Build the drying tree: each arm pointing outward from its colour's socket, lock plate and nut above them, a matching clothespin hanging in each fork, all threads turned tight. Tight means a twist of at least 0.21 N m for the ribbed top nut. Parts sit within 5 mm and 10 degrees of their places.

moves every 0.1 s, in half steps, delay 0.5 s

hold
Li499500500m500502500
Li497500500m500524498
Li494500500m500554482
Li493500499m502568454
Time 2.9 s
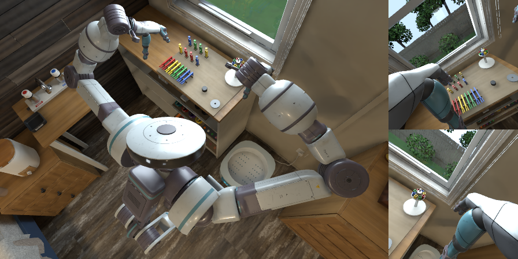C567 R559714392499600499569501572119t521486652i530630654m506630655e611685284 L443700444500600500432500427119t521514652i530370654m506370654e339721422

Lm503550448
Lm502523461
hold
Lm500502492
Lm500500494
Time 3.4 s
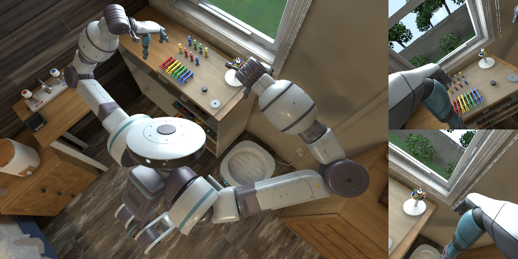C567 R559714392499600499569501572119t521486652i530630654m506630655e611685284 L443700444500600500432500427110t521514652i527370653m506395651e339721422

R500496500e502508506 L500496500
R500486500e504518514 L499486498e500488500
R499472498e503518518 L499474498e499476498
R498462499e501508518 L498462499e497462497
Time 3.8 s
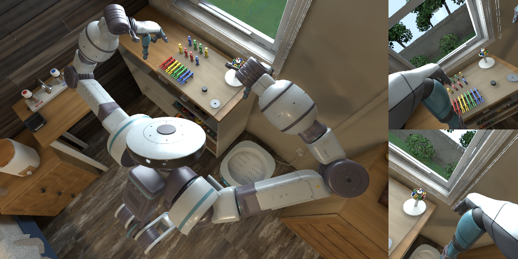C567 R559714392499600499569501572119t521486652i530630654m506630655e611685284 L443700444500600500432500427083t521514652i522375654m508445598e339721422

R498452499e499498521 L498452501e495448495
R500446500e497492521 L499446498e495442495
R500446500e496484516 L499446498502500499500e495444495
R500452500e495480512 L500452500e495450495
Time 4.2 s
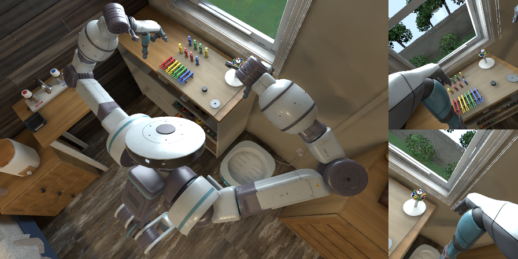C567 R559712392499600500569501572119t521486652i530630654m506630655e612687285 L443698443500600500432500427084t521514652i522375654m508445593e339720422

R500456500499500498500e494478510 L501456502e495450495
R501460502e496480507 L500460500e495454495
R500464500e496482507 L500462500e495460495
R500464500e495480505 L500462500e497460497
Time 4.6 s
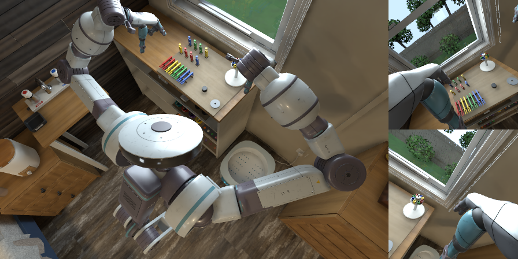C567 R559701391499600500569501572119t521486652i530630654m506630655e611687289 L443688443500600500432500427084t521514652i522375654m508445593e338709421

R500456500e494476508 L500456500e495454495
R500454500e494474508 L500456500e497452495
R500454500e493474506 L500456500e494450493
R500458500e493476506 L500456500e494452493
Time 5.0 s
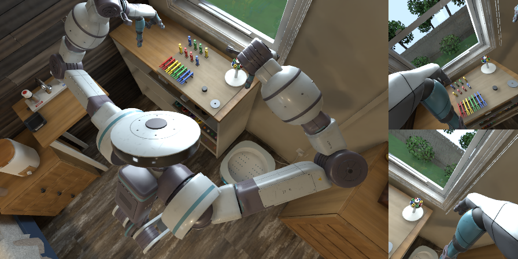C567 R559692391500600500569500572119t521486652i530630654m506630655e610683291 L443679443500600501432500427084t521514652i522375654m508445593e337698420

R500456500e492478508 L500454500e494448491
R500454500e490480511 L500452500e492446492
R501460502e490482509 L501460502e494452493
R501474502e491490506 L501472502e497466497
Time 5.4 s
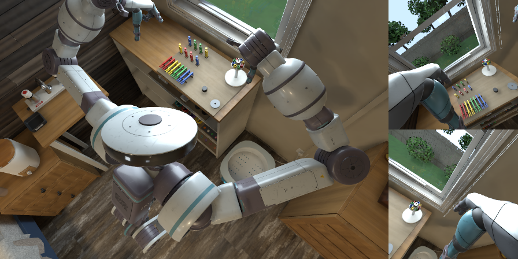C567 R559684391500600500569500572119t521486652i530630654m506630655e609678293 L443671443500600501432500427084t521514652i522375654m508445593e336688419

R501490502e492508510 L502488501
R501502502e495518512 L502500501498500501500
hold
R501498502500500500500
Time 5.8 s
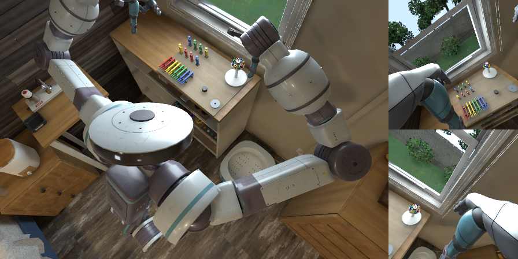C567 R559673391500600500569500573119t521486652i530630654m506630655e607673295 L443660443500600501432500427084t521514652i522375654m508445593e335677417

R499494498
R499496498
R503500489500498500500e506496484 L500498500t500498501i499503501
R512506466500494500500e518476442 Lt500494501i499507500
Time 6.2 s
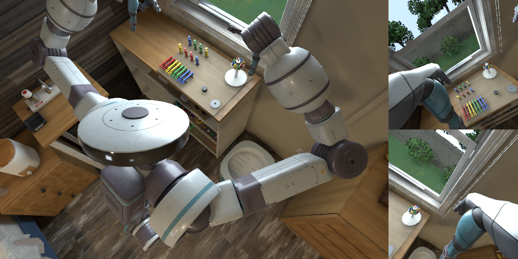C567 R559672392500600499569501572119t521486652i530630654m506630655e606674296 L443658444499600500432499427084t521514652i522375654m508445593e334672417

R521510439500488500500e528462395 Lt500491501i500509500
R527512414500484500500e532454355 Lt500489501i500510500
R530516401501482502500e526480348 Lt500489501i500509500
R531516397501480502500e516508357 Li500505500
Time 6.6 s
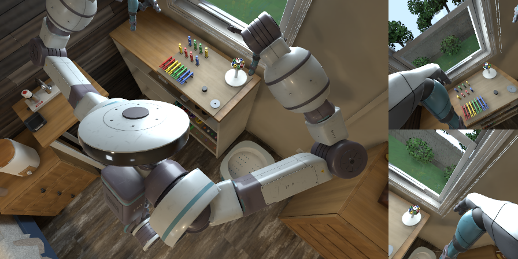C567 R559671392500600500569501572119t521486652i530630654m506630655e606674297 L443658443500600500432500427084t521514652i522375654m508445593e334672417

R532518401501480502500e508528366 Lt500496499i500504500
R532520403501480502500e499530364 Lt500494499i500503500
R530520403501480502500e490528362 Lt500501500i500502500
R530518401498480501500e484524360 Lt500491500i501512500m500501498
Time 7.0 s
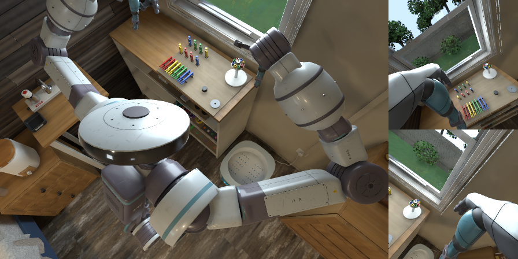C567 R564674378500600499562500578119t521486652i530630654m506630655e610668278 L443658444500600500431500427067t522503655i522386655m508445593e334672417

R532518401498480501500e474526362 Lt499500500i500501500m500501500
R532520401498482501500e465526360 Lt500498500
R530518403500482500500 Lt500499500
R530518403500480500500
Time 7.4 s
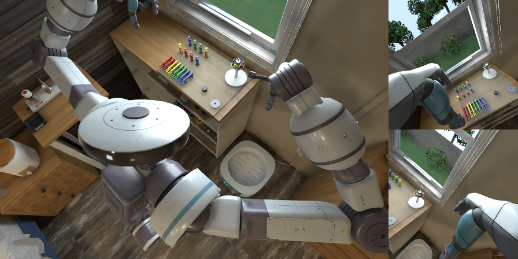C567 R569678360500600500551500586119t521486652i530630654m506630655e613671249 L443658444500600500432500427058t522497654i522391655m508445593e334672417

R529516407499482502500
R523514422499486502500
R517512446500490500500
R510506475
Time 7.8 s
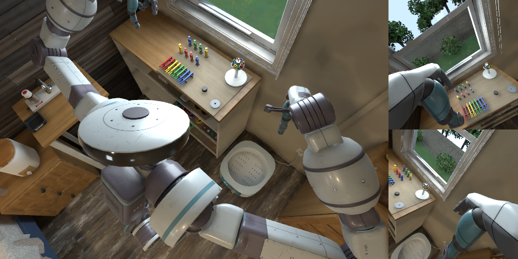C567 R576682337500600500537500593119t521486652i530630654m506630655e607677220 L443658444500600500432500427053t521493654i522394655m508446593e334672417

hold
hold
hold
hold
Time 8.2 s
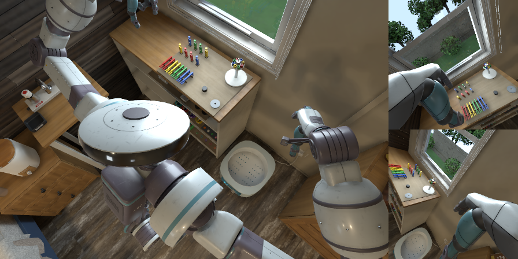C567 R582685319500600500525500597119t521486652i530630654m506630655e594676192 L443657443500600500431500427051t522491654i522393655m508446593e334672417

hold
L501502502
L503506505499498498500
L506510509497498497500
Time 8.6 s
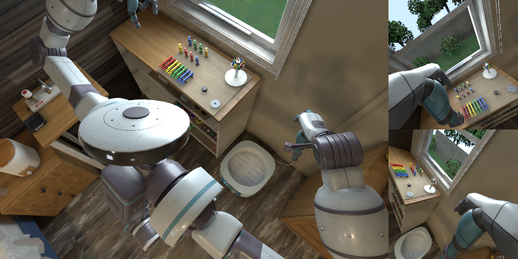C567 R583686317500600500524500597119t521486652i530630654m506630655e590675186 L443658444500600500432500427051t522491654i522393655m508446593e334672416

L507512511497498497500
L507512511495498497500
L509514512495498495500
L514518513495498495500e509522510
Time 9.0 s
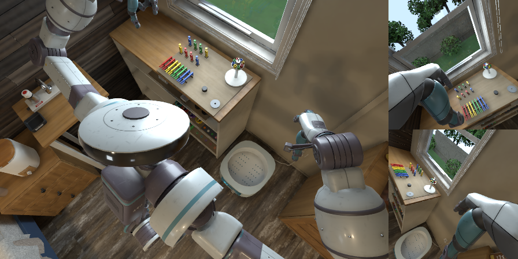C567 R582686317500600500524500597119t521486652i530630654m506630655e591675186 L443658444500600500432500427051t522491654i522393655m508446593e334672416

L517522516494498493500e513526511
L519522518494496493500e513524511
L524528519494496493500e516526512
L525526518494498493500e516526512
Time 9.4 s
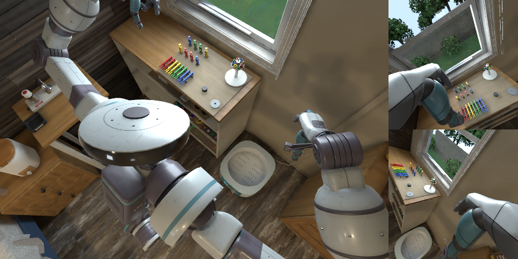C567 R582686317500600500524500597119t521486652i530630654m506630655e591675186 L445660446502600497433499426051t522491654i522393655m508446593e335674417

L529530517492498494500e521526515
L534530518492498494500e523526517
L540532518492498494500e526532520
L546534517492498494500
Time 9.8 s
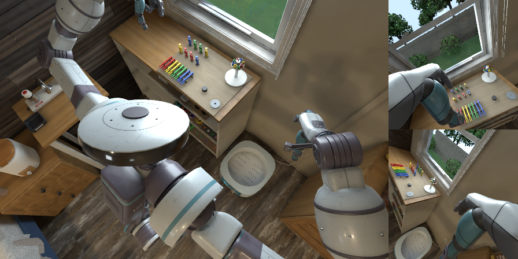C567 R582686317500600500524500597119t521486652i530630654m506630655e590674186 L449665449507599492434499425051t522491654i522393655m508446593e337678419

L550536516492498494500e530528521
L555532514492498494500e530522521
L559534511492500494500e535520522
L562536508494500493500e537518521
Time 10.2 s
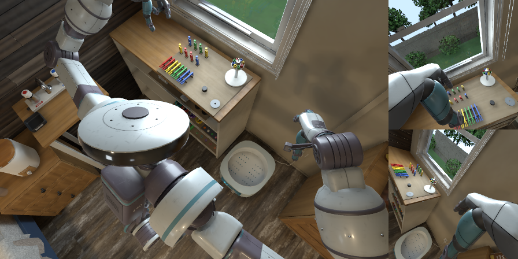C567 R582686317500600500524500597119t521486652i530630654m506630655e590674186 L455671453511599487435497424051t522491654i522393655m508446593e340683422

L566536505495500495500e539516523
L571534502495500495500e542512524
L574532499495502497500e548506527
L576532497495502497500e548502525
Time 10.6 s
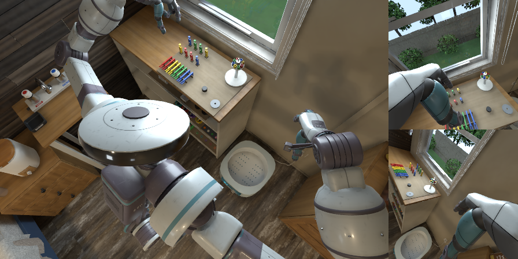C567 R582686317500600500524500597119t521486652i530630654m506630655e591674186 L467678456515597481436495423051t522491654i522393655m508446593e347689427

L577532494498502499500e548498525
L578530492498502499500e548496525
L580528489499502498500e554492525
L579526487500504500500e552488524
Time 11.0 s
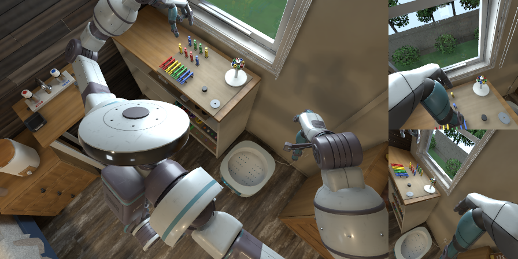C567 R582686317500600500524500597119t521486652i530630654m506630655e591675187 L481685457518595476436493424051t522491654i522393655m508446593e356693432

L576526484502504501500e551482522
L574526482502502501500e549478520
L572524483502502501500e551474520
L568522484505502503500e550472518
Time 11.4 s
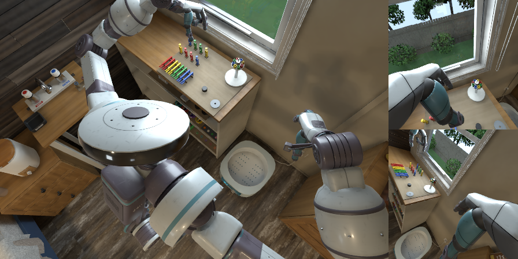C567 R582686317500600500524500597119t521486652i530630654m506630655e591674186 L495691455518595473434492425051t522491654i522393655m508446593e368693438

L564520483507502504500e550468516
L560520484507502504500e549466514
L556522485507502504500e547464512
L551518489507502504500e542460510
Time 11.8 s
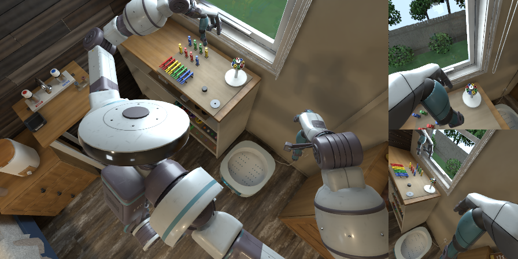C567 R582686317500600500524500597119t521486652i530630654m506630655e591674186 L514697452516595473432491427051t522491654i522393655m508446593e379689442

L547516490509502504500e541462508
L542514493509502504500e535458505
L536518495510502506500e532458504
L532512498512500505500e532456502
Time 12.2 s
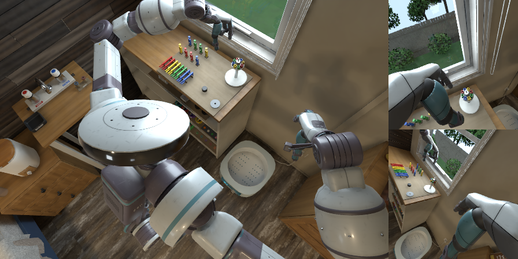C567 R583686317500600500524500597119t521486652i530630654m506630655e591674186 L527702449512597477431491428051t522491654i522393655m508446593e390683446

L529514499509500504500e533464501
L525510500509500504500e525462500
L519512503509500504500e522464498
R500496500500500500500 L518500506511498503500e524460498
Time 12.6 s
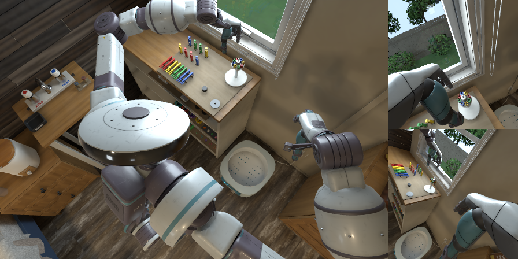C567 R583686317500600500524500597119t521486652i530630654m506630655e591675187 L536705447508598483431493428051t522491654i522393655m508446593e399675448

Re503508503 L514514505507498504500e520472499
L512506507507500504500e516474498
L510496508507500502500e514472498
L505508505507500502500e514480496
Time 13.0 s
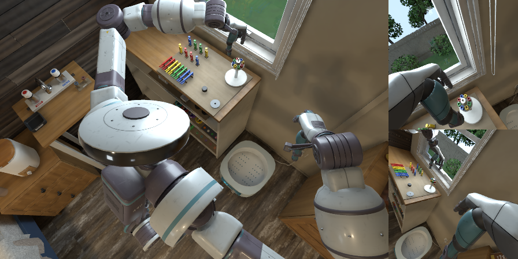C567 R583686317500600500524500597119t521486652i530630654m506630655e591675187 L542708447504599490431496428051t522491654i522393655m508446593e406667448

L505504505506500500500e510482497
L503500505504500501500e505482497
L503500505502500501500e508488498
Le504496499
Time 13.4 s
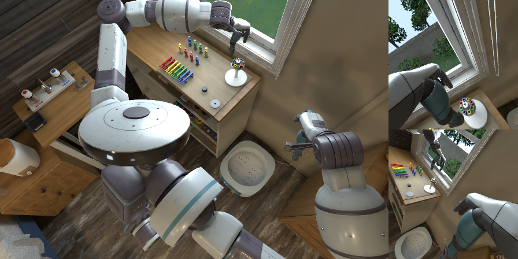C567 R583686317500600500524500597119t521486652i530630654m506630655e591674187 L545709449502600496431498428051t522491654i522393655m508446593e410659448

hold
hold
hold
hold
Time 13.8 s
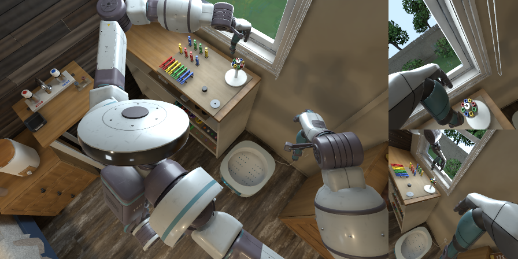C567 R582686317500600500524500597119t521486652i530630654m506630655e590674186 L546710450500600499431500427051t522491654i522393655m508446593e412655447

L500504500
L502524501
L504548501
L505580503502498499500e507530504
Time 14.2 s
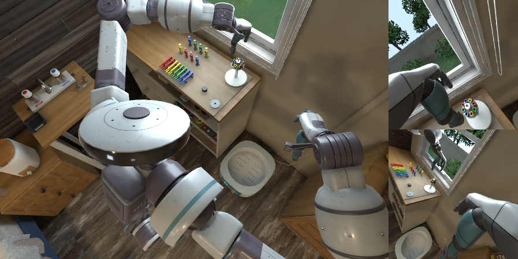C567 R583686317500600500524500597119t521486652i530630654m506630655e591675187 L546710450500600500431500427051t522491654i522393655m508446593e412654447

L505596503e512534505
L504586501500500500500
L502564501
L502530501
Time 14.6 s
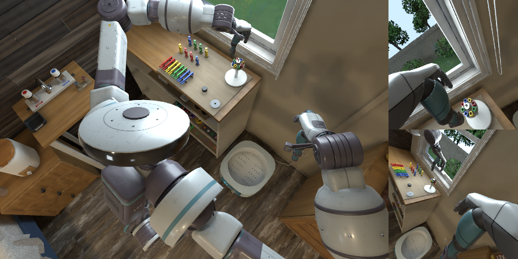C567 R582686317500600500524500597119t521486652i530630654m506630655e591675187 L546713450500600500431500427051t522491654i522393655m508446593e413655447

L500510500
hold
hold
L501518502
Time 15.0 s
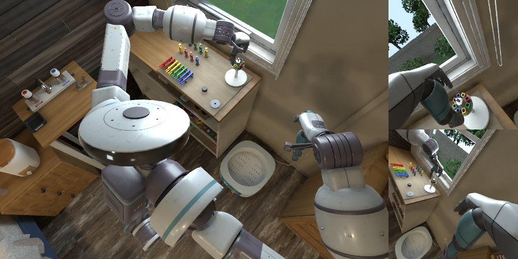C567 R583686317500600500524500597119t521486652i530630654m506630655e591675187 L548731451500600500432500427051t522491654i522393655m508446593e415662448

L501536504500498500500
L501546502e504514501
L501538502
L500528500
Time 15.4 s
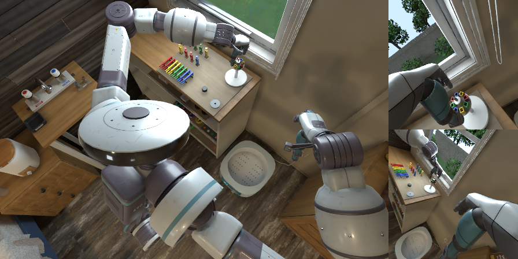C567 R582686317500600500524500597119t521486652i530630654m506630655e591675187 L548733451500600500432500427051t522491654i522393655m508446593e415664448

L498522499
hold
hold
Li500501500
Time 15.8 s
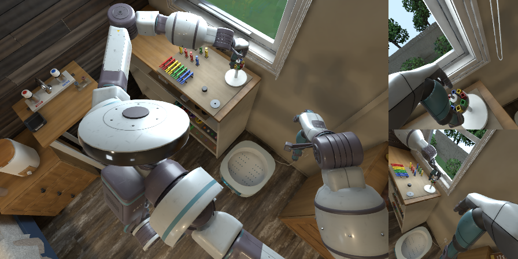C567 R582686317500600500524500597119t521486652i530630654m506630655e591674186 L548739451500600500432500426051t522491654i522393655m508446593e416667449

Lt500497500i500504500
hold
Li500504500
Lt500497500i500504500
Li500504500
Lt500497500i500504500
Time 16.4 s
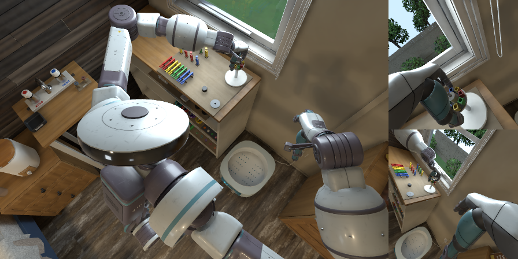C567 R582686317500600500524500597119t521486652i530630654m506630655e590674186 L548743451500600500433500426051t522491654i522393655m508446593e416669449

Lt500497500i500499500
Lt500497500i500499500
Lt500496500
hold
Lt500496500
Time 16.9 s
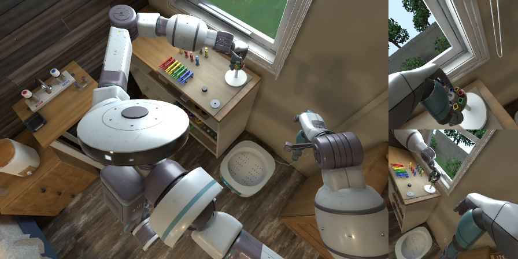C567 R582686317500600500524500597119t521486652i530630654m506630655e590674186 L548743451500600500433500426045t522487654i522399655m508446593e416669449

hold
Lt500495499i500506499m500499499
Lt501484497i502517498m501500497
Lt502473495i503528496m501501496
Lt502470494i504529495m500500496
L500496500t502468493i504531494m500500496
L500492500m500500496
L500488500m500500496
L500484500m500500496
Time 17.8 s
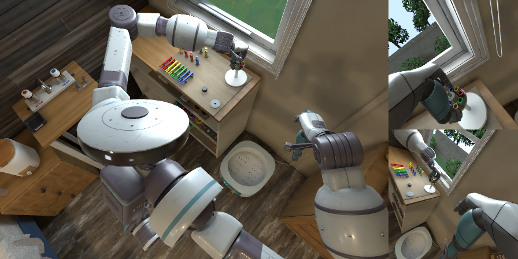C567 R582686317500600500524500597119t521486652i530630654m506630655e590674186 L548743451500600500433500426038t522481653i522400654m509446591e416669449

hold
L502484499m500500496
hold
hold
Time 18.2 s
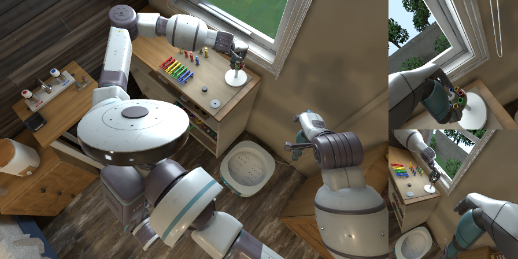C567 R583686317500600500524500597119t521486652i530630654m506630655e590674186 L548743451500600500433500426036t522481653i522401654m509446586e416669449

L494486491500492500500m500499498
L486486485500484500500
L482486478500476500500
L477488475500470500500e510488499
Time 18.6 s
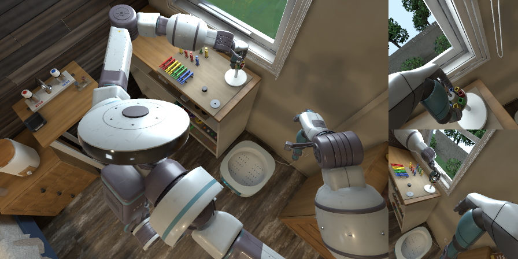C567 R583686318500600500524500597119t521486652i530630654m506630655e590674186 L548743452500600500433500426036t521480653i522401654m509446582e416668449

L478480473500468500500
L479480475501468502500
L482482478502472501500
L482494480501478502500
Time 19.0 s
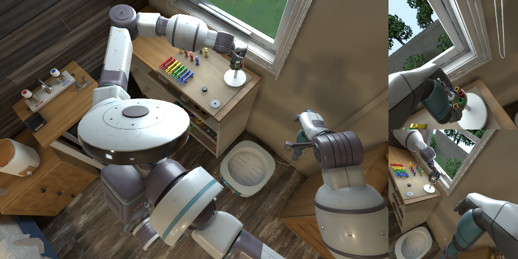C567 R583686318500600500524500597119t521486652i530630654m506630655e590674186 L546742450500600500438500421037t521480653i522401654m509445579e416668449

L488500487501486502500
L495498495500492500500
L499498498
L499506498t502476496i503524497m500499500
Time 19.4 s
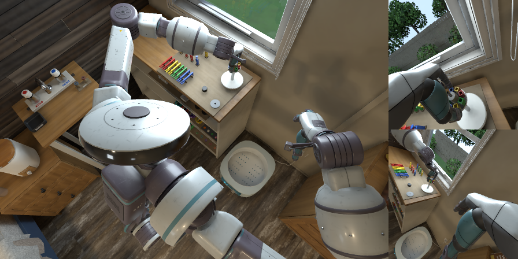C567 R583686317500600500524500597119t521486652i530630654m506630655e591674187 L542741446500600500456500410037t521480653i522401654m509445579e418667449

Lt501492499i501508499m500499500
Lt501500500i500499500m500501500
Lt501501500m500501500
hold
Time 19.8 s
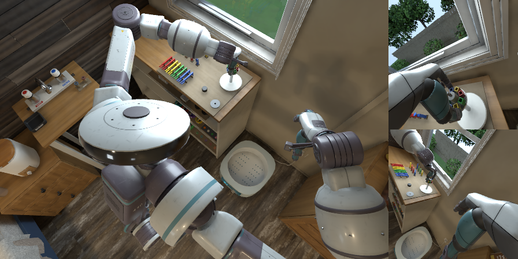C567 R583686317500600500524500597119t521486652i530630654m506630655e591674186 L540743443500600500467500406037t521480653i522401654m509445579e420668449

Lt501500500i500499500
Lt501502500i500497500
Lt502508500i501493500m500500504
Lt501511500i500491500m500500507
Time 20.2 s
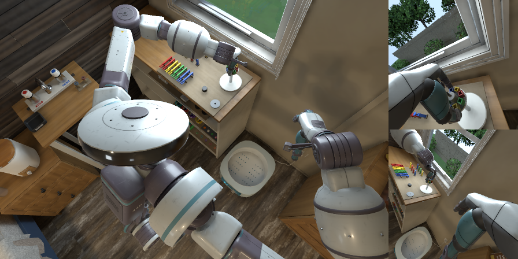C567 R582686317500600500524500597119t521486652i530630654m506630655e591674186 L540743443501600500467500406040t520482653i522399654m509445579e420669449

Lt501508500i500494500m500502509
Lt500503500i500499500m500501509
Li500503500m500500507
Lm500500503
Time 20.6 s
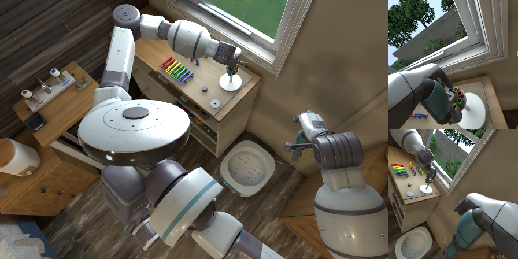C567 R582686317500600500524500597119t521486652i530630654m506630655e591674186 L540743443500600500466500406042t521483653i522397654m509445579e421668449

Lm500499503
L500498500m500499503
L500486500e501484498
Re500500500 L502470499m500499503
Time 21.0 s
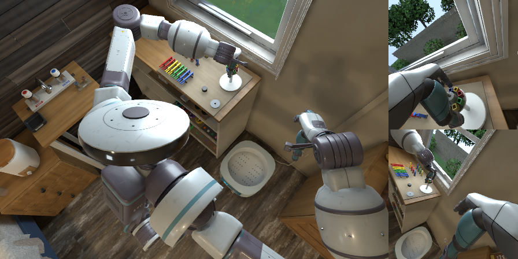C567 R582686317500600500524500597119t521486652i530630654m506630655e591674186 L540743443500600500467500406053t522492653i522391654m509447589e421669449

L502454499m500499501
L499452498m500500499
L502446501e497468497
L501460502e497472497
Re500500500 L500478500e499488498
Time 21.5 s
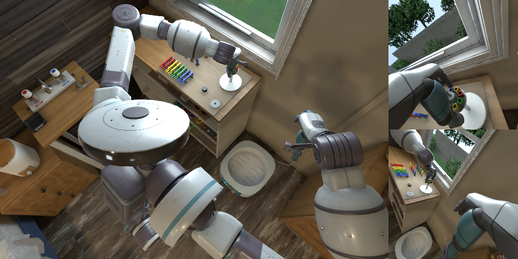C567 R582686317500600500524500597119t521486652i530630654m506630655e590674186 L540742443500600500466500406052t522492653i522393654m509446593e420668449

L500490500
hold
hold
hold
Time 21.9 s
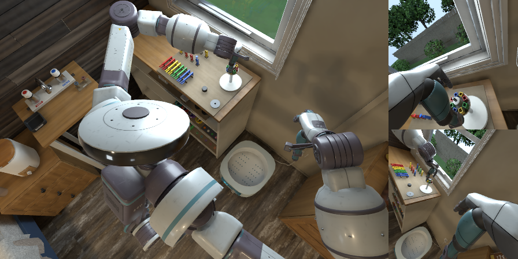C567 R582686317500600500524500597119t521486652i530630654m506630655e591674186 L540732443500600500466500406052t522492653i522393654m509445593e420663448

hold
L476498511500490500500t500497500i500504500
L448500524500480500500t500493500i500508500
L419514536500470500500t500490500i500511500e442510501
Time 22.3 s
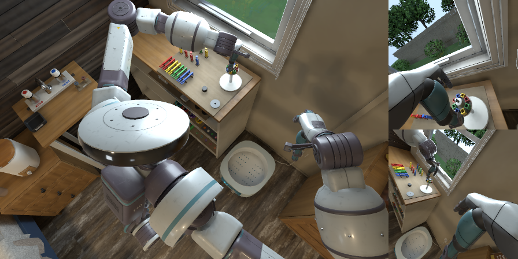C567 R582686317500600500524500597119t521486652i530630654m506630655e591674186 L540730443500600500466500406052t522492653i522393654m509446593e419661448

L398528546500462500500t500488500i500511500e435514498
Re500498500 L389536550501458502500t500489500i500511500e429518498
L387536551501456502500t500490500i501511500e428522494
L387536549501456502500t500491500i501511500e425516491
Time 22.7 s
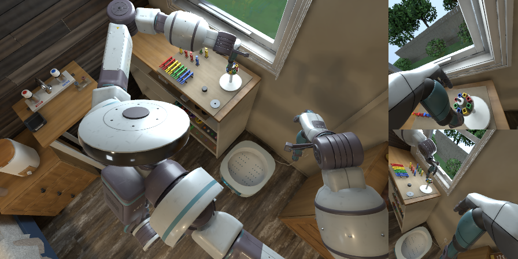C567 R583686317500600500524500597119t521486652i530630654m506630655e591674186 L537729444500600500471500404050t522491653i522395654m509446593e418661448

Re501502502 L387542549501456502500t500491500i501511500e429522490
L389538550501456502500t500490500i501509500e429520488
L387540551499456502500t500490500i500504500e430524485
L388532552501458502500t500499500i500502500e429518482
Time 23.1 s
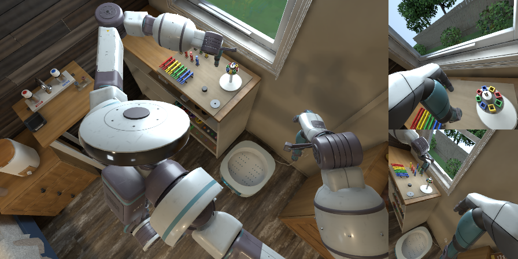C567 R582686317500600500524500597119t521486652i530630654m506630655e591675187 L516735454500600500498500400030t522478653i522408655m509446593e404665448

L387538551501458502500t501491497i502512497m500500497e435518480
L387536551501456502500t500499500i500501500m499500500e439518479
L387538551501456502500t500494499i500504499m500500499e441516478
L387540551501456502500t501486497i502510497m500500498e444518477
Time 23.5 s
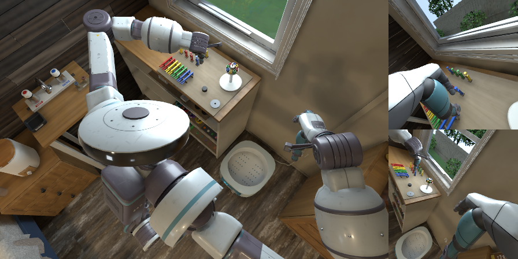C567 R582686317500600500524500597119t521486652i530630654m506630655e590674186 L492743464500600500529500404013t522467653i523421655m509446593e389669446

L391538550501458502500t499501501i499497501m500500501e446518477
L395536548501460502500t500497499i500502499m500501500e455514479
L404538542501462502500t499508502i498490503m500500502e464510483
L437540527502472499500
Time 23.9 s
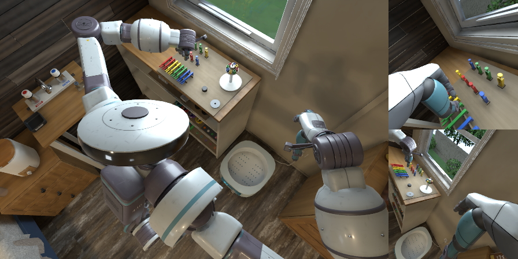C567 R582686317500600500524500597119t521486652i530630654m506630655e590674186 L469750475500600500557500418004t522461652i524427654m508446592e374673441

L468542513502484499500
L491528504501494502500
L501510502501498502500
hold
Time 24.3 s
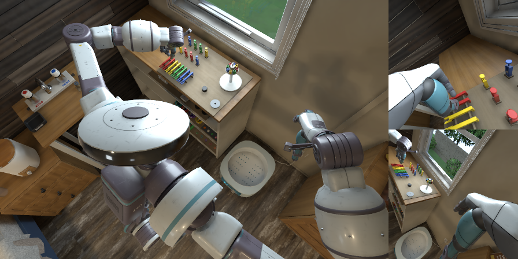C567 R582686317500600500524500597119t521486652i530630654m506630655e590674186 L449758484500600499577500436000t522457652i524428654m508446592e363677436

hold
L503512503
L506524509500498500500
L504524509
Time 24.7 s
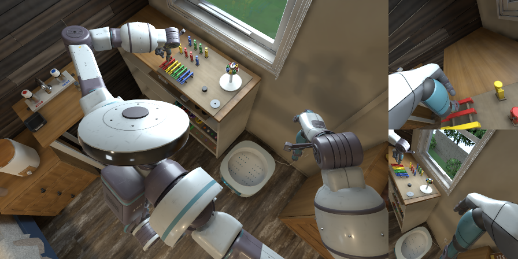C567 R582686317500600500524500597119t521486652i530630654m506630655e590674186 L440765488500600500585500448006t521461653i523423655m508446593e360678435

L502516506
L497510505
L497508503t500499500i500503500
L496508501t500495500i501506500
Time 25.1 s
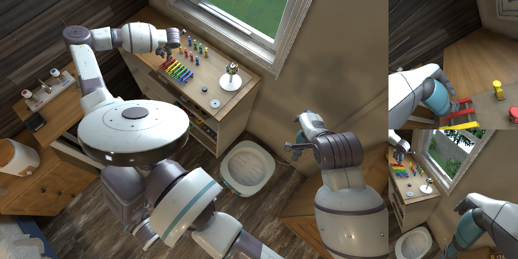C567 R582686317500600500524500597119t521486652i530630654m506630655e590674186 L440767488500600500585500448006t521461653i523423655m508446593e361679436

L498506501
L499504502i501506500
Lt500496500i501506500
L500500500t500499500i501506500
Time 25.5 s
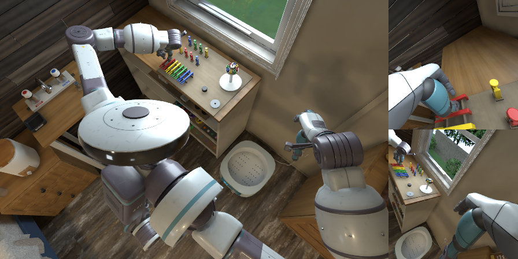C567 R583686317500600500524500597119t521486652i530630654m506630655e590674186 L440770490500600500586500449006t521461653i523423655m508446593e363680437

Lt501496499i501505498m500500499
Lt501490497i502511496m500500496
L500500500t501485495i502514494
L500494500m500500496
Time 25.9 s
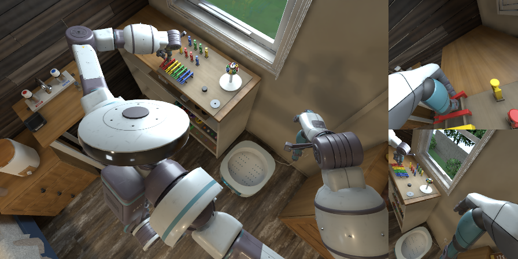C567 R582686317500600500524500597119t521486652i530630654m506630655e590674186 L440771490500600500586500449000t522456653i524428655m508446593e363680437

L500486500t502484495i502515494m500500496
L500476500m500500496
L500470500t503485495m500500496
L500478500
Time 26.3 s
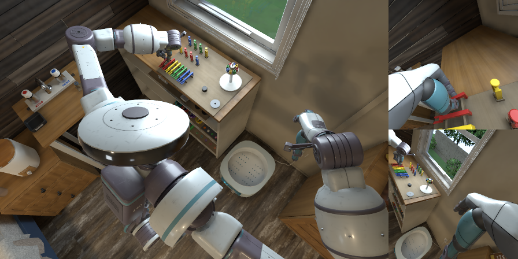C567 R582686317500600500524500597119t521486652i530630654m506630655e590674186 L440771490500600500586500449000t521456653i525431655m508445591e363680437

L500492500m500500496
L500500500
Lm500500496
L504498499500502500500
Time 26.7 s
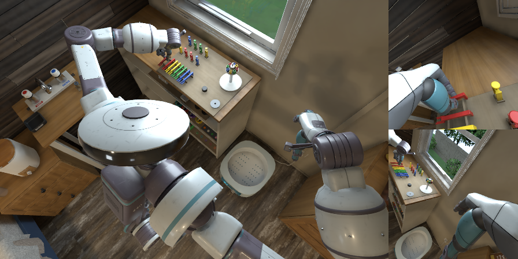C567 R582686317500600500524500597119t521486652i530630654m506630655e590674186 L440769490500600500586500449000t520455653i525432655m508445586e362680436

L525486491500514500500m500499498e505490503
L553472482500532500500e510484506
L585462469502552499500
L606460462501564498500
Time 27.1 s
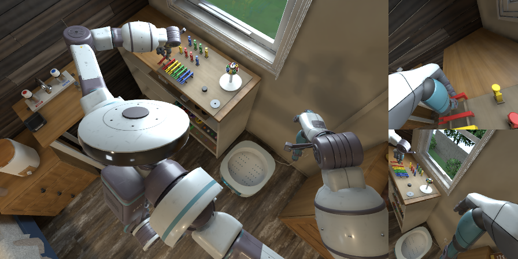C567 R582686317500600500524500597119t521486652i530630654m506630655e590674186 L440766490500600500586500449000t520455653i525432655m509445581e362679436

L617458459501570498500
L617458459499574498500e528486511
L617458459499574498500e528482511
L618456461501574496500e525482510
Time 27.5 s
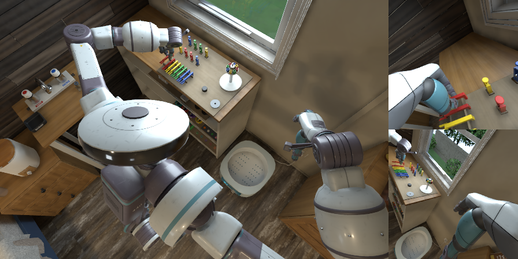C567 R582686317500600500524500597119t521486652i530630654m506630655e590674186 L447762488500600500577500436000t520455653i525431655m509444579e363677436

L617460459501574496500t504485496e530482511
L617458459501574496500
L617456459501572498500
L618456461503572495500e540482512
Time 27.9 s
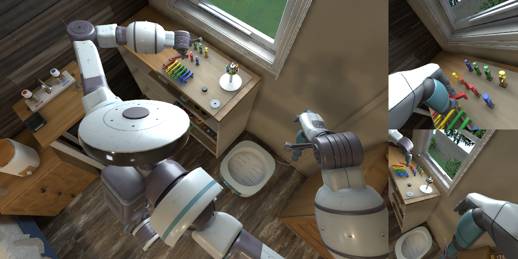C567 R582686317500600500524500597119t521486652i530630654m506630655e591674186 L471753479500600501535500406000t521455653i525431655m509444579e368675439

L618458461503572495500
L614458462501572496500
L610462463501570498500e553482513
L601464467501562496500e551484511
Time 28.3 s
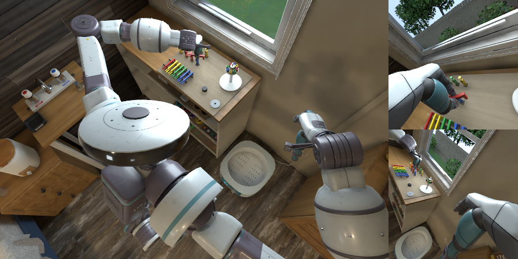C567 R582686317500600500524500597119t521486652i530630654m506630655e591674186 L493746471501600501490501401000t521455653i525432655m509444579e375671441

L574484476501546496500e539490508
L546504486501530498500
L521508494499516498500
hold
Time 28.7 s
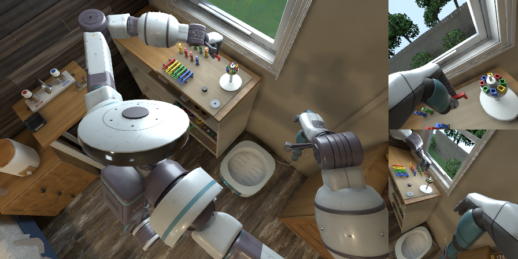C567 R582686317500600500524500597119t521486652i530630654m506630655e590674186 L520736462502600502436503423000t521455653i525431655m509444579e385668444

hold
hold
L502506501501502498500
L502510501501506498500
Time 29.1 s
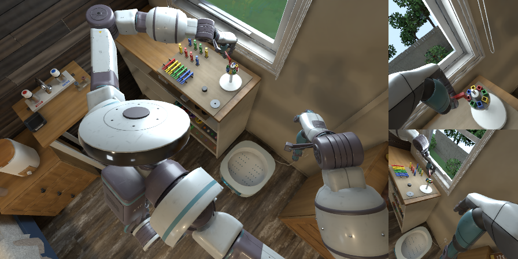C567 R583686317500600500524500597119t521486652i530630654m506630655e591674186 L534734457503600503416504446000t521455653i525431655m509444579e394665446

L501512504
L501508504
L501508502
R500500500 L502508499t504485495i502514495
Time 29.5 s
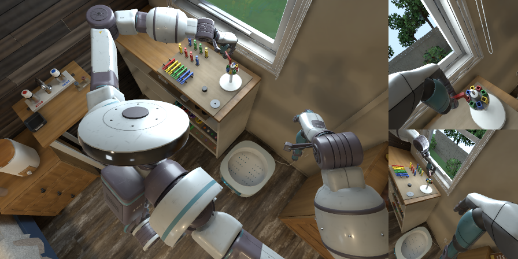C567 R582686317500600500524500597119t521486652i530630654m506630655e590674186 L534734457504600502416505446000t521455653i525431655m509444579e394665447

L501510498
L499510498
L499510498
L499510498
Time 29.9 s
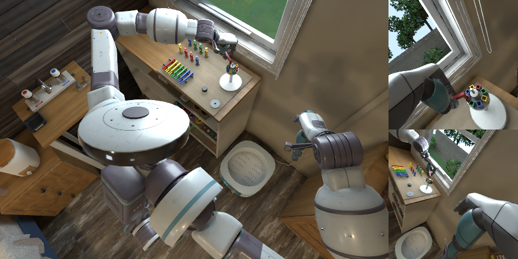C567 R582686317500600500524500597119t521486652i530630654m506630655e590674186 L534736458505600502414506449000t521455653i525431655m509444579e394667447

hold
hold
hold
L500502500500502500500
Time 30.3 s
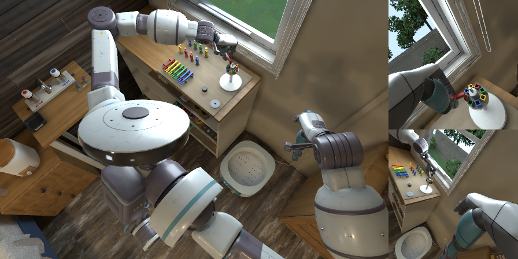C567 R582686317500600500524500597119t521486652i530630654m506630655e590674186 L534738457505600502414506449000t521454653i524431655m509444579e394667447

L501504502502506499500t504488496i502511496
L501506502t501496499i500504499
L500506500t500501500i500499500
hold
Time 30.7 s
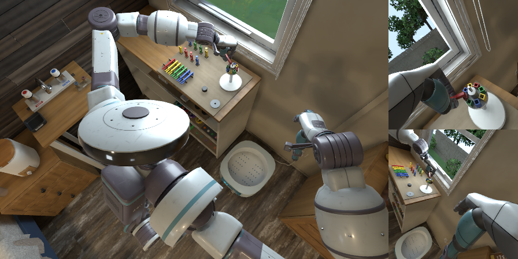C567 R582686317500600500524500597119t521486652i530630654m506630655e590674186 L534739457505600502414506449000t521454653i524431655m509444579e395668447

Lt500501500i500499500
hold
Lt500503500i499497500
Lt501506499i499492499m500501503
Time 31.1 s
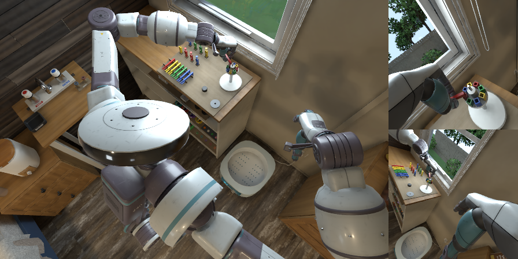C567 R582686317500600500524500597119t521486652i530630654m506630655e590674186 L534740457505600503413506451000t521455653i524430655m509444579e394668447

Lt501506500m500503505
Lt500503500i499496500m500501509
Lm500499506
L500496500t500499500i500501500m500500504
L495470503500504500500m500500503
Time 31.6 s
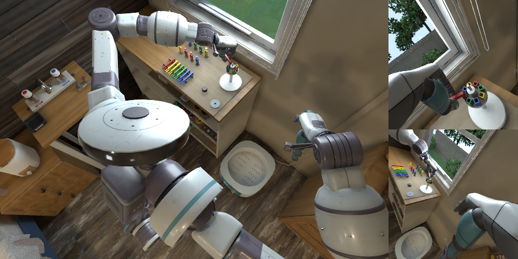C567 R582686317500600500524500597119t521486652i530630654m506630655e590674186 L534740457505600503413506451001t521458653i524428655m509444579e394669447

L481446507500508500500m500500503e473474493
L441458518501520502500m500500503
L400490530501532502500m500500503
L378520539499538502500m500500503
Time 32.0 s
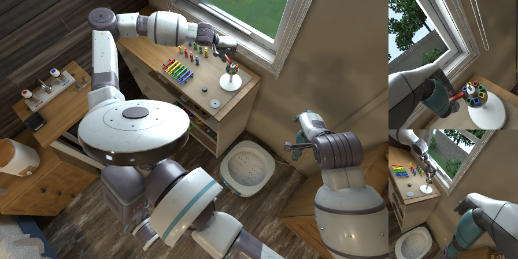C567 R582686317500600500524500597119t521486652i530630654m506630655e590674186 L534740457505600503413506451008t521462653i523422655m509445587e394669447

L374532541499540502500
L378540540499540504500
L380542540499540504500
L380542538499540504500e429520465
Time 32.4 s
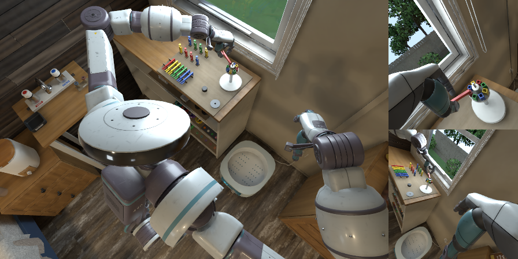C567 R583686317500600500524500597119t521486652i530630654m506630655e590674186 L527733459504600503408505460007t521461653i523423655m509446591e388665445

L378542539499540504500e440512468
L378540539499540504500
L378540539499542504500
L378542539497542505500
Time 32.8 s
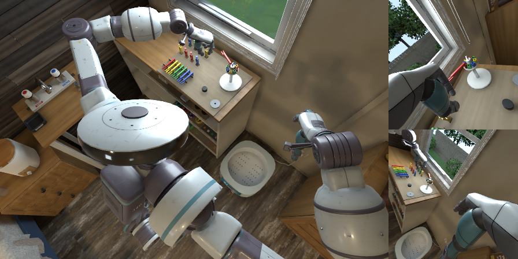C567 R582686317500600500524500597119t521486652i530630654m506630655e590674186 L501739468503600502401504488007t521461653i523423655m509446593e366672438

L379544536497540505500
L389548534497538505500
L402554530499534504500
L437558519499524504500
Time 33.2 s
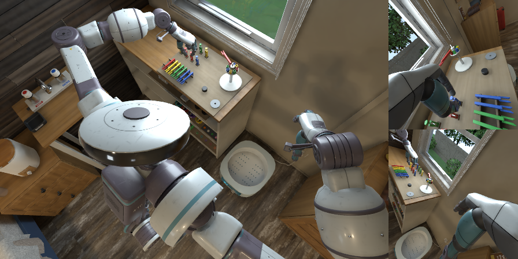C567 R582686317500600500524500597119t521486652i530630654m506630655e591675187 L476747475502600502402502518007t521461653i523423655m509446593e353676431

L469554508e513504509
L490534503e510498508
hold
L498502501501500502500
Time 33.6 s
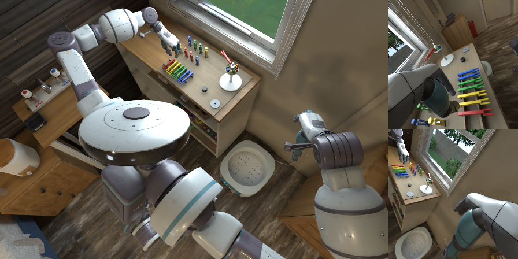C567 R582686317500600500524500597119t521486652i530630654m506630655e591675187 L452756483502600500410501545007t521461653i523423655m509446593e347679427

L500500500
L500504500
L503518497500502500500
L505528497
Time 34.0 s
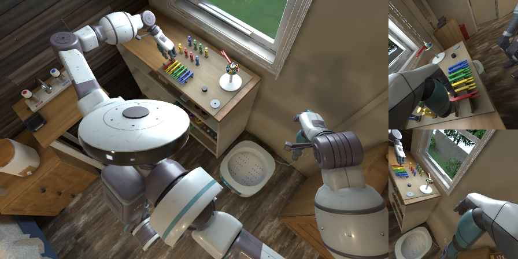C567 R583686317500600500524500597119t521486652i530630654m506630655e591674186 L446765484500600500414501551007t521461653i523423655m509446593e349679428

L502528499500502500500
L499516502
L497512503
L497510503t500499500
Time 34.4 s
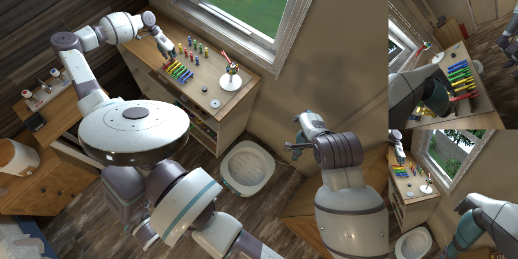C567 R582686317500600500524500597119t521486652i530630654m506630655e591674187 L446765484500600500414500551007t521461653i523423655m509446593e349679428

L496508501t500496500i500504500
L499504502
L499502502t500496500
Lt500496500i501504500
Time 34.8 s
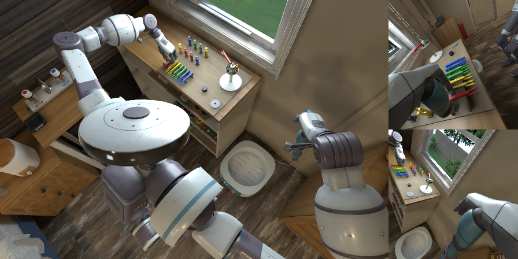C567 R582686317500600500524500597119t521486652i530630654m506630655e591674187 L447770484500600500415500552007t521461653i523423655m509446593e350680429

Li501504500
Lt500496500
Lt500500499i500501500
Lt500495498i500505498m500500498
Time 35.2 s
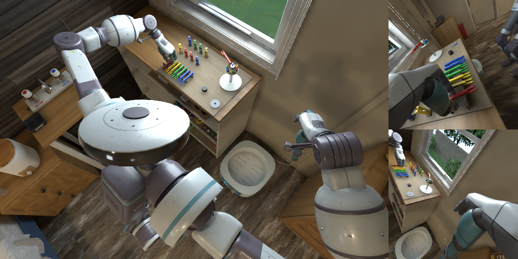C567 R582686317500600500524500597119t521486652i530630654m506630655e591674187 L446772485500600500415500552002t521458653i524426655m509446593e351681429

L500496500t501489496i501511496m500501496
L500488500t501486496i502514495
L500476500t502486496m500500496
L502468499m500500496
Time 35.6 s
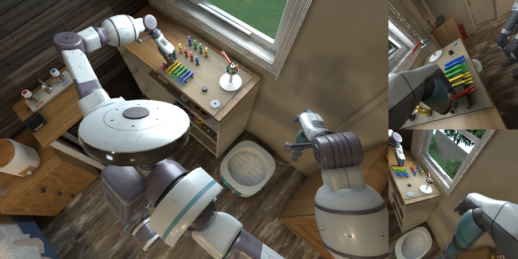C567 R582686317500600500524500597119t521486652i530630654m506630655e591674187 L446772485500600500415500552000t522455653i525429655m509446593e351681430

L502476499m500500496
Lm500500496
Lm500500496
hold
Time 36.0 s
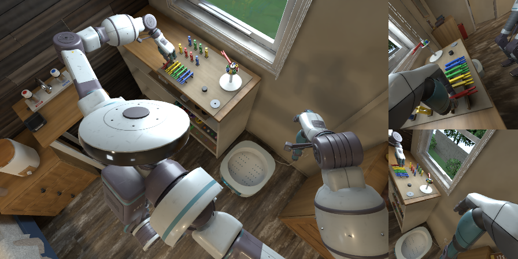C567 R582686317500600500524500597119t521486652i530630654m506630655e591674187 L446770485500600500415500552000t521454652i524430654m509447589e350681429

L501496498m500500496
L509474496500496500500
L524450489500488500500
L554438477502472499500m500498498
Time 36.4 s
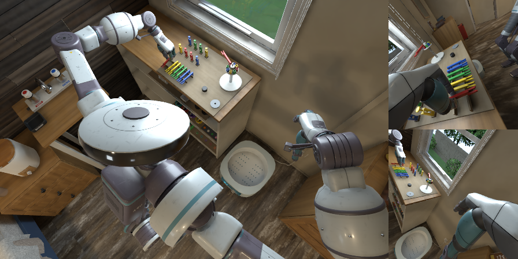C567 R582686317500600500524500597119t521486652i530630654m506630655e591674187 L446766485500600500415500552000t521454652i524430654m509446584e349680429

L583438463501456498500
L600444455501450498500
L606448453501448498500e501486502
L606452453501450496500e513484509
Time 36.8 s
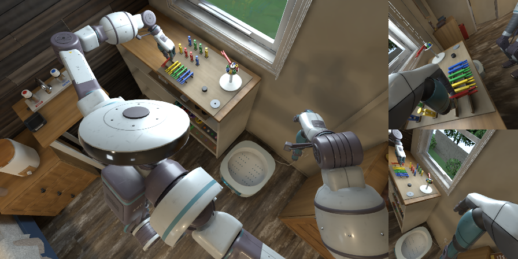C567 R582686317500600500524500597119t521486652i530630654m506630655e591674187 L447763484500600500414500551000t521454652i524430654m509446580e349680428

L604452456503452495500
L600456455503452495500
L600454455503452495500
L598456455501454496500
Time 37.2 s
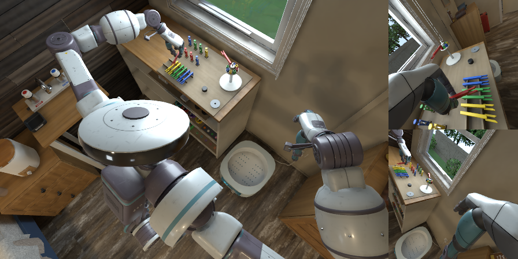C567 R582686317500600500524500597119t521486652i530630654m506630655e591674187 L464751477499600501402499522000t521454652i524430654m509444579e346678427

L598456455501454498500e566476536
L600456457501452498500e581468541
L604454456503450497500e594466543
L608458453503450497500e613470545
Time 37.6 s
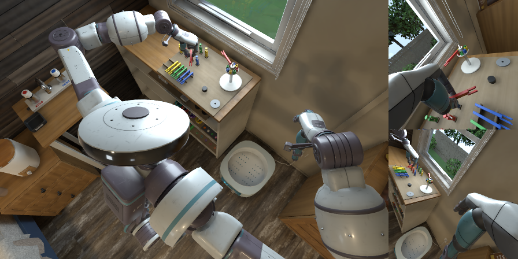C567 R582686317500600500524500597119t521486652i530630654m506630655e591674187 L483742469500600502400500491000t521454652i524430654m509444579e351675430

L609458450503450497500e631466542
L611458452501448498500e644458536
L611464452501448498500e659462528
L611476452503448497500e670464517
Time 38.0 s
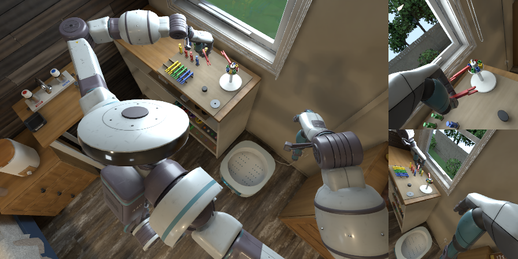C567 R582686317500600500524500597119t521486652i530630654m506630655e590674186 L505732459501600503412502453000t521453652i524430654m509444579e364670437

L613490451503448497500e680472506
L600510457503450497500
L572552467502456499500
L540568481502468499500
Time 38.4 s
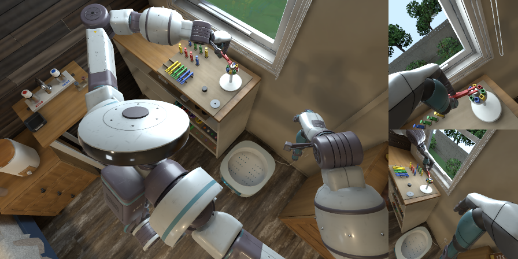C567 R582686317500600500524500597119t521486652i530630654m506630655e591674187 L528723449502600504435505424000t521453652i524430654m509444579e390663445

L514566492e545524496
L500542500
hold
L498506499500500500500
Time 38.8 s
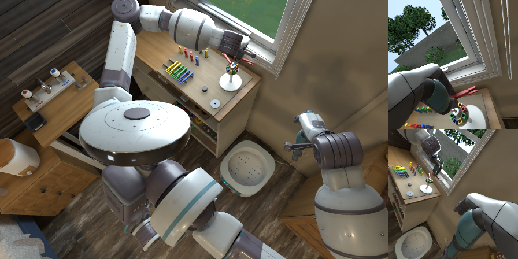C567 R583686317500600500524500597119t521486652i530630654m506630655e591675187 L547722441503600506463507407000t521453652i524430654m509444579e425658447

hold
hold
L503504497501500498500
L505508495
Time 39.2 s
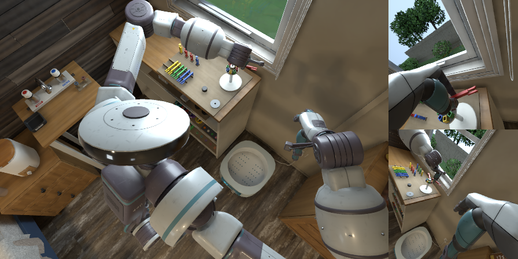C567 R582686317500600500524500597119t521486652i530630654m506630655e591674187 L553734438503600507476507403000t521453652i524430654m509444579e437663446

L503510495
L500510500502500499500
L499510502
L499510502
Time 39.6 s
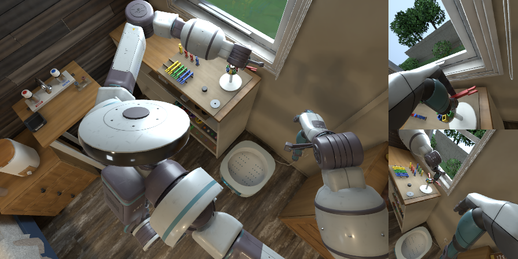C567 R583686317500600500524500597119t521486652i530630654m506630655e591674186 L553734438503600507476507403000t521453652i524430654m509444579e437663447

L499508502
L498510501
L498510501
L500510500
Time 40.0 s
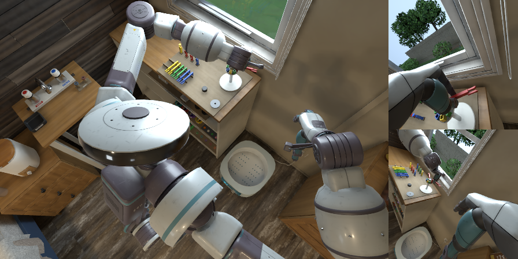C567 R582686317500600500524500597119t521486652i530630654m506630655e591674186 L553736438504600508476509403000t521453652i524430654m509444579e438665447

hold
Lt503488496
L499500498
hold
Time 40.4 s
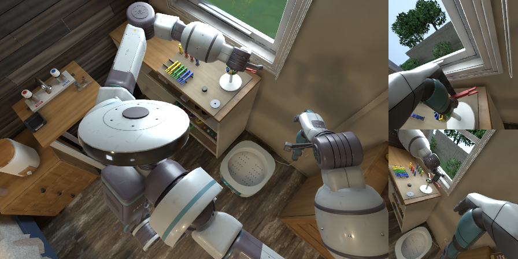C567 R582686317500600500524500597119t521486652i530630654m506630655e591674186 L553738438504600509476509403000t521453652i524430654m509444579e437666447

L500500500
hold
L500502500497502495500
L496506501494502487500
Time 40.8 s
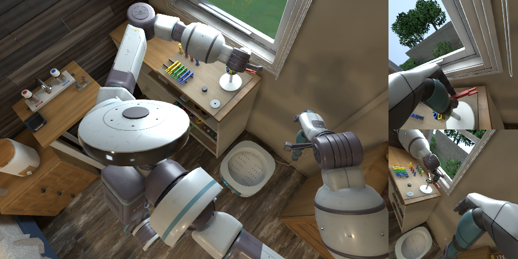C567 R582686317500600500524500597119t521486652i530630654m506630655e591674186 L553739438504600509477509403000t521454652i524430654m509444579e437666447

L496508501494502487500t502494498i501507498
L496506501t501500500i500501500
L500504500t500501500i500499500
hold
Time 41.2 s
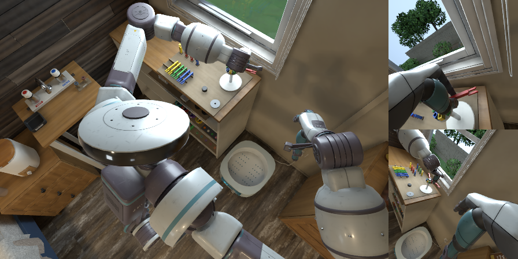C567 R582686317500600500524500597119t521486652i530630654m506630655e591674186 L553739438504600508476509403000t521453652i524430654m509444579e437666447

Lt500501500i500499500
Li500499500
Lt500504500i499496500
L500500500
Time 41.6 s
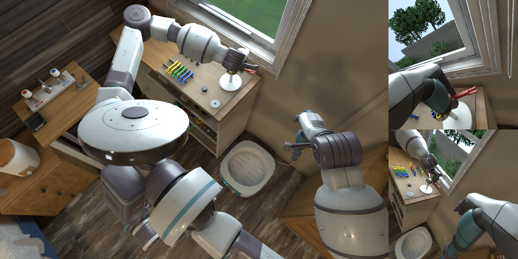C567 R582686317500600500524500597119t521486652i530630654m506630655e590674186 L552740438511599505476508403000t521455653i524429655m509444579e433669448

Lm500500502
Lt500502500i500498500
Lm500501508
L498486501500498500500m500503508e496488501
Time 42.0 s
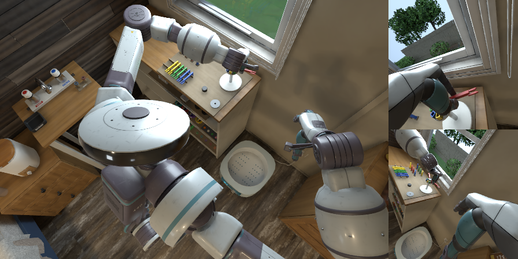C567 R582686317500600500524500597119t521486652i530630654m506630655e591674186 L553740438511599505476508403000t521456653i524427655m509444579e433669448

L494458502499494498500t501501501m500501509e492476500
L474436505498484501500m500499505e484470500
L443428513496468501500m500499504e471466499
L412456519493456504500m500500503e461476500
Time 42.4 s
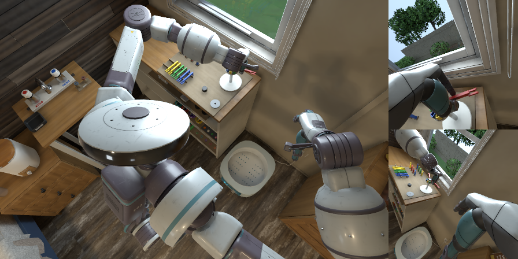C567 R582686317500600500524500597119t521486652i530630654m506630655e591674186 L553740438511599505476508403005t521460653i524424655m509444580e433669448

L397490523492450502500e451496503
L390532523493450504500e450520505
L390552523493450506500e450530505
L395552524493448506500e449526503
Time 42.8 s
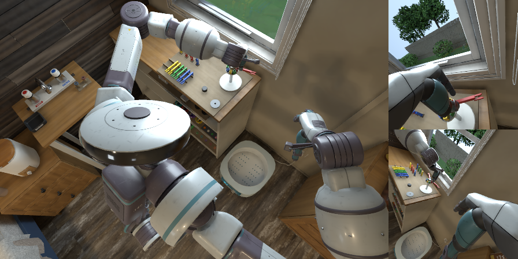C567 R583686317500600500524500597119t521486652i530630654m506630655e591675187 L549731439511599505484507402006t522461653i524423655m509445590e431665448

L394558522493448506500e451530503
L394558522495450505500e450512499
Re501502502 L394560522496450507500e454506498
L397552523497448505500e453506496
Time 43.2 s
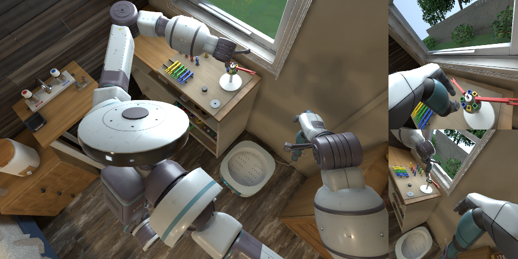C567 R582686317500600500524500597119t521486652i530630654m506630655e590674186 L528731443509600504518502402006t522461654i524423655m509446592e420664448

L392566520496448507500e450530497
L402558522497452505500e451528494
L418564518495454505500e464530495
L441564511497466505500
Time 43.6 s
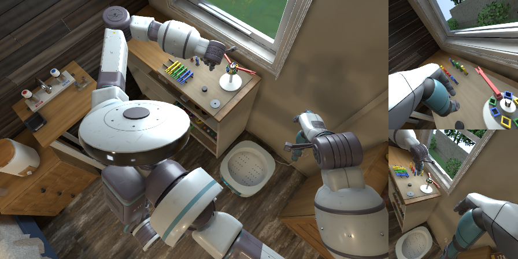C567 R583686317500600500524500597119t521486652i530630654m506630655e591675187 L506742448505600502552499414006t522461654i524423655m509446592e409670449

L469556506499484504500
L488540503
L498518501
hold
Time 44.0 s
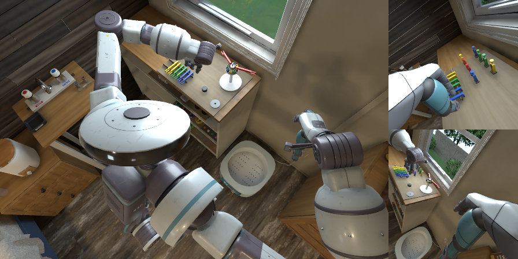C567 R582686317500600500524500597119t521486652i530630654m506630655e591675187 L485755452502600501578499438006t522461654i524423655m509446592e398673448

hold
hold
L495514503500498500500
L491528504500496500500
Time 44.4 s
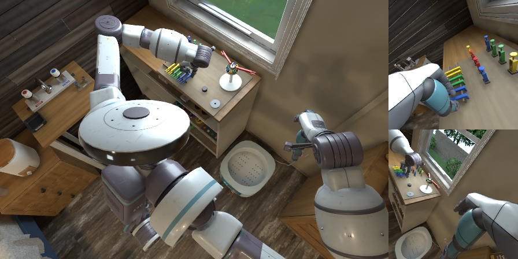C567 R582686317500600500524500597119t521486652i530630654m506630655e591675187 L479765453500600500585500447006t522461654i524423655m509446592e395678447

L492528502
L498518501
L503510497
L505510497t500497500i500501500
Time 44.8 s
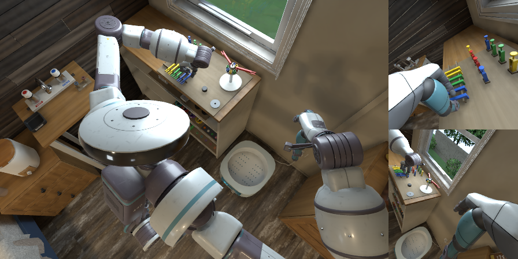C567 R582686317500600500524500597119t521486652i530630654m506630655e591675187 L479765453500600500585500447006t522461654i524423655m509446592e395678447

L503508497t499494500i500504500
L501506498
Lt500494499i501505500
Lt500494499i500505500
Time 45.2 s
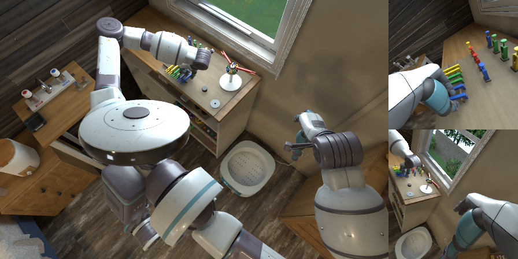C567 R582686317500600500524500597119t521486652i530630654m506630655e591675187 L478770454500600500586500449006t522461654i524423655m509446592e395681447

Lt500499500i500501500
Lt501494498i501506498m500500499
Lt501489496i502511496m500500496
Lt502485495i503515495
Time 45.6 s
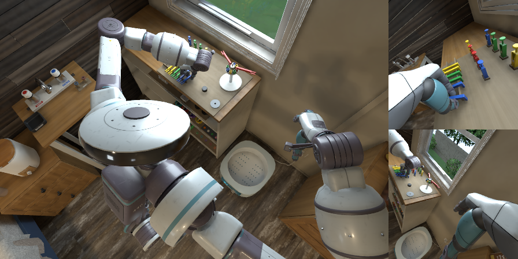C567 R583686317500600500524500597119t521486652i530630654m506630655e591675187 L478771453500600500586500449000t521456654i524426655m509446592e396682447

L500494500t501486495m500500496
L500488500i502514495m500500496
L500476500m500500496
L500470500m500500496e496482499
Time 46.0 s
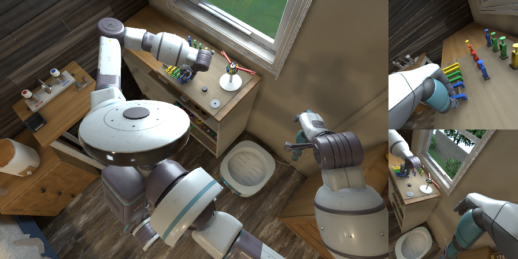C567 R582686317500600500524500597119t521486652i530630654m506630655e591675187 L478771453500600500586500449000t521454653i524428655m509446592e396682447

L501476502m500500496
hold
Lm500500496
hold
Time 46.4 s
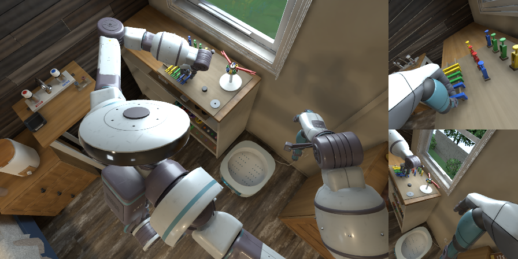C567 R582686317500600500524500597119t521486652i530630654m506630655e591675187 L478770453500600500586500449000t522453653i525429655m509446587e396681447

L504496499
L519476493500504500500m500499498
L540454487502510499500
L569438478502516501500
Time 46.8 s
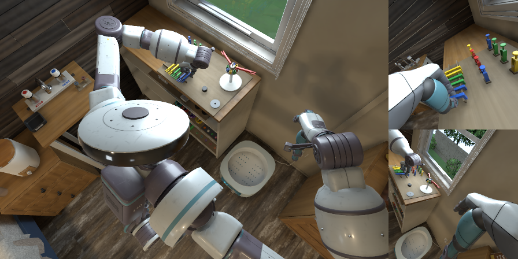C567 R582686317500600500524500597119t521486652i530630654m506630655e591674186 L478766453500600500586500448000t521453653i524429655m509446582e395679447

L589434470503522503500e585450509
L603430469503524503500e606404503
L605428468503524503500e614382493
L603426469503522503500e606400484
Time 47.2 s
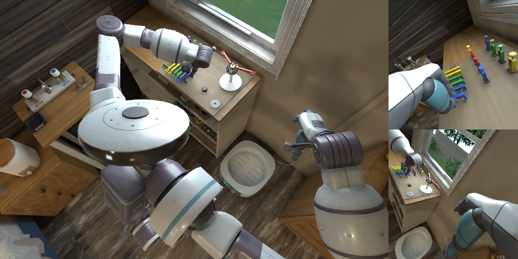C567 R582686317500600500524500597119t521486652i530630654m506630655e591674187 L481763452500600500585500447000t521453653i524429655m509445579e396678447

L599430468502522501500e597410476
L596432471502522501500e586418473
L584446474502520501500e574450476
L565472481502514501500e554482486
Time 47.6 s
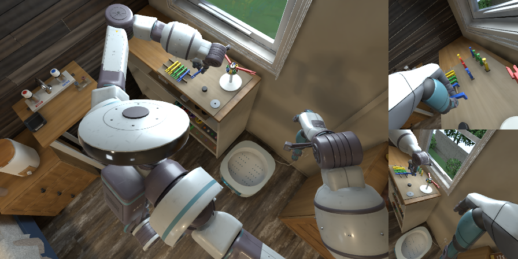C567 R582686317500600500524500597119t521486652i530630654m506630655e591674187 L500749447499600502575503434000t521453653i524429655m509445578e412667449

L540502487500510500500e535500493
L515514496e516506498
Le504502499
L498500501
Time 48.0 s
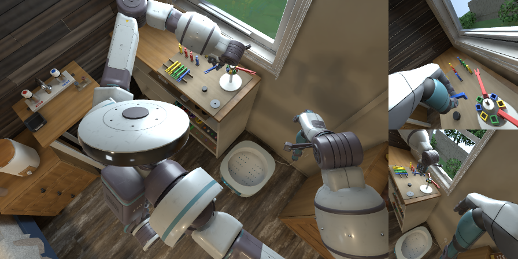C567 R582686317500600500524500597119t521486652i530630654m506630655e591674187 L520735440497600505564506423000t521453653i524429655m509445578e434647444

hold
hold
L499504498502502499500
L497508497
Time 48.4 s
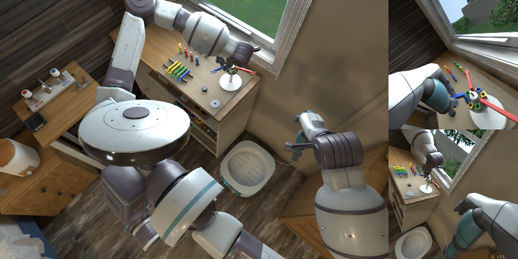C567 R583686317500600500524500597119t521486652i530630654m506630655e591674187 L527734437496600505559506420000t521453653i524429655m509445578e442645442

L495510497502500501500
L496510499
L498508501
L501508502
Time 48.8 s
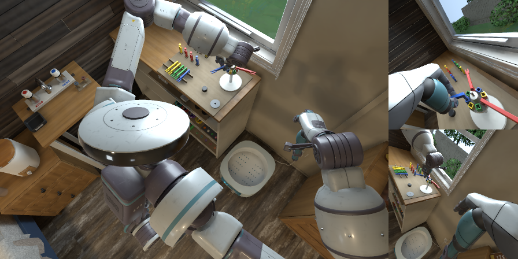C567 R582686317500600500524500597119t521486652i530630654m506630655e591675187 L527734437497600505559506419000t521453653i524429655m509445578e442645442

L501508502
L502510499
L502510499
L502510499
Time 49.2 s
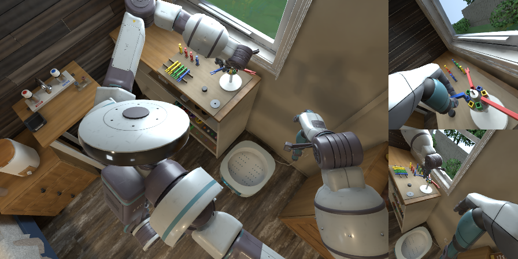C567 R582686317500600500524500597119t521486652i530630654m506630655e591675187 L526736437496600507559508419000t521453653i524429655m509445578e443646442

hold
L500502500
hold
hold
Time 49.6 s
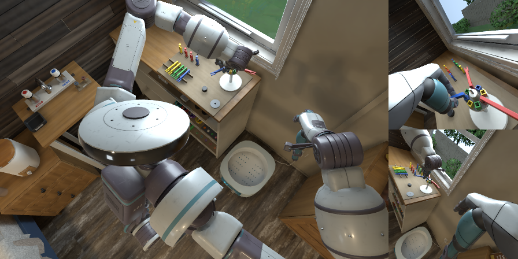C567 R582686317500600500524500597119t521486652i530630654m506630655e591675187 L527738437497600507559508419000t522453653i524429655m509445578e443647442

L500504500502506493500
L498508501505508488500t501490497i502511496
L496510501504506493500t500497499i500504499
Lt500501500i500499500
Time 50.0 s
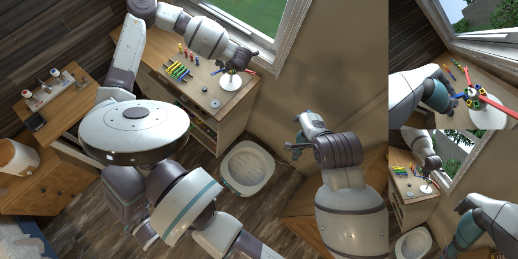C567 R582686317500600500524500597119t521486652i530630654m506630655e591675187 L527739437496600507559508419000t521453653i524429655m509445578e443648442

L502504499
Lt500501500i500499500
Li500499500
Lt500503500i499497500
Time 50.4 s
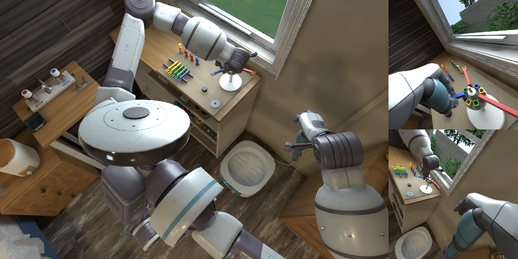C567 R582686317500600500524500597119t521486652i530630654m506630655e591675187 L527740437502600509556507417000t521453653i524429655m509445578e441648443

Lt500504500i499495500
Li499497500m500500501
Lt500503500m500501506
Lt500503500m500501505
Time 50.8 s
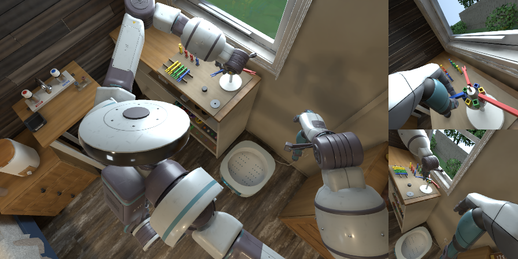C567 R583686317500600500524500597119t521486652i530630654m506630655e591675187 L527741437502600509556507417000t521455653i524427655m509445578e441649443

L500496500m500501510
L496470501499498498500
L487446506499496498500m500499505e476468496
L451454519498488499500m500500503e447472502
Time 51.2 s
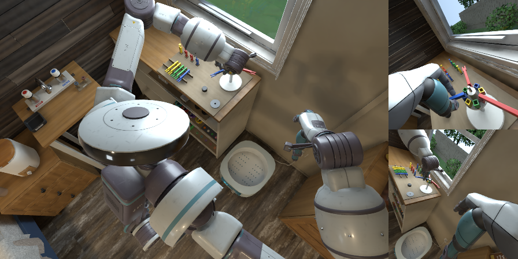C567 R582686317500600500524500597119t521486652i530630654m506630655e591675187 L527741437502600509556507417004t521459653i523423655m509445579e441649443

L414484533496480499500m499500503
L391522543494476500500m499500503
L390548546494476502500e403532515
L391562543494476502500e410538511
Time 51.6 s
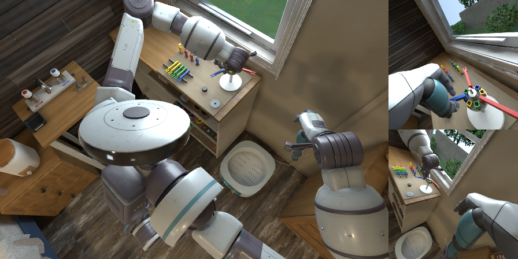C567 R583686317500600500524500597119t521486652i530630654m506630655e591675187 L526737438502600509556506418006t521461653i523423655m509446589e440648443

L397560540494478502500e411540507
L397558540494476502500e412538503
L394566538494476502500e419540499
L406566537496478501500e429536496
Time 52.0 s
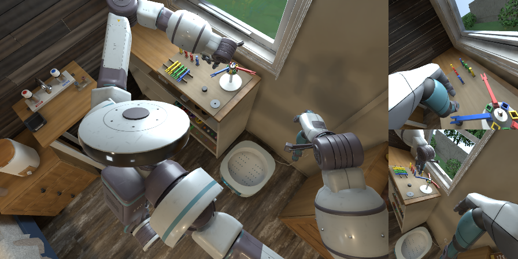C567 R582686317500600500524500597119t521486652i530630654m506630655e591674186 L509735444502600506567503426006t521461653i523423655m508446592e424647445

L421568531496480501500e448534497
L451566519
L480550509500494500500
L496532499
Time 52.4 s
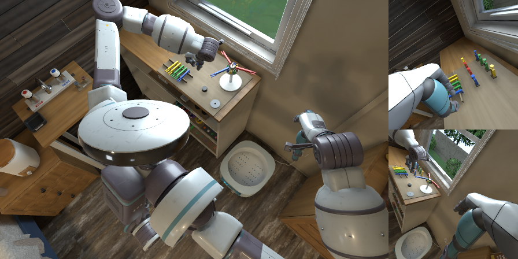C567 R583686317500600500524500597119t521486652i530630654m506630655e590674186 L487749453501600502579501439006t521461653i523423655m508446592e405655447

hold
L500500500
hold
hold
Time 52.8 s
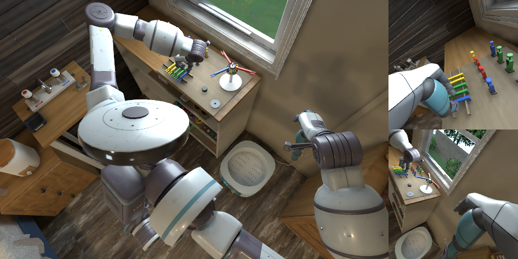C567 R582686317500600500524500597119t521486652i530630654m506630655e591675187 L473762459501600500585499448006t521461653i523423655m508446592e393662446

hold
L500516500501496502500
L500530500501494502500
L502530499500494500500
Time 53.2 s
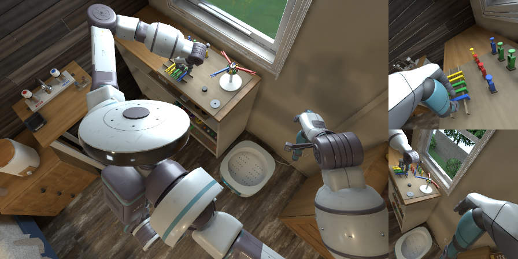C567 R582686317500600500524500597119t521486652i530630654m506630655e591674187 L472765458500600500586500449006t521461653i523423655m508446592e393664446

L503518497
L503510497e511498501
L503508497t500499500i500502500
L503506497t501496500i501505500
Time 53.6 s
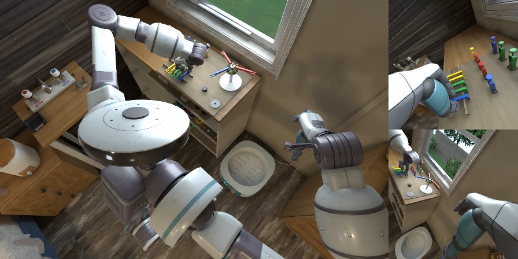C567 R582686317500600500524500597119t521486652i530630654m506630655e591674187 L472767458500600500587500450006t521461653i523423655m508446592e394665446

L503506497i501505500
Li501506500
Lt500497500i500505500
Lt500497500i501506500
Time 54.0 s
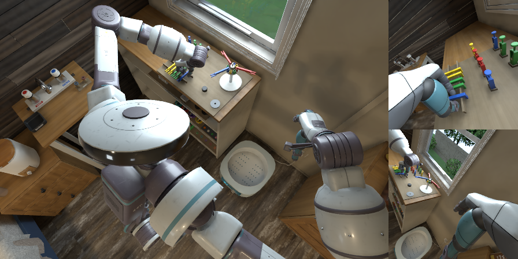C567 R582686317500600500524500597119t521486652i530630654m506630655e591674187 L473771458500600500588500452006t521461653i523423655m508446592e396666447

Lt500499500i500503499
Lt501493498i502508497m501500497
Lt501487495i502513494m501500496
L500496500t501486495i502514494
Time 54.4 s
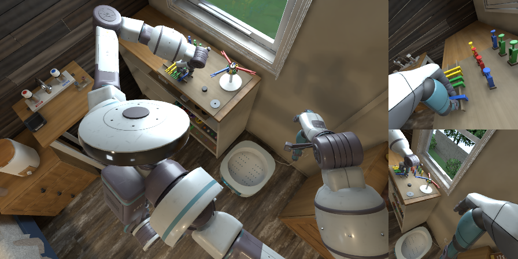C567 R582686317500600500524500597119t521486652i530630654m506630655e591674187 L473772458500600500588500452000t522457653i524429655m508446593e398666447

L500488500t501486496i502515495m500500496
L500474500m500500496
L500468500m500500496
L500478500m500500496
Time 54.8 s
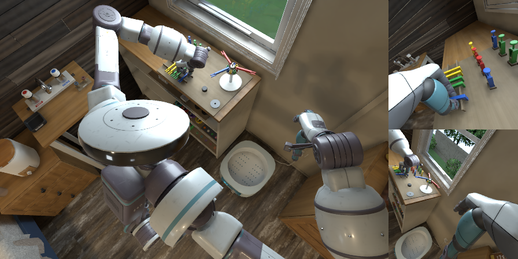C567 R582686317500600500524500597119t521486652i530630654m506630655e591674187 L473772458500600500588500452000t522457653i524431655m508446592e398666447

hold
L500500500m500500496
hold
L504496499500506500500m500500497
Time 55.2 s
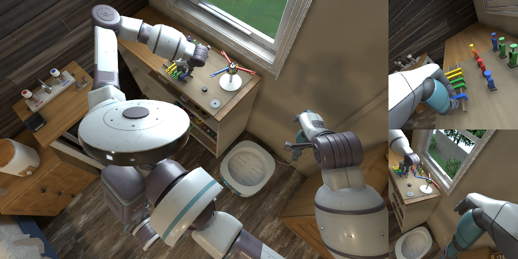C567 R582686317500600500524500597119t521486652i530630654m506630655e591674187 L473768458500600500588500452000t522455653i525432655m509445586e397666447

L518478499500528500500m500499498e499482498
L539456500499552498500e495470495
L562444500499574498500e492464494
L578444498499590498500e480484495
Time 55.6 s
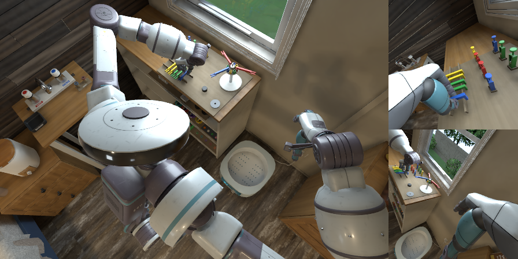C567 R582686317500600500524500597119t521486652i530630654m506630655e591674187 L473766458500600500588500452000t521456653i525432655m509445582e396665447

L584448498501596498500e474500495
L585450500501596496500e467496492
L585446500500596494500e462488489
L582446499500598494500e460488488
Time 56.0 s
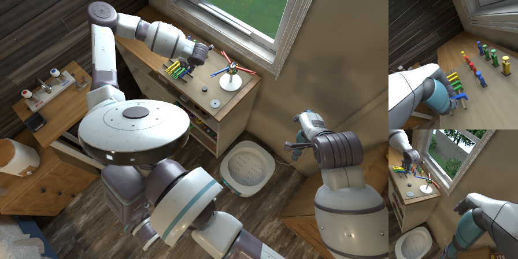C567 R582686317500600500524500597119t521486652i530630654m506630655e591674187 L479760458501600500572499431000t521456653i525432655m509444579e395662446

L583446501500598494500e464490489
L585446502502596493500e471488491
L581450501502592491500e486490493
L577452502500586494500e495486497
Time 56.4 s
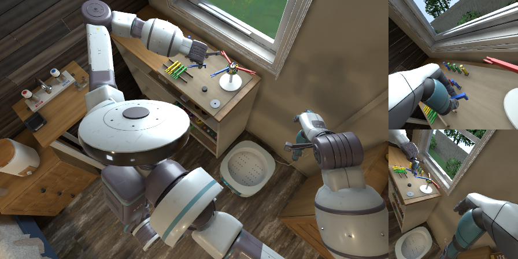C567 R582686317500600500524500597119t521486652i530630654m506630655e591674187 L497749458500600499513499401000t521456653i525432655m509444579e392659445

L571458504500578494500e513488501
L565468503500568494500e524492504
L561472503500562494500e531498506
L561480503500560494500e537502509
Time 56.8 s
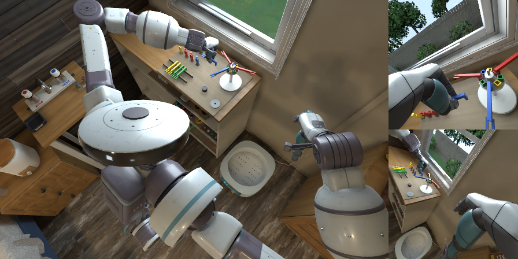C567 R582686317500600500524500597119t521486652i530630654m506630655e591675187 L514738457501600499446500416000t521456653i525432655m509444579e387655443

L563490504500560494500e549522514
L563500504501560496500e557554520
L555516504501554496500e557564518
L540530504501546496500e545554513
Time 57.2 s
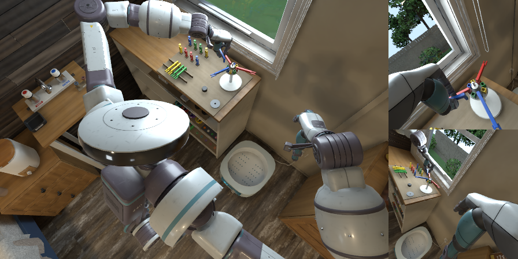C567 R582686317500600500524500597119t521486652i530630654m506630655e591674187 L528731457503600499410502456000t521456653i525432655m509444579e390652443

L523530500501530498500
L508518498499514498500
L501502498
hold
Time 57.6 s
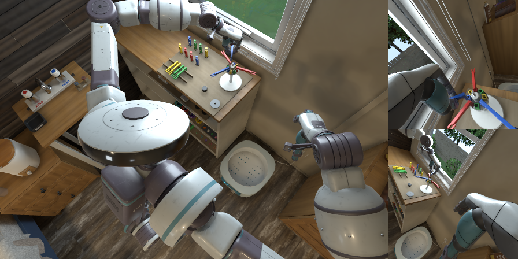C567 R582686317500600500524500597119t521486652i530630654m506630655e591674187 L541729457504600498400504498000t521456653i525432655m509444579e400657446

hold
L500506500499502498500
L501510498499504498500
L502510499499504498500
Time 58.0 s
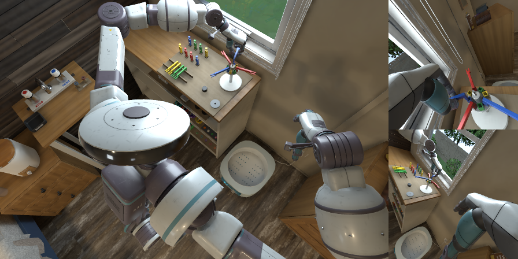C567 R583686317500600500524500597119t521486652i530630654m506630655e591674187 L545733457506600498402506517000t521456653i525432655m509444579e407665448

L502508499t502486495i502513495m500500499
L500510500
L502508499
L500508500
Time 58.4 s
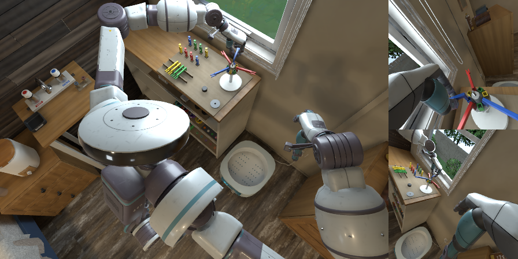C567 R583686317500600500524500597119t521486652i530630654m506630655e591674187 L545734457507600497402507518000t521456653i525432655m509444579e406665448

L499508498
L498510499
L498510499
hold
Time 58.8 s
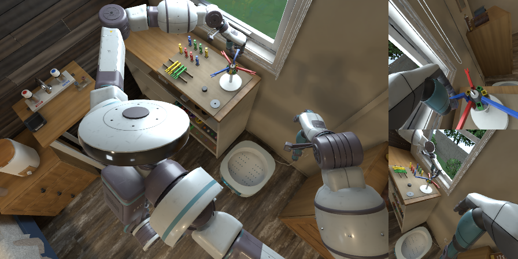C567 R582686317500600500524500597119t521486652i530630654m506630655e591674187 L546736457507600497402508519000t522455652i525432655m509444578e407667448

hold
hold
L499506498500506500500
L499510498502510499500t502490497i502511496
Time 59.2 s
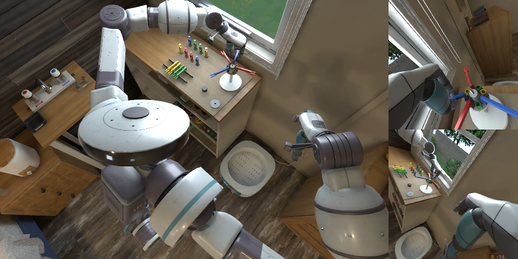C567 R582686317500600500524500597119t521486652i530630654m506630655e591674187 L545737457507600497402508519000t522455652i525432655m509444578e407668448

L500512500502508499500t501497499i501504499
L500506500t500501500i500499500
L499502498
Lt500501500
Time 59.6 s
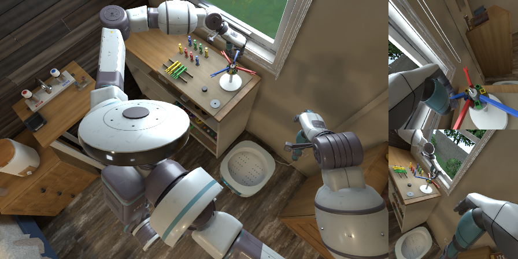C567 R582686317500600500524500597119t521486652i530630654m506630655e591674187 L545738457507600497402508519000t522455652i525431655m509444578e406668448

Lt500501500i500499500
Lt500503500i500498500
Lt500506500i499493499m500501503
Lm500501505
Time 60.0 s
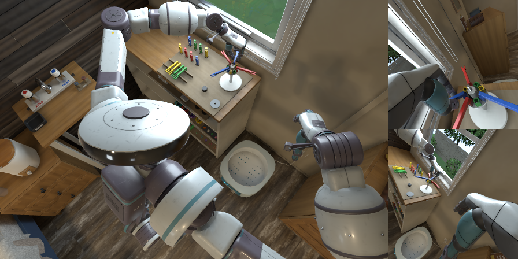C567 R582686317500600500524500597119t521486652i530630654m506630655e591674187 L545740457508600498403508524000t522456653i525430655m509444578e407670449

Lt500503501i499495500m500501510
Lt500500501
L500496500m500500504
L494472502500502500500m500500503e496486499
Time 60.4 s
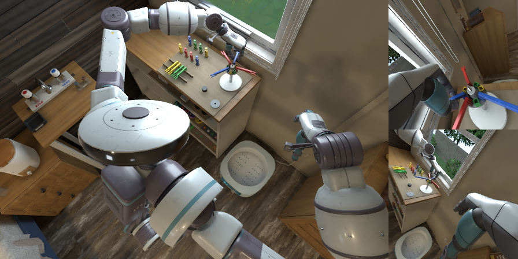C567 R582686317500600500524500597119t521486652i530630654m506630655e591674187 L545740456508600498403508524002t522458653i524428655m509444578e407670449

L483448505t500499500m500500503e481478497
L448450514500506500500e453486494
L409470522501508502500m499500503e423500489
L385498528501510502500e412510486
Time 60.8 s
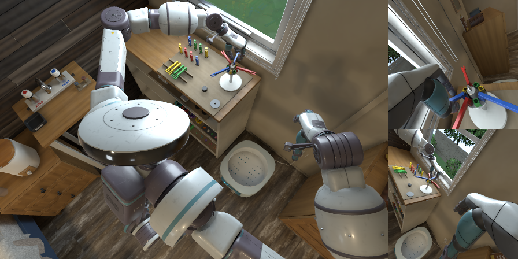C567 R582686317500600500524500597119t521486652i530630654m506630655e591674187 L545740456508600498403508524008t522462653i523422655m509446588e407670449

L382520529501510504500e410516482
L383532529501510504500e416522481
L385538528501510504500e420522478
L385542526499510504500e425522476
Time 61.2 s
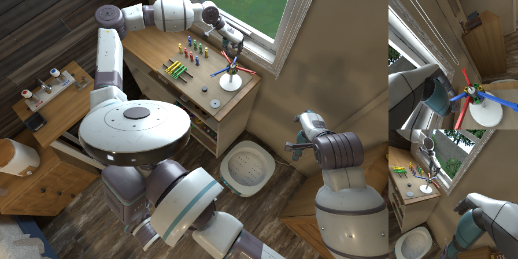C567 R583686317500600500524500597119t521486652i530630654m506630655e591675187 L538731458507600498404508527007t522461654i523422655m509446591e402667448

L385538528501510504500e424518472
L383542527501510504500e428520471
L385540528501510504500e437518471
L387538528499510504500e440512470
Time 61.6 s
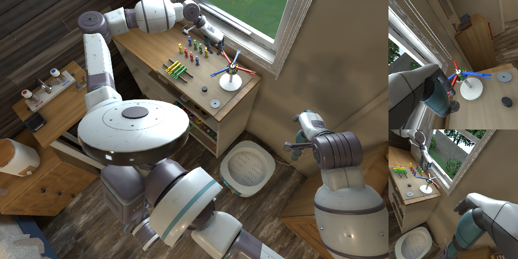C567 R582686317500600500524500597119t521486652i530630654m506630655e590674186 L514735464506600499406506534007t522461654i523422655m508446592e383670444

L387540528500510506500
L385544526500510506500
L389538527501512504500
L398546523501510504500
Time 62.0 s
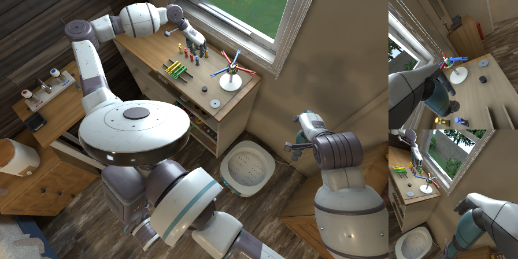C567 R582686317500600500524500597119t521486652i530630654m506630655e591675187 L493743469504600500408504540007t522461654i523422655m508446592e367674438

L416554520501508504500
L449554511
L477548506501502502500
L494528502
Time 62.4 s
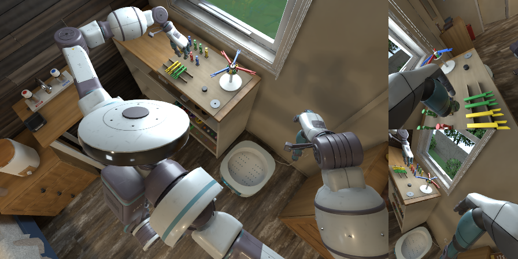C567 R582686317500600500524500597119t521486652i530630654m506630655e590674186 L466751476502600500412502547007t522461654i523422655m508446592e355677432

hold
L500500500
L500500500
L502504501
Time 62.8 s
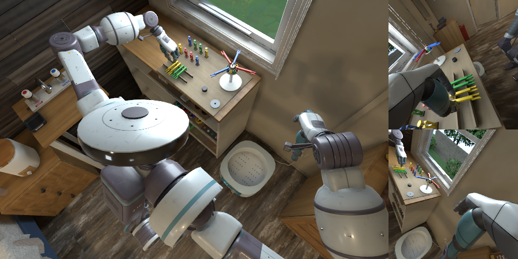C567 R582686317500600500524500597119t521486652i530630654m506630655e590674186 L451762479501600500414501552007t522461654i523422655m508446592e348680428

L506516500500504500500
L510528499500508500500
L508528500501508502500e518498512
L502518501
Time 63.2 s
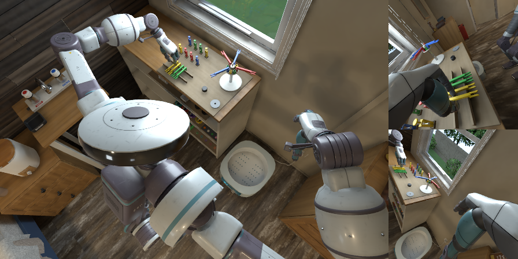C567 R582686317500600500524500597119t521486652i530630654m506630655e591674186 L451765479500600500415500552007t522461654i523422655m508446592e349680428

L497508505500500500500
L495508503t500497500i500502500
L497508503t500494500i501505500
L499506502i501505500
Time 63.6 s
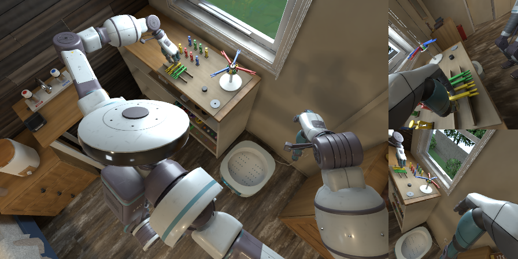C567 R582686317500600500524500597119t521486652i530630654m506630655e591674186 L452769479500600500416500555007t522461654i523422655m508446592e350681429

Lt500494500i501506500
Lt499495500i500505500
L500500500t499495500i500505500
Lt500495498i500505498
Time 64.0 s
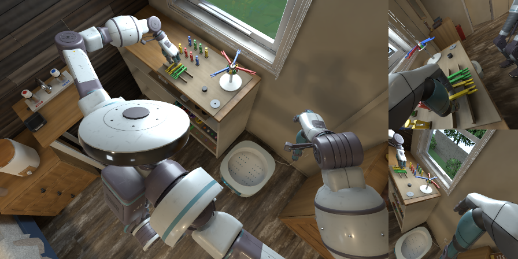C567 R582686317500600500524500597119t521486652i530630654m506630655e591675187 L452771480500600500417500556005t522460654i523423655m508446592e352681430

Lt501489496i502511496m501500497
Lt502485494i503515494m501500496
L500494500
L500486500t502485495i502516495m500500496
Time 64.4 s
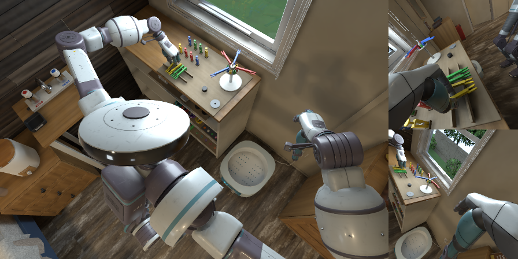C567 R582686317500600500524500597119t521486652i530630654m506630655e591675187 L452772480500600500417500556000t522455654i524428655m508446592e352681431

L500474500m500500496
L500470500m500500496
L500478500t503485495i503515494m500500496
hold
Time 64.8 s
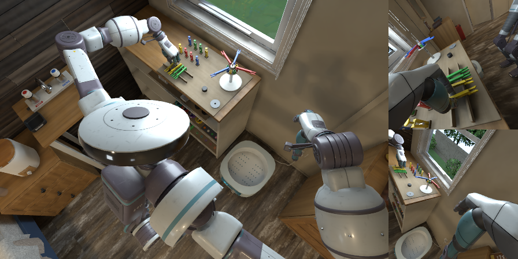C567 R582686317500600500524500597119t521486652i530630654m506630655e591675187 L452772480500600500417500556000t521453653i525430655m509446589e352681431

Lm500500496
hold
L504498499500498500500
L523482492500482500500m500499498
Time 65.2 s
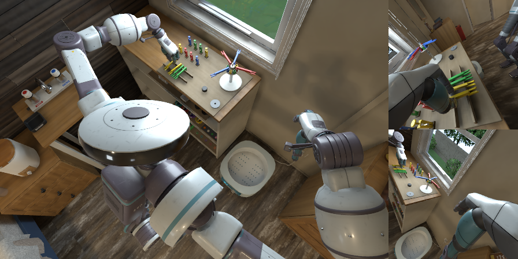C567 R582686317500600500524500597119t521486652i530630654m506630655e591675187 L452766480500600500417500556000t521453653i524430655m509446585e351680430

L548468485500464500500
L569460478502448499500
L578458475502440499500
L580458475504438499500
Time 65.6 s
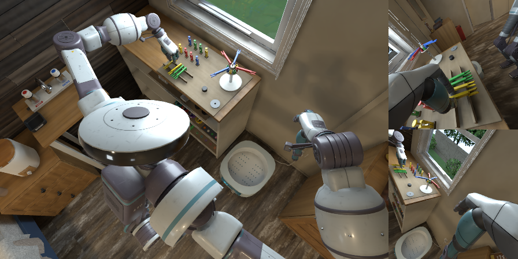C567 R582686317500600500524500597119t521486652i530630654m506630655e591675187 L452766480500600500417500555000t521453653i525430655m509446581e351680430

L574464476503442497500
L568466476503448497500e505486505
L566466476501450498500t504485495m500499499
L567466478501450498500
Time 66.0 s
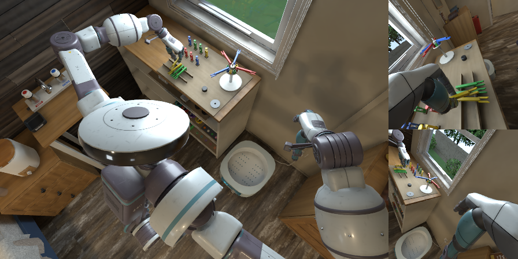C567 R582686317500600500524500597119t521486652i530630654m506630655e591675187 L462760477499600500405499530000t521453653i525430655m509445579e349679428

L566468476502450499500
L567466478504450499500
L571466477504446499500
L576466476504442499500
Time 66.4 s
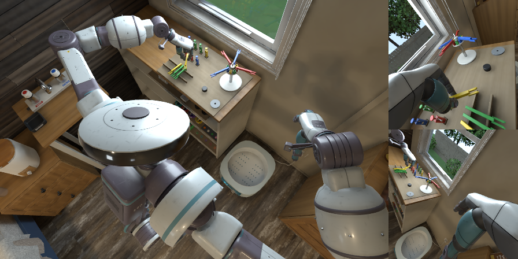C567 R582686317500600500524500597119t521486652i530630654m506630655e591675187 L477752472498600501401498489000t521453653i525430655m509445579e349677428

L580462475504438499500
L588460473504432499500
L597458468506426500500
L605458468506422500500e674466547
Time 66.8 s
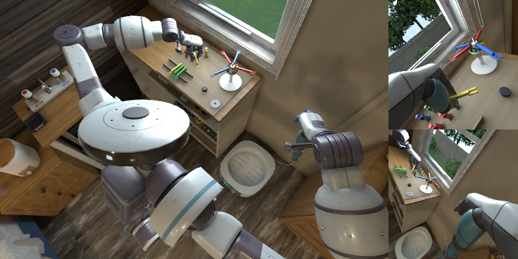C567 R582686317500600500524500597119t521486652i530630654m506630655e591674187 L491745468498600502411499454000t521453653i525430655m509444578e355675433

L607462467506422500500e689464535
Re499500498 L605466468506422500500e698472520
L605478466504424501500t505485495e702486505
L605486466504424501500e698490489
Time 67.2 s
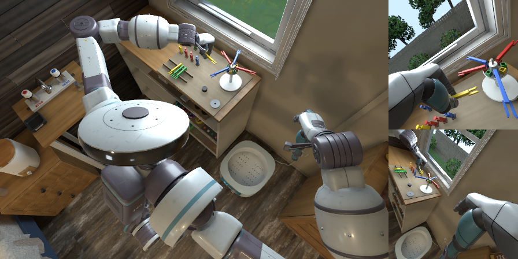C567 R582686317500600500524500597119t521486652i530630654m506630655e591674187 L508737463498600502442501418000t521453653i525430655m509444578e373672441

L605494468506424500500e697476471
L599510468506426500500e687460455
Re498498499 L570522475504442501500e639460455
L538530486504462501500e584476467
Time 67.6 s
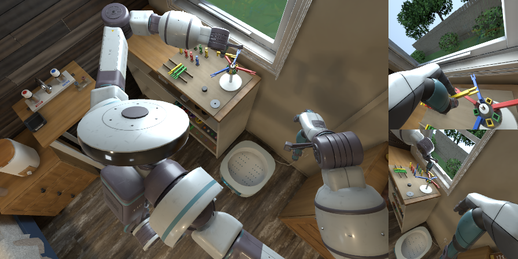C567 R582686317500600500524500597119t521486652i530630654m506630655e591674186 L529730456498600505495504400000t521453653i525430655m509444578e410666448

L510524497502480499500e539490483
Le513498494
hold
hold
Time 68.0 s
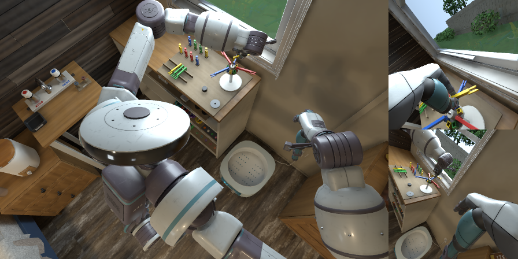C567 R583686317500600500524500597119t521486652i530630654m506630655e591675187 L550730449497600506546507411000t522453653i525430655m509444578e449662444

hold
hold
hold
L502498499
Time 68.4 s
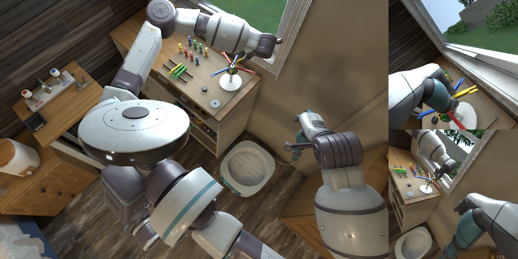C567 R582686317500600500524500597119t521486652i530630654m506630655e591674187 L552734449496600507557508418000t522453653i525430655m509444578e460658439

hold
L502500499
hold
hold
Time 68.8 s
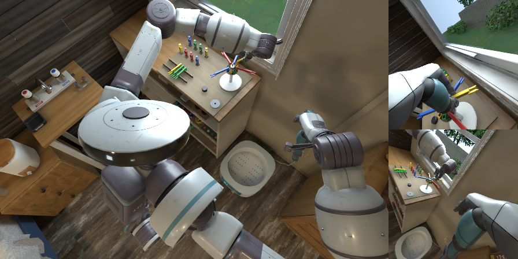C567 R583686317500600500524500597119t521486652i530630654m506630655e591674187 L553734448496600507556508418000t522453653i525430655m509444578e461658439

L500504500498508501500e498486499
L499508498498514501500e491472498
L498508499498512499500e491474498
L498510499
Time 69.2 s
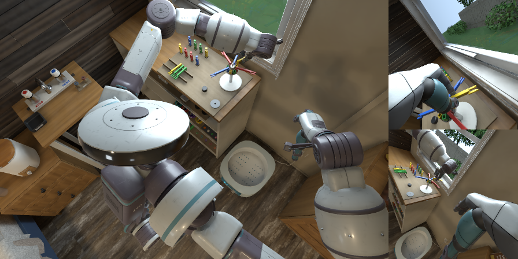C567 R582686317500600500524500597119t521486652i530630654m506630655e591674187 L553734448496600506556508418000t522453653i525430655m509444578e461658439

L499506502
L496514499
L498508501
L500508500
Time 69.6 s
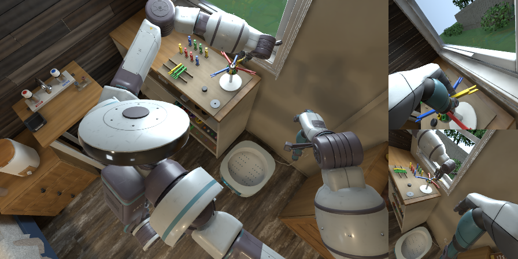C567 R582686317500600500524500597119t521486652i530630654m506630655e591674187 L553735448496600506552507415000t522453653i525430655m509444578e460655439

L499510498
L499508498
L500506500
hold
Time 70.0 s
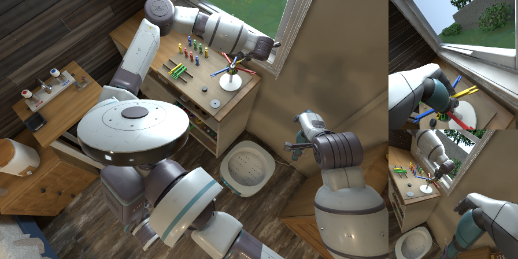C567 R582686317500600500524500597119t521486652i530630654m506630655e590674186 L552737448496600505550506414000t522453653i525430655m509444578e459655439

hold
hold
hold
hold
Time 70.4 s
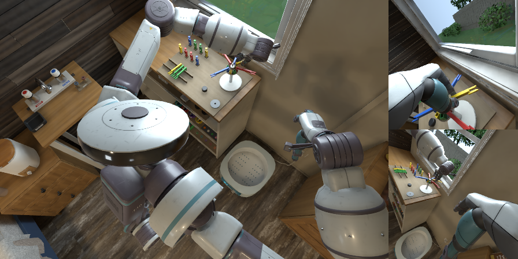C567 R582686317500600500524500597119t521486652i530630654m506630655e590674186 L552739448497600505550506414000t522453653i525430655m509444578e460656439

L498500501
hold
hold
hold
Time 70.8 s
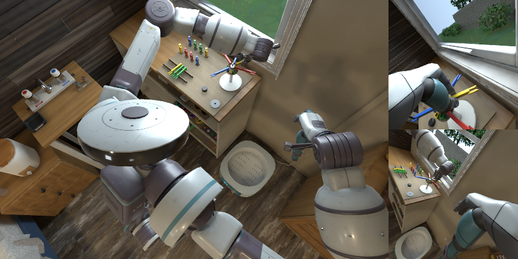C567 R582686317500600500524500597119t521486652i530630654m506630655e590674186 L552739448496600505550506414000t522453653i525430655m509444578e460656439

L502502499
L501506498t503488496i501511496
L501508498t501496499i500504499
L500506500t500501500i500499500
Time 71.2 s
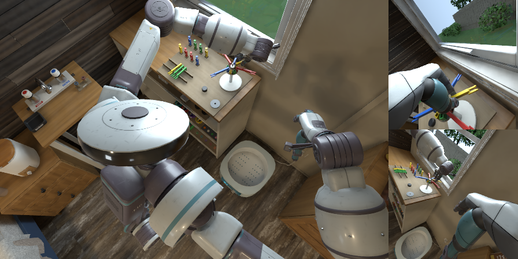C567 R582686317500600500524500597119t521486652i530630654m506630655e590674186 L552739448497600505550506414000t522453653i525430655m509444578e459656439

hold
Lt500501500
Li500499500
Lt501503500i500497500
Lt500507500i499494500m500501504
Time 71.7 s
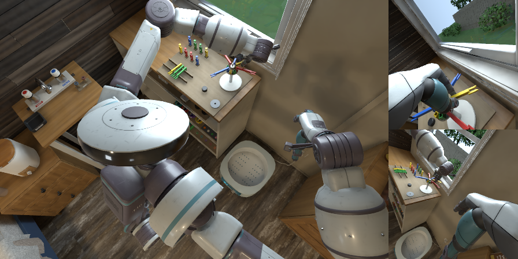C567 R582686317500600500524500597119t521486652i530630654m506630655e590674186 L552740448497600505550506414000t522454653i525429655m509444578e460657439

Lt500506500m500502509
Li499497500m500502509
Lm500501508
L500496500m500500506
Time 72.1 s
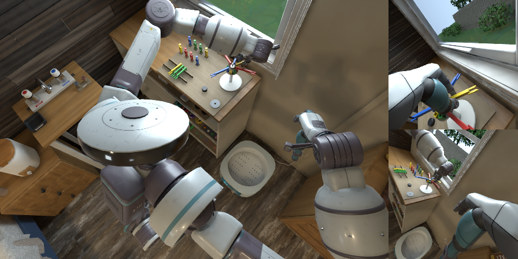C567 R582686317500600500524500597119t521486652i530630654m506630655e590674186 L552740448497600505550506414000t522456653i525427655m509444578e460657439

L492472500m500500503
Re502500499 L478446504500496500500m499500503e479450497
L441436511499488498500e451428501
L407446516498482499500e421446513
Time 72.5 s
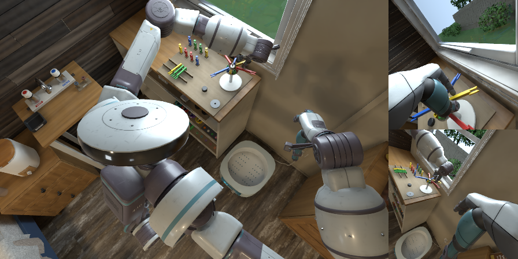C567 R582686317500600500524500597119t521486652i530630654m506630655e590674186 L552740448497600505550506414007t522462653i524422655m509446587e460657439

L385484520498480499500m500499501e401484524
L382516523498480499500e403508526
L379554522496480501500e403528526
L388550521498480499500e406528521
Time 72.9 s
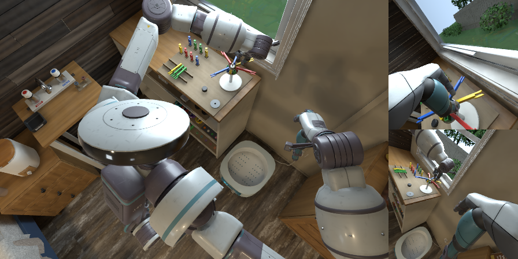C567 R583686317500600500524500597119t521486652i530630654m506630655e590674186 L551735448497600505551506414007t522462653i524422655m509446591e458652439

L387556519496480501500e405528517
L387550519498480499500e408530512
L383556519498480501500e405536509
L383552521498480501500e402530503
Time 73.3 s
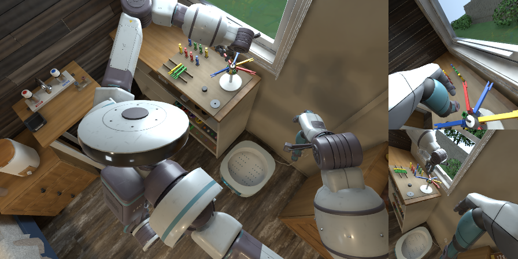C567 R582686317500600500524500597119t521486652i530630654m506630655e591675186 L529731452498600504562505422007t522462653i524422655m508446593e439647443

L385554520496480501500e402532499
L390550521498480499500e401538495
L397556517498482499500e409546491
L409556514498484501500
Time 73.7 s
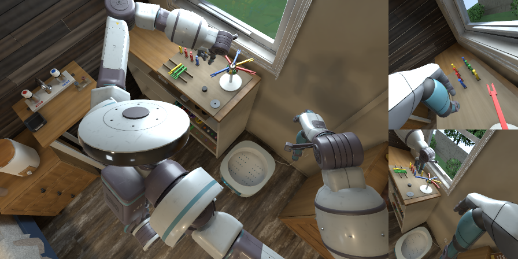C567 R583686317500600500524500597119t521486652i530630654m506630655e590674186 L503743457499600503574502432007t522462653i524422655m508445593e419653447

L442552509500488500500
L472550503
L494530502
hold
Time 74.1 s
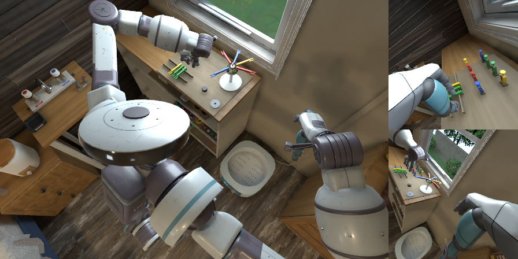C567 R582686317500600500524500597119t521486652i530630654m506630655e591675186 L479754461500600501583500444007t522462653i524422655m508445593e398660446

hold
hold
L497516503500498500500
L493530506
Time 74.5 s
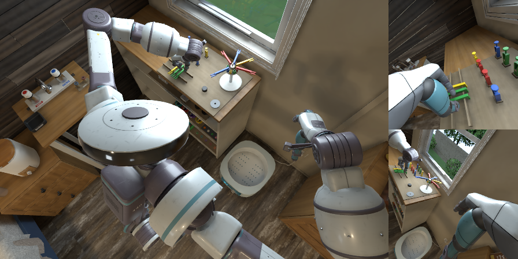C567 R582686317500600500524500597119t521486652i530630654m506630655e591675187 L468764463500600500586500449007t522462653i524422655m508445593e387667445

L495530503500498500500e509508502
L500518500e509500502
L505510497
L503510495t500498500i500502500
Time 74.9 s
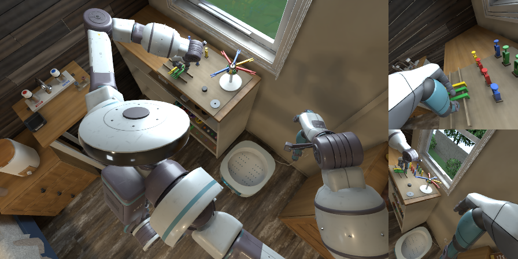C567 R582686317500600500524500597119t521486652i530630654m506630655e591675187 L468765463500600500586500449007t522462653i524422655m508445593e388668445

L503506497t499495500i500506500
L502506499
Lt500495500i501506500
Lt500495500i501506500
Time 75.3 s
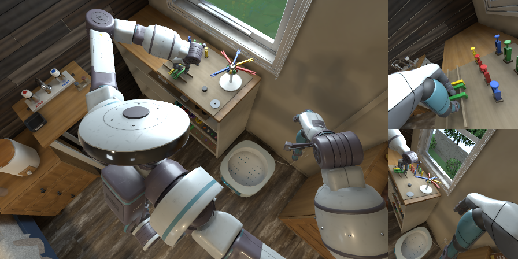C567 R582686317500600500524500597119t521486652i530630654m506630655e591674187 L468770463500600500587500451007t522462653i524422655m508445593e389669446

Lt500495500i501506500
Lt500497499i500504499
Lt501491497i501510496m500500497
L502500499t502486494i503515493m500501496
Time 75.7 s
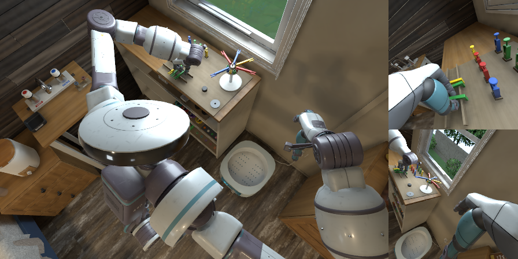C567 R582686317500600500524500597119t521486652i530630654m506630655e591675187 L468772463500600500587500451001t521457653i524427655m508445593e390670446

L502494499t502485495
L500488500t502484495i503516495m500500496
L500476500m500500496
L500468500m500500496
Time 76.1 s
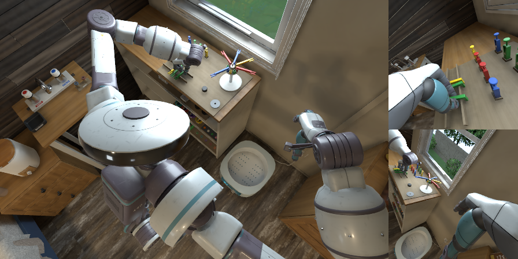C567 R582686317500600500524500597119t521486652i530630654m506630655e591675187 L468772463500600500587500451000t521456654i524430656m508445593e390670446

L500476500i502516494m500500496
hold
Lt501485495m501500496
hold
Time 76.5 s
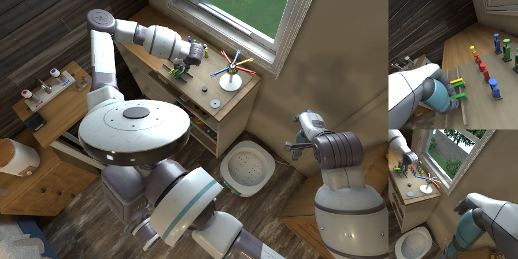C567 R583686317500600500524500597119t521486652i530630654m506630655e591675187 L468770463500600500587500451000t522454653i525430655m508446588e390670446

L504498499500502500500m500500497
L519484495500512500500m500499497
L541466489500524500500e521478503
L568452484502540499500e532468504
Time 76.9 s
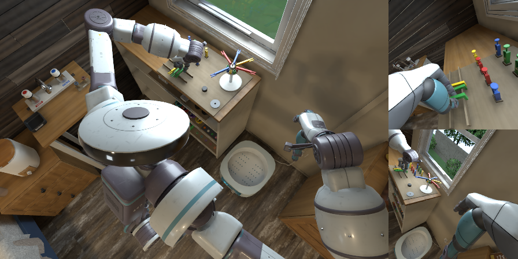C567 R582686317500600500524500597119t521486652i530630654m506630655e591675187 L468766463500600500587500451000t522454653i525431655m508446583e388668445

L589446478504552499500e543466505
L599444474504556499500e549466504
L599442474504558501500e546464502
L601438475504560499500e539462500
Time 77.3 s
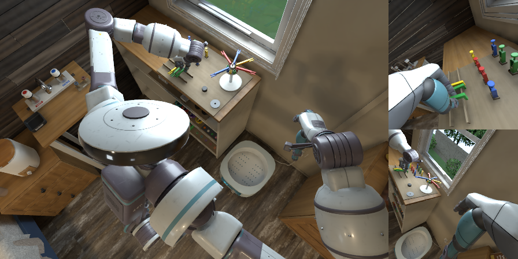C567 R582686317500600500524500597119t521486652i530630654m506630655e591675187 L471764462500600500584500446000t522454653i525431655m509445579e389668446

L597444476502560499500e541466498
L597442476502558499500e538464496
L597442476504558499500e534466495
L591446478504554499500e526468495
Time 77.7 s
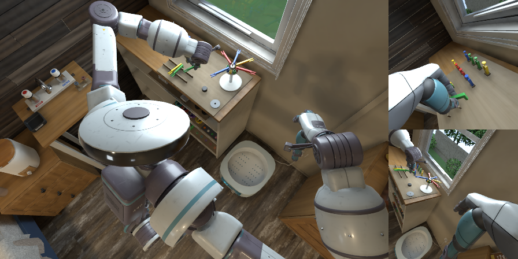C567 R583686317500600500524500597119t521486652i530630654m506630655e591675187 L489753458500600502559502419000t522454653i525431655m509445579e398661447

L580456481504548499500
L559476487502536499500
L535500493500522500500
L516508498499510498500
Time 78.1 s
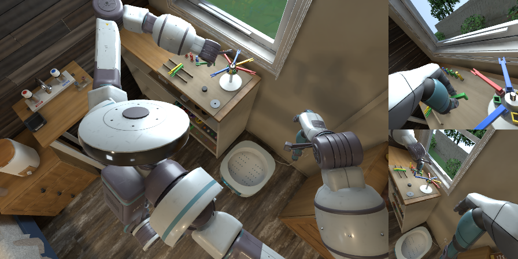C567 R582686317500600500524500597119t521486652i530630654m506630655e591675187 L510740453501600504520504402000t522454653i525431655m509445579e407653446

hold
hold
hold
L498504499501500498500
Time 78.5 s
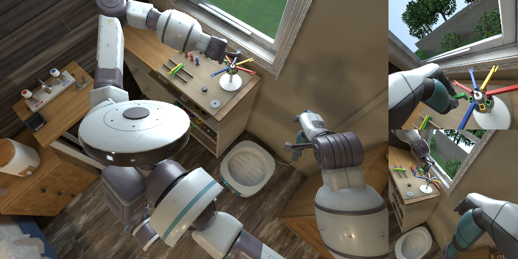C567 R583686317500600500524500597119t521486652i530630654m506630655e591675187 L525733449501600506489507401000t522454653i525431655m509445579e413648445

L498510501505500497500
L497512503
L499510502
L499508502
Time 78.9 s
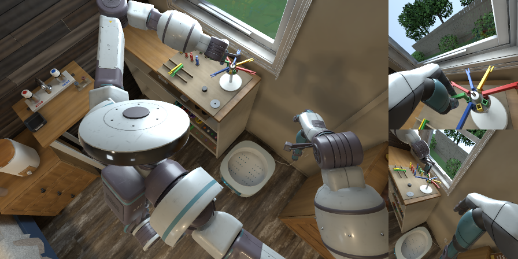C567 R582686317500600500524500597119t521486652i530630654m506630655e591675187 L526734449502600506486506401000t522454653i525431655m509445579e413649446

L500508500
L500508500
L501510498
L501512498
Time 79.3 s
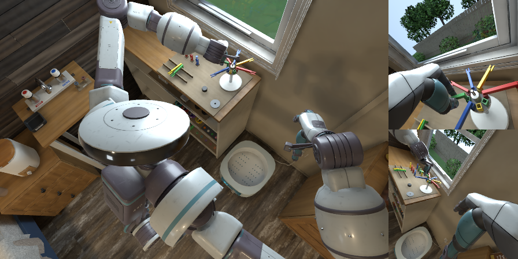C567 R582686317500600500524500597119t521486652i530630654m506630655e591675187 L526735449504600509486509401000t522454653i525431655m509445579e413650446

L501510498e506500500
Le504494499
L502500499
hold
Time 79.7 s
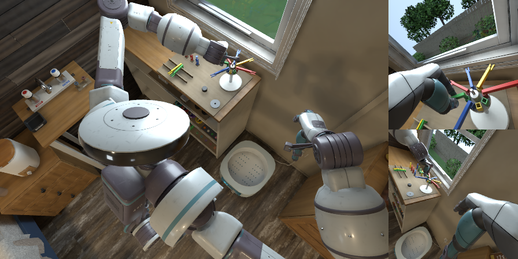C567 R582686317500600500524500597119t521486652i530630654m506630655e591675187 L526737449504600509487509401000t522454653i525431655m509445579e413651446

hold
L501504502501504502500
L501506502501508502500t502489497i502512496
L501506502t500496499i500504499
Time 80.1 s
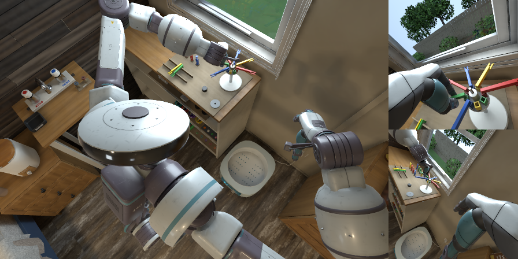C567 R582686317500600500524500597119t521486652i530630654m506630655e591674186 L526739449504600509487509401000t522454653i525431655m509445579e414651446

L500506500t500501500i500499500
hold
Lt500501500i500499500
hold
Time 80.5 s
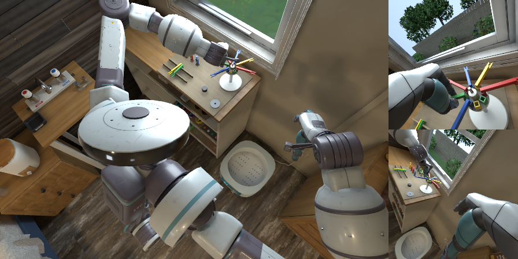C567 R582686317500600500524500597119t521486652i530630654m506630655e591674187 L526739449503600509486509401000t522454653i525431655m509445579e414651446

Lt500503500i500497500
Lt500507500i499493499m500501504
Lm500500505
Lt500503500i499496500m500501506
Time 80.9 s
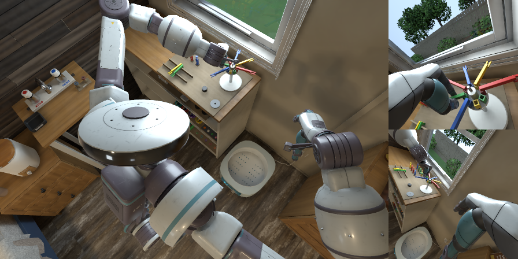C567 R582686317500600500524500597119t521486652i530630654m506630655e591674187 L526740449503600509483509402000t522456653i525429656m509445579e414651446

hold
L498494501t500499500m500503506
L491470504501502502500
L477448508501510502500m500501504
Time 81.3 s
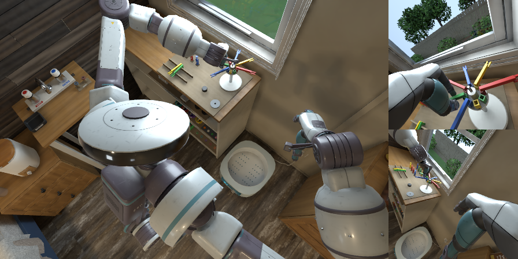C567 R582686317500600500524500597119t521486652i530630654m506630655e591674187 L526740449503600509483509402005t521460653i524425655m509445580e414651446

L449454518501534502500m500499502e396492488
L420474527499560504500m500499502e344514479
L407496533497570505500e324534470
L408512535497570505500m499499502e333548462
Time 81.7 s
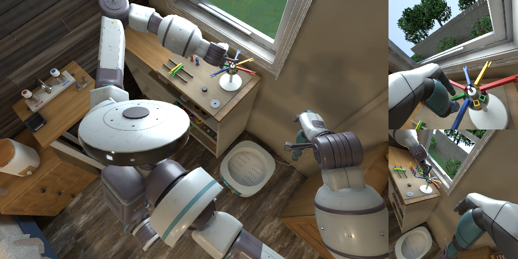C567 R583686317500600500524500597119t521486652i530630654m506630655e591674187 L526739449503600509483509402007t521462653i524422655m509447587e414651446

L414524533497568505500e354552456
L425528530497564503500m500499502
L434526526497558503500m500499501
L438526525497552503500m500499501
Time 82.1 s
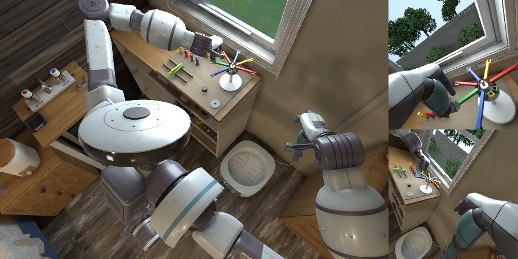C567 R583686317500600500524500597119t521486652i530630654m506630655e590674186 L514731453502600509455508411007t521462653i524422655m509447590e394650444

L438528525498550501500
L438530525498550501500e450542474
L441530526497550503500e461540479
Re500498500 L441530526497550503500
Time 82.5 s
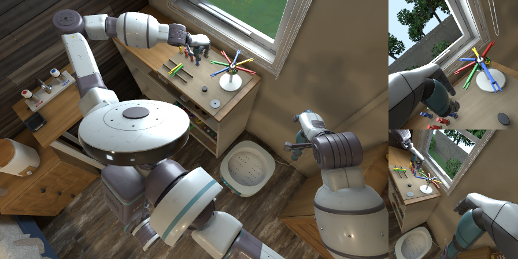C567 R582686317500600500524500597119t521486652i530630654m506630655e591675187 L497736460501600506419504442007t521462653i524422655m509446592e364660436

Re500494500 L438532525497550503500e482526488
L436532525497554503500e489520490
L430540525497556505500e502520499
L433536528499560502500e512512507
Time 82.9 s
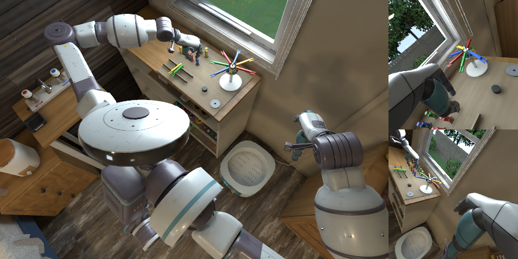C567 R582686317500600500524500597119t521486652i530630654m506630655e591675187 L485742464501600505403502475007t521462653i524422655m508446593e351669429

L431554527497566503500
L434566526497566503500
L455566518497544505500
L478556510
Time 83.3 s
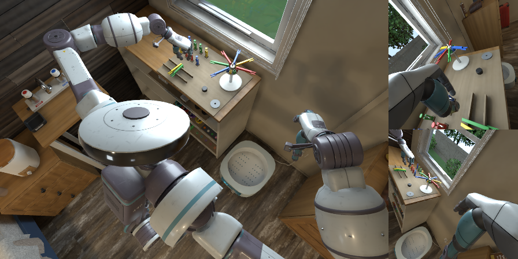C567 R582686317500600500524500597119t521486652i530630654m506630655e590674186 L472748469501600502401501513007t521462653i524422655m508446593e346674426

L494534502
L498512499501500502500
hold
hold
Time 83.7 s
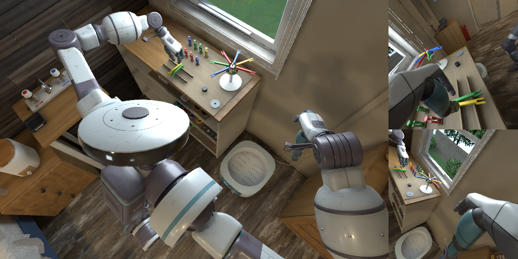C567 R582686317500600500524500597119t521486652i530630654m506630655e590674186 L458759474502600501416501555007t521462653i524422655m508446593e349677429

L502516501500502500500
L505528503
L503528503
L501518502
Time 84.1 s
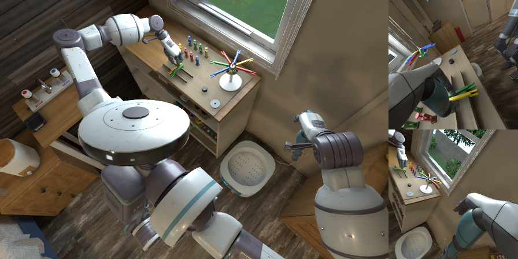C567 R582686317500600500524500597119t521486652i530630654m506630655e590674186 L456765475500600500418500558007t521462653i524422655m508446593e352678430

L497516503
L495510505t500498500i500504500
L495508503t500495500i501507500
Lt500495500
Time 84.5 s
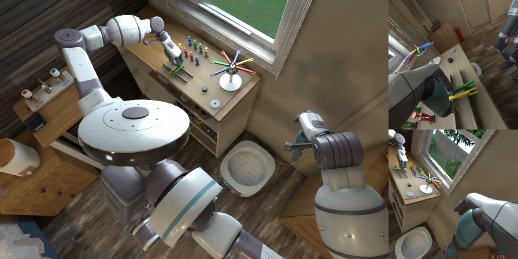C567 R582686317500600500524500597119t521486652i530630654m506630655e590674186 L457768475501600500419501558007t521462653i524423655m508446593e353678431

L501502502t500495500i501507500
L501500502t500495500i501507500
Lt500498500i501504500
Lt500495498i501507497m500500499
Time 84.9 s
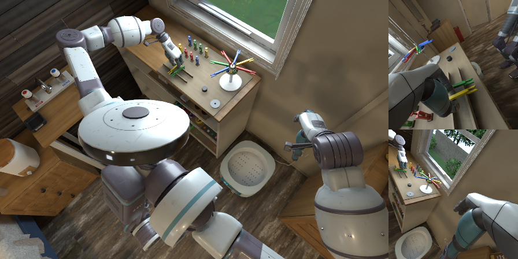C567 R582686317500600500524500597119t521486652i530630654m506630655e590674186 L456771476500600500419500558006t521461653i524424656m508446593e354679432

Lt501489496i502512495m500501496
L500500500t501484494i502516493
L500494500t502484495i502515494m500500496
L500486500m500500496
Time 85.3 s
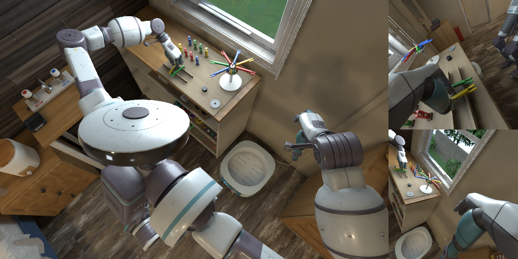C567 R582686317500600500524500597119t521486652i530630654m506630655e590674186 L456771476500600500419500558000t522456654i525430656m508446593e354679432

L500476500m500500496
L500470500m500500496
L500478500t503485495m500500496
hold
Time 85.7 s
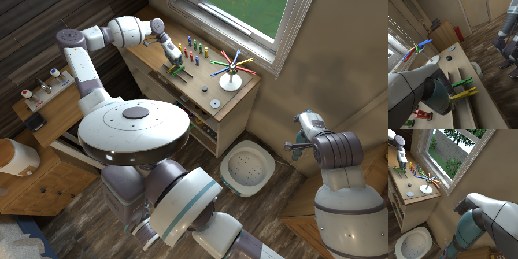C567 R582686317500600500524500597119t521486652i530630654m506630655e590674186 L456771476500600500419500558000t521455653i525432655m508446589e354679432

Lm500500496
hold
L503496497
L516474492500498500500m500499498
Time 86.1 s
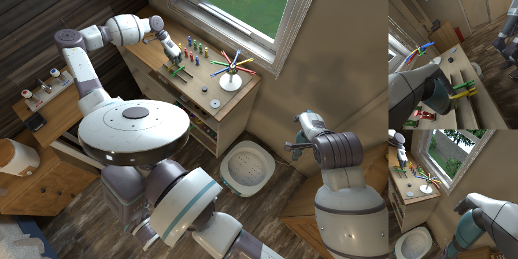C567 R582686317500600500524500597119t521486652i530630654m506630655e590674186 L456767476500600500419500558000t520455653i525432655m508446585e353679431

L532450481500494500500e501482502
L561436465500490500500
L585432453499486498500
L597434445499486498500
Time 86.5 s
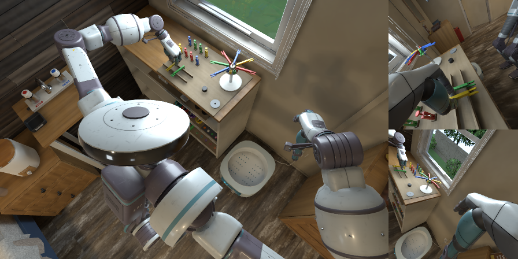C567 R582686317500600500524500597119t521486652i530630654m506630655e590674186 L456766476500600500419500558000t521455653i525432655m508446581e353678431

L599436445499486498500
L599434445499486496500e536478519
L599434443499484496500e541472520
L599436443499484496500e545470521
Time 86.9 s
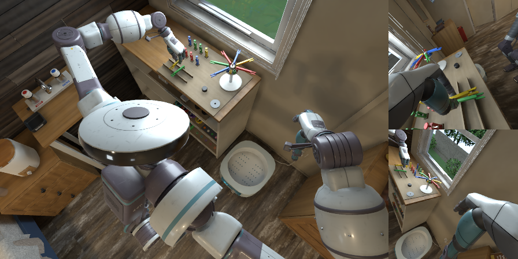C567 R582686317500600500524500597119t521486652i530630654m506630655e591674187 L463758472500600500416500555000t521455653i525432655m508445579e353676431

L600444440499486496500e556472524
L604450441499486496500e562470525
L608458440499486496500t504485496m500499499e571466525
L610470438499486496500e579464525
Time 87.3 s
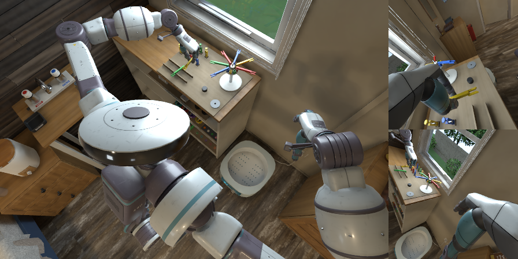C567 R582686317500600500524500597119t521486652i530630654m506630655e591674186 L483744461501600500411500546000t521455653i525432655m508445579e359672434

L610482438499486498500e589466524
L604498439499486498500e588468520
L591514447499486498500e581476516
L557530466e554494510
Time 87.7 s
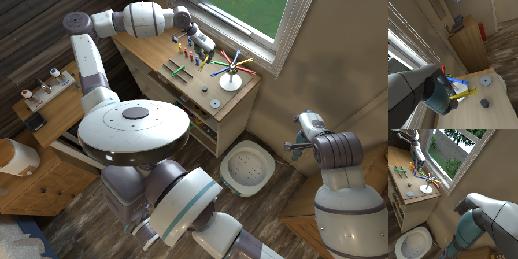C567 R582686317500600500524500597119t521486652i530630654m506630655e590674186 L507731447502600500406502534000t521455653i525432655m508445579e371666439

L525538485501496498500e524506506
L502530499e507510502
L499512502e496506501
L499502502499500498500e500504500
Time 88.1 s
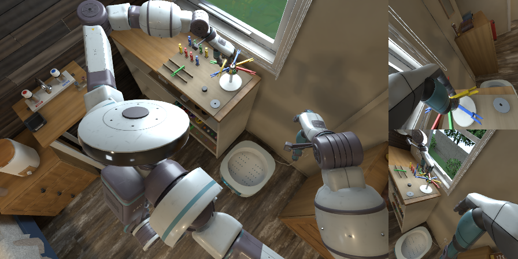C567 R582686317500600500524500597119t521486652i530630654m506630655e590674186 L527727435503600500403502526000t521455653i524432655m508444578e389658444

Le496496499
hold
hold
L497506497499502502500
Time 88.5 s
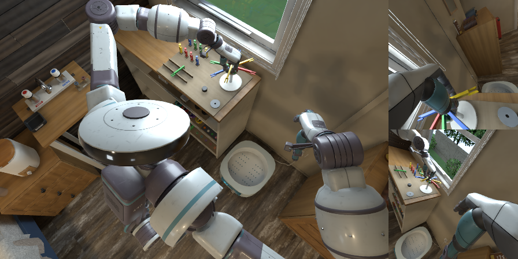C567 R582686317500600500524500597119t521486652i530630654m506630655e590674186 L535734431503600500402503521000t521455653i524431655m508444578e397657446

L497512495497504505500
L499512496
L502510499
L501508502
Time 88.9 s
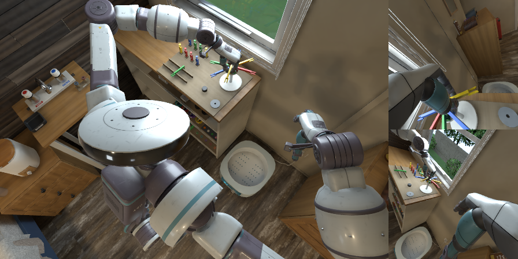C567 R583686317500600500524500597119t521486652i530630654m506630655e590674186 L535734431504600500402504521000t521455653i524431655m508444578e397657446

L501508502
L501508502
L500510500
L498510501
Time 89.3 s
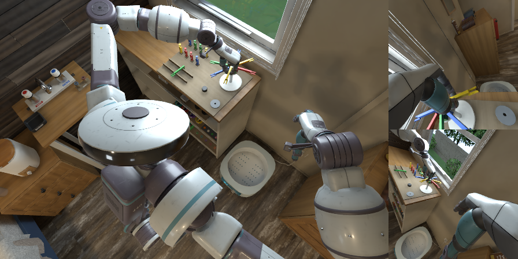C567 R582686317500600500524500597119t521486652i530630654m506630655e590674186 L535736430502600499403502523000t521455653i524431655m508444578e398658446

L498510501
hold
L500502500
hold
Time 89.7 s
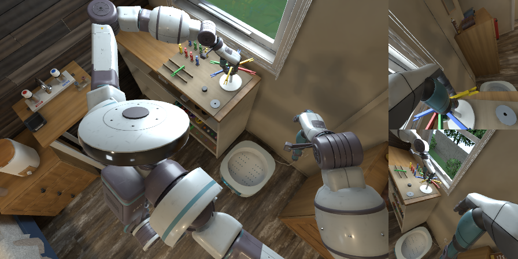C567 R582686317500600500524500597119t521486652i530630654m506630655e590674186 L535737430502600499403502523000t521455653i524431655m508444578e399659446

hold
L501504502496498501500t505485495
L501506502494498502500t504489496i502511496
L501508502t501496499i500504499
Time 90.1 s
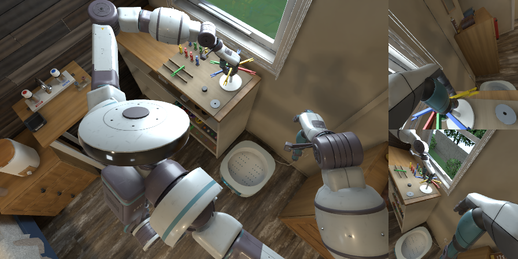C567 R582686317500600500524500597119t521486652i530630654m506630655e590674186 L535739430502600499403502523000t521455653i524431655m508444578e399660447

L501506502t500501500i500500499
L500504500i500499500
Lt500501500
Lt500501500i500499500
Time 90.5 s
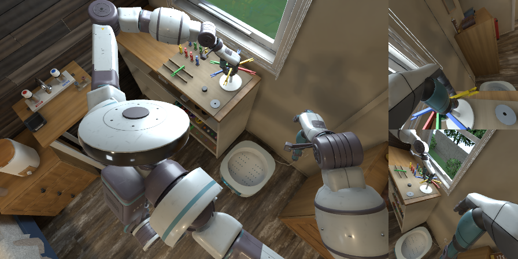C567 R582686317500600500524500597119t521486652i530630654m506630655e590674186 L535739430501600497403502522000t521455653i524431655m508444578e399660447

Lt500503500i499498500
Lt501507500i499493500m500502503
Lt501505500i499493500m500500505
Lt500502500i499495500m500501510
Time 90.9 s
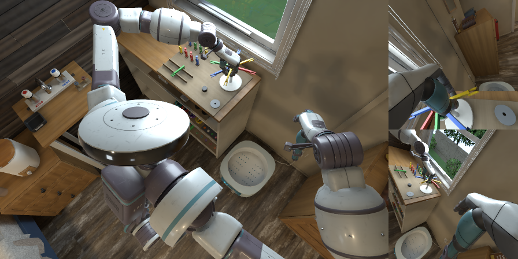C567 R582686317500600500524500597119t521486652i530630654m506630655e590674186 L535740430501600496403502522000t521456653i524429655m508444578e399661447

hold
L500496500t500499500m500499505
L497472503m500500503
L487450507501502502500i500501500m500500503e484482494
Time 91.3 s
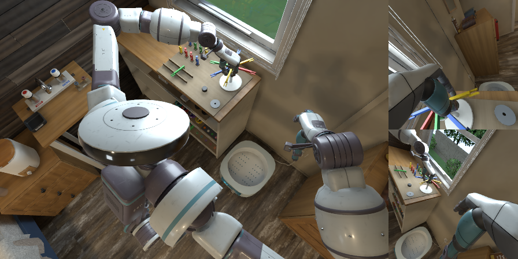C567 R582686317500600500524500597119t521486652i530630654m506630655e590674186 L535740430501600496403502522005t521461653i524425655m508445580e399661447

L453456525501506502500m500500503e450494490
L418480542500508500500m500500502e422516486
L396508554500510500500m500500502e404530482
L393524557500512500500e409532478
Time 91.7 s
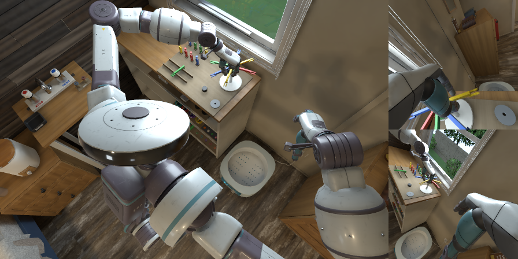C567 R582686317500600500524500597119t521486652i530630654m506630655e590674186 L535740430501600496403502522008t521461653i523422655m509445588e399661447

L396536554501512502500e417534476
L400542553501510502500e423534475
L402544553502510501500e429528473
L400546553502510501500
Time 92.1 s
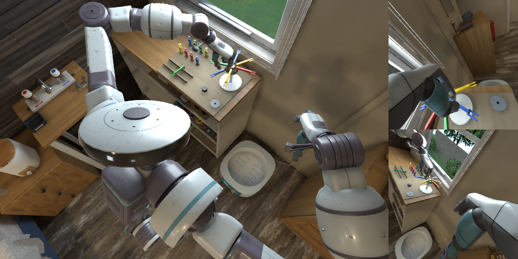C567 R583686317500600500524500597119t521486652i530630654m506630655e590674186 L526733435501600497403501526007t521461653i523423655m509445591e389661445

L400546551502512501500
L400546551501512502500
L400548553501510502500
L402548553501510504500e458512476
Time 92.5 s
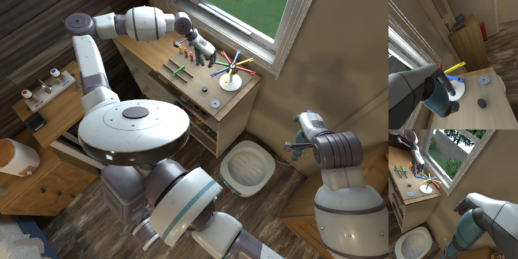C567 R582686317500600500524500597119t521486652i530630654m506630655e590674186 L502740448501600498406502534007t521461653i523423655m509445593e371668440

L413550546503510503500e470510481
L427550538502508501500e480506489
L450552523501506502500e492510494
Re503506503 L478544512e502508499
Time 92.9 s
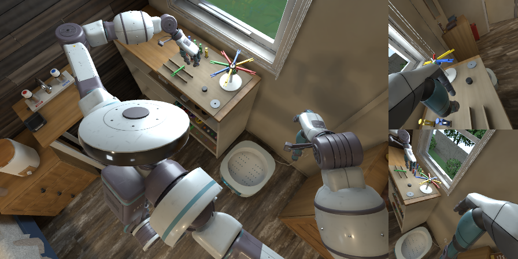C567 R582686317500600500524500597119t521486652i530630654m506630655e590674186 L483748458501600499409502541007t521461653i523423655m509445593e358674434

L495528503
hold
hold
hold
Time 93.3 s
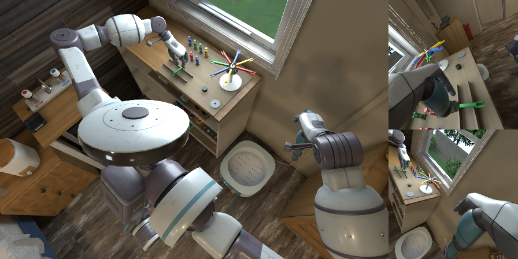C567 R582686317500600500524500597119t521486652i530630654m506630655e590674186 L463760468501600499412501548007t521461653i523423655m509445593e351676429

L505516495500514500500
L511530493500526500500
L511530495501520502500
L506518498
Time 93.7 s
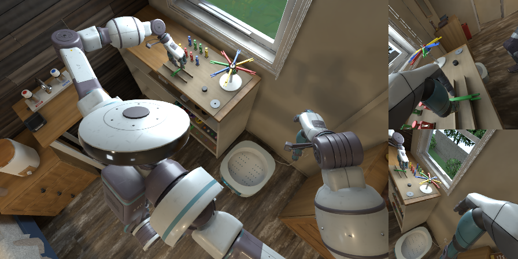C567 R583686317500600500524500597119t521486652i530630654m506630655e591675187 L462765470500600500413500548007t521461653i523423655m509445593e351678430

L499510498
L498508499t500498500i500503500
L498506501t500495500i501506500
L500506500i501506500
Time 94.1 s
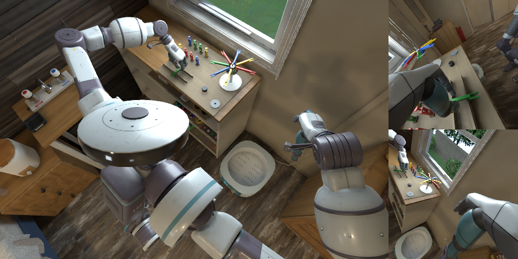C567 R582686317500600500524500597119t521486652i530630654m506630655e591675187 L463769468500600500419500558007t521461653i523423655m509445593e354678432

Lt500495500i501507500
Lt500496500i501506500
L500500500t500500499i500504500
Lt501494498i501506497m500501499
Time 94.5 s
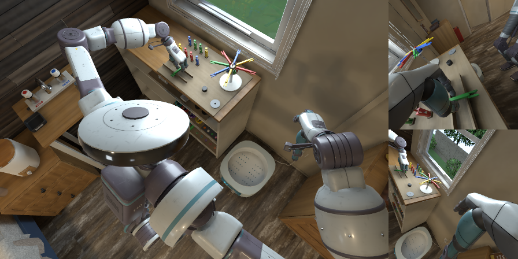C567 R582686317500600500524500597119t521486652i530630654m506630655e591675187 L463771468500600500419500559005t521461653i524424655m509445593e356679433

Lt501489496i502512495m500501496
Lt502484495i503515494
L500494500m500500496
L500486500i502514495m500500496
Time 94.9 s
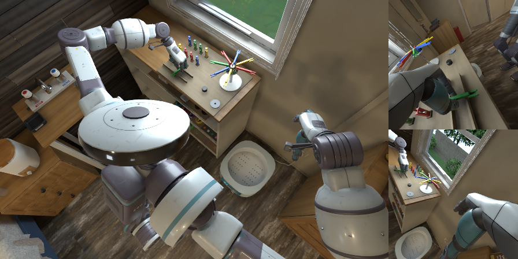C567 R583686317500600500524500597119t521486652i530630654m506630655e591675187 L463772468500600500419500559000t521457654i524430656m509445593e356679433

L500474500m500500496
L500470500m500500496
L500478500
Lm500500496
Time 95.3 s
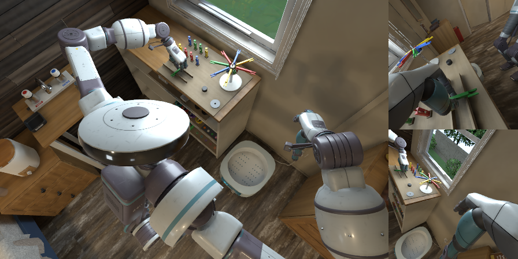C567 R582686317500600500524500597119t521486652i530630654m506630655e591675187 L463772468500600500419500559000t522456653i525432655m509446589e356679433

hold
L501500502m500500496
hold
Lm500499498
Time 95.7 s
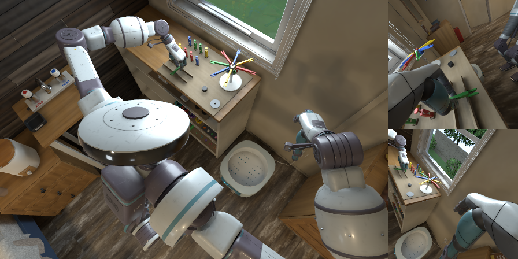C567 R582686317500600500524500597119t521486652i530630654m506630655e591675187 L463767468500600500419500559000t522455653i525432655m509446584e355678432

L505486497500498500500
L515460494499492498500
L537438484499480498500e490486494
L565430470499468498500e498482499
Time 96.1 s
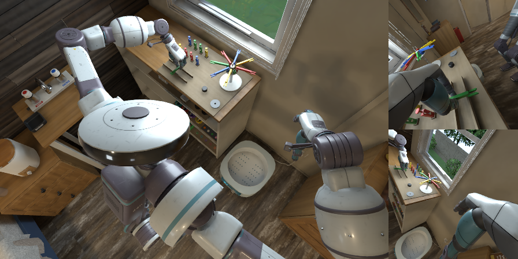C567 R582686317500600500524500597119t521486652i530630654m506630655e591675187 L463766468500600500419500559000t522455653i525432655m509446580e354678432

L585428461501462498500e505480503
L592430457501460498500
L594430457499460498500
L594432457499460496500
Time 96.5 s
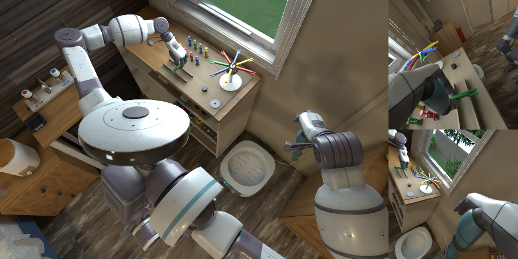C567 R582686317500600500524500597119t521486652i530630654m506630655e591675187 L465761468500600500417500555000t521455653i525432655m509445579e354678431

L594436457499460496500e536470519
L596438456499460496500e548464525
L600442455501460498500e560456525
L601450453501460498500e574456528
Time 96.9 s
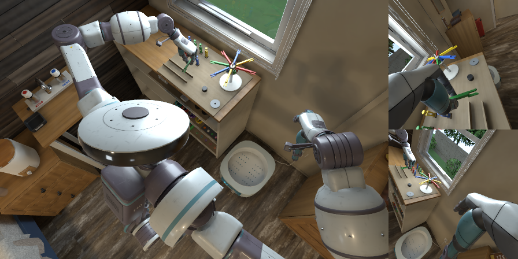C567 R582686317500600500524500597119t521486652i530630654m506630655e591674187 L483746460500600501405500530000t521455653i525432655m509445579e354674432

L605456452499458498500e584454529
L607466449499458496500e603456529
L608476449499460498500e615458528
L610486448501460498500e628464524
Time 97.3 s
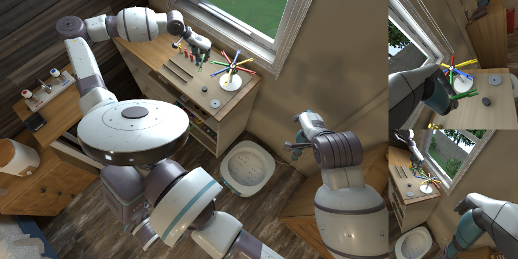C567 R582686317500600500524500597119t521486652i530630654m506630655e591674187 L500734452501600500400501505000t521455653i525432655m509445579e363667436

L602506454501460498500e627474518
L585534461501462498500e613490513
Re499500498 L555554475499472498500
L526552489500486500500
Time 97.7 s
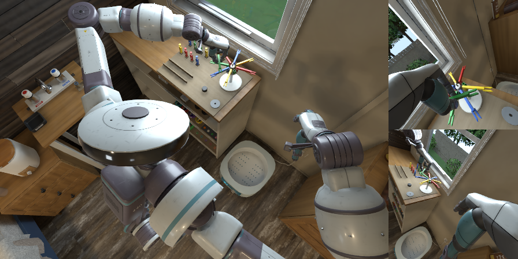C567 R582686317500600500524500597119t521486652i530630654m506630655e591674187 L524725440502600500404502472000t521455653i525432655m509445579e381658442

L506536498
hold
hold
hold
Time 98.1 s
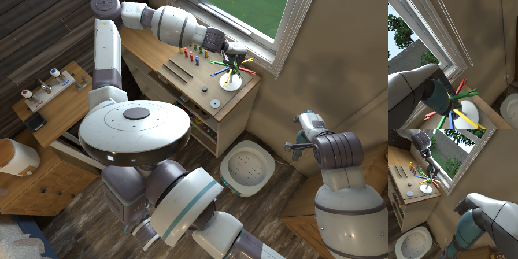C567 R583686317500600500524500597119t521486652i530630654m506630655e591675187 L544728431503600501416503447000t521455653i525432655m509445579e406652446

hold
L500502500
Lt504486496m500499500
hold
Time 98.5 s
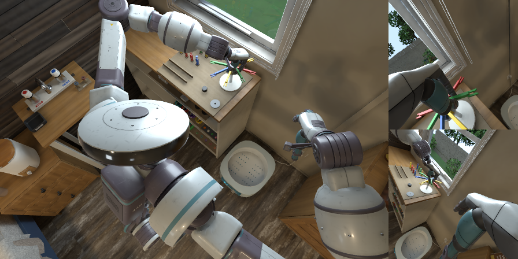C567 R582686317500600500524500597119t521486652i530630654m506630655e591674187 L545734431503600501418503444000t521455653i525432655m509445579e413655447

L500502500
hold
hold
hold
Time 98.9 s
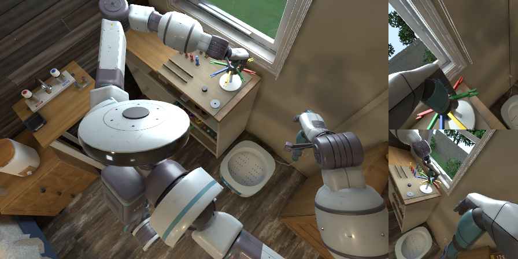C567 R583686317500600500524500597119t521486652i530630654m506630655e591674186 L546734430503600501417503444000t521455653i525432655m509445579e413655447

L499502498498500494500
L499506498499502490500
L498510499
L499508502
L501508504
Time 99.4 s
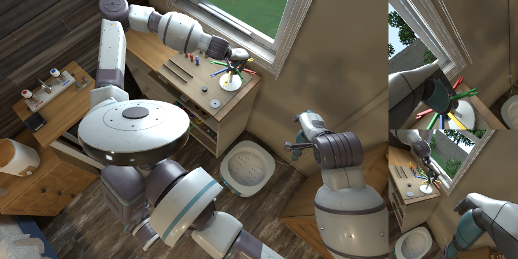C567 R582686317500600500524500597119t521486652i530630654m506630655e591674186 L546734430503600501417503444000t521455653i525432655m509444579e413655447

L503508503
L501508502
L498508501
L498510501
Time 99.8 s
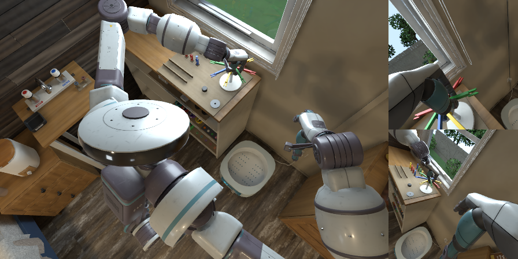C567 R582686317500600500524500597119t521486652i530630654m506630655e591674186 L546735430508600501417507444000t521455653i525432655m509444579e411657447

L498510501
hold
hold
hold
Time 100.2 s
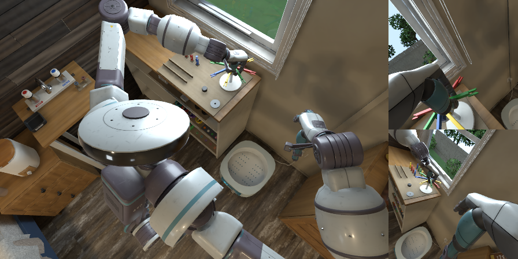C567 R583686317500600500524500597119t521486652i530630654m506630655e591674186 L546737431508600501417507444000t521455653i525432655m509444579e411658447

hold
hold
hold
hold
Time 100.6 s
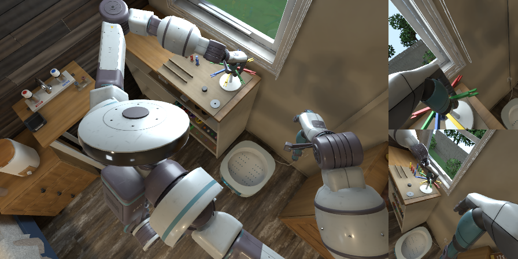C567 R582686317500600500524500597119t521486652i530630654m506630655e591674186 L546739431508600501417507444000t521455653i525432655m509444579e411659448

L499504502489504497500
L499506504480508493500t503489497i502510496
L497506505484508494500t501496499i500504499
L499506502t500501500i500499500
hold
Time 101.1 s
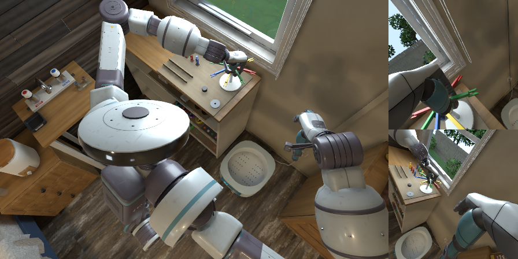C567 R582686317500600500524500597119t521486652i530630654m506630655e591674186 L546739431508600501417507444000t521455653i525432655m509444579e411659448

Lt500501500
Lt500501500i500499500
Lt500503500i499497500
Lt501506500i499492500m500501503
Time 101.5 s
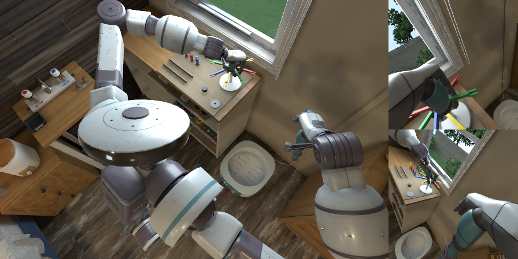C567 R582686317500600500524500597119t521486652i530630654m506630655e591674186 L546739431510599492415504447000t521455653i525431655m509444579e407661448

L500498500m500501504
L501488498t500502500i499495500m500501509
L501478498i500499500m500500505
L500466500m500500503e496478499
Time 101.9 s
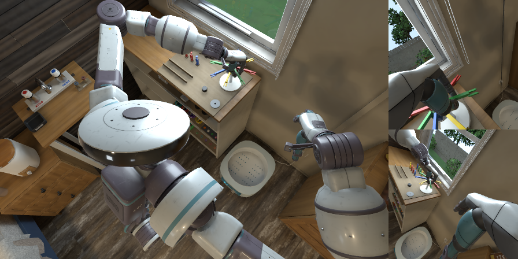C567 R583686317500600500524500597119t521486652i530630654m506630655e591674186 L546740431511599491415504448000t521457653i524430655m509444579e407662448

L499462502t500499500m500500503
L500472500
hold
Lm500500503
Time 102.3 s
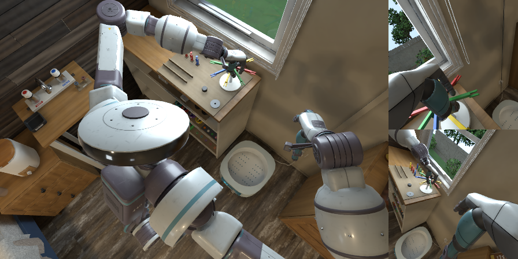C567 R582686317500600500524500597119t521486652i530630654m506630655e591674187 L546739431511599491415504448008t522463653i523422655m509445583e407661448

hold
Lm500500503
hold
Lt500501501i499497501
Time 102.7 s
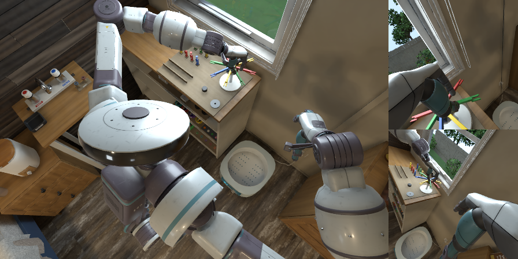C567 R582686317500600500524500597119t521486652i530630654m506630655e591674187 L545733431511599491415504448007t521462653i524423655m509445588e406658447

Lt500512503i499485503
Lt500531503i498466502
Lt500542500i499460499
Lt501538497i500463495
Lt500526495i500479495
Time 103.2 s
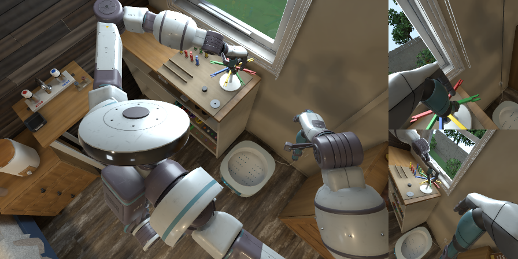C567 R582686317500600500524500597119t521486652i530630654m506630655e591674187 L546733431511599491415504448007t521461653i524423655m509446592e406658447

Li500490497
Lt500506498
hold
hold
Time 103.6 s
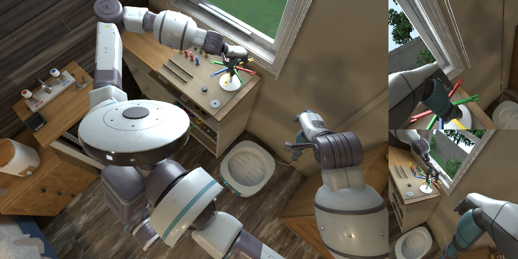C567 R582686317500600500524500597119t521486652i530630654m506630655e591674187 L546733431511599491415504448049t521488657i522392658m509445592e406658447

hold
hold
hold
hold
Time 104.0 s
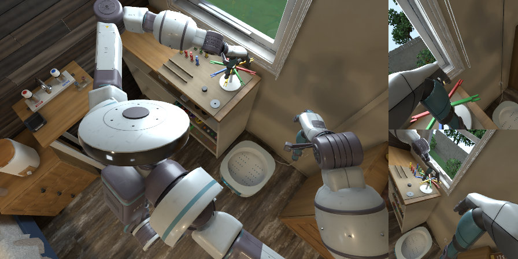C567 R582686317500600500524500597119t521486652i530630654m506630655e591674187 L546733431511599491415504448084t521513652i522372653m509445592e406658447

L500496500t500497501i500501500
L497472497t500490501i500504501
L489446490500496500500t500487501i500507501
L465436468501482502500t500487501i499506500e479468491
L438448444500464506500t500489500i500506499e477460490
L420476426499448511500t500489500i500505498e494462491
L416508423499438513500t500489499i500503498e520476497
L431548435499432513500t500490495i499504499e557490504
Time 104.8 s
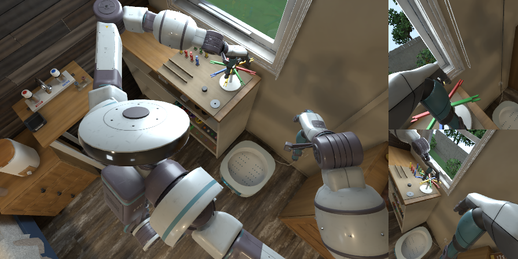C567 R583686317500600500524500597119t521486652i530630654m506630655e591675187 L545731431511599491415504448080t521511652i522376654m509445592e405657447

L448580452502432514500t501489487i499506500e593500506
L464608466502432514500t500495493i500510496e616520509
L477618475504432514500t499500499i501511491e630540507
L483624482503432512500t500499498i501508491e632558500
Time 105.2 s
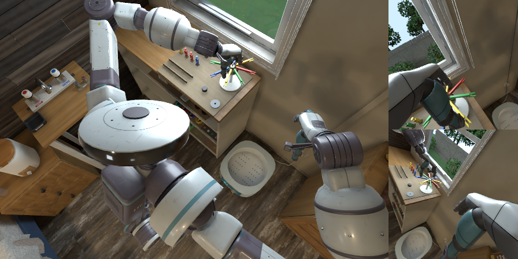C567 R582686317500600500524500597119t521486652i530630654m506630655e591675187 L534721421510599492429502429059t522495653i522387656m509445592e401650445

L483624484504436509500t501497495i501504492e617570498
L489616489504454507500t501496496i500500502e590574495
L492608492503476505500t501493496i500504501m500500498e559568497
L495584497t500500499i500500499m500500501e531550498
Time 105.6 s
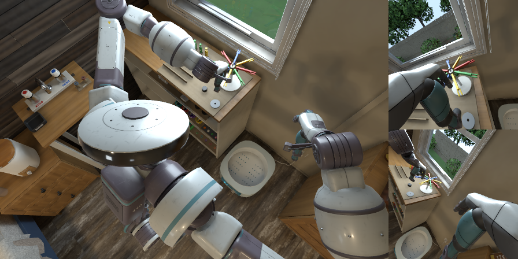C567 R582686317500600500524500597119t521486652i530630654m506630655e591674187 L522735410506600496470498405041t522482644i521394654m509445592e416651446

L495562497501498502500t500497499i501505496m500500499e520540497
L500528500t500495500i501507497m500500496e506516500
Lt500491499i501510498m500501496
Lt501493499i501507499m500500496
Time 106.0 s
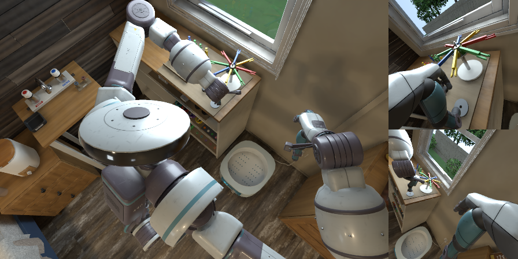C567 R583686317500600500524500597119t521486652i530630654m506630655e591675187 L519760407501600499513499401036t523480641i522403645m509445592e438665446

Lt500507500i499493498m500500504
L498502501t500510501
L495512503
L491522504t499504500
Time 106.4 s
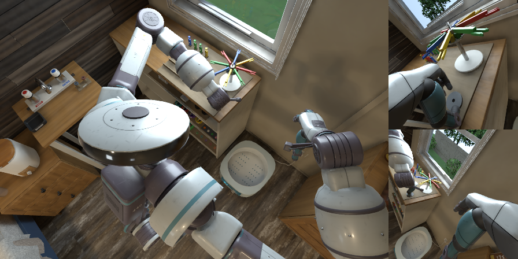C567 R582686317500600500524500597119t521486652i530630654m506630655e591674187 L518773407500600500517500401030t523476640i523407644m509445591e443673446

L493524504i500499500
L496520501
L500516500
L500514500
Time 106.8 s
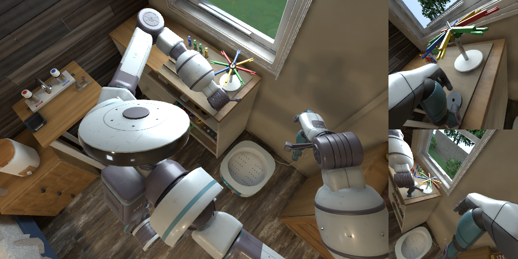C567 R582686317500600500524500597119t521486652i530630654m506630655e591675187 L518773407500600500517500401026t523474640i524409642m509446590e443673446

L500510500t501500500
hold
L500506500i500500501
hold
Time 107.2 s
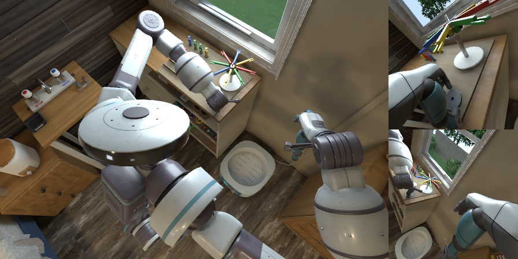C567 R582686317500600500524500597119t521486652i530630654m506630655e591675187 L517777408500600500517500401035t523480640i523404641m509446593e442676446

Lt501498497i500502497
Lt501495494i501505494
Lt501495494
Lt501496496i501505497
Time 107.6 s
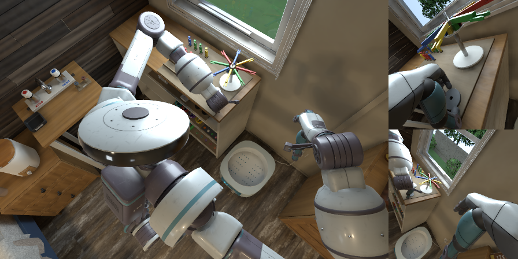C567 R582686317500600500524500597119t521486652i530630654m506630655e591675187 L517779408500600500517500401035t523480640i523404641m509446593e442677446

Lt500499503i500503501
Lt499499503m500500498
Lt500497501i501504499m500500496
Lt500498499i501503498
L500502500
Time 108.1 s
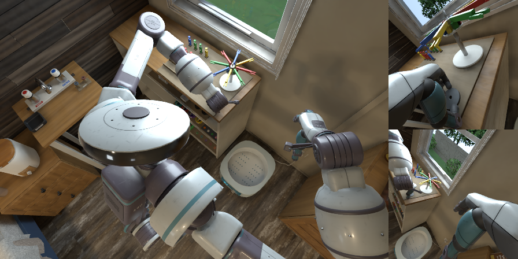C567 R582686317500600500524500597119t521486652i530630654m506630655e591675187 L517779408500600500517500401029t524476634i524407636m509446593e443677446

hold
Lt500496499i500504498m500500499
hold
Lt500495499i501505498m500500498
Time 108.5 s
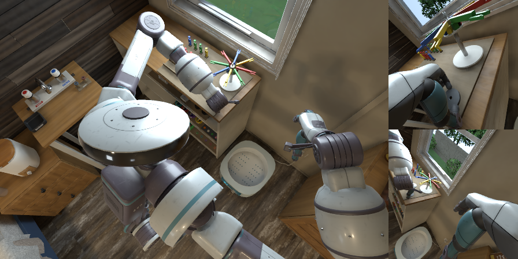C567 R582686317500600500524500597119t521486652i530630654m506630655e591675187 L517779408500600500517500401029t524476636i524408637m509445590e442677446

Lt500494498i501506498
Lt500493498m500500498
Li501507498
hold
L500498500t500491498i501508498m500500499
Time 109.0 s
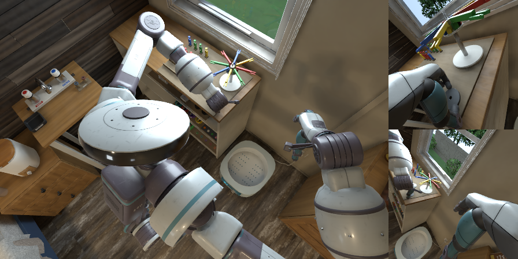C567 R582686317500600500524500597119t521486652i530630654m506630655e591675187 L517779408500600500517500401029t524476636i524408636m509445588e442677446

L500496500e502490499
L500492500t500490498i501509497m500500498
L500490500
L500490500t501489497i502511497
L500484500
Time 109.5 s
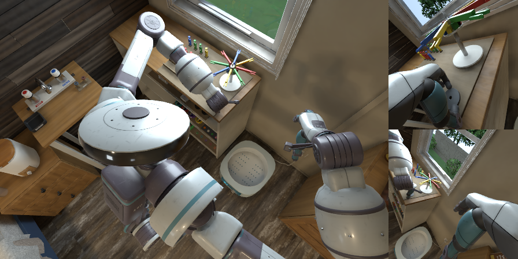C567 R582686317500600500524500597119t521486652i530630654m506630655e591675187 L517779408500600500517500401029t524476635i525408636m509445586e442677446

L500480500t501488497m500500499
L500478500t500487496i501512496
L500486500
Lt500486496i501513496m500500498
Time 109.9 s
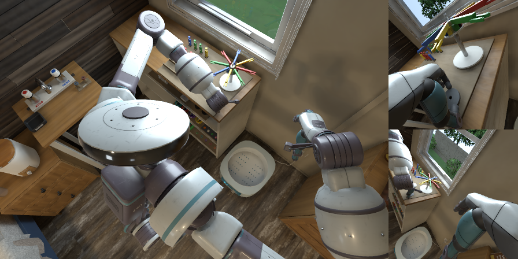C567 R582686317500600500524500597119t521486652i530630654m506630655e591674187 L517778408500600500517500401029t524476636i524408636m509445584e443676446

L500500500
Lt501485496i502514495m500499498
hold
Lt501483496i503515495
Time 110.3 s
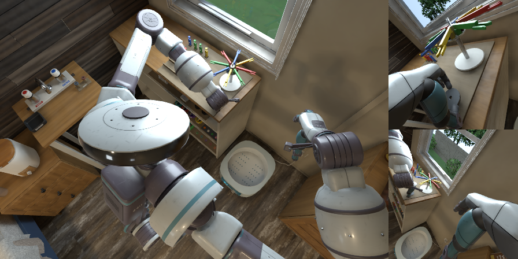C567 R582686317500600500524500597119t521486652i530630654m506630655e591674187 L517774408500600500517500401029t524476636i525408636m509445583e442674446

L500484500
L501456502t501482495i503516494m500500499e492472500
L503428505500502500500e485450500
L506410507500504500500t501481494i502518494m500500498e479440499
L508404508500506500500e475442498
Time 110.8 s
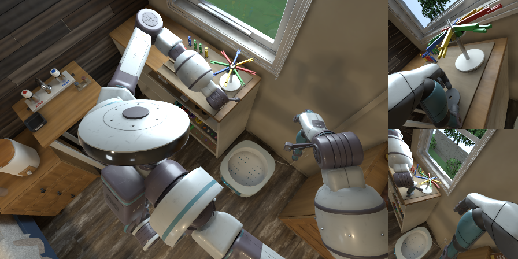C567 R582686317500600500524500597119t521486652i530630654m506630655e591674187 L517773408500600500517500401030t524476636i524408636m509445581e441673446

L509404512500506500500e472446497
L516404521501506502500e474444496
L522408529501506502500e478448494
L529420540499506502500e480454493
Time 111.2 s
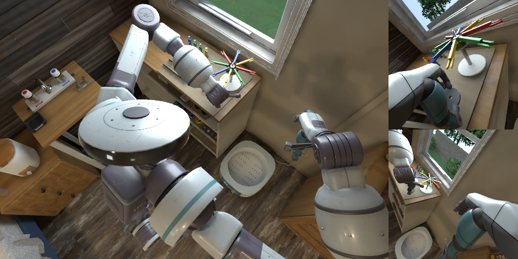C567 R582686317500600500524500597119t521486652i530630654m506630655e591675187 L517763408500600500516500401029t525476636i525408636m509444580e439668446

L537428554500504500500
L542440565500504500500
L548454572500506500500
L551464575500506500500e503484495
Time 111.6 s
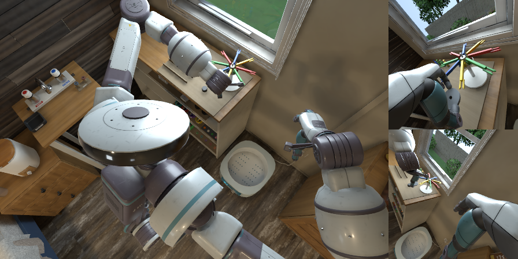C567 R582686317500600500524500597119t521486652i530630654m506630655e591674187 L520742412500600501511501401029t525476636i525408636m509444579e434656446

L553470577502506499500e505486497
L550486574502506499500e514494496
L544514565502506499500
L531536548
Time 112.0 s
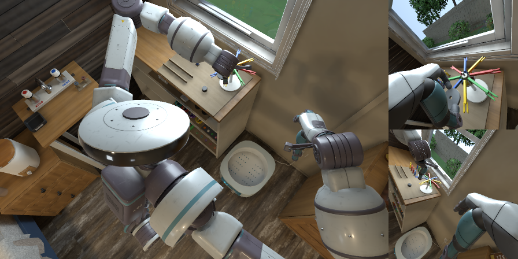C567 R582686317500600500524500597119t521486652i530630654m506630655e591675187 L527728423499600500508500400029t525476636i525408636m509444579e430648445

L515546525
L504540507
hold
hold
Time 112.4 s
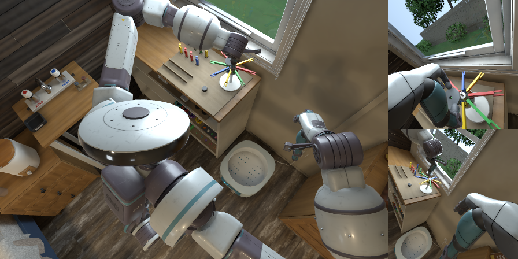C567 R582686317500600500524500597119t521486652i530630654m506630655e591675187 L538724438498600499504499400029t525476636i525408636m509444579e431646444

hold
L500502500
hold
hold
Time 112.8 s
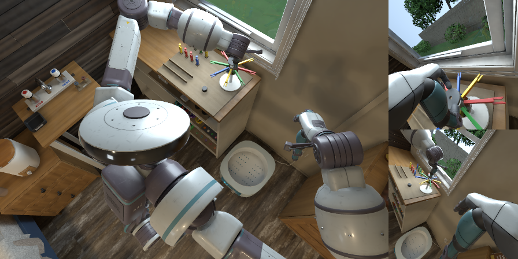C567 R582686317500600500524500597119t521486652i530630654m506630655e591675187 L541732443498600500503500400029t525476636i525408636m509444579e434651445

L500502500
hold
hold
hold
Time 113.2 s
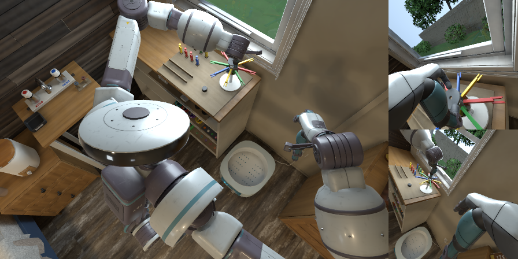C567 R582686317500600500524500597119t521486652i530630654m506630655e591675187 L541732443498600500503500400029t525476636i525408636m509444579e434651445

L502506499
L501510498
L499512498
L498510501
L498512501
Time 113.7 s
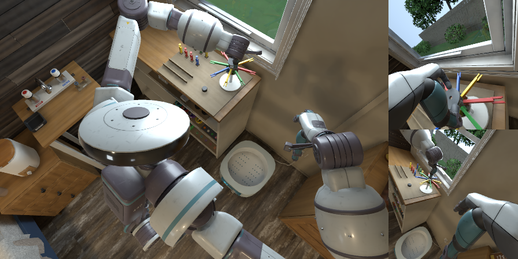C567 R582686317500600500524500597119t521486652i530630654m506630655e591675187 L541732443498600500503500400029t525476636i525408636m509444579e434651445

L500510500e502498499
L500506500
hold
hold
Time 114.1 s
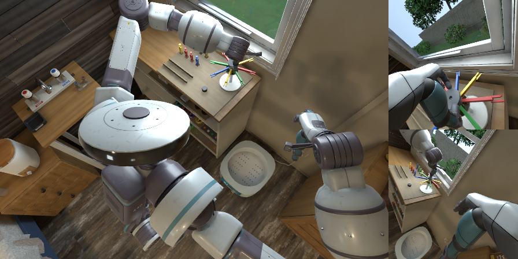C567 R582686317500600500524500597119t521486652i530630654m506630655e591675187 L541734443498600500503500400029t525476636i525408636m509444579e434652445

hold
hold
hold
L500498500
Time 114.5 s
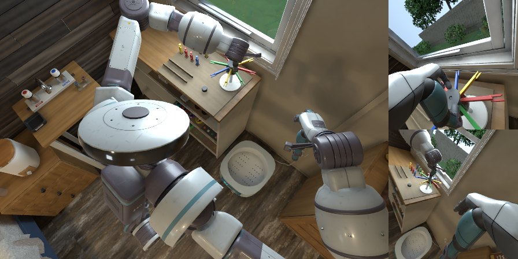C567 R582686317500600500524500597119t521486652i530630654m506630655e591674187 L541736443498600500503500400029t525476636i525408636m509444579e435652445

L499498498
L499498498
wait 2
L500506500
L500514500
L500516500
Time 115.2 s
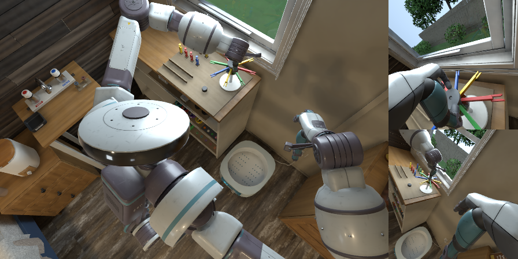C567 R582686317500600500524500597119t521486652i530630654m506630655e591674187 L541735443498600500503500400029t525476636i525408636m509444579e435652445

L500512500t500486495i502514496
L500508500t500495499i501505499
Lt500500501i500500501
L500502500t500501502i500499502
Lt499501502i499498503
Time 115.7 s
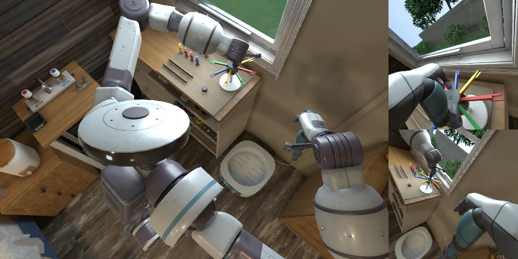C567 R582686317500600500524500597119t521486652i530630654m506630655e591674187 L541737443498600500503500400029t525476636i525408636m509444579e435653445

Lt498503504i499497504m500501502
Lt497504505i499497505m500501507
Lt497504504i499497504
L500498500t497502501m500500508
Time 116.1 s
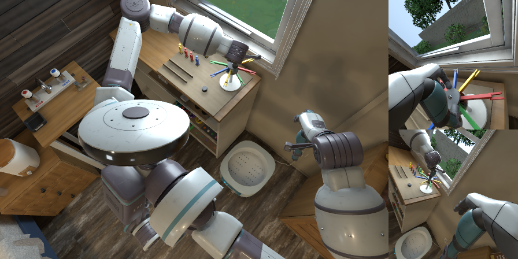C567 R582686317500600500524500597119t521486652i530630654m506630655e591674187 L541738443498600500503500400029t525476636i525408636m509444579e435654445

L500488500t499501500m500500507
L500474500t501501500
L500460500t502501500m500500503e497474495
L500456500m500500502
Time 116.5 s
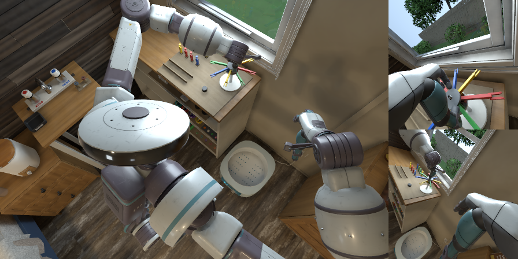C567 R582686317500600500524500597119t521486652i530630654m506630655e591674187 L541739443498600500503500400033t523478640i524404641m509445581e435654445

L499468498
hold
hold
hold
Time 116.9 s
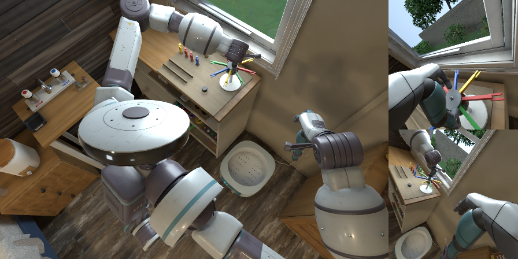C567 R582686317500600500524500597119t521486652i530630654m506630655e591674187 L541736443498600500503500400036t521481642i523403644m509446591e435653445

hold
hold
Lt501503503i499496504
Lt504513508i498486509
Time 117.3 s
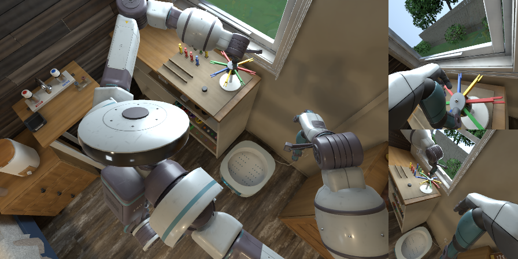C567 R582686317500600500524500597119t521486652i530630654m506630655e591674186 L541730443498600500503500400037t523481642i523403644m509446592e434650445

Lt497522511i498475510
Lt494525508i500474505
Lt498519503
hold
Lt502505499
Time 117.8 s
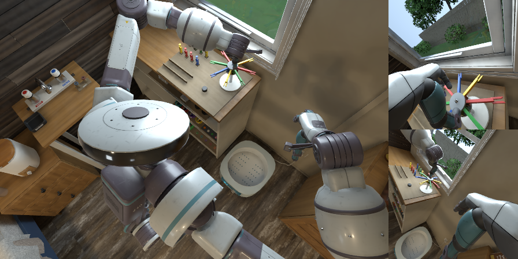C567 R582686317500600500524500597119t521486652i530630654m506630655e591674187 L541730443498600500503500400040t523483643i522400646m509446592e434650445

hold
L498498501t499496501i500502501
L482484496t500492501i500505501
L462474489t500489501i500508502
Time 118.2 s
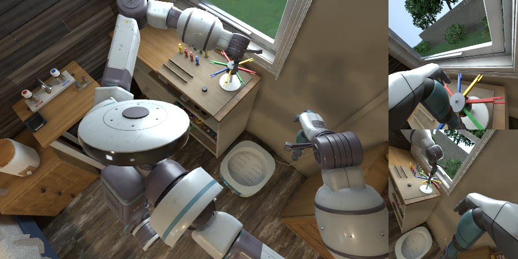C567 R582686317500600500524500597119t521486652i530630654m506630655e591674187 L541730443498600500503500400079t519509653i521372653m509446592e434650445

L438486483t500490500i500509501
L420510480t499490500i499510501e433502505
L414524479t499490500i499511500
L414528479498498501500t500489500i500510500
L418528480t500488500i500509500
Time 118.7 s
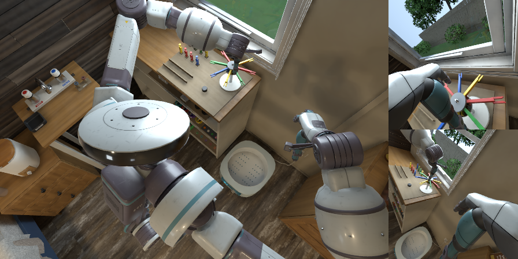C567 R583686317500600500524500597119t521486652i530630654m506630655e591674186 L540730443498600500503500400082t522511653i522372653m509446592e432649445

L420538480498498501500t500489500i500509500e434518501
L435554482t500490500i500510500
L451570486500498500500t500491500i500510500
L463584491t500492500i500510500e483540507
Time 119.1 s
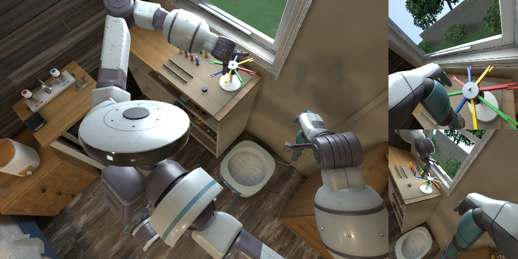C567 R582686317500600500524500597119t521486652i530630654m506630655e591675187 L524729439499600501503501400060t521496653i521386655m509446592e419650446

L471586493t500493500i500505500e493538504
Re499496498 L476588494t500498500i501506500e497540505
L480586495499498498500t500498500i501505500e501544504
Re503508503 L484578496t501498499i501506499e503538505
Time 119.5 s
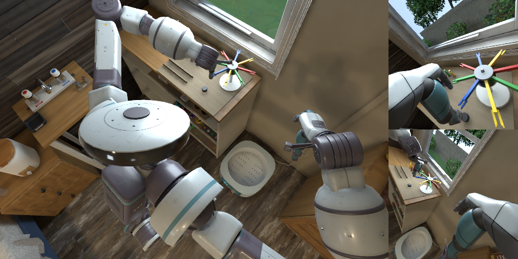C567 R582686317500600500524500597119t521486652i530630654m506630655e591675187 L509737435500600500504500400041t521483653i521398655m509446592e405654446

L496550499499500498500t501488498i502514498m500500497
L495536497t500500499i500501500m500500501
L502506501t499501500i499497500
hold
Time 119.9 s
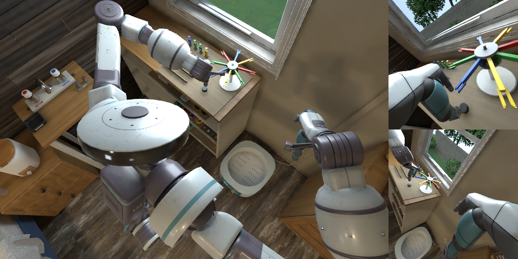C567 R583685317500600500524500597119t521486652i530630654m506630655e590673186 L502754433500600501504501400028t521475653i521407655m509446592e403663447

Lt500502501
L500502500
L501510502
L501522502
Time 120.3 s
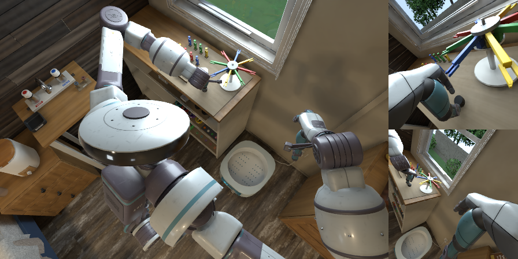C567 R583686317500600500524500597119t521486652i530630654m506630655e591675187 L500767433500600500505500400016t522468652i523418654m509446591e404669448

L499528502
L498528501
L500522500e511504501
L500516500e510504499
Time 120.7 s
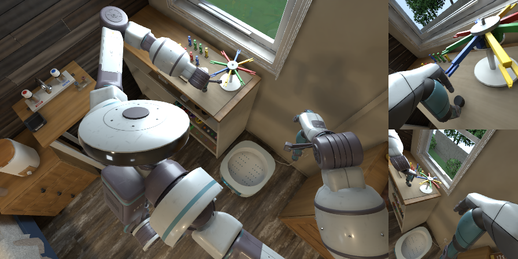C567 R582686317500600500524500597119t521486652i530630654m506630655e591674187 L500767433500600500505500400025t521473653i522411654m509446593e404669448

hold
hold
hold
L500500500t500497500
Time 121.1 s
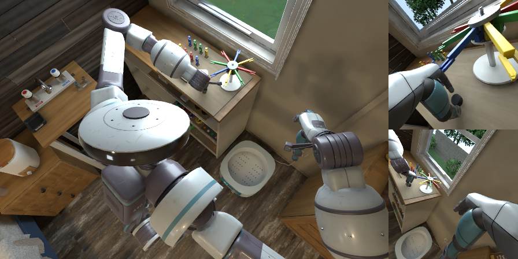C567 R582686317500600500524500597119t521486652i530630654m506630655e591675187 L500772433500600500505500400025t521473653i522411654m509446593e405672448

Lt500494500i500504500
hold
Lt500495500
Lt500496500i500504500
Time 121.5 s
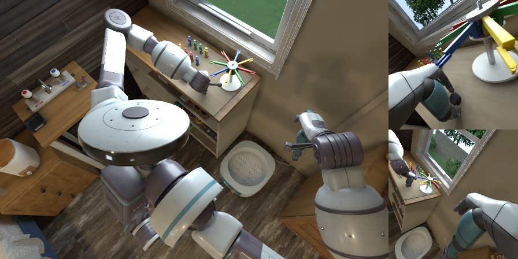C567 R582686317500600500524500597119t521486652i530630654m506630655e591674186 L500774433500600500505500400025t521473653i522411654m509446593e406672449

Lt500496500
Lt500496500i501504500
Lt500498499m500500499
Lt500491497i501509498m500500497
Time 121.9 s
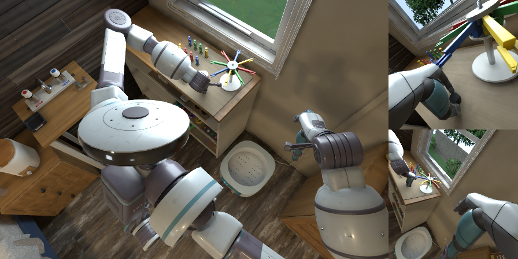C567 R582686317500600500524500597119t521486652i530630654m506630655e591674186 L500774433500600500505500400017t521468653i522414654m509446593e406672449

Lt501485496i502515496m500501496
Lt502484496i502515496m500501496
L500494500t502484496i502516496m500500496
L500486500t502483496i502516496m500500496
L500472500i502517495m500500496
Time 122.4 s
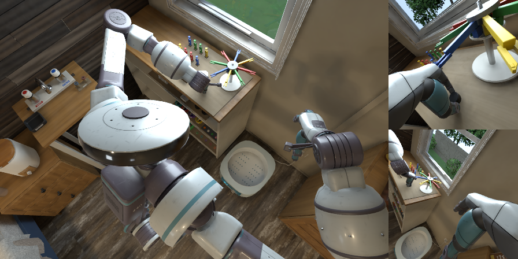C567 R582686317500600500524500597119t521486652i530630654m506630655e591674186 L500774433500600500505500400014t522465653i523416655m509446593e406672449

L500464500t503483495i503517495m500500496
L500474500t503482495i503518495m500500496
Lm500500496
L500500500t502481494m500500496
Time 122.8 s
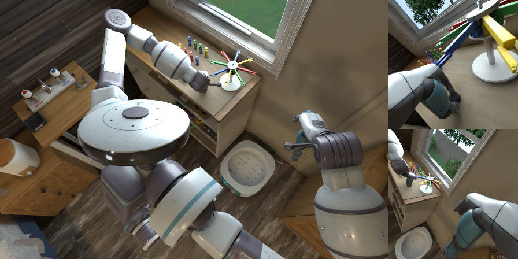C567 R582686317500600500524500597119t521486652i530630654m506630655e591674186 L500774433500600500505500400011t521463653i523418654m509446588e406672449

Li502519495m500499497
L502494499500498500500t503480494i503519494
L502470501500490500500i503520494m500498499e508480500
L504442501500482500500t503480494i503521494e510466499
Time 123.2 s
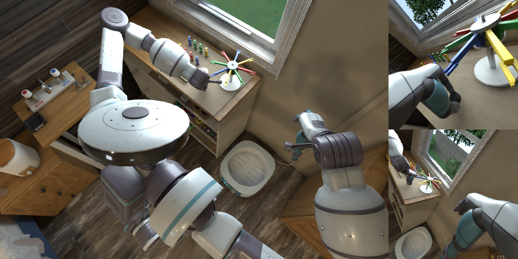C567 R582686317500600500524500597119t521486652i530630654m506630655e591674186 L500768433500600500505500400011t521463653i523418654m509446584e404670448

L509410502500470500500t503479493e518458497
L515388502502460501500e529454499
L520378505501456502500e538448496
Re498496501 L526384505501454502500e548442494
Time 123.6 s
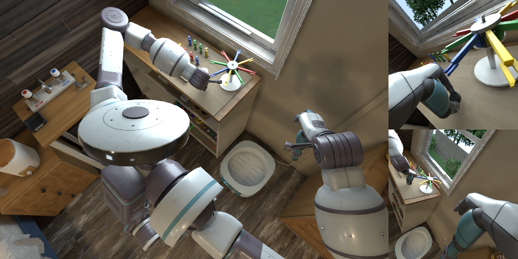C567 R582686317500600500524500597119t521486652i530630654m506630655e591674186 L500768433500600500506500400011t521463653i523418654m509445579e404670448

L557406514501454502500e584424488
L589438522501454502500e622414478
L613452528501454502500e641418469
L617460527501454502500e639434461
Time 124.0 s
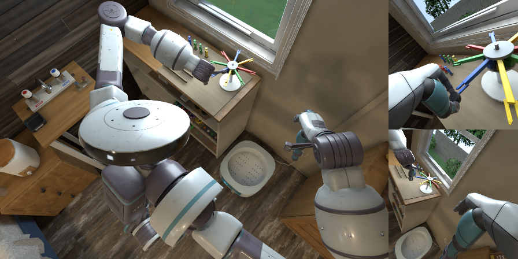C567 R582686317500600500524500597119t521486652i530630654m506630655e591675187 L502751434501600501525500403011t522462653i523418654m509444579e407662448

L610464527502458499500e626454460
L593478523502464499500e611464458
L563496519502474499500e579480469
L534516510502486499500e548504485
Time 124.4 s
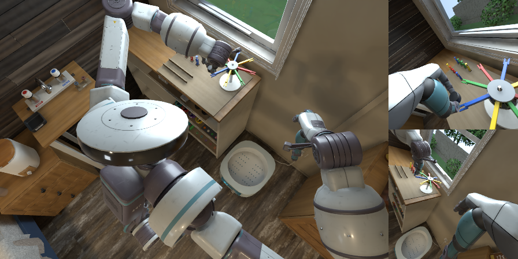C567 R582686317500600500524500597119t521486652i530630654m506630655e591674187 L512732436501600501555500416011t522462653i523418654m509444579e423647445

L512520505501494498500e518510497
Le504504499
hold
L499498498
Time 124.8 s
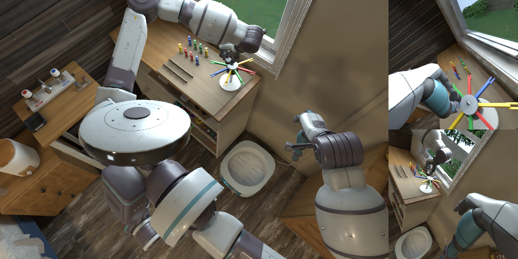C567 R583686317500600500524500597119t521486652i530630654m506630655e591675187 L533726440500600500576500435011t522462653i523418654m509444579e450637437

Li504522493
hold
L500506500
L501512498
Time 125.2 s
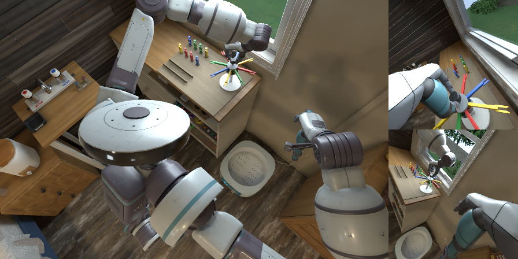C567 R583686317500600500524500597119t521486652i530630654m506630655e591675187 L540728443500600501582500443011t522462653i523418654m509444579e456637435

L501516496
L499514496
L498514499
L498512501
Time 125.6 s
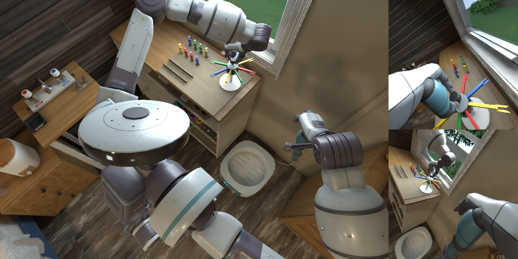C567 R582686317500600500524500597119t521486652i530630654m506630655e591675187 L540727442500600501582500442011t522463653i523418654m509444579e456637435

L500512500
L500510500
hold
L500504500
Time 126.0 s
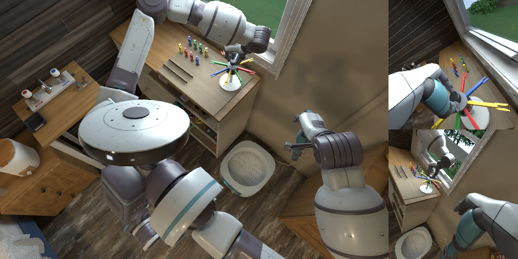C567 R582686317500600500524500597119t521486652i530630654m506630655e591675187 L540730442501600501582500442011t522463653i524418654m509444579e456639435

hold
hold
L498504501500546500500t503482495i502519495e474486505
L497504503501590502500t503483495i501517495
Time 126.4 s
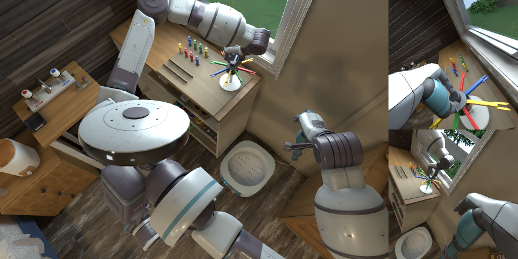C567 R582686317500600500524500597119t521486652i530630654m506630655e591675187 L540732442501600501582500442011t522463653i524418654m509444579e457640436

L495504503500612500500t504485496i502516496e414478519
L493504506500612500500t503486496i502515496
L495504505499612498500t502487497e386494522
L498504507498612499500i502514497
L498504507498612499500e375516519
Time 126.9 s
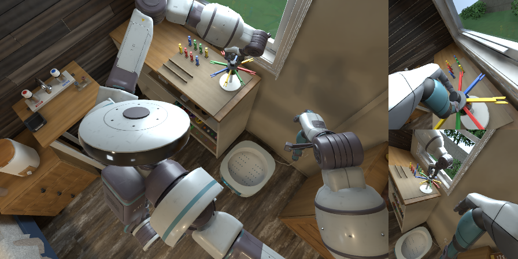C567 R583686317500600500524500597119t521486652i530630654m506630655e591675187 L540732442500600501568501427011t522463653i523418654m509444579e455639436

L497506505499608498500t501487497i502513497
L499506504499596496500e401526510
L499504504499584496500
L501504504498576499500e452504498
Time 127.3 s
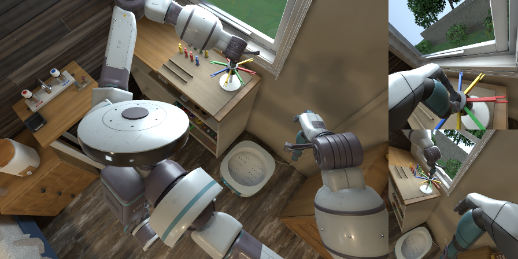C567 R582686317500600500524500597119t521486652i530630654m506630655e590674186 L539732443500600501495501400012t523463653i523418654m509444579e436635440

L501506504498568499500e468496496
L501504504498560499500t500488497
L501504504499554498500
L503506503499552498500e481550513
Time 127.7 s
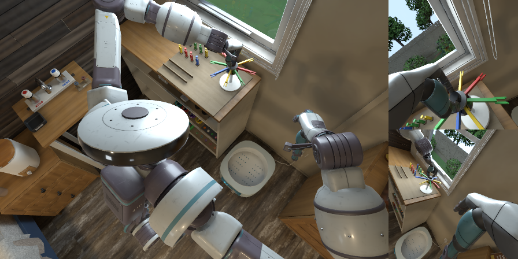C567 R582686317500600500524500597119t521486652i530630654m506630655e590674186 L539732444500600500430500429012t523463653i523418655m509444579e414639443

L503506503499554498500e478580520
L503506505498556499500e487598522
L505506505498558501500e499596521
L505506503498558501500
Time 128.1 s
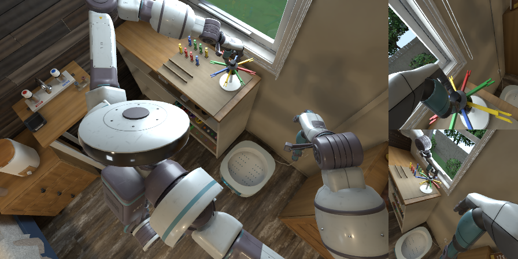C567 R582686317500600500524500597119t521486652i530630654m506630655e591675187 L539732444500600500405500469012t523463653i523417655m509444579e406639443

L505506503498564501500
L504508501499572502500
L504508501499578502500t499488497
L504506499499588502500e584534505
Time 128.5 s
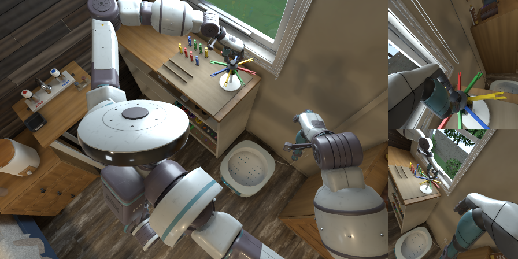C567 R582686317500600500524500597119t521486652i530630654m506630655e591674186 L540732444501600500400501508012t523463653i523418654m509444579e403653446

L506506498501600502500
L506508498501608502500e623518494
L505506497499608504500t500491498i502510498e621510487
L503504497499580504500t500497499i500504499
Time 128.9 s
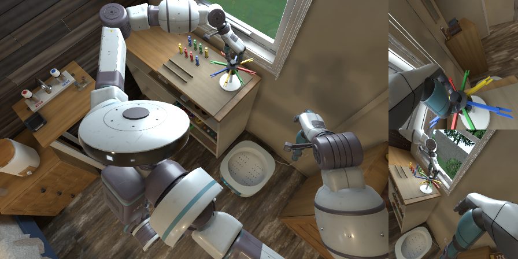C567 R582686317500600500524500597119t521486652i530630654m506630655e591675187 L540732444500600499412500548012t523463653i523418654m509444579e408666448

L502506499501548504500t500501500i500499500
hold
Lt500501500i500499500
L498500501501502502500t500502500i500499500
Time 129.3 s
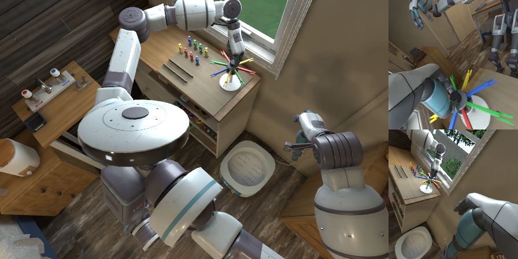C567 R582686317500600500524500597119t521486652i530630654m506630655e591674187 L541732444501600499472501596011t522463653i523418654m509444579e427672449

Lt500503500i500498500
Lt500504500i499497500
hold
L500500500500494500500t500503500i500498500m500501502
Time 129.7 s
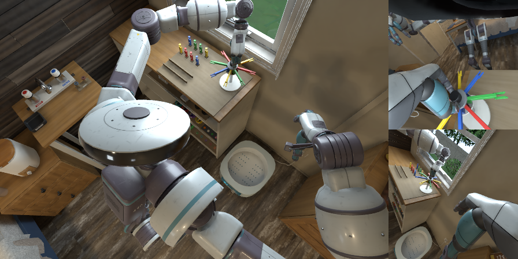C567 R583686317500600500524500597119t521486652i530630654m506630655e591675187 L541733444499600499502501600013t522464653i523416654m509444579e440673447

L498496501500458500500t500503500i500499500m500501507e456490507
L495492503500416500500i500501500m500502509
L491490504499392498500t499502500i500501500m500501509e375482512
L491494504501388496500m499500507e372480507
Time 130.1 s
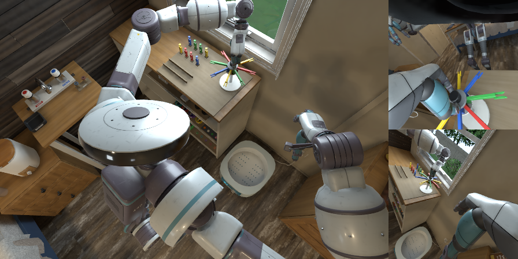C567 R583686317500600500524500597119t521486652i530630654m506630655e591675187 L541733444499600500503500600018t522467653i522414655m509444579e440673447

L492494502501396496500m500500503e386476501
L496498499498410494500m500500503e406474496
L499496498498418494500m500500502
L498498499499428496500
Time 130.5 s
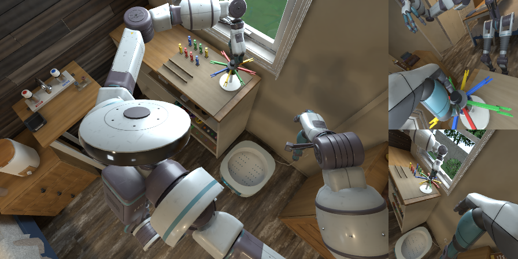C567 R583686317500600500524500597119t521486652i530630654m506630655e591674187 L541732444498600500465499594020t522470653i522413655m509446586e432672448

L495498497499434496500
L496498499501438498500e473458491
L498498499501440498500
L499498496500442500500e495476495
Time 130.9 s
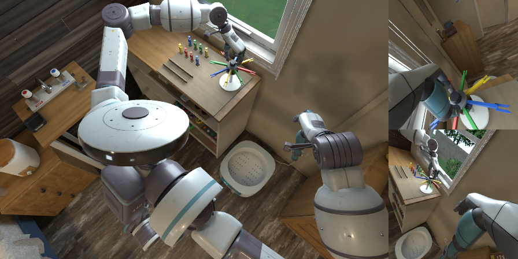C567 R582686317500600500524500597119t521486652i530630654m506630655e591675187 L540732444499600499412499548021t521471653i522413655m509446592e410666448

L498502494500442500500e496508501
L499500496502440499500
L498502499502434499500
L499498498502426499500
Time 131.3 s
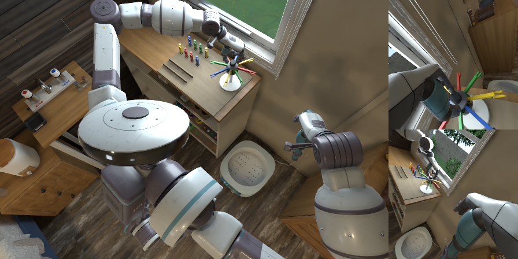C567 R582686317500600500524500597119t521486652i530630654m506630655e591674187 L539732444499600499400500507021t521471653i522413655m509446593e402659447

L501500496502420501500e550486503
L503500495501410502500
L503500495501400502500e599478499
L501502498501392504500
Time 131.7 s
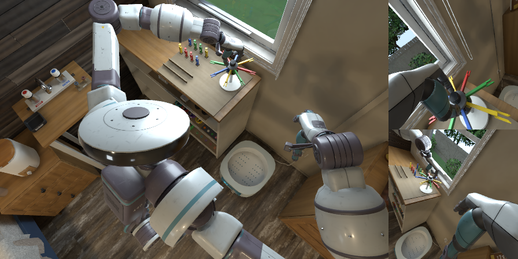C567 R582686317500600500524500597119t521486652i530630654m506630655e591675187 L539732444500600499409500459021t521471653i522413655m509446593e401657446

L501500498503388503500e626486490
L503502495502386506500t500497500i500504500e630496484
L503498495502386506500t500496500e628482474
Re499494496 L503500497499384504500i501504500e619466466
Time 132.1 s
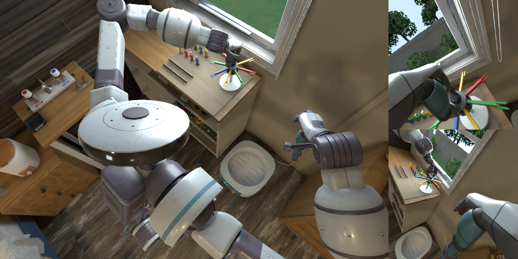C567 R582686317500600500524500597119t521486652i530630654m506630655e591675187 L539731443502600499449500414021t521471653i522413655m509446593e411656447

L504498499501386504500t500497500i501505500e601482469
L501500498499418504500t500497500i500499500
L501498498499464504500t500497500i500499500
L498498501499524502500i500505499
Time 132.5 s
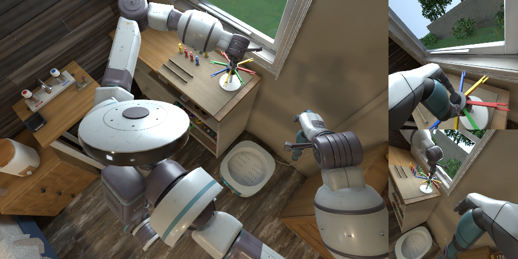C567 R582686317500600500524500597119t521486652i530630654m506630655e591675187 L539732443502600499527499404019t521470653i522415655m509446593e434653445

L496502499501576502500t500493498i501512497m500500497e456476507
L496500499501604502500t501489497i502516496m500501496
L496498499500612500500t501488497e409478516
L496498501500614500500t500488497i502514497m500500496
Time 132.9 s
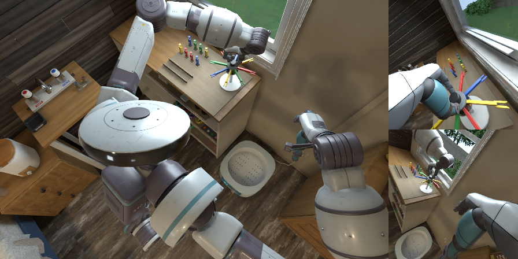C567 R583686317500600500524500597119t521486652i530630654m506630655e591675187 L540731443501600500581499441015t521466653i523416655m509446593e452651441

L498498501499614498500m500500496e378498518
L498498501498614499500m500500496
L498498501498612499500m500500496e374516510
L498498501499604496500
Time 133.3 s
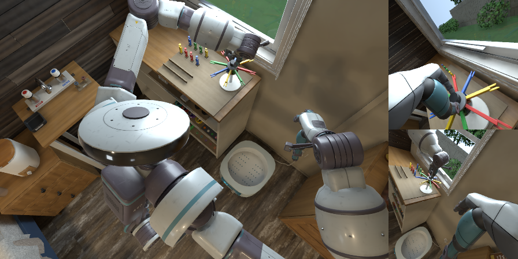C567 R582686317500600500524500597119t521486652i530630654m506630655e591674187 L540732443499600500540500408012t522465653i523418654m509446590e445648442

L498498501499594496500m500500496e414524502
L498498501497586497500
L499498502498576499500t499489497m500499497e452510498
L500500500498566499500
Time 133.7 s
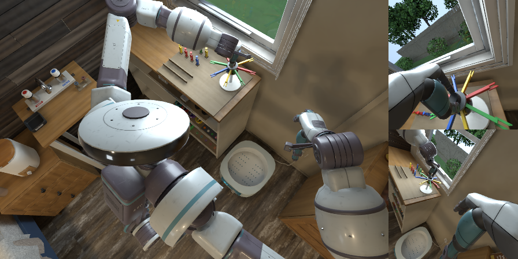C567 R582686317500600500524500597119t521486652i530630654m506630655e590674186 L540732443499600500461500408012t522465653i523418655m509446585e423647445

L501498502498562499500
L501498504499562498500m500499498
L501498504499562498500e494544508
L502498501498562499500e501568510
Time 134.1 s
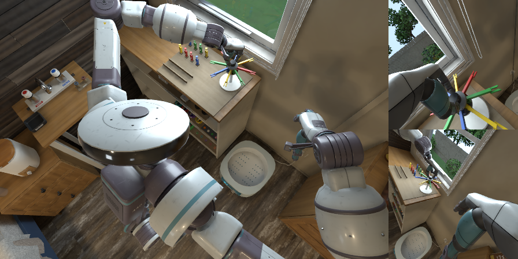C567 R583686317500600500524500597119t521486652i530630654m506630655e590674186 L540732444499600501413499451012t522464653i523418655m509446581e406651446

L502500501498562499500e511582511
L502500501498568501500
L502500501498574501500
L502500501498580501500
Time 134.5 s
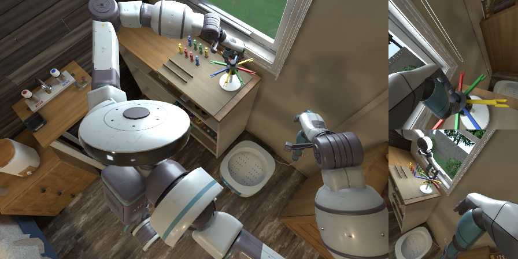C567 R582686317500600500524500597119t521486652i530630654m506630655e591675187 L540732443499600501400499495012t522465653i523418655m509445579e402654446

L504500501501592502500
L504500501501602502500e606520501
L504502499499608502500
L504500499499608502500t499491498i502511497e619504489
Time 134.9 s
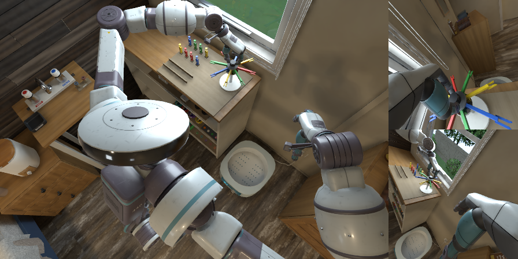C567 R582686317500600500524500597119t521486652i530630654m506630655e591674186 L540732443500600501409500541013t522465653i523419655m509445578e404668448

L504500499501582504500t500496499i501504499
L504500499501548504500t500501500i500499500
L502500499501520502500
L500500500t499501500i500499500
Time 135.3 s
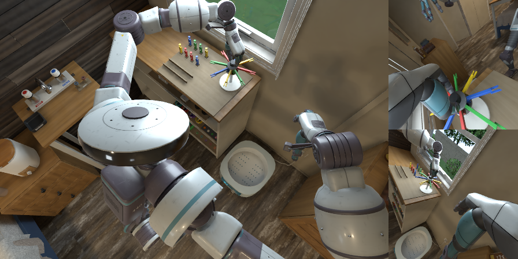C567 R582686317500600500524500597119t521486652i530630654m506630655e591674187 L540732443501600501454500589013t522465653i523419655m509445578e420675449

Li500499500
Lt499502500i499497500
Lt499504500i499496500
Lt499504500i499497500
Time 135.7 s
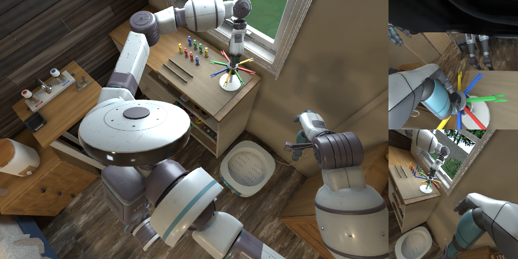C567 R583686317500600500524500597119t521486652i530630654m506630655e591674187 L540732443501600500502500600015t523466653i523418655m509445578e437676447

Lt500502500i500498500m500501504
L500500500500490500500t500501500m500501507
L501500502500450500500m500500507e448496507
L499498502500410500500m500500508
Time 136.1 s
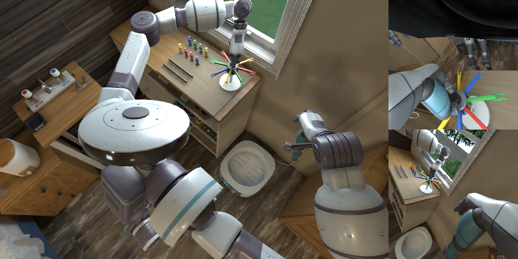C567 R582686317500600500524500597119t521486652i530630654m506630655e591674187 L540732443500600500503500600017t522468653i523415655m509445578e438676447

L495496503499392498500m500500507e383490510
L492498502499392496500m500500503
L496498501499402496500m500500503e397480500
L498498499499412496500m500500503
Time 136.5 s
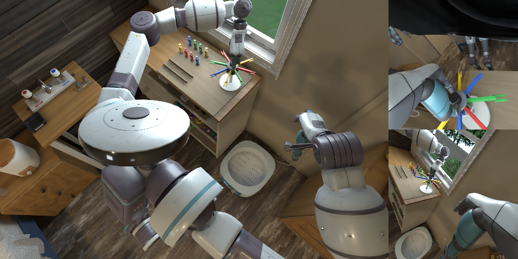C567 R583686317500600500524500597119t521486652i530630654m506630655e591674187 L541732443500600500497500600021t522470653i522413655m509446583e438676447

L499498498499420496500m500500503e430466494
L499496498500426494500
L498498499501432496500
L495500497499436498500
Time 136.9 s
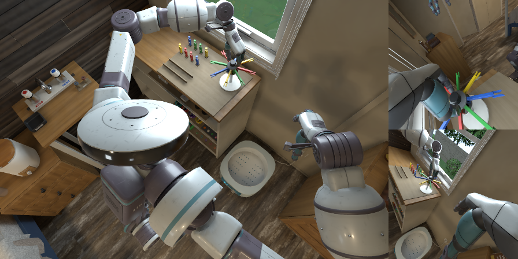C567 R582686317500600500524500597119t521486652i530630654m506630655e590674186 L540732444498600501429498571021t522471653i522412655m509446590e418674449

L499498498499436498500
L499500498499436498500
L499502496500436500500
L499500496502434499500
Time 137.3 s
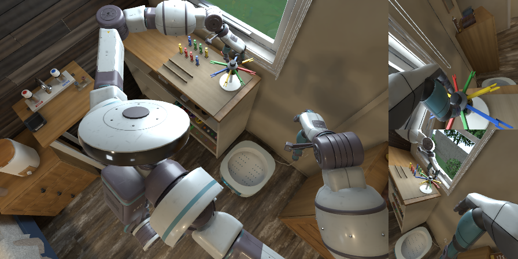C567 R583686317500600500524500597119t521486652i530630654m506630655e590674186 L540731444499600500402499522021t522471653i522412655m509446593e404667448

L499500498502428501500
L499500498502422501500e549488504
Re500502500 L501500498502414501500
L501500498502404501500
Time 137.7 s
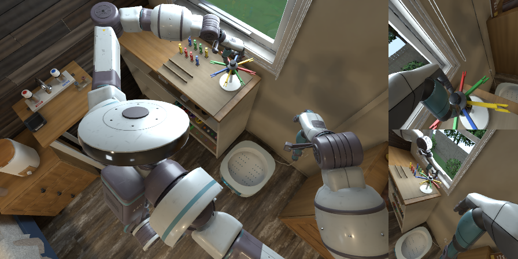C567 R582686317500600500524500597119t521486652i530630654m506630655e590674186 L539732444500600499403500475021t522471653i522412655m509446593e400663447

L504494499502394501500
L499506496501388504500e621494495
L501502498501386504500t499498500i500504500e629490487
L503500497501386504500t500496500i501506500e628464476
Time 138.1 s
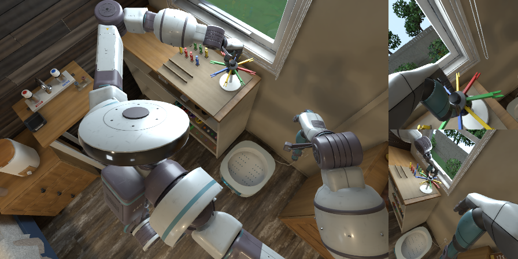C567 R582686317500600500524500597119t521486652i530630654m506630655e591675187 L539732443500600499430500429021t522471653i522412655m509446593e406661448

Re500506500 L503500495501386504500e629428462
L501498498502384506500t500496500i501506500e618424454
L501490498501402504500i500501500e586456465
L501496498501444504500t500502500i500502499
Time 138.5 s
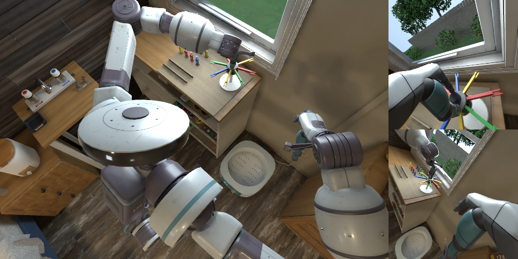C567 R582686317500600500524500597119t521486652i530630654m506630655e591674187 L539732443502600499499499400021t522471653i522412655m509446593e425659447

L498500499499498504500t500497499i500507498m500500499
L498500501499556502500t500492498i501513497m500500496
L496498499499594502500t501489498i502515497e439478512
L498498499500610500500t501488498i502514497m500500496e417472514
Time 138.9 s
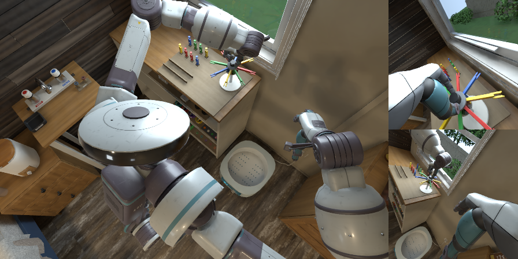C567 R583686317500600500524500597119t521486652i530630654m506630655e591675187 L540732443502600500572499431015t522467653i523417655m509446593e448649441

L498498499500614500500t501488497i502514496m500500496
L498498501499614498500m500500496e383500521
L498500501499612498500m500500496e378508518
L498498501499612498500t499489497m500500496
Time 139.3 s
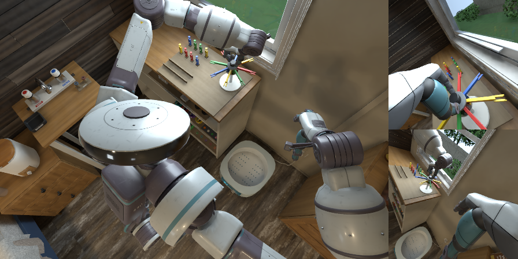C567 R583686318500600500524500597119t521486652i530630654m506630655e591675187 L540732443500600500570500429014t522466653i523419655m509446591e451647440

L498498499499610498500e387526509
L498498501497598497500m500500496
L498498501497588497500e426520501
L498498501497578497500
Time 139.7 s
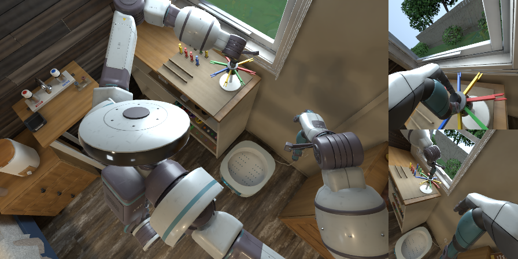C567 R583686317500600500524500597119t521486652i530630654m506630655e591675187 L539732443499600500488500401013t523465653i523419655m509445585e432644443

L498498501497568497500m500499498e465512499
L501498502498562499500
L501498502499560498500
L501498502499560498500
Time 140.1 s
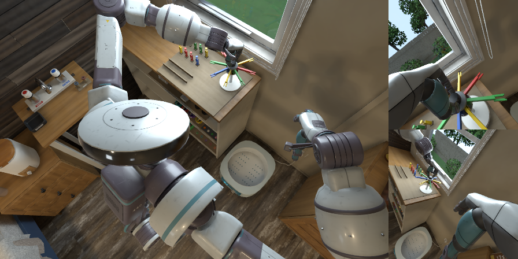C567 R583686317500600500524500597119t521486652i530630654m506630655e591674186 L540732444499600501424499434012t522465652i523419655m509445581e411647445

L501498502498560499500e497560511
L502498501498560499500e501580512
L501500502498562499500
L501500502498568501500
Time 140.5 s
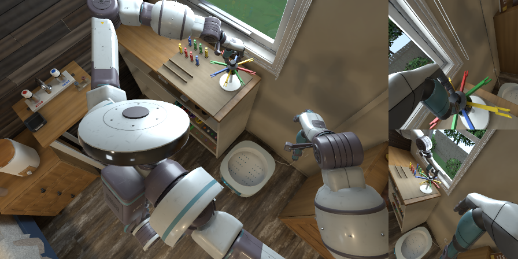C567 R583686317500600500524500597119t521486652i530630654m506630655e591674186 L540732444499600501402499478013t522465652i523419655m509444579e403650445

L502500501499574502500
L502500501499580502500
L502500501499592502500e588530504
L504500499501602502500e605518499
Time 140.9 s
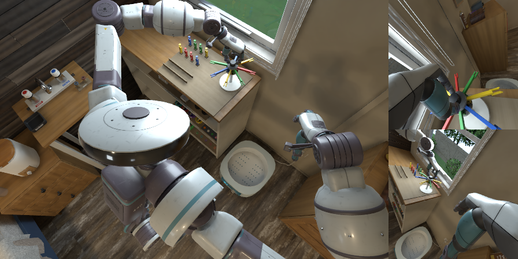C567 R582686317500600500524500597119t521486652i530630654m506630655e591675187 L540732443500600501402500522013t522465652i523419655m509444579e403661447

L504500499501608502500e618510494
L504500499499600502500t500493499i501510498
L502500499499570504500t500498500i500502500e582500489
L502500499501538504500t499500500i500499500
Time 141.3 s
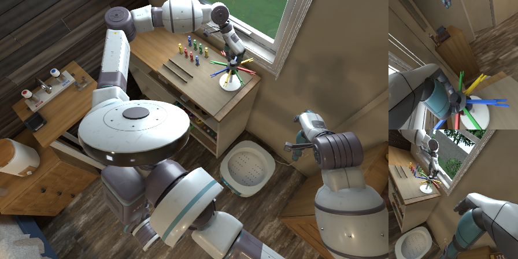C567 R582686317500600500524500597119t521486652i530630654m506630655e591675187 L540732443500600501429500570013t522465652i523419655m509444579e412671449

L500500500501516504500t499500500
Lt499501499i500500499
Li500499500
Lt500504500i500496500
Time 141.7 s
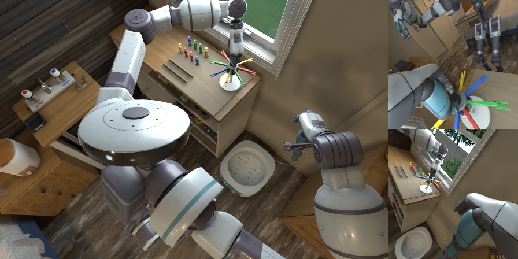C567 R583686317500600500524500597119t521486652i530630654m506630655e591675187 L540732443502600500492501600014t522466653i523419655m509444579e432674448

L500498500
L500498500500486500500t500503500m500500501
L499500502500446500500t500501500m500501506e442498509
L497500503499408498500m500502509
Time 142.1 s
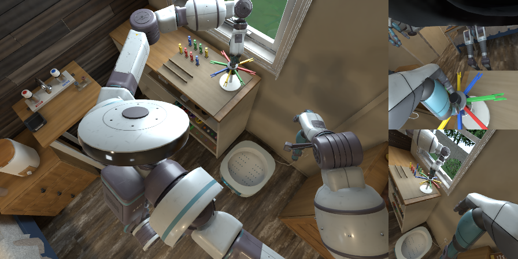C567 R582686317500600500524500597119t521486652i530630654m506630655e591675187 L540732443500600500503500600016t522467653i523417655m509444579e439674447

L495498503499390498500m500502509e381490511
L494496502499392496500t500501501m500500507
L496498501501402496500m499499505e396476499
L499498498501412496500m500500503
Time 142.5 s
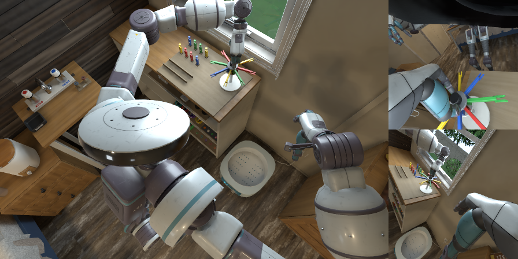C567 R583686317500600500524500597119t521486652i530630654m506630655e591675187 L541732443499600500495500600021t522470653i523413655m509444579e438674447

L499498498499420496500m500500503e434462493
L499500498499430496500
L498498499499436496500
L498498499499438496500e476462494
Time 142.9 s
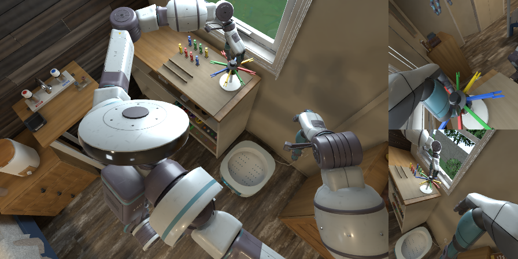C567 R582686317500600500524500597119t521486652i530630654m506630655e591675187 L540732444498600500428499570021t522471653i523413655m509446589e417671449

L498500499501436498500
L499500496502438499500e495482497
L498500494500438500500
L499502498500436500500
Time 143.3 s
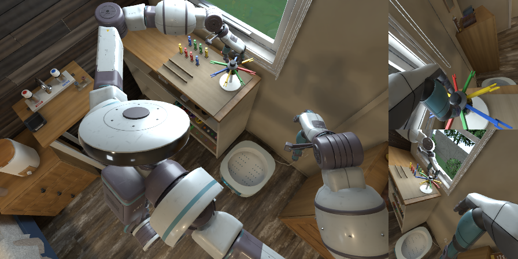C567 R583686317500600500524500597119t521486652i530630654m506630655e591675187 L540732444499600500404499527022t522472653i523413655m509446593e404664448

L499500498502430499500e531484500
L499500498502422501500
L499498498502414501500
L501500496501404502500e589478499
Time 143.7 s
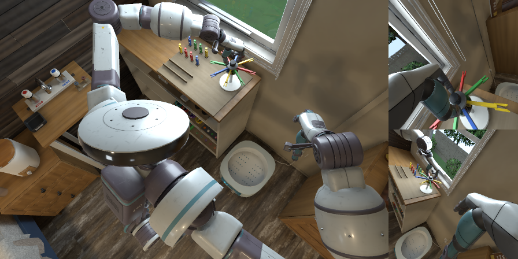C567 R582686317500600500524500597119t521486652i530630654m506630655e591675187 L539732443500600499403499476022t522472653i523413655m509446593e401658447

L501502498501396502500
L503500497503390503500e624484492
L501502498502386506500t500497500i500503500e629494489
L503498497501384504500t500494500i500505500e627492481
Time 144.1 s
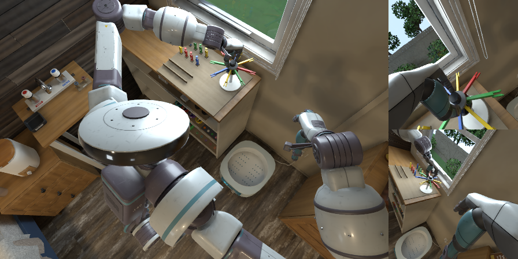C567 R582686317500600500524500597119t521486652i530630654m506630655e591675187 L539732443501600499429500430022t522472653i523413655m509446593e406656447

Re501500498 L501504496501386504500i500505500e622472470
L501500498501386504500t499495500i500506500e611472466
L501496498501398504500t500495500i500500499
L501498496499440504500t500499499i500503499
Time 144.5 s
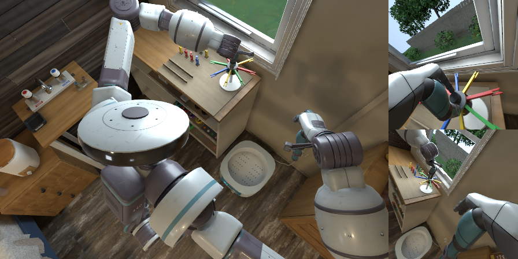C567 R582686317500600500524500597119t521486652i530630654m506630655e591674187 L539732443502600499496499400022t522472653i523413655m509446593e425654447

L500498500499492504500t502494498i501508498m500500498
L498500501499550504500t502490497i502515497m500501496e476478502
L498498499501592502500t502492498i502511498
L498496499500610500500t501494499i501506499m500500496e415476516
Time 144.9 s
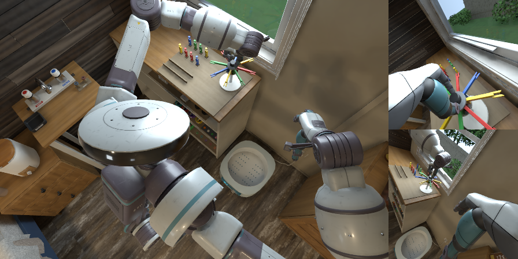C567 R583686317500600500524500597119t521486652i530630654m506630655e591674187 L539732443502600500571499429014t521466654i523418655m509446593e448650442

L498500501500612500500t501493499i501508498m500500496e399484518
L499498502499612498500t500492498i501510497m500500496
L498498501499612498500t500490498i502512497m500500496e378504516
L498498501498612499500t500489497i502513497m500500496
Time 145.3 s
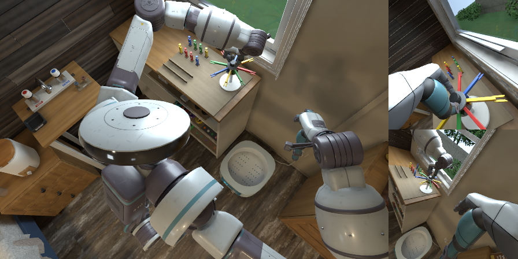C567 R583686317500600500524500597119t521486652i530630654m506630655e591675187 L540732443500600500565500424012t521465653i523418655m509446590e451650441

L500498500497610497500t500488497i502514497m500500496e386522507
L500498500497598497500i502515496m500500496
L500498500499588496500m500499497e421516500
L500498500497578497500t501489497
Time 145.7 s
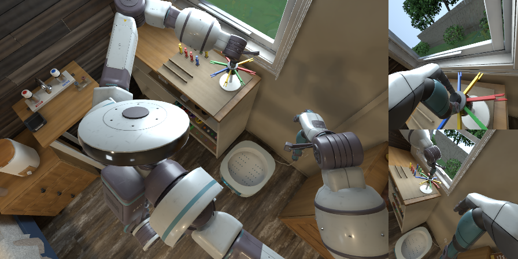C567 R582686317500600500524500597119t521486652i530630654m506630655e590674186 L539732443499600500490500400012t522465653i523418655m509446586e432647444

L500498500497570497500
L502498499497564497500m500499499
L502498499498560499500e486514502
L502498501498560499500
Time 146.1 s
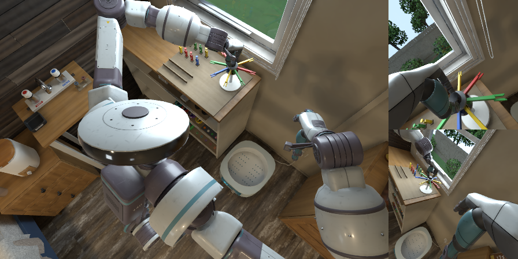C567 R582686317500600500524500597119t521486652i530630654m506630655e591674186 L539732444498600501425499434011t522464653i523418655m509446581e411650446

L502498501498560499500e499554511
L502498499498560499500e503582512
L502498499498564501500e518586512
L502498499500570500500
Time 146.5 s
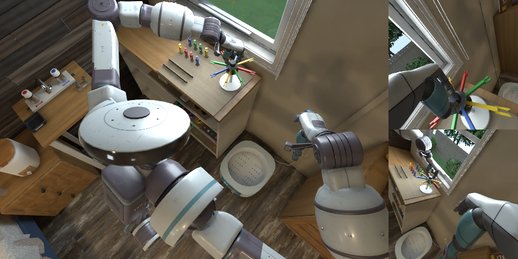C567 R583686317500600500524500597119t521486652i530630654m506630655e591675187 L540732444499600502404500473012t521464653i523418655m509445580e402653446

L501500498500574500500
L504498499501582502500e569524504
L503500497501594502500
L503500497501604502500e609514498
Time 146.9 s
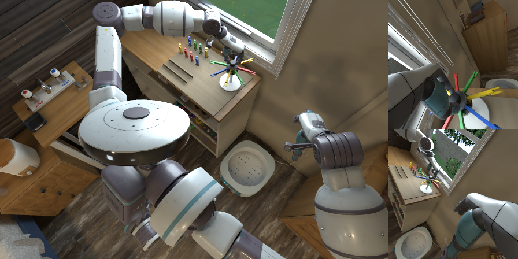C567 R583686317500600500524500597119t521486652i530630654m506630655e591675187 L540732444500600500403500522013t521465653i523418655m509445579e402663447

L501500498501608504500
L501498498501598504500t501492498i501508498e613498489
L501498498501566504500t500499500i500502500
L499498498503534503500t500501500i500499500
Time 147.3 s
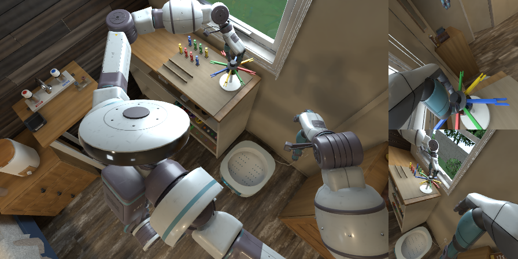C567 R582686317500600500524500597119t521486652i530630654m506630655e591675187 L540732444501600500430500571013t522465653i523419655m509445579e412674449

L498500499503514503500i500499500
L498500501t499500500i500499500
Lt499500500i500499500
Lt499503500i499496500
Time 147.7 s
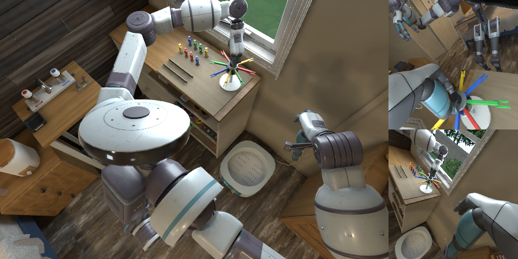C567 R583686317500600500524500597119t521486652i530630654m506630655e591675187 L541732443502600499494501600013t522465653i523419655m509445579e433677448

hold
hold
L499500502500454500500m500501506e455498508
L499500504500408500500i500499500m500502509
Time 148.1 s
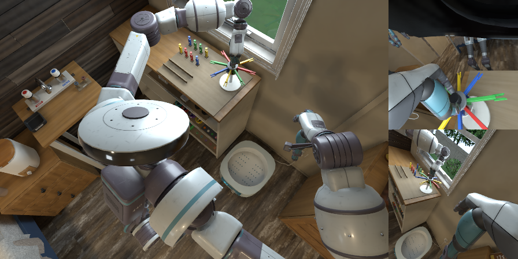C567 R582686317500600500524500597119t521486652i530630654m506630655e591675187 L540732443500600500504500600016t522468653i523417655m509445579e438676447

L493500506499388498500m500502509e377492512
L492498502499390496500m499500508e377484506
L496496501499400496500m499498504e397476500
L499498498499412496500t500501500m500500503
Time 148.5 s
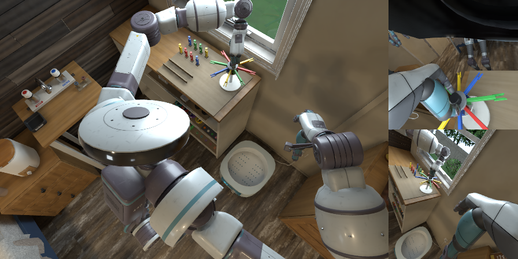C567 R583686317500600500524500597119t521486652i530630654m506630655e591675187 L541732443500600500501500600021t521471653i522414655m509445579e439676447

L499498498501420496500m500500502
L498498499501426496500m500500502e440468493
L498496499501432496500
L498498499499434496500
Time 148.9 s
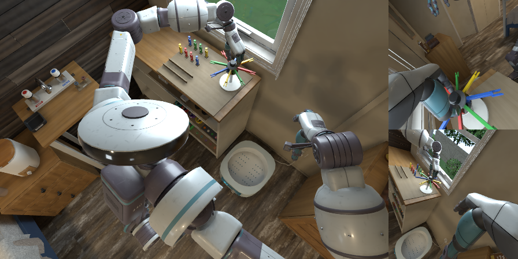C567 R582686317500600500524500597119t521486652i530630654m506630655e591674187 L540732444498600500431499572021t521471653i522413655m509447590e418674449

L499498498499436498500
L499500496499436498500
L499500496502436499500
L498500499502434499500
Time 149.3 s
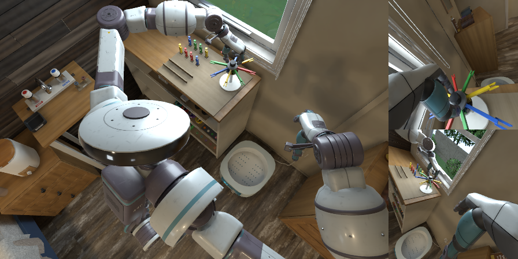C567 R583686317500600500524500597119t521486652i530630654m506630655e591675187 L540732444499600500404499529021t521471653i522413655m508446592e404668448

L499498498502428499500
L499500498502422499500e544490503
L501500498502414501500
L501500498501404502500e587482502
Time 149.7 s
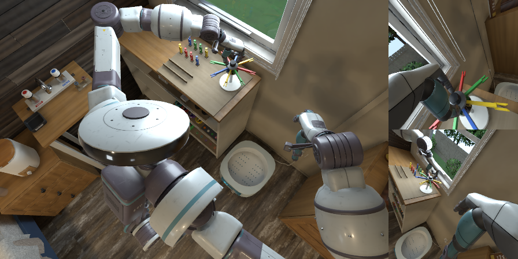C567 R582686317500600500524500597119t521486652i530630654m506630655e591675187 L539732444499600499402499482022t521471653i522413655m508446593e400663447

L503502495501396502500
L501500498503390503500e623488494
Re499498498 L501500498503386503500t500498500i500503500e629490487
L503500497501384504500t500495500i500506500e631474478
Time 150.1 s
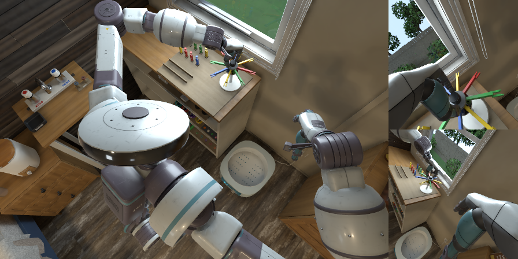C567 R582686317500600500524500597119t521486652i530630654m506630655e591675187 L539732444501600499429500430022t521471653i522413655m508446593e405662448

Re498490494 L503496497501384504500e627434464
L499502496502384506500t500496500i501506500e615454465
L503494497501398504500t500496500i500501500e585488476
L501498498499440504500t500499499i500503499
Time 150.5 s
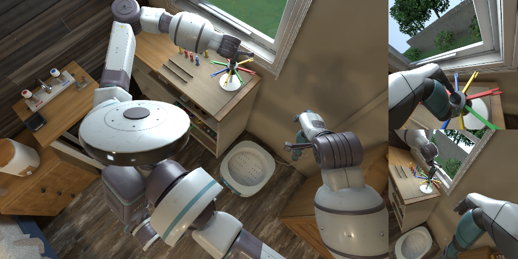C567 R582686317500600500524500597119t521486652i530630654m506630655e591675187 L539732443502600499496499400022t521471653i522413655m508446593e424659448

L500502500499494502500t500495499i501509498m500500498
L498498501501552502500t501490497i502514496m500501496e472484505
L498498499501592502500t501492499i501510498e441476511
L498498499500608500500t501495499i501506499m500500496e417476516
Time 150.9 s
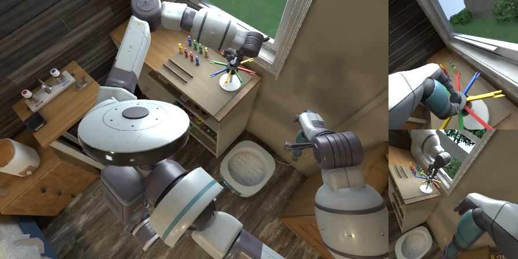C567 R582686317500600500524500597119t521486652i530630654m506630655e591674187 L539732443502600500564499423015t521467653i523418655m508446593e448652442

L498498501500612500500t501494499i501508498m500500496e397484519
L498498501499612498500t500493498i502510497m500500496e385492518
L498500501498612499500t500491498i502512497m500500496
L498500501498612499500t500490498i502513497m500500496e377516512
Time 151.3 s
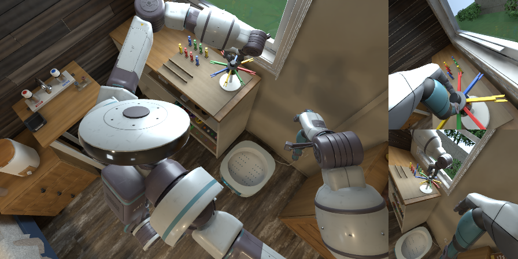C567 R583686318500600500524500597119t521486652i530630654m506630655e591674187 L539732443500600500571500430013t521466653i523419655m508446591e451652441

L500498500499610496500t500489497i502514496m500500496
L500498500499598496500m500500496e402522503
L500498500497588497500i502515496m500499497
L500498500497580497500e446512498
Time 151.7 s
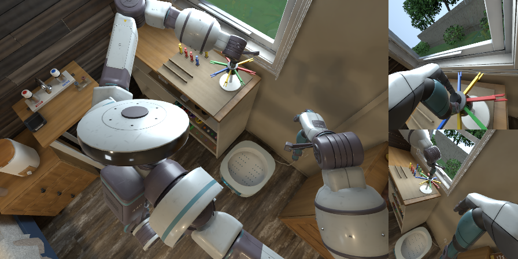C567 R582686317500600500524500597119t521486652i530630654m506630655e590673186 L539732443499600500490500400012t522465653i523418655m509446586e432648444

L500498500497570497500
L500496500497564497500m500499499
L500498500498560499500
L501498502498560499500
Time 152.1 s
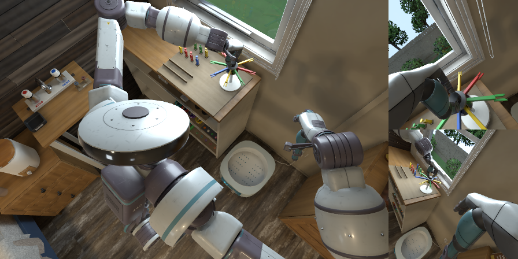C567 R582686317500600500524500597119t521486652i530630654m506630655e591674186 L539732444498600501431500428012t522464653i523418655m509446581e410652446

L502498501498560499500
L502498499498560499500e509568510
L502498499498564501500e520580511
L500500500498570501500
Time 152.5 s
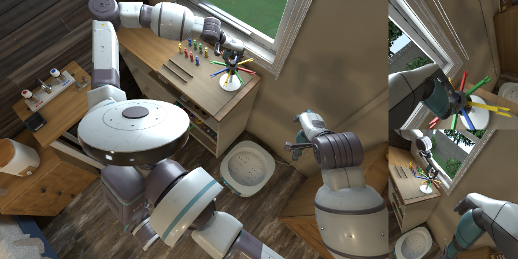C567 R583686317500600500524500597119t521486652i530630654m506630655e590674186 L540732444499600501402499479012t521464652i523418655m509445579e402654446

L502498499500574500500
L502500499500582500500e567528505
L502500499501594502500
L503500497501602502500e612516499
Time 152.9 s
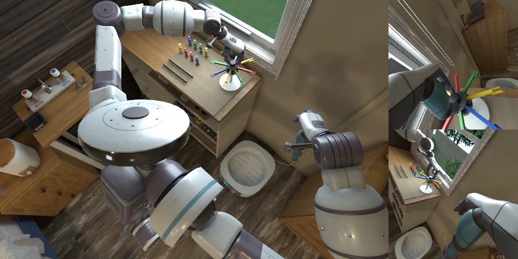C567 R582686317500600500524500597119t521486652i530630654m506630655e591674186 L540732444500600501403500522013t521465652i523419655m509444579e402662447

L503500497501608504500
L501498498501598504500t500493499i501508498e613500489
L501498498501566504500t500499500i500501500
L499498498501534504500t499500500i500499500
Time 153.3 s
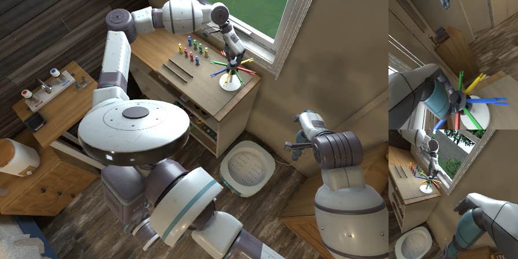C567 R582686317500600500524500597119t521486652i530630654m506630655e591674187 L540732444501600500430500572013t521465652i523419655m509444579e412673449

L498500501t499500500i500499500
L498500501502504501500t500500499i500499500
Lt500500499i500499500
Lt500503500i500496500
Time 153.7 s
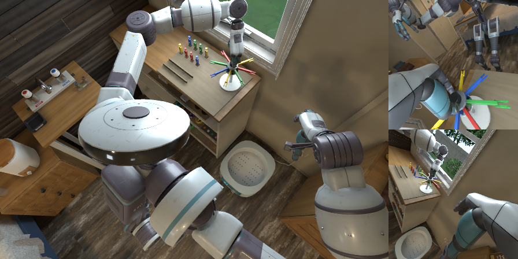C567 R583686317500600500524500597119t521486652i530630654m506630655e591674187 L540732443501600499494501600013t522465653i523419655m509444579e433676448

Lt500503500
Lt500503500
L501500502500478500500m500501505
L499502504500436500500t500501501m500500507e437496511
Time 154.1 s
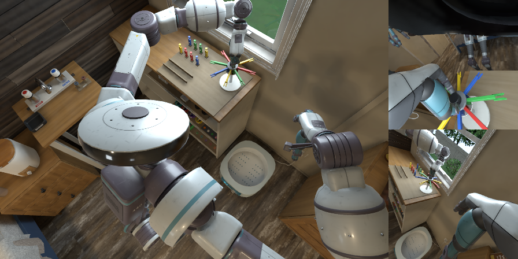C567 R582686317500600500524500597119t521486652i530630654m506630655e591674187 L540732443501600500504500600016t521467653i523417655m509444579e438676447

L497502505500402500500m500500507
L495498503499390498500m500500508e380488509
L496494501499394496500m500500503
L496494501500404494500m500500503e402474499
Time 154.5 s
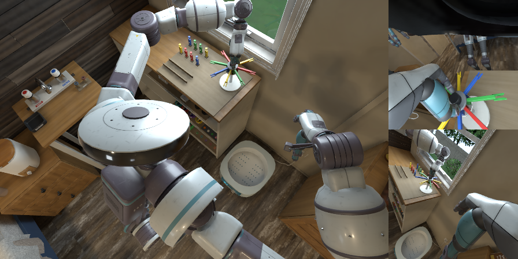C567 R582686317500600500524500597119t521486652i530630654m506630655e591674187 L540732443500600500502500600021t521470652i523413655m509444579e438676447

L498500499500414494500m500500503
L499498498499422496500m500500503
L499498498499428496500e455468493
L498498499499434496500m500500502
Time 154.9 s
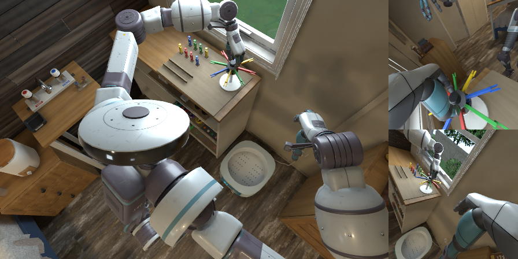C567 R582686317500600500524500597119t521486652i530630654m506630655e591674187 L540732444498600501439498579022t521471653i523413655m509445588e422674449

L498498499501436496500e478464494
L499498496501436498500
Re499502502 L499498496500436500500e498486499
L499498496500436500500
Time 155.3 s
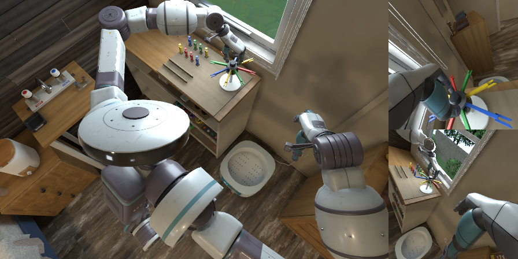C567 R582686317500600500524500597119t521486652i530630654m506630655e591674186 L540732444498600500405499530021t521471653i523413655m509445591e405669448

L499500498502432499500
L499500498502426499500
L501500498502420499500e552486503
L501500498502410501500
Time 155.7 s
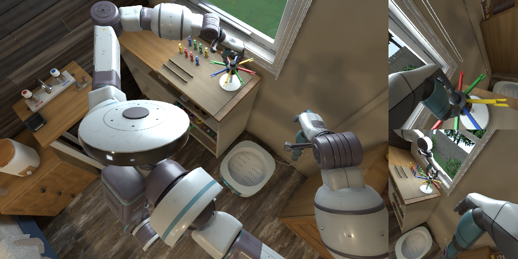C567 R582686317500600500524500597119t521486652i530630654m506630655e591675187 L539732444500600500401500483021t521471653i523413655m509445593e401662447

L501500496501400502500e598478501
Re499498498 L501502496501392504500
L503500497503388503500t500499500i499501500
L503496497503386503500t500495500i500505500
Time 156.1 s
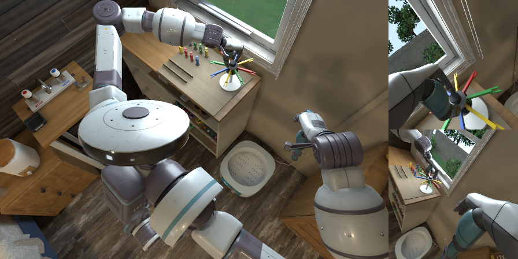C567 R582686317500600500524500597119t521486652i530630654m506630655e591675187 L539732444500600499422500437021t521471653i523413655m509445593e404661447

L501502496501386504500t500494500i500506500e626482477
Re499500498 L501500498501386504500i501506500e622436461
L503496497501384504500t500495500i500501500e608446461
L501496498501412504500t501497499i501504499
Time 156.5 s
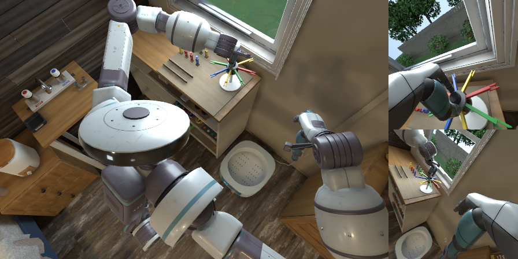C567 R582686317500600500524500597119t521486652i530630654m506630655e591675187 L539732443501600499484499401021t521471653i523413655m509445593e421658447

L502498499499458504500t501492498i501510498m500500497
L499500502499518502500t502488497i502516496m500501496
L498498501501572502500t502487497i502516496e458476507
L496498501501602502500t503486497i503516496m500500496
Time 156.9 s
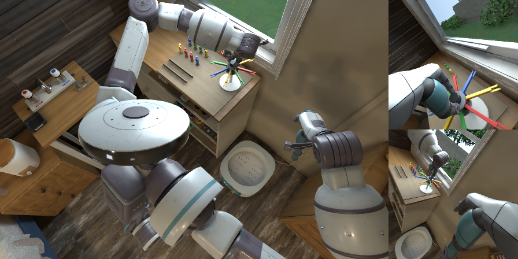C567 R582686317500600500524500597119t521486652i530630654m506630655e591675187 L539732443502600500562499421015t521467654i523418655m509445593e444653443

L498498501500610500500t503485496i502515496m500500496e411476515
L499498502499612498500m500500496
L499498502499612498500m500500496e383500519
L499498502499612498500e379506513
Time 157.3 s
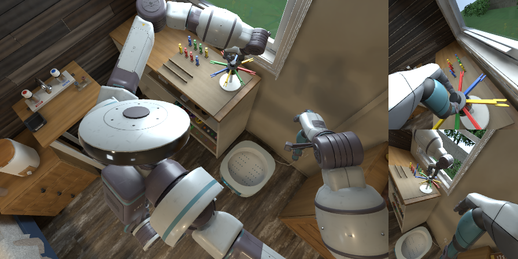C567 R583686317500600500524500597119t521486652i530630654m506630655e591674187 L539732443500600500573500431012t520465653i523419655m509446590e452651441

Re500498500 L500498500499612498500m500500496
L500500500497604497500
L500496500497594497500t500487497m500500496
L501500502497584497500
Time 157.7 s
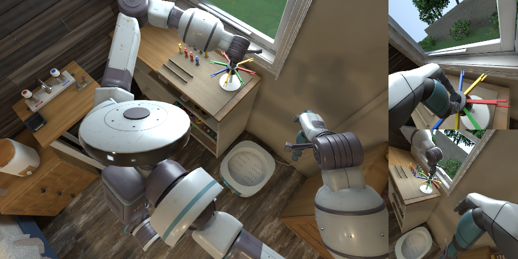C567 R582686317500600500524500597119t521486652i530630654m506630655e591675187 L539732443499600500502500400012t522464653i523419655m509446585e435647444

L502498499497574497500e450514499
L502498499497566497500m500499499
L502498499498562499500
L502496499498562499500
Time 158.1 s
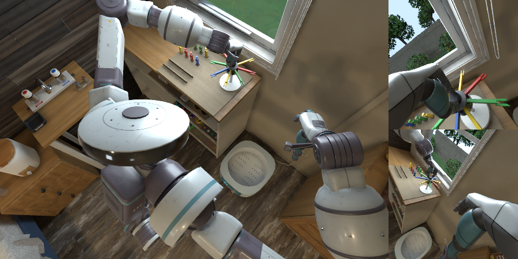C567 R582686317500600500524500597119t521486652i530630654m506630655e590674186 L539733444498600501432499427011t522463653i523418655m509446581e413648446

L502498499498562499500e494542508
L502498499498560499500e501568510
L502498499498560499500e511580511
L502500499498566501500
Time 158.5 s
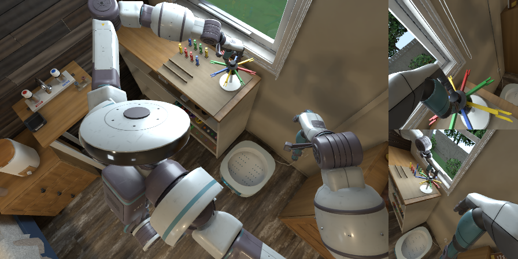C567 R582686317500600500524500597119t521486652i530630654m506630655e591675187 L539733444499600501404500472011t522463653i523418655m509445579e403652446

L502500499500572500500
L501500498500576500500
L501500498501586502500
L503500497501598502500e598522501
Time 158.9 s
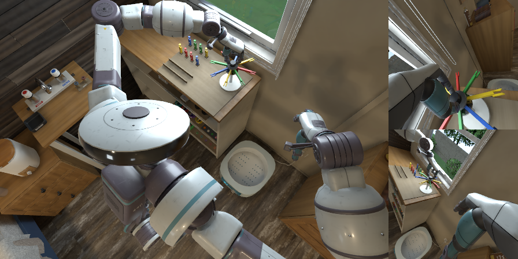C567 R582686317500600500524500597119t521486652i530630654m506630655e591675187 L540733444500600501401500516012t521464653i523418655m509445579e402661447

L503500497501606502500
L501500498501610504500t501488497i502515496e624504490
L501500496501588504500t500495499i501507499
L501498498503552503500t500501500i500499500
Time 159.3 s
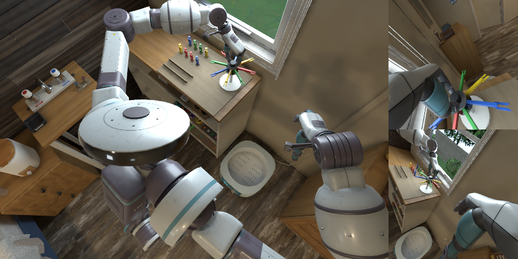C567 R582686317500600500524500597119t521486652i530630654m506630655e591675187 L540732444501600500423500563012t521464653i523418655m509445579e409672449

L498498501503524503500
Li500498500
L498500501t499500500
Lt500501500i500498500
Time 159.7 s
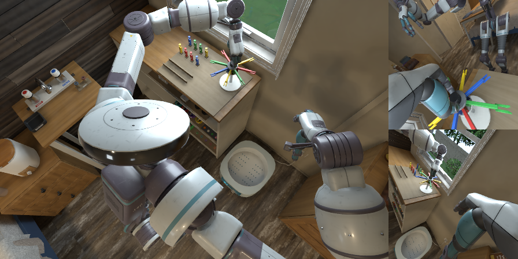C567 R583686317500600500524500597119t521486652i530630654m506630655e591675187 L540732443501600499487501599012t521464653i523419655m509445579e430677448

Lt500505499i499495499m500501502
Lt500506499m500501507
Lt500504500i500497500
Lm500500506
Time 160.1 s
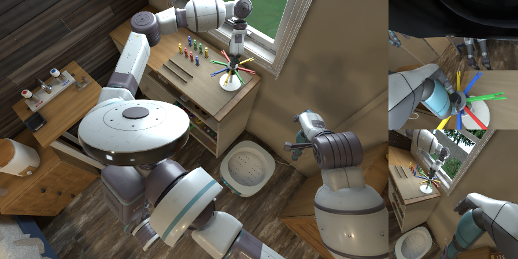C567 R582686317500600500524500597119t521486652i530630654m506630655e591675187 L540732443500600500504500600015t521466653i523417655m509445579e438677447

Lt500503501i500495501m500500506
Lt500515502i503483502m499500523
Lt500527502i505472501m498472556
Lt501532500i508469499m499444561
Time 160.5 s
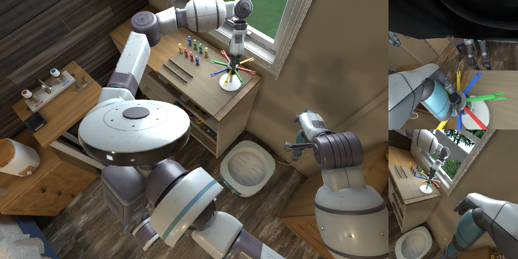C567 R582686317500600500524500597119t521486652i530630654m506630655e591675187 L540732443500600500503500600022t521471653i522412655m509446583e439677447

Lt501529497i507475497m501432544
Li507485497m502447515
Lm502472502
Lt500503499m501488499
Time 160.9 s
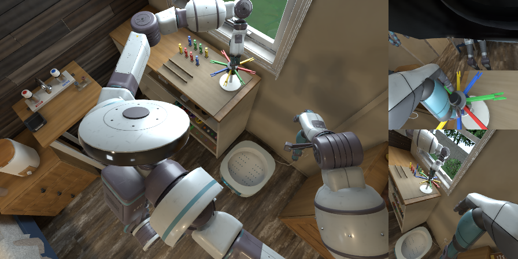C567 R582686317500600500524500597119t521486652i530630654m506630655e591675187 L540732443500600500503500600029t521475654i523406656m509447592e439677447

hold
hold
L500502500500452500500t500493501i500503500m500503500e448496507
L500504500500404500500t500490501i500506500m500507500
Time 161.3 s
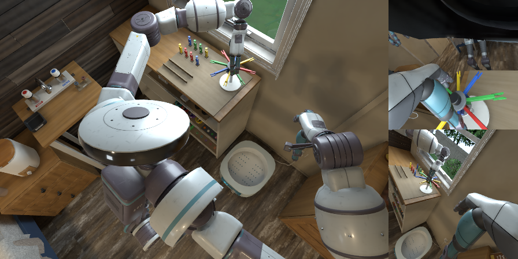C567 R582686317500600500524500597119t521486652i530630654m506630655e591675187 L540732443500600500503500600117t522512652i533371654m508377655e439677447

L495502503499386498500t500487501i500509500m500510500e373492511
L494500502499390496500t499488500i500508499m500511500
L496496501498400494500t499489500i500508499m500511500e399474500
L499498498498414494500t499489500i500509500m500511500
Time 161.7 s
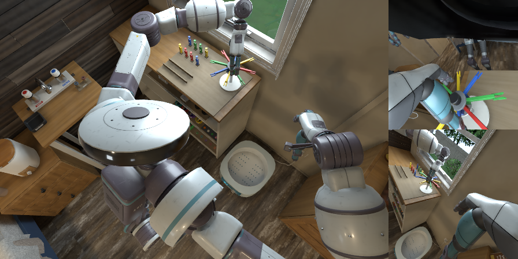C567 R583686317500600500524500597119t521486652i530630654m506630655e591675187 L541732443500600500501500600119t522513652i534372654m509370654e439677447

L501498498499422496500t500489500i500510500m500511500
L499500498499426496500t500488500i500511500m500511500
L498498501501432496500t500489500i500511500m500511500e461466494
L496498499499436498500t500490500i500511500m500511500
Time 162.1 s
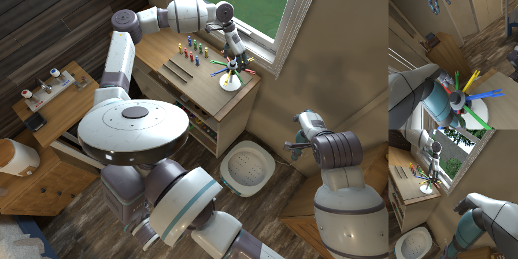C567 R582686317500600500524500597119t521486652i530630654m506630655e591674187 L540733444498600501429498571096t522498653i534383655m509382654e418674449

L497498497499436498500t500491500i500511500m500511500
L499498498502434499500t500492500i500511500m500512500
L499500498502434499500t500499500i500502500m500501500
L501500498500432500500t501488498i499507499m500506499
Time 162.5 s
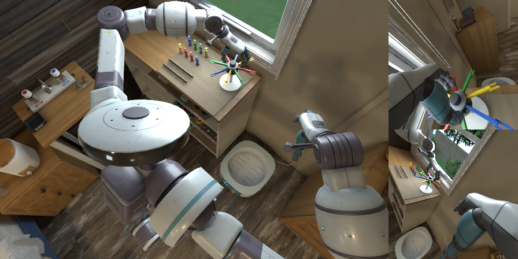C567 R583686317500600500524500597119t521486652i530630654m506630655e591674186 L540733444499600500402499521069t521485653i534395655m509395654e404669448

L499502498500428500500t500501500i500502500m500501500
L499502498502420501500t500498500i500504500m500504500
L499500498502414501500t501493499i500504499m500504499e565492503
L501500498502404501500t500500501i500501500m500501500e589484501
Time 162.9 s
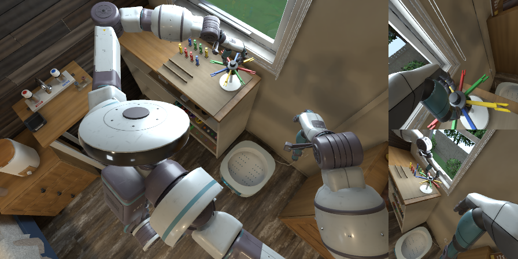C567 R582686317500600500524500597119t521486652i530630654m506630655e591675187 L540733444500600500402499480048t521475653i534407655m509407654e401663447

L502500499502392501500t501493499i500504499m500504499
L501502498501384504500t499505501i500498501m500499501e627492493
L501500496501384504500e625492488
L501498496503416503500t499508501i500494501m500494501
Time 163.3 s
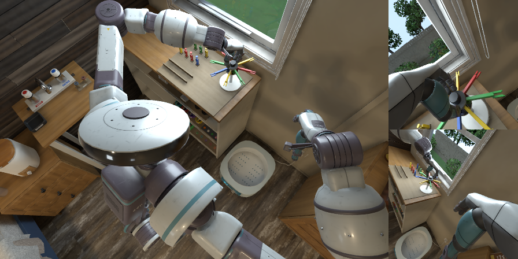C567 R582686317500600500524500597119t521486652i530630654m506630655e591675187 L539733444500600499425499433040t521472653i533412654m509411654e406662448

L501498498503460503500t500509500i500492500m500492500
Lt500508500i500492500m500492500
hold
hold
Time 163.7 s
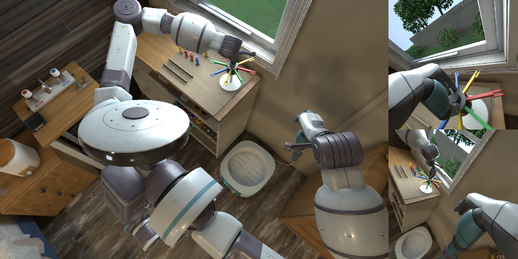C567 R582686317500600500524500597119t521486652i530630654m506630655e591675187 L539733443502600499502498400034t522468653i533414654m509414654e426660448

hold
hold
Lt500497500i500501500
Lt500494500i500504500m500504500
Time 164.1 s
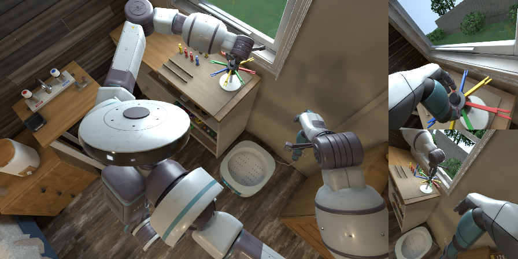C567 R582686317500600500524500597119t521486652i530630654m506630655e591675187 L539733443501600500529500404052t521478653i533405655m509405654e437660446

Lt500494500i500505500m500505500
Lt500495500i500505500
Lt500496500i500505500m500505500
Lt500497500i500505500m500505500
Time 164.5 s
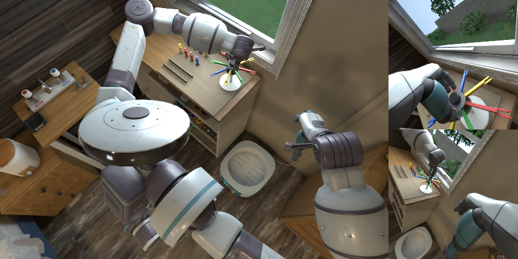C567 R583686317500600500524500597119t521486652i530630654m506630655e591675187 L539733443500600500529500404055t521479653i533404655m509404654e438660446

Lt500499500i500501500m500501500
Lt501490498i500505499m500504499
Lt500499500i500502500m500502500
Lt500497500i500505500m500504500
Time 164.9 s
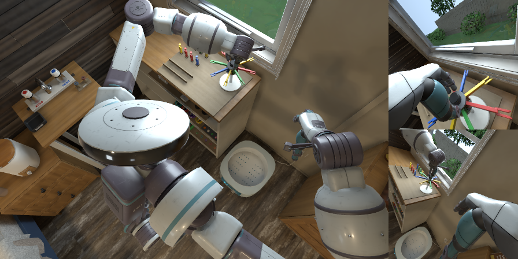C567 R582686317500600500524500597119t521486652i530630654m506630655e591675187 L539733443500600500529500404043t521473653i533409655m509409654e438660446

Lt500504501m500504501
Lt500502500i500504500m500504500
Li500505500m500505500
Lm500505500
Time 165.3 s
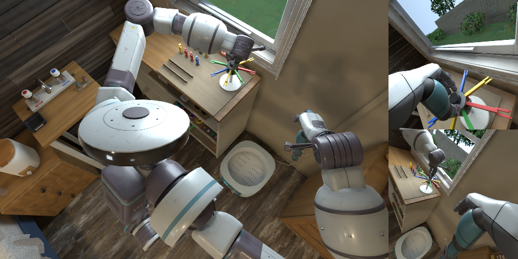C567 R582686317500600500524500597119t521486652i530630654m506630655e591675187 L539733443500600500529500404033t522467653i533414654m509413654e438660446

Li501500500m500505500
Li500499500m500505500
Lm500505500
Lt500498500i500502500m500501500
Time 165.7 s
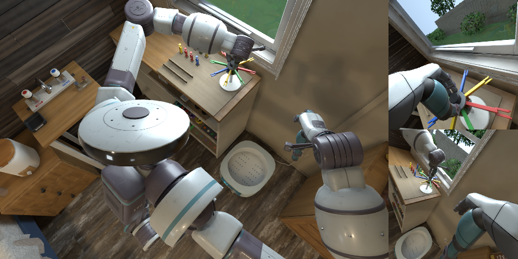C567 R582686317500600500524500597119t521486652i530630654m506630655e591675187 L539733443500600500529500404031t522470653i533418655m509418654e438660446

Lt501488498i499507498m500505497
Lt502477494i499512497m499510495
L499500498t503467489i498517494m499516492
Lt502473491i498514495m499513494
Li498516495m499514494
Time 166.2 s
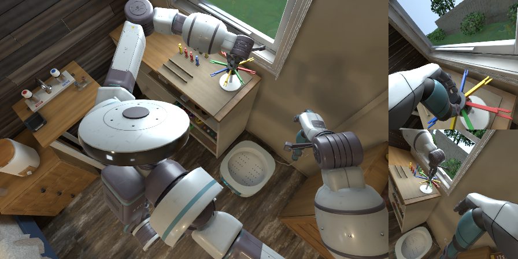C567 R582686317500600500524500597119t521486652i530630654m506630655e591675187 L539733443500600500529500404028t522470653i534419655m509423655e438660446

Lt503473491
Lt503472491
L500508500500526500500i497516495m499514494
L500520500500562500500t503471490e444504509
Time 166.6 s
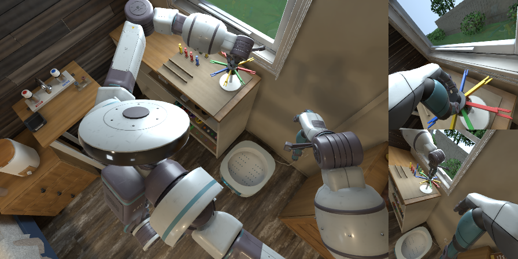C567 R582686317500600500524500597119t521486652i530630654m506630655e591675187 L539733443500600500529500404021t522464652i534422654m509425654e438660446

L500522500498586501500t504469489i497517494m499515493e418506511
Re500500500 L500522500498592501500m499515494e407508510
L500522500498592501500e406516506
L500522500498592501500e403512503
L500522500496592501500e411518501
L500522500496590501500e427520499
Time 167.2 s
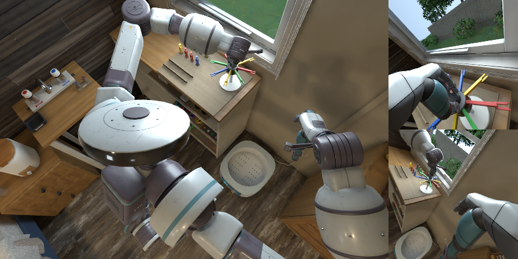C567 R582686317500600500524500597119t521486652i530630654m506630655e591674187 L539733443500600501510501400020t521464652i534422654m508426653e432660447

L499522498498584499500e443506496
L499522498498576499500e466500497
L501522498498570501500e477502498
L501520498498566501500
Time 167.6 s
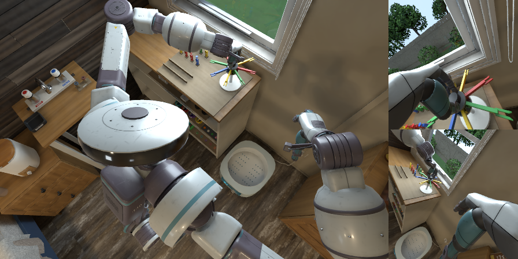C567 R582686317500600500524500597119t521486652i530630654m506630655e590674186 L539733444500600501447501415019t522464652i534422654m508426653e414660448

L501520498498564501500
L501520498499564502500
L501520498499564502500
L501520498499564502500
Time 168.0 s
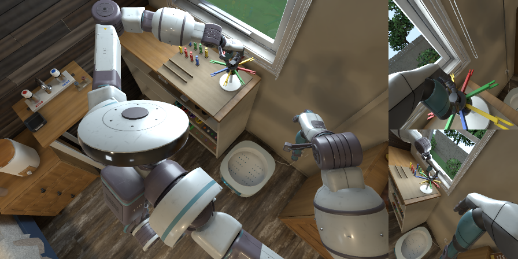C567 R582686317500600500524500597119t521486652i530630654m506630655e591675187 L540734444500600501409501460019t524464652i533422654m508428653e402660447

L501520498499562502500
L501520496499554502500e535528505
L501520496499534502500
L501520496501516504500
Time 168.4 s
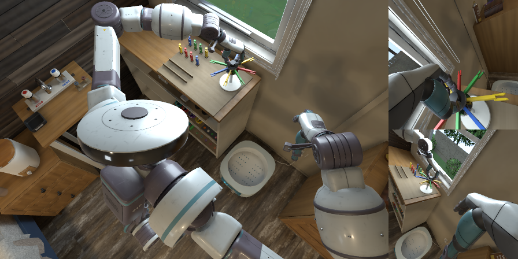C567 R582686317500600500524500597119t521486652i530630654m506630655e590674186 L540734444501600501400501505018t528463652i534421654m507430653e401663447

hold
L499520496501504502500
hold
hold
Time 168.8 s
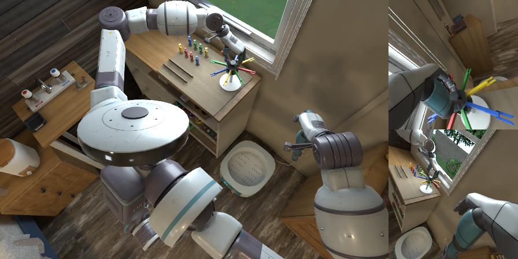C567 R582686317500600500524500597119t521486652i530630654m506630655e590674186 L540734444502600500410501544015t533462652i534421654m507433652e406670448

L499520496501520504500
L499520496501534504500
L499520496501528502500
L499520496502514501500
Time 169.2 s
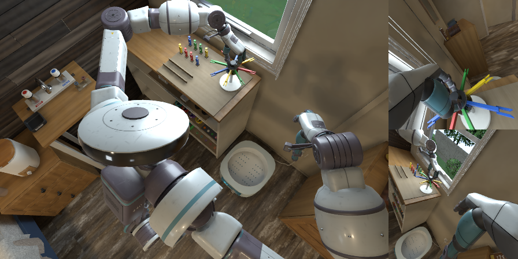C567 R582686317500600500524500597119t521486652i530630654m506630655e591674187 L541734444501600500413501549015t534462652i533421654m507433652e408670449

hold
hold
L499520496501522502500
L499520496501536504500e535510501
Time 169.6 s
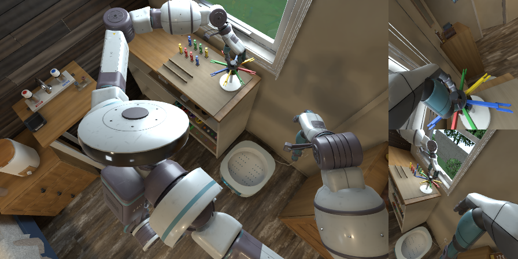C567 R582686317500600500524500597119t521486652i530630654m506630655e591674186 L541734444501600499419501558014t535462652i533421654m507433652e411672449

L499520498503528503500e529504501
L497520497502514501500
hold
hold
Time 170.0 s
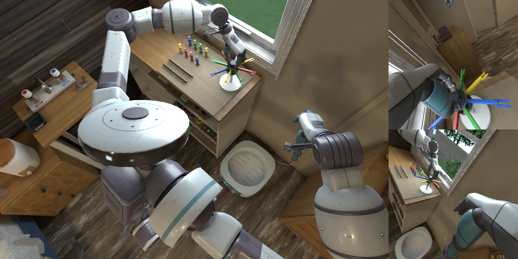C567 R582686317500600500524500597119t521486652i530630654m506630655e591674186 L541734444501600499422501562014t535462652i533421654m507434652e412673449

L498520499503522503500
L498520499503536503500
L498520499502530501500
hold
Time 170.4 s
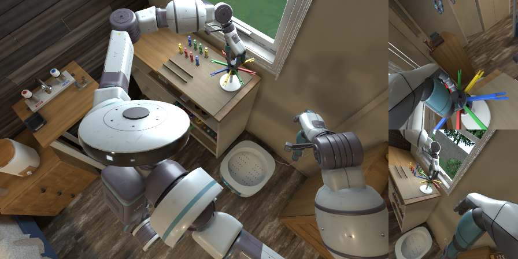C567 R582686317500600500524500597119t521486652i530630654m506630655e591674187 L541734444501600499432501573013t537461652i533420654m507435651e416673449

hold
hold
L494520502503470503500e467492500
L492520500503438503500e438480500
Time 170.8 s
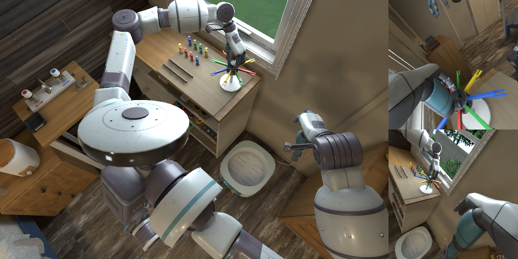C567 R582686317500600500524500597119t521486652i530630654m506630655e591674186 L541734443501600499441501581013t538460651i533420654m507435651e420674449

L492516500502434499500e435478498
L492512500502450499500
L496504499502470499500
L498496499501486502500t498479493i497514496m501509496
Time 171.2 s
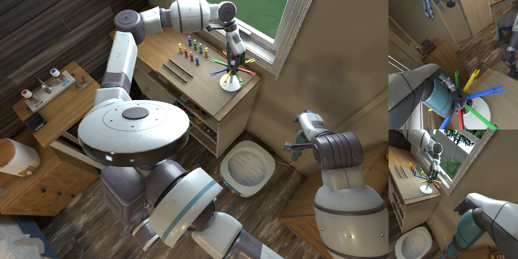C567 R582686317500600500524500597119t521486652i530630654m506630655e591674186 L541734443501600499445502583013t538460651i533420654m507435651e421675449

L500496500t501493498i499505499m500504498
L500496500t502500500i499500500m500501500
Lt501500500i499499500
Lt501500500m500500499
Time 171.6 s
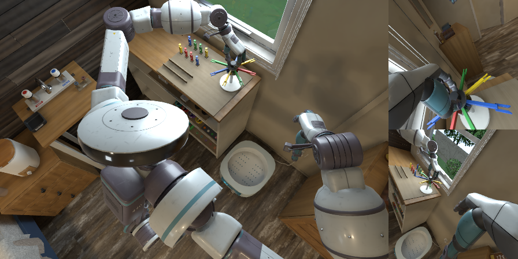C567 R582686317500600500524500597119t521486652i530630654m506630655e590674186 L540734443501600500416501554016t530461652i535420654m507429653e410670449

Lt501500499i500500499m500500499
Lt501502499i500498499m500498499
Lt497506500i500494500m500490500
Lt493509501i499491500m501484501
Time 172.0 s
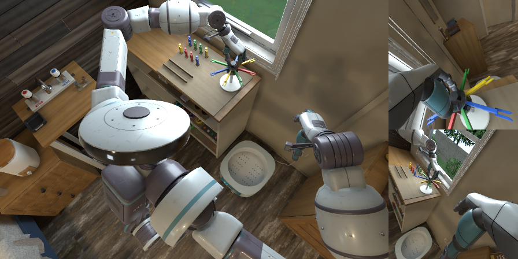C567 R583686317500600500524500597119t521486652i530630654m506630655e591674187 L540733443500600500413500549019t530463652i536420655m507428653e408669449

Lt492507501i498493500m502483501
Lt494503501i499498500m502493501
Lt497500500i499502500m501500500
Li500503500m501503500
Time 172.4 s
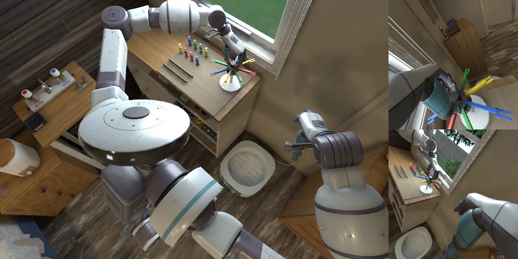C567 R583686317500600500524500597119t521486652i530630654m506630655e591674187 L540733443500600500413500549024t531465652i535416654m507426653e408669449

hold
hold
L501500498500472500500t499500500
L501500496499444498500
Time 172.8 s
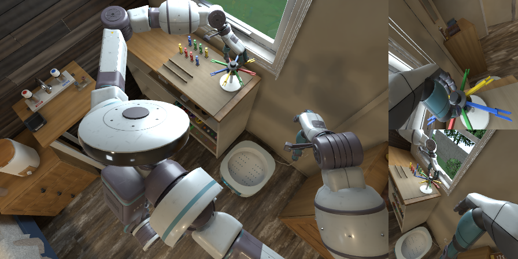C567 R582686317500600500524500597119t521486652i530630654m506630655e591674186 L540733443500600500413500549043t523473653i534409654m509410654e408669449

L498498494499432498500e465458493
L498498494499434498500
L499496498501444498500t500499500i500502500m500501500
L499502498502466499500t500496500i500505500m500504500
hold
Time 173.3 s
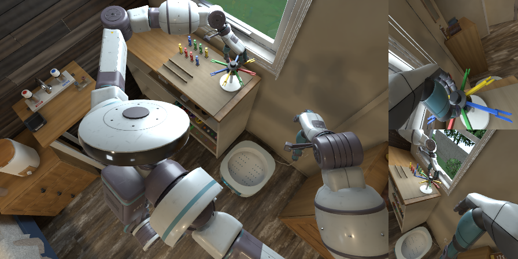C567 R583686317500600500524500597119t521486652i530630654m506630655e591674186 L540733443499600500410499543039t522472653i534412654m509412654e407668448

L500502500500498500500t500496500i500505500m500504500
L501500502t500496500i500505500m500504500
Li500505500m500504500
Lt500501500i500505500m500504500
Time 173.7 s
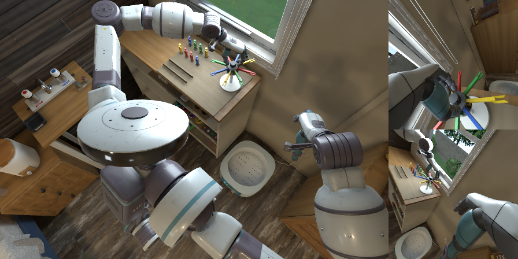C567 R582686317500600500524500597119t521486652i530630654m506630655e590674186 L540733443500600500400500498039t521472653i534412654m509412654e402661447

Li499500500m500504500
Li500499500m500504500
Lm500504500
Lm500501500
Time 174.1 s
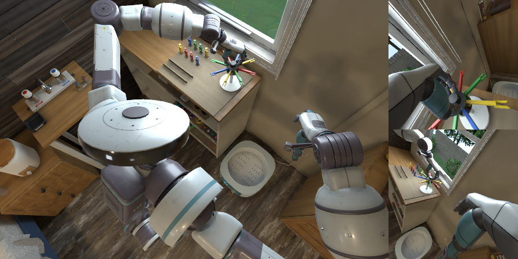C567 R582686317500600500524500597119t521486652i530630654m506630655e590674186 L540733443500600500400500492029t522467653i534418654m509417654e401660447

Lt501489498i499506499m499504499
Lt501483496i499509498m499506497
Lm499507497
Lt501482495i499508497m500508496
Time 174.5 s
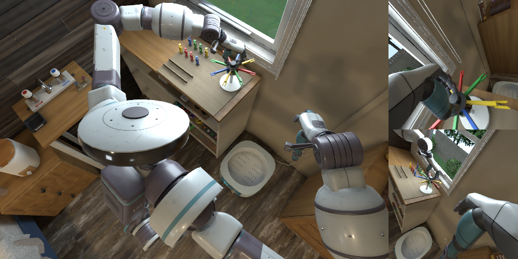C567 R583686317500600500524500597119t521486652i530630654m506630655e590674186 L541733443500600500400500492027t522469653i534420655m509422654e402660447

Lt502479494i498510497m500509496
L500502500500504500500t502477493i498511496m500510495
L500514500500524500500t502475493i498512497m499512496
L500522500500544500500t503474492i498513496m499512495
L502524499500554500500t502471490i498515495m499513495e518530506
L502524499499556502500t501468488i498517494m499513494e524532506
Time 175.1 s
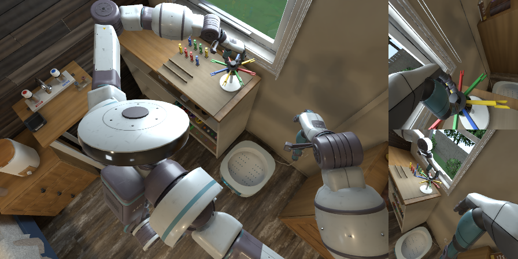C567 R582686317500600500524500597119t521486652i530630654m506630655e590674186 L540733443500600500400500492022t521465653i534422654m509424654e401660447

L502522499499556502500t501467488e531536506
L501522498499552502500m500511495e535530505
L501520498501534502500e526522504
Le515514502
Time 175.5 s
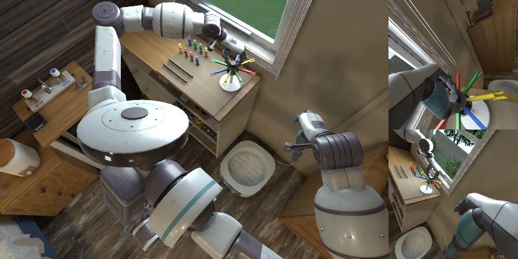C567 R582686317500600500524500597119t521486652i530630654m506630655e590674186 L540733443501600501401501513020t524465653i533422654m508426653e402663447

hold
hold
L499520496501528504500
L501520496501548504500
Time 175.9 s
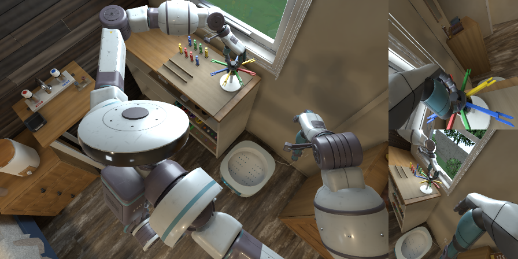C567 R582686317500600500524500597119t521486652i530630654m506630655e591674187 L541734443501600500412501548018t530463652i534421654m508430652e407668448

L501522496501540504500e533516501
Le521504501
hold
L497520497501504502500
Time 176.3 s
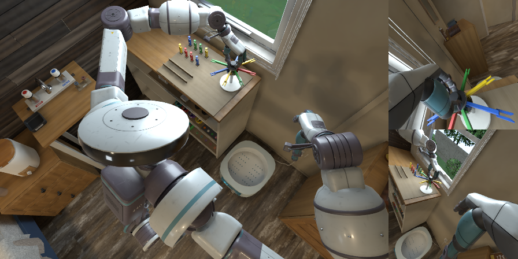C567 R582686317500600500524500597119t521486652i530630654m506630655e591674187 L541734443501600500414501551017t532463652i534421654m508430652e408669449

hold
hold
L499520496503520503500
L499520496503534503500
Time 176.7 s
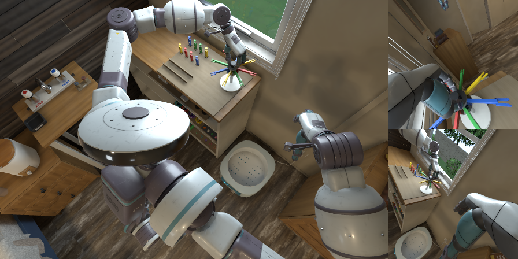C567 R582686317500600500524500597119t521486652i530630654m506630655e591674187 L541734443501600500426501568016t535462652i534421654m508432651e414671449

L499520496503528503500
hold
L497520497502506501500
hold
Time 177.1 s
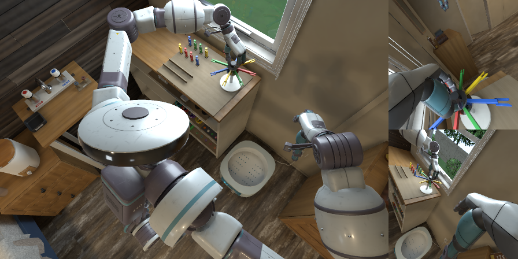C567 R582686317500600500524500597119t521486652i530630654m506630655e591674186 L541734443501600499427502569016t535462652i534421654m508432651e414672449

hold
L495520497503470503500e471486499
L493520496503438503500e444476498
L493516496502436501500e441476497
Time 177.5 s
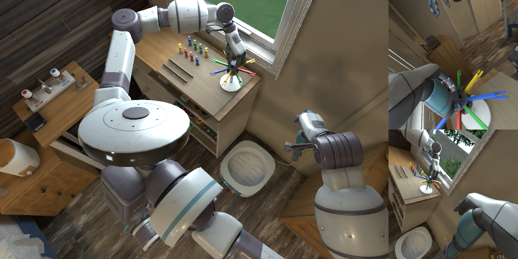C567 R582686317500600500524500597119t521486652i530630654m506630655e591674187 L542734443501600499437501578015t536462652i534421654m508433651e418673449

L495512495500450500500e458480497
L499504496500470500500
L499496496501486502500t498477492i497513496m500509496
L501496498501494502500t501492498i499505499m500504499
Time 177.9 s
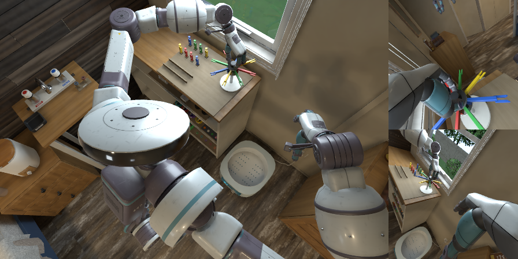C567 R582686317500600500524500597119t521486652i530630654m506630655e590674186 L541734443500600499427501568016t534462652i535421654m508431651e416672449

L501496498t502500500i499500500m500501500
Lt502500500i500499500
Lt502500499m500500499
Lt501500499i500499499m500499499
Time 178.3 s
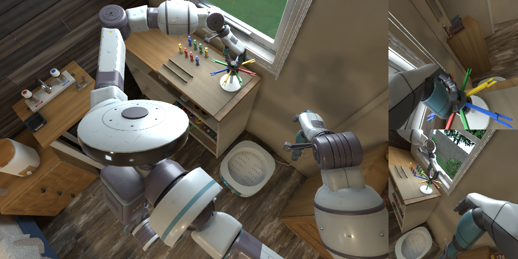C567 R582686317500600500524500597119t521486652i530630654m506630655e590674186 L540734443501600500409501543018t527462652i536421654m508426653e407667448

Lt501501499i500497499m500497499
Lt498505500i499493500m500490500
Lt495510500i498490500m501484501
Lt494510501m501484502
Lt495505500i499497500m501492501
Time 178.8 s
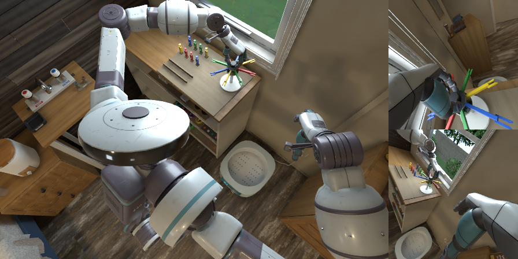C567 R582686317500600500524500597119t521486652i530630654m506630655e590674186 L541733443500600500409500541022t528465653i536419655m508426653e407667448

Lt497501501m501498501
hold
Li499500500
L500498500m500501500
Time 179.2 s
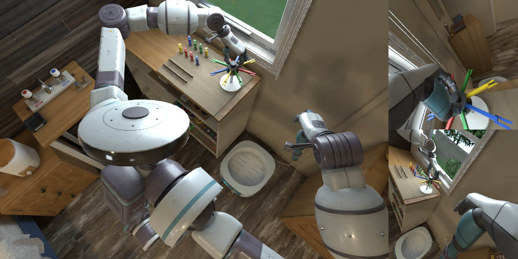C567 R582686317500600500524500597119t521486652i530630654m506630655e590674186 L541733442500600500409500541031t528468652i536415654m508420653e407667448

L500490500
L500480500
L500468500
L500462500
L500472500
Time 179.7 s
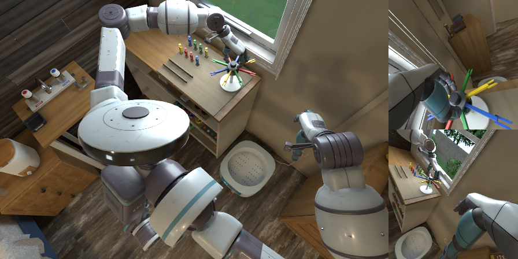C567 R582686317500600500524500597119t521486652i530630654m506630655e590674186 L541733442500600500409500541046t522475653i534410654m509409654e407667448

hold
L500500500
hold
L500502500500498500500
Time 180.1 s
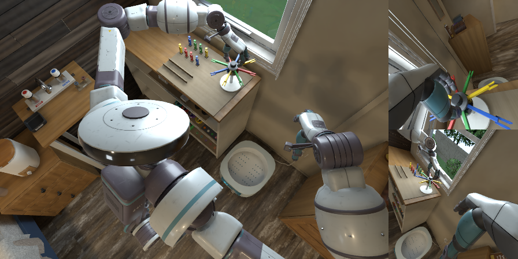C567 R582686317500600500524500597119t521486652i530630654m506630655e590674186 L541729442500600500409500541045t522475654i533409654m509409654e406665448

L499512498500486500500e491490498
L499522498500474500500e487486497
L500528500499466498500
L499530498499468498500t499498500i500501500m500502500
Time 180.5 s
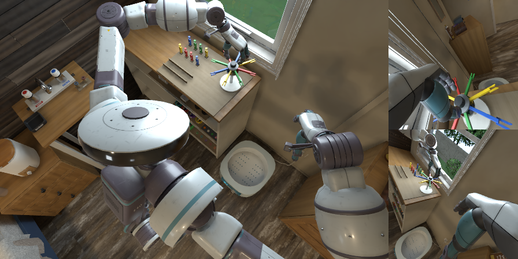C567 R582686317500600500524500597119t521486652i530630654m506630655e590674186 L541725442500600500409500541045t522475654i533409654m509409654e406664448

L500524500500480500500t500496499i501500500m500501500
L500514500t500489498i500504500m500504499
L500506500t500497500i500502500m500502500
Lt500497500i500504500m500505500
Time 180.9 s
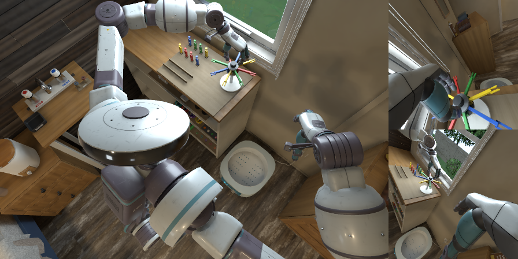C567 R582686317500600500524500597119t521486652i530630654m506630655e590674186 L541728442500600500405500532045t522475654i533409654m509409654e405663448

Lt500504501i500504501
L500500500i500504500m500505500
Lt500503500i500505500m500505500
Li500506500m500505500
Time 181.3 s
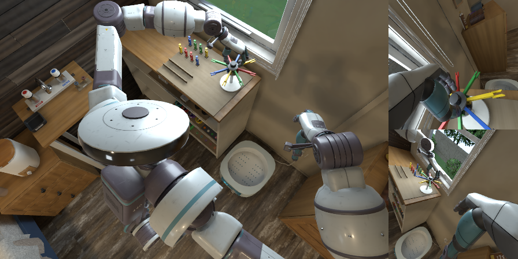C567 R582686317500600500524500597119t521486652i530630654m506630655e590674186 L541733442500600500401500517040t522471653i534410654m509411654e404662448

Li500505500m500505500
Li500505500m500505500
Li500506500m500505500
Li500501500m500505500
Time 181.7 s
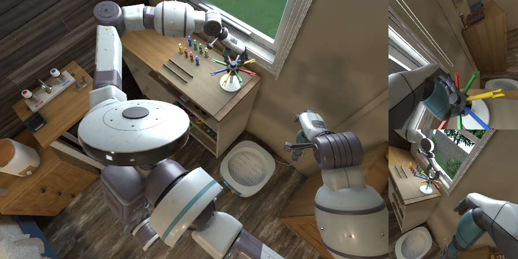C567 R582686317500600500524500597119t521486652i530630654m506630655e590674186 L541733442500600500401500517035t522471653i534415655m509416654e403663448

Lt500492499i499504499m500503499
Lt501479496i498509497m499508496
Lt503468491i498515494m499513493
Lt503469490i498517494m499514493
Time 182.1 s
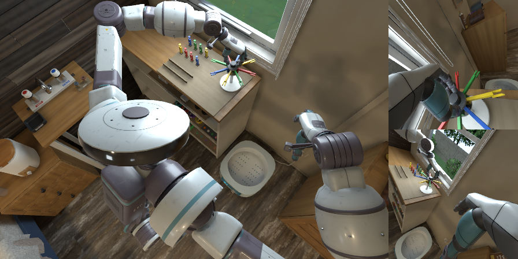C567 R582686317500600500524500597119t521486652i530630654m506630655e590674186 L541733442500600500401500517030t522472653i534421655m509423654e403663448

Lt503468489i497519493m499517493
hold
hold
L498502501500502500500
L500512500500520500500
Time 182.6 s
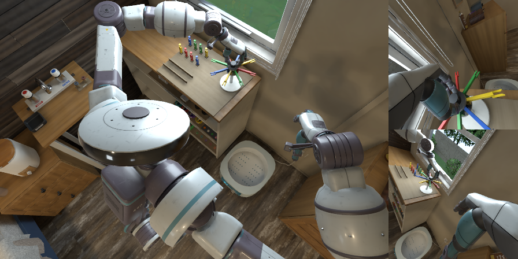C567 R583686317500600500524500597119t521486652i530630654m506630655e590674186 L541733442500600500401500517021t521466652i533423655m509425654e404663448

L500522500500540500500e520530505
L501524502501552502500e526534505
L500524500501554502500e535532505
L500524500499554502500e543532505
L500524500499552504500e542528503
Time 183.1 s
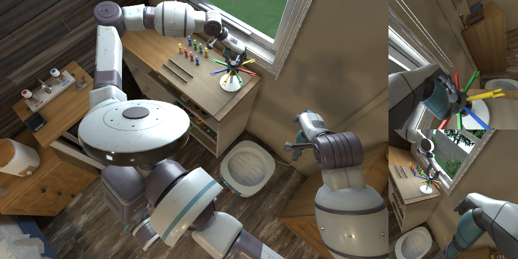C567 R582686317500600500524500597119t521486652i530630654m506630655e590674186 L541733442500600500402500519020t521465653i533423654m509426654e403663448

L500524500499534504500e532520502
L498522499e515506500
L496522499501504502500t496468489m499510495e506504500
hold
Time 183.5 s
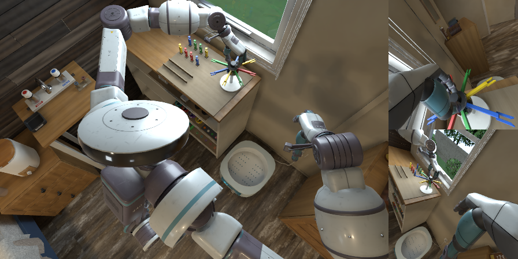C567 R582686317500600500524500597119t521486652i530630654m506630655e590674186 L541733442502600501414501552019t527466653i533423654m509429653e408668448

L498522501501506502500
L498522501501526502500
L500522500501544502500
L500522500501536504500
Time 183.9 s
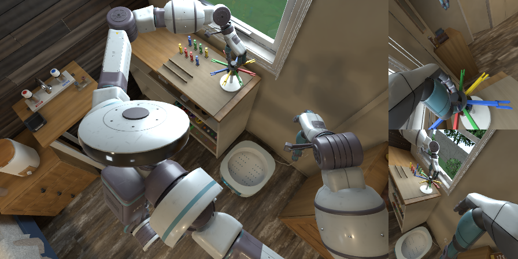C567 R582686317500600500524500597119t521486652i530630654m506630655e591674187 L542733442501600500425501567019t529466653i532422654m508431652e414671449

hold
hold
hold
L498522499502520501500
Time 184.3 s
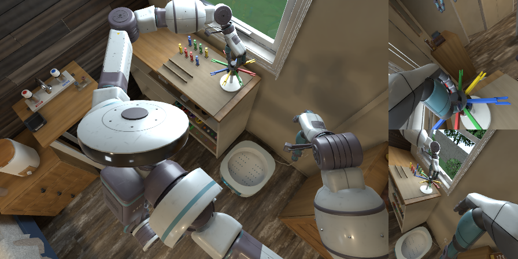C567 R582686317500600500524500597119t521486652i530630654m506630655e590674186 L541733442501600500430501571018t530465652i533422655m508431652e415671449

L499522498502534501500e535506499
L499522498502528501500
hold
L498522501502506501500
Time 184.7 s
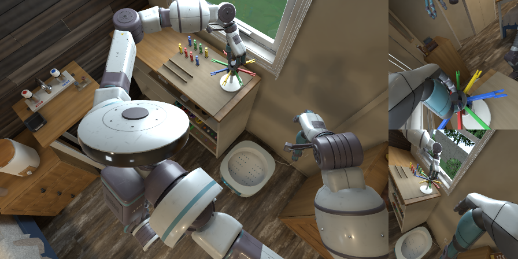C567 R582686317500600500524500597119t521486652i530630654m506630655e591674186 L542733442501600499441501581017t533465652i532422655m508433652e420673449

hold
hold
L498522499502520501500
L498522499502536501500
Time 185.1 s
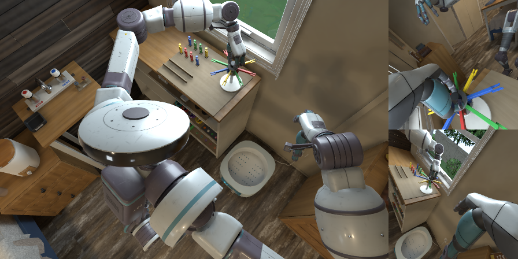C567 R582686317500600500524500597119t521486652i530630654m506630655e591674187 L542734442501600499453501588015t535464652i532422654m508435651e424673449

L499522498503530503500
hold
L498522501
hold
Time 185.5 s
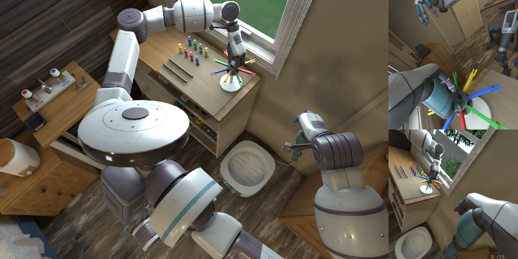C567 R582686317500600500524500597119t521486652i530630654m506630655e591674187 L542733442501600499455501589015t536464652i532422655m508435651e425673449

L496522501504498499500
L494522502504470499500e462496504
L494522502502442499500e435490505
L492518502502438499500
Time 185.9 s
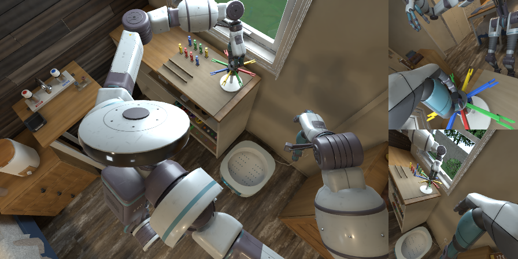C567 R582686317500600500524500597119t521486652i530630654m506630655e591674187 L542734442500600499468501595014t537463652i532422654m508436651e430674448

L492512500502450499500
L496504499502470499500
L498498499500486500500t497477493i498515496m500509496
L500496500501494502500t500492498i499505499m500504498
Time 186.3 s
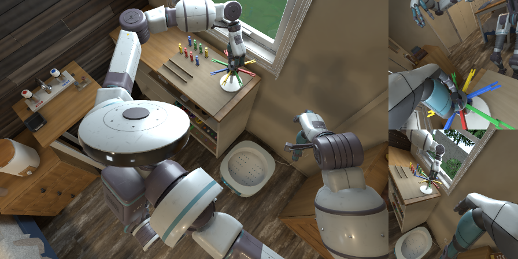C567 R583686317500600500524500597119t521486652i530630654m506630655e591674186 L542734442500600499455501589015t535464652i533422654m508434652e427674449

Lt502500500i499500500m500501500
Lt502501500i499499500
Li499499499m500500499
Lt501500499m500500499
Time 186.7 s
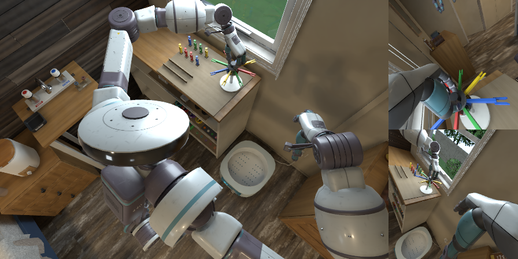C567 R582686317500600500524500597119t521486652i530630654m506630655e590674186 L541733442501600500430500571018t528464653i534422655m507429653e415671449

Lt500502499i500498499m500498499
Lt497506500i500494500m501490500
Lt494509500i499491499m501483500
Lt493505501i499494500m502482501
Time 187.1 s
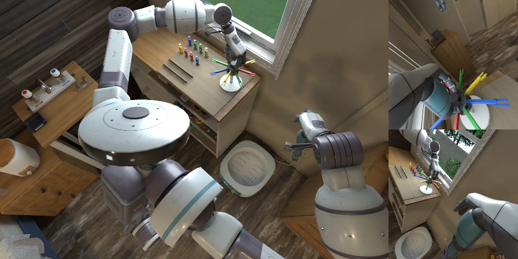C567 R582686317500600500524500597119t521486652i530630654m506630655e591674186 L541733442500600500429500570022t530466653i534420655m507428654e415671449

Lt495501500i500498500m501492501
L500502500m501499501
Lt498498500
Lm500502500
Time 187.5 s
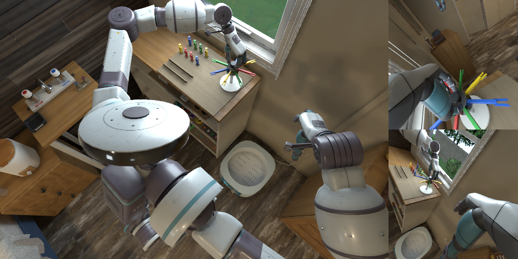C567 R582686317500600500524500597119t521486652i530630654m506630655e591674186 L541733442500600500429500570030t529470652i534416655m507422653e415671449

Lm500501500
hold
hold
L500502500499466498500e468484498
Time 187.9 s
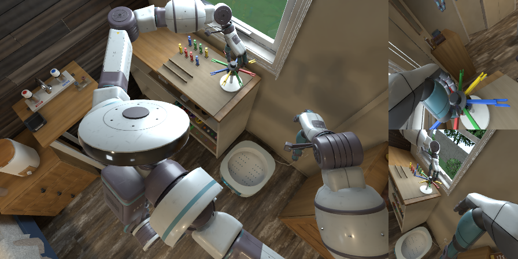C567 R582686317500600500524500597119t521486652i530630654m506630655e591674186 L541733442500600500429500570041t523473653i534412654m509411654e415671449

L498502499499434498500
L496496499499424498500
L495496497499430498500e457460493
L498498499499446498500t500497500i500503500m500503500
L502500499499472498500t500496500i500505500m500504500
Lm500504500
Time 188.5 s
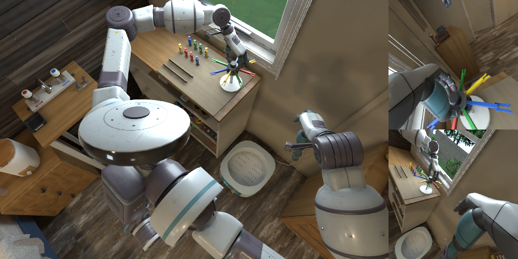C567 R583686317500600500524500597119t521486652i530630654m506630655e590674186 L541733442500600500419500558039t521472653i534412654m509412654e413670449

Lt500496500i500505500m500504500
L498500501t500501500i500505500m500504500
Li500505500m500504500
Li500505500m500504500
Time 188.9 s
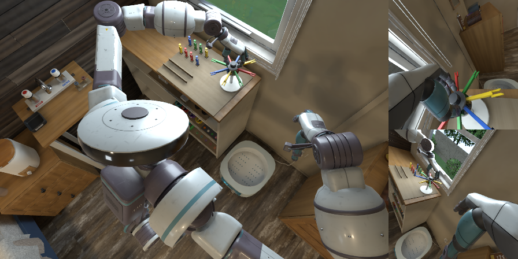C567 R582686317500600500524500597119t521486652i530630654m506630655e590674186 L541733442500600500402500518037t522471653i534413655m509413654e404662448

Li499500500m500504500
Lt500501500i500499500m500504500
Lm500504500
Lt500499500i500501500m500499500
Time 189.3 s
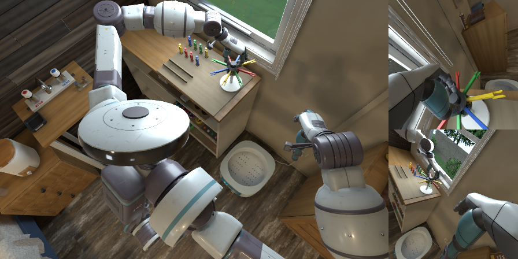C567 R582686317500600500524500597119t521486652i530630654m506630655e591674186 L541733442500600500401500516029t522468653i534419655m509418654e403662447

Lt501490499i499505499m500503499
Lt502479495i498511497m500508496
Lt503469490i498516495m499515494
Lt502473491i498514495m499513494
Lt502472491i498515495m499514494
Lt502472491i498515495m499514494
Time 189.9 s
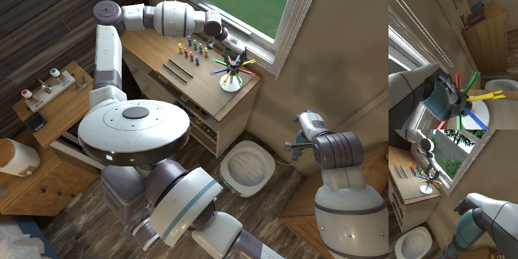C567 R582686317500600500524500597119t521486652i530630654m506630655e590674186 L541733442500600500401500517028t521470653i534420655m509423655e403662447

Lt502471491i498516495m499515494
L500506500500512500500t502470490
L500520500500532500500
L501526502500546500500t502467488i497517494m500515493e524534506
L502526501501552502500e533532506
L502526501499554502500t501467488i497517494e541532506
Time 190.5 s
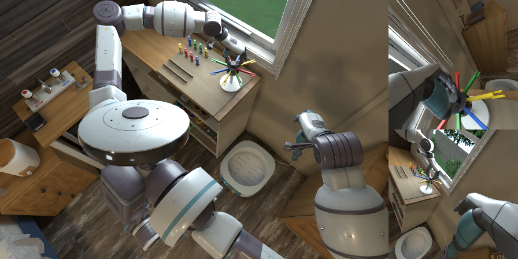C567 R582686317500600500524500597119t521486652i530630654m506630655e590674186 L541733442500600500401500516021t522465653i534423654m508424654e403662447

L502526499499556502500
L499524498499544502500
L499522496501524502500
L497522497
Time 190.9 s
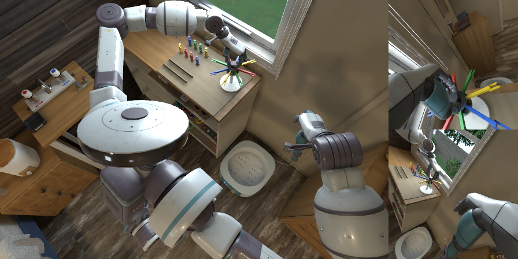C567 R582686317500600500524500597119t521486652i530630654m506630655e590674186 L541733442501600501408501539020t525465653i534423655m508426653e406665448

hold
hold
L497522497501526504500
L499522496501546504500e546516500
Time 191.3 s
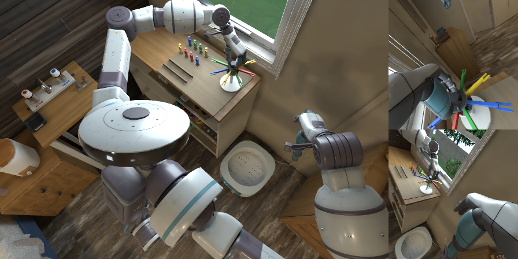C567 R582686317500600500524500597119t521486652i530630654m506630655e591674187 L542734442501600500424501565019t530465653i534422654m509430652e413670449

L499522496501538502500e539508500
L498522499e516504500
Le506506500
L496522499503504503500
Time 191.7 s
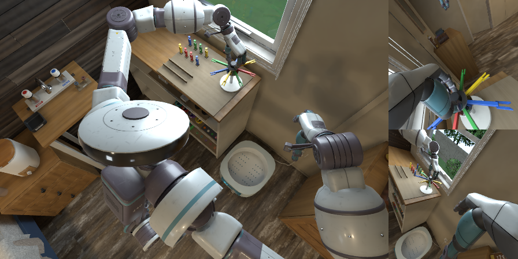C567 R582686317500600500524500597119t521486652i530630654m506630655e591674187 L541734442501600500426501568018t531465653i534422655m509430652e414671449

hold
L496522499503498503500
L494522500502472501500
L494522500502444501500
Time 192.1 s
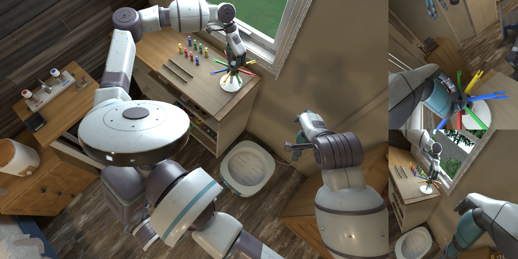C567 R582686317500600500524500597119t521486652i530630654m506630655e591674187 L542734442501600499441502581017t534464652i534421655m508432651e419672449

L493516498502440501500e446480498
L494512500501452502500e458476497
L496506501501472502500e472484497
L499500502501486502500
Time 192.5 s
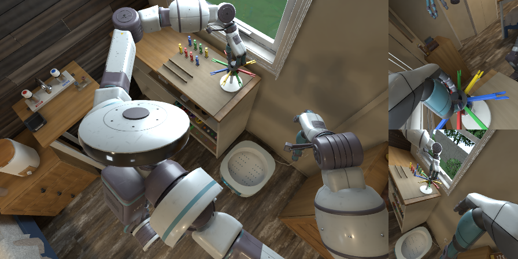C567 R582686317500600500524500597119t521486652i530630654m506630655e591674187 L542734442501600499438501579017t534464652i534422654m508432651e420672449

L497498505t502469489m499514494
L498498507t501477493i497514496m499511496
Lt500492498i499505499m500504499
Lt500501500i500500499m501500500
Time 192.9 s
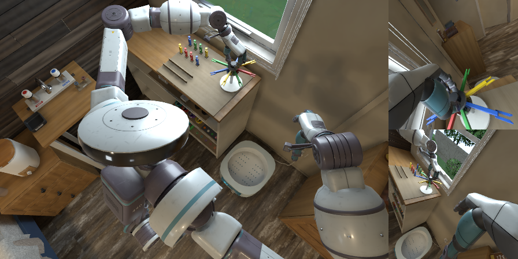C567 R582686317500600500524500597119t521486652i530630654m506630655e591674187 L541734442501600500415501553019t526464652i535422655m508427653e410668449

L499498504i500500499m500499500
Lt500501500i500500499
Lt500501500i499500500m500500499
Lt500503500i499499500m500498499
Lt499506500i499495500m500491500
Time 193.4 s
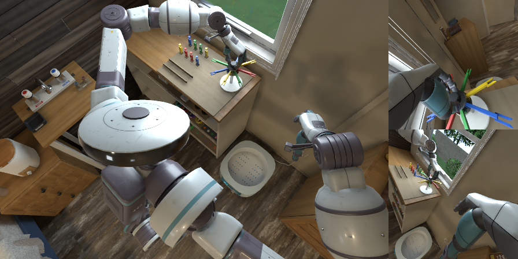C567 R582686317500600500524500597119t521486652i530630654m506630655e590674186 L541733442500600500412500548020t525464653i535421655m508426653e408668448

Lt498509500i499491499m500486500
Lt497507500i498490499m500487501
Li499495500m500493501
hold
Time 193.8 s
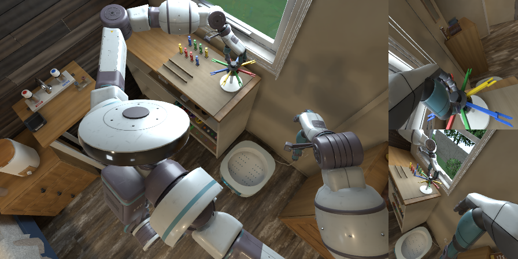C567 R582686317500600500524500597119t521486652i530630654m506630655e591674186 L541733443500600500412500547025t525466653i536418655m509423653e408667448

Li500501500
Li500501500
L500500500
L500492500
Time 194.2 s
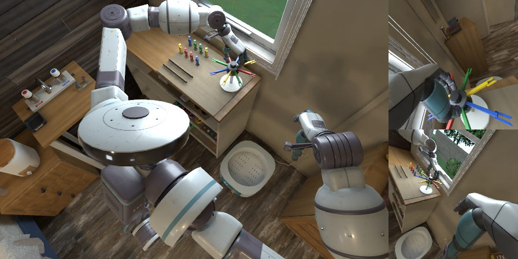C567 R582686317500600500524500597119t521486652i530630654m506630655e591674186 L540733443500600500412500547043t523473653i534410654m509411654e408667448

L500480500
L500466500e499480498
L500460500
L500470500
L500492500500500500500
hold
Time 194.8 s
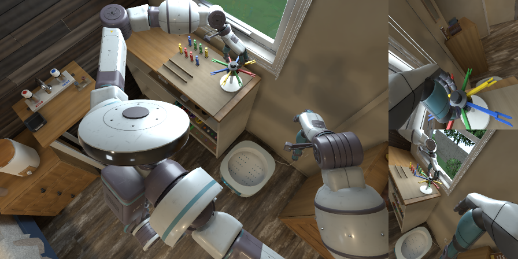C567 R582686317500600500524500597119t521486652i530630654m506630655e591674186 L541732443500600500412500547046t522475653i534409655m509409654e408667448

hold
hold
hold
Lt500501501i500498501m500501500
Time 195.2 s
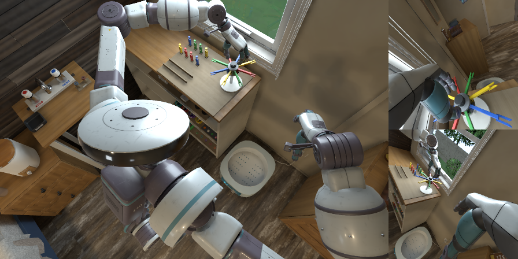C567 R582686317500600500524500597119t521486652i530630654m506630655e590674186 L540726443500600500412500547046t522475653i534409655m509409654e408664448

Lt499509502i497489502m499511496
Lt499522502i495479502m498527475
Lt500531500i491468499m499534452
Lt501526498i493472496m501524446
Lt501519497i493483496m502510464
Lm501503488
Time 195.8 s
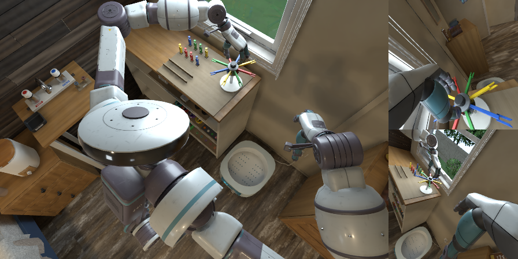C567 R582686317500600500524500597119t521486652i530630654m506630655e590674186 L540726443500600500412500547046t522475653i534409655m509409654e408664448

Lm500500496
Lm500500498
L491498506500494500500t499497501i499503501
L475496517500482500500t499493501i499506502
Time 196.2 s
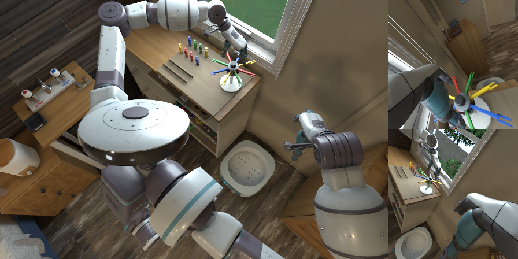C567 R582686317500600500524500597119t521486652i530630654m506630655e590674186 L541726443500600500412500547069t521501655i527381656m507441619e408664448

L460498529500470500500t500490501i500509502
L451508536499464498500t500489501i500511501
L448518537499462498500t500489500i500511500e433494489
L450522536500460500500t500489500i500510500
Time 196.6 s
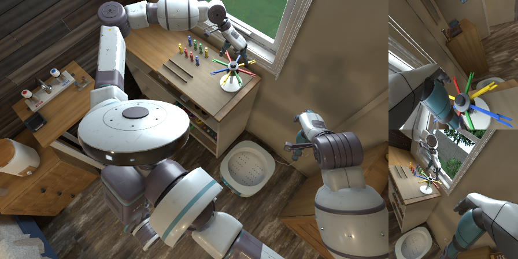C567 R582686317500600500524500597119t521486652i530630654m506630655e590674186 L540726443500600500412500547085t522513652i522371653m508446594e408664448

L451520536500460500500t500490500i500510500
L450524536500460500500t500490500i500510500
L450524536500462500500t500489500i500510500
L450522536500462500500t500490500i500510500e453502488
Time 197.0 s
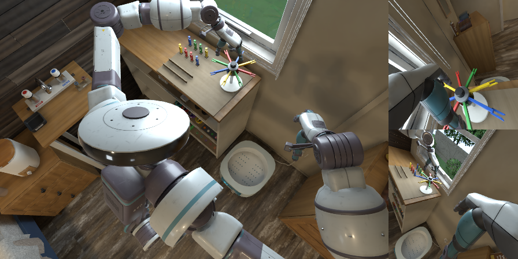C567 R582686317500600500524500597119t521486652i530630654m506630655e590674186 L534726448500600500405500530070t522503653i522381655m508446593e398663447

L450524536500460500500t500491500i500511500e457502485
L451524536502460499500t500491500i501511500e459504486
L451526536502462501500t500491500i501511500
L451526536501462502500t500491500i501511500
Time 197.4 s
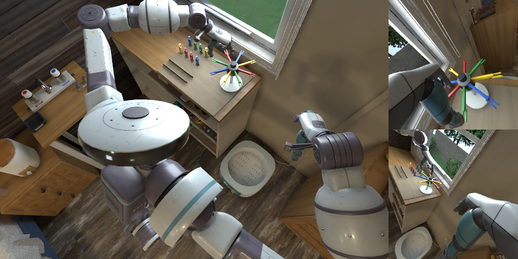C567 R582686317500600500524500597119t521486652i530630654m506630655e590674186 L525730455500600500400500505053t522492653i522392655m508446593e385663444

L451528536500460500500t500490500i500506500
L453528533500460500500t500490500i501506500
L451528536501460502500t500497499i500506499m500500499
L451528536501462502500t501488497i503517496m500500497e479510491
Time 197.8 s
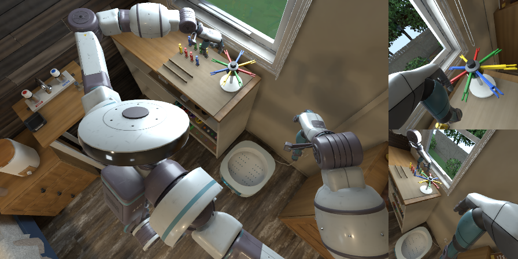C567 R582686317500600500524500597119t521486652i530630654m506630655e590674186 L513736464500600500404500472033t521479654i522406655m509446593e375664441

L453530535500462500500t500499500i500501500m500499500e479506491
L455532533502460499500t500494499i500505499m500500499
L462536527502464501500t501486496i502511496m500500497
L474542517501472502500t499502501i499496501m500500501
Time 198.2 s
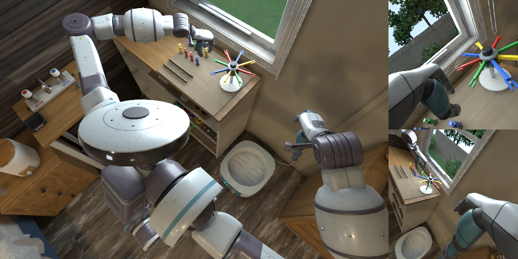C567 R582686317500600500524500597119t521486652i530630654m506630655e590674186 L503741471500600500416500446017t521468654i523416655m509446593e368667439

L488538509501482502500
L497520503t499510503
hold
hold
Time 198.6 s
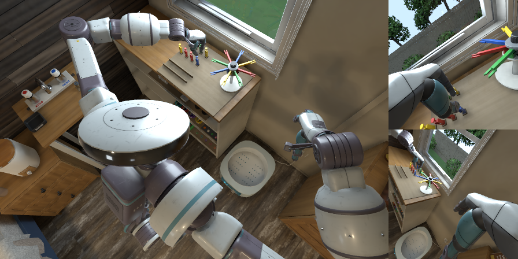C567 R582686317500600500524500597119t521486652i530630654m506630655e590674186 L493747479501600500435500424008t522463653i524424654m509445592e364669437

L500500500
L502512499500498500500
L504534499500496500500
L504550499500496500500
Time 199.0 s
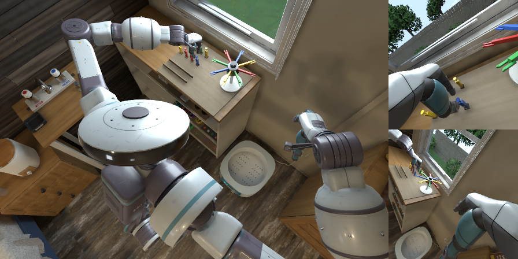C567 R582686317500600500524500597119t521486652i530630654m506630655e591674186 L489754482500600500447500415010t521463653i523421655m509445593e364672437

L504552499e517506508
L502542499
L500530500
L498518499
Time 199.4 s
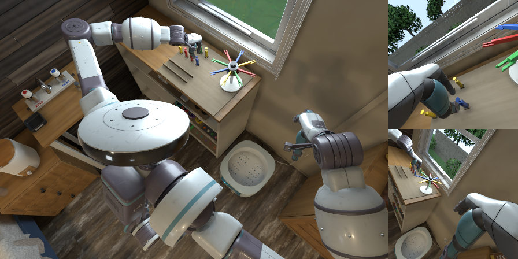C567 R582686317500600500524500597119t521486652i530630654m506630655e591674186 L489755482500600500447500415011t521464653i523420655m509445593e365672437

hold
hold
L500500500t500497500i500502500
Lt500493500i501505500
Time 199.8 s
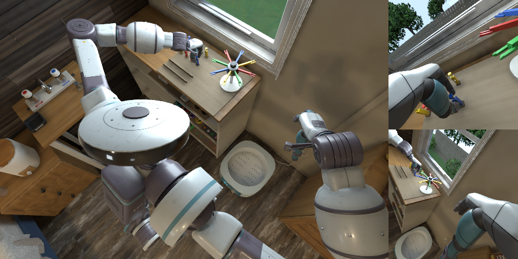C567 R582686317500600500524500597119t521486652i530630654m506630655e591674186 L490765482500600500448500414011t521464653i523420655m509445593e368673439

hold
Lt500494500i501505500
Lt500495500i500505500
Lt500495500i500505500
Lt500498499i500502499
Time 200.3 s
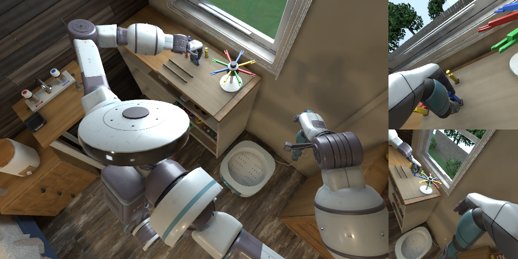C567 R582686317500600500524500597119t521486652i530630654m506630655e591674186 L490767481500600500449500414011t521464653i523420655m509445593e368674439

Lt500492497i501508497m500500497
Lt501487495i502513495m500501496
Lt501485495i502515495
Lm500500496
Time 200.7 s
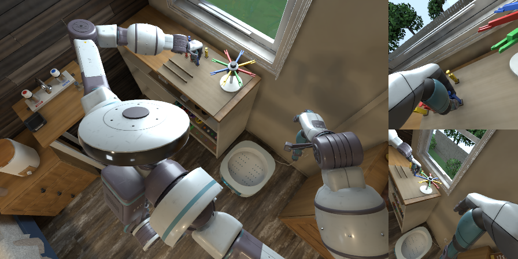C567 R582686317500600500524500597119t521486652i530630654m506630655e591674186 L490767481500600500449500414001t521457654i524426655m509445593e368674439

L500494500m500500496
L500486500m500500496
L500472500m500500496
L500464500
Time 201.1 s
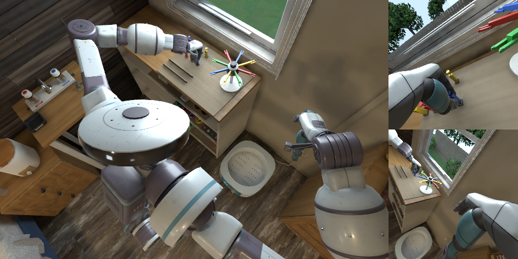C567 R582686317500600500524500597119t521486652i530630654m506630655e591674186 L490767481500600500449500414000t521455653i524427655m509445591e368674439

L500474500m500500496
L500490500
Lm500500496
hold
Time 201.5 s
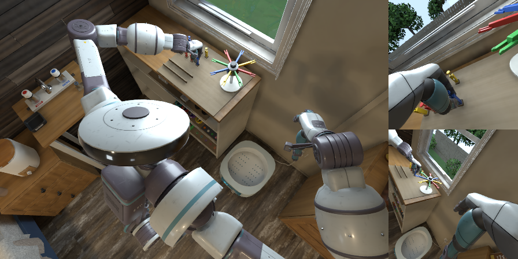C567 R582686317500600500524500597119t521486652i530630654m506630655e591674186 L490766481500600500449500414000t521454653i524428655m509446586e368674439

hold
Lt502486495m500499499
L503490489500494500500
L510474468500482500500
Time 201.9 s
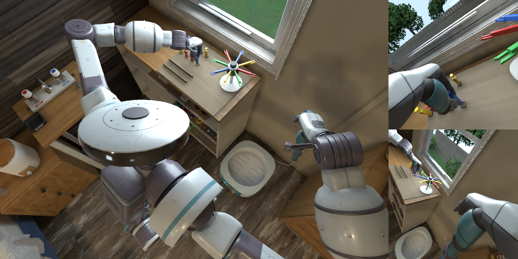C567 R582686317500600500524500597119t521486652i530630654m506630655e591674186 L490761481500600500449500414000t521455653i524428655m509446582e366673438

L520456441500468500500e523478510
L527444416502456501500
L532436403502448501500
L535434398502444501500
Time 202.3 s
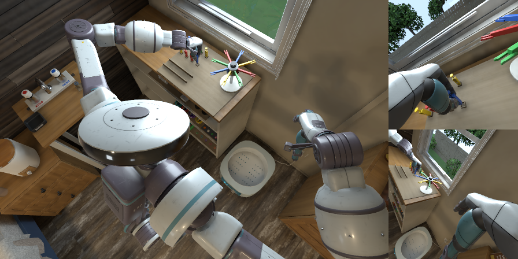C567 R582686317500600500524500597119t521486652i530630654m506630655e591674186 L490761481500600500449500414000t521454653i524428655m509445579e366673438

L535436398501444504500e605460530
L534436396501444504500e623454527
L534438396503444503500e630454523
Re499504498 L534442394503444503500e638450513
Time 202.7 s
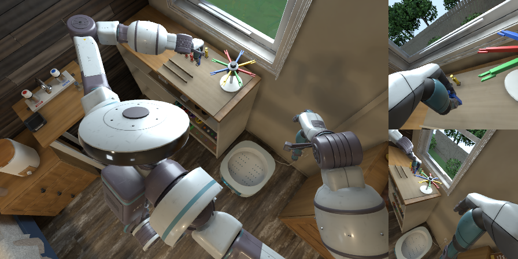C567 R582686317500600500524500597119t521486652i530630654m506630655e591675187 L494751468501600501472501404000t521454653i524428655m509445579e371670440

L528472412501454502500e624432500
L518534443501472502500e595454498
Re500504500 L505572474499488502500e560494501
L500572492e532522504
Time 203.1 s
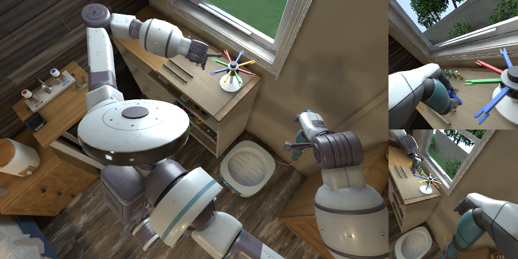C567 R582686317500600500524500597119t521486652i530630654m506630655e591674186 L500739449501600503507503400000t521454653i524428655m509445579e390663445

L498546501e513520503
L501516502500500500500
hold
hold
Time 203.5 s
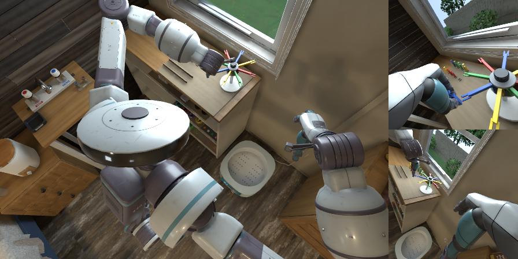C567 R583686317500600500524500597119t521486652i530630654m506630655e590673186 L505737431500600505538505408000t521454653i524428655m509445579e414652447

hold
L510500506
L519500509500498500500
L523500508
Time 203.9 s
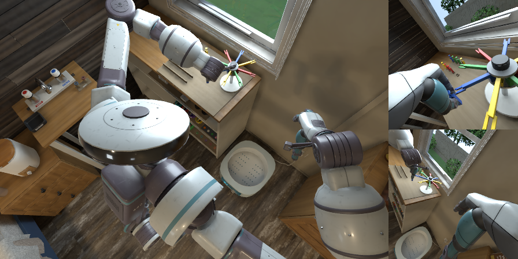C567 R582686318500600500524500597119t521486652i530630654m506630655e591675187 L505746431499600504538504408000t521454653i524428655m509445579e418656447

L522500506
L520500507
L520500507
L516504506
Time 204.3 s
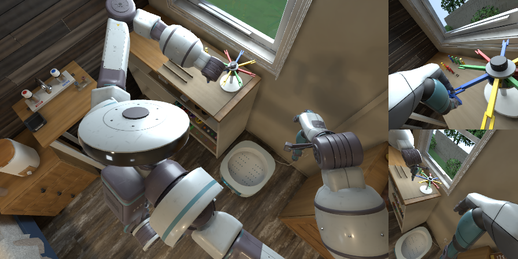C567 R582686317500600500524500597119t521486652i530630654m506630655e591675187 L506746431499600504538504408000t521454653i524428655m509445579e419656447

L511506503
L505506503
L502506499
hold
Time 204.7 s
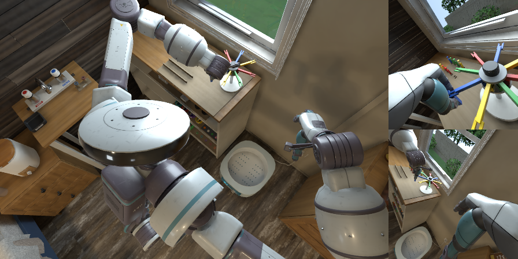C567 R583686317500600500524500597119t521486652i530630654m506630655e591675187 L511745433499600504539504408000t521454653i524428655m509445579e423656447

hold
hold
Lt501493498i501508498
Lt501500500i500501500
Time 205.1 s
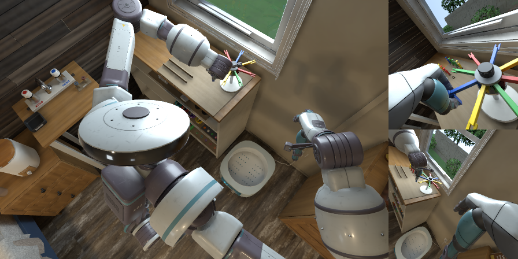C567 R583686317500600500524500597119t521486652i530630654m506630655e591675187 L513747434499600504539504408000t521454653i524428655m509445579e425657447

Lt500501500i500499500
hold
Lt500501500i500499500
hold
Lt500505500i499495500m500500501
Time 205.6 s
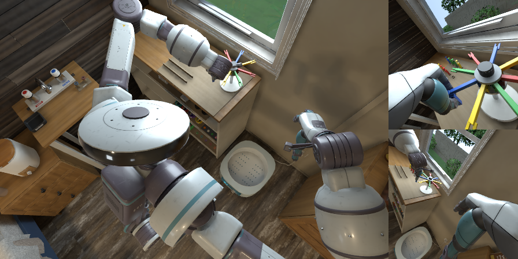C567 R582686317500600500524500597119t521486652i530630654m506630655e591675187 L513747433499600504539504408000t521454653i524427655m509445579e425657447

Lt500508500i499493499m500500502
Lt500507500i499495499m500501509
Li500498500m500501506
Lm500503506
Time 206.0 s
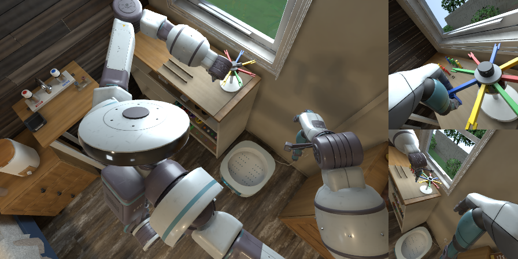C567 R582686317500600500524500597119t521486652i530630654m506630655e591675187 L513747433499600504539504408001t521456653i524426655m509445579e425657447

Lm500502505
hold
Lm500500503
Lm500499502
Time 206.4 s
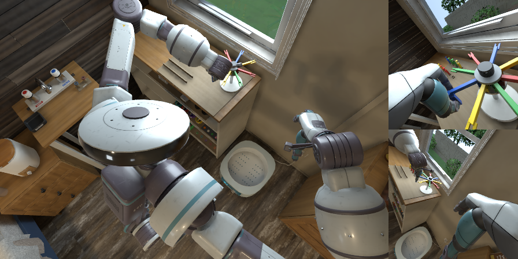C567 R582686317500600500524500597119t521486652i530630654m506630655e591675187 L513747433499600504539504408010t521463653i523420654m509445582e425657447

hold
Lm500499502
Lm500499502
L501484502
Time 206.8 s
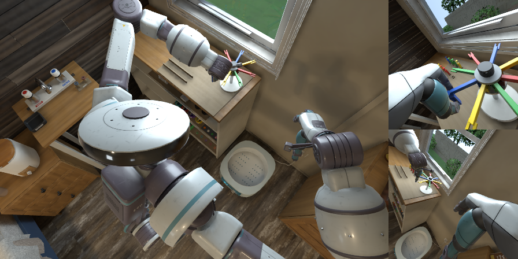C567 R582686317500600500524500597119t521486652i530630654m506630655e591675187 L513747433499600504539504408010t521464653i523420655m509448589e425657447

L501454502e491474496
Re499498498 L496420507500504500500e473456493
L490394517500512500500e450446490
L472416543498524501500e413464492
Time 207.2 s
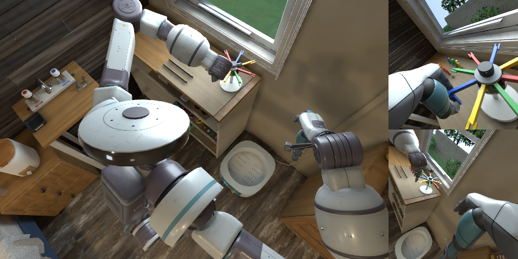C567 R582686317500600500524500597119t521486652i530630654m506630655e591675187 L513747433499600504539504408011t521464653i523420655m509447591e425657447

L455458580498540501500e374496494
L437510606496550501500e351532492
L431532615496554501500e341544484
L433538613498554499500e351554475
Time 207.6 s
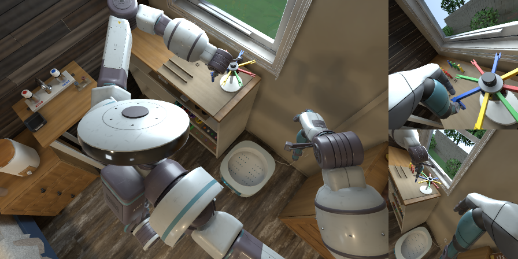C567 R583686317500600500524500597119t521486652i530630654m506630655e590674186 L513738434499600504538504408011t521464653i523420655m509446593e423652446

L436536610499554498500e361554468
L435538608499554498500e372556463
L435540608499554498500e388552461
L440554601499550496500e412546465
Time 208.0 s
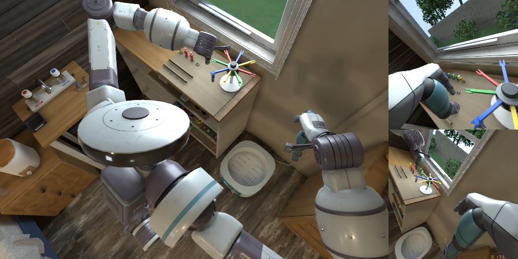C567 R582686317500600500524500597119t521486652i530630654m506630655e590674186 L503729451499600502509502400011t521464653i523420655m509446593e399650445

L450572586499542496500e442538476
L464576559499528498500e472528489
L481570530e491522498
L494548510501504498500e499520498
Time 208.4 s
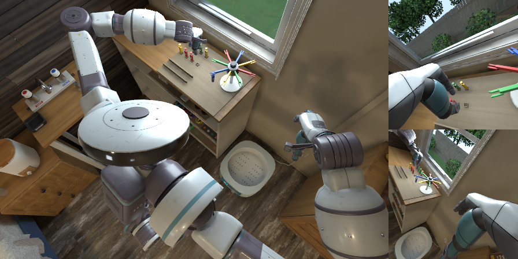C567 R583686317500600500524500597119t521486652i530630654m506630655e591674186 L490736474498600501470500404011t521464653i523420655m509446593e371660439

L498524501
hold
L500500500
hold
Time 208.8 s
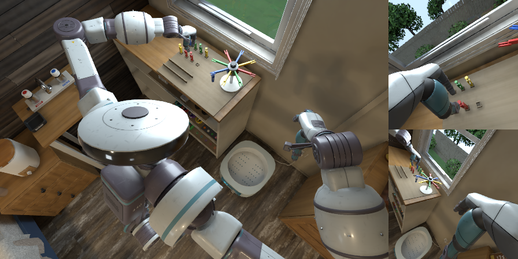C567 R582686317500600500524500597119t521486652i530630654m506630655e591675187 L481749490499600499447499415011t521464653i523420655m509446593e359668434

hold
hold
L502500499
hold
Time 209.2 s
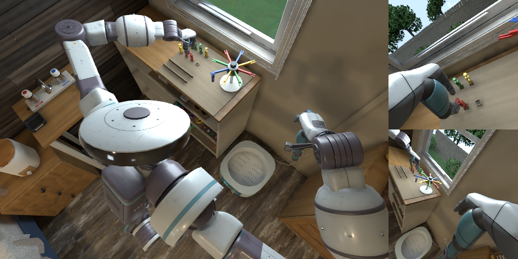C567 R582686317500600500524500597119t521486652i530630654m506630655e591675187 L481754490500600500446500416011t521464653i523420655m509446593e359670434

hold
L501502502
hold
L500504500
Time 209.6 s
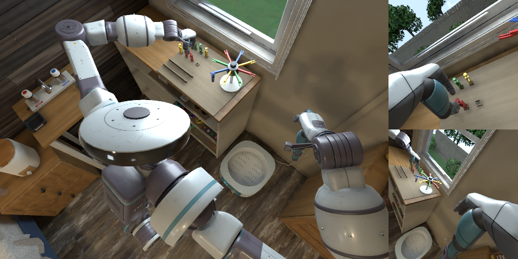C567 R583686317500600500524500597119t521486652i530630654m506630655e591675187 L481754490500600500446500416011t521464653i523420655m509446593e359670434

L500522500500496500500
L499544502500492500500
L499554502
L501550502
L500536500
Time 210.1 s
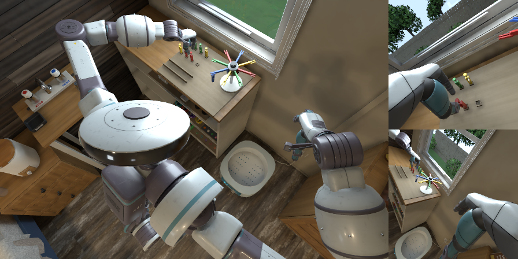C567 R582686317500600500524500597119t521486652i530630654m506630655e591675187 L481754490500600500446500416011t521464653i523420655m509446593e359670435

L499524498
L499510498500500500500
hold
hold
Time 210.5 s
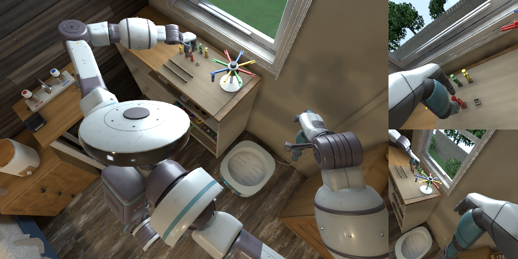C567 R582686317500600500524500597119t521486652i530630654m506630655e591675187 L481762491500600500449500414011t521464653i523420655m509446593e361672436

Lt500499500i500502500
Lt500496500i500505500
hold
Lt500496500i501505500
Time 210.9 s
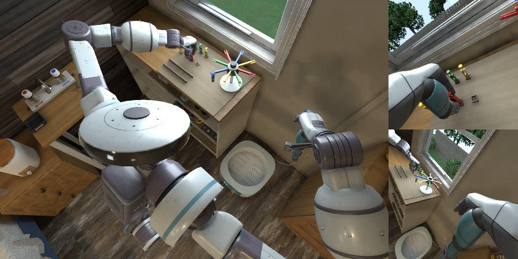C567 R582686317500600500524500597119t521486652i530630654m506630655e591675187 L481767491500600500449500414011t521464653i523420655m509446593e363673436

Lt500497500i501505500
Lt500497500i501505500
Lt500497500i501505500
Lt500496500i500503500
Lt500496499i500505498m500500499
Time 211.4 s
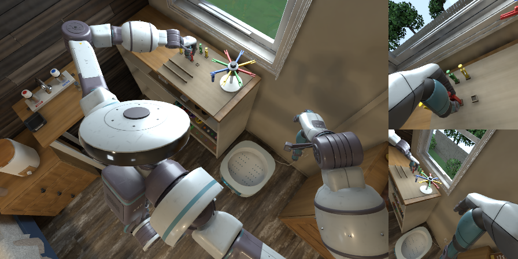C567 R582686317500600500524500597119t521486652i530630654m506630655e591675187 L481767491500600500449500414006t521462653i524424655m509446593e363673436

Lt501491497i502510496m500500496
Lt501486495i502515494
L501494502m500500496
L501486502t501486496i502514495m500500496
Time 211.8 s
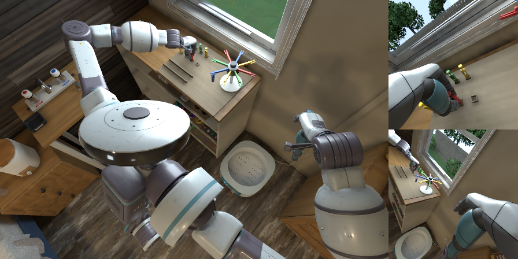C567 R582686317500600500524500597119t521486652i530630654m506630655e591675187 L481767491500600500449500414001t522459653i525429655m509446593e363673436

L500472500m500500496e495486497
L500464500m500500496
L500472500m500500496
hold
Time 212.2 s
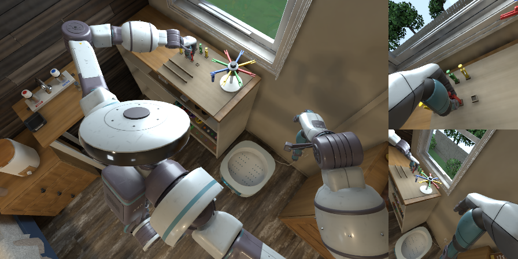C567 R582686317500600500524500597119t521486652i530630654m506630655e591675187 L481767491500600500449500414000t522457653i524430654m509446589e363673436

Lm500500496
hold
L504496499
L521480494500508500500m500499498
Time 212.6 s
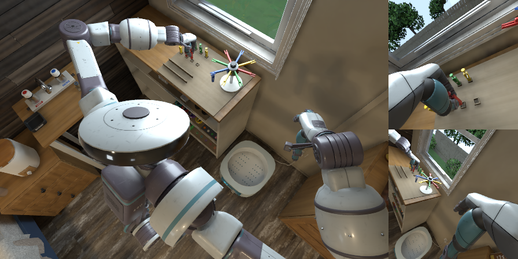C567 R582686317500600500524500597119t521486652i530630654m506630655e591675187 L481761491500600500449500414000t521457653i524430655m509446585e362671436

L543462489500516500500
L570446484500526500500
L589440478500532500500
L599436476500536500500e560468523
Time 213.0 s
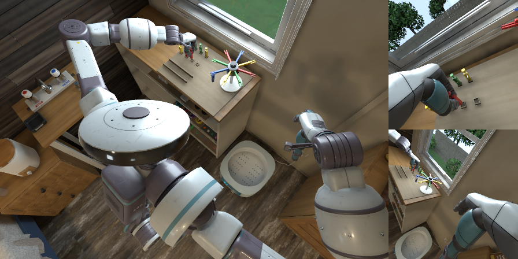C567 R582686317500600500524500597119t521486652i530630654m506630655e591675187 L481761491500600500449500414000t521457653i524430655m509446580e361671436

L599434476499538498500e563462519
L599432476501538498500e563464519
L597436476501536498500e567470518
L601436475499536498500e575472517
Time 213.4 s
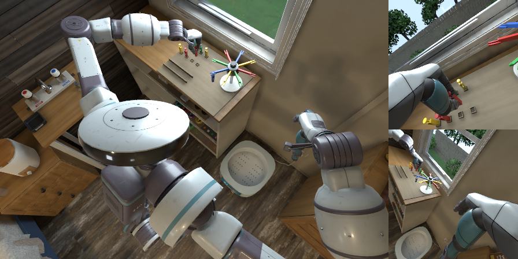C567 R582686317500600500524500597119t521486652i530630654m506630655e591675187 L492753488500600500438500422000t521457653i524430655m509445579e365669437

L597452476499536498500e574478515
L568508484500524500500e559498513
L535560491500510500500e538516511
L508578498e519524508
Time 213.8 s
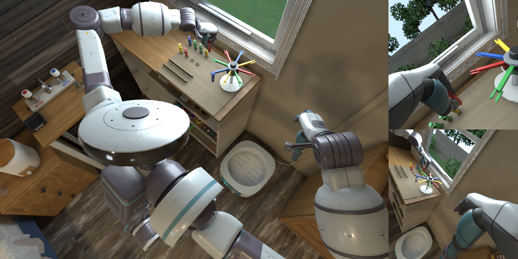C567 R582686317500600500524500597119t521486652i530630654m506630655e591675187 L512739482500600501419501442000t521457653i524430655m509445579e379662442

L498560501e507518504
L496532501501500498500
hold
hold
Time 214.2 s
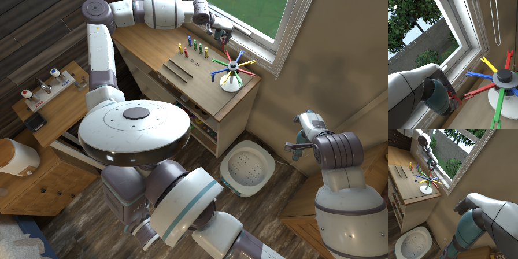C567 R583686317500600500524500597119t521486652i530630654m506630655e591675187 L530735478500600500408500460000t521457653i524430655m509445579e394657445

hold
hold
hold
hold
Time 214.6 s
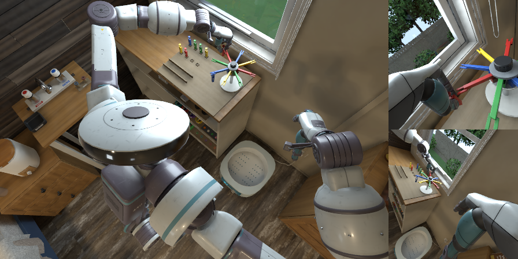C567 R582686317500600500524500597119t521486652i530630654m506630655e591675187 L530745478501600500408501460000t521457653i524430655m509445579e397661446

L498500501
hold
hold
hold
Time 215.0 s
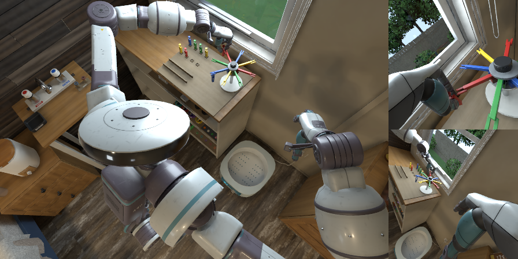C567 R582686317500600500524500597119t521486652i530630654m506630655e591675187 L530745478501600501408501460000t521457653i524430655m509445579e396661446

L504502499
L507502496
L509502487500502500500
L509502479
L508502475
L508500477
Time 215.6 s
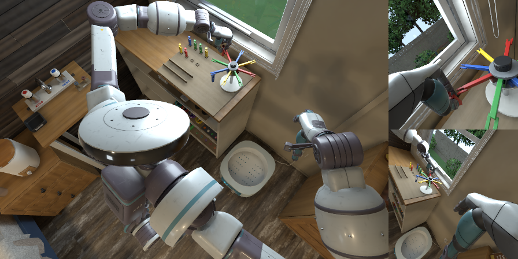C567 R582686317500600500524500597119t521486652i530630654m506630655e591675187 L530745478501600501408501460000t521457653i524430655m509445579e396661446

L506500478
L506502478
L506504482
L503504489
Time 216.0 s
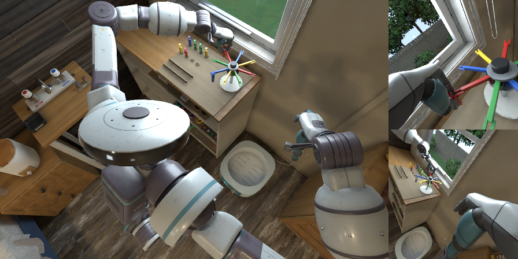C567 R582686317500600500524500597119t521486652i530630654m506630655e591675187 L531746476501600501408501461000t521457653i524430655m509445579e397661447

L501506496
L499508498
hold
hold
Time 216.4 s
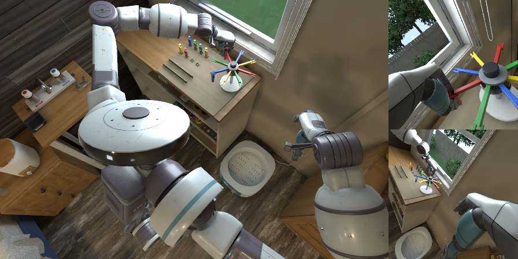C567 R582686317500600500524500597119t521486652i530630654m506630655e591675187 L533746471501600501408501461000t521457653i524430655m509445579e398661447

hold
hold
hold
L502500499
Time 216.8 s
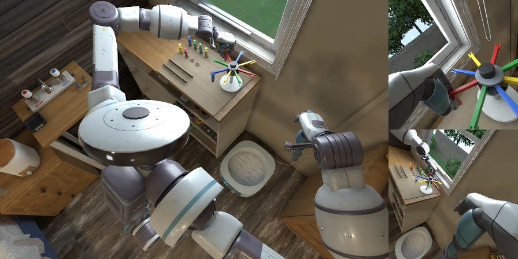C567 R582686317500600500524500597119t521486652i530630654m506630655e591675187 L533747469501600501408501461000t521457653i524430655m509445579e398662447

hold
hold
hold
Lt501493498i501507498
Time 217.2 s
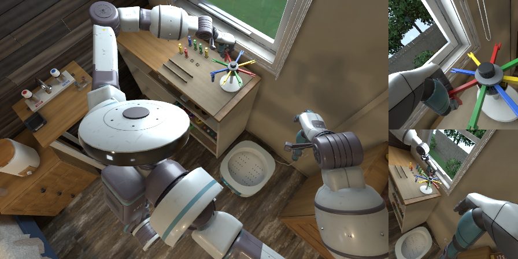C567 R582686317500600500524500597119t521486652i530630654m506630655e591675187 L533747469501600501408501461000t521457653i524430655m509445579e398662447

Lt501500500i500501500
Lt500501500i500499500
Lt500501500
Lt500501500i500499500
hold
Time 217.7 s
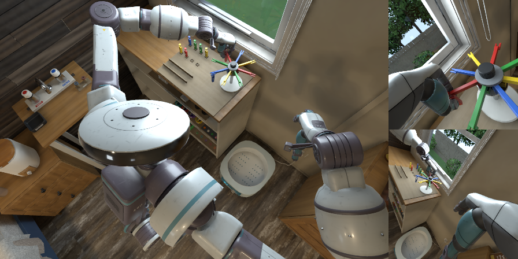C567 R582686317500600500524500597119t521486652i530630654m506630655e591675187 L533747469501600501408501461000t521457653i524430655m509445579e398662447

Lt500505500i499495500m500500501
Lt500507500i499492499m500503504
Lt500505500i499493500m500501509
Lt500502500m500500506
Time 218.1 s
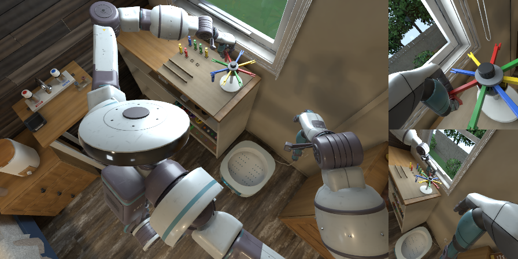C567 R582686317500600500524500597119t521486652i530630654m506630655e591675187 L533747469501600501408501461002t522459653i524428655m509445579e398662447

Lm500500504
Lm500500503
hold
Lm500500503
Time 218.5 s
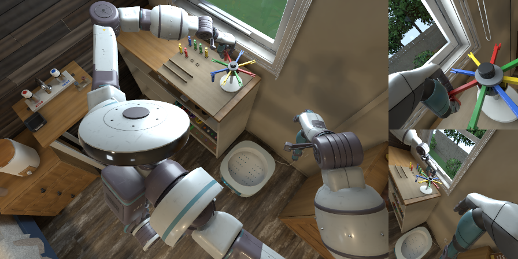C567 R582686317500600500524500597119t521486652i530630654m506630655e591675187 L533747469501600501408501461009t521464653i524423654m509447581e398662447

Lm500500503
hold
Lm499499503
L500482500e498488499
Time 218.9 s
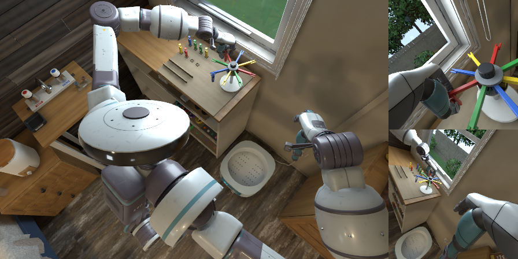C567 R582686317500600500524500597119t521486652i530630654m506630655e591675187 L533747469501600501408501461011t521465653i523420655m509447588e398662447

L500450500e495478495
L495418505500496500500e483466492
L482400517498490501500e477464490
L461420539498480501500e464476489
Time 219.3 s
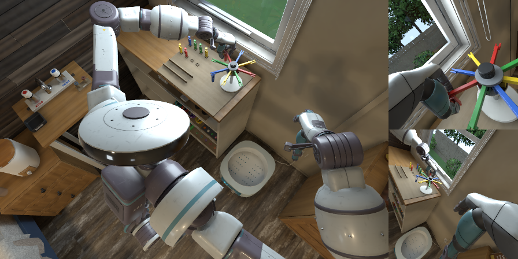C567 R582686317500600500524500597119t521486652i530630654m506630655e591675187 L533747469501600501408501461011t521465653i523420655m509447591e398662447

L432476565498468501500e449496489
L412522583499460502500e446512490
L406542591501458502500e448524491
L410544588501460502500e454524491
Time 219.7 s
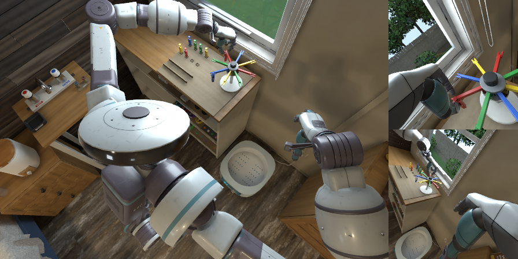C567 R583686317500600500524500597119t521486652i530630654m506630655e591675187 L532736470501600501409502459011t521465653i523420655m508446593e397658446

L411544586501460502500e461522492
L419552577501462502500e469522494
L432572564501468502500e483526498
L454578545502478501500e494522502
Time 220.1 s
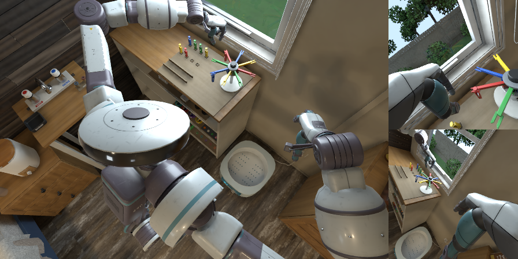C567 R582686317500600500524500597119t521486652i530630654m506630655e591675187 L518731484501600499421500439011t521465653i523420655m508446593e387656444

L475570523502490501500
L492546508
L500522500
hold
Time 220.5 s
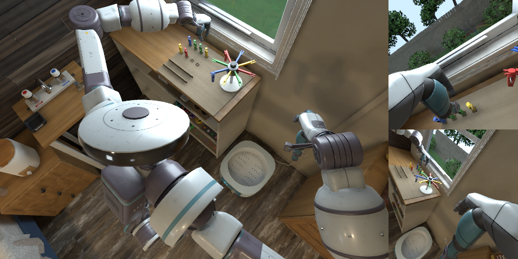C567 R582686317500600500524500597119t521486652i530630654m506630655e591675187 L500741501501600499441500419011t521465653i523420655m508446593e379661442

hold
hold
L502524499500498500500
L501546498500496500500
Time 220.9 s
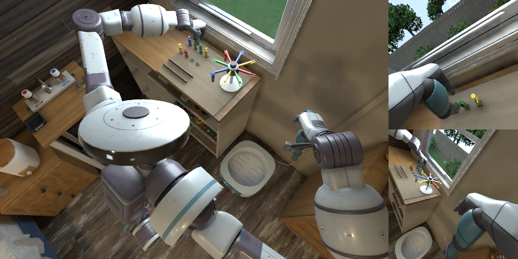C567 R582686317500600500524500597119t521486652i530630654m506630655e591675187 L496754506500600500447500415011t521465653i523420655m508446593e378665442

L501556498
L500548500e516510506
L500536500
L498522501
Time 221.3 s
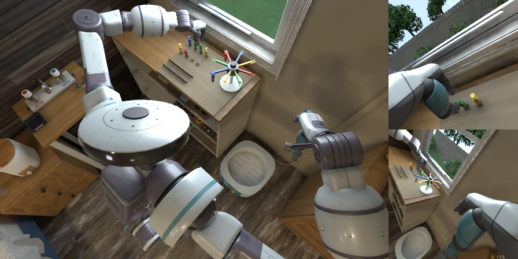C567 R582686317500600500524500597119t521486652i530630654m506630655e591675187 L496754506500600500447500415011t521465653i523420655m508446593e378666442

hold
L500504500
hold
Lt500497500i501504500
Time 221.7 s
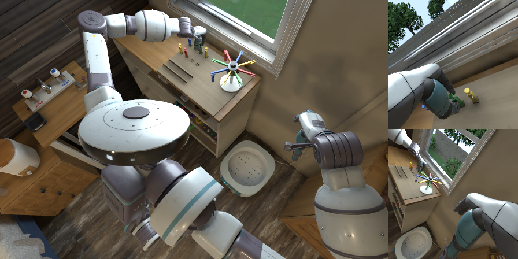C567 R582686317500600500524500597119t521486652i530630654m506630655e591675187 L496765505500600500448500414011t521465653i523420655m508446593e381669444

Lt500496500i501506500
hold
Lt500496500i500506500
Lt500497500i500505500
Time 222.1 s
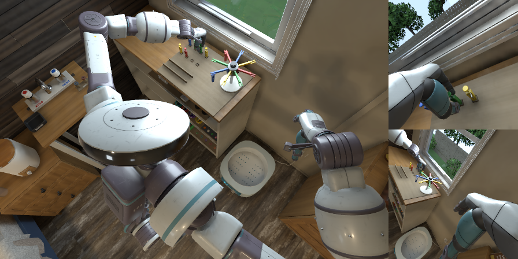C567 R582686317500600500524500597119t521486652i530630654m506630655e591675187 L496767505500600500448500414011t521465653i523420655m508446593e382669444

Lt500497500i501506500
Lt500496500i501506500
Lt500498500i501504499
Lt500492498i501509497m500500497
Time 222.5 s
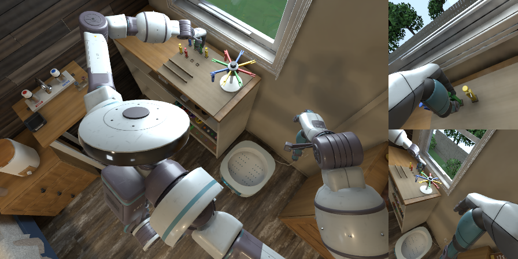C567 R582686317500600500524500597119t521486652i530630654m506630655e591675187 L496767505500600500448500414005t522461653i524425655m508446593e382669444

Lt501487495i502514494m501501496
L500498500t501485495i502514494
L500492500t502484495i503516494m500500496
L500478500m500500496
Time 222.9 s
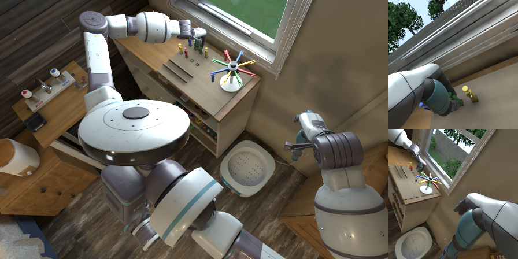C567 R582686317500600500524500597119t521486652i530630654m506630655e591675187 L496767505500600500448500414001t522459653i524430656m508446593e382669444

L500464500m500500496
L500466500m500500496
L500482500
Lm500500496
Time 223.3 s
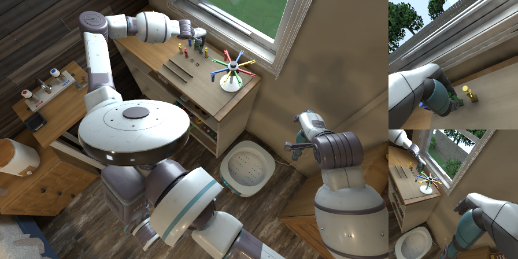C567 R582686317500600500524500597119t521486652i530630654m506630655e591675187 L496767505500600500448500414000t521458653i524431655m509447589e382669444

hold
Lm500499497
hold
L501496498
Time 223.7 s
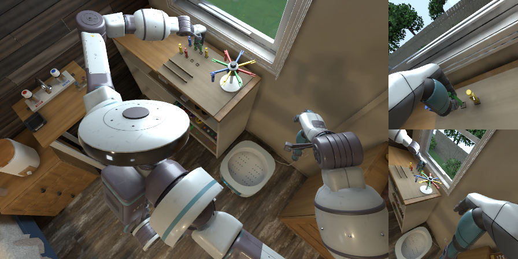C567 R582686317500600500524500597119t521486652i530630654m506630655e591675187 L496761505500600500448500414000t522457653i525431655m509446584e380668443

L506482482500498500500m500499499
L511466462500494500500
L518450435500492500500e495478497
L524440417500490500500e495472495
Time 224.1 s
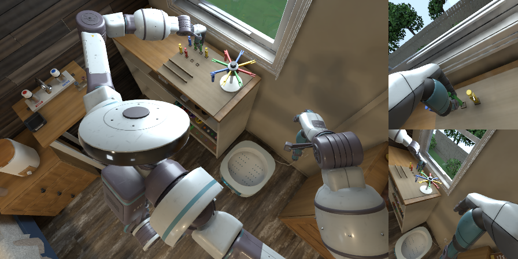C567 R582686317500600500524500597119t521486652i530630654m506630655e591675187 L496761505500600500448500414000t522457653i525431655m509446580e380668443

L527436408501490502500e499472496
L527436406501490502500e506476498
L527438406501490502500e513476501
L527438408500488500500e517474502
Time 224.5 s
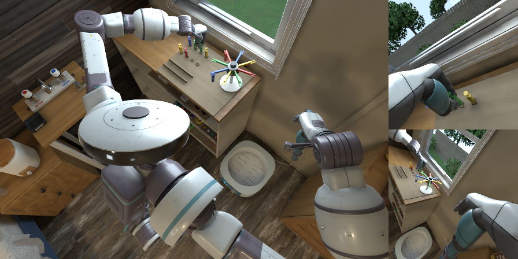C567 R582686317500600500524500597119t521486652i530630654m506630655e591675187 L497756500500600500451500413000t522457653i525431655m509444579e379667443

L529440405498488501500e526468504
L527456408499490502500e535468505
L519502433
L511554464499498502500
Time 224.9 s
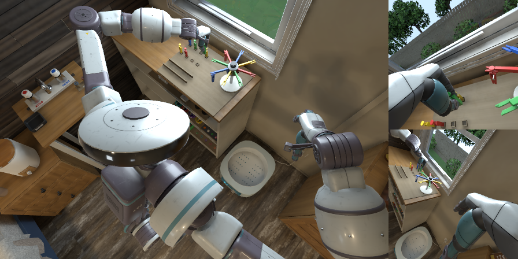C567 R582686317500600500524500597119t521486652i530630654m506630655e591675187 L502743481500600502457502410000t522457653i525431655m509444579e378662442

L503572489
L500556500e516516506
L498528501
L499508498
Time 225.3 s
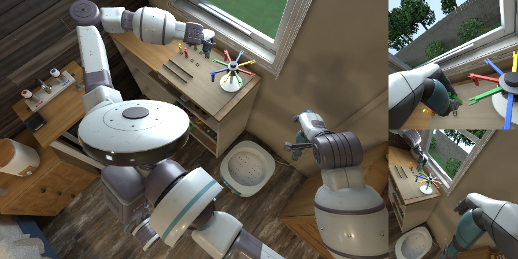C567 R582686317500600500524500597119t521486652i530630654m506630655e591675187 L508732462500600502464502407000t522457653i525431655m509444579e383656442

hold
Lt503485496
hold
L508502500
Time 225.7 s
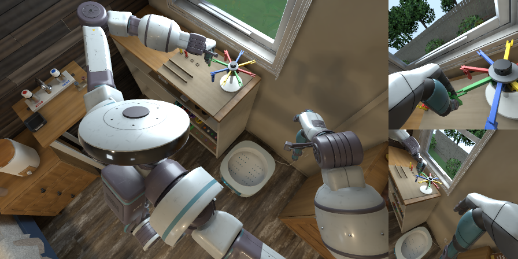C567 R582686318500600500524500597119t521486652i530630654m506630655e591675187 L509744460499600502465501406000t522457653i525431655m509444579e387659444

L515502496
L521502492
L522500490
L522500488
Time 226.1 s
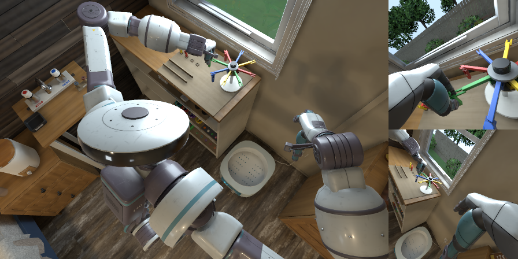C567 R582686317500600500524500597119t521486652i530630654m506630655e590674186 L509745460499600502465501406000t522457653i525431655m509444579e388659444

L518500489
L514504492
L511506495e517496502
L505508497e513496501
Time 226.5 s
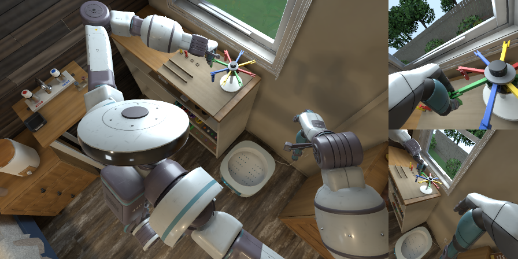C567 R582686317500600500524500597119t521486652i530630654m506630655e590674186 L512745459499600501465501406000t522457653i525431655m509444579e390659445

L502506499
hold
hold
hold
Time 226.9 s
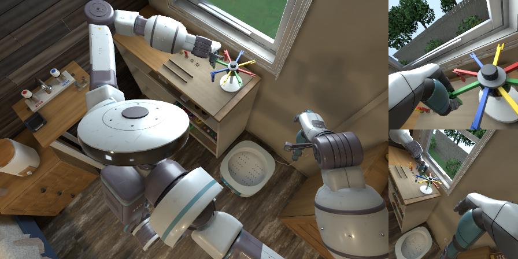C567 R582686317500600500524500597119t521486652i530630654m506630655e591674186 L515746457499600501465501406000t522457653i525431655m509444579e395659446

hold
Lt503487496i502513496
Lt501494499i501506499
Lt500501500i500500499
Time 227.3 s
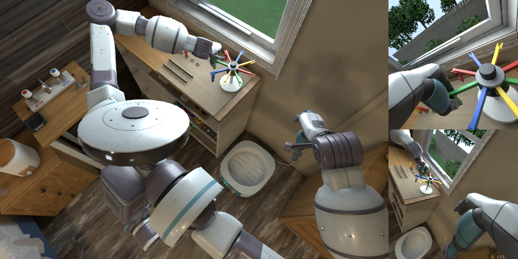C567 R582686317500600500524500597119t521486652i530630654m506630655e591674186 L516747456500600501465501406000t522457653i525431655m509444579e396659446

Li500500499
Li500499499
Lt500501500i500499500
Lt500502500i500498500
Lt500506500i499493500m500500502
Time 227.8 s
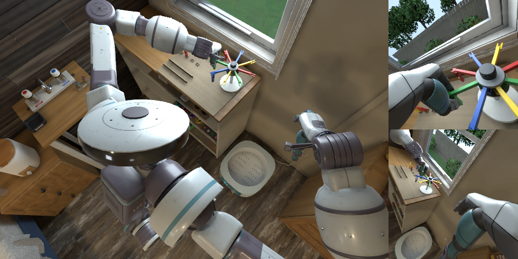C567 R582686317500600500524500597119t521486652i530630654m506630655e591674186 L516747456500600501465501406000t523458653i525430656m509444579e396659446

Lt499507500i498491500m500502505
Lt499504500m500501509
Lt499501500m500500506
Lt500499500i500499500m500500503
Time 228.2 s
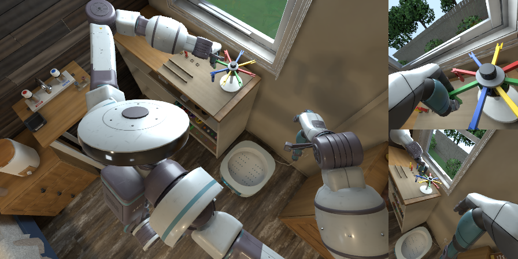C567 R582686317500600500524500597119t521486652i530630654m506630655e591674186 L516747456500600501465501406003t522460653i525428655m509444579e396659446

Lm500500503
Lt500499500m500500503
hold
Lm500500503
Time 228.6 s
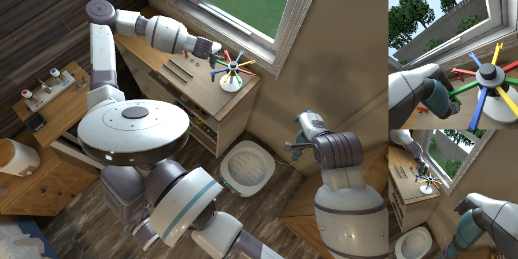C567 R582686317500600500524500597119t521486652i530630654m506630655e591674186 L516747456500600501465501406013t522466653i523420655m509446586e396659446

Lm500500503
hold
hold
hold
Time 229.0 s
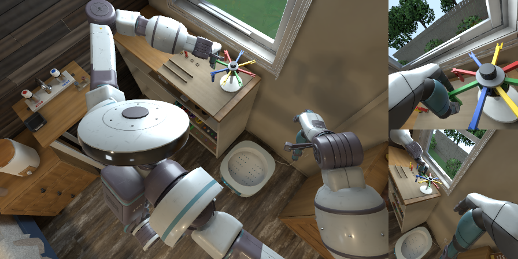C567 R582686317500600500524500597119t521486652i530630654m506630655e591674186 L516747456500600501465501406012t522465653i523419655m509446589e396659446

hold
hold
hold
L500472500
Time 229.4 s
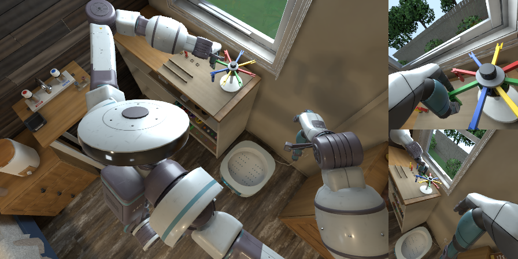C567 R582686317500600500524500597119t521486652i530630654m506630655e591674186 L516747456500600501465501406012t522464653i523419655m509446592e396659446

L501442502
L498410509e483466490
L494406522500502500500e476464488
L486436555500508500500e460482488
L476486589498512501500e454508491
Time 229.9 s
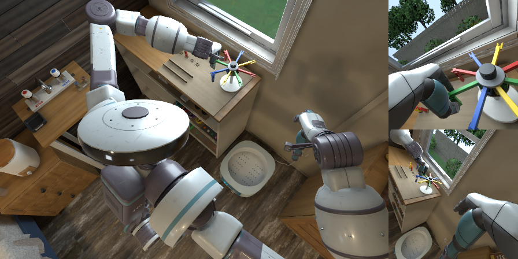C567 R582686317500600500524500597119t521486652i530630654m506630655e591674186 L516746456499600501465501406012t522464653i523419655m509446592e396659446

L470526607498514501500e457524495
L471544609499516498500e466530497
L470558605499516498500e475532498
L472562596499514498500
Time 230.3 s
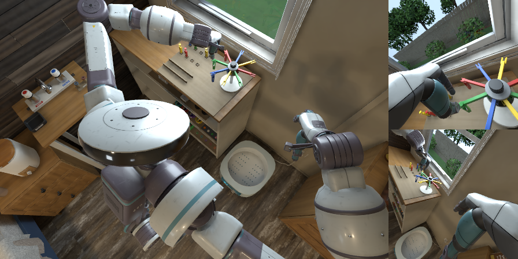C567 R582686317500600500524500597119t521486652i530630654m506630655e591674187 L515731459500600502464502407012t522464653i523419655m509446592e392653444

L479570578500512500500
L484578556502508499500
L492572531e505526505
L495556514501502498500e507518504
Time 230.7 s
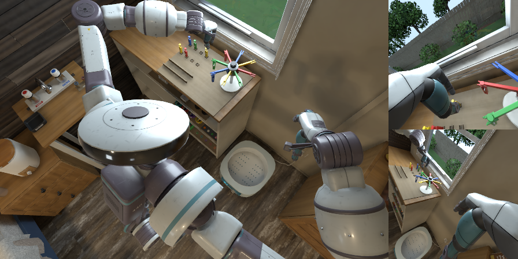C567 R582686317500600500524500597119t521486652i530630654m506630655e591674186 L509734481500600500453500411012t522464653i523419655m509446592e384656443

L501530502e507504502
L498512499e500500500
hold
hold
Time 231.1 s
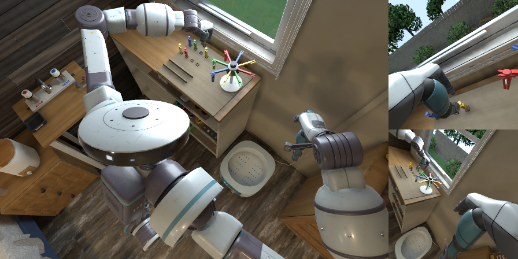C567 R582686317500600500524500597119t521486652i530630654m506630655e591675187 L505748496499600499447499415012t521464653i523419655m509446592e383663444

hold
hold
L500524500
L499546498500498500500
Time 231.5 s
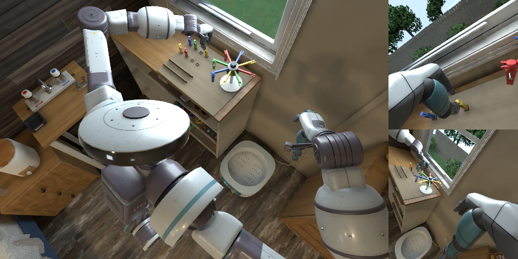C567 R582686317500600500524500597119t521486652i530630654m506630655e591675187 L505754497500600500446500416012t521464653i523419655m509446592e384665444

L499558498
L500548500
L500536500
L500522500500500500500
L499510498
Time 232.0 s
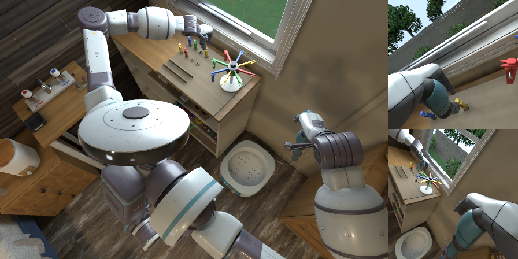C567 R582686317500600500524500597119t521486652i530630654m506630655e591675187 L505755497500600500447500415012t521464653i523419655m509446592e384665444

hold
hold
Lt500498500i500502500
Lt500495500i500506500
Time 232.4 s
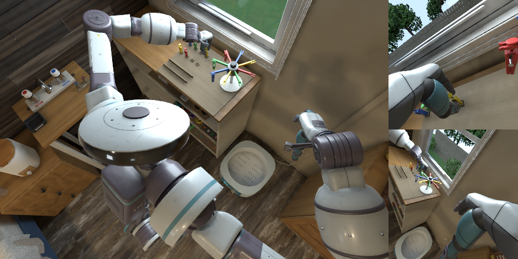C567 R582686317500600500524500597119t521486652i530630654m506630655e591675187 L505766497500600500447500415012t521464653i523419655m509446592e386670445

Lt500495500
Lt500495500i501506500
Lt500495500i501506500
Lt500496500i501506500
Lt500495500i501506500
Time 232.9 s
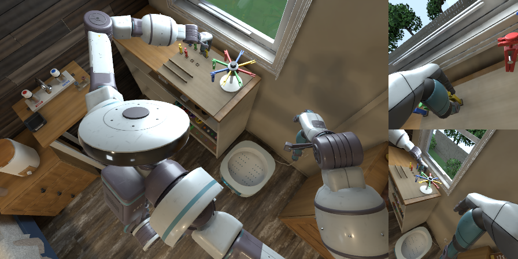C567 R582686317500600500524500597119t521486652i530630654m506630655e591675187 L505767496500600500447500415011t522464653i523419655m509446592e387670445

Lt500497499i500504499
L500502500t500491497i501509496m500500497
Lt501485495i502515494m500501496
L500500500
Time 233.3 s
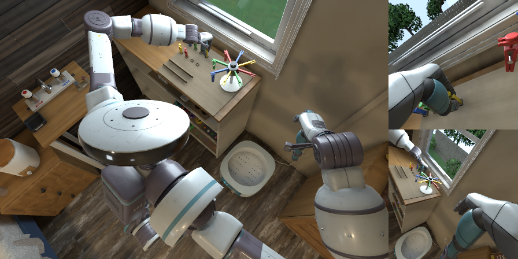C567 R582686317500600500524500597119t521486652i530630654m506630655e591675187 L505767496500600500447500415002t522458653i524426655m509446592e387670445

L500494500t502484495i503515495m500500496
L500486500m500500496
L502472501m500500496e498486499
L502464501m500500496e495478497
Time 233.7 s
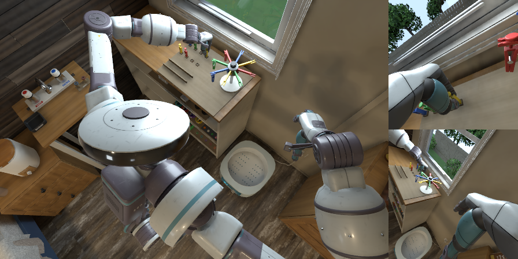C567 R582686317500600500524500597119t521486652i530630654m506630655e591675187 L505767496500600500447500415000t522457654i524429655m509446592e387670445

L500472500e498488499
Lt502486495i502516494m500500496
hold
Lm500499497
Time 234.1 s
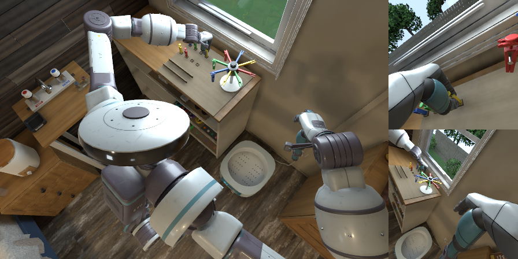C567 R582686317500600500524500597119t521486652i530630654m506630655e591675187 L505766496500600500447500415000t522456653i525429655m509446587e386670445

hold
hold
L501468496
L503434489500502500500
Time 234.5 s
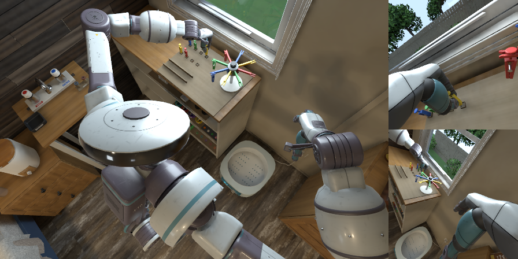C567 R582686317500600500524500597119t521486652i530630654m506630655e591675187 L505761496500600500447500415000t521455653i525429655m509446582e386667445

L508404469500518500500e472468489
Re498490494 L513394447500536500500e465464484
L518392429499546498500e462468483
L519406414498550499500e463482485
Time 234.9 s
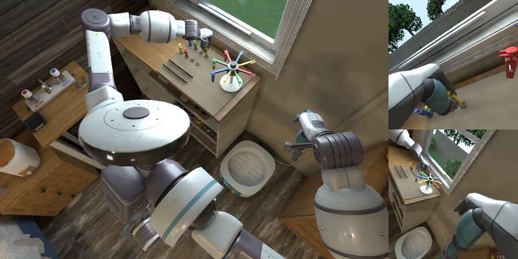C567 R582686317500600500524500597119t521486652i530630654m506630655e591675187 L505761496500600500447500415000t521456653i525430655m509445580e386667445

L523408407498554499500e472482487
L524410405499554498500e479480489
L524422396498554499500e488484493
L527428391497552497500t504485496i502515495m500499499e495482495
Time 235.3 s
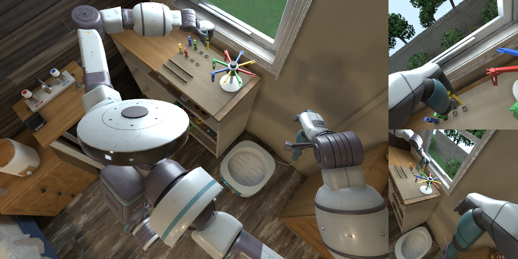C567 R582686317500600500524500597119t521486652i530630654m506630655e590674186 L507741489500600500434501425000t521456653i525430655m509445579e380662442

L527448383498552499500e508484500
L529468376498554499500e516490504
L530486372498554499500e523498508
L532500371498554499500e534498512
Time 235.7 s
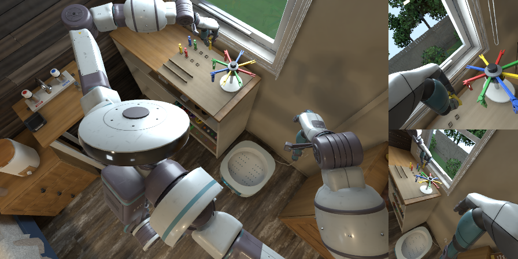C567 R582686317500600500524500597119t521486652i530630654m506630655e591674187 L511722469501600501411501455000t521456653i525430655m509445579e374658440

L530514372499554498500e543498513
L529530374499552498500e548504516
L522560397498540499500e546516517
L517594423498528499500e540524516
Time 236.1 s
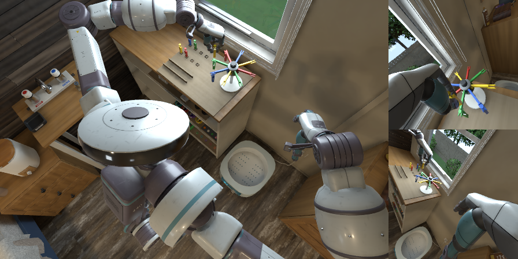C567 R582686317500600500524500597119t521486652i530630654m506630655e591674186 L516712444502600500400502492000t522456653i525429655m509444579e375655439

L507618457498514499500e533540514
L502614483e520540511
L498596499e514532507
L498566501
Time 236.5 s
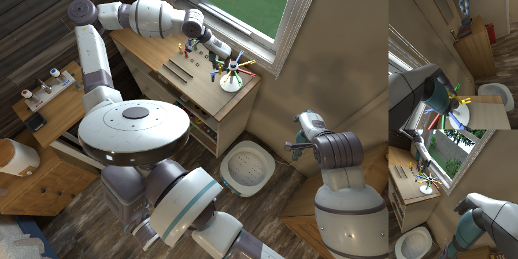C567 R582686317500600500524500597119t521486652i530630654m506630655e591674187 L522716418503600500404503529000t522456653i525429655m509444579e383654442

L500534500
hold
hold
hold
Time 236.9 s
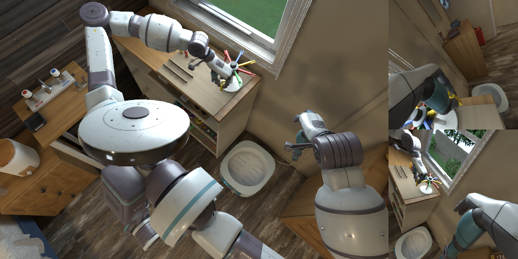C567 R583686317500600500524500597119t521486652i530630654m506630655e591674186 L524739411504600499407504537000t522456653i525429655m509444579e390661445

L502502506500502500500
L505502511
L508502516500502500500
L509502518
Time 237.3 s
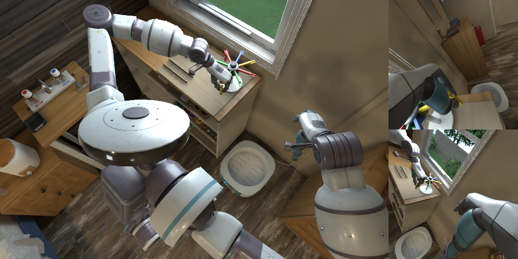C567 R582686317500600500524500597119t521486652i530630654m506630655e591674187 L524745411504600499407504537000t522456653i525429655m509444579e391664446

L509502520
L509502518
L508504514
L507506511
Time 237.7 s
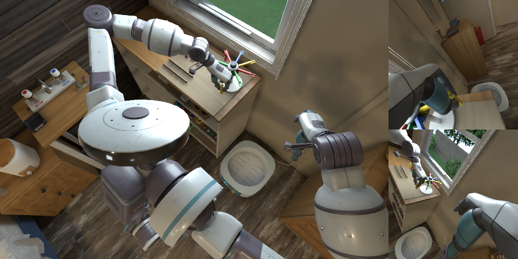C567 R582686317500600500524500597119t521486652i530630654m506630655e591674187 L524745412504600498407504538000t522456653i525429655m509444579e391664446

L503506505
L501506502
hold
hold
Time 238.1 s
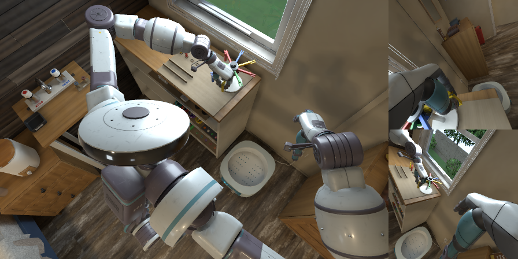C567 R582686317500600500524500597119t521486652i530630654m506630655e591674187 L526746416504600498408504538000t522456653i525429655m509444579e392665446

hold
hold
Lt504486496i501514495
Lt502494498i501506498
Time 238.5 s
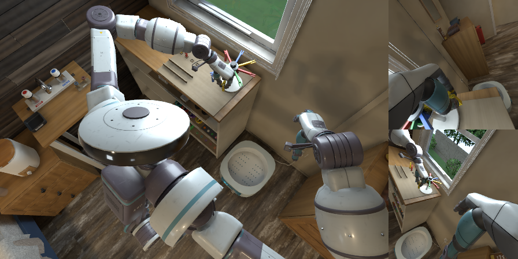C567 R582686317500600500524500597119t521486652i530630654m506630655e591674187 L527747417504600498408504538000t522456653i525429655m509444579e393666446

Lt499500500i501500500
Lt500501500i501499500
hold
Lt500501500i499499500
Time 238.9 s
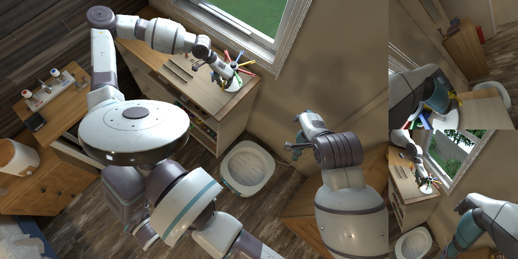C567 R582686317500600500524500597119t521486652i530630654m506630655e591674187 L527747417504600498408504538000t522456653i525429655m509444579e393666446

Lt500502500i499498500
Lt500506500i499494500m500501502
Lt500507499i499492499m500501506
Lt500505500i499494500m500501505
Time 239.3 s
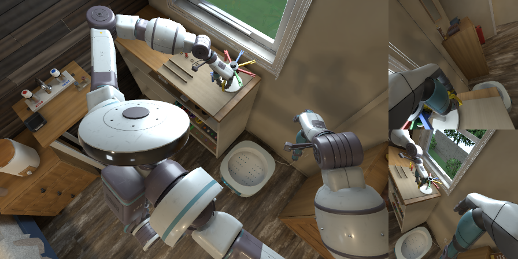C567 R582686317500600500524500597119t521486652i530630654m506630655e591674187 L527747417504600498408504538001t522457653i525427655m509444579e393666446

Li499497500m500501509
Lm500499505
Lm500499505
L500502500m500500504
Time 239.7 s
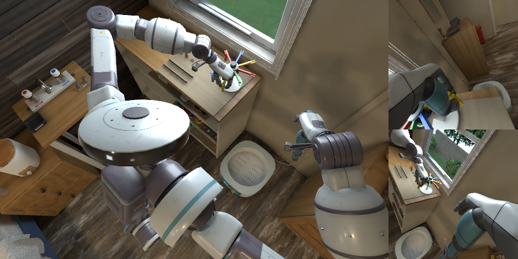C567 R582686317500600500524500597119t521486652i530630654m506630655e591674187 L527747417504600498408504538006t522461653i524424655m509445580e393666446

Lm499500504
Lm499500505
Lm499499506
L500502500m500500506
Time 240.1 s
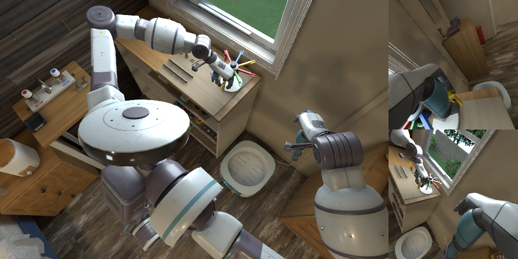C567 R582686317500600500524500597119t521486652i530630654m506630655e591674187 L527747417504600498408504538012t522465653i523419655m509445588e393666446

L500484500
L502456499m500499505e495476497
L501420504501496502500m500499501e488466495
L496392509500490500500m500500498e480458489
L474410536498478501500e452468484
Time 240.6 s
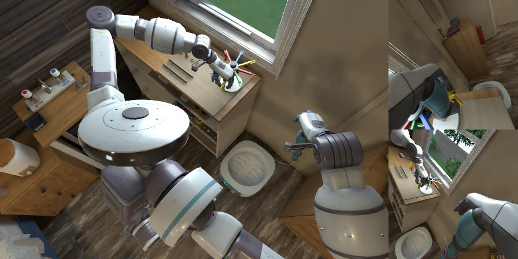C567 R582686317500600500524500597119t521486652i530630654m506630655e591674187 L527747417504600499408505538012t522465653i523419655m508446591e393666446

L451448571499464502500m500501497e430486479
L434488596497454503500m500500498e419504476
L430504603499450502500
L430514603501450502500
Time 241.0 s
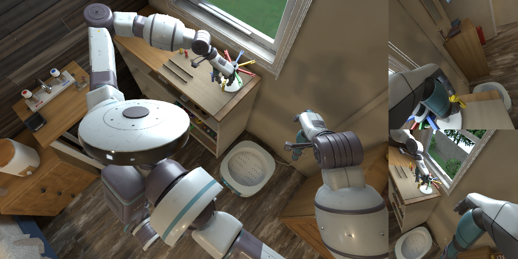C567 R583686317500600500524500597119t521486652i530630654m506630655e591674186 L527738417504600499407504537012t522465653i523419655m508445597e392662446

L432520601501450502500
L431524599501450504500e442522476
L431528599501450504500e453514477
L433528598501450502500
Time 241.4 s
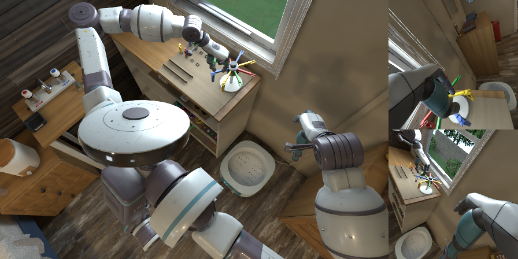C567 R582686317500600500524500597119t521486652i530630654m506630655e590674186 L518725430503600498401503514012t522465653i523420655m508446593e379658441

L432528601501452502500
L432528601501452504500
L431530599503450503500
L433530598503450503500e483510490
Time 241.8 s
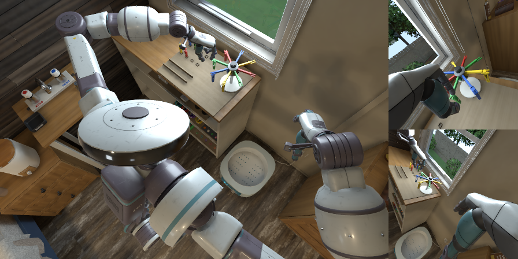C567 R582686317500600500524500597119t521486652i530630654m506630655e590674186 L506728449503600498402502482012t522465653i523420655m508445593e364664436

L433532598503450503500e492506494
L442546586503458503500e500504500
L454568568503466503500
L472570545502480501500
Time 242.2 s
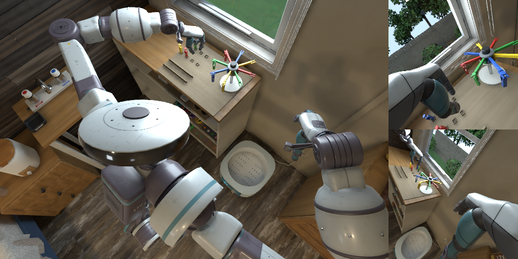C567 R582686317500600500524500597119t521486652i530630654m506630655e591675187 L490735472502600498416500445012t522465653i523420655m508445593e355668432

L485562521502492501500
L495538505
L500516500
hold
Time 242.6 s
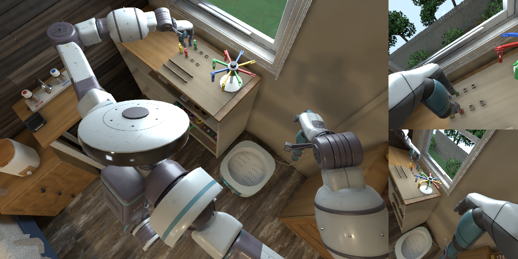C567 R582686317500600500524500597119t521486652i530630654m506630655e591674186 L476742492501600499440499420012t522465653i523420655m508445593e353670431

hold
L499524504500498500500
L500548506500496500500
L499558504
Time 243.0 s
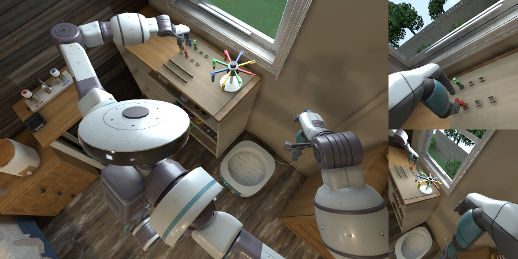C567 R582686317500600500524500597119t521486652i530630654m506630655e591674186 L472754498500600500448500415012t522465653i523420655m508445593e354672432

L501548502
L500534500500500500500
L500524500
hold
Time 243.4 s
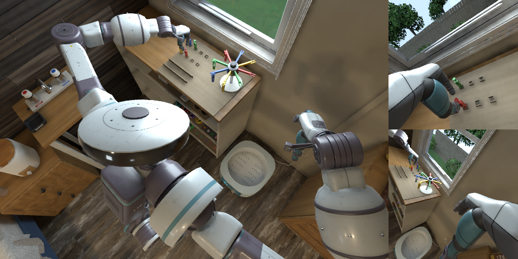C567 R582686317500600500524500597119t521486652i530630654m506630655e591674186 L472755498500600500448500414012t522465653i523420655m508445593e355672432

hold
hold
Lt500496500i501505500
Lt500494500i501506500
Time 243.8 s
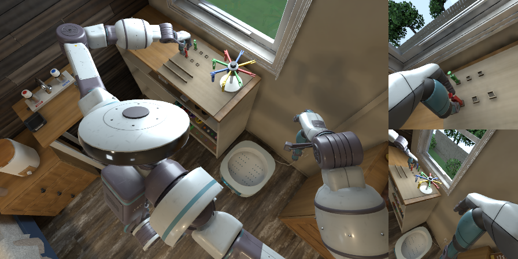C567 R582686317500600500524500597119t521486652i530630654m506630655e591674187 L472766499500600500449500414012t522465653i523420655m508445593e357674434

Li501506500
Lt499495500i500506500
Lt499495500i500506500
Lt500495500i501506500
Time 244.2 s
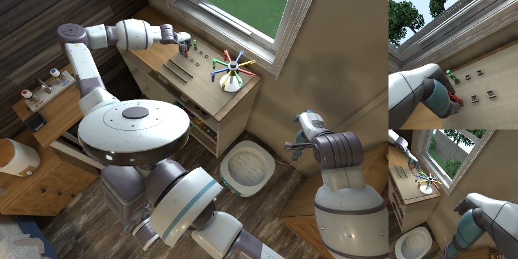C567 R582686317500600500524500597119t521486652i530630654m506630655e591674186 L472767499500600500449500414012t522465653i523420655m508445593e358674434

Lt501497499i501504499
Lt501492497i501509497m500500498
Lt501486495i502514494m500501496
Lt501484495i502515494
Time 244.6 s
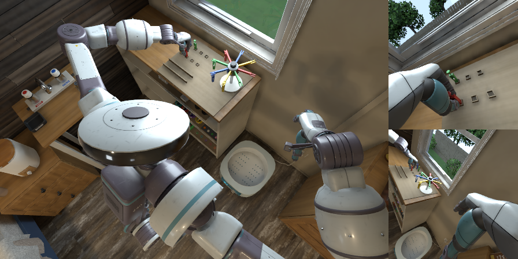C567 R582686317500600500524500597119t521486652i530630654m506630655e591674186 L472767499500600500449500414002t521458654i524427655m508445593e358674434

L500498500t502484495i503516494m500500496
L500492500t502484495m500500496
L500480500m500500496
L500466500m500500496
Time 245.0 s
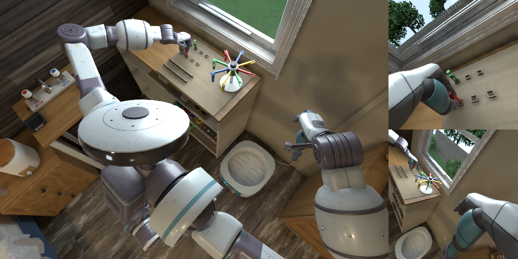C567 R582686317500600500524500597119t521486652i530630654m506630655e591674186 L472767499500600500449500414000t522457653i524429655m508445592e358674434

L500468500
L500482500m500500496
hold
Lm500500496
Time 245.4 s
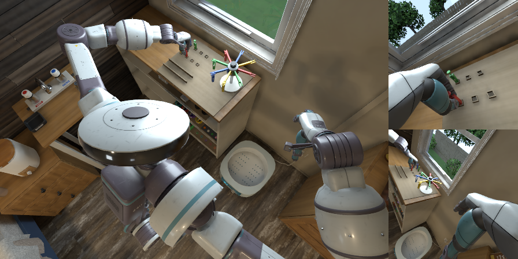C567 R582686317500600500524500597119t521486652i530630654m506630655e591674186 L472766499500600500449500414000t521456653i525430655m508446587e358674434

hold
Lm500499498
L499494498
L503470497
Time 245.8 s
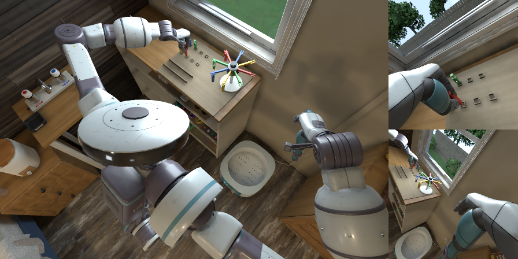C567 R582686317500600500524500597119t521486652i530630654m506630655e591674186 L472761499500600500449500414000t521456653i525430655m508446582e356674433

L513442493
L533420477500498500500
L556414460
L577422447501496502500e542468524
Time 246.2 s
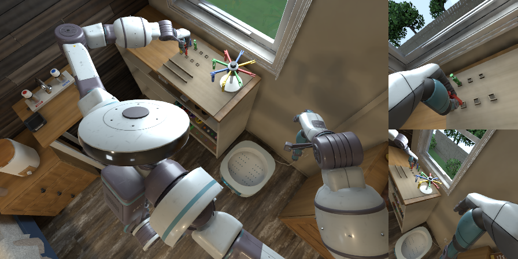C567 R582686317500600500524500597119t521486652i530630654m506630655e591674186 L472761499500600500449500414000t521456653i525430655m508445579e356674433

L589436437501494502500
L592444434
L592446434500496500500e574464528
L592448432500496500500e578460527
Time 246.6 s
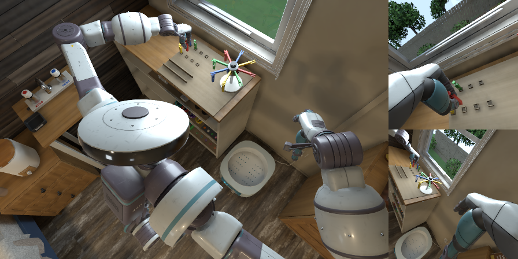C567 R582686317500600500524500597119t521486652i530630654m506630655e591674187 L476748496501600500450500413000t521456653i525430655m508445579e356672433

L594446432500496500500e583460526
L594448432500496500500e587462523
L594448432500494500500e592458519
L592448432501494502500e597460516
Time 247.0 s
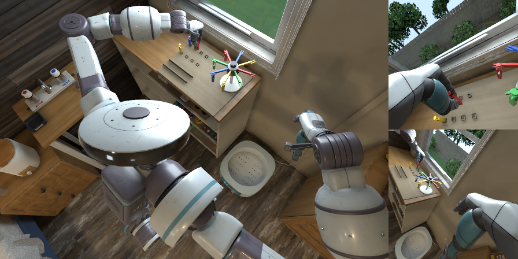C567 R583686317500600500524500597119t521486652i530630654m506630655e591674187 L494735483500600501453501412000t521456653i525430655m508445579e366666438

L592446434e602458510
L594452434500496500500e607458505
L596458431502496499500e612458499
L597470429502496499500e614462495
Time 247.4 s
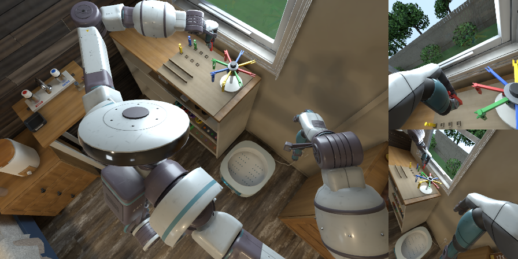C567 R582686317500600500524500597119t521486652i530630654m506630655e591674187 L511725470500600501455501411000t521456653i525430655m508445579e383658443

L600480426500496500500e615468490
L601496428500494500500e623480486
L599512428e623490482
L597528429502496499500e621500478
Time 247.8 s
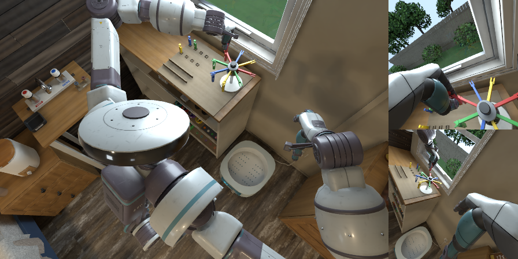C567 R582686317500600500524500597119t521486652i530630654m506630655e591674187 L531714456500600501459501409000t521456653i525430655m508445579e404649445

L590548433502496499500e614516478
L569576449e591534484
L545598467e566544491
L521612484e543552499
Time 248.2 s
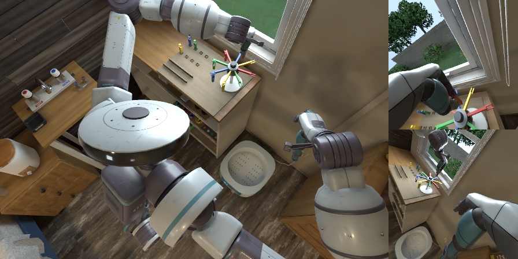C567 R582686317500600500524500597119t521486652i530630654m506630655e591675187 L554710439500600502463502407000t521456653i525430655m508445579e429643443

L505606495501498498500e524554504
Re500502500 L496590499t503484495i502515495m500499500e514546505
L498562501
L502524499
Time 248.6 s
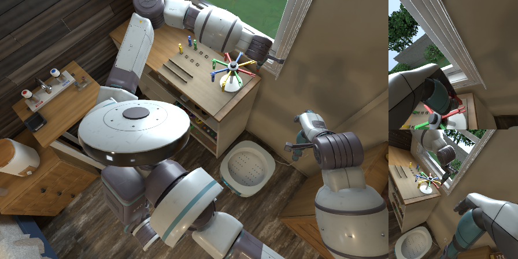C567 R583686317500600500524500597119t521486652i530630654m506630655e591674187 L570720427499600503464502407000t521456653i525430655m508445579e453645439

L498516499
hold
hold
L495502497
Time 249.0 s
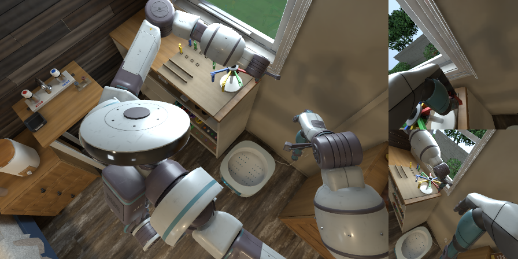C567 R582686317500600500524500597119t521486652i530630654m506630655e591675187 L572743425499600503466503406000t522456653i525429655m508444579e460656439

L493502496500502500500
L487502499
L483500507
L482500511
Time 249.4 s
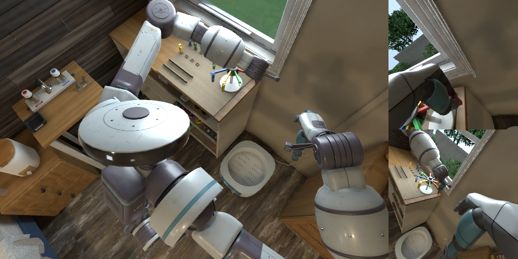C567 R582686317500600500524500597119t521486652i530630654m506630655e591674187 L573745425500600503465503406000t522456653i524429655m508444579e460658439

L482500511
L480502509
L480502509e483494505
L484504508
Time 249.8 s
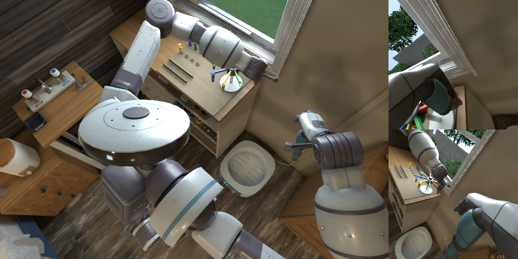C567 R583686317500600500524500597119t521486652i530630654m506630655e591674187 L571746425500600503465503407000t522456653i524429655m508444579e459658440

L491504506
L495508503
L498506501
L500504500
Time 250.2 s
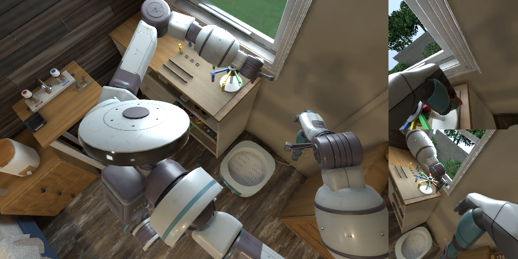C567 R582686317500600500524500597119t521486652i530630654m506630655e591674187 L567746427500600503465503407000t522456653i524429655m508444579e455658441

L500502500
hold
hold
hold
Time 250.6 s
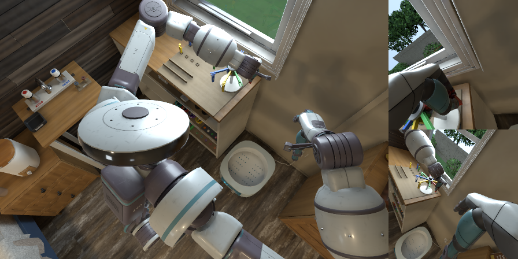C567 R582686317500600500524500597119t521486652i530630654m506630655e590674186 L565747428500600503465503407000t522456653i524429655m508444579e452658442

Lt501488497i502513496
Lt501495499i501505499
Lt500501500i500499500
hold
Lt500501500
Lt500501500i500499500
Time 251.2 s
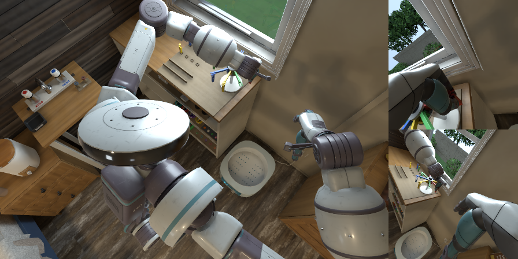C567 R582686317500600500524500597119t521486652i530630654m506630655e591674186 L565747428500600503465503407000t522456653i524429655m508444579e452659442

Lt500502500i499498500
Lt500507499i499492499m500500502
Lt500508500i499492499m500502508
Lt500505500i499494500m500501506
Lt500501500m500501508
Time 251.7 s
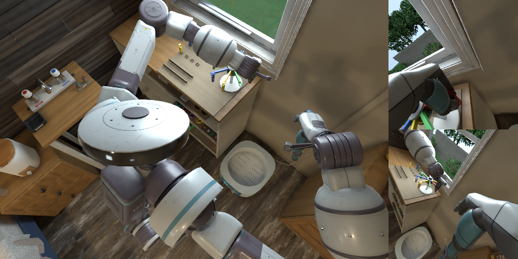C567 R582686317500600500524500597119t521486652i530630654m506630655e591674186 L565747428500600503465503407002t522458653i524427656m508444579e452658442

Lm500500507
Lm500500508
Lm500500507
Lm500499506
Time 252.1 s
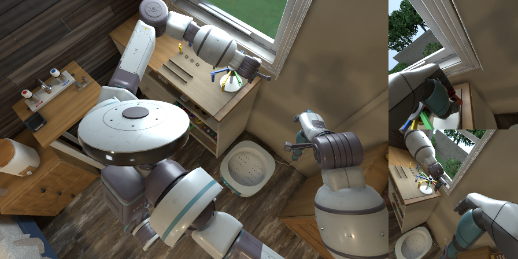C567 R582686317500600500524500597119t521486652i530630654m506630655e591674186 L565747428500600503465503407011t522464653i523420655m508445583e452659442

L501504502498500501500m500499505
L501506502
L501504502
L501478502m499498504
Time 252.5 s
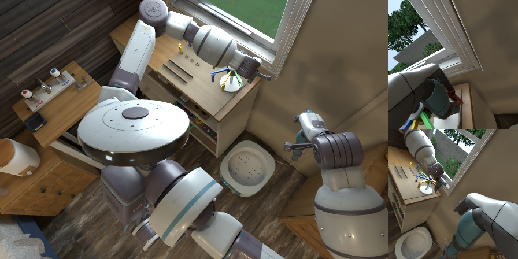C567 R582686317500600500524500597119t521486652i530630654m506630655e591674186 L565747428500600504465503407011t522464653i523419655m509446590e452658442

L499446504e485472500
Re502500499 L490412515m500499500e469452500
L474394528m500500498e451442501
L453404550500502500500m500501497
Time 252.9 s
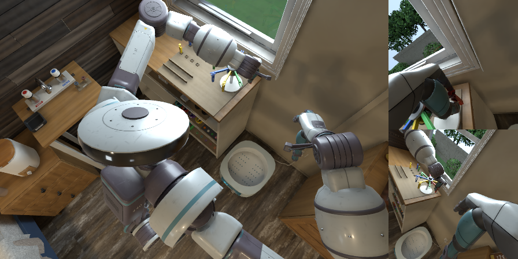C567 R582686317500600500524500597119t521486652i530630654m506630655e591674186 L565746428500600503465503407011t522464653i523419655m509446593e452658442

L434428571498506501500
L420456589498506501500m500501498e387494518
L414482597498506501500e384504514
L414500597498506501500e387510509
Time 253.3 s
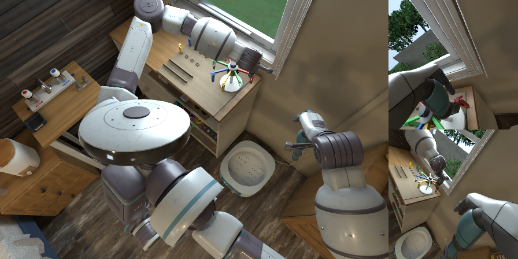C567 R583686317500600500524500597119t521486652i530630654m506630655e591674186 L563734430500600503465503406012t522464653i523419655m508444596e449653442

L413518593498506501500e394530507
L417516592500506500500e397528502
L415528593500506500500e402534499
L415532593500506500500e410532495
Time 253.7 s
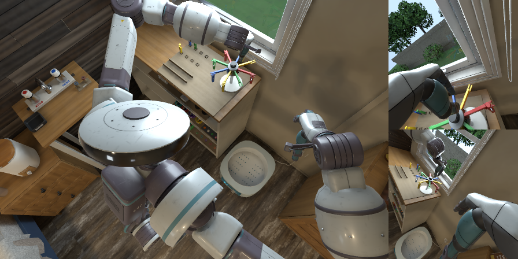C567 R582686317500600500524500597119t521486652i530630654m506630655e591675187 L551721443500600503462502408011t522464653i523419655m508445594e430647445

L415532593500506500500e415530491
L415532593500506500500e418528488
L415534593498506499500e424532487
L417532592499506498500e434530486
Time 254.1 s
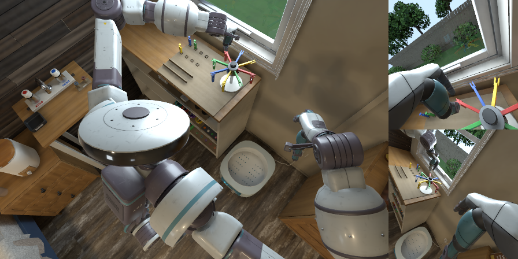C567 R583686317500600500524500597119t521486652i530630654m506630655e590674186 L534722463500600502457501410011t522464653i523419655m508446593e407652446

L415536593500506500500e443528486
L417536592500506500500e449524487
L420542587500506500500e458524488
L433558574e471524491
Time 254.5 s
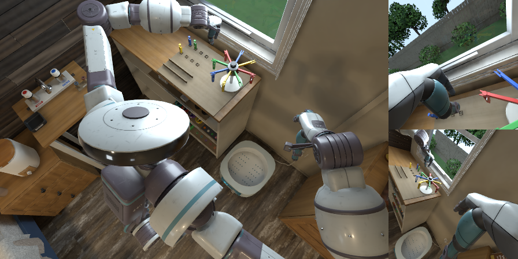C567 R582686317500600500524500597119t521486652i530630654m506630655e590674186 L514730485499600501453500412011t522464653i523419655m508446593e389658444

L448576555500502500500e484524496
L469574533
L487560514
L497534503
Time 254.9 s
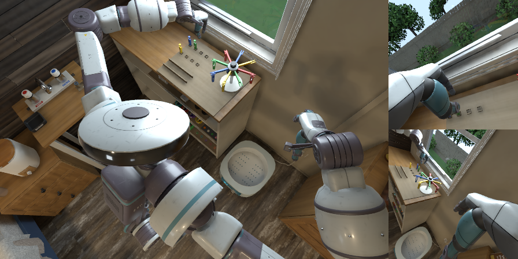C567 R582686317500600500524500597119t521486652i530630654m506630655e590674186 L496737504500600500449500414011t522464653i523419655m508446593e377664442

hold
hold
hold
L501524498
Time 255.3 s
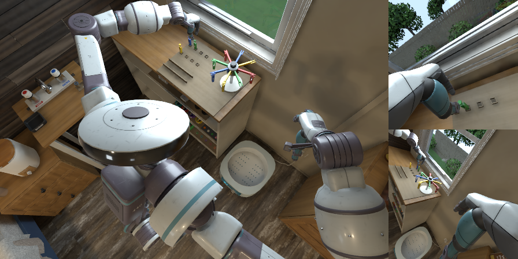C567 R582686317500600500524500597119t521486652i530630654m506630655e591674186 L487750514500600499447499415011t522464653i523419655m508446593e373669441

L503546497500498500500
L503556497
L502548499e509510504
L499536498e507504502
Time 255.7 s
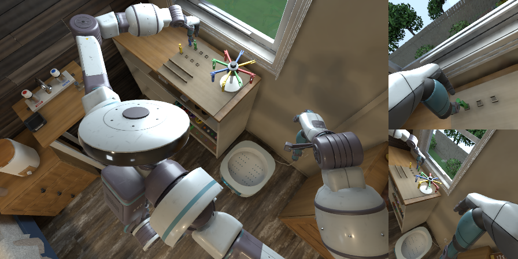C567 R582686317500600500524500597119t521486652i530630654m506630655e591674187 L487754515500600500447500415011t522464653i523419655m508446593e373670441

L499522498
hold
L500506500
hold
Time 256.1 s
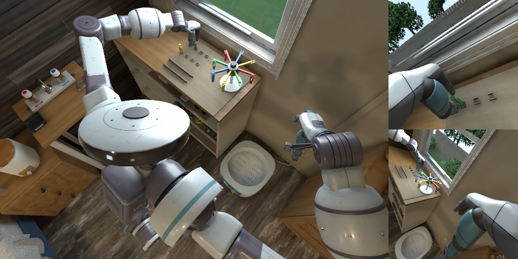C567 R583686317500600500524500597119t521486652i530630654m506630655e591674186 L487763514500600499448499415011t522464653i523419655m508446593e375673442

Li501504500
Lt500496501i501507500
hold
Lt500496500i501507499
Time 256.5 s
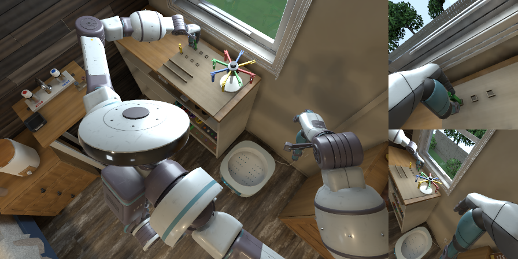C567 R582686317500600500524500597119t521486652i530630654m506630655e591674187 L487767514500600500448500414011t522464653i523419655m508446593e376674442

Lt500494500i501507500
Lt500494500
Lt499498500i500503500
Lt500495498i501505498m500500499
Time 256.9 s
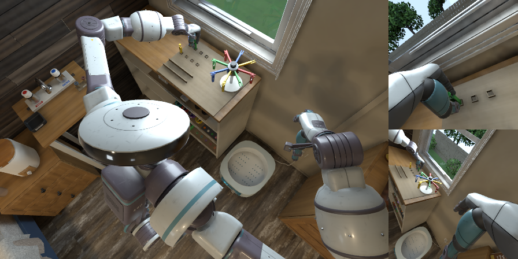C567 R582686317500600500524500597119t521486652i530630654m506630655e591674187 L487767514500600500448500414008t522463653i524424655m508446593e377674442

Lt501489496i502511495m500500496
Lt502484495i503515494
Lm500500496
L500494500i502515495m500500496
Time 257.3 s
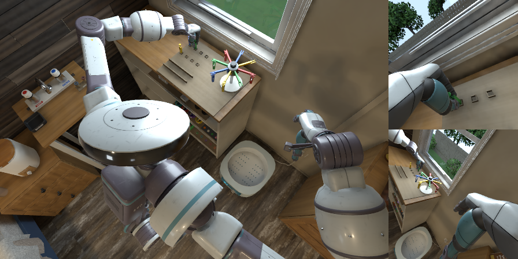C567 R582686317500600500524500597119t521486652i530630654m506630655e591674187 L487767514500600500448500415001t522458654i524429656m508446593e377674442

L500486500m500500496
L500472500m500500496
L500464500m501500496
L500472500
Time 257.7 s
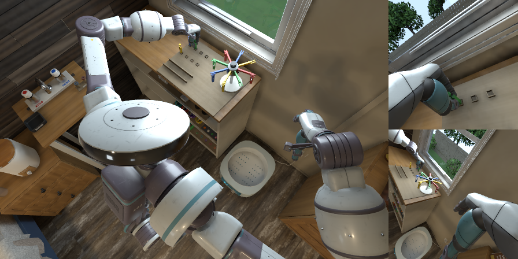C567 R582686317500600500524500597119t521486652i530630654m506630655e591674187 L487767514500600500448500414000t522457653i525430655m508446589e376674442

Lm500500496
hold
hold
Lt502485495m500499498
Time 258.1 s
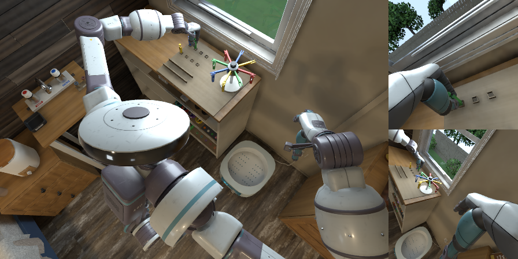C567 R582686317500600500524500597119t521486652i530630654m506630655e591674187 L487763514500600500448500415000t522457653i525430655m508446585e376673442

L500494500
L503470495
L507442488e488482495
L520420468500506500500e490472494
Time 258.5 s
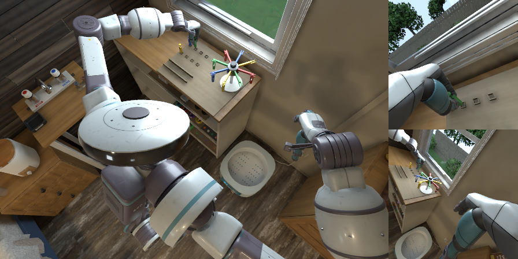C567 R582686317500600500524500597119t521486652i530630654m506630655e591674187 L487761514500600500448500415000t522457653i525430655m509445580e375672442

L535410445500510500500e493472496
L548416425500514500500e493472496
L553436411500516500500e501482498
L560438407499518498500e506482500
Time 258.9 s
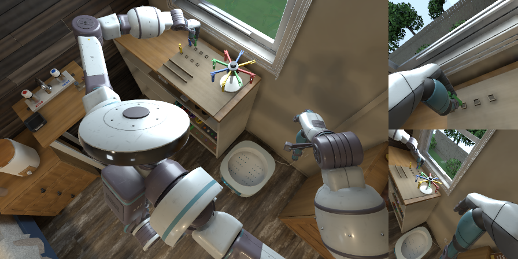C567 R582686317500600500524500597119t521486652i530630654m506630655e591674187 L488757514500600500448500415000t522457653i525430655m509444579e374672441

L559444404498518501500e518478504
L559444404498516501500e522472505
L559442404498516501500
L559442404500516500500
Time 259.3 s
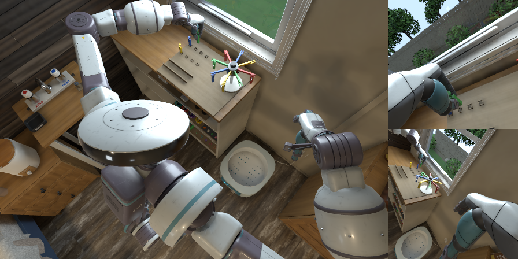C567 R582686317500600500524500597119t521486652i530630654m506630655e591674187 L495740501500600500442500419000t522457653i525430655m509444579e372666440

L561444403499518498500e535474507
L559450404498518499500e537468507
L559452404498518501500e543466507
L561462401498516501500e554470508
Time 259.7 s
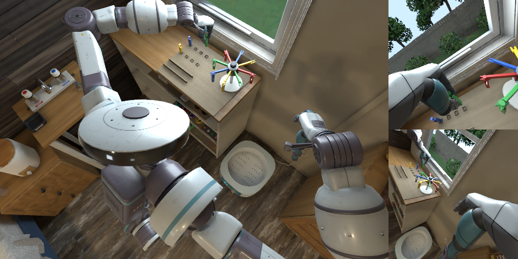C567 R582686317500600500524500597119t521486652i530630654m506630655e591674187 L507728481500600501432501426000t522457653i525430655m509444579e375662441

L564470396500516500500e558474509
L566480396500516500500e562470508
L565496394500516500500e569476509
L565506394498518501500e576478507
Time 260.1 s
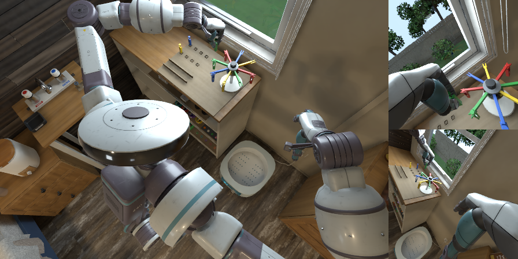C567 R582686317500600500524500597119t521486652i530630654m506630655e591674187 L519717461501600501424501436000t522457653i525430655m509444579e381656442

L565512394498518499500e580486506
L562522397499516498500e583488503
L557536402500516500500
L546566422500512500500
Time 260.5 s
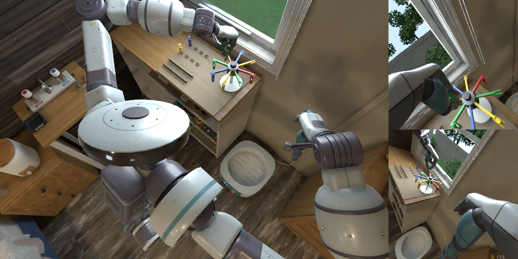C567 R582686317500600500524500597119t521486652i530630654m506630655e591674187 L531711442501600501417501444000t522457653i525430655m509444579e394650444

L531594446e560538509
L514612474499502498500e542552510
L502608493499502498500e521552511
L496590501
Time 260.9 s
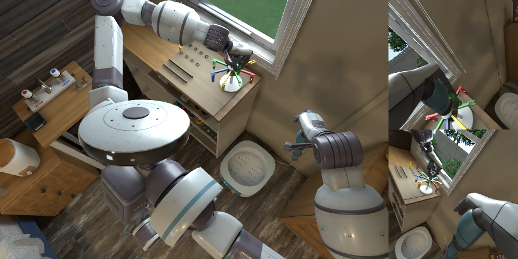C567 R582686317500600500524500597119t521486652i530630654m506630655e591674187 L545715417501600501411501455000t522457653i525430655m509444579e411646445

L496562501
L500530500
hold
hold
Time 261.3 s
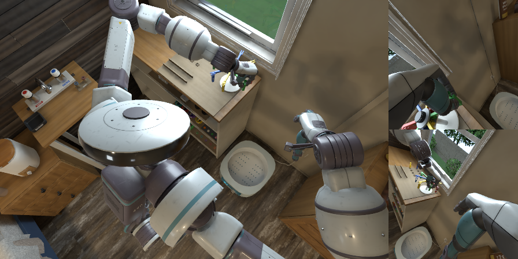C567 R583686317500600500524500597119t521486652i530630654m506630655e591674187 L552734407501600502409501459000t522457653i525430655m509444579e425652446

hold
L495500512
L491500521
L490500523500498500500
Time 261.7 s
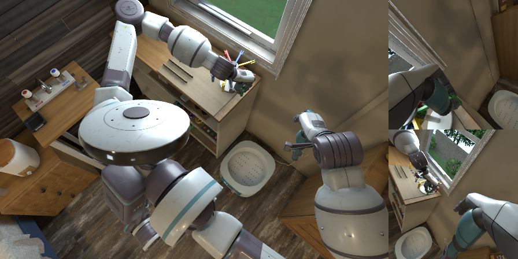C567 R582686317500600500524500597119t521486652i530630654m506630655e591675187 L551745407501600501409501459000t522457653i525430655m509444579e426660448

L493500520
L493500520
L493502520e487494499
L494504518
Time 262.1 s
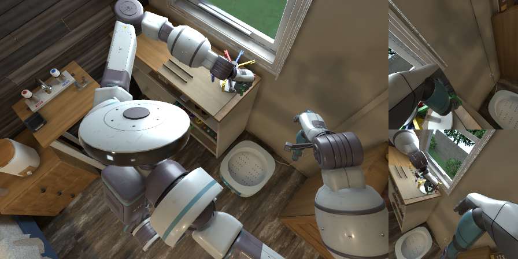C567 R583686317500600500524500597119t521486652i530630654m506630655e591675187 L551745408501600501409502459000t522457653i525430655m509444579e426661448

L497504511
L497508505
L501506502
hold
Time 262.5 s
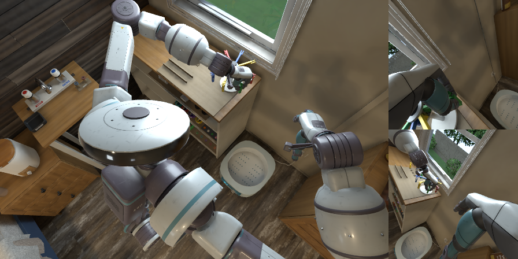C567 R582686317500600500524500597119t521486652i530630654m506630655e591675187 L549745412501600501409502459000t522457653i525430655m509444579e422661448

L500502500
hold
hold
Lt501493498i501508497
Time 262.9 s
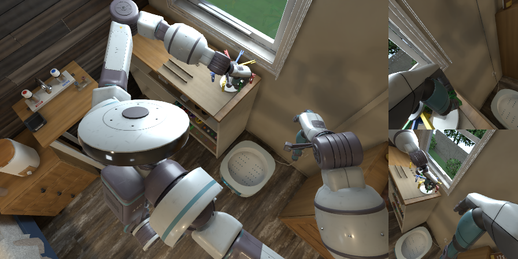C567 R582686317500600500524500597119t521486652i530630654m506630655e590674186 L548746415501600501409502459000t522457653i525430655m509444579e420661448

Lt500501500i500501500
Li500499500
hold
Lt500500499i500499500
Lt500501500i500499500
Lt500505500i499495500m500500501
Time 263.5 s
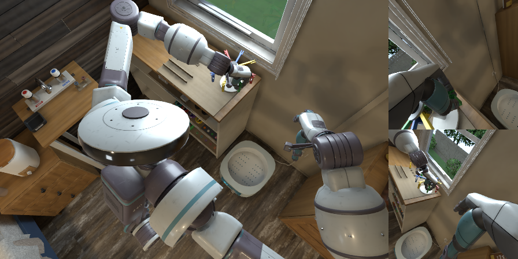C567 R582686317500600500524500597119t521486652i530630654m506630655e590674186 L548747415501600501409502459000t522457653i525430655m509444579e421661448

Lt500508500i499490499m500500502
Lt500506500i499492499m500501509
Lt500502500i499495500m500501506
Lm500501509
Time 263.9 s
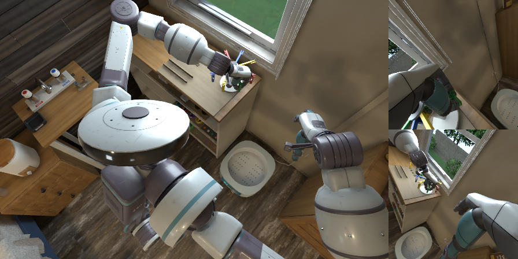C567 R582686317500600500524500597119t521486652i530630654m506630655e590674186 L548747415501600501409502459002t522459653i524428655m509444579e421661448

Lm500500507
Li500501500
L500502500
Lm500499504
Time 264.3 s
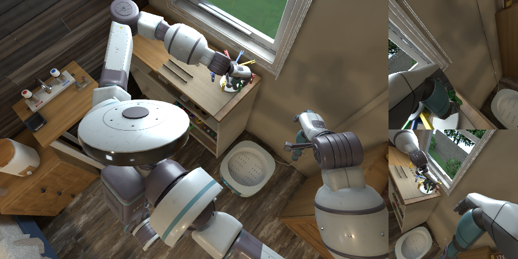C567 R582686317500600500524500597119t521486652i530630654m506630655e590674186 L548747415501600501409502459012t521465653i524420655m509445582e421661448

hold
Lm499499504
L501488502
L501458502m499499503
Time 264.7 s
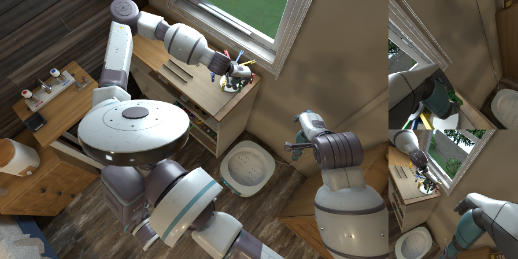C567 R582686317500600500524500597119t521486652i530630654m506630655e590674186 L548747415501600501409502459012t522465653i523419655m509446590e421661448

L498424507e482458494
Re501502502 L489396513m500500499e468444490
L469394533503496503500e452448490
Re502506501 L446418556506488509500m501501498e439458489
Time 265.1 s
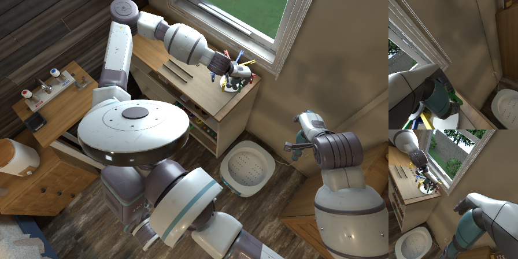C567 R582686317500600500524500597119t521486652i530630654m506630655e590674186 L548746415501600502409502459012t522465653i523419655m508446593e421661448

L433440576509484510500e433468489
L419474586509482512500e425490491
L417488592511482511500e423498491
L414506591511482511500e430510492
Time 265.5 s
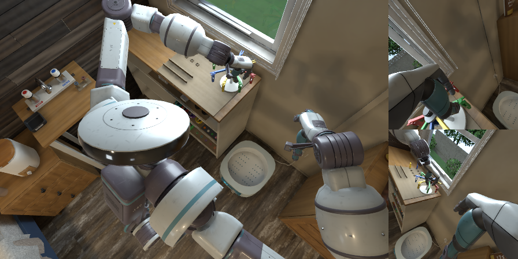C567 R583686317500600500524500597119t521486652i530630654m506630655e590674186 L547730417501600502409502459012t522465653i523420655m508445595e417653447

L416514590513484511500e438518492
L416524590513484511500e440522491
L418526590513482511500e442520491
L416530590513482511500e446522490
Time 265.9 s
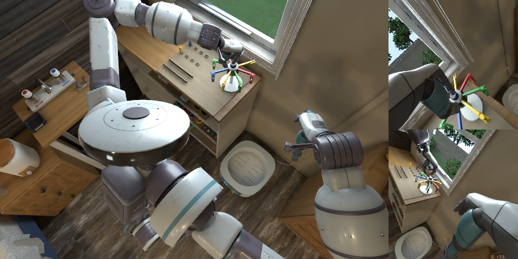C567 R582686317500600500524500597119t521486652i530630654m506630655e590674186 L532719433494600508414499449012t522465653i523420655m509446593e402648445

L418530588515484509500e445522488
L418530588515484509500e447522487
L418528588515484509500e453526488
L418530588515484510500e453524488
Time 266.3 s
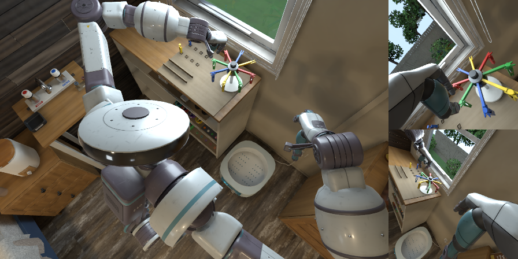C567 R582686317500600500524500597119t521486652i530630654m506630655e590674186 L514722453486598515421498438012t522465653i523420655m509446593e388651443

L416532588517484508500e457528487
L418530588517484508500e462528487
L418532588517484508500e466526488
L421538585517486508500e470524489
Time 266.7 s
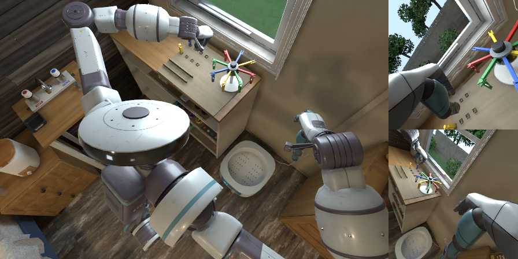C567 R582686317500600500524500597119t521486652i530630654m506630655e590674186 L496728472478595521429500429012t522465653i523420655m509446593e376656440

L429554575516488506500e480524493
L447574557511492503500e491524498
L466580536507494502500e502522506
Re503504503 L486572516e505530505
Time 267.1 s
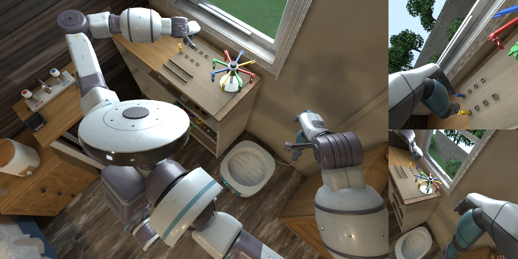C567 R582686317500600500524500597119t521486652i530630654m506630655e590674186 L478734490470591528438504421012t522465653i523420655m509446593e367662437

L497544505e501526502
L500520500
hold
hold
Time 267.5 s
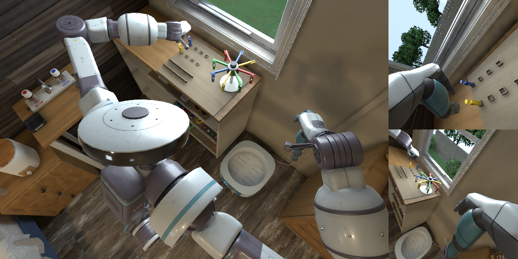C567 R582686317500600500524500597119t521486652i530630654m506630655e590674186 L465746505464587533445508417012t522465653i523420655m509446593e362666436

hold
L502522506
L500542508500498500500
L500552506
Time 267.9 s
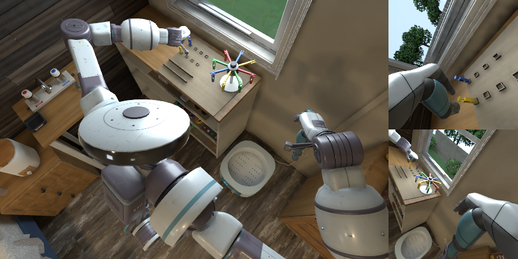C567 R582686317500600500524500597119t521486652i530630654m506630655e591674186 L464754506463587534445509417012t522465653i523420655m509446593e363671437

L501546502e507524504
L500536500
L498524499
L500510500
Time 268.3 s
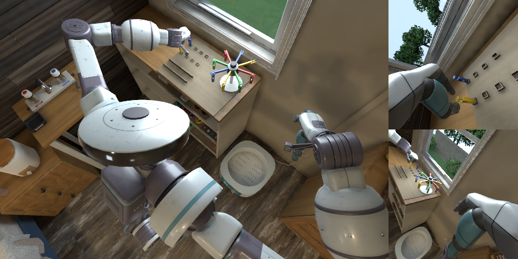C567 R582686317500600500524500597119t521486652i530630654m506630655e590674186 L464757507463587533445509417012t522465653i523420655m509446593e364671437

hold
hold
L500502500t500499500i500502500
Lt500496500i501506500
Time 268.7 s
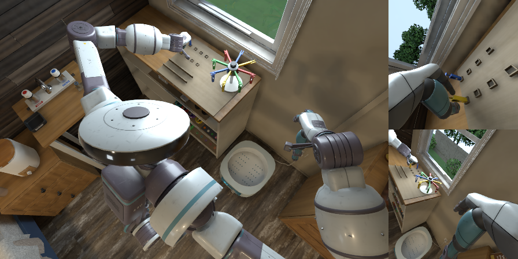C567 R582686317500600500524500597119t521486652i530630654m506630655e591674186 L464766508463587533446509416012t522465653i523420655m509446593e366676438

hold
Lt500496500i501506500
Lt500496500i501506500
Li501505500
Lt500496500i501506500
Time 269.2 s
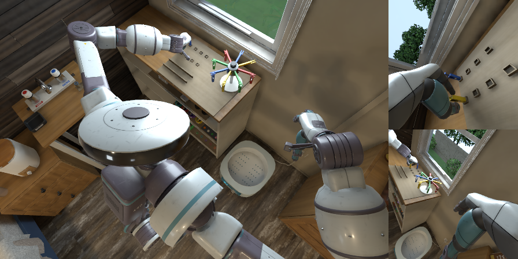C567 R582686317500600500524500597119t521486652i530630654m506630655e591674186 L464767508463587533446509416011t522465653i523420655m509446593e367676438

Lt500499500i500503499
Lt500493498i501508497m500500498
Lt501488496i502513495m500501496
L500500500t501490497i502510496
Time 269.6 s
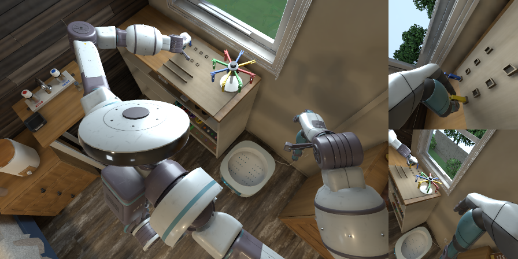C567 R582686317500600500524500597119t521486652i530630654m506630655e591674186 L464767507463587533446509416004t522461653i524426655m509446593e367676438

L500494500t501492498i501508498m500500496
L500486500t501494499i501507498m500500496
L500472500m500500496
L502464499m500500496
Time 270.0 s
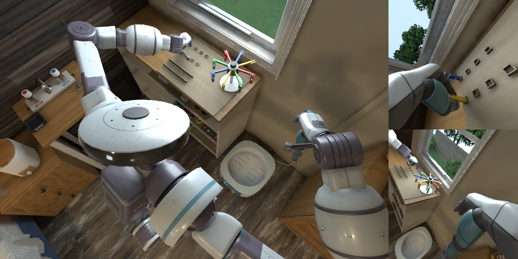C567 R582686317500600500524500597119t521486652i530630654m506630655e591674186 L464767507463587533446509416000t522459653i525430655m509446592e367676438

L502474499m500500496
L500490500
Lm500500497
hold
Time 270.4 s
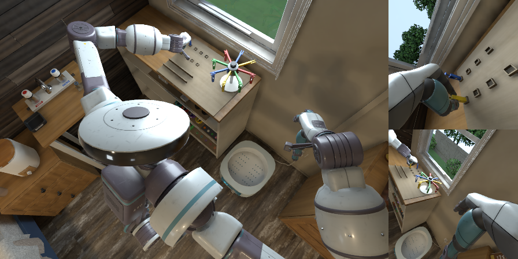C567 R582686317500600500524500597119t521486652i530630654m506630655e591674186 L464766508463587533446509416000t522458653i525430655m509446587e366676438

Lm500499498
hold
L504484499
L513454494500504500500m500499499
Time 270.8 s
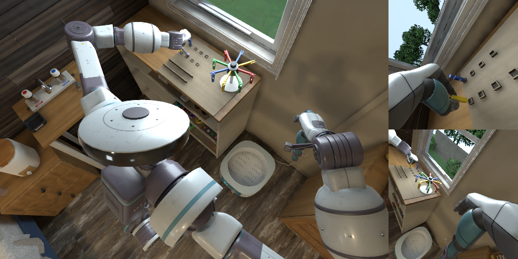C567 R582686317500600500524500597119t521486652i530630654m506630655e590674186 L464761507463587533446509416000t522458653i525430655m509446583e365675437

L535428484493516498500e493476496
L562420469482536496500e490470494
L586422457476552496500t501493498e495470497
L599434451476560494500t501491497i501509497e509476504
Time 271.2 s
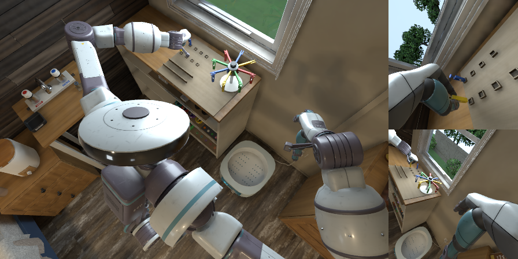C567 R582686317500600500524500597119t521486652i530630654m506630655e591674186 L464760507463587533446509416000t522458653i525430655m509446580e365675437

L605442450477562492500t501490497i501511497e521478509
L607446449479562491500t501488497i502512496e530480513
Re499500498 L607444449483562490500t501487496i502514495e539476515
L605444450487562489500t502486495i503515494e550478518
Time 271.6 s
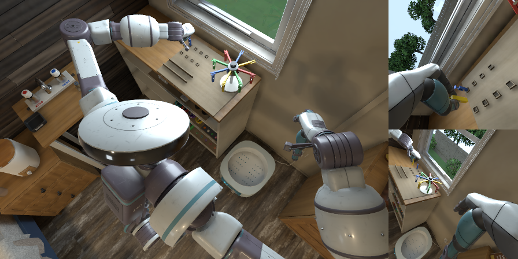C567 R582686317500600500524500597119t521486652i530630654m506630655e591674186 L473746503470590533432504427000t522458653i525430655m509445579e363671437

L607444449489564490500e557484520
L607446449493564489500e561490521
L608452449494564487500e570498523
L610460448496564486500e583504524
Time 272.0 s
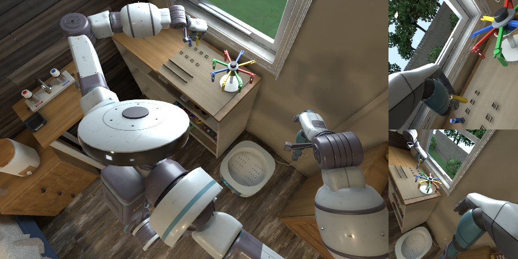C567 R582686317500600500524500597119t521486652i530630654m506630655e590674186 L496734492487595528407499463000t522458653i525431655m509445579e367666438

L614470445501564487500
L616476445505562486500
L615486443507562486500e607530519
L615496443510562485500e616530515
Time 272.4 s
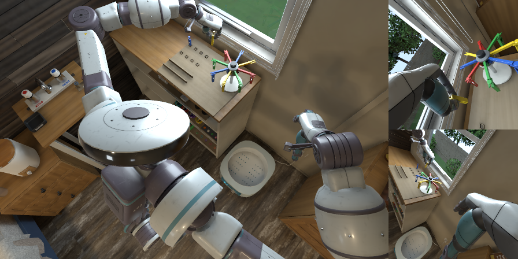C567 R582686317500600500524500597119t521486652i530630654m506630655e591674187 L518723480506597524400504508000t522457652i525431655m509445579e379662442

L617504442515562486500e622536509
L617508442517560485500e625538502
L600532449517554485500e609542496
L573566462515544486500e579550494
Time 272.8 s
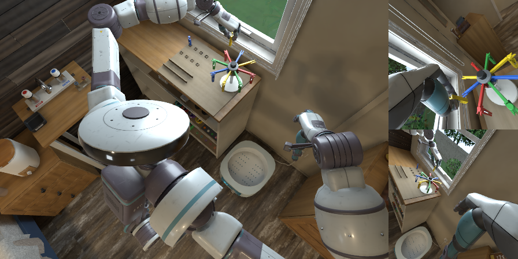C567 R582686317500600500524500597119t521486652i530630654m506630655e591674187 L542716468525595518415512552000t522457652i525431655m509445579e397665447

L542598479512528491500e548558494
L514614492505512495500e522560496
L502600499e505548497
L496582501500500500500
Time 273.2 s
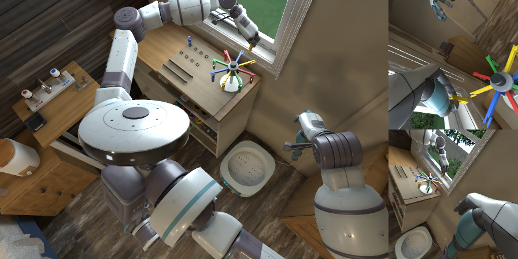C567 R582686317500600500524500597119t521486652i530630654m506630655e591674187 L567716456542590513448513584000t522457652i525431655m509445579e422672449

L500548500t502488497i501513496
L499520498t501492498i500509497m500499499
L499504498t501495499i500506498
hold
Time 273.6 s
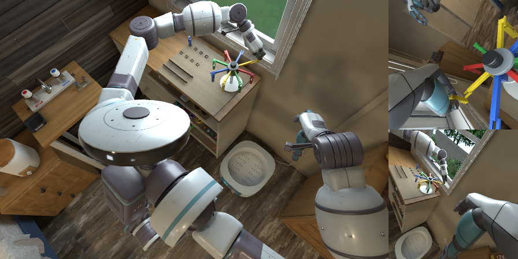C567 R583686317500600500524500597119t521486652i530630654m506630655e591674186 L575736452549586510464510593000t522457652i525431655m509445579e434683448

hold
hold
L493498496
L483496492
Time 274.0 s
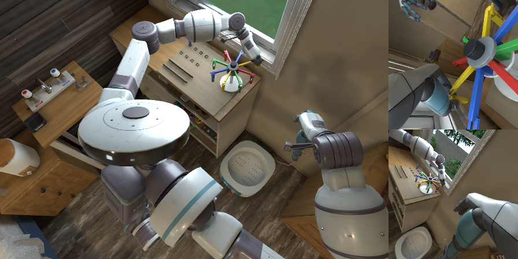C567 R583686317500600500524500597119t521486652i530630654m506630655e590674186 L575745452549586510464510593000t522458653i524431655m509444579e435689447

L479496491
L479498491500502500500
L478502494
L478502495
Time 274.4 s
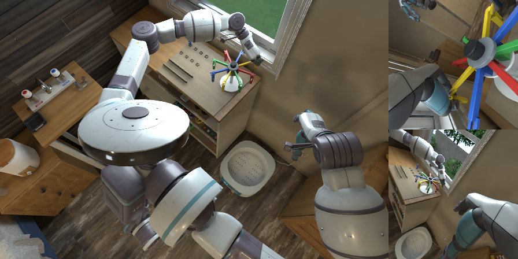C567 R582686317500600500524500597119t521486652i530630654m506630655e590674186 L575745452549586510464510593001t522458653i524430655m509444578e435689447

L484504496
L489504497
L494506500e494496502
L498506501
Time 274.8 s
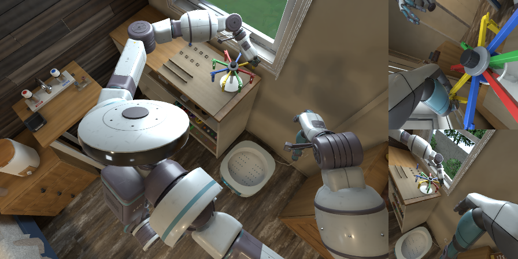C567 R582686317500600500524500597119t521486652i530630654m506630655e590674186 L571745450549586510464509593001t522458653i524430655m509444578e430688448

L500506500
hold
hold
hold
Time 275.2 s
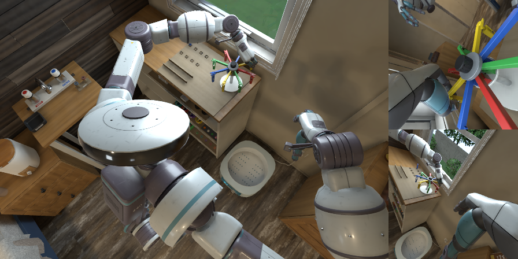C567 R582686317500600500524500597119t521486652i530630654m506630655e590674186 L568745449549586510465509593001t522458653i524430655m509444578e427689448

L500472500
L500442500
L502410501t501493498i501508497e499456502
L509400502501500498500t500493498i501507498e502450501
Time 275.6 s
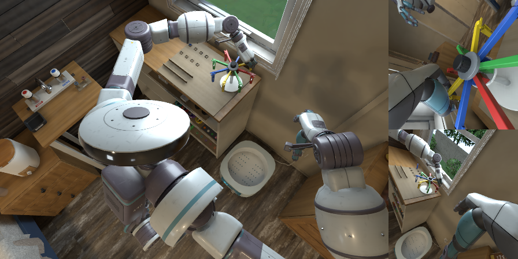C567 R582686317500600500524500597119t521486652i530630654m506630655e591674187 L567746449549586510465510593001t522458653i524430655m509444578e426688448

L533410506510504485500t496490497i501508497e513466501
L550460508517508477500t496488497i501509497
L541524506517508477500t497487496i502511496
L518574506514506484500t497486496i502513496e497552497
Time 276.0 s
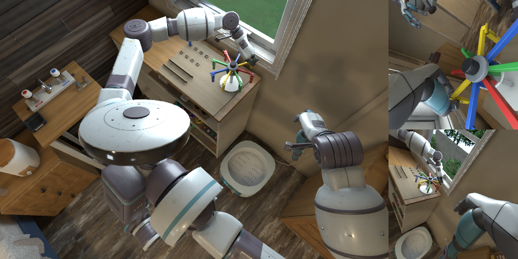C567 R583686317500600500524500597119t521486652i530630654m506630655e591674187 L567741449549587510464509593001t523459653i524430655m509444578e426687448

L501598502508504492500t498486496i503515495e495554495
L494600500t502486496i503515495e498550494
L491584496t506485496e499540496
L493560496t503490497i501510496e499528496
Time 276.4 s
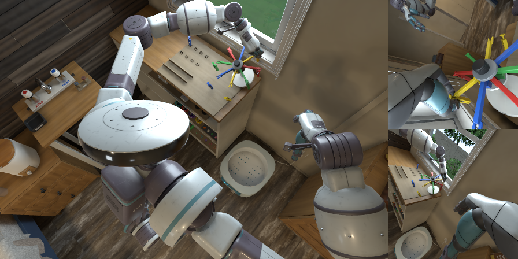C567 R582686317500600500524500597119t521486652i530630654m506630655e591674187 L574728451558580514469506595002t525459653i524430655m509444578e428682448

L493562496e497528497
L493562496e493524498
Le489524499
L493560498
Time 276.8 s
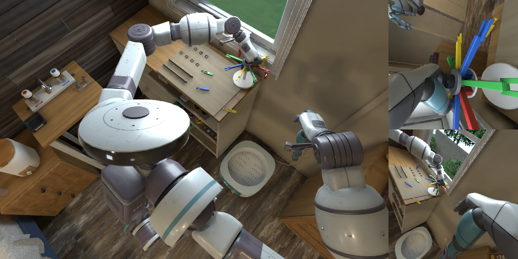C567 R583686317500600500524500597119t521486652i530630654m506630655e590674186 L576744452563576517471503596000t520452652i526437653m509444578e429692447

hold
hold
hold
hold
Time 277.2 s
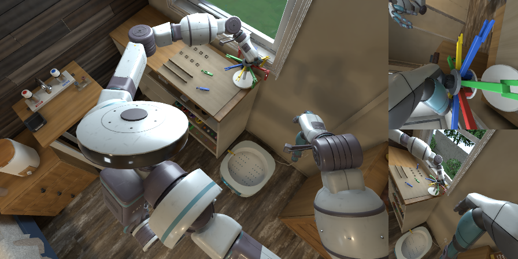C567 R582686316500600500524500597119t521486652i530630654m506630655e590674186 L576745451562577515470505595000t518452651i526438653m509444578e430693447

hold
hold
hold
hold
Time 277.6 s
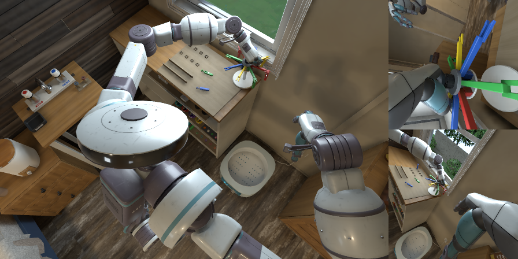C567 R582686316500600500524500597119t521486652i530630654m506630655e590674186 L576745452561578515470505595000t518452651i526438653m509444578e431692447

hold
hold
hold
hold
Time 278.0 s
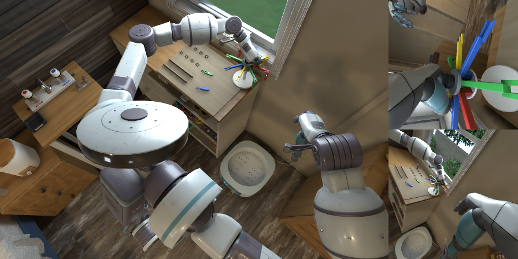C567 R582686316500600500524500597119t521486652i530630654m506630655e590674186 L576745452561578515470505595000t518452651i526438653m509444578e431692447

L493532498
L493500498e478498504
L497456497e479476506
L503414497507500488500t504490497e479464506
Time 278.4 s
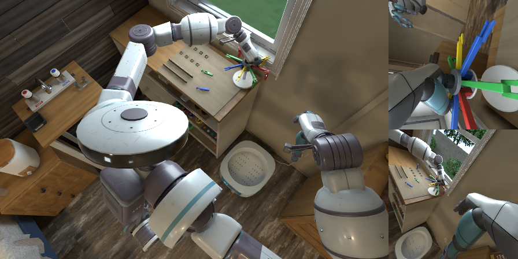C567 R582686316500600500524500597119t521486652i530630654m506630655e590674186 L576745452561578515470505595000t518452651i526438653m509444578e431692447

L523392502510498466500e474488503
L546410502512496445500e472536497
L562468506512496435500i502511496e487582489
L566522514510496437500e505606480
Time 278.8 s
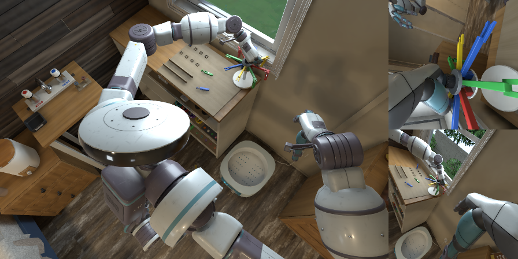C567 R583686317500600500524500597119t521486652i530630654m506630655e590674186 L576744452560578515471504596000t519452651i526438653m509444578e430692447

L548562516508496459500e514614474
L526588512e518602473
L515586510e516578475
L523598515
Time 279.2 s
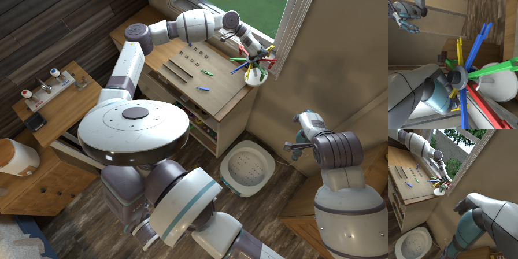C567 R582685317500600500524500597119t521486652i530630654m506630655e591674187 L583728452578559520470506595000t527453652i525436654m509444578e426692448

L530594521
L514516515499500502500t498488496e500500500 B500500500
L514514515500500500500e499506498
L520512507504504491500e508528492
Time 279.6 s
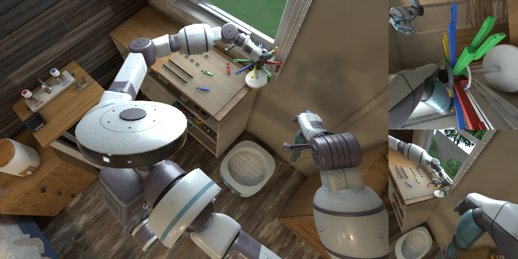C567 R581685317500600500524500597119t521486652i530630654m506630655e591674187 L589733453588541523470511595000t529454652i525436654m509444578e426709444

Le502530491
R495494495
L502520499
Lt498490497
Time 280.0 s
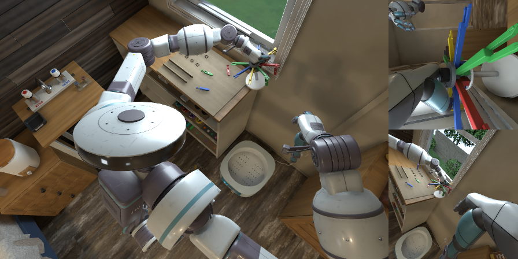C567 R582686316500600500524500597119t521486652i530630654m506630655e590674186 L587736453584548524466513593000t525452652i525437654m509444578e426708444

Lt497503501i500497502m499502515
Lt497500501
hold
Lt499498500
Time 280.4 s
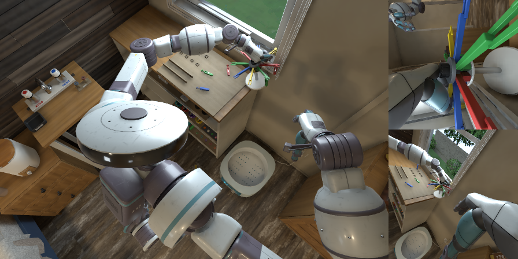C567 R582685317500600500524500597119t521486652i530630654m506630655e590674186 L590736453586545523468513594000t525452652i525437654m509444578e427709444

Lt500497500
R506510507t500503501i500497501m500497500 Lt499499500i500504499
R512522513t500506501i500493501m500493500 Lt500494498i501510497m501500497
R515534519t500510501i500490501m500490500 Lt501488496i502516494m501501496
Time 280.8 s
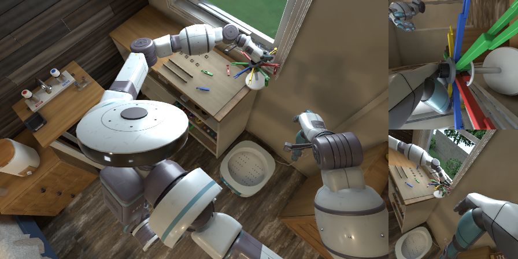C567 R582685317500600500524500597119t521486652i530630654m506630655e590673186 L590736453586546523468513594000t522453653i525434656m508446591e427709444

R517540525t500511501i500490500m500489500 Lt502486495i503517494
R516544529t500511500i500490500m500489500 Lt501486495i503517494m500500496
R516546531t500511500i500490500m500489500 Lm500500496
R516550535t500510500i500489500m500489500 Lt501486495m500500496
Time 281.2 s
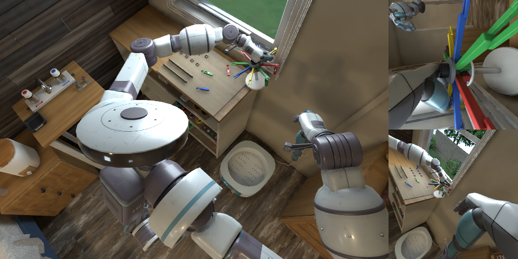C567 R582686317500600500524500597119t521488652i530628654m506629654e590674186 L590736453586546523468513594000t522452653i525434656m508446593e427709444

R512552538t500510500i500489500m500489500 Lm500500496
R509554543t500511500i500489500m500489500 Lm500500496
R506556546t500510500i500489500m500488500 Lm500500496
R500558548502496491500t500509500i500489500m500488500 Lm500500496
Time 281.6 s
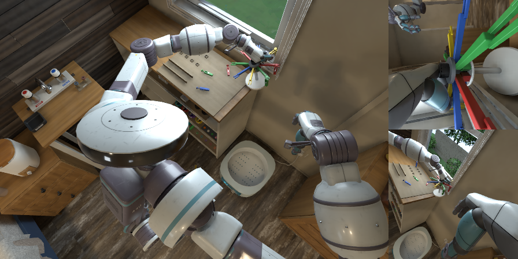C567 R585694321500600500524500597097t522499654i530616655m506617654e592675188 L590736453586546523468513594000t522451653i526436655m509446589e427709444

R493558552503490481500t500509500i500495500m500495500 Lm500499497
R488558555503486472500t500507500i500495500m500495500
R482558558503484470500t500501500i500496500m500498500e524528552 Lm500498499
R477558560502484468500t501511498i500488498m500493499 Lm500499499
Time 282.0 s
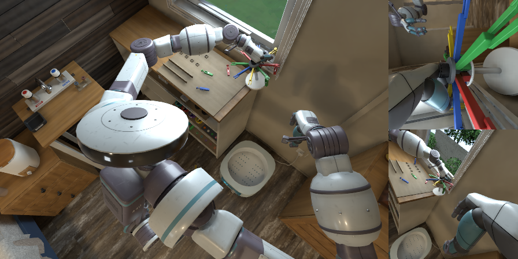C567 R588706330499600500524500597067t522514653i530601655m506602655e595679194 L590736453586546523468514594000t522451653i526436655m509446583e427709444

R475558562503484466500t500501500i500499500m500499500
R470556566503482466500t500506499i500498499m500498499
R464556567503482466500t499497501i500506501m500502501
R462554568503482466500i500503500m500501500
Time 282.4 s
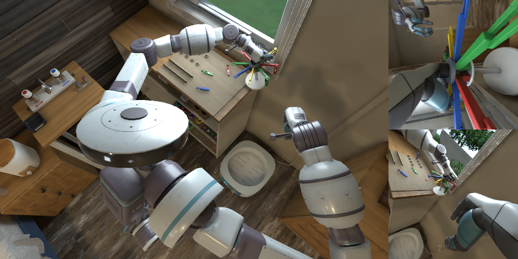C567 R587718340513599502517496598049t522523653i530592655m506593655e600685202 L590736453586546523468514594000t522451653i526436655m509445579e427709444

R458554569503482466500
R454552568503482466500t500499500e507556589
R452550569503482466500e503554588
R452548569503482464500e497556590
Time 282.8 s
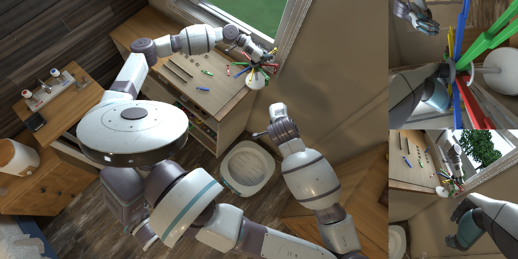C567 R583728352533594506505492600041t522527653i530588654m506590654e605693216 L590736453586546523468514594000t522451653i526436655m509444579e427709444

R452546569503482464500e492556587
R451544567503482466500e487554584
R451540567503482466500e484548581
R453540564503482466500e481544575
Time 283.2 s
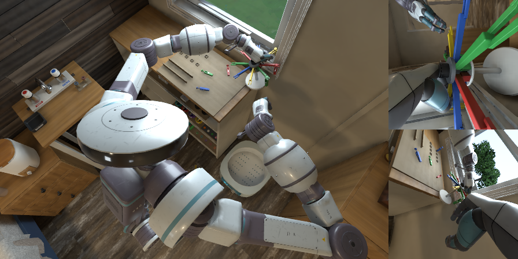C567 R574739367555582515488490599045t521526653i530591654m506591654e607706234 L590736453586546523468514594000t522451653i526436655m509444579e427709444

R455538564503482466500e481540569
R456536559502482468500e480534563
R459534556502482468500e480528559
R462530553503482470500e481522553
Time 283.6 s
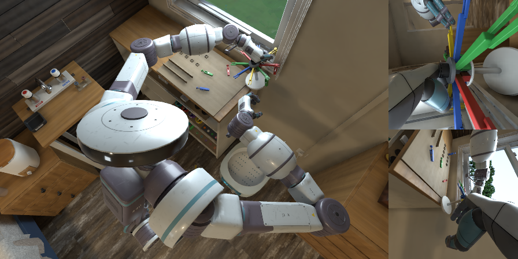C567 R564748382572565525474493596045t521525653i530591654m506591654e606717253 L590736453586546523468514594000t522451653i526436655m509444579e427709444

R466530550503484470500e482520548
R470524549503484472500e485514543
R472524545504484474500e485512539
R476522542502486475500e488508534
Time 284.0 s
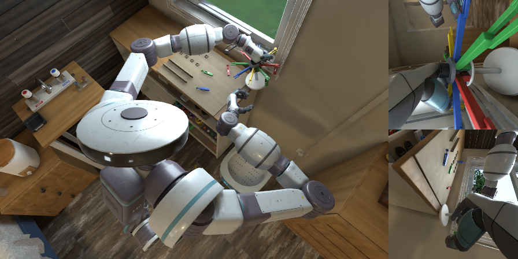C567 R555754395581546535461499592045t521525653i530591654m506591654e601725269 L590736453586546523468514594000t522451653i526436655m509444579e427709444

R479520539502486475500e489504530
R484518535502488477500e490502525
R487518530501488479500e493502520
R489514528500490485500e495500520
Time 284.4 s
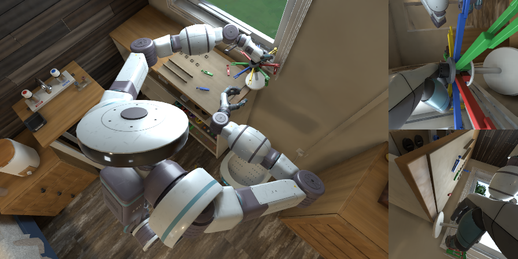C567 R549758404585529544452505588045t521525653i530591654m506591654e597730279 L590736453586546523468514594000t522451653i526436655m509444579e427709444

R490512525500494492500e494502518
R494510522e492502517
R495508520e493504514
R495506514e495502512
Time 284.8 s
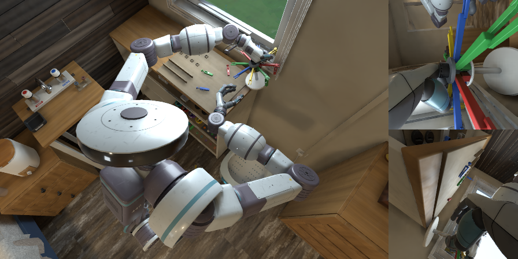C567 R544762413584511554445514583045t521525653i530591654m506591654e595731286 L590736453586546523468514594000t522451653i526436655m509444579e427709444

hold
hold
hold
hold
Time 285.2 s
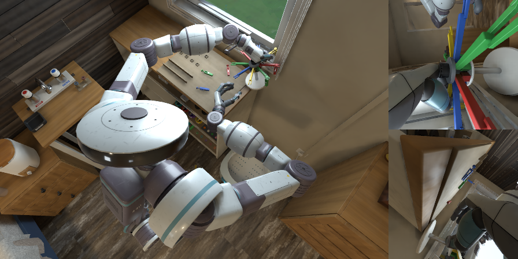C567 R542763418582506557443517581045t521525653i530591654m506591654e593732290 L590736453586546523468514594000t522451653i526436655m509444579e427709444

hold
R501502504
R503504505
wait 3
R510502508
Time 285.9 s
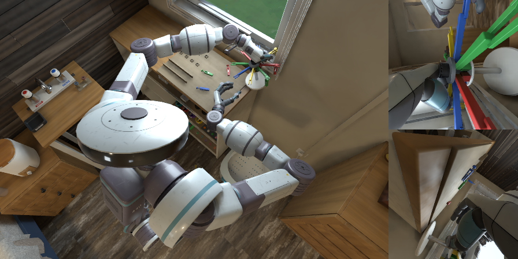C567 R541764419582507557443517580045t521525653i530591654m506591654e593732292 L590736453586546523468514594000t522451653i526436655m509444579e427709444

R521502517
R529502523502500499500
R534502528
R539502531e509484502
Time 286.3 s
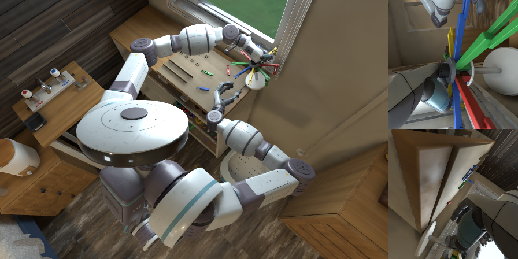C567 R542764420582507557443517580045t521525653i530591654m506591654e593732292 L590736453586546523468514594000t522451653i526436655m509444579e427709444

R544500532e509480504
R546502533501500502500e509484502
R546504533e506488500
R544504534e505488503
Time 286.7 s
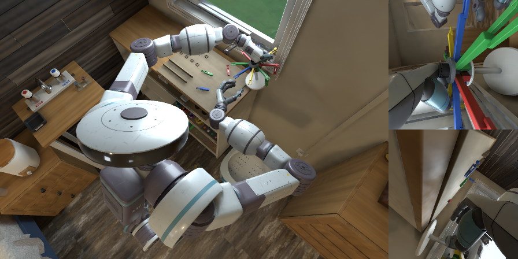C567 R546764423582506557443517581045t521525653i530591654m506591654e593731292 L590736453586546523468514594000t522451653i526436655m509444579e427709444

R542502532e505488503
R539502529e503488505
R536504526e503490503
R531504523e503492503
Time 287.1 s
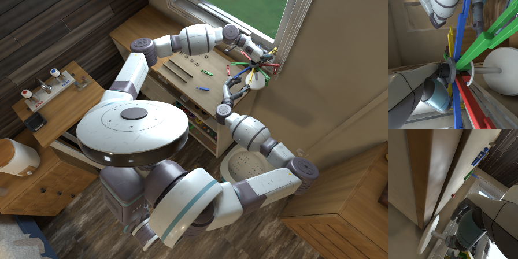C567 R555764429582506556443516581045t521525653i530591654m506591654e595728292 L590736453586546523468514594000t522451653i526436655m509444579e427709444

R521504517e501496504
R513502511e502498501
Re502498499
hold
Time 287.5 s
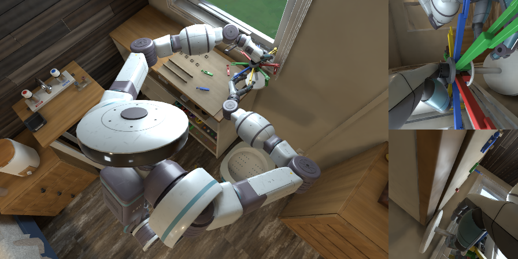C567 R563764435582506556443516581045t521525653i530591654m506591654e595726293 L590736453586546523468514594000t522451653i526436655m509444579e427709444

hold
R511504510t500502500i500499500m500499500
R524504519t500504499
R531504523502500499500t501513498i500493499m500497499
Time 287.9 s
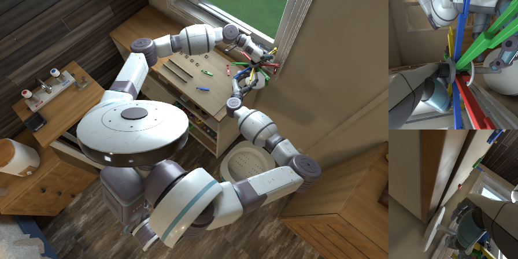C567 R567765438582506557443516581045t521525653i530591654m506591654e596725294 L590736453586546523468514594000t522451653i526436655m509444579e427709444

R528504521t500503500i500498500m500498500
R521506517t500502501i500496501m500496501
R516502512t499499501i500497501m500497501e502488506
Rm500496500e503490503
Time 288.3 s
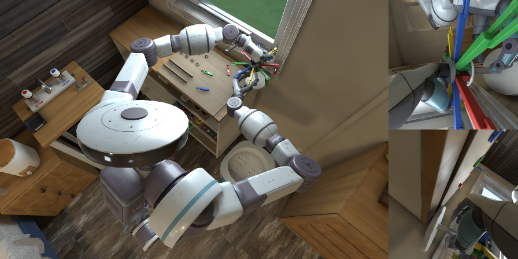C567 R568765439582506557443516581044t521526653i530590654m506590654e596725294 L590736453586546523468514594000t522451653i526436655m509444579e427709444

Rt500507499i500496499
R501506502t500501500i500499500m500498500
Ri500498500
Ri500501500
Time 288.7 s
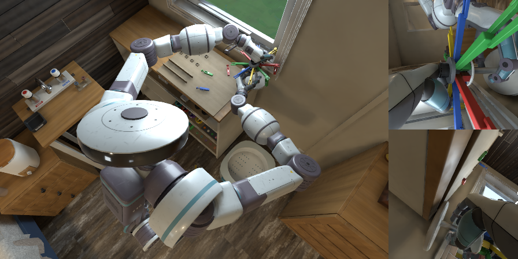C567 R574765443582505557443515581035t521532653i530586655m506587655e595725295 L590736453586546523468514594000t522451653i526436655m509444579e427709444

Rt501507499i500495499m500498499 L499520502
Rt500501500i500498500m500498500
Rt500503500i500498500
Rt501511497i500493498m500495499
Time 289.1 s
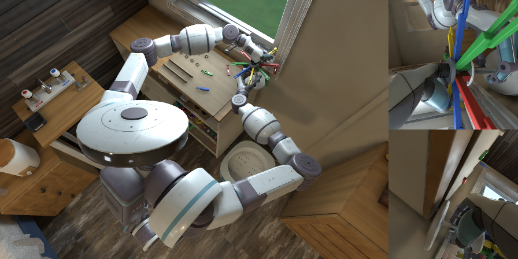C567 R574765443582505557443515581028t521535653i530583655m506584654e596724295 L590736453586546523468514594000t522451653i526436655m509444579e427709444

Rt500501500i500499500m500498500
Rt500502500i500497500m500495500
Rt500495501
Ri500497501m500496501
Ri500497500m500495500
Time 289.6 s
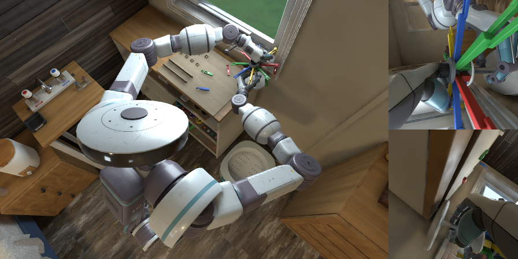C567 R574765443582505557443515581024t522537653i530580654m506582654e596724295 L590736453586546523468514594000t522451653i526436655m509444579e427709444

Ri500496500m500495500
Ri500495500m500494500
Ri501500500m500495500
Ri500501500m500495500
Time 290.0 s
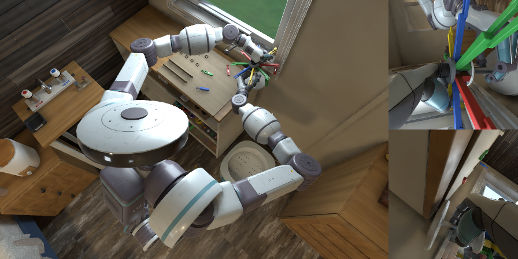C567 R574765443582505557443515581018t522540653i530577654m506578654e596724295 L590736453586546523468514594000t522451653i526436655m509444579e427709444

Rt500501500i500498499
Rt500509498i500492498m500497498
Rt501519495i500485495m500494496
Rt503527491i499480493m500491495
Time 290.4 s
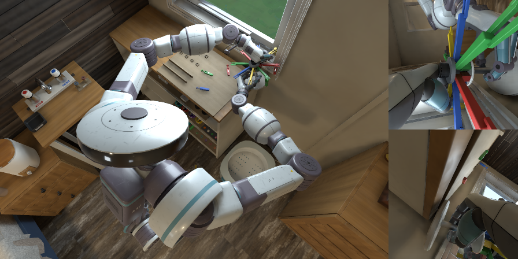C567 R574765444582505557443515581016t522536653i530573655m506572655e596724295 L590736453586546523468514594000t522451653i526436655m509444579e427709444

Rt503526490i499480492m501491495
Rt503526491i499479492m501490496
hold
hold
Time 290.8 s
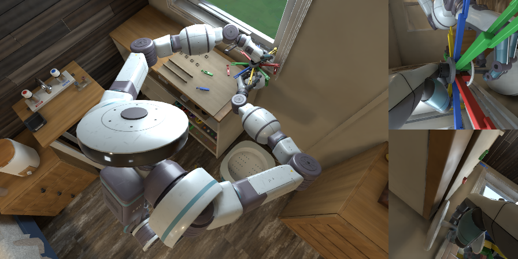C567 R574765444582505557443515581012t522538653i530572655m506569655e596724295 L590736453586546523468514594000t522451653i526436655m509444579e427709444

Rt503526490m500491495
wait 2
R500502500 L499518502
R500500500 L499516502
R500498500 L499514502
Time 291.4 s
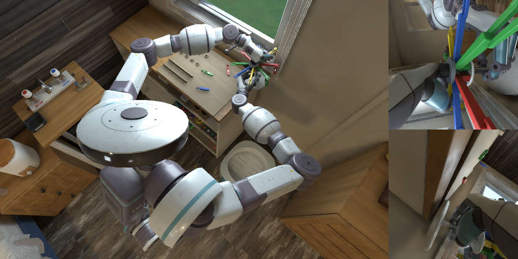C567 R574765444582506557443515581007t522542652i531570655m506567654e596724295 L590736453586546523468514594000t522451653i526436655m509444579e427709444

R498494501 L498510501
R496492499t502525491i497476490m501490496 L498508501
R493490498 L496504501
R491488498 L496500501
R489486497 L496498501
R489486497500498500500
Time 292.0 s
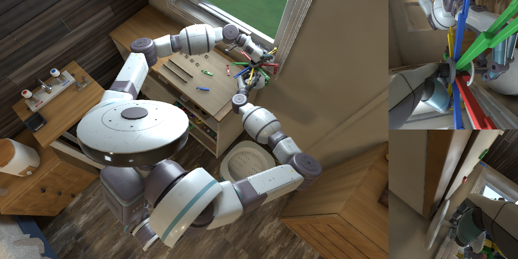C567 R575765444582506557443515581005t522543652i531571655m505566654e596723295 L590736453586546523468514594000t522451653i526436655m509444579e427709444

Rt500522491i504477490m500496498
hold
hold
Rt498521492m501498500
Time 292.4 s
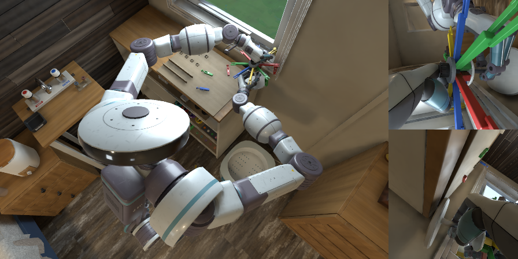C567 R576764444582506556444515581000t523546651i525569654m506562653e596723295 L589736453586545523468513594000t522451653i526437655m509444579e426709444

hold
L502498501e500498500
R490496494 L500496500
R490492494t497522491i498478490 L500492500
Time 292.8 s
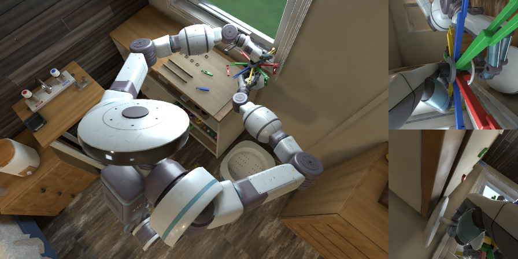C567 R575763444582506557443515581000t524548651i528567654m506559652e596722295 L589736453586545523468513594000t523451653i526437655m509444579e426709444

R490490494 L500490500
R491488496 L501488502
R491486496 L500486500
R491488496 L500486500
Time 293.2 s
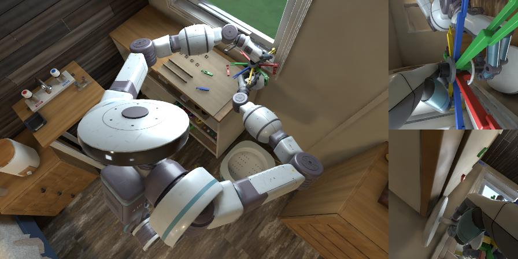C567 R575763444582506557443515581000t524548651i531567654m507558652e596722295 L589736453587545523468513594000t523451653i526437655m509444579e426709444

R491488496 L500488500
L500490500
hold
Rt501520492i497478491m500497499
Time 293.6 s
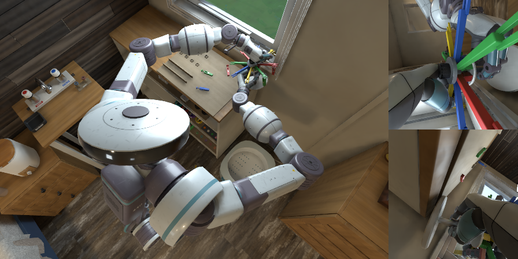C567 R575762444582506557443515581000t522549651i532566654m507559652e597722295 L589735453587544523469513594000t524451653i526437655m509444579e425709444

hold
hold
hold
R493492496
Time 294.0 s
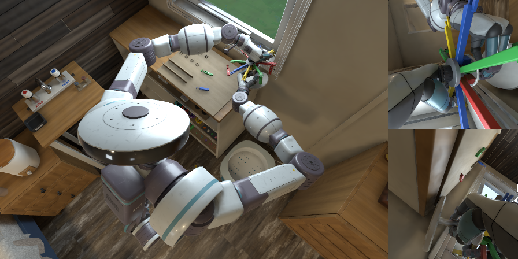C567 R575761444582506557443515581000t521550651i532565654m507559653e597721295 L589734453587543523469513594000t524451653i526437655m509444579e425709444

Rt502522491i500477489m500498499
hold
hold
hold
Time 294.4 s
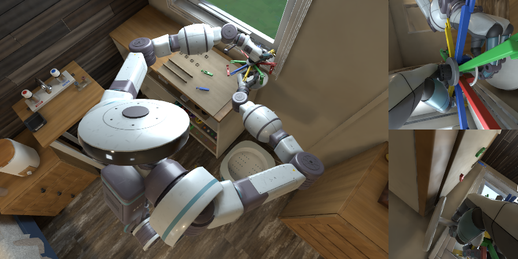C567 R574761444582506557443515581000t521549651i528565654m507559653e597721295 L589734453587543523469513594000t524451653i526437655m509444579e425709444

hold
hold
hold
hold
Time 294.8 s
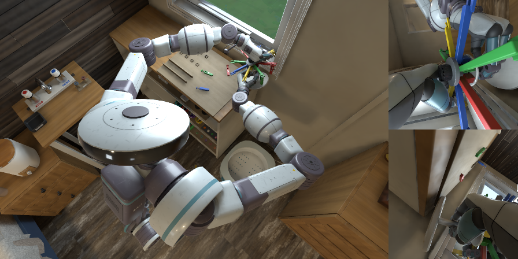C567 R575761444582506557443515581000t521549651i531564654m507559653e597721295 L589734453587543523469513594000t524451653i526437655m509444579e425709444

hold
Rt503522491m500499499
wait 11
Rt503522491i497477489m500499500
hold
hold
hold
Rt505521491i500477489m500494496
hold
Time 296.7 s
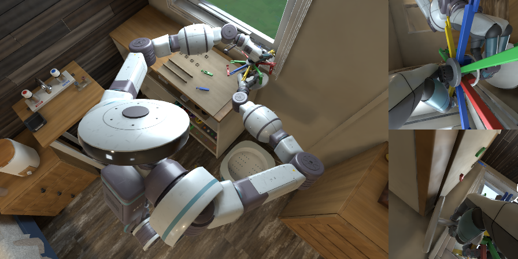C567 R575761444582506557443515581000t522549651i532564654m506559652e597721295 L589734453587543523469513594000t524451653i526437655m509444579e425709444

hold
Rm501497498
hold
hold
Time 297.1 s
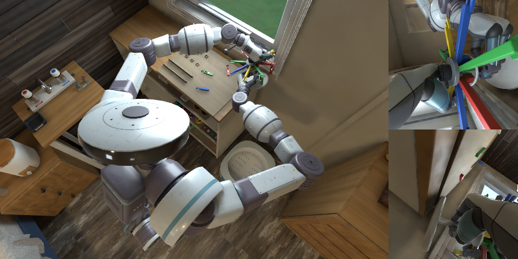C567 R575761444582506557443515581000t521549651i528564654m506559653e597721295 L589734453587543523469513594000t524451653i526437655m509444579e425709444

hold
hold
hold
hold
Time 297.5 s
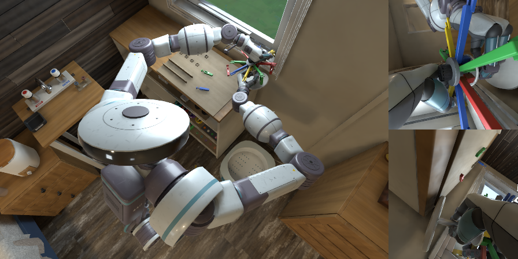C567 R575761444582506557443515581000t522549651i530564654m506557652e597721295 L589734453587543523469513594000t524451653i526437655m509444579e425709444

hold
hold
hold
hold
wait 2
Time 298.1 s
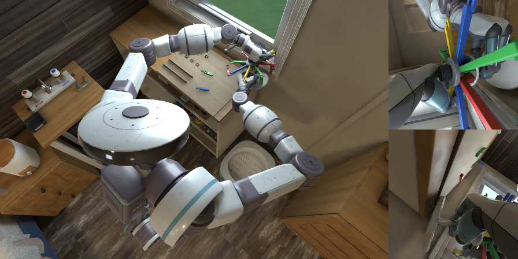C567 R575761444582506557443515581000t522549651i530564654m507558652e597721295 L589734453587543523469513594000t524451653i526437655m509444579e425709444

hold
hold
hold
hold
hold
Rt504521492i498476488
hold
hold
hold
hold
hold
hold
hold
hold
hold
hold
hold
hold
hold
hold
hold
hold
hold
hold
hold
hold
hold
hold
hold
hold
hold
hold
hold
hold
hold
hold
hold
hold
hold
hold
hold
hold
hold
hold
hold
hold
hold
hold
hold
hold
hold
hold
Rt505520492i498475487
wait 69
Rt504520493i498475487
hold
hold
hold
hold
hold
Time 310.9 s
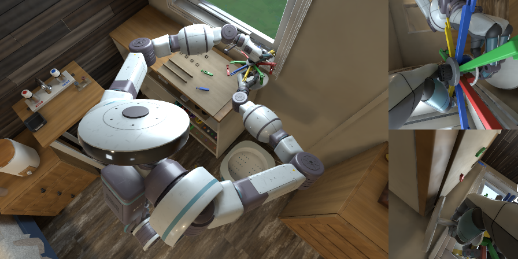C567 R575761444582506557443515581000t522549651i530563654m507558652e597721295 L589734453587543523469513594000t524451653i526437655m509444579e425709444

hold
hold
hold
hold
hold
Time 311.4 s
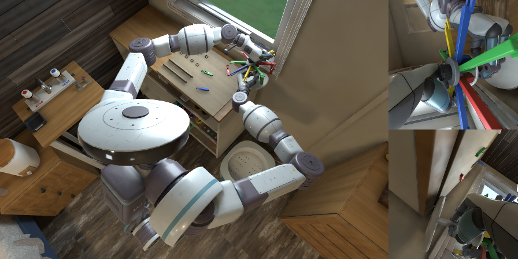C567 R575761444582506557443515581000t522549652i530563654m507558652e597721295 L589734453587543523469513594000t524451653i526437655m509444579e425709444

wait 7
R490492494 L498490499
R487492491 L495490497
R483492490 L490490494
R480492489 L490490492
R478492487 L487490491
R477492485 L485490490
R477492483e502496499 L485490490
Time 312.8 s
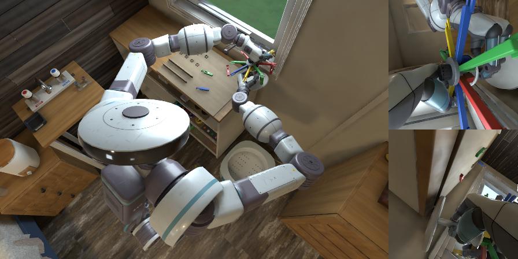C567 R574761444582506557443515581000t522549652i530563654m507558652e597721295 L588734453587543523469513594000t524451653i526437655m509444579e425709444

R475492482e502494499 L484490488e485490504
R475492482 L482490488e482488503
R475492482 L482490486e482490503
R473492482 L482490486e482492503
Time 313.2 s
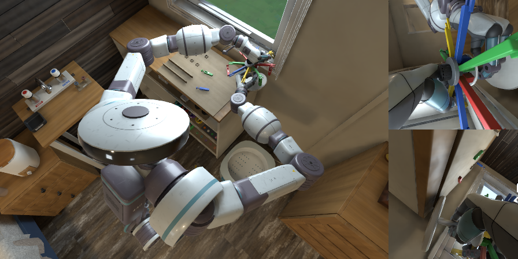C567 R572761442582506557443515581000t522549652i530563654m507558652e597722295 L586734451587543523468513594000t524451653i526437655m509444579e422709444

R473494482 L481492484e482494503
R475492482 L480492487e480492501
R475492482m500498499 L482490488e482492501
R473492482 L482490488e484494500
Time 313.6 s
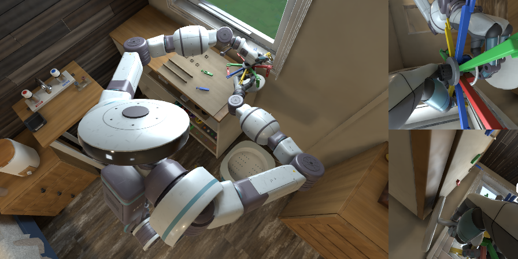C567 R569760439582506557443515581000t522549652i530563654m507558652e597722294 L583734448587543524468513594000t524451653i526437655m509444579e418708445

R475494484 L482492486e484494500
R475492484 L484492488t498486495e484492502
R477492485 L485492490i502516494e486492502
R477492485 L487494491e488494501
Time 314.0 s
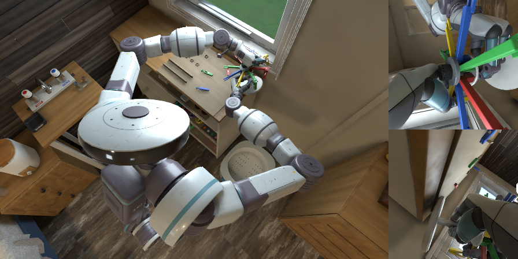C567 R565760436582506557443515581000t522549652i530563654m507558652e597723293 L579734445587543524468513594000t525450652i526438654m509444579e414707445

R482490488 L490490492e490494501
R482494488 L490492492e492496500
R485494491 L493492496e494494502
R488492493 L496492499e498494501
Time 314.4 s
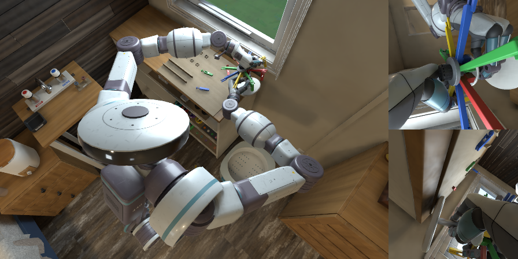C567 R561760434582506557443515581000t522549652i530563654m506558652e597723293 L575734442587543524468513594000t525451653i526437655m509444579e410706445

Le502496501
hold
hold
L500492500500500500500
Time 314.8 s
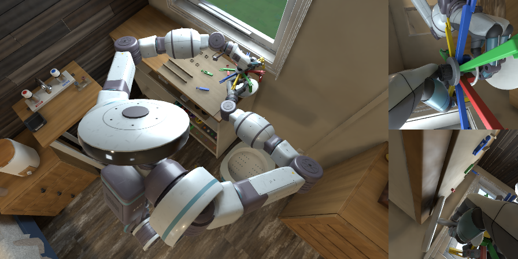C567 R559760432582506557443515581000t522549652i530563654m506558652e597724292 L573733441587543524468513594000t525451653i525437655m509444579e407706445

hold
L500492500
hold
hold
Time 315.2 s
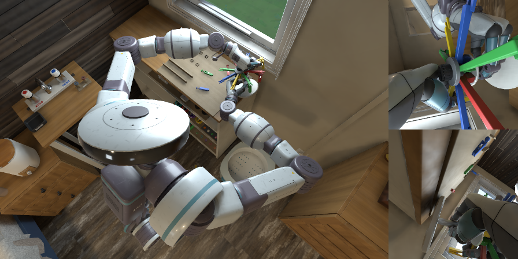C567 R558760432582506557443515581000t522549652i530563654m506558652e597724292 L573734441587543523468513594000t525451653i525437655m509444579e407706445

hold
hold
hold
hold
hold
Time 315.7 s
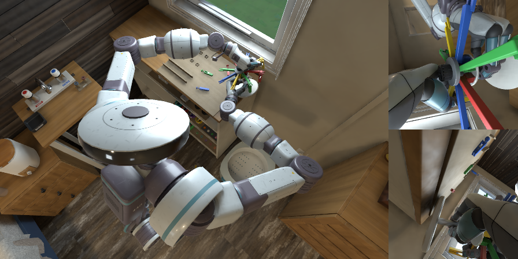C567 R558760432582506557443515581000t522549652i530563654m506558652e597724292 L573733441587543524468513594000t525451653i525437655m509444579e406706445

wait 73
R489494497 L498494501
R487494497501500502500 L496494499501502502500
R482494496501500504500 L494494500501502504500
R480492495501500504500 L491494498502500506500
R478494495503498505500 L491494498503500505500
R476494496503498505500 L489492497503500505500
R474494496503500505500 L487494497502500506500
R470492496504500507500 L483494498502502508500
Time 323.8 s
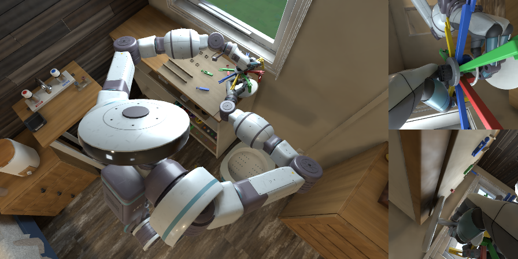C567 R558760432582506557443515581000t522549652i530563654m506558652e596725293 L572734440587543524468513594000t525451653i525437655m509444579e406706445

R468492496502498508500 L483496498504502507500
R467492494504498507500 L482494496504500507500
R467494494504500507500 L482496496504500509500e495466505
R467496494504500509500 L481498497504502509500e495464505
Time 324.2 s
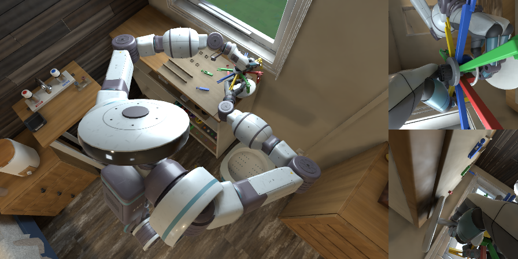C567 R555760432582508557443512581000t522549652i530563654m506558652e595727293 L570734440586545525468510594000t525451653i525437655m509444579e405703445

R465494495504498509500 L481496497504502509500e493470504
R464498495504498509500 L480500495503500510500
R462496496504500509500 L481500497503500510500
R464498495504500509500e489512511 L481500497504500509500
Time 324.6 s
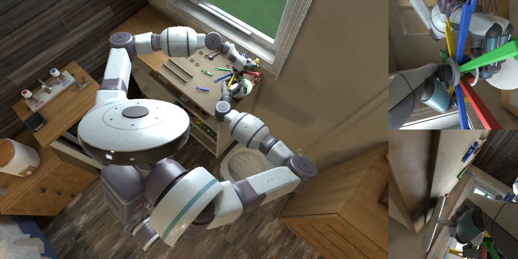C567 R551760432581510557442508581000t522549652i530563654m506558652e594729294 L567735439584549525467507594000t525451653i525437655m509444579e403699446

R464498495504498509500 L481502497505500511500
R464498495504498507500 L481502497505502511500
R461498494504500509500 L482502494504502509500
R463500493504500509500 L482502494504500509500
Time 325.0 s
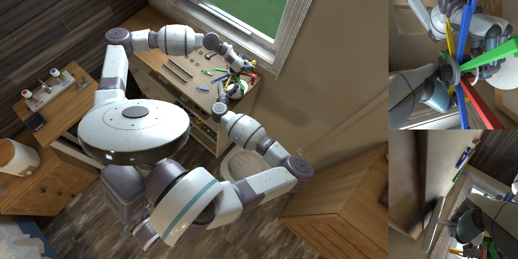C567 R545761431581513558442502581000t522549652i530563654m506558652e591733294 L562736438581553527467502594000t525451653i525437655m509444579e400694447

R464500495504498509500 L482502496504500509500
R465500495504498507500 L482502496503500510500
R467500494504498507500m500496497 L484504496502500508500
R474498495504498507500 L491502498504502507500
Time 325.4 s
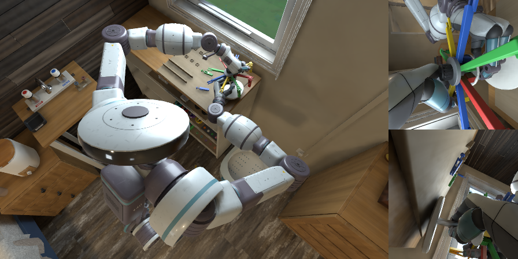C567 R540762431580516558442496581000t522549652i530563654m506558652e589736296 L558738438577557529467497594000t525451653i525437655m509444579e398690447

R478498495504498507500 L498502499504502507500
R486498495502500506500 L503502497502500508500
R490498494502500506500 L508500498502500506500
R492496494 L508498498502500506500e518484504
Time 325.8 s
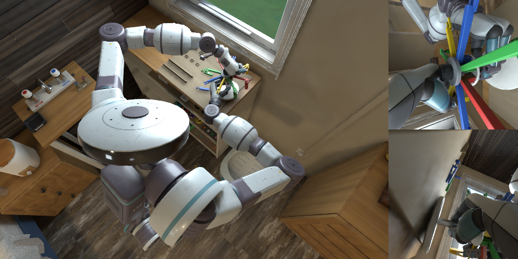C567 R534764431579519558443490581000t522549652i530563653m506558652e586740297 L554740437574560530467493594000t525451653i525437655m509444579e396687447

R491496496503498503500 L506498498
R491496496501498504500 L504496499501500504500
L504496499
hold
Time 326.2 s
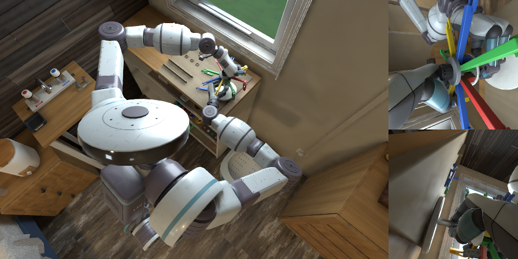C567 R532765430578521558443487581000t522548652i530563653m506557651e584743296 L552742436571563531468490594000t525451653i525437655m509444579e397686447

hold
hold
hold
R490496494 L502496499
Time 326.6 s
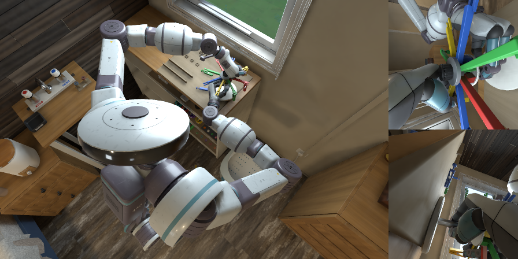C567 R532766430578522559443484581000t521548652i530563653m506557651e584743295 L553743436570564532468488594000t525451653i525437655m509444579e399684447

L502498501
R489498497 Lt499488496i502513495
L500496500t500496499i501504499
Lt500501500i500499500
hold
R491496496 Li500499500
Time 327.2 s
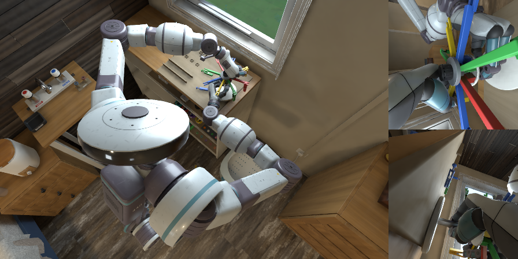C567 R532766430578523559443484581000t521548652i530563653m506557651e584743295 L554744435570564532468488594000t525451653i525437655m509444579e399684447

Lt498500500i499498501
Lt498502499i499496501
Lt495507499i498490500m500501504
Lt492513499i498487500m500500507
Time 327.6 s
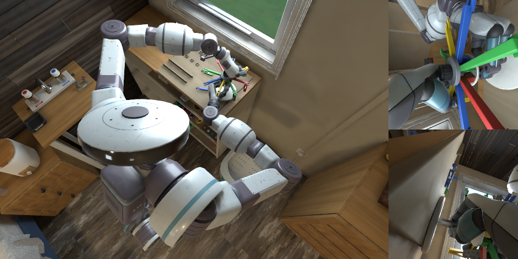C567 R532766430578523559443484581000t521548652i530562653m506557651e584743295 L554744436570564532468488594000t526453653i525436655m509444579e399685447

Lt491517500i498486500m500500507
Lt494518499i499488500m500500505
Lt499508500m500500503
Lt501500500i499495499m500500503
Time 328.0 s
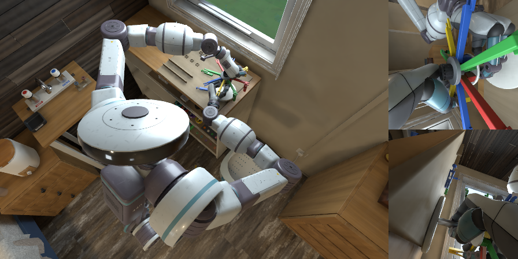C567 R532766430577523559443484581000t521548652i530562653m506557651e584744295 L554744436570564532468488594000t528453653i525434655m509444579e400684447

Lt502495501m500500503
Lt501495501i499497500
Lt501496500m499500503
Lt501497500i500497500
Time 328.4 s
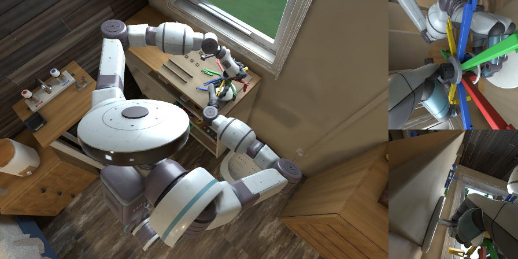C567 R532766430577523559443484581000t521548652i530562653m506557651e584744295 L554743436569564532468488594020t519473652i523419655m509445586e400684447

Lm500500502
Lm500501502
hold
Li499498501
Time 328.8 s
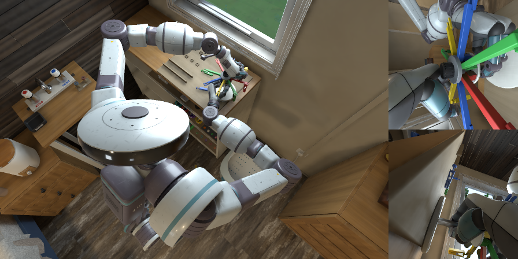C567 R532766430577523559443484581000t521548652i530562653m506557651e584744295 L554743436569565532468488594019t521470653i523417654m509445589e400684447

hold
Li500499501
hold
Li500501500
L495496497
L495490497
L493482498
L495474497i500501499
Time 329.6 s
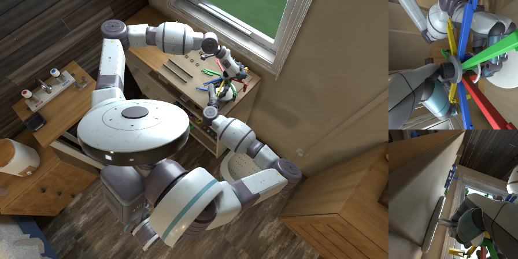C567 R532766430577523559443484581000t522548652i530562653m506557651e584744295 L554743436569565532468488594016t521467653i522415655m508446593e400684447

L495464497
L498458499i500501500e498478501
L498452499e498474501
L498448499e494476500
L498448499e500480500
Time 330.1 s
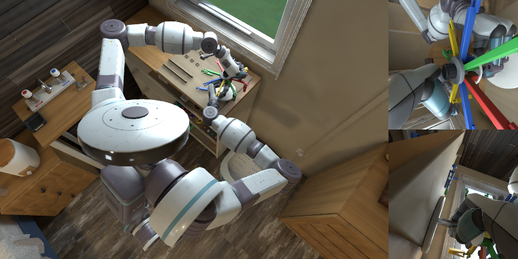C567 R532766430577523559443484581000t522548652i530562653m506557651e584744295 L553742435569565532468488594016t521467653i523416655m508446593e399684447

Re501496504 L500450500e498480501
L499462498
L500468500
hold
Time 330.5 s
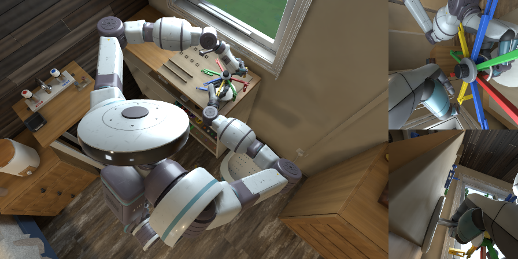C567 R532766430577523559443484581000t522548652i530562653m506557651e584744295 L553733435569564532468488594016t521467653i523417655m508446593e398680447

L498496501
hold
hold
Rt503516494i499482492m500498499
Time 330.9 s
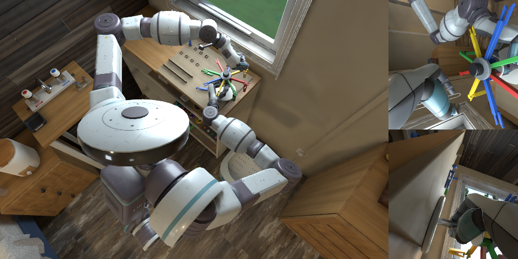C567 R532766430577523559443484581000t522548652i530562653m506557651e584743295 L552723435569564532468487594015t521467653i523417655m508446593e397676447

Rt501505499i499494498m500499500
Rt500499500i501500500m500501500
Ri502500500
Ri501500499
Rt500500499i500500499m500502500
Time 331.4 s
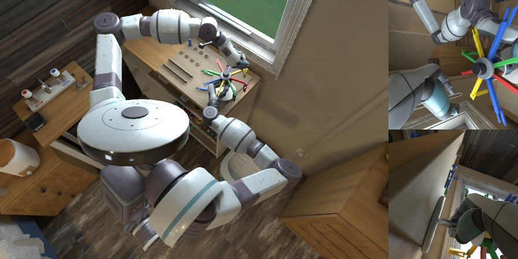C567 R532766430577523559443484581000t522548652i530562653m506557651e584743295 L552722435569565532468488594015t521467653i523417655m508446593e397675447

Rt500498499i501502499m500504500
Rt500493500i501510500m500511501
Rt500487501i500516500m500517502
Rt500484501i500517501m500520503
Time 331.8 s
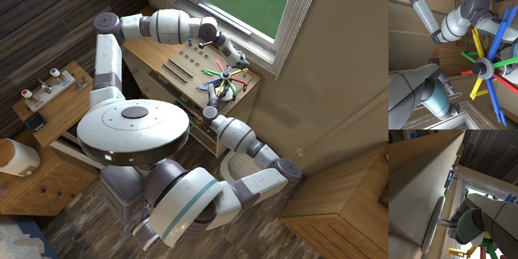C567 R532766430577523559443484581000t521546652i529564654m506557651e584743295 L552722435569565532468488594015t521467653i523417655m508446593e397675447

Rt500486501i499514501m500518502
Rt500489500i500510501m500514501
Rt500495501m500509501
Rt500499500
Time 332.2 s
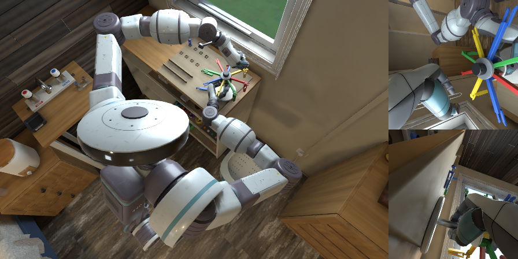C567 R531766430577523559443484581001t521543652i530567653m506562651e584743295 L552722435569565532468488594015t521467653i523417655m508446593e397675447

hold
Rt500503500
Rt500502500
hold
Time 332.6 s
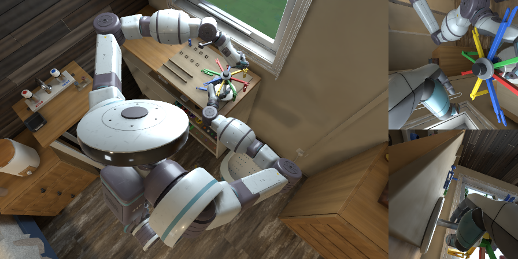C567 R531766430577523559443484581039t521526653i530586654m506585654e584743295 L552722435569565532468488594015t521467653i523417655m508446593e397675447

hold
hold
hold
R499498498
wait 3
R495498497
R490496492
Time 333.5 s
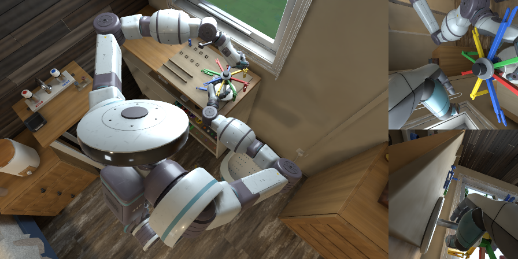C567 R531766430577523559443484581042t521527653i530589654m506589655e584743295 L552722435569565532468488594015t521467653i523417655m508446593e397675447

R479494483
R469492475e494508502
R456488466e491512504
R449484462e487516506
R441484458e481520505
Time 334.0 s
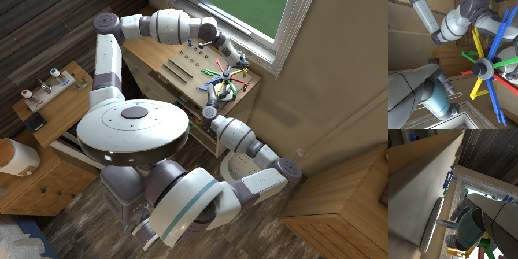C567 R531765429577523559443484581042t521527653i530589654m506589655e584743295 L552722435569565532468488594015t521467653i523417655m508446593e397675447

R440486454e479522506
R440486454e477524508
R441486456e475524509
R441484458e472524512
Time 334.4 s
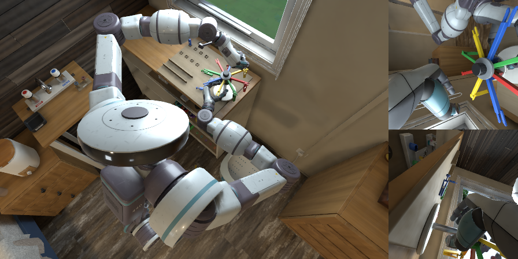C567 R523763423577523559443484581042t521527653i530589654m506589655e583745295 L552722435569565532468488594015t521467653i523417655m508446593e397675447

R449486458e475522509
R482494463e496512491
R518498468e517496471
R541502468e533486454
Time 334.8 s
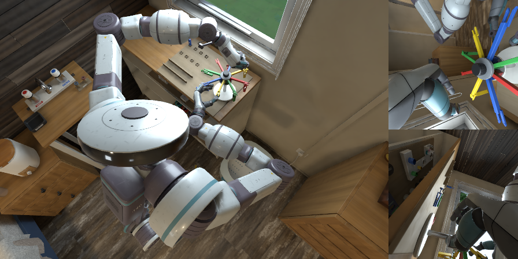C567 R511760414577523559443484580042t521527653i530589654m506589655e579749296 L552722435569565532468488594015t521467653i523417655m508446593e397675447

R547504465e536484447
R549506460e538482440
R549508458e537480436
R551510458e536478433
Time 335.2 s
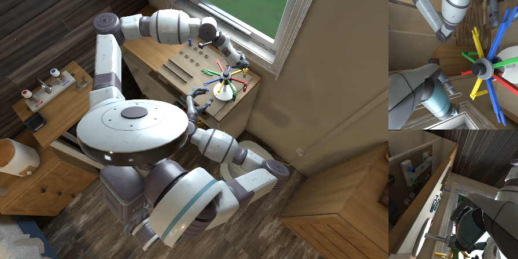C567 R504757406577523559443484581042t521527653i530589654m506589655e575753297 L552722435569564532468488594015t521467653i523417655m508446593e397675447

R553512459e534478431
R555516458e532476427
R556516460e530474426
R558518462e528470426
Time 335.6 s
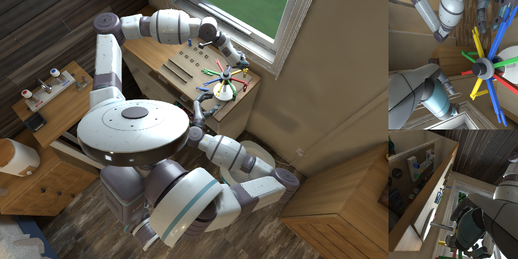C567 R513758398577523559443484580042t521527653i530589654m506589655e583750286 L552722435569565532468488594015t521467653i523417655m508446593e397675447

R558520462e524470427
R559520464e522468428
R560520468e519466431
R563518473e518464433
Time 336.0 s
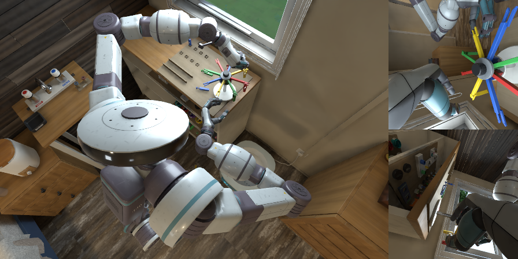C567 R524761389577523559443484581042t521527653i530589654m506589655e590745271 L552722435569565532468488594015t521467653i523417655m508446593e397675447

R566516474501502502500e517462438 L500500500
R569514478498504509500e516462442
R572508481496508516500e513460449
R573502485492512525500e515456457
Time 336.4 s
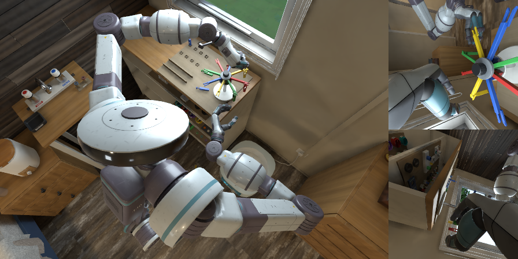C567 R537765381577523559443484581042t521527653i530589654m506589655e595739256 L552722435569564532468488594015t521467653i523417655m508446593e397675447

R575496486488516534500e516452465
R577490488488518540500e516448467
R578482490488520542500e517442469
R577476488488520540500e517436469
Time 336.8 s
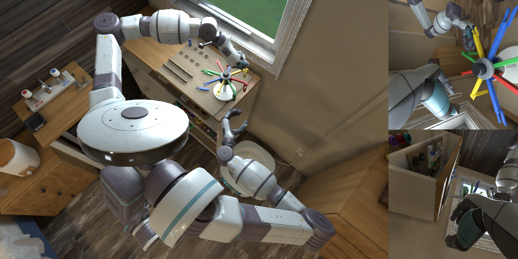C567 R551768376577526558445482582042t521527653i530589654m506589655e599731243 L552722435569565532468488594015t521467653i523417655m508446593e397675447

R577470486488520540500
R574464482488518540500
R571458479488518540500
R566450476487518538500
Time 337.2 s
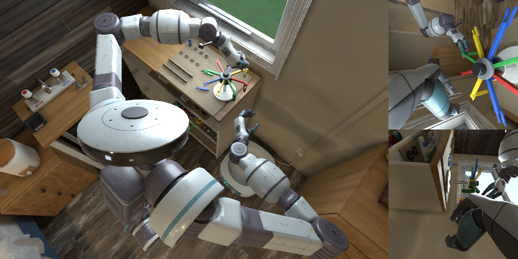C567 R566768373574549546460477589042t521527653i530589654m506589655e602721234 L552722435569565532468488594015t521467653i523417655m508446593e397675447

R561442472487518538500
R553436465489518536500e500430461
R547432461489518536500
R536430455491516536500
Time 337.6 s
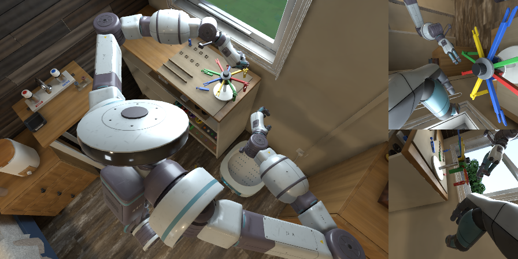C567 R582763369561573531480476595042t521527653i530589654m506589655e605708227 L552722435569565532468488594015t521467653i523417655m508446593e397675447

R527426452490514534500
R519422445490514532500
R509414433490514532500
R487378396489518536500
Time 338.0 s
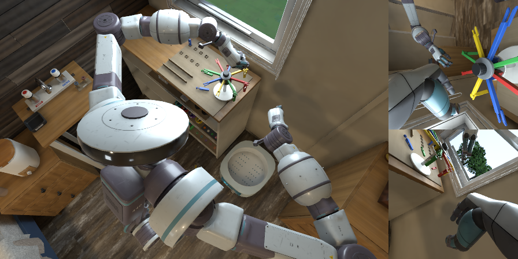C567 R593751362543589518498481598042t521527653i530589654m506589655e605693219 L552722435569565532468488594015t521467653i523417655m508446593e397675447

R468342362487520538500
R466374389489514530500
R482446447
hold
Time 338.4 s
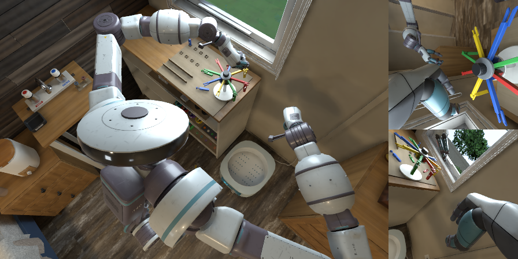C567 R597736351522597508512489599042t521527653i530589654m506589655e603683209 L552722435569565532468488594015t521467653i523417655m508446593e397675447

hold
hold
hold
R497498495
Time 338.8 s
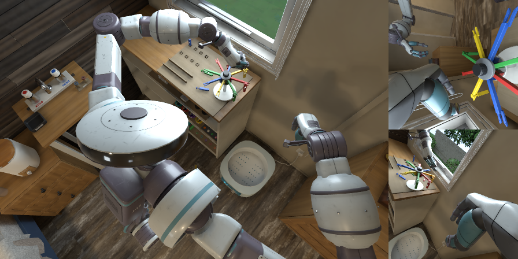C567 R592711329502600502524498597042t521527653i530589654m506589655e593675190 L552721435570564532468488594015t521467653i523417655m508446593e397675447

hold
R499500498
hold
hold
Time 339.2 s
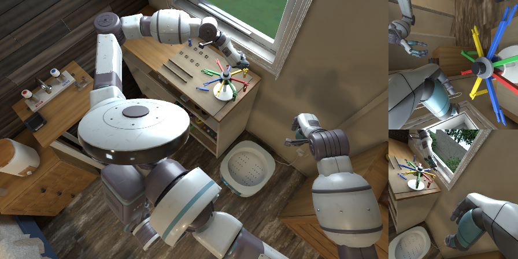C567 R592711329500600500524500597042t521527653i530589654m506589655e593675190 L553722435569565532468488594015t521467653i523417655m508446593e397675447

R500500500
L504502501497502511500t500499500i500501500
L517512508489506536500
L528518513481508561500e629464509
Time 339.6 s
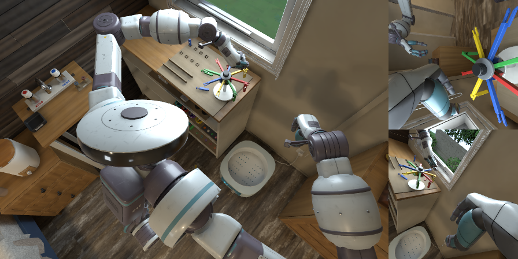C567 R591710328500600500524500597042t521527653i530589654m506589655e593675190 L552722435569565532468488594015t521467653i523417655m508446593e397675447

L533522514474510575500e664458502
L532524512471512578500e681466489
L528526511472514576500e686484476
L521528509476512566500e673496467
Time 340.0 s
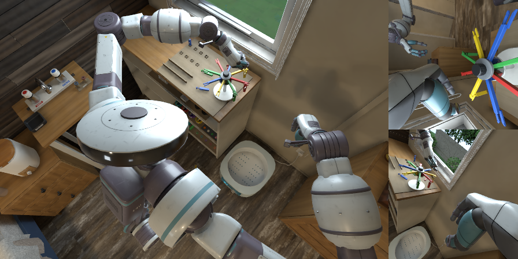C567 R591710328500600500524500597042t521527653i530589654m506589655e593675190 L552722435566569530470487594015t521467653i523417655m508446593e399675448

L514518505484506541500e609504473
hold
L496500501501500504500
hold
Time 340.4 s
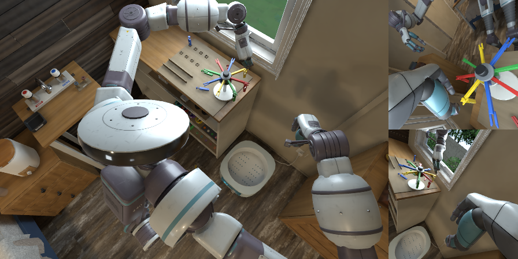C567 R592710328500600500524500597042t521527653i530589654m506589655e593675190 L556728437525596510484494599014t522466653i523417655m508446593e428668448

L499504498
L499524498
L495546497501500502500
L494554500
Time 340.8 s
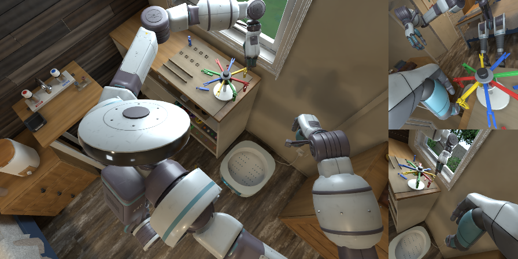C567 R592710328500600500524500597042t521527653i530589654m506589655e593675190 L558731438501600500489501599014t521466653i523417655m508446593e451669443

L496548501e500516500
L498542501
L501534498
L501524498
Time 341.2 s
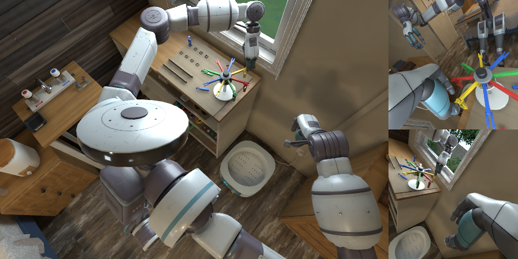C567 R591710328500600500524500597042t521527653i530589654m506589655e593675190 L557734437500600500489500599014t521466653i523417655m508446593e451669443

L500512500
hold
L498502501
Lt500499500i500503500
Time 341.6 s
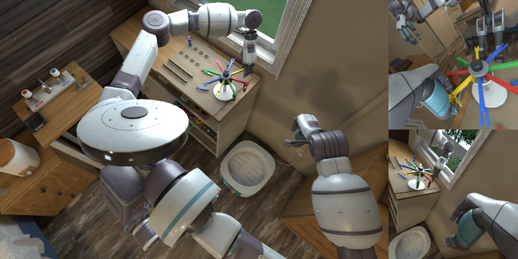C567 R591710328500600500524500597042t521527653i530589654m506589655e593675190 L556744437500600500489500599014t521466653i523417655m508446593e451674443

Lt500496500i501506500
Li501506500
Lt500496500i501506500
Lt500496500i501506500
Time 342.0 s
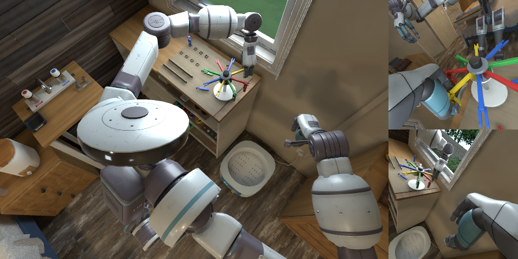C567 R591710328500600500524500597042t521527653i530589654m506589655e593675190 L557747437500600500489500599014t521466653i523417655m508446593e452676443

Lt500496500i501506500
Lt500496500i501506500
Lt499496500i500506500
Lt499500500i500502499
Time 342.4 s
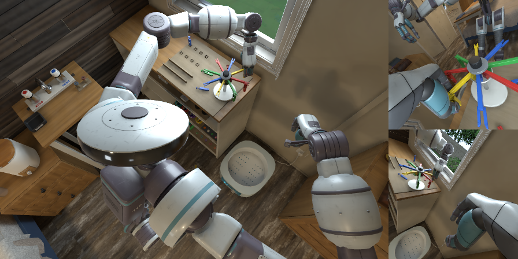C567 R591710328500600500524500597042t521527653i530589654m506589655e593675190 L557747437500600500489500599008t522463653i524423655m508446593e451676443

Lt500494498i501507497m500500498
Lt501488496i502512495m500501496
Lt502484495i503515495
Lm500500496
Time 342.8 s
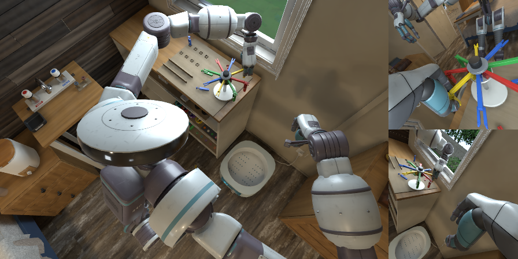C567 R591710328500600500524500597042t521527653i530589654m506589655e593675190 L556747437500600500489500599002t522459653i525429656m508446593e451676443

Lm500500496
Lm500500496
Lm500500496
L500500500500498500500
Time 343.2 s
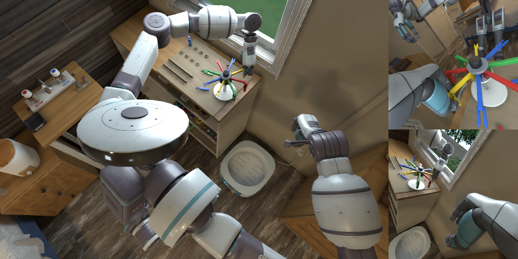C567 R591710328500600500524500597042t521527653i530589654m506589655e593675190 L556747437500600500489500599000t521458653i524431655m508446590e451676443

L500500500500486500500m501500496
L498498501500472500500
L496498501500466500500m500500497e459492511
L496498501499464498500t502486496m500499498
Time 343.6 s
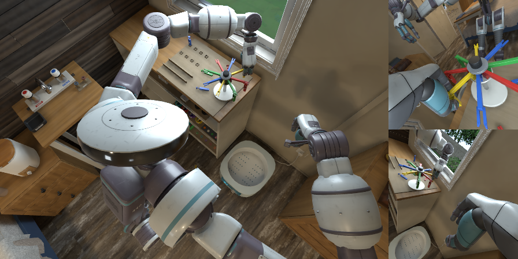C567 R591710328500600500524500597042t521527653i530589654m506589655e593675190 L556747437500600500489500599000t522458653i526431655m508447586e451676443

L498500499499464498500
L498500501499466498500
L500500500499478498500m500498498
hold
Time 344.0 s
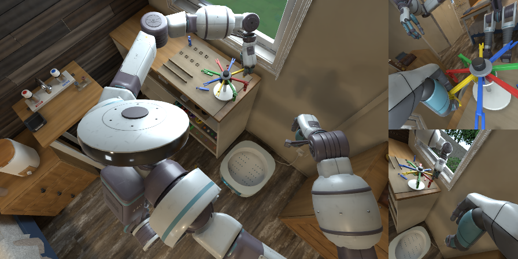C567 R592710328500600500524500597042t521527653i530589654m506589655e593675190 L556747437499600500476499597000t522458653i526431655m509447581e449676444

hold
hold
Lt501493498i500507497
L498500501t499500500i500501500
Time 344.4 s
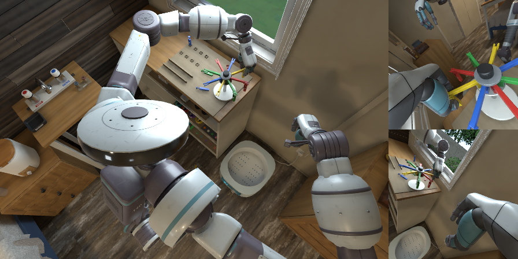C567 R591710328500600500524500597042t521527653i530589654m506589655e593675190 L556747437499600500453499588000t522458653i526431655m509445580e440675446

Lt500501500i500499500e500492500
hold
Lt500501500i500499500
Lt500501500
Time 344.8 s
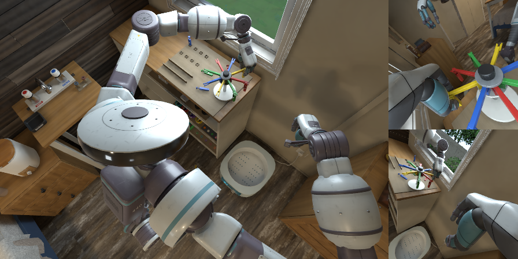C567 R591710328500600500524500597042t521527653i530589654m506589655e593675190 L556747437500600500452500588000t522458653i526431655m509444578e439675447

Lt501505500i500495500m500501501
Lt500508500i498490499m500501506
Lt500506500i498492499m500502509
Lt499502500m500502509
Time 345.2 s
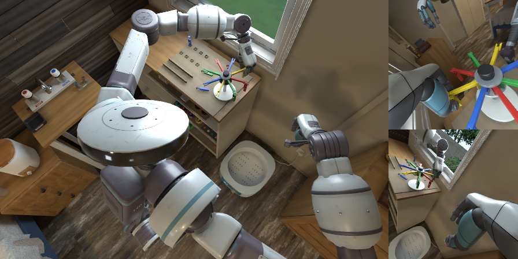C567 R591710328500600500524500597042t521527653i530589654m506589655e593675190 L556747437500600500452500588003t521459653i525429655m509444578e439674447

Lt500499500m500502506
Lt500498500m500501504
Lm500500503
hold
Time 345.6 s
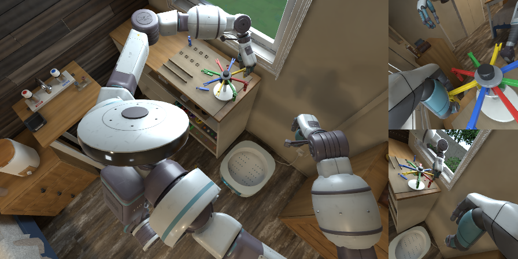C567 R591710328500600500524500597042t521527653i530589654m506589655e593675190 L556747437500600500452500588011t522465653i524422655m509445581e439674447

Lm500499502
Lm499499502
hold
hold
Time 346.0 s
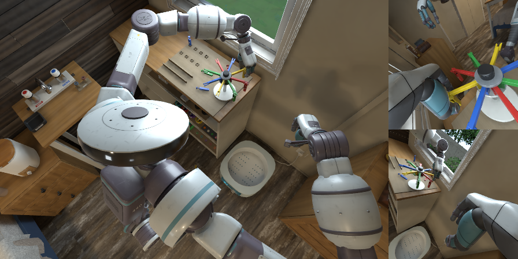C567 R591710328500600500524500597042t521527653i530589654m506589655e593675190 L556747437500600500452500588011t521465653i523420655m509447589e439674447

hold
hold
L500470500t500502500i500498500
L499440498500496500500
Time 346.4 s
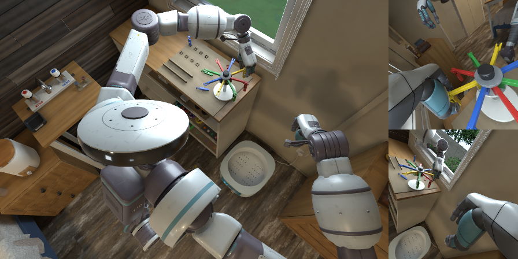C567 R591710328500600500524500597042t521527653i530589654m506589655e593675190 L556747437500600500452500588011t521464653i523420655m509446592e439674447

L498422492500478500500e474454503
L494430485500458500500e452448505
L486448471499440498500e427446505
L478474456499430498500e416442502
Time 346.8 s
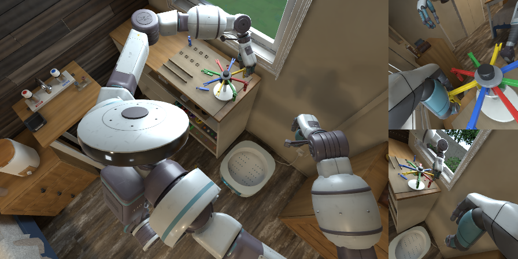C567 R591710328500600500524500597042t521527653i530589654m506589655e593675190 L556746437500600500452500588011t521464653i523420655m508446592e439674447

L477486452499430498500
L480492456499438498500
L483494459499444498500
L483496461499448498500e477428483
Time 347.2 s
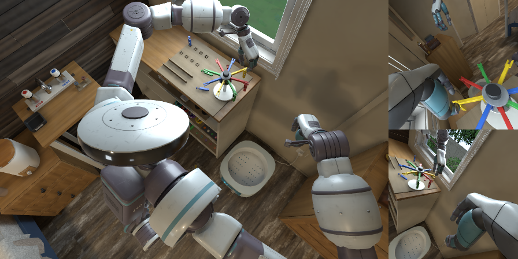C567 R592710328500600500524500597042t521527653i530589654m506589655e593675190 L556733435499600501439499579014t521466653i523418655m508446593e433666447

L483496461499450498500
L483494461499452498500e490452486
L484498463498452501500e489496499
L484498463498448501500e491524506
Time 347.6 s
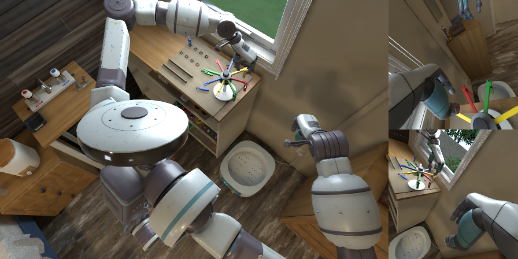C567 R591710328500600500524500597042t521527653i530589654m506589655e593675190 L551729426499600501407499537014t521466653i523418655m508446593e419653447

L483498459500442500500e499544513
L482498455500438500500e510558516
L481496451502430499500e537558513
L477502446501422502500e566534505
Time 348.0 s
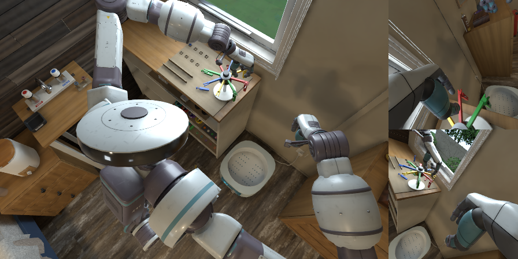C567 R591710328500600500524500597042t521527653i530589654m506589655e593675190 L548728419499600501400499506014t521466653i523418655m508446593e415640443

L480512449502428501500
L488526462502444501500
L492528479501466502500
L496514493
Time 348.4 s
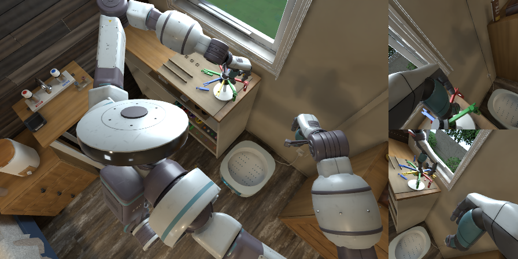C567 R591710328500600500524500597042t521527653i530589654m506589655e593674190 L544728410500600500408500460014t521466653i523418655m508446593e415648445

hold
L498502501501500502500
hold
L501518504501512502500
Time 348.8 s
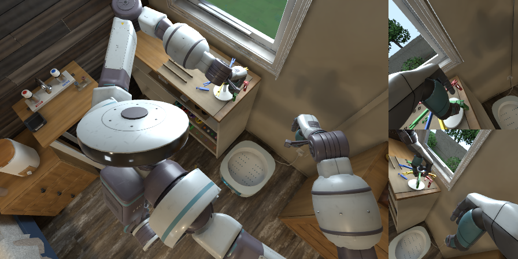C567 R592710328500600500524500597042t521527653i530589654m506589655e593675190 L540731400501600500436501423014t521466653i523418655m508446593e428653446

L501538510501530502500
L499552511498528501500e471530508
L498552507e489526505
L498546501499504498500e502522501
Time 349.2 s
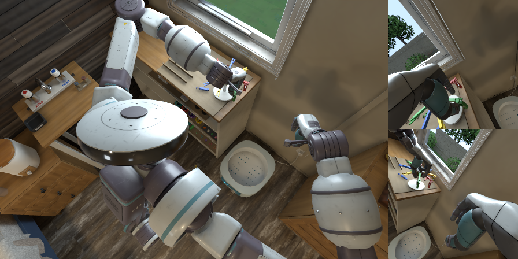C567 R591710328500600500524500597042t521527653i530589654m506589655e593675190 L540732400500600500438500421014t521466653i523418655m508446593e431654446

L499536498
L500526500
L500520500t500499500i499499500
Lt500496500i500503500
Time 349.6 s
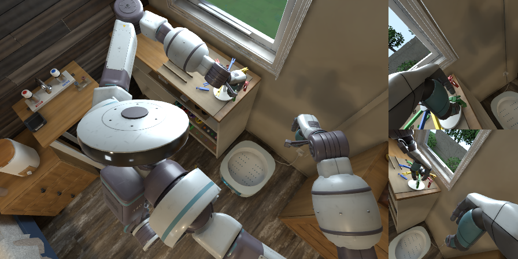C567 R591710328500600500524500597042t521527653i530589654m506589655e593675190 L540740402499600500427499431014t521466653i523418655m508446593e427658447

Lt500495500
Li500504500
Lt500496500i500504500
Lt500497500i500504500
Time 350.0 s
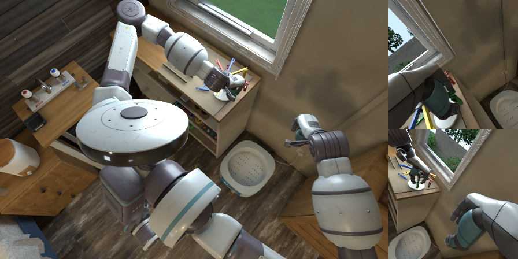C567 R591710328500600500524500597042t521527653i530589654m506589655e593674190 L540746402500600501427500432014t521466653i523418655m508446592e427662447

Lt500497500i501504500
Lt500497500i501504500
Lt500497500i501504500
Lt500496500i500504500
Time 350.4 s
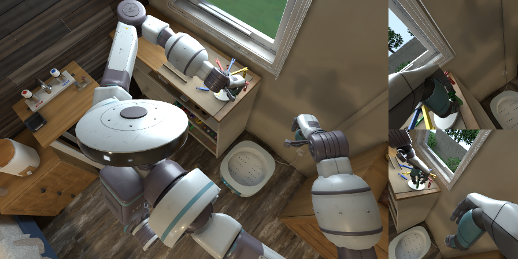C567 R591710328500600500524500597042t521527653i530589654m506589655e592674190 L540747402500600501427500432008t521462653i523421655m508446591e428662447

Lt500496500i500504500
Lt500498499i500503499
Lt500493497i501508497m500500498
Lt501487495i502513495m501500496
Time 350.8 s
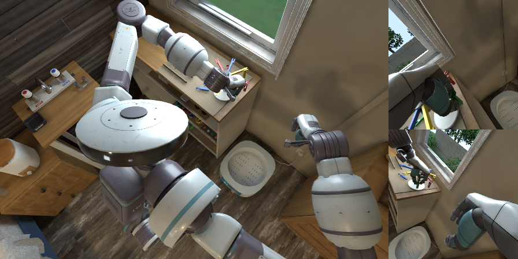C567 R591710328500600500524500597042t521527653i530589654m506589655e592674190 L540747402500600501427501432002t522458653i524426655m508446591e428662447

Lt501486495i502513495
Lm500500496
Lm500500496
Lm500500496
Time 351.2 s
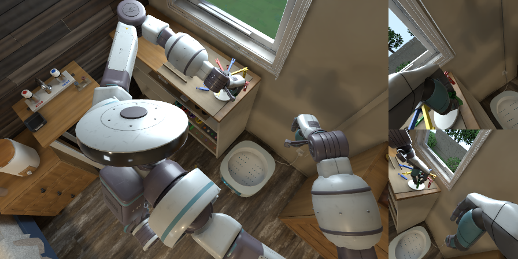C567 R591710328500600500524500597042t521527653i530589654m506589655e592674190 L540746402500600501427501432000t522457653i524428655m508446591e428662447

Lm500500496
L500502500501508502500
L500502500501522502500m500500496
L498500501498530501500
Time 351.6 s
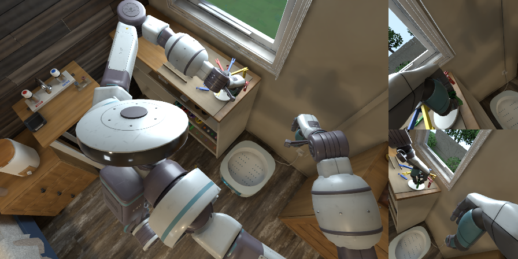C567 R591710328500600500524500597042t521527653i530589654m506589655e593674190 L540747402500600501427500432000t521455652i524429654m509446587e428663447

L499500502498530499500
L499502502499522498500m500499498
L500502500500510500500e494494500
hold
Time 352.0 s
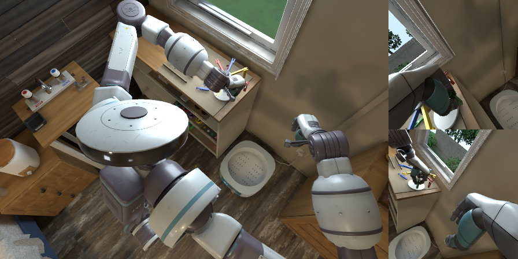C567 R591710328500600500524500597042t521527653i530589654m506589655e592674190 L540747402499600501424500435000t521455652i524429654m509446582e427663447

hold
Lt501489497i502512496
Lt501495499i501505499
Lt500500499i500499500
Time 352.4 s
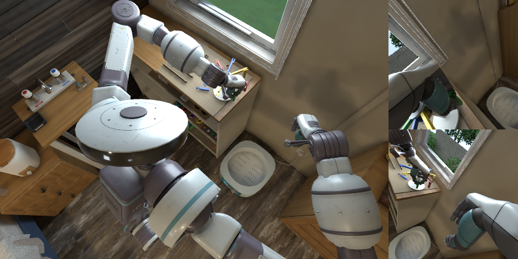C567 R591710328500600500524500597042t521527653i530589654m506589655e592674189 L540747402500600501414500449000t521455652i524429654m509445579e421663448

Lt500501500
hold
Lt500501500i500499500
Lt500502500i499498500
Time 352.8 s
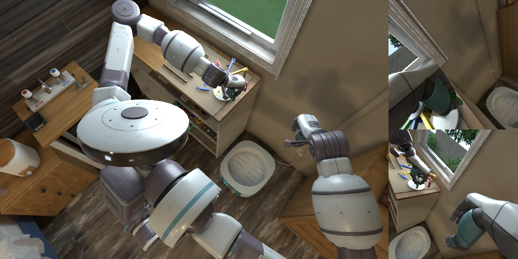C567 R591710328500600500524500597042t521527653i530589654m506589655e593675190 L540747402499600501413500450000t521456652i524429654m509445578e422662448

Lt500504500i499495500
hold
Lt500503500m500501505
Lt500503500i499498500
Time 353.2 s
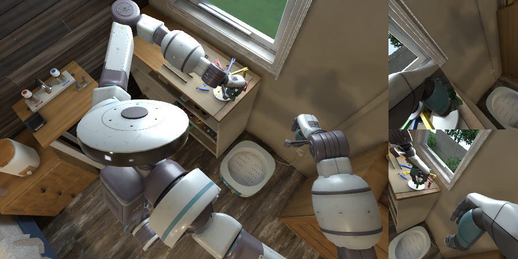C567 R591710328500600500524500597042t521527653i530589654m506589655e593675190 L540747402499600501413500450001t521457652i524427654m509445578e422662448

Lt501502501i500498501m500501510
Lt501502501
Lt500501501i500499500
Lm500500504
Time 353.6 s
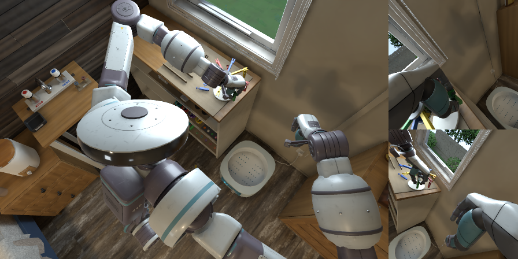C567 R591710328500600500524500597042t521527653i530589654m506589655e593675190 L540747402499600501413500450007t521461652i523423654m509445578e422662448

Lm500500504
L500478500m499499505
L501446502m499499505
L495412514m500499502e472452495
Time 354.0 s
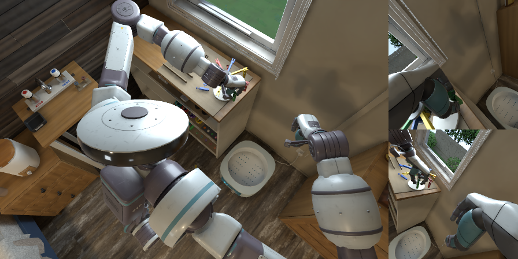C567 R591710328500600500524500597042t521527653i530589654m506589655e593675190 L540747402499600501413500450010t522464653i523420655m509446588e422662448

Re501498502 L485394531500498500500e450442490
L468400560500494500500m500500499e423456491
L453424587498488501500e407480492
L444452608498486501500e398494490
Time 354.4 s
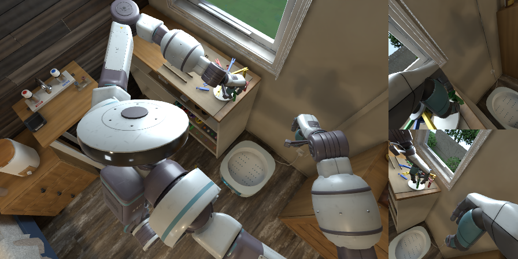C567 R591710328500600500524500597042t521527653i530589654m506589655e593675190 L540744402499600501413500450011t521464653i523420655m508446592e421661448

L439478615500486500500e404510488
L438496618500488500500e408524487
L440502617502488499500e415522485
L438518616501486502500e426528486
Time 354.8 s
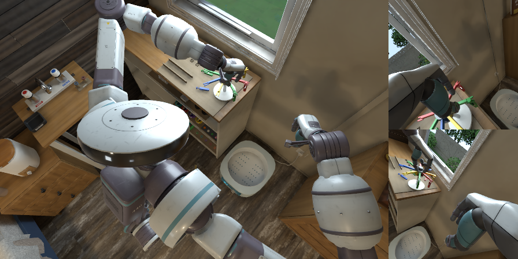C567 R592710328500600500524500597042t521527653i530589654m506589655e593674190 L535724411500600501415500448011t521464653i523420655m508445593e411652446

L439524613501486502500e434528486
L439524613502486499500e440528485
L437530614502486499500e448526485
L437528614502486499500
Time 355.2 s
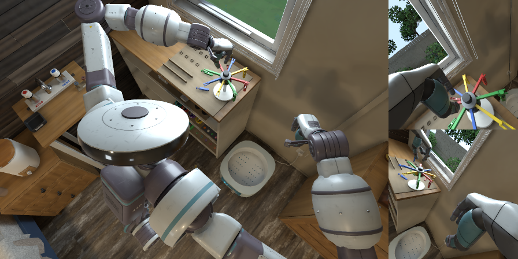C567 R591710328500600500524500597042t521527653i530589654m506589655e592675190 L523719435500600500420500440011t521464653i523420655m508445593e390653444

L439526613502488499500
L439528613502488501500
L438528616502486501500e477514490
L439528615502486499500e481508492
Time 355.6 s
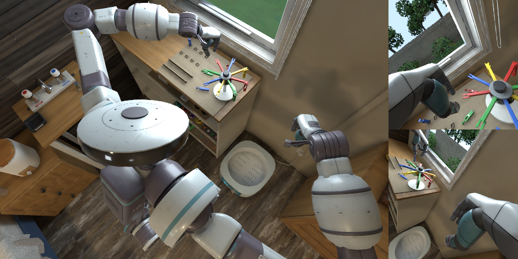C567 R591710328500600500524500597042t521527653i530589654m506589655e593675189 L510724458500600500427500432011t521464653i523420655m508445593e376659441

L439526615502486499500e486508495
L437530614502486499500e493512498
L438532611502486499500e500510500
L446548599502488499500
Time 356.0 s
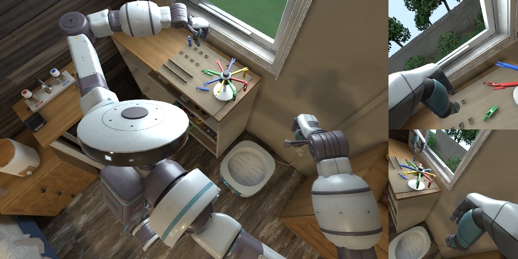C567 R591710328500600500524500597042t521527653i530589654m506589655e593675190 L497730483499600500433499426011t521464653i523420655m508445593e367664438

L457568580502492501500
L472578551502494501500
L488566526
L498542507502500499500
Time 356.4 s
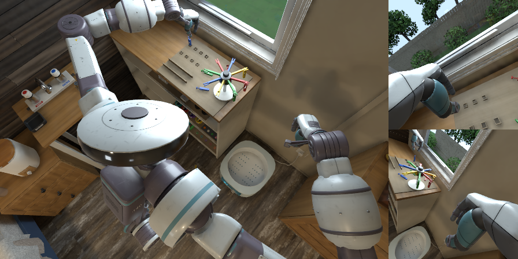C567 R591710328500600500524500597042t521527653i530589654m506589655e593675190 L484736507500600500441500419011t521464653i523420655m508445593e365666437

hold
hold
hold
L509528502500498500500e514502507
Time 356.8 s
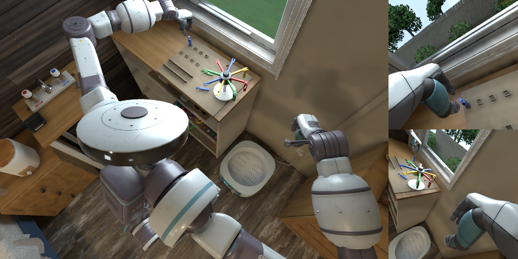C567 R591710328500600500524500597042t521527653i530589654m506589655e592674189 L476748521499600500445499416011t521464653i523420655m508445593e367670438

L516554504500496500500e528504511
L514564505500496500500
L507550502
L499540498
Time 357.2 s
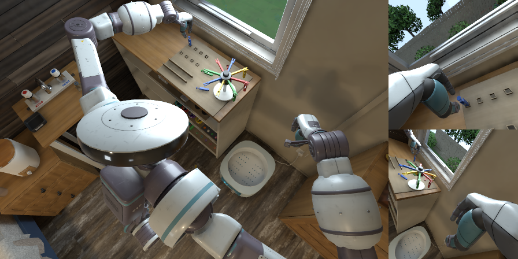C567 R591710328500600500524500597042t521527653i530589654m506589655e593674190 L476753522499600500445500416011t521464653i523420655m508445593e368672439

L500520500
L500508500
hold
hold
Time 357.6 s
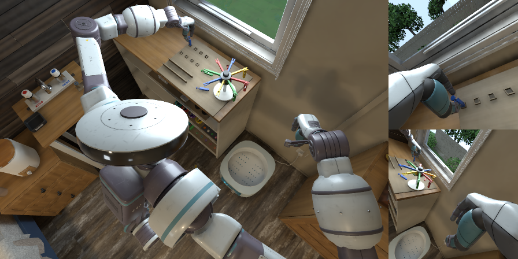C567 R592710328500600500524500597042t521527653i530589654m506589655e592674189 L478763523500600500447500415011t521464653i523420655m508445593e372672440

Lt500497500i500501500
Lt500494500i500504500
hold
Lt500495500i500504500
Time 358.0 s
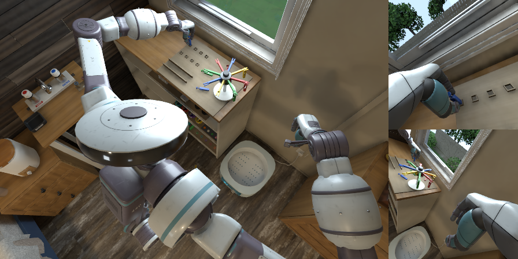C567 R591710328500600500524500597042t521527653i530589654m506589655e592674189 L478767523500600500447500415011t521464653i523420655m508445593e373675441

Lt500495500i500504500
Lt500495500i500504500
Lt500495500i501504500
Lt500497499i500502499
Lt501492497i501508497m500500497
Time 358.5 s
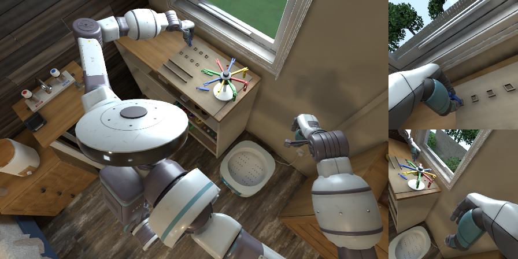C567 R591710328500600500524500597042t521527653i530589654m506589655e592674189 L478767523500600500447500415004t521459653i524423655m508446593e373675441

Lt501487495i502513495m500501496
L500500500t501485495i502515495
L500494500m500500496
L500486500m500500496
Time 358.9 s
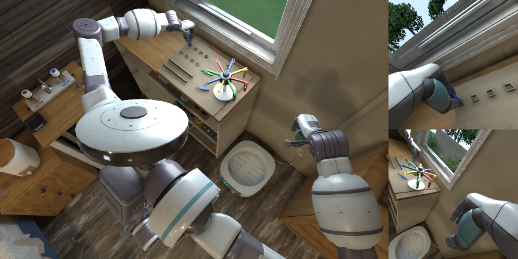C567 R591710328500600500524500597042t521527653i530589654m506589655e592674189 L478767523500600500447500415000t521455654i524426655m508446593e373675441

L500472500
L500464500t502486495m500500496
L500474500
L500490500m500500496
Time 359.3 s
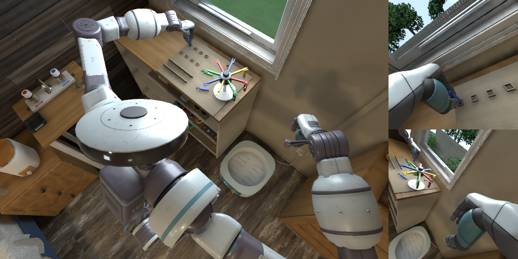C567 R591710328500600500524500597042t521527653i530589654m506589655e592674189 L478767523500600500447500415000t521454653i524427654m508446589e373675441

hold
Lm500500496
hold
hold
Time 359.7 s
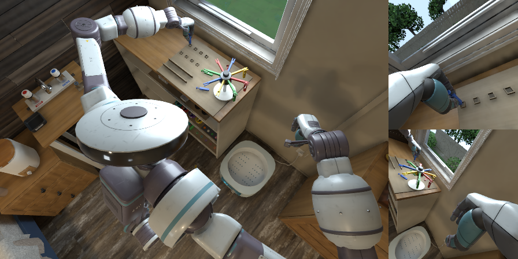C567 R591710328500600500524500597042t521527653i530589654m506589655e592674189 L478761523500600501447500415000t521454653i524427654m508446585e372674440

L508472492500504500500m500498498e498484499
L520444482500510500500
L546428461499526498500
L569436438498542499500
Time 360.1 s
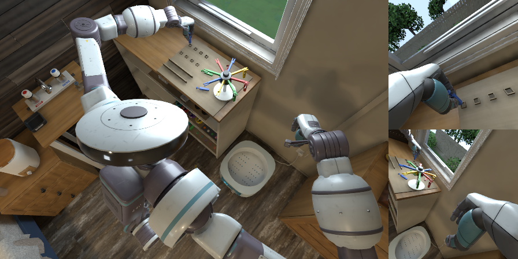C567 R591710328500600500524500597042t521527653i530589654m506589655e592674189 L478761523500600500447500415000t522454653i524427654m508446581e371673440

L583446424498552499500
L589454421499554498500e525488510
L591458420499554496500e534482512
L590456418499554496500
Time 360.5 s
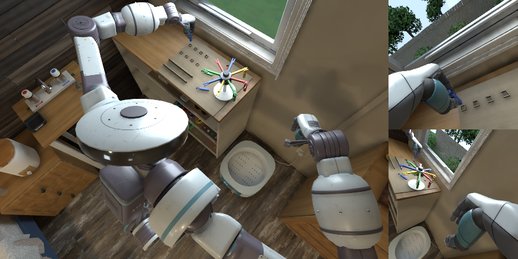C567 R591710328500600500524500597042t521527653i530589654m506589655e592674189 L481753520500600501443500418000t522454653i524427654m508444578e371671440

L593452420499554496500
L592462416498554499500
L592458418499554496500e560494517
L593456420499554496500e569492517
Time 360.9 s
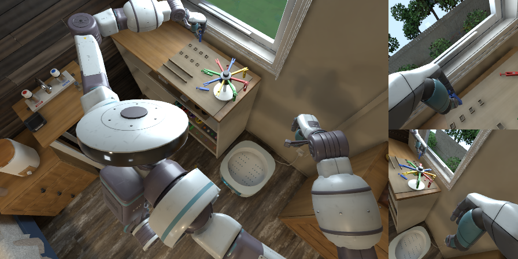C567 R591710328500600500524500597042t521527653i530589654m506589655e592674190 L496743506501600500420501440000t522454653i524427654m508444578e373668441

L592458418499554498500e577498517
L592462418499552498500e583502515
L587492421499544496500e580504512
L577528430499534498500
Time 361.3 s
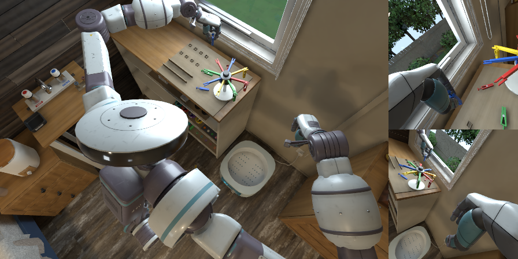C567 R591710328500600500524500597042t521527653i530589654m506589655e592674189 L517733487503600500402503480000t522454653i524427654m508444578e383667444

L550570456499520498500
L520596480
L499590498e507534502
L496564501
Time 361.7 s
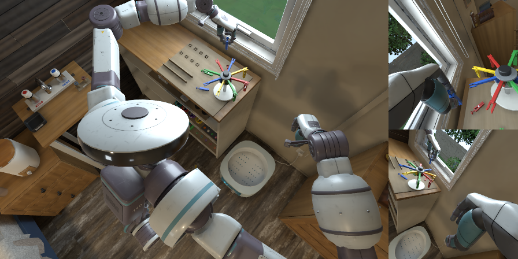C567 R591710328500600500524500597042t521527653i530589654m506589655e593675190 L535725470505600499402505518000t522454653i524427654m508444578e398666447

L498530501
L499512498
hold
hold
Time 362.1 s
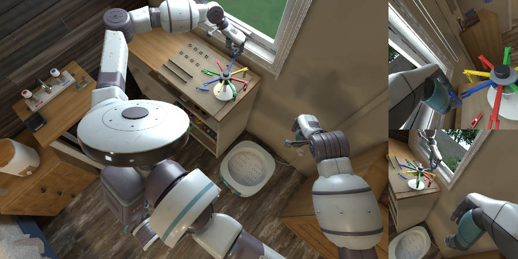C567 R592711328500600500524500597042t521527653i530589654m506589655e593674190 L544737462505600498405505530000t522454653i524427654m508444578e409672448

L503500497
L505498495
L501498487
L495498483
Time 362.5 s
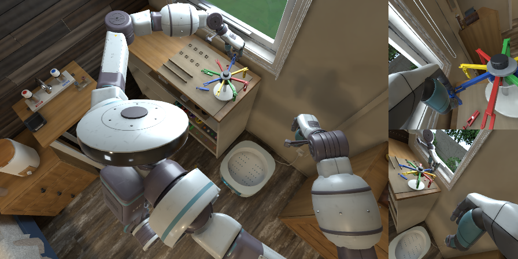C567 R591710328500600500524500597042t521527653i530589654m506589655e593674190 L544746462506600498405506530000t522454653i524427654m508444578e409675449

L492500479
L491500480
L489502480
L491502480
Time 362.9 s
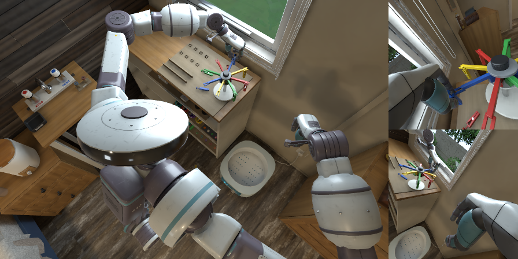C567 R591710328500600500524500597042t521527653i530589654m506589655e593674190 L545746461506600498405506530000t522454653i524427654m508444578e409675449

L493504483
L497506488
L498508494
L499508498
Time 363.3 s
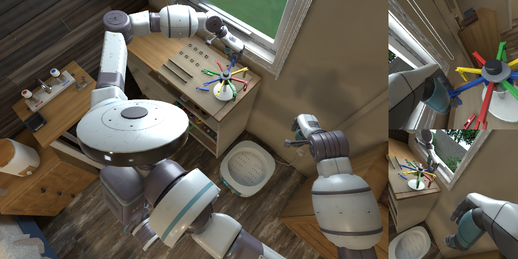C567 R591710328500600500524500597042t521527653i530589654m506589655e592674190 L543746457506600498405506530000t522454653i524427654m508444578e407674448

hold
hold
hold
Lt501493498i501507498
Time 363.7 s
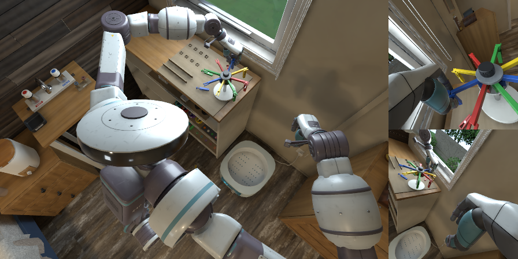C567 R591710328500600500524500597042t521527653i530589654m506589655e593674190 L542746454506600498405506530000t522454653i524427654m508444578e405674448

Lt500499500i500501500
Lt500501500i500499500
hold
Lt500501500i500499500
Li500499500
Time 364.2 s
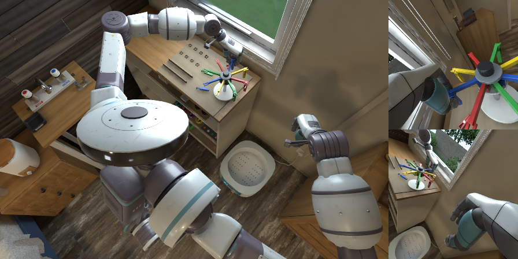C567 R591710328500600500524500597042t521527653i530589654m506589655e593674190 L542747454506600498405506530000t522454653i524427654m508444578e405675448

Lt500505500i499495500m500500501
Lt500509500i499493500m500500502
Lm500501505
Lt500504500i499498500m500501507
Li500501500m500502511
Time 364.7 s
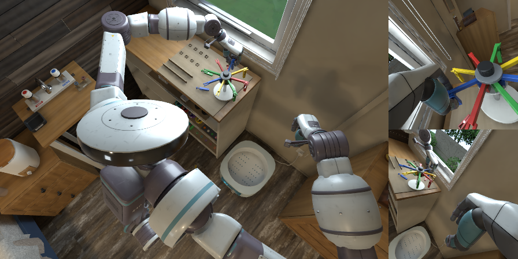C567 R591710328500600500524500597042t521527653i530589654m506589655e593674190 L542747454506600498405506530001t521456653i524425655m508444578e405675448

Lm500501508
Li500501500m500500506
hold
Lm500500502
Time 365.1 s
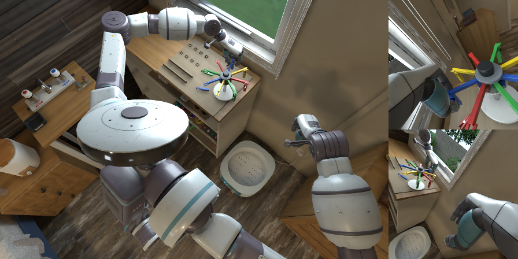C567 R591710328500600500524500597042t521527653i530589654m506589655e593674190 L542747454506600498405506530011t521463653i523419655m508444580e405675448

hold
Lm500500501
L500484500t500501500i500499500e500488500
L501452502e496474499
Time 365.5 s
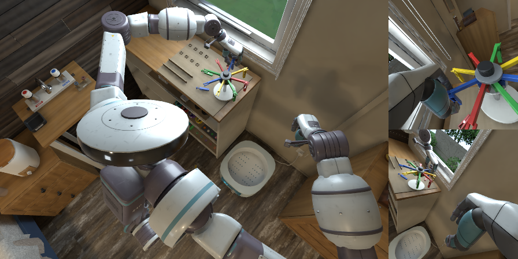C567 R591710328500600500524500597042t521527653i530589654m506589655e593674190 L542747454506600498405506530011t521464653i523420655m509446591e405675448

L498418509498498501500e496468499
L495394522492494502500e493466498
L488432542486486504500e493480498
L483512562479478506500e500510500
L483590562473474509500e511542503
L488626549472472510500e518554504
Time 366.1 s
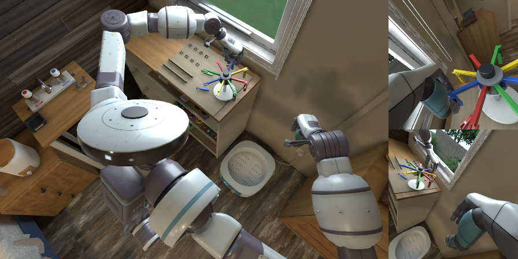C567 R591710328500600500524500597042t521527653i530589654m506589655e593675190 L542743454506600498405506530012t521465653i523419655m509446593e405672448

L493630529476474511500e521554503
L496624516482476509500e521552501
L498608507487484506500e523548500
L497582505
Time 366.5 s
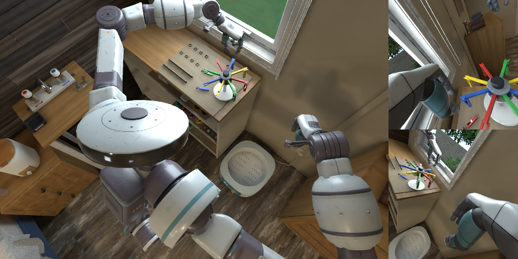C567 R591710327500600500524500597042t521527653i530589654m506589655e593674190 L539731461504599490402506520012t521465653i523419655m509446593e404669448

L499552502500498500500
hold
L499504498
L499498498
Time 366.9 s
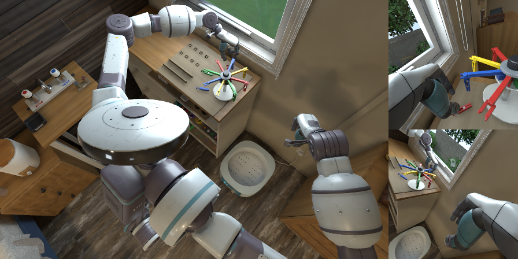C567 R591710328500600500524500597042t521527653i530589654m506589655e593675190 L538757468500596472400501501012t521465653i523419655m509446593e408680449

hold
L501506498500502500500
L503518495500504500500
L503528495500504500500
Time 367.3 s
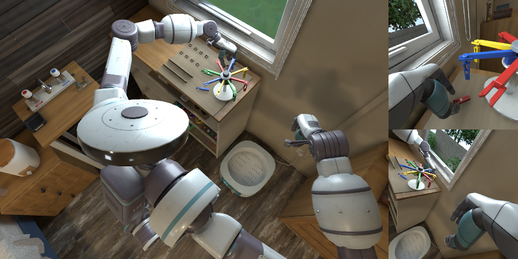C567 R591710328500600500524500597042t521527653i530589654m506589655e593674190 L538769468500595469400500498012t521465653i523419655m509446593e410686448

L501530498
L500526500
L498518501
L498512501
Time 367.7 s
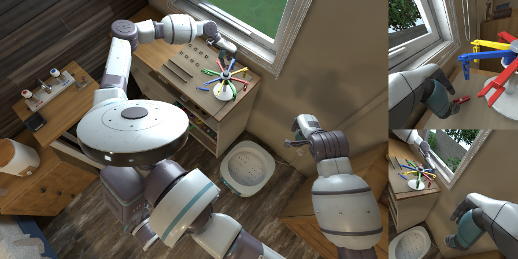C567 R591710328500600500524500597042t521527653i530589654m506589655e593674190 L538769468501595469400500498012t521465653i523419655m509446593e410686448

hold
hold
Lt499498500i500503500
L499508498500502500500t499496500i500504500
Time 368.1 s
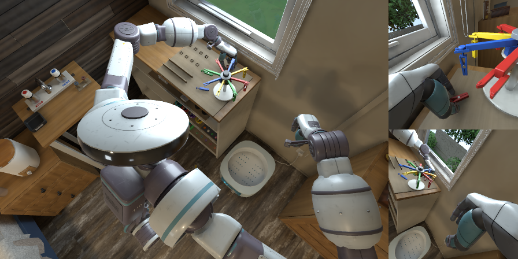C567 R591710328500600500524500597042t521527653i530589654m506589655e593674190 L538775467500595469400500500012t521465653i523419655m509446593e412690448

Li500505500
Li501506500
Lt499495500i500505500
Li500505500
Lt499495500i500505500
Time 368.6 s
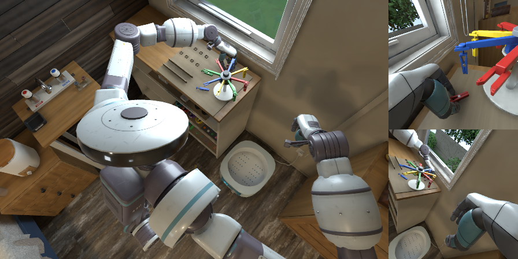C567 R591710328500600500524500597042t521527653i530589654m506589655e593674190 L538775468500595469400500500012t522464653i523419655m509446593e412690448

Lt499493499i501506500
Lt499495499i500503499
Lt500491497i501506497m500500498
Lt500487496i501510496m500501496
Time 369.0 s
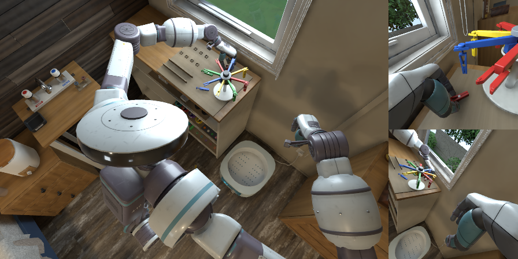C567 R591710328500600500524500597042t521527653i530589654m506589655e593674190 L537775468499595470400499501007t522463653i524425655m509446593e412690448

Lt501485496i502511497
Li501509497m500500496
Lm500500496
Li501510497m500500496
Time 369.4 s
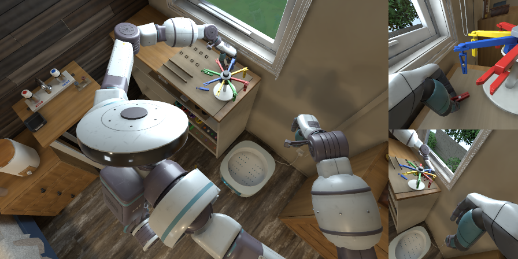C567 R591710328500600500524500597042t521527653i530589654m506589655e593674190 L537775468499595470400499501005t522462654i524429656m509446593e412690448

Lm500500496
L503506497
L503500497m500500496e502494501
L503494497
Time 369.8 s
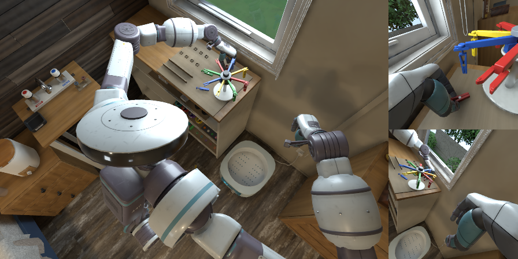C567 R591710328500600500524500597042t521527653i530589654m506589655e593674190 L537775468499595470400499501003t522462654i524430655m509446589e412690448

L502486499i502510496m500500497
L500480500t501490497i501507497m500499497
L500478500t502493498i501504498
L500480500m500499500
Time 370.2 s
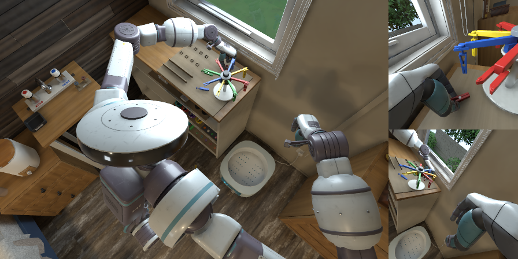C567 R591710328500600500524500597042t521527653i530589654m506589655e593674190 L537775468499595470400499501003t522462654i524430655m509446584e412690448

L500480500t502494499i501506499m500500502
L500484500t501495499i501507498
hold
L500498500
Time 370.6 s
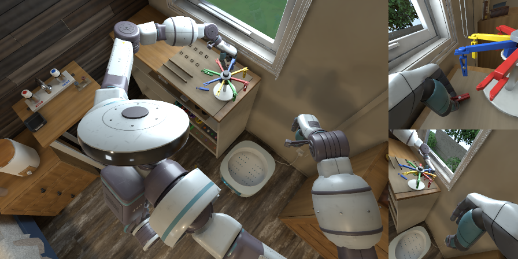C567 R592710328500600500524500597042t521527653i530589654m506589655e593674190 L538772467500595469400500501002t521460653i524429655m509446580e412688448

hold
hold
L487494507
L473486515502500499500
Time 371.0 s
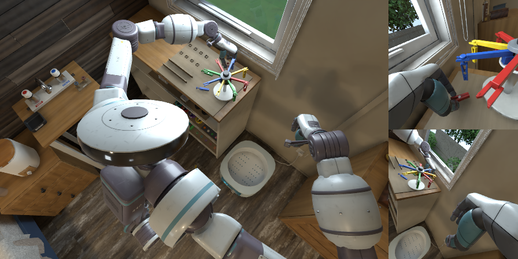C567 R591710328500600500524500597042t521527653i530589654m506589655e593674190 L538768467500595470400500501003t522460653i524427655m509445581e411686448

L457476518512500499500e452474498
L446472514526502497500e433460495
L430468510542504495500e404452488
L421466504552506493500t502493498i501507498e387452480
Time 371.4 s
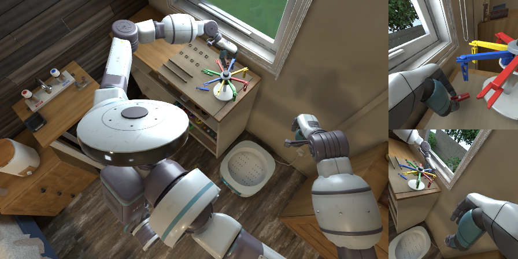C567 R591710328500600500524500597042t521527653i530589654m506589655e593674190 L538768467500595469400500501003t522460653i524428655m509445581e411686448

L415470498556508491500t502491498i501508498m500500499e386460474
L414470494558508491500t502489497i501510497e381464465
L418480488554508494500t502489497i501511496m500499498e391480463
L430484485550508493500t502488497i502513496e403506462
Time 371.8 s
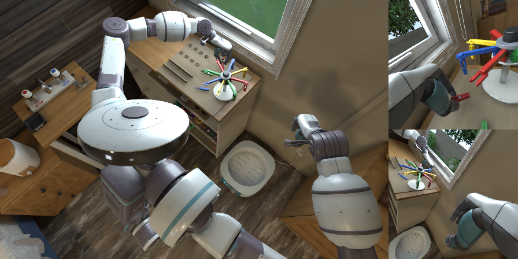C567 R591710328500600500524500597042t521527653i530589654m506589655e593675190 L528763472501598482400501501003t522460653i524428655m509445581e402682448

L436496484547506496500i502512496e409534460
L441498487546506494500t502490497i502510497e416544458
L445502488546506494500t502488497i502511496e429542459
L448508485544506495500i502512496
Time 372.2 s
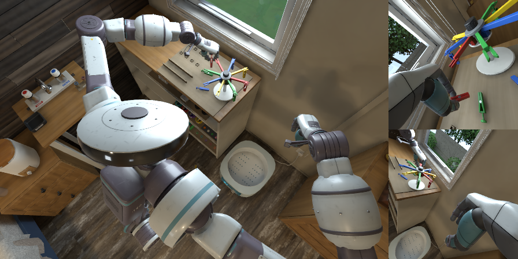C567 R591710328500600500524500597042t521527653i530589654m506589655e592675189 L511757473507597523400506507002t522459653i524428655m509445580e378673443

L455510487544506495500t502489497i501511496
L461516485544506495500
L465520486544504495500t503488496i502512496
L470522487544504495500
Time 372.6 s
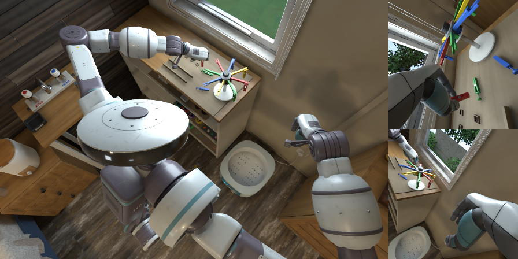C567 R591710328500600500524500597042t521527653i530589654m506589655e592674189 L497755472513583554401507513003t522459653i524428655m509444579e358678434

L474526488544506495500t502488497
L479528489542506495500
L483528490532504496500t501489498i501511497
L490528492520502499500t502488497i502512496
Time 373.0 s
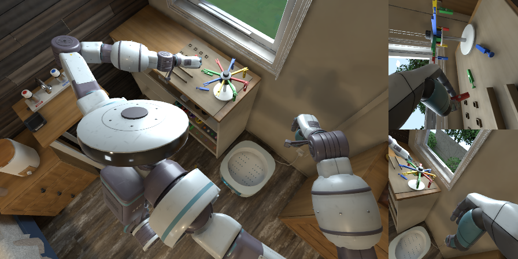C567 R591710328500600500524500597042t521527653i530589654m506589655e593675190 L488756470518562577402506518003t522459653i524428655m509444579e347683427

L493526496t502490497i501510497
L495522497t502494498i501507498
L499512498i501506498m500500501
hold
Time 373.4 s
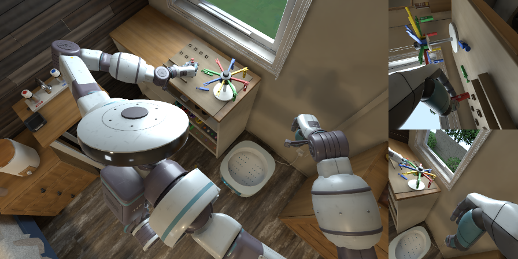C567 R591710328500600500524500597042t521527653i530589654m506589655e593675190 L483760468523536590403505523003t522459653i525428655m509444579e344686424

Lt501494499i501506498m500501502
hold
L500502500502500499500
L500506500504500499500
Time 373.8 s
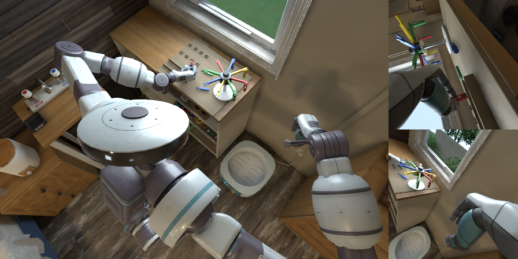C567 R591710328500600500524500597042t521527653i530589654m506589655e593675190 L482765467524530592403503524003t522460653i524428655m509444579e345689425

L499512498504500501500
L499512498504500501500
L500508500
hold
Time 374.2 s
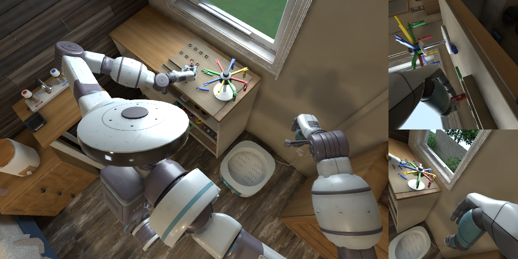C567 R591710328500600500524500597042t521527653i530589654m506589655e593675190 L482765467524530592403503524003t523460654i524428655m509445581e345689425

Lt502493498m500500501
Lt502492498i501508498m500499500
Lt502491498i501509498m500499499
L500504500t502490497i502511496m500499498
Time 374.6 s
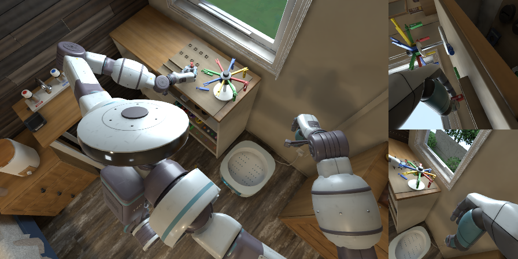C567 R591710328500600500524500597042t521527653i530589654m506589655e593675190 L482767467524527593403503524003t522460654i524428655m509445581e346690425

Lt502489497i502512496
L500506500t502491498i502510497
Lt501497499i500503499
Lt501500500i500499500m500500501
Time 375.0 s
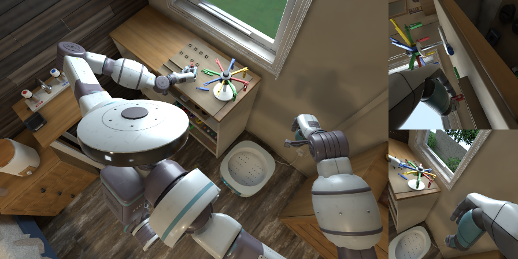C567 R591710328500600500524500597042t521527653i530589654m506589655e593675190 L482767467524527593403503524003t522459653i524428655m509445581e346690426

Lt501501500
Li500499500
Lt500501500i500499500
Lt500503500i499497500
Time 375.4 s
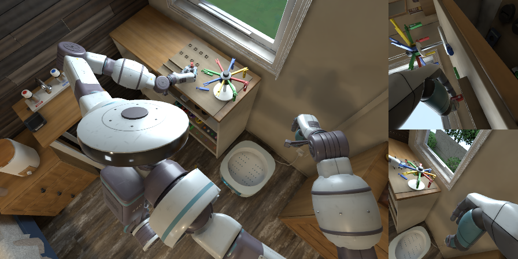C567 R591710328500600500524500597042t521527653i530589654m506589655e593675190 L482767467524527593403503524003t521459653i524428655m509444580e347691426

Lt500507500i499491500m500501503
Lt500509500i499490500m500501506
Li499491500m500499505
Lm500501507
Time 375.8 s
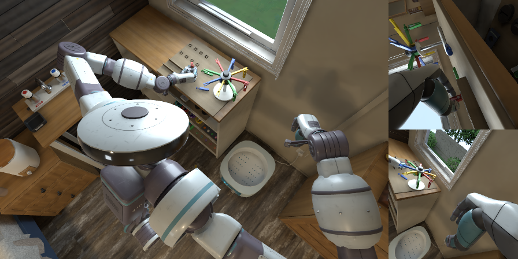C567 R591710328500600500524500597042t521527653i530589654m506589655e593675190 L482768467524527593403503524005t522461653i524426655m509444580e347691426

Lt499500500m500501506
Lt500499500
Lt500499500m500500503
Lm500500502
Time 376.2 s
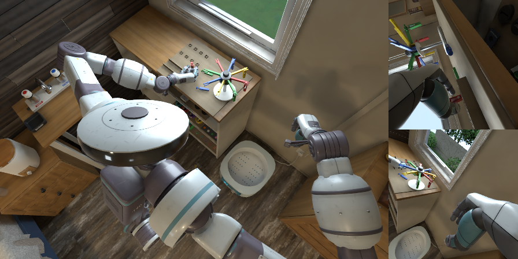C567 R591710328500600500524500597042t521527653i530589654m506589655e593675190 L482768467524527593403503524016t522468653i523417655m509445585e347691426

hold
hold
hold
hold
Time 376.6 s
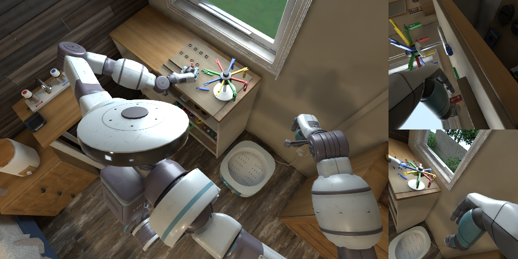C567 R591710328500600500524500597042t521527653i530589654m506589655e593675190 L482768467524527593403503524019t521469653i523414655m509446591e347691426

L498498494
L496494486
L493490475
L490486463
L487482452
L487480450
L491488467
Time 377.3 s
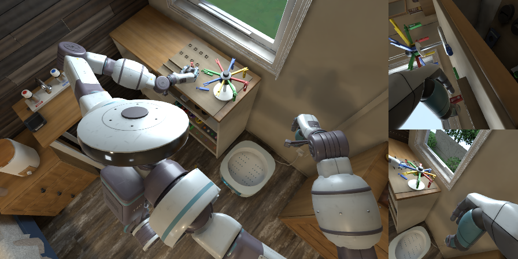C567 R591710328500600500524500597042t521527653i530589654m506589655e593675190 L482768467524527593403503524019t521469653i523414655m509446593e347691426

L496496486
hold
hold
hold
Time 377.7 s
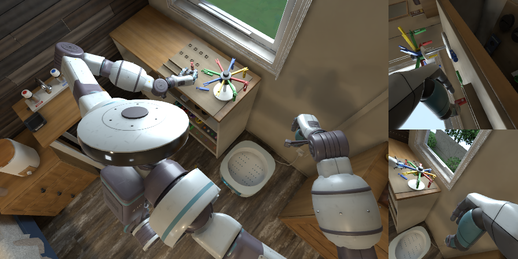C567 R591710328500600500524500597042t521527653i530589654m506589655e593675190 L480765459524527593403503524019t521469653i523414655m509446593e344689424

hold
L502484506477492483500t500496500i501505500
L504470514454482467500t500497499i500504499
L507466519441470456500t500494499i501508499m500500498
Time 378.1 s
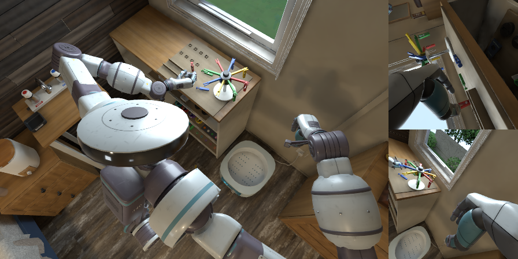C567 R591710328500600500524500597042t521527653i530589654m506589655e593675190 L479763455524527593403503524019t521469653i523414655m509446593e343689423

L508470523434462453500t500498500i500502500m500500501
L510472528432456454500t500499500i500502500m499500500
L510472530433450458500t500495499i500506499m500500498e514490513
L510472530434444464500t500500501i500499500m500500501
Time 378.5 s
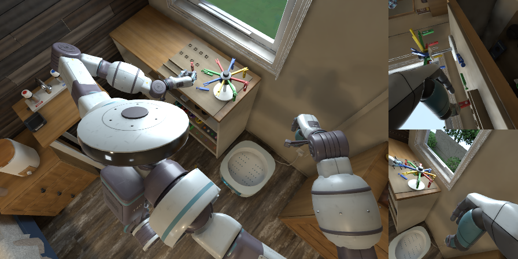C567 R591710328500600500524500597042t521527653i530589654m506589655e593675190 L479761456523535591403513519016t522468653i523416655m509446593e342688423

L511472534436436467500i500498500m500500501
L513474532438432475500t500502501
L511478532440430483500
L512480536440428491500
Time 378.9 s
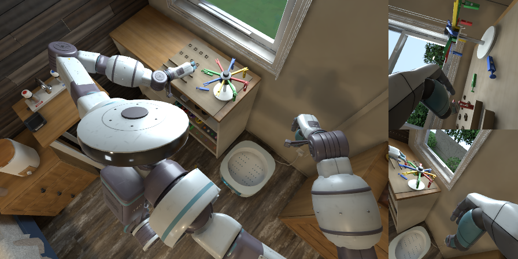C567 R591710328500600500524500597042t521527653i530589654m506589655e593675190 L480757460517568571413544479011t522464653i523420655m508446592e341686422

L512488536444430498500e579496547
L509504527455440504500
L507518517469454508500
L502518508483474507500
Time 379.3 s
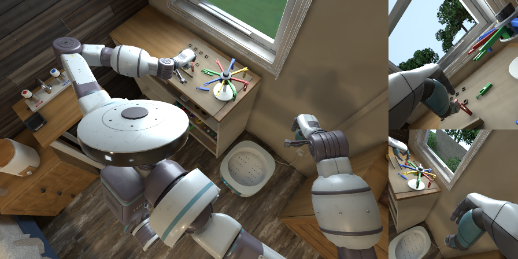C567 R591710328500600500524500597042t521527653i530589654m506589655e593675190 L482753464511589543440541431011t521464654i523420655m509446593e347685427

hold
hold
hold
L494524502501492502500
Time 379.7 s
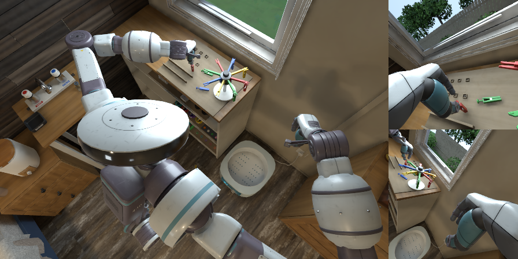C567 R592710328500600500524500597042t521527653i530589654m506589655e593674190 L484752469503600505487505401011t522464653i523419655m508446593e361685435

L488548503499484502500
L490558503498488501500
L494550502
L498536499
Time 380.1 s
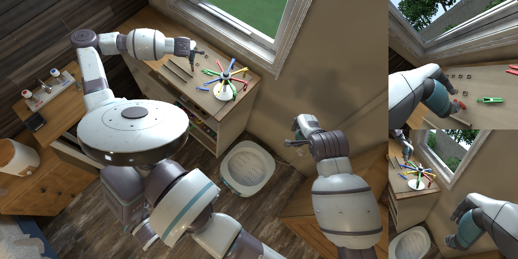C567 R591710328500600500524500597042t521527653i530589654m506589655e593675190 L484754470501600500494500400011t522464653i523419655m508446593e366686438

L499522498e502500501
L500510500
hold
hold
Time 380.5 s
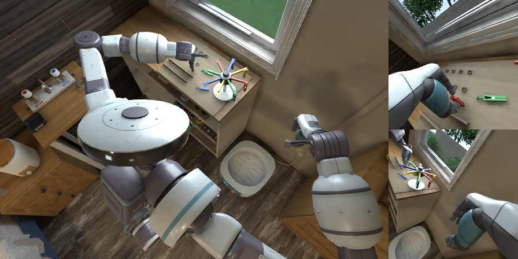C567 R592710328500600500524500597042t521527653i530589654m506589655e593675190 L482763470500600499502499400011t522464653i523419655m508446593e368689438

L500500500t500495500i500502500
Lt500494500i500504501
Lt500494500
Lt500495500i501505500
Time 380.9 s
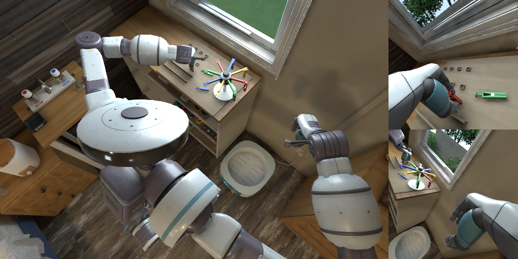C567 R591710328500600500524500597042t521527653i530589654m506589655e593674190 L482767470500600500502500400011t522464653i523419655m508446593e368690438

Lt500495500i501507500
Lt500495500i501507500
Lt500499500i500502500
Lt500494498i501506498m500500499
Lt501488495i502511495m500501496
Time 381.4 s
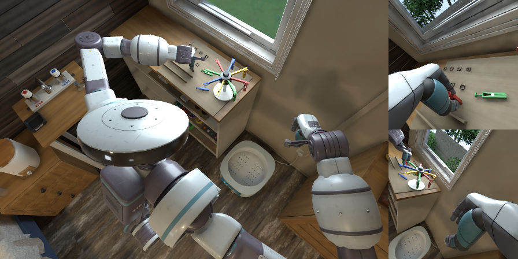C567 R591710328500600500524500597042t521527653i530589654m506589655e593674190 L482767470500600500501500400004t522459653i523422656m508446593e368690438

Lt501484494i502515494
L500496500m500500496
L500492500i502516495m500500496
L500480500m500500496
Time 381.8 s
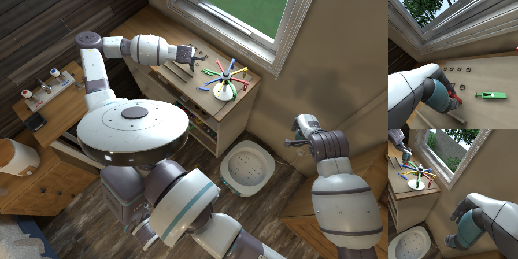C567 R591710328500600500524500597042t521527653i530589654m506589655e593674190 L482767470500600500501500400000t522456654i524427656m508446593e368690438

L500466500m500500496
L500466500
Lm500500496
hold
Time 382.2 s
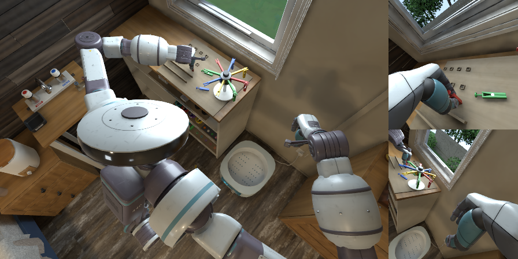C567 R591710328500600500524500597042t521527653i530589654m506589655e593675190 L482767470500600500501500400000t522454653i524427655m508447589e368690438

Lm500500496
hold
Lm500499498
L504496499500502500500
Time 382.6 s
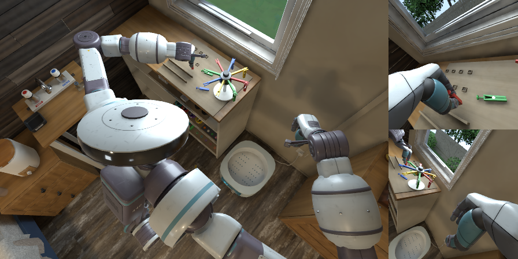C567 R591710328500600500524500597042t521527653i530589654m506589655e593674190 L482761470500600500501500400000t522454653i524428655m509446584e367688438

L517478495502516499500m500498499
L537458492502534499500
L559438487501556498500
L576426482501574496500e498472501
L584420480501582496500
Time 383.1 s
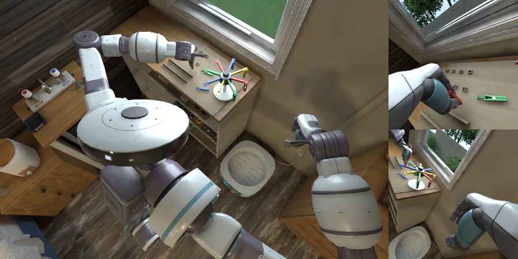C567 R591710328500600500524500597042t521527653i530589654m506589655e593674190 L482761470500600500501500400000t522454653i524428655m509446580e367688438

L586418479503584495500
L588424479503584495500
L586434481503580495500
L565490487501554496500
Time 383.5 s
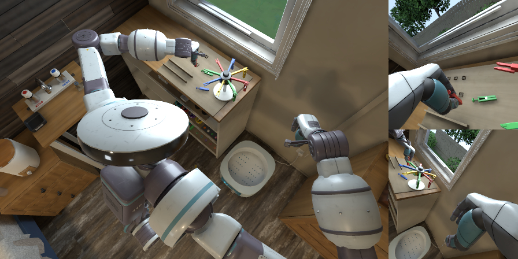C567 R591710328500600500524500597042t521527653i530589654m506589655e593674190 L487755469500600501485501401000t522454653i524428655m509444579e367686438

L535550493499524496500e520512507
L511574495
L502556499499502498500
L498532499
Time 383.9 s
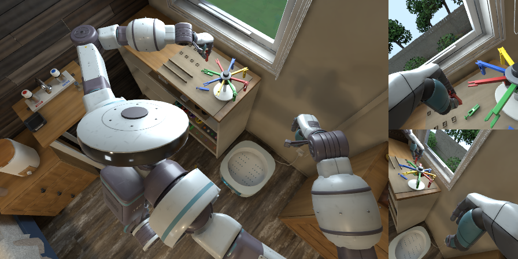C567 R591710328500600500524500597042t521527653i530589654m506589655e593674190 L504739464502600502432503426000t522454653i524428655m509444579e370682440

hold
hold
hold
L505502495
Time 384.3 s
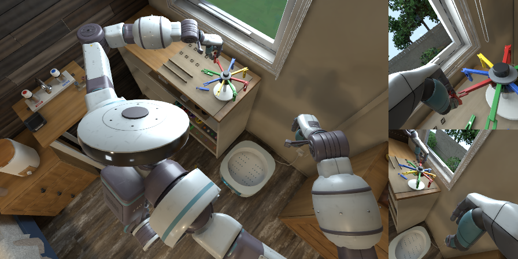C567 R592710328500600500524500597042t521527653i530589654m506589655e593674190 L516740462504600502412504452000t522454653i524428655m509444579e375683442

L510502489
L512500482500502500500
L511500480
L509500479
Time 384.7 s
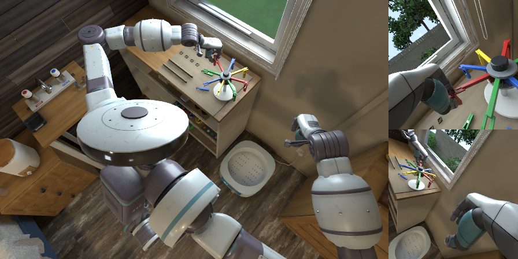C567 R591710328500600500524500597042t521527653i530589654m506589655e593674190 L516746462504600502412505452000t522454653i524428655m509444579e375685441

L509502479
L506504482
L503506489
L501506496
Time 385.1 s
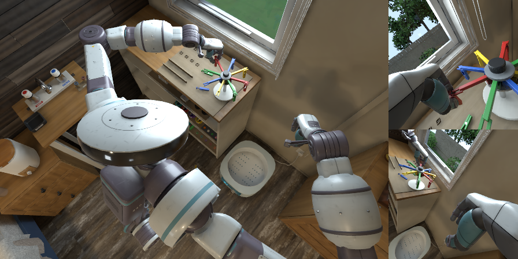C567 R591710328500600500524500597042t521527653i530589654m506589655e593674190 L517746460504600501412504453000t522454653i524428655m509444579e377685442

L501506498
L500506500
L500502500
hold
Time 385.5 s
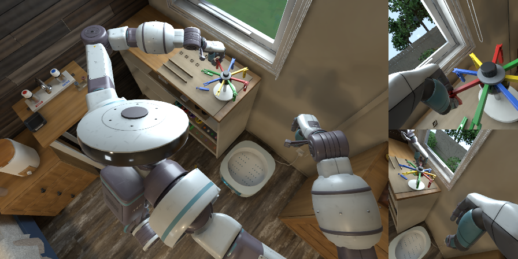C567 R591710328500600500524500597042t521527653i530589654m506589655e593674190 L519746456504600501412505453000t522454653i524428655m509444579e378686442

hold
hold
hold
Lt502490497i502511496
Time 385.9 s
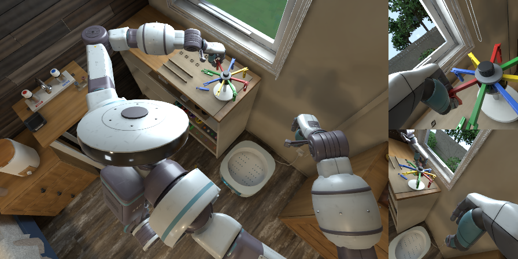C567 R591710328500600500524500597042t521527653i530589654m506589655e593674190 L519747455504600502412505453000t522454653i524428655m509444579e378686442

Lt500497499i500503499
Lt500501500i500499500
hold
Lt500501500i500499500
Lt500501500
Lt500503500i499497500
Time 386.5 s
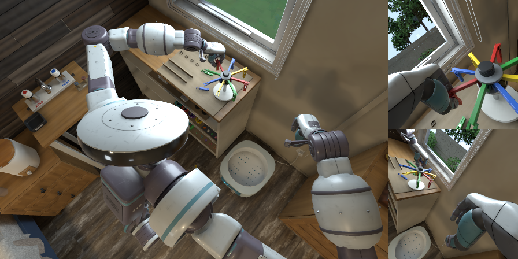C567 R591710328500600500524500597042t521527653i530589654m506589655e593674190 L519747455504600501412505453000t522454653i524427655m509444579e378686442

Lt500508500i499493499m500500502
Lm500502508
Li500496500m500501505
Lm500501508
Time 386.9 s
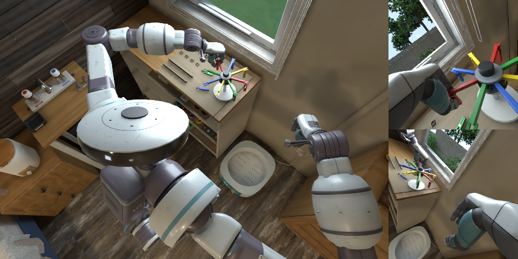C567 R591710328500600500524500597042t521527653i530589654m506589655e593674190 L519747455504600501412505453001t522456653i524425655m509444579e378686442

Li500501500m500499505
Lm500499505
Lm500500503
Lm500500502
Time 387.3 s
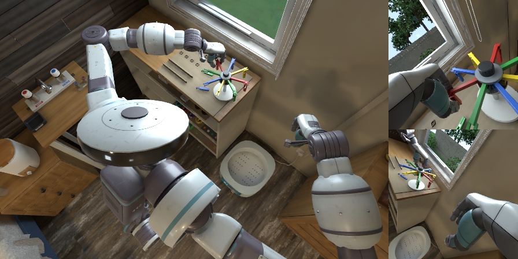C567 R591710328500600500524500597042t521527653i530589654m506589655e593674190 L519747455504600501412505453011t521463653i523419654m509445583e378686442

Lm500500502
Lm500500502
L500492500t500501500i500499500
L500464500e496480501
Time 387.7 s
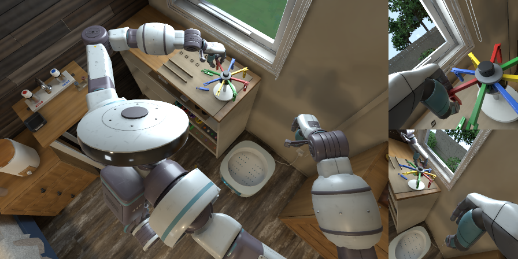C567 R591710328500600500524500597042t521527653i530589654m506589655e593674190 L519747455504600501412505453012t521464653i523420655m509445590e378686442

L497432503499498498500
L484404510497492495500
L468410519489482489500
L448480530480468478500
L434564538470458473500
L437616535466454472500
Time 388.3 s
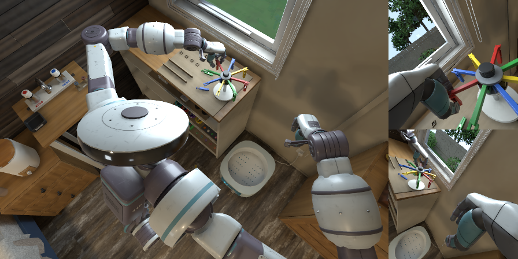C567 R591710328500600500524500597042t521527653i530589654m506589655e593675190 L519746455504600501412505453012t521465653i523419655m509445592e378685442

L449626528464456474500e447524471
L465628517468462480500e468522482
L476618512475470484500e485522490
L487594506485484491500e499524496
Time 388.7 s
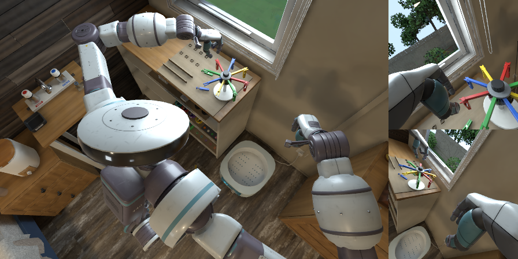C567 R592710328500600500524500597042t521527653i530589654m506589655e593674190 L514730458513599495419508442013t521465653i523419655m509445593e369681439

L492564502
L498532499
L500510500
hold
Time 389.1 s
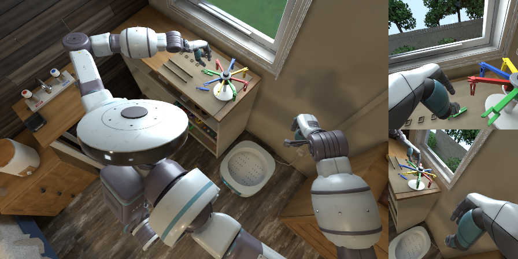C567 R591710328500600500524500597042t521527653i530589654m506589655e593675190 L504754464535591479442503418013t521465653i523419655m509445593e357687433

hold
L500500500
hold
L501508502
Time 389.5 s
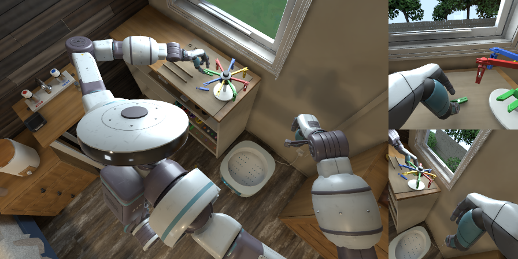C567 R591710328500600500524500597042t521527653i530589654m506589655e592674190 L502769465540588475449499414013t521465653i523419655m509445593e357691433

L501520504
L501530502
L500532500
L500526500
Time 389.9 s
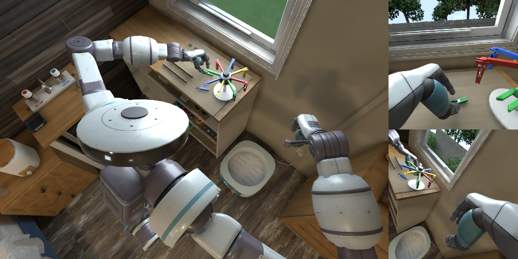C567 R591710328500600500524500597042t521527653i530589654m506589655e593674190 L502769465540588476449500414013t521465653i523419655m509445593e358691433

L501518502
L500512500
Lt499498500i500501500
Lt499496500i500504500
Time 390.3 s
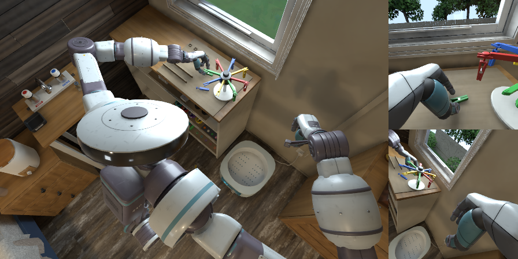C567 R591710328500600500524500597042t521527653i530589654m506589655e593674190 L503773465540588476448500414013t521465653i523419655m509445593e359692433

hold
Li500504500
Lt499496500i501504500
Lt499496500i501504500
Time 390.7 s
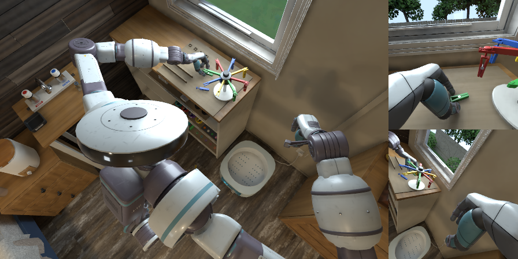C567 R591710328500600500524500597042t521527653i530589654m506589655e593674190 L502775465540588476448500414013t523465653i523419655m509445593e359693433

Lt499495500i501504500
Lt499494500i500504501
Lt499493499i500504500
Lt499492499i500505500
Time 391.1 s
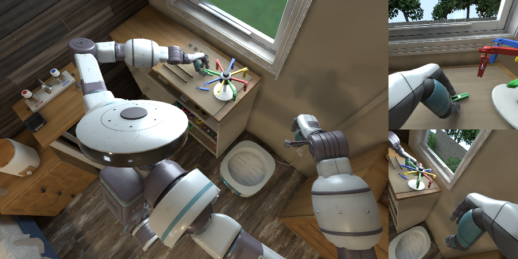C567 R591710328500600500524500597042t521527653i530589654m506589655e593674190 L502775465540588475448499414010t523464653i524423655m509445593e359693433

Lt499491499i500502499
Lt499493499i500504499
Lt500489497i502508497m500500497
Lt500485495i502513496m500501496
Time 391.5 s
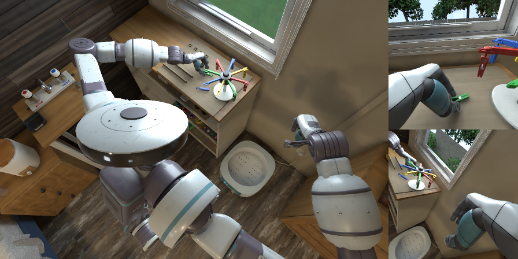C567 R591710328500600500524500597042t521527653i530589654m506589655e593674190 L502775465540588475448499414007t522463654i524427655m509445593e359693433

hold
Lt500484496m500500496
Lt501484496m500500496
Lm500500496
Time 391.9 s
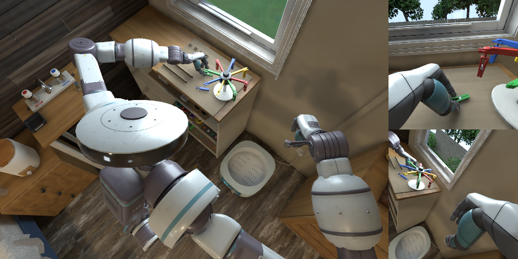C567 R591710327500600500524500597042t521527653i530589654m506589655e593674190 L502775465540588475448499414005t522463655i524429655m509445593e359693433

Lm500500496
L502506501
L502500501i502510497m500500496
L502492501
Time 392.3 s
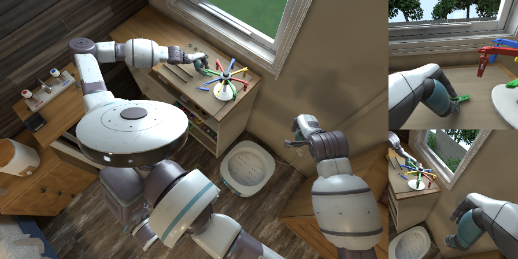C567 R591710327500600500524500597042t521527653i530589654m506589655e593674190 L502775465540588475448499414004t522463654i525432655m509446588e359693433

L501486502m500499497
L501480502t502489497i501509497m500499498
L500478500t502493498i500506498
L500478500m500500501
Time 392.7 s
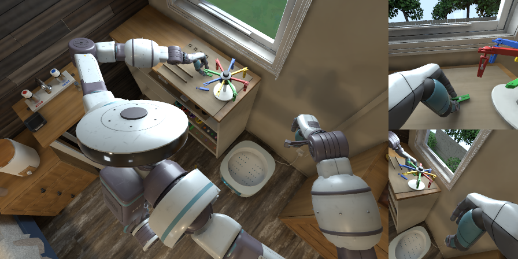C567 R591710328500600500524500597042t521527653i530589654m506589655e593674190 L502775465540588475448499414003t522462654i525431655m509446583e359693433

L500480500
L500488500
hold
hold
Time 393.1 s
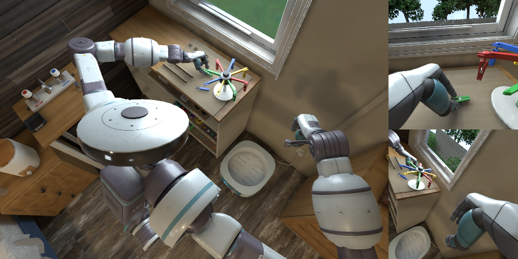C567 R591710328500600500524500597042t521527653i530589654m506589655e593674190 L503772465540588476449500414003t521461654i525430655m509445580e359692433

hold
L500498500
L499490498507504504500
L499482498517508510500
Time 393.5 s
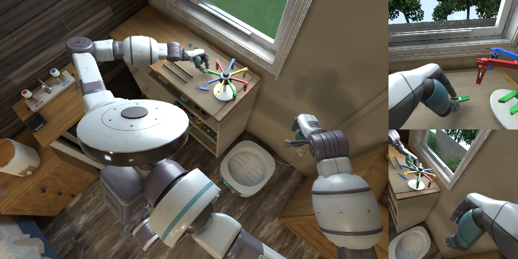C567 R591710328500600500524500597042t521527653i530589654m506589655e593674190 L503769465540588476449500414003t521461653i524429655m509445581e358691433

L497474497531516517500
L493470496543524524500t503493499m500500501e505484505
L484470496553528529500
L476472496559532534500t503492499i501507498
L468476496562534537500t502492498
L462482498564534539500
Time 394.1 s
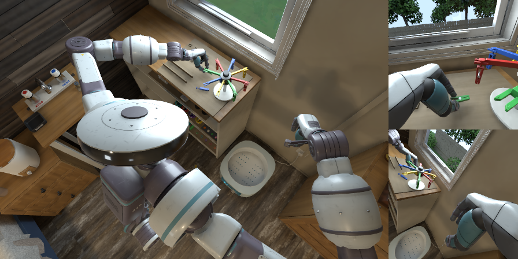C567 R591710328500600500524500597042t521527653i530589654m506589655e593674190 L502767465536591480446503416003t521461653i524429656m509445581e358691433

L458492499566534538500t501491497i501509497m500500499
L458502499566536538500t501490497i501510497m500500498
L462512498564536537500t502489497i502511496e483500490
L466518497561532534500t501490498i501509497m500499498e488500493
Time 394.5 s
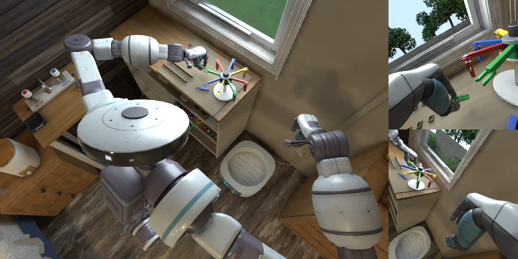C567 R591710328500600500524500597042t521527653i530589654m506589655e593675190 L498761466516598510429519432004t523461654i524429655m509445581e357688433

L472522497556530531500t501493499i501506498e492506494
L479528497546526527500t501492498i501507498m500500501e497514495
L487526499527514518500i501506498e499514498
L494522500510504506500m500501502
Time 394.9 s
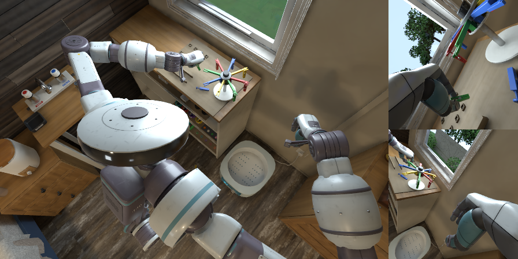C567 R591710328500600500524500597042t521527653i530589654m506589655e593675190 L490758467499588548412522458003t523461654i524429655m509445581e354688431

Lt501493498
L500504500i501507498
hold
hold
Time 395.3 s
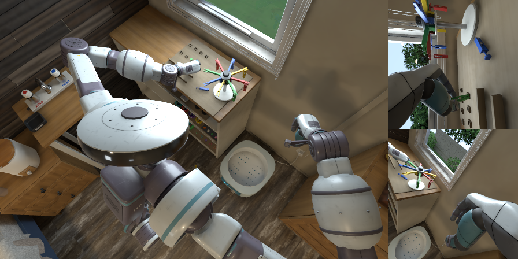C567 R591710328500600500524500597042t521527653i530589654m506589655e593674190 L483761468497556583401509490004t522461654i524430655m509444579e352689430

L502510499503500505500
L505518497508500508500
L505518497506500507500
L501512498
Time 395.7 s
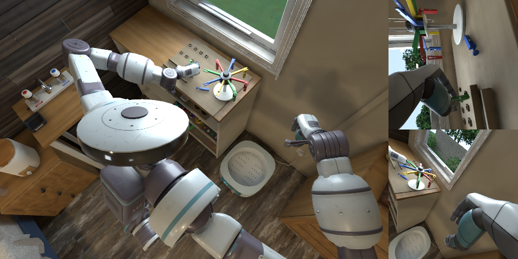C567 R591710328500600500524500597042t521527653i530589654m506589655e593674190 L482763468497552585401507492003t523461654i524429655m509445581e352690430

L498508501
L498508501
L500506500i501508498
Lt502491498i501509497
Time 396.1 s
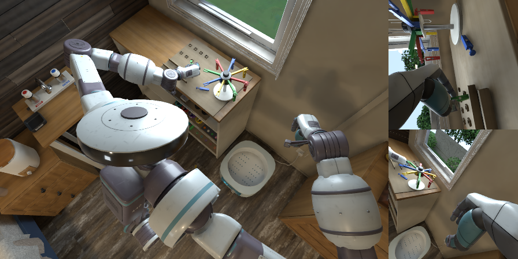C567 R591710328500600500524500597042t521527653i530589654m506589655e593674190 L483765468495549587400504492003t523461654i524429655m509445581e354692430

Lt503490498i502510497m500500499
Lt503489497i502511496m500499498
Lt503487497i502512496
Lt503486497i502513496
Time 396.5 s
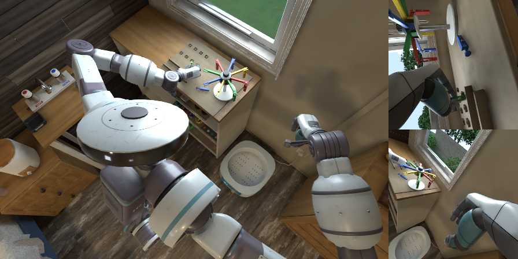C567 R591710328500600500524500597042t521527653i530589654m506589655e593674190 L483767468495549587400503492003t522461653i524429655m509445581e355693431

Lt502490498i501510497
Lt501497499i501503499
Lt500501500i500500499m500500501
Li500499500
Lt501501500i500499500
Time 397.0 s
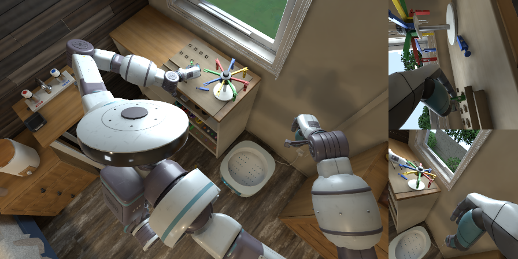C567 R591710328500600500524500597042t521527653i530589654m506589655e593674190 L483767468495549587400503492003t522460654i524430655m509444579e355693431

Li500499500
Lt500503500i499494500m500502504
Lt500506500i499491500m500501504
Lt500509500i499488500m500503506
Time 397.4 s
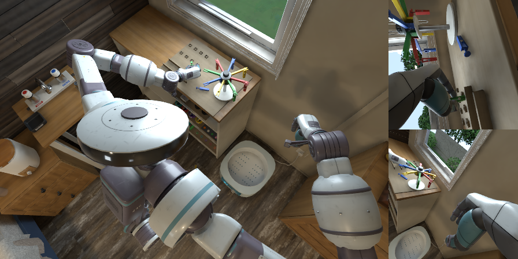C567 R591710328500600500524500597042t521527653i530589654m506589655e593674190 L483767468495549587400503492005t521462654i524429655m509444580e355693431

Li499491500m500503506
Lt500503500m500502505
Lm500500503
Lm500499502
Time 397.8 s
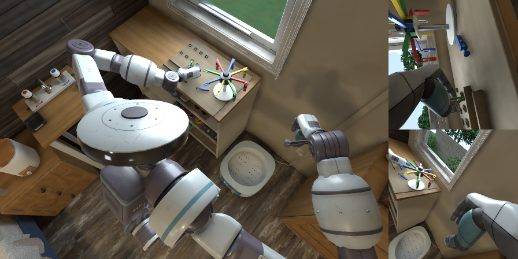C567 R591710328500600500524500597042t521527653i530589654m506589655e593674190 L483768468495549587400503492007t522463654i524426655m509445582e355693431

Lm500499502
Lm500499502
Lm500499502
Lm500499502
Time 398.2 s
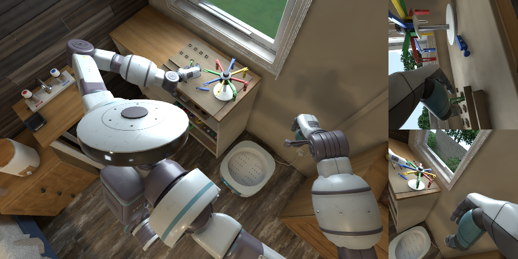C567 R591710328500600500524500597042t521527653i530589654m506589655e593674190 L483768468495549587400503492019t522470654i523415655m509448589e355693431

hold
L499500498
L500498494
L501496487
L502490475
L502486460
L503482450
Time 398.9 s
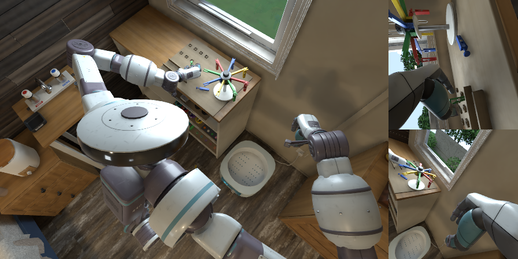C567 R591710328500600500524500597042t521527653i530589654m506589655e593674190 L483767468495549587400503492019t522470654i523415655m509446592e355693431

L505482447
L503488464
hold
hold
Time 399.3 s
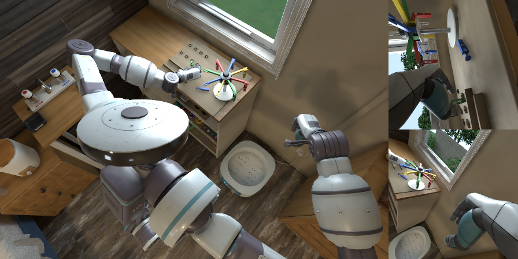C567 R591710328500600500524500597042t521527653i530589654m506589655e593674190 L483766464495549587400503492019t522470654i523415655m509446592e355693431

hold
hold
L500472500t500496500i500503500
L501444502499500498500t500497499
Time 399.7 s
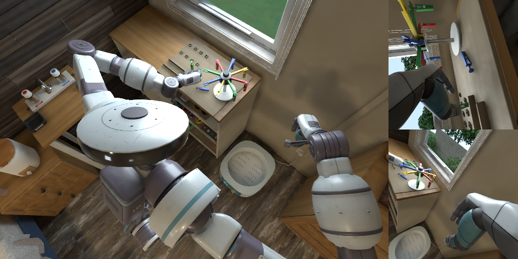C567 R591710328500600500524500597042t521527653i530589654m506589655e593674190 L483763455495549587400503492019t522470654i523415655m509446592e356694431

L501436504496496491500t500493499i501506499m500500499e482472494
L499448511487488483500t499498500i500502500m500500501e486474495
L499462519474476465500t499498499i500503499
L498474525462462450500t500495499i500506499m500500498
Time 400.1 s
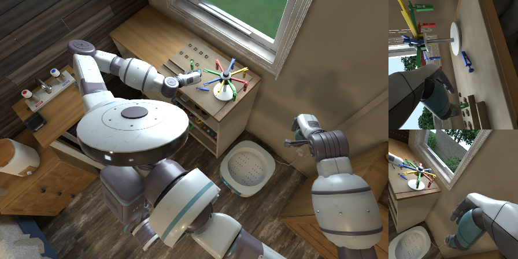C567 R591710328500600500524500597042t521527653i530589654m506589655e593674190 L483763455495549587400503492019t522470654i523415655m509446592e356694431

L497484530455452446500t500499500i500501500m500499500
L499486533453446446500t501496499i501504499m500500499
L499492535454442452500t500502501i500497501m500500502
L497496536454438458500
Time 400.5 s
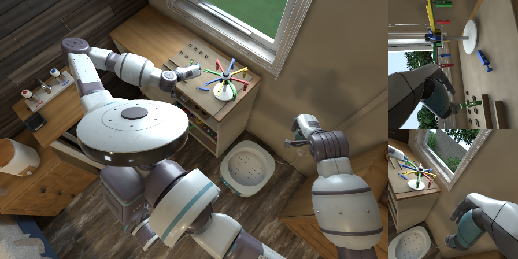C567 R591710328500600500524500597042t521527653i530589654m506589655e593674190 L483752456495553585401509488011t522465653i523420655m509446592e353689430

L498498538453434465500e535496522
L498498538453432471500
L499502535455430477500
L497512530454430483500
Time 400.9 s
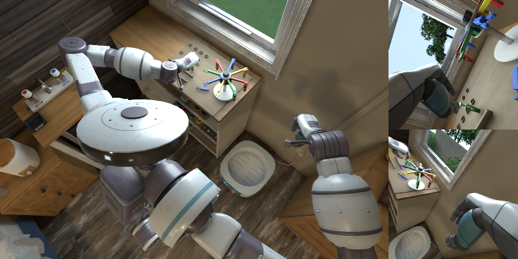C567 R591710328500600500524500597042t521527653i530589654m506589655e593674190 L483749462496581559424536446007t522462652i524423654m509446592e352688429

L499522521463442491500
L500526515472458497500
L500518506485478500500
hold
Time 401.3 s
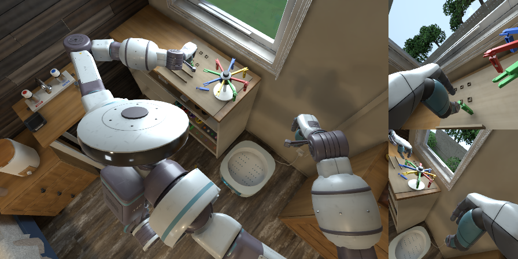C567 R591710328500600500524500597042t521527653i530589654m506589655e593675190 L482749468499596526467524409011t521464653i524420655m509446593e358688433

hold
hold
L499486502500518500500
L497478505500534500500
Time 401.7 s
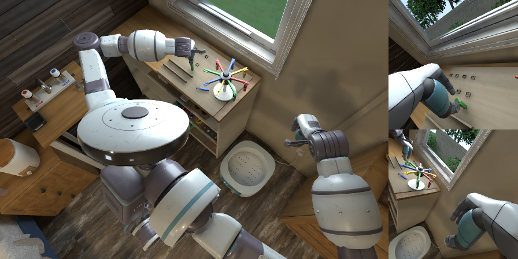C567 R591710328500600500524500597042t521527653i530589654m506589655e593675190 L482754471501600501505501400011t521464653i524420655m509446593e367690437

L495492505500534500500
L496516501500526500500
L498520501500514500500
hold
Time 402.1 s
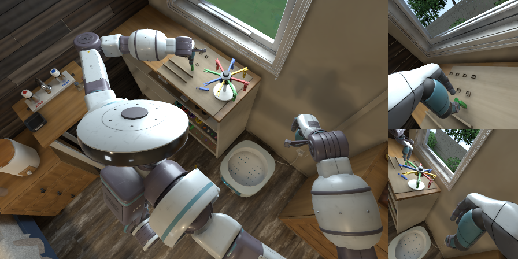C567 R591710328500600500524500597042t521527653i530589654m506589655e593675190 L482754471500600500505500400011t521464653i524420655m509446593e368691438

hold
L500500500
L498504501
L498524501e498496501
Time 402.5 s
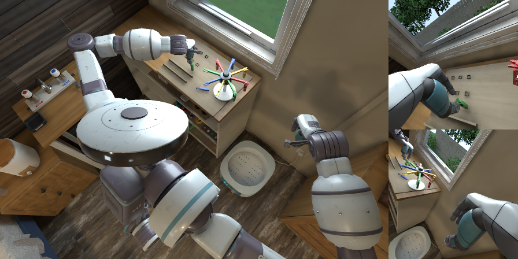C567 R591710328500600500524500597042t521527653i530589654m506589655e593675190 L481754472499600500483500401011t521464653i524420655m509446593e362689435

L500544500500502500500
L501552502
L500550500
L500536500
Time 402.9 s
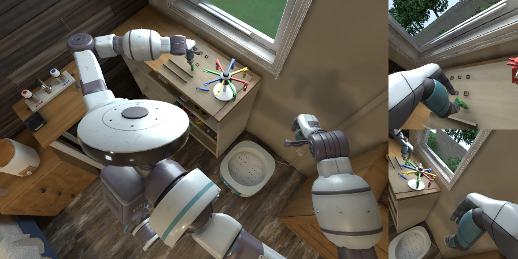C567 R591710328500600500524500597042t521527653i530589654m506589655e593675190 L482754472500600500482500402011t521464653i524420655m509446593e361689435

L499524498
hold
hold
L500500500
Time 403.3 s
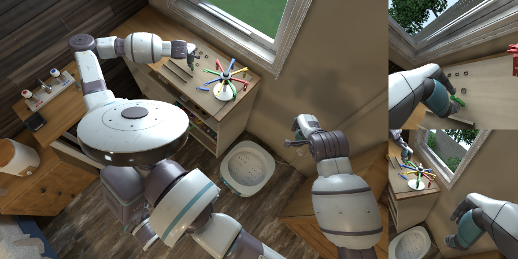C567 R591710328500600500524500597042t521527653i530589654m506589655e593675190 L481763472500600500482500402011t521464653i524420655m509446593e362690435

Lt500495500i500504500
Lt500494500i500506500
Lt500494500
Lt500495500i501506500
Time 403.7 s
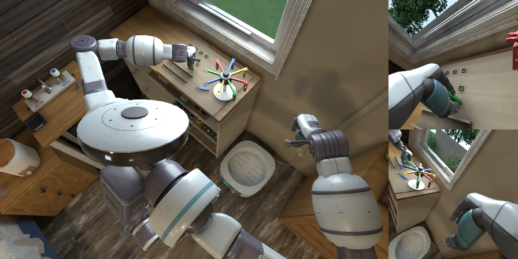C567 R591710328500600500524500597042t521527653i530589654m506589655e593675190 L481767472500600500482500402011t521464653i524420655m509446593e362692435

Lt500495500i501506500
Lt500495500i501506500
Lt500496499i500504499m500500499
Lt501491496i502509496m500500497
Lt501485494i502514494m500501496
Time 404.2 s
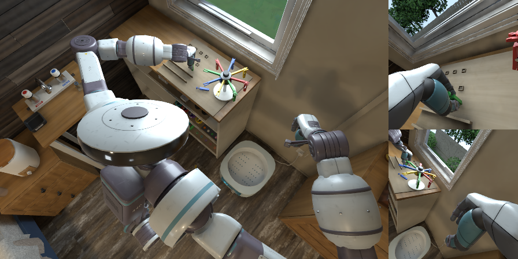C567 R591710328500600500524500597042t521527653i530589654m506589655e593675190 L481767472500600500482500402003t522459653i524425655m509446593e362692435

Li502515494m500501496
L500498500t501485496i502515495m500500496
L500492500m500500496
L500480500m500500496
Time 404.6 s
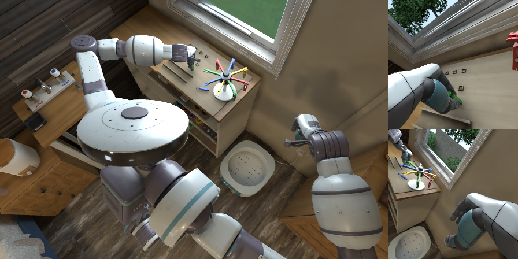C567 R591710328500600500524500597042t521527653i530589654m506589655e593675190 L481767472500600500482500402000t522457654i524428656m509446593e362692435

L500466500m500500496
L500466500
L500480500m500500496
hold
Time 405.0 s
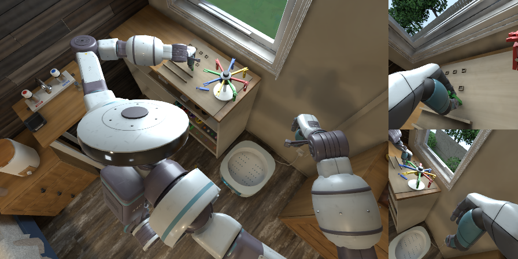C567 R591710328500600500524500597042t521527653i530589654m506589655e593675190 L481767472500600500482500402000t521455653i524429655m509447588e362692435

hold
Lt502486495m500499498
hold
L501498498
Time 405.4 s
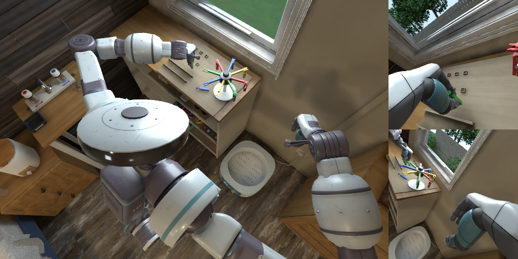C567 R591710328500600500524500597042t521527653i530589654m506589655e593675190 L481761472500600500482500402000t521455653i524428655m509446584e361690435

L509480485500502500500m500499499
L518456468500504500500
L527436447502506499500
L536424433502506499500e522484513
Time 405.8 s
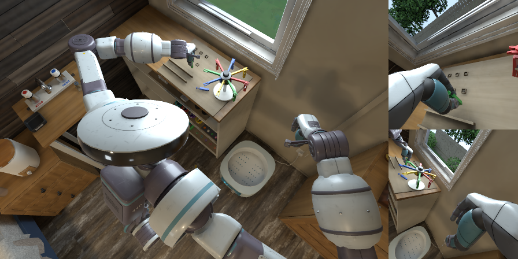C567 R591710328500600500524500597042t521527653i530589654m506589655e593675190 L481761472500600500482500402000t522455653i524428655m509446581e361690435

L538418426502508499500
L540418423502508499500
L541424421502508499500
L540438423502508499500
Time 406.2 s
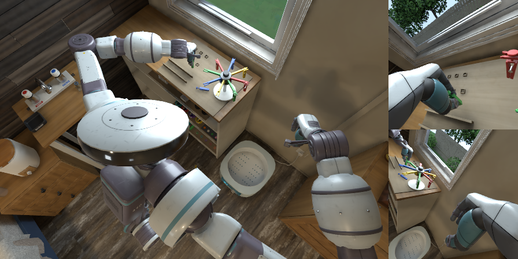C567 R591710328500600500524500597042t521527653i530589654m506589655e593675190 L483756469500600500480500402000t522455653i524428655m509445579e362689435

L529494445e537502515
L513554472498502501500e518514506
L502574493
L500558500
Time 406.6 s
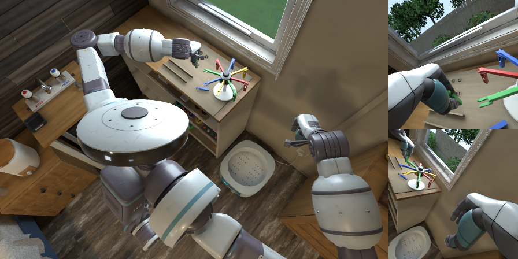C567 R591710328500600500524500597042t521527653i530589654m506589655e593674190 L490740454501600503475503403000t522455653i524428655m509444579e367687438

L500530500
hold
L500500500
hold
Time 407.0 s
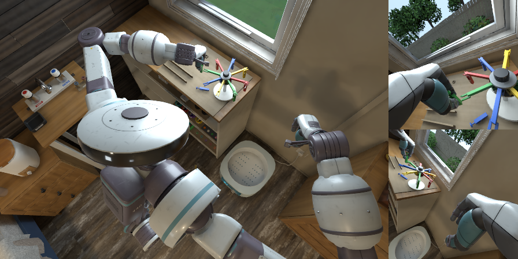C567 R592710328500600500524500597042t521527653i530589654m506589655e593675190 L496738442501600504471504404000t522455653i524428655m509444579e375688441

hold
hold
hold
L501500502
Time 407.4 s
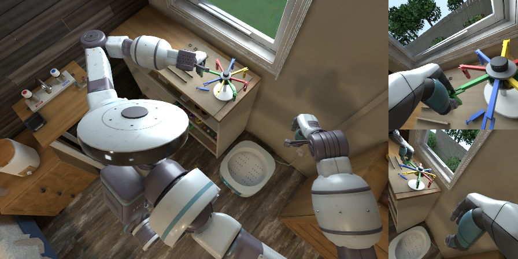C567 R591710328500600500524500597042t521527653i530589654m506589655e593675190 L496746442502600503472503404000t522455653i524428655m509444579e375690441

hold
hold
hold
L505500497
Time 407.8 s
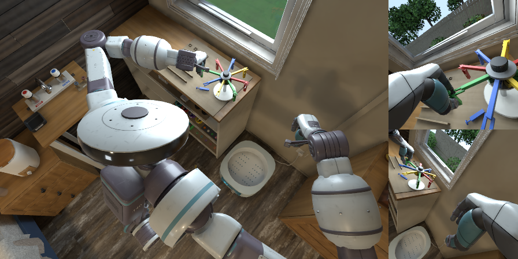C567 R591710328500600500524500597042t521527653i530589654m506589655e593675190 L496746442502600503472503404000t522455653i524428655m509444579e375690441

L513500494
L519500493
L521500492
L520500491
L520502491
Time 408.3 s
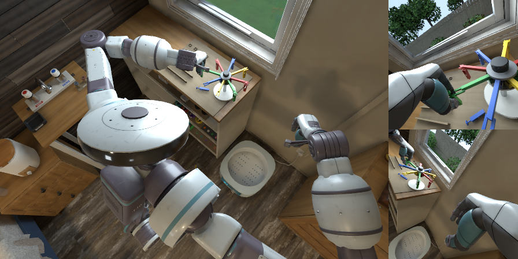C567 R591710328500600500524500597042t521527653i530589654m506589655e593675190 L496746442502600503472503404000t522455653i524428655m509444579e374690441

L517504493
L512504497
L504506499
L501508498
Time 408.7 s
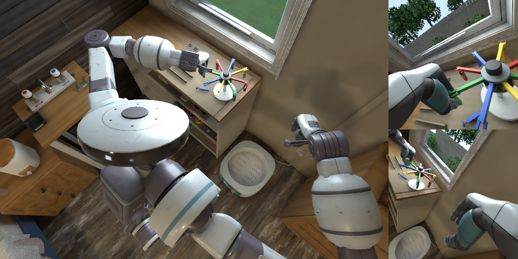C567 R591710328500600500524500597042t521527653i530589654m506589655e593675190 L500746441502600503472503404000t522455653i524428655m509444579e378691442

hold
L500502500
hold
hold
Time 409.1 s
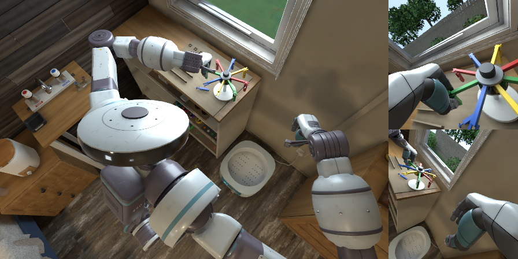C567 R591710328500600500524500597042t521527653i530589654m506589655e593675190 L503746440502600503472503404000t522455653i524428655m509444579e383693443

Lt502490497i502512496
Lt501497499i501504499
Lt500501500i500499500
hold
Li500499500
Lt500501500i500499500
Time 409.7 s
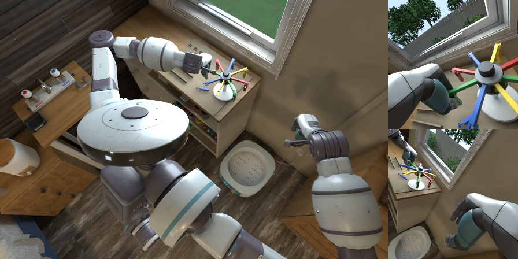C567 R591710328500600500524500597042t521527653i530589654m506589655e593675190 L503747440502600503472503404000t522455653i524428655m509444579e383693443

Lt500503500i500497500
Lt500508500i499493499m500501503
Lm500503505
Lt500505500m500501509
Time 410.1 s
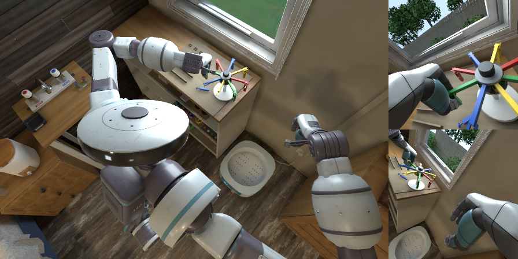C567 R591710328500600500524500597042t521527653i530589654m506589655e593675190 L503747440502600503472503404001t522457653i524427655m509444579e383693443

Lm500500505
Lm500500503
Lm500500503
Li500501500
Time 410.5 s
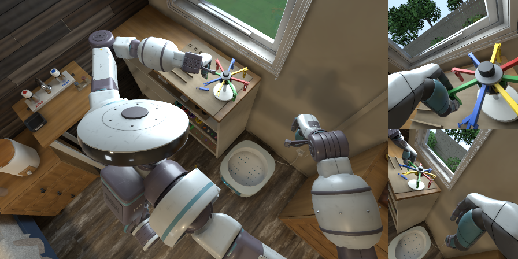C567 R591710328500600500524500597042t521527653i530589654m506589655e593675190 L503747440502600503472503404005t522460653i524424655m509445579e383693443

hold
Lm499500503
hold
L500496500t500501500i500499500m500500503
L500472500m500499502e499484502
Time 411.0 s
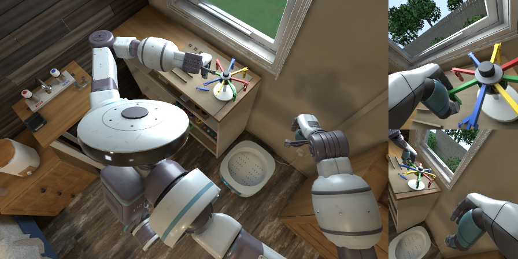C567 R591710328500600500524500597042t521527653i530589654m506589655e593675190 L503747440502600503472503404011t522465653i523419654m509447587e383693443

L498442501e495474503
L487414499499500496500e481464499
L472410495497498488500e456464489
L446462492494496479500e407478469
L429532490490494470500e370494445
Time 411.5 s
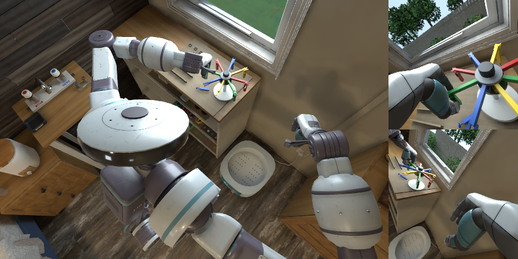C567 R591710328500600500524500597042t521527653i530589654m506589655e593675190 L503747440502600503472503404011t522465653i523420654m508447592e383693443

L431590491487494466500e369504435
L449612495486494464500
L464624495486494464500
L472622495487494466500
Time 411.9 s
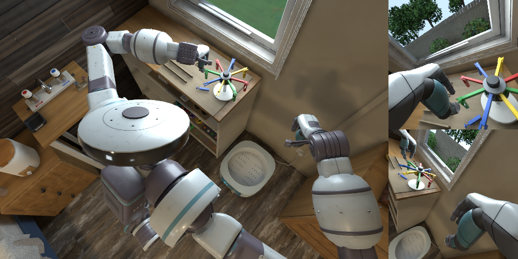C567 R592711328500600500524500597042t521527653i530589654m506589655e593675190 L501732439505600502472504404013t521466653i523419654m508446593e378687442

L492608492491496473500
L512588491493498483500
L533552491
L540522494
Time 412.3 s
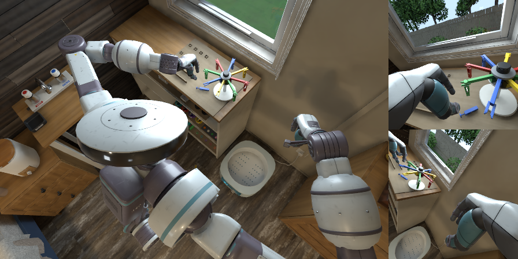C567 R591710328500600500524500597042t521527653i530589654m506589655e592675189 L489748437531595495477502403013t522466653i523419654m508446593e354687431

L530504494
L512500497
hold
hold
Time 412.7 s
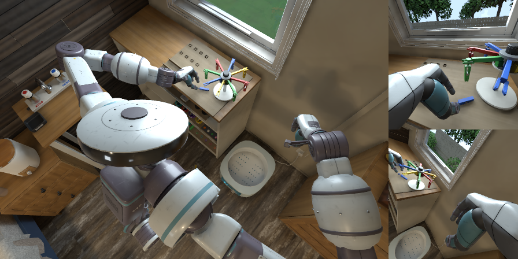C567 R591710328500600500524500597042t521527653i530589654m506589655e593675189 L489766436545589491480500402013t521466653i523419654m508446593e347690426

L502514501
L505526503500502500500e509506504
L505534503e507508504
L502530501e507506504
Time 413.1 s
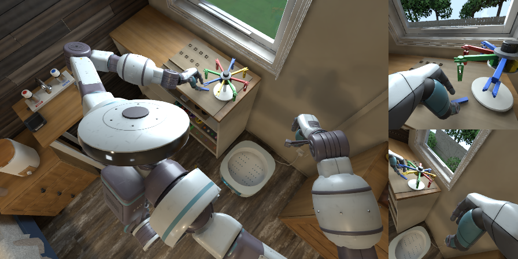C567 R592710328500600500524500597042t521527653i530589654m506589655e593675190 L494769435546588490480500402013t521466653i523419654m508446593e352694429

L499524498
L498512501
L498512501
Lt499499500
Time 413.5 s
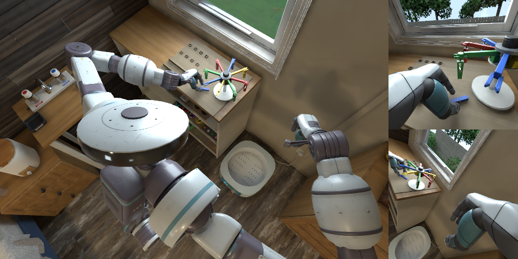C567 R591710328500600500524500597042t521527653i530589654m506589655e593675190 L495772436546588490479500402013t521466653i523419654m508446593e353695429

Lt498496500i500503500
hold
Li500504500
Lt498495500i500505500
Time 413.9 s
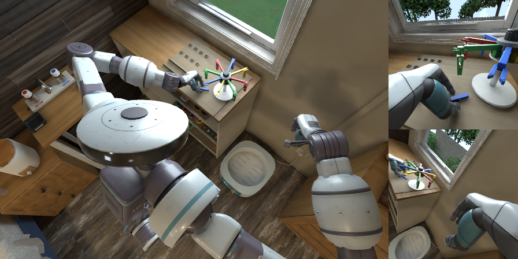C567 R591710328500600500524500597042t521527653i530589654m506589655e593675190 L495775435546588490479500402013t523465653i523419655m508446593e354696430

Li500504500
Lt498495500i500504500
Lt498494499i500505500
Lt498493499
Lt498493499i500505500
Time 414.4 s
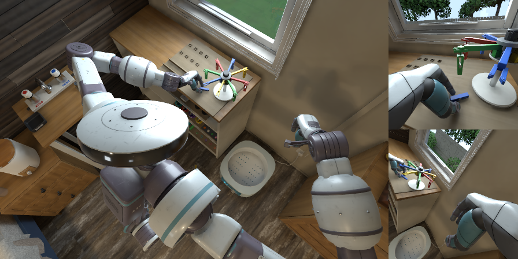C567 R591710328500600500524500597042t521527653i530589654m506589655e593675190 L495775435546588489479499402010t523464653i523421655m508446593e354696430

Li500505500
Lt499492499i501505500
Li501505500
Lt498495499i500502500
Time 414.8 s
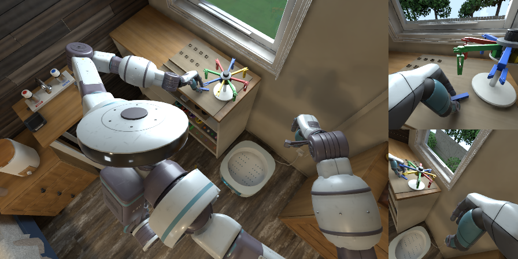C567 R591710328500600500524500597042t521527653i530589654m506589655e593675190 L495775435546588489479499402006t523463654i524426655m508446593e354696430

Lt499491497i501505498m500500498
Lt499486496i501509496m500501496
Lt500484495i502511495
Li502509497m500500496
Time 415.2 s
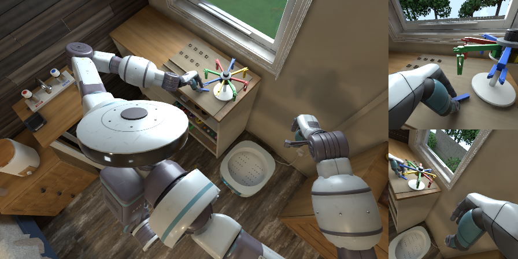C567 R591710327500600500524500597042t521527653i530589654m506589655e593675190 L495775435546588489479499402003t523462654i524431655m508446593e354696430

Lt500484496m500500496
Lm500500496
L502510506i501509497m500500496
L502506506
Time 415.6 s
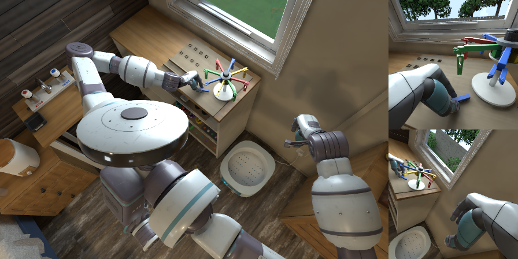C567 R591710327500600500524500597042t521527653i530589654m506589655e593675190 L495775435546588489479499402002t523462654i525434654m508446590e354696430

L502500506t500484496m500500496
L502492506
L501484502i501511496m500500496
L500480500502500499500t502490497i501508497m500499497
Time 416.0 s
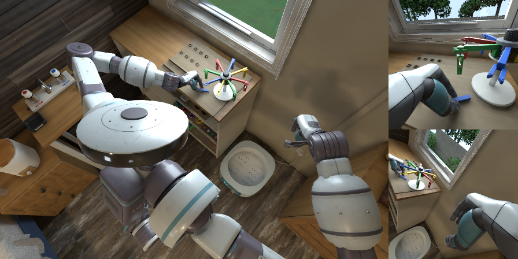C567 R591710327500600500524500597042t521527653i530589654m506589655e593675190 L495775435546588489479499402001t523461654i526434655m508446586e354696430

L499480498t502494498i500506498
L500478500i501506498m500499500
L502478499t502494499m500499502
L502486499
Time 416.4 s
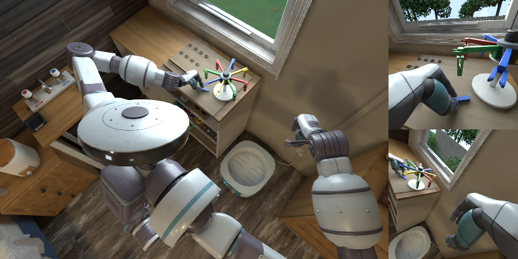C567 R591710328500600500524500597042t521527653i530589654m506589655e593675190 L495775436546588489479499402000t521459654i525432655m509446582e354696430

L500496500
hold
hold
L492494502505506505500
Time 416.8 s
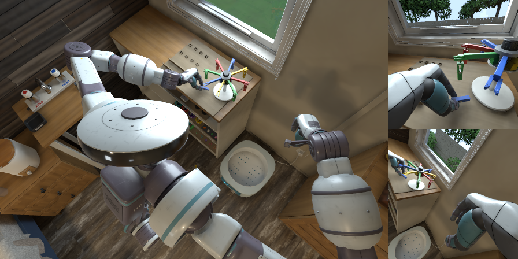C567 R591710328500600500524500597042t521527653i530589654m506589655e593675190 L495770436546588490479500402001t521459653i524431655m509445579e353694429

L483486507513512509500
L478478512525520516500
L475476517535528524500
L478476525543536530500
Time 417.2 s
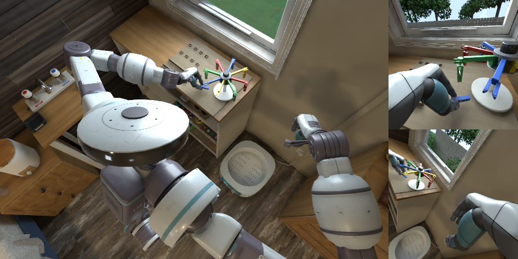C567 R591710328500600500524500597042t521527653i530589654m506589655e593675190 L495768436546588490479500402001t522459654i524431655m509444581e353694429

L478476535548540533500t503492498i501507498
L481478544553542536500t503491498i501508498
L482480550555546537500t503490497i501509497m500500499
L485486554556548539500t503489497i502511496m500500498
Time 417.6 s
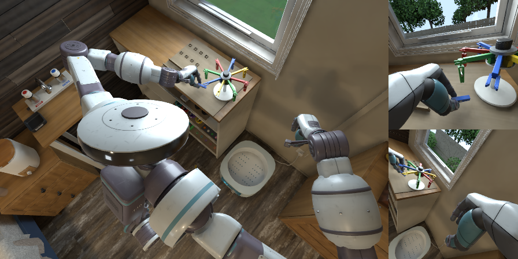C567 R591710328500600500524500597042t521527653i530589654m506589655e593675190 L491765438537593498468510406001t522459654i524431655m509444581e350692428

L488490557558548540500t502488497i502512496
L492498554558548540500t502487496i502513495e496488499
L493504552556546539500e498492499
L495510545553544536500
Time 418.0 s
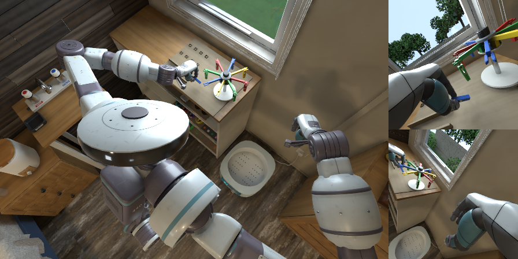C567 R591710328500600500524500597042t521527653i530589654m506589655e593675190 L486760446516596524438529427001t523459654i524431656m509444581e348689427

L493520535548542535500i502512496
L494520524543536530500
L496522518535530524500
L501520510520518513500t502489497i502511496m500500499
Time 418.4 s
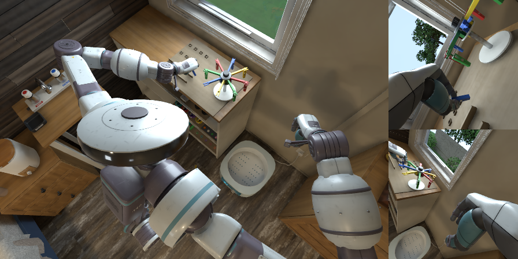C567 R591710328500600500524500597042t521527653i530589654m506589655e593675190 L483758459504581559410529466000t523459654i525432655m509444579e347687426

L500518506t502493499i501507498
Lt501494499m500500501
L500504500500500500500
Lm500501502
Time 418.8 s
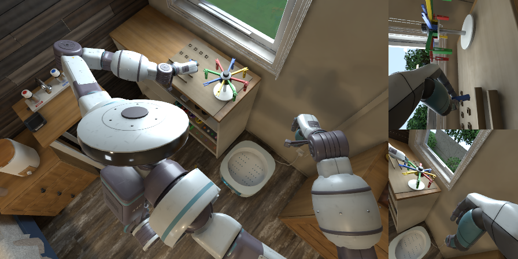C567 R591710328500600500524500597042t521527653i530589654m506589655e593675190 L482761467506558581401511500000t523458653i524431655m509444579e346688425

Lm500501502
hold
L501506498503500503500
L503512495506500507500
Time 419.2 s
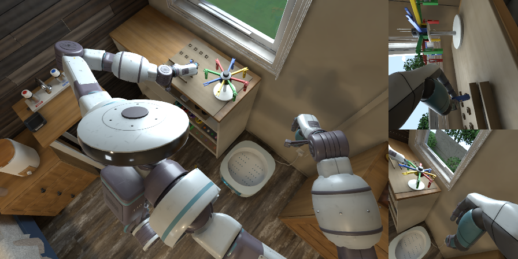C567 R591710328500600500524500597042t521527653i530589654m506589655e593675190 L482763469509553584400507506001t523459654i524431655m509444579e346689426

L503514495505500505500
L502510499
L500508500
L500508500
hold
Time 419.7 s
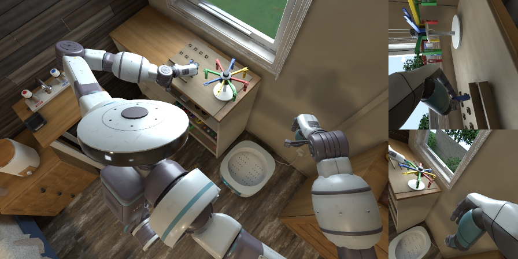C567 R591710328500600500524500597042t521527653i530589654m506589655e593675190 L482764468508552585400505506000t523459654i524431655m509445581e346689426

hold
Lt502492498i501508498
Lt502491498i501509497m500499499
Lt503489497i502511496m500499498
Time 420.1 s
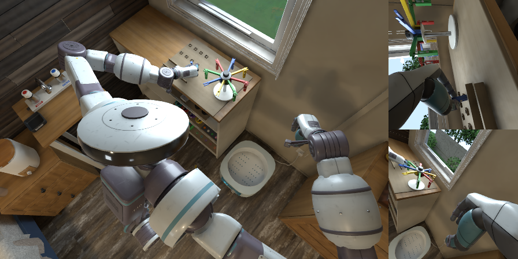C567 R591710328500600500524500597042t521527653i530589654m506589655e593675190 L482766468507551586400504506000t523459654i524431655m509445581e348690427

L500504500t503488497i502512496
Lt502490497i501509497
Lt501497499i501503499m500500501
Lt500501500i500499500
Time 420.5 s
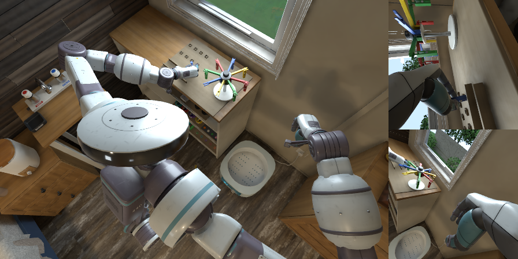C567 R591710328500600500524500597042t521527653i530589654m506589655e593675190 L483766468507550586400504506000t522459654i524431656m509445581e348691427

hold
Lt500501500
Li500499500
Lt500503500i499497500
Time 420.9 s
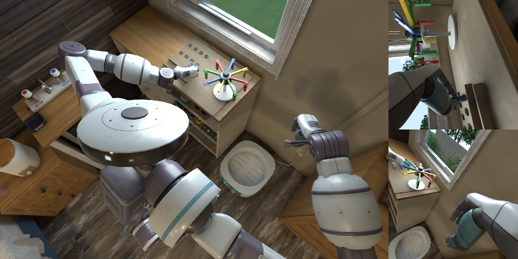C567 R591710328500600500524500597042t521527653i530589654m506589655e593675190 L483766468507550586400504506001t522459654i524431655m509444580e348691427

Lt501506499i499491499m500501503
Lt500508499i499489499m500501506
Lt500509500i499488500m500499505
Lt499506500i499491500m500500507
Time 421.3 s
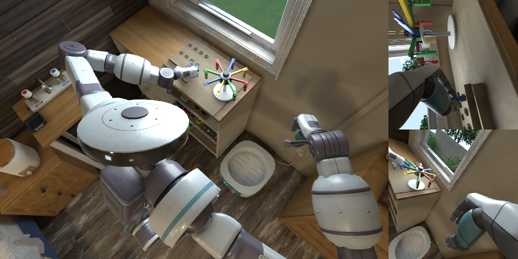C567 R591710328500600500524500597042t521527653i530589654m506589655e593675190 L483767468507551586400504506003t522461654i524430655m509444581e348691427

Lt499502500m500501506
Lt499499500
Lt500498500m500500502
Lm500500502
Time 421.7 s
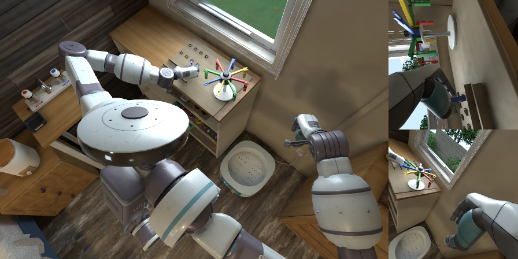C567 R591710328500600500524500597042t521527653i530589654m506589655e593675190 L483767468507551586400504506013t522467653i524421654m509445585e348691427

hold
hold
hold
Li500501500
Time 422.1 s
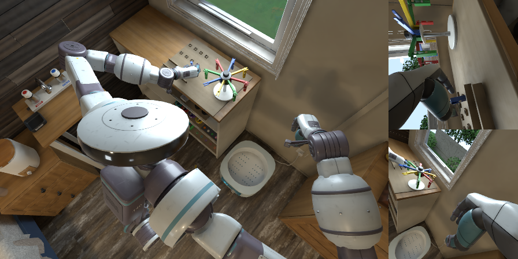C567 R591710328500600500524500597042t521527653i530589654m506589655e593675190 L483767468507551586400504506020t521470653i523414655m509446591e348691427

L498498494
L498496486
L497492474
L498486461
L497482449
L496480447
L497486466
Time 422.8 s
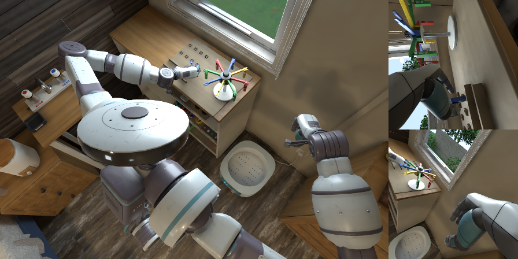C567 R591710328500600500524500597042t521527653i530589654m506589655e593675190 L482767467507551586400504506018t521469653i523415655m509446593e348691427

hold
L500502500
hold
hold
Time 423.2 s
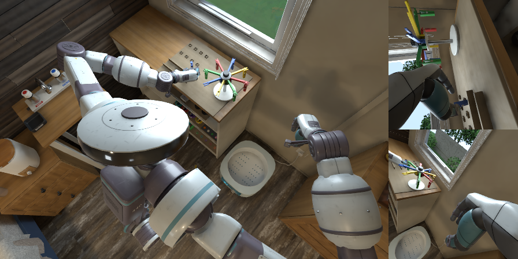C567 R591710328500600500524500597042t521527653i530589654m506589655e593675190 L482764459507551586400504506018t521469653i523415655m509446593e347690426

hold
hold
L502498499
hold
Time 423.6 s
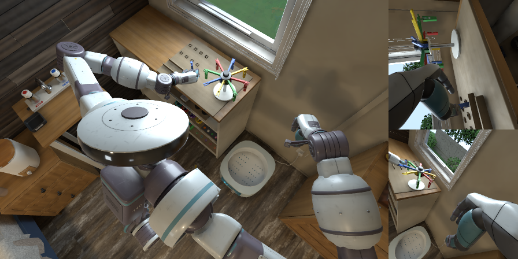C567 R591710328500600500524500597042t521527653i530589654m506589655e593675190 L481762456507551586400504506018t521469653i523415655m509446593e346690426

L500500500
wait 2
L501484510479498499500t500497500i500503500
L500468523458496499500t500495500i500504500
L502458531450494497500i500504500
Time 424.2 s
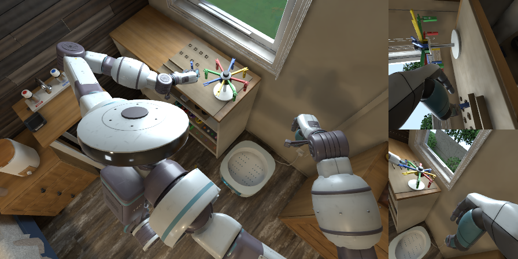C567 R591710328500600500524500597042t521527653i530589654m506589655e593675190 L482762456507551586400504506018t521469653i523415655m509446593e346690426

L502466531450494499500t500497499m500500499
L502472532450492499500t500501500m500499500
L502474532450492499500t500499500i500502500
L500476533450492499500t500494499i501506499m500500498
L501478535451492501500t500501500i500501500m500500501
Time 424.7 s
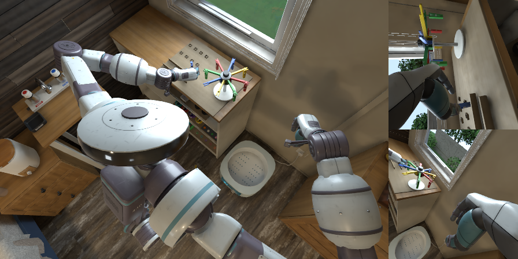C567 R591710328500600500524500597042t521527653i530589654m506589655e593675190 L481760458506562578400505504015t522467653i523417655m509446593e344687425

L501480535451492501500t500501500i500499500m500500501
L503486534452492500500e524494519
L500506533453492502500e535498524
L501518527459492502500
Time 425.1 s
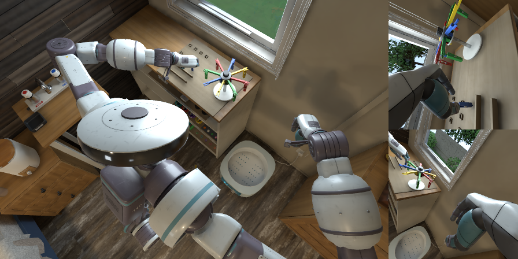C567 R591710328500600500524500597042t521527653i530589654m506589655e593675190 L482755463503585552400506497012t522465653i523419655m509445593e343683424

L500518515476496502500
L501508504492498500500
hold
hold
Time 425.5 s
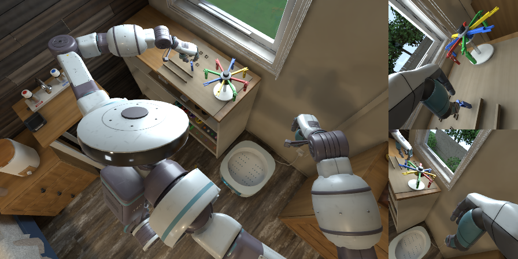C567 R591710328500600500524500597042t521527653i530589654m506589655e593675190 L482752468501598519400503491011t521464653i523420655m509445593e347682427

L499498498500500500500
L500502500
L500518500500504500500
L500540500500510500500
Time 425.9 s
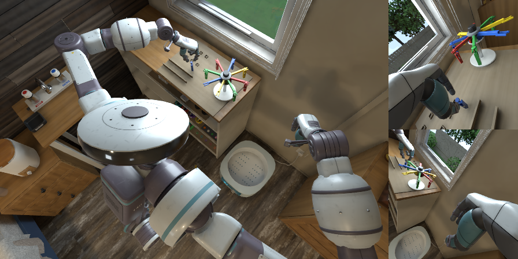C567 R591710328500600500524500597042t521527653i530589654m506589655e593675190 L482754471500600500401500488011t522464653i523420655m509445593e352682430

L499552498
L499552498500504500500
L500540500
L500528500
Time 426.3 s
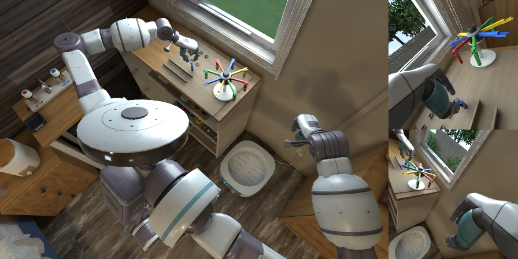C567 R591710328500600500524500597042t521527653i530589654m506589655e593674190 L482754471500600500401500487011t522464653i523420655m509445593e351682430

L500514500
hold
hold
hold
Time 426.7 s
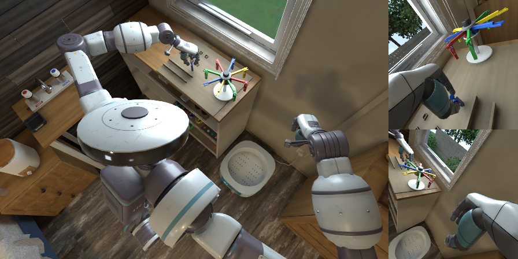C567 R591710328500600500524500597042t521527653i530589654m506589655e593675190 L482762471500600500400500492011t522464653i523420655m509445593e353685431

Lt500497500i500503500
Lt500496500i500504500
hold
Lt500497500i501504500
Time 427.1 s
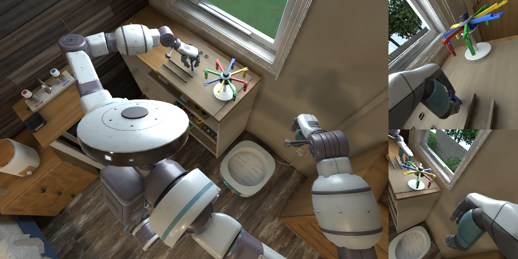C567 R591710328500600500524500597042t521527653i530589654m506589655e593675190 L482767471500600500400500493011t522464653i523420655m509445593e354686431

Lt500497500i501504500
Li501504500
Lt499497500i500504500
Lt500497500i500504500
Lt500501500i499500500
Lt501495498i501505498m500501498
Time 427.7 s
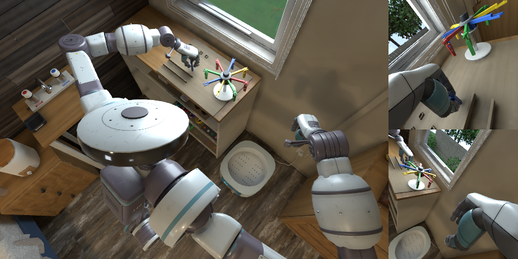C567 R591710328500600500524500597042t521527653i530589654m506589655e593675190 L482767471500600500400500493005t522460653i524424655m509445593e354686431

Lt501489497i502511496m500501496
Lt501486496i502514495
L500496500m500500496
L500490500t501487496m500500496
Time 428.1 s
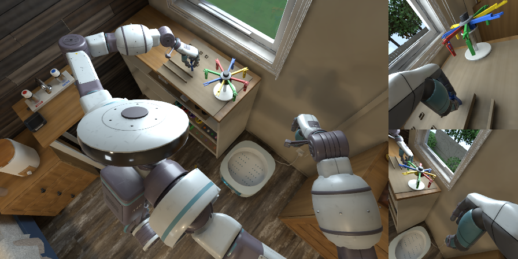C567 R591710328500600500524500597042t521527653i530589654m506589655e593675190 L482767471500600500400500493001t521458653i524428655m509445593e354686431

L500476500i502513495m500500496
L500464500t502487496m500500496
L502468499m500500496
hold
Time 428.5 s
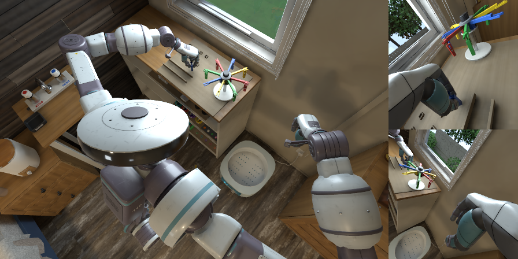C567 R591710328500600500524500597042t521527653i530589654m506589655e593675190 L482767471500600500400500493000t521456653i524429654m509446590e354686431

Lm500500496
hold
hold
L502478493500506500500i502513496m500499498
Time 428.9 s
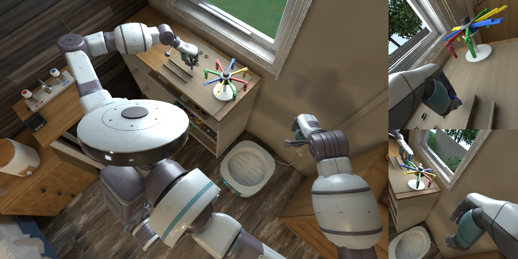C567 R591710328500600500524500597042t521527653i530589654m506589655e593675190 L482764471500600500400500492000t521456652i524429654m509446586e353685431

L505450480500514500500
L514428453500530500500e501482502
L523426422498548501500
L530426401498558501500
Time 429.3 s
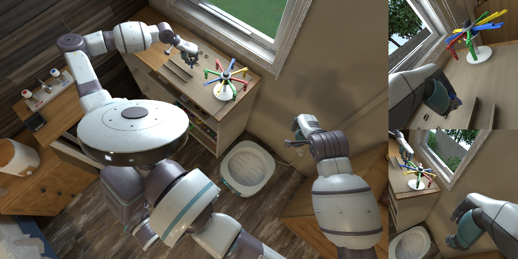C567 R591710328500600500524500597042t521527653i530589654m506589655e593675190 L482761470500600500400500492000t521456653i524430654m509446581e353684430

L531432390498562501500
L531432388498564499500
L531434388496564499500e548492527
L531434388496564501500e560490532
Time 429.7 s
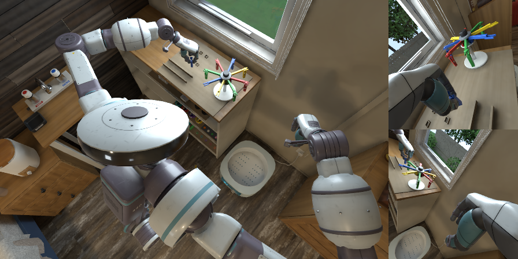C567 R591710328500600500524500597042t521527653i530589654m506589655e593675190 L483752466500600500400500504000t521456653i524429655m509445579e352683430

L532434388498564501500e569492534
L529462399498560501500e568500532
L525496413498554501500
L514550445496538501500
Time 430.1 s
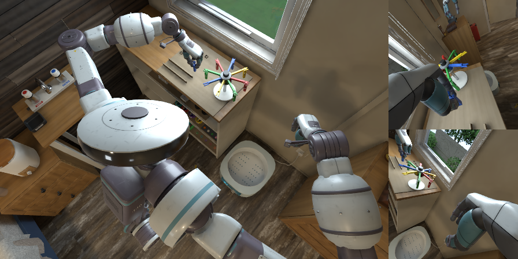C567 R591710328500600500524500597042t521527653i530589654m506589655e593675190 L488739447501600501408500540000t521456653i524429655m509445579e358681434

L506588476
L497598495e499528498
L498576499e499518498
L500542500
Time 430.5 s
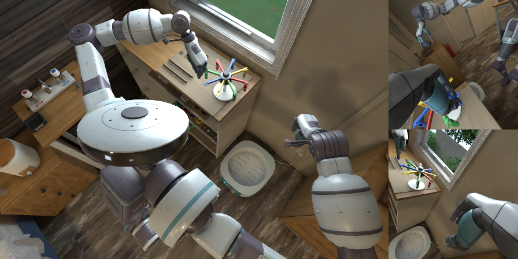C567 R591710328500600500524500597042t521527653i530589654m506589655e593674190 L494726424502600500436501577000t521456653i524429655m509445579e370680440

hold
hold
hold
L505502505500502500500
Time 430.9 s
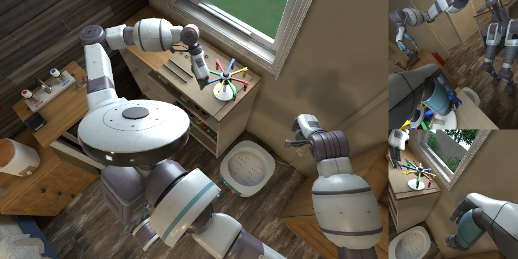C567 R591710328500600500524500597042t521527653i530589654m506589655e593675190 L496740414501600498454502589000t521456653i524429655m509445579e376685442

L511504511
L518504512
L519502509
L520500507
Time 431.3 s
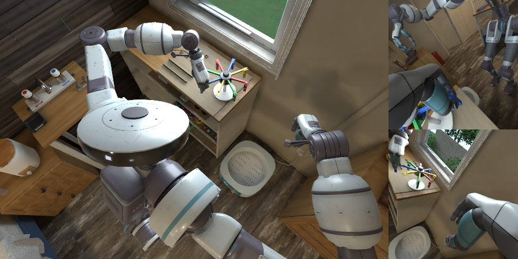C567 R591710328500600500524500597042t521527653i530589654m506589655e593675190 L497745414501600498454502589000t521456653i524429655m509445579e376687442

L520500507
L516502506502500499500
L512506505
L507506502
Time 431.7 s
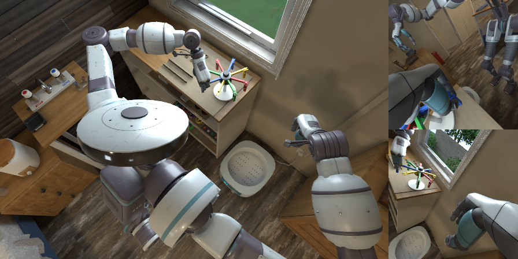C567 R591710328500600500524500597042t521527653i530589654m506589655e593675190 L499746416501600498455503589000t521456653i524429655m509445579e379687442

L502508501
hold
hold
hold
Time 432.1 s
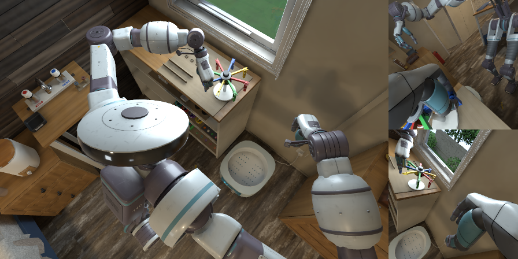C567 R591710328500600500524500597042t521527653i530589654m506589655e593675190 L503746417501600498455502589000t521456653i524429655m509445579e383688444

hold
Lt501493498i501507498
Lt500499500i500501500
Lt500501500i500499500
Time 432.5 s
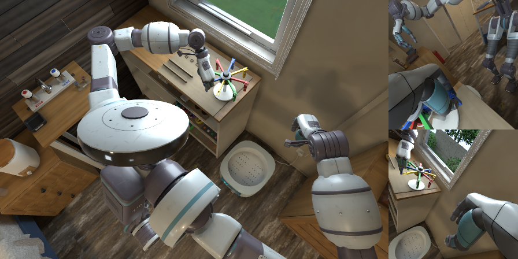C567 R591710328500600500524500597042t521527653i530589654m506589655e593675190 L504747418501600498454502589000t521456652i524429655m509445579e384689444

Lt500501500
Lt500501500i500499500
Lt500501500
Lt500505500i499495500m500500501
Lt501508500i499491499m500502504
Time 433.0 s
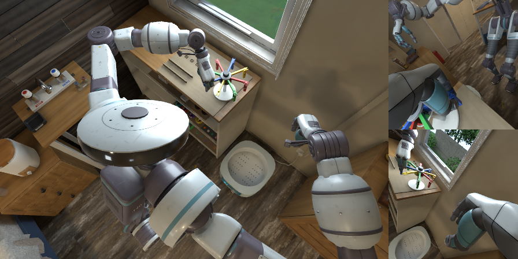C567 R591710328500600500524500597042t521527653i530589654m506589655e593675190 L504747418501600498454502589000t521456653i524429655m509445579e384689444

Lt501506500i499492499m500501509
Lt500502500i499496500m500501509
Lm500500504
Lm500500504
Lm500499505
Lm499499506
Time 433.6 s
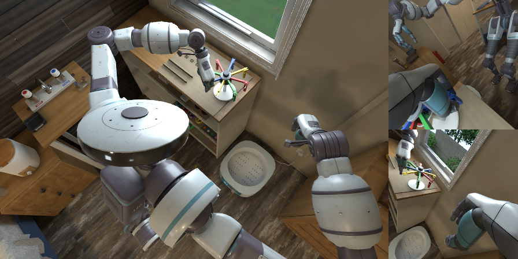C567 R591710328500600500524500597042t521527653i530589654m506589655e593675190 L504747418501600498454502589007t521462653i524424655m509445580e384689444

Lm499499507
Lm499498508
hold
L499488498t500502500i500498500m500497506
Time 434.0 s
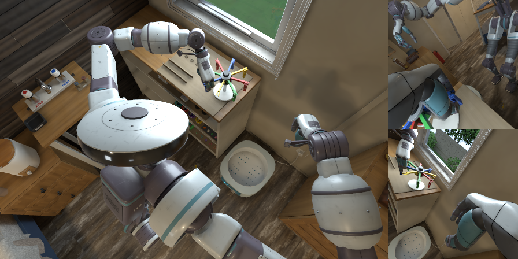C567 R591710328500600500524500597042t521527653i530589654m506589655e593675190 L504747418502600498454502589011t521464653i523419655m509447587e384688444

L502460499
L516428504e514472507
L535404514m500500499e538464513
L562404523501502502500m500502496e571468518
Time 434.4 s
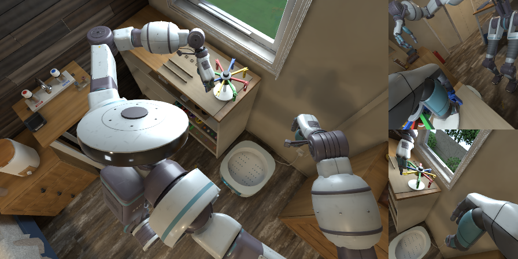C567 R591710328500600500524500597042t521527653i530589654m506589655e593675190 L503747418502600498454502589011t521464653i523419655m508447592e383688444

L589428532e596478520
L610454541501504502500m500501497e617482519
L618474545e623488513
L620488547502502501500m500500499e626492506
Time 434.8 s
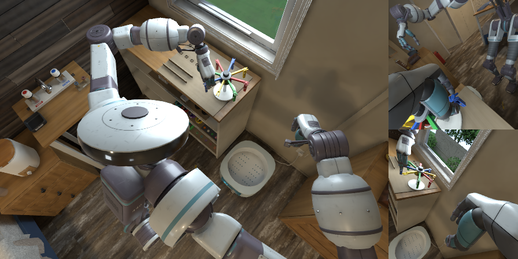C567 R591710328500600500524500597042t521527653i530589654m506589655e593675190 L504739418502600499454502589015t521466653i523418655m508444598e384686444

L620496547504502499500e630494499
L613514543504504499500e622502493
L601534537504502499500e609510488
L576552530504502501500e577518486
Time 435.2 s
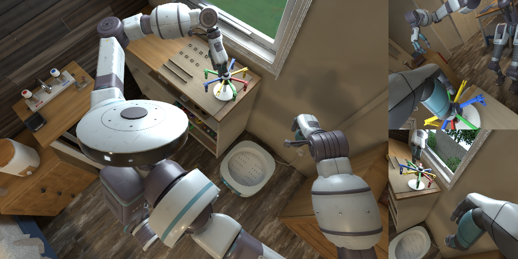C567 R591710328500600500524500597042t521527653i530589654m506589655e593674190 L521723424501600498456502590014t521466653i523418655m508445594e403680448

L542554518e543520491
L515544509e514518496
hold
L498506501
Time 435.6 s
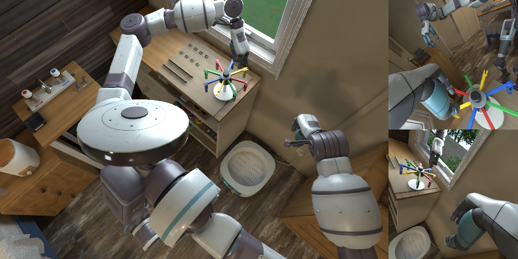C567 R591710328500600500524500597042t521527653i530589654m506589655e593674190 L546721434500600498458502591014t521466653i523417655m508445593e429679448

hold
hold
hold
hold
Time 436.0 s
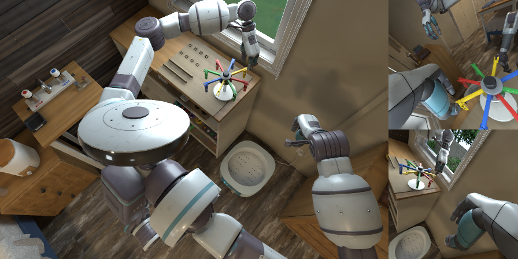C567 R592711328500600500524500597042t521527653i530589654m506589655e593675190 L557731438499600499459500591014t521466653i523417655m508445593e441683446

hold
hold
hold
L500522500500498500500
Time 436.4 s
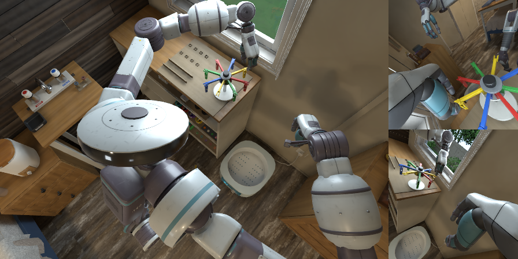C567 R591710328500600500524500597042t521527653i530589654m506589655e593675190 L557732438500600500459500591014t521466653i523417655m508445593e441683446

L500540500
L498552501
L500546500e498518499
L499542498e498514499
L499532498e498512499
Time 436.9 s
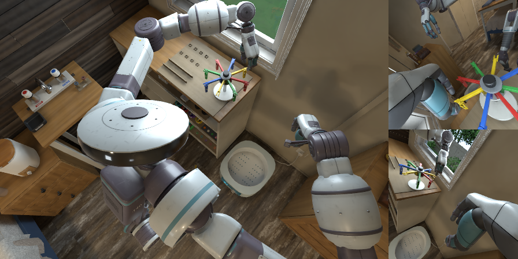C567 R591710328500600500524500597042t521527653i530589654m506589655e593675190 L557732438500600500459500591014t521466653i523417655m508445593e441683446

L500522500
L500514500
L500506500
hold
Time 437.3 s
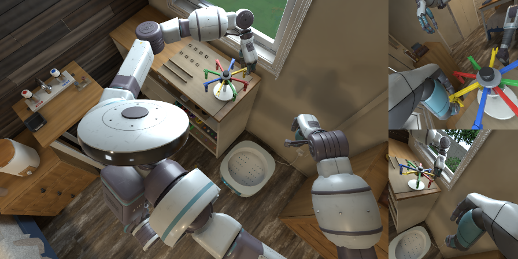C567 R591710328500600500524500597042t521527653i530589654m506589655e593675190 L556741438500600500458500591014t521466653i523417655m508445593e440688446

L500500500t500499500i500502500
Lt500496500i500505500
hold
Li500505500
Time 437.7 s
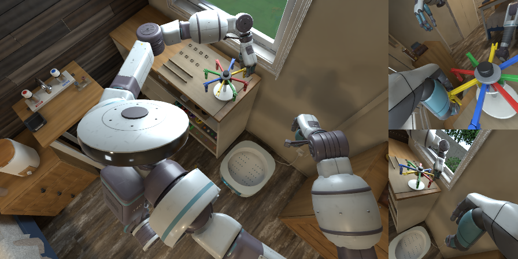C567 R591710328500600500524500597042t521527653i530589654m506589655e593675190 L557747438500600500458500591014t521466653i523417655m508445593e440690445

Lt500497500i501505500
Lt500497500i501505500
Li501505500
Lt500497500i500505500
Lt500497500i500505500
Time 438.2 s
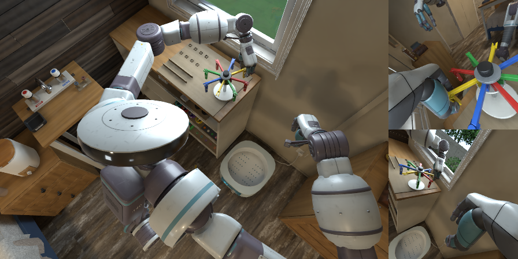C567 R591710328500600500524500597042t521527653i530589654m506589655e593675190 L557747438500600500458500591009t521463653i523422655m508446593e440690445

Lt500497500i500505500
Li500504499
Lt501492498i502509497m500500496
Lt501486495i502514494
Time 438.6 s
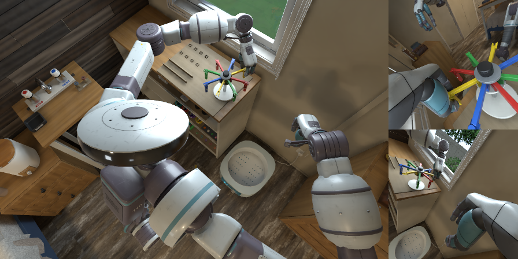C567 R591710328500600500524500597042t521527653i530589654m506589655e593675190 L557747438500600500458500591003t521460653i524427655m508446593e440690445

Lt501486495m500500496
Lt501484495i502515494m500500496
Lm500500496
Lt502485496m500500496
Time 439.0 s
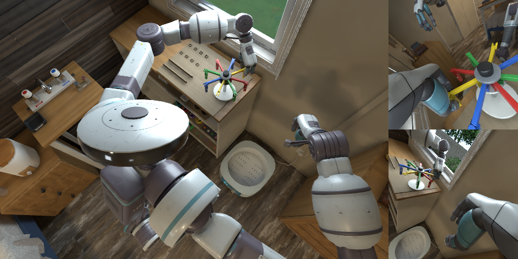C567 R591710328500600500524500597042t521527653i530589654m506589655e593675190 L557747438500600500458500591001t521459653i524430656m508445593e440690445

Lm500500496
L500500500500498500500
L500500500500492500500m500500496
L500498500500484500500
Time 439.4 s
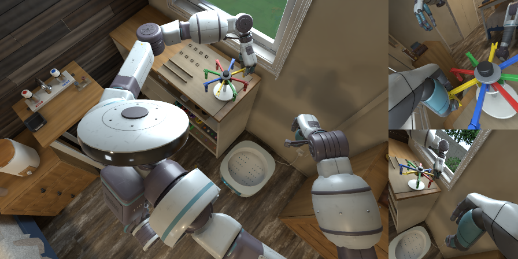C567 R591710328500600500524500597042t521527653i530589654m506589655e593675190 L557747438500600500458500591000t521458652i524431655m508445588e440690445

L501498502499480498500m500500497
L501500502499482498500m500499497
L500500500500488500500
hold
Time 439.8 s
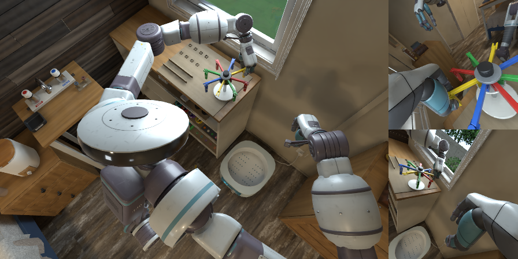C567 R591710328500600500524500597042t521527653i530589654m506589655e593675190 L557747438500600500457500590000t521457653i524431655m508445583e440690446

hold
hold
Lt501489497i502512496
Lt501496499i501504499
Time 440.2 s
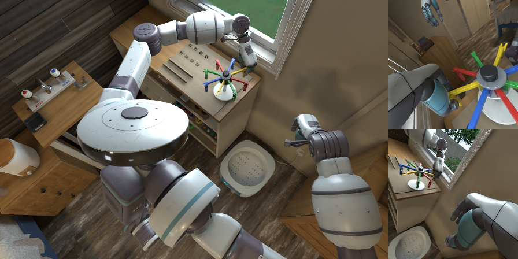C567 R591710328500600500524500597042t521527653i530589654m506589655e593675190 L557747438500600500447500585000t521457653i524431655m508445580e437691446

Lt500501500i500499500
hold
Lt500501500
Lt500501500i500499500
Lt500503500i499497500
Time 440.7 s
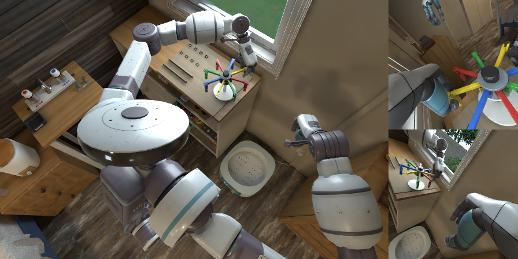C567 R591710328500600500524500597042t521527653i530589654m506589655e593675190 L557747438500600500445500584000t521458653i524431655m508444578e436690446

Lt500507500i498491499m500502503
Lm500501505
Lt500503500i499494500m500501510
hold
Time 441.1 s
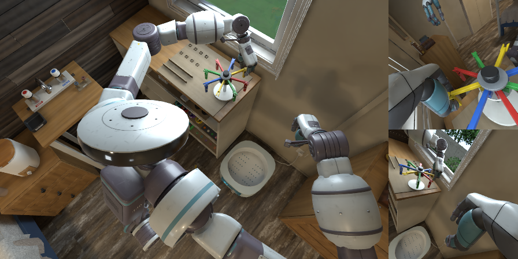C567 R591710328500600500524500597042t521527653i530589654m506589655e593675190 L557747438500600500445500584003t521459653i524429655m508444578e436690446

Lt500499500m500500505
Lm500500503
Lm500500503
hold
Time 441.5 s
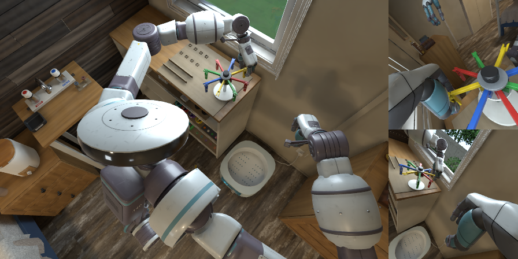C567 R591710328500600500524500597042t521527653i530589654m506589655e593675190 L557747438500600500445500584012t521466653i523421654m509446582e436690446

L500498500m500500503
L500480500
L500456500e499474502
L500430500e501460504
L499418498501500498500t501502500i500498500e495460503
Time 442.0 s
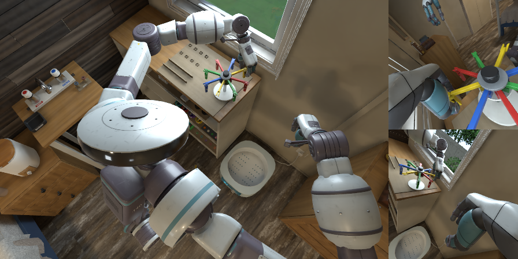C567 R591710328500600500524500597042t521527653i530589654m506589655e593675190 L557747438500600500445500584012t521465653i523420655m509446590e436690446

L495422497510496489500t500505500i499494500e469466506
L488432495521490478500t500509500i499491500e439470510
L473436493530486465500i499492500e397472511
L460436488538484457500e372474507
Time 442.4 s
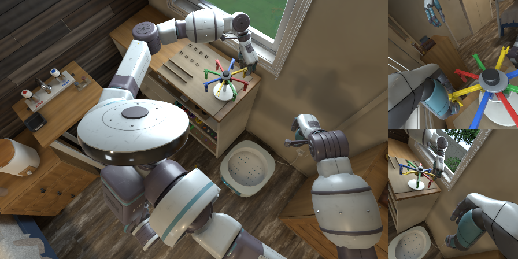C567 R591710328500600500524500597042t521527653i530589654m506589655e593675190 L557744438500600500445500584012t521465653i523420655m509446592e436688447

L447444481543482451500e355480499
L442460476544482449500
L448474476539484452500e372496484
L457492478535486460500e398504483
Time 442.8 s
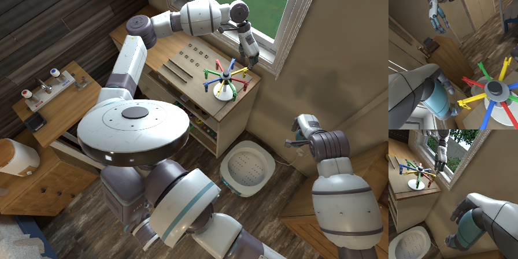C567 R592710328500600500524500597042t521527653i530589654m506589655e593674190 L556727437507599508442498582018t521469653i523415655m509446593e430680448

L468498482532488465500
L477504483529490470500
L487502489521494476500
hold
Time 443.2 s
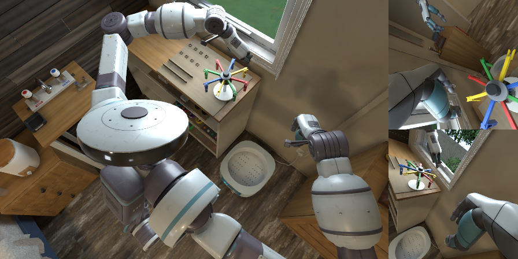C567 R591710328500600500524500597042t521527653i530589654m506589655e592674189 L548715436535585540430495572025t521474653i522410655m509446593e402676448

L498500501503498497500
hold
hold
hold
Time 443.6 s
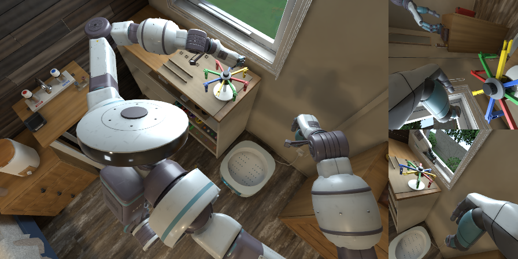C567 R591710328500600500524500597042t521527653i530589654m506589655e592674189 L541713433549562561423499563025t521474653i522410655m509446593e386680445

B497500500
B487500500
B473500500
B459500500
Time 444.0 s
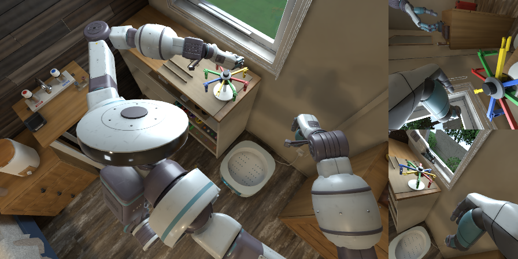C567 R591710328500600500524500597042t521527653i530589654m506589655e592674190 L540712433551556565421500562025t521474653i522410655m509446593e384682444

B447500500
B440500500
B437500500
B437500501
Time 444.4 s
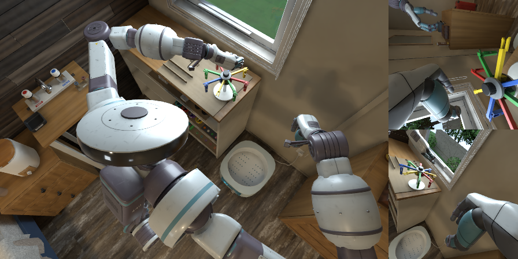C567 R591711327500600499524501597042t521527653i530589654m506589655e591674188 L540713432551556565421500562025t521474653i522410655m509446593e382682443

B441500501
B449500500
B460500500
B473500500
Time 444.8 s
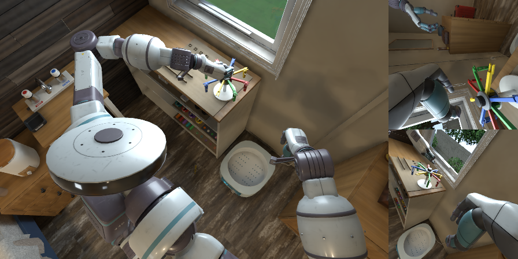C567 R576710312500600500524500597042t521527653i530589654m506589655e577674174 L525712417551556565421500562025t521474653i522410655m509446593e368682428

B487500500
hold
hold
hold
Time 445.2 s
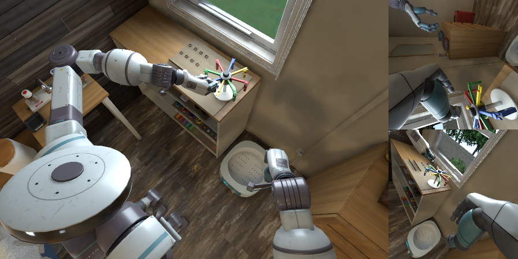C567 R558710293500600500524500597042t521527653i530589654m506589655e560674156 L507712398551556565421500562025t521474653i522410655m509446593e351682410

hold
hold
hold
hold
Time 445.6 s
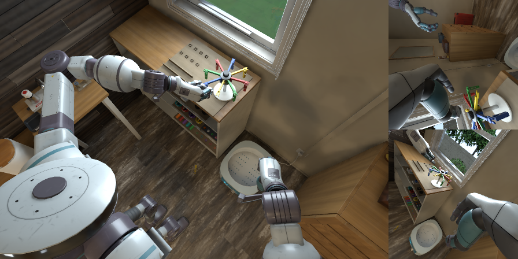C567 R553710288501600500524500597042t521527653i530589654m506589655e555674150 L502712392551556565421500562025t521474653i522410655m509446593e346682405

hold
hold
hold
L498532499
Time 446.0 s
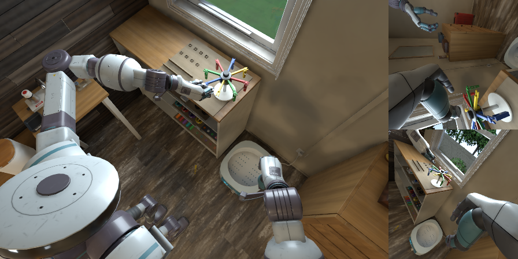C567 R554710289500600500524500597042t521527653i530589654m506589655e555674150 L503712393551556565421500562025t521474653i522410655m509446593e346682405

L499568498500502500500
L500598500
L500610500
L498620499e500556492
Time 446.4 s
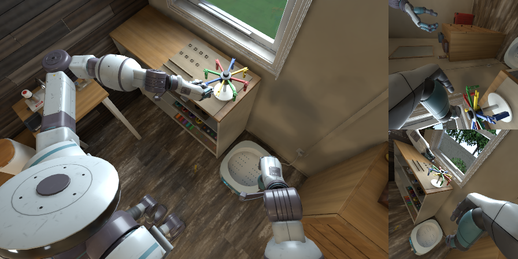C567 R554710289500600500524500597042t521527653i530589654m506589655e555674150 L503713394551556565421500562025t521474653i522410655m509446593e346682405

L498618499e502556491
L500616500e506558490
L502618501
L513610519
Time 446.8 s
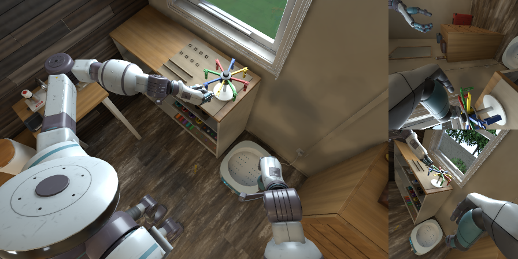C567 R554710289500600500524500597042t521527653i530589654m506589655e555674150 L503724393552556565422500562025t521474653i522410655m509446593e346688404

L524602535
L536574550
L541548553
L536524550
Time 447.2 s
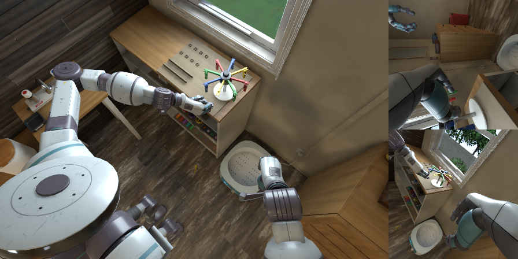C567 R554710289500600500524500597042t521527653i530589654m506589655e555674150 L503749393551556565422500562025t521474653i522410655m509446593e346700403

L527512538
L516502521
L506498507
hold
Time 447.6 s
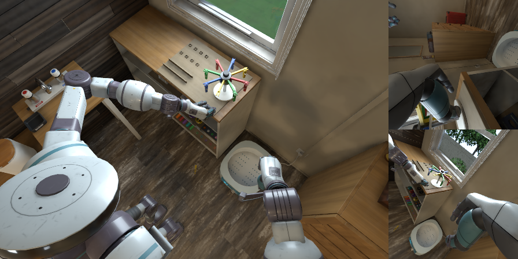C567 R554710289500600500524500597042t521527653i530589654m506589655e555674150 L508769400552556565422500562025t521474653i522410655m509446593e351711401

hold
hold
hold
L506508509
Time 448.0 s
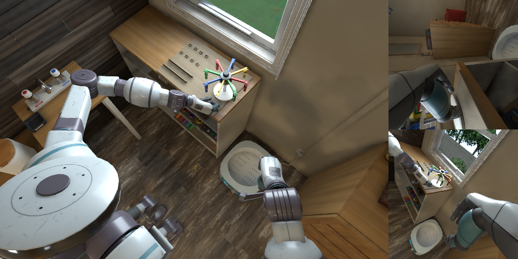C567 R554710289500600500524500597042t521527653i530589654m506589655e555674150 L514773408552556565422500562025t521474653i522410655m509446593e357711402

L512514515
L515514519
L515510517
L512508513
L509504510
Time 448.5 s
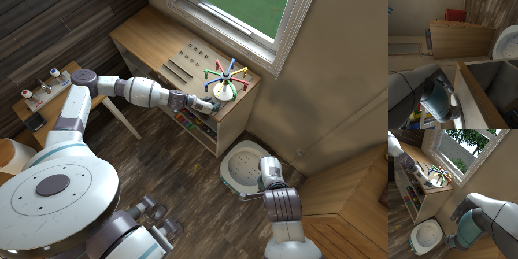C567 R554710289500600500524500597042t521527653i530589654m506589655e555674150 L514773408552556565422500562025t521474653i522410655m509446593e357711402

L506500509
L506500509
L506500509
L507500511
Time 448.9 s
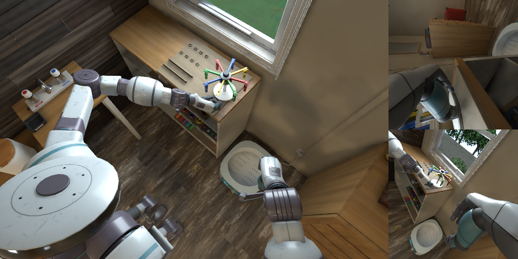C567 R554710289500600500524500597042t521527653i530589654m506589655e555674150 L517775412552556565422500562025t521474653i522410655m509446593e360712402

L509500512
L510502514
L510502516
L511502518
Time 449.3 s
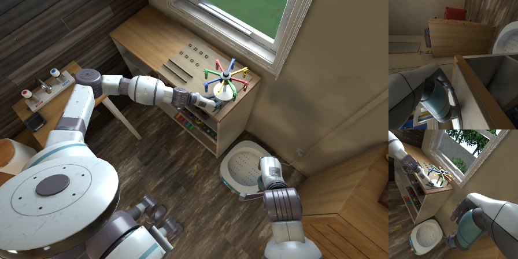C567 R554710289500600500524500597042t521527653i530589654m506589655e555674150 L518776414552556565422500562026t521474653i522410655m509446593e362712403

L513502519
L514502521i499500500
L514504521
L514504521
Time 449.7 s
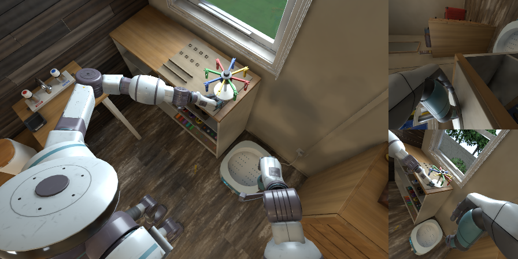C567 R554710288500600500524500597042t521527653i530589654m506589655e555674150 L519775415552556565422500562026t522474653i522410655m509446593e363711403

Lt498499500i499501499
hold
hold
Lt499496500i500504500
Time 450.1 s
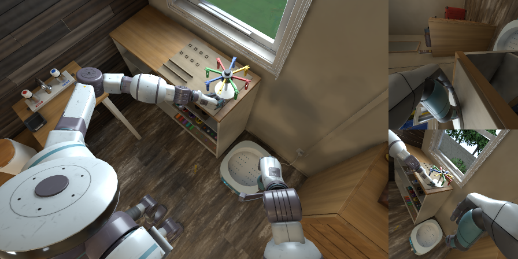C567 R554710288500600500524500597042t521527653i530589654m506589655e555674150 L521775416552556565422500562027t522475653i522409655m509446593e365710404

Lt500494500i501506500m500500497
Lt500494499
Lm500500496
Lm500500497
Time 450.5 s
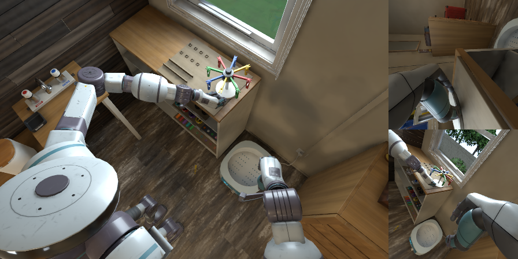C567 R554710288500600500524500597042t521527653i530589654m506589655e555674150 L522775418552556565422500562028t522475653i522408654m509446593e366710404

Lm500500497
Lm500500496
Lt500498500i500503500
L501502502m500499497
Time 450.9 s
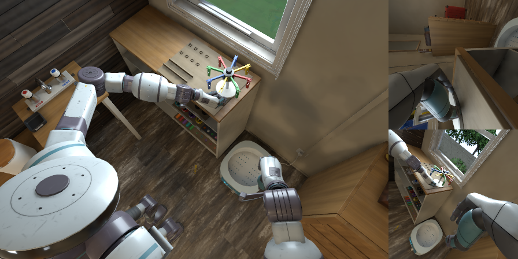C567 R554710289500600500524500597042t521527653i530589654m506589655e555674150 L522775419552556565422501562027t522474653i522409655m509446591e367710404

Lt501500500i500501500m500500499
Lt500501500i500500499m500500501
L503502505m500500503
L506502507t500502500i500499500m500500504
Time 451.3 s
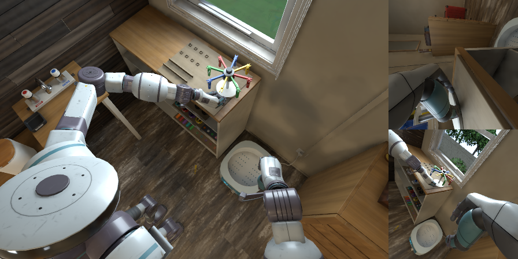C567 R554710289500600500524500597042t521527653i530589654m506589655e555674150 L523775419552556565422500562024t521472653i522411655m509446586e367710404

L509500510t500499500i500501500
L510500514t500496500i500504500
L513500517t500494500i500505500m500500498
L516502521t500495500m500500497
L516502523t500497500i500503500
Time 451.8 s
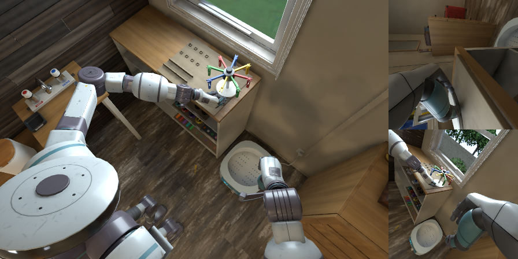C567 R554710289500600500524500597042t521527653i530589654m506589655e555674150 L523776419552556565422500562024t521473653i522411654m509446585e367710404

L516502523
L517502525t499498500i500502500m500500501
L515504525i500501500m500500502
L515504527t499499500m500500503
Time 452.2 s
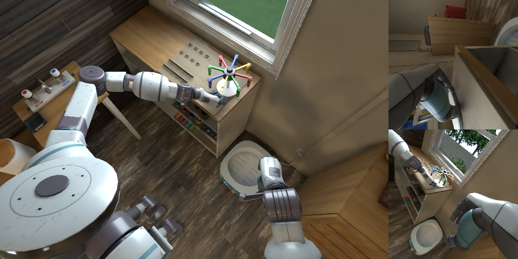C567 R554710288500600500524500597042t521527653i530589654m506589655e555674150 L524776420552556565422500562024t522473653i522411654m509446588e368709404

L517504525m500500503
L517504526
L517504525i500501500m500500502
L517504525
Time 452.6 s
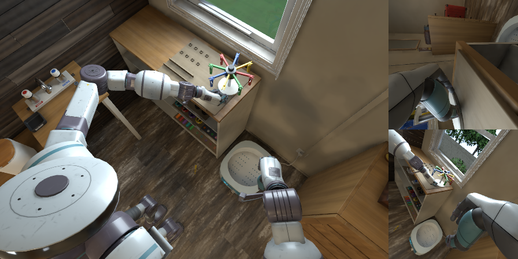C567 R554710288500600500524500597042t521527653i530589654m506589655e555674150 L526775423551556565422500562024t522473653i522411655m509446585e371707405

L517504525m500500502
L514504523
L511506520
L510506516t499499500
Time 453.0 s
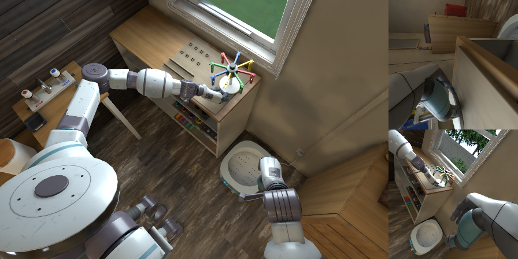C567 R554710288500600500524500597042t521527653i530589654m506589655e555674150 L528775425552556565422500562025t522473654i522411655m509446588e374706406

L508506514
hold
L503504505
L498504499
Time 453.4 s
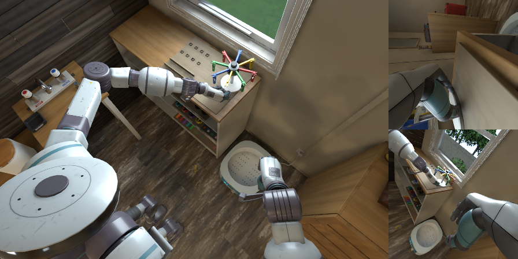C567 R554710288500600500524500597042t521527653i530589654m506589655e555674150 L530775428552556564422500562025t523473654i522410655m509446591e376704406

L491502490
L481494476t500501500i500500499
L474488465t500502500i500499500m500500502
L481490474
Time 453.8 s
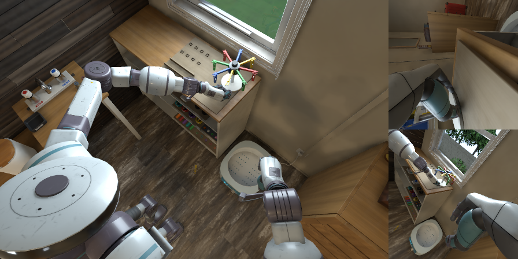C567 R554710288500600500524500597042t521527653i530589654m506589655e555674150 L531775429552556565422500562025t522473654i522410655m509446591e377704406

hold
hold
hold
hold
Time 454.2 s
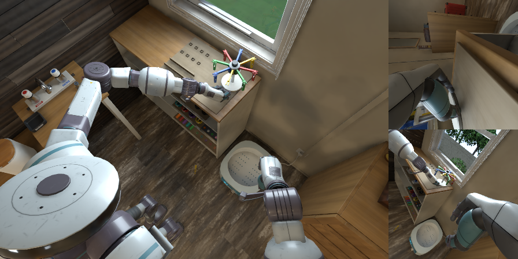C567 R554710289500600500524500597042t521527653i530589654m506589655e555674150 L530776428552556565422500562024t522473654i522411655m509446591e375705406

L483498484t500497500i500503500
L468496465t500494500i500506500e465506495
L456496452
L452492442t500495500i501506500
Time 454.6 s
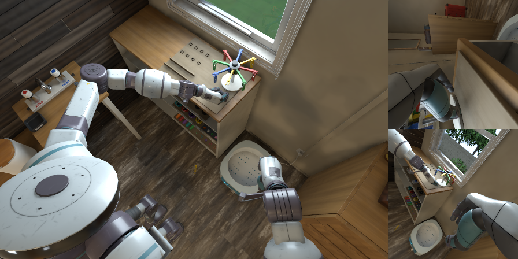C567 R554710289500600500524500597042t521527653i530589654m506589655e555674150 L527774424552556565422500562026t521474654i522410655m509446593e371706405

L435496428t500499500i500502500
L424490415t500495499i501506499m500500499
L416490408t500499500i500502500m500500501
L415490407t500498499i500503499m500499500e426506478
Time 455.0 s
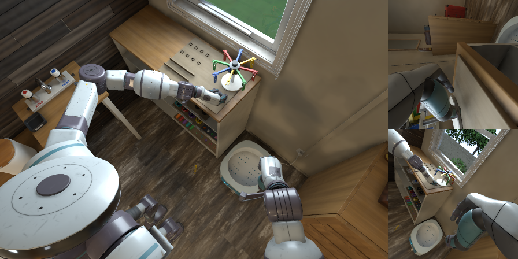C567 R554710289500600500524500597042t521527653i530589654m506589655e555674150 L523774421551556565422500562023t521472654i522412655m509446593e368707405

L419498406495494503500t500493498i501507498m500500498e435506480
L422510409487488506500t500499500i500501500m499500500e446514477
L430534415483484507500t500495499i500505499m500500499e458528474
L436560422484482508500t501492498i501507498m500500496e470540473
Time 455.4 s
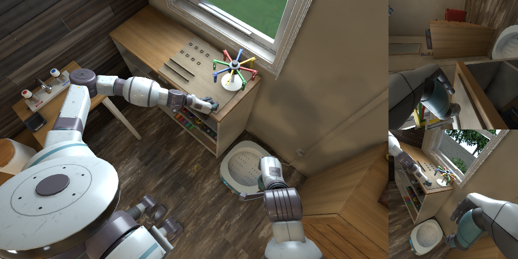C567 R554710289500600500524500597042t521527653i530589654m506589655e555674150 L511772406551556565422500562016t522468653i523417655m509446592e354711401

L447586433484482508500t500502501i500496501m500500501e485552473
L458600445486484508500i499493502e493558473
L467610455485484506500m500500503e499562471
L471612460485484506500m500500501e502562468
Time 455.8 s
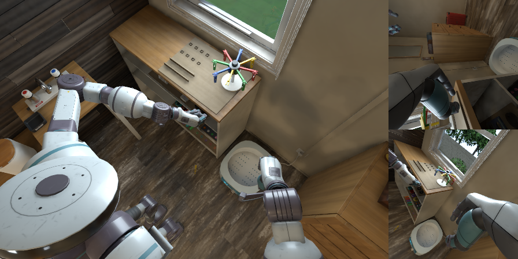C567 R554710289500600500524500597042t521527653i530589654m506589655e555674150 L493772387548559565419501559007t522462652i524423653m509446591e339713397

L476616465486484508500e506562467
L480616470486484508500e510560466
L483620475484482508500e512560468
L484622477484482508500e514560465
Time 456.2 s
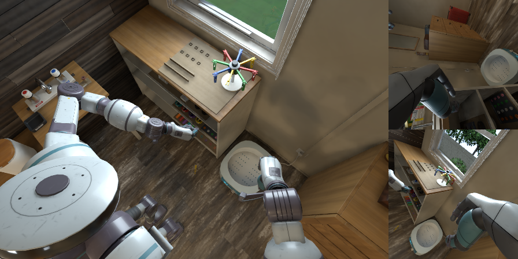C567 R554710289500600500524500597042t521527653i530589654m506589655e555674150 L481788373536569562412503548008t522462653i524421654m508446592e335723391

L484620479485484506500e516558465
L487614481485484506500
L490596484486484508500
L493570489486484508500
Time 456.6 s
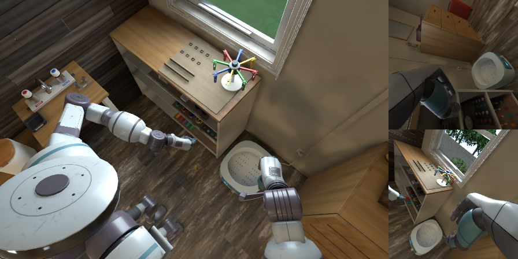C567 R554710289500600500524500597042t521527653i530589654m506589655e555674150 L476810366527576559408503538012t521465653i523419655m509446593e336736384

L495538495491490504500
hold
L500500500
hold
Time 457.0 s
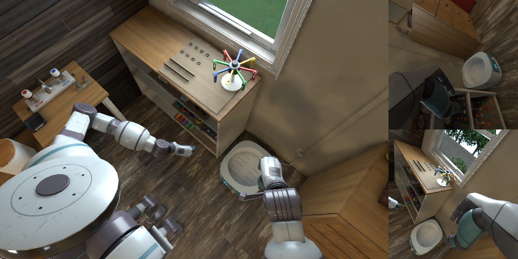C567 R554710289500600500524500597042t521527653i530589654m506589655e555674150 L472839361514585551403502524012t521465653i523419655m509446593e339748377

hold
R500506500 L499506498
R500516500e502518501 L499514498e490524486
R500524500e503534503 L499524496e484542479
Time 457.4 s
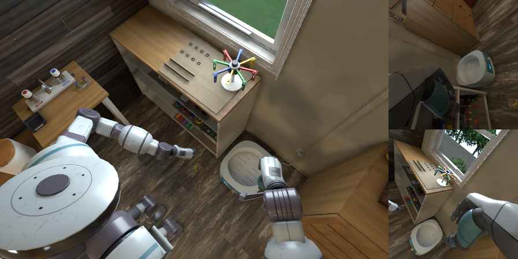C567 R554710289500600500524500597042t521527653i530589654m506589655e555674150 L470848359508588546401500517012t521465653i523419655m509446593e341753373

R500532500e505544505 L497532495498500501500e484552479
R500534500500500500500e503546503 L500534500e487554481
R500546500e503550503 L499544498e488560478
R500552500e502552501 L502550499e489562476
R500552500e502548501 L500550500e492560477
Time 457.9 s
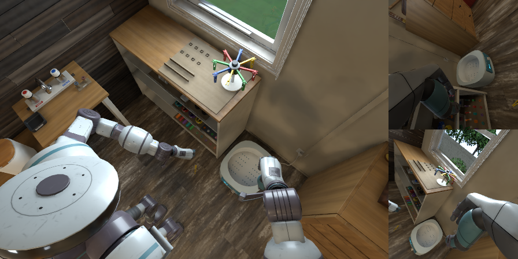C567 R554712289500600500524500597042t521527653i530589654m506589655e555675150 L470850359508588546401500517012t521465653i523419655m509446593e341755372

R500548500e502544501 L501548502e493556481
R500542500e502544501 L500542500e494552485
R500540500e502542501 L500542500e494550487
R500542500e502542501 L502540499e494550487
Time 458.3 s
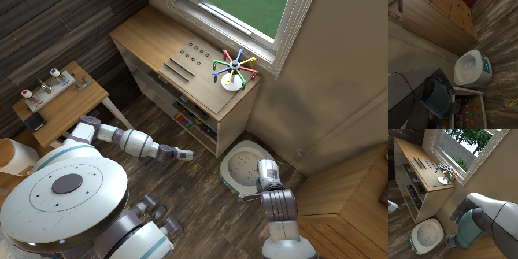C567 R554720289500600499524501597042t521527653i530589654m506589655e556685151 L470858358507589545401500517012t521465653i523419655m509446593e338766368

R502542499e502542501 L502542499e496550486
R502542499e502540499 L502540501e497548488
R500540500e502540501 L500540500e496546491
R500542500e502540501 L500542500e495548489
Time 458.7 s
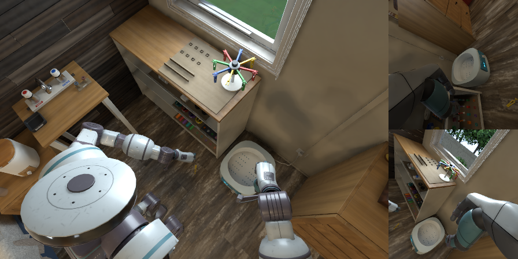C567 R554730289500600499524501597042t521527653i530589654m506589655e556695151 L470868358507589545401500517012t521465653i523419655m509446593e336778364

R500542500e502542501 L500542500e495548489
R500544500e502540499 L500544500e497548488
R500542500e502540501 L500542500e497548488
R500540500e502540501 L500542500e496548491
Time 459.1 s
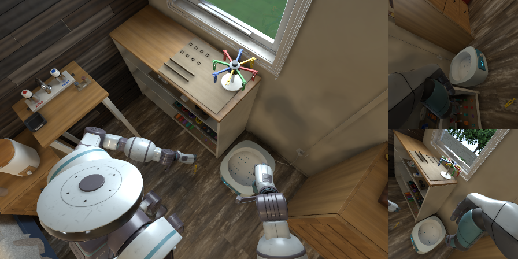C567 R554739289500600499524501597042t521527653i530589654m506589655e556704151 L470877358507589545401500517012t521465653i523419655m509446593e335789362

R500544500e502540501 L500542500e497550490
R500546500e502542501 L502546501e497550488
R500544500e502540501 L502544499e497548490
R500544500e502538501 L500542500e497548490
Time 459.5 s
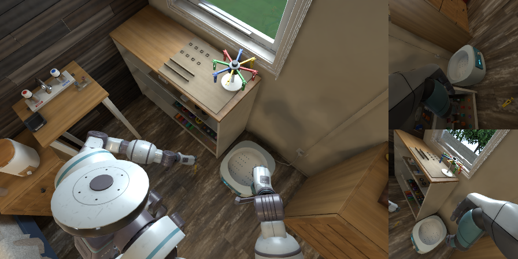C567 R554748289500600499524501597042t521527653i530589654m506589655e557712151 L470886359507589545401500517012t521465653i523419655m509446593e335799359

R501542502e502538499 L500542500e495548489
R500540500e502536501 L499540498e496548491
R500542500e502536499 L500542500e496550491
R500544500e502538499 L501546502e497552490
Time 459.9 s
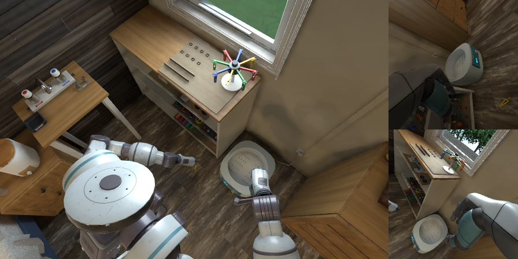C567 R554757289500600499524501597042t521527653i530589654m506589655e557721151 L470895359507589545401500517012t521465653i523419655m509446593e334809357

R500546500e502540499 L502546501e497552490
R500544500e502538499 L502540501e497550490
R500540500e500534500 L500540500e495550489
R500540500e499532498 L500542500e494552487
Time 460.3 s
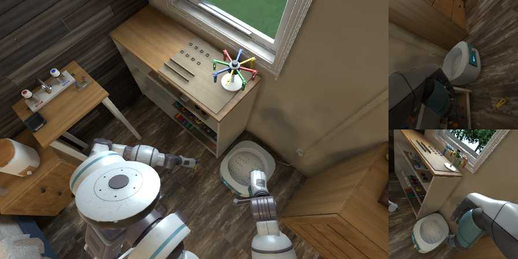C567 R554766289500600499524501597042t521527653i530589654m506589655e557729151 L470904359507589545401500517012t521465653i523419655m509446593e333819355

R500538500e499532498 L502540499501500498500e494552487
R500534500e499532498 L502532499e495550489
R499526498e499528498 L502524501e496546491
R498516499e498516499 L502516501e497534488
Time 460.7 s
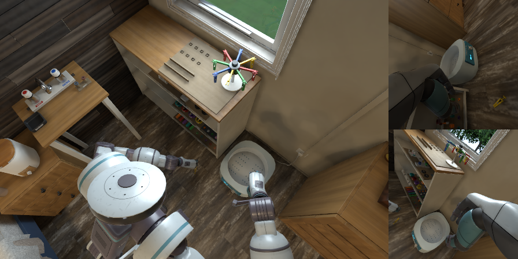C567 R554775289500600499524501597042t521527653i530589654m506589655e557737150 L470913359507589545401499517012t521465653i523419655m509446593e333830354

R500506500 Le498520486
hold
R500502500
L501502502
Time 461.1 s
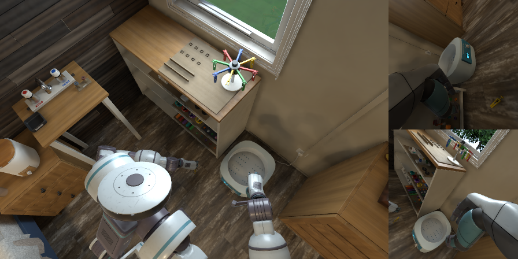C567 R554783289500600500524500597042t521527653i530589654m506589655e557744150 L470921359508588546401500517012t521465653i523419655m509446593e332840351

hold
hold
L499518498
L499544498500498500500
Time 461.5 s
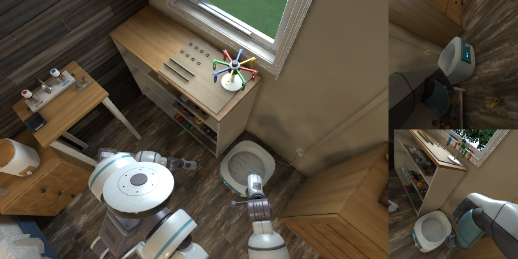C567 R554785289500600500524500597042t521527653i530589654m506589655e557746150 L471923359508588546401500517012t521465653i523419655m509446593e331845349

L499574496
L498596494500498500500
L498608494500498500500
L498612494500498500500
L498606494500498500500
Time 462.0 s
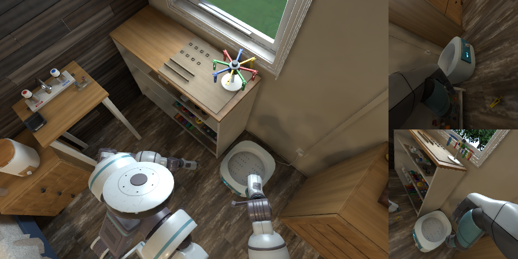C567 R554785289500600499524500597042t521527653i530589654m506589655e557746150 L471924359508588546401500517012t521465653i523419655m509446593e331845349

L498598492500498500500e535532453
L498582494502498499500e532526458
L499562496502498499500
L499536498500498500500
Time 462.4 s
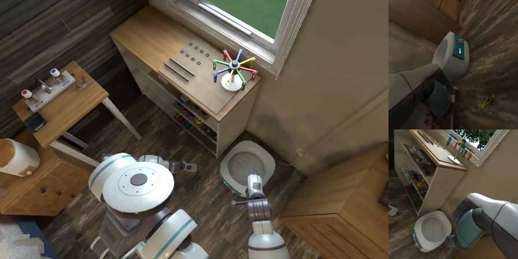C567 R554785289500600499524501597042t521527653i530589654m506589655e557746150 L470943359507588546401500515012t521465653i523419655m509446593e335851341

L499516498
hold
L500500500
hold
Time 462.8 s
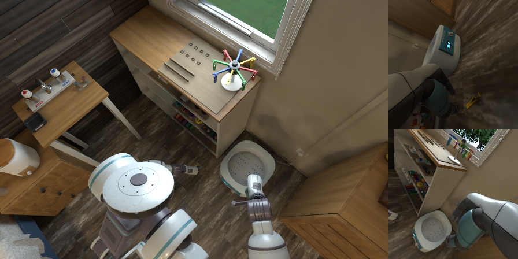C567 R554785289500600499524501597042t521527653i530589654m506589655e557746150 L470964358506588547401500513012t521465653i523419655m509446593e342858331

hold
L502518501t500501500
L504538501i500499500
L502548499
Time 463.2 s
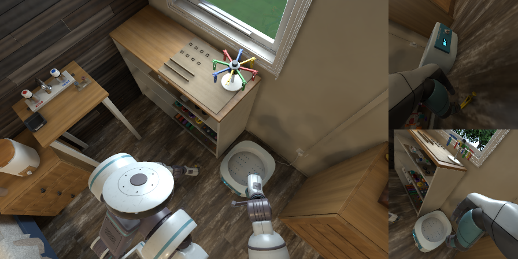C567 R554785289500600499524501597042t521527653i530589654m506589655e557746150 L470968357506588547401500512012t521465653i523419655m509446593e345860328

L502546499t500501500
L500542500
L502536499
L500526500
L500518500t500498500i500503500
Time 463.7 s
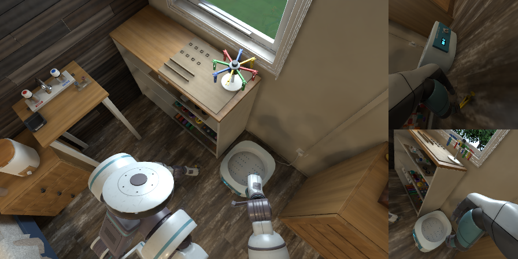C567 R554785289500600499524501597042t521527653i530589654m506589655e557746150 L470972358506588547401500512013t521465653i523419655m509446593e347861327

L498510499t500494500i500506500
L498506499
Lt500495500i501507500
L496508501t500495500i501508499
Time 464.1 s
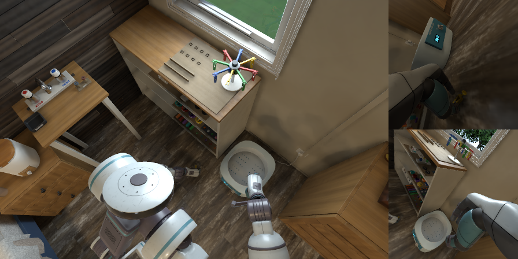C567 R554785289500600499524501597042t521527653i530589654m506589655e557746150 L470981358506588547401500512014t521466653i523418655m509446593e352864322

Lt500496500i501509499
Lt500495500i501510499
Lt500495500
Lt500498499i501507498
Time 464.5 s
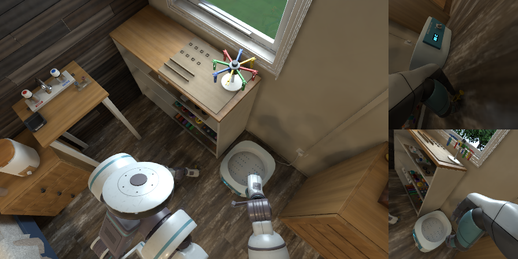C567 R554785289500600499524500597042t521527653i530589654m506589655e557746150 L471983357506588547401500512008t521462653i523420656m509446593e354864321

Lt501494498i502512496m500500498
L494508502t501489496i503517494m500501496
L494502502t501488496i503519494
L494496500t501488496m500500496
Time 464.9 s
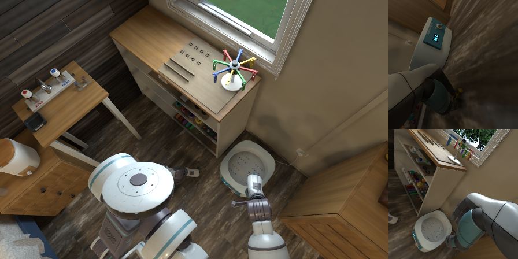C567 R554785289500600499524500597042t521527653i530589654m506589655e557746150 L471983357507588547401501513003t521457654i523423656m509446593e354865321

L496488499m500500496
L500482500t502491497i502511497m500500496
L501476502t502494498i501507498m500500496
L501472502t502493498m500500496
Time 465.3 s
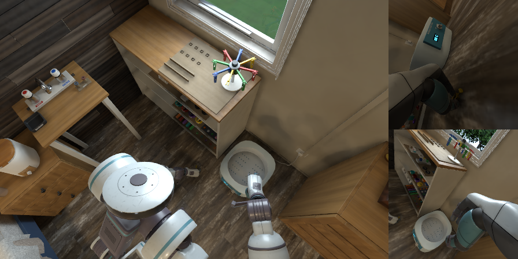C567 R554785289500600499524501597042t521527653i530589654m506589655e557746150 L471983358507588547401501512000t521456653i523424656m509446591e354865321

L500468500t502492498
L499468498m500499497
L500478500
L500492500
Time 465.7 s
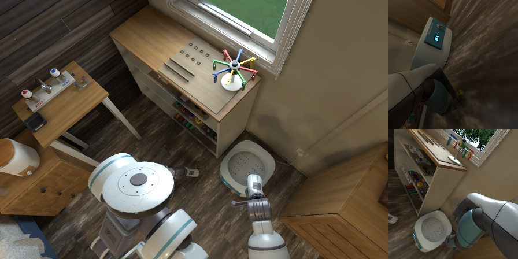C567 R554785289500600499524501597042t521527653i530589654m506589655e557746150 L470981357506588547401500512000t521457653i524427655m509446586e352864322

hold
hold
R500498500 L500498500
R500492500e497486497 L502492501e499492498
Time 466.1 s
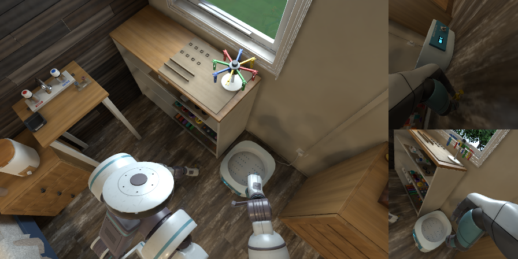C567 R554785289500600499524501597042t521527653i530589654m506589655e557746150 L470975358506588547401500512001t521458653i524427655m509446582e348862325

R499482498e497478497 L502482501e502484493
R499472498e497476497 L503472503e501474489
R500466500502500499500e500476500 L501466502e501466489
R498460501e500474500 L501458502499500498500e501460489
R498450501e503476503 L502452499e500456492
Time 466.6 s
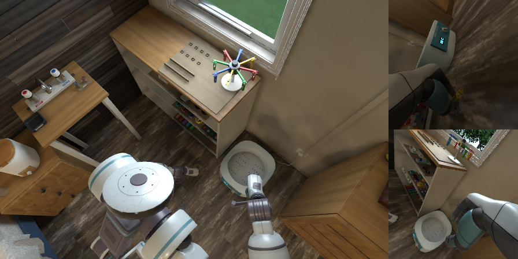C567 R554785289500600499524501597042t521527653i530589654m506589655e557746150 L470973357506588547401500512002t521458653i524426656m509445581e347861326

R500444500499500498500e506482507 L502446499e497454495
R502448499e506484507 L501448502e499456496
R500456500e503482505 L501456502e501456496
R500462500e501478504 L500460500e503458495
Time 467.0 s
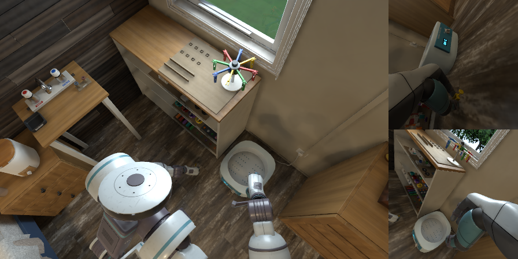C567 R554780288500600500524500597042t521527653i530589654m506589655e557741150 L471968358506588547401500512002t521458653i524426656m509445581e348857324

R500458500e502478506 L500458500e503458495
R500456500e502478506 L500458500e501458496
R500460500e502478506 L500460500e503458495
R501458502e502478506 L500458500e501458496
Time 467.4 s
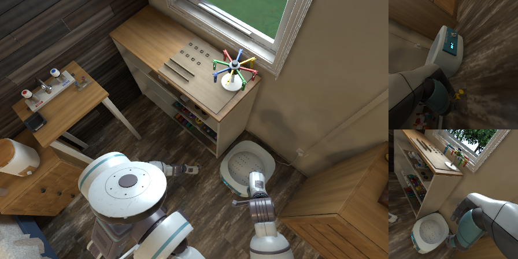C567 R554768288501600500524499597042t521527653i530589654m506589655e557736151 L471957358507588547401501512002t521458653i524426656m509445581e347847323

R500460500e501476504 L500458500502498499500e501458498
R500456500e502476506 L500458500e499458498
R500458500e499474504 L500460500e501460498
R500458500e502476506 L501456502t503492498i501506498e499460498
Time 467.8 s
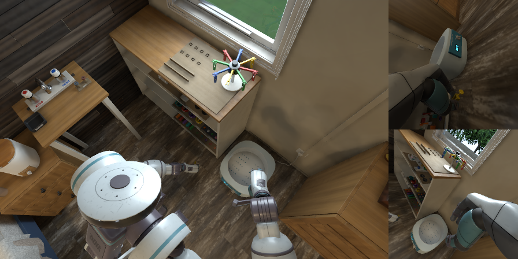C567 R554760288501600500524500597042t521527653i530589654m506589655e558732152 L471948359507588547401501512002t521458653i524426656m509445581e347838322

R500460500e502476506 L500458500e499460498
R500460500e499474504 L500460500e499460498
R500458500e502472506 L498458501e499460498
R501458502e502472506 L500458500e499460498
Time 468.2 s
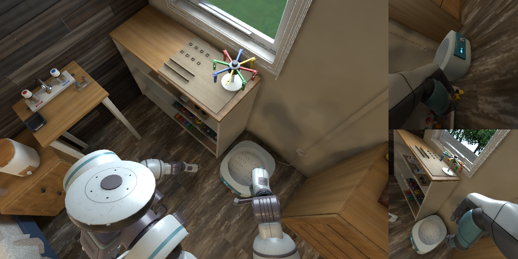C567 R554751288501600500524500597042t521527653i530589654m506589655e558727153 L471939358506588547401501512002t521458653i524426656m509445581e348829321

R501456502e502470506 L501458502e500460500
R500456500e501470504 L500458500e500460500
R500456500e499470504 L500456500e498460499
R500458500e499470504 L500456500e499460498
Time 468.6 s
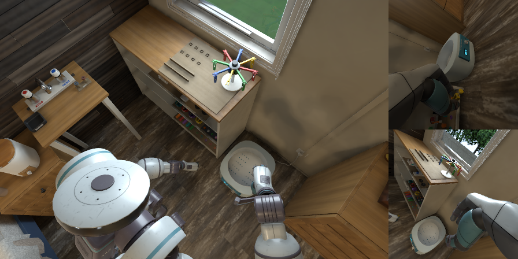C567 R554742288501600500524500597042t521527653i530589654m506589655e558721154 L471930359506588547401501512002t523458653i524426655m509445581e348821321

R500460500e499468504 L500458500e501460498
R500458500e499468502 L500458500e501458498
R500454500e499466504 L500456500e499458498
R500454500e499466504 L500454500e499458498
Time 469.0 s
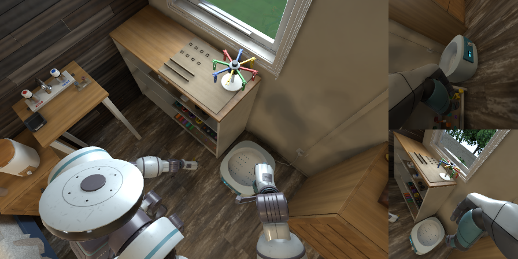C567 R554733289501600500524500597042t521527653i530589654m506589655e558715155 L471921359506588547401501512002t523458653i524426655m509445581e347812320

R500456500e499466504 L500456500e499458498
R500458500e499466504 L499458498e501458496
R500464500e496466501 L499464498e505458495
R500472500e495464497 L497472497e508460492
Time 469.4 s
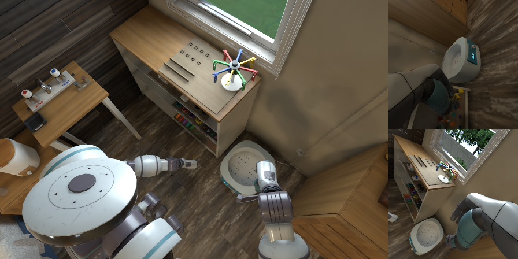C567 R554724289501600500524500597042t521527653i530589654m506589655e558709156 L471912359506588547401501512002t523458653i524426655m509445581e347804320

R500480500e496474499 L497482497499500502500e506470492
Re499490502 L497490497e502486493
R500500500499500502500 L497498497e497496497
Le496500499
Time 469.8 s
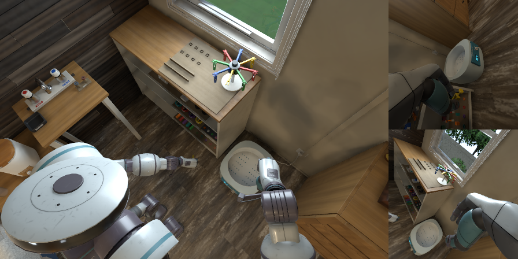C567 R554715289501600500524500597042t521527653i530589654m506589655e558701157 L471903359506588547401501512002t523458653i524426655m509445581e347795319

hold
hold
hold
L500466508494498500500
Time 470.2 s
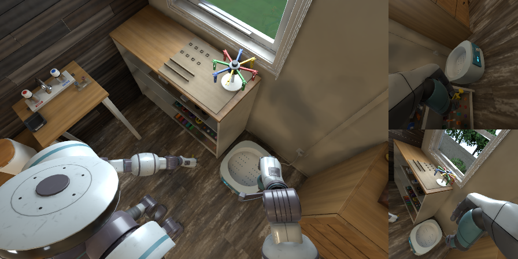C567 R554710289501600500524500597042t521527653i530589654m506589655e557696157 L471898358506588547401500512002t523458653i524426655m509445581e348789318

L500430515487494499500
L500396523484492500500t500491498i501508498
L498382523484492500500t500490497i501509498m500499499
R500498500 L499372527484490500500t501489497i502510497
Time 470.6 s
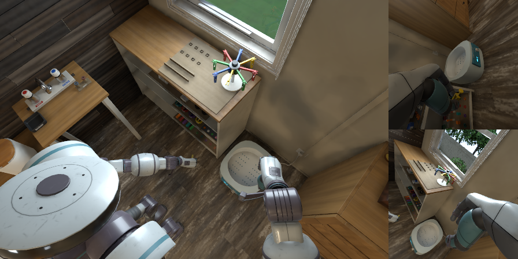C567 R554711289500600499524501597042t521527653i530589654m506589655e557697157 L470899358505588547401500512002t523458653i524426655m509445581e348789317

L498374525484490500500t502488497i502512497m500499498
L499372527484492500500t502487496i502513496
L499370527484492500500t502485496i502514496
L499370527484490500500
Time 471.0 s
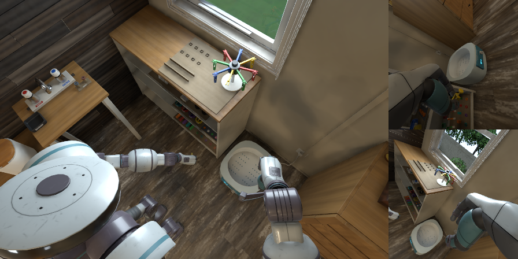C567 R554711289500600499524501597042t521527653i530589654m506589655e557697157 L470886359504591540400501508002t523458653i524426655m509445581e342784326

L499372527484490500500
L499372529482492501500t502486496
L499372527482492501500
L499370529484490500500
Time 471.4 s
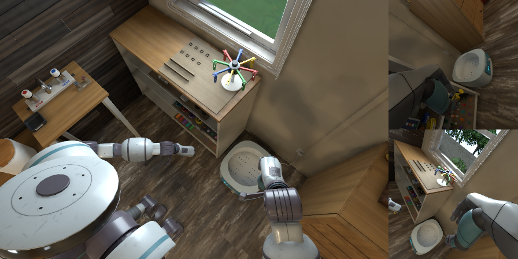C567 R554710289500600499524501597042t521527653i530589654m506589655e557697157 L470860364502595530400502502001t522457653i524426656m509444579e334776339

L499372529484490500500
L500372531484492500500
L501372535484492500500
L501374541479490497500
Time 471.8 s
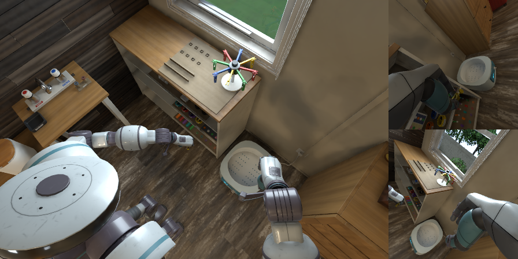C567 R554710289500600499524501597042t521527653i530589654m506589655e557697157 L469834368501598519400502496001t522456653i524426656m509444579e330767351

L500376546474488495500
L498380554470486489500
L499382560467484486500
L501386566464484483500
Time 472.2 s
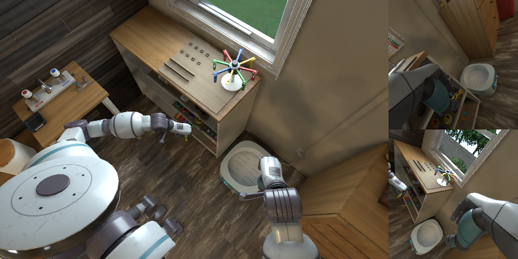C567 R554710289500600499524501597042t521527653i530589654m506589655e557697157 L469807373501600507401502490001t522456653i524426656m509444579e329758362

L503392574462484483500e505478519
L510404586462484483500e521492517
L518418599464484483500
L527444611465484484500
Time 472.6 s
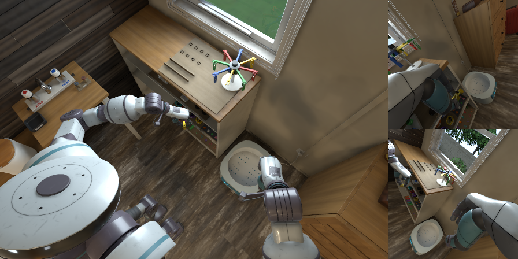C567 R554710289500600500524500597042t521527653i530589654m506589655e557697157 L468781381505599490402503481001t522456653i524426656m509444579e328748371

L534468619465484484500
L542494621465484484500t502488496
L545510623467484484500t502486495
L547522622467482484500
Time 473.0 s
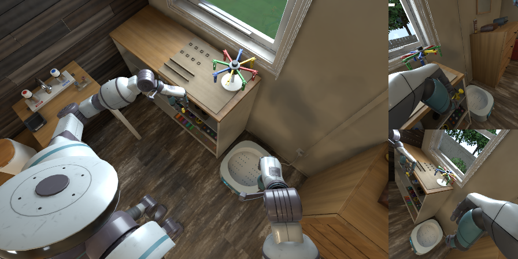C567 R554710289500600500524500597042t521527653i530589654m506589655e557697157 L470758395519592466405509469001t522456653i524426656m509444579e330743376

L548530618467482484500
L546548604469484485500
L544560588474486488500
L534562557486490493500
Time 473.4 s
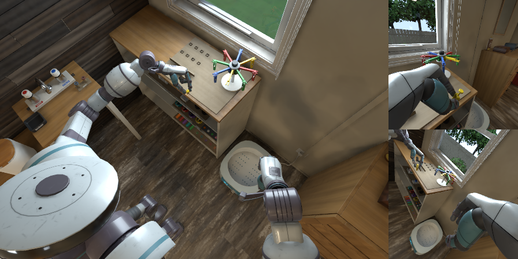C567 R554710289500600499524501597042t521527653i530589654m506589655e557697157 L477749418534577447410509457001t522456653i524426656m509444579e343746380

L522552529
L511534510
hold
Lt503488497i502513496
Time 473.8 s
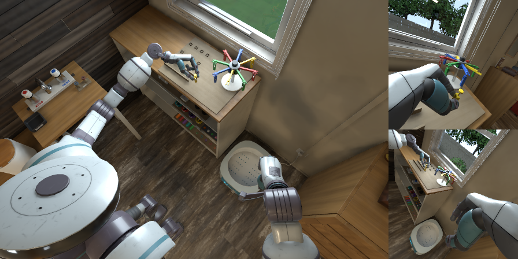C567 R554710289500600499524501597042t521527653i530589654m506589655e557697157 L487753441548557434416508446001t522456653i524426656m509444579e364750383

Lt502492498i501509497
L500504500t502494499i501508498
L501514502497500503500t502493498m500500501
L501526504493500504500i501507498
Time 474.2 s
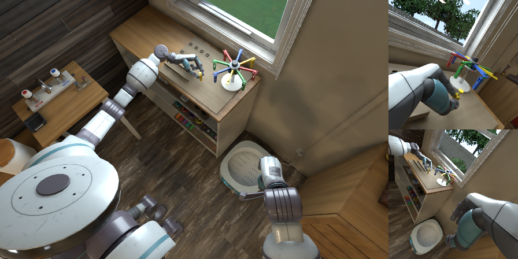C567 R554710289500600499524501597042t521527653i530589654m506589655e557697157 L492763450553550432419506442001t522456653i524426656m509444579e374751383

L501524504t501492498m500501502
L501516502
L500508500
L499506498
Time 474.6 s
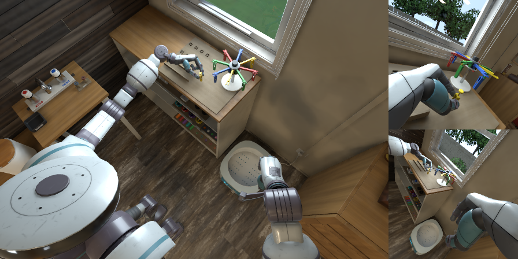C567 R554710289500600499524501597042t521527653i530589654m506589655e557697157 L492764450553551432419506442002t522457653i524426656m509444579e374751383

Lt501491498i501508498
Lt501490497i501509497m500499499
Lt501489497i501511497
L502504499t501488496i501512496
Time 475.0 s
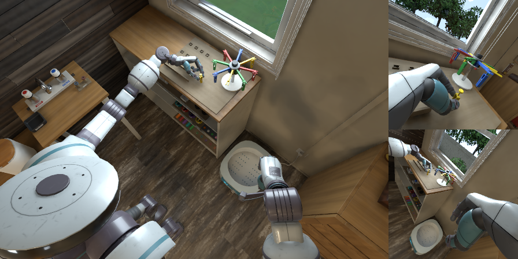C567 R554710289500600499524501597042t521527653i530589654m506589655e557697157 L493768450552550431419503441002t522457653i524426656m509445580e376751383

Lt501486496i502514496m500500499
Lt501486495
Lt501489497i502511497
Lt500496499i500504499
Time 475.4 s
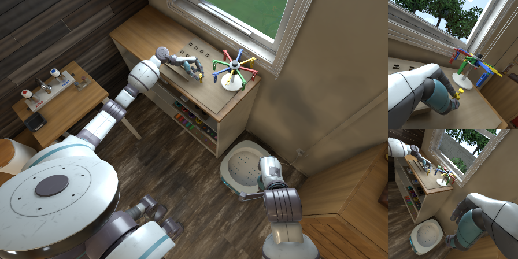C567 R554710289500600500524500597042t521527653i530589654m506589655e557697157 L492768450552550431419503441001t523457653i524426656m509445580e376751383

Lt500501500i500499500m500500501
hold
Lt500501500i500499500
Lt500501500i500499500
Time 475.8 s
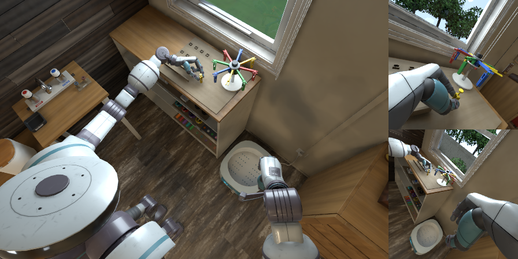C567 R554710289500600500524500597042t521527653i530589654m506589655e557697157 L492768450552550431419503441001t523456653i524426656m509444579e376751383

Lt500503500i500497500
Lt499507500i499493499m500500502
Lt499510500i499492499
L500500500i499493499m500503506
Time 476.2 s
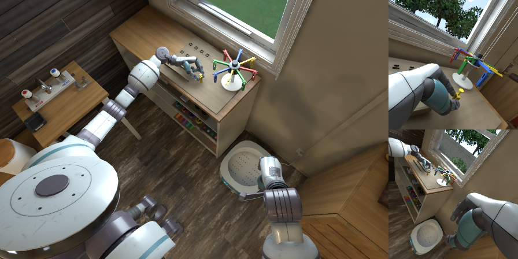C567 R554710289500600500524500597042t521527653i530589654m506589655e557697157 L492769450552550431419503441003t523458653i524424656m509444580e376751383

Lm500501505
Lm500503506
Lm500502505
Lm500501504
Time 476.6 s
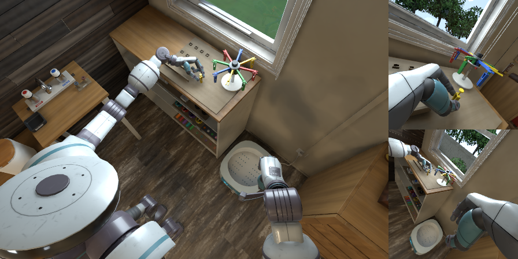C567 R554710289500600499524500597042t521527653i530589654m506589655e557697157 L493769450552550431419503442008t523461653i524422656m509444580e376751383

Lm500500503
Lm500499502
Lm500499502
L497498505
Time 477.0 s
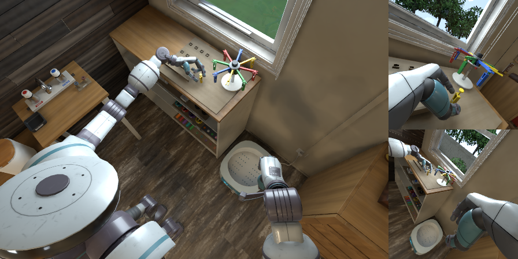C567 R554710289500600499524500597042t521527653i530589654m506589655e557697157 L493769450552550431419503442018t522469653i523415655m509446586e376751383

L490496511m500499501
L483490523m500499501
L476486533
L470482541
L468482542
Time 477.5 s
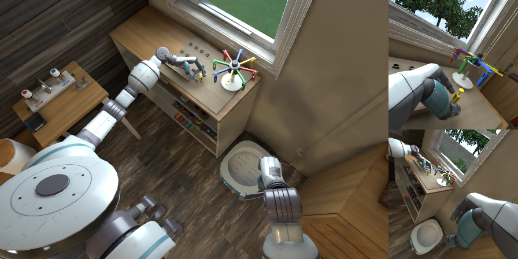C567 R554710289500600499524500597042t521527653i530589654m506589655e557697157 L493769450552550431419503442018t522469653i523414655m509447592e376751383

L479486528
hold
hold
hold
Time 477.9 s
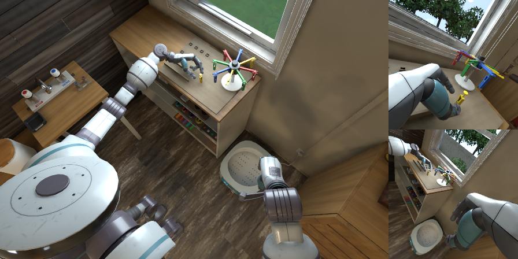C567 R554710289500600500524500597042t521527653i530589654m506589655e557697157 L489767454552550431419503442018t522469653i523414655m509446592e377749385

L505484495524512496500t500498500i500501500
L511468487549526491500t499495500i500504500
L518458481568540490500
L522466474572550491500t500499500i500501500e520468522
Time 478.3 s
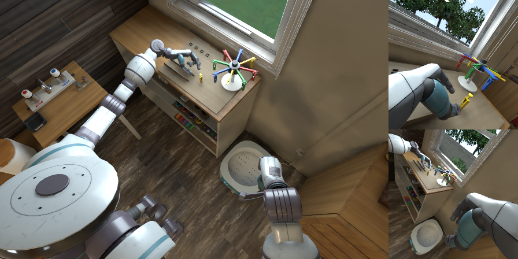C567 R554710289500600499524501597042t521527653i530589654m506589655e557697157 L485765460552550431419503442019t522469653i523414655m509446593e377745387

L526468472571556494500t501496499i501504499m500500499
L523470471566560499500t500499500i500501500m500499500
L525470471563566504500t500498500i500502500
L525470471560568509500t500494499i500505499m500500498
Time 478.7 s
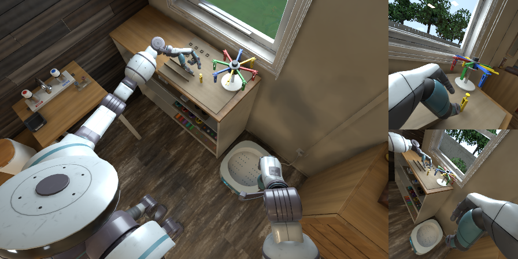C567 R554710289500600499524501597042t521527653i530589654m506589655e557697157 L486761459547563438413519454015t521466653i523416655m509446593e378744388

L525472469556570516500t501488497i502511497m500501496
L525478469551570520500t500502500i500500501m500500501
L522496474539560521500
L514516482528546520500
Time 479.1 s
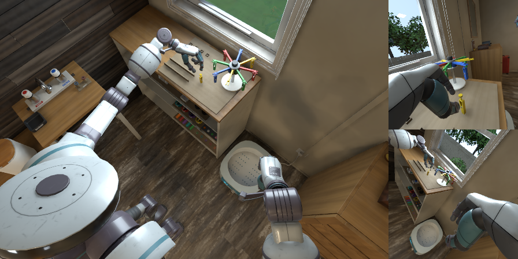C567 R554710289500600499524501597042t521527653i530589654m506589655e557697157 L490756454528588462406533506011t521463653i523419654m509446592e383737392

L506518492514526513500
hold
hold
hold
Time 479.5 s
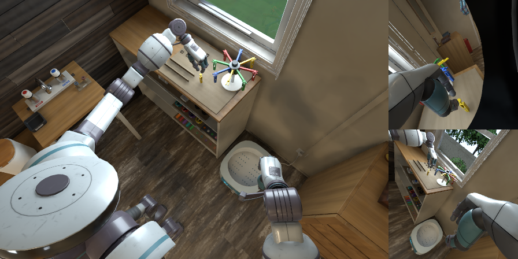C567 R554710289500600499524501597042t521527653i530589654m506589655e557697157 L494752449510599488418515555000t522456651i524426653m509446590e394726397

hold
hold
Le489490507
Le479474514
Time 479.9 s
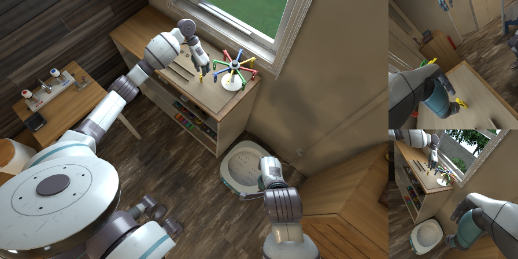C567 R554710289500600499524501597042t521527653i530589654m506589655e557697157 L496754447499600500431500573011t521464653i523420655m509445593e401722398

Le474464517
L498500501e474460517
Le475462517
Le477460516
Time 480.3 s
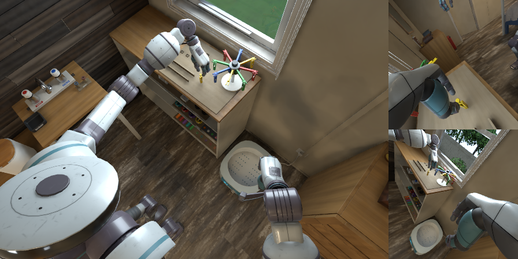C567 R554710289500600499524500597042t521527653i530589654m506589655e557697157 L496754447499600500431500572011t521464653i523420655m509445593e401722398

L499500502e479458514
Le483458513
Le487458512
Le486458510
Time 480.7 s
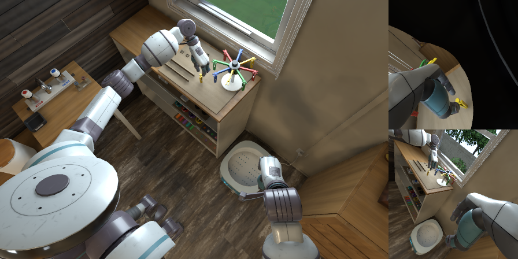C567 R554710289500600499524500597042t521527653i530589654m506589655e557697157 L496754447499600500431499572011t521464653i523420655m509445593e396715401

L498500501e486456510
L498500501e490456509
Le491458506
Le498456507
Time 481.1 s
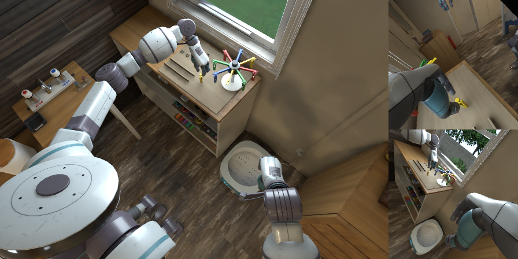C567 R554710289500600499524500597042t521527653i530589654m506589655e557697157 L496754447499600500431499573011t521464653i523420655m509445593e393706405

L500500500e497456505
Le499456504
L499500502e499458502
L499498502500498500500e501472502
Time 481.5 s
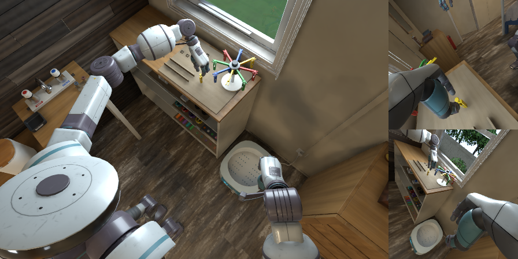C567 R554710289500600499524501597042t521527653i530589654m506589655e557697157 L496754447499600500431500573011t521464653i523420655m509445593e390697407

hold
hold
hold
L503524495502502499500
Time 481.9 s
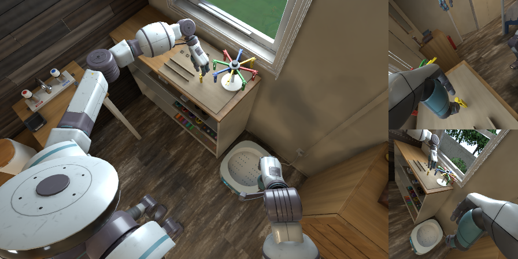C567 R554710289500600499524501597042t521527653i530589654m506589655e557697157 L496754447499600500431500573011t521464653i523420655m509445593e390688408

L504548491
L502558493500502500500
L501548498
L502534499e506512498
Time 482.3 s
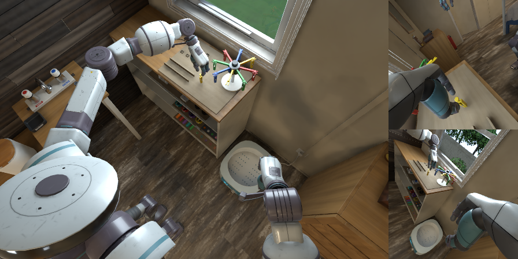C567 R554710289500600499524501597042t521527653i530589654m506589655e557697157 L495754447499600499431500572011t521464653i523420655m509445593e390685408

L499524498e504504499
L500510500
hold
hold
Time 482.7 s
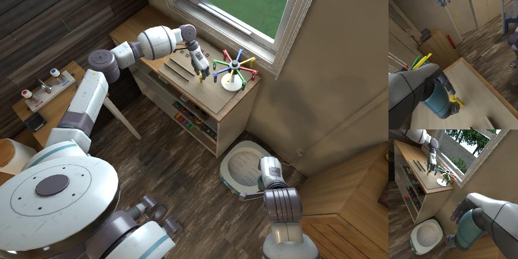C567 R554710289500600499524500597042t521527653i530589654m506589655e557697157 L496762446499600500431499573011t521464653i523420655m509445593e391689408

Lt500499500i500504499
Lt500495500i501507499
Li501506500
Li501504500
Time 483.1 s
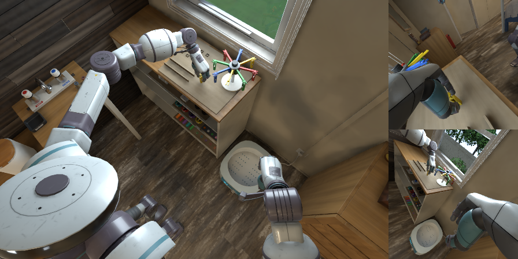C567 R554710289500600500524500597042t521527653i530589654m506589655e557696157 L496767446500600500432500573011t521464653i523420655m509445593e392690408

Lt500496500i500504500
Lt500496500i500505500
Lt500496500
Lt500498499i500503499
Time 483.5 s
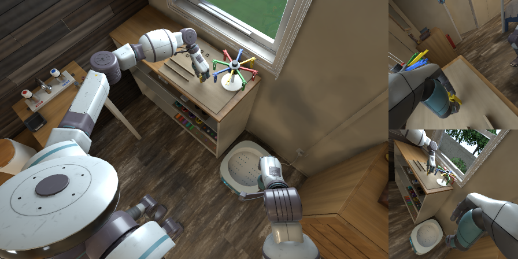C567 R554710289500600499524501597042t521527653i530589654m506589655e557697157 L496767446499600500432500573006t521462653i524425655m509445593e392691408

Lt501492498i502508497m500500497
Lt501486495i502513494m500501496
L500500500t501486495i502513495
L500494500t501485495i502514495m500500496
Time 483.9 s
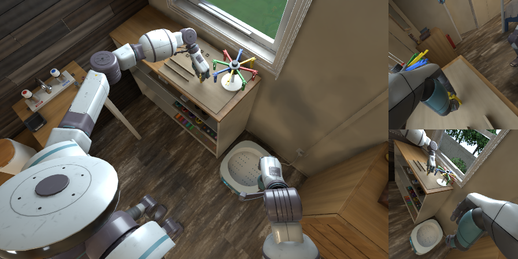C567 R554710289500600499524500597042t521527653i530589654m506589655e557697157 L496767446500600500432500573001t522458653i524429655m509445593e392691408

L500486500m500500496
L500472500m500500496
L500464500m500500496
L500474500
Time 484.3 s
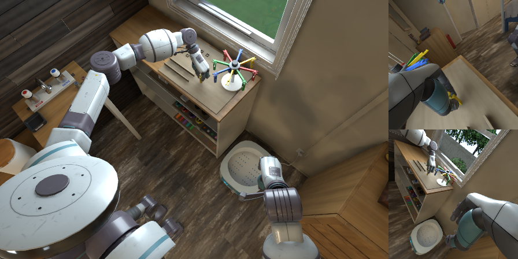C567 R554710289500600499524501597042t521527653i530589654m506589655e557697157 L496767446499600500432500573000t522457653i524430654m509446590e392691408

Lt502486496m500500496
hold
Lm500500496
L502494499
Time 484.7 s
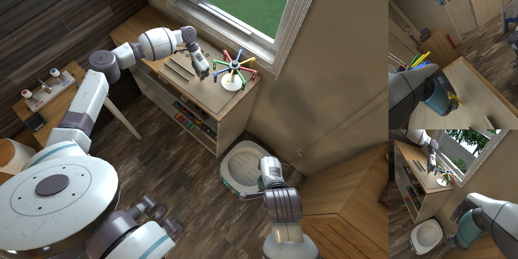C567 R554710289500600499524501597042t521527653i530589654m506589655e557697157 L496763446500600500432500573000t521456652i524430655m509446585e391689408

L503470497
L507440494499498498500m500498499e491468504
L515408486499490498500e481452505
L522392475499478498500e466448505
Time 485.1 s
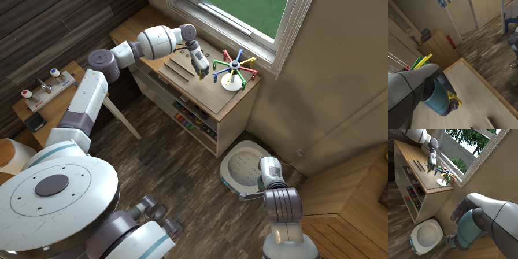C567 R554710289500600499524501597042t521527653i530589654m506589655e557697157 L496761446499600500432500573000t521456653i524430655m509446581e391688408

L530386465499472498500e468446504
L536392457498470499500e473446501
L542392454497470497500e482446501
L545400451499470496500e483448498
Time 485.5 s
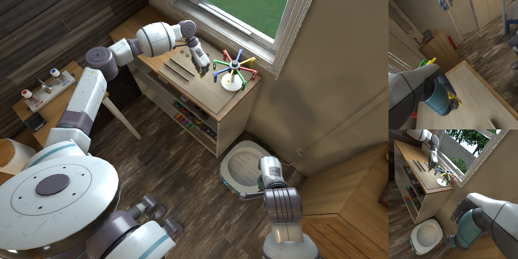C567 R554710289500600499524501597042t521527653i530589654m506589655e557697157 L497753445500600500431500572000t521456653i524430655m509445579e390685408

L556428440499470496500e495456497
L569458426497470497500e512468497
L578494413497470497500e522474496
L580518413499472496500
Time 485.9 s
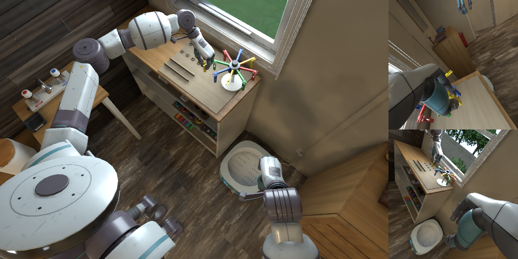C567 R554710289500600500524500597042t521527653i530589654m506589655e557697157 L504729438501600500418501557000t521456653i524430655m509444579e384674409

L566552429499478496500
L546588448499486498500e531522500
L522608474e517536502
L508608490e513544503
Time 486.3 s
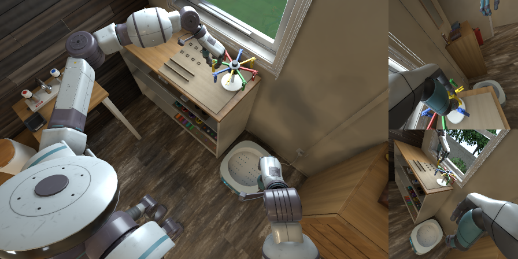C567 R554710289500600499524501597042t521527653i530589654m506589655e557697157 L516716424502600499407502537000t521456653i524430655m509444579e384664409

L498590501e507538502
L498562501
L498530501
L498514499
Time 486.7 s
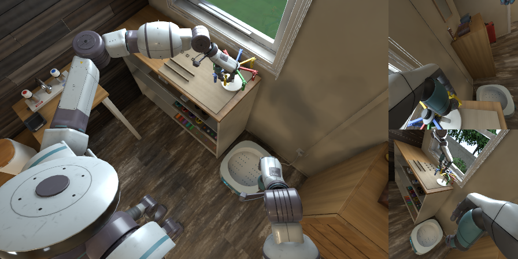C567 R554710288500600499524501597042t521527653i530589654m506589655e557697157 L529729410503600499403503524000t521456653i524430655m509444579e390663408

hold
hold
L504502509
L508502516
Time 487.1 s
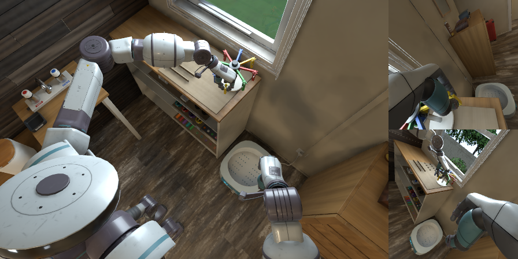C567 R554710289500600499524501597042t521527653i530589654m506589655e557697157 L529745410503600499403503523000t521456653i524430655m509444579e392670408

L511502520500498500500
L509500520
L508502521
L507502519
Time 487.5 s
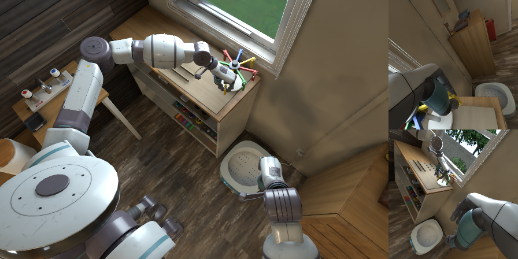C567 R554710289500600500524500597042t521527653i530589654m506589655e557697157 L529745410503600499403504524000t521456653i524430655m509444579e392671409

L506504515
L505504511
L502506508
L501506502
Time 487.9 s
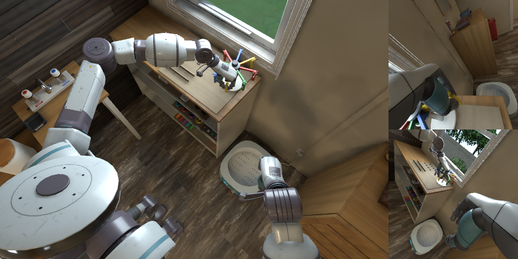C567 R554710289500600499524501597042t521527653i530589654m506589655e557697157 L531746414503600499403504523000t521456653i524430655m509444579e394673408

L500504500
hold
hold
Lt501493498i501508498
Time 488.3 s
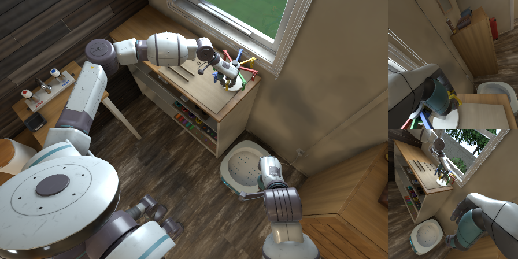C567 R554710289500600499524501597042t521527653i530589654m506589655e557697157 L532747417503600499403504523000t521456653i524430655m509444579e396675408

Lt500499500i500501500
Lt500501500i500499500
Lt500501500
Lt500501500i500499500
Lt500501500
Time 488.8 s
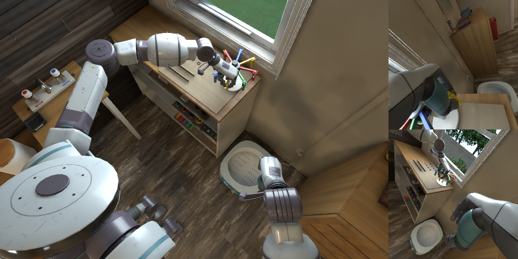C567 R554710289500600499524500597042t521527653i530589654m506589655e557697157 L532747417504600499403504523000t521456653i524430655m509444579e396675408

Lt500505500i499495500m500500501
Lt501507500i499491499m500499504
Lt500506500i499493499m500502508
Lt500502500m500502510
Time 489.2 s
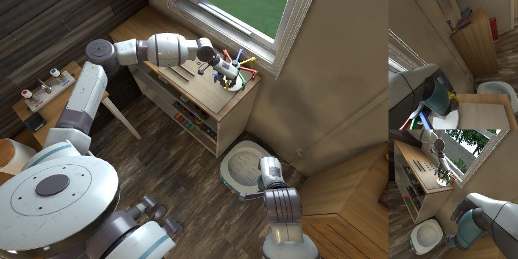C567 R554710289500600499524500597042t521527653i530589654m506589655e557697157 L532747417504600499403504523002t521458653i524428655m509444579e396675408

Lm500501506
Lm499499505
Lm499500505
Lm499500505
Lm500500506
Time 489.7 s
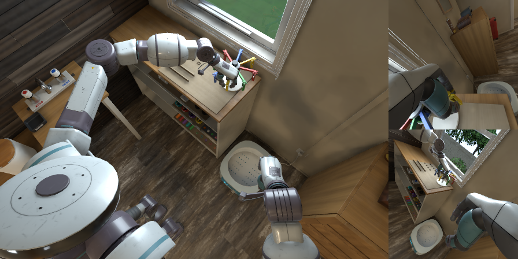C567 R554710289500600499524501597042t521527653i530589654m506589655e557697157 L532747417504600499403504523010t521463653i523422655m509443581e396675408

Lm500499507
hold
L502496499
L502480499e502484499
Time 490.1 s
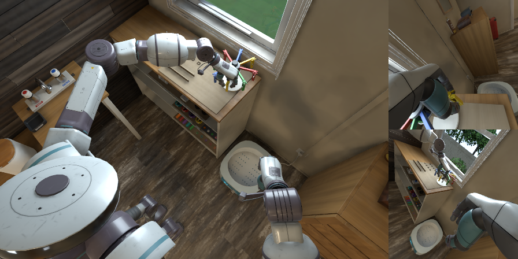C567 R554710289500600500524500597042t521527653i530589654m506589655e557697157 L532747417504600499403504523011t521464653i523420654m508445589e396675408

L502454499e502470499
L502428499m500500499e496466499
L498418507501494502500m500501498e498458499
L495416520502484506500m500501497e499446496
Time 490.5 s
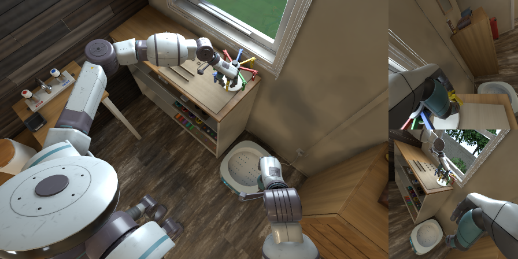C567 R554710289500600500524500597042t521527653i530589654m506589655e557697157 L532746417504600499403504522011t521464653i523420654m508446593e396675408

L490422540500466506500e490436494
L485438560499446504500m500500498e480432493
L477456576501432502500e479430491
L473472584502424499500
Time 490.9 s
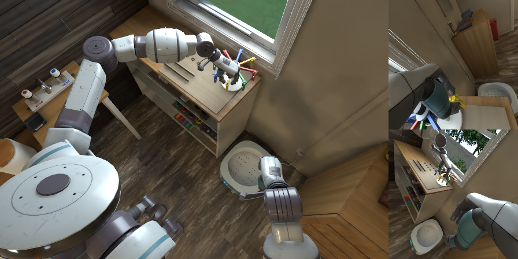C567 R554710289500600499524501597042t521527653i530589654m506589655e557697157 L532738417504600499403504523011t521464653i523420654m508445597e395670408

L472482588502422499500
L474496588502424499500e503458489
L477500578502436499500e514466490
L483502562502452499500
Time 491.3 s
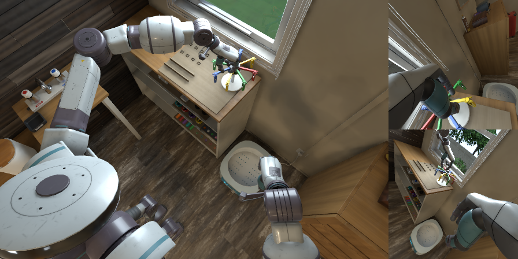C567 R554710289500600500524500597042t521527653i530589654m506589655e557697157 L530722425500600499400500499011t521464653i523420654m508446594e393657407

L490502540502470501500
L494504518502486501500
hold
hold
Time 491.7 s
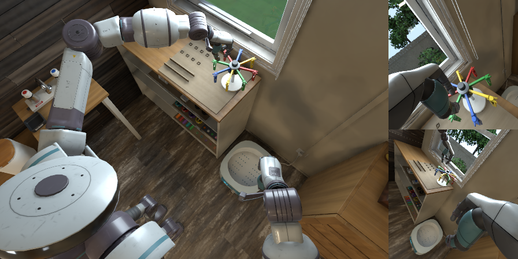C567 R554710289500600499524501597042t521527653i530589654m506589655e557697157 L525718440500600499412499453011t521464653i523420654m508446593e391647405

hold
hold
L528506488500494500500t500502500i500498500
L560510476500486500500e565494487
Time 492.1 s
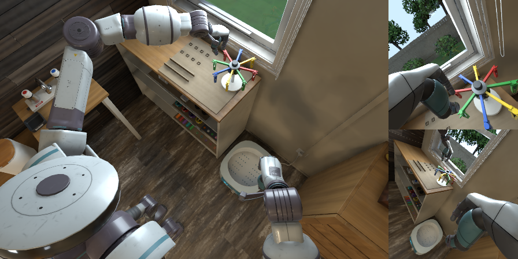C567 R554710289500600499524501597042t521527653i530589654m506589655e557697157 L522719452500600499431500428011t521464653i523420654m508446593e394644404

L594520463500478500500e606496478
L612528456501474502500e626504469
L620532452501472502500e638512459
L620530452500472500500e640518451
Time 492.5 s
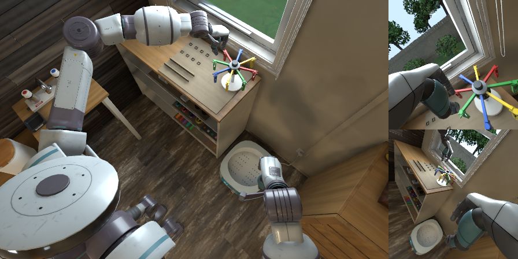C567 R554710289500600499524500597042t521527653i530589654m506589655e557697157 L523719452500600500431500427011t521464653i523420654m508446593e394644404

L612530456502472499500e634526444
L605526458502474499500e625532440
L580530466502480499500e595546454
L554528477502486499500e559548472
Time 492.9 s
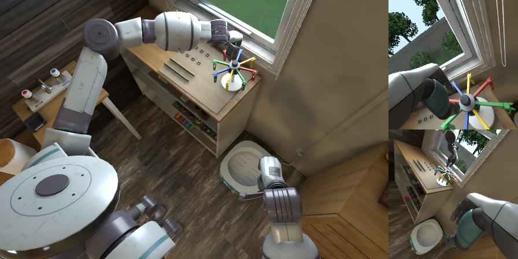C567 R554710289500600499524501597042t521527653i530589654m506589655e558697157 L539722445500600499442499419014t521466653i523418654m508446593e412644400

L523514494e526530489
L503512497e508514498
hold
hold
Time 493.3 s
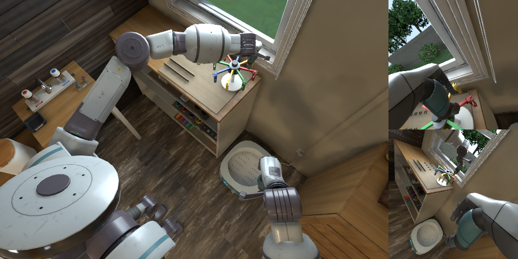C567 R554710289500600499524501597042t521527653i530589654m506589655e558697158 L562729436500600498459498409014t521466653i523418654m508446593e440649389

hold
hold
L499524498
L497548495502502499500
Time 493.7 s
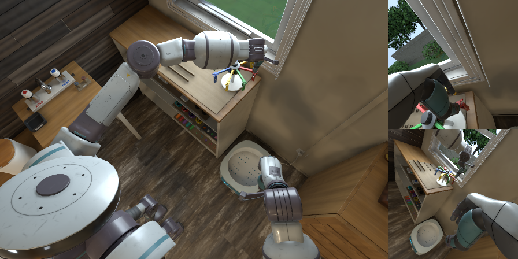C567 R554710289500600499524501597042t521527653i530589654m506589655e557697157 L569732433500600499465499406014t521466653i523418654m508446593e448656385

L497558495
L500548500
L502542499e508520498
L501536498e507512496
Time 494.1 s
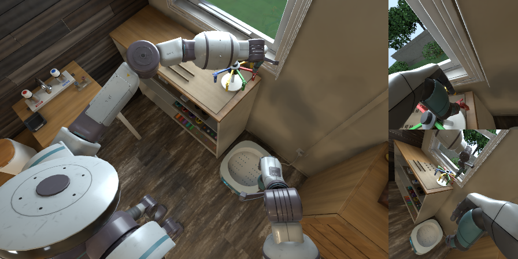C567 R554710289500600500524500597042t521527653i530589654m506589655e557697157 L569732433500600499465499406014t521466653i523418654m508446593e448656385

L499522498
L498514501
hold
L500506500
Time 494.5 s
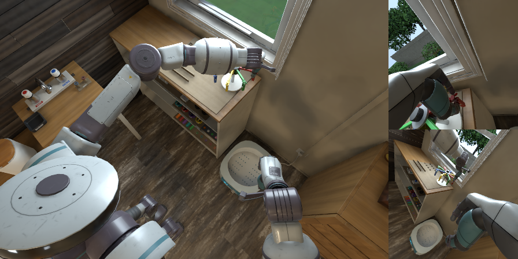C567 R554710289500600499524501597042t521527653i530589654m506589655e557697157 L569744432500600500464500407014t521466653i523418654m508446593e448661386

Lt500498500
Lt500495500i500502500
hold
Lt500496500
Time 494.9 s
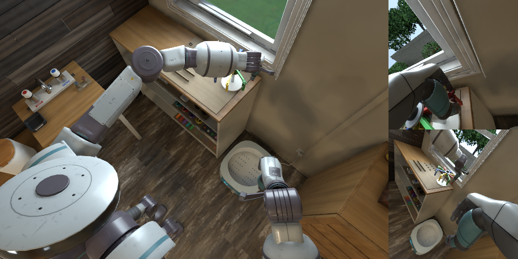C567 R554710288500600500524500597042t521527653i530589654m506589655e557697157 L569747432500600500464500407014t521466653i523418654m508446592e449663386

Lt500496500i500502500
Li500502500
Lt500497500i500503500
Lt500497500
Lt500497500i500503500
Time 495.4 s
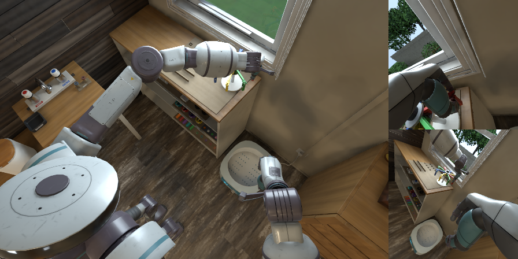C567 R554710289500600500524500597042t521527653i530589654m506589655e557697157 L569747432500600500464500407009t521462653i523419654m508446592e449663386

Lt500497500
Lt500496500i500503500
hold
Lt500501500i500503500
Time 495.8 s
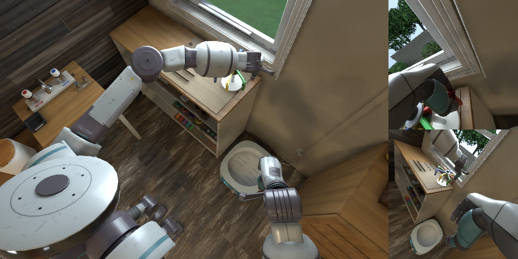C567 R554710289500600500524500597042t521527653i530589654m506589655e557697157 L569747432500600500464500407004t521458653i523422654m508446592e449663386

Lt500498499i500502499
Lt501492497i501507498m500500497
Lt502485495i502511496m500500496
Li502512496
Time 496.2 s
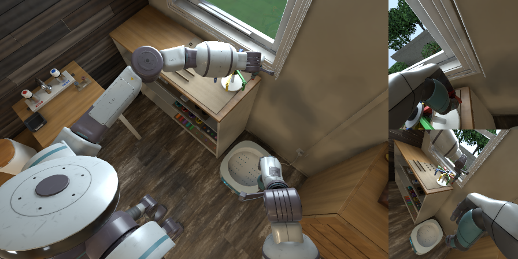C567 R554710289500600500524500597042t521527653i530589654m506589655e557697157 L569747432500600500464500407000t521455653i524424654m508446592e449663386

Lm500500496
Lt501487496m500500496
Lm500500496
L500502500500498500500m500500496
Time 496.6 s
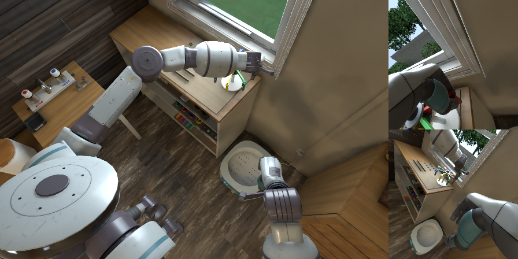C567 R554710289500600500524500597042t521527653i530589654m506589655e557697157 L569747432500600500464500407000t522454653i524426654m508446591e449663386

L500502500500490500500
L502500501500480500500m500500496
L504500501500476500500
L502502499500476500500
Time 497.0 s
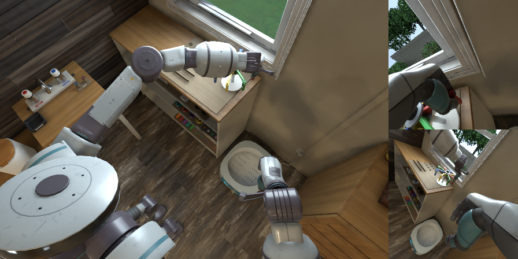C567 R554710289500600500524500597042t521527653i530589654m506589655e557697157 L569748432500600500464500407000t522453652i524426654m509446586e449663386

Lm500499498
L500500500501494502500
L501500502
hold
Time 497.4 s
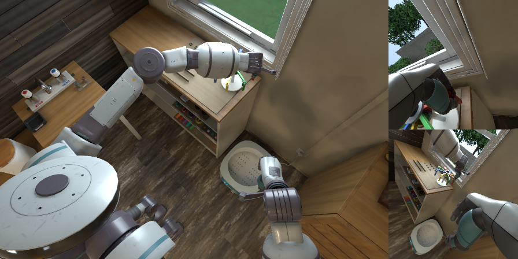C567 R554710289500600499524501597042t521527653i530589654m506589655e557697157 L569748432500600500473500404000t521453652i524426654m509446581e451663384

Lt501491497i501509497
Lt500497499i500503499
Lt500501500i500499500
hold
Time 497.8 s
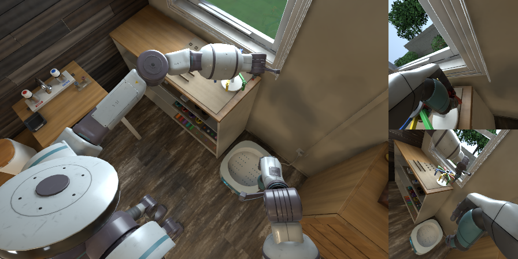C567 R554710289500600499524500597042t521527653i530589654m506589655e557697157 L569748432500600500482500402000t521453652i524426654m509445579e454664382

Lt500501500i500499500
Li500499500
Lt500503500i499497500
Lt500504500i499496500
hold
Lt501506500m500501506
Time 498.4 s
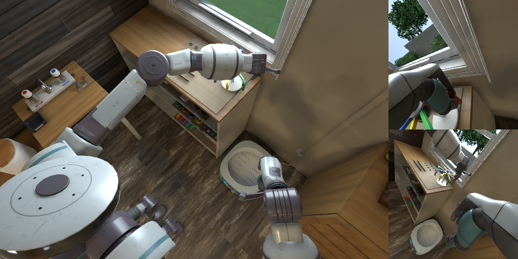C567 R554710289500600500524500597042t521527653i530589654m506589655e557697157 L569748432500600500482500402000t521455653i524425654m509445579e454665382

Lm500500507
Li500500501m500501506
Lt500502501
Lm500502505
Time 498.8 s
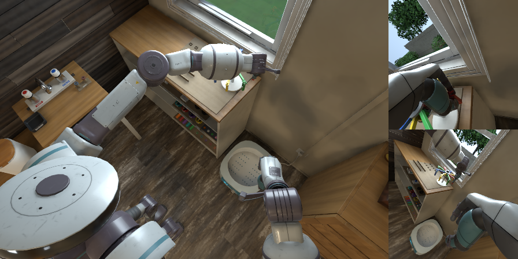C567 R554710289500600499524501597042t521527653i530589654m506589655e557697157 L569748432499600500482500402004t521457653i523422654m509445579e454665382

hold
Lt500501500i500499500m500501505
L500498500t500505500i499495500m500499504
L500492500t500508500i499492500m500499504
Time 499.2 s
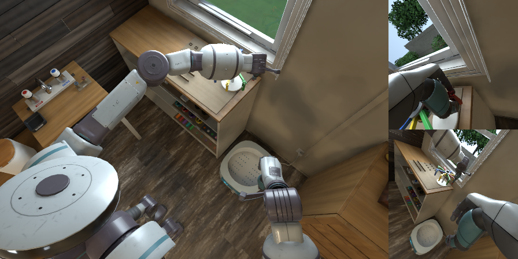C567 R554710289500600499524500597042t521527653i530589654m506589655e557697157 L569748432499600500482500402010t522463653i523420654m509445585e454665382

L501476502t500511500i498490500m500498504
L501456502t500511500i499489500
L498432501t500512500i499489500m500499500
L496414499t500512500i499489500
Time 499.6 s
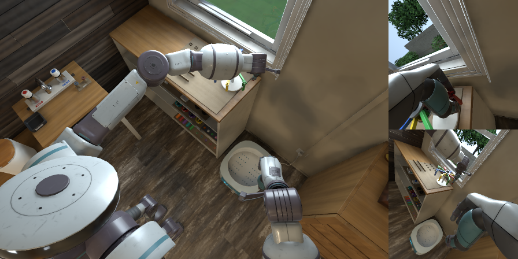C567 R554710289500600500524500597042t521527653i530589654m506589655e557697157 L569748432500600500482500402010t521464653i523420655m509447589e454665382

L482406501500506500500t500512500i500489500
L461410500500512500500t500512500i500488500e442438530
Re501500502 L427422507498520501500t500512499i500488499e401432549
L398434513498526501500t500512499i500489499e367438560
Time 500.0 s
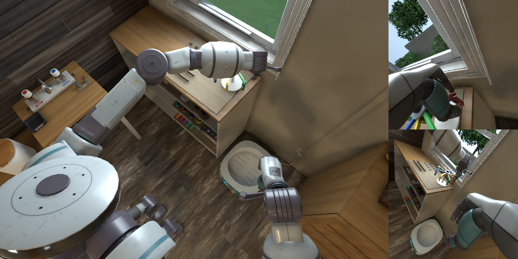C567 R554710289500600499524501597042t521527653i530589654m506589655e557697157 L569743432499600500482500402026t521474653i522409655m509446594e453662382

L374454515498532501500t500511500i500489500e342456567
L363468515496536501500t500511500i500489500e330472561
L361482516496538501500t500511500i500489499e329486551
L361492516496538501500t500511499i500490498e331500541
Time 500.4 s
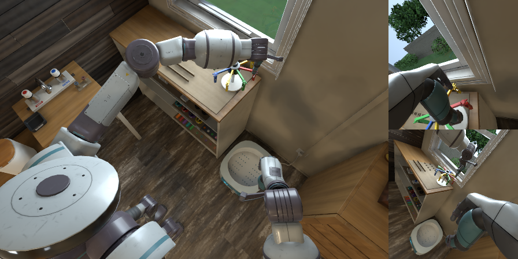C567 R554710288500600500524500597042t521527653i530589654m506589655e557697157 L566724432500600501478501402048t521489654i521395655m509445593e446652385

L365500513496536501500e338508528
L373500513496530501500
L395506511496522501500
L422500510498514501500
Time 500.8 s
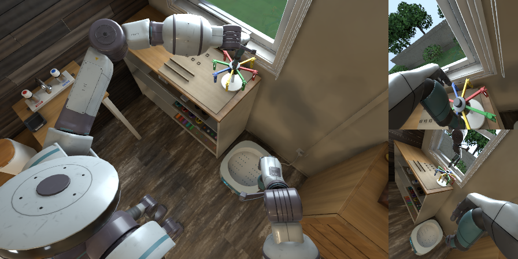C567 R554710289500600500524500597042t521527653i530589654m506589655e557697157 L542713435500600501457501410070t521503653i521380655m509445593e416641398

L458502505
L486504502
hold
L502502499
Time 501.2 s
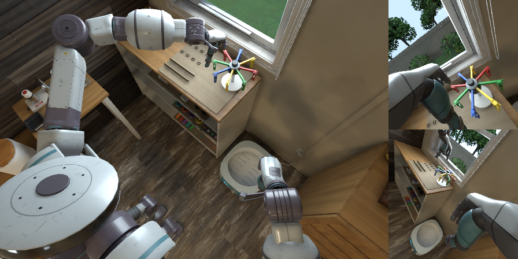C567 R554710289500600500524500597042t521527653i530589654m506589655e557697157 L514712438500600501436501423084t521513652i521372653m509445593e382642404

hold
hold
hold
hold
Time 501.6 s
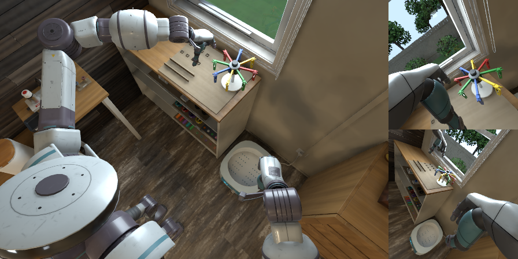C567 R554710289500600500524500597042t521527653i530589654m506589655e557697157 L503711439500600501431501427084t521514652i521372653m509445593e371645405

hold
hold
hold
hold
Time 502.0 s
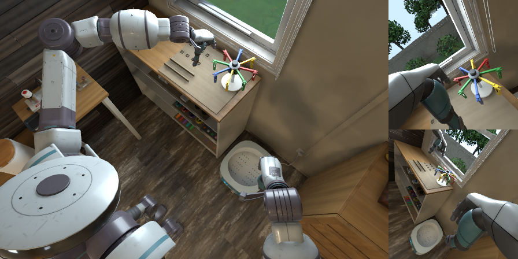C567 R554710289500600499524500597042t521527653i530589654m506589655e558697157 L503712439500600500431500427084t521514652i521372653m509445593e371645405

hold
hold
hold
hold
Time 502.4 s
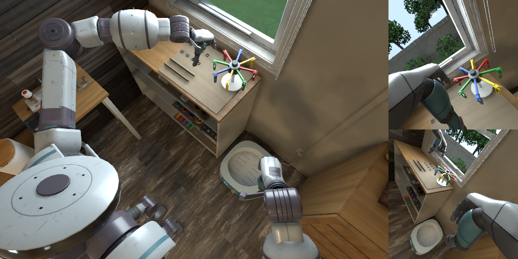C567 R554710289500600499524500597042t521527653i530589654m506589655e558697157 L503712439500600500431500427084t521514652i521372653m509445593e371645405

hold
hold
hold
hold
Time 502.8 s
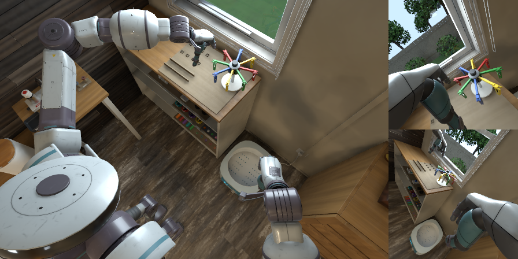C567 R554710289500600499524500597042t521527653i530589654m506589655e557697157 L503712439500600500431500427084t521514652i521372653m509445593e371645405

hold
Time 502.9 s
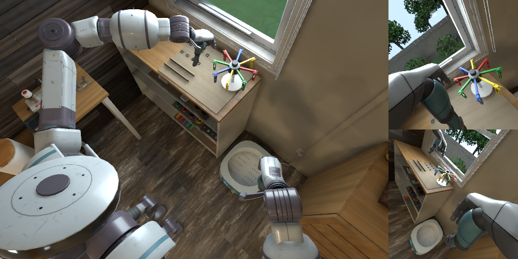C567 R554710289500600499524500597042t521527653i530589654m506589655e557697157 L503712439500600500431500427084t521514652i521372653m509445593e371645405

hold
hold
hold
hold
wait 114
done
